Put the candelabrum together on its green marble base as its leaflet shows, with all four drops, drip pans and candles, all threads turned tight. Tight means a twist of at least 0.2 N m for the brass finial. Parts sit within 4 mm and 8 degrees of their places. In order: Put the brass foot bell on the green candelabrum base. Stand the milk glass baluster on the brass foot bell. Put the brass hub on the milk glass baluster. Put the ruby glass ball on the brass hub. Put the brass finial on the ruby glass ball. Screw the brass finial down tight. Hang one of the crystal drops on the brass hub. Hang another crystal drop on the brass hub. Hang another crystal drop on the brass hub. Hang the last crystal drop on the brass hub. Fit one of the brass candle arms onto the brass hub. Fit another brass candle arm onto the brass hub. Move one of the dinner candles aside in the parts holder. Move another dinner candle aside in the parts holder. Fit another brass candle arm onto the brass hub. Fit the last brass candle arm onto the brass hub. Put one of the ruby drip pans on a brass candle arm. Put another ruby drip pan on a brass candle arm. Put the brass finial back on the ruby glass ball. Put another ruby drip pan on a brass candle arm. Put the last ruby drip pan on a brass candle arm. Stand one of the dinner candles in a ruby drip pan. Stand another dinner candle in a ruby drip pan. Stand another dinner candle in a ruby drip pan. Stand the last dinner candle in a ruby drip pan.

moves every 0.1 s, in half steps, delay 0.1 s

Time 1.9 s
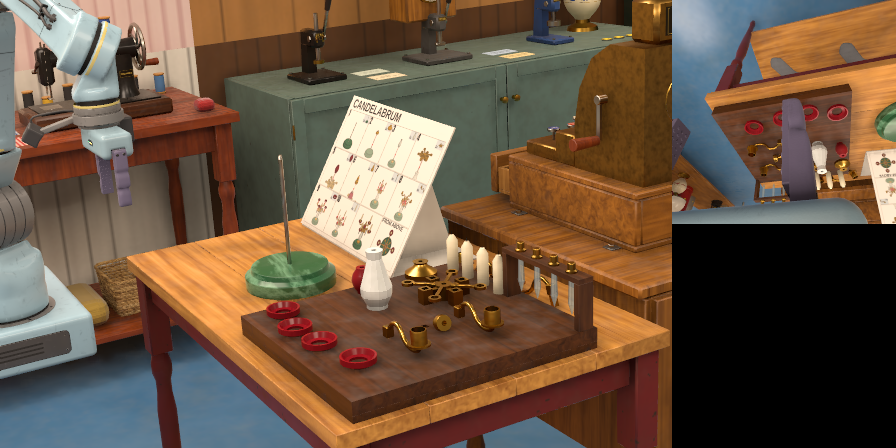C517 R410598627500600501454499589072e360526687

hold
B500497500
B500489500
B500478500
B500468500
B500459500
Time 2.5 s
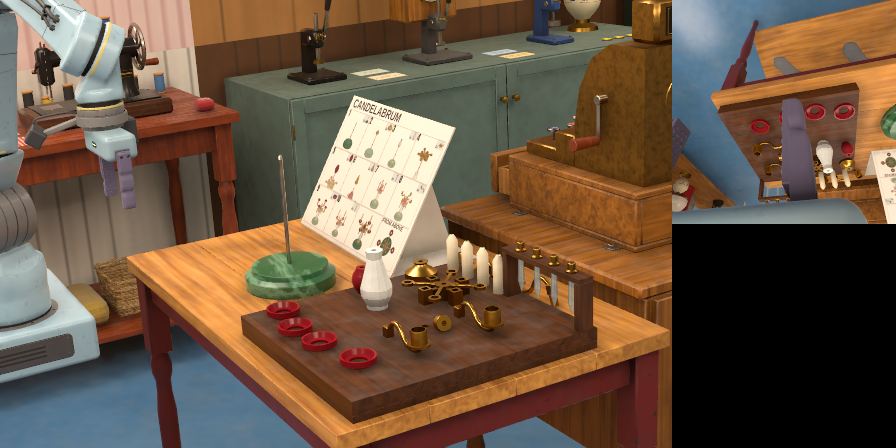C517 R413598621500600501454500589072e362526683

B500450500
B500444500
B499439500
B499438499
B500437499
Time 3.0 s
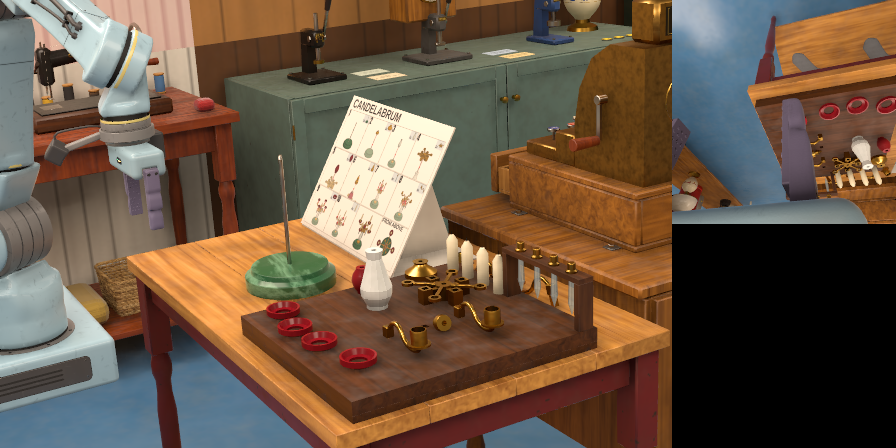C517 R426598595500600501454499589072e375526658

B500437500
B500441500
B500446500
B500453500
B500461500
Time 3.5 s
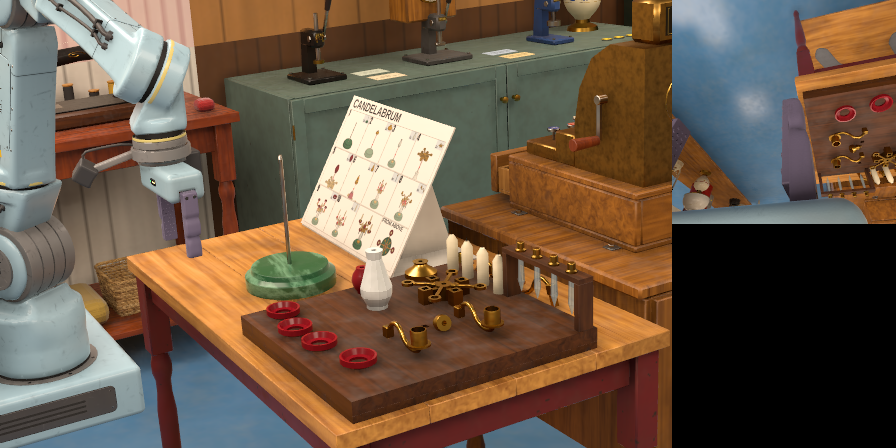C517 R442598566500600501454499589072e391526629

B500469500
B500479500
B500490500
hold
hold
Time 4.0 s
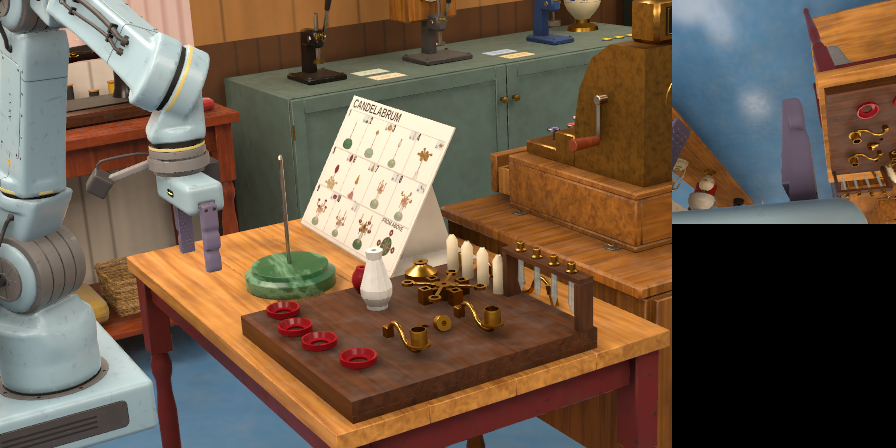C517 R447598555500600501454499589072e398526616

R511498524499492502500 B500500500
R524496551497484505500
R540496584496472507500
R548498605494464508500
R554500615492460509500
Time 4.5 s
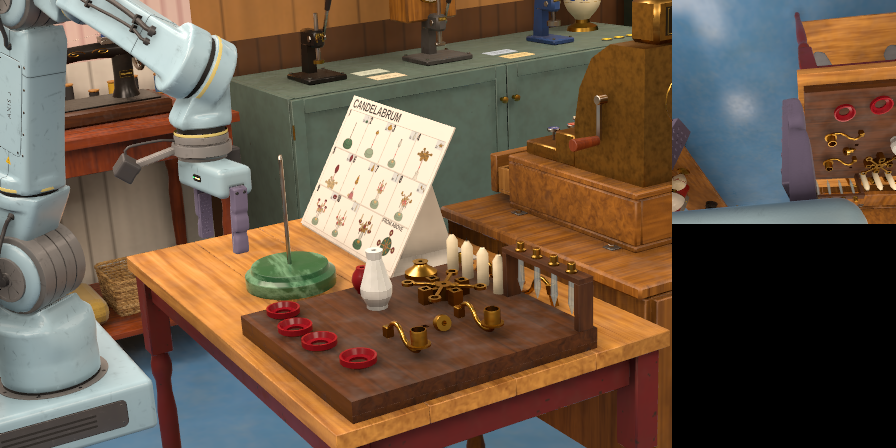C517 R453597569496600498440499580072e396525619

R552504618492458509500
R554510615490458509500
R552514618490456507500
R552518618490454507500
R552520616489454505500
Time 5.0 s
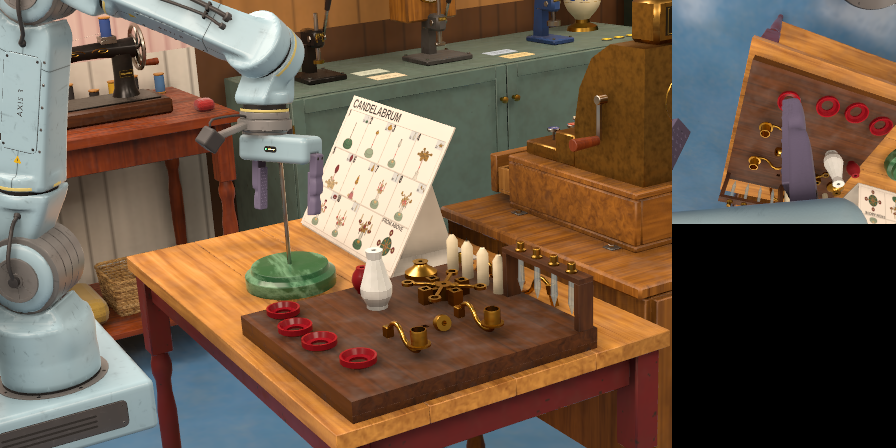C517 R467600601491599485413500550072e396525626

R552526616487452504500
R550530617487452504500
R551534614486452502500
R551538612486452502500
R549542613487452500500
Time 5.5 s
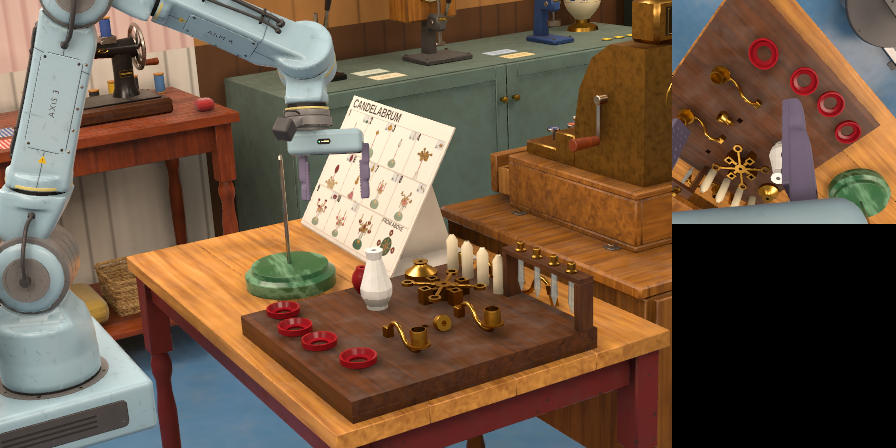C517 R481608633498595470400500506072e407527633

R551548612487452498500
R550552610487454498500
R549554608488456495500
R549560606488458495500
R548564605490458495500
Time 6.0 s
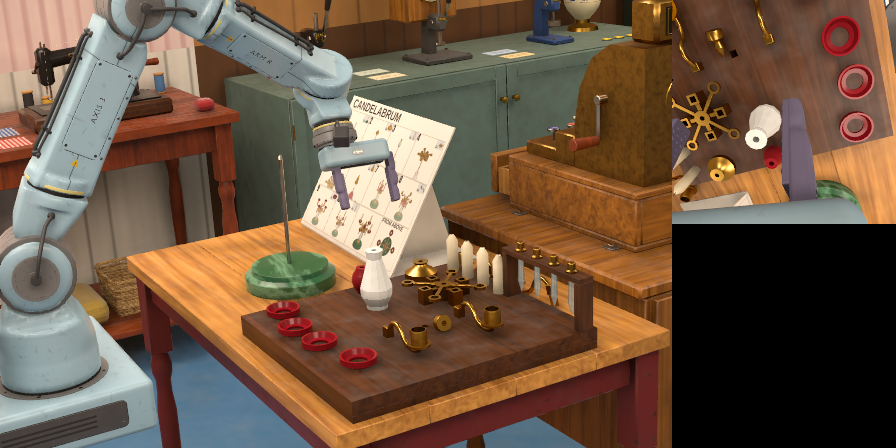C517 R494621663515591460407500463072e424535646

R550568602489458493500
R547570599491460492500e555556559
R547572599491462492500
R548574596493464492500
R545576593493464490500
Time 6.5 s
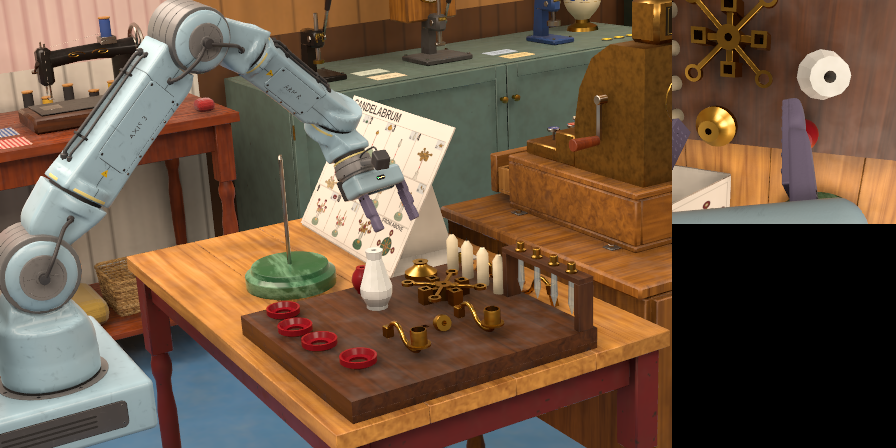C517 R507640692536585462428499431072e439550663

R543574587493466492500
R533554567496474493500
R523536543498482494500
R513516517499492496500
hold
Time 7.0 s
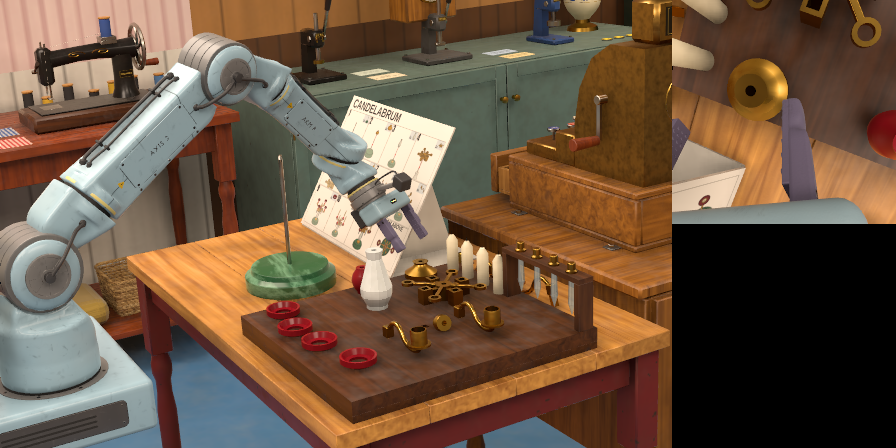C517 R516655711549581468447500415072e446565678

R501500498
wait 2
R500500500
R501508496
R502520487
R506532484
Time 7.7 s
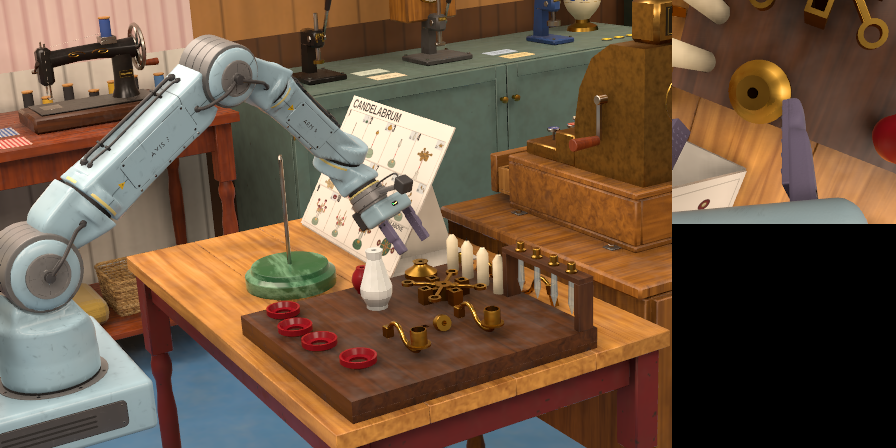C517 R516657710550581468447500415072e447566678

R511538488
R514538492
R514536492
R511528497502500499460
R507514502502498499460
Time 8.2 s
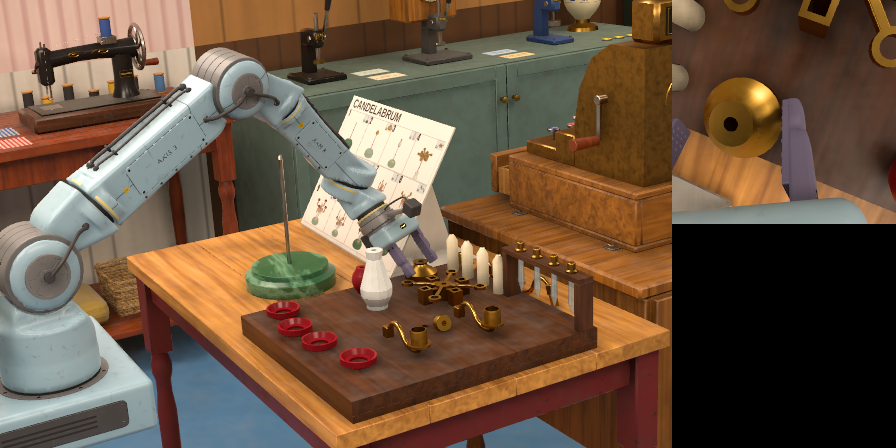C517 R519666707550581468446500416072e451572679

R502502501499500498460
R500498500499500498460
R501498502500500500490
R500498500500500500490
R500500500500500500490
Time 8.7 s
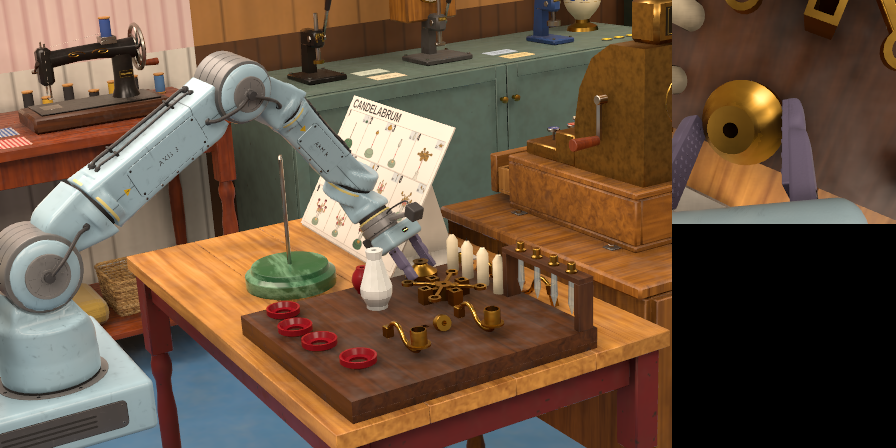C517 R520667707550581469447500415058e451573680

hold
hold
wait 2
R497474503
R488446508500502500500
R466420519500508500500e469454493
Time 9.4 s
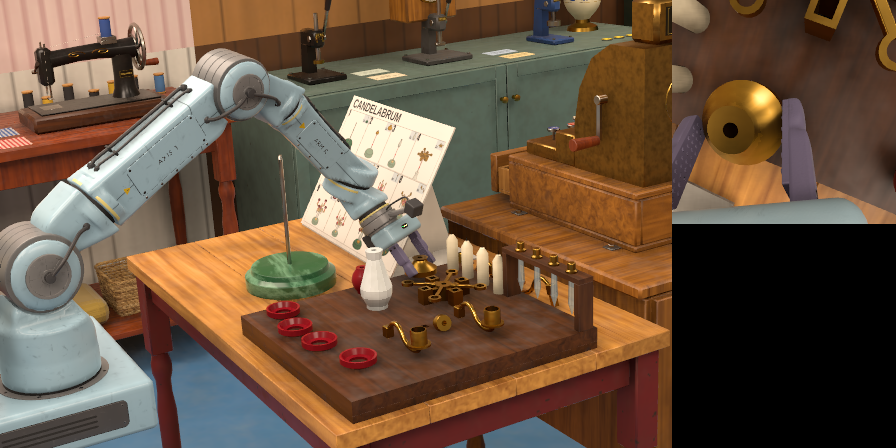C517 R520664708550581468447500415058e451572679

R447410531500514500500e458450500
R436404536500518500500
R431404540500518500500
R427408541500518500500
R425414543498520501500
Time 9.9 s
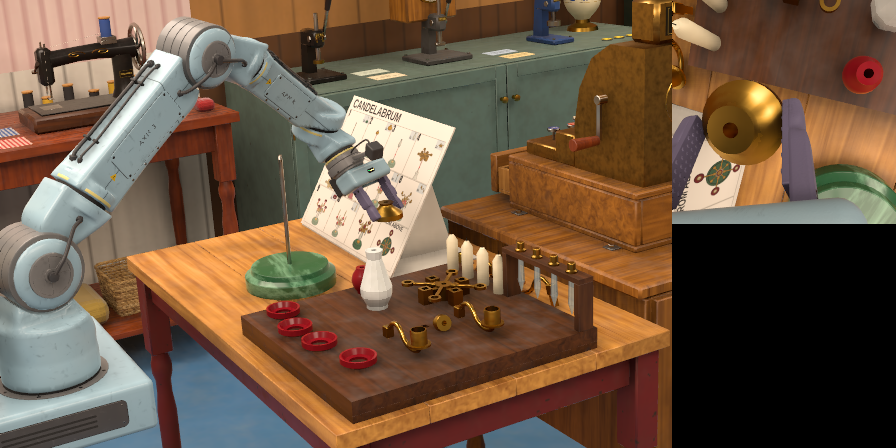C517 R504639716546581463436501423058e439559680

R422416546498520501500
R420420547500518500500
R418422546500520500500
R416428548500520500500
R414440549500520500500
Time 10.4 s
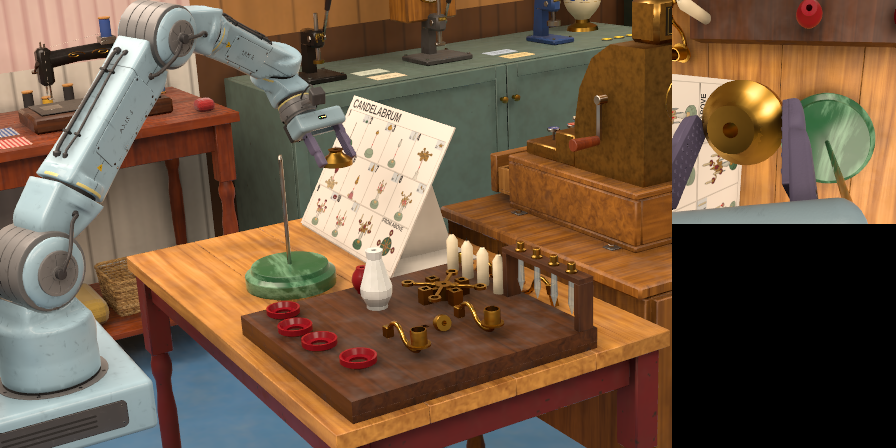C517 R482617728538581455423501436058e424551685

R413450549498520501500
R413470551498520501500
R417490550500518500500
R432508539500514500500
R454518527500508500500
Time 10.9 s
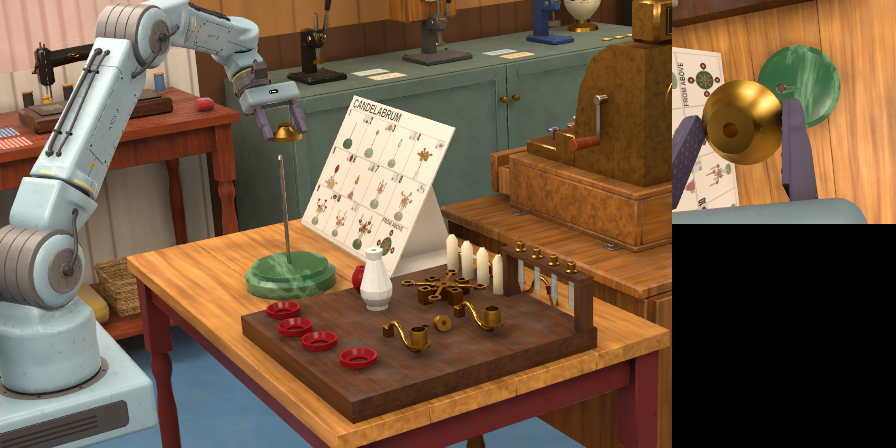C517 R458608742529581449413500451058e413552693

R477514513500504500500
hold
hold
R500500500
R501500498
R507500481
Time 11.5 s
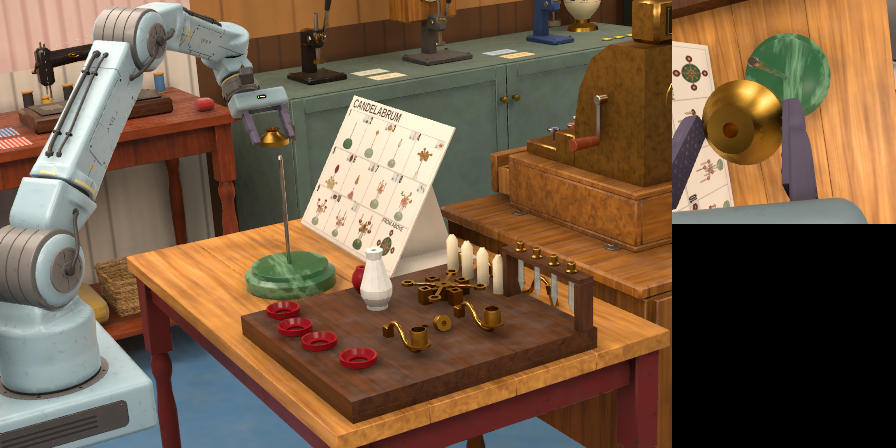C517 R454611744528581448412500453058e411554696

R512500463e512478469
R513500454
R512504457
R506508473
R503508491
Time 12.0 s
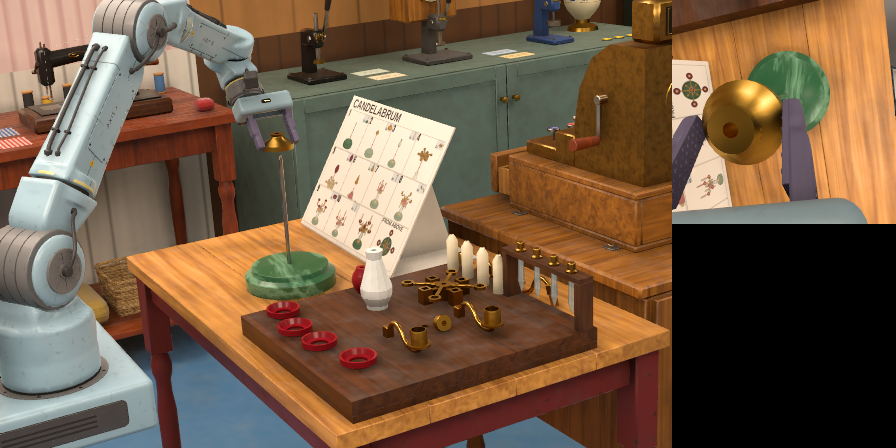C517 R457612735528581448412500453058e413549689

R502508499
R500510500
R500512500
R500512500
R500508500
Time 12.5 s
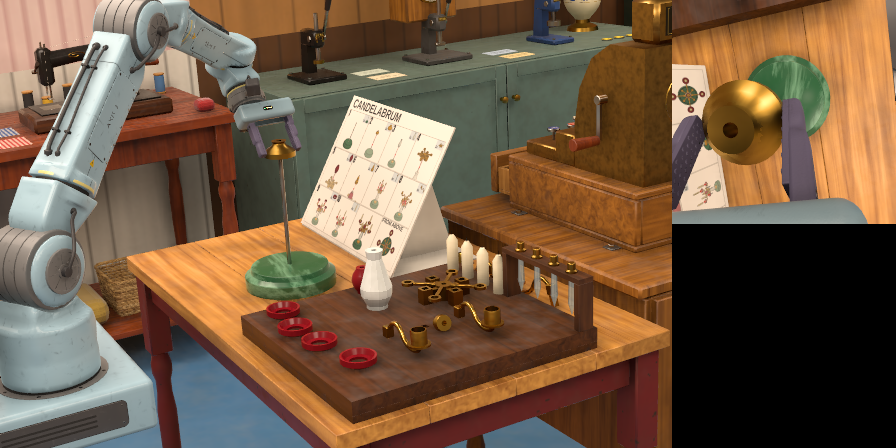C517 R457615734528581448412500453058e413549689

hold
hold
hold
R500524500
R500552500
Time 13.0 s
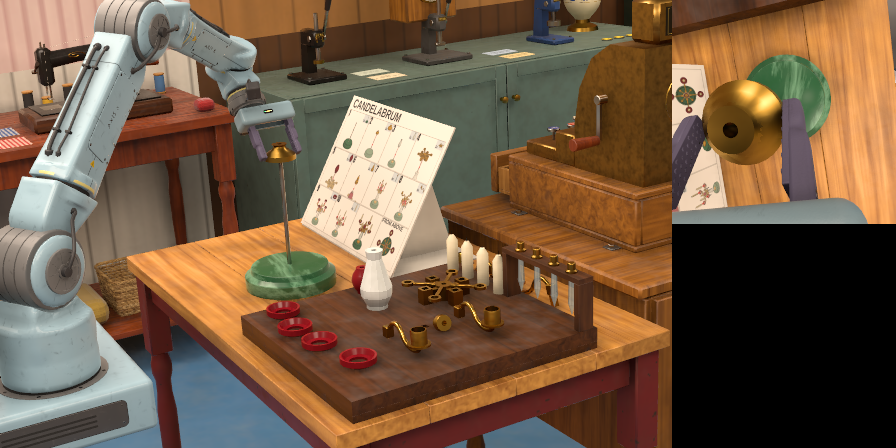C517 R457616734528581448412501453058e414549689

R500580500
R500578500
R498576501
R501576502
R500574500502500499500
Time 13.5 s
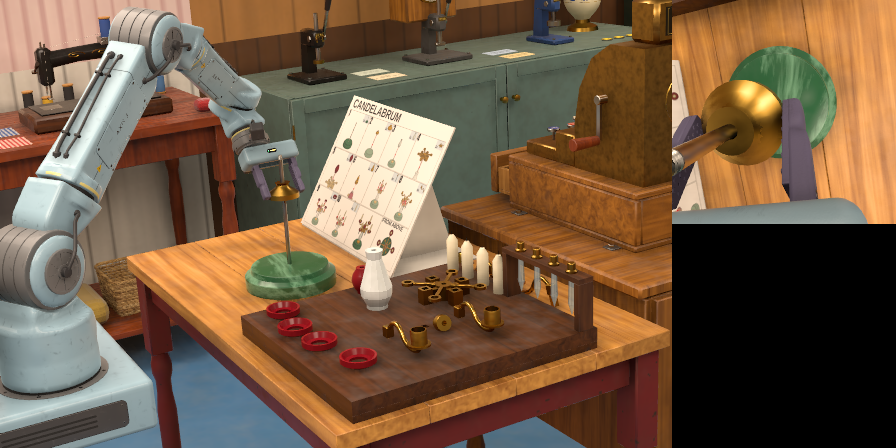C517 R457636733528581448412500453058e418555693

R498574501
R498576501
R500576500
R500572500
R500566500
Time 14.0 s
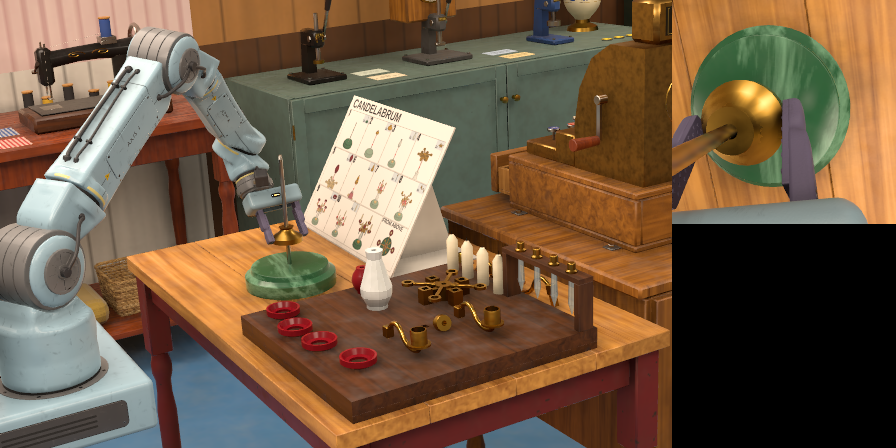C517 R457657733528581448412500453058e423564699

R500550500
R500532500
R500514500
hold
hold
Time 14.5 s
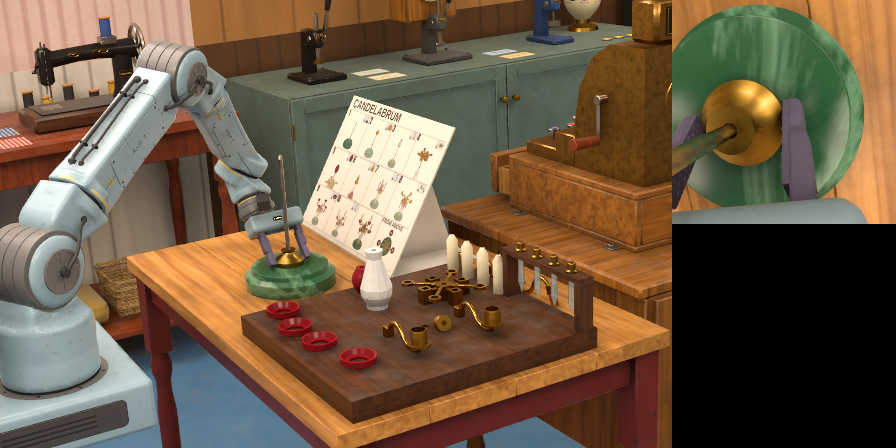C517 R457666733528581448412501453058e425570703

R498504501500500500510
R498500499500500500509
hold
R498500499
hold
hold
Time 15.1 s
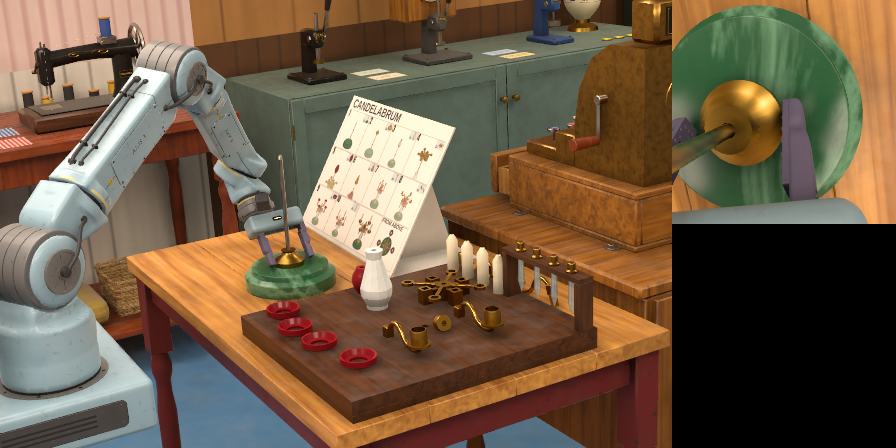C517 R457666733528581448412501453067e425570703

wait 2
R490478516e497494497
R484454530
R483428532500508500500
R487410525500516500500
R498390507500528500500
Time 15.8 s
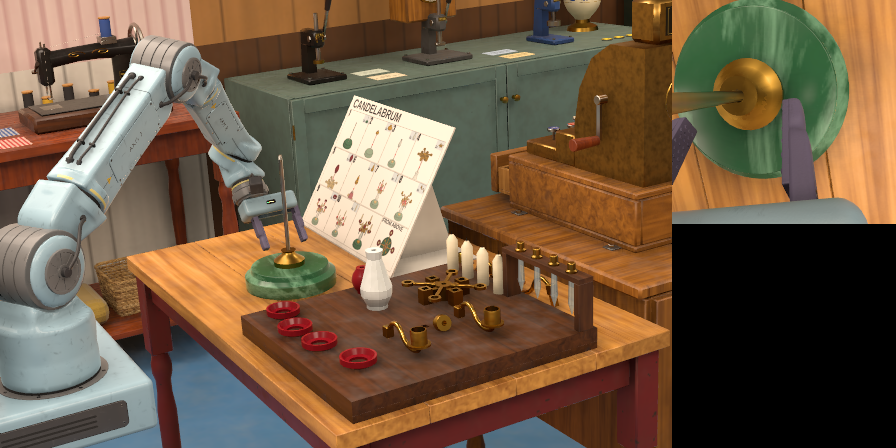C517 R454657738527581447411501455067e422567703

R509378487498538501500
R517374472498546501500
R519378461498552501503
R530398441496558501500
R543424422496564501500
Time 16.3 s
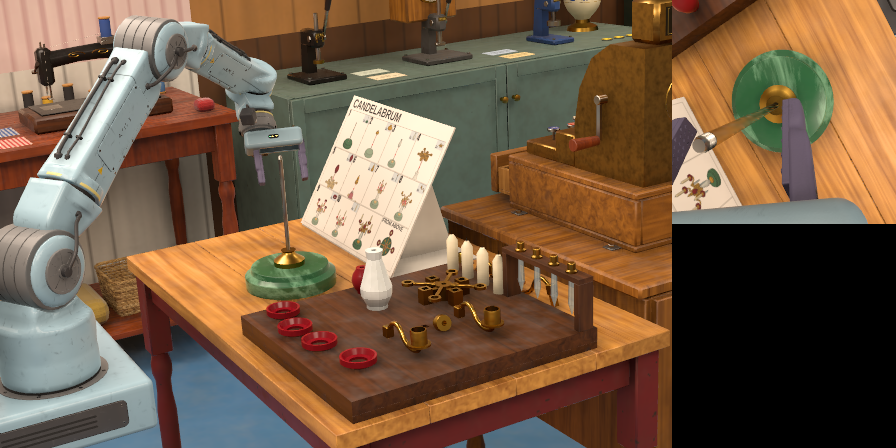C517 R456624734506581441400501491068e419557696

R560468407498562501500
R571510403498554501500
R577540410496548501500
R581554417498542501500
R584560427500536500500
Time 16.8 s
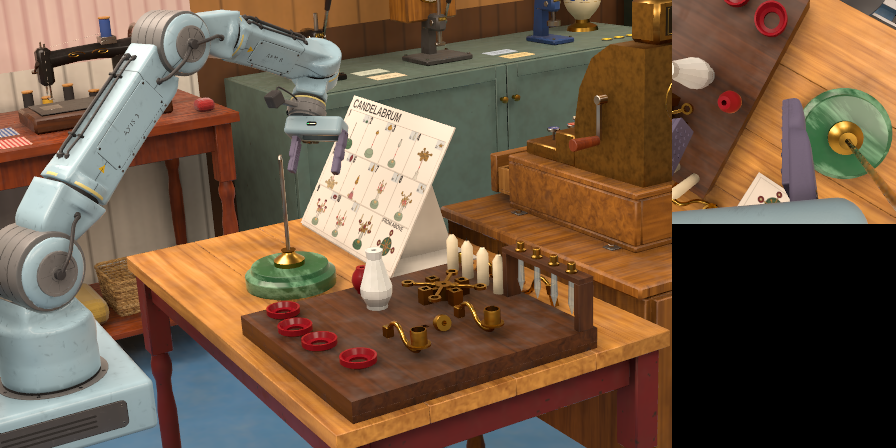C517 R473619711474579445410500543070e431556684

R586564430500532500500
R583568435498530501500
R578566439498528501500
R560552455500520500500
R539536469500514500500
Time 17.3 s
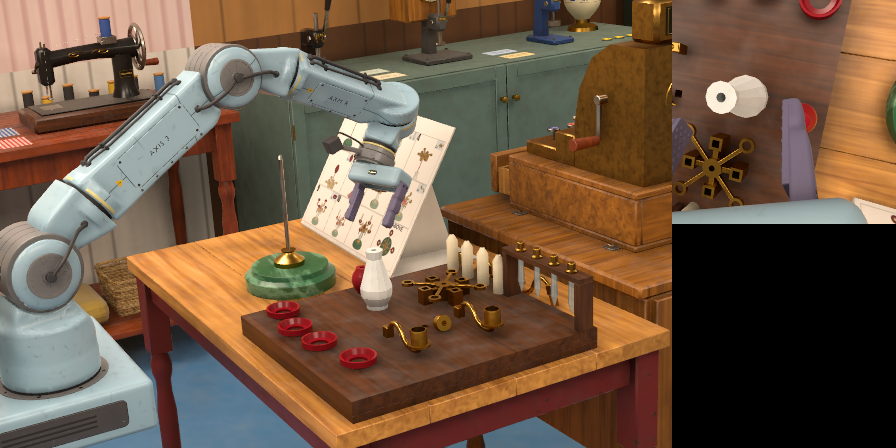C517 R496636693458579455427500569070e450570678

R519516486
hold
R500500500
R500500500
R500502500
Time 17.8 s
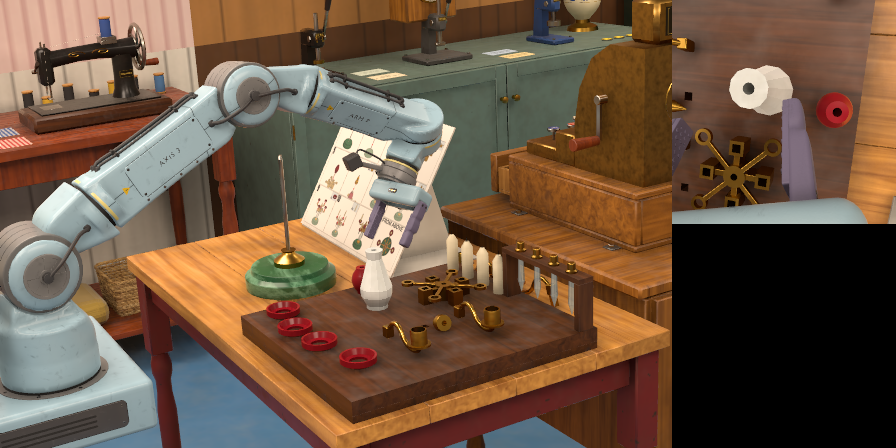C517 R501641689455579458432500573070e455575676

R494518500
R487536500
R487542498
R489542497
R492540494
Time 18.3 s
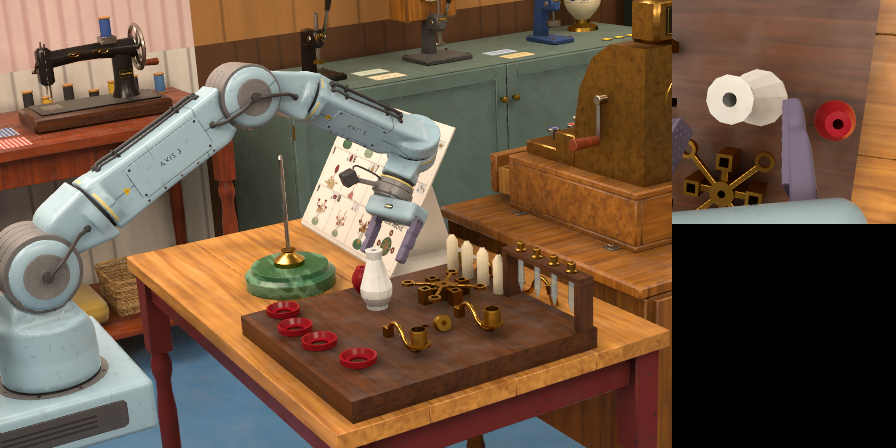C517 R499649688455579458432500573070e455576676

R491540492
R491540492
R493540492
R495538491
R495532491500500500460
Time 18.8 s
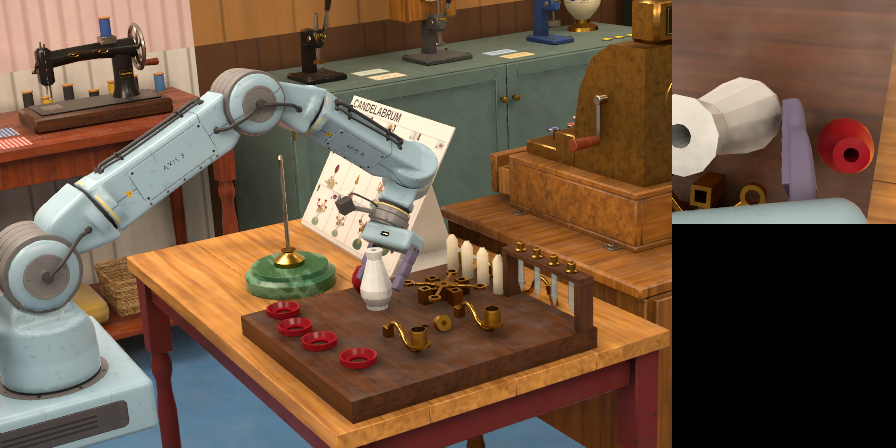C517 R497660686455578458432500573070e457579676

R498518494500500500460
R501508496500500500460
R501502498499500498460
R500500500500500500460
R500500500500500500490
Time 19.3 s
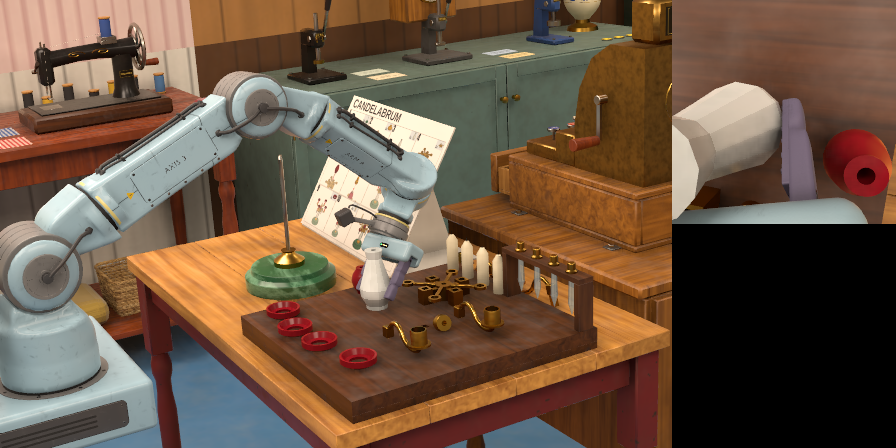C517 R496663685455579458432500573054e458580676

R500500500500500500490
R500500500500500500490
hold
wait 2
R499476504499502498500
R495450512499506498500
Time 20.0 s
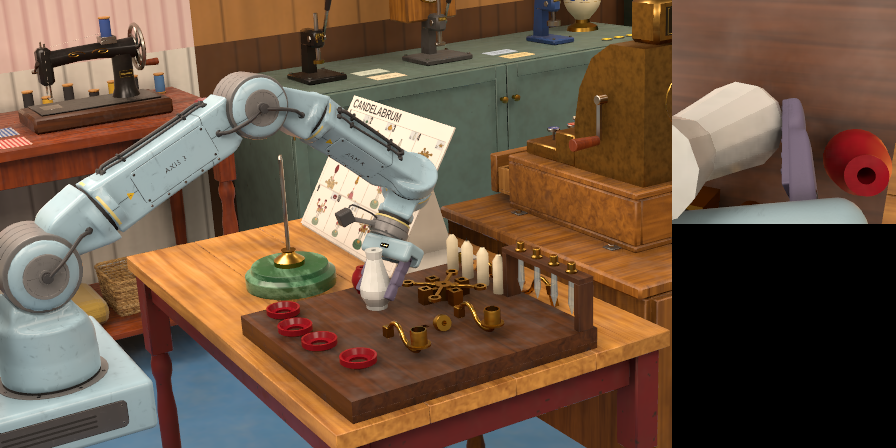C517 R496663685455578458432500573054e458580676

R486428536500516500500
R477418561500528500500
R473412575500536500500
R471410576500538500500
R473410575501542502500
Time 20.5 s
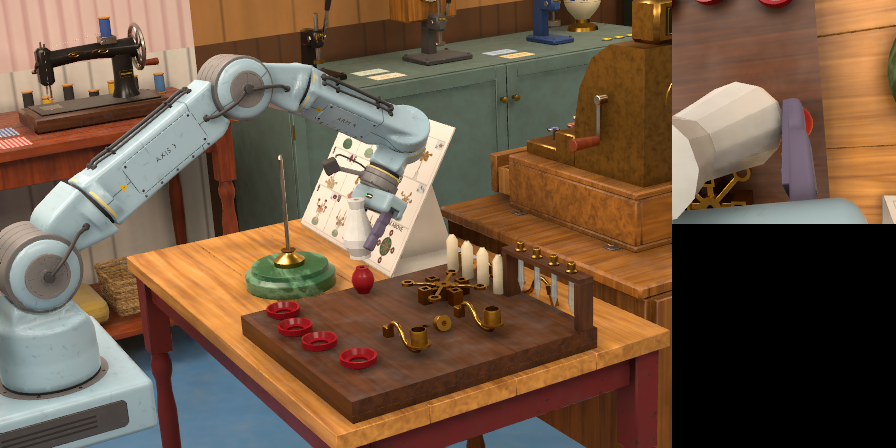C517 R491642699447579469451501587054e452573678

R471410578501544502500
R473408575500544500500
R473410575500546500500
R471416578502546501500
R472424580502546501500
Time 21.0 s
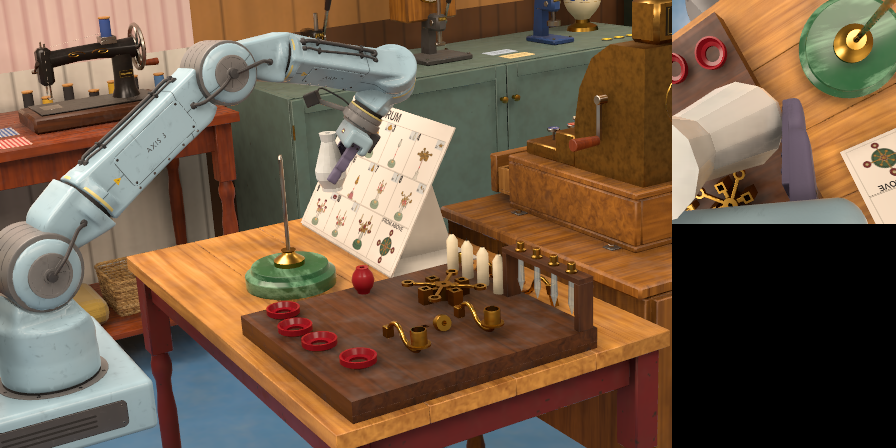C517 R483618719439579494491501600054e446567680

R471438584500546500500
R472456581500544500500
R478482567502532499500
R485502546502520499500
R492508523500512500500
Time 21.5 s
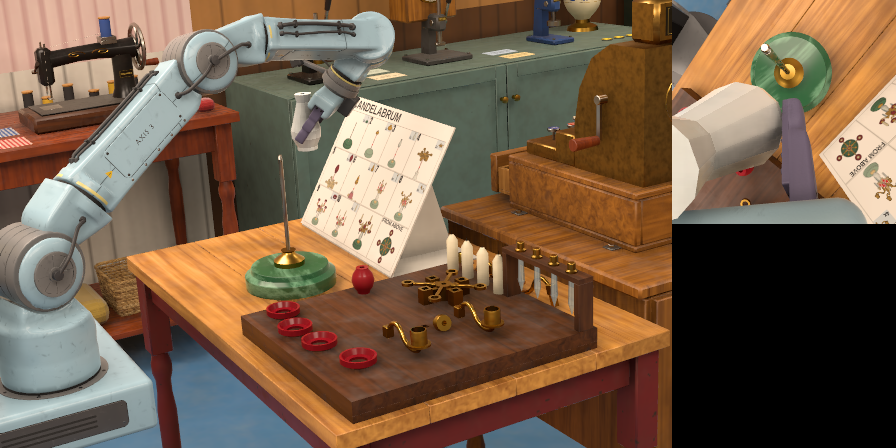C517 R476606739441579516526500597054e439564686

hold
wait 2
R500500500
hold
R490500503
R471498509499500502500
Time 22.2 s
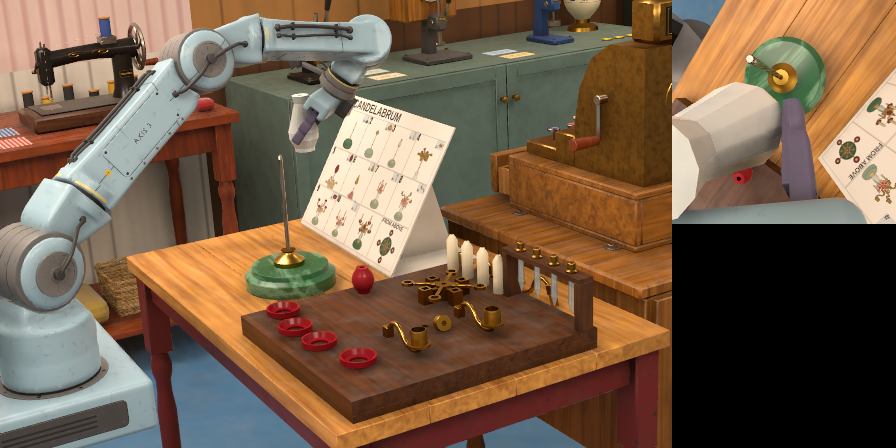C517 R475607741442579519530500595054e437564687

R457496515
R453498516
R460502514
R475506508
R489508503
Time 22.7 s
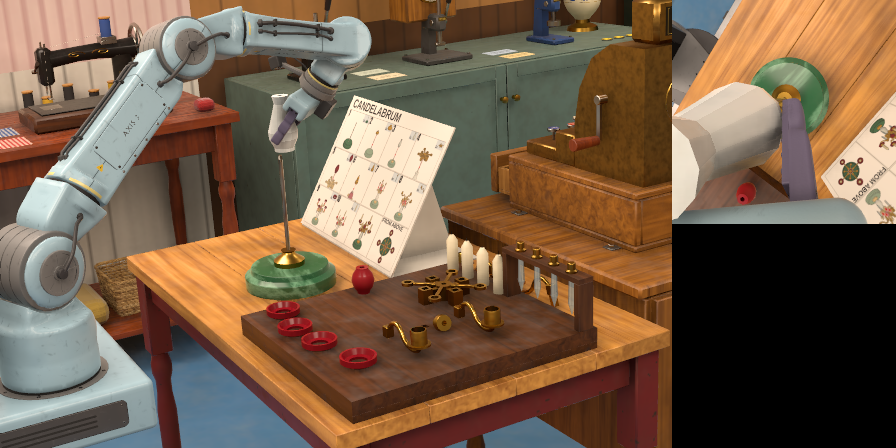C517 R465607745441579518530500595054e430559689

R494508502
R500508500
R502512499
R499512498
hold
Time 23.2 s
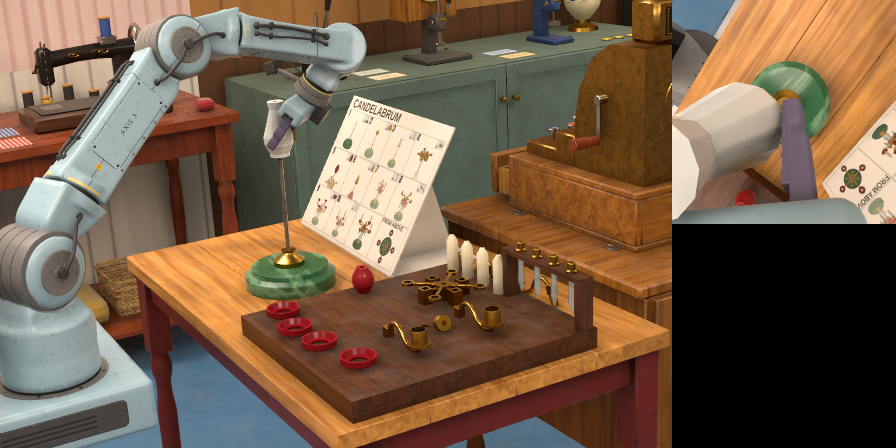C517 R464610745441579518530500596054e428558689

R500498500
hold
hold
R499520498
R499544498
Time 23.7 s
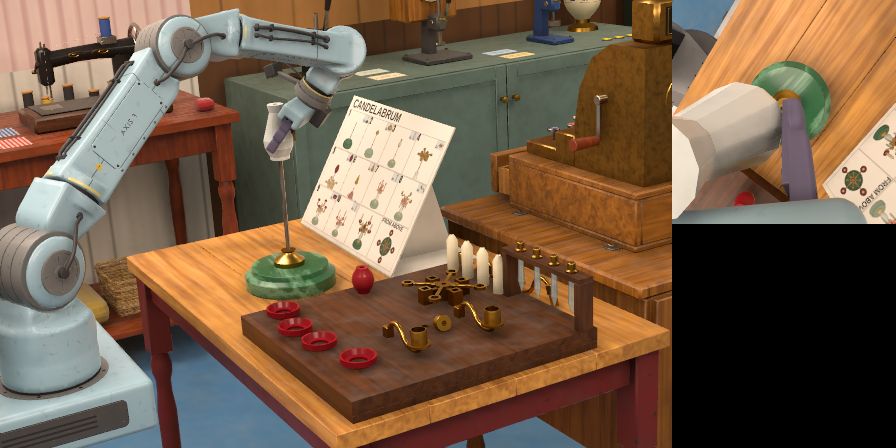C517 R464611745441579518530500596054e428558690

R500560500
R500562500
R500564500
R499566498
R498566499
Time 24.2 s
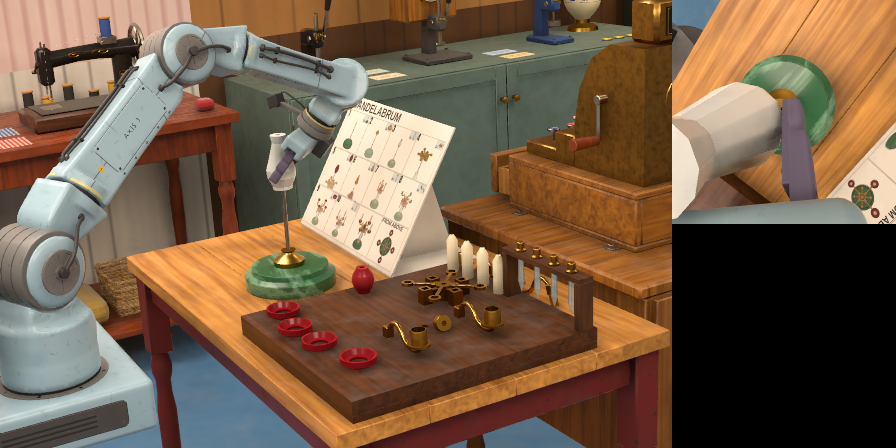C517 R464627745441578518530500596054e430562693

R498566499
R498566501e505530524
R498566499
R498562499
R498554499
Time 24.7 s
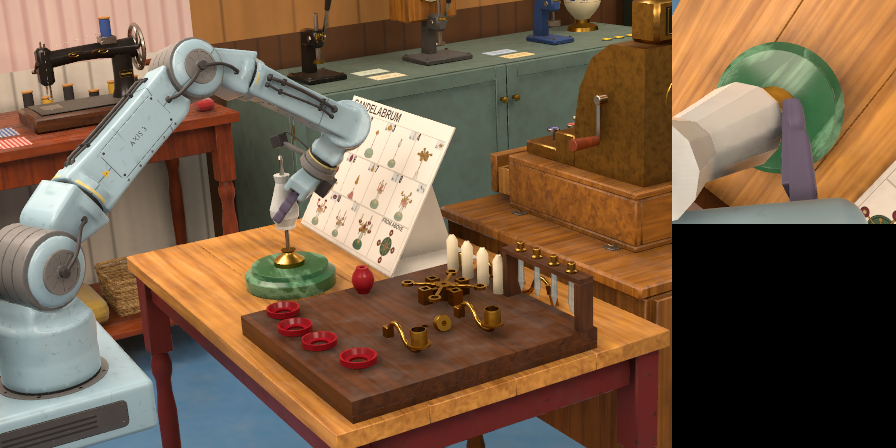C517 R464646745441579518529500596054e432570698

R498540499
R498526499
R498512499
hold
hold
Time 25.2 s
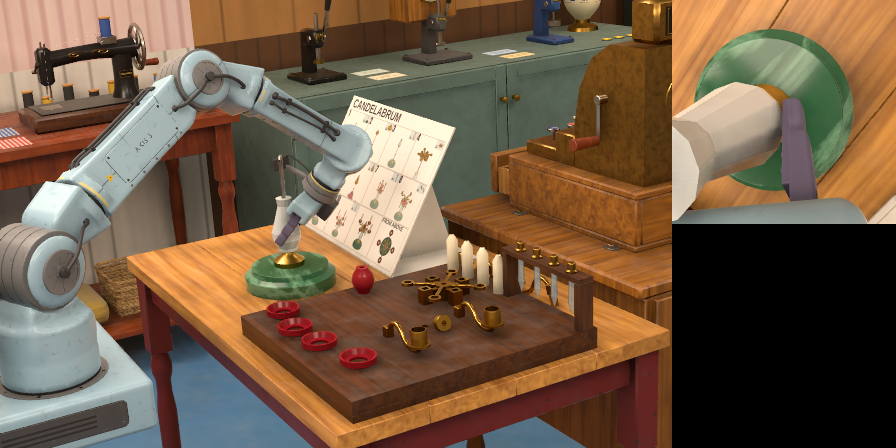C517 R464655745441579518530500596054e433574700

R496504501500500500510
R497502503500500500509
R499500502
hold
hold
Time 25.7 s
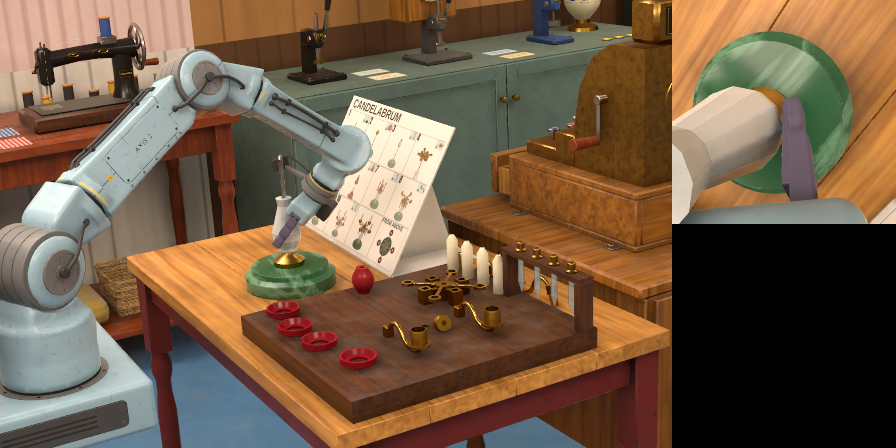C517 R463655746441578518530500596063e433574700

hold
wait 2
R519482494
R540464488
R556454479500496500500
R559454474500490500500
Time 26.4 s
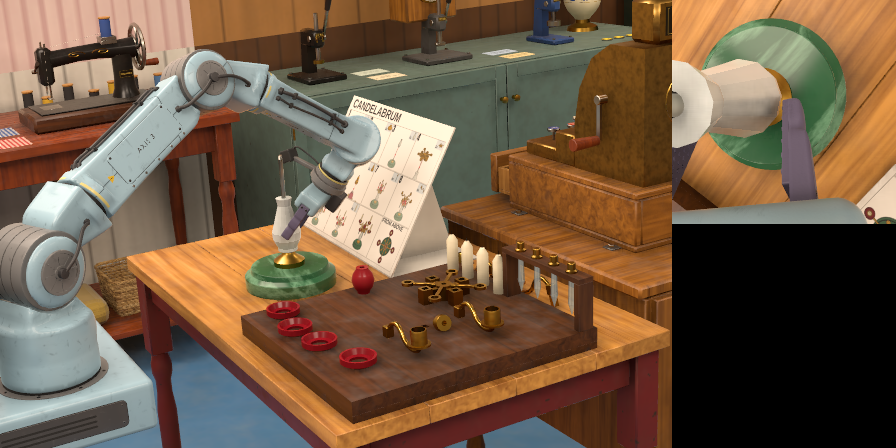C517 R469649744441579518529500596063e435574698

R559466461499468498500
R557482445499444496500
R555492440499432496500
R551494441501432496461
R552496443501428496500
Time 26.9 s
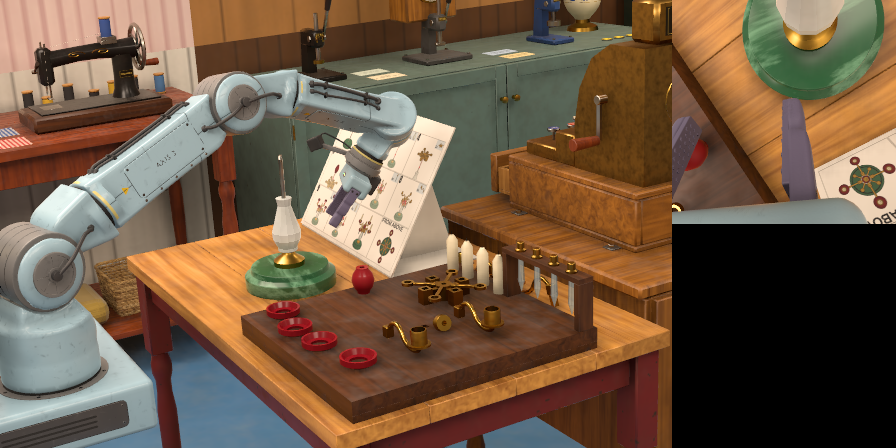C517 R485643731441581492487500599063e448582692

R550498445501426496500
R550500450503426495500
R550498450503426495500
R548504452503426497500
R549510454503426497500
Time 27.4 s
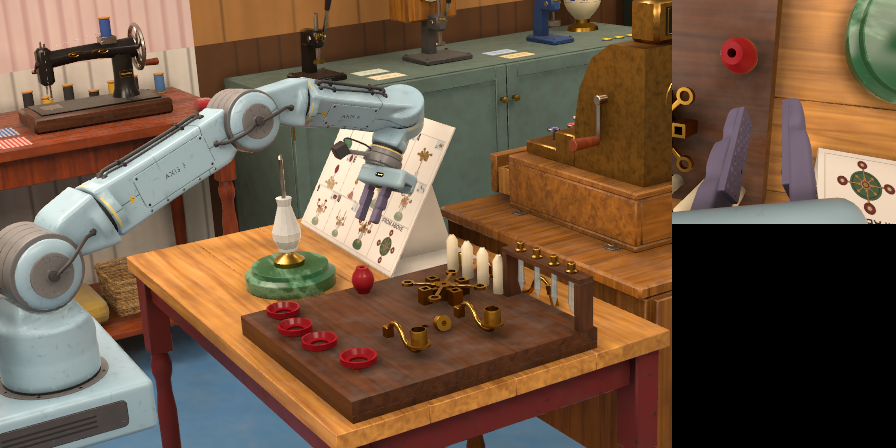C517 R499642716463584460427500568024e453589690

R549516454503426497500
R551522455505424496500
R552530457506426498500
R552536457506424500500
R551538460506428500500
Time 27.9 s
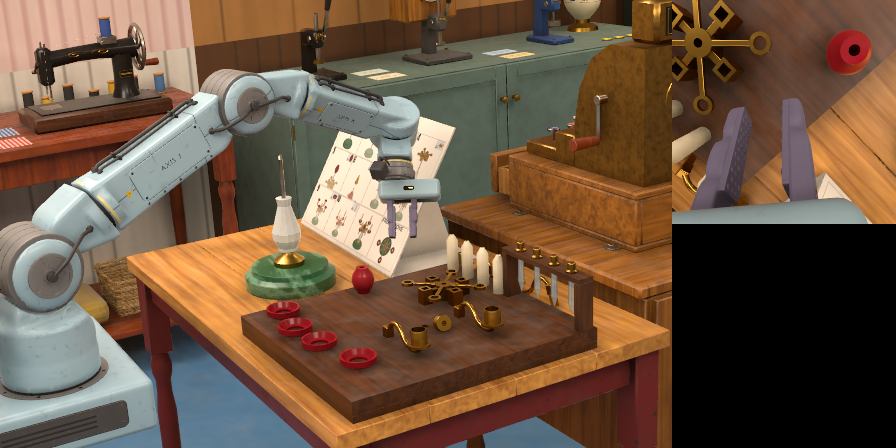C517 R513648703497586449400499505024e452580685

R547540461506432500500
R535534471506446500500
R522524483504464499500
R510512493502482499500
R504506499502494499500
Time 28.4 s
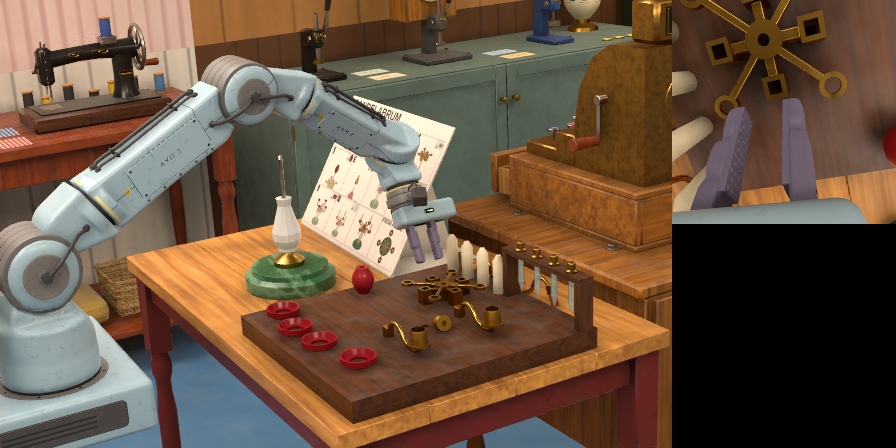C517 R523656695520588457410500457024e454574676

hold
hold
R496514493
R494528487
R498534488
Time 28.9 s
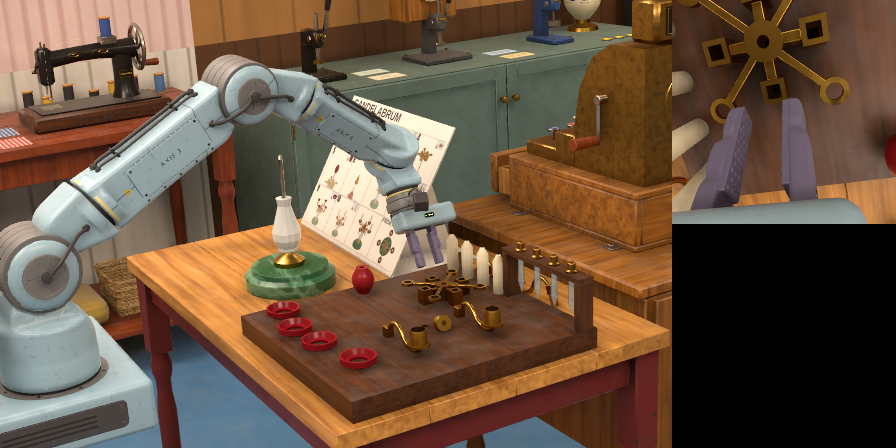C517 R523659694521588458410500456024e454574675

R503534491
R504532493
R504526493499500498476
R505516496
R504506501
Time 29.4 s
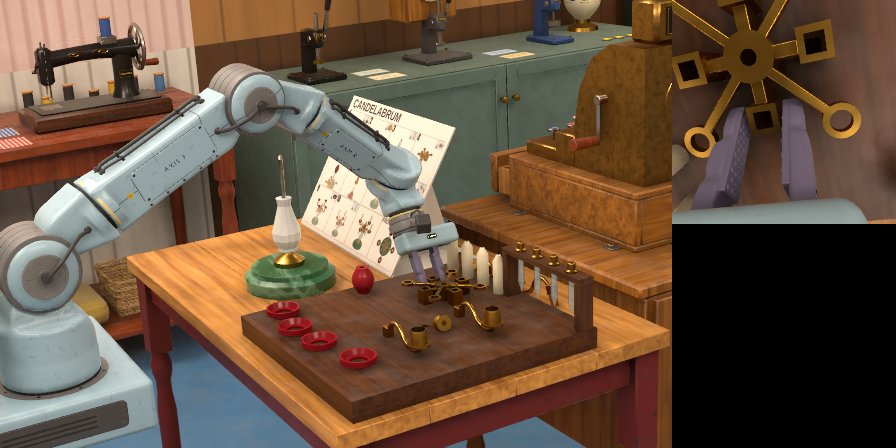C517 R524667692521588457410501457022e457577675

hold
hold
hold
R497474503500498500500
R488444510500494500500
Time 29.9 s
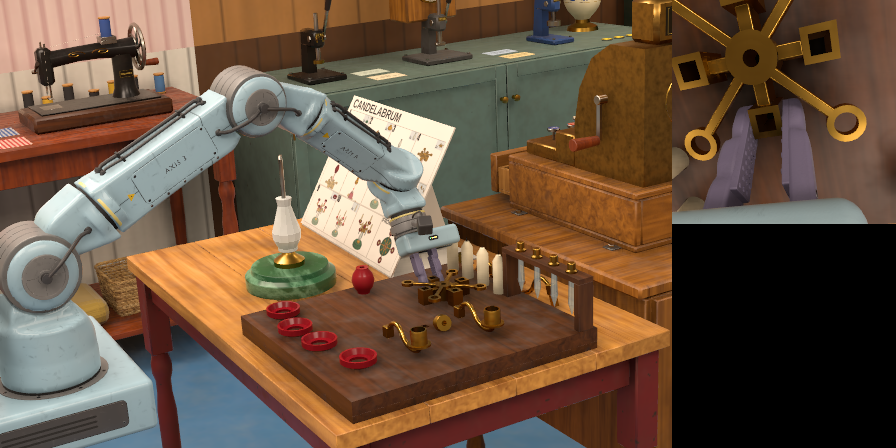C517 R524667692521588457410500456018e457578676

R462422528499480498500
R435418549499466498500
R421416557500460500500
R419414558500456500500
R422416555500454500500
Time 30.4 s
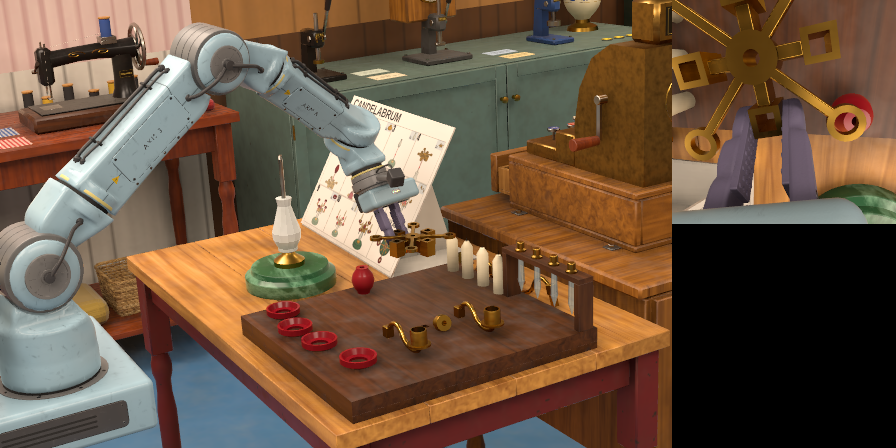C517 R509646703531588465425501434018e444561674

R421414557500452500500
R423414557498450501500
R421414557498450499500
R421414557499448498500
R421418557500448500500
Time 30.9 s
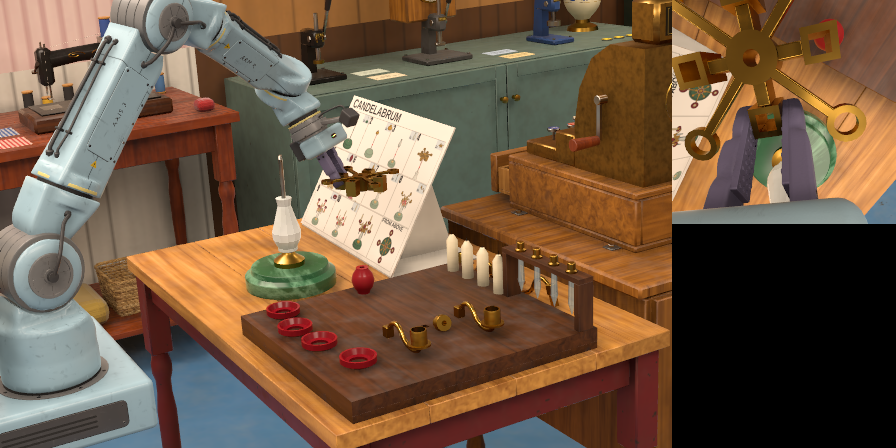C517 R488623718543588483464500407018e425543669

R421428557500450500500
R420438560500450500500
R417452558500452500500
R421470555500456500500
R437490546500468500500
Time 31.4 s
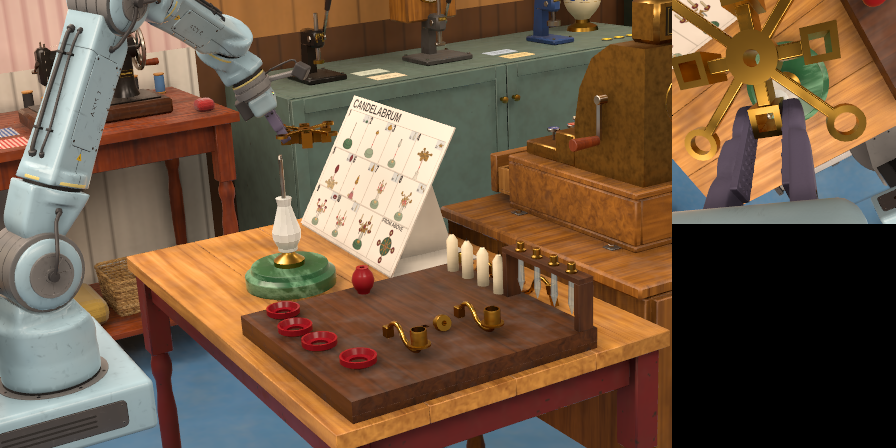C517 R465607734545589505511500401018e411534662

R453502533502478499500
R476504518
R493500504
hold
hold
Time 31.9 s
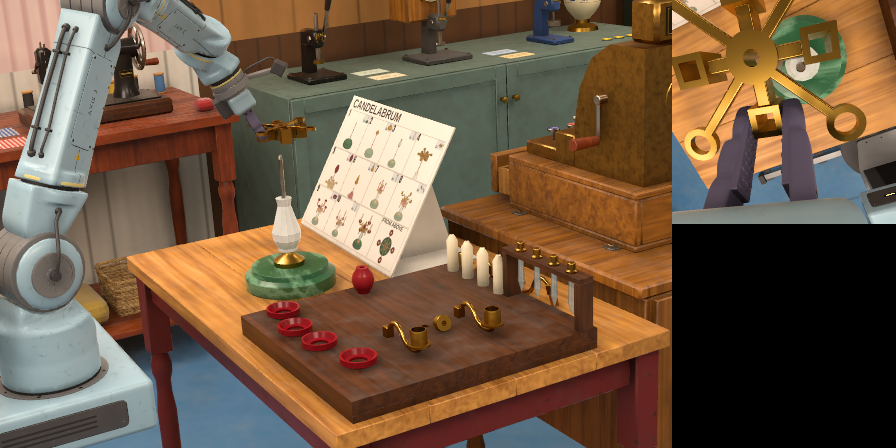C517 R457608740544589511525500403018e409533662

hold
hold
R495504483501498496500
R493512469503498495500
R493512469503500495500
R496514478
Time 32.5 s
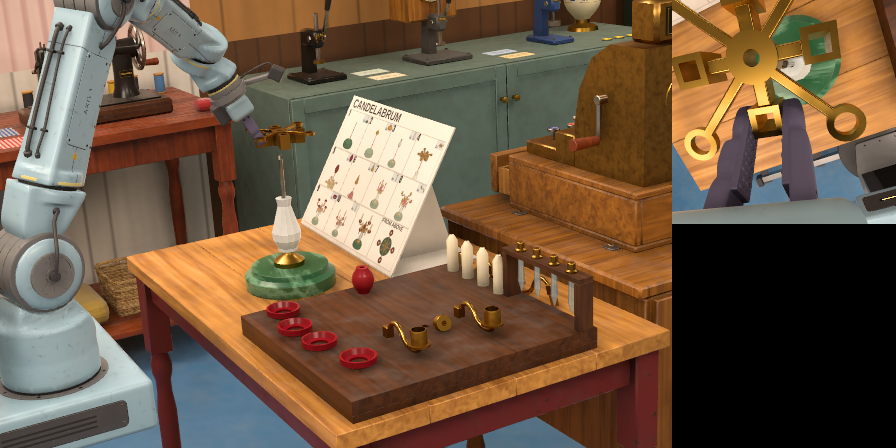C517 R456610735546588513526501403018e407532660

R497514489
R499512496
R500512500
R500510500
R500506500
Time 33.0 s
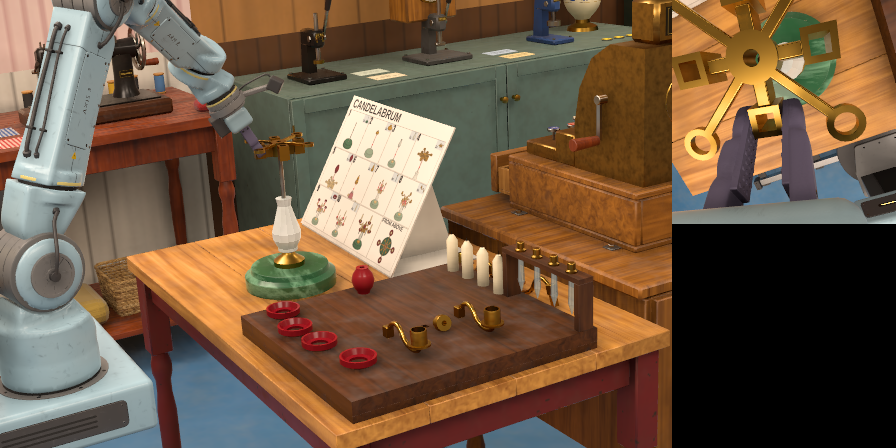C517 R455614733546588512525500403018e407531660

hold
hold
R498496499
R498500499
R500516500
R500536500
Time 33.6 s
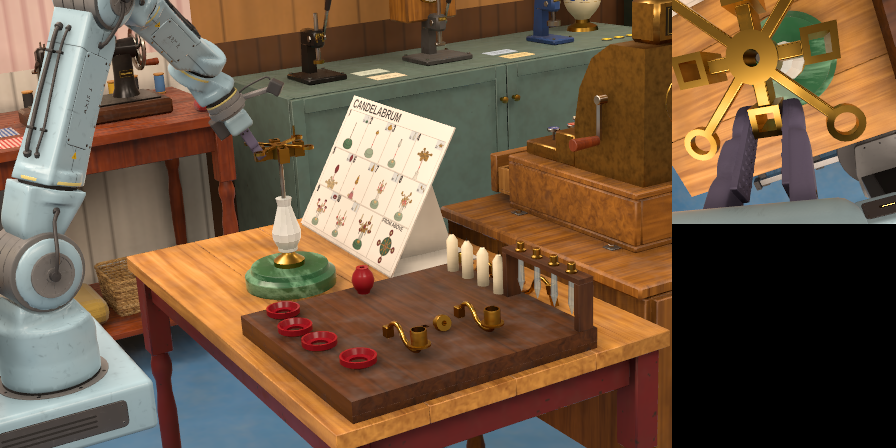C517 R455615733546588512526500403018e407532660

R500554500
R498554501
R498552501
R498544501
R498532499
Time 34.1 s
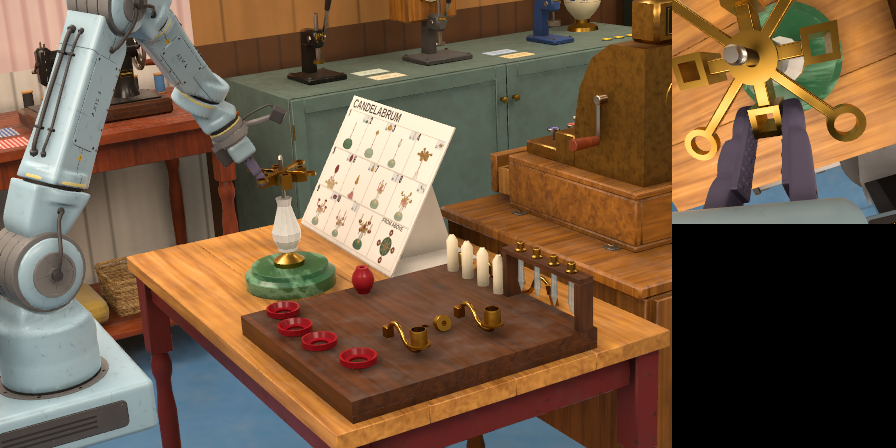C517 R456629733546588512525500403018e411535666

R498518499
R498508501
R498500501500500500500
hold
hold
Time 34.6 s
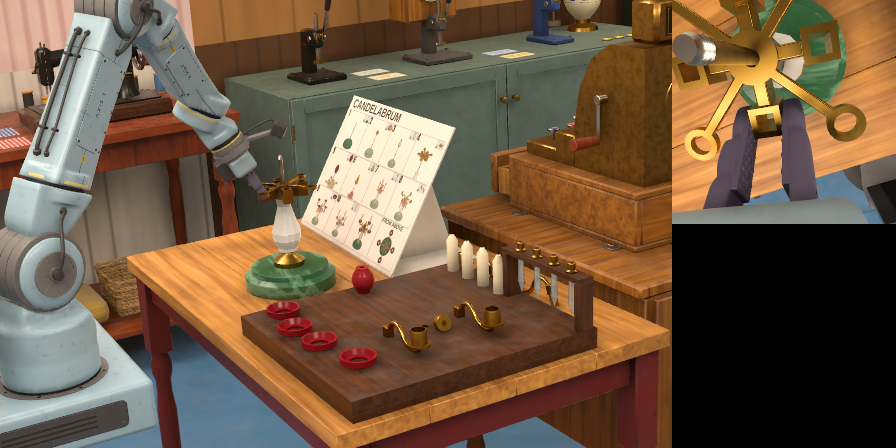C517 R456634733547588512525500403018e412536669

R499500498500500500510
R501500496500500500506
hold
hold
R500500500
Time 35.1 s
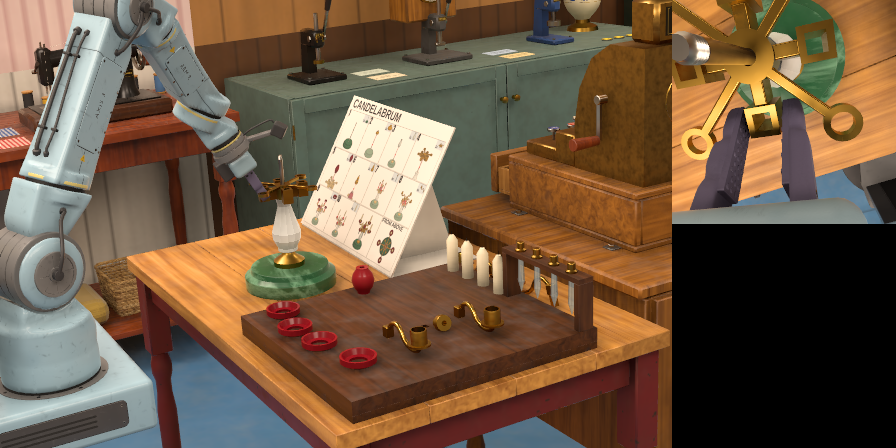C517 R456634733546588512525500403024e412536668

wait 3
R501470498
R507442489501506502500
R526434455498526509500
R549448420497546518530
R564474399499562523500
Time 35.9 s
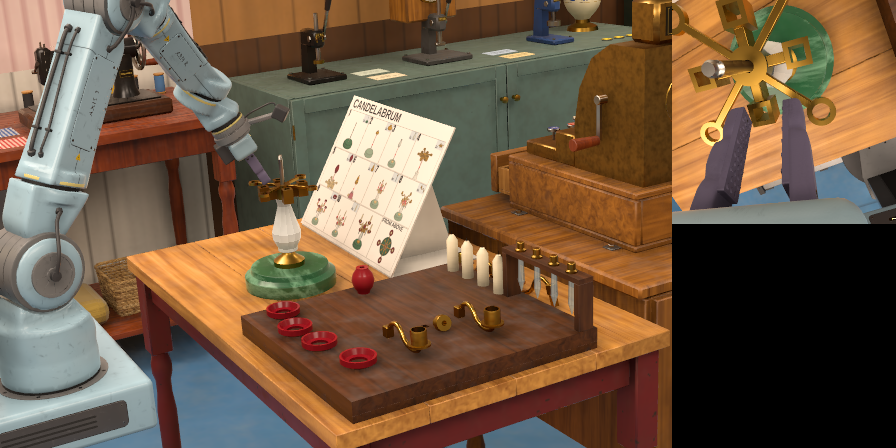C517 R458624729545589508517500401024e410533662

R566504392502570527500
R565544403506568525500
R561574419508566525500
R567590438511568524500
R570594454515570521500
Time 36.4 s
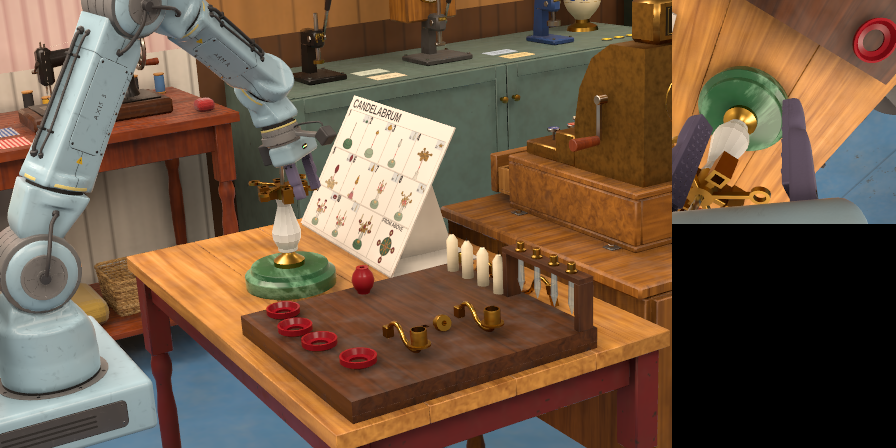C517 R475629703521597490456500410054e421536656

R567588467516566518500
R565578478517560516500
R548556487513544509500
R529534493507526504500
R512514498504512501500
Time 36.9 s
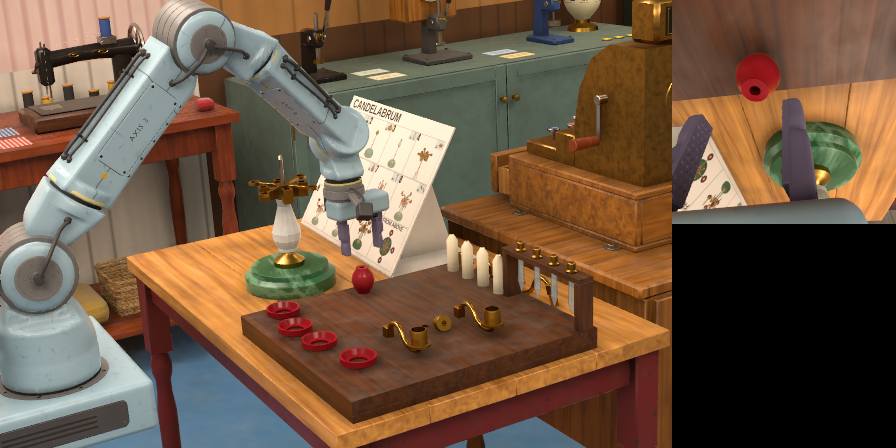C517 R492651695501600498414500449054e443550656

hold
hold
hold
R489514505
R480528508
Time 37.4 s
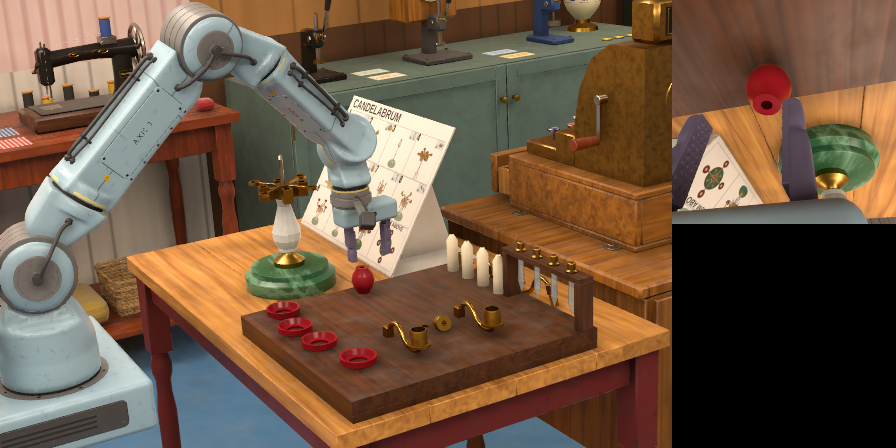C517 R494653695500600500412500453054e444551655

R485540507
R495542504
R501544502
R502538501500500500460
R504522501500500500460
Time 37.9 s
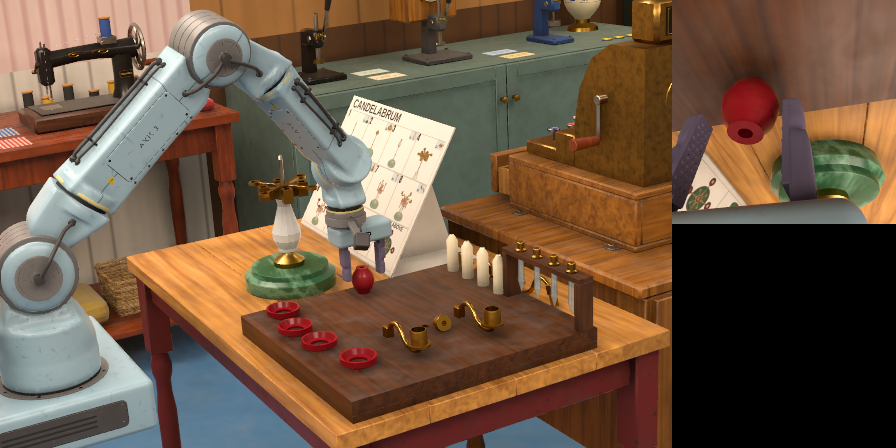C517 R491663696500600500412500453054e447555659

R504508501500500500460
R502500501500500500460
R501500502500500500490
R500500500500500500490
R500500500500500500490
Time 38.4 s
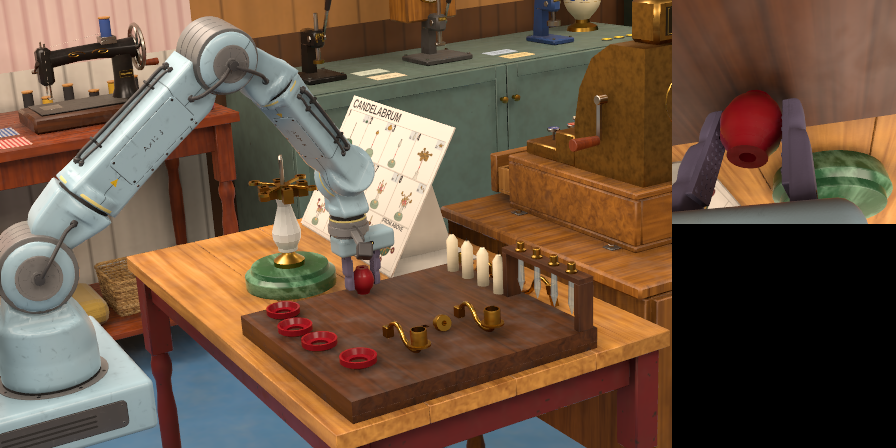C517 R492666696500600500412500453039e449557659

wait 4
R497472505500496500500
R489442512500492500500
R474418531500480500500
R459404550500466500500
R452398556500458500500
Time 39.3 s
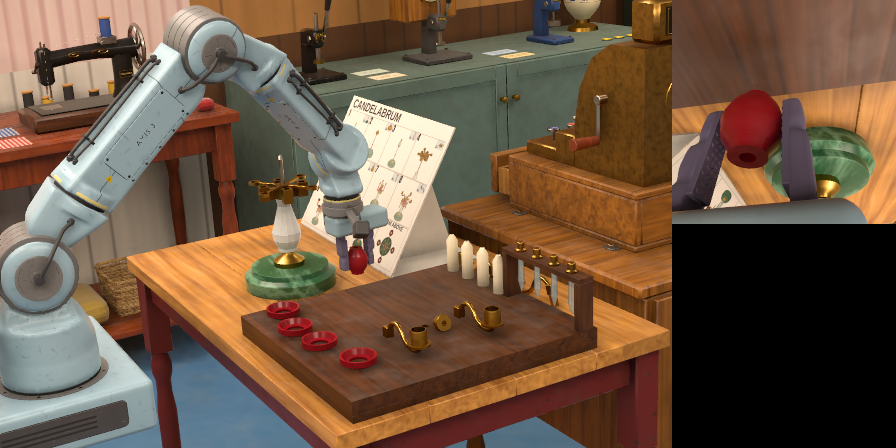C517 R489655700500600500416500446039e444552658

R452394556500454500500
R454394556500452500500
R454394556500450500500
R452394556501448502500
R452402556499448502500
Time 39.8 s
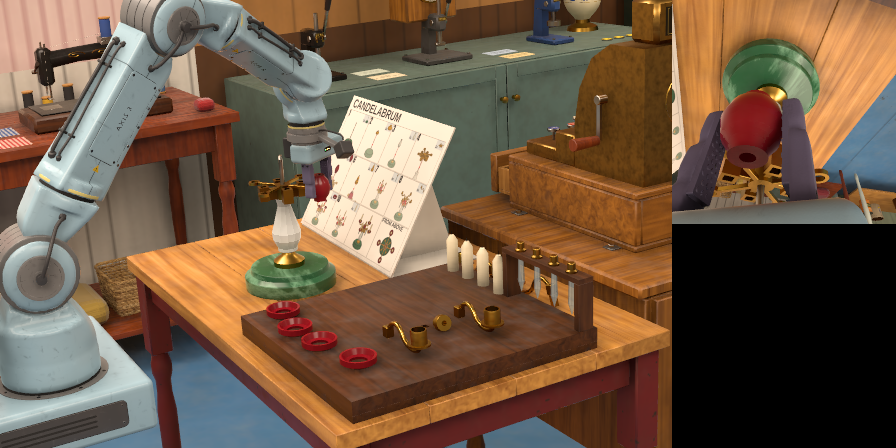C517 R476626715501600500447501415039e430541657

R451416559500448500500
R450436561500450500500
R455468553500460500500
R468498539500474500500
R483506520
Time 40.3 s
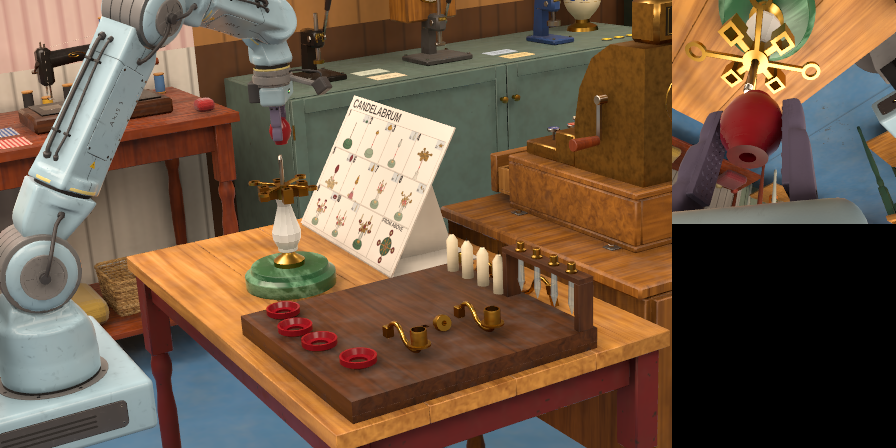C517 R462606731501600500491500400039e424539661

hold
hold
R502500499500500500500
R502502499
R508512500
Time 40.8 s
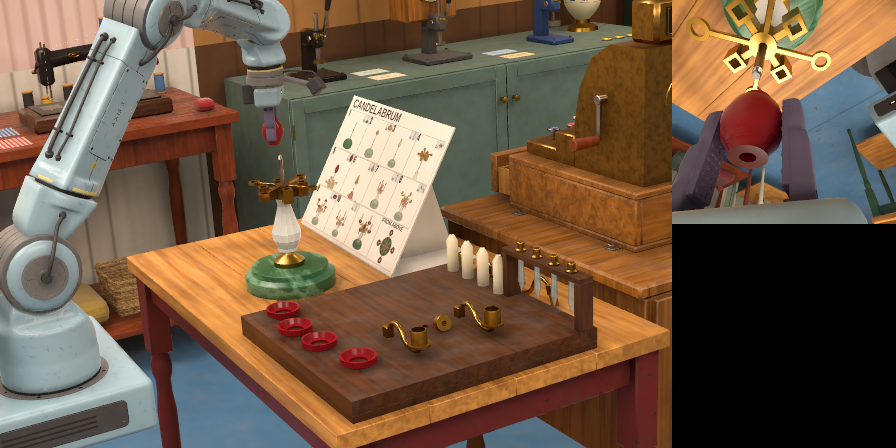C517 R460607733500600500496500400039e424539662

R515522500498500501500
R513524500
R504520501
R500516500
R500514500
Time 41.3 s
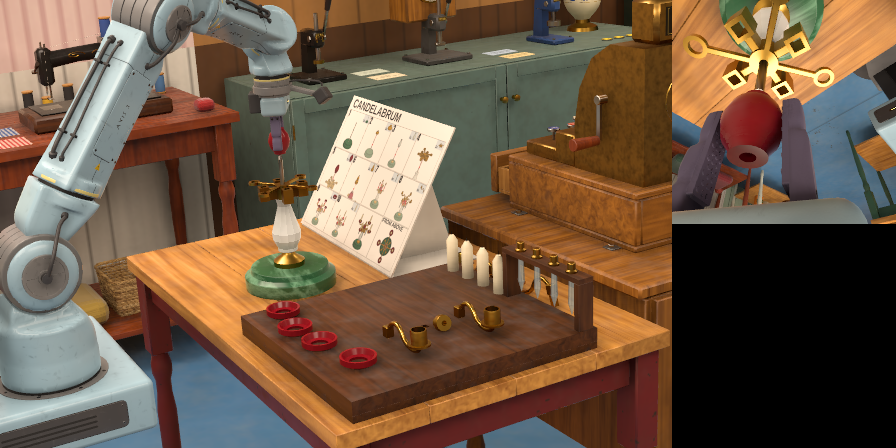C517 R463612733500600499496499400039e427541663

R500508500
hold
hold
R500518500
R500540500
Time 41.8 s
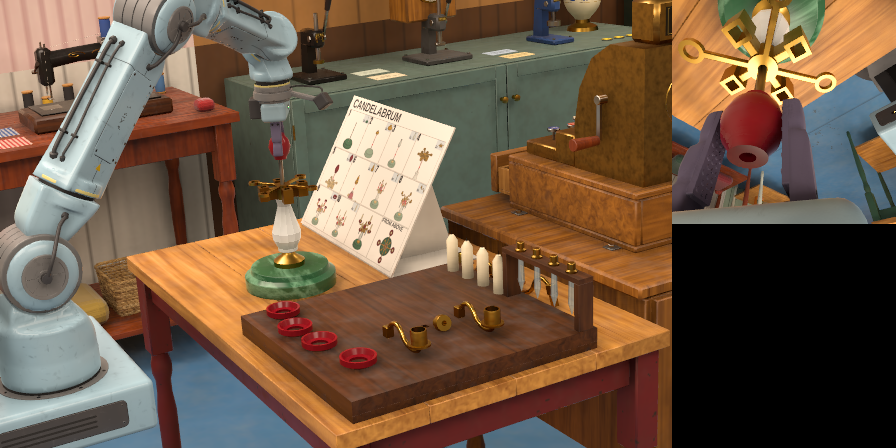C517 R463614733500600499496499400039e427542664

R500550500
R500546500
R500536500
R500522500
R500510500
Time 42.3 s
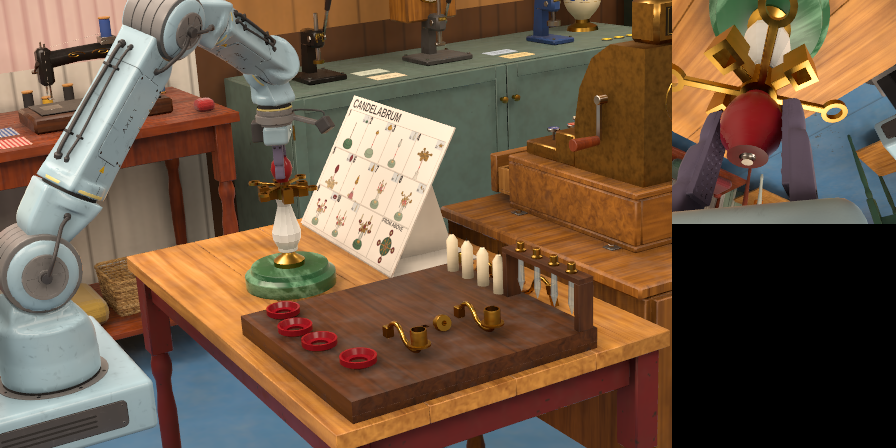C517 R463626733500600499496499400039e430544665

hold
R500504500
hold
R500504500500500500510
R499502498
R499500496
hold
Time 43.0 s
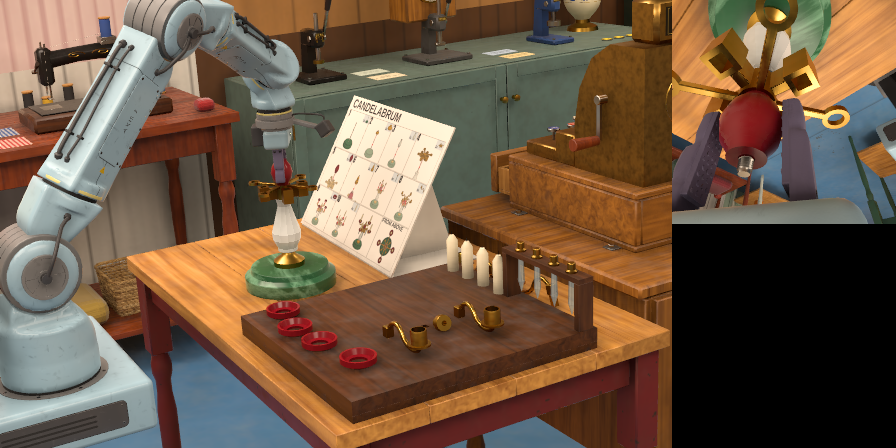C517 R463627733500600500496500400047e431544665

hold
hold
hold
hold
R502472499
R503446497500504500500
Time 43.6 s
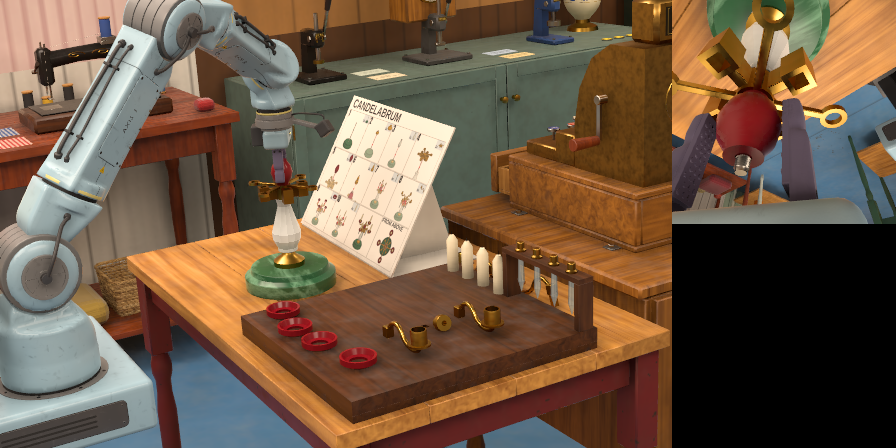C517 R463626732500600499496499400049e430544665

R514444490501524502500
R528460483500548506500
R539480476501564510500
R541494469503572510500
R543504464504574507500
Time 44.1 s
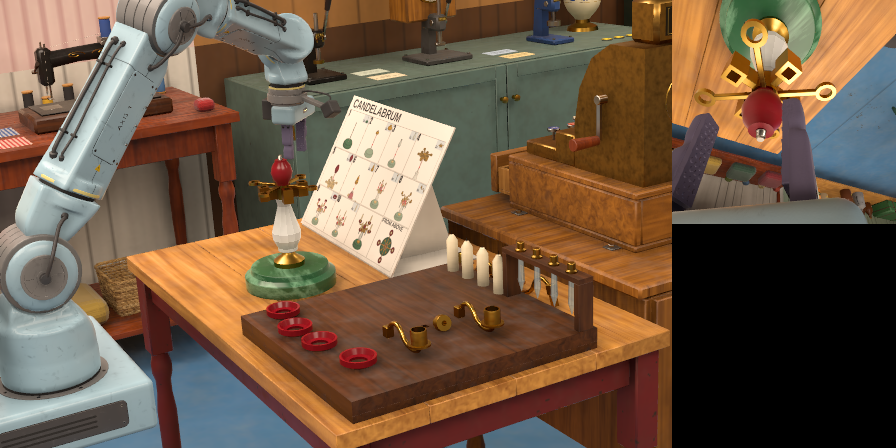C517 R469615728495600501459499409049e429542662

R543510462506576507491
R543514462508574506500
R542518460508574506500
R542522458509574503500
R543524456509576503500
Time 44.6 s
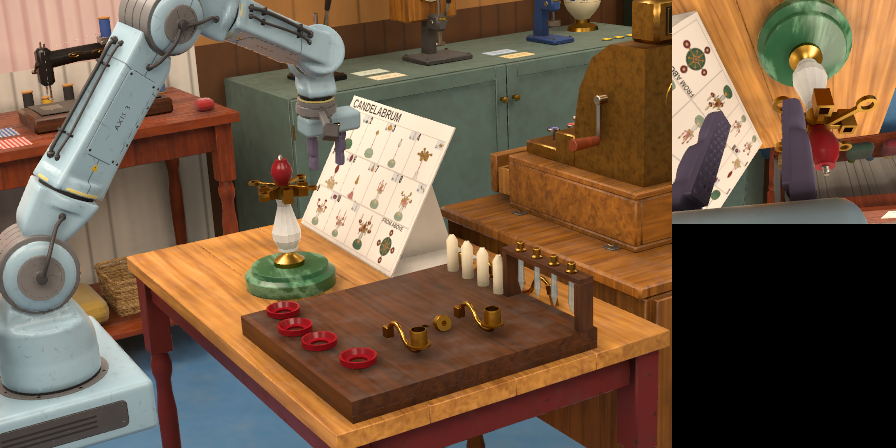C517 R481619718494599512409499459040e431541657

R544526453509574502500
R544528453510574499500
R544528453510574497500
R544528451510574497500
R544530451510574497500
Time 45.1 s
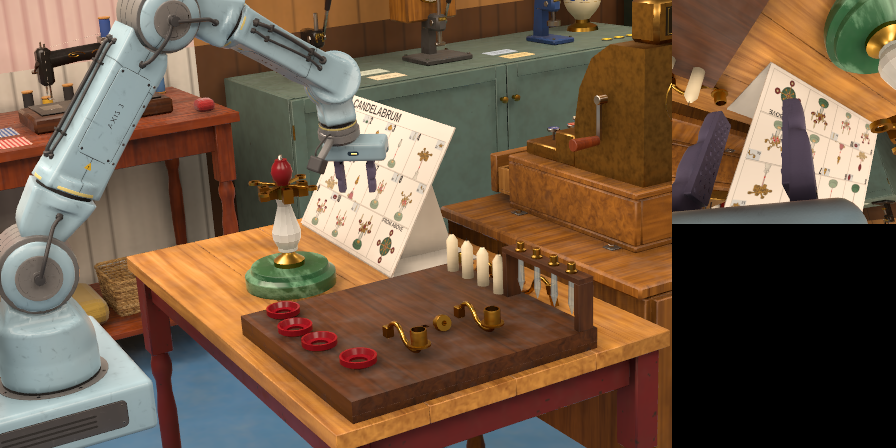C517 R493626705506597522404500529040e430540653

R544528451507574496500
R544530451507574494500
R545530449506574492500
R545528447505574490500
R543530449503576491500
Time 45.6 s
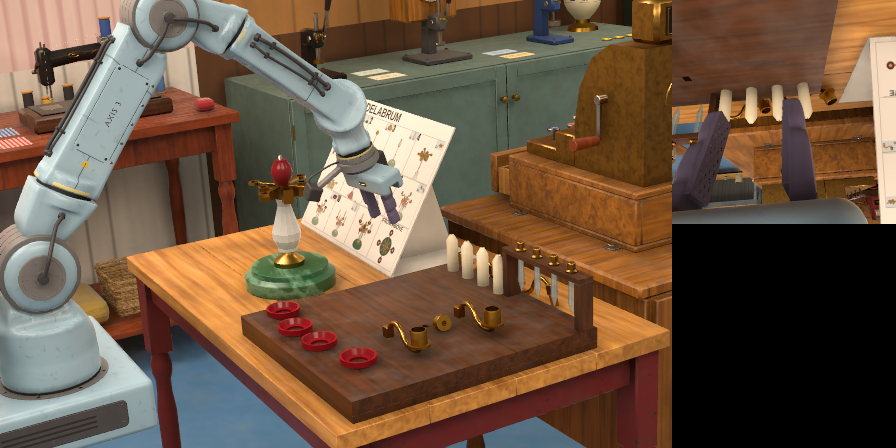C517 R506634691527595517447499585040e430541655

R539530451502574491500
R539530449501574489500
R536530447499574490500
R536530447497574490500
R534532448497574490500
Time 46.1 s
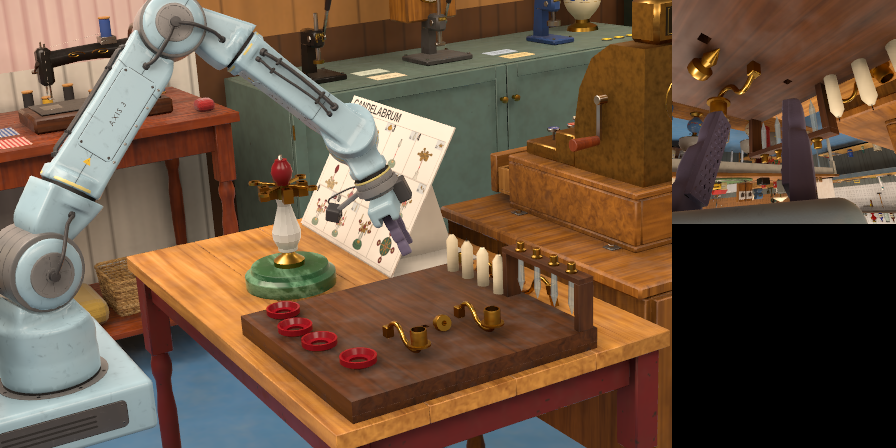C517 R517643677539592494516500599040e431547670

R532532448495576491500
R530532447493576492500
R529532450493574492500
R524532449494572493500
R522532454493568496500
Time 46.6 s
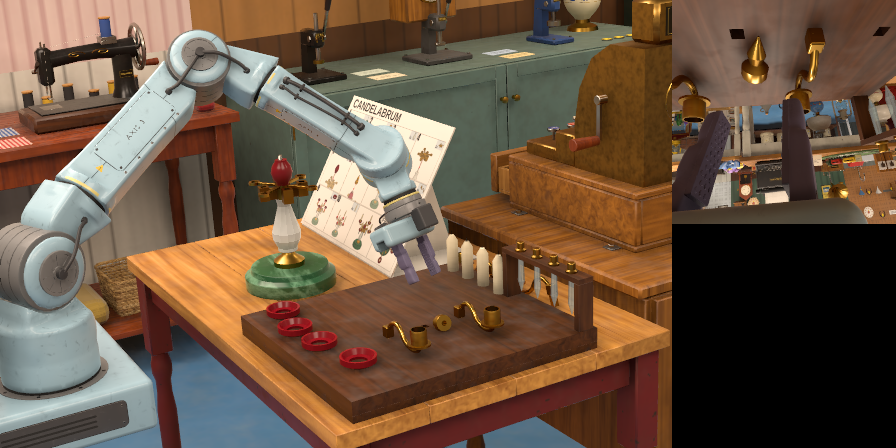C517 R525651662531588463577500563040e437566690

R516526462493554496500
R511518476495534497500
R505508488498516499500
R501502496500504500500
hold
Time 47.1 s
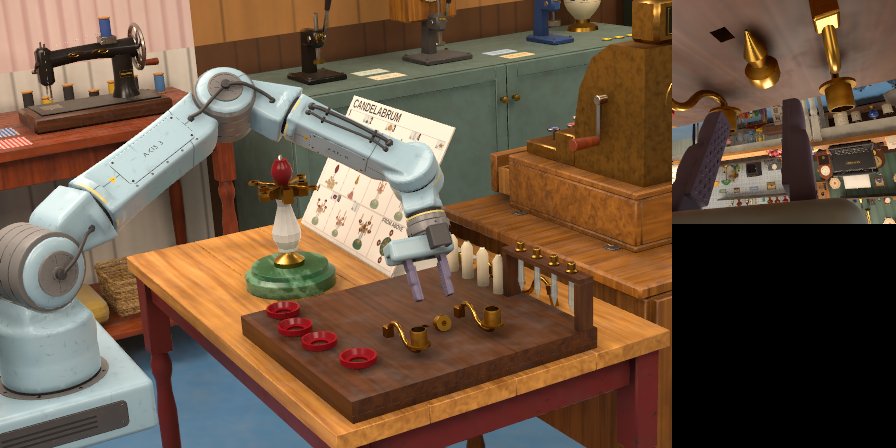C517 R529656655517585450595500532040e446583695

hold
R505514488500502500500
R510528478500504500500
R510536478
R506536484500502500500
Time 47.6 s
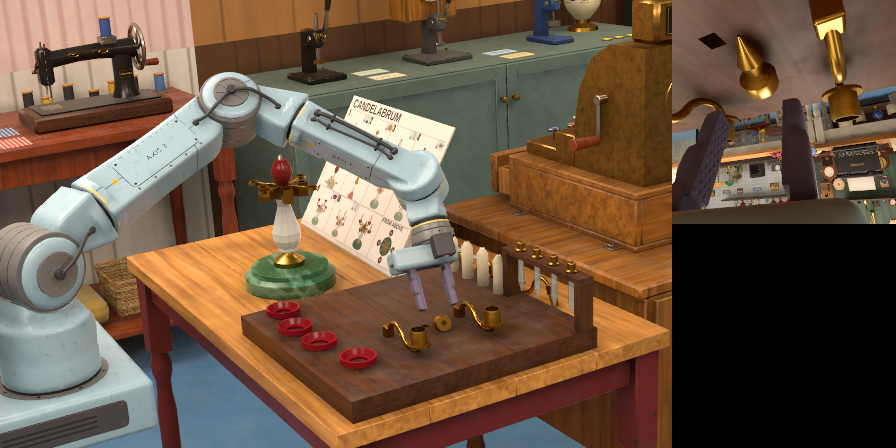C517 R530660652516585450595500530040e448585693

R501536489
R499532496500500500460
R496520499
hold
R498500501
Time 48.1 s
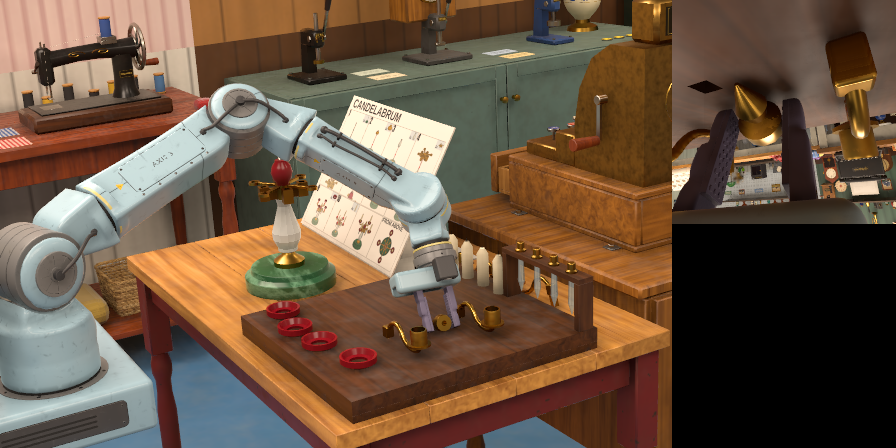C517 R530668650516585450596500530027e451590693

hold
hold
R496476507504500501500
R489452518509498503500
R472440546521490508500
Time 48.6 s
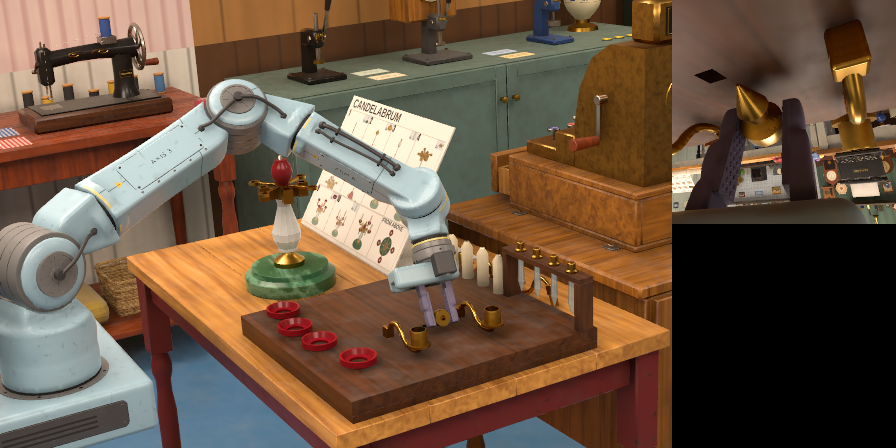C517 R529664651515586452595500530026e450588693

R456440576536484514500
R444436590546482520500
R441436595551482522500
R440434598554480526500
R440432598552478528500
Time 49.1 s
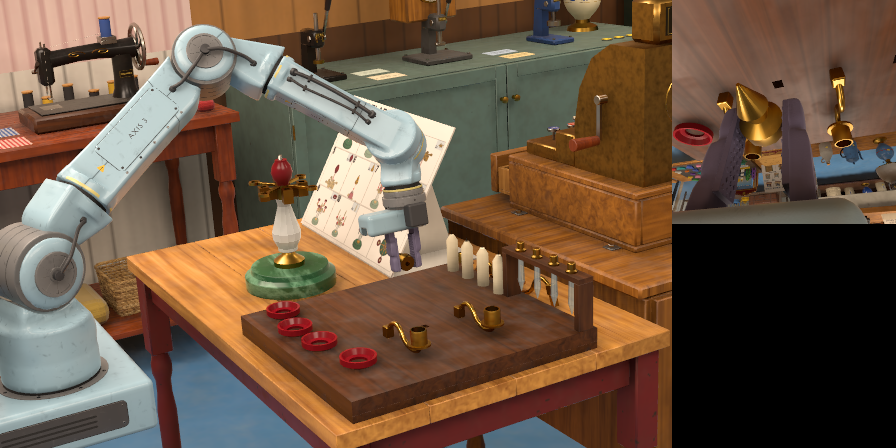C517 R516647673505599489590500544026e441563683

R438430598554476534500
R437430596555476536500
R437428596556476540500
R435426597555474544500
R437430594551474545500
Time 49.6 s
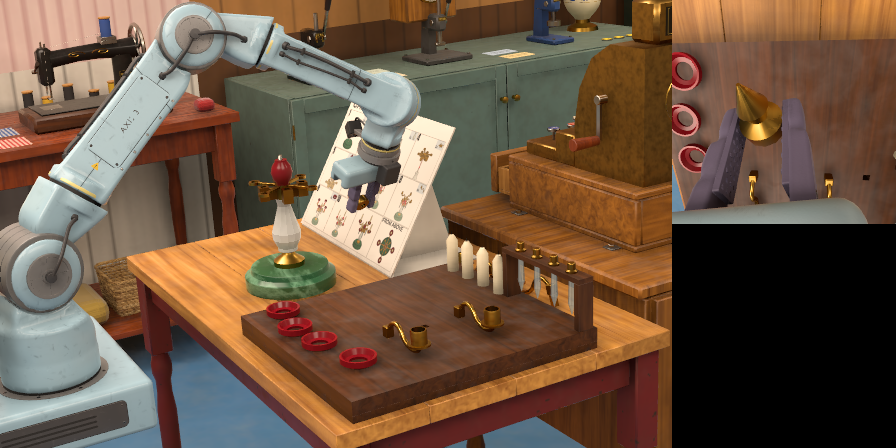C517 R498628700471589535577500564026e439552668

R436436592547476546500
R435444591544478547500
R439456587541478546500
R442468584537478545500
R446482577531482541500
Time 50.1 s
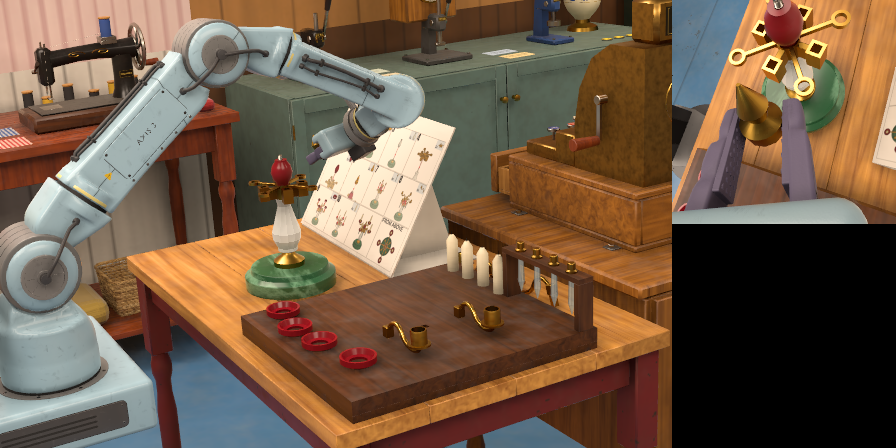C517 R480612724431549553561500579026e446557665

R458496561522488533500
R471504542515492521500
R487506521507496510500
hold
R500500500
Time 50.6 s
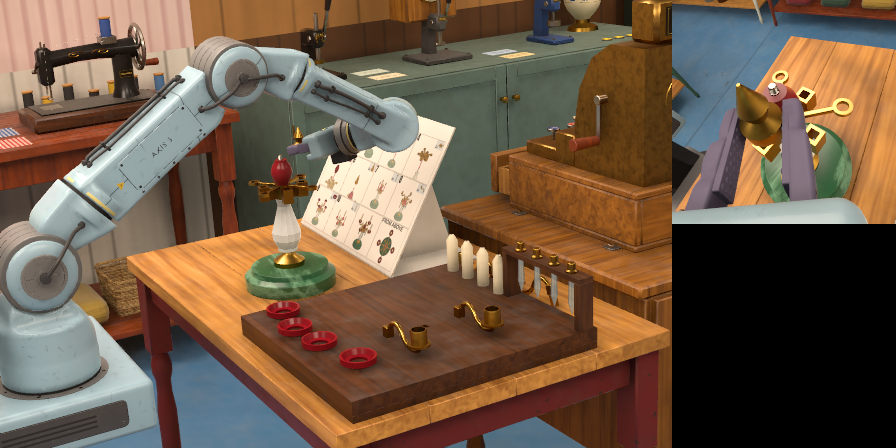C517 R472611736418525552553500585026e451566670

hold
R497500503
R484500511
R469500522e479488521
R460498527e472484525
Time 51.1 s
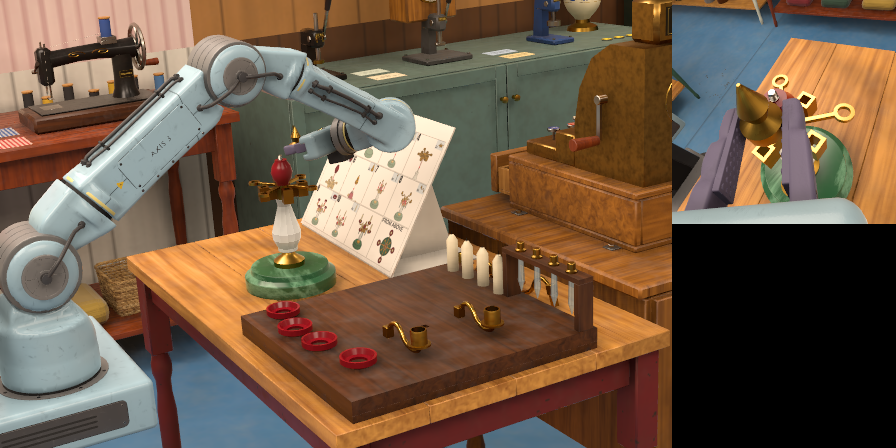C517 R470611738418525552553501585026e451565671

R460500527498500501500
R474510518
R490518507
R498518501
R500512500
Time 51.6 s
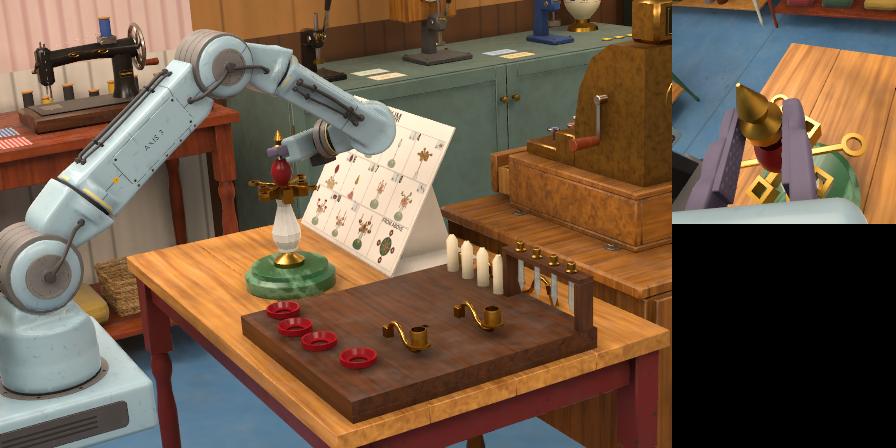C517 R463614742418525551553501585026e446563676

R500506500500504500500
R502502499500510500500
R504500501498522501500
R504500501498532501500
R506500500500540500500
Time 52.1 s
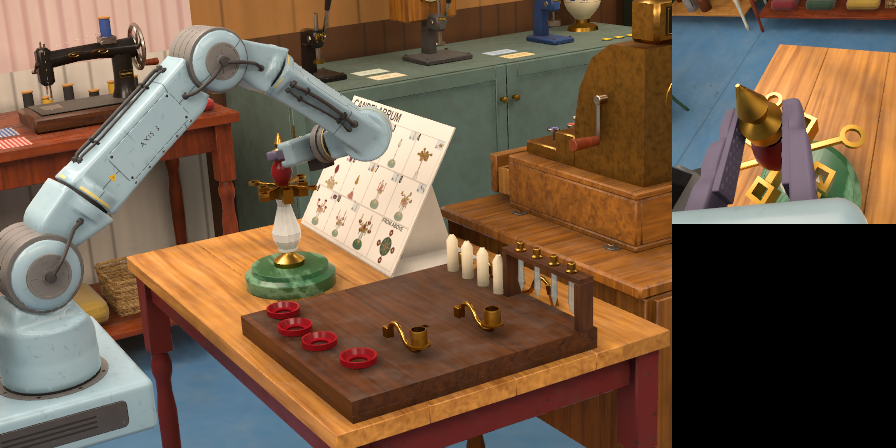C517 R463615742425525561563501577026e444561675

R506500498500546500500
R508500498498544501500
R506500498498538501500
R504500499498524501500
hold
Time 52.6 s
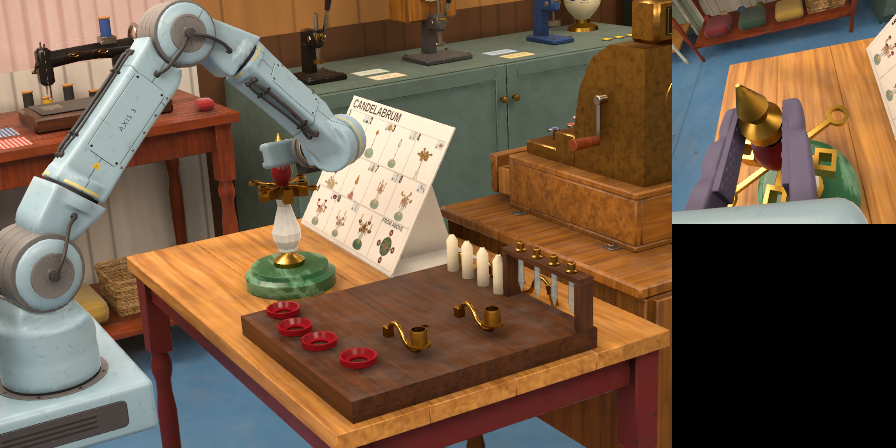C517 R465615742453525585588501548026e433550674

hold
R502500499500500500512
R502500501
R505500503
R506500505498496499500
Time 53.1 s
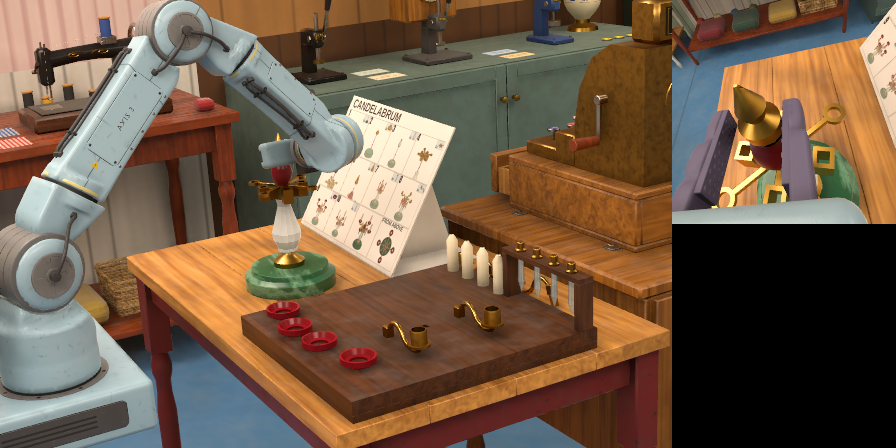C517 R465615742455525586588501547038e432550674

R503502503488482493500
R497502503476466484500
R492500502469452474500
R492502502465442467500e500522535
R494502502465438460500e496526543
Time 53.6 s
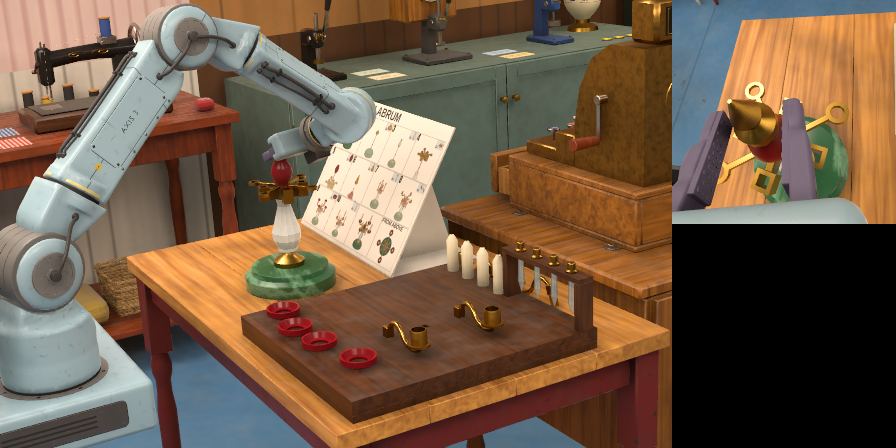C517 R465615743438547563571500570038e433552676

R490502503468436457500
R492500500475434453500
R494500500482434449500
R492498500488434445500
R490496501494436445500
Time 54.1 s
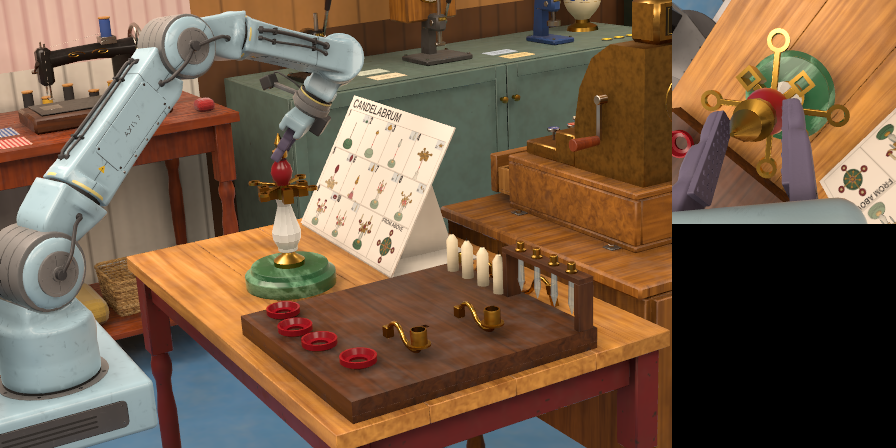C517 R463616743447584510518500598038e430557686

R492496500502434445500
R491496498507434446500
R491496498511442453500
R493496498514452462500
R497498497510472478500
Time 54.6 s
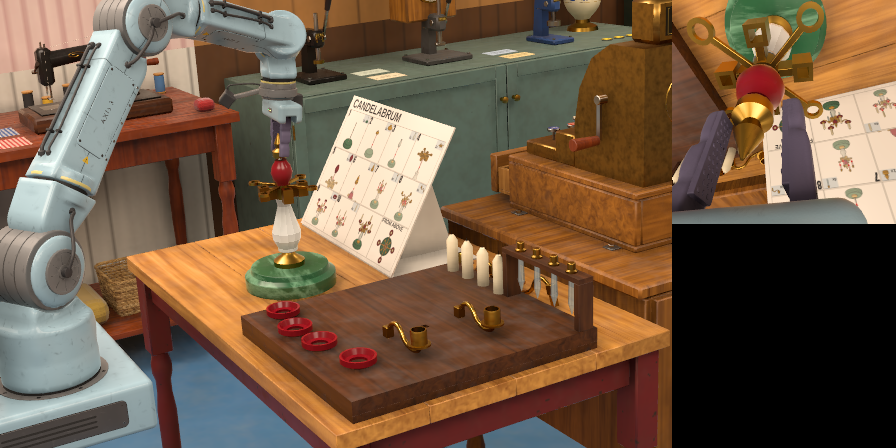C517 R461615743492600497461500592038e415547685

hold
hold
hold
R501504496500500500495
R504510493500500500462
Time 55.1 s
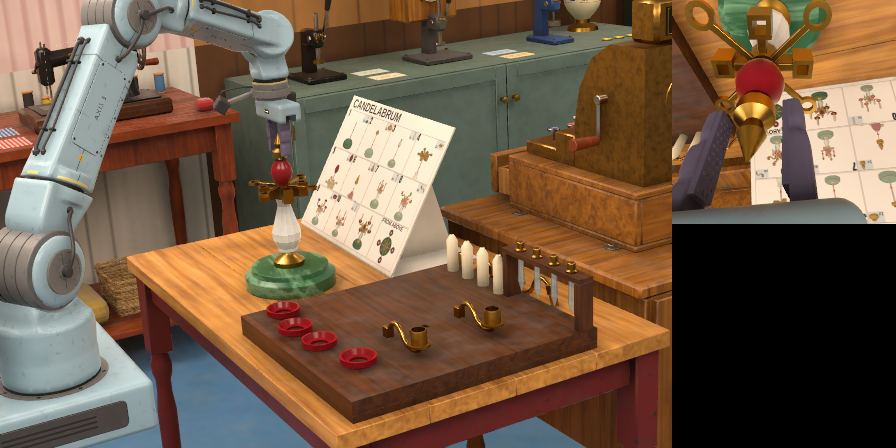C517 R461615742499600500453500588038e411544682

R504508493
R501504496
hold
R500504500500504500500
R502504501500528500500
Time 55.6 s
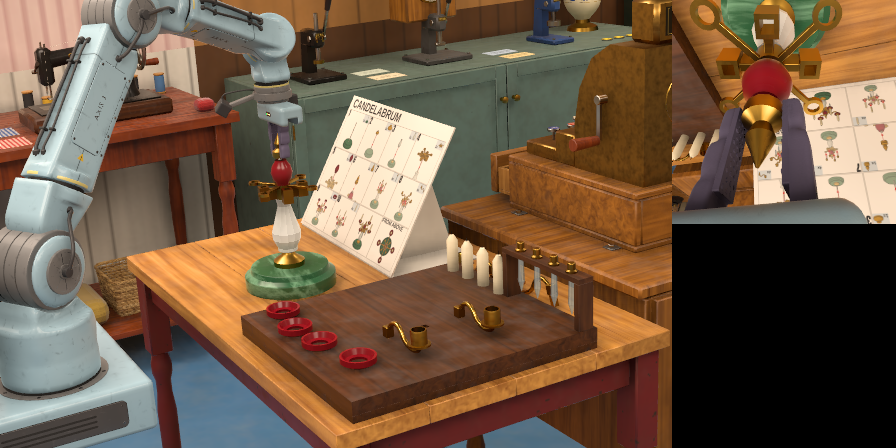C517 R462616741499600500453500589026e411543682

R504504501500558500500
R509504502500584500500
R510504499500602500500
R511504497498610501500
R511504495498610501500
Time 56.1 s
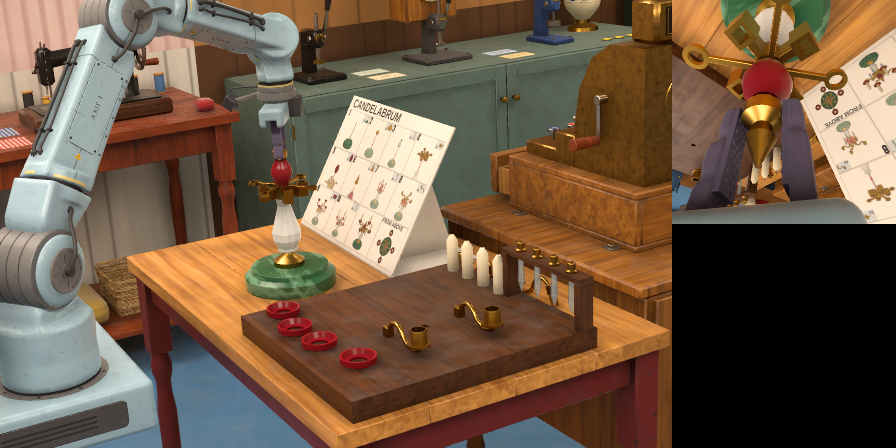C517 R464616741499600500522500598026e409544685

R508504493499610498500e478508525
R508504491499612498500e476508526
R505504490500612500500e478510523
R503504489500610500500
R501504489498610499500
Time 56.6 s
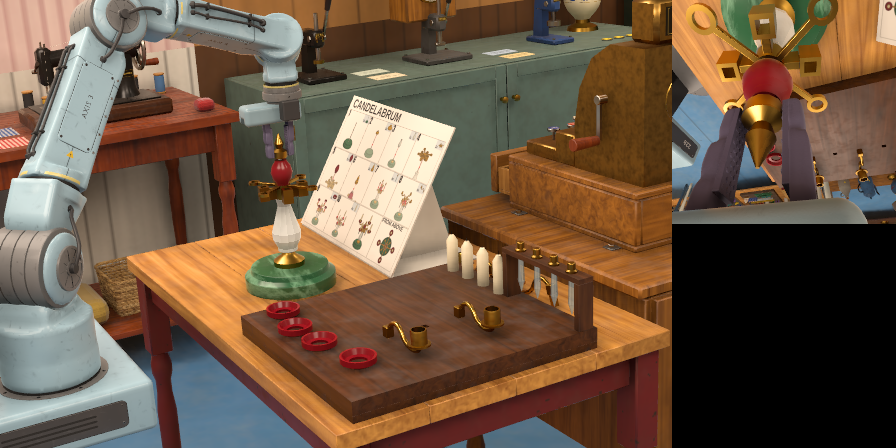C517 R466616739499600500595501530026e404547691

R499504490498610499500
R497504489499610498500
R495504491499608498500
R495504491499598498500
R494504495499578498500
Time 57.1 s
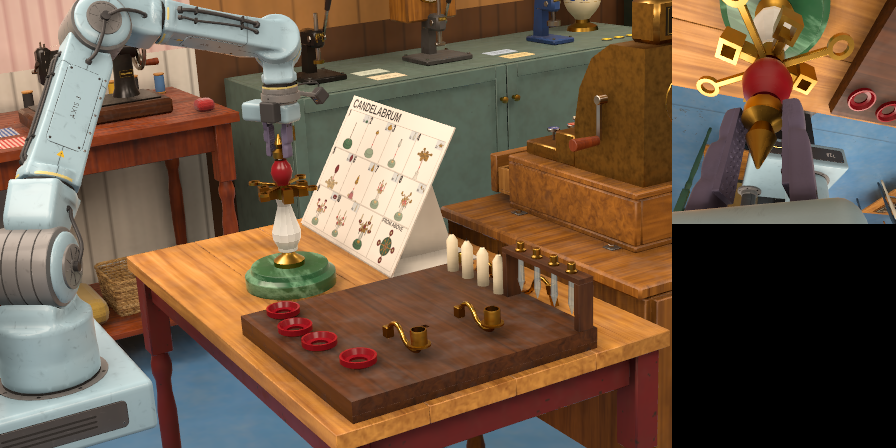C517 R465616736498600500576501435026e397550697

R497502497499546498500
hold
hold
R504502499499502498510
R503502497499496498507
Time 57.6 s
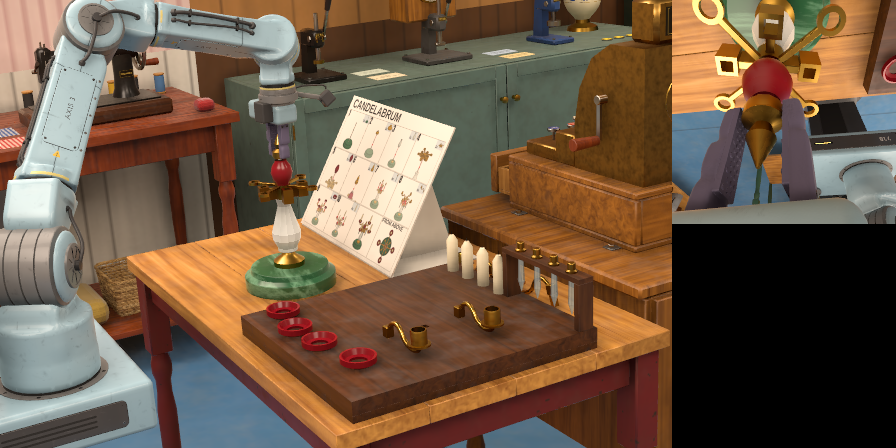C517 R465616735499600500555501416026e394551699

R508504500500470500500
R509502503500440500500
R509500508500412500500
R508498512500394500500
R507500515501388502500
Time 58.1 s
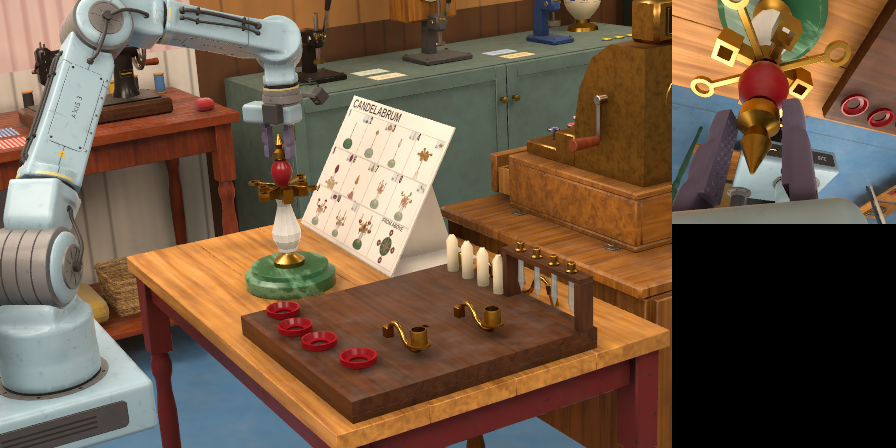C517 R467616736499600500589501455033e398549696

R503500516501384502500
R498500515500384500500
R494500516500386500500
R490500516501384502500
R489500512501384502500
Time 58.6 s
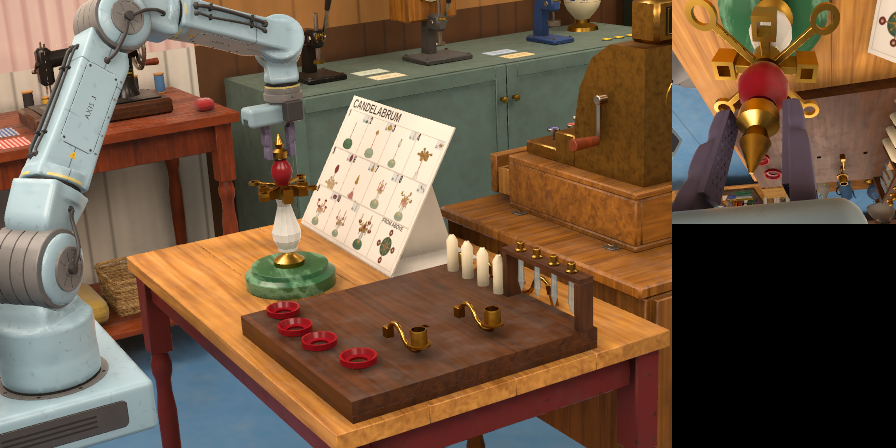C517 R466616740499600500581501559033e406547690

R486500508500384500500
R485500507500384500500
R484500503501386502500
R485500498501386502500
R484498496500388500500
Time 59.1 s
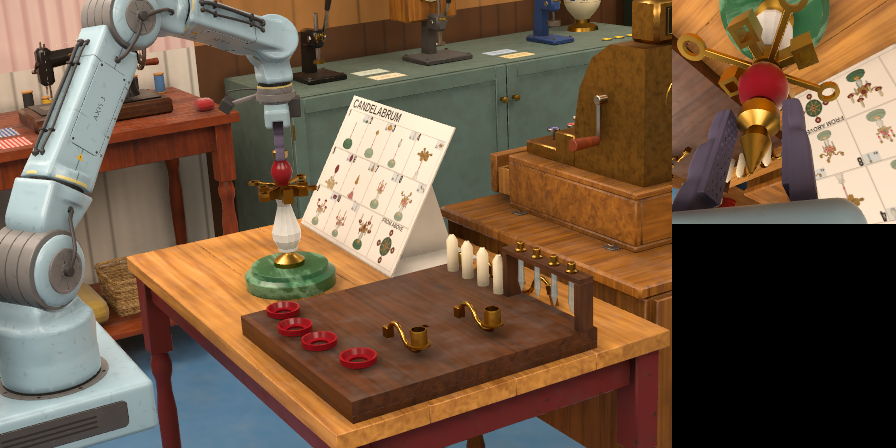C517 R462617742499600499484500599033e410545685

R486498494502388499500
R488502489500392500500e506488479
R492500488500392500500e506490479
R492498488501392502500
R497500484501394502500
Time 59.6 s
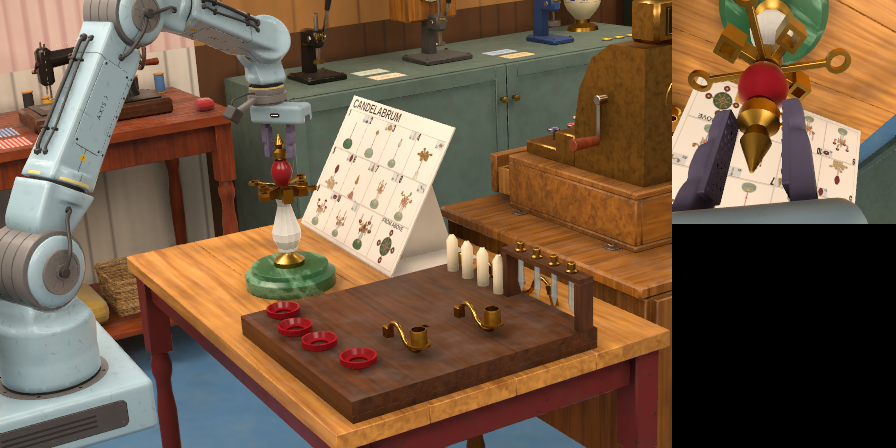C517 R459616740499600499406499535033e413542678

R500500485502394499500
R502500487502396499500
R506500486500396500500
R509500487500394500500
R509500489501400502500
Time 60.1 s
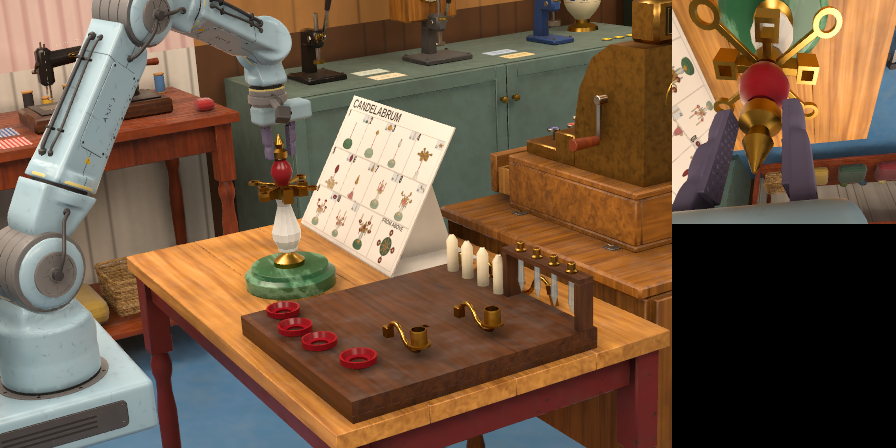C517 R460616736499600499420499439033e418540672

R510500493501410502500
R510500499502428499467
R507500502502462499500
R502500501500488500500
hold
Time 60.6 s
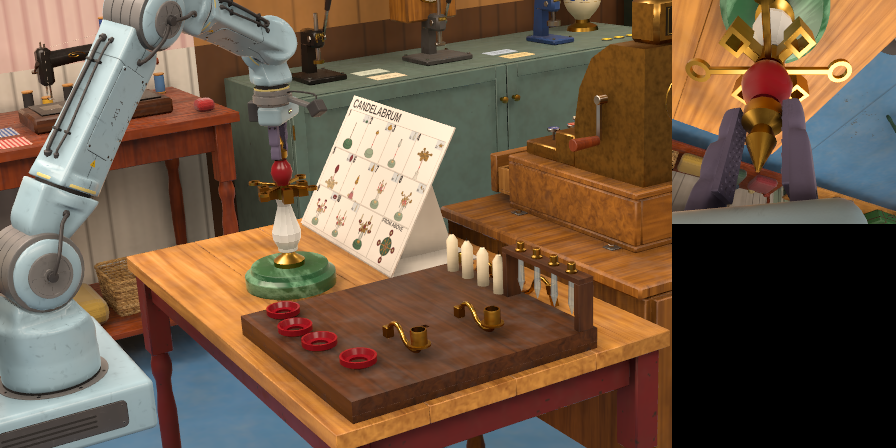C517 R462616735499600500471499404027e423541668

R500502500500510500500
R496502501500536500500
R495502504498564501500
R493502506498588501500
R492502509500600500500
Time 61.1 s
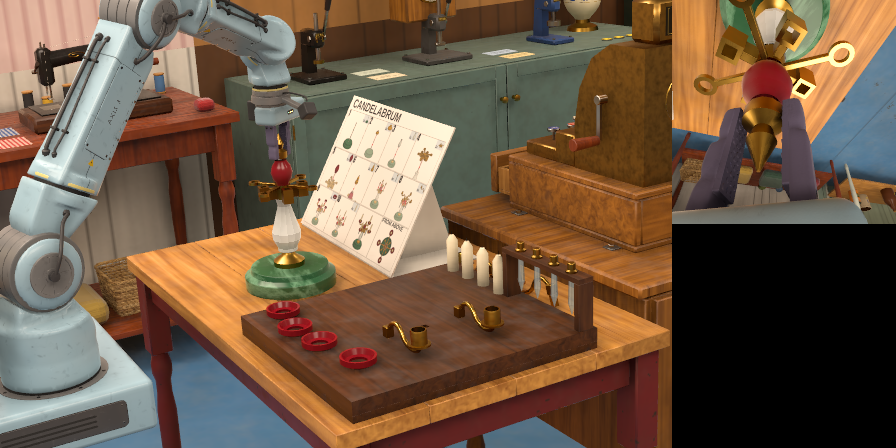C517 R461616735499600500441499420026e421541670

R495502510498602501500
R497502511498602501500
R499502511498604501500
R502502512498608501500
R503502511498610501500
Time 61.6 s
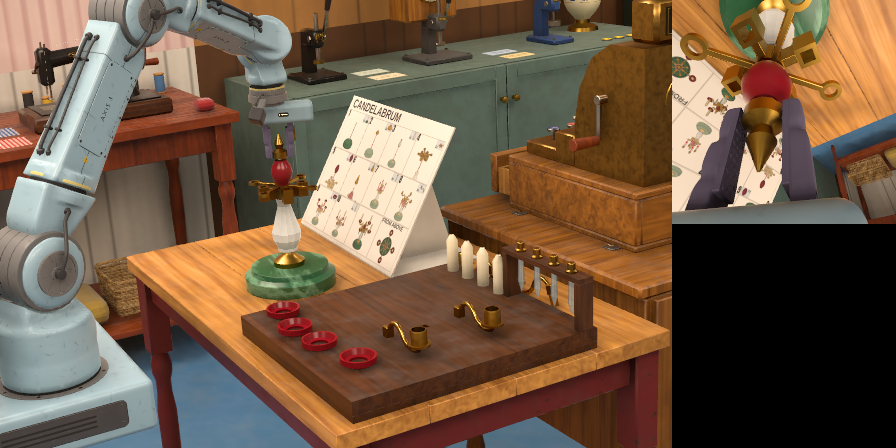C517 R460616738499600500400499504026e416541674

R505502511498610501500
R507502510498608499500
R509502508498606499500
R512502507500608500500e481510529
R514502504500610500500
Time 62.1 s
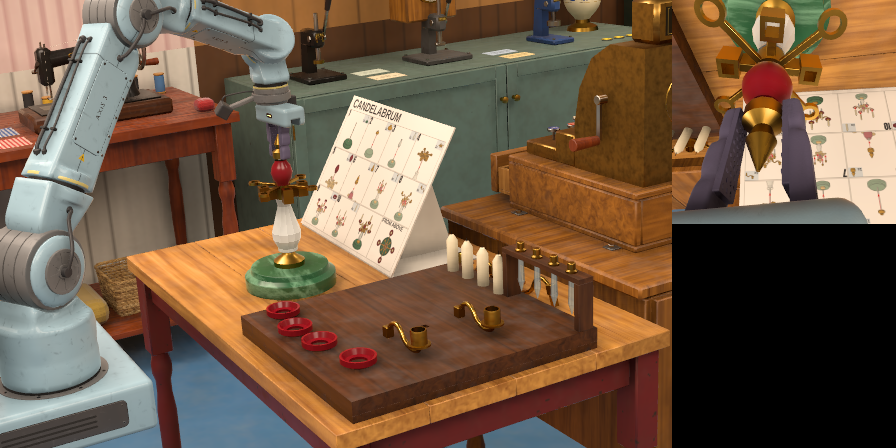C517 R461616741499600500453500588026e412543681

R513502502498614499500
R514502498499612498500
R513502496499612498500
R512502492498614501500
R510502491500614500500
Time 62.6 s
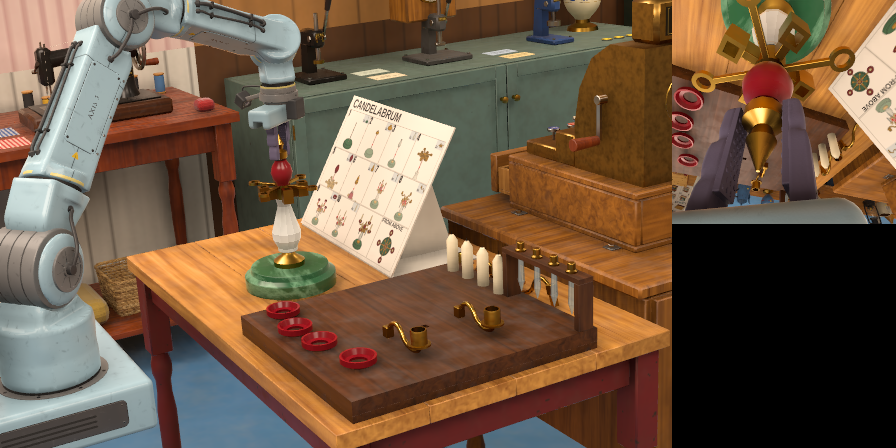C517 R465616741499600500556501583026e407545687

R507502489499612498500
R505502488498614499500
R502502487498614499500
R500502487499612498500
R498500486499614498500
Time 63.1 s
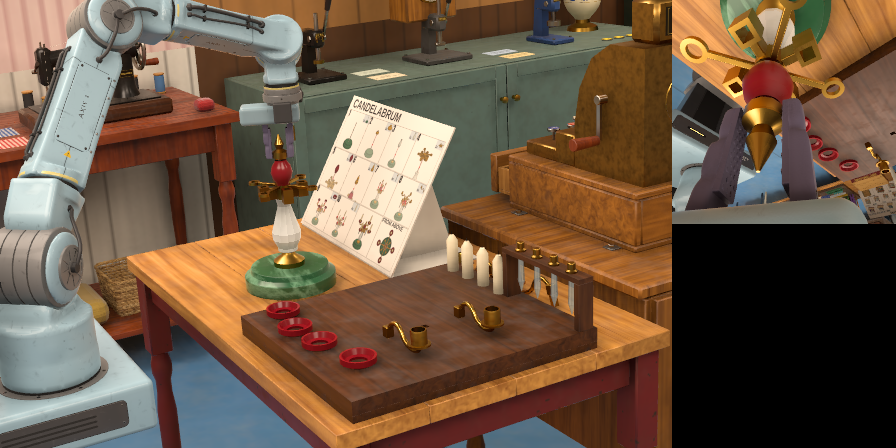C517 R466617738499600499599501489026e402548693

R494500487499612498500
R493500490499612498500
R491500492499606498500
R492500494499588498500
R493500496498562499500
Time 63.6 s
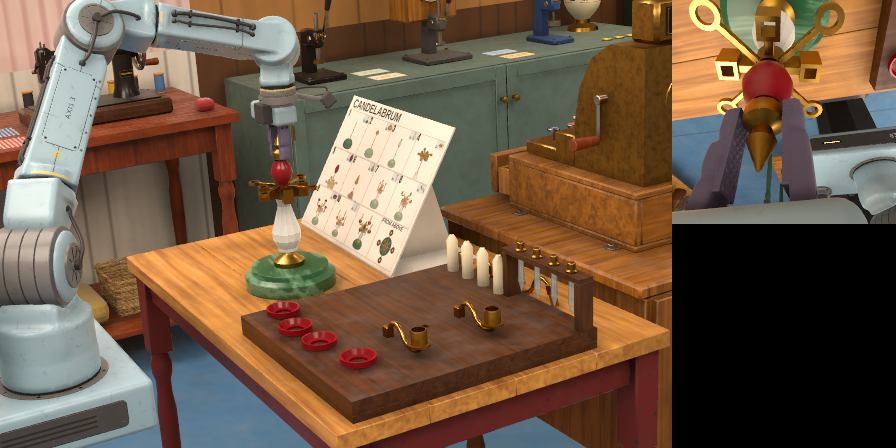C517 R464617735498600500542501409026e394551699

R497500497498528499500
R499500498
hold
hold
R501500498500500500510
R501500496500496500507
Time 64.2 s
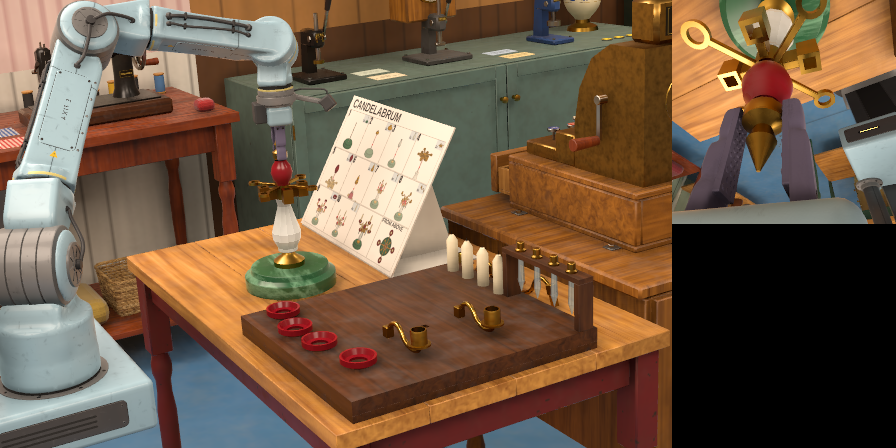C517 R464617735499600500523500403026e391553702

R505500496498470499500
R508500500498440501500
R512500505501414502500
R511500509501396502500
R508500514500390500500
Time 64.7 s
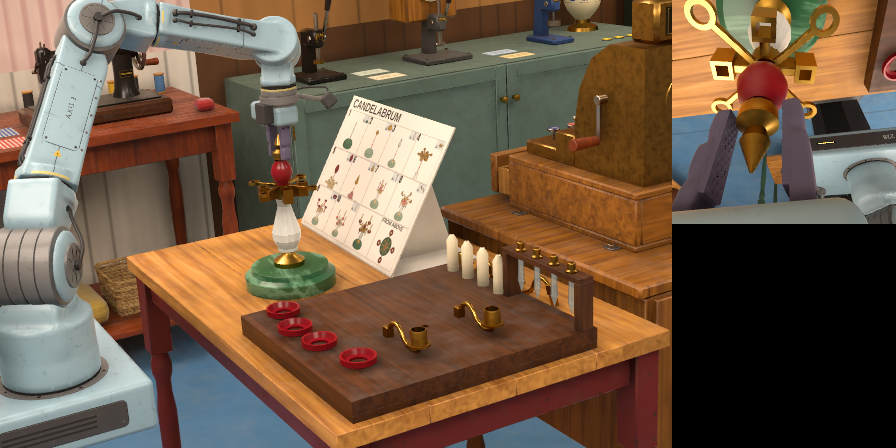C517 R466617735499600499560500420033e395550698

R508500514502388499500
R505500515501388502500
R501500516501390502500
R496502516501388502500
R494500514500388500500
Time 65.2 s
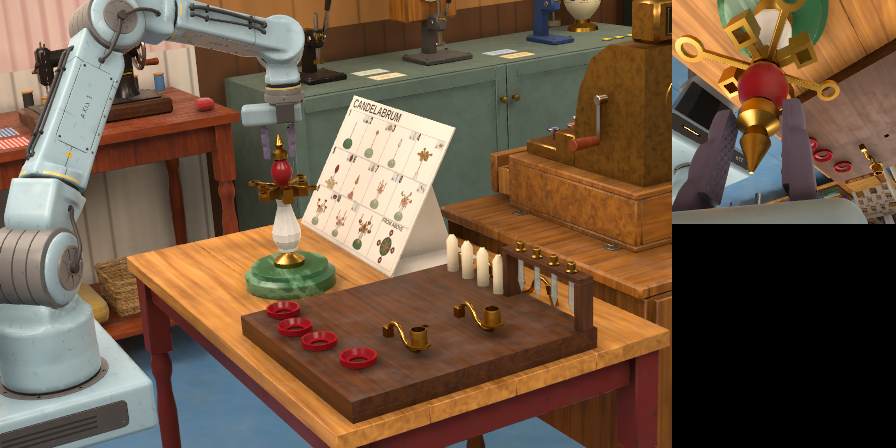C517 R467617739499600500599501514033e404547692

R491498513500390500500
R489500512501388502500
R488500508501388502500
R487500504500388500500e508492485
R484500501500390500500
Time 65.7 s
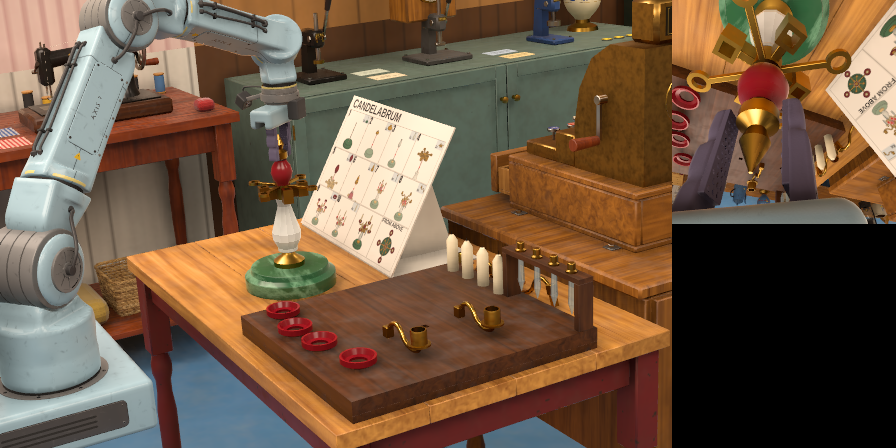C517 R464617742499600500535501594033e409545687

R483500499500388500500
R486500496500388500500
R487500491501388502500
R489500491501392502500
R492498488502394499500
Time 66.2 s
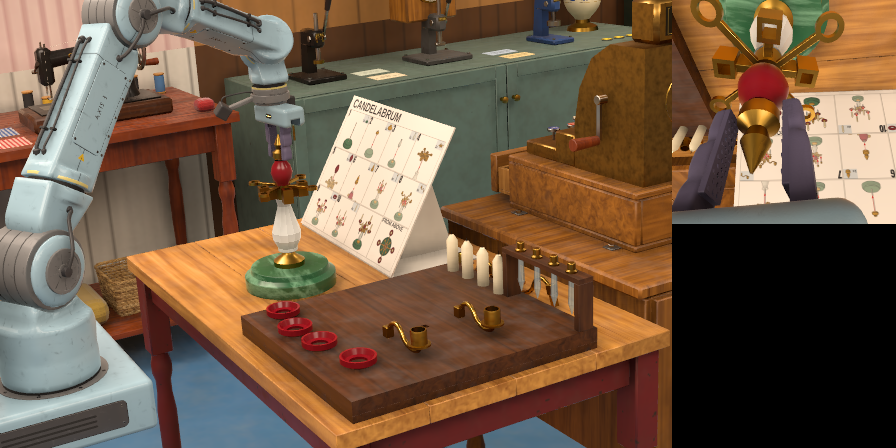C517 R460617741499600499434500575033e412543681

R493500485502394499500
R498500486500394500500
R500500487500396500500
R502500485500398500500
R506500486500398500500
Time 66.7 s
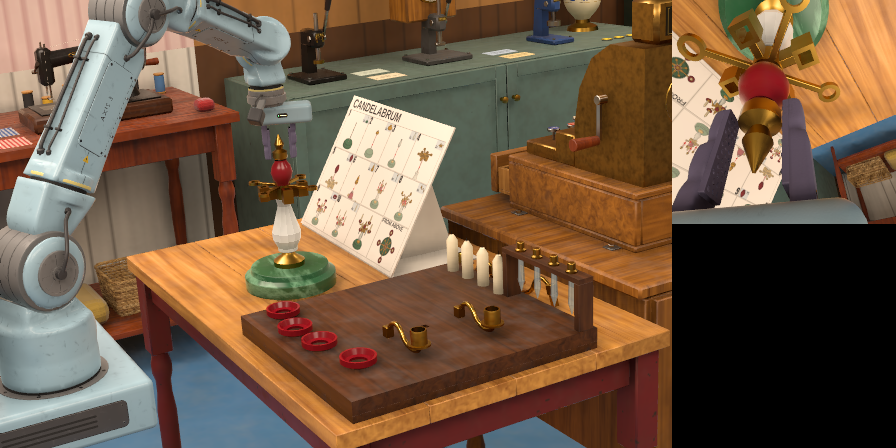C517 R459617738499600499401499484033e416541674

R507500489501400502500
R510500491501404502500
R510500493502414499500
R510500497502436499500
R504500499500470500500
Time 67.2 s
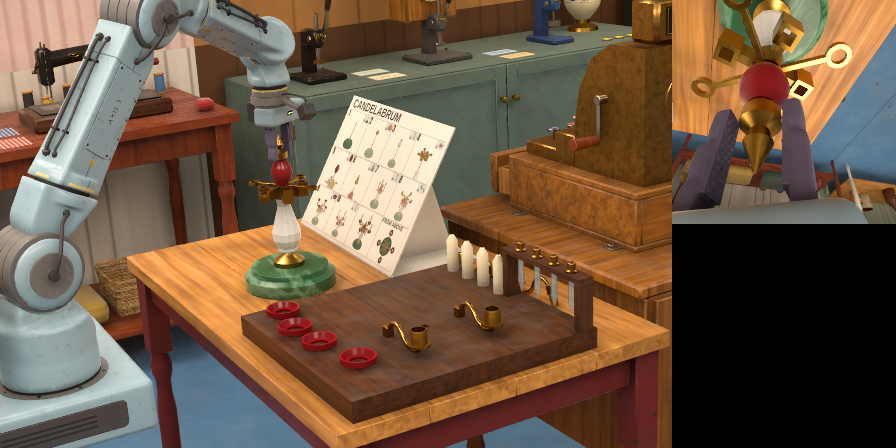C517 R461617735499600499454499411033e422541669

hold
hold
R501500502500500500467
R501500504
hold
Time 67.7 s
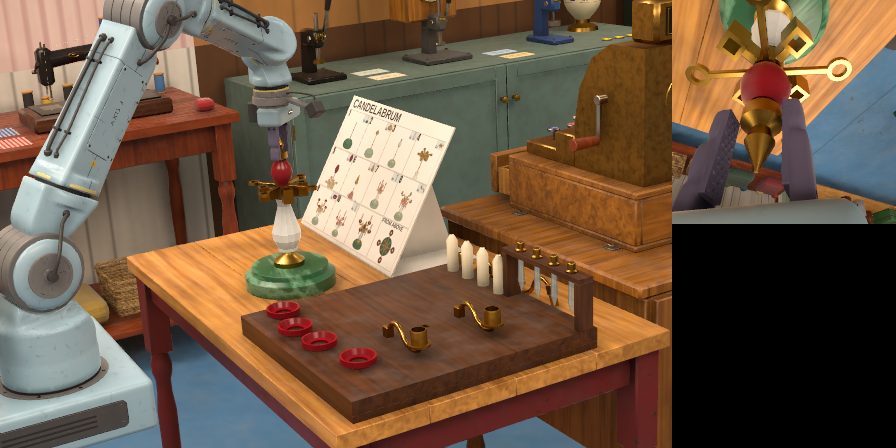C517 R462617735499600499466499406031e423541668

R500500500500506500500
R497500503500530500500
R495500504500558500500
R493500506500582500500
R492500509500596500500
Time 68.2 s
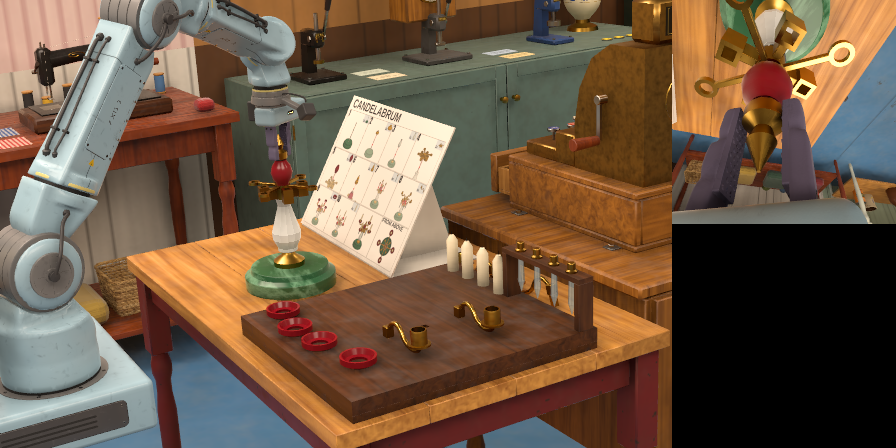C517 R461617735499600500439499421026e421541669

R495500510500602500500
R495500512498602501500
R498500513498602501500
R500502513500606500500
R504502513500608500500e480506529
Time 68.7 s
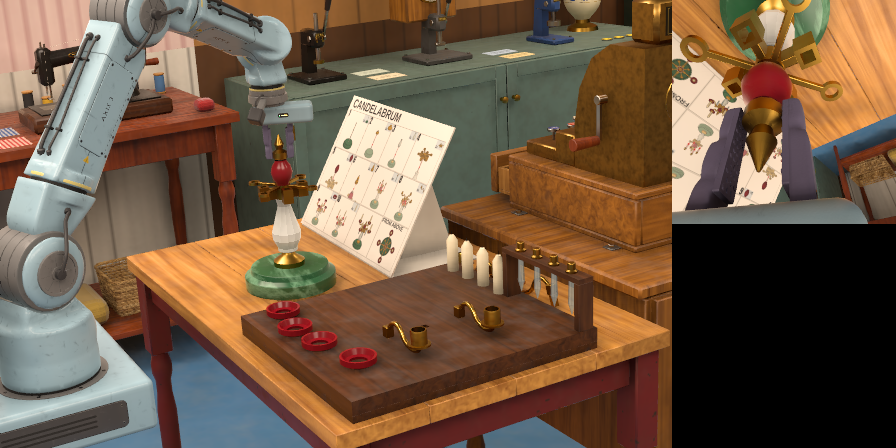C517 R460617738499600500400499506026e416541674

R506502513498610501500
R507502510498610501500
R511502509500608500500
R512502507499608498500
R514502504498610499500
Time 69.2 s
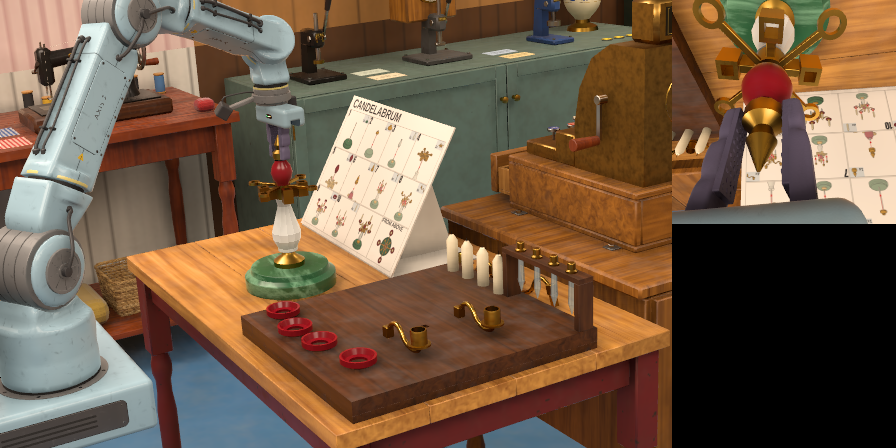C517 R461617741499600500454499589026e412543681

R513502502498614501500
R514502498499612498500
R513502496499614498500
R512502492498612501500
R510502491500614500500
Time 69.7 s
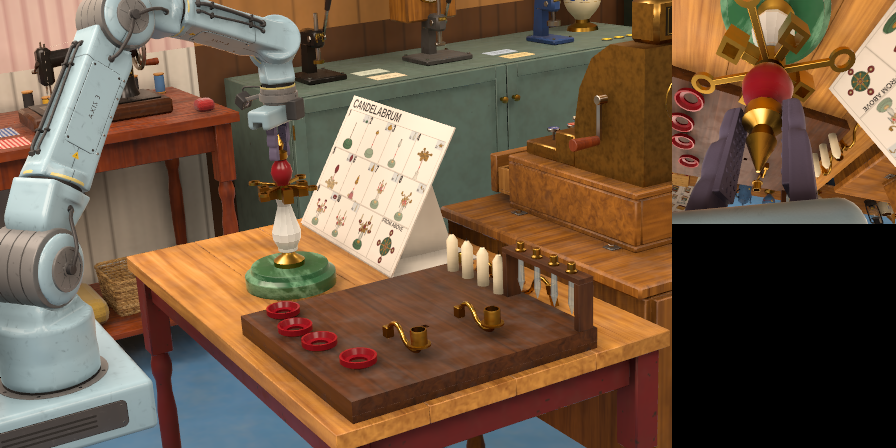C517 R465617741499600500556501583026e408545687

R509502489499614498500
R507502488498614499500
R502500487499614498500
R500500485499614498500
R496500487499614498500
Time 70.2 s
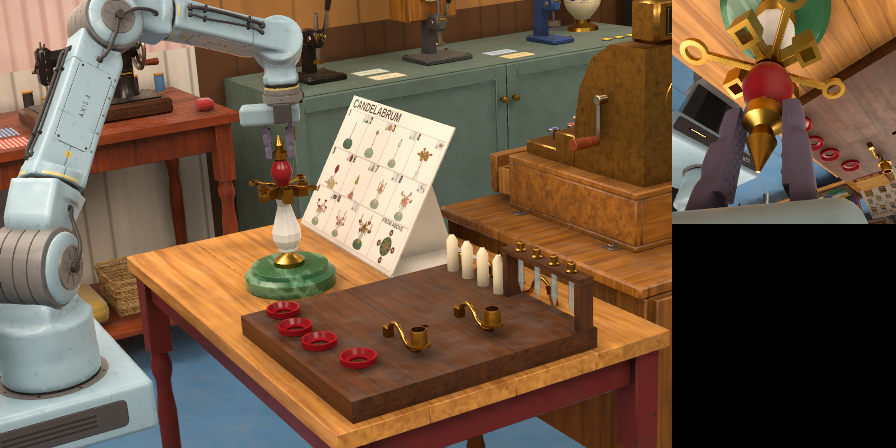C517 R466617738499600500599501488026e402547693

R494500487499612498500e465516529
R493500490499612498500
R491500490499608498500
R490500495499592498500
R493500496498570499500e471524530
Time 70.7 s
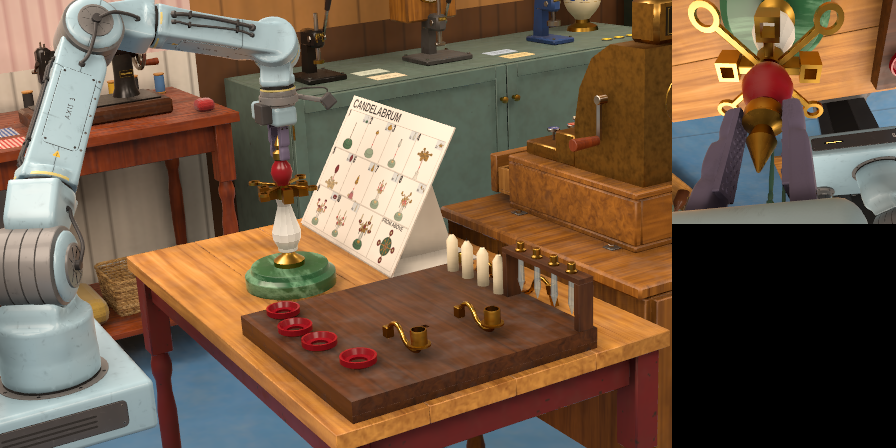C517 R464617735499600500540501408026e393552700

R495500497498534499500
hold
hold
R499500496498498501510e497506505
R501500496498494501507e497510509
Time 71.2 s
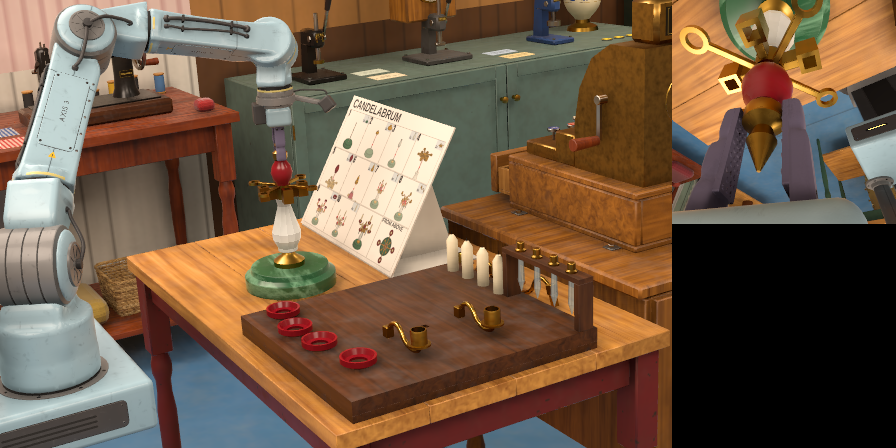C517 R464617735499600500517500402026e390555704

R505500496500470500500e503502503
R508500500500440500500
R511500503500412500500
R513502509501396502500
R512500513501390502500
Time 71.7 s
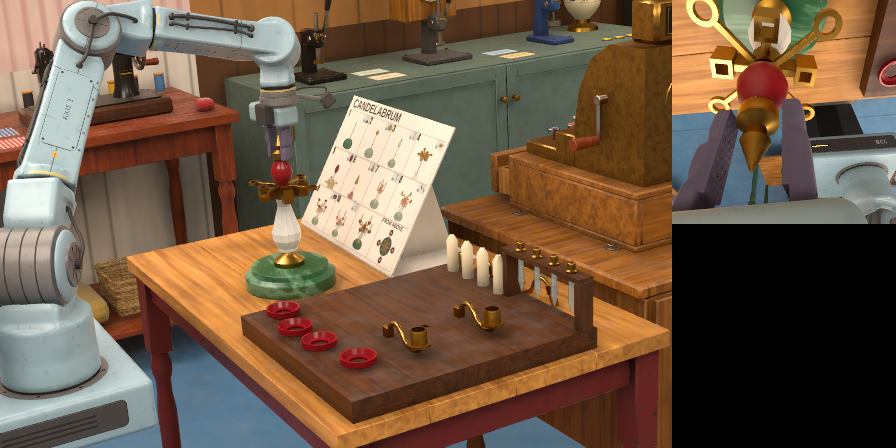C517 R466617735499600500564500423033e392553702

R508500514500388500500
R505500515500388500500
R503500516501386502500
R498500515501388502500
R494500514500388500500
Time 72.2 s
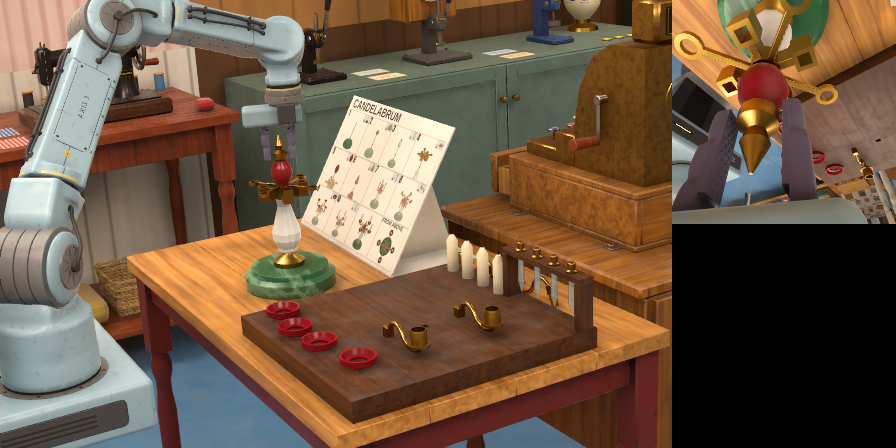C517 R467617739499600500598501520033e402549694

R491500513500388500500
R489500512501388502500
R488500510501390502500
R485500507500388500500
R484500503500386500500
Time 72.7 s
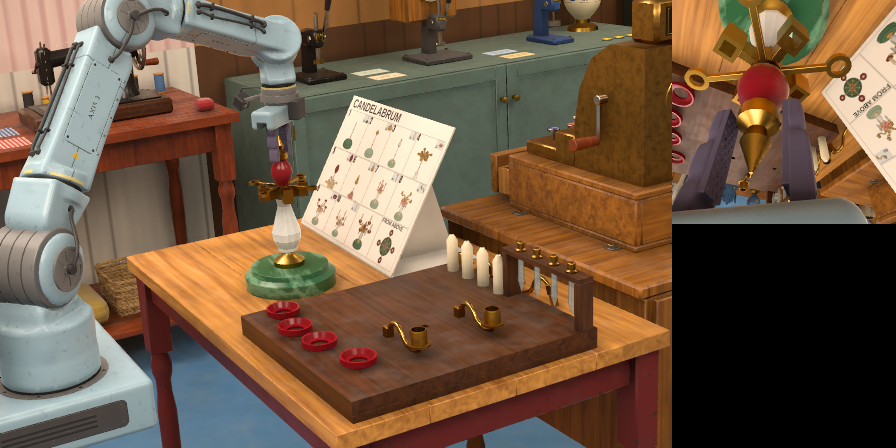C517 R464617742499600500529501596033e407546689

R483498499500388500500
R486500496500390500500
R488500493501388502500e508490479
R489500491501390502500
R488500489500392500500
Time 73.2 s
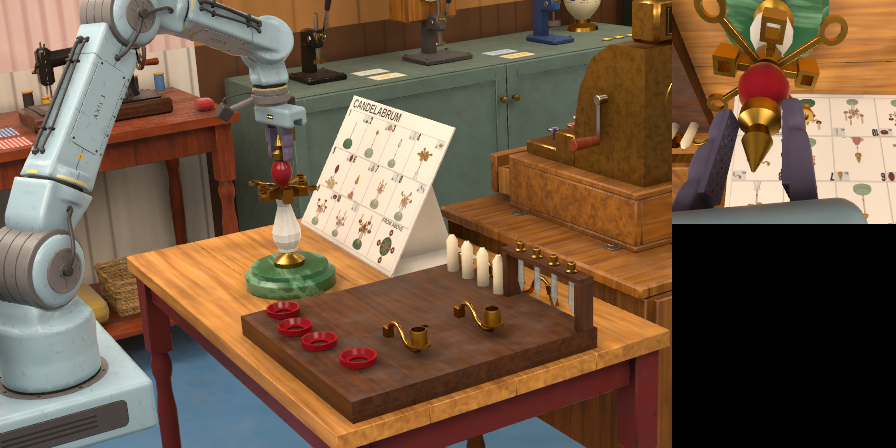C517 R460617741499600500430499571033e411543682

R493500485500394500500
R497498484502392499500
R500500485502396499500
R500500485500398500500
R505500488500398500500
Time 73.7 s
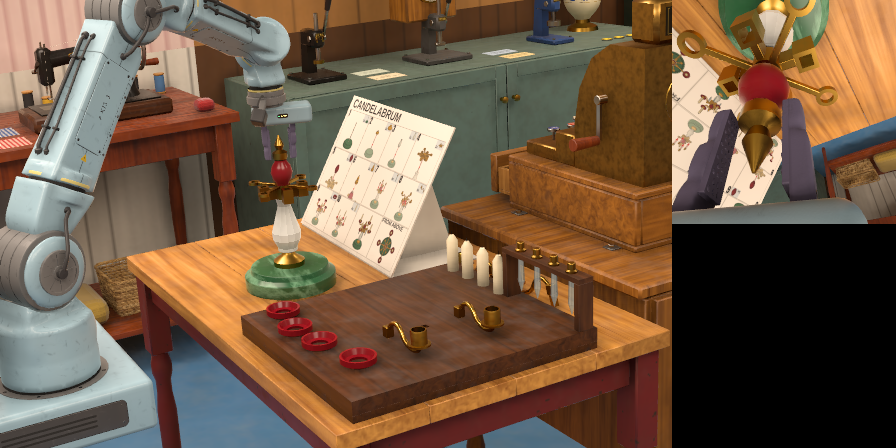C517 R459617737499600500402499478033e415540675

R509500487501396502500
R509500489501402502500
R511500495500414500500
R508500500502436499500
R504500499502470499500
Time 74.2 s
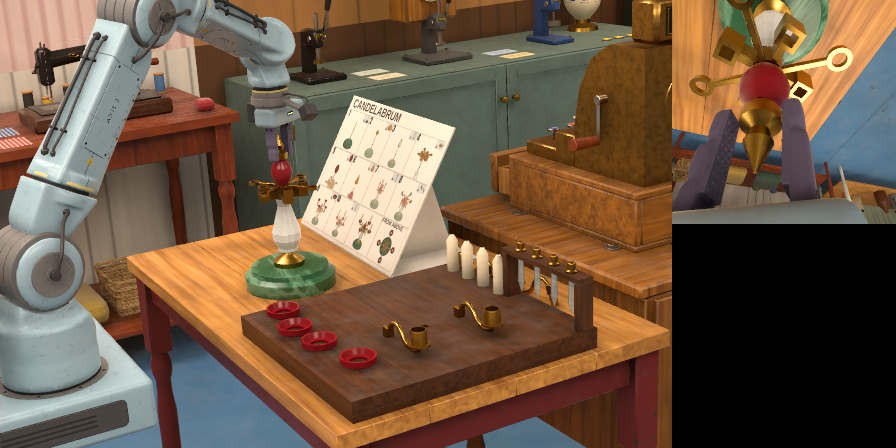C517 R461617735499600499456499410033e420541670

R500500500500492500500
hold
hold
R502500499500502500467
hold
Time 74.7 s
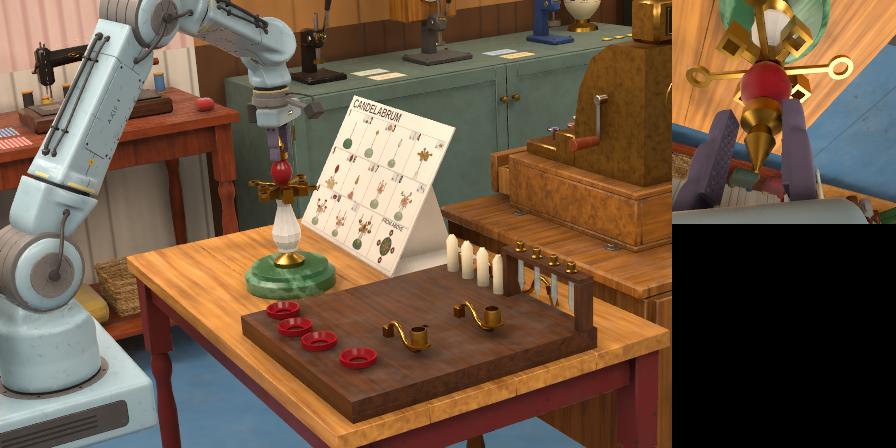C517 R462617735499600500463499407033e421541670

R501500502
R498500501500504500500
R496500501500530500500
R493500504500558500500
R492500507498582501500
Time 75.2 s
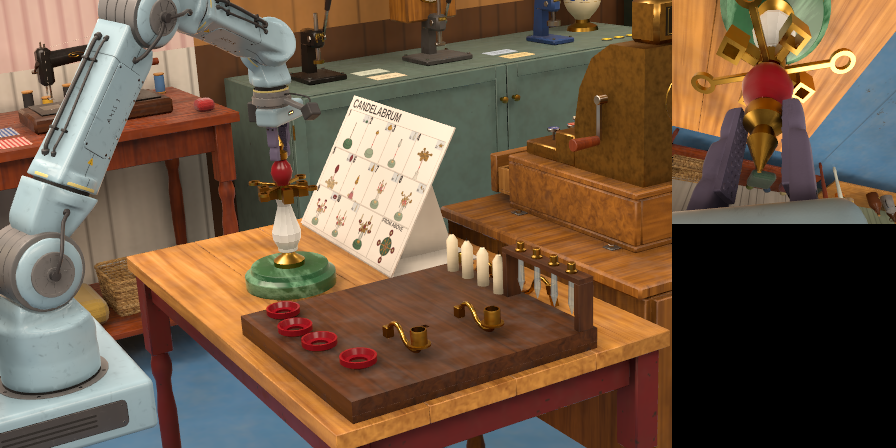C517 R461617735499600500449499414026e421541670

R492500509498596501500
R493500511498602501500
R495500512500602500500
R498500513500606500500e479506527
R500502515500608500500e480508529
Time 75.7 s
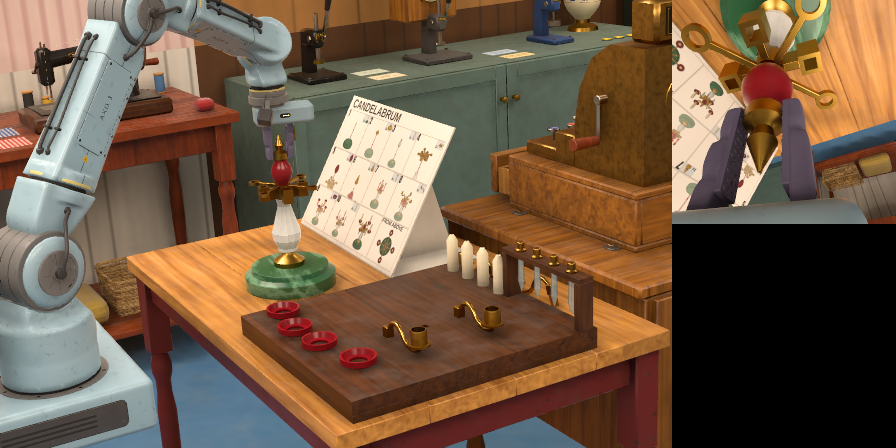C517 R460617737499600500401499490026e416541674

R504502513498608501500e483508528
R506502513498606501500
R508502512500608500500
R511502509499612498500
R512502507499612498500
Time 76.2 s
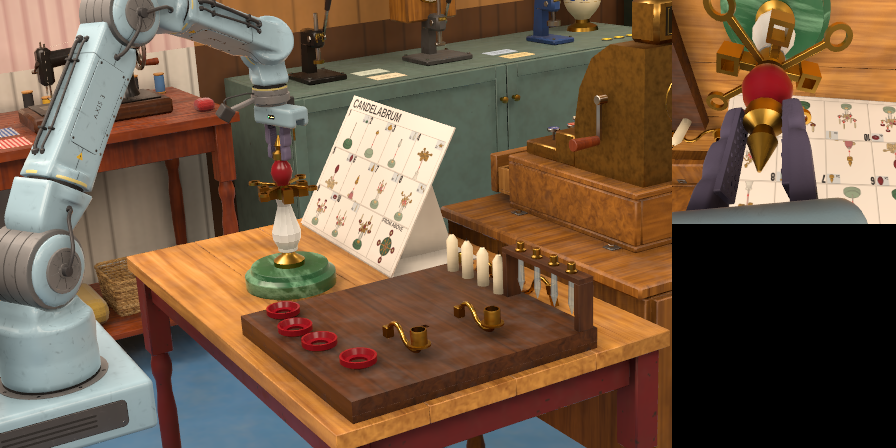C517 R461617740499600500441499581026e411543681

R514502504499610498500
R515502502498612499500
R514502498498614501500
R513502496500614500500
R512502492499612498500
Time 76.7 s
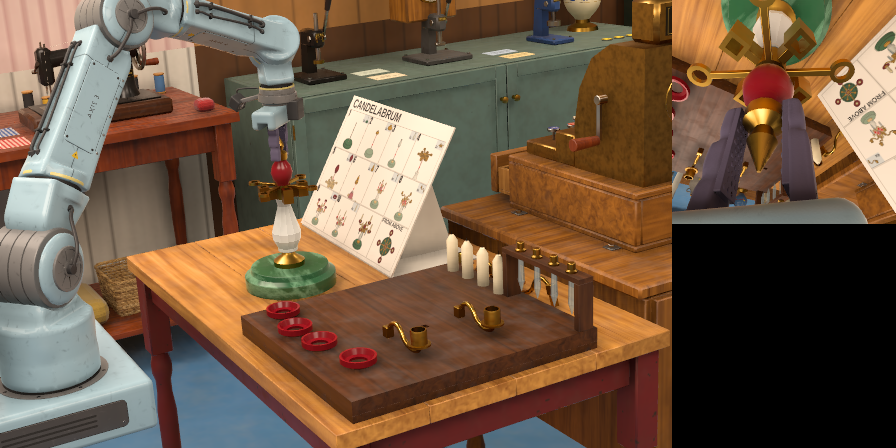C517 R464617741499600500543501590026e407545688

R512502490498612499500
R509502489498612499500e476514526
R506500486499612498500e473514527
R502500485499614498500
R500500485499612498500
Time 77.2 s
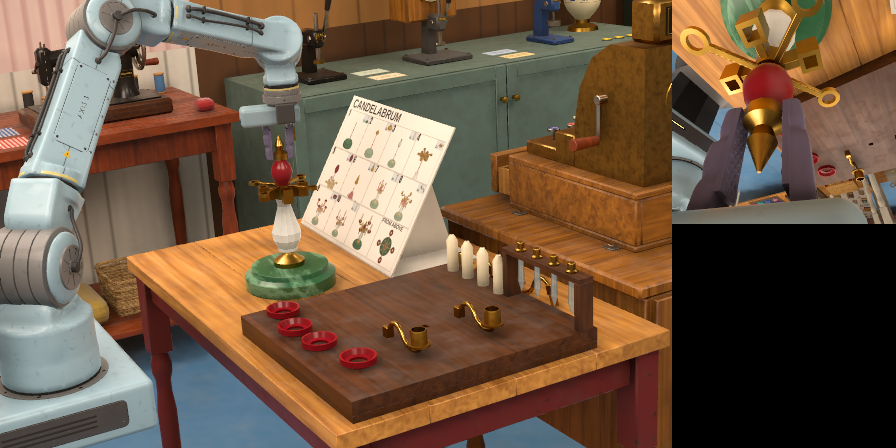C517 R466617738499600500600501505026e401548694

R496500487499614498500
R494500487499614498500
R492500488499612498500
R491500490498606499500
R489500493498592499500
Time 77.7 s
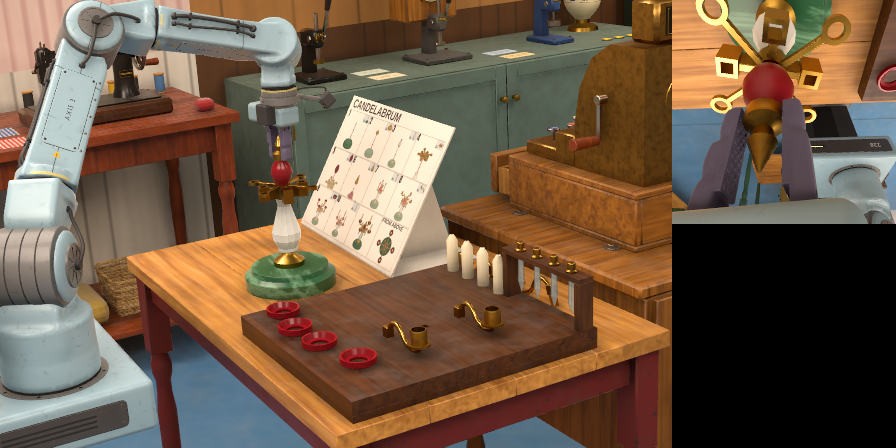C517 R465617735498600500552501414026e393553701

R492500494498566499500e472530531
R495500497498532499500
R497500497498508499500
hold
R499500498
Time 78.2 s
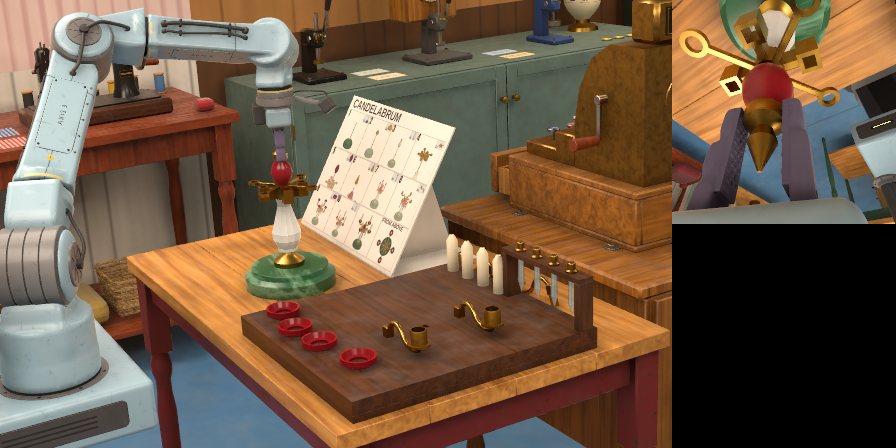C517 R464617735499600500514500401026e388558707

R499500496498498501510
R499500496498498501507
R501500496498484501500
R506500498500458500500
R510500499500430500500
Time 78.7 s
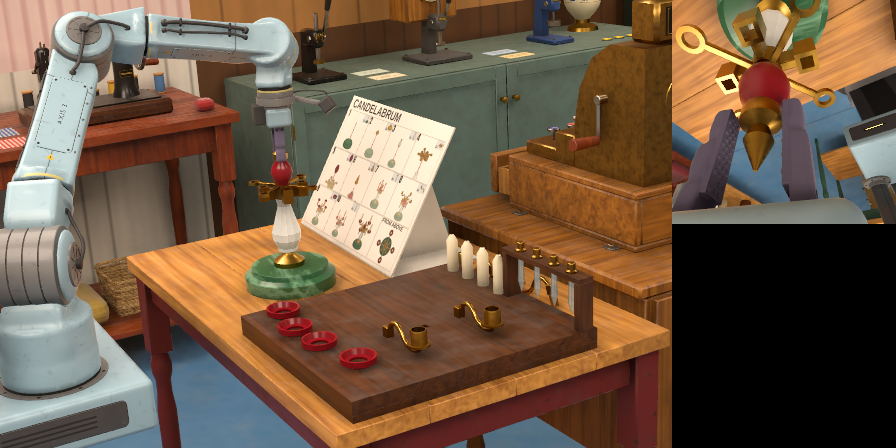C517 R464617734499600499523500403033e388558707

R512500505500406500500
R513500509501394502500
R512500511501388502500
R508500514501388502500
R503500516500390500500
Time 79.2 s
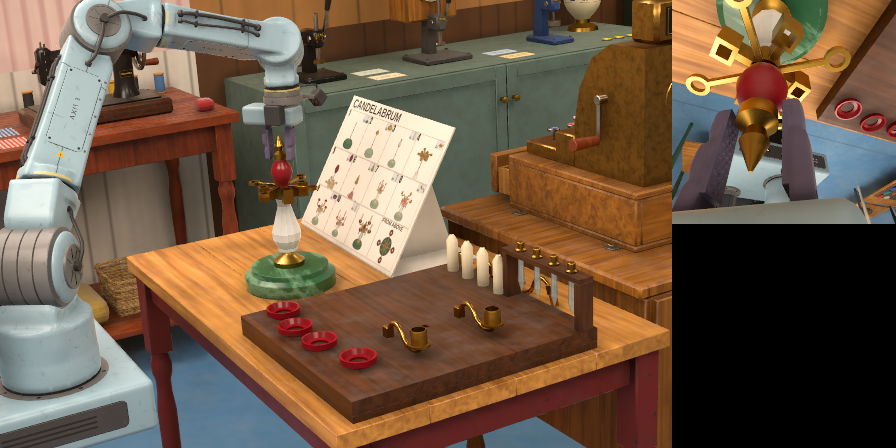C517 R467617736499600500592501461033e396551699

R501500516500388500500
R498500515501388502500
R496500516501388502500
R491500513501388502500
R486500510500390500500
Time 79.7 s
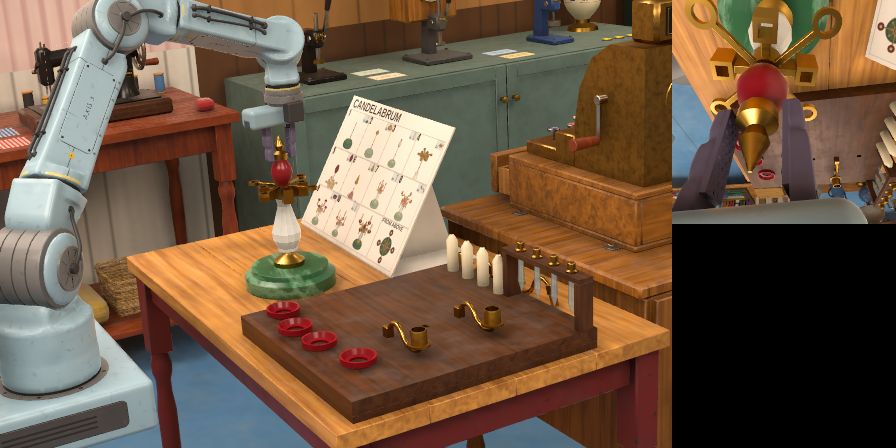C517 R466617741499600500578501562033e404548692

R488500508500390500500
R485500507501388502500
R486500502501390502500
R485500498500390500500
R484500496500388500500e506488479
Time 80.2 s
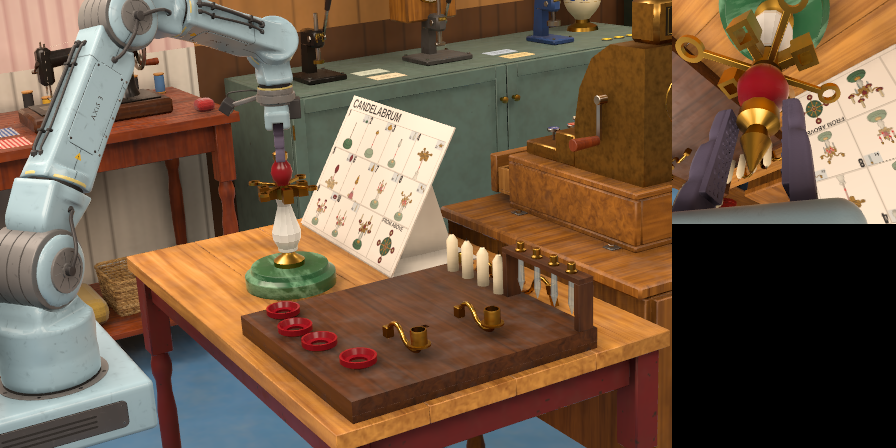C517 R462617742499600500484500599033e409545686

R486500494500390500500e506488479
R488500489500388500500e509488474
R492500486501388502500e513488473
R494500487501392502500
R498498486502394499500
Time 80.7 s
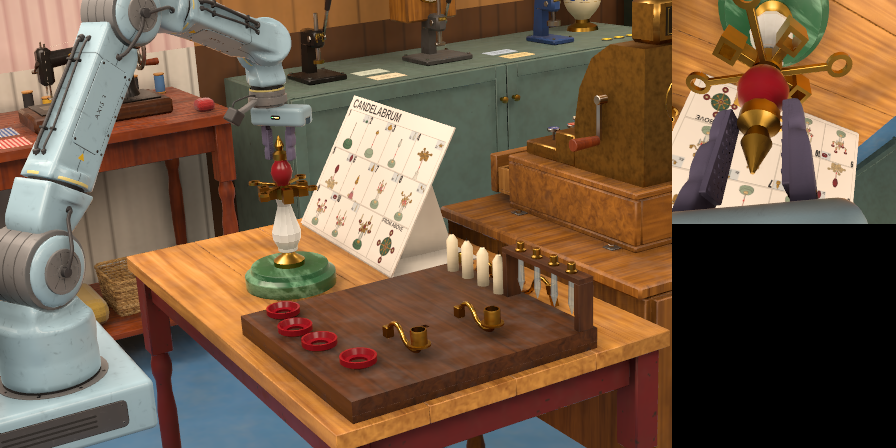C517 R459617739499600499406499533033e412542680

R500500485502396499500
R502500485501396502500
R506500486500396500500
R509500487502400499500
R508498491501410502500
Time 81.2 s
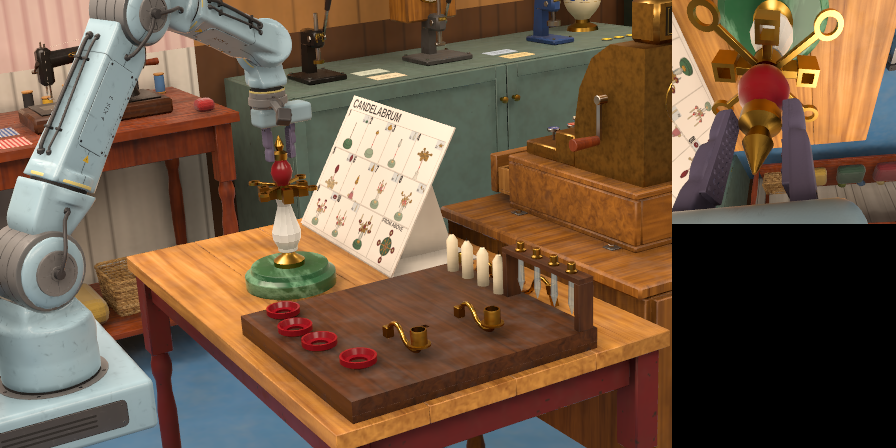C517 R460617735499600499421499439033e417540673

R510500497500426500500
R506500500500454500500
R502500499
hold
hold
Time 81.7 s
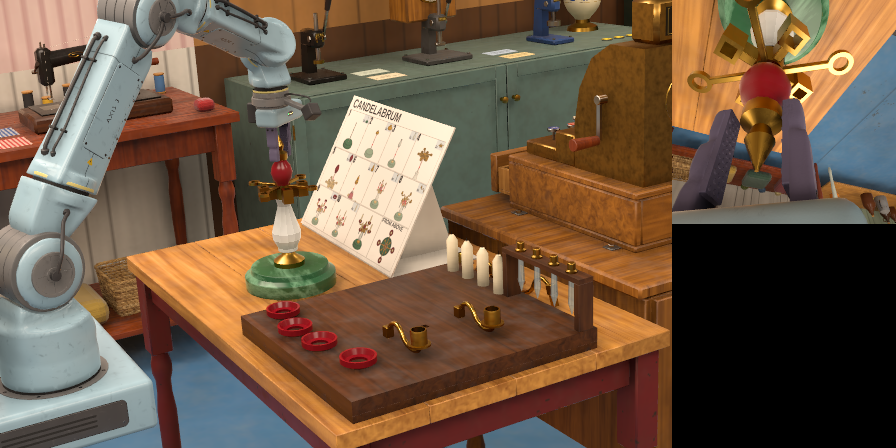C517 R461617735499600499456499410033e420541670

R500500500500500500467
R501500502
hold
R500500500500506500500
R497500503500530500500
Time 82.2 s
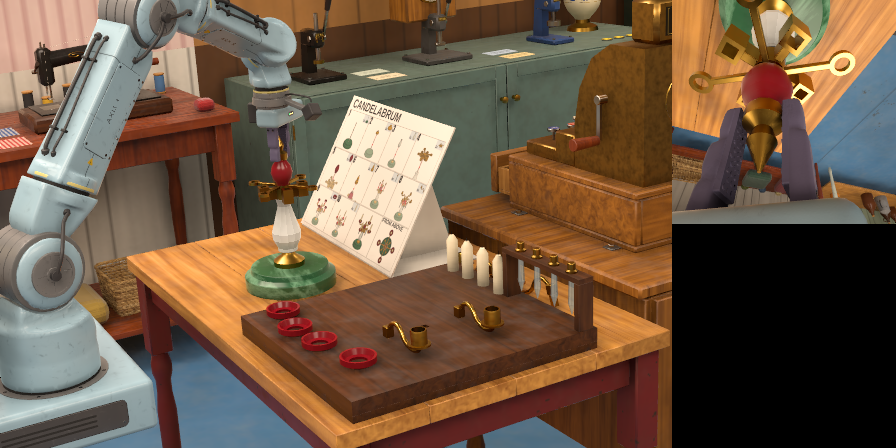C517 R462617735499600499456499410026e420541670

R495500504500560500500
R493500506500582500500
R494500508500596500500
R495500512500604500500
R498500513498606499500
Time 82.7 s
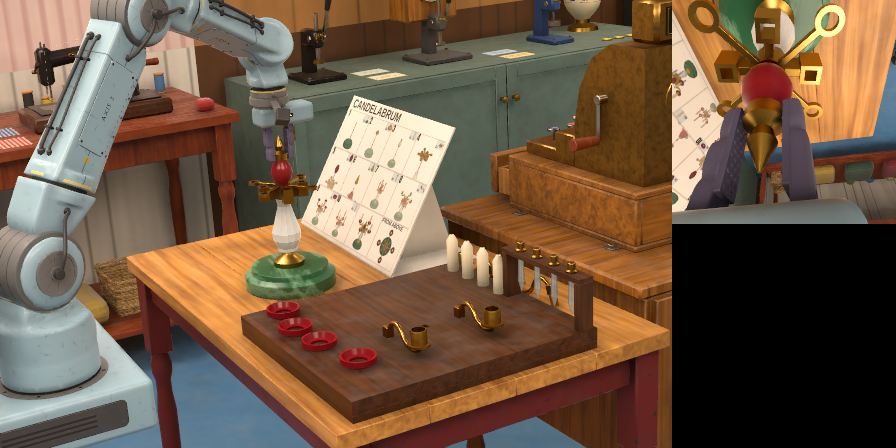C517 R460617737499600500409499459026e417541673

R500500513498606499500
R502500514500606500500
R506500513500608500500e480508529
R508500512499608498500
R509500510498608499500
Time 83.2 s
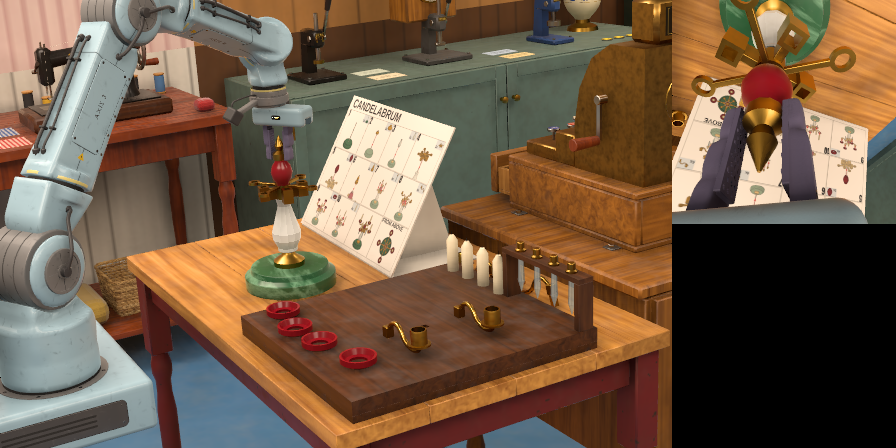C517 R460617740499600500418499558026e412542680

R511500509499610498500
R512500507499612498500
R513500502499612498500
R515500500498614501500
R514500498498614501500
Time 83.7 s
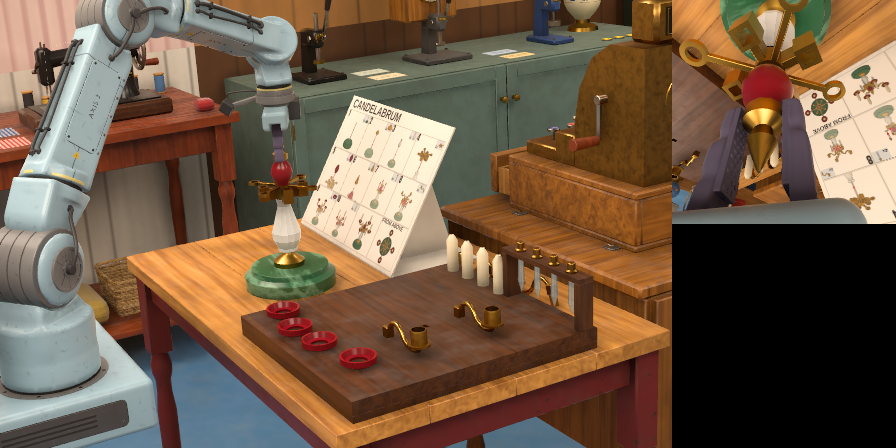C517 R463617741499600500511500599026e408544686

R513500494498612499500
R512500492498612499500
R509500489498614499500
R507500488499614498500
R504500486499612498500e473514527
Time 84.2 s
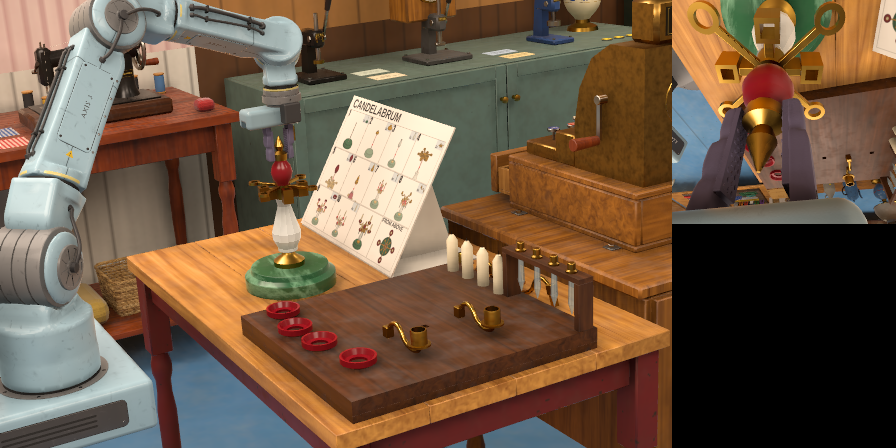C517 R466617739499600500593501537026e403547692

R502500485499614498500e469518530
R498500486499614498500
R496500487499612498500
R493500490499612498500
R491500490499616498500
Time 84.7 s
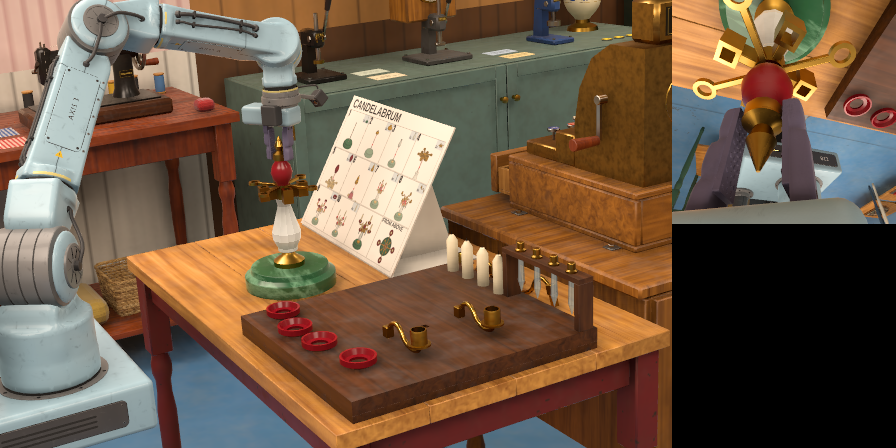C517 R466617736499600500577501436027e395552699

R489500493499606498500
R490500495498592499500e468538541
R493500498498566501500e473542542
hold
R499502498500508500500
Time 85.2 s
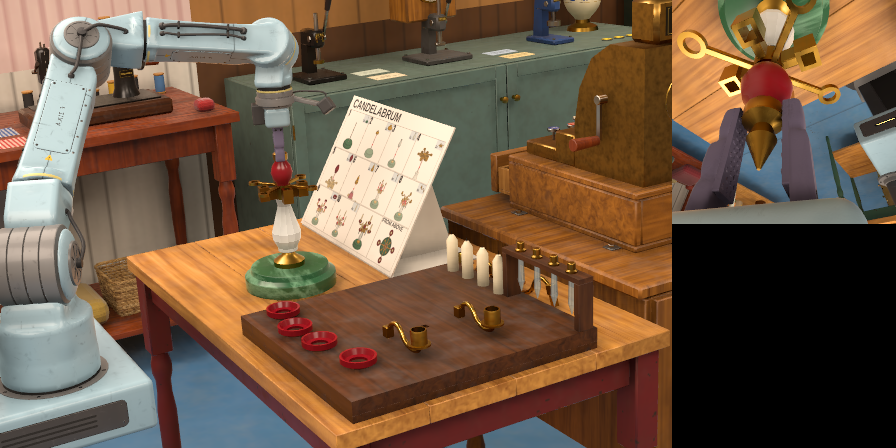C517 R463617735499600500508500400026e387560709

hold
hold
R501500496499502498510
hold
R501500496498500501500
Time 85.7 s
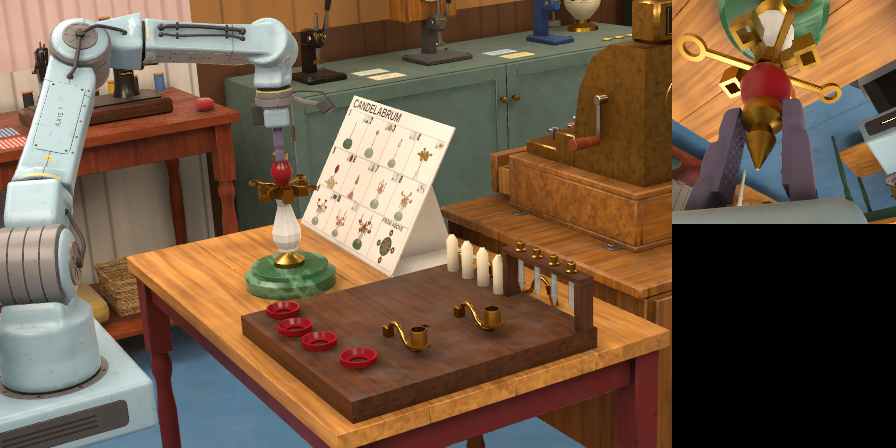C517 R463617734499600500506500400030e386561710

hold
hold
hold
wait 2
R500474500
R504448499e503490491
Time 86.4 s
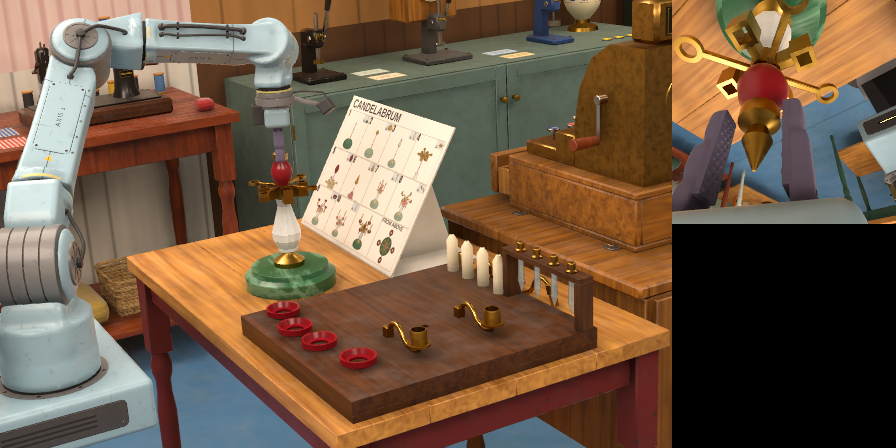C517 R463617734499600499507499400036e387561710

R525436494503496495500e517496493
R553442490501490489500e535496492
R586466472502484485500
R606494456502480480489
R610514444504478478500
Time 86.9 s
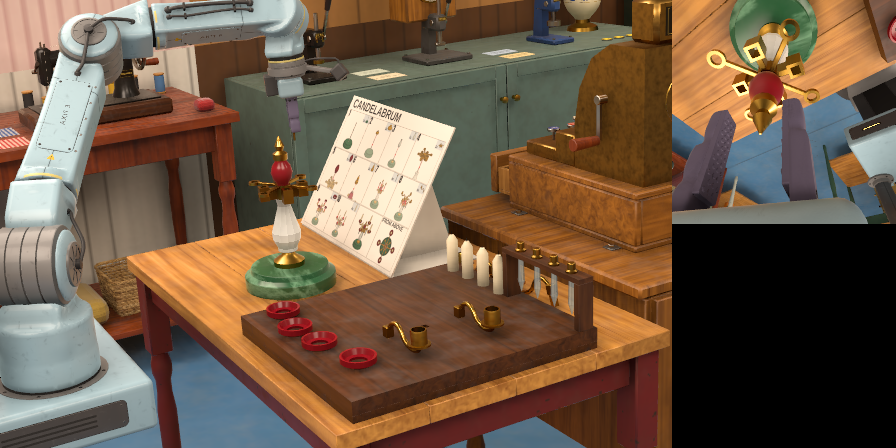C517 R474604731506600501514500401036e394559707

R608522434506478477500
R602526430506480479500
R600532428506480479500
R596536425506480479500
R596538425508480479500
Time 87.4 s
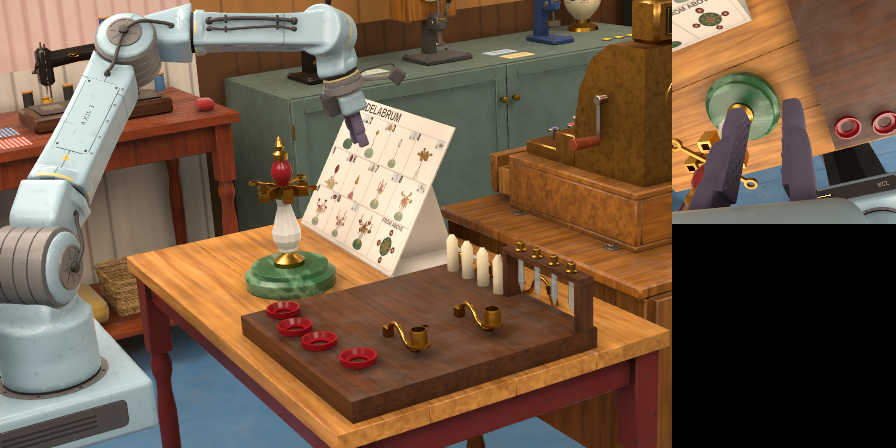C517 R503609714525597508533500406025e410559702

R595540427509480481500
R594542430509480483500
R594546430511480482500
R596548429511480480500e584522447
R593550434511480482500e588532444
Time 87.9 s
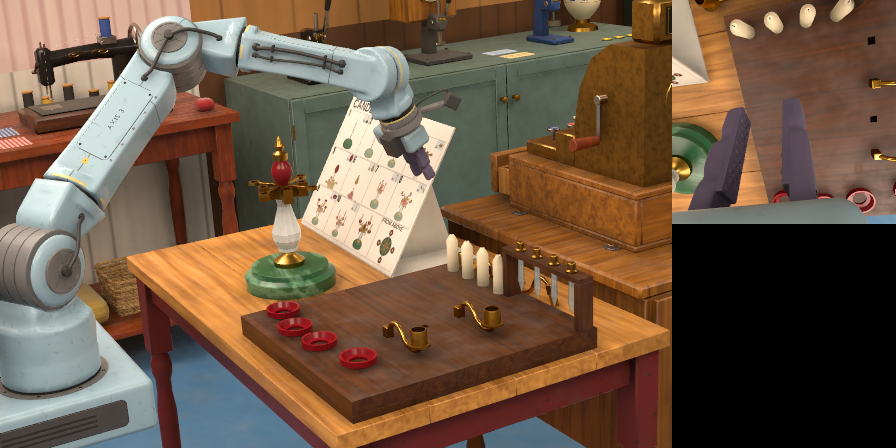C517 R530620695538590522550500413025e430561691

R592554437512480484500
R592554437512480484500
R583552444512482484500
R564542458511486488500
R542528473508492493500
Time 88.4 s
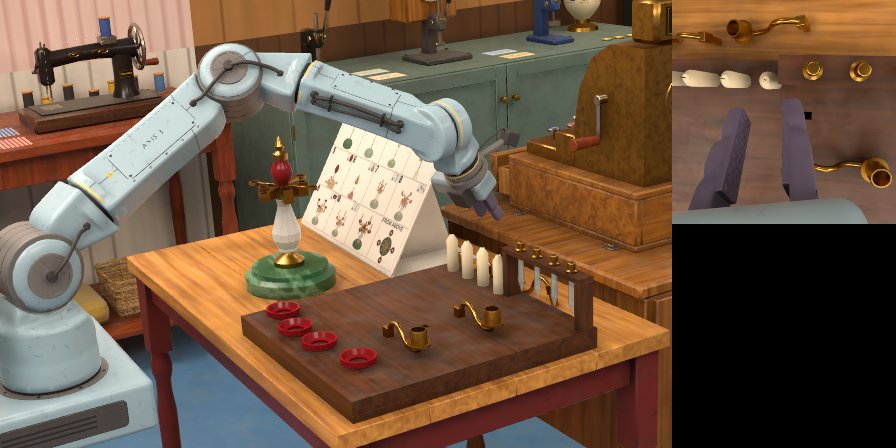C517 R555634678546580539565500424025e454572674

R521514487505496494500
R507506496501498498500
hold
hold
hold
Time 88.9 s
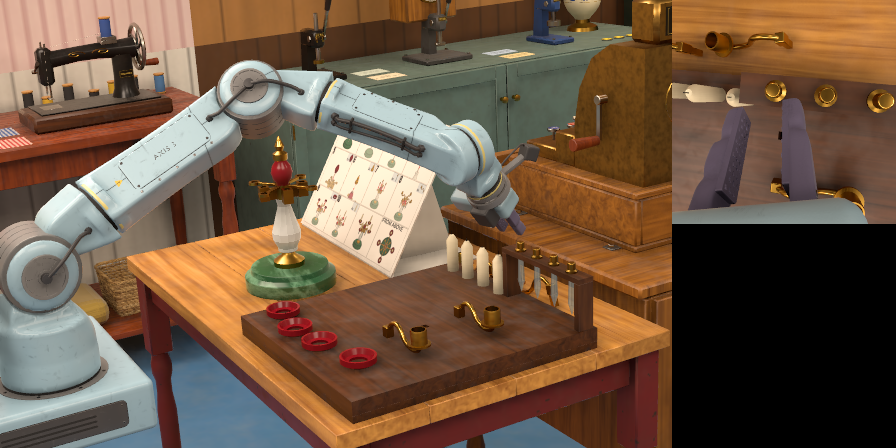C517 R561638674547577544568500427025e460577668

hold
R508512512
R515526521
R514534519
R509530510500500500475
R504520507
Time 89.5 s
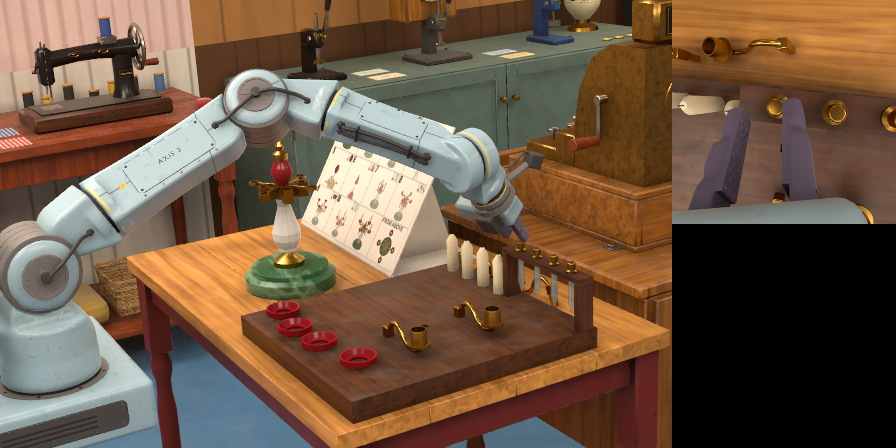C517 R563642677547577544568500427025e462581669

R499508504
hold
hold
hold
R501474502
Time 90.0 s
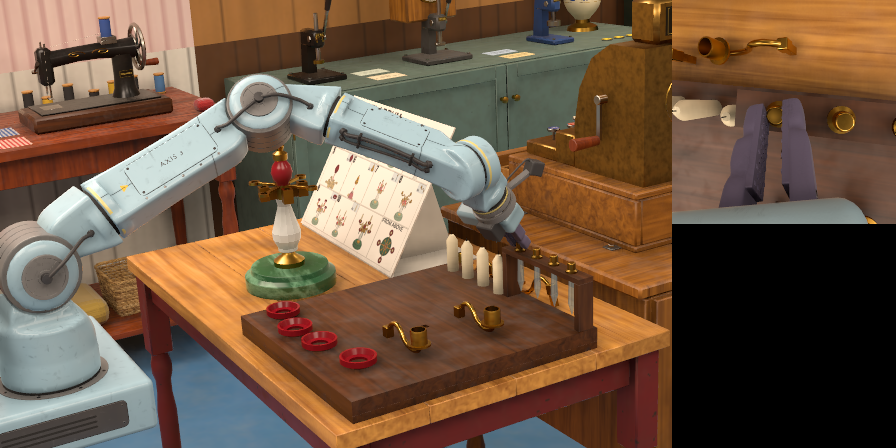C517 R563645678547577544568500427011e462582670

R501448502
R498430501
R498428501e487478500
R492428507500496500500
R478436517500490500500
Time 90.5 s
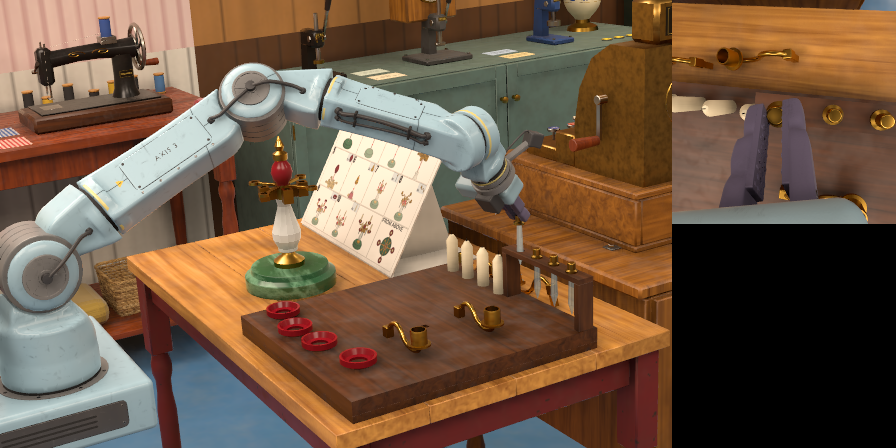C517 R563631679547577544568500427011e460577669

R448444536500474500500
R415454557500458500500
R397460569501448502500
R392464572501442502500
R392468572501440502500
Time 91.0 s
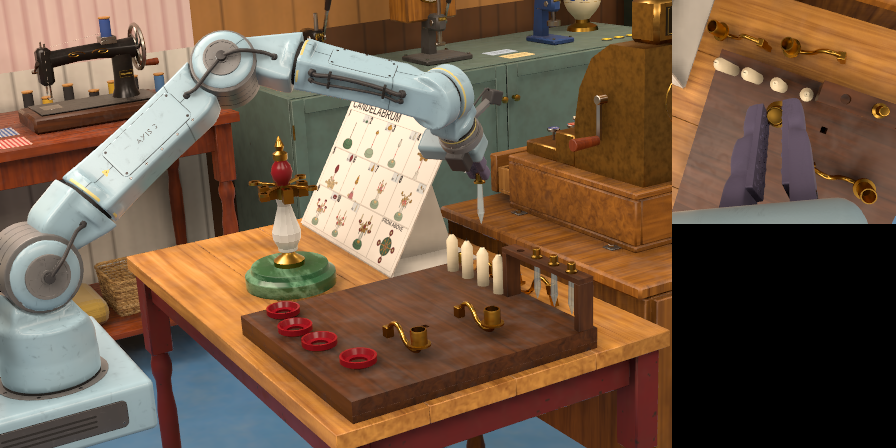C517 R546616690533576556587500450011e449563669

R390468573499440502500
R390468571499438502500
R390470571501436502500
R392474566501440502500
R394480565499442502500e472484512
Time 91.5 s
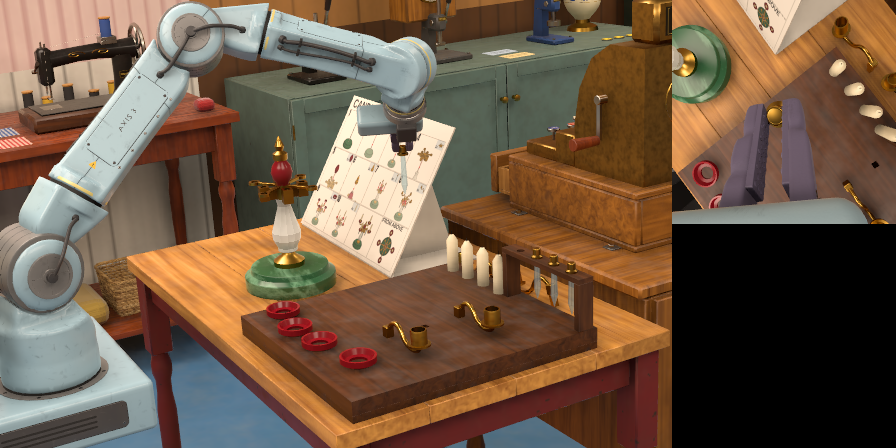C517 R515607709497576564600500505011e438552668

R398486564499444502500e474488518
R403492560501446502500
R406500556501450502500
R412506554501454502500
R433512541500466500500
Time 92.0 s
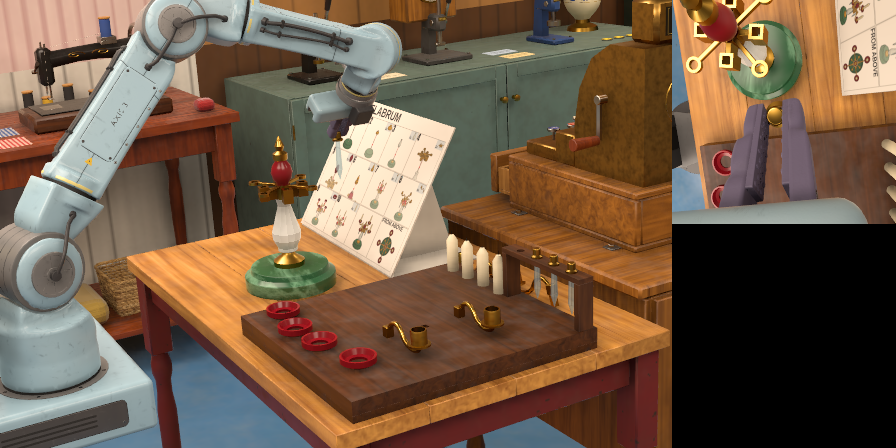C517 R488604726465576554585501553011e431548672

R454514528498478501500
R475508514498488501500
R493504504500496500500
R500500500
hold
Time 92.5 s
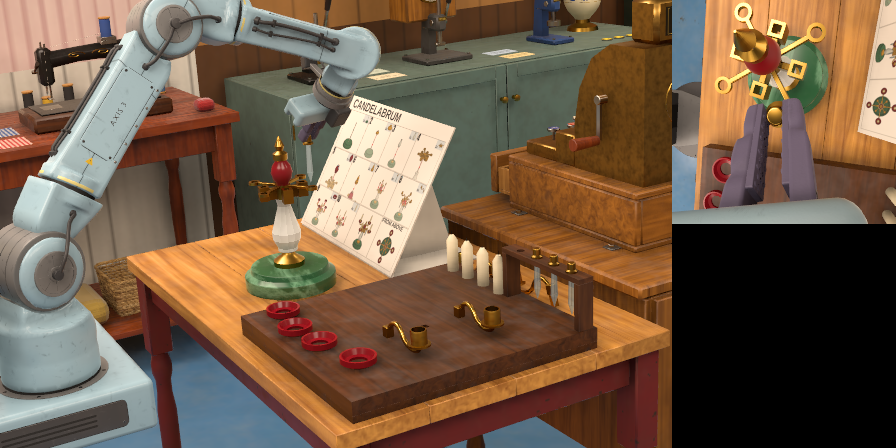C517 R477606732456577546573501568011e428548675

R500502500
R498516501502500499500
R499534502
R499550502501500498500
R500562500
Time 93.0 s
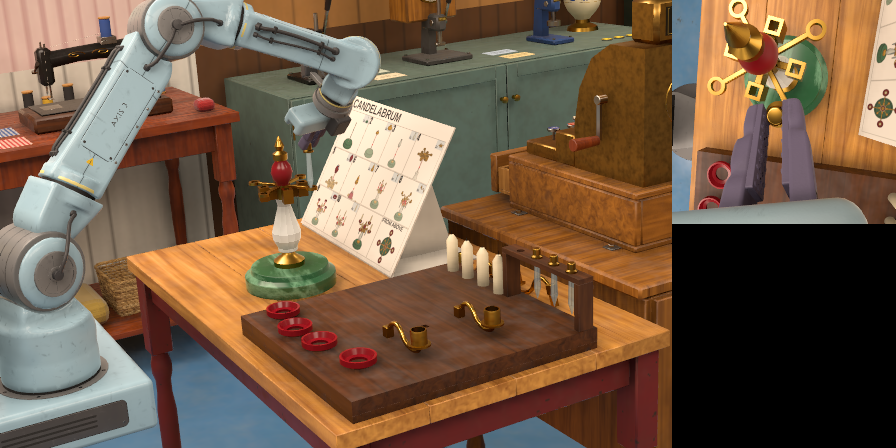C517 R477611732456576547573500568011e429548675

R499564498
R500558500
R500538500
R499524498
R499512498
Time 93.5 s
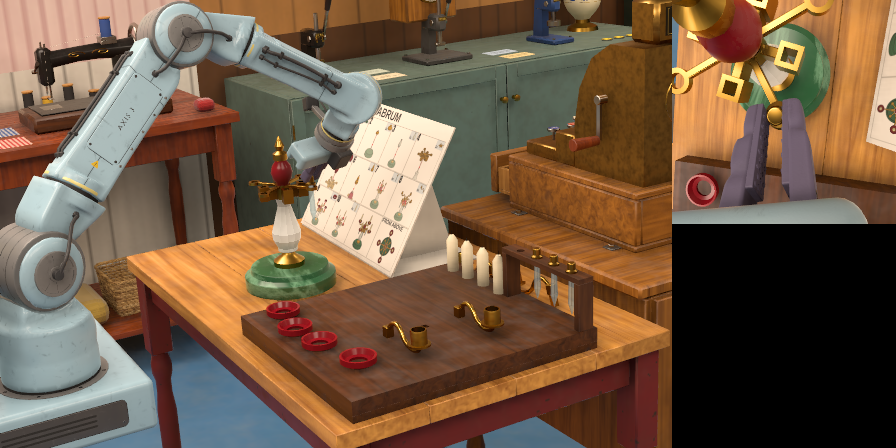C517 R477626732457576548573499568011e432552678

hold
hold
R502502501500500500510
R503500503
hold
hold
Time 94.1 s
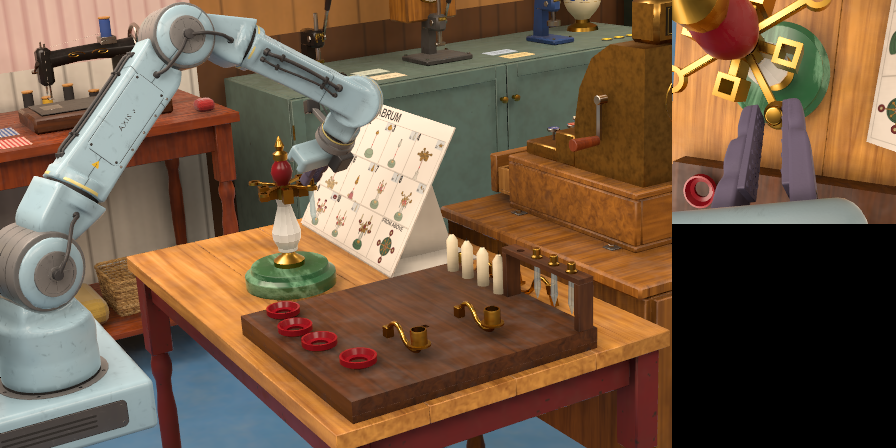C517 R477626733456576548573499568020e432553678

hold
hold
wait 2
R510478493500504500500
R526458482500512500500
R558460457500530500500
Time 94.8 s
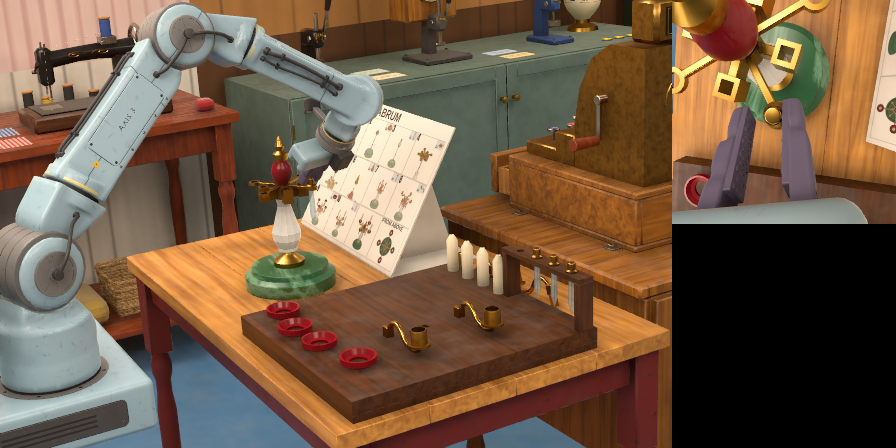C517 R478624732457576548574499567021e432552678

R585478437500548500504
R602494423500560500500e515500479
R605506420500566500500
R608516421500568500500
R609520419500568500500
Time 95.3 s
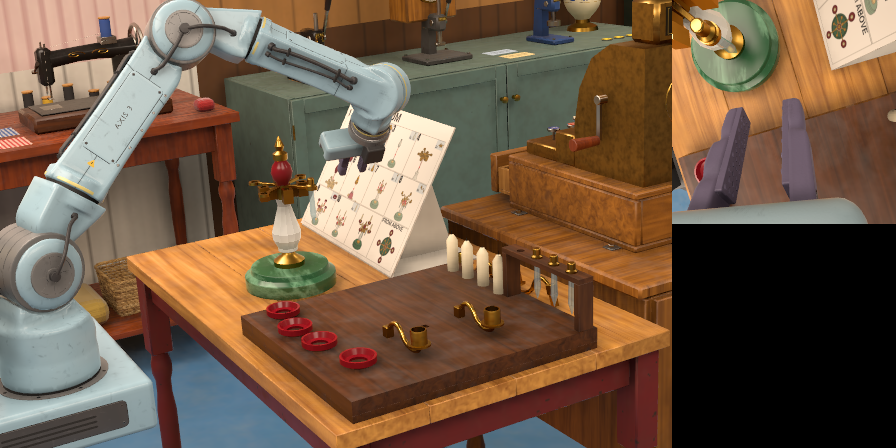C517 R501619716483576562596500527025e435551672

R609524417500570500500
R607528418499570498500
R606530416499568498500
R606532416499568498500e538544514
R606532416499568498500e541552517
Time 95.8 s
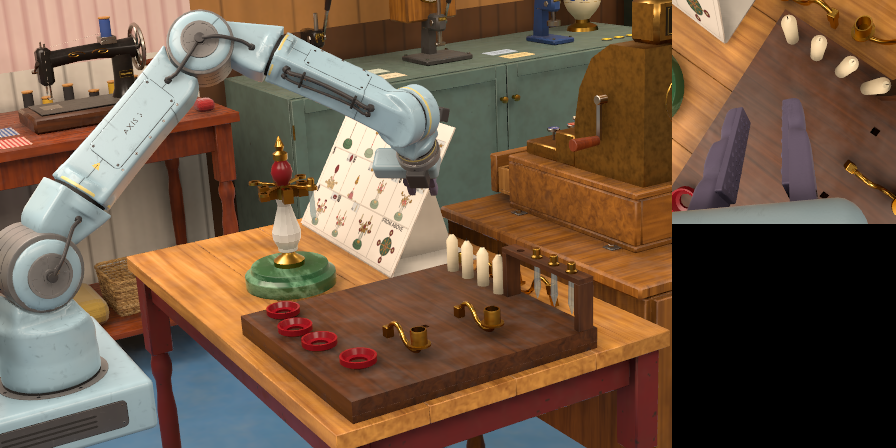C517 R530626693523577560593500464025e443557670

R602534417499566498500e543558512
R600536417499562498500e548566506
R592536424499554498500e549568502
R569530444501540498500e540558501
R547522461501526498500
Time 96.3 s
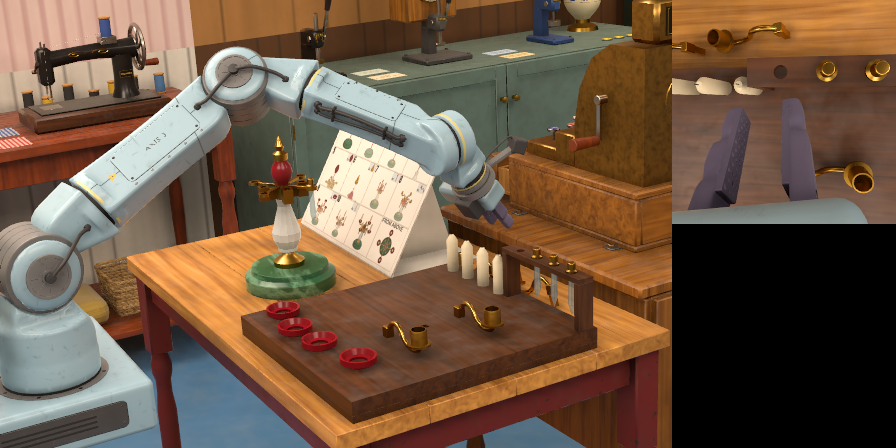C517 R558635671552577537557500418025e456574673

R522510483499512498500
R507504496
hold
hold
hold
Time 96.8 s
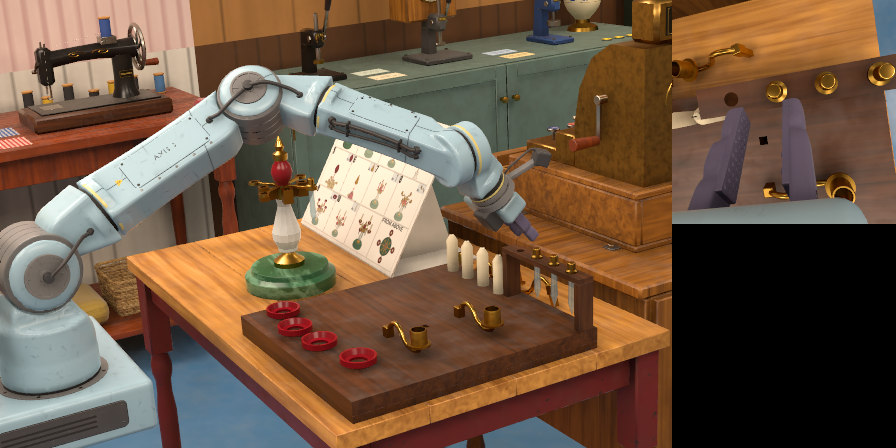C517 R565637665557576530547500412025e460579672

hold
R511512507
R521526515
R519534515
R509530510501500502475
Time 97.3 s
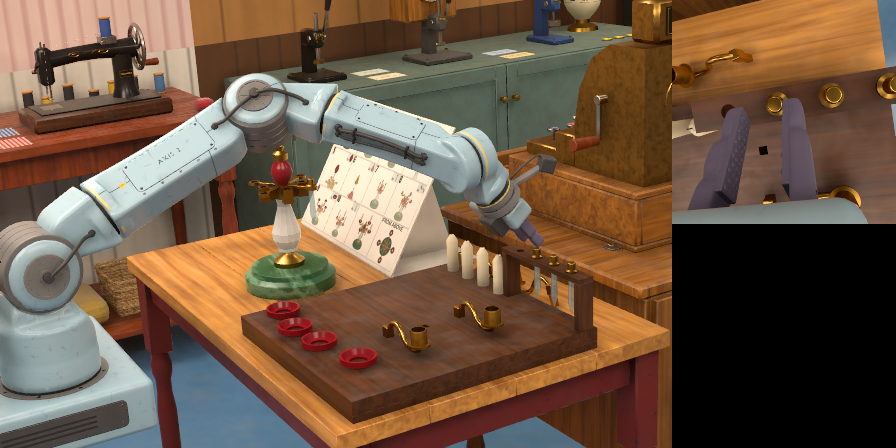C517 R567641667557577530547500412025e461583672

R504518505
R501508504
R499500502
hold
hold
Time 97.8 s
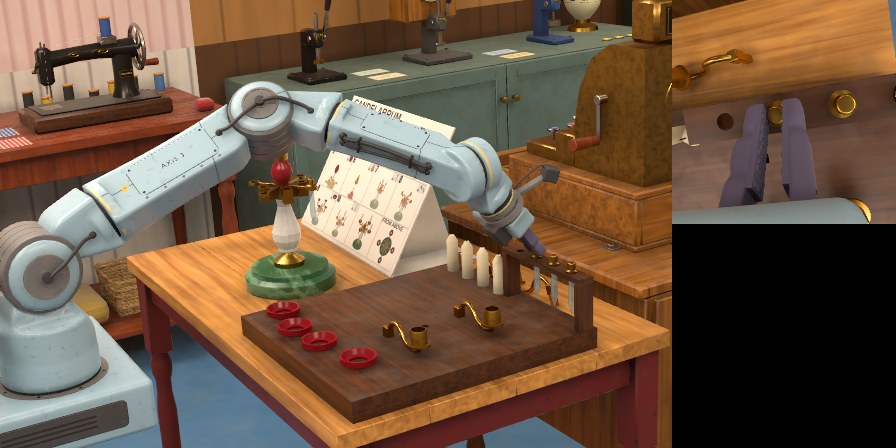C517 R568645669556577530547500412011e463586672

R500474500
R500448500
R500432500
R501430502
R493432504500496500500
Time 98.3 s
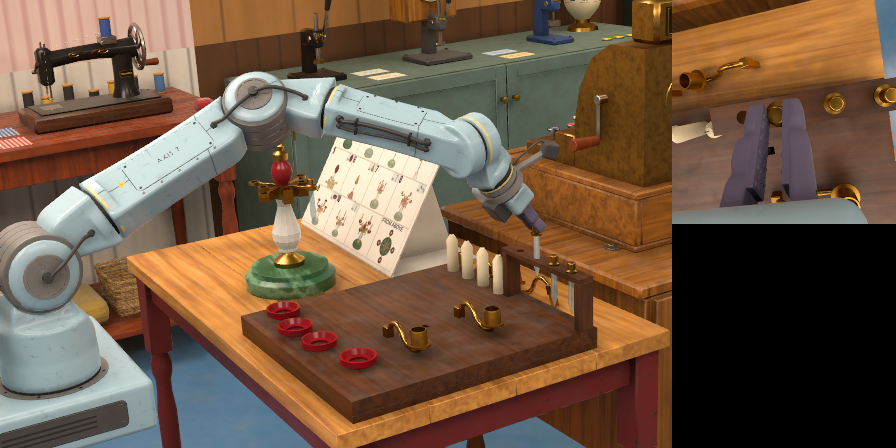C517 R568633669556577530547500412011e461582671

R479434513499490498500
R445448533500472500500
R412460554500452500500e449430505
R395466561500440500500
R388470565499434502500
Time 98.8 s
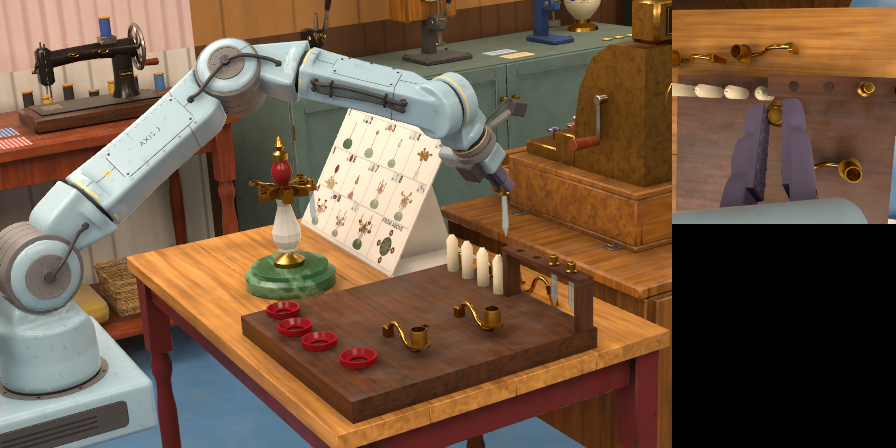C517 R554619677547576544569499427011e453568671

R384472564499430502500
R384472566501428502500
R382474565501426504500
R383474562501424504500
R383476562501424502500
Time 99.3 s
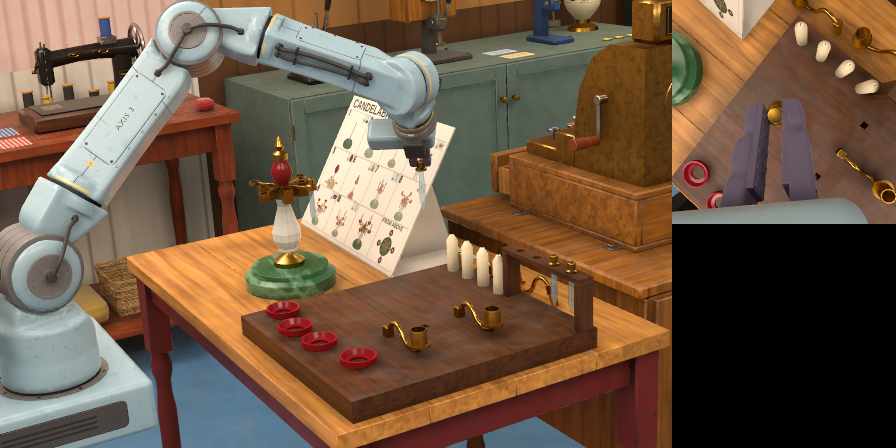C517 R522611694510576564599500485011e439552666

R382476561499424502500
R384476558499424502500
R387480555501426502500
R389484554501428502500
R392488551499432502500
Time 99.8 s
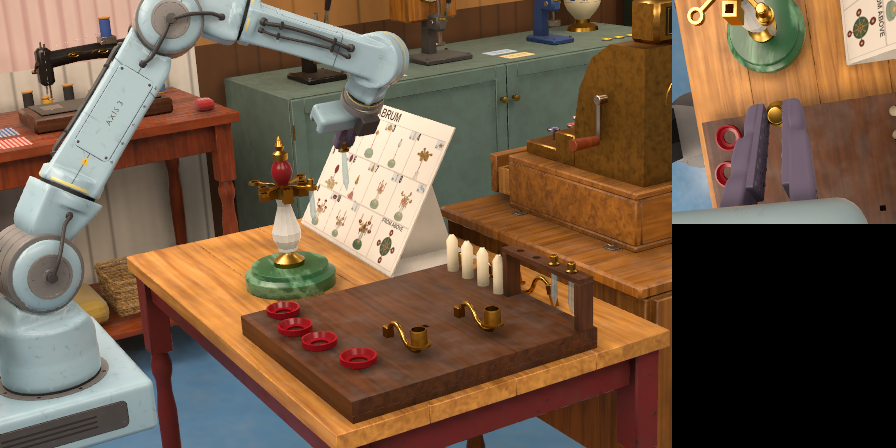C517 R490605710466576555585500553011e432545664

R398494550499438502500
R400498549501440502500
R407506545501444502500
R417512542500450500500
R433514533500462500500
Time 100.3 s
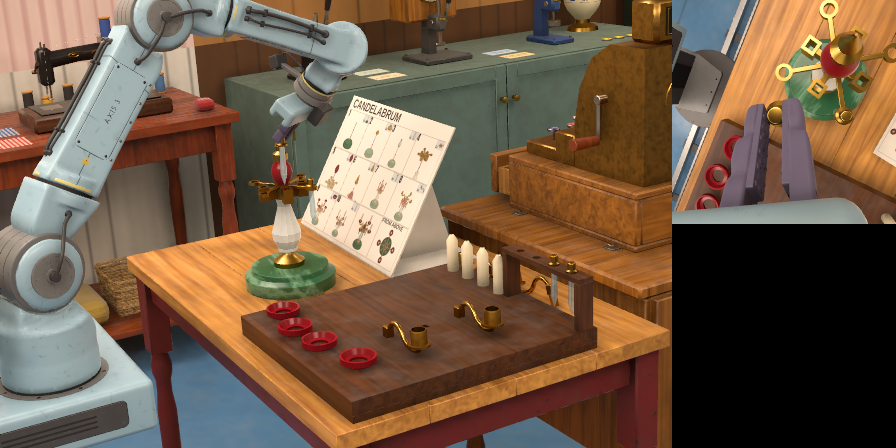C517 R463604722442576528544500590011e426543668

R453512523500476500500
R478506511500488500500
R495502504
hold
hold
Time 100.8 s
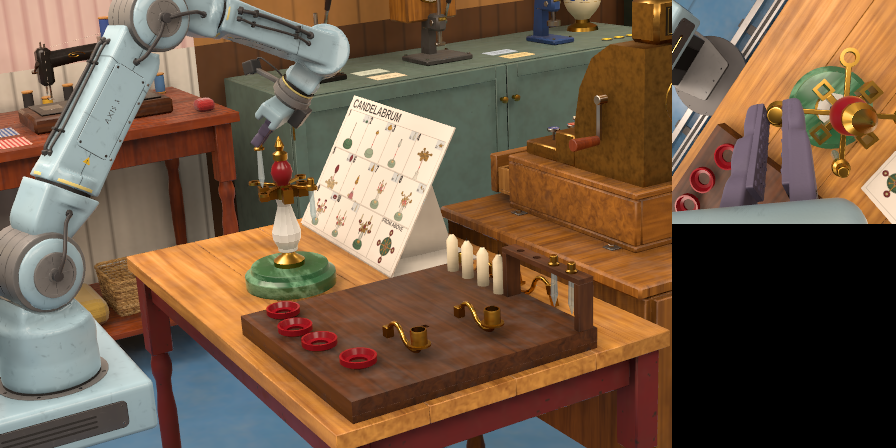C517 R455606727438576519529500596011e424543672

R499516498e498502509
R501534498
R500552500
R501562498
R499562498
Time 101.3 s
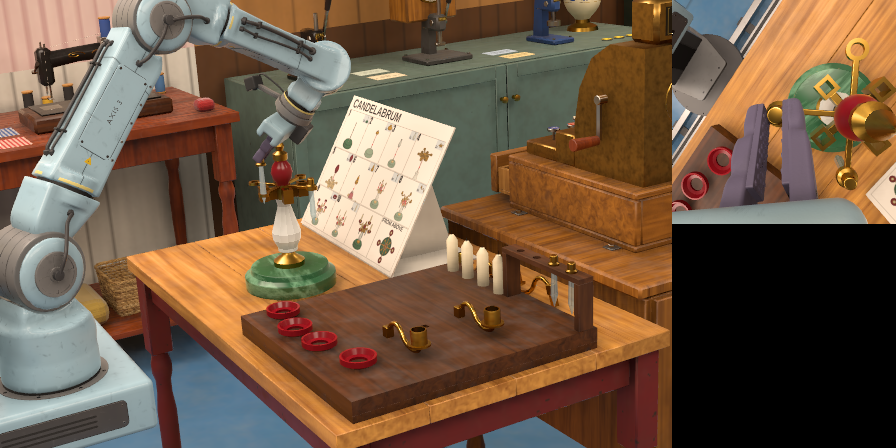C517 R455615726438576519529500596011e424545674

R500560500
R500542500
R500526500
hold
R500506500
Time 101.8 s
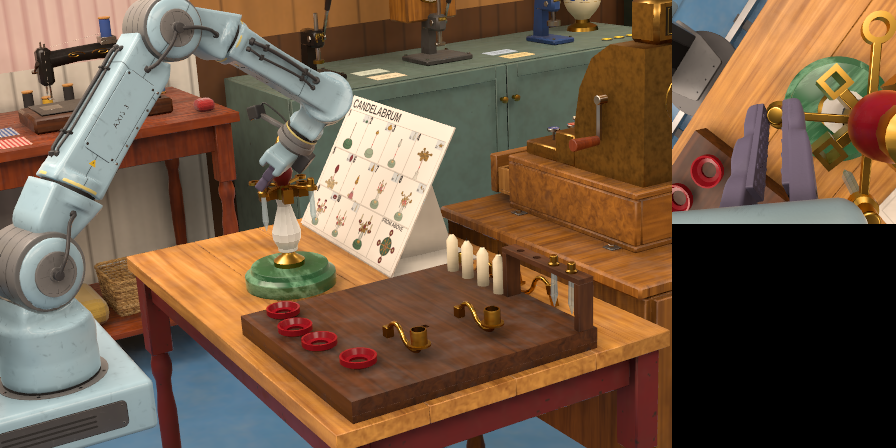C517 R455626726438576519529500596011e427548677

hold
hold
R501504502500500500511
R501500504
hold
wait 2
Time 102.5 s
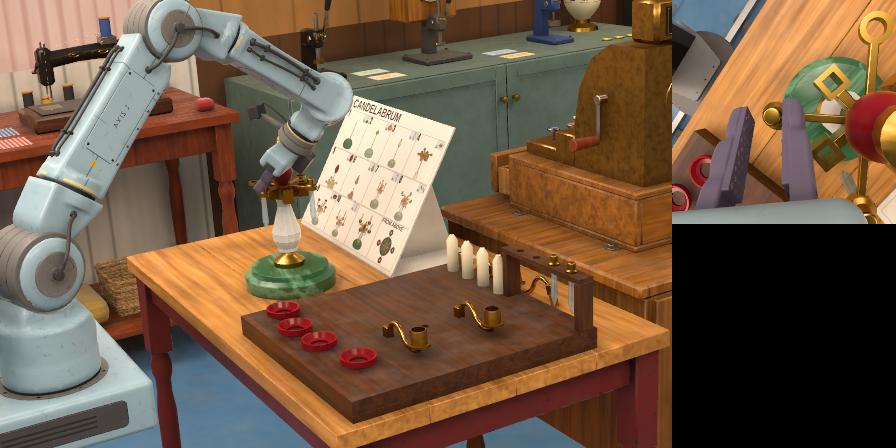C517 R455626727438576519529500596022e427549677

hold
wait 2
R511478495500506500500
R525460486500514500500
R557462466502532499500
R587476449500552500500
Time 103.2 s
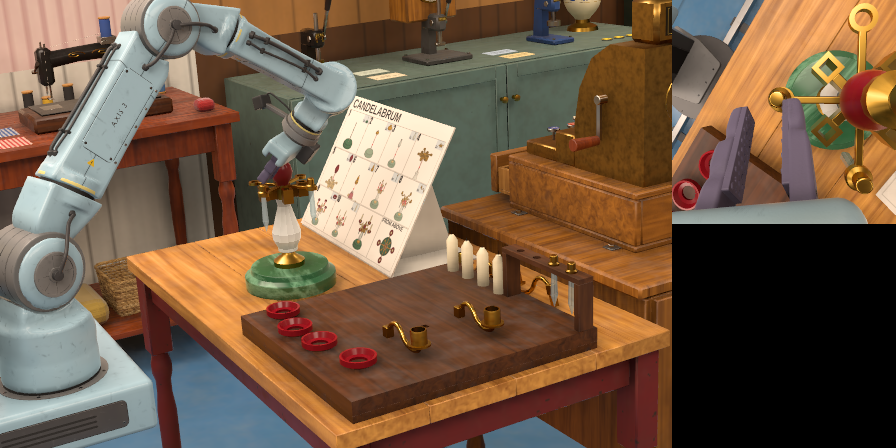C517 R459620725440576524537500593022e427547675

R604490437500566500500
R610498435500574500503
R613506437500576500500
R613512437499576498500e518508490
R610516435499576498500
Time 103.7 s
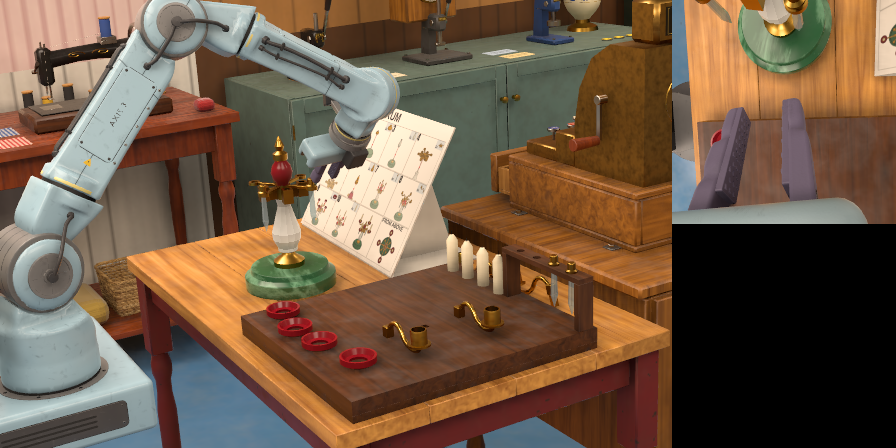C517 R488619708467576556586500551025e432546666

R607520439500576500500
R609522434500578500500
R609522434499578498500
R606522435499576498500
R607524432499576498500
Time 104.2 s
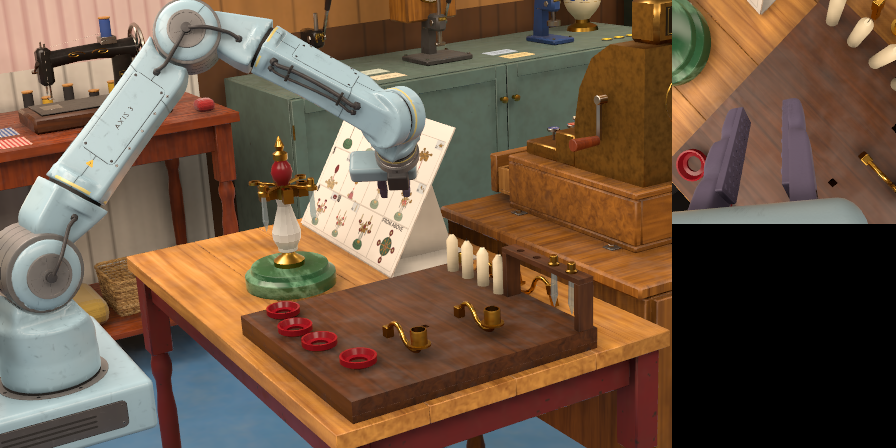C517 R518624690512576563598501481025e438551666

R610526429499578498500
R608526430499576498500e535554533
R610528427499576498500
R609530425499574498500
R604530429499568498500
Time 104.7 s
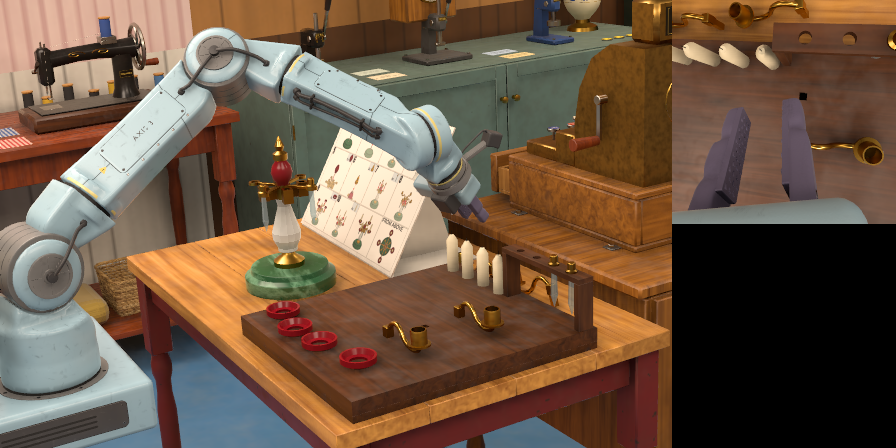C517 R549631670550577539561501421025e448564673

R594530436499558498500
R569524452499542498500
R545518470499528498500
R521508487499514498500
R508506498
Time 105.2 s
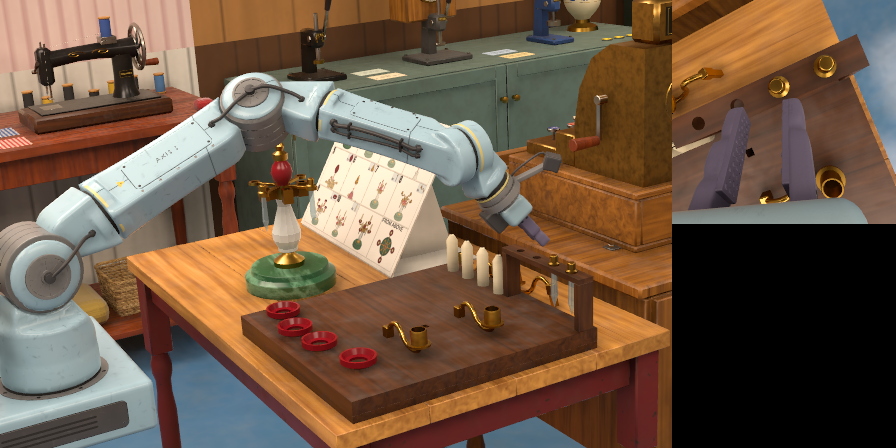C517 R568637657562577515523501403025e460583674

hold
hold
R512514507
R524526510502500499500
R521536508504500501500
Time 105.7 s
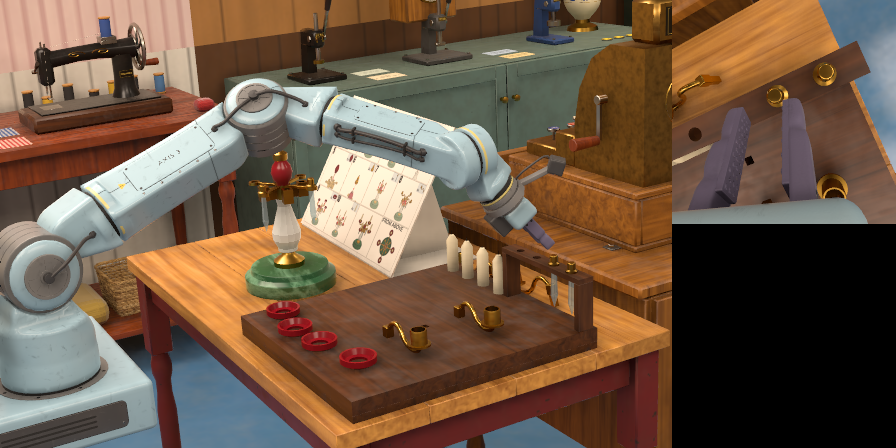C517 R570639657563577515522501403025e462585674

R511532503504500499475
R504520505
hold
hold
hold
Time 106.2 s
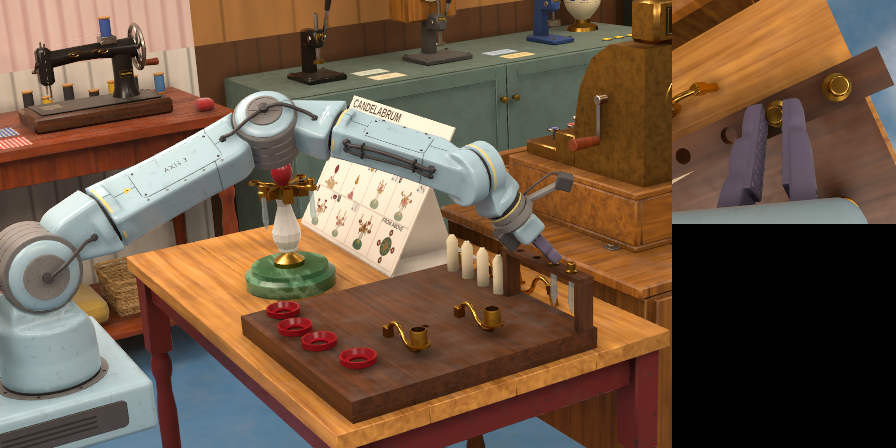C517 R573645659563576516522503403012e464590673

R501500502
hold
R500500500
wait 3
R500476500
R500450500e494484500
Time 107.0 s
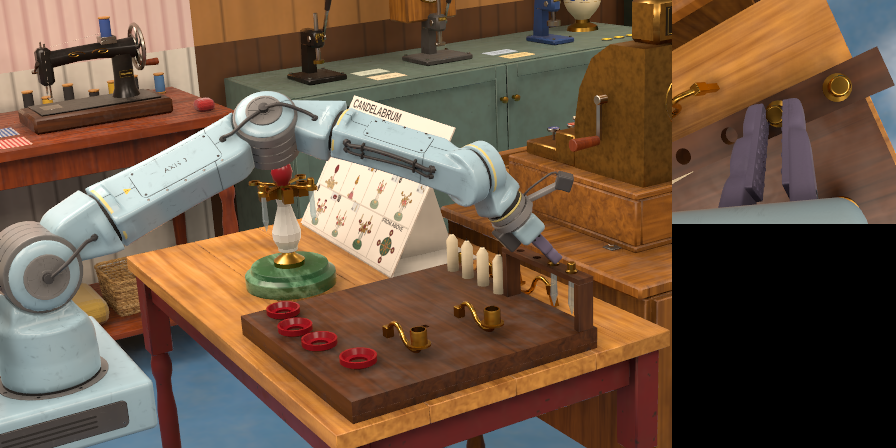C517 R573645659563576516522503403011e464590673

R499432498e493480498
R500432500
R495432504500496500500
R484434515500490500500
R457450544498476501500
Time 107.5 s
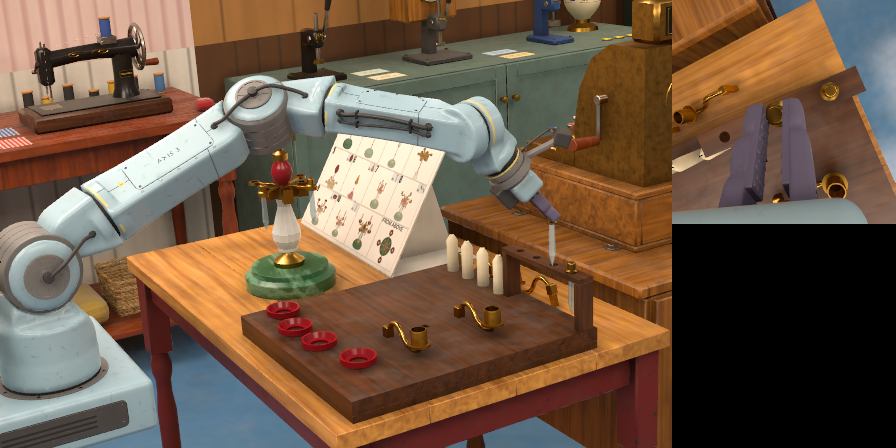C517 R572626659563576518525503403011e462583672

R432464573498458501500
R416470588501448502500
R412472589501442502500
R409474592501438502500e451442502
R407474593501436502500e456452501
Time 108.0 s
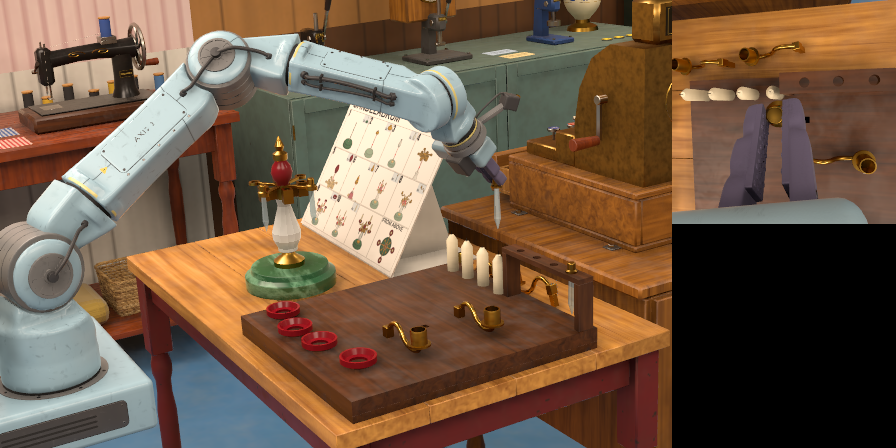C517 R551616680549576543564502423011e449566674

R407478593498434501500
R407478593498432501500
R405478593501432502500
R404478592501432502500
R406478589501430502500
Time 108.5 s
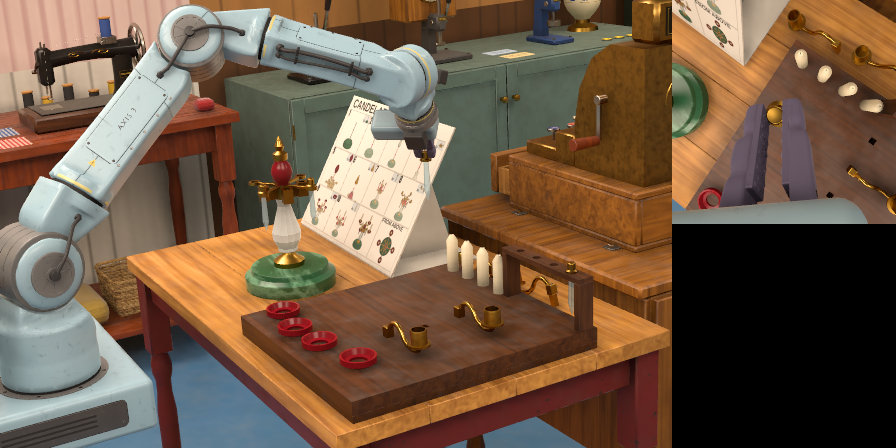C517 R525610705516576563597501474011e439554673

R404480590498430501500
R406482585498432501500
R408484582501436502500
R413488578501438502500
R415494578500440500500
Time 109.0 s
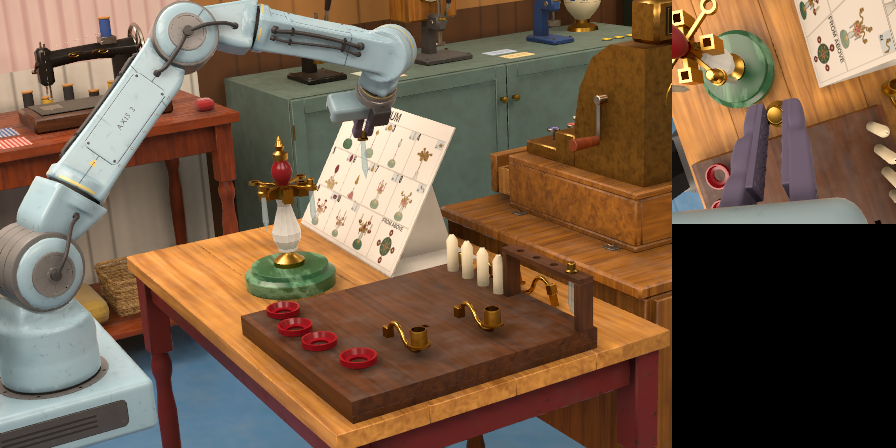C517 R499605728475576560593501537011e435552675

R418500575500446500500
R421502572501448502500
R426506566501452502500
R432512560500458500500
R447512547500468500500
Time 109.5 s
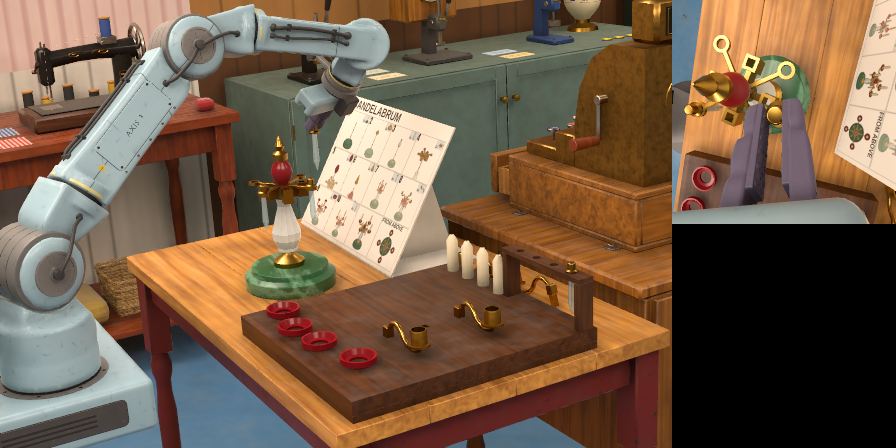C517 R477605747450576541564501577011e435557683

R462512534500478500500
R482508516
R493502506
hold
hold
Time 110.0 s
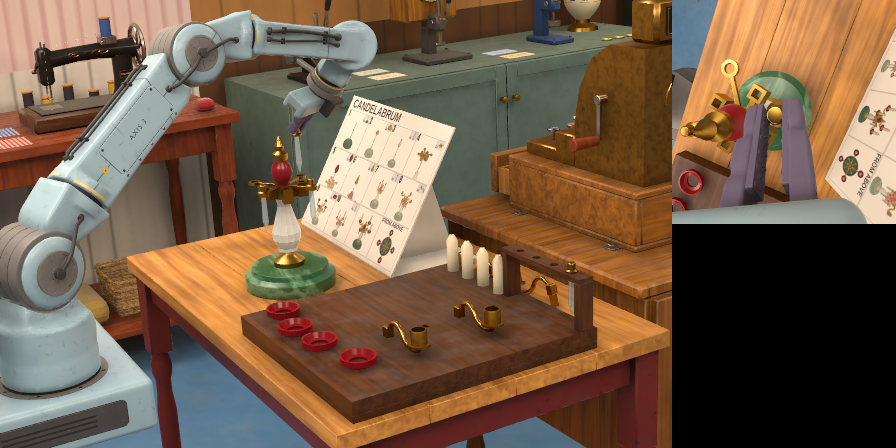C517 R471607753445576534553501585011e434561687

R500518500501500502500
R500538500e499510511
R500554500
R498558501502500499500
R500558500
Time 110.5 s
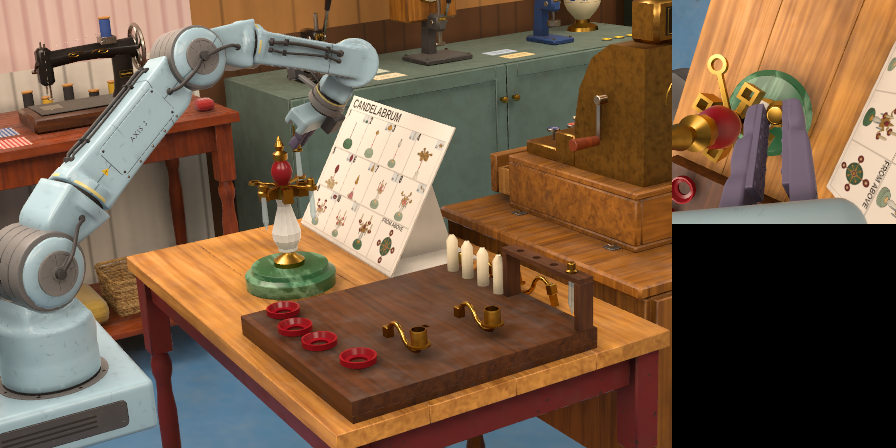C517 R470616753444576534553501585011e434563689

R500554500
R499538498
R499522498
R500510500
hold
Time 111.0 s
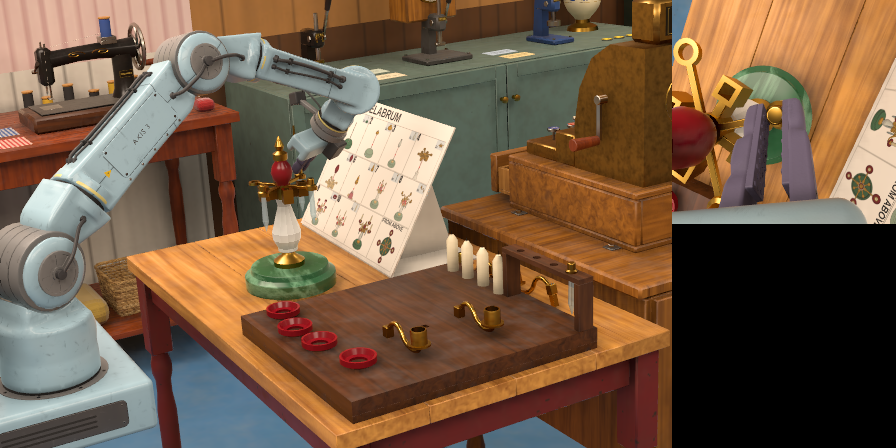C517 R470626753444575535553500585011e435565691

hold
R502502501500500500510
R503500503
hold
hold
hold
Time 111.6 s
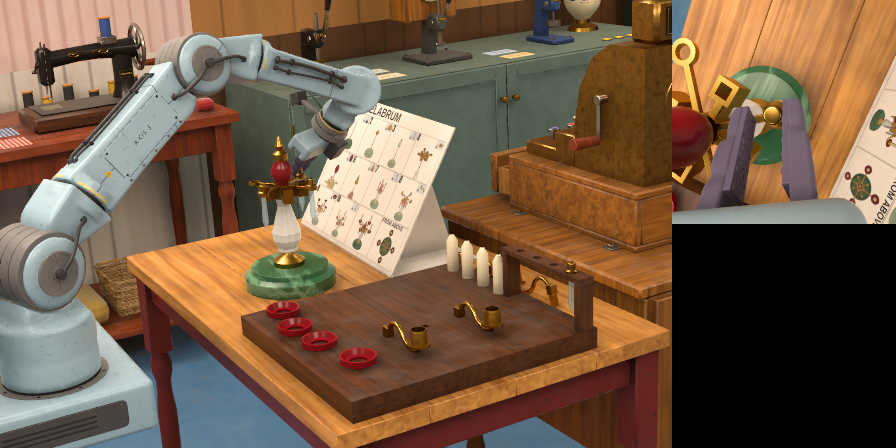C517 R471626754444575535553501585021e435566691

hold
hold
R508480491500504500500
R521460479500510500500
R546462453500526500500
R571476431500542500500
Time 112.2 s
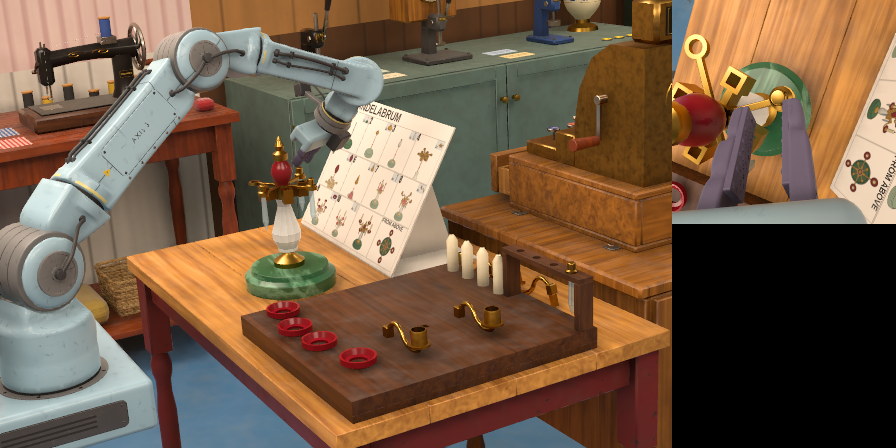C517 R474621750447575538559500581021e435564689

R585486416500550500500
R588494411499556498504
R588502411499560498500e503480470
R590508410500562500500
R592512410500562500500
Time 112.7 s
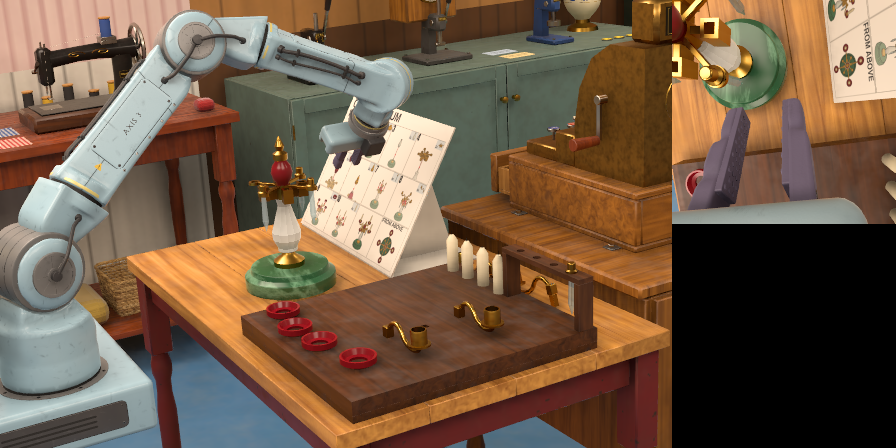C517 R498619727472576559591501542025e437556678

R591516408499562498500
R591518408499564498500
R591520408499566498500
R591520406498564501500e518516499
R589520406498564501500e524524503
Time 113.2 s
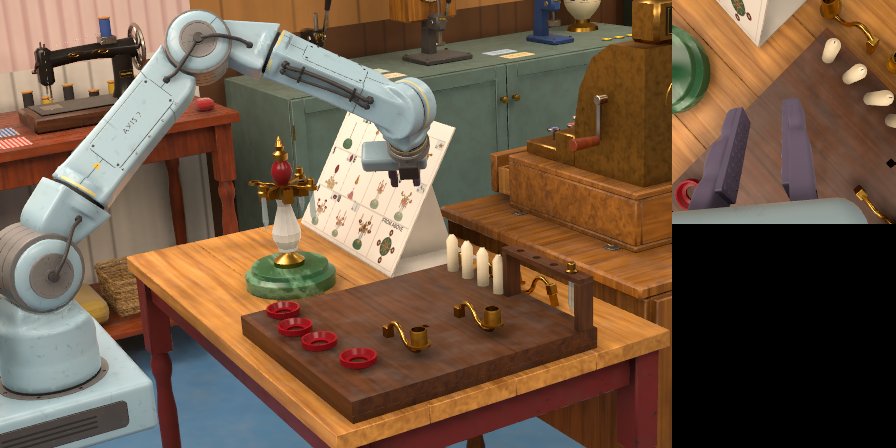C517 R523623702511576564598501482025e441556672

R591522406499564498500e526528505
R590522404499564498500
R588522404499562498500
R587524407499560498500
R586526405499558498500
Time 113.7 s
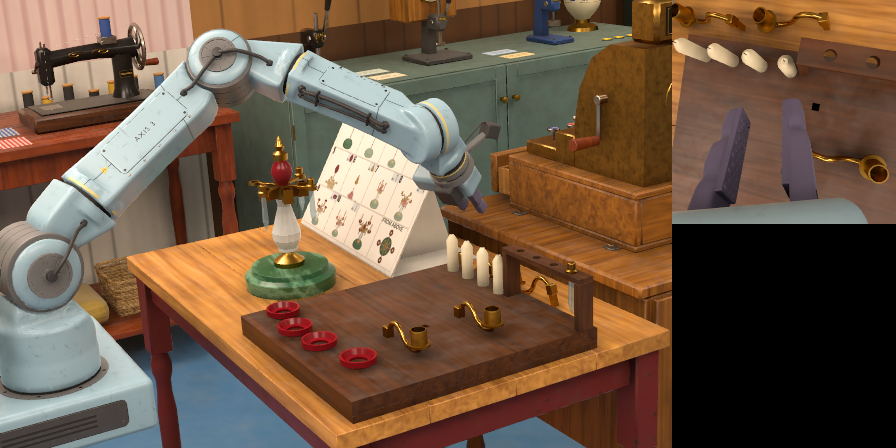C517 R548629676545576546571501429025e449565673

R586528405498556499500
R581528409498552499500
R574526419499546498500e548574486
R556522437500534500500
R538518459500522500500
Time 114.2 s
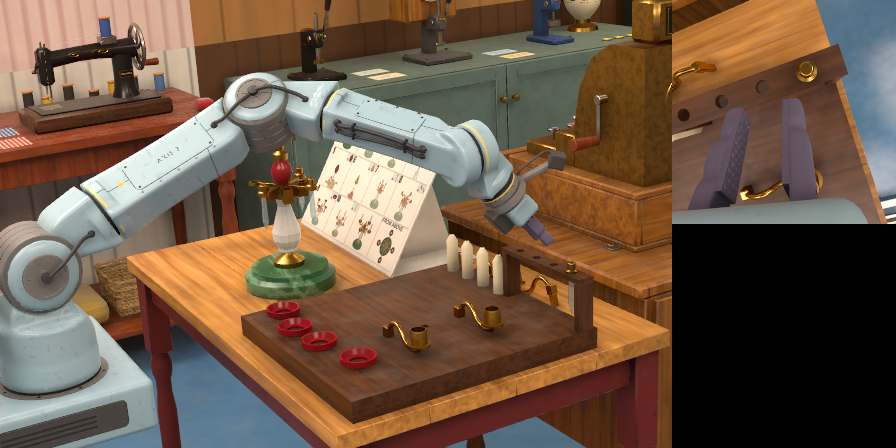C517 R570636651561577519529500404025e462582670

R518508482
R505504496499502498500
hold
hold
R512514507502500501500
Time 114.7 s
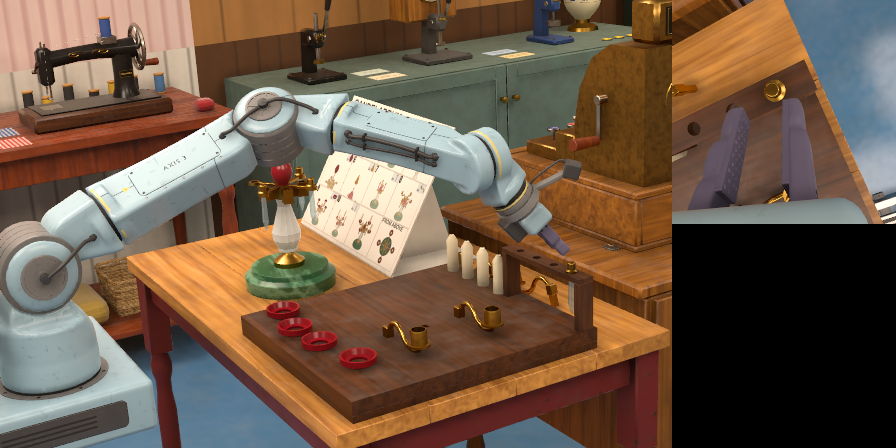C517 R573638647563576515522500403025e466587667

R524526511
R524536510502500499500
R512532507502500499475
R506518505502500499500
R501506504
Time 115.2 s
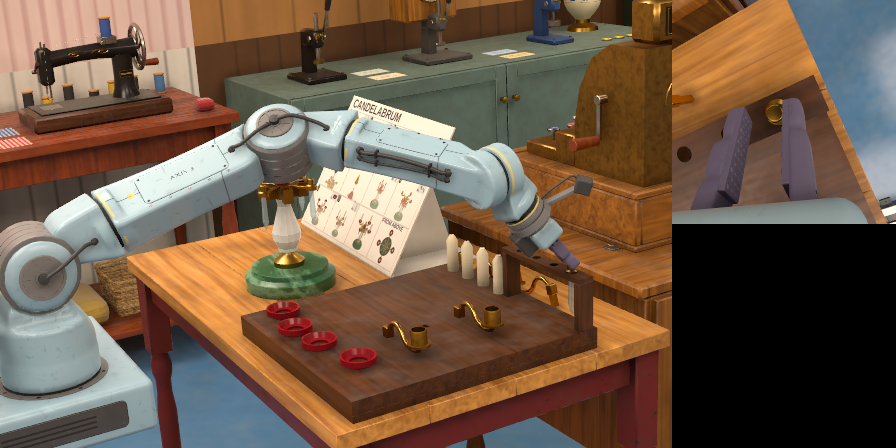C517 R578645649562577516522502403020e469594665

hold
hold
hold
R500476500
R500450500
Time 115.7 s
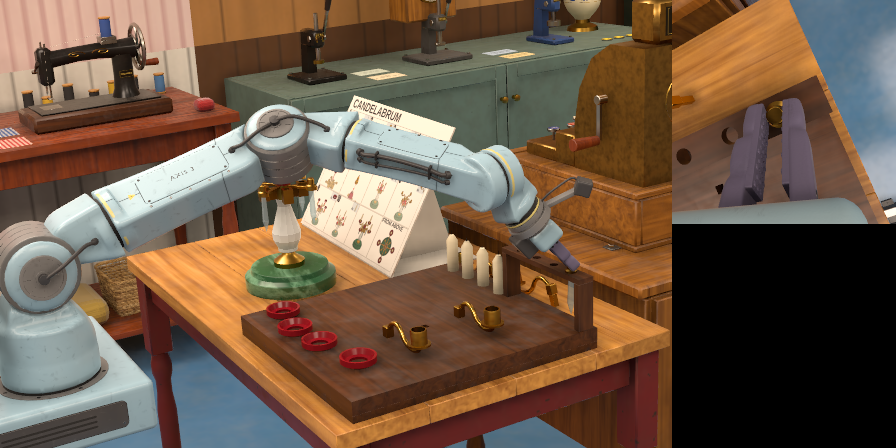C517 R578644649563576516522502403011e469594665

R499434498
R499430498
R492432502500498500500
R480434508500494500500e481464508
R447450524500488500500
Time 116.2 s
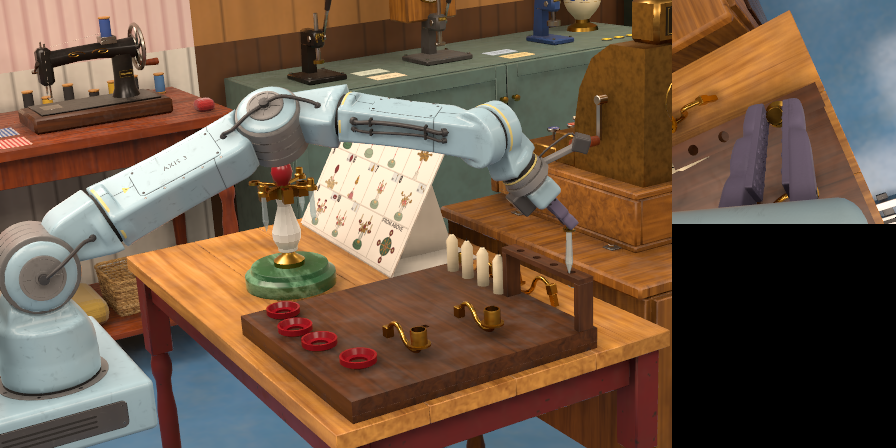C517 R576626649563576517523502403011e467587663

R417468542500482500500
R396474550498478501500
R390474552499476502500
R389472554499476502500
R390474558501476502500e412424520
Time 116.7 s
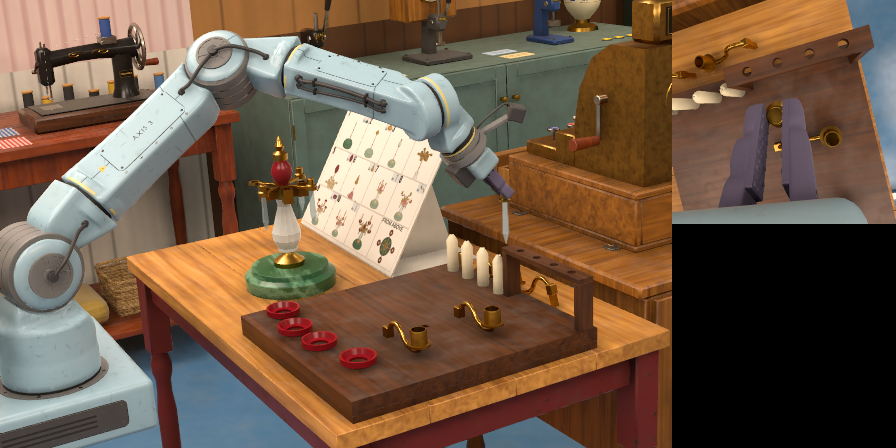C517 R552617661559576528541502409011e449565674

R389474561501474502500e410430515
R389474561499474502500
R391474562499474502500
R394474563499474502500
R395474567499472502500
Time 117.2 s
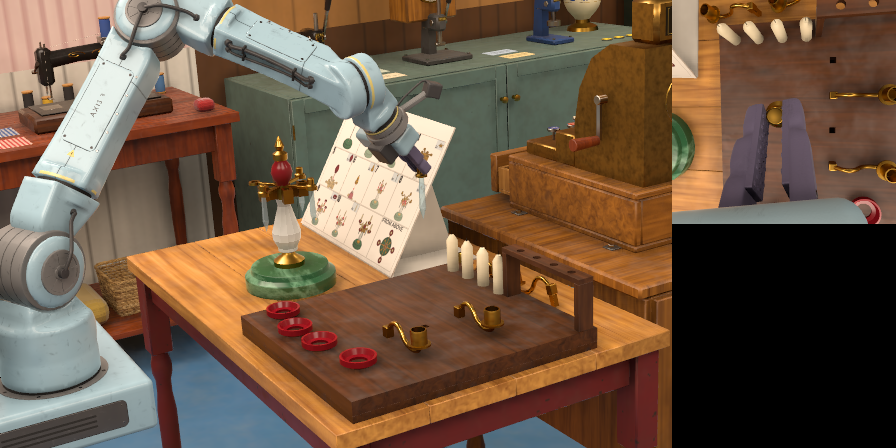C517 R521610677550576541562502422011e424546676

R394474570500472500500
R397476573500472500500
R397476575498472501500
R398476579498470501500
R403476581501470502500
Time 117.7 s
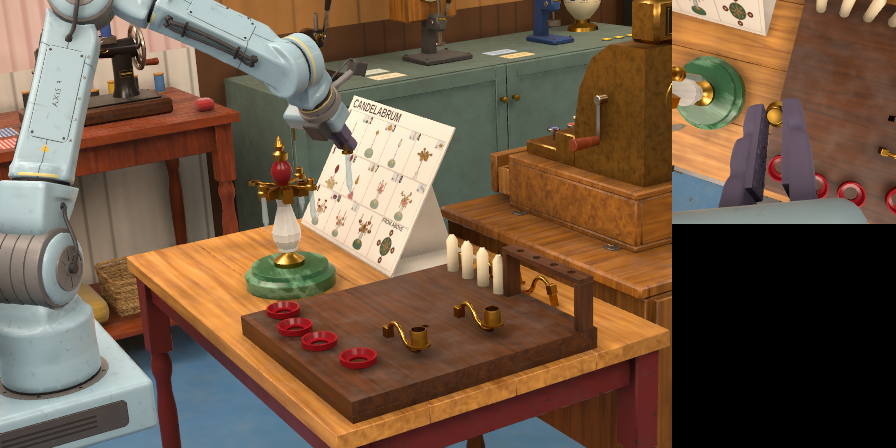C517 R492603697537577552580501441011e401533668

R408480582501470502500
R412486583500470500500e459488483
R417494586500470500500e469496495
R424500586500472500500e478500504
R432508585500472500500
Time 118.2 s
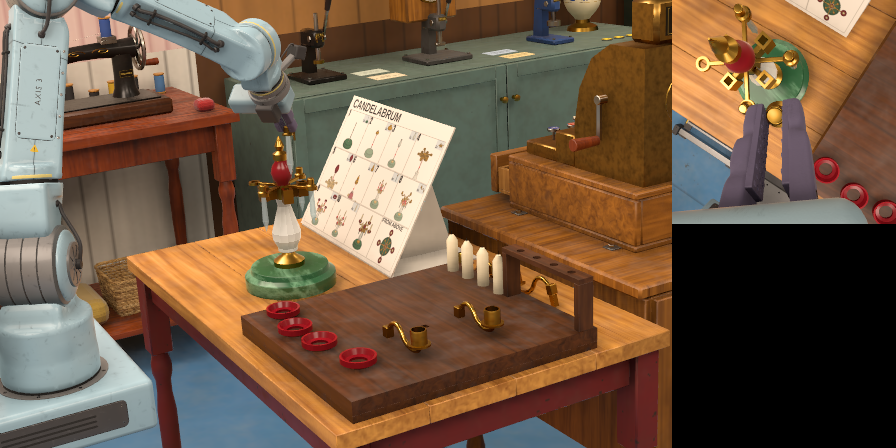C517 R468599719521577560594501466011e388528661

R438514586500472500500
R448520585500472500500
R455524580500474500500
R466526569500478500500
R477522549500484500500
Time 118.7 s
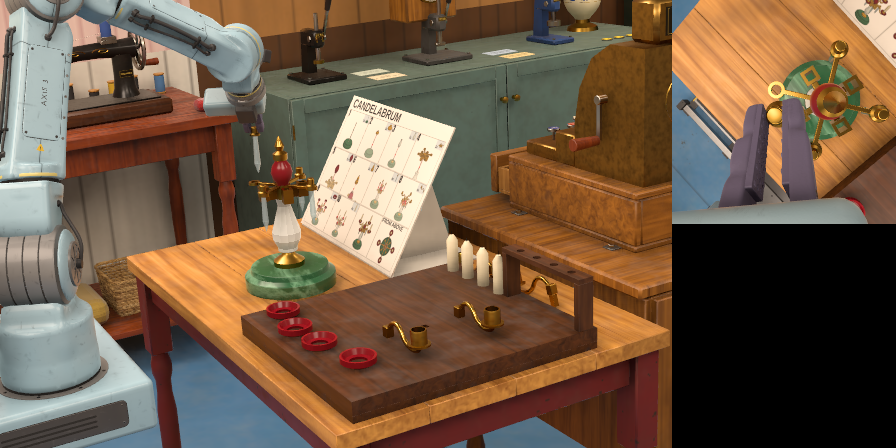C517 R453604742505577563600501490011e386531670

R489512526500490500500
hold
hold
hold
R500500500
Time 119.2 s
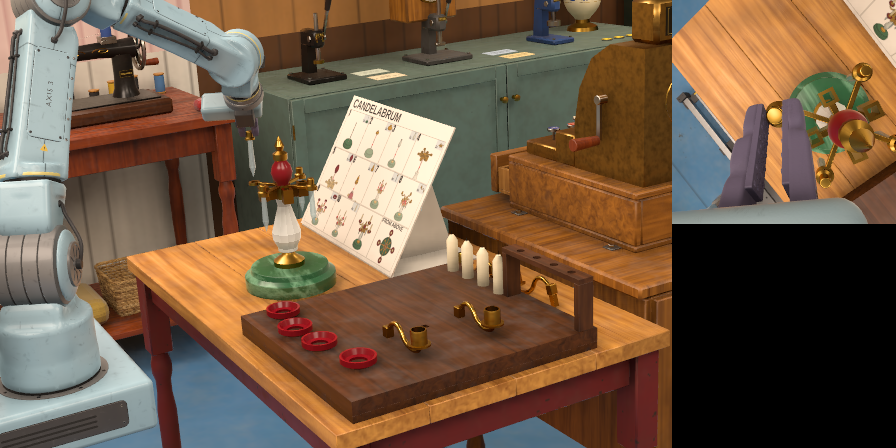C517 R451606747502577564600501496011e387534675

hold
R500506500
R500520500501500498500
R501538502
R500554500501500498500
R500562500e509518531
R498566499500500500500
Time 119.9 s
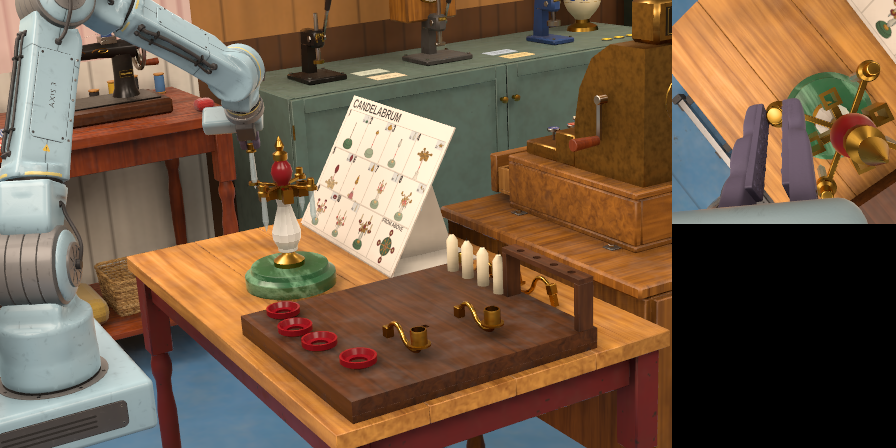C517 R451614747503577564600499496011e388535678

R500556500
R501538498
R498522499
R500508500
R500506500
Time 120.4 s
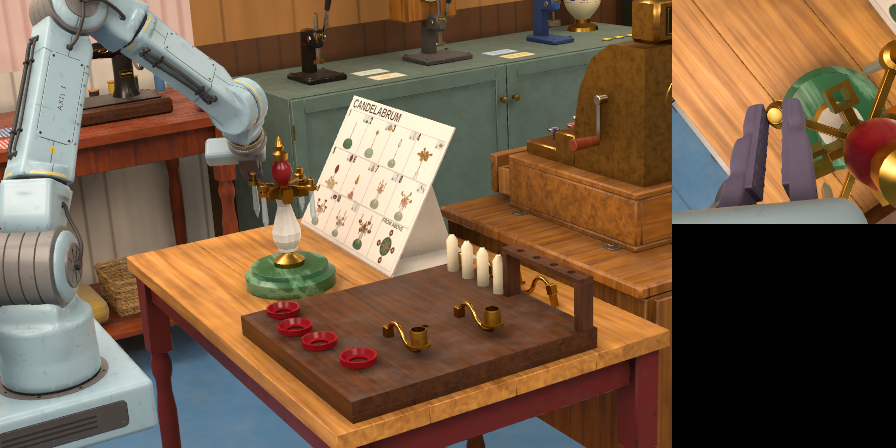C517 R451626747503576565600499496011e391539684

hold
hold
R502504499498500499510
R504502501
R502500501
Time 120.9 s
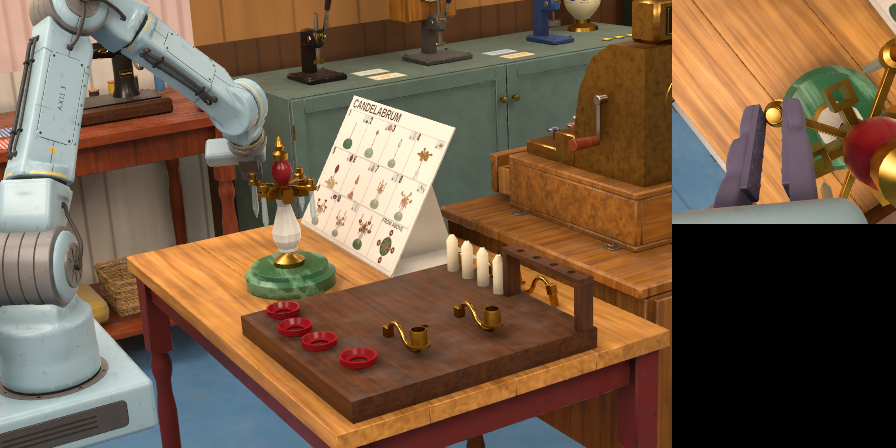C517 R451627747503576565600499496018e391539684

hold
R500498500
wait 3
R502480485498498501500
R506462465496494501500
R513464425492490500500
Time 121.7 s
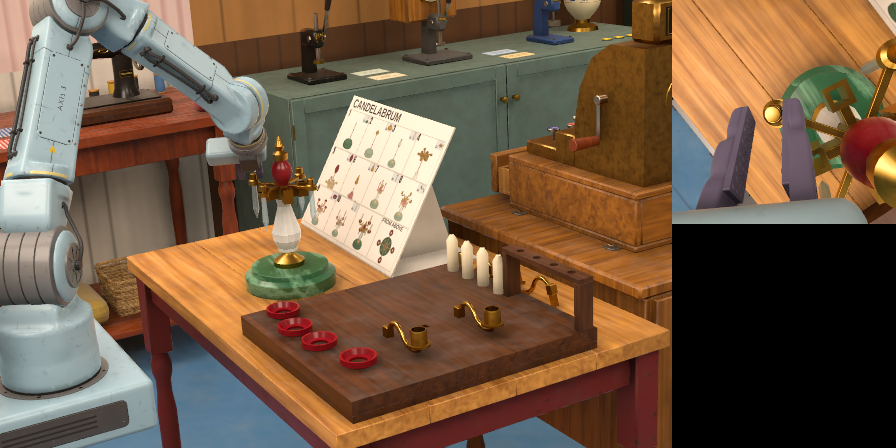C517 R451625746503577564600499497021e391538683

R520480394485486500500
R528490377484482501500
R535498374484480501504e526488463
R545512380481478499500
R553524386479478498500
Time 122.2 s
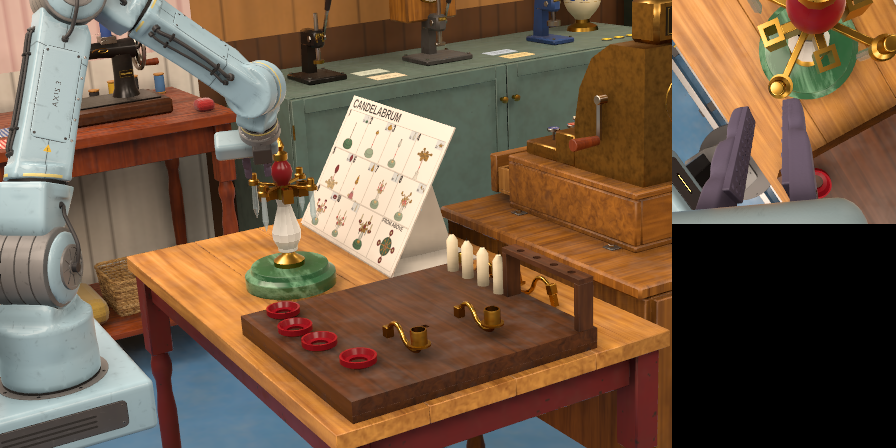C517 R458619718495584554599499511023e396532669

R566538392480480498500
R572548401485482498500
R579556407485484498500
R580556413487486498500
R579558416489488497500
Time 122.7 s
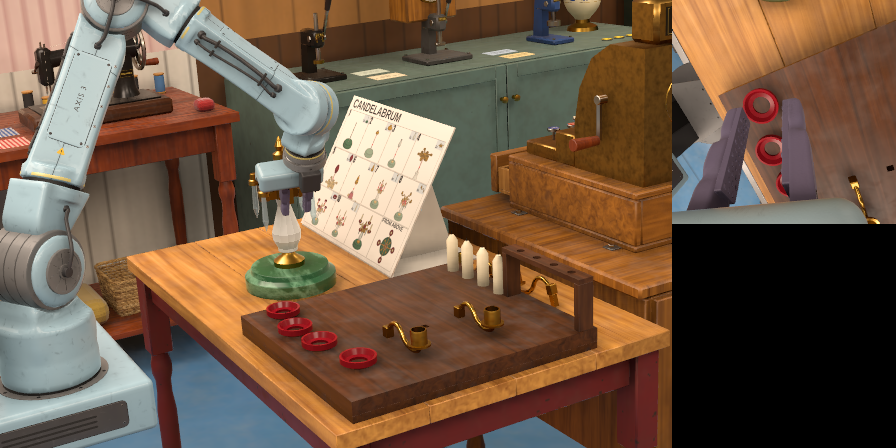C517 R476630690488591539596500529025e414538671

R580560418491488497500e590554506
R582560419491488497500
R581560421491490497500
R581560421490492495500
R578558426492492494500
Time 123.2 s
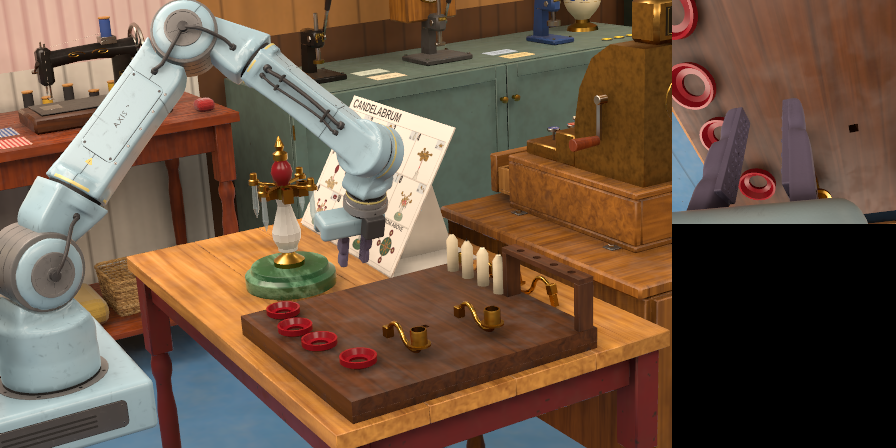C517 R498646667487595529592500540025e439553671

R560544444495492497500
R540530461495496497500
R520516483
R505504496
R502498499500500500500
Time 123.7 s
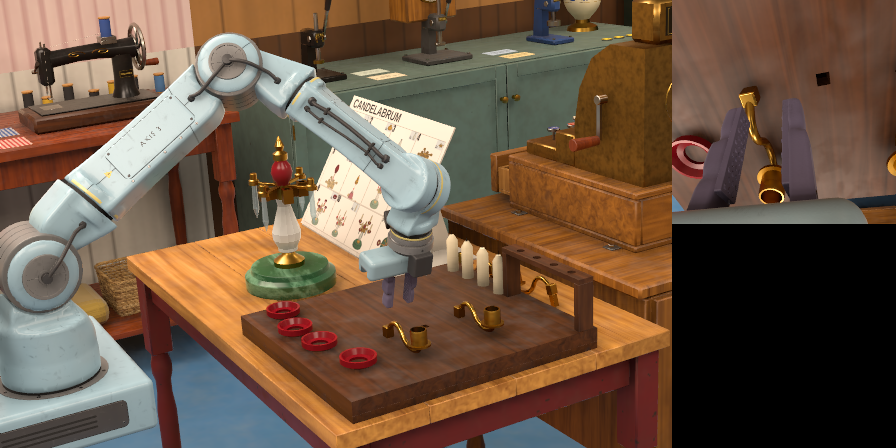C517 R513657654488597523589500545025e453565666

hold
R501500502
hold
hold
R487512491
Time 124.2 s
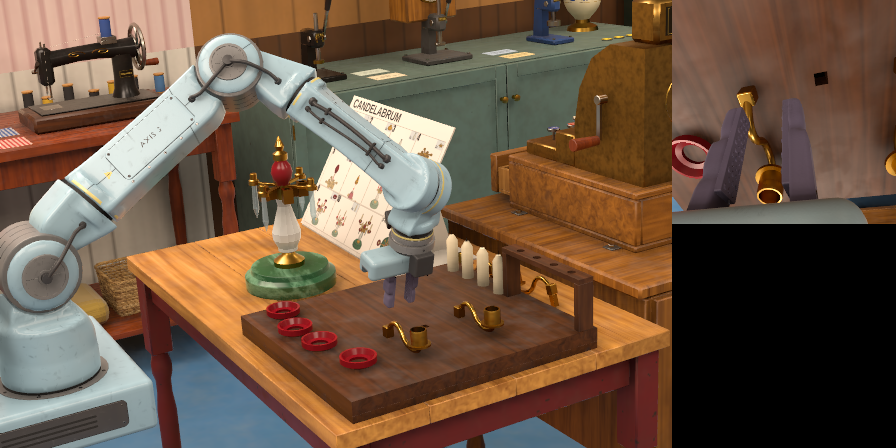C517 R513656654488597523589500545025e453565666

R474526485
R474534483500498500500
R479538485
R487538491
R493534496500500500475
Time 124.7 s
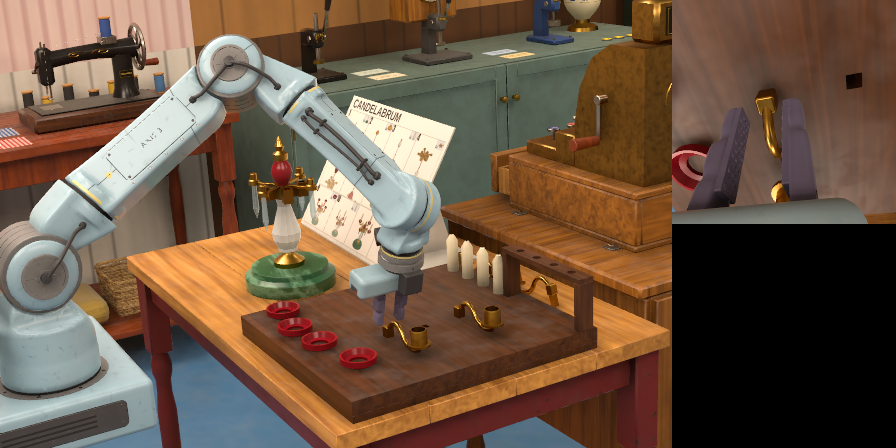C517 R508663651488597523589500546025e454566665

R498520499
R498506499
R498500499
hold
hold
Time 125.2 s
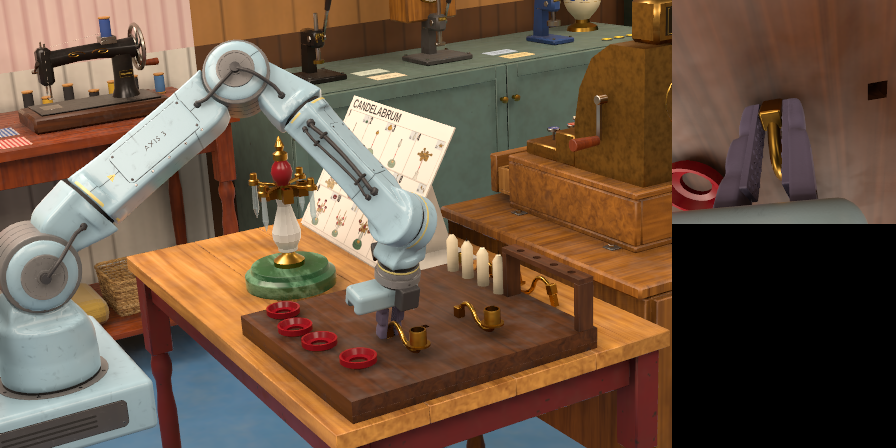C517 R507668650488597523589500546014e456568665

R500472500e489490505
R498444507500498500500
R488426535500486500500
R478422567500474500500
R470420588498466501500
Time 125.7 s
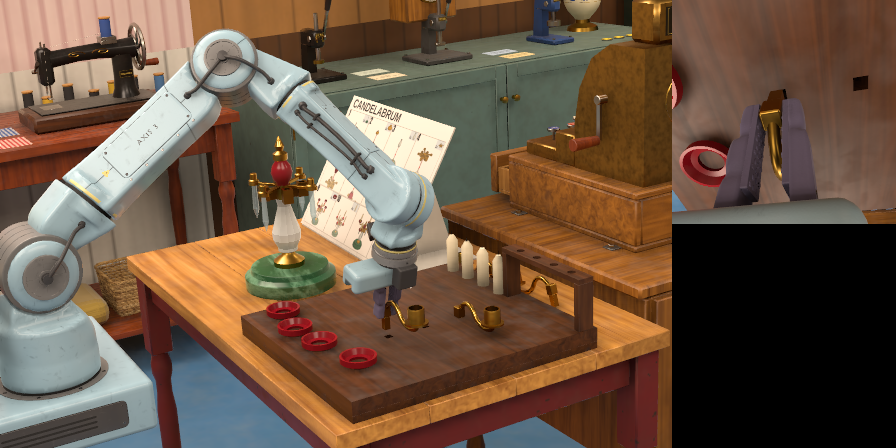C517 R506658653487597523587500550013e450562666

R466418596500460500500
R467420598501458502500
R466422602501458502500
R465426605500458500500
R465430605500456500500
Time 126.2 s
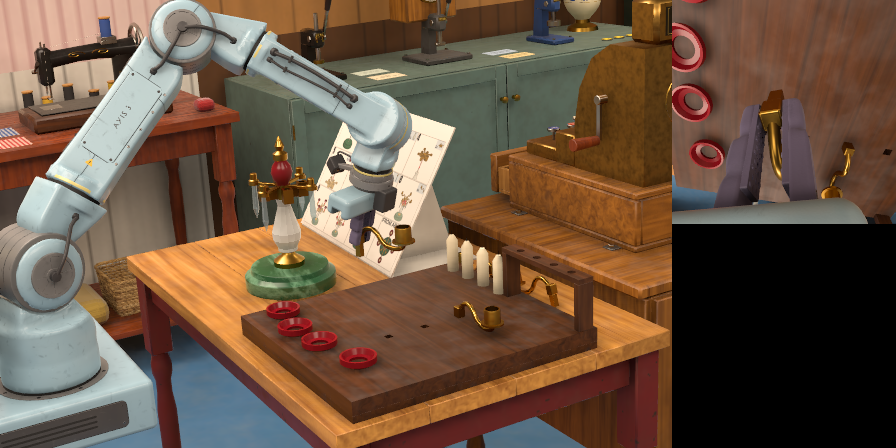C517 R496636679479596516563500578013e434550672

R463434605501454502500
R462438610501454502500e471498530
R463446612500454500500
R461456614500452500500
R463472612501452502500
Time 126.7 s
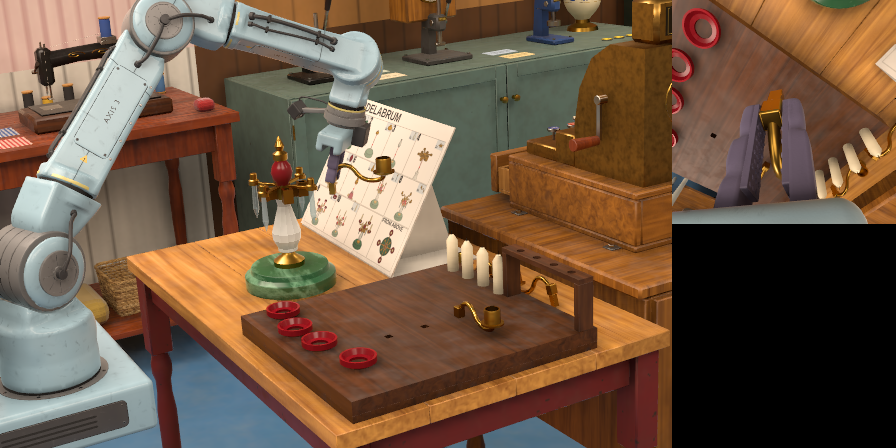C517 R486618708474596506524501597013e425548679

R463488607502454501500
R466510602502458499500
R469524591500464500500
R477532570500472500500
R485530546500482500500
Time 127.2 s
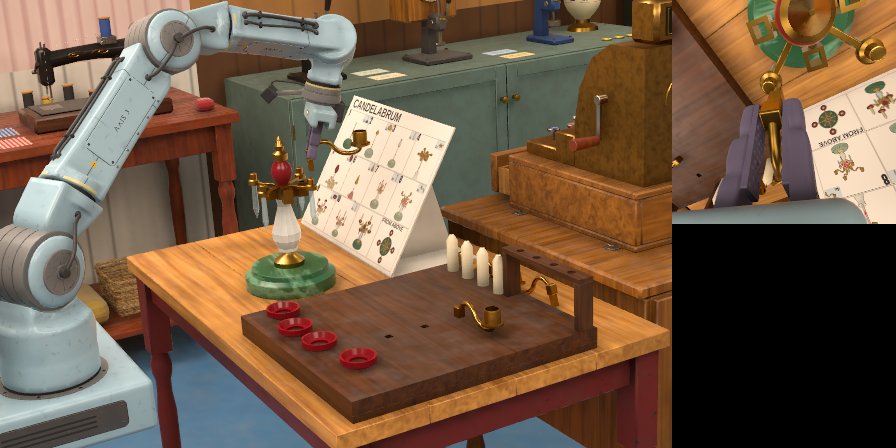C517 R476617737473596495483501598013e425557691

R492518521502492499500
R498506507
R500498500500500500500
hold
hold
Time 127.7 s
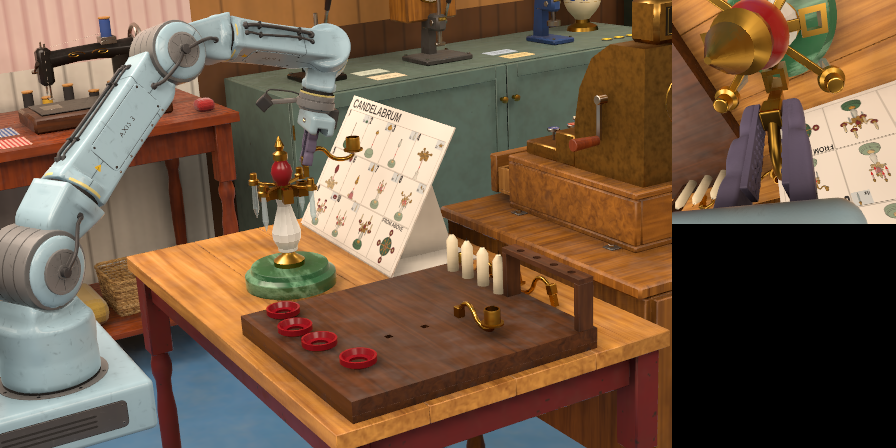C517 R474621743474596493474500597013e425561695

hold
hold
R501500498
hold
hold
hold
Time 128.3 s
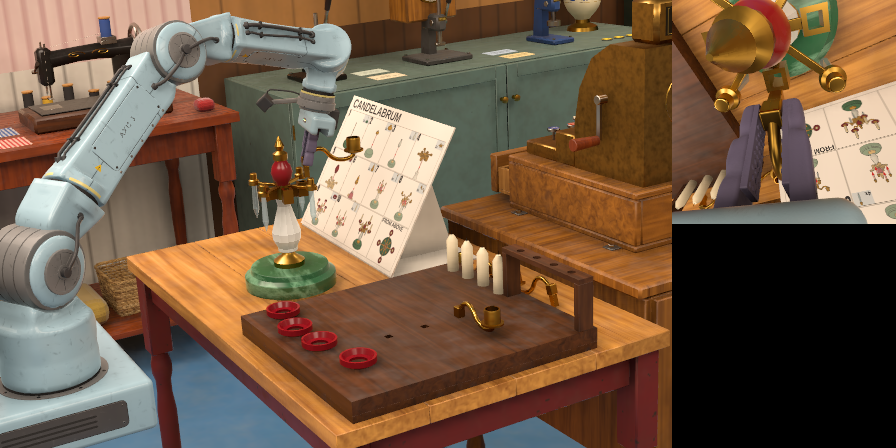C517 R474621743474596493474500597013e425561695

R491502498
R484506496
R487508498
R496510499
R500512500
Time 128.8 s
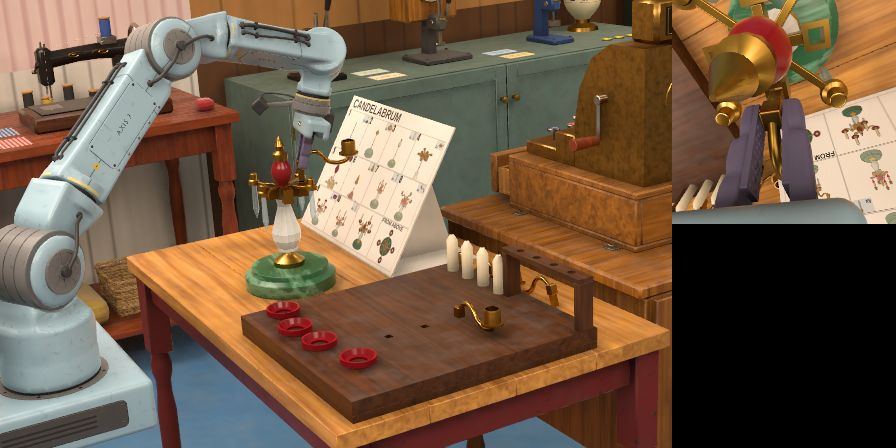C517 R471623742474596493474500597013e424560695

R500510500
R502508499
hold
R500500500500500500500
hold
R500500500
R500508500
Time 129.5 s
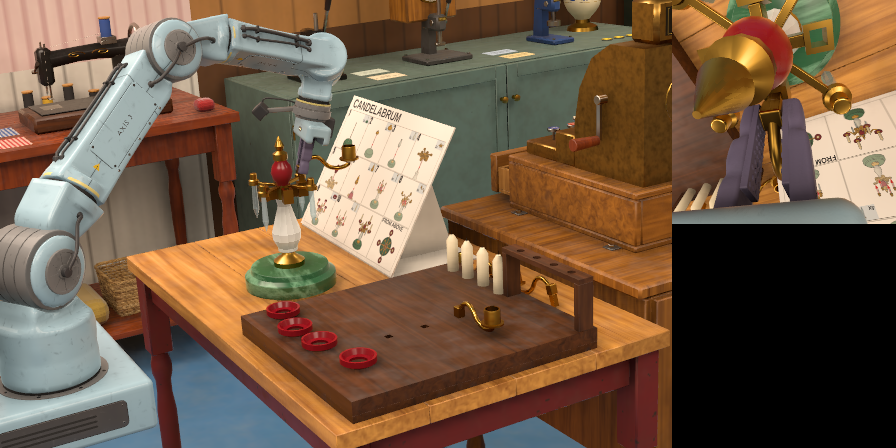C517 R471625742473596493474500597013e424560695

R500518500
R500520500
R500516500
hold
hold
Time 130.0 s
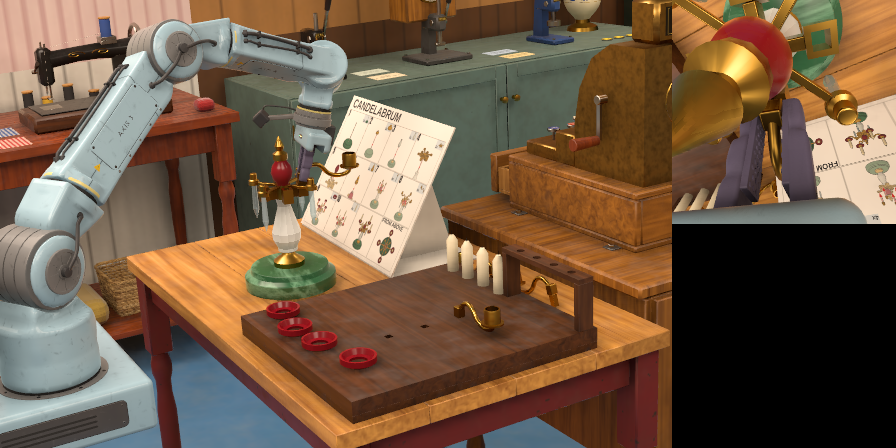C517 R471628742473596493474500597013e424561695

R501502502500500500510
R499500502
R499500502
hold
hold
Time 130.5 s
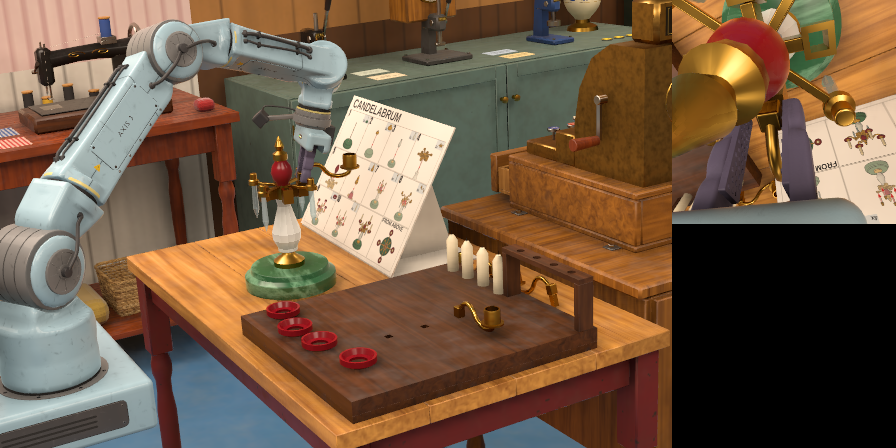C517 R471628743474596493474500597024e424561696

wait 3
R500472500
R503444497500502500500
R521436481500518500500
R543446464500536500500
R566482441500546500500e524496476
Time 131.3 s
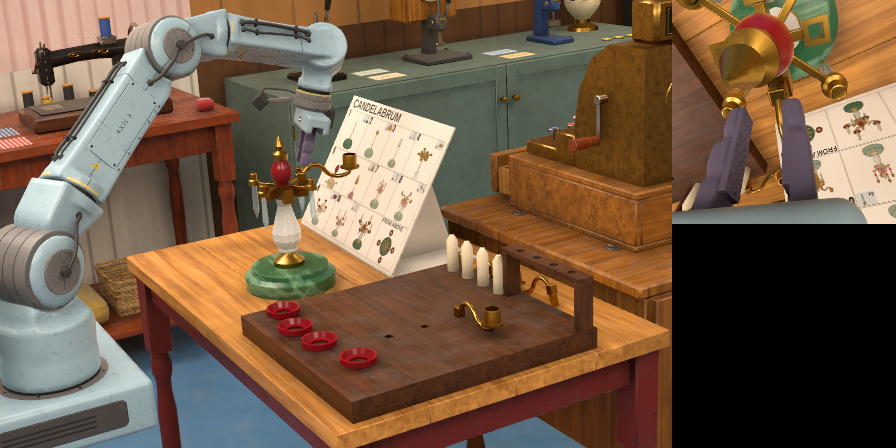C517 R473618741473596494480500598024e424559693

R581520421500550500500e534504475
R587544415500550500500e542510475
R585548416500550500500
R582548419499548498500
R585552416499546498500
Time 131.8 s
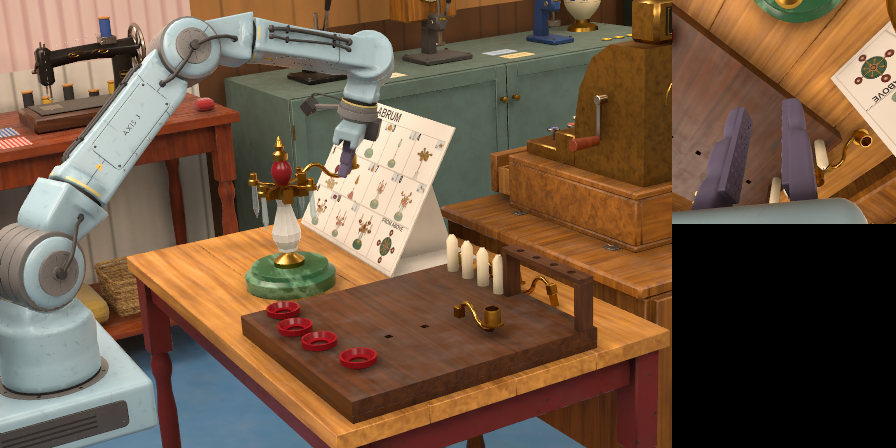C517 R494623721473596507526500597024e434560686

R581552417501544498500
R581554415499544498500
R579554416500540500500
R580556413500540500500
R577556410499538498500e557552466
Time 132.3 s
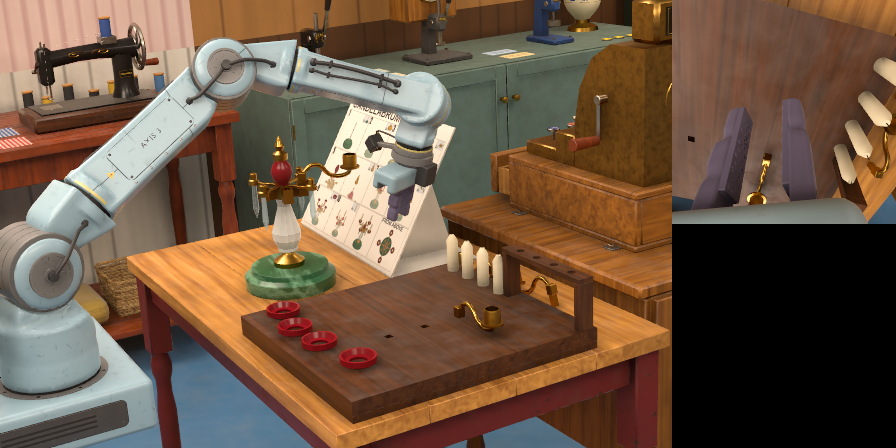C517 R517637699479596516563501578024e450569678

R572554413499536498500
R572556413499536498500
R569554417499532498500
R551542434500524500500
R533528457502514499500
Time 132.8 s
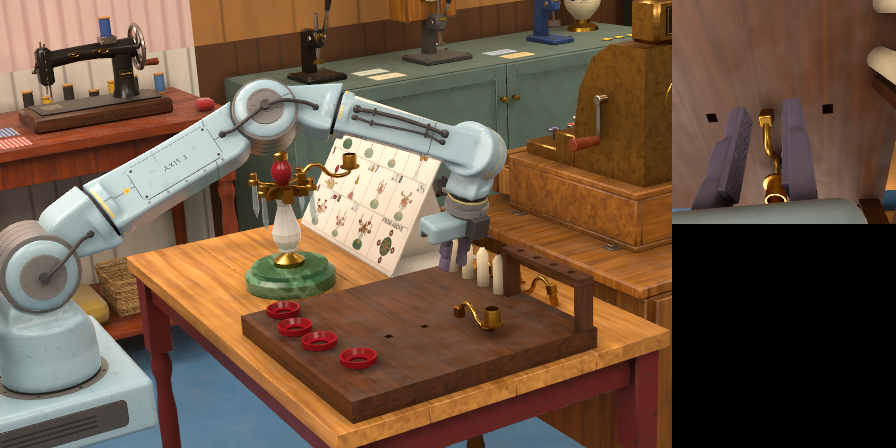C517 R538652675486597522586501552024e465585666

R515512479501508498500
R505504494
hold
hold
R488512493498498501500
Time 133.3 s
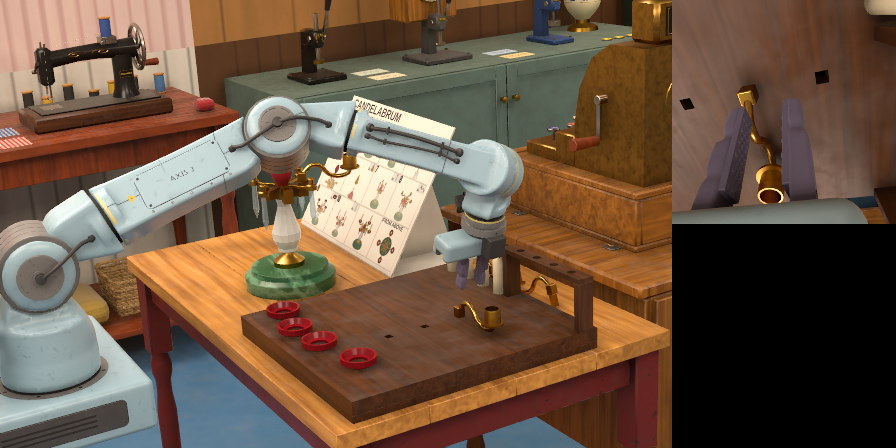C517 R542656669489597523589500545024e469590662

R477524486
R474532485
R479536487501500502500
R487538491
R494534495498500501477
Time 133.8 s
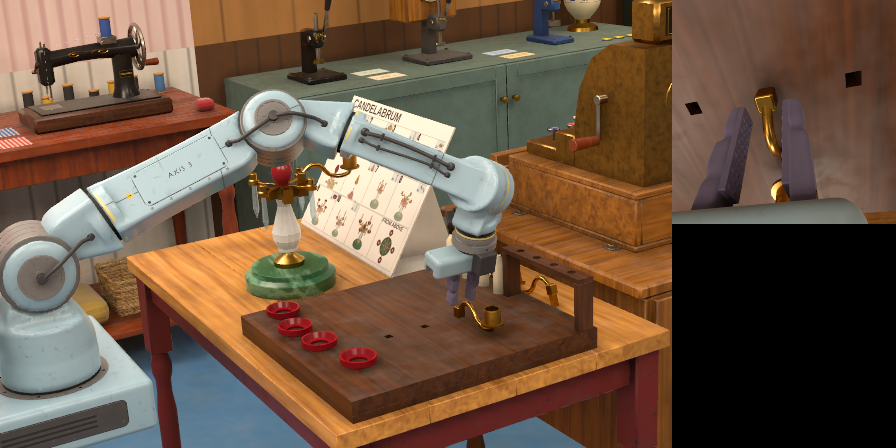C517 R537663666488597523589500546024e467587664

R498518499
R496506499500500500500
hold
hold
hold
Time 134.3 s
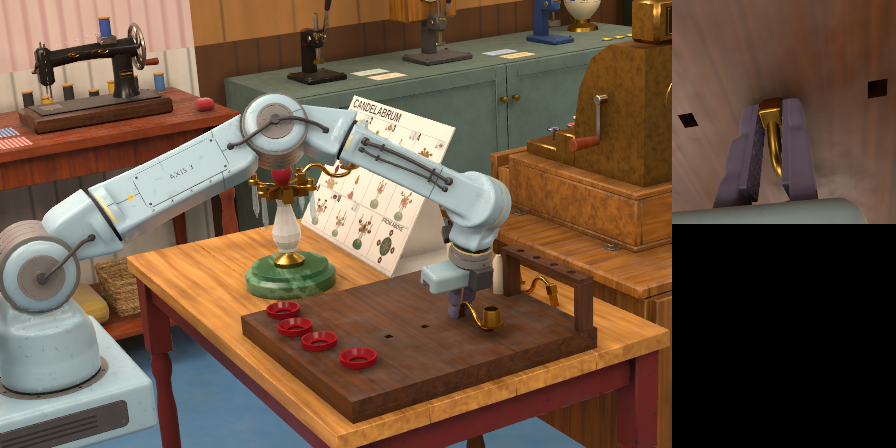C517 R536668665488597522589501546014e468589664

R500474500
R495446506
R471426528500502500500e462446528
R441426555500506500500
R425426571498506501500
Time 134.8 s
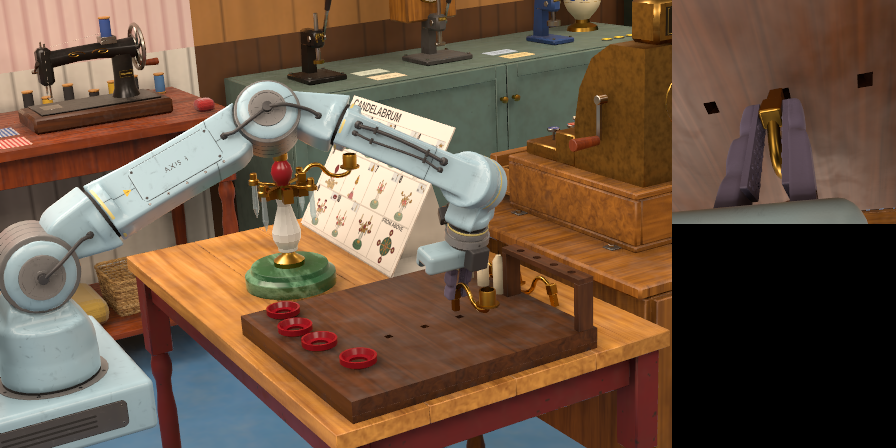C517 R533658667488597523589501545013e464582666

R420428574498506501500
R417430577500508500500
R415430578500508500500
R414430580500508500500
R414434580499508502500
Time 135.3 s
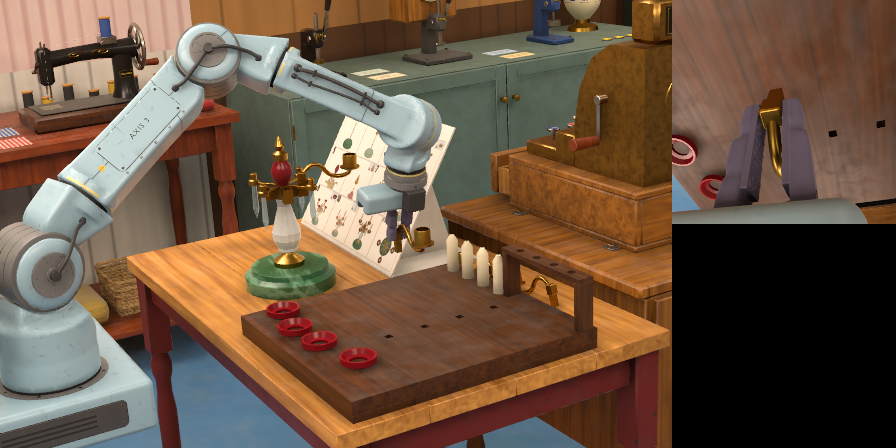C517 R511638688490597524592500538013e441560679

R415438578498508501500
R414442580500508500500e409458523
R414448580500508500500e412466520
R419460577500508500500e421472515
R420472574500508500500
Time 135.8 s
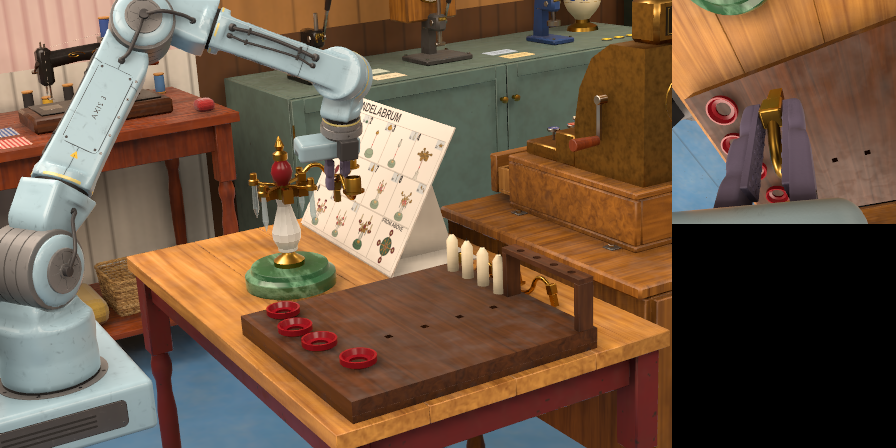C517 R487622709491597524595501531013e416547685

R421486572500506500500
R436502559500504500500
R453510544500504500500
R475508522
hold
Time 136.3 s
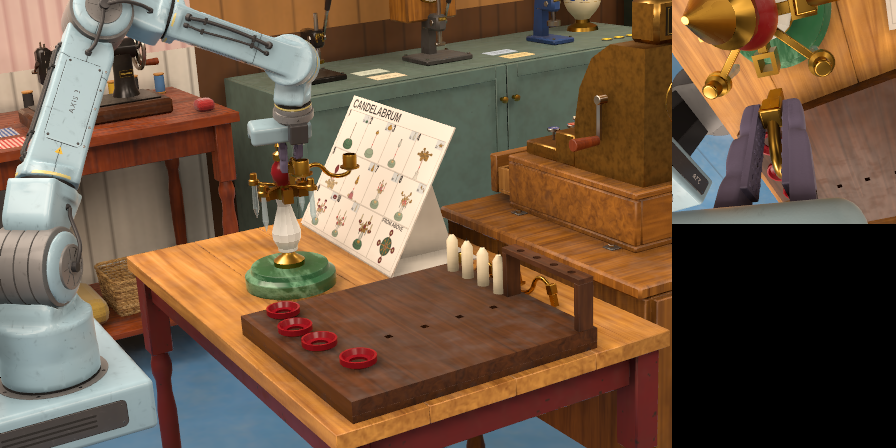C517 R469620726493597524597501525013e400544689

hold
R497502511
R494506523
R497510518
R499514504
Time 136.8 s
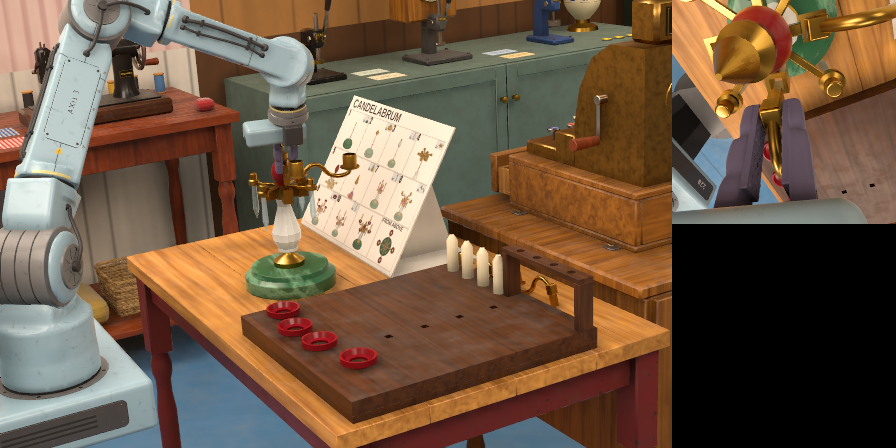C517 R467621729493597524597501525013e399545690

R499514498
R499512498
R500508500
hold
hold
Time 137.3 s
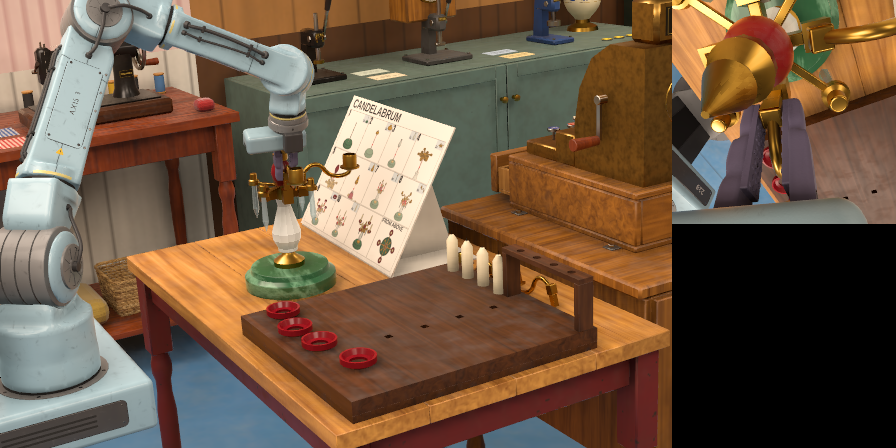C517 R467624730493597524597501525013e399546692

R500498500
R500500500
R500508500
R500518500
R500520500
R500514500
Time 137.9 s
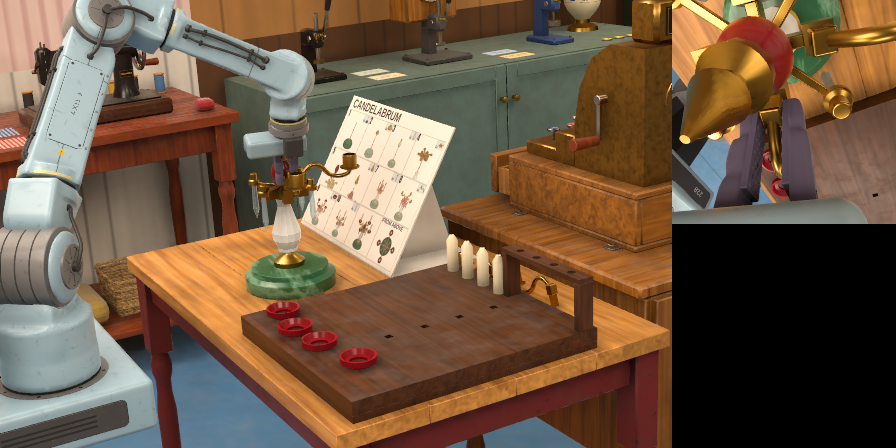C517 R467627730493597524597501525013e400546692

R500508500
hold
hold
R502502501501500502510
R502500501
R502500501
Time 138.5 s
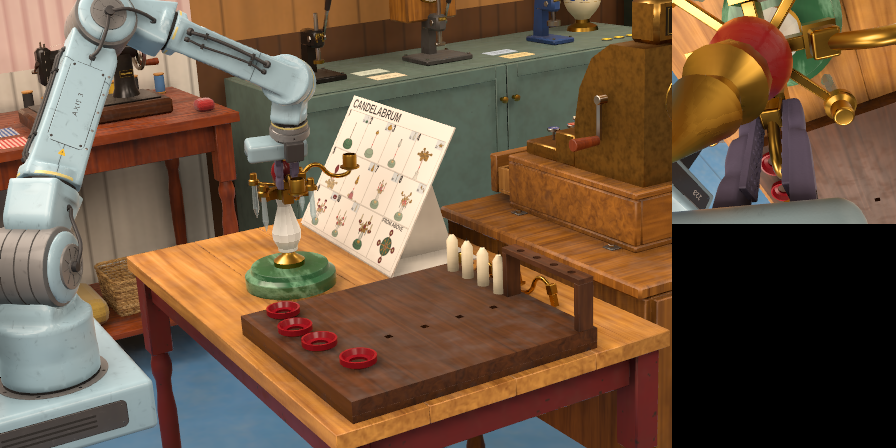C517 R467628730492596525597502525017e401547693

hold
hold
hold
hold
R500478500
R500456500
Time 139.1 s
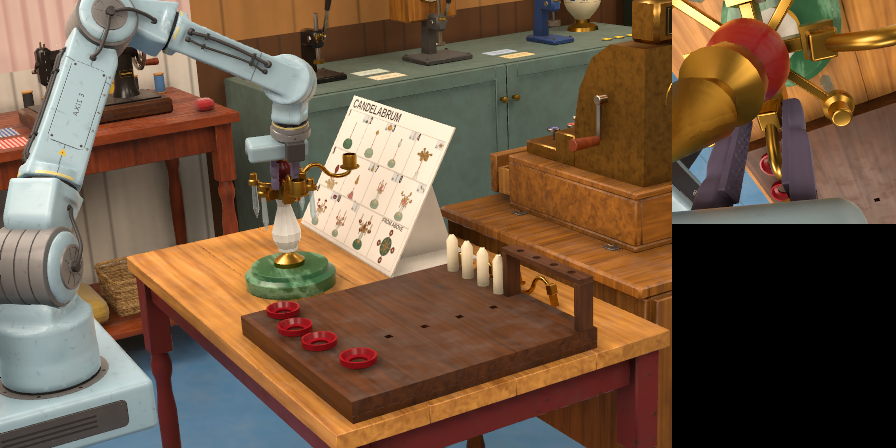C517 R467628730492597525597502525024e401547693

R500434500
R501426502e488484481
R500436500
R500456500
R500476500
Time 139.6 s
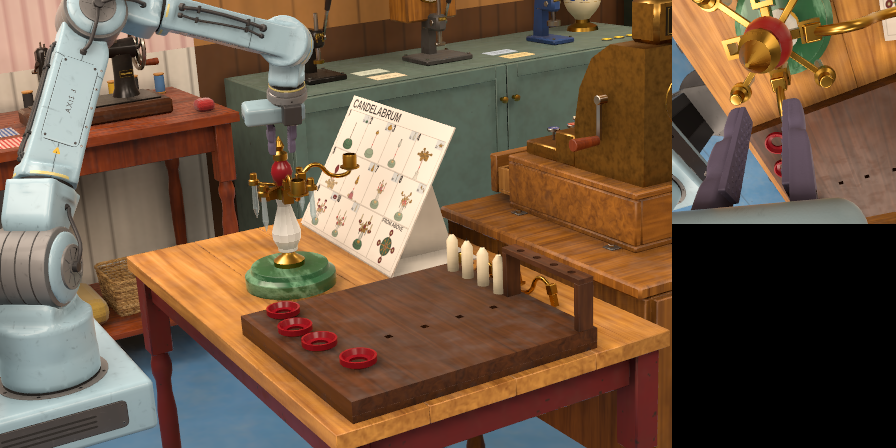C517 R467611730492597525597502525024e398543688

hold
hold
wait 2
B500499500
B500491500
B500476500
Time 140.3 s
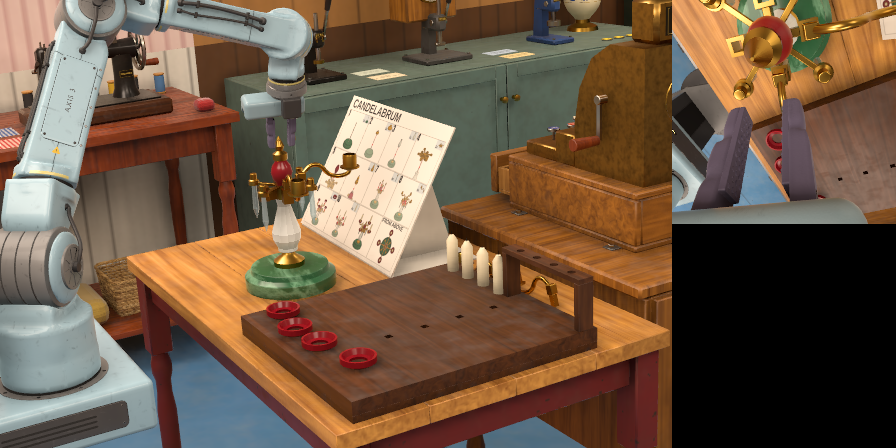C517 R468609730492597525597502525024e398542687

B500462500
B500452500
B500449500
R502500499 B500453500
B500463500
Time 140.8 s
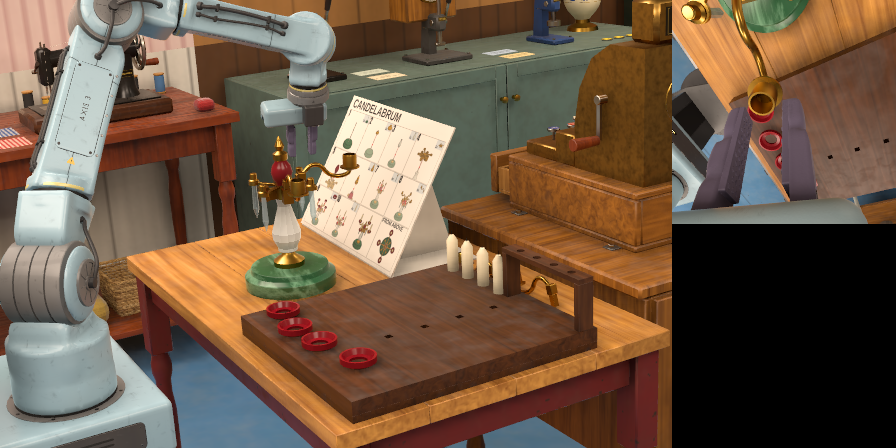C517 R478609709492597525597502525024e408542669

B500479500
hold
hold
hold
hold
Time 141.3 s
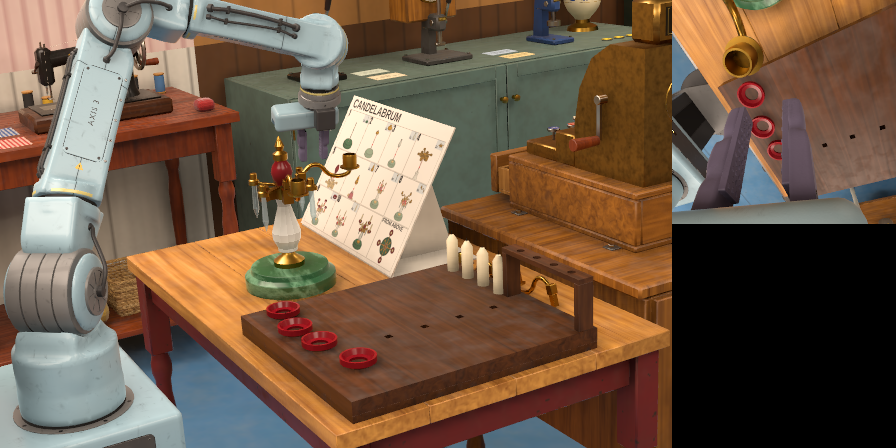C517 R482609703492597525597502525024e413542659

hold
hold
R525494505502512499500
R551494510504526501509
R580520516509542502500
R596548521512556498500
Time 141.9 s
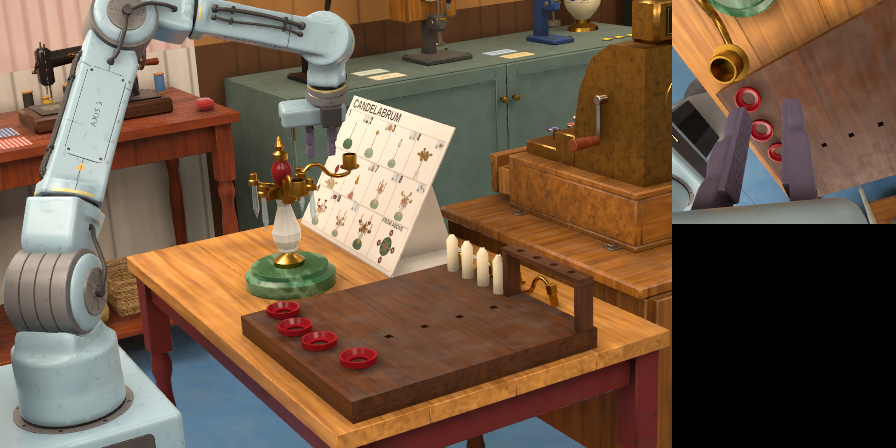C517 R487608704494596527599501516025e416545662

R603572521511562497500
R600586520513562496500
R597592517513560494500
R594594515510558493500e540594557
R594592515510556491500
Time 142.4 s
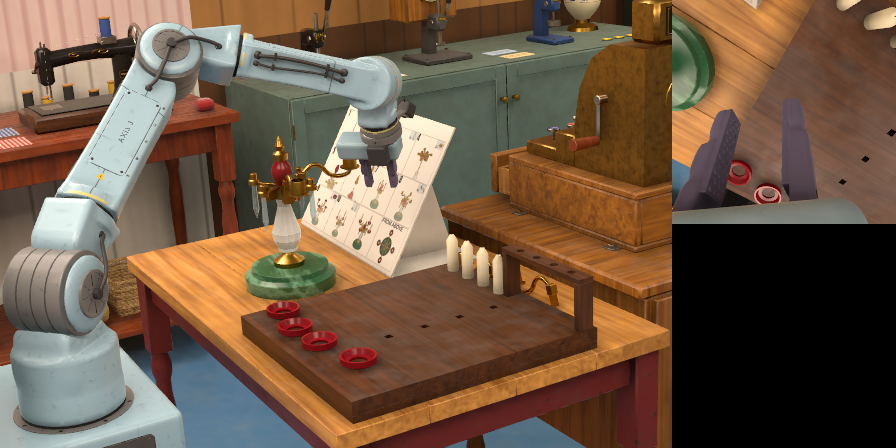C517 R514627709513593535592501462033e429563676

R591586517510552491500
R570564510507538494500
R547544509505524494500
R524520503503512495500
R507506502
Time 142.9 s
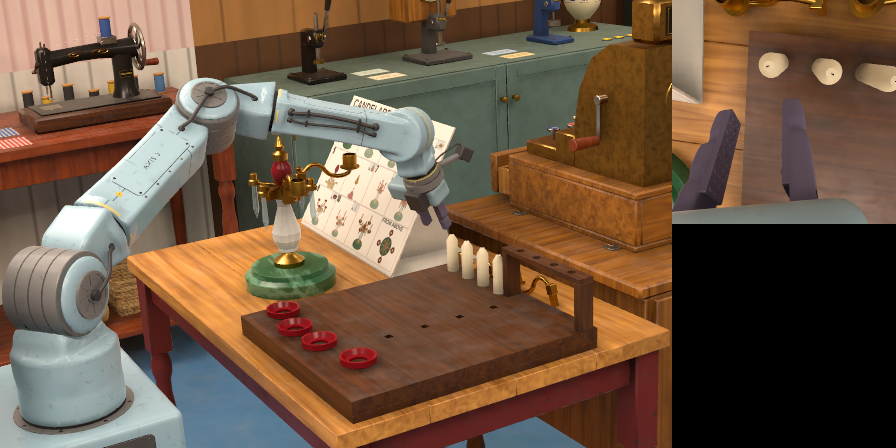C517 R535647713532589531569500428033e440586685

hold
R500500500500500500500
R501502502
R510514512
R520530519501500502500
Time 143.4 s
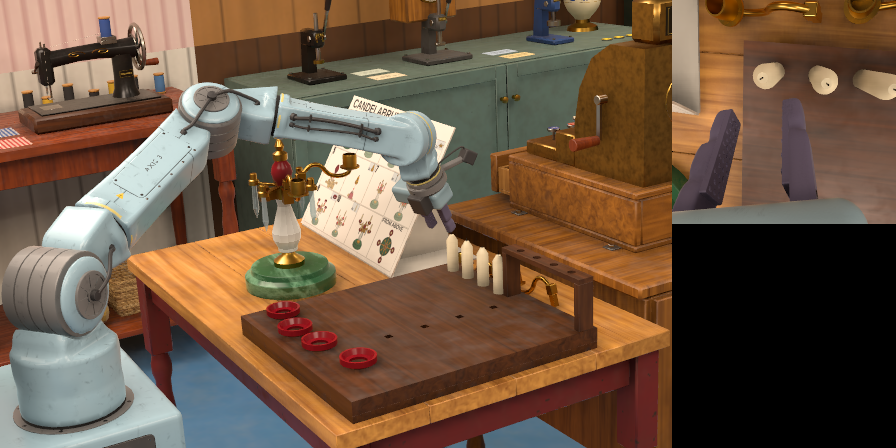C517 R536648714533589531568500427033e440587685

R521538521502500501500
R515542516
R507540510
R504536505500500500468
R499520502
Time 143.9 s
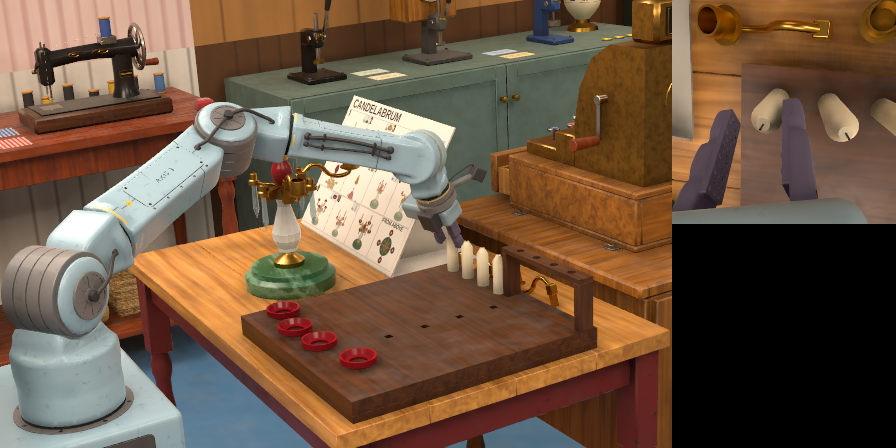C517 R540658718533589532568501427033e445596686

R497508503
hold
hold
hold
hold
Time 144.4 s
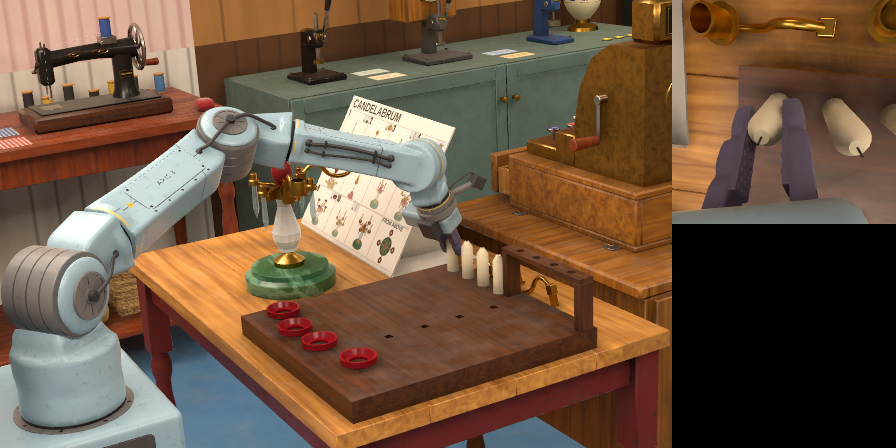C517 R540660719533589532568501427019e445597686

hold
R501500502
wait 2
R500478500
R495454497
R474440483e469452501
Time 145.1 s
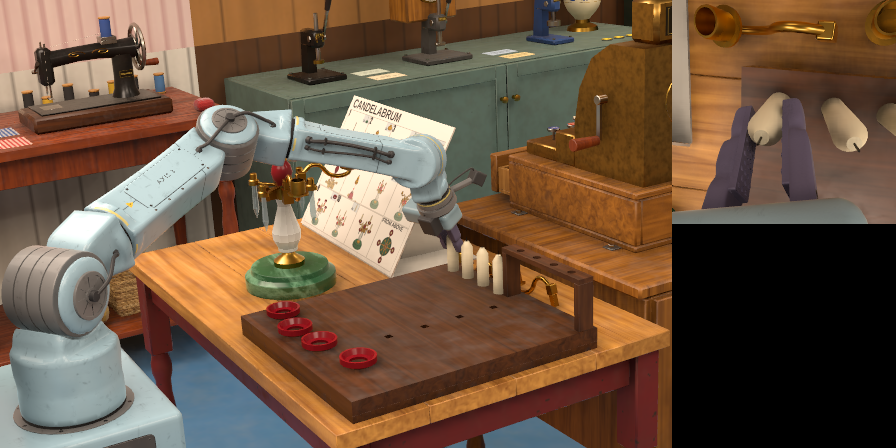C517 R540657719533589532568501427019e445596686

R450442465e445436506
R425456452
R411476439498500501500
R406498437
R411516441
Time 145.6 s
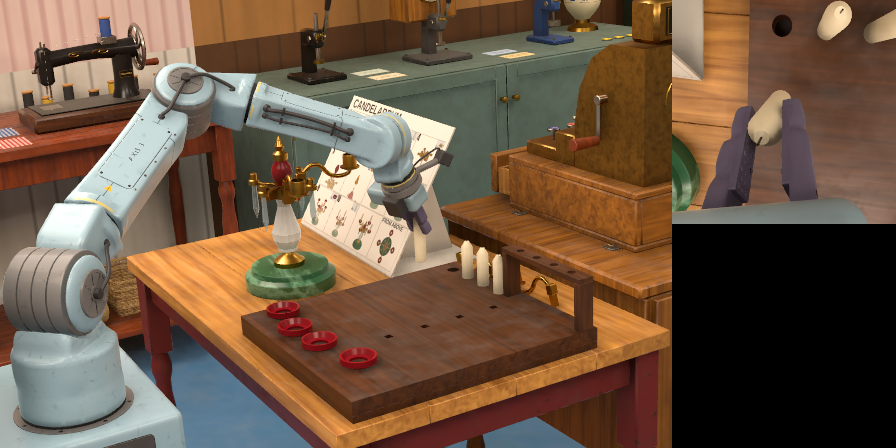C517 R522646707533589532568501427019e430579686

R438532460498500501500e457480504
R471538480e483506512
R489528493e496510507
Re499504502
hold
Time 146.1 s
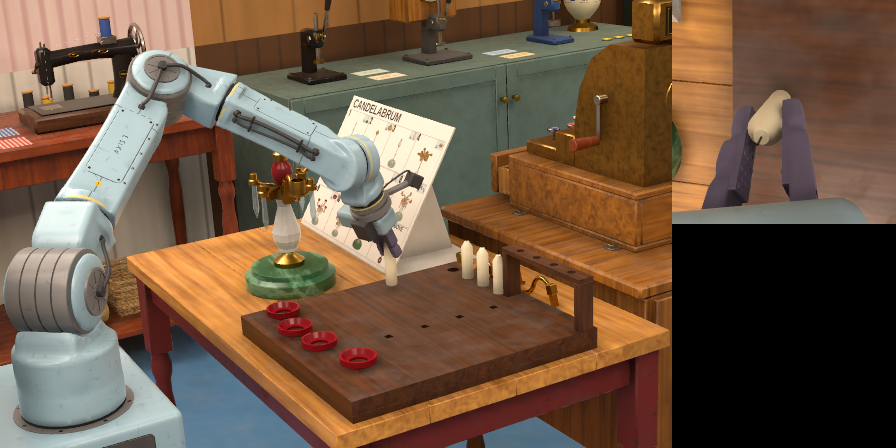C517 R511653699533589532568501427019e421573686

hold
R500504500
R500508500498502499500
R502512499
R500510500
hold
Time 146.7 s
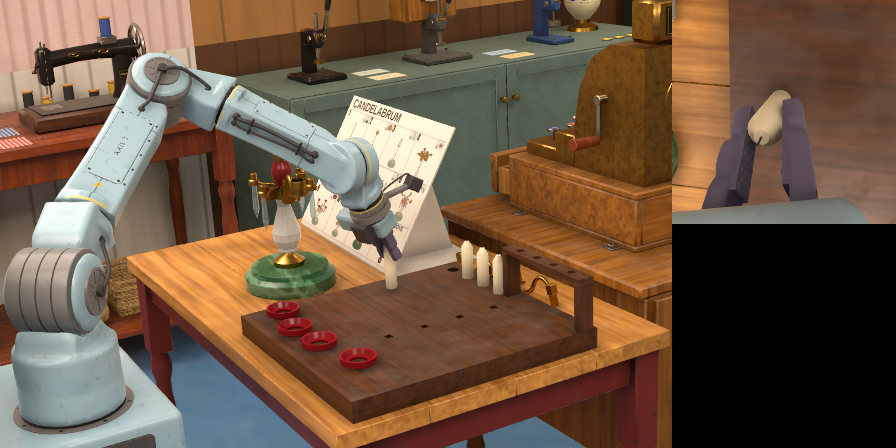C517 R511655699534589530568499426019e421574687

R500502500
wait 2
R502500499500500500510
hold
R502500499
R502500499
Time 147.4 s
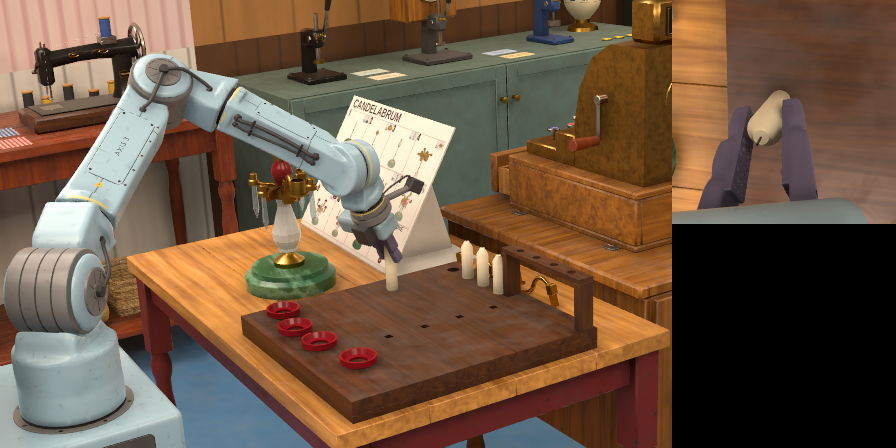C517 R512655699533589530568500426025e421574687

hold
hold
hold
hold
R500478500
R502454499
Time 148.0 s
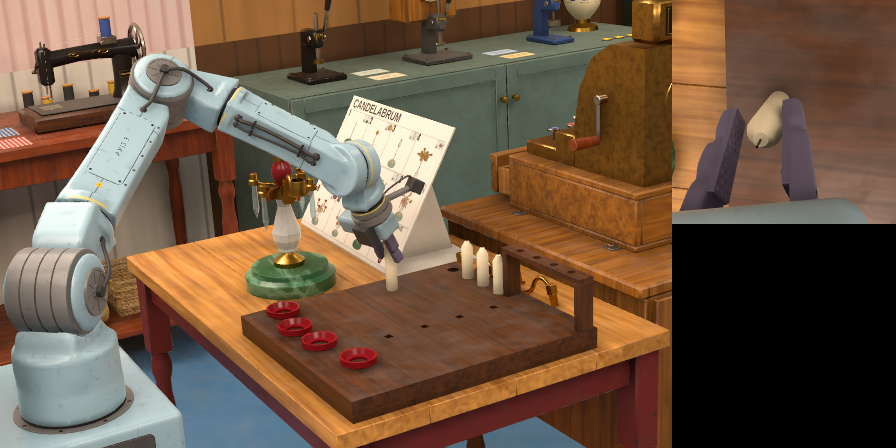C517 R512655699534589530568499426029e421575687

R515436502
R533436505
R567454509
R594482513500500500503
R600516514
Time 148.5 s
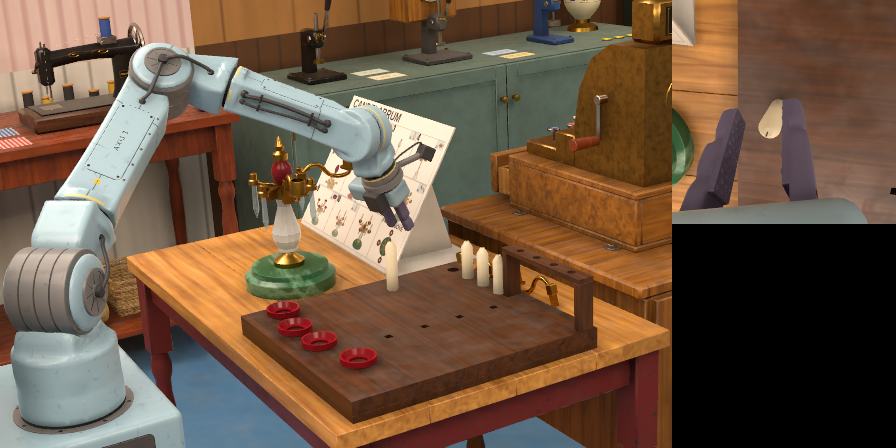C517 R520641700534589530568499426029e425571683

R591532512502498499500
R566536509
R541530504
R518516503
hold
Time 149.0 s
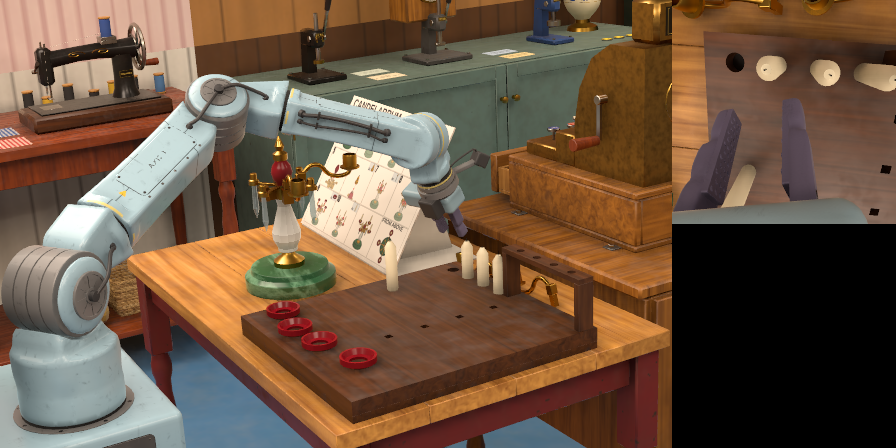C517 R540647703533589531568500427032e444584681

hold
hold
R510514512501500502500
R520528523502500501500
R521540523
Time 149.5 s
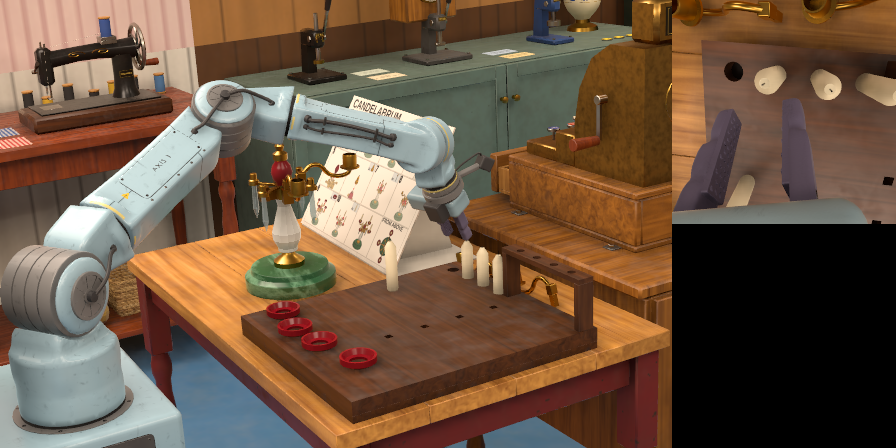C517 R543650705533589531568501427032e446586681

R515542516
R507540510e512534507
R504536505501500502468e504530507
R499522504e501512502
R499508502e501504502
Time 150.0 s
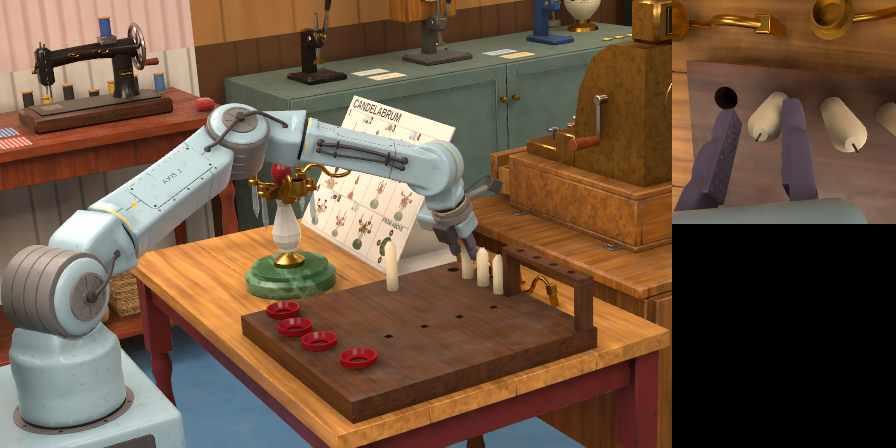C517 R545660708532589532568502427028e450595682

Re496500501
hold
hold
hold
R500476500
R497452497
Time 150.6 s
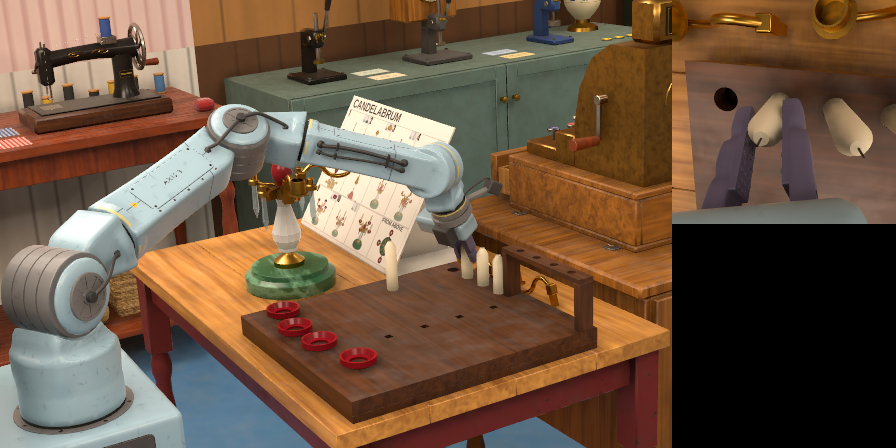C517 R545660708532589532568502427019e450596682

R477440478
R452444458
R430456442499500498500
R418478431498500499500e429424500
R412498424e434436497
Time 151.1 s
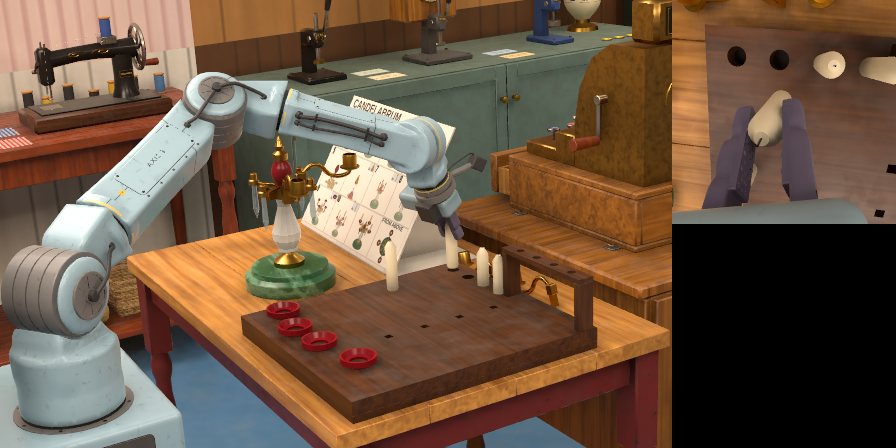C517 R536647700533589533568501427019e441580681

R418516429e448448493
R444532452498502501500e472476496
R472538477
R491528492498500501500
hold
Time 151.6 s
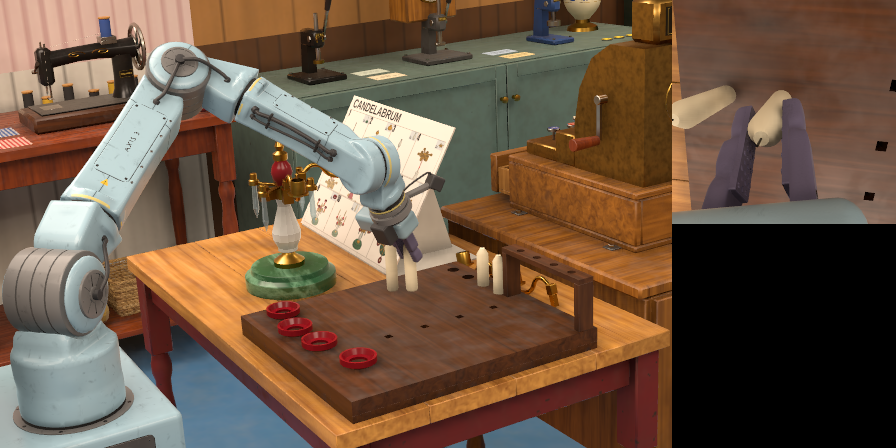C517 R519652686533589531568500427019e430570680

hold
hold
R498504501
R498510501
R501512502
R500510500
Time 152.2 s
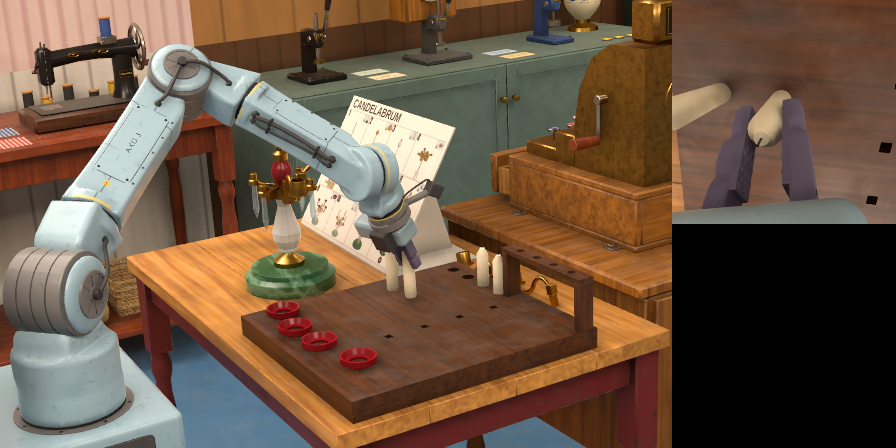C517 R519654685533589531568500427019e430571681

R500506500
hold
hold
R502502499500500500510
R503502497
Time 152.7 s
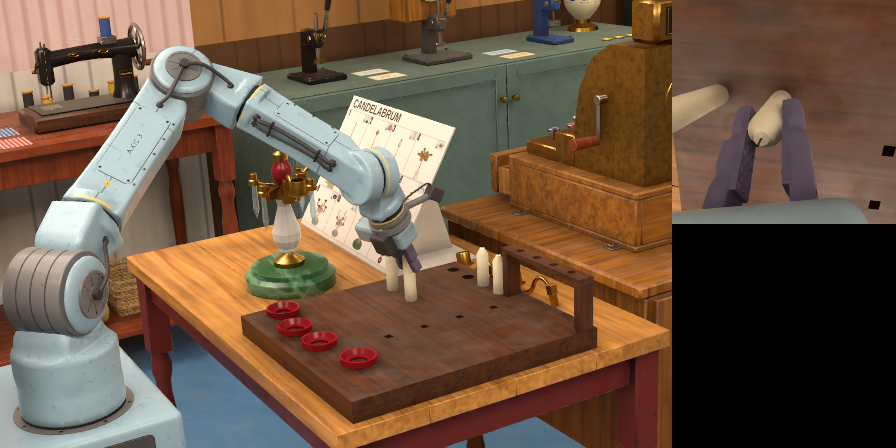C517 R519655685533589531568500427019e431571681

hold
R500498500
hold
hold
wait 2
R500474500
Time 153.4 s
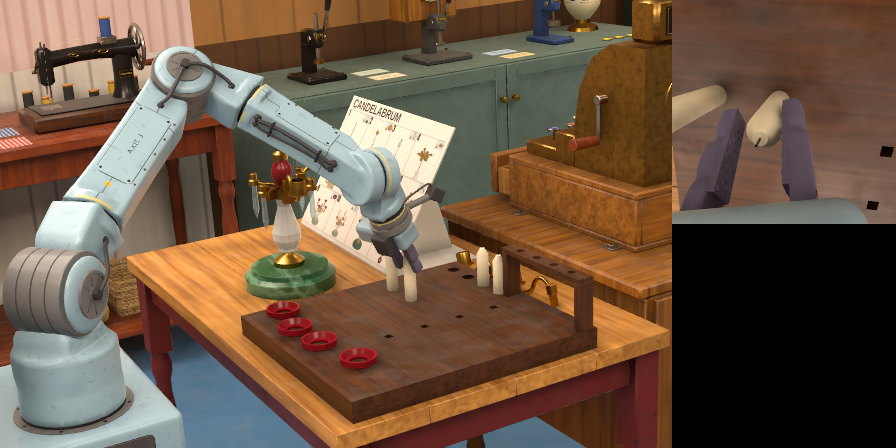C517 R519655685533589531568500427029e431571681

R501446504
R510428520499494498500
R525432542499486496500
R543462575500474492500
R555500598503464489508
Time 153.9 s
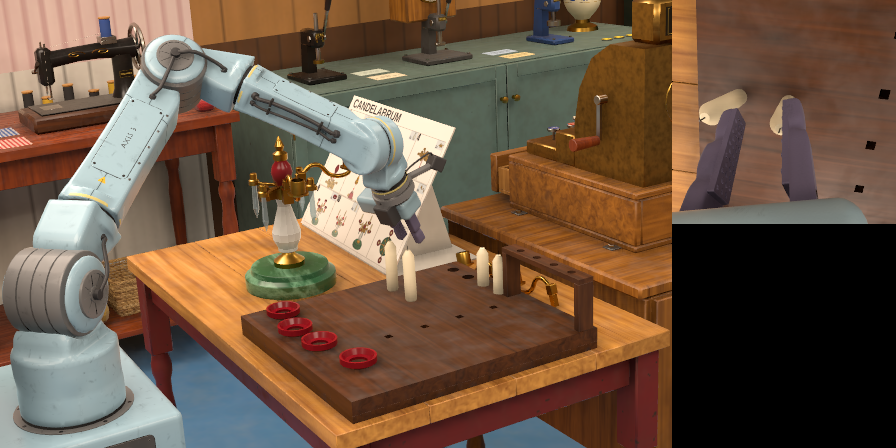C517 R522642690533589533572499430029e429566678

R560530607503460489500e560564513
R560542607504458486500e566576511
R555552607506458486500e570582504
R552552597507462488500e572586495
R544546583505468490500e568582490
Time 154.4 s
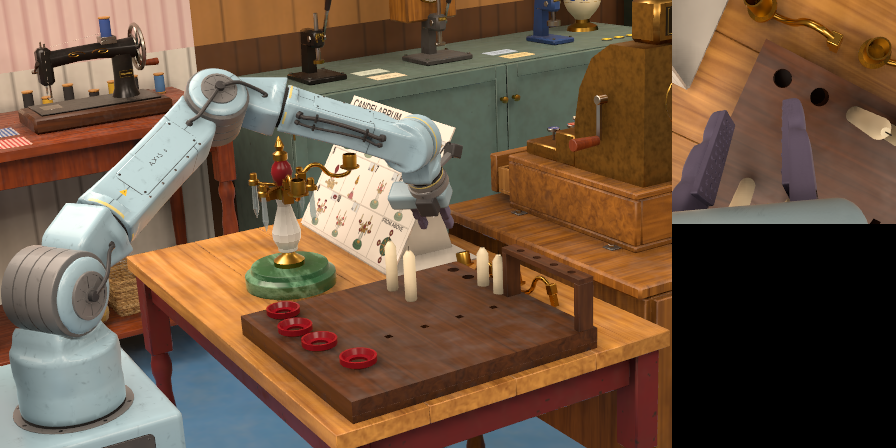C517 R537648718528584546591491461037e445583680

R538540570506472492500e561582486
R533536561507476494500
R528536552505482494500
R523532543505486494500
R514520527503490497500
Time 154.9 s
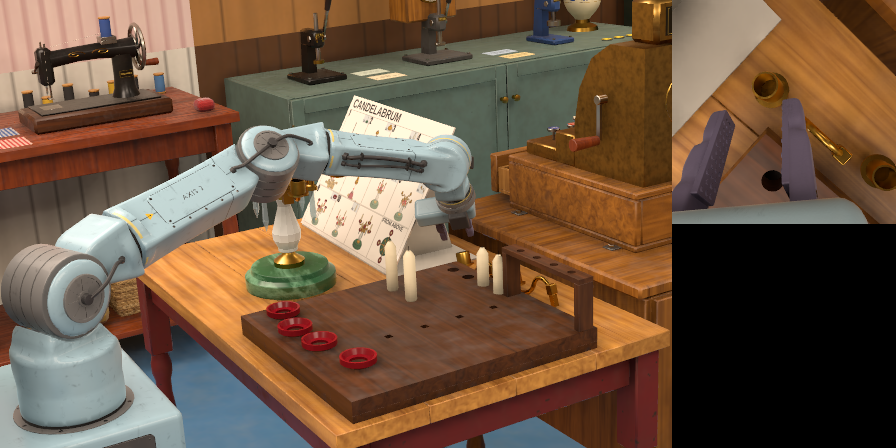C517 R547658737522580555597485483037e462606676

hold
hold
hold
hold
hold
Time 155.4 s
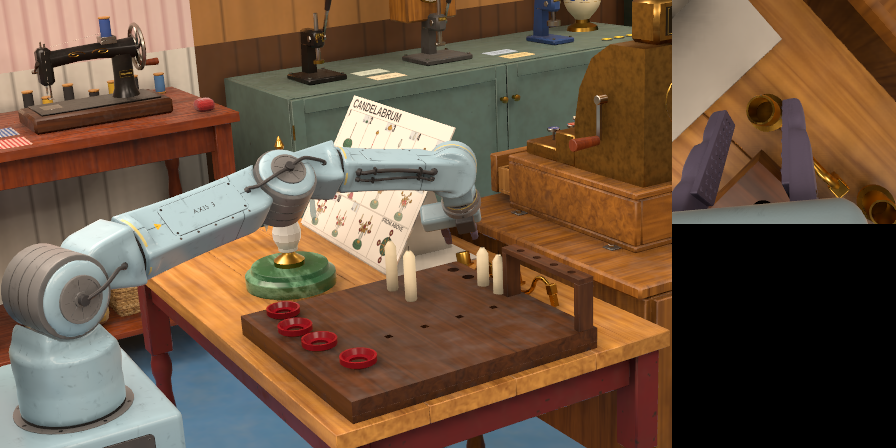C517 R549661740520579557598484487037e467613672

R495524497502500501500
R492546494
R494550493
R499542490501500502463
R500526494
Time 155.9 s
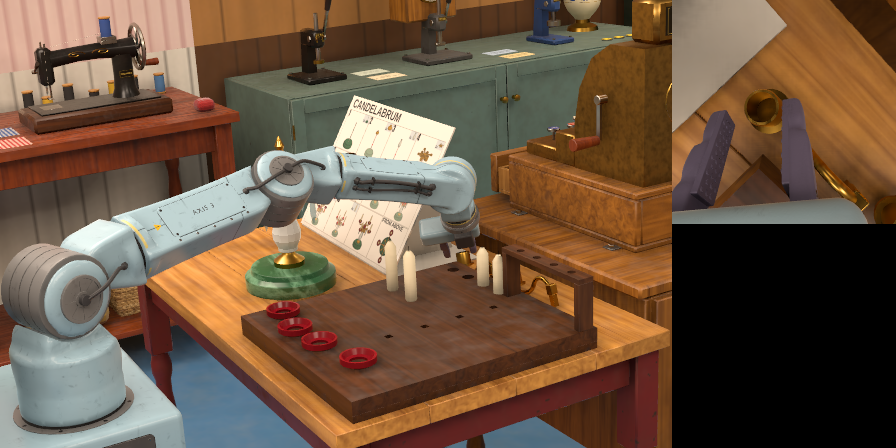C517 R548668740520579558598485487037e466614674

R498508499500500500500
hold
hold
R500504500
hold
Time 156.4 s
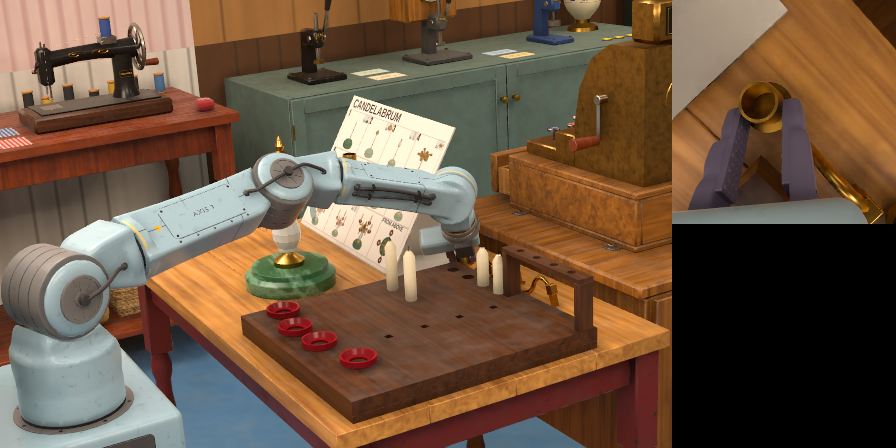C517 R547671739520579559598485487025e465615674

hold
R500476500
R498446494500498500500
R484420474502490499500
R471412452502484501500
R459406441503480503500e470392490
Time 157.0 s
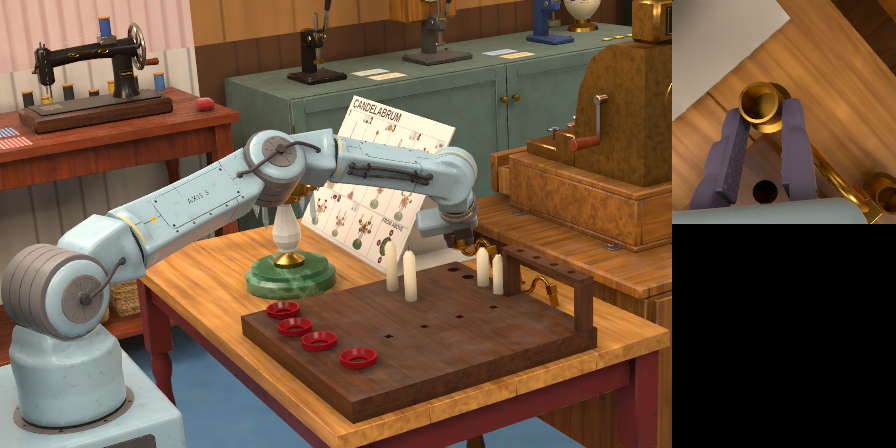C517 R545659735517578561599485492025e463605674

R451404435504476505500e470396482
R442404438504472505500
R434406441503472503500
R428410447501472504500
R419412453502470506500
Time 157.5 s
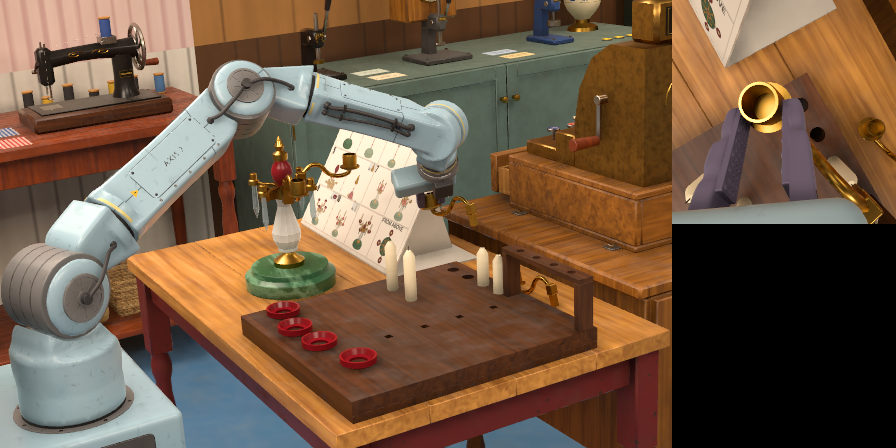C517 R530633718500576565598487514025e454576668

R411418460504470507500
R402422467504470505500
R396430475502470506500
R388434482502470506500
R384440489502470506500
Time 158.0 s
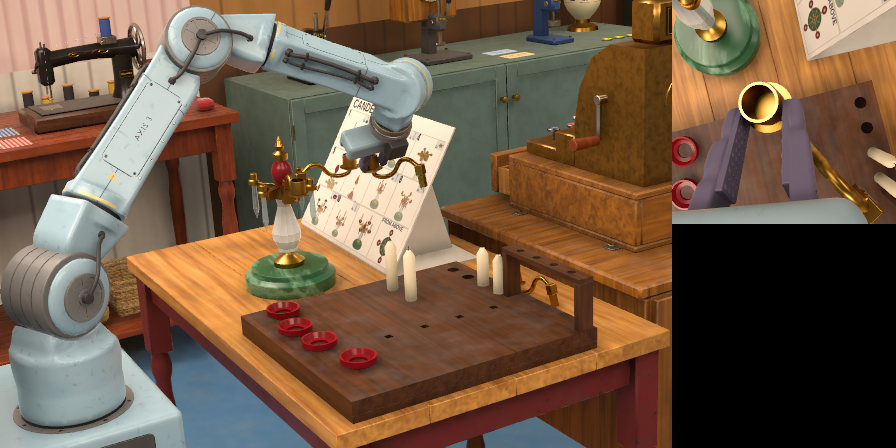C517 R504613708479573565591491540025e441553657

R380448497502470506500e437450471
R380458505502470506500
R383466512500470506500
R385478520500468508500
R387490528500466508500
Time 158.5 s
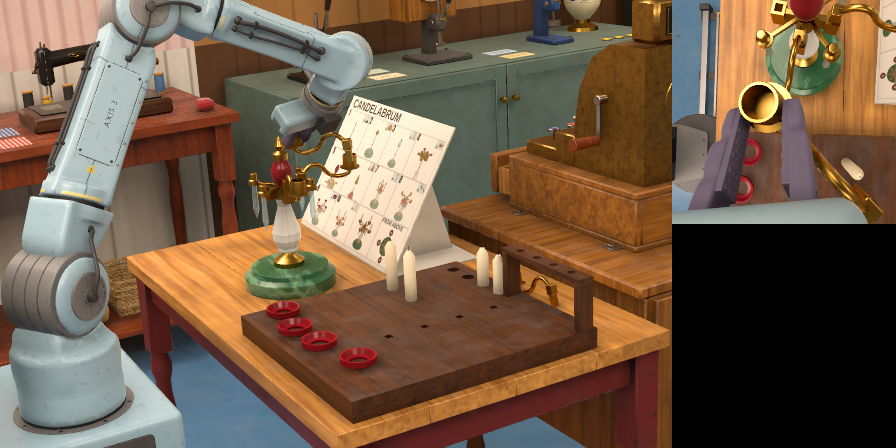C517 R471601709458570557577494564025e425539648

R393502539500464508500
R403512546502464506500
R418526552500468506500
R428536553500470508500
R440542556500470506500
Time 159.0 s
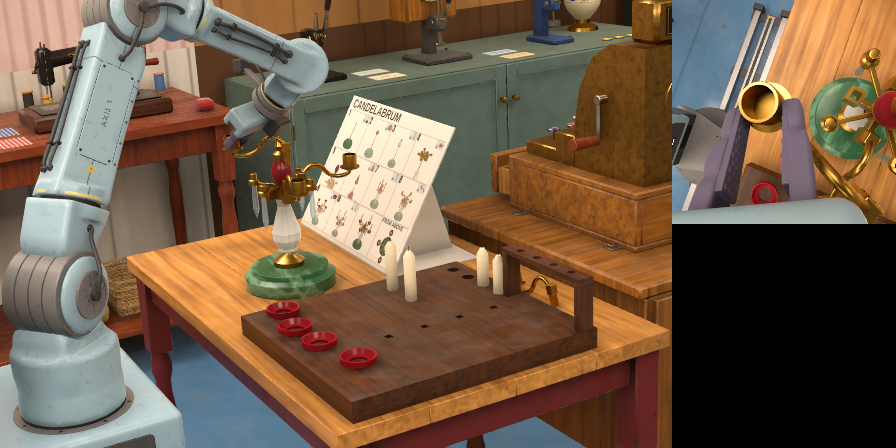C517 R445604720437567541553499585025e419539651

R450546557500472506500
R463540549499478504500
R475532535499486502500
R487518519501494502500
hold
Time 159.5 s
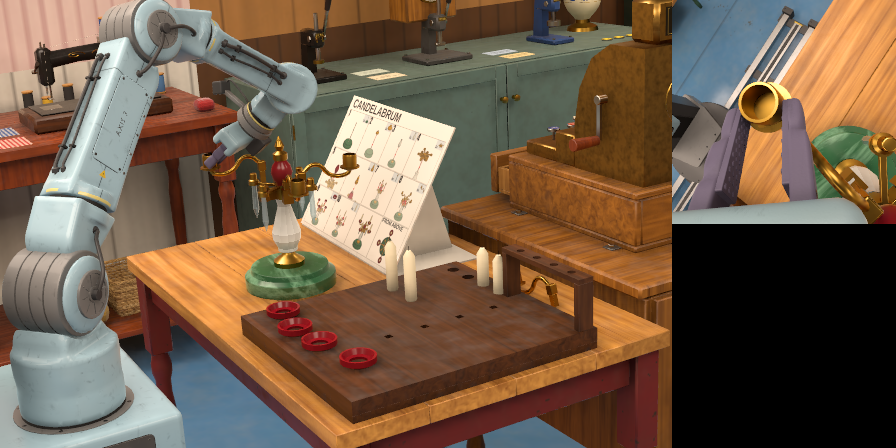C517 R434615732428564526535501594025e421548664

R502498499500500500500
hold
R500500500
R501504498
R503506495e495500504
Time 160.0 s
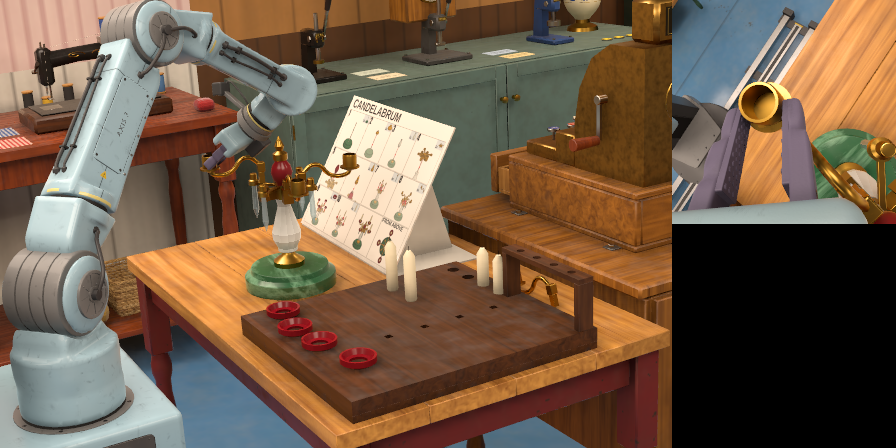C517 R434615733427563526535501594025e421549665

R503506495
R499504498
R500504500
R500504500
R500508500
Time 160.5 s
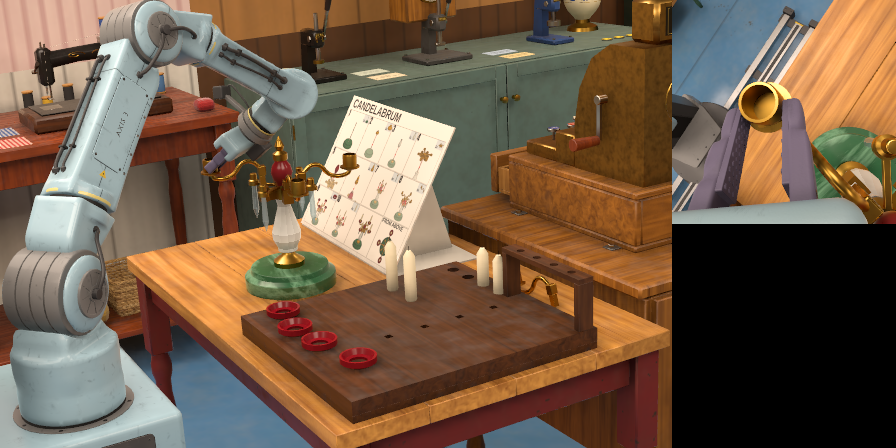C517 R434617732427563526535501594025e421549665

R500512500
R500508500
hold
hold
R500510500
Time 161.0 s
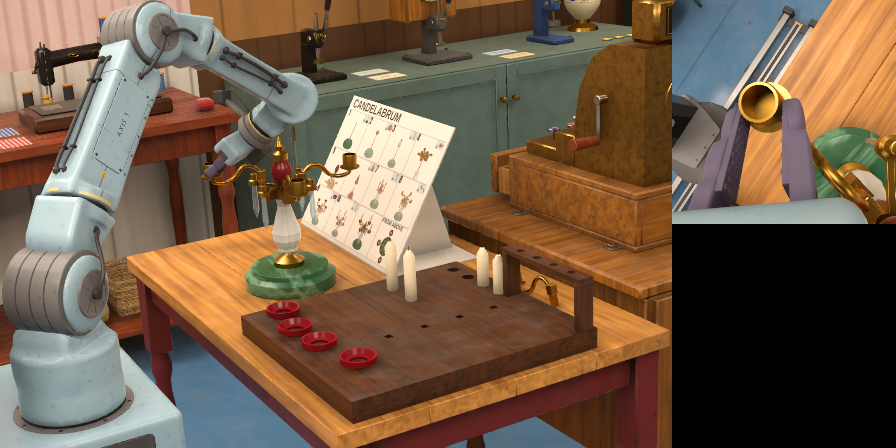C517 R434618732427563526535501594025e421550666

R500520500
R500520500
R500514500
R500508500
hold
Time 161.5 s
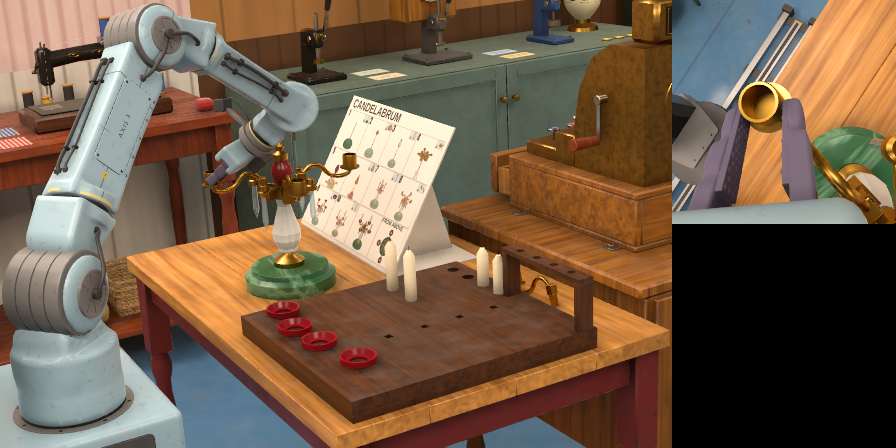C517 R434622732427564526535501594025e422551667

hold
R501502502498500501510
R501500504
hold
R500500500500500500500
hold
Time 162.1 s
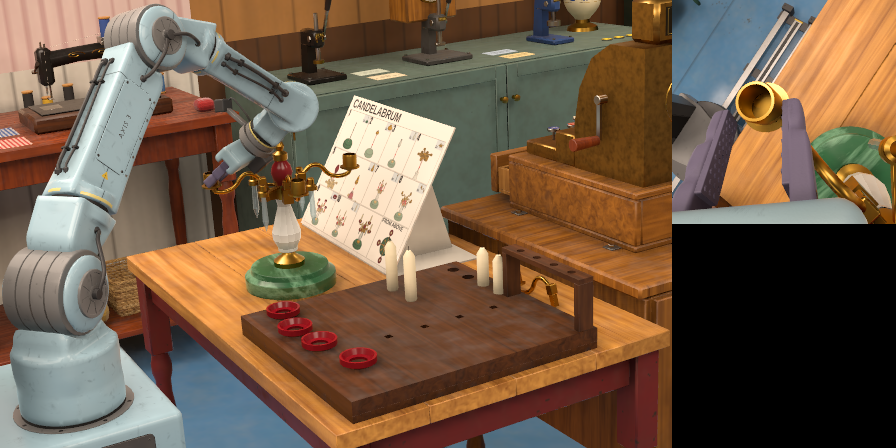C517 R434623733428564526535501594035e422551668

hold
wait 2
R502472499
R511446497499498498500
R549450483494484487500
R591470470489470476500
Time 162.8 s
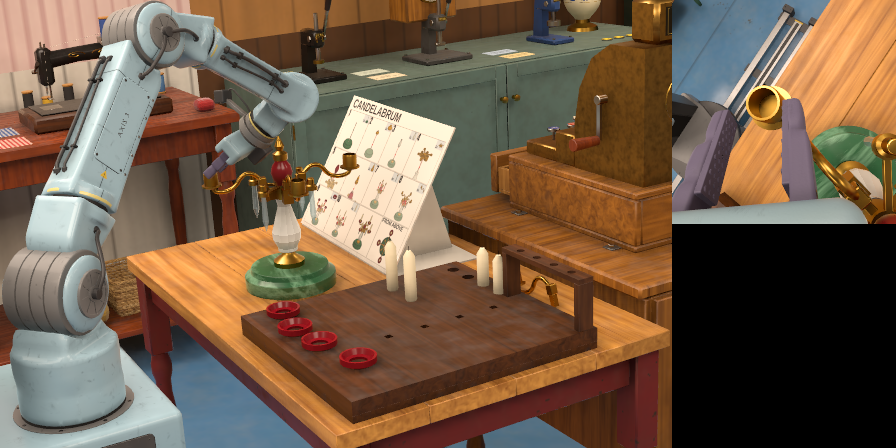C517 R435617732428564526534501594035e422550666

R619490464484460469500
R629502465485454463503
R639518470487452458500
R639528475491450455500
R634536480495450456500
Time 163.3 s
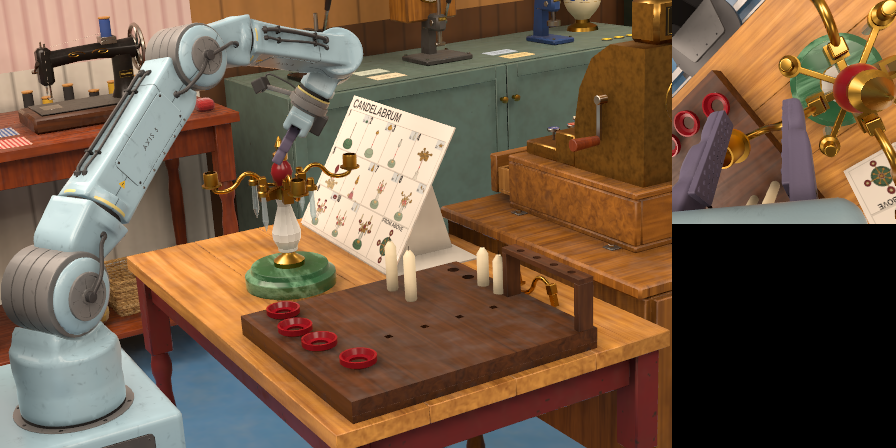C517 R467614724448585493499507600038e438561668

R633544485497450457500
R631554485500454458500
R627560485505458461500
R623564484506460465500
R620566483507464469500
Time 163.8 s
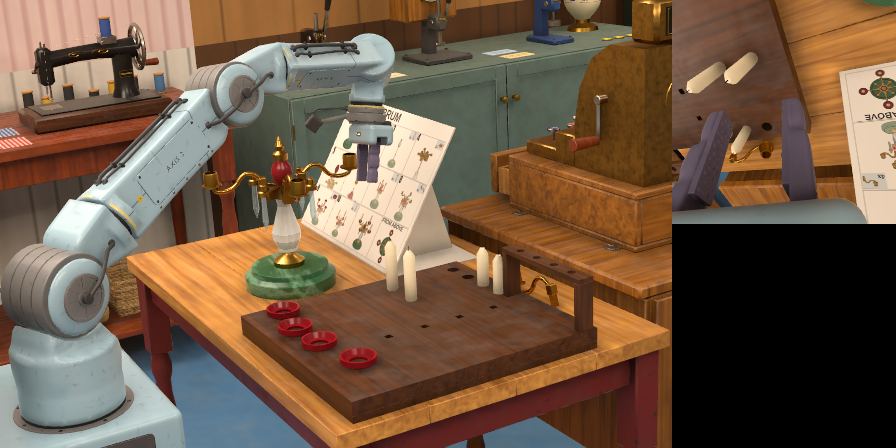C517 R503627719492597479461516591038e450576672

R620572481510466470500
R615572480510468472500
R611572481511470474500
R609574482511472476500
R609572482514472477500
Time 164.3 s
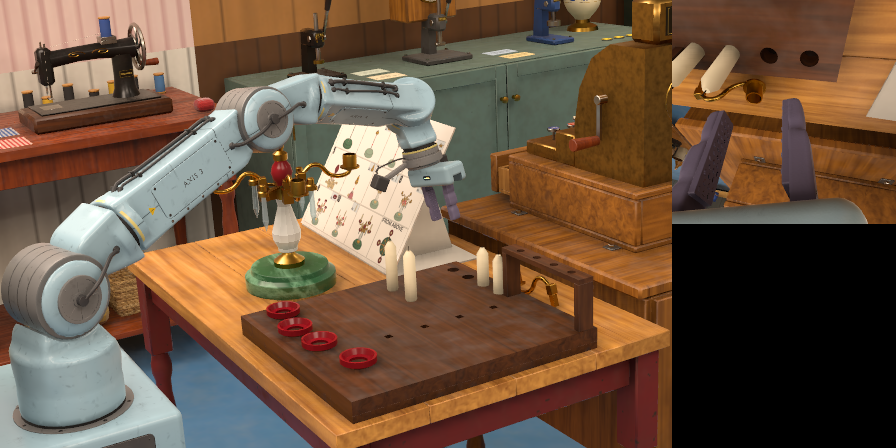C517 R535645714522597489439522576038e461586668

R602570484513474479500
R579556486509480483500
R552538491509486487500
R526518496
hold
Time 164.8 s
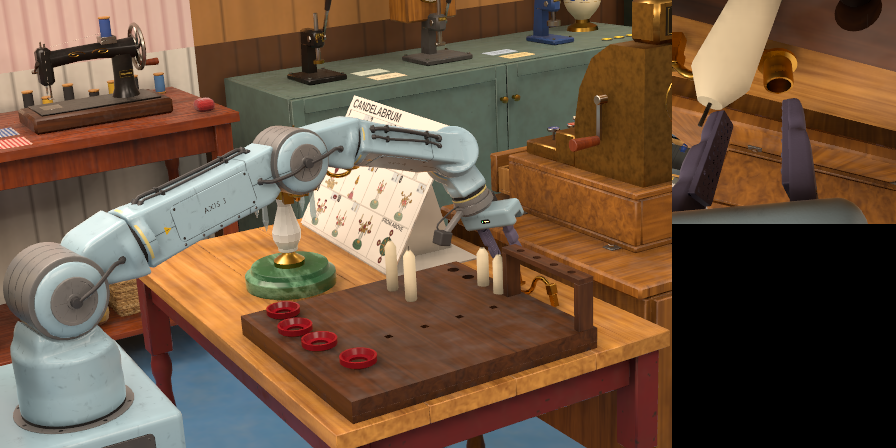C517 R558661710539592505429527565038e472600662

hold
hold
hold
hold
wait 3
R497510518
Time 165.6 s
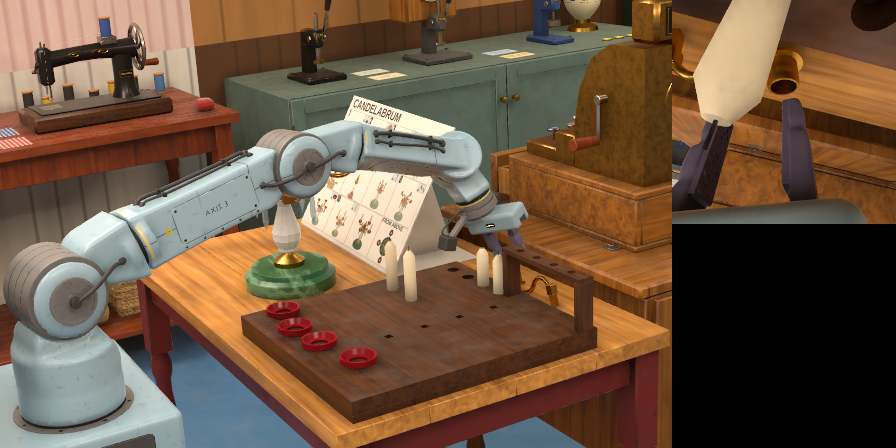C517 R559662710539592506429527565038e473601662

R495522533499500502500
R498534521
R506538498
R509534487
R509536489500500500462
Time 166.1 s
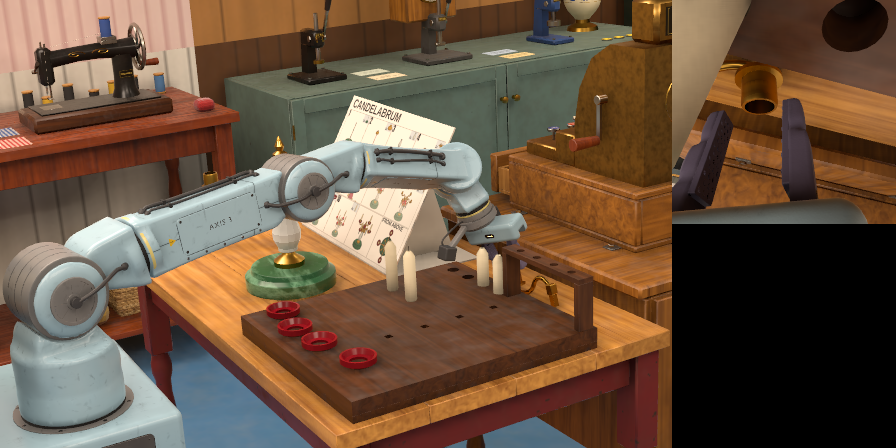C517 R559669713538592505428526565038e474611664

R506520492
R505506496
hold
hold
hold
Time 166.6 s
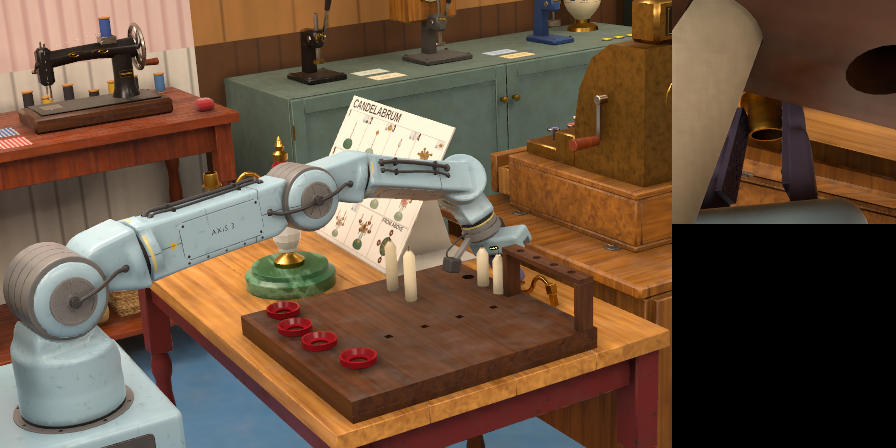C517 R561673712538592505428526565025e475614663

R500474500
R495446504
R469424522502502501500
R442420545
R427420557502504501500
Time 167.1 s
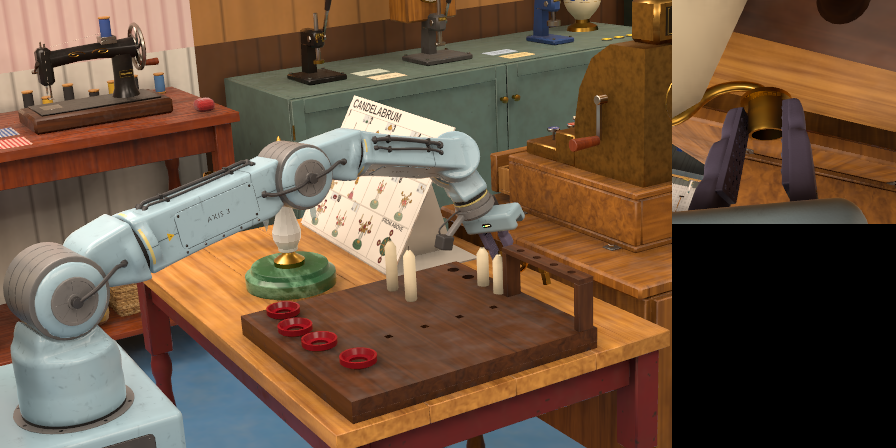C517 R556661715538592506429525566025e473606664

R424424559503506503500
R422426559503504503500
R418426560503504503500
R417428558505506503500
R417430558505506503500
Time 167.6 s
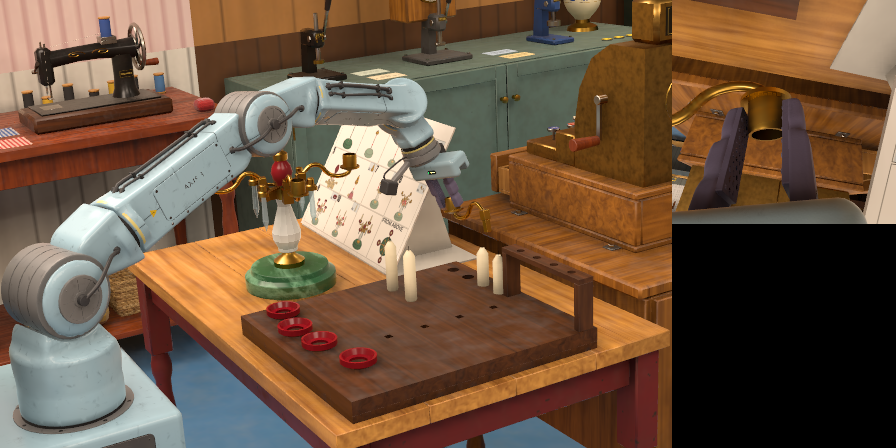C517 R534640731536593507431521570025e459586671

R415432559505506503500
R414434560503506503500
R412436556503506503500
R410436556505506503500
R409438557507506502500
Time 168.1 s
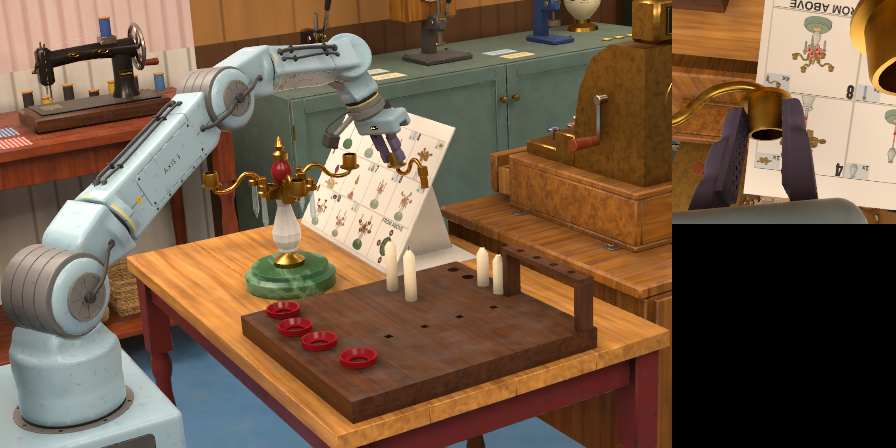C517 R510622747534594509435516575025e444577677

R408442555507506502500
R405446554507508502500
R402448555507508502500
R403458552505508503500
R404468548506508505500
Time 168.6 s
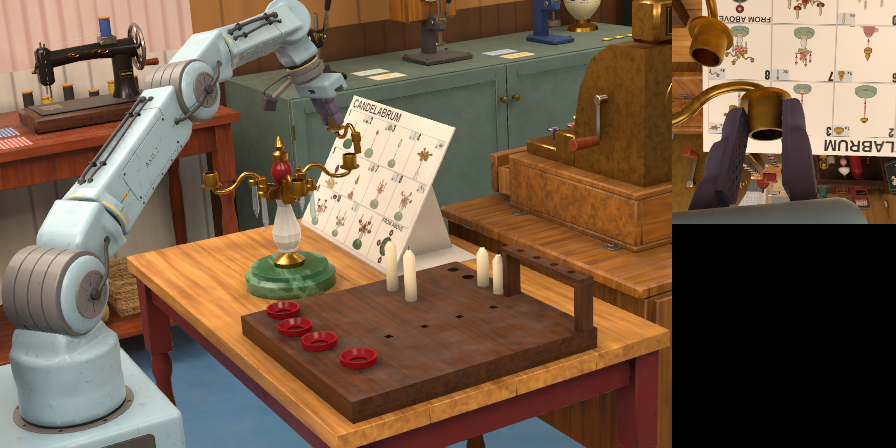C517 R484606762533593513441509580025e431575684

R400484543507508504500
R402502536509510502500
R416524525509508502500
R429542515507506502500
R447548505505506503500
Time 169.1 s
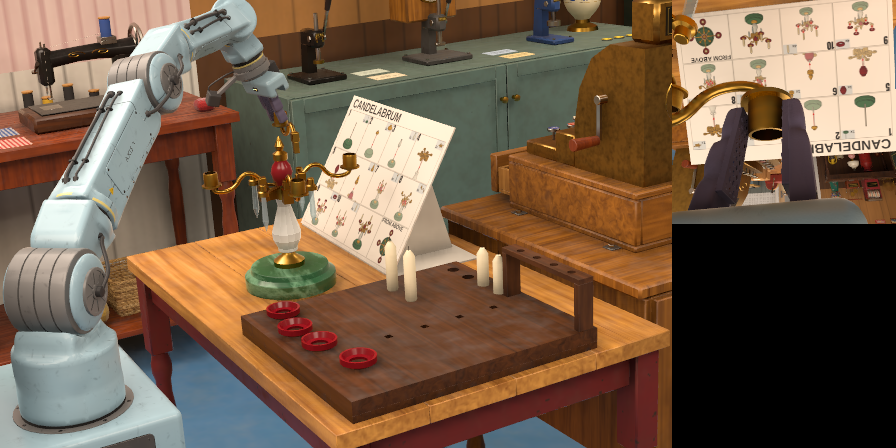C517 R459607771532593517447502585025e416571687

R464544498502504501500
R484530496
R495510497
R499500498500500500500
hold
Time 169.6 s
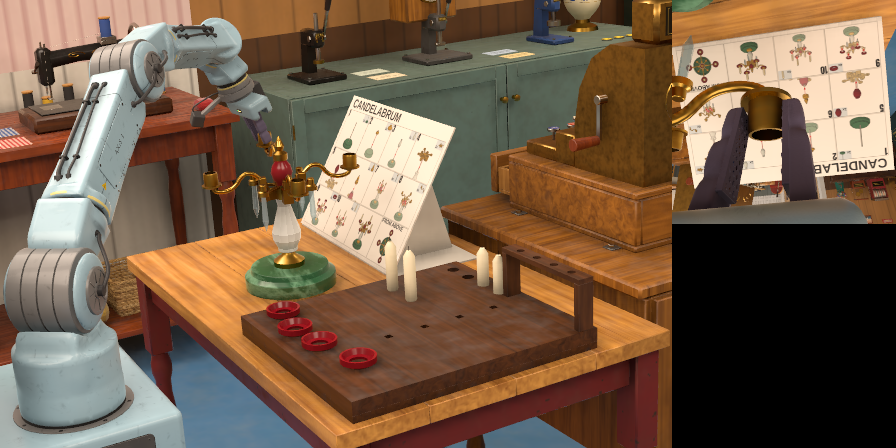C517 R452615771531593518450500586025e410566685

R500500500
R500504500498502501500
R502508501499504502500
R502508501
R500508500
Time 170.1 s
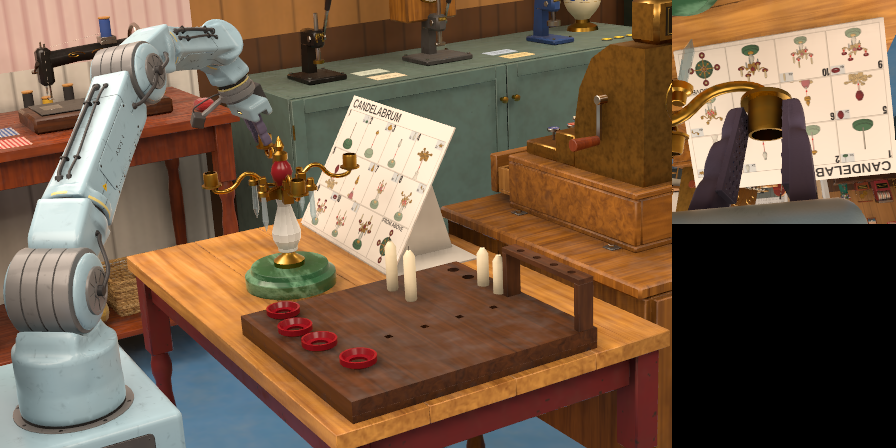C517 R453616771531594517451500587025e411567685

R499510498
R500512500
R500508500
hold
hold
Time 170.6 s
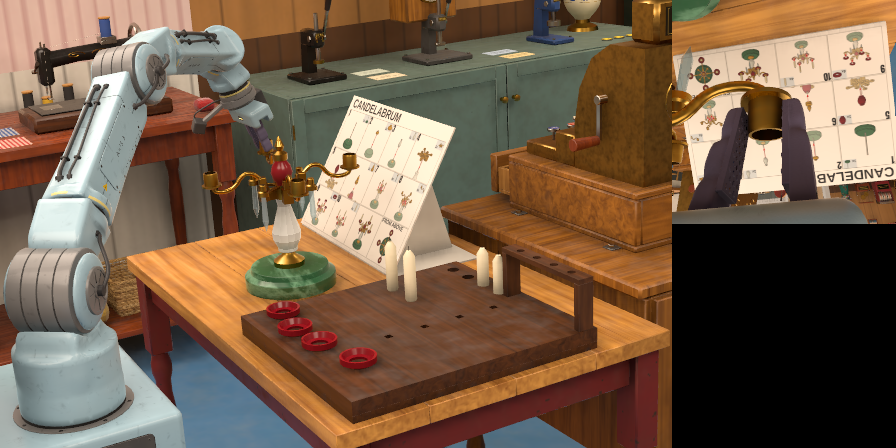C517 R453619771531594517451500587025e411567685

hold
hold
R500510500
R500518500
R500520500
R500516500
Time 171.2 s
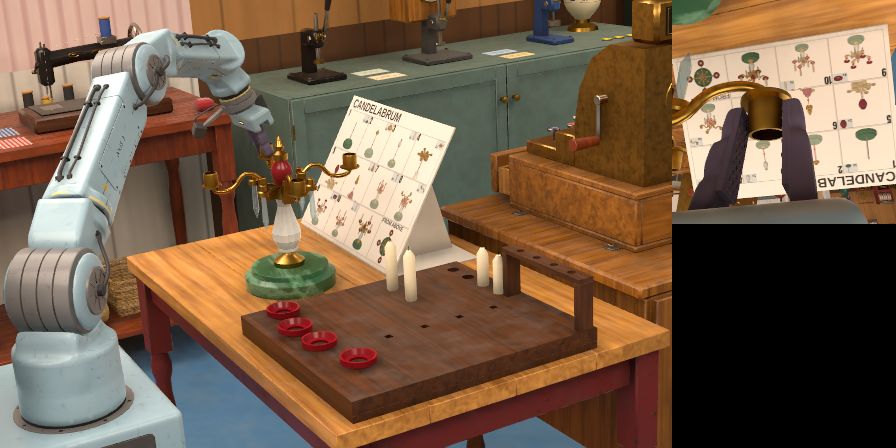C517 R453621771530594517451500587025e411567686

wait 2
R500504500
hold
R500504500501500502510
R499502502
R499500502
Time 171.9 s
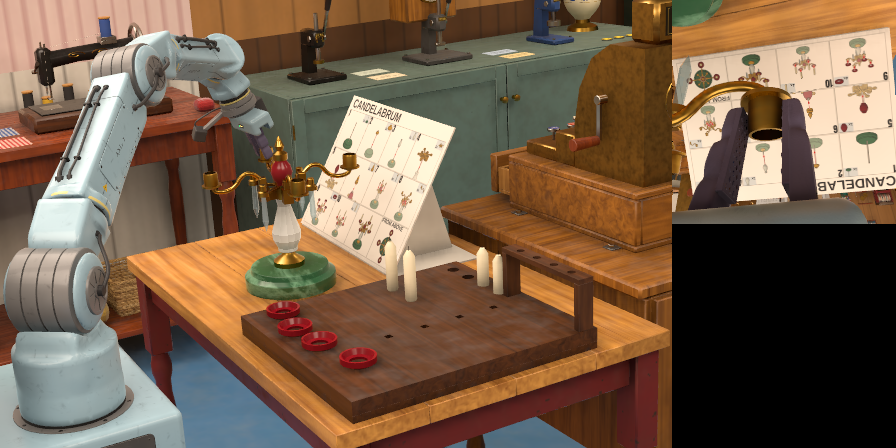C517 R452623771531594517451501587025e410568686

hold
hold
hold
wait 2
R500474500
R498448492500504500500
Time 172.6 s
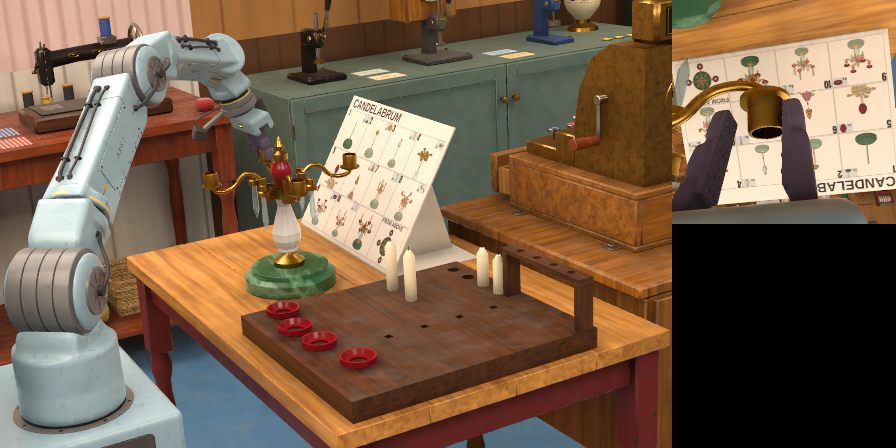C517 R452623771530594517451500587035e411568686

R493442456499514504500
R487452416496526507500
R487466389495534510500
R486482379495536512534
R487498374496538514500
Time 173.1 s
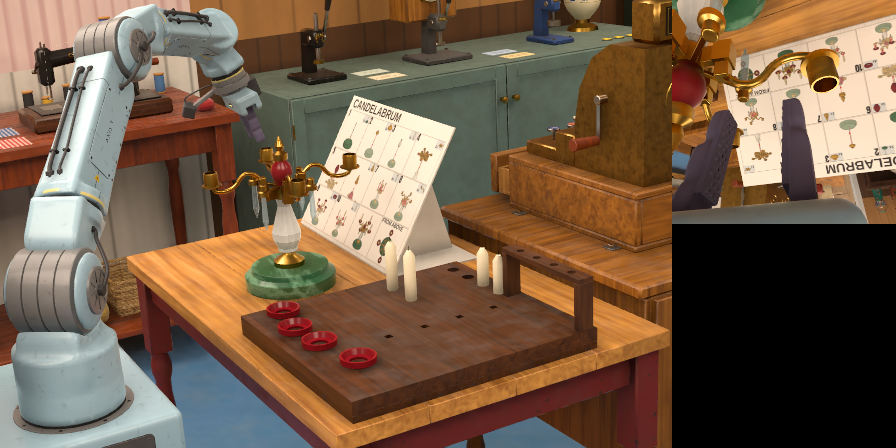C517 R450610756528595510467500594035e407554675

R487510374498538513500
R493528379498538513500
R500542381498538513500e489462443
R510560395498536513500
R519576404500536513500
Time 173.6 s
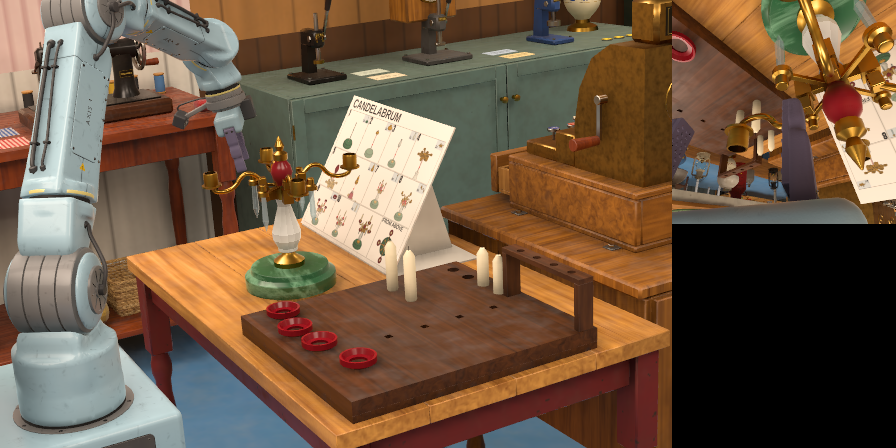C517 R448615722518598501502499600069e403537655

R530586414502534512500
R535590421501532510500
R539594430501530510500
R541594435503530510500
R542594439503528510500
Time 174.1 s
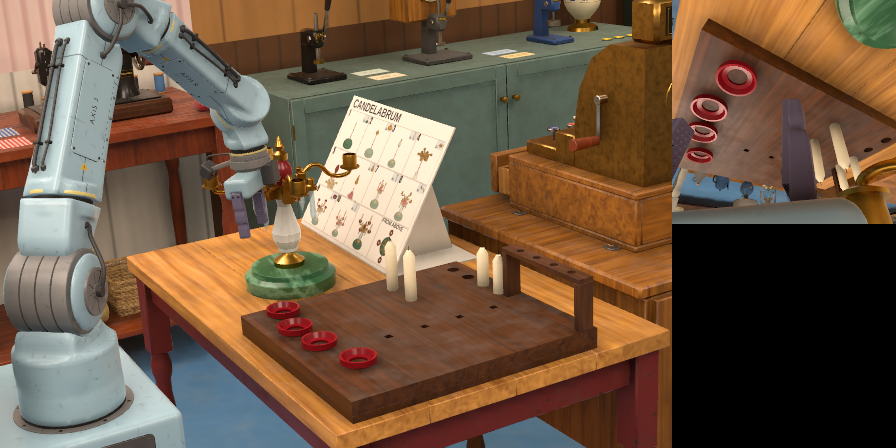C517 R456639699507600498533500594069e410538653

R540590446504526507500
R532570459504520505500
R521544473501512504500
R509520489501506502500
R503506497
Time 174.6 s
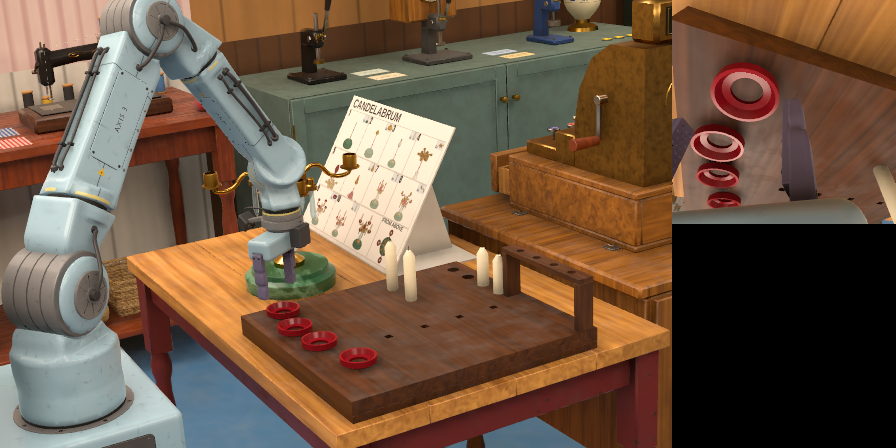C517 R466659687500600500552500585069e424545658

hold
hold
hold
hold
R501518496
R502536493499500502500
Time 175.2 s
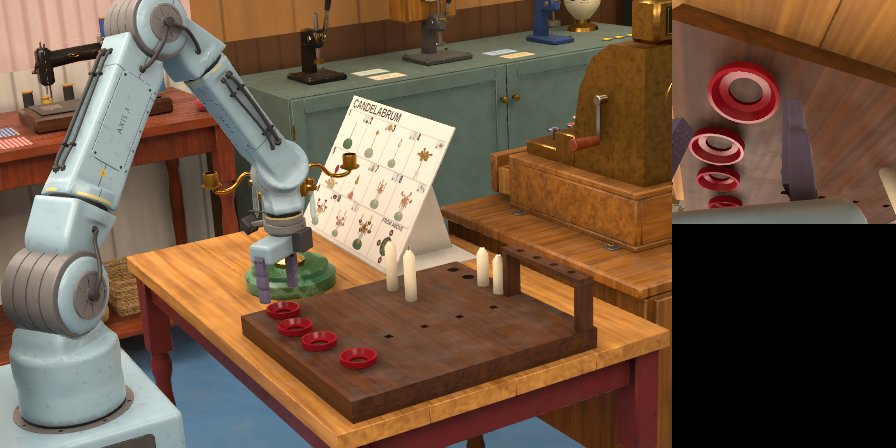C517 R466660686500600500553500585069e425545658

R501540496
R499534498500500500460
R499520496500500500460
R499506496500500500460
R498500499500500500460
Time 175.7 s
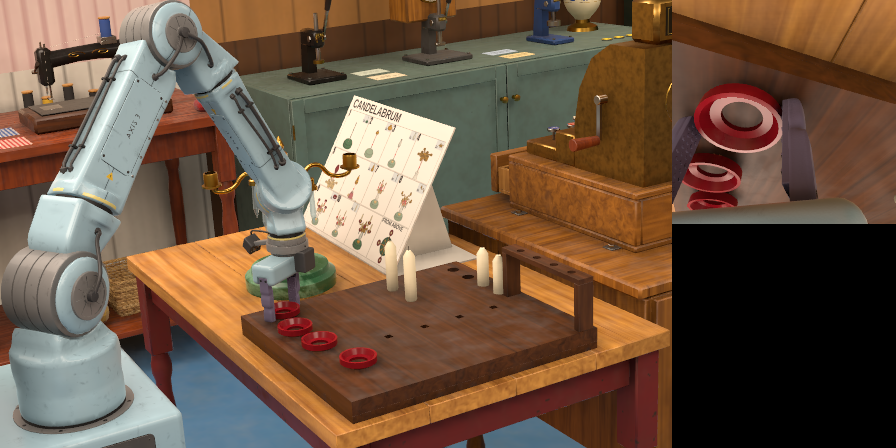C517 R466669685499600499553501585056e429550662

R498500499500500500490
R500500500500500500490
R500500500500500500490
hold
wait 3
R500476500
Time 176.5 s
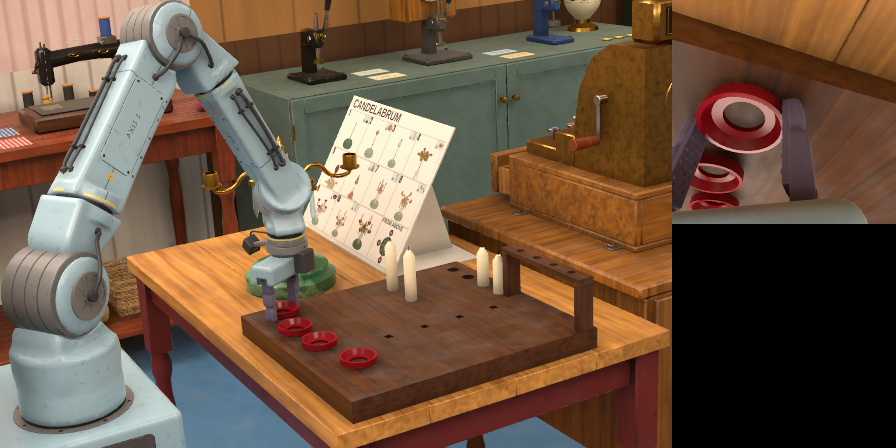C517 R466669685499600499553501585055e429550662

R501446504
R503414510502500499500
R505396517
R506386519
R507384523501500502500
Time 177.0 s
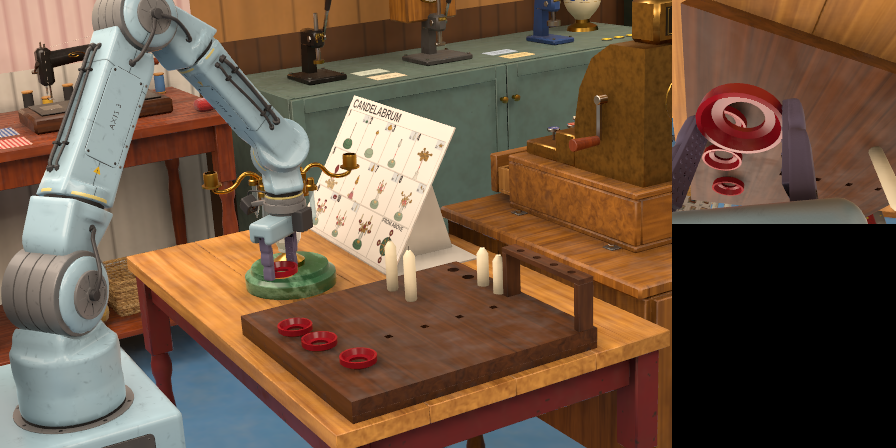C517 R467648687500600500553500585055e422541654

R508386525
R511388528
R511388536502500501500
R514400546
R521444569
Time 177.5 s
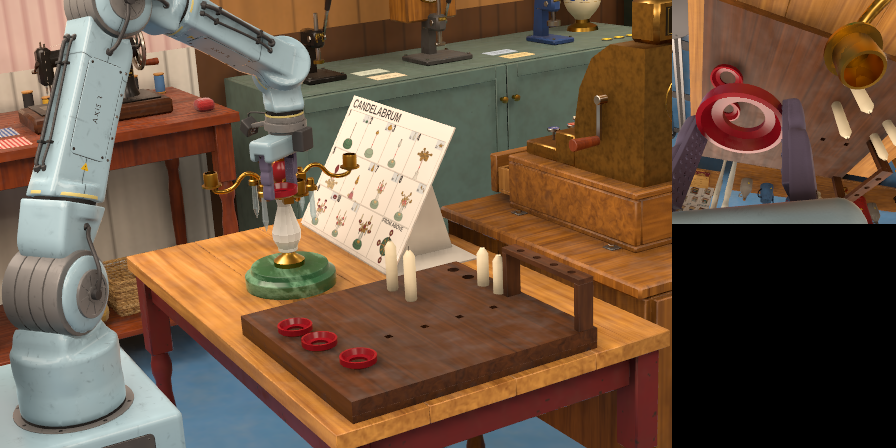C517 R469617695498600502553500585055e415534645

R527488588502500499500
R524512579
R516514552502500501500
R508510525
R504506507
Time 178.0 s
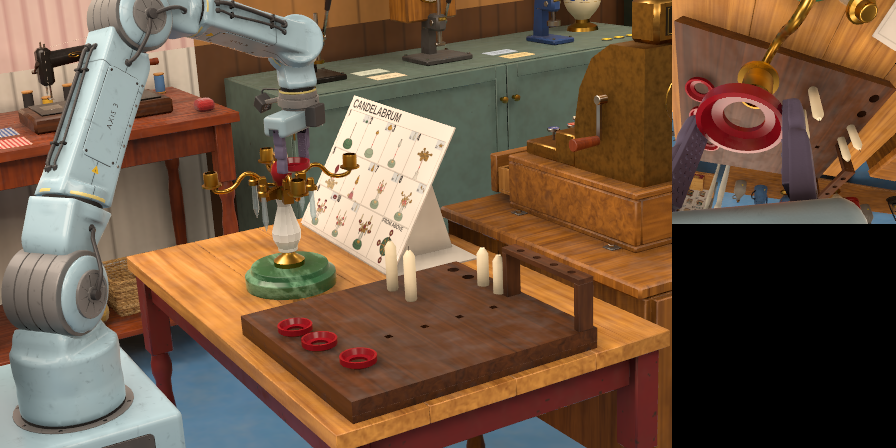C517 R474614713498600503553499585055e419542656

R500500500
hold
R500502500
R502510499
R502518499
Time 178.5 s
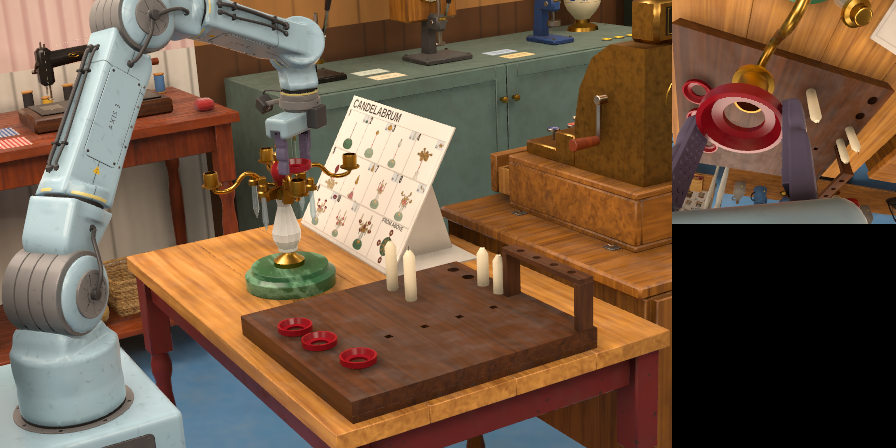C517 R475615713498600503553499585055e420542657

R502520499498500499500
R501518498
R500516500
R500514500
hold
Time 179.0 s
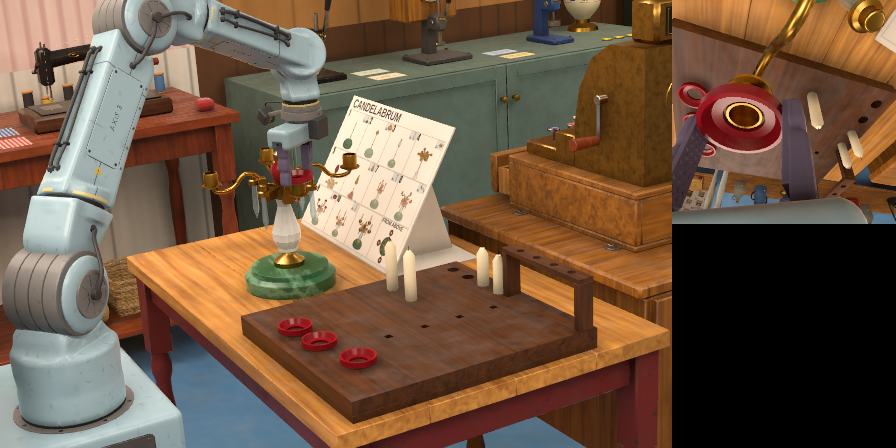C517 R475620713498600502553499585055e421543658

hold
hold
hold
R500510500
R500520500
R501522502
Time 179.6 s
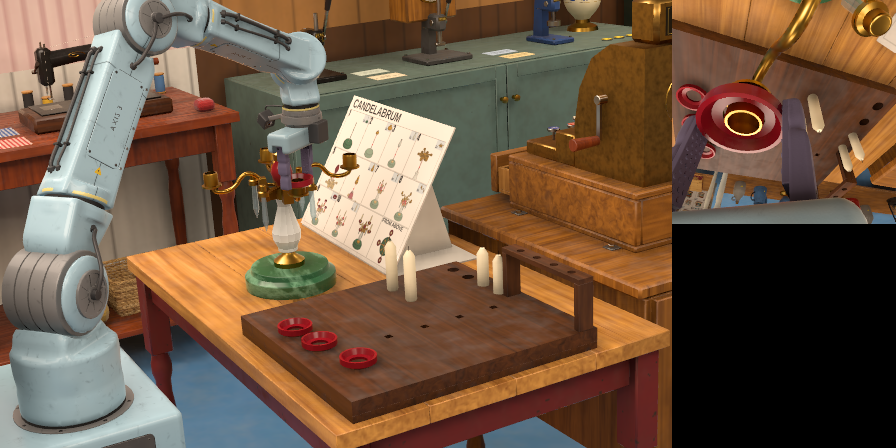C517 R475622713498600502553499585055e421544658

R501516502
R500510500
hold
hold
R501502502500500500510
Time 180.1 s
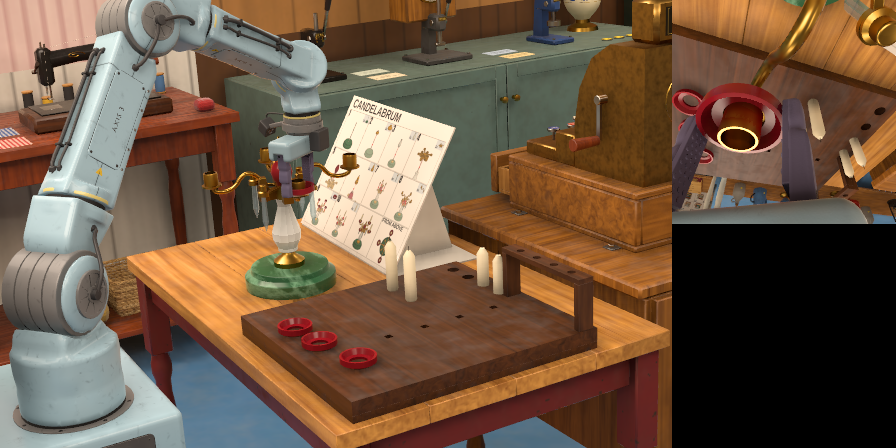C517 R475624713498600502553499585055e421545659

hold
R501500502
hold
hold
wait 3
R502478487500502500500
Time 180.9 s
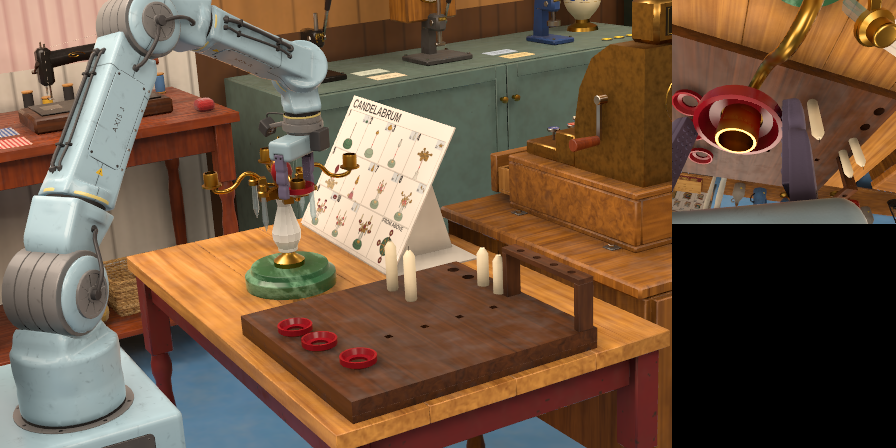C517 R475624713498600502553499585065e421545660

R505458467500508500500
R508458429500516500500
R506476396500522500504
R500502381498524501500
R495528380498526499500
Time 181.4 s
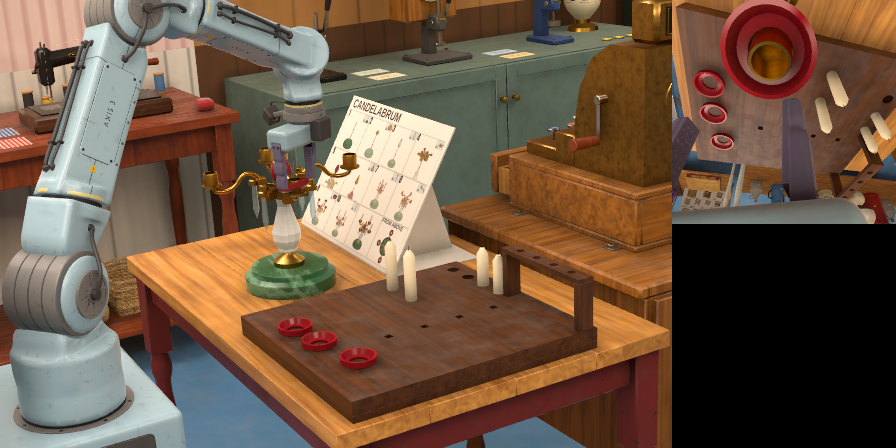C517 R477617699499600502562499578067e419538650

R493556394498526499500
R490574405498526501500
R493592427498524501500
R496608445498524499500
R497614461498522499500
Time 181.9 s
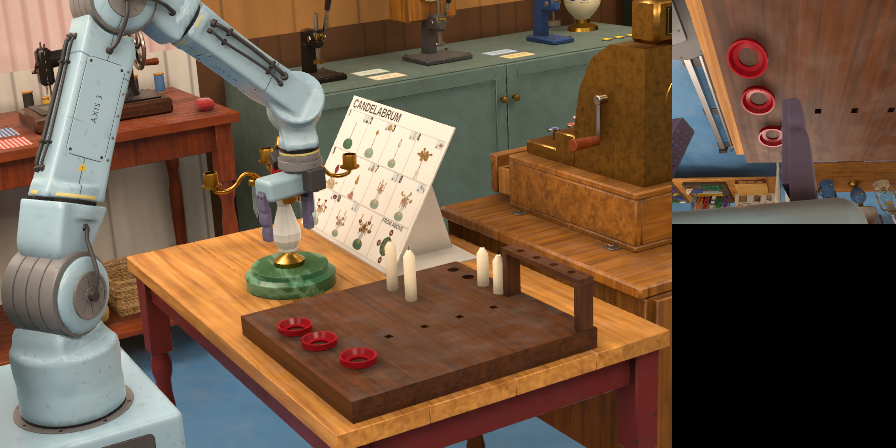C517 R475634672499600501579500561069e418534641

R498612473498520501500
R499586484500516500500
R500556492500510500500
R499524496
hold
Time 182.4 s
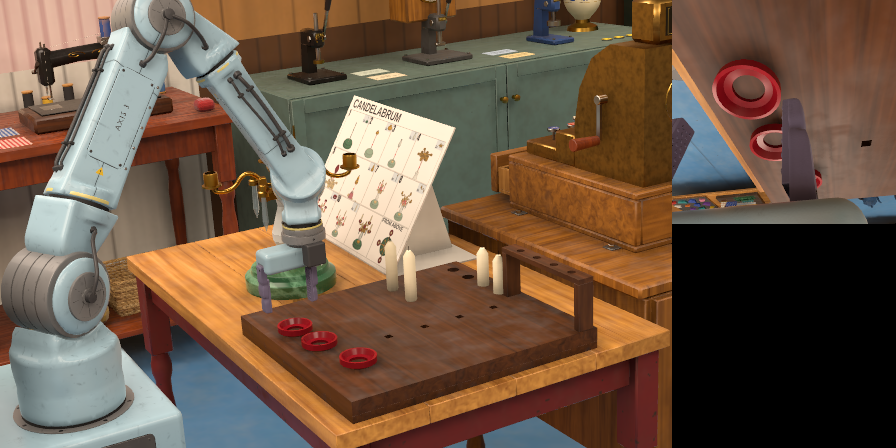C517 R475659665500600500588500547069e429542651

R498500501500500500500
hold
R500504500
R501518496
R500534492
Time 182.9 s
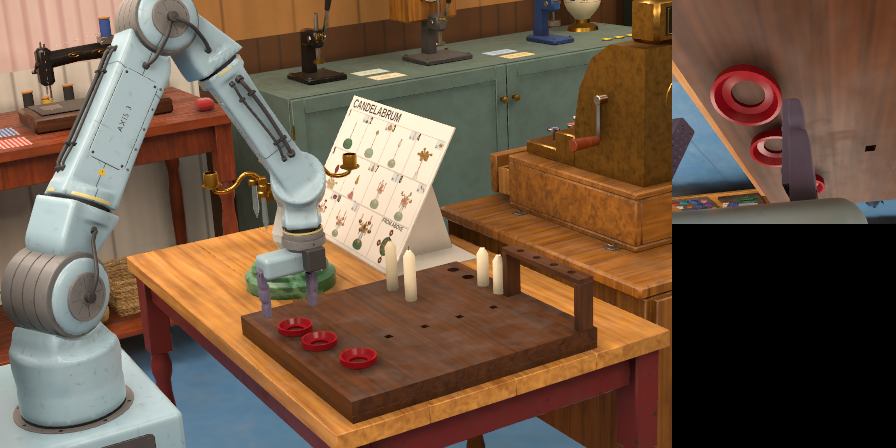C517 R474660665500600500588500547069e430543651

R500538492501500502500
R501534496501500502460
R499520498500500500460
R496506499500500500460
R498500499500500500460
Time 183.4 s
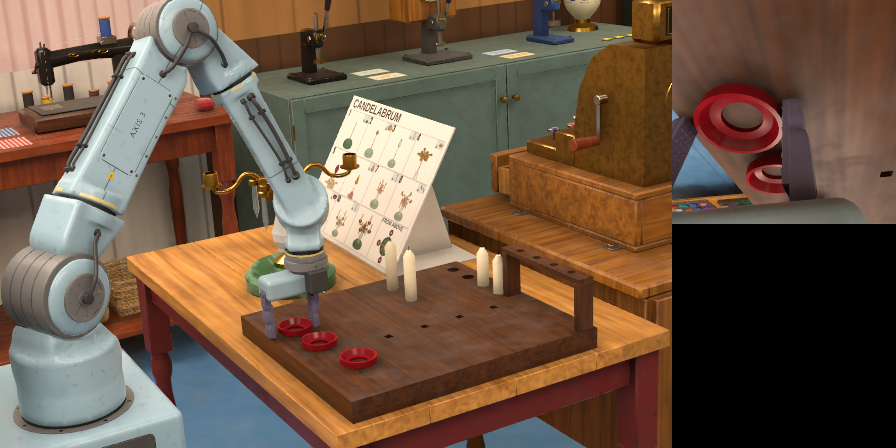C517 R474669663499600500588501547061e436547653

R501500498500500500490
R500500500500500500490
R500500500500500500490
hold
hold
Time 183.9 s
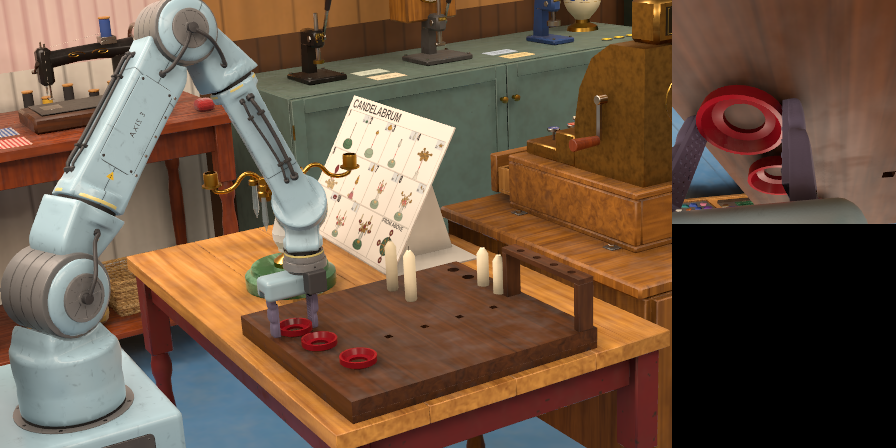C517 R474669663499600500588501547055e436547653

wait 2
R495474506500496500500
R489448518500490500500
R470434547500474500500
R455430572498456501500
R446426583498444499500
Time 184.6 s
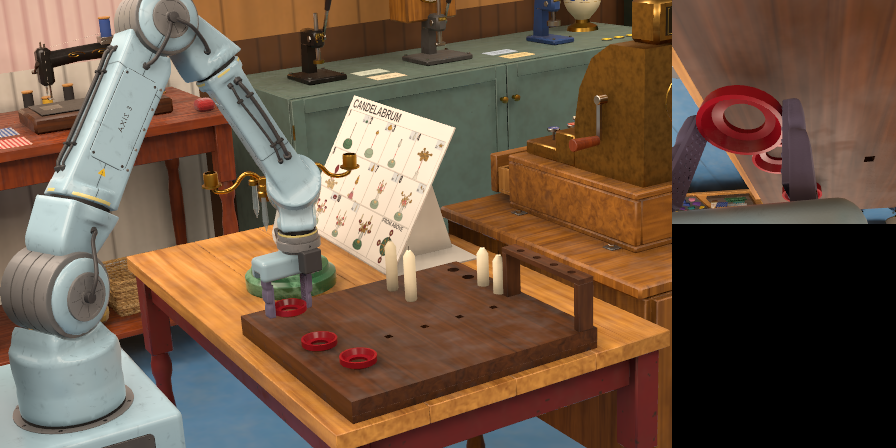C517 R471659668499600500583501556055e428542651

R443422588499440498500
R444424586500438500500
R443422588500434500500
R443422588500432500500
R445422588498430501500
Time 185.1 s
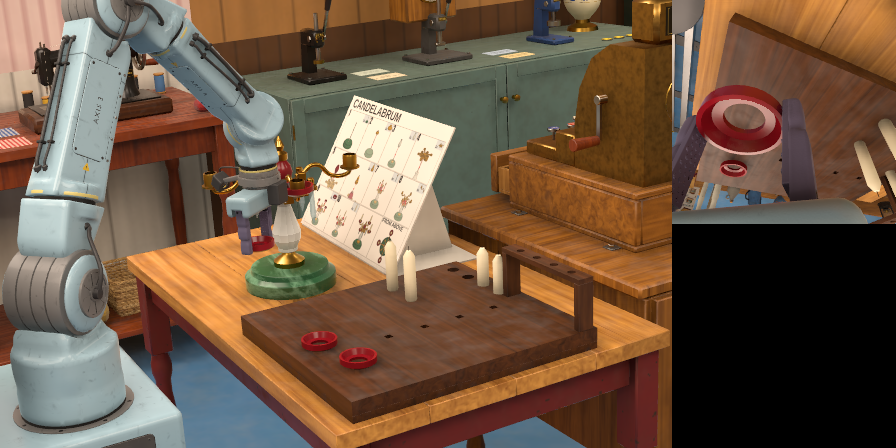C517 R456638691500600499539501592055e412535647

R446426585498430501500
R445430588500430500500
R443438588502430499500
R444450586502432499500
R446466585500438500500
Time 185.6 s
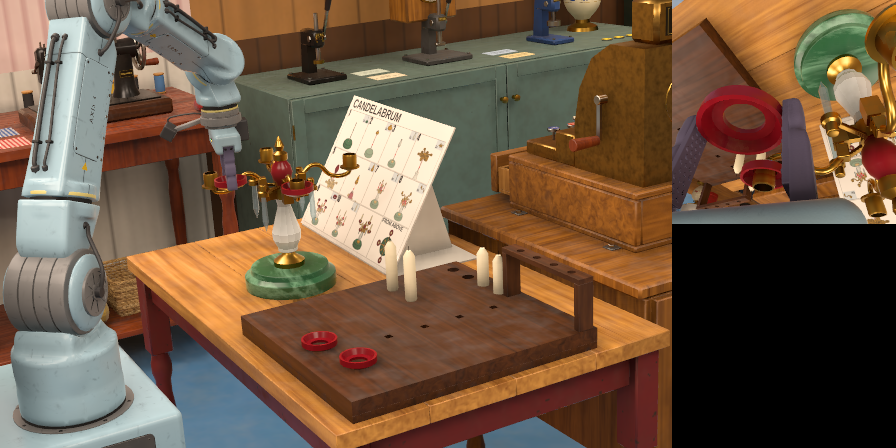C517 R440618715502600499473501596055e407535648

R448482583500444500500
R459500565500458500500
R472508544502474499500e491518532
R486508523502488499500
R495504506500496500500
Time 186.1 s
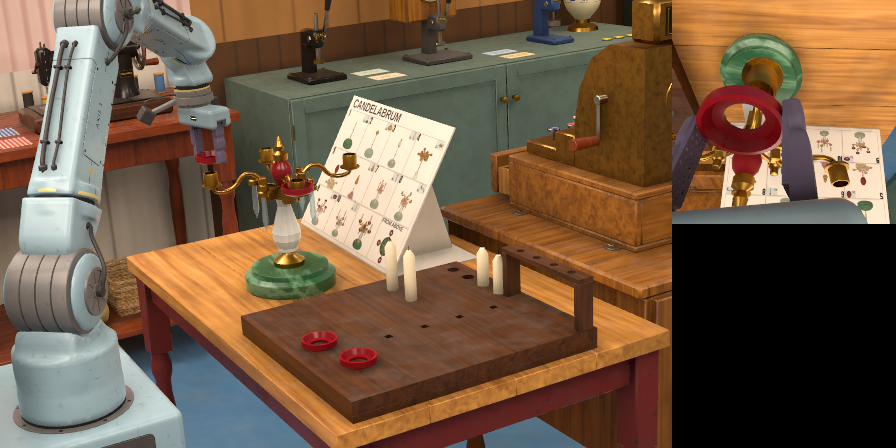C517 R428614734502600500433501574055e406540659

hold
hold
R498510501
R498520499
R498524499
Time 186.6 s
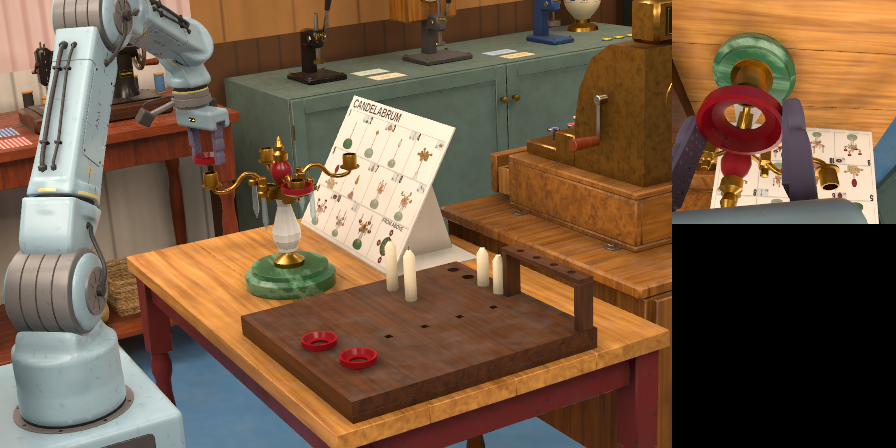C517 R427615734502600500432501573055e405541659

R499520498
R499516498
R500514500
R500508500
hold
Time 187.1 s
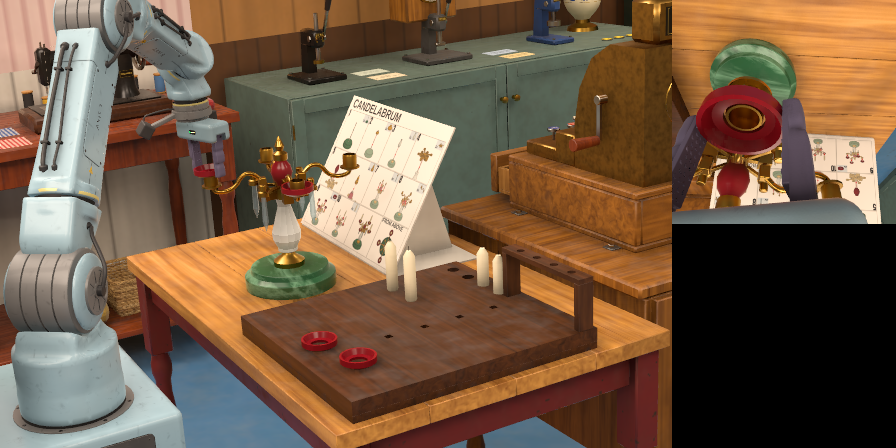C517 R427620734502600500432501573055e405541661

hold
hold
R500510500
R500520500
R502522499
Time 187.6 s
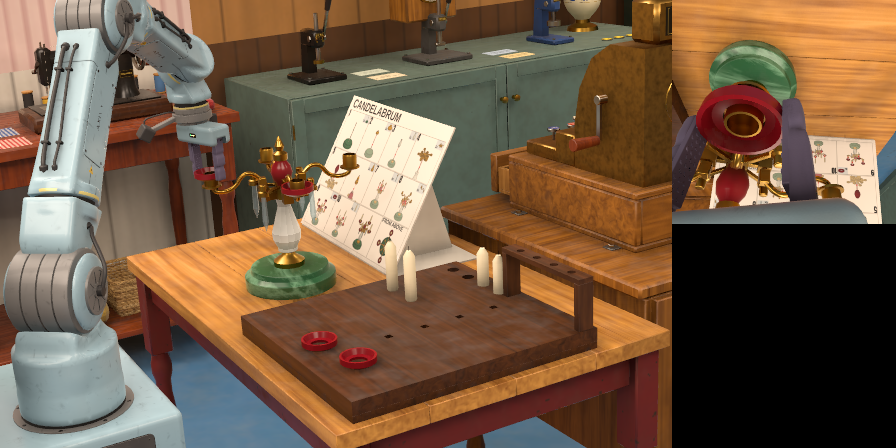C517 R427622734502600500432501573055e405542661

R502516499
R500510500
hold
hold
R499502502500500500510
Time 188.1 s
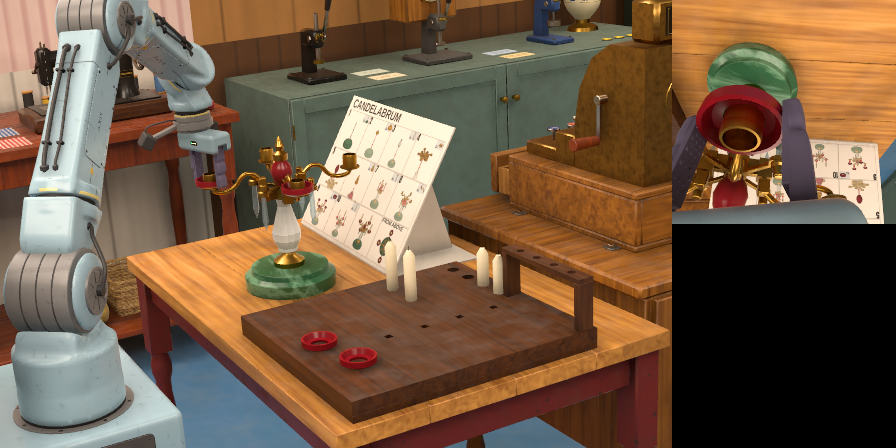C517 R427625734503600500432502573055e406542662

R497500503
hold
R500500500501500502500
R500500500
hold
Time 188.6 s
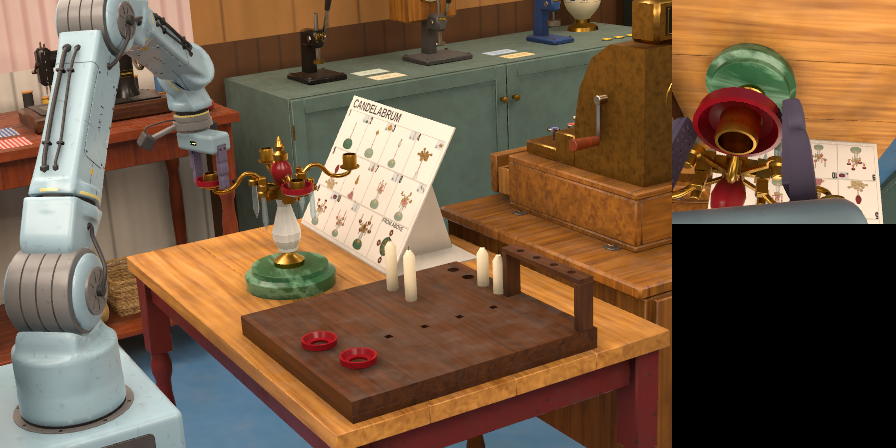C517 R427625734502600500432501573065e406543662

hold
hold
R508476491498506501500
R518456476499514502500
R538456447497530505500
R557470420495546510504
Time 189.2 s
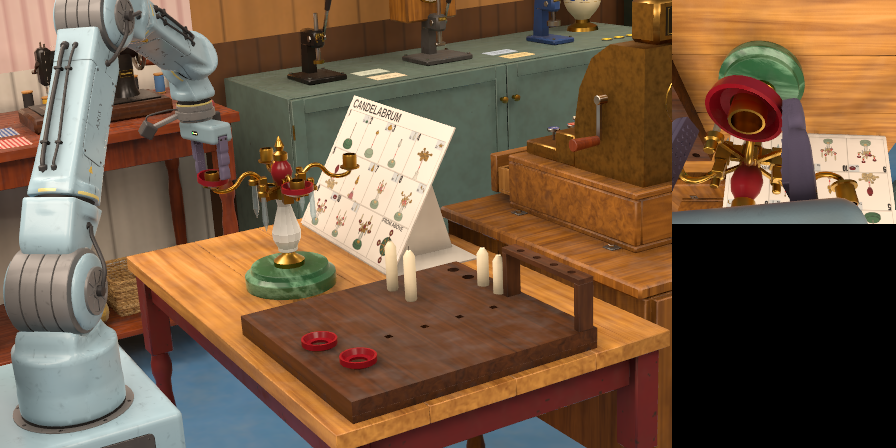C517 R429619731501600500438501578065e406541659

R576492398493554512500
R573514395493554512500
R567534398495554512500
R562544402497552511500
R562554400497550511500
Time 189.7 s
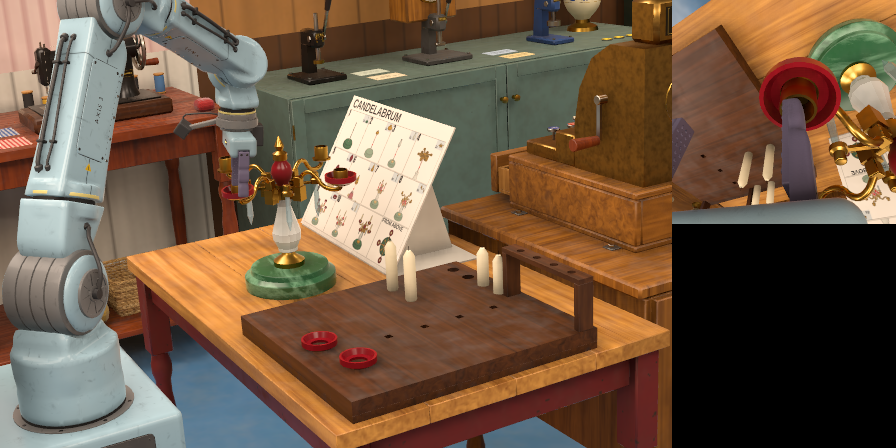C517 R447621705489599498483500599069e412535647

R561568398497548511500
R565580403499546511500
R563584406499546511500
R558578403499544511500
R560576402499546511500
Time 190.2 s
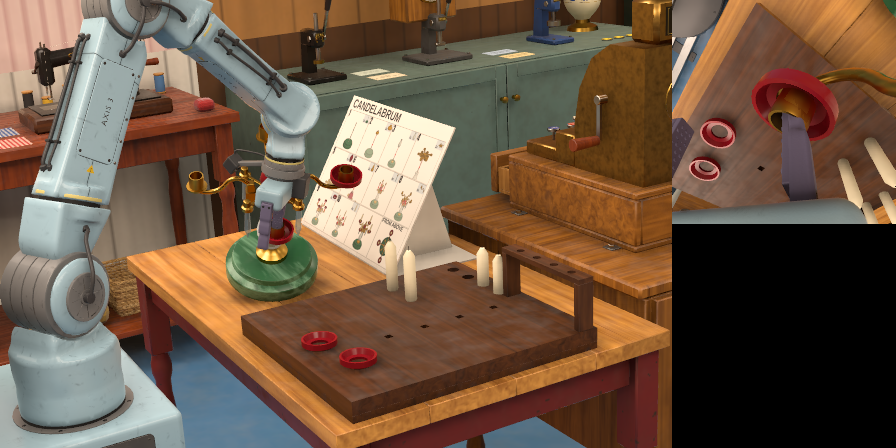C517 R464636680478597508527498596069e422534641

R562570406498546509500e563526500
R562566406498546509500e566532499
R565560403498544507500
R567554396495542506500
R554542415490534503500
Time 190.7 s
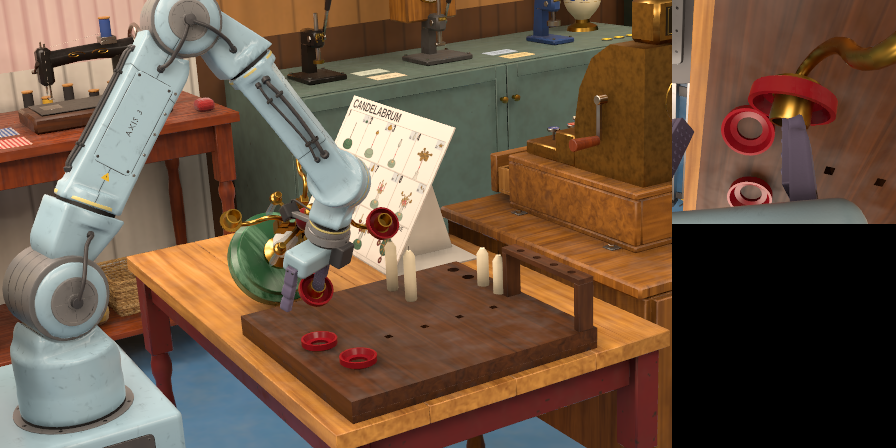C517 R479654657474593526562495578069e441542637

R538530440485526500500
R523516464
hold
R510500484
hold
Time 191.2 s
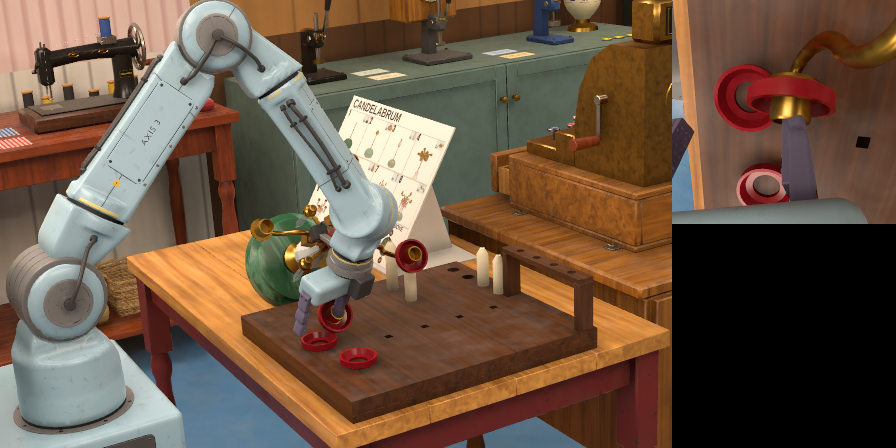C517 R485659649472591531573499569069e451547633

hold
hold
hold
R504516486479500487500
R500534487474502485500
R498546492475500487500
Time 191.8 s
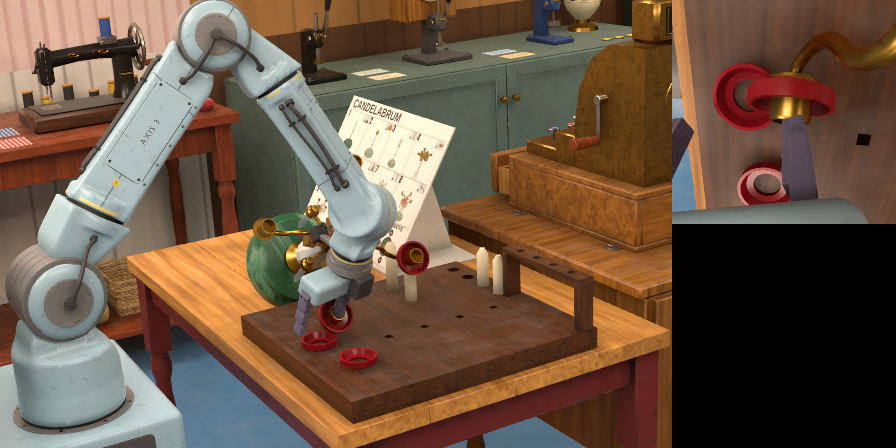C517 R485660649474592530574499568069e451547633

R495546497476500489460
R494538500476498489460
R494530500476498490460
R494530500477498492460
R494530500477498492460
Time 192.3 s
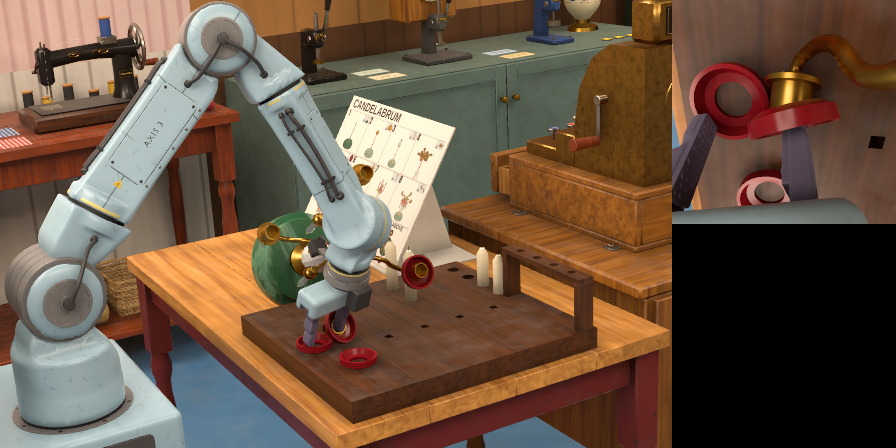C517 R485664648478593529575498566044e453548634

R492530500476496490471
hold
hold
hold
R504514493481500491540
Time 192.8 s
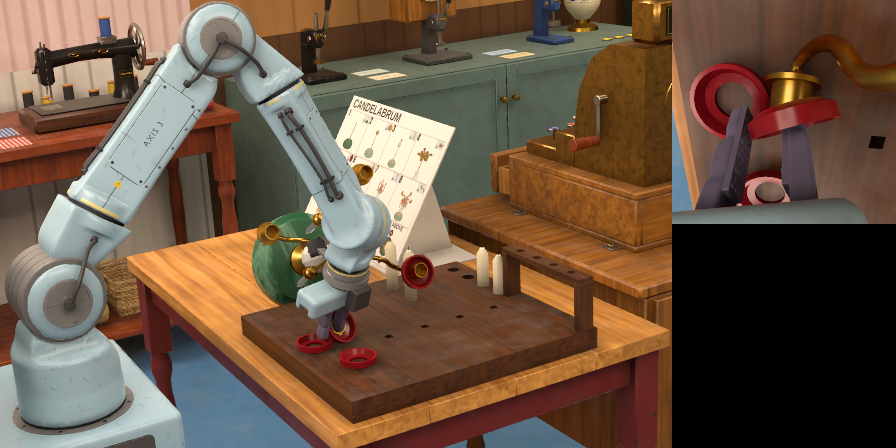C517 R485664648478593529575497566022e453548634

R512502486484502490540
R514498485484502490540
R512498486484502490539
R509500487484502490500
R509500487
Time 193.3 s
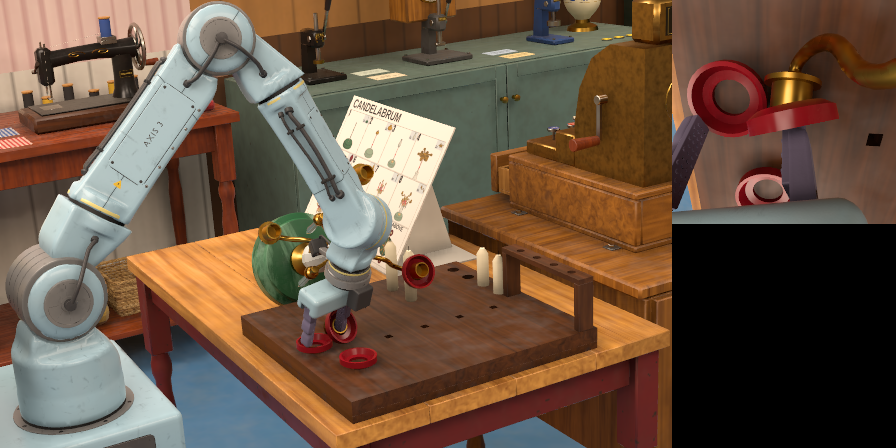C517 R485664647478593528575497566064e452548634

hold
hold
R512478484
R511460482
R509466483483500493500
R505486488484498494500
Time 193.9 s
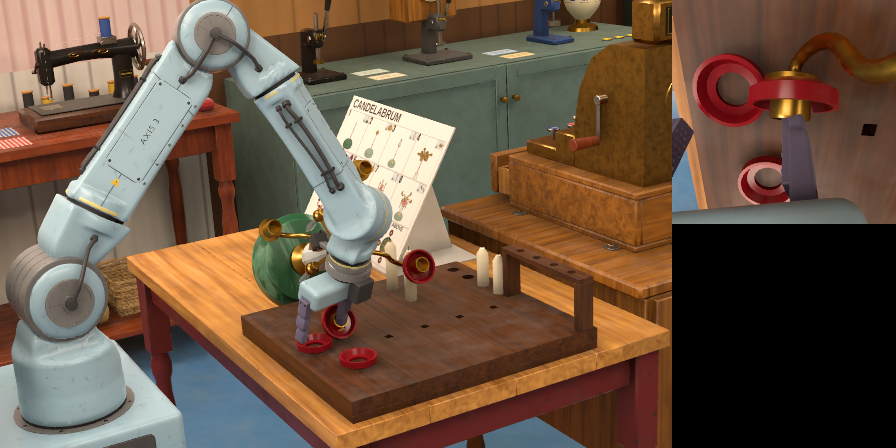C517 R486660646479594526575498566069e450546634

hold
hold
R505500490490498495500
hold
hold
R492518494491498498500
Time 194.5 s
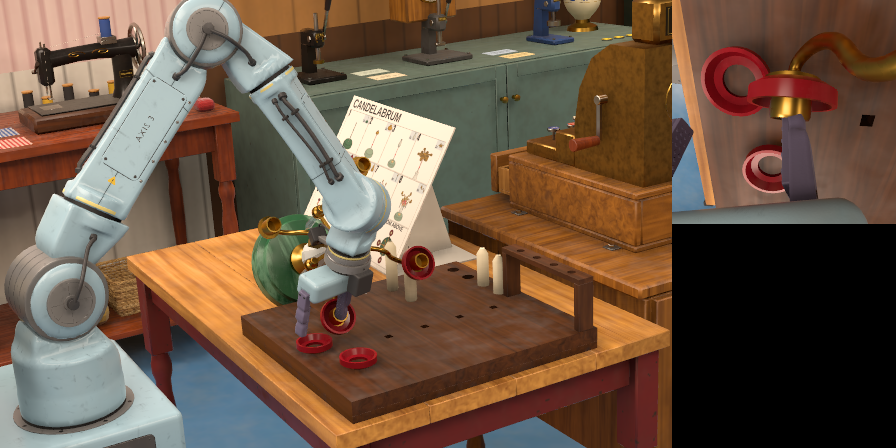C517 R486659646479595524574500567069e448545635

R483536499492496500500
R478546504492496500500
R478548511487496500460
R483538512484496496460
R487530512482496495460
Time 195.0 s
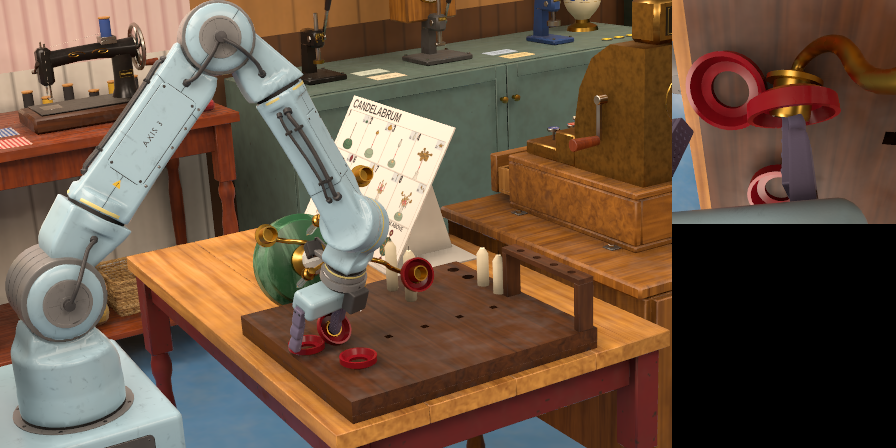C517 R483664645476593528574498567069e453548633

R487530512482496497460
R487530512480496498460
R487530512480496498466
hold
hold
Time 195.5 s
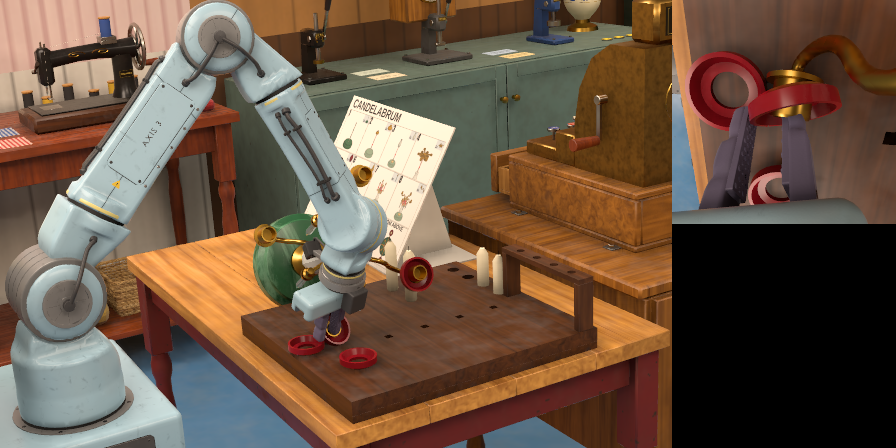C517 R483664645477593528574498567020e452548633

hold
R497516503486496496540
R507502494488498495540
R508500493488498495540
R507500494490498495537
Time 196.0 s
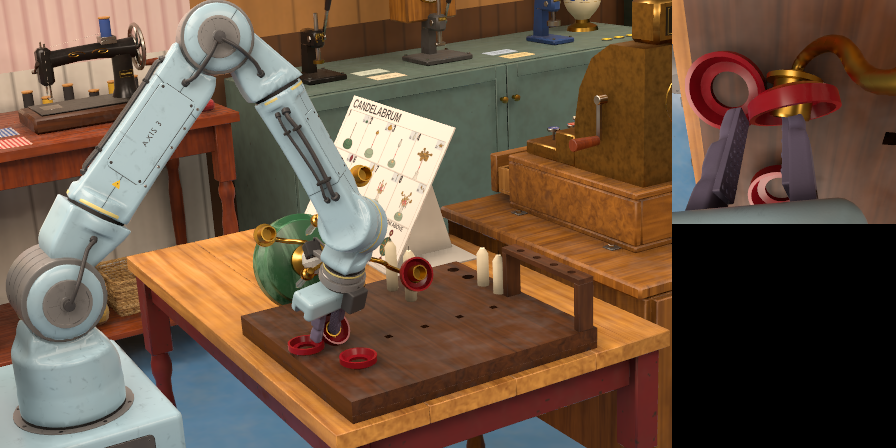C517 R483664645477593528574498567032e452548632

R505500496490500495500
hold
hold
hold
R507500489
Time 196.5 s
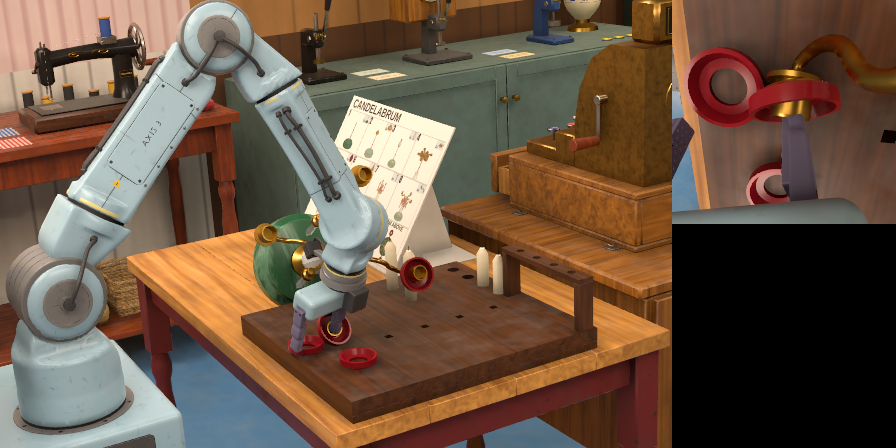C517 R483664645477593527573498568069e452547632

R510498484
R513496479
R515494473
R517490466
R521484458
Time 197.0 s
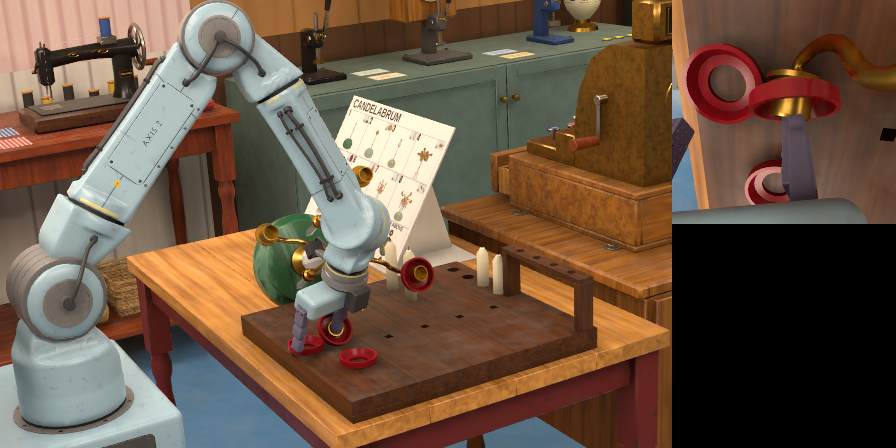C517 R484664645477593527573498568069e452548632

R522472447
R519460452495502497471
R515458481507506508500
R520450490520512519500
R525442505536518529500
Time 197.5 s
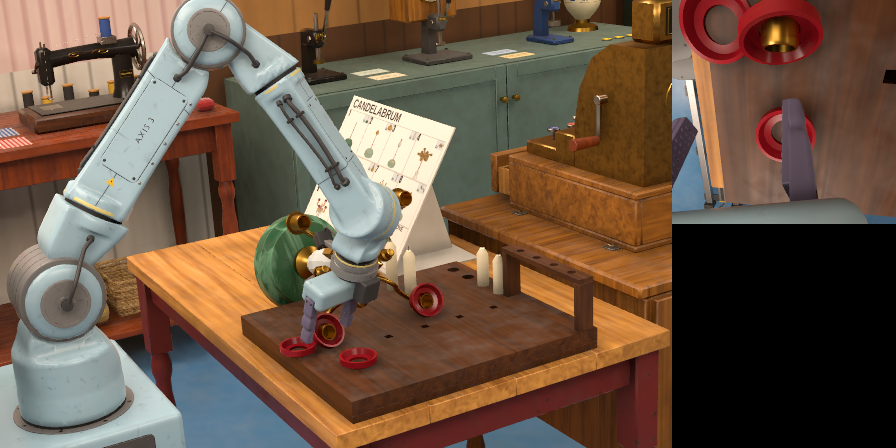C517 R488656635476593528575499566061e451545627

R530436522548522536500
R535432525557524537500
R535430527558526535500
R535438533552522528500
R533450540544516520500
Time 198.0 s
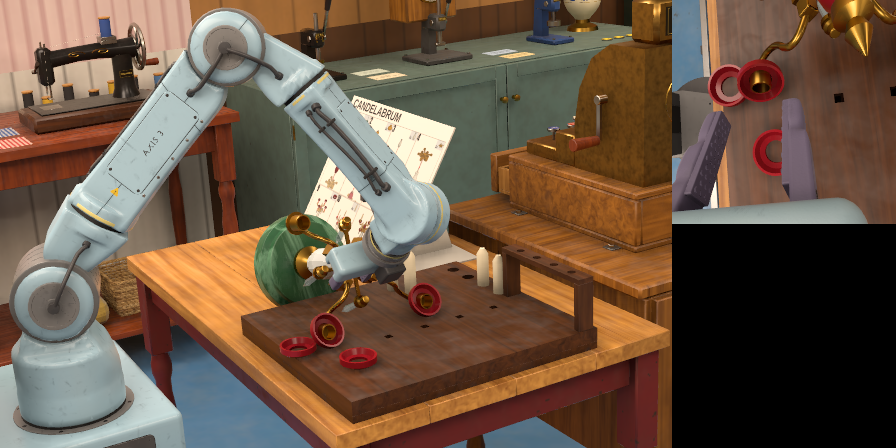C517 R497638640462562569588500548040e460549612

R526470544529510512500
R519488542514504504500
R511498528505502503500
hold
hold
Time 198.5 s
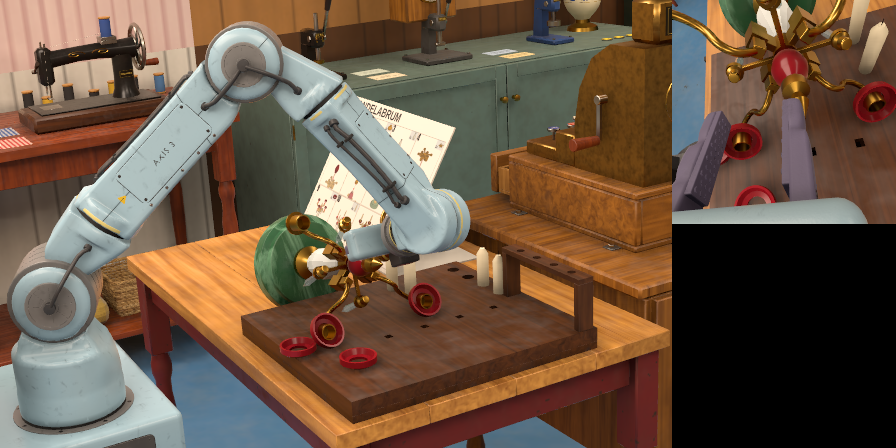C517 R503631649463541583591500541040e464553610

R507514508507496502500
R513526517514490504500
R519536521517486507500
R518536524517486507500
R508532527512490507500
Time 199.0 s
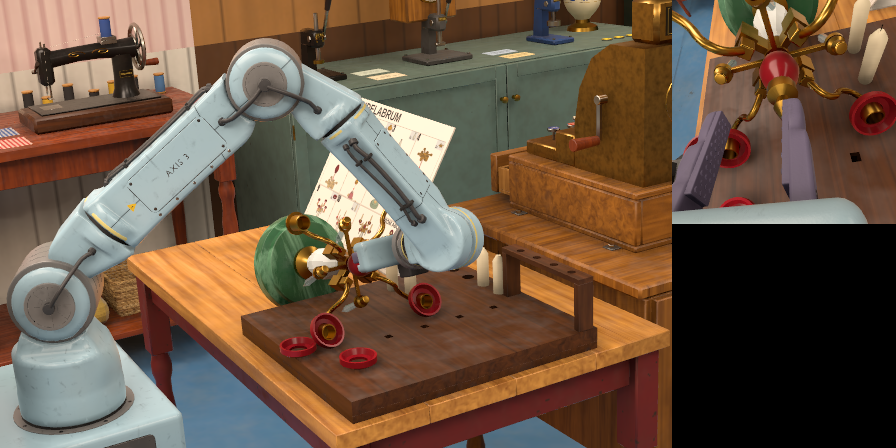C517 R505636652456532584589500546040e472561609

R496522528507494504500
R488512529
R485510526
R484506522500500500500
R487506519500500500460
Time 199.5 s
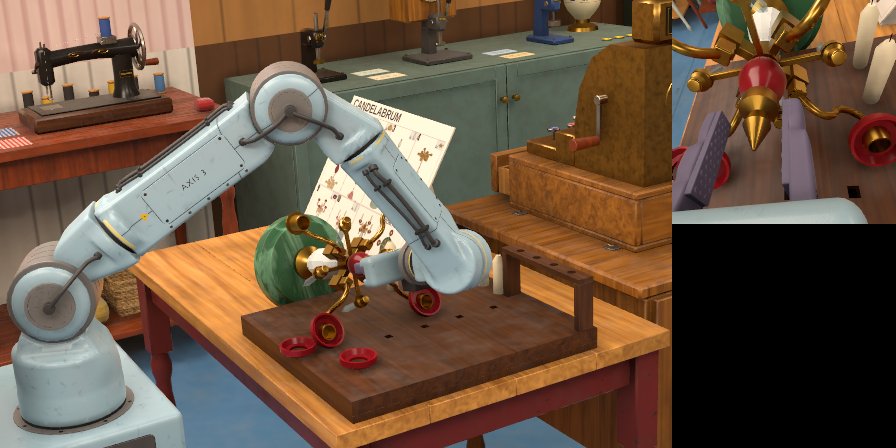C517 R504641660451525583586499551040e476567611

R488504510
R492500500
hold
hold
R499500498
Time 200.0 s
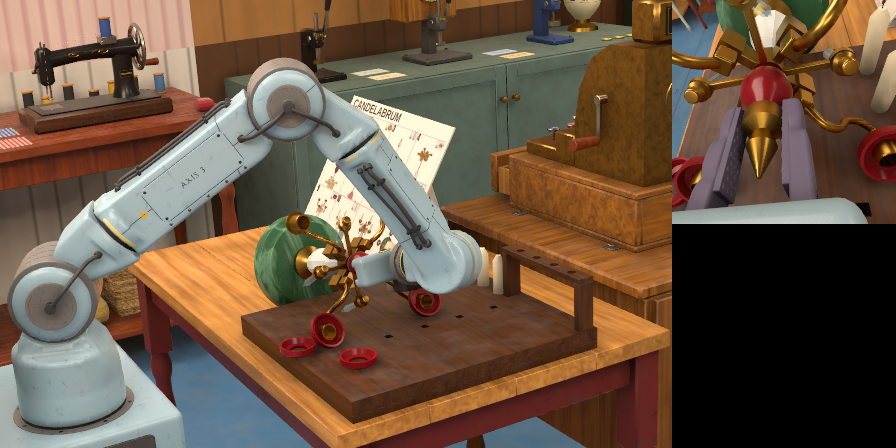C517 R502642662451525583586499551026e476567613

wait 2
R498496501
R497492503498500499500
R496486507495500497500
R495484510493500496500
R493480512493500496500
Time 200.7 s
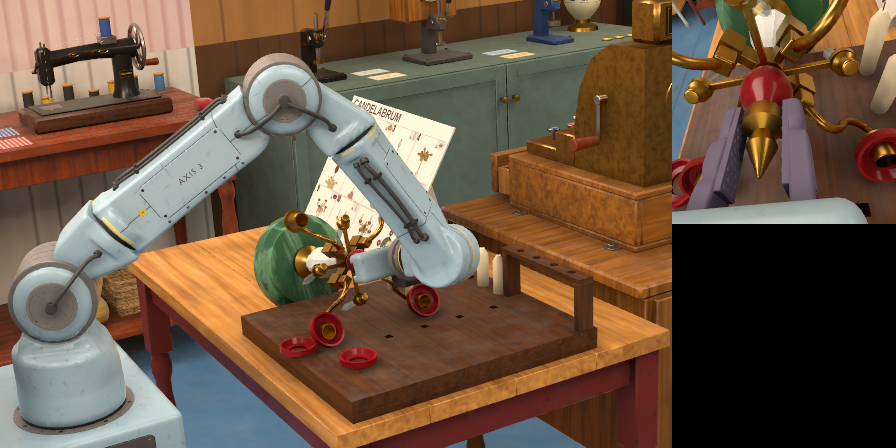C517 R501641663451528583586499551026e474565614

R491478513493500496500
R489478514490502495500
R487478512490504495500e470468524
R483478512490506495500e467466522
R480478510490508495500e463464517
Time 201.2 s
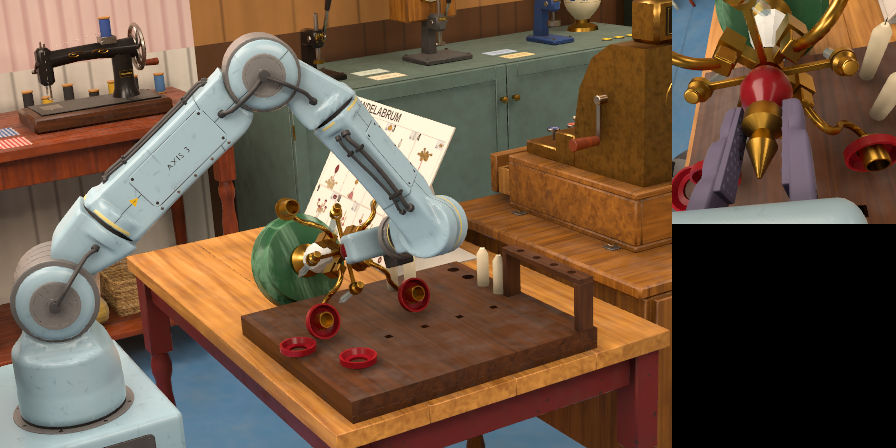C517 R499636666454538580587499550026e468558619

R480480508493508496500e464468513
R481484506493508498500
R489490503496506499500
hold
hold
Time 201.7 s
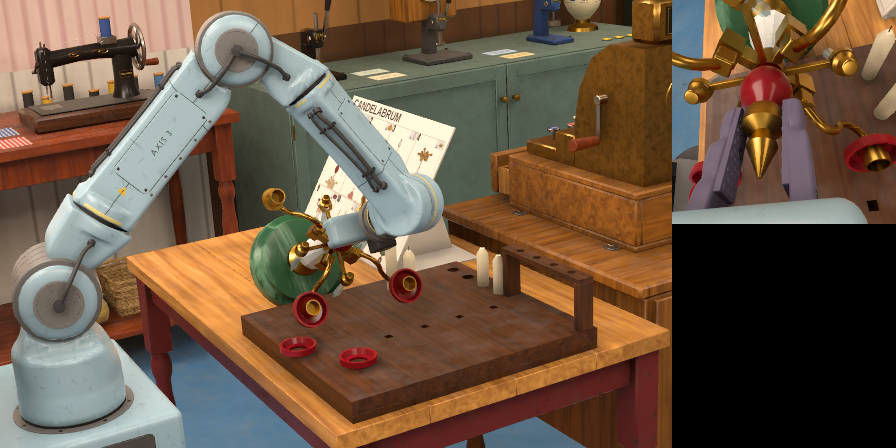C517 R494632667461545580590499544026e459550622

R491492505498504499500
R484486509493508498500
R477480513490510495500
R476478518488510493500
R479474527484506494500
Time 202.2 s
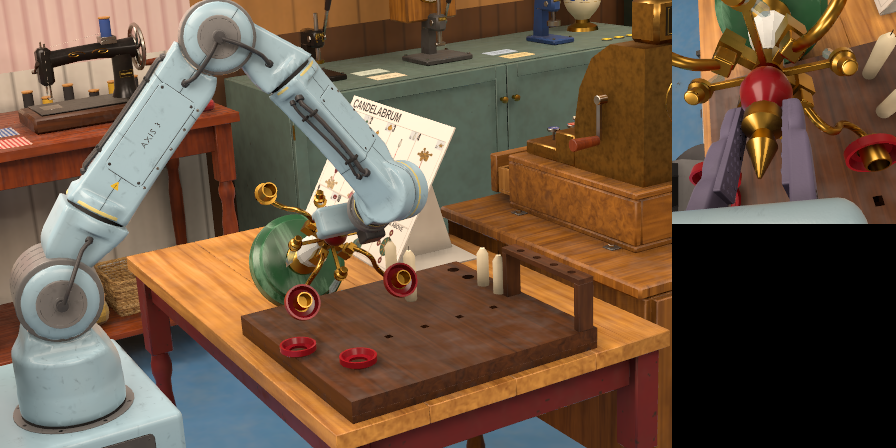C517 R491629669467551580592499539026e454546624

R483472534481502493500
R482472539479502492500
R482470545477500492500
R481472549476500490500
R480472552476500489500
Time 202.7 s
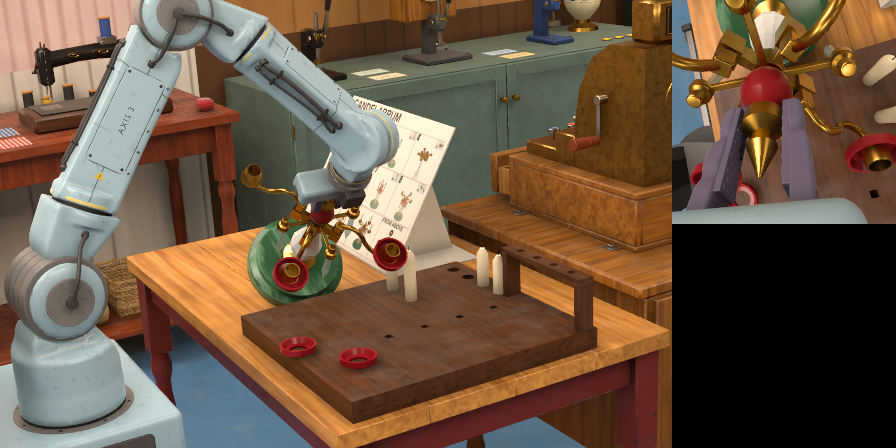C517 R486622679473568568593500537026e439538629

R480476552476502489500
R482478551476502490500
R483480553476500490500
R481482554476500489500
R480486552476500489500
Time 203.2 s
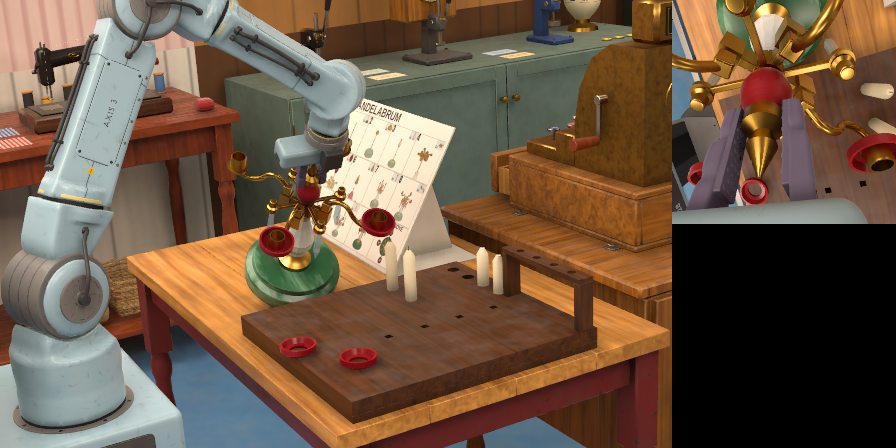C517 R480616694480584550593500537026e427535636

R482488551476500489500
R486492550476500490500
R485494548478500490500
R486496544478502490500
R487496539478500490500
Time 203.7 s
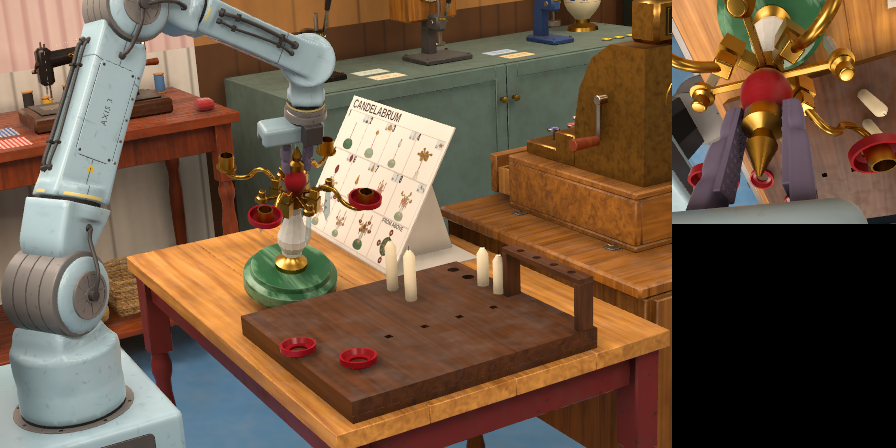C517 R474615709488595529593500537026e420537647

R488498537481500491500
R491498532483500493500
R494498527486500494500
R495498525486500494500
R496498520488500493500
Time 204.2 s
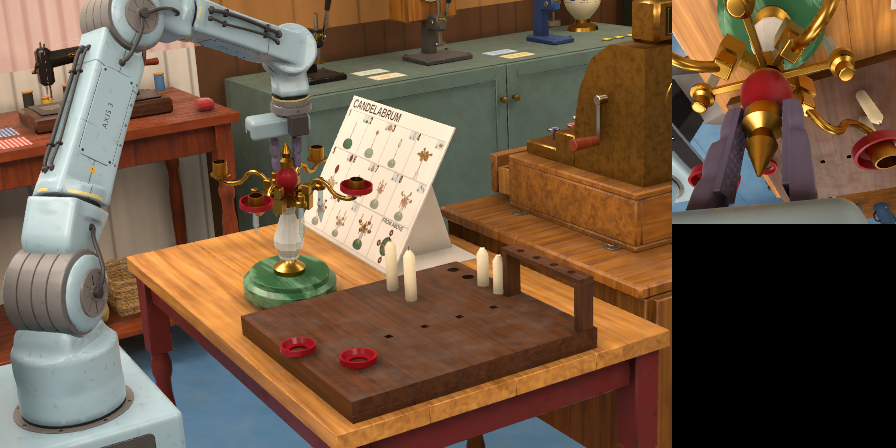C517 R469616720495599512593500537026e416542658

R496498516490500495500
R499496511491500497500
R501496510493500496500
R502496508493500496500
R504496507495498497500
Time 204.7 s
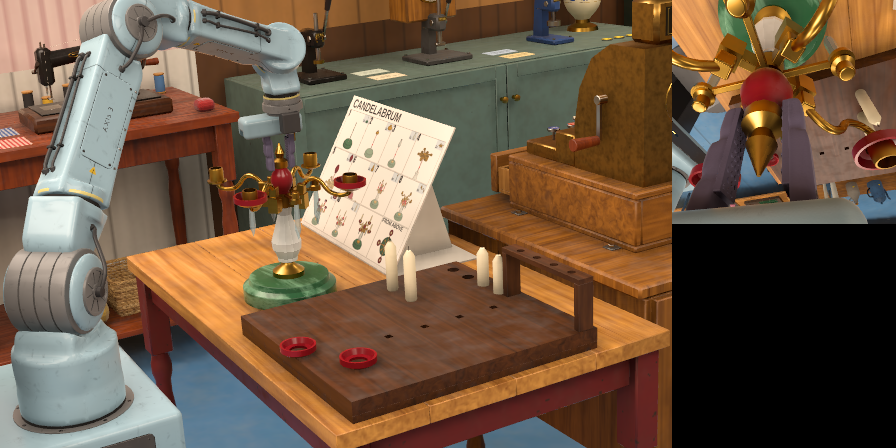C517 R467618725499600503593499536026e414547665

R507498508496498499500
R505498509498500499500
R504500507
hold
hold
hold
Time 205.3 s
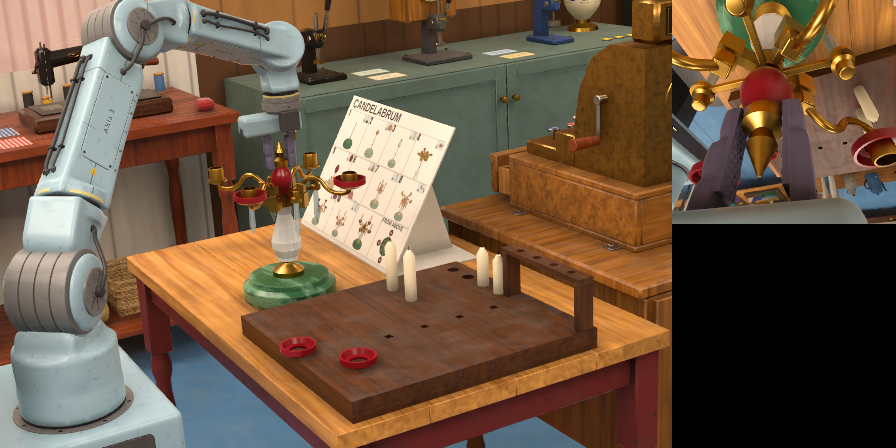C517 R467618726500600500593500537026e414548667

R501498502
R500498500500502500500
R500496500500516500500
R502496499502530499500
R502496499502536499500
R502496501502538501500
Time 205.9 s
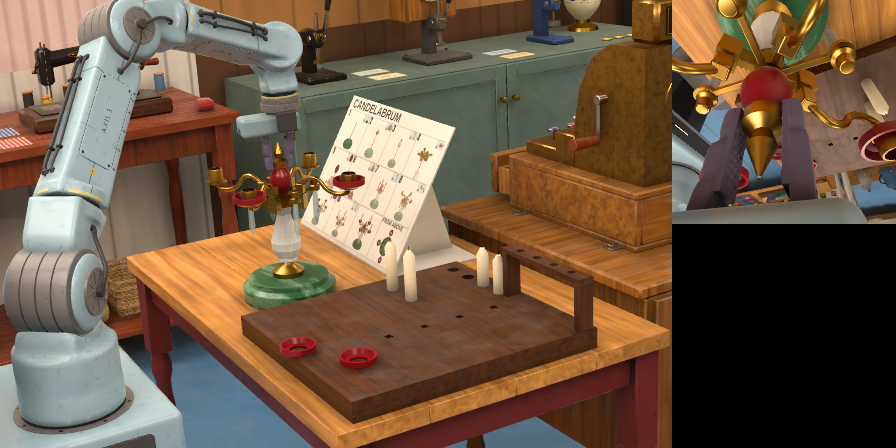C517 R466618725501600500596499526026e412548667

R502496501502538501500
R502496499502538499500
R502496499502538499500
R504494499502538499500
R504494499500538500500
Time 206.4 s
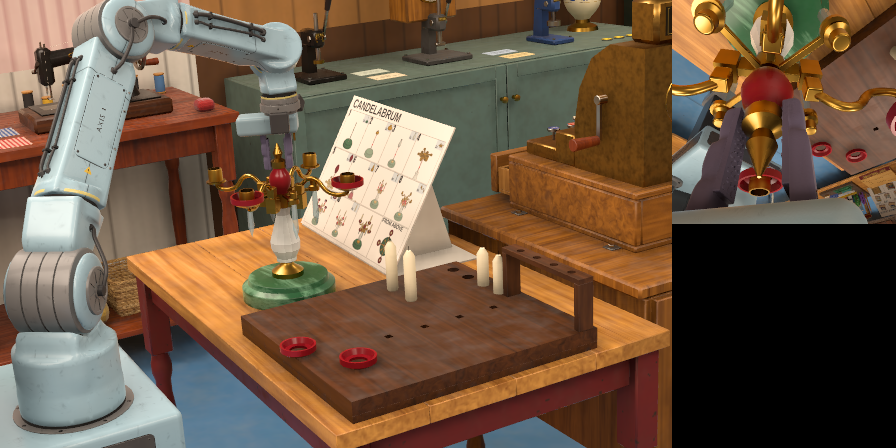C517 R466618724500600500600500492026e410548668

R504494499502538499500
R504494501502534499500
R502494501502528499500
R502494501502518499500
hold
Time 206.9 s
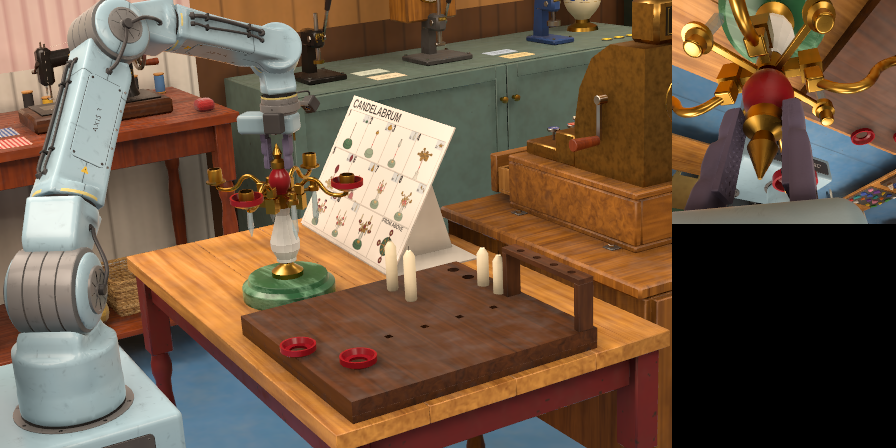C517 R466618723500600500593500462027e408549670

hold
R504498499500502500511
hold
R503498497
R501502498
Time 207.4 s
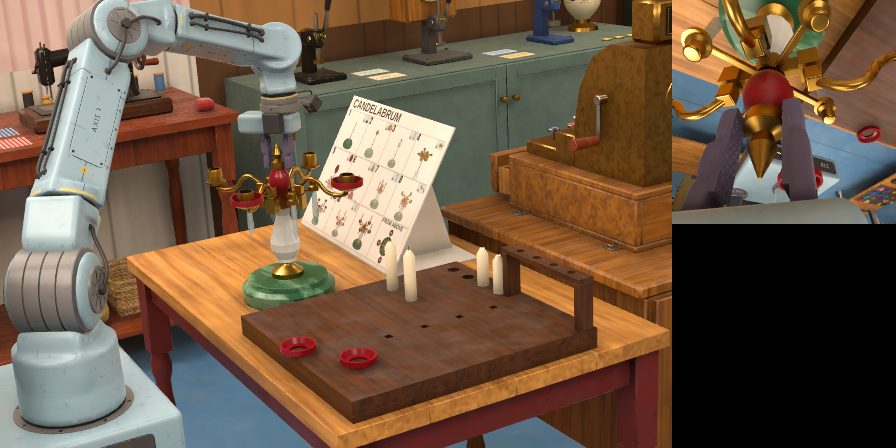C517 R466618723500600500591500459033e407549670

hold
hold
hold
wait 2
R500472500
R500442500
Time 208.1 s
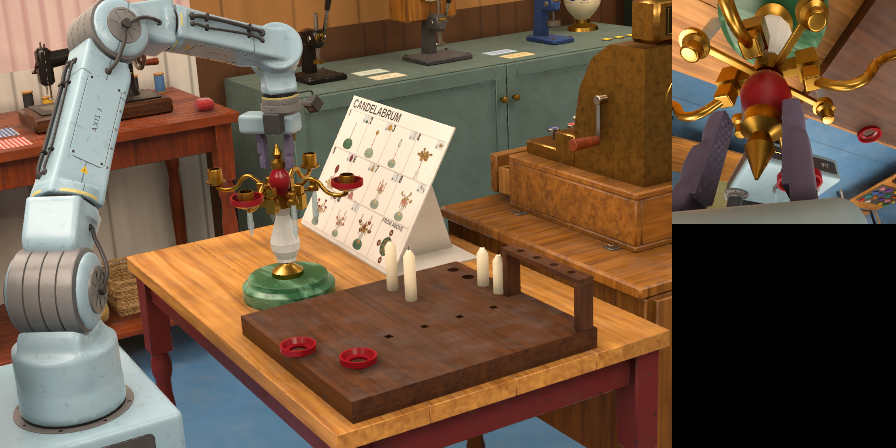C517 R467617723500600500591500459038e408549670

R499422498
R503422491500498500500
R516436456500488500500
R527462417500476500500
R533504396500466500500
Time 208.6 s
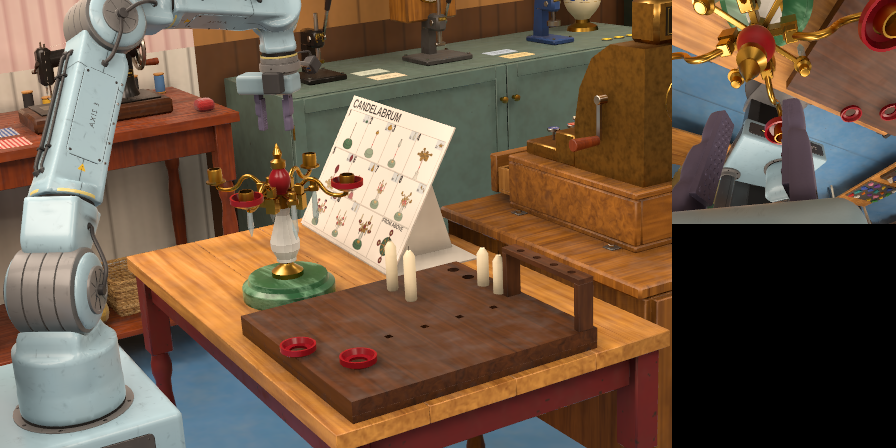C517 R469599716500600500594500465038e408544663

R537542393498460501532
R535566395498458501500
R533574400500458500500
R531580403500460500500
R531582407498460501500
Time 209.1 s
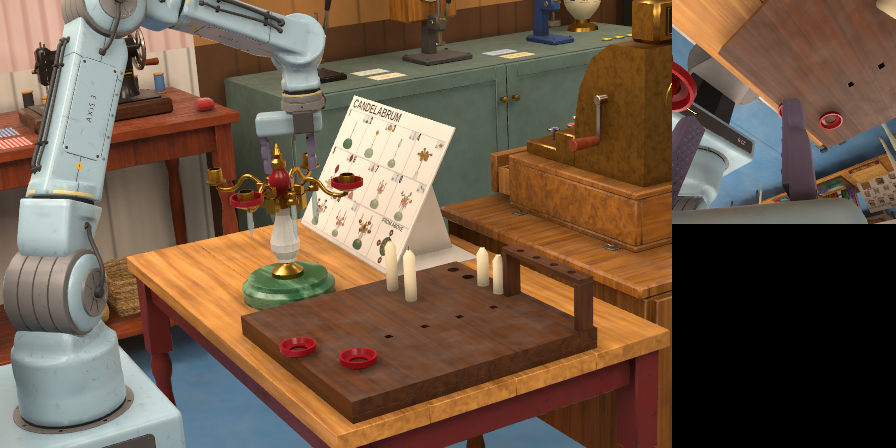C517 R478613688500600501600500503067e412535648

R531584407498460501500
R531582409500462500500
R532584405500464500500
R532582405498464501500
R531578403498464501500
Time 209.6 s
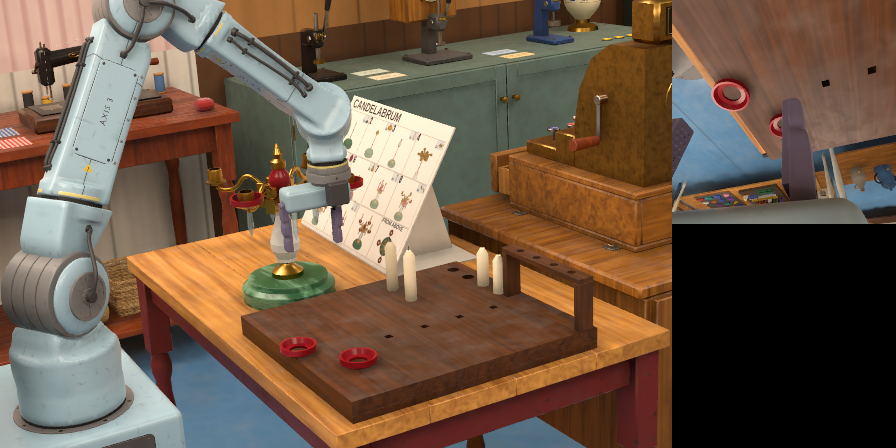C517 R487637662500600501592500538070e424536643

R531578403500466500500
R530574405500468500500
R529568408499470498500
R524552426499478498500
R515534452500486500500
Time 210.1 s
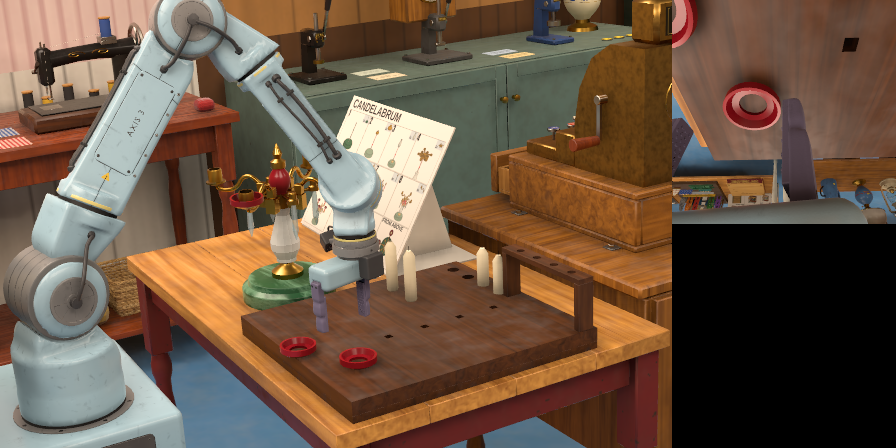C517 R496657637501600501576499565070e443542636

R507518475
R504504493
hold
hold
hold
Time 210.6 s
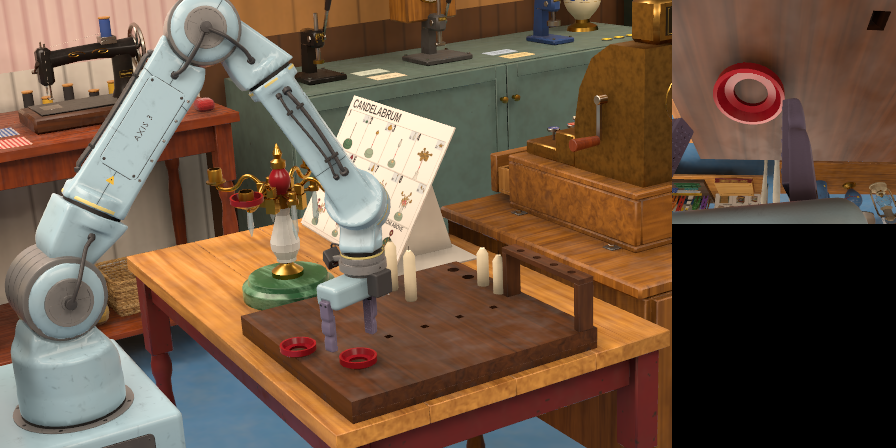C517 R497660632501600501573499568070e448544632

hold
R506516498
R509532495498500501500
R505540496
R499536498500500500460
R497524497500500500460
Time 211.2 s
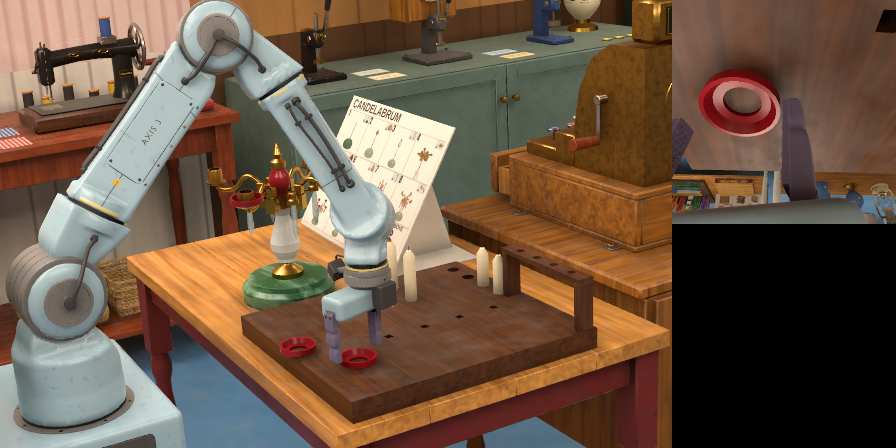C517 R499666632500600500573500568070e452548633

R497508497500500500460
R496500499500500500460
R500500500500500500490
R500500500500500500490
R500500500500500500490
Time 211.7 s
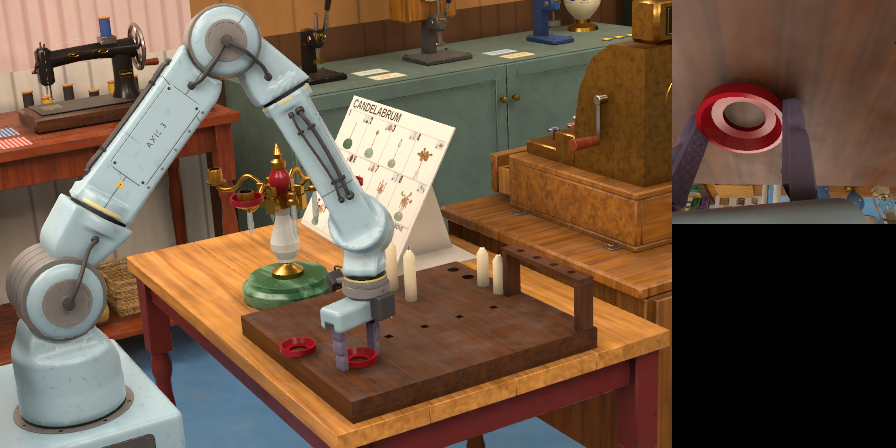C517 R498669631500600500573500568053e454549633

hold
hold
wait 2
R498474507
R495446518500504500500
R485426546500510500500
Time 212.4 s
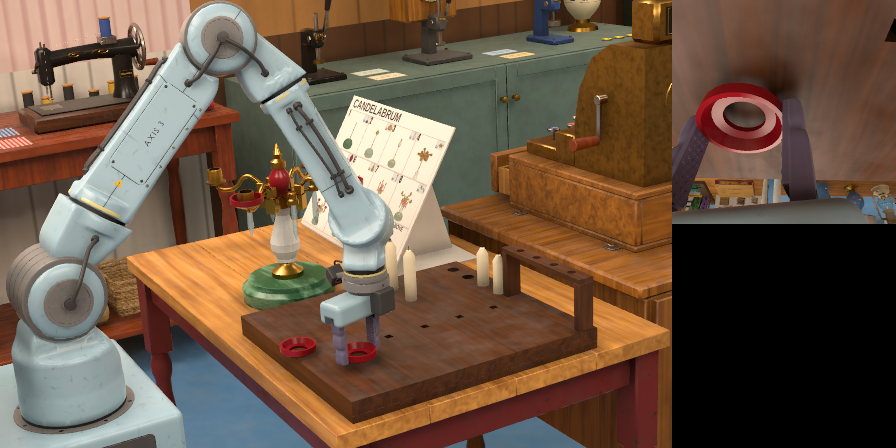C517 R498665632500600500574500568053e453548633

R476420574500514500500
R470418588500518500500
R469418591502518499500
R469420591502518499500
R465422590500520500500
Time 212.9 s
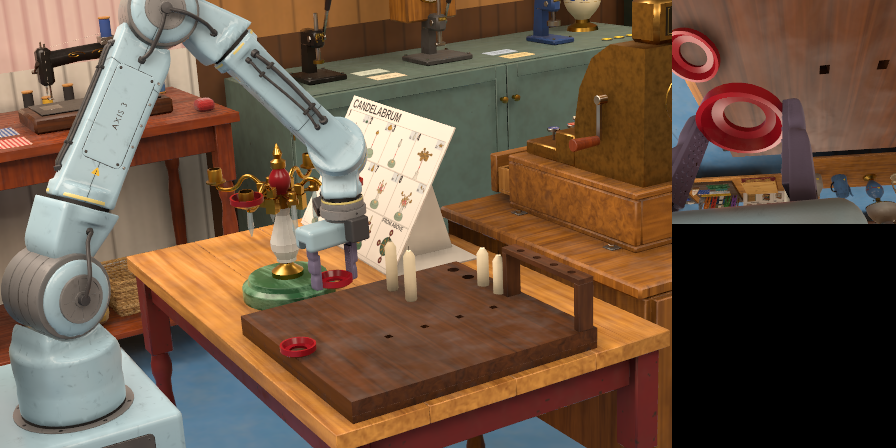C517 R490643653501600500583499556053e433538640

R461426593500518500500
R458426596499518498500
R456432595499520498500
R450436597502520499500
R443446596502520499500
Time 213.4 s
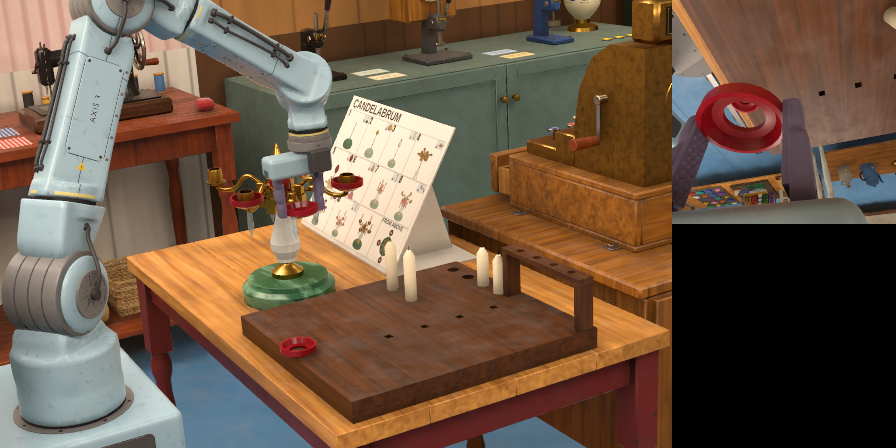C517 R479622679502600500592499539053e416534643

R439452596500520500500
R435462597500520500500
R434474593502520499500
R434484593502520499500
R438492592499518498500
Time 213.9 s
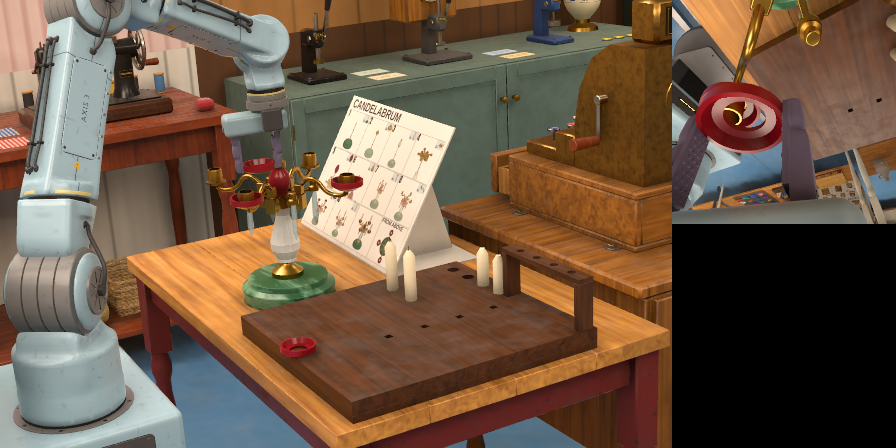C517 R461611705502600500598498520053e406535649

R442500586499518498500
R444504584500518500500
R447508581502518499500
R450514576502516499500
R458514561500512500500
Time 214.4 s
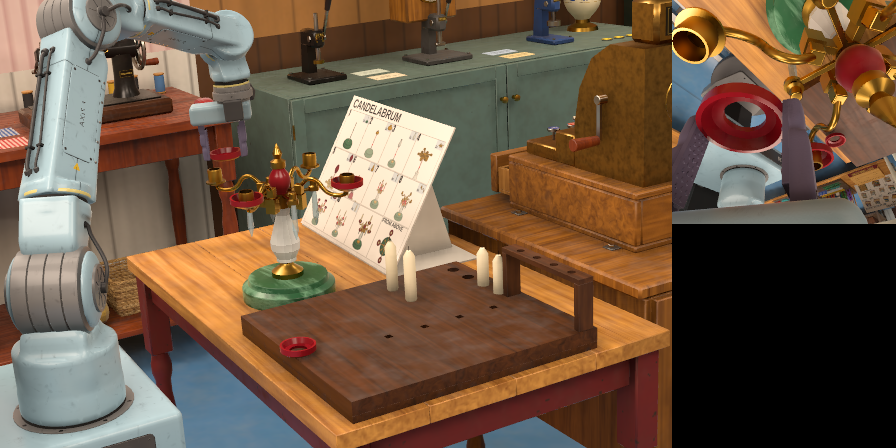C517 R445612728503600499600497502053e399542662

R472512544500510500500
R484506524
hold
hold
hold
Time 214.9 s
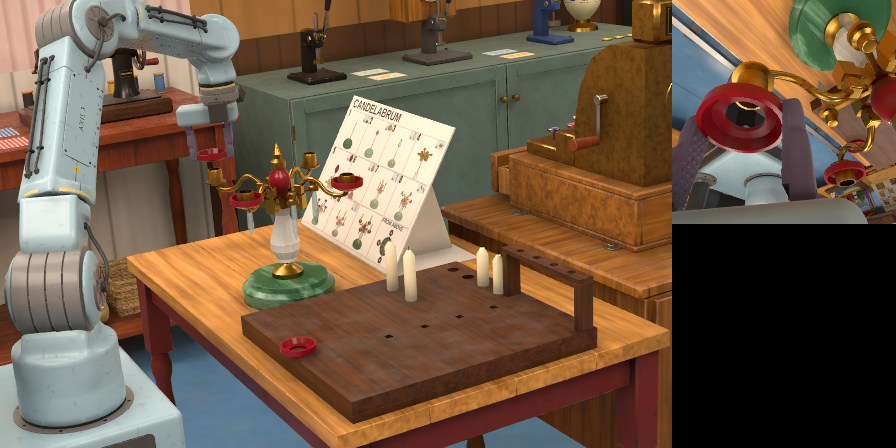C517 R440614736503600498600497496053e396547669

hold
hold
hold
R502498499
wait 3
R499512498
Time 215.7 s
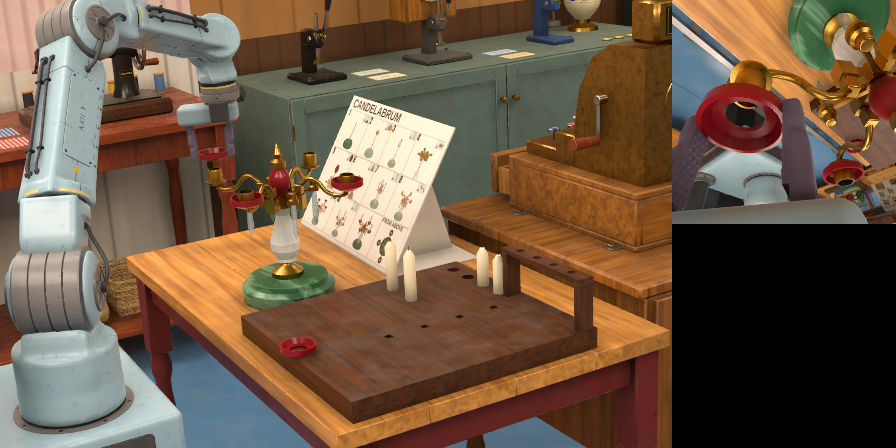C517 R440614736503600498600497497053e397547669

R498520499
R498522499
R499520498
R500516500
R500512500
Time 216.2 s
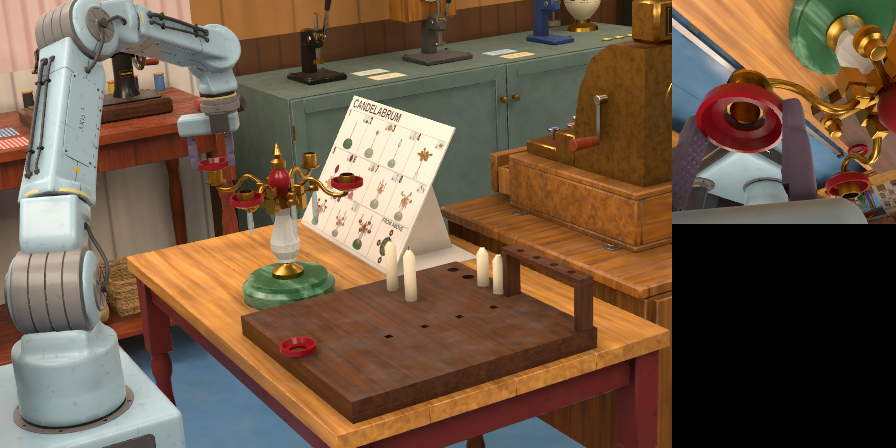C517 R440619735503600498600497497053e396548670

R500508500
hold
hold
hold
R500510500
R500520500
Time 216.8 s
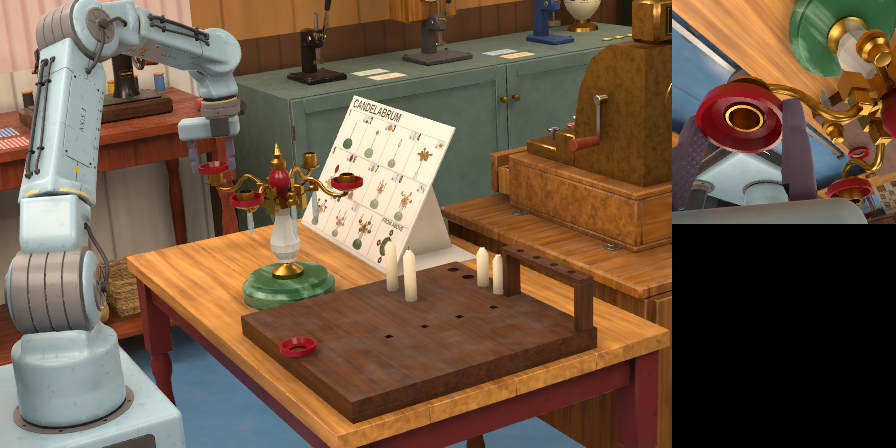C517 R440620735503600498600497497053e396548670

R500522500
R500518500
hold
hold
hold
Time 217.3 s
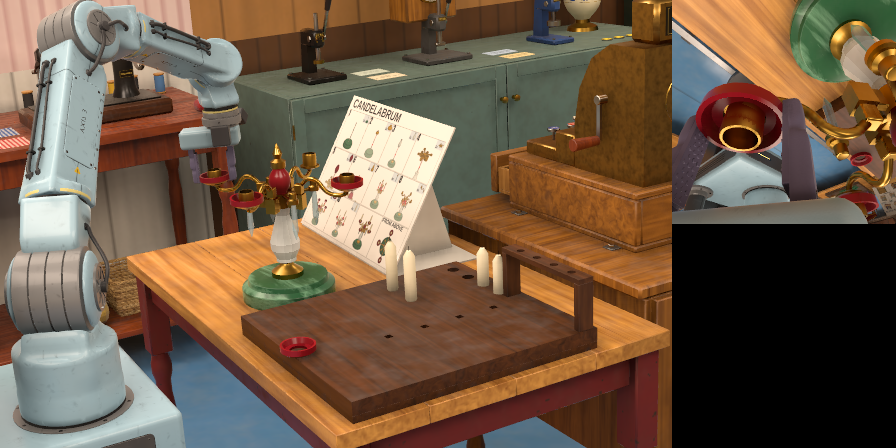C517 R440624735503600498600497497053e396549671

R504502499499500498512
R504500499
hold
hold
hold
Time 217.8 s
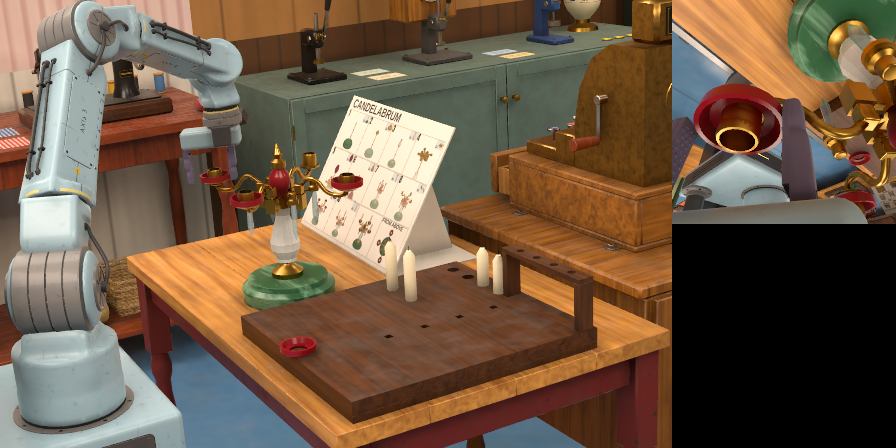C517 R440624735504600498600496497065e396549671

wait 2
R502472499
R504446493501498502500
R518442457504486501500
R534456419506472500500
R540470392511462501500
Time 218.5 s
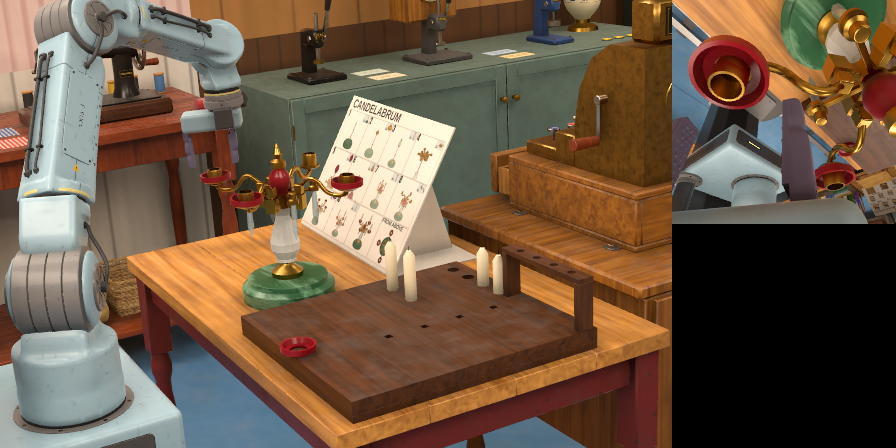C517 R443615729503600500600497504065e397545666

R540488383511456503504
R536500378510454505500
R534508379510454505500
R533520381511452507500
R534532385509452508500
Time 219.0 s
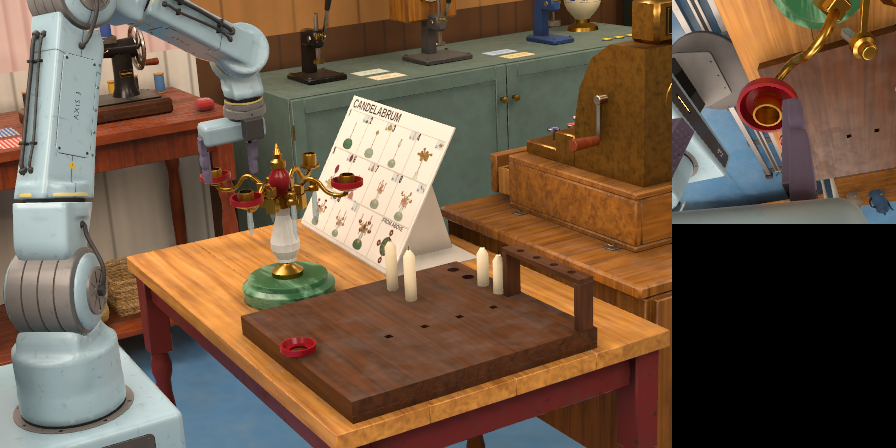C517 R453614697497599512589497545069e404530639

R537548393509454508500
R536562399507456510500
R540574404505458511500e550514512
R540582411505460509500e562522525
R538590418505460509500
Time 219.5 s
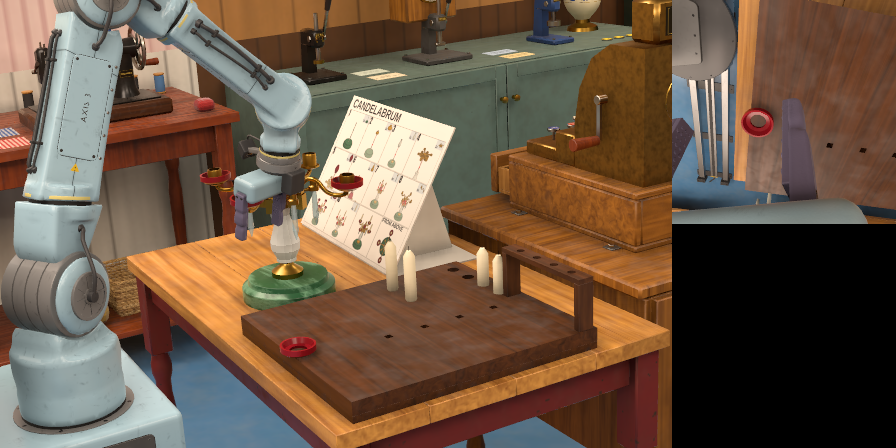C517 R464630669482597516563499578069e414529631

R539594421505462509500
R537594428503464510500
R533590436502468508500
R529574450502476506500
R519548467499484504500
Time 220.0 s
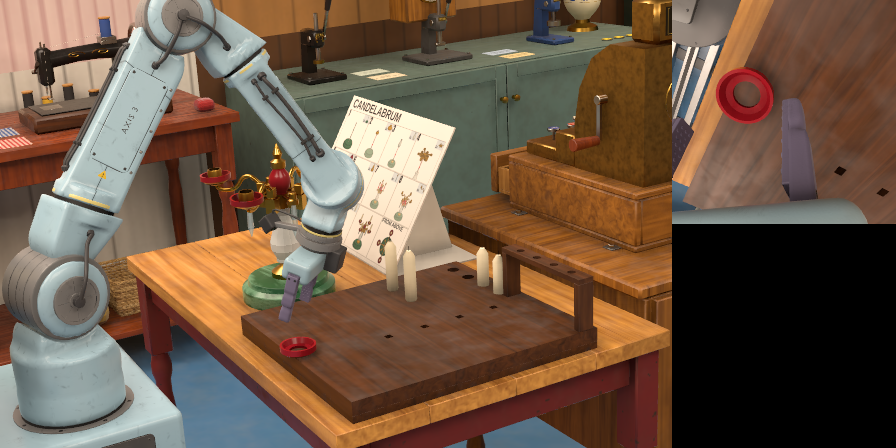C517 R474655649469594512534499594069e438540638

R508520485
R503506497500498500500
hold
hold
R491518505
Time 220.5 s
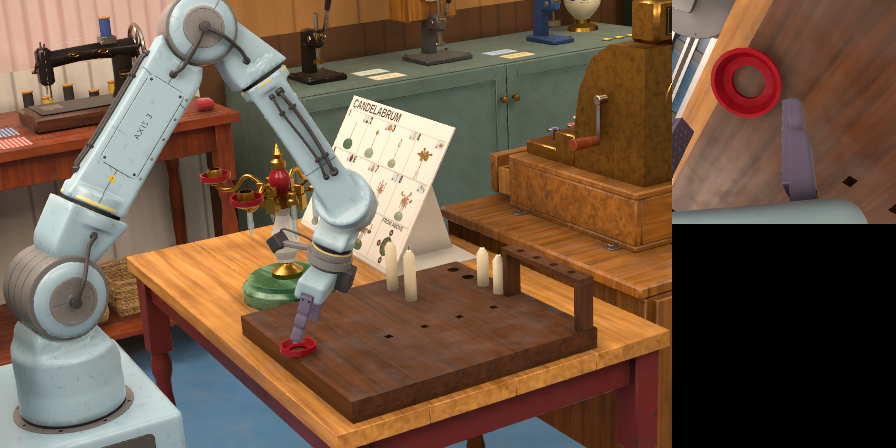C517 R476659646467594511529499596069e446545638

R481536508498500501500
R478542509
R480536504500500500460
R487522500500500500460
R495506497500500500460
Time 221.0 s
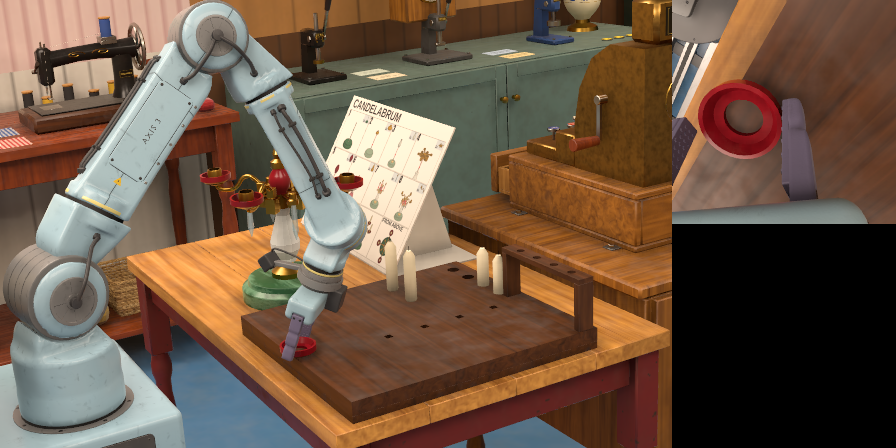C517 R471668648467594510529500596062e449548641

R499500498500500500460
R499500498500500500490
R500500500500500500490
R500500500500500500490
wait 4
R501476504500502500500
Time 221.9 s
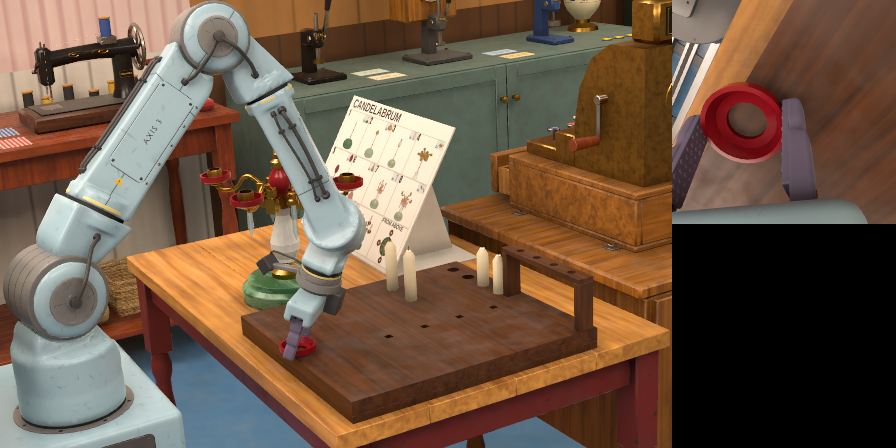C517 R471668647467594510529500596055e449549641

R502448514500508500500
R508426539500522500500
R513418565500534500500
R517414578499540498500
R519414584501544498500
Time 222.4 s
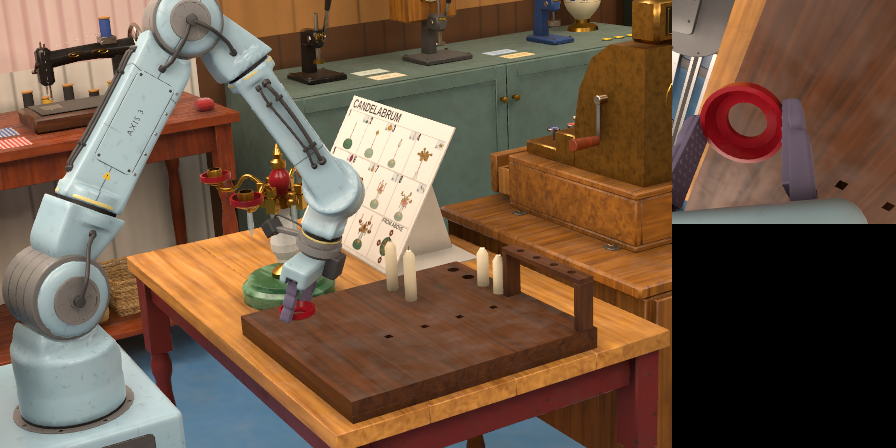C517 R473653655469594514544501590055e439542640

R521416590502544499500
R521418592500546500500
R522422594499546498500
R523424597501546498500
R524432601502546499500
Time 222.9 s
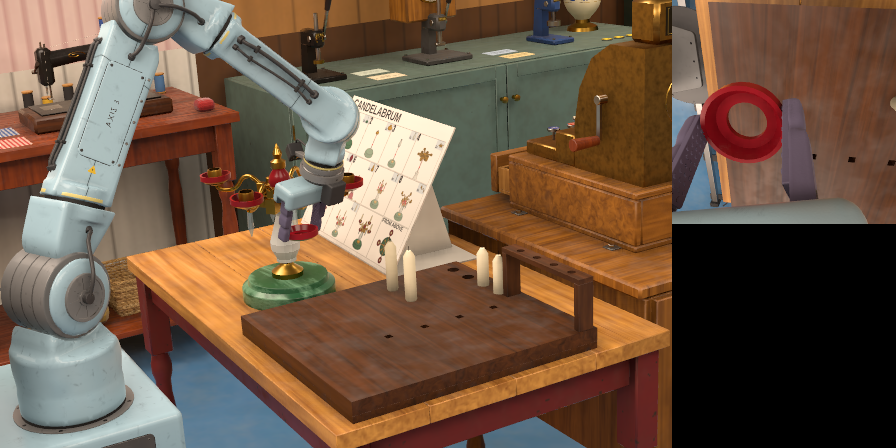C517 R478630680479595525577501563055e426537643

R525440603500546500500
R521450604499546498500
R515460606501546498500
R510472608502546499500e480534565
R503484608500544500500e479540569
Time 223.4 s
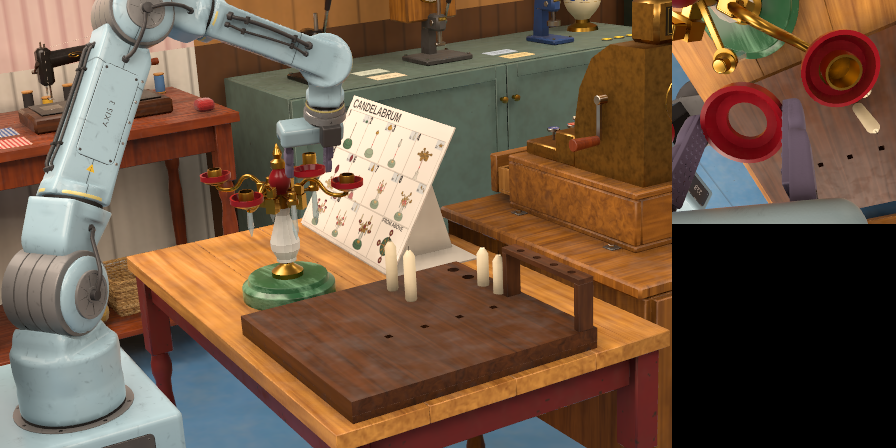C517 R484614708492595531597500524055e421541654

R496496606499542498500
R494504598499540498500
R490512593500538500500
R488518585500534500500
R489518566502524499500
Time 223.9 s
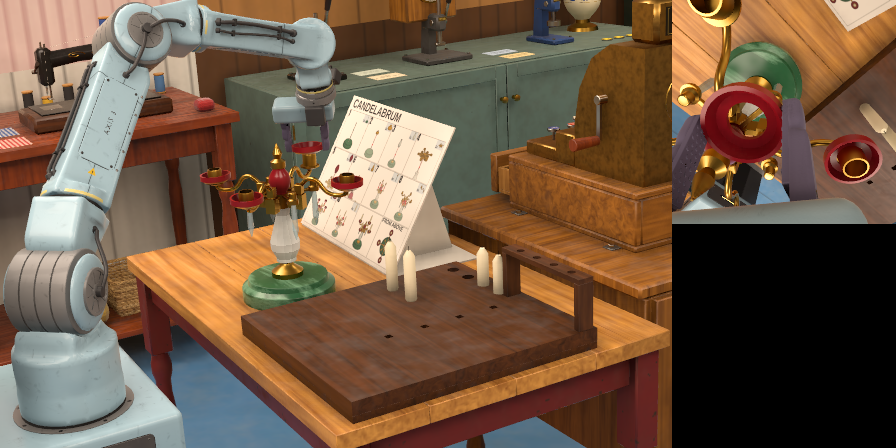C517 R482613736504595530599501484055e416553672

R491514547502516499500
R496508522
R500504506499502498500
hold
hold
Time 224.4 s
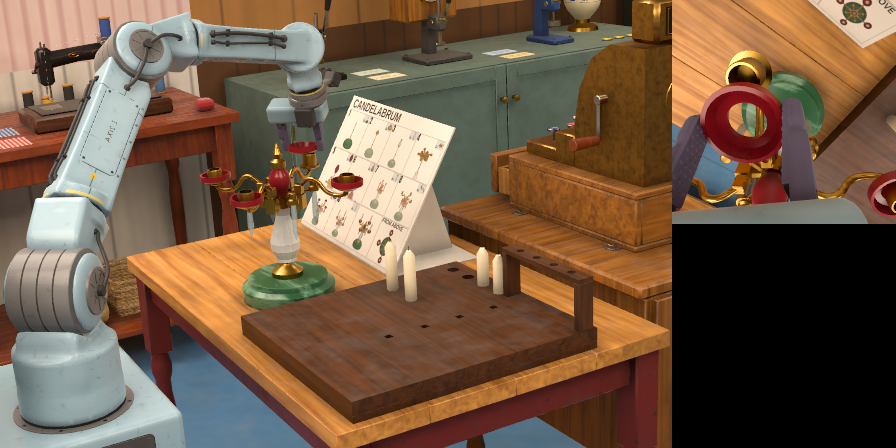C517 R480616746509595530596500471055e414560679

R507502517501500502500
R512502532
R511508530
R506508519502500499500
R502510508
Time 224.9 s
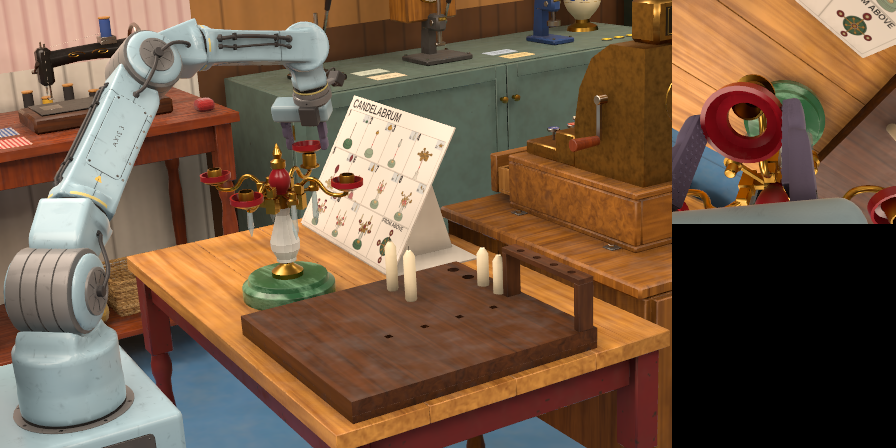C517 R482617751508595530596501471055e418565682

R502510501
R500510500
R500512500
R500510500
hold
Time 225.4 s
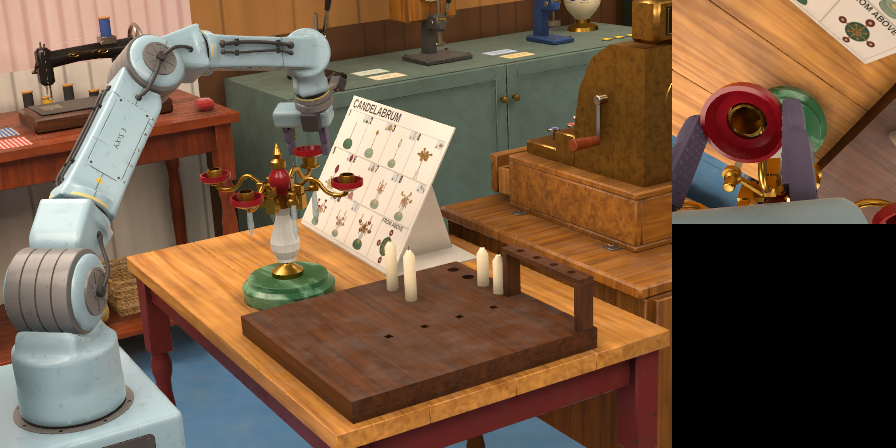C517 R483619752508595530596501471055e418566683

hold
hold
R499510498
R499520498
R498522501
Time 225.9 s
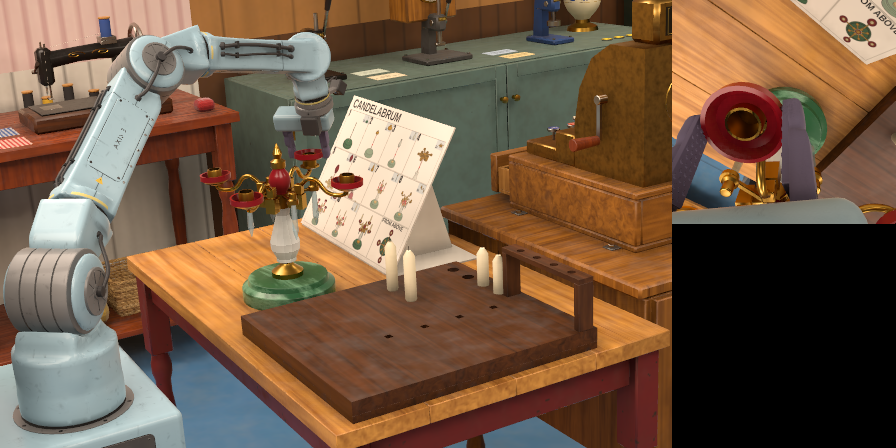C517 R482621752508595530596501471055e418566683

R498518501
hold
hold
hold
R504502499500500500510
R504500499
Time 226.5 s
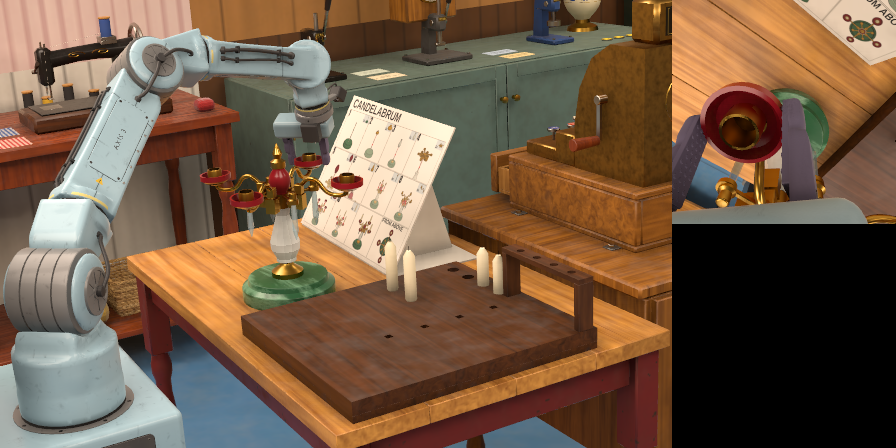C517 R482624752508595531596501471055e417567683

hold
R500498500
hold
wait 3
R502474499
R505450494498502501500
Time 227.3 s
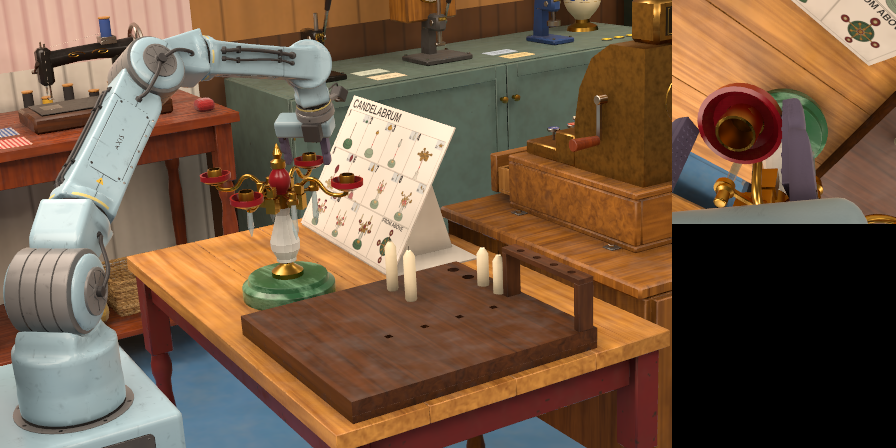C517 R483624752508595531596501471065e418567683

R521446465496516501500
R540458432494532502500
R554472409491542505500
R561486398489548505467
R564502395490552507500
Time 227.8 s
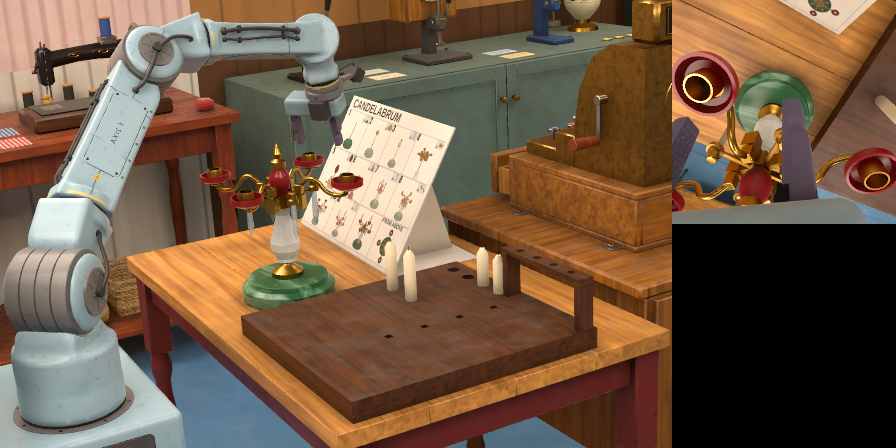C517 R490612739512596524587501452065e419561679

R564514395490554507500
R564528399490554509500
R558544403491558511500
R545564413491564513500
R529580429494566514500
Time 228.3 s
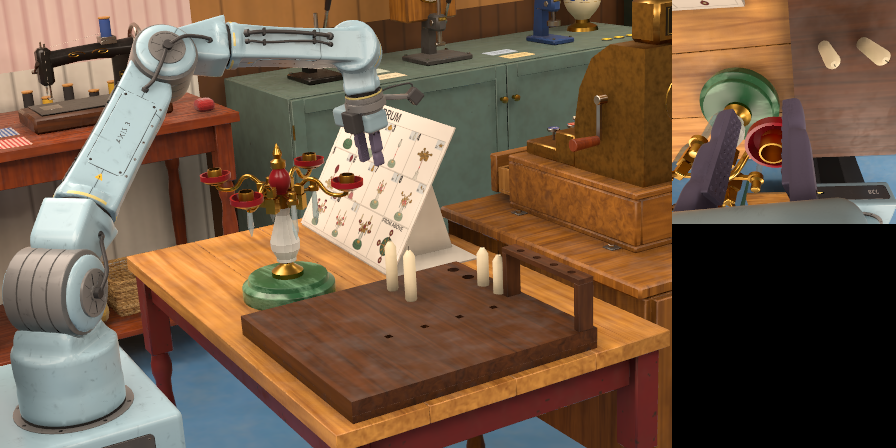C517 R508618711512599508551501414032e427563677

R514588448496562514500e521552529
R505584461497554511500
R496566480498538509500
R497540489499522504500
R498520494499510502500
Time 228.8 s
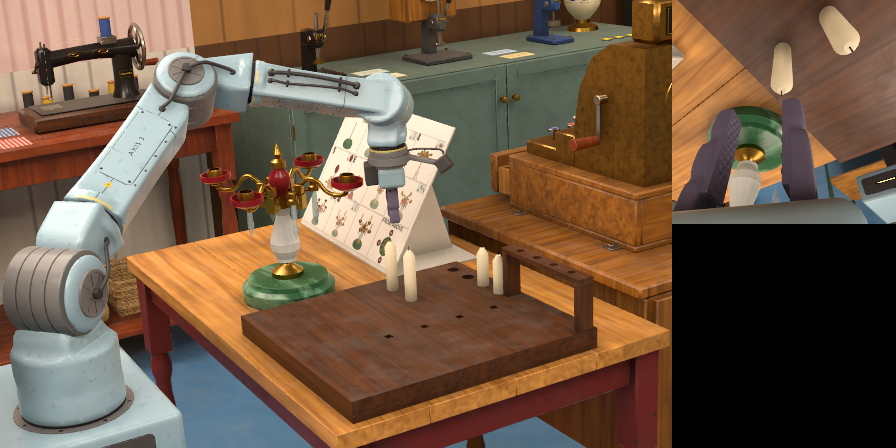C517 R512639698502600501501501400032e432575683

hold
R500500500500500500500
hold
R498502501
R493518496501500502500
R489534491503500503500
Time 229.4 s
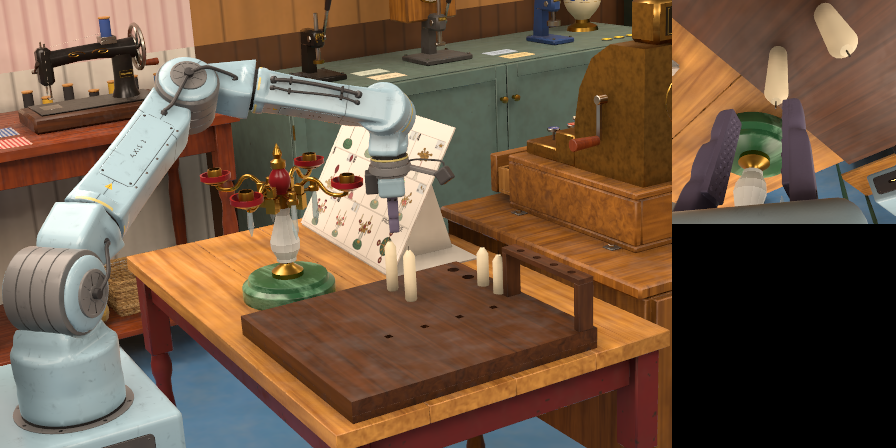C517 R511642697501600500496500400032e432576684

R491542492
R495542497
R497542505
R499538504500500500468
R501522504
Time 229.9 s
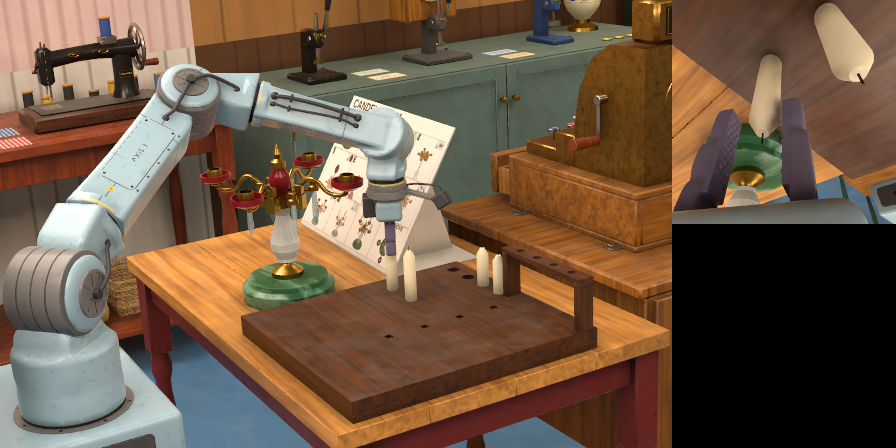C517 R509653696499600502496502400032e432580686

R501506504
hold
hold
R500500500
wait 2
R500472500
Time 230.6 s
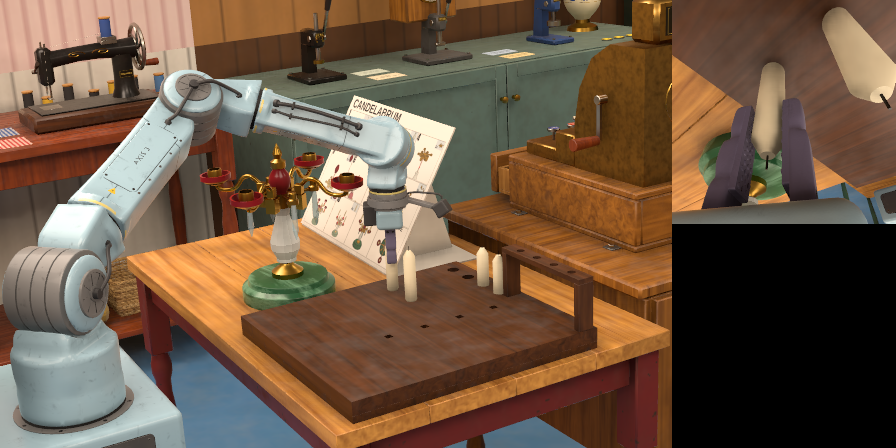C517 R510655697499600502496502400019e432582687

R500442500500496500500
R504412505500480500500
R507394510500462500500
R508382512500450500500
R504376513500444500500
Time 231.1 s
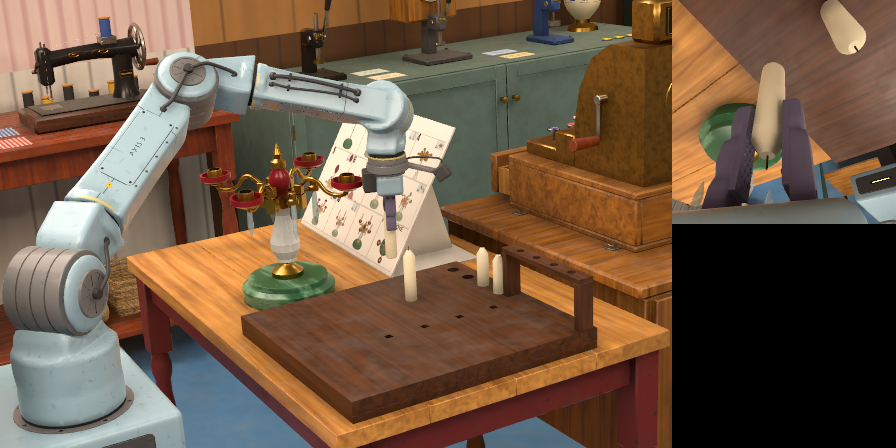C517 R510638698499600502512502401019e432572681

R499376517501438502500
R487380521501432502500
R468404524501430502500
R450432528501430502500
R443468532501430502500
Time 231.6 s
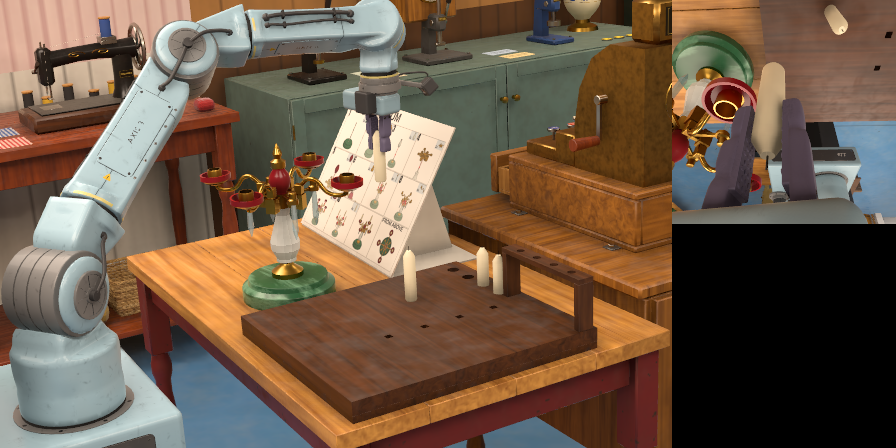C517 R507606703498600502566502425019e434559669

R446498529501434502500
R461514522500450500500
R475514514500470500500
R490510507501484502500
hold
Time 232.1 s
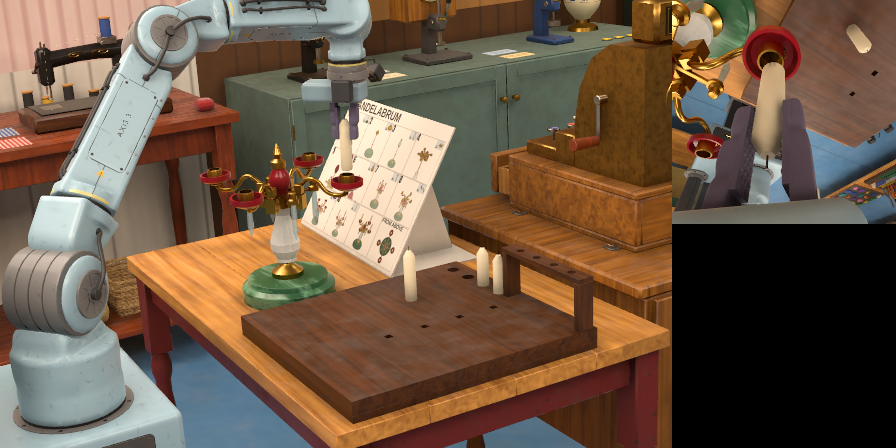C517 R495604709497600501595503468019e427553667

R500500500
hold
hold
hold
R502506501501500498500
R503512503503500497500
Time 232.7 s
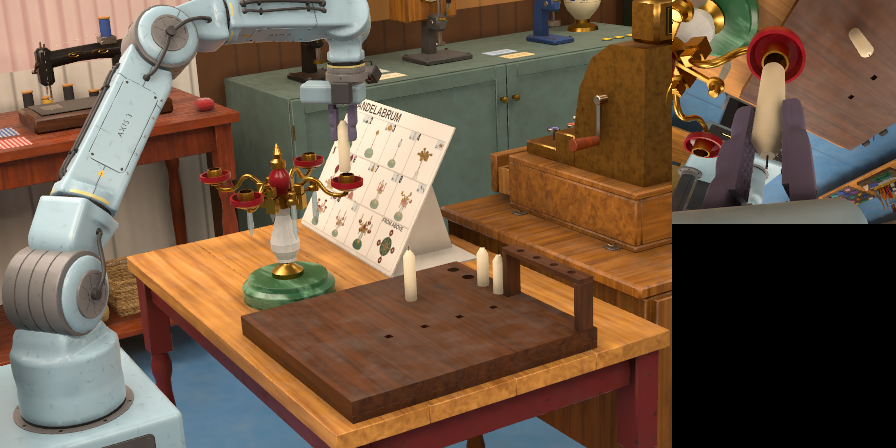C517 R495604710497600501596504471019e427553667

R501516502
R500514500
R500508500
hold
hold
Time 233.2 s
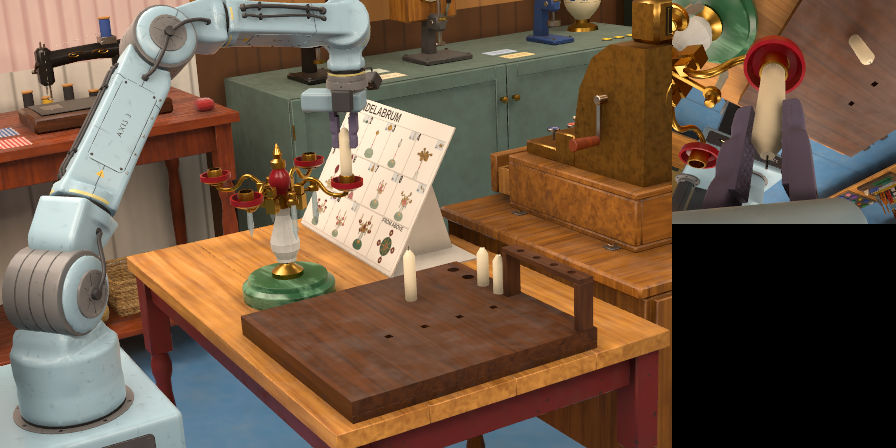C517 R495607710498600503596503471019e427553667

hold
R500510500
R500520500
R498522501
R498518501
R500510500
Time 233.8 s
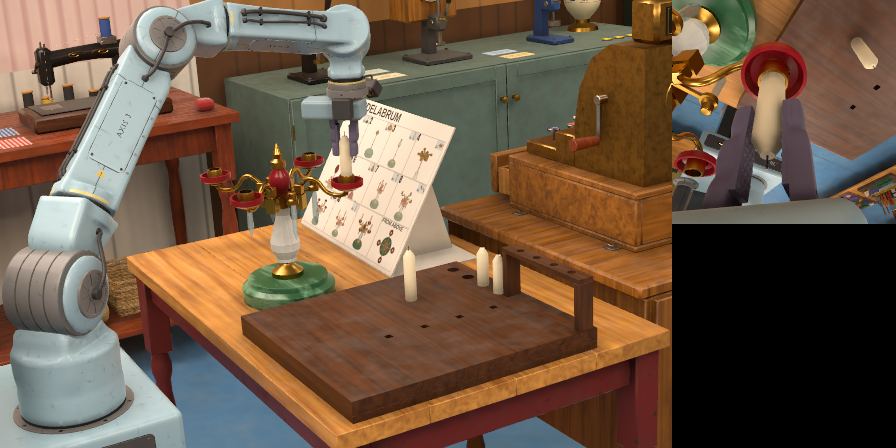C517 R495611710498600503596503471019e426554668

hold
hold
R502502499500500500510
R502500499
R502500499
R502498499
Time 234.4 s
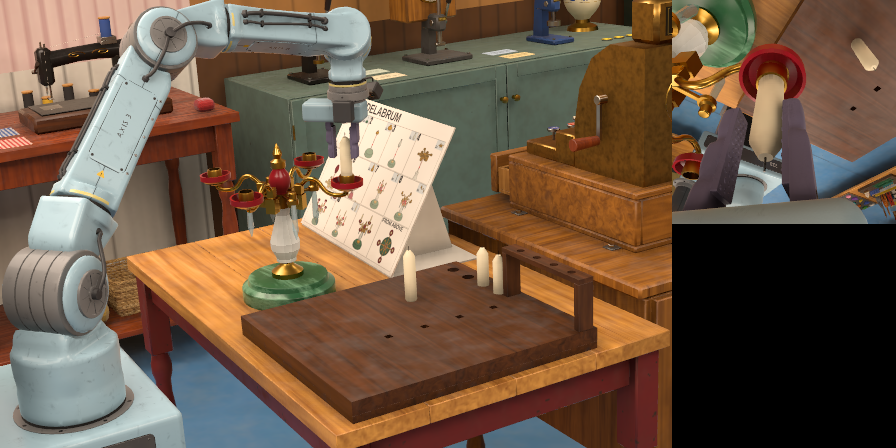C517 R495612710498600503596503471029e426554668

hold
hold
hold
hold
R500474500
R500446500
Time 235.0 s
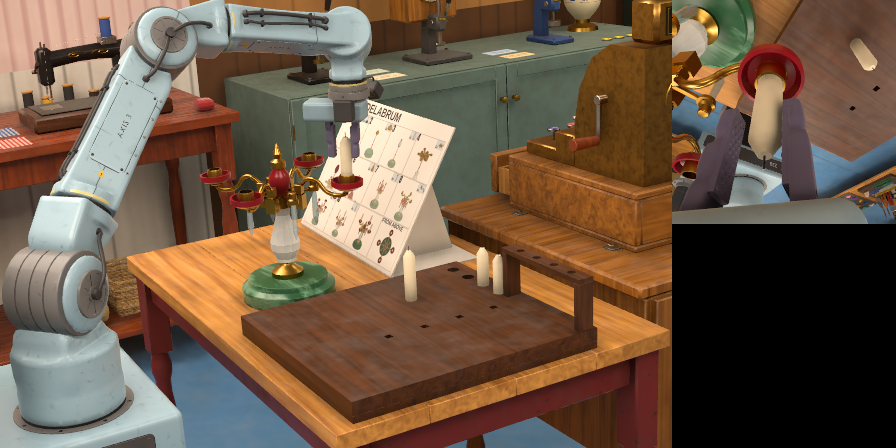C517 R496611710498600503596503471029e427554668

R500426500
R494422502
R470430503504502499500
R439446506507504496500
R413474510511506495500
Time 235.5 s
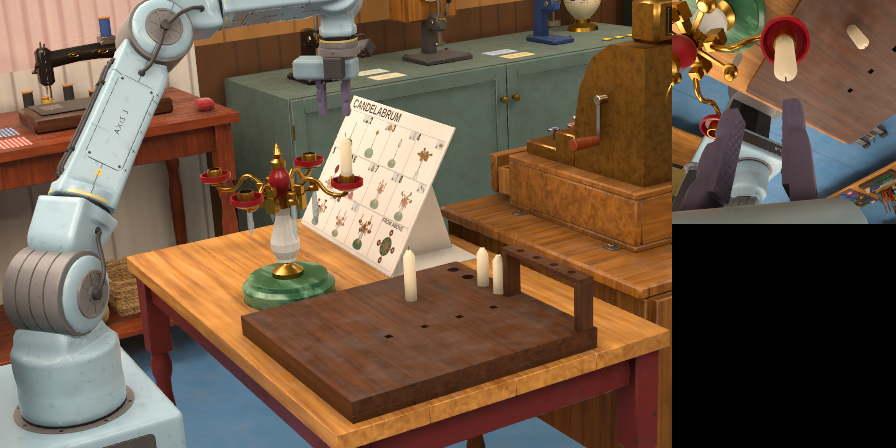C517 R491592710499600505595503470029e426550664

R401500511517508493500
R409540511519508492500
R427576507516508491493
R444600509514508492500
R452602506515506493500e460494498
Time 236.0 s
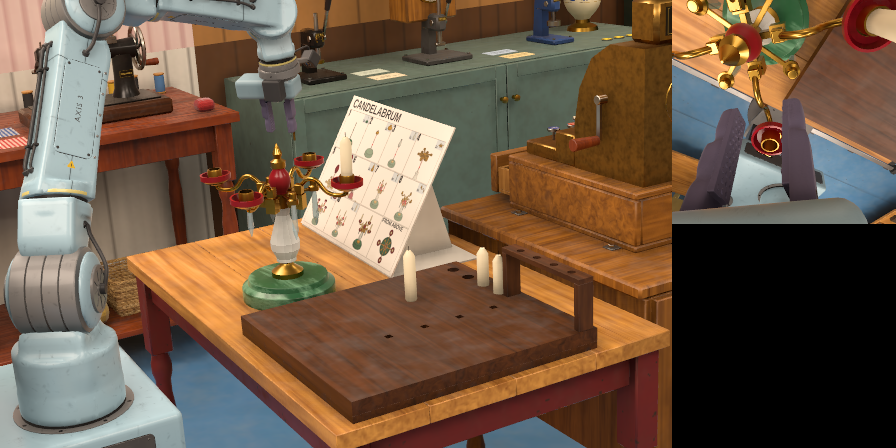C517 R468602713507598519593501463026e403537654

R468584503513504494500
R480558502509504495500
R490530501
hold
hold
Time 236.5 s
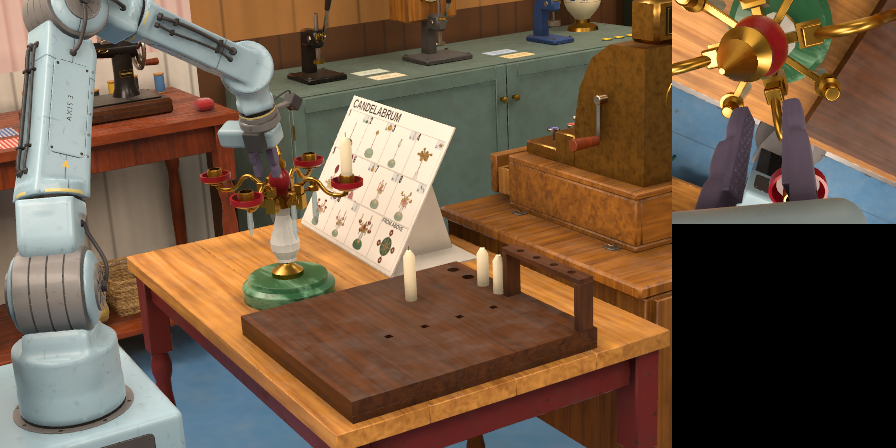C517 R461619714511596527592500460022e397537654

hold
R500518500506498498500
R500538500512498498500
R502540499510500499500
R500532500506500498478
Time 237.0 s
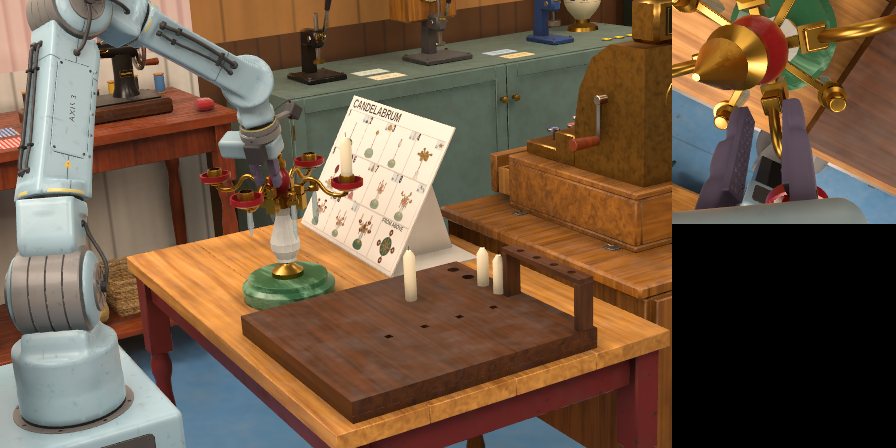C517 R461624714512594532592502461022e398537654

R496520501
R494506502
hold
hold
R500502500
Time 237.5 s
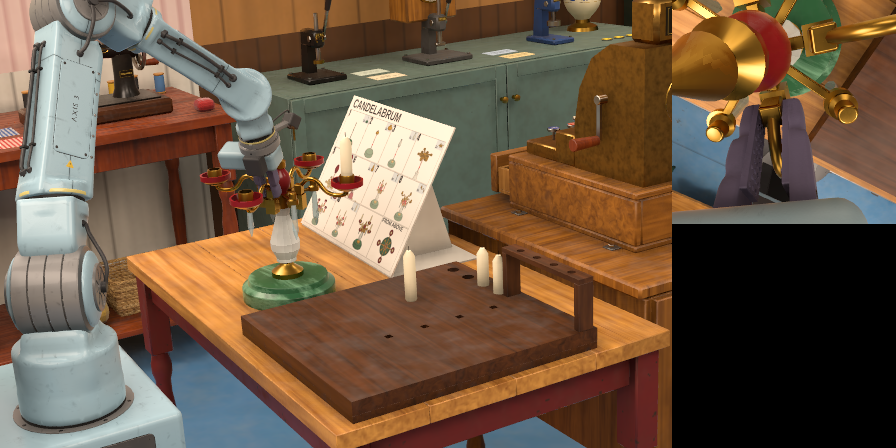C517 R461627714512593533592502461014e399537655

R500506500
R500508500
R500510500
R500510500
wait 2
R502506499498500501510
R503502497498500501509
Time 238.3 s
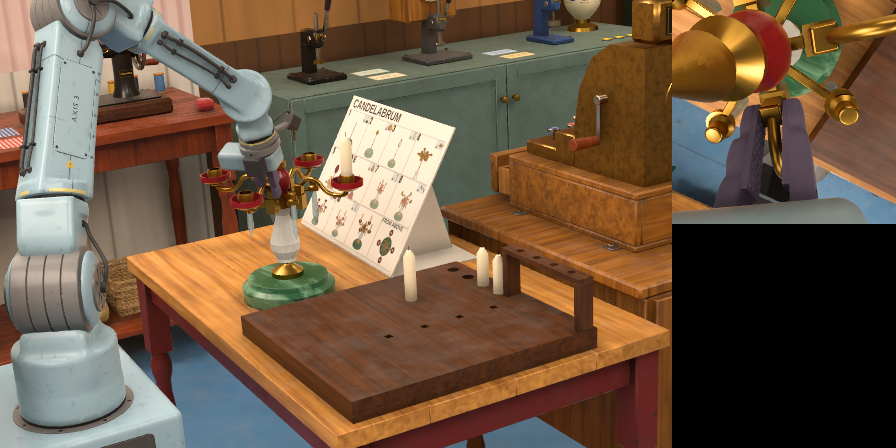C517 R461628714512593534592502461013e400537655

R504500499
hold
hold
hold
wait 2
R500472500
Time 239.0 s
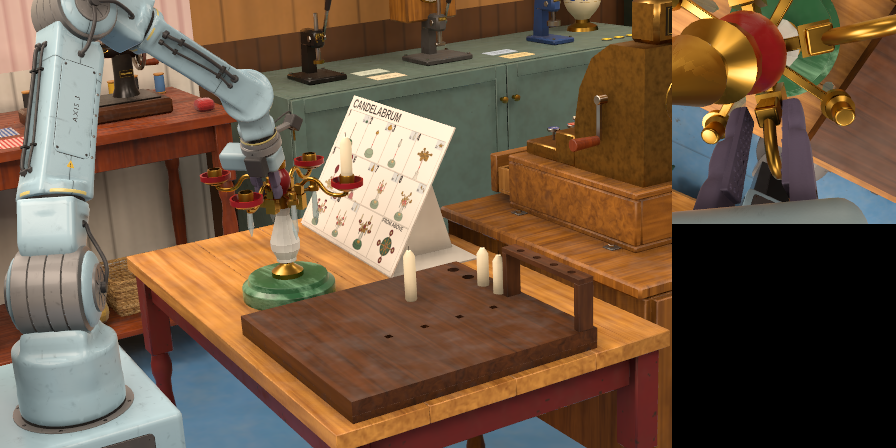C517 R461628714512594533592502461023e400538656

R502446499
R511428495500498500500
R528430488496494501500
R565450472490484503500
R598478458487476504510
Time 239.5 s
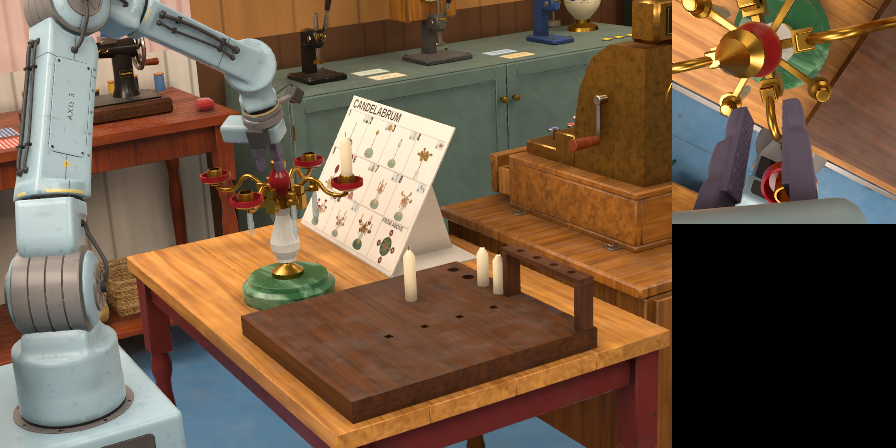C517 R464614712511594532593502463023e399535650

R615494453483472505500
R614500449482468503500
R607522453482466501500
R601548455479466500500
R590572460481468499500
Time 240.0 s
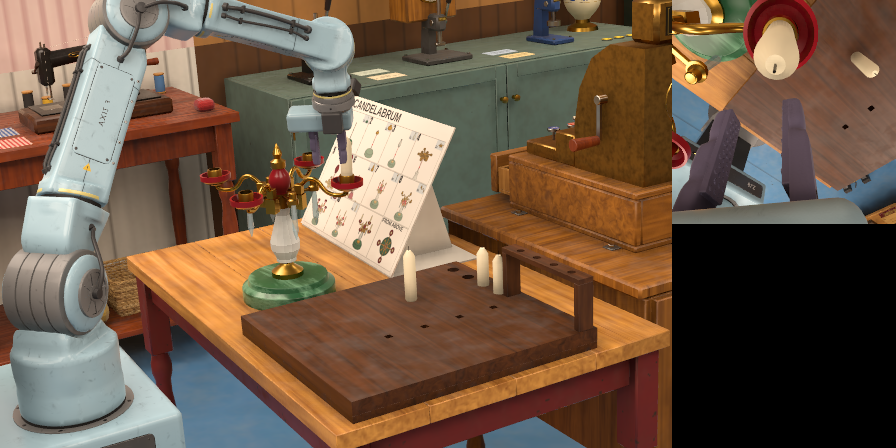C517 R493612700501598519599501490033e422543656

R579588464483470499500
R570596468485472498500
R560592476486476496500
R544570480491482497500
R528546488493490498500
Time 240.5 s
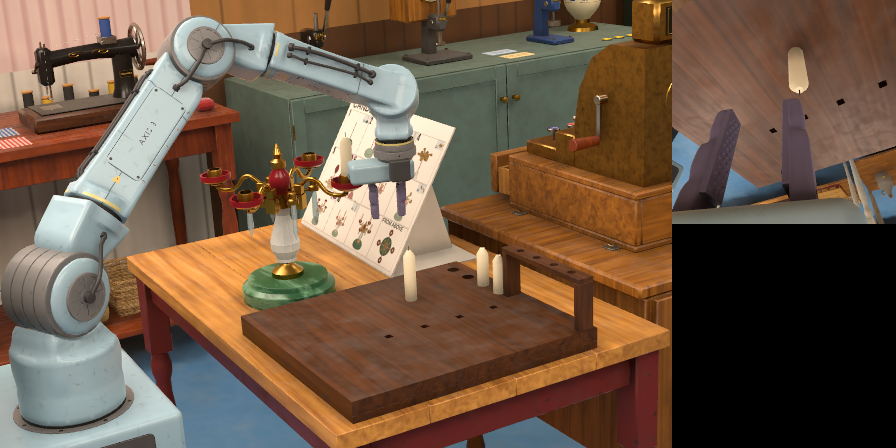C517 R514635691499600503598500517033e442559663

R513520494498496499500
R502506499
hold
hold
hold
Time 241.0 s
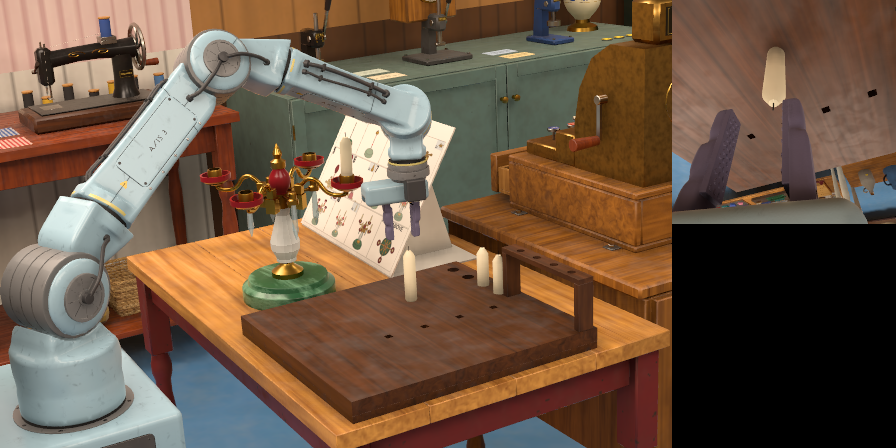C517 R518642689500600501598500522033e446563664

hold
hold
hold
R498500501
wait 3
R506518492
R510536484498500501500
R507544488
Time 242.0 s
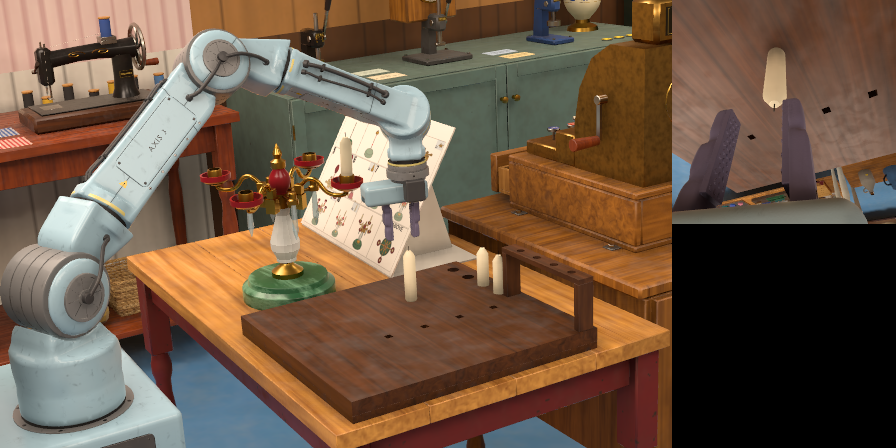C517 R518643689500600500597500522033e446563664

R501542496
R499544498
R499538498500500500468
R496522499
R496506499
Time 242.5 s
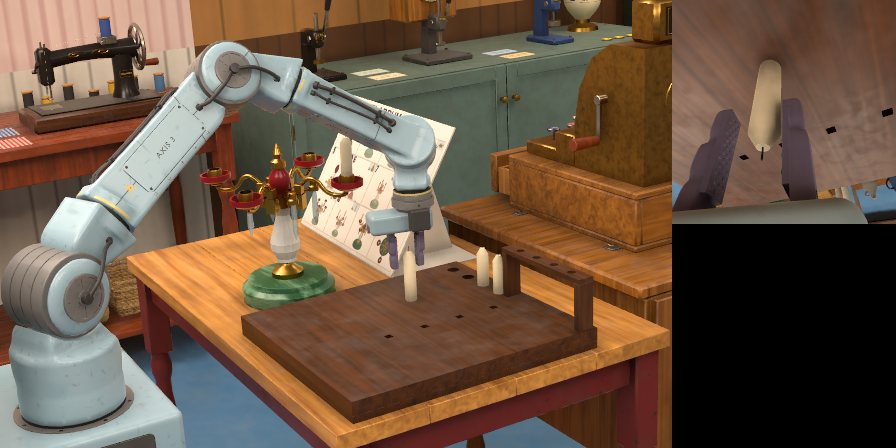C517 R519655687500600500598500522032e449568666

hold
hold
hold
R498474501
R496442501
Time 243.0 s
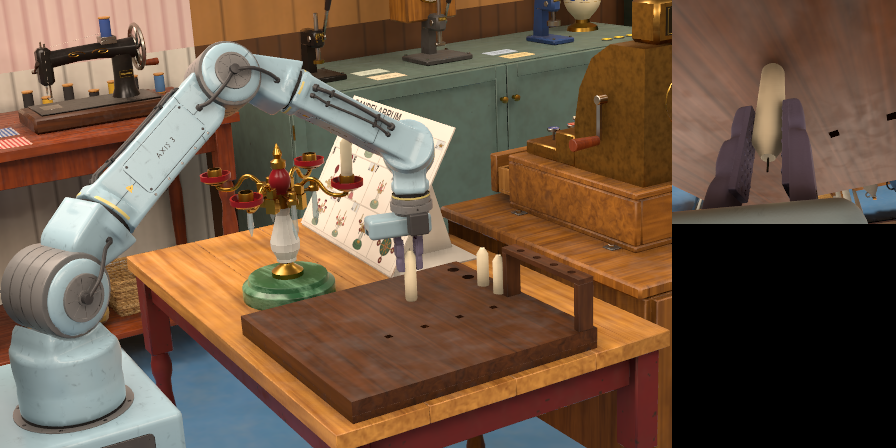C517 R519655687500600500597500522019e449568666

R485412507500496500500
R475396514500492500500
R462388518500490500500
R453390518500488500500
R443392517500484500500
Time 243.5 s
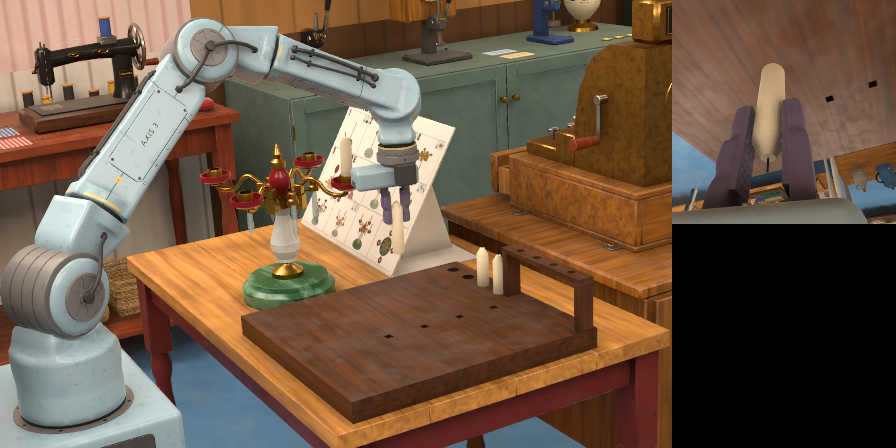C517 R513632689500600500596500527019e441556662

R433400514500482500500
R418412512502478499500
R405428510502476499500
R395446506500474500500
R390466504500472500500
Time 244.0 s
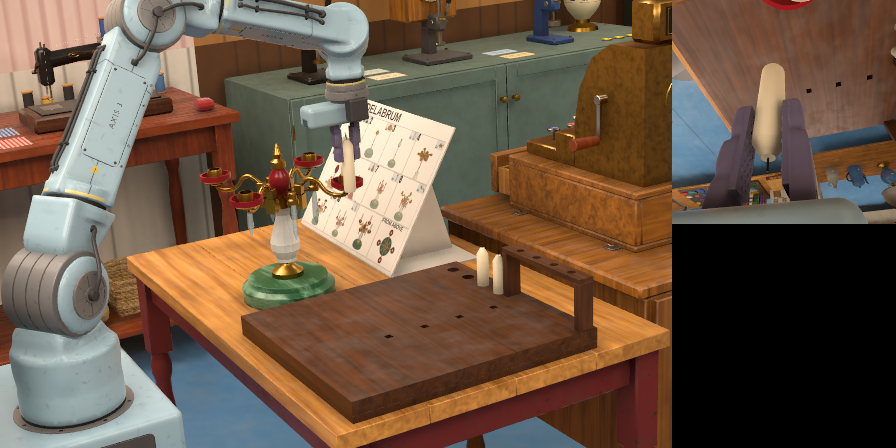C517 R493606693501600502590498545019e423541652

R391484506500474500500
R394494507500478500500
R400504509500482500500
R407510509502486501500
R426510510501490502500
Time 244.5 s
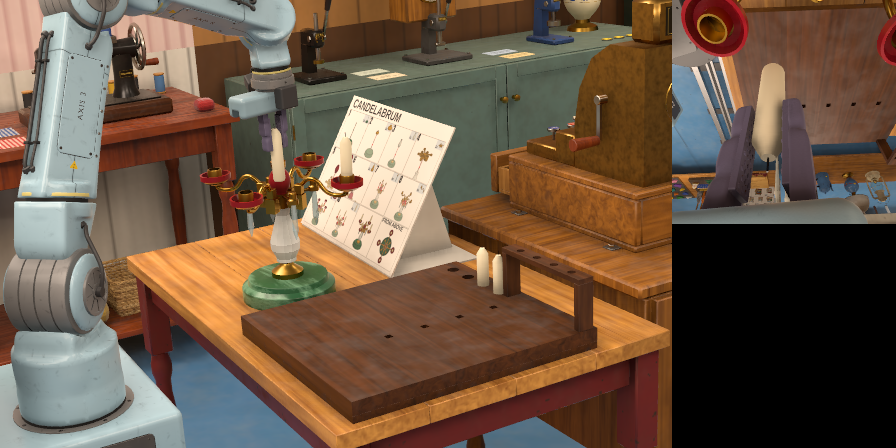C517 R464602694502600502577497563019e406530638

R447510505500492500500
R474508504
R492502500
hold
hold
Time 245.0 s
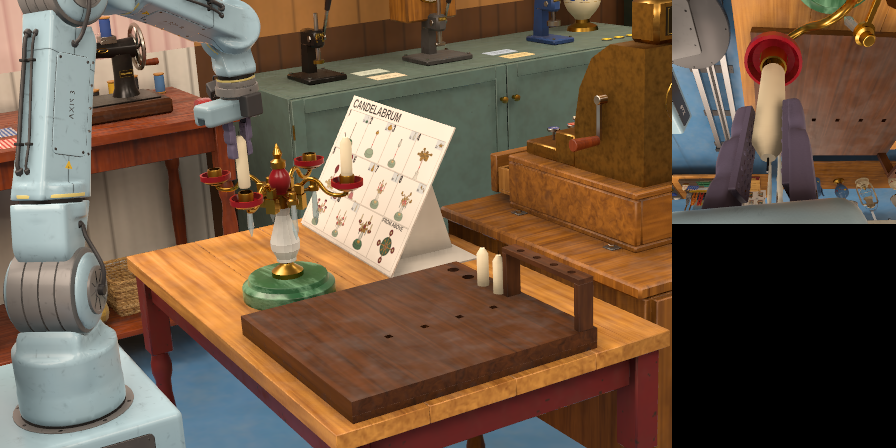C517 R452604695501600503573497568019e402528634

R500508500
R501516498502500499500
R501516498
R500512500
R500510500
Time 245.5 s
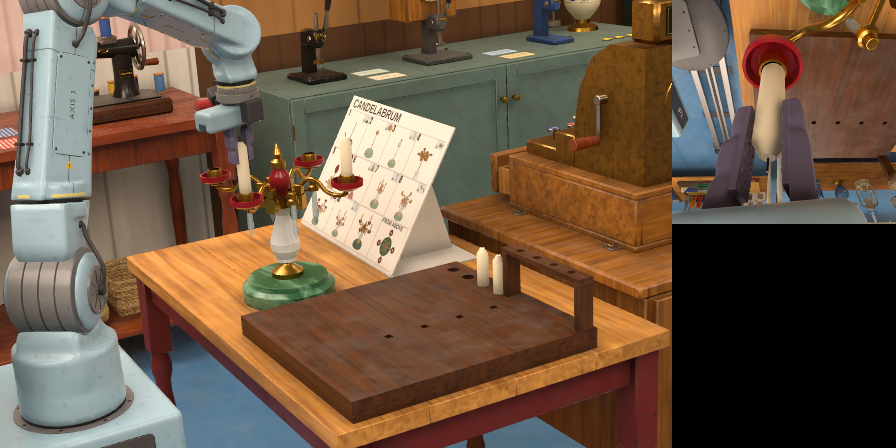C517 R452607695502600504573496568019e402528634

R500504500
hold
hold
R500510500
R500520500
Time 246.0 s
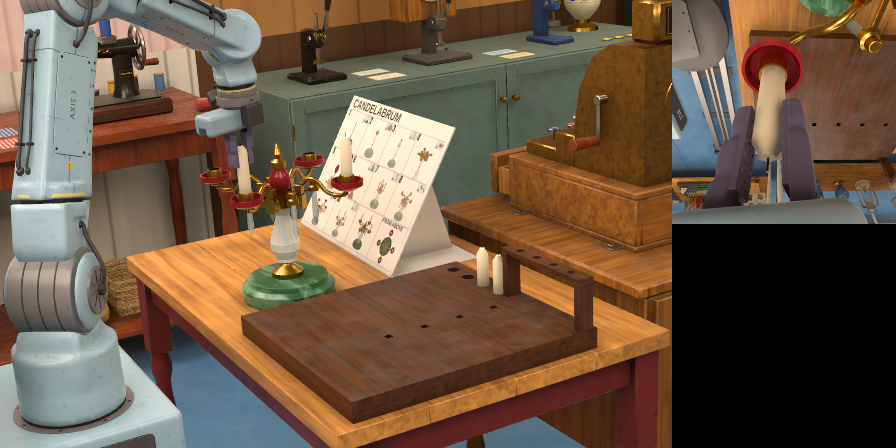C517 R452608695502600504573496568019e402528635

R501522502
R500516500
hold
R500504500
hold
hold
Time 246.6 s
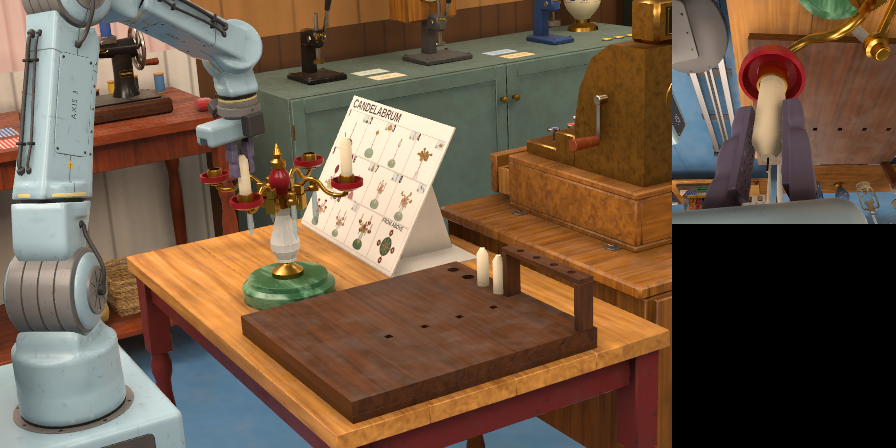C517 R452612695502600504573496568019e403529636

R502502501500500500510
R503500503
hold
hold
hold
hold
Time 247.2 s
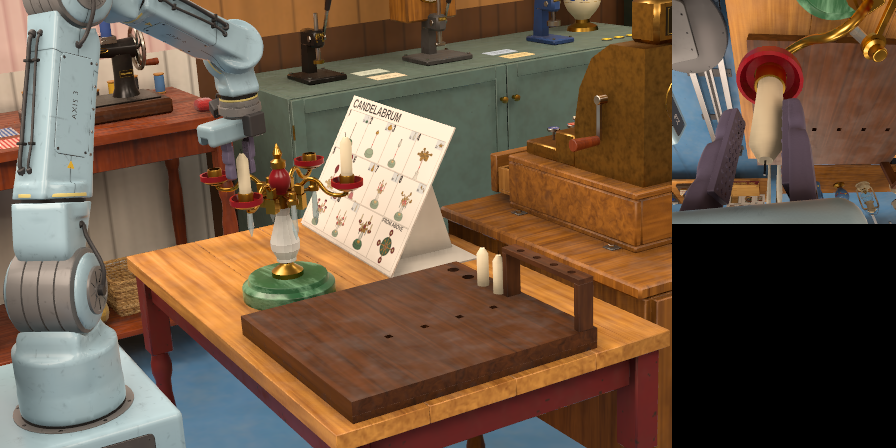C517 R452612695501600504573496568029e403529637

hold
R500474500
R500444500
R499426498
R506422500501502502500
R537434499504514505500
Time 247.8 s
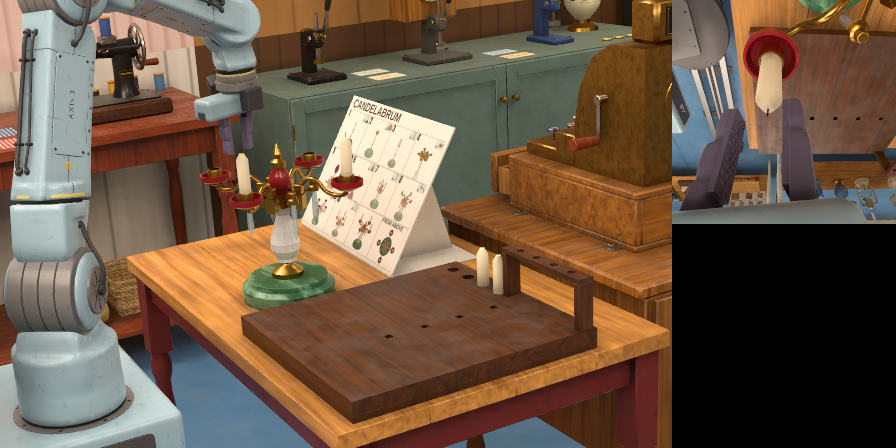C517 R452599695501600504574496568029e402528633

R573458499509530508500
R601494501513546509500e536520543
R613526501517556509503e547528553
R617546500521558508500e555532550
R619556500523560508500e560534547
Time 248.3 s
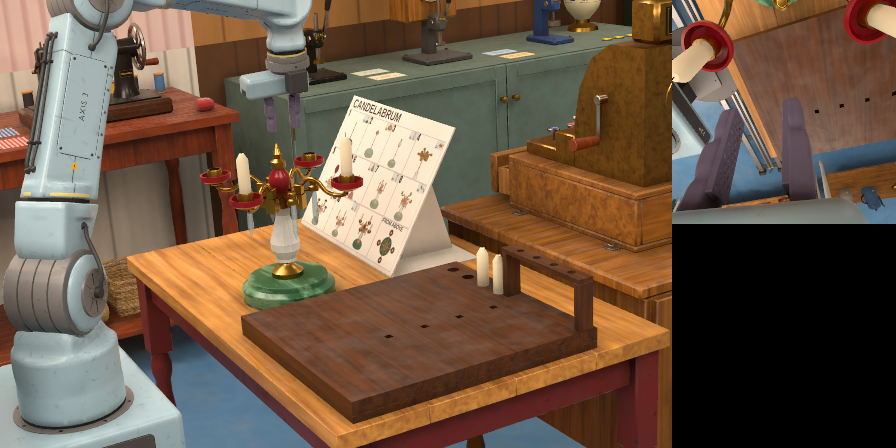C517 R475595696497599516594497535032e410531640

R613562501522558504500
R613568501523560501500
R613572499525562499500
R610574498525562494500
R605578495525562492500
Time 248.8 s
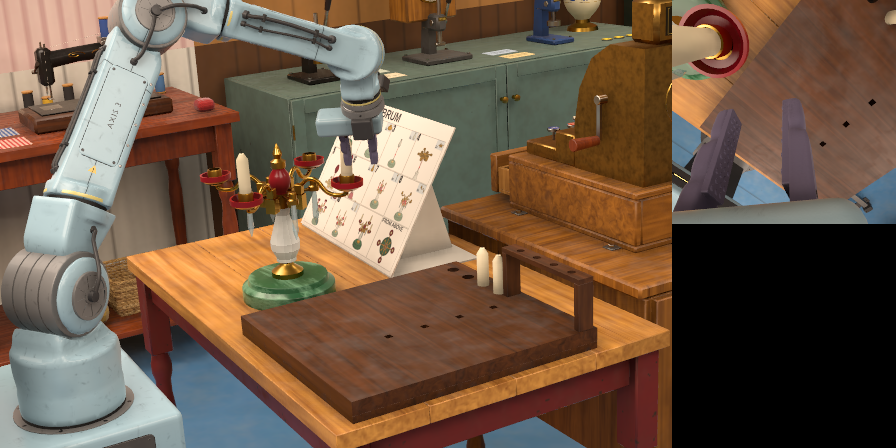C517 R506613696509593535598499479032e426542652

R605584494522564491500
R600588493521564487500
R596588492520564483500
R588586488518560482500
R576578488514554483500
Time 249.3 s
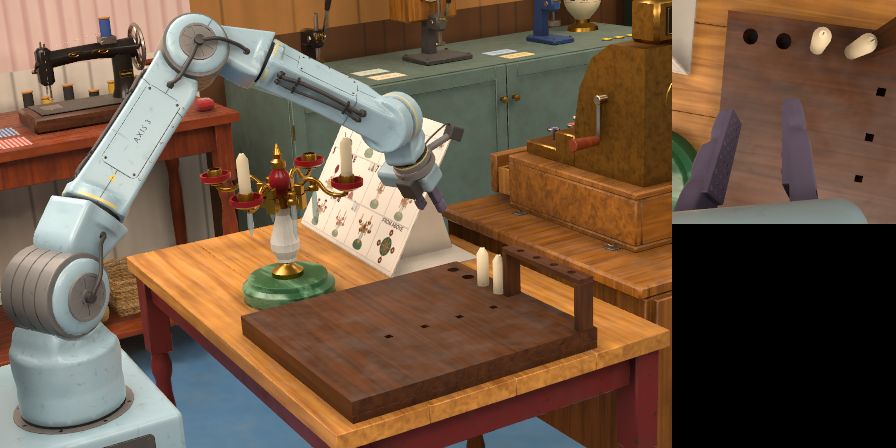C517 R533635695541583539569500428032e439556662

R555560490511542486500
R534538494505526490500
R515518495503514495500
R504506499
R499502498
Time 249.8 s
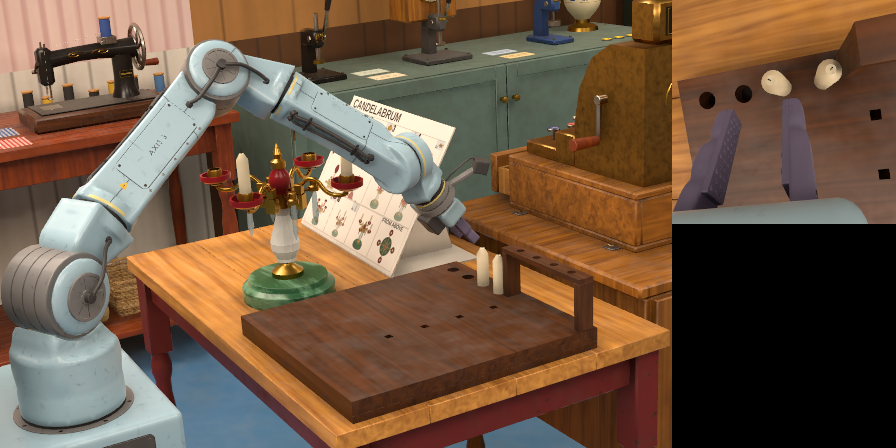C517 R544647694557576530547500412032e445568669

hold
R502504501
R517516507
R529530512
R529540512502500501500e528542510
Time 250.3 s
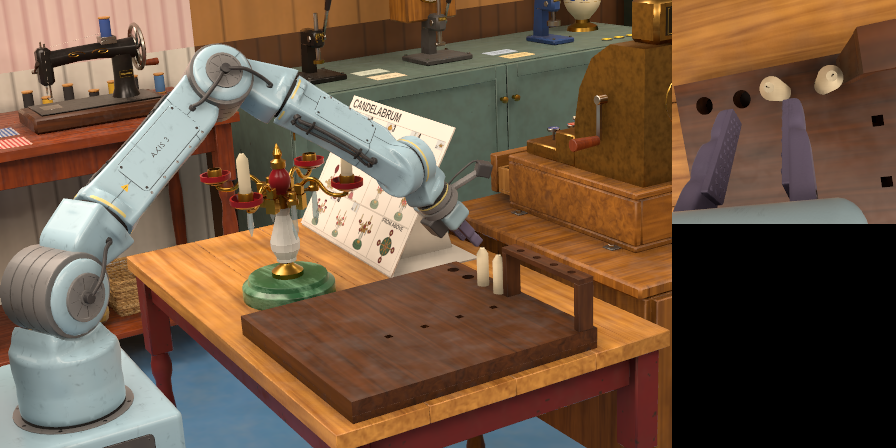C517 R547649695557576530547500412032e446570670

R522542510e525538507
R511540507e520528504
R501538504500500500468e513520502
R499522502e507512502
R499508504e501504502
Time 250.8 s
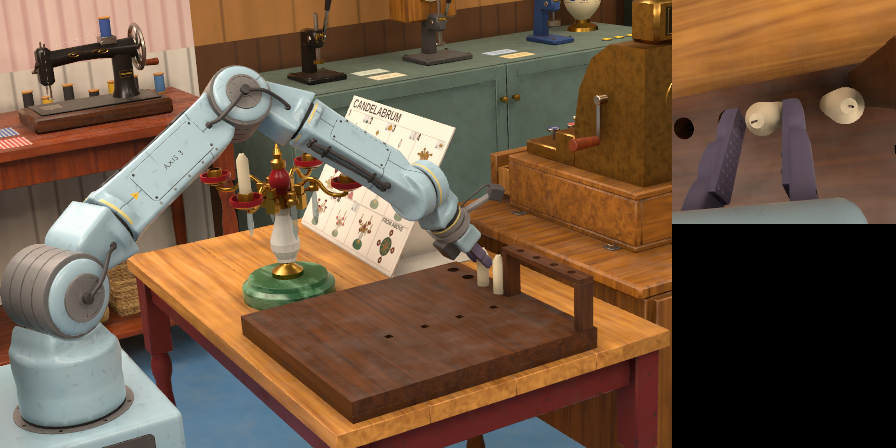C517 R550660697557576531546501411023e452579672

Re498500501
hold
hold
hold
hold
R500476500
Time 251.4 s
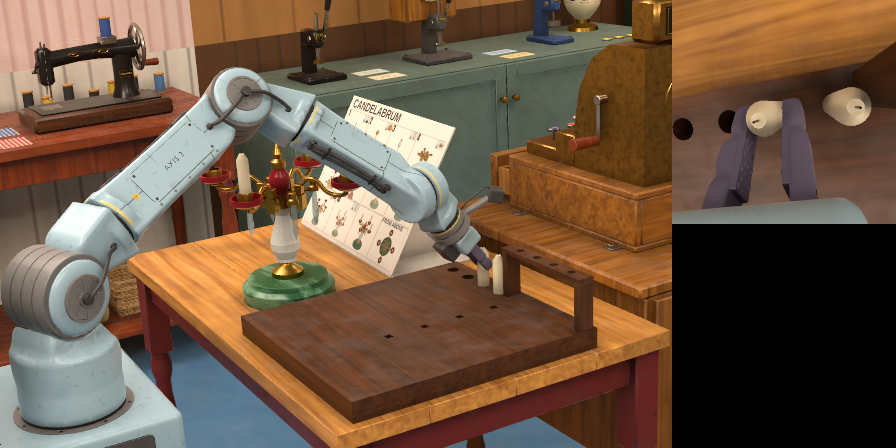C517 R550660697557576531546501411019e452579672

R497450503500498500500
R482430522502490499500
R463422544500480500500
R448416557498472501500
R441414566501468502500
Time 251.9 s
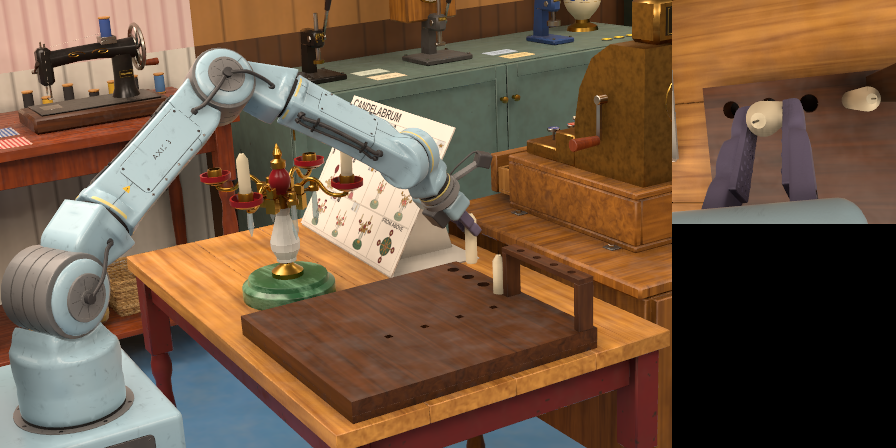C517 R545644704553576537556501417019e447571671

R437414567501466502500
R433412568498466501500
R430416565498466501500
R425416562501464502500
R420418553501462502500
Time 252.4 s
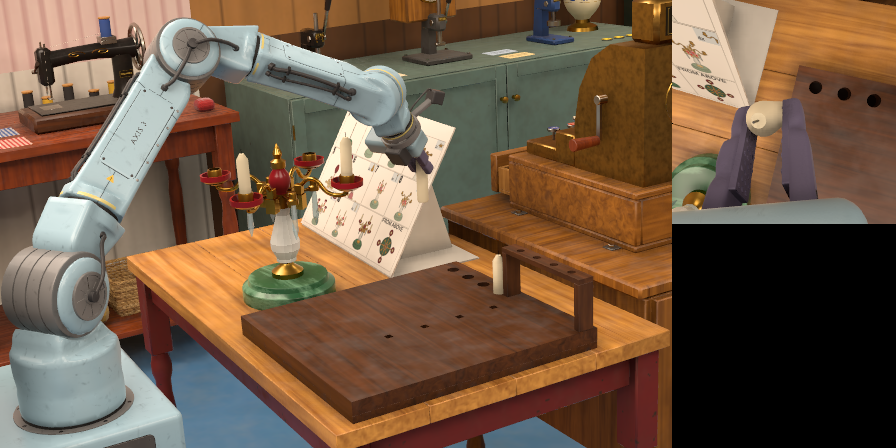C517 R526620722538577551579501439019e435558668

R414424549498462501500
R406438547498462501500
R402456548499462502500
R402472550499466502500
R409486552500470500500
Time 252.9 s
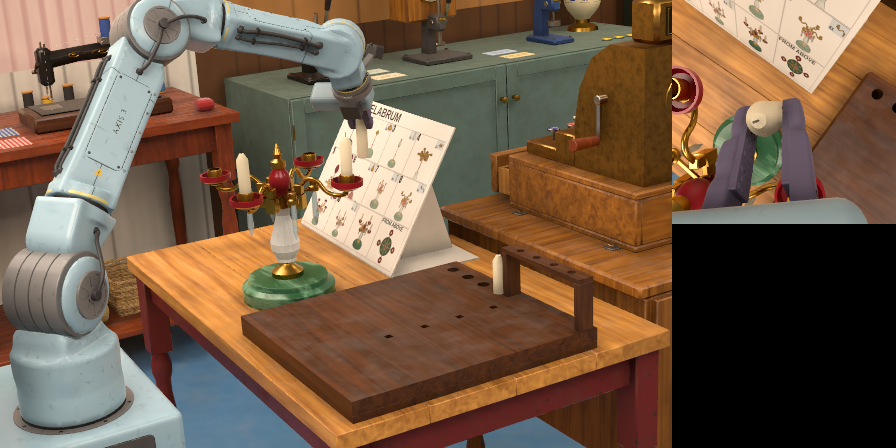C517 R500603735517578561596502471019e425548662

R414498555500470500500
R421502551499474502500
R437506542498480501500e480504517
R455506530500486500500
R477504515
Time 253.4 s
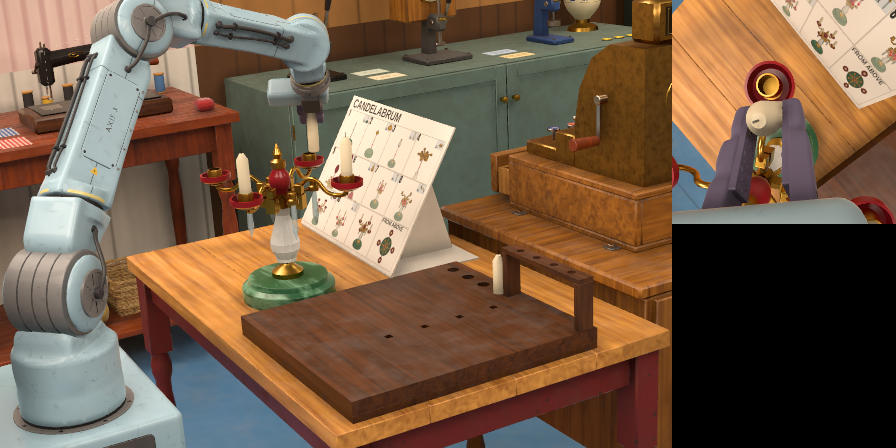C517 R479603748502578562600501494019e418547664

hold
hold
R500500500
R501500502500498500500
R501500516
R503502530
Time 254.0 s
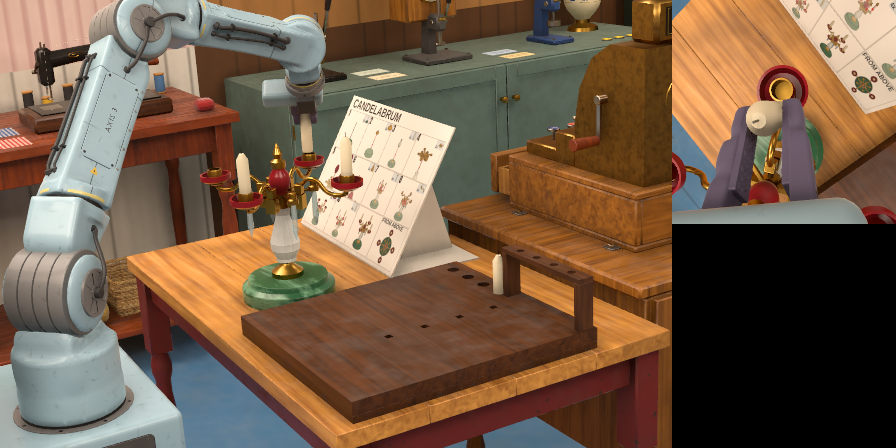C517 R478603749501578563600502497019e417547665

R500506529
R501508516502500499500
R500508506
R501510502
R500512500
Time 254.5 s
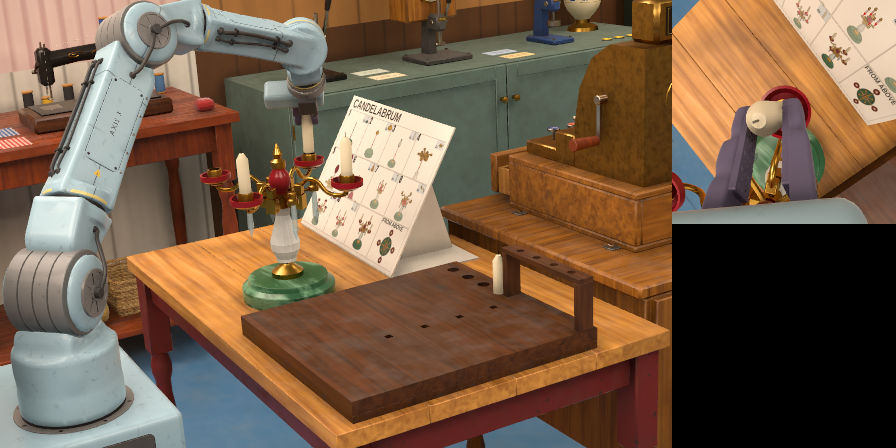C517 R478605754501578563600502497019e419551668

R499512498
hold
R500502500
hold
hold
R498510501
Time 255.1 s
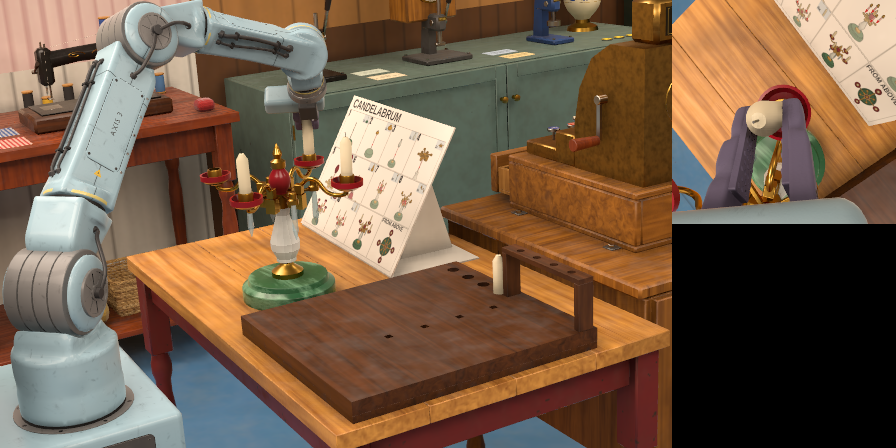C517 R478607754501578563600502497019e419551669

R498520501
R500522500
R499516498
R500510500
hold
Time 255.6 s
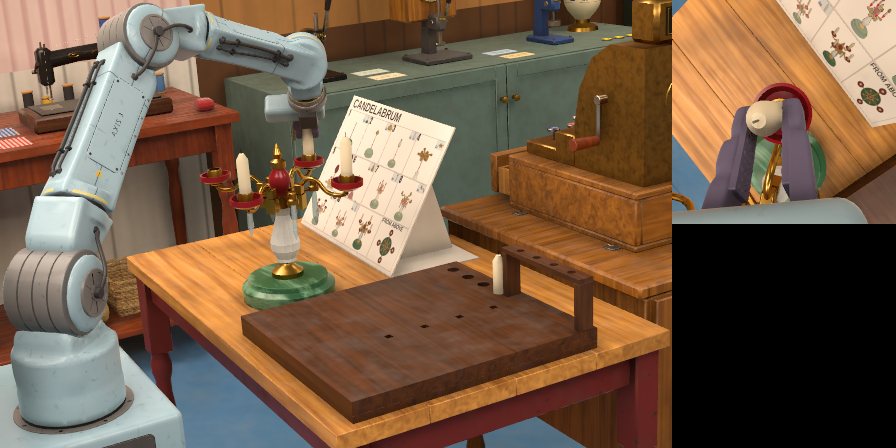C517 R478611754501577563600501497019e419552669

hold
R502502499498500501510
R504500499
hold
hold
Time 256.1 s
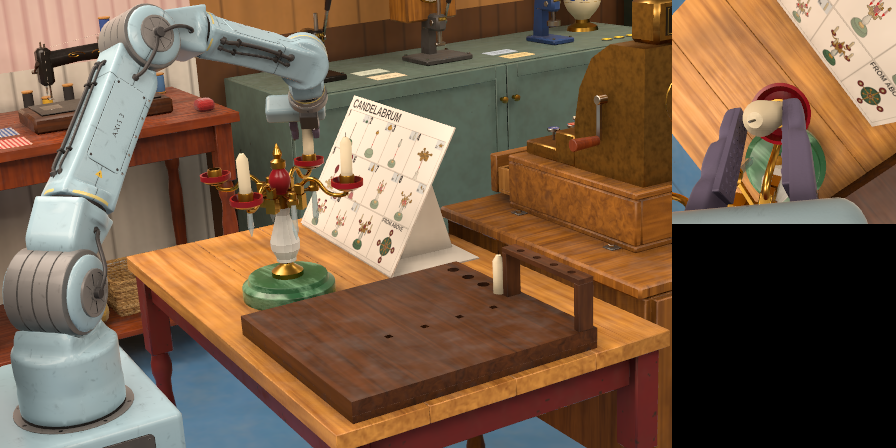C517 R478611754501578563600502497029e419552669

hold
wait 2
R500472500
R502444499
R510424491498498499500
R525428478494492500500
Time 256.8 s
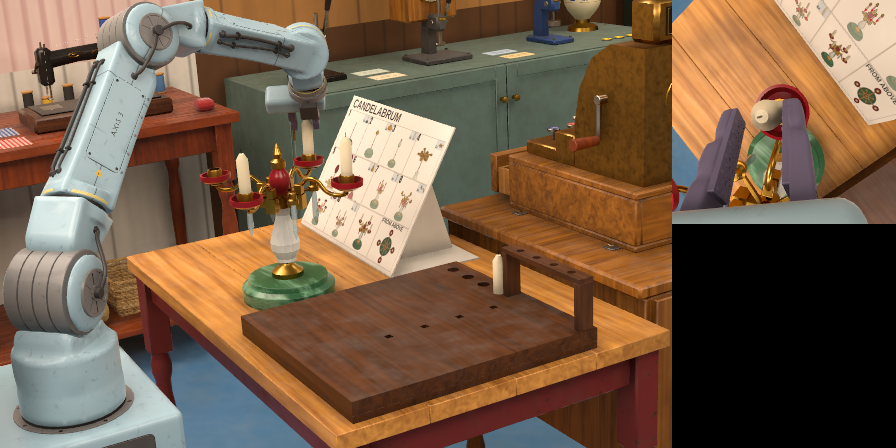C517 R478605754501578563600502497029e419551668

R556460452483480499500
R582502427470468497503
R593540420465462496500
R590560418465460494500
R587572422466460491500
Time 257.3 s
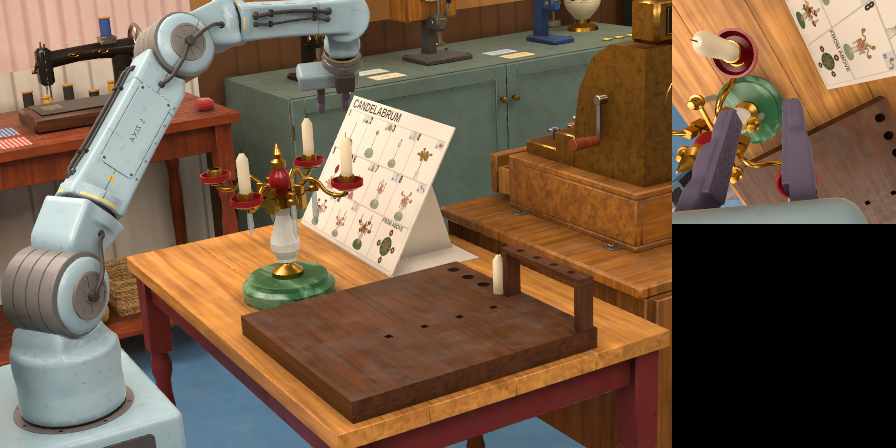C517 R495598740491589545598500518032e435557667

R586578424465458488500
R584580427466460485500
R581580430470462484500
R583580429472462483500
R587580428473464481500
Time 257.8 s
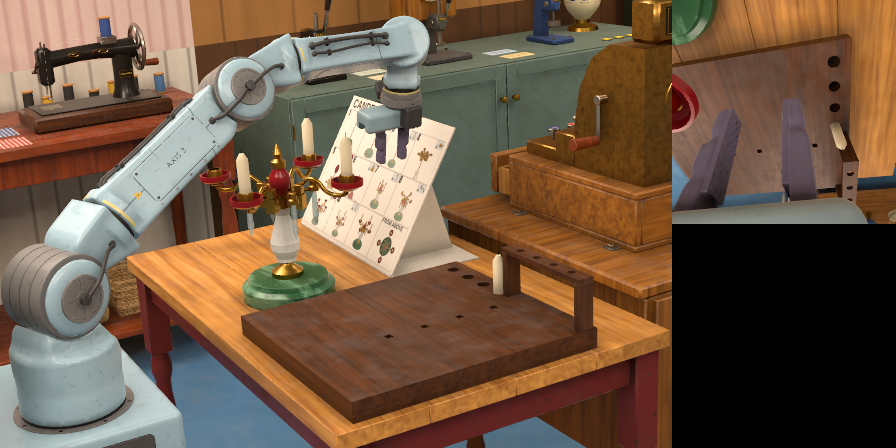C517 R518618719492599513585500553032e455576667

R587580428475466478500
R586576430479466477500
R586572432481468479500
R581568436483472480500
R563552452489478484500
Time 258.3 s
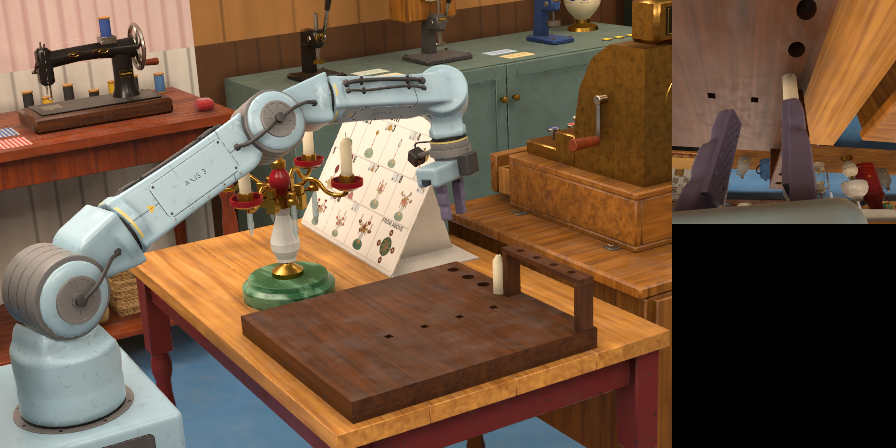C517 R542639700511599491563500578032e465588665

R542536466492486488500
R521518485496492493500
R505506496
R500500500
hold
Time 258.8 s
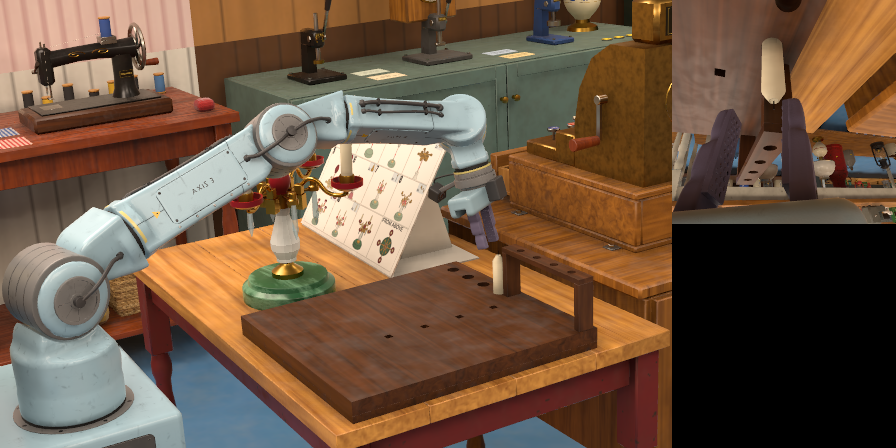C517 R552648692521597487553500585032e469592663

R502502501
R511516497
R521532494
R521540494
R513540496
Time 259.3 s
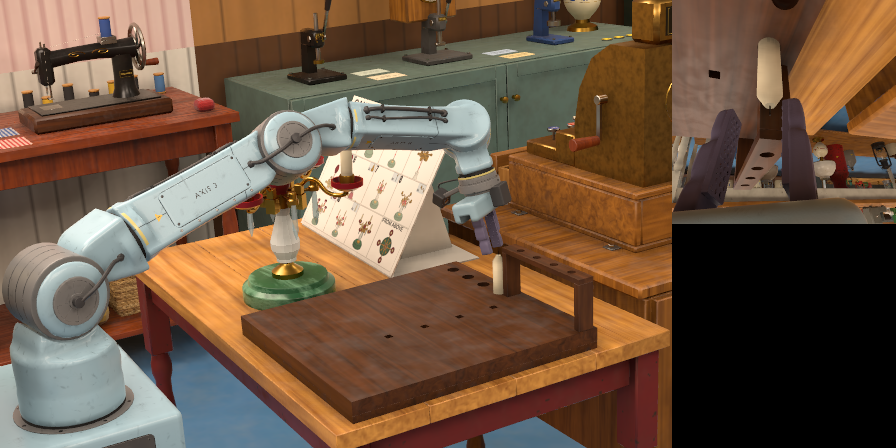C517 R554651692521597487553500585032e471596662

R505538496
R501534496500500500468
R499520496
R497506497
R498500499
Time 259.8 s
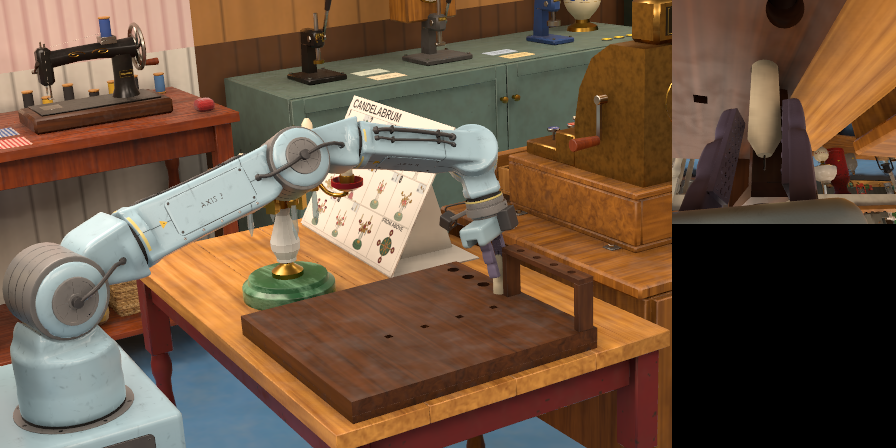C517 R556660690521597487553500585024e473601662

hold
R500500500
hold
hold
R500474500
R498448501502498499500
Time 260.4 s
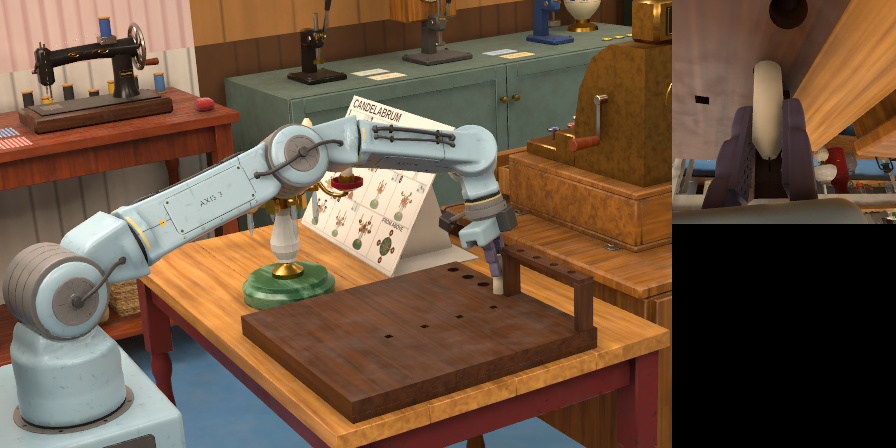C517 R556660690521597487553500585019e472600662

R484426511500486500500
R468416524500472500500
R453402533500462500500
R446396537498454501500
R445394540498450501500
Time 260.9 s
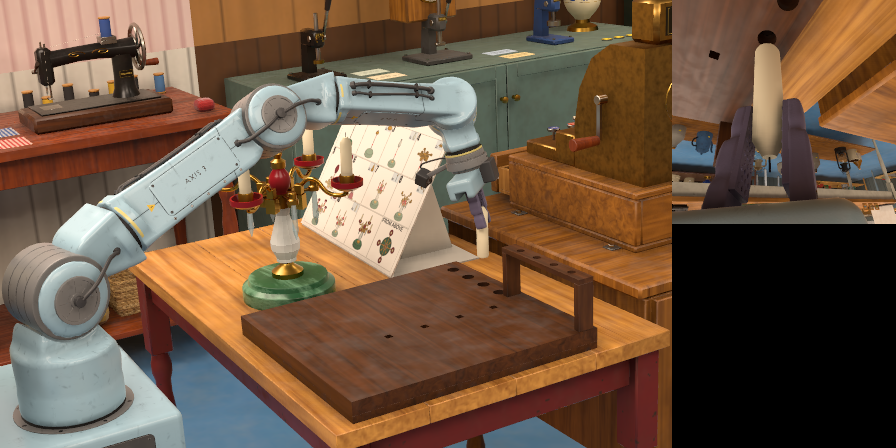C517 R548637695524597493532499595019e465584662

R443396540499450502500
R441398539499450502500
R436400542500448500500
R429404542500446500500
R423410544498444501500
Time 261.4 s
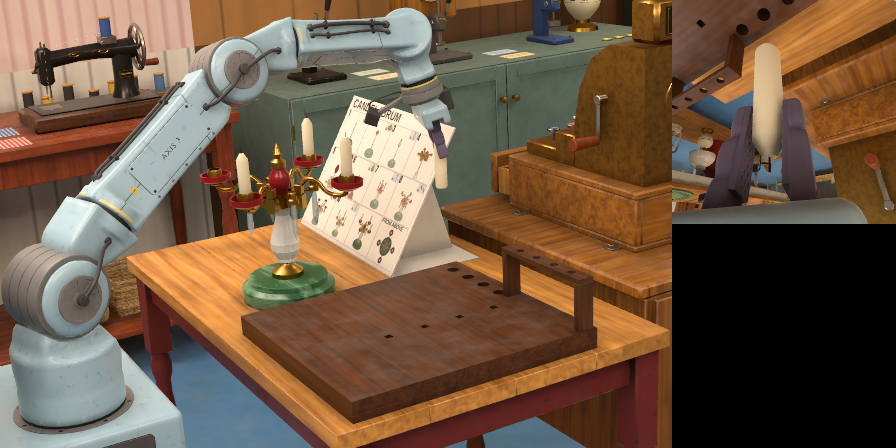C517 R531609706524597504483500599019e453565660

R415418544498442501500
R407426545498442501500
R401440545498440501500
R390454546500438500500e440454489
R386468543501440502500e440456487
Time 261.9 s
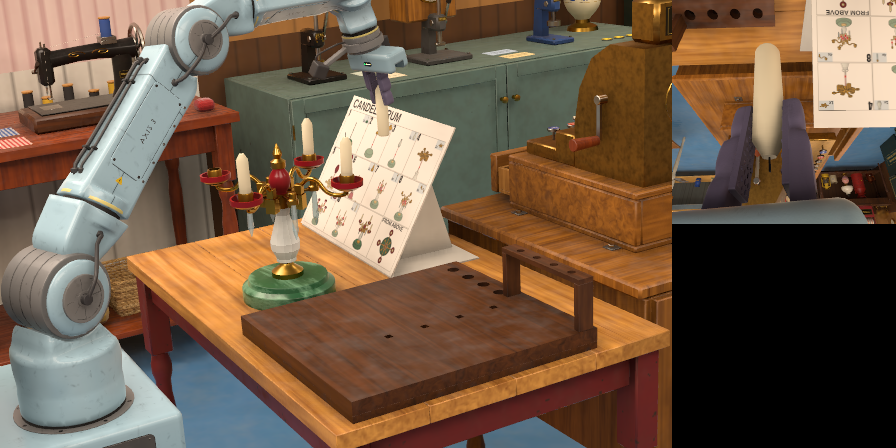C517 R506589719518597515432502574019e439551656

R384480539498442501500e447462483
R386496537498442501500e452466479
R386506532500444500500
R390514529500446500500
R393520526498448501500
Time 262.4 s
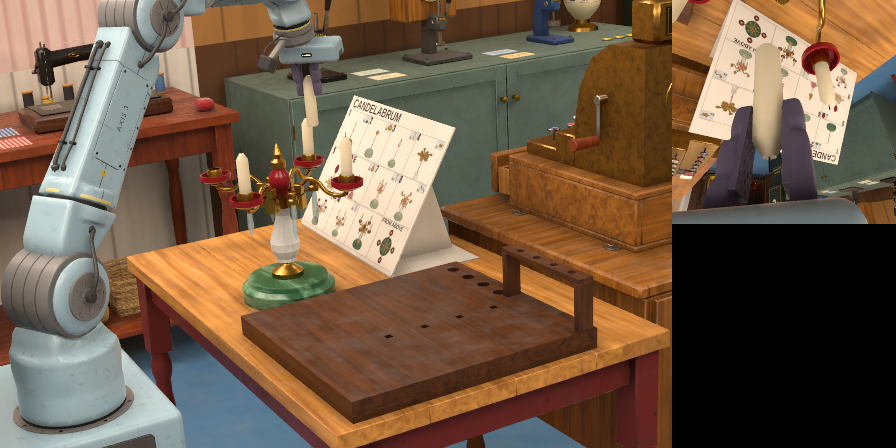C517 R474587728508597522404502527019e424541651

R400526522498452501500
R406530520500454500500
R407534518500454500500
R411536516500456500500
R416538513500458500500
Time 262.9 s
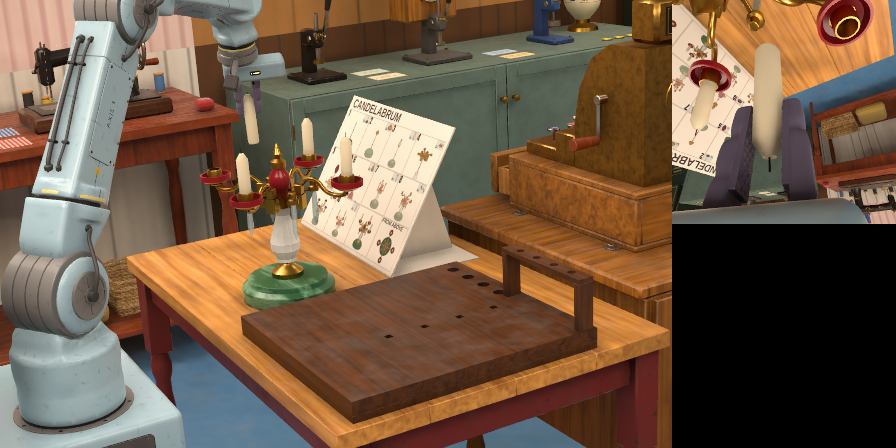C517 R447595734498597522402502481019e417537648

R422538511498462501500
R440532508498470501500
R458524506500478500500
R478510503
hold
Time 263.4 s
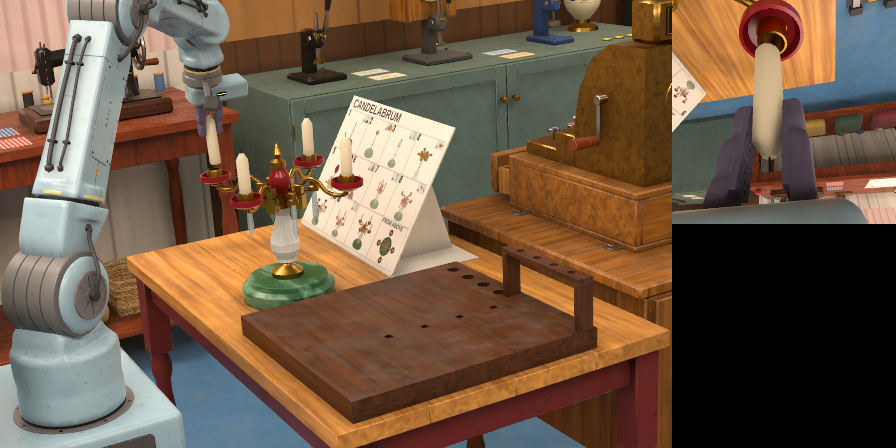C517 R430604736492598520412502453019e414536649

R500500500500500500500
hold
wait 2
R502508499501500502500
R504514499501500504500
R504516499
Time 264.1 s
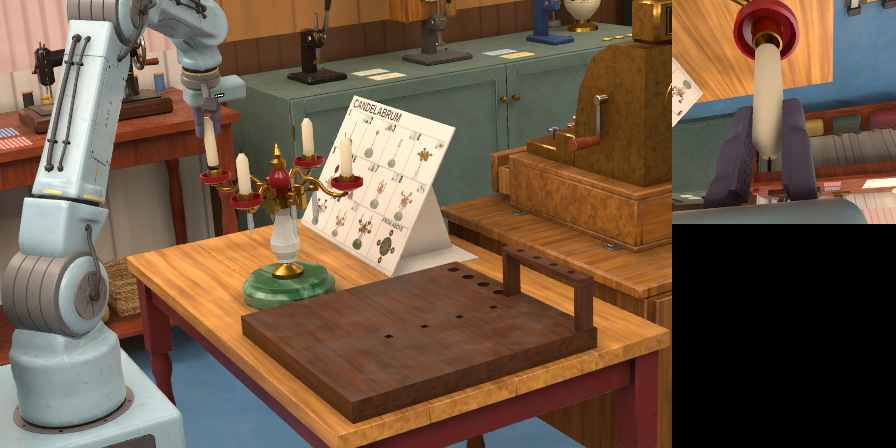C517 R430604736491597520412502453019e414536649

R499514498
hold
R500502500
hold
hold
R500510500
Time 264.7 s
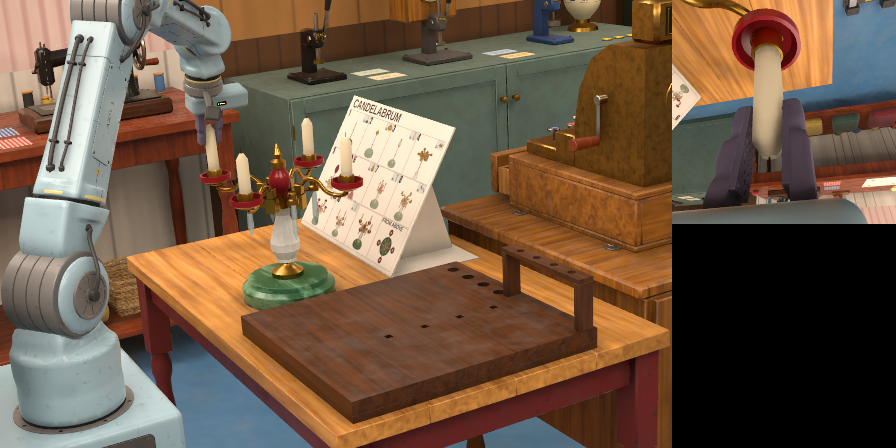C517 R430607736490597521412501453019e414537649

R502520499
R502522499
R500518500
R500510500
hold
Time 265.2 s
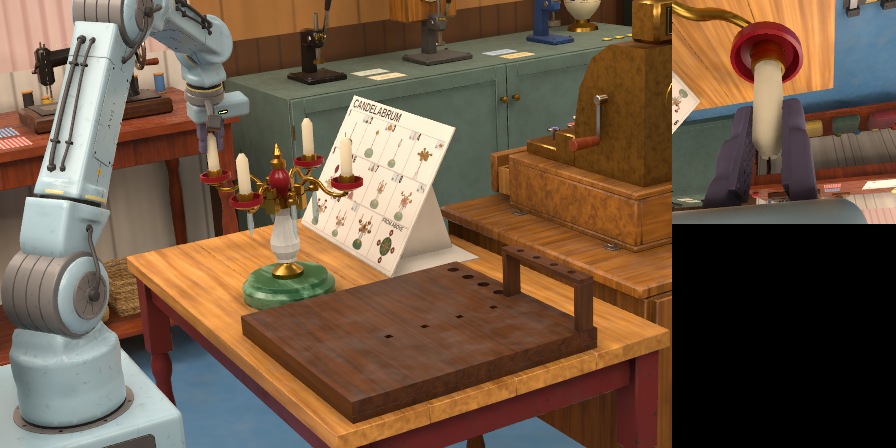C517 R430611736490597521412501453019e415537650

hold
R498502499500500500510
R498500499
R498498499
hold
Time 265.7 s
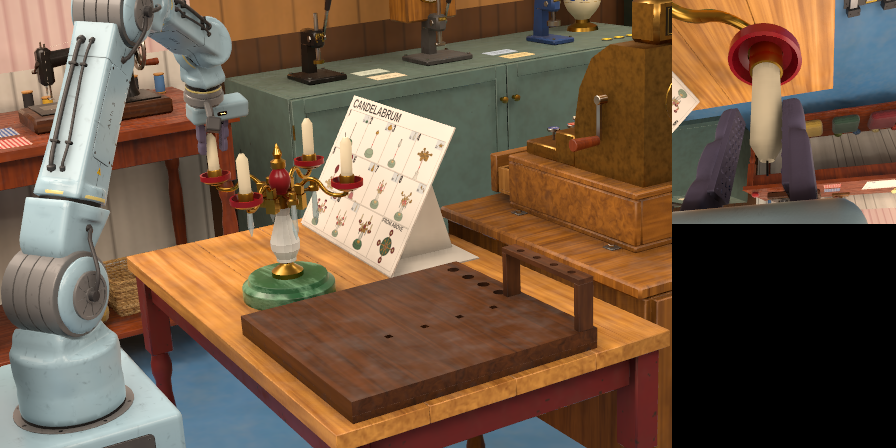C517 R430611735490597521412501453029e415537650

hold
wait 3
R500474500
R499444498
R495422485
R489414470500500500516
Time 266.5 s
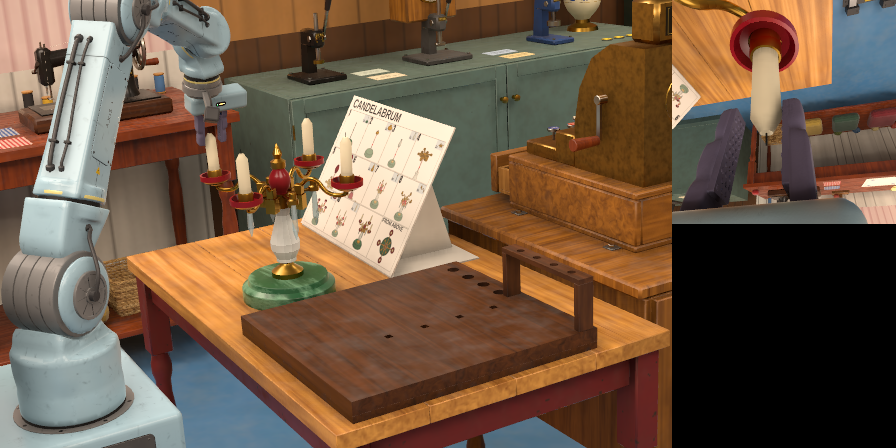C517 R430605735490597521412501453029e414536648

R478414442
R469422417
R462434401
R462454403
R472484421
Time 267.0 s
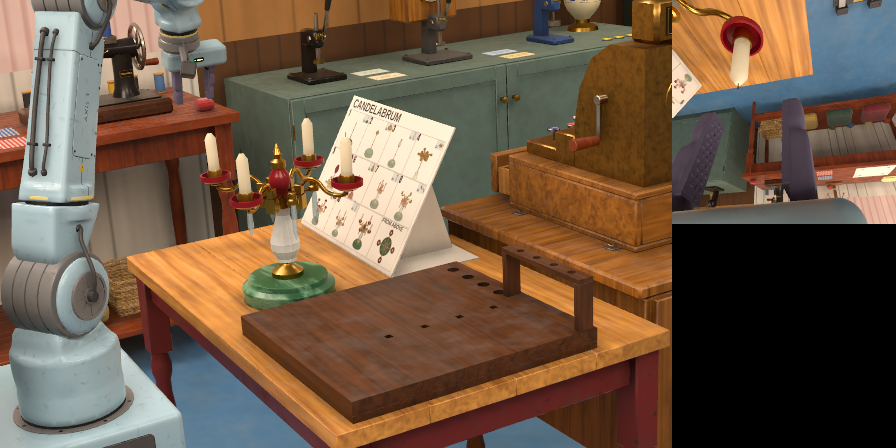C517 R423584717490597522411501453045e405527629

R479510446
R491516476
R498506492
hold
hold
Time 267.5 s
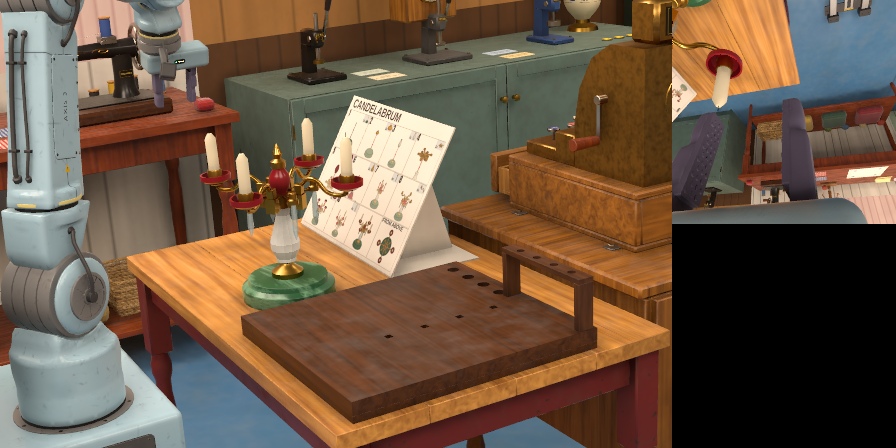C517 R419583705490597521412501453045e399524617

hold
hold
hold
hold
hold
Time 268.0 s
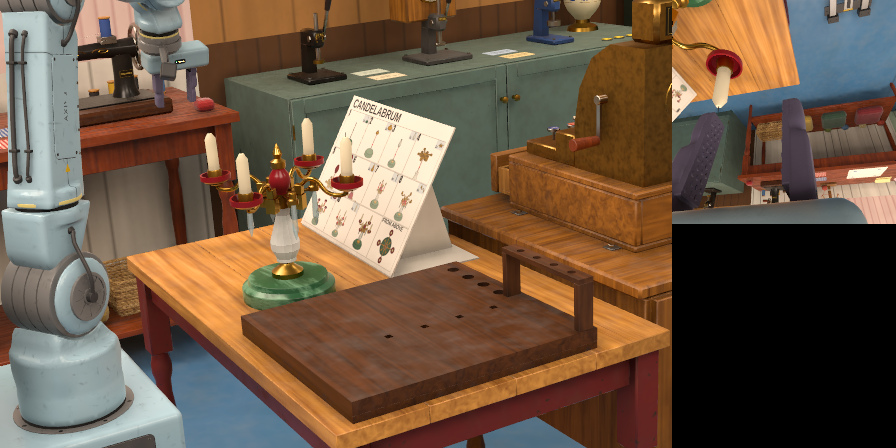C517 R419583705490597521412501453045e399524617

hold
hold
hold
hold
hold
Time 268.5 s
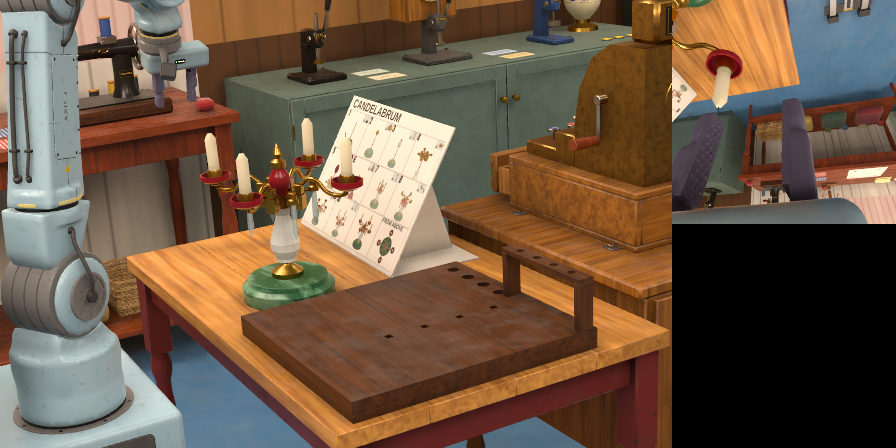C517 R419583705490597521412501453045e399524617

done
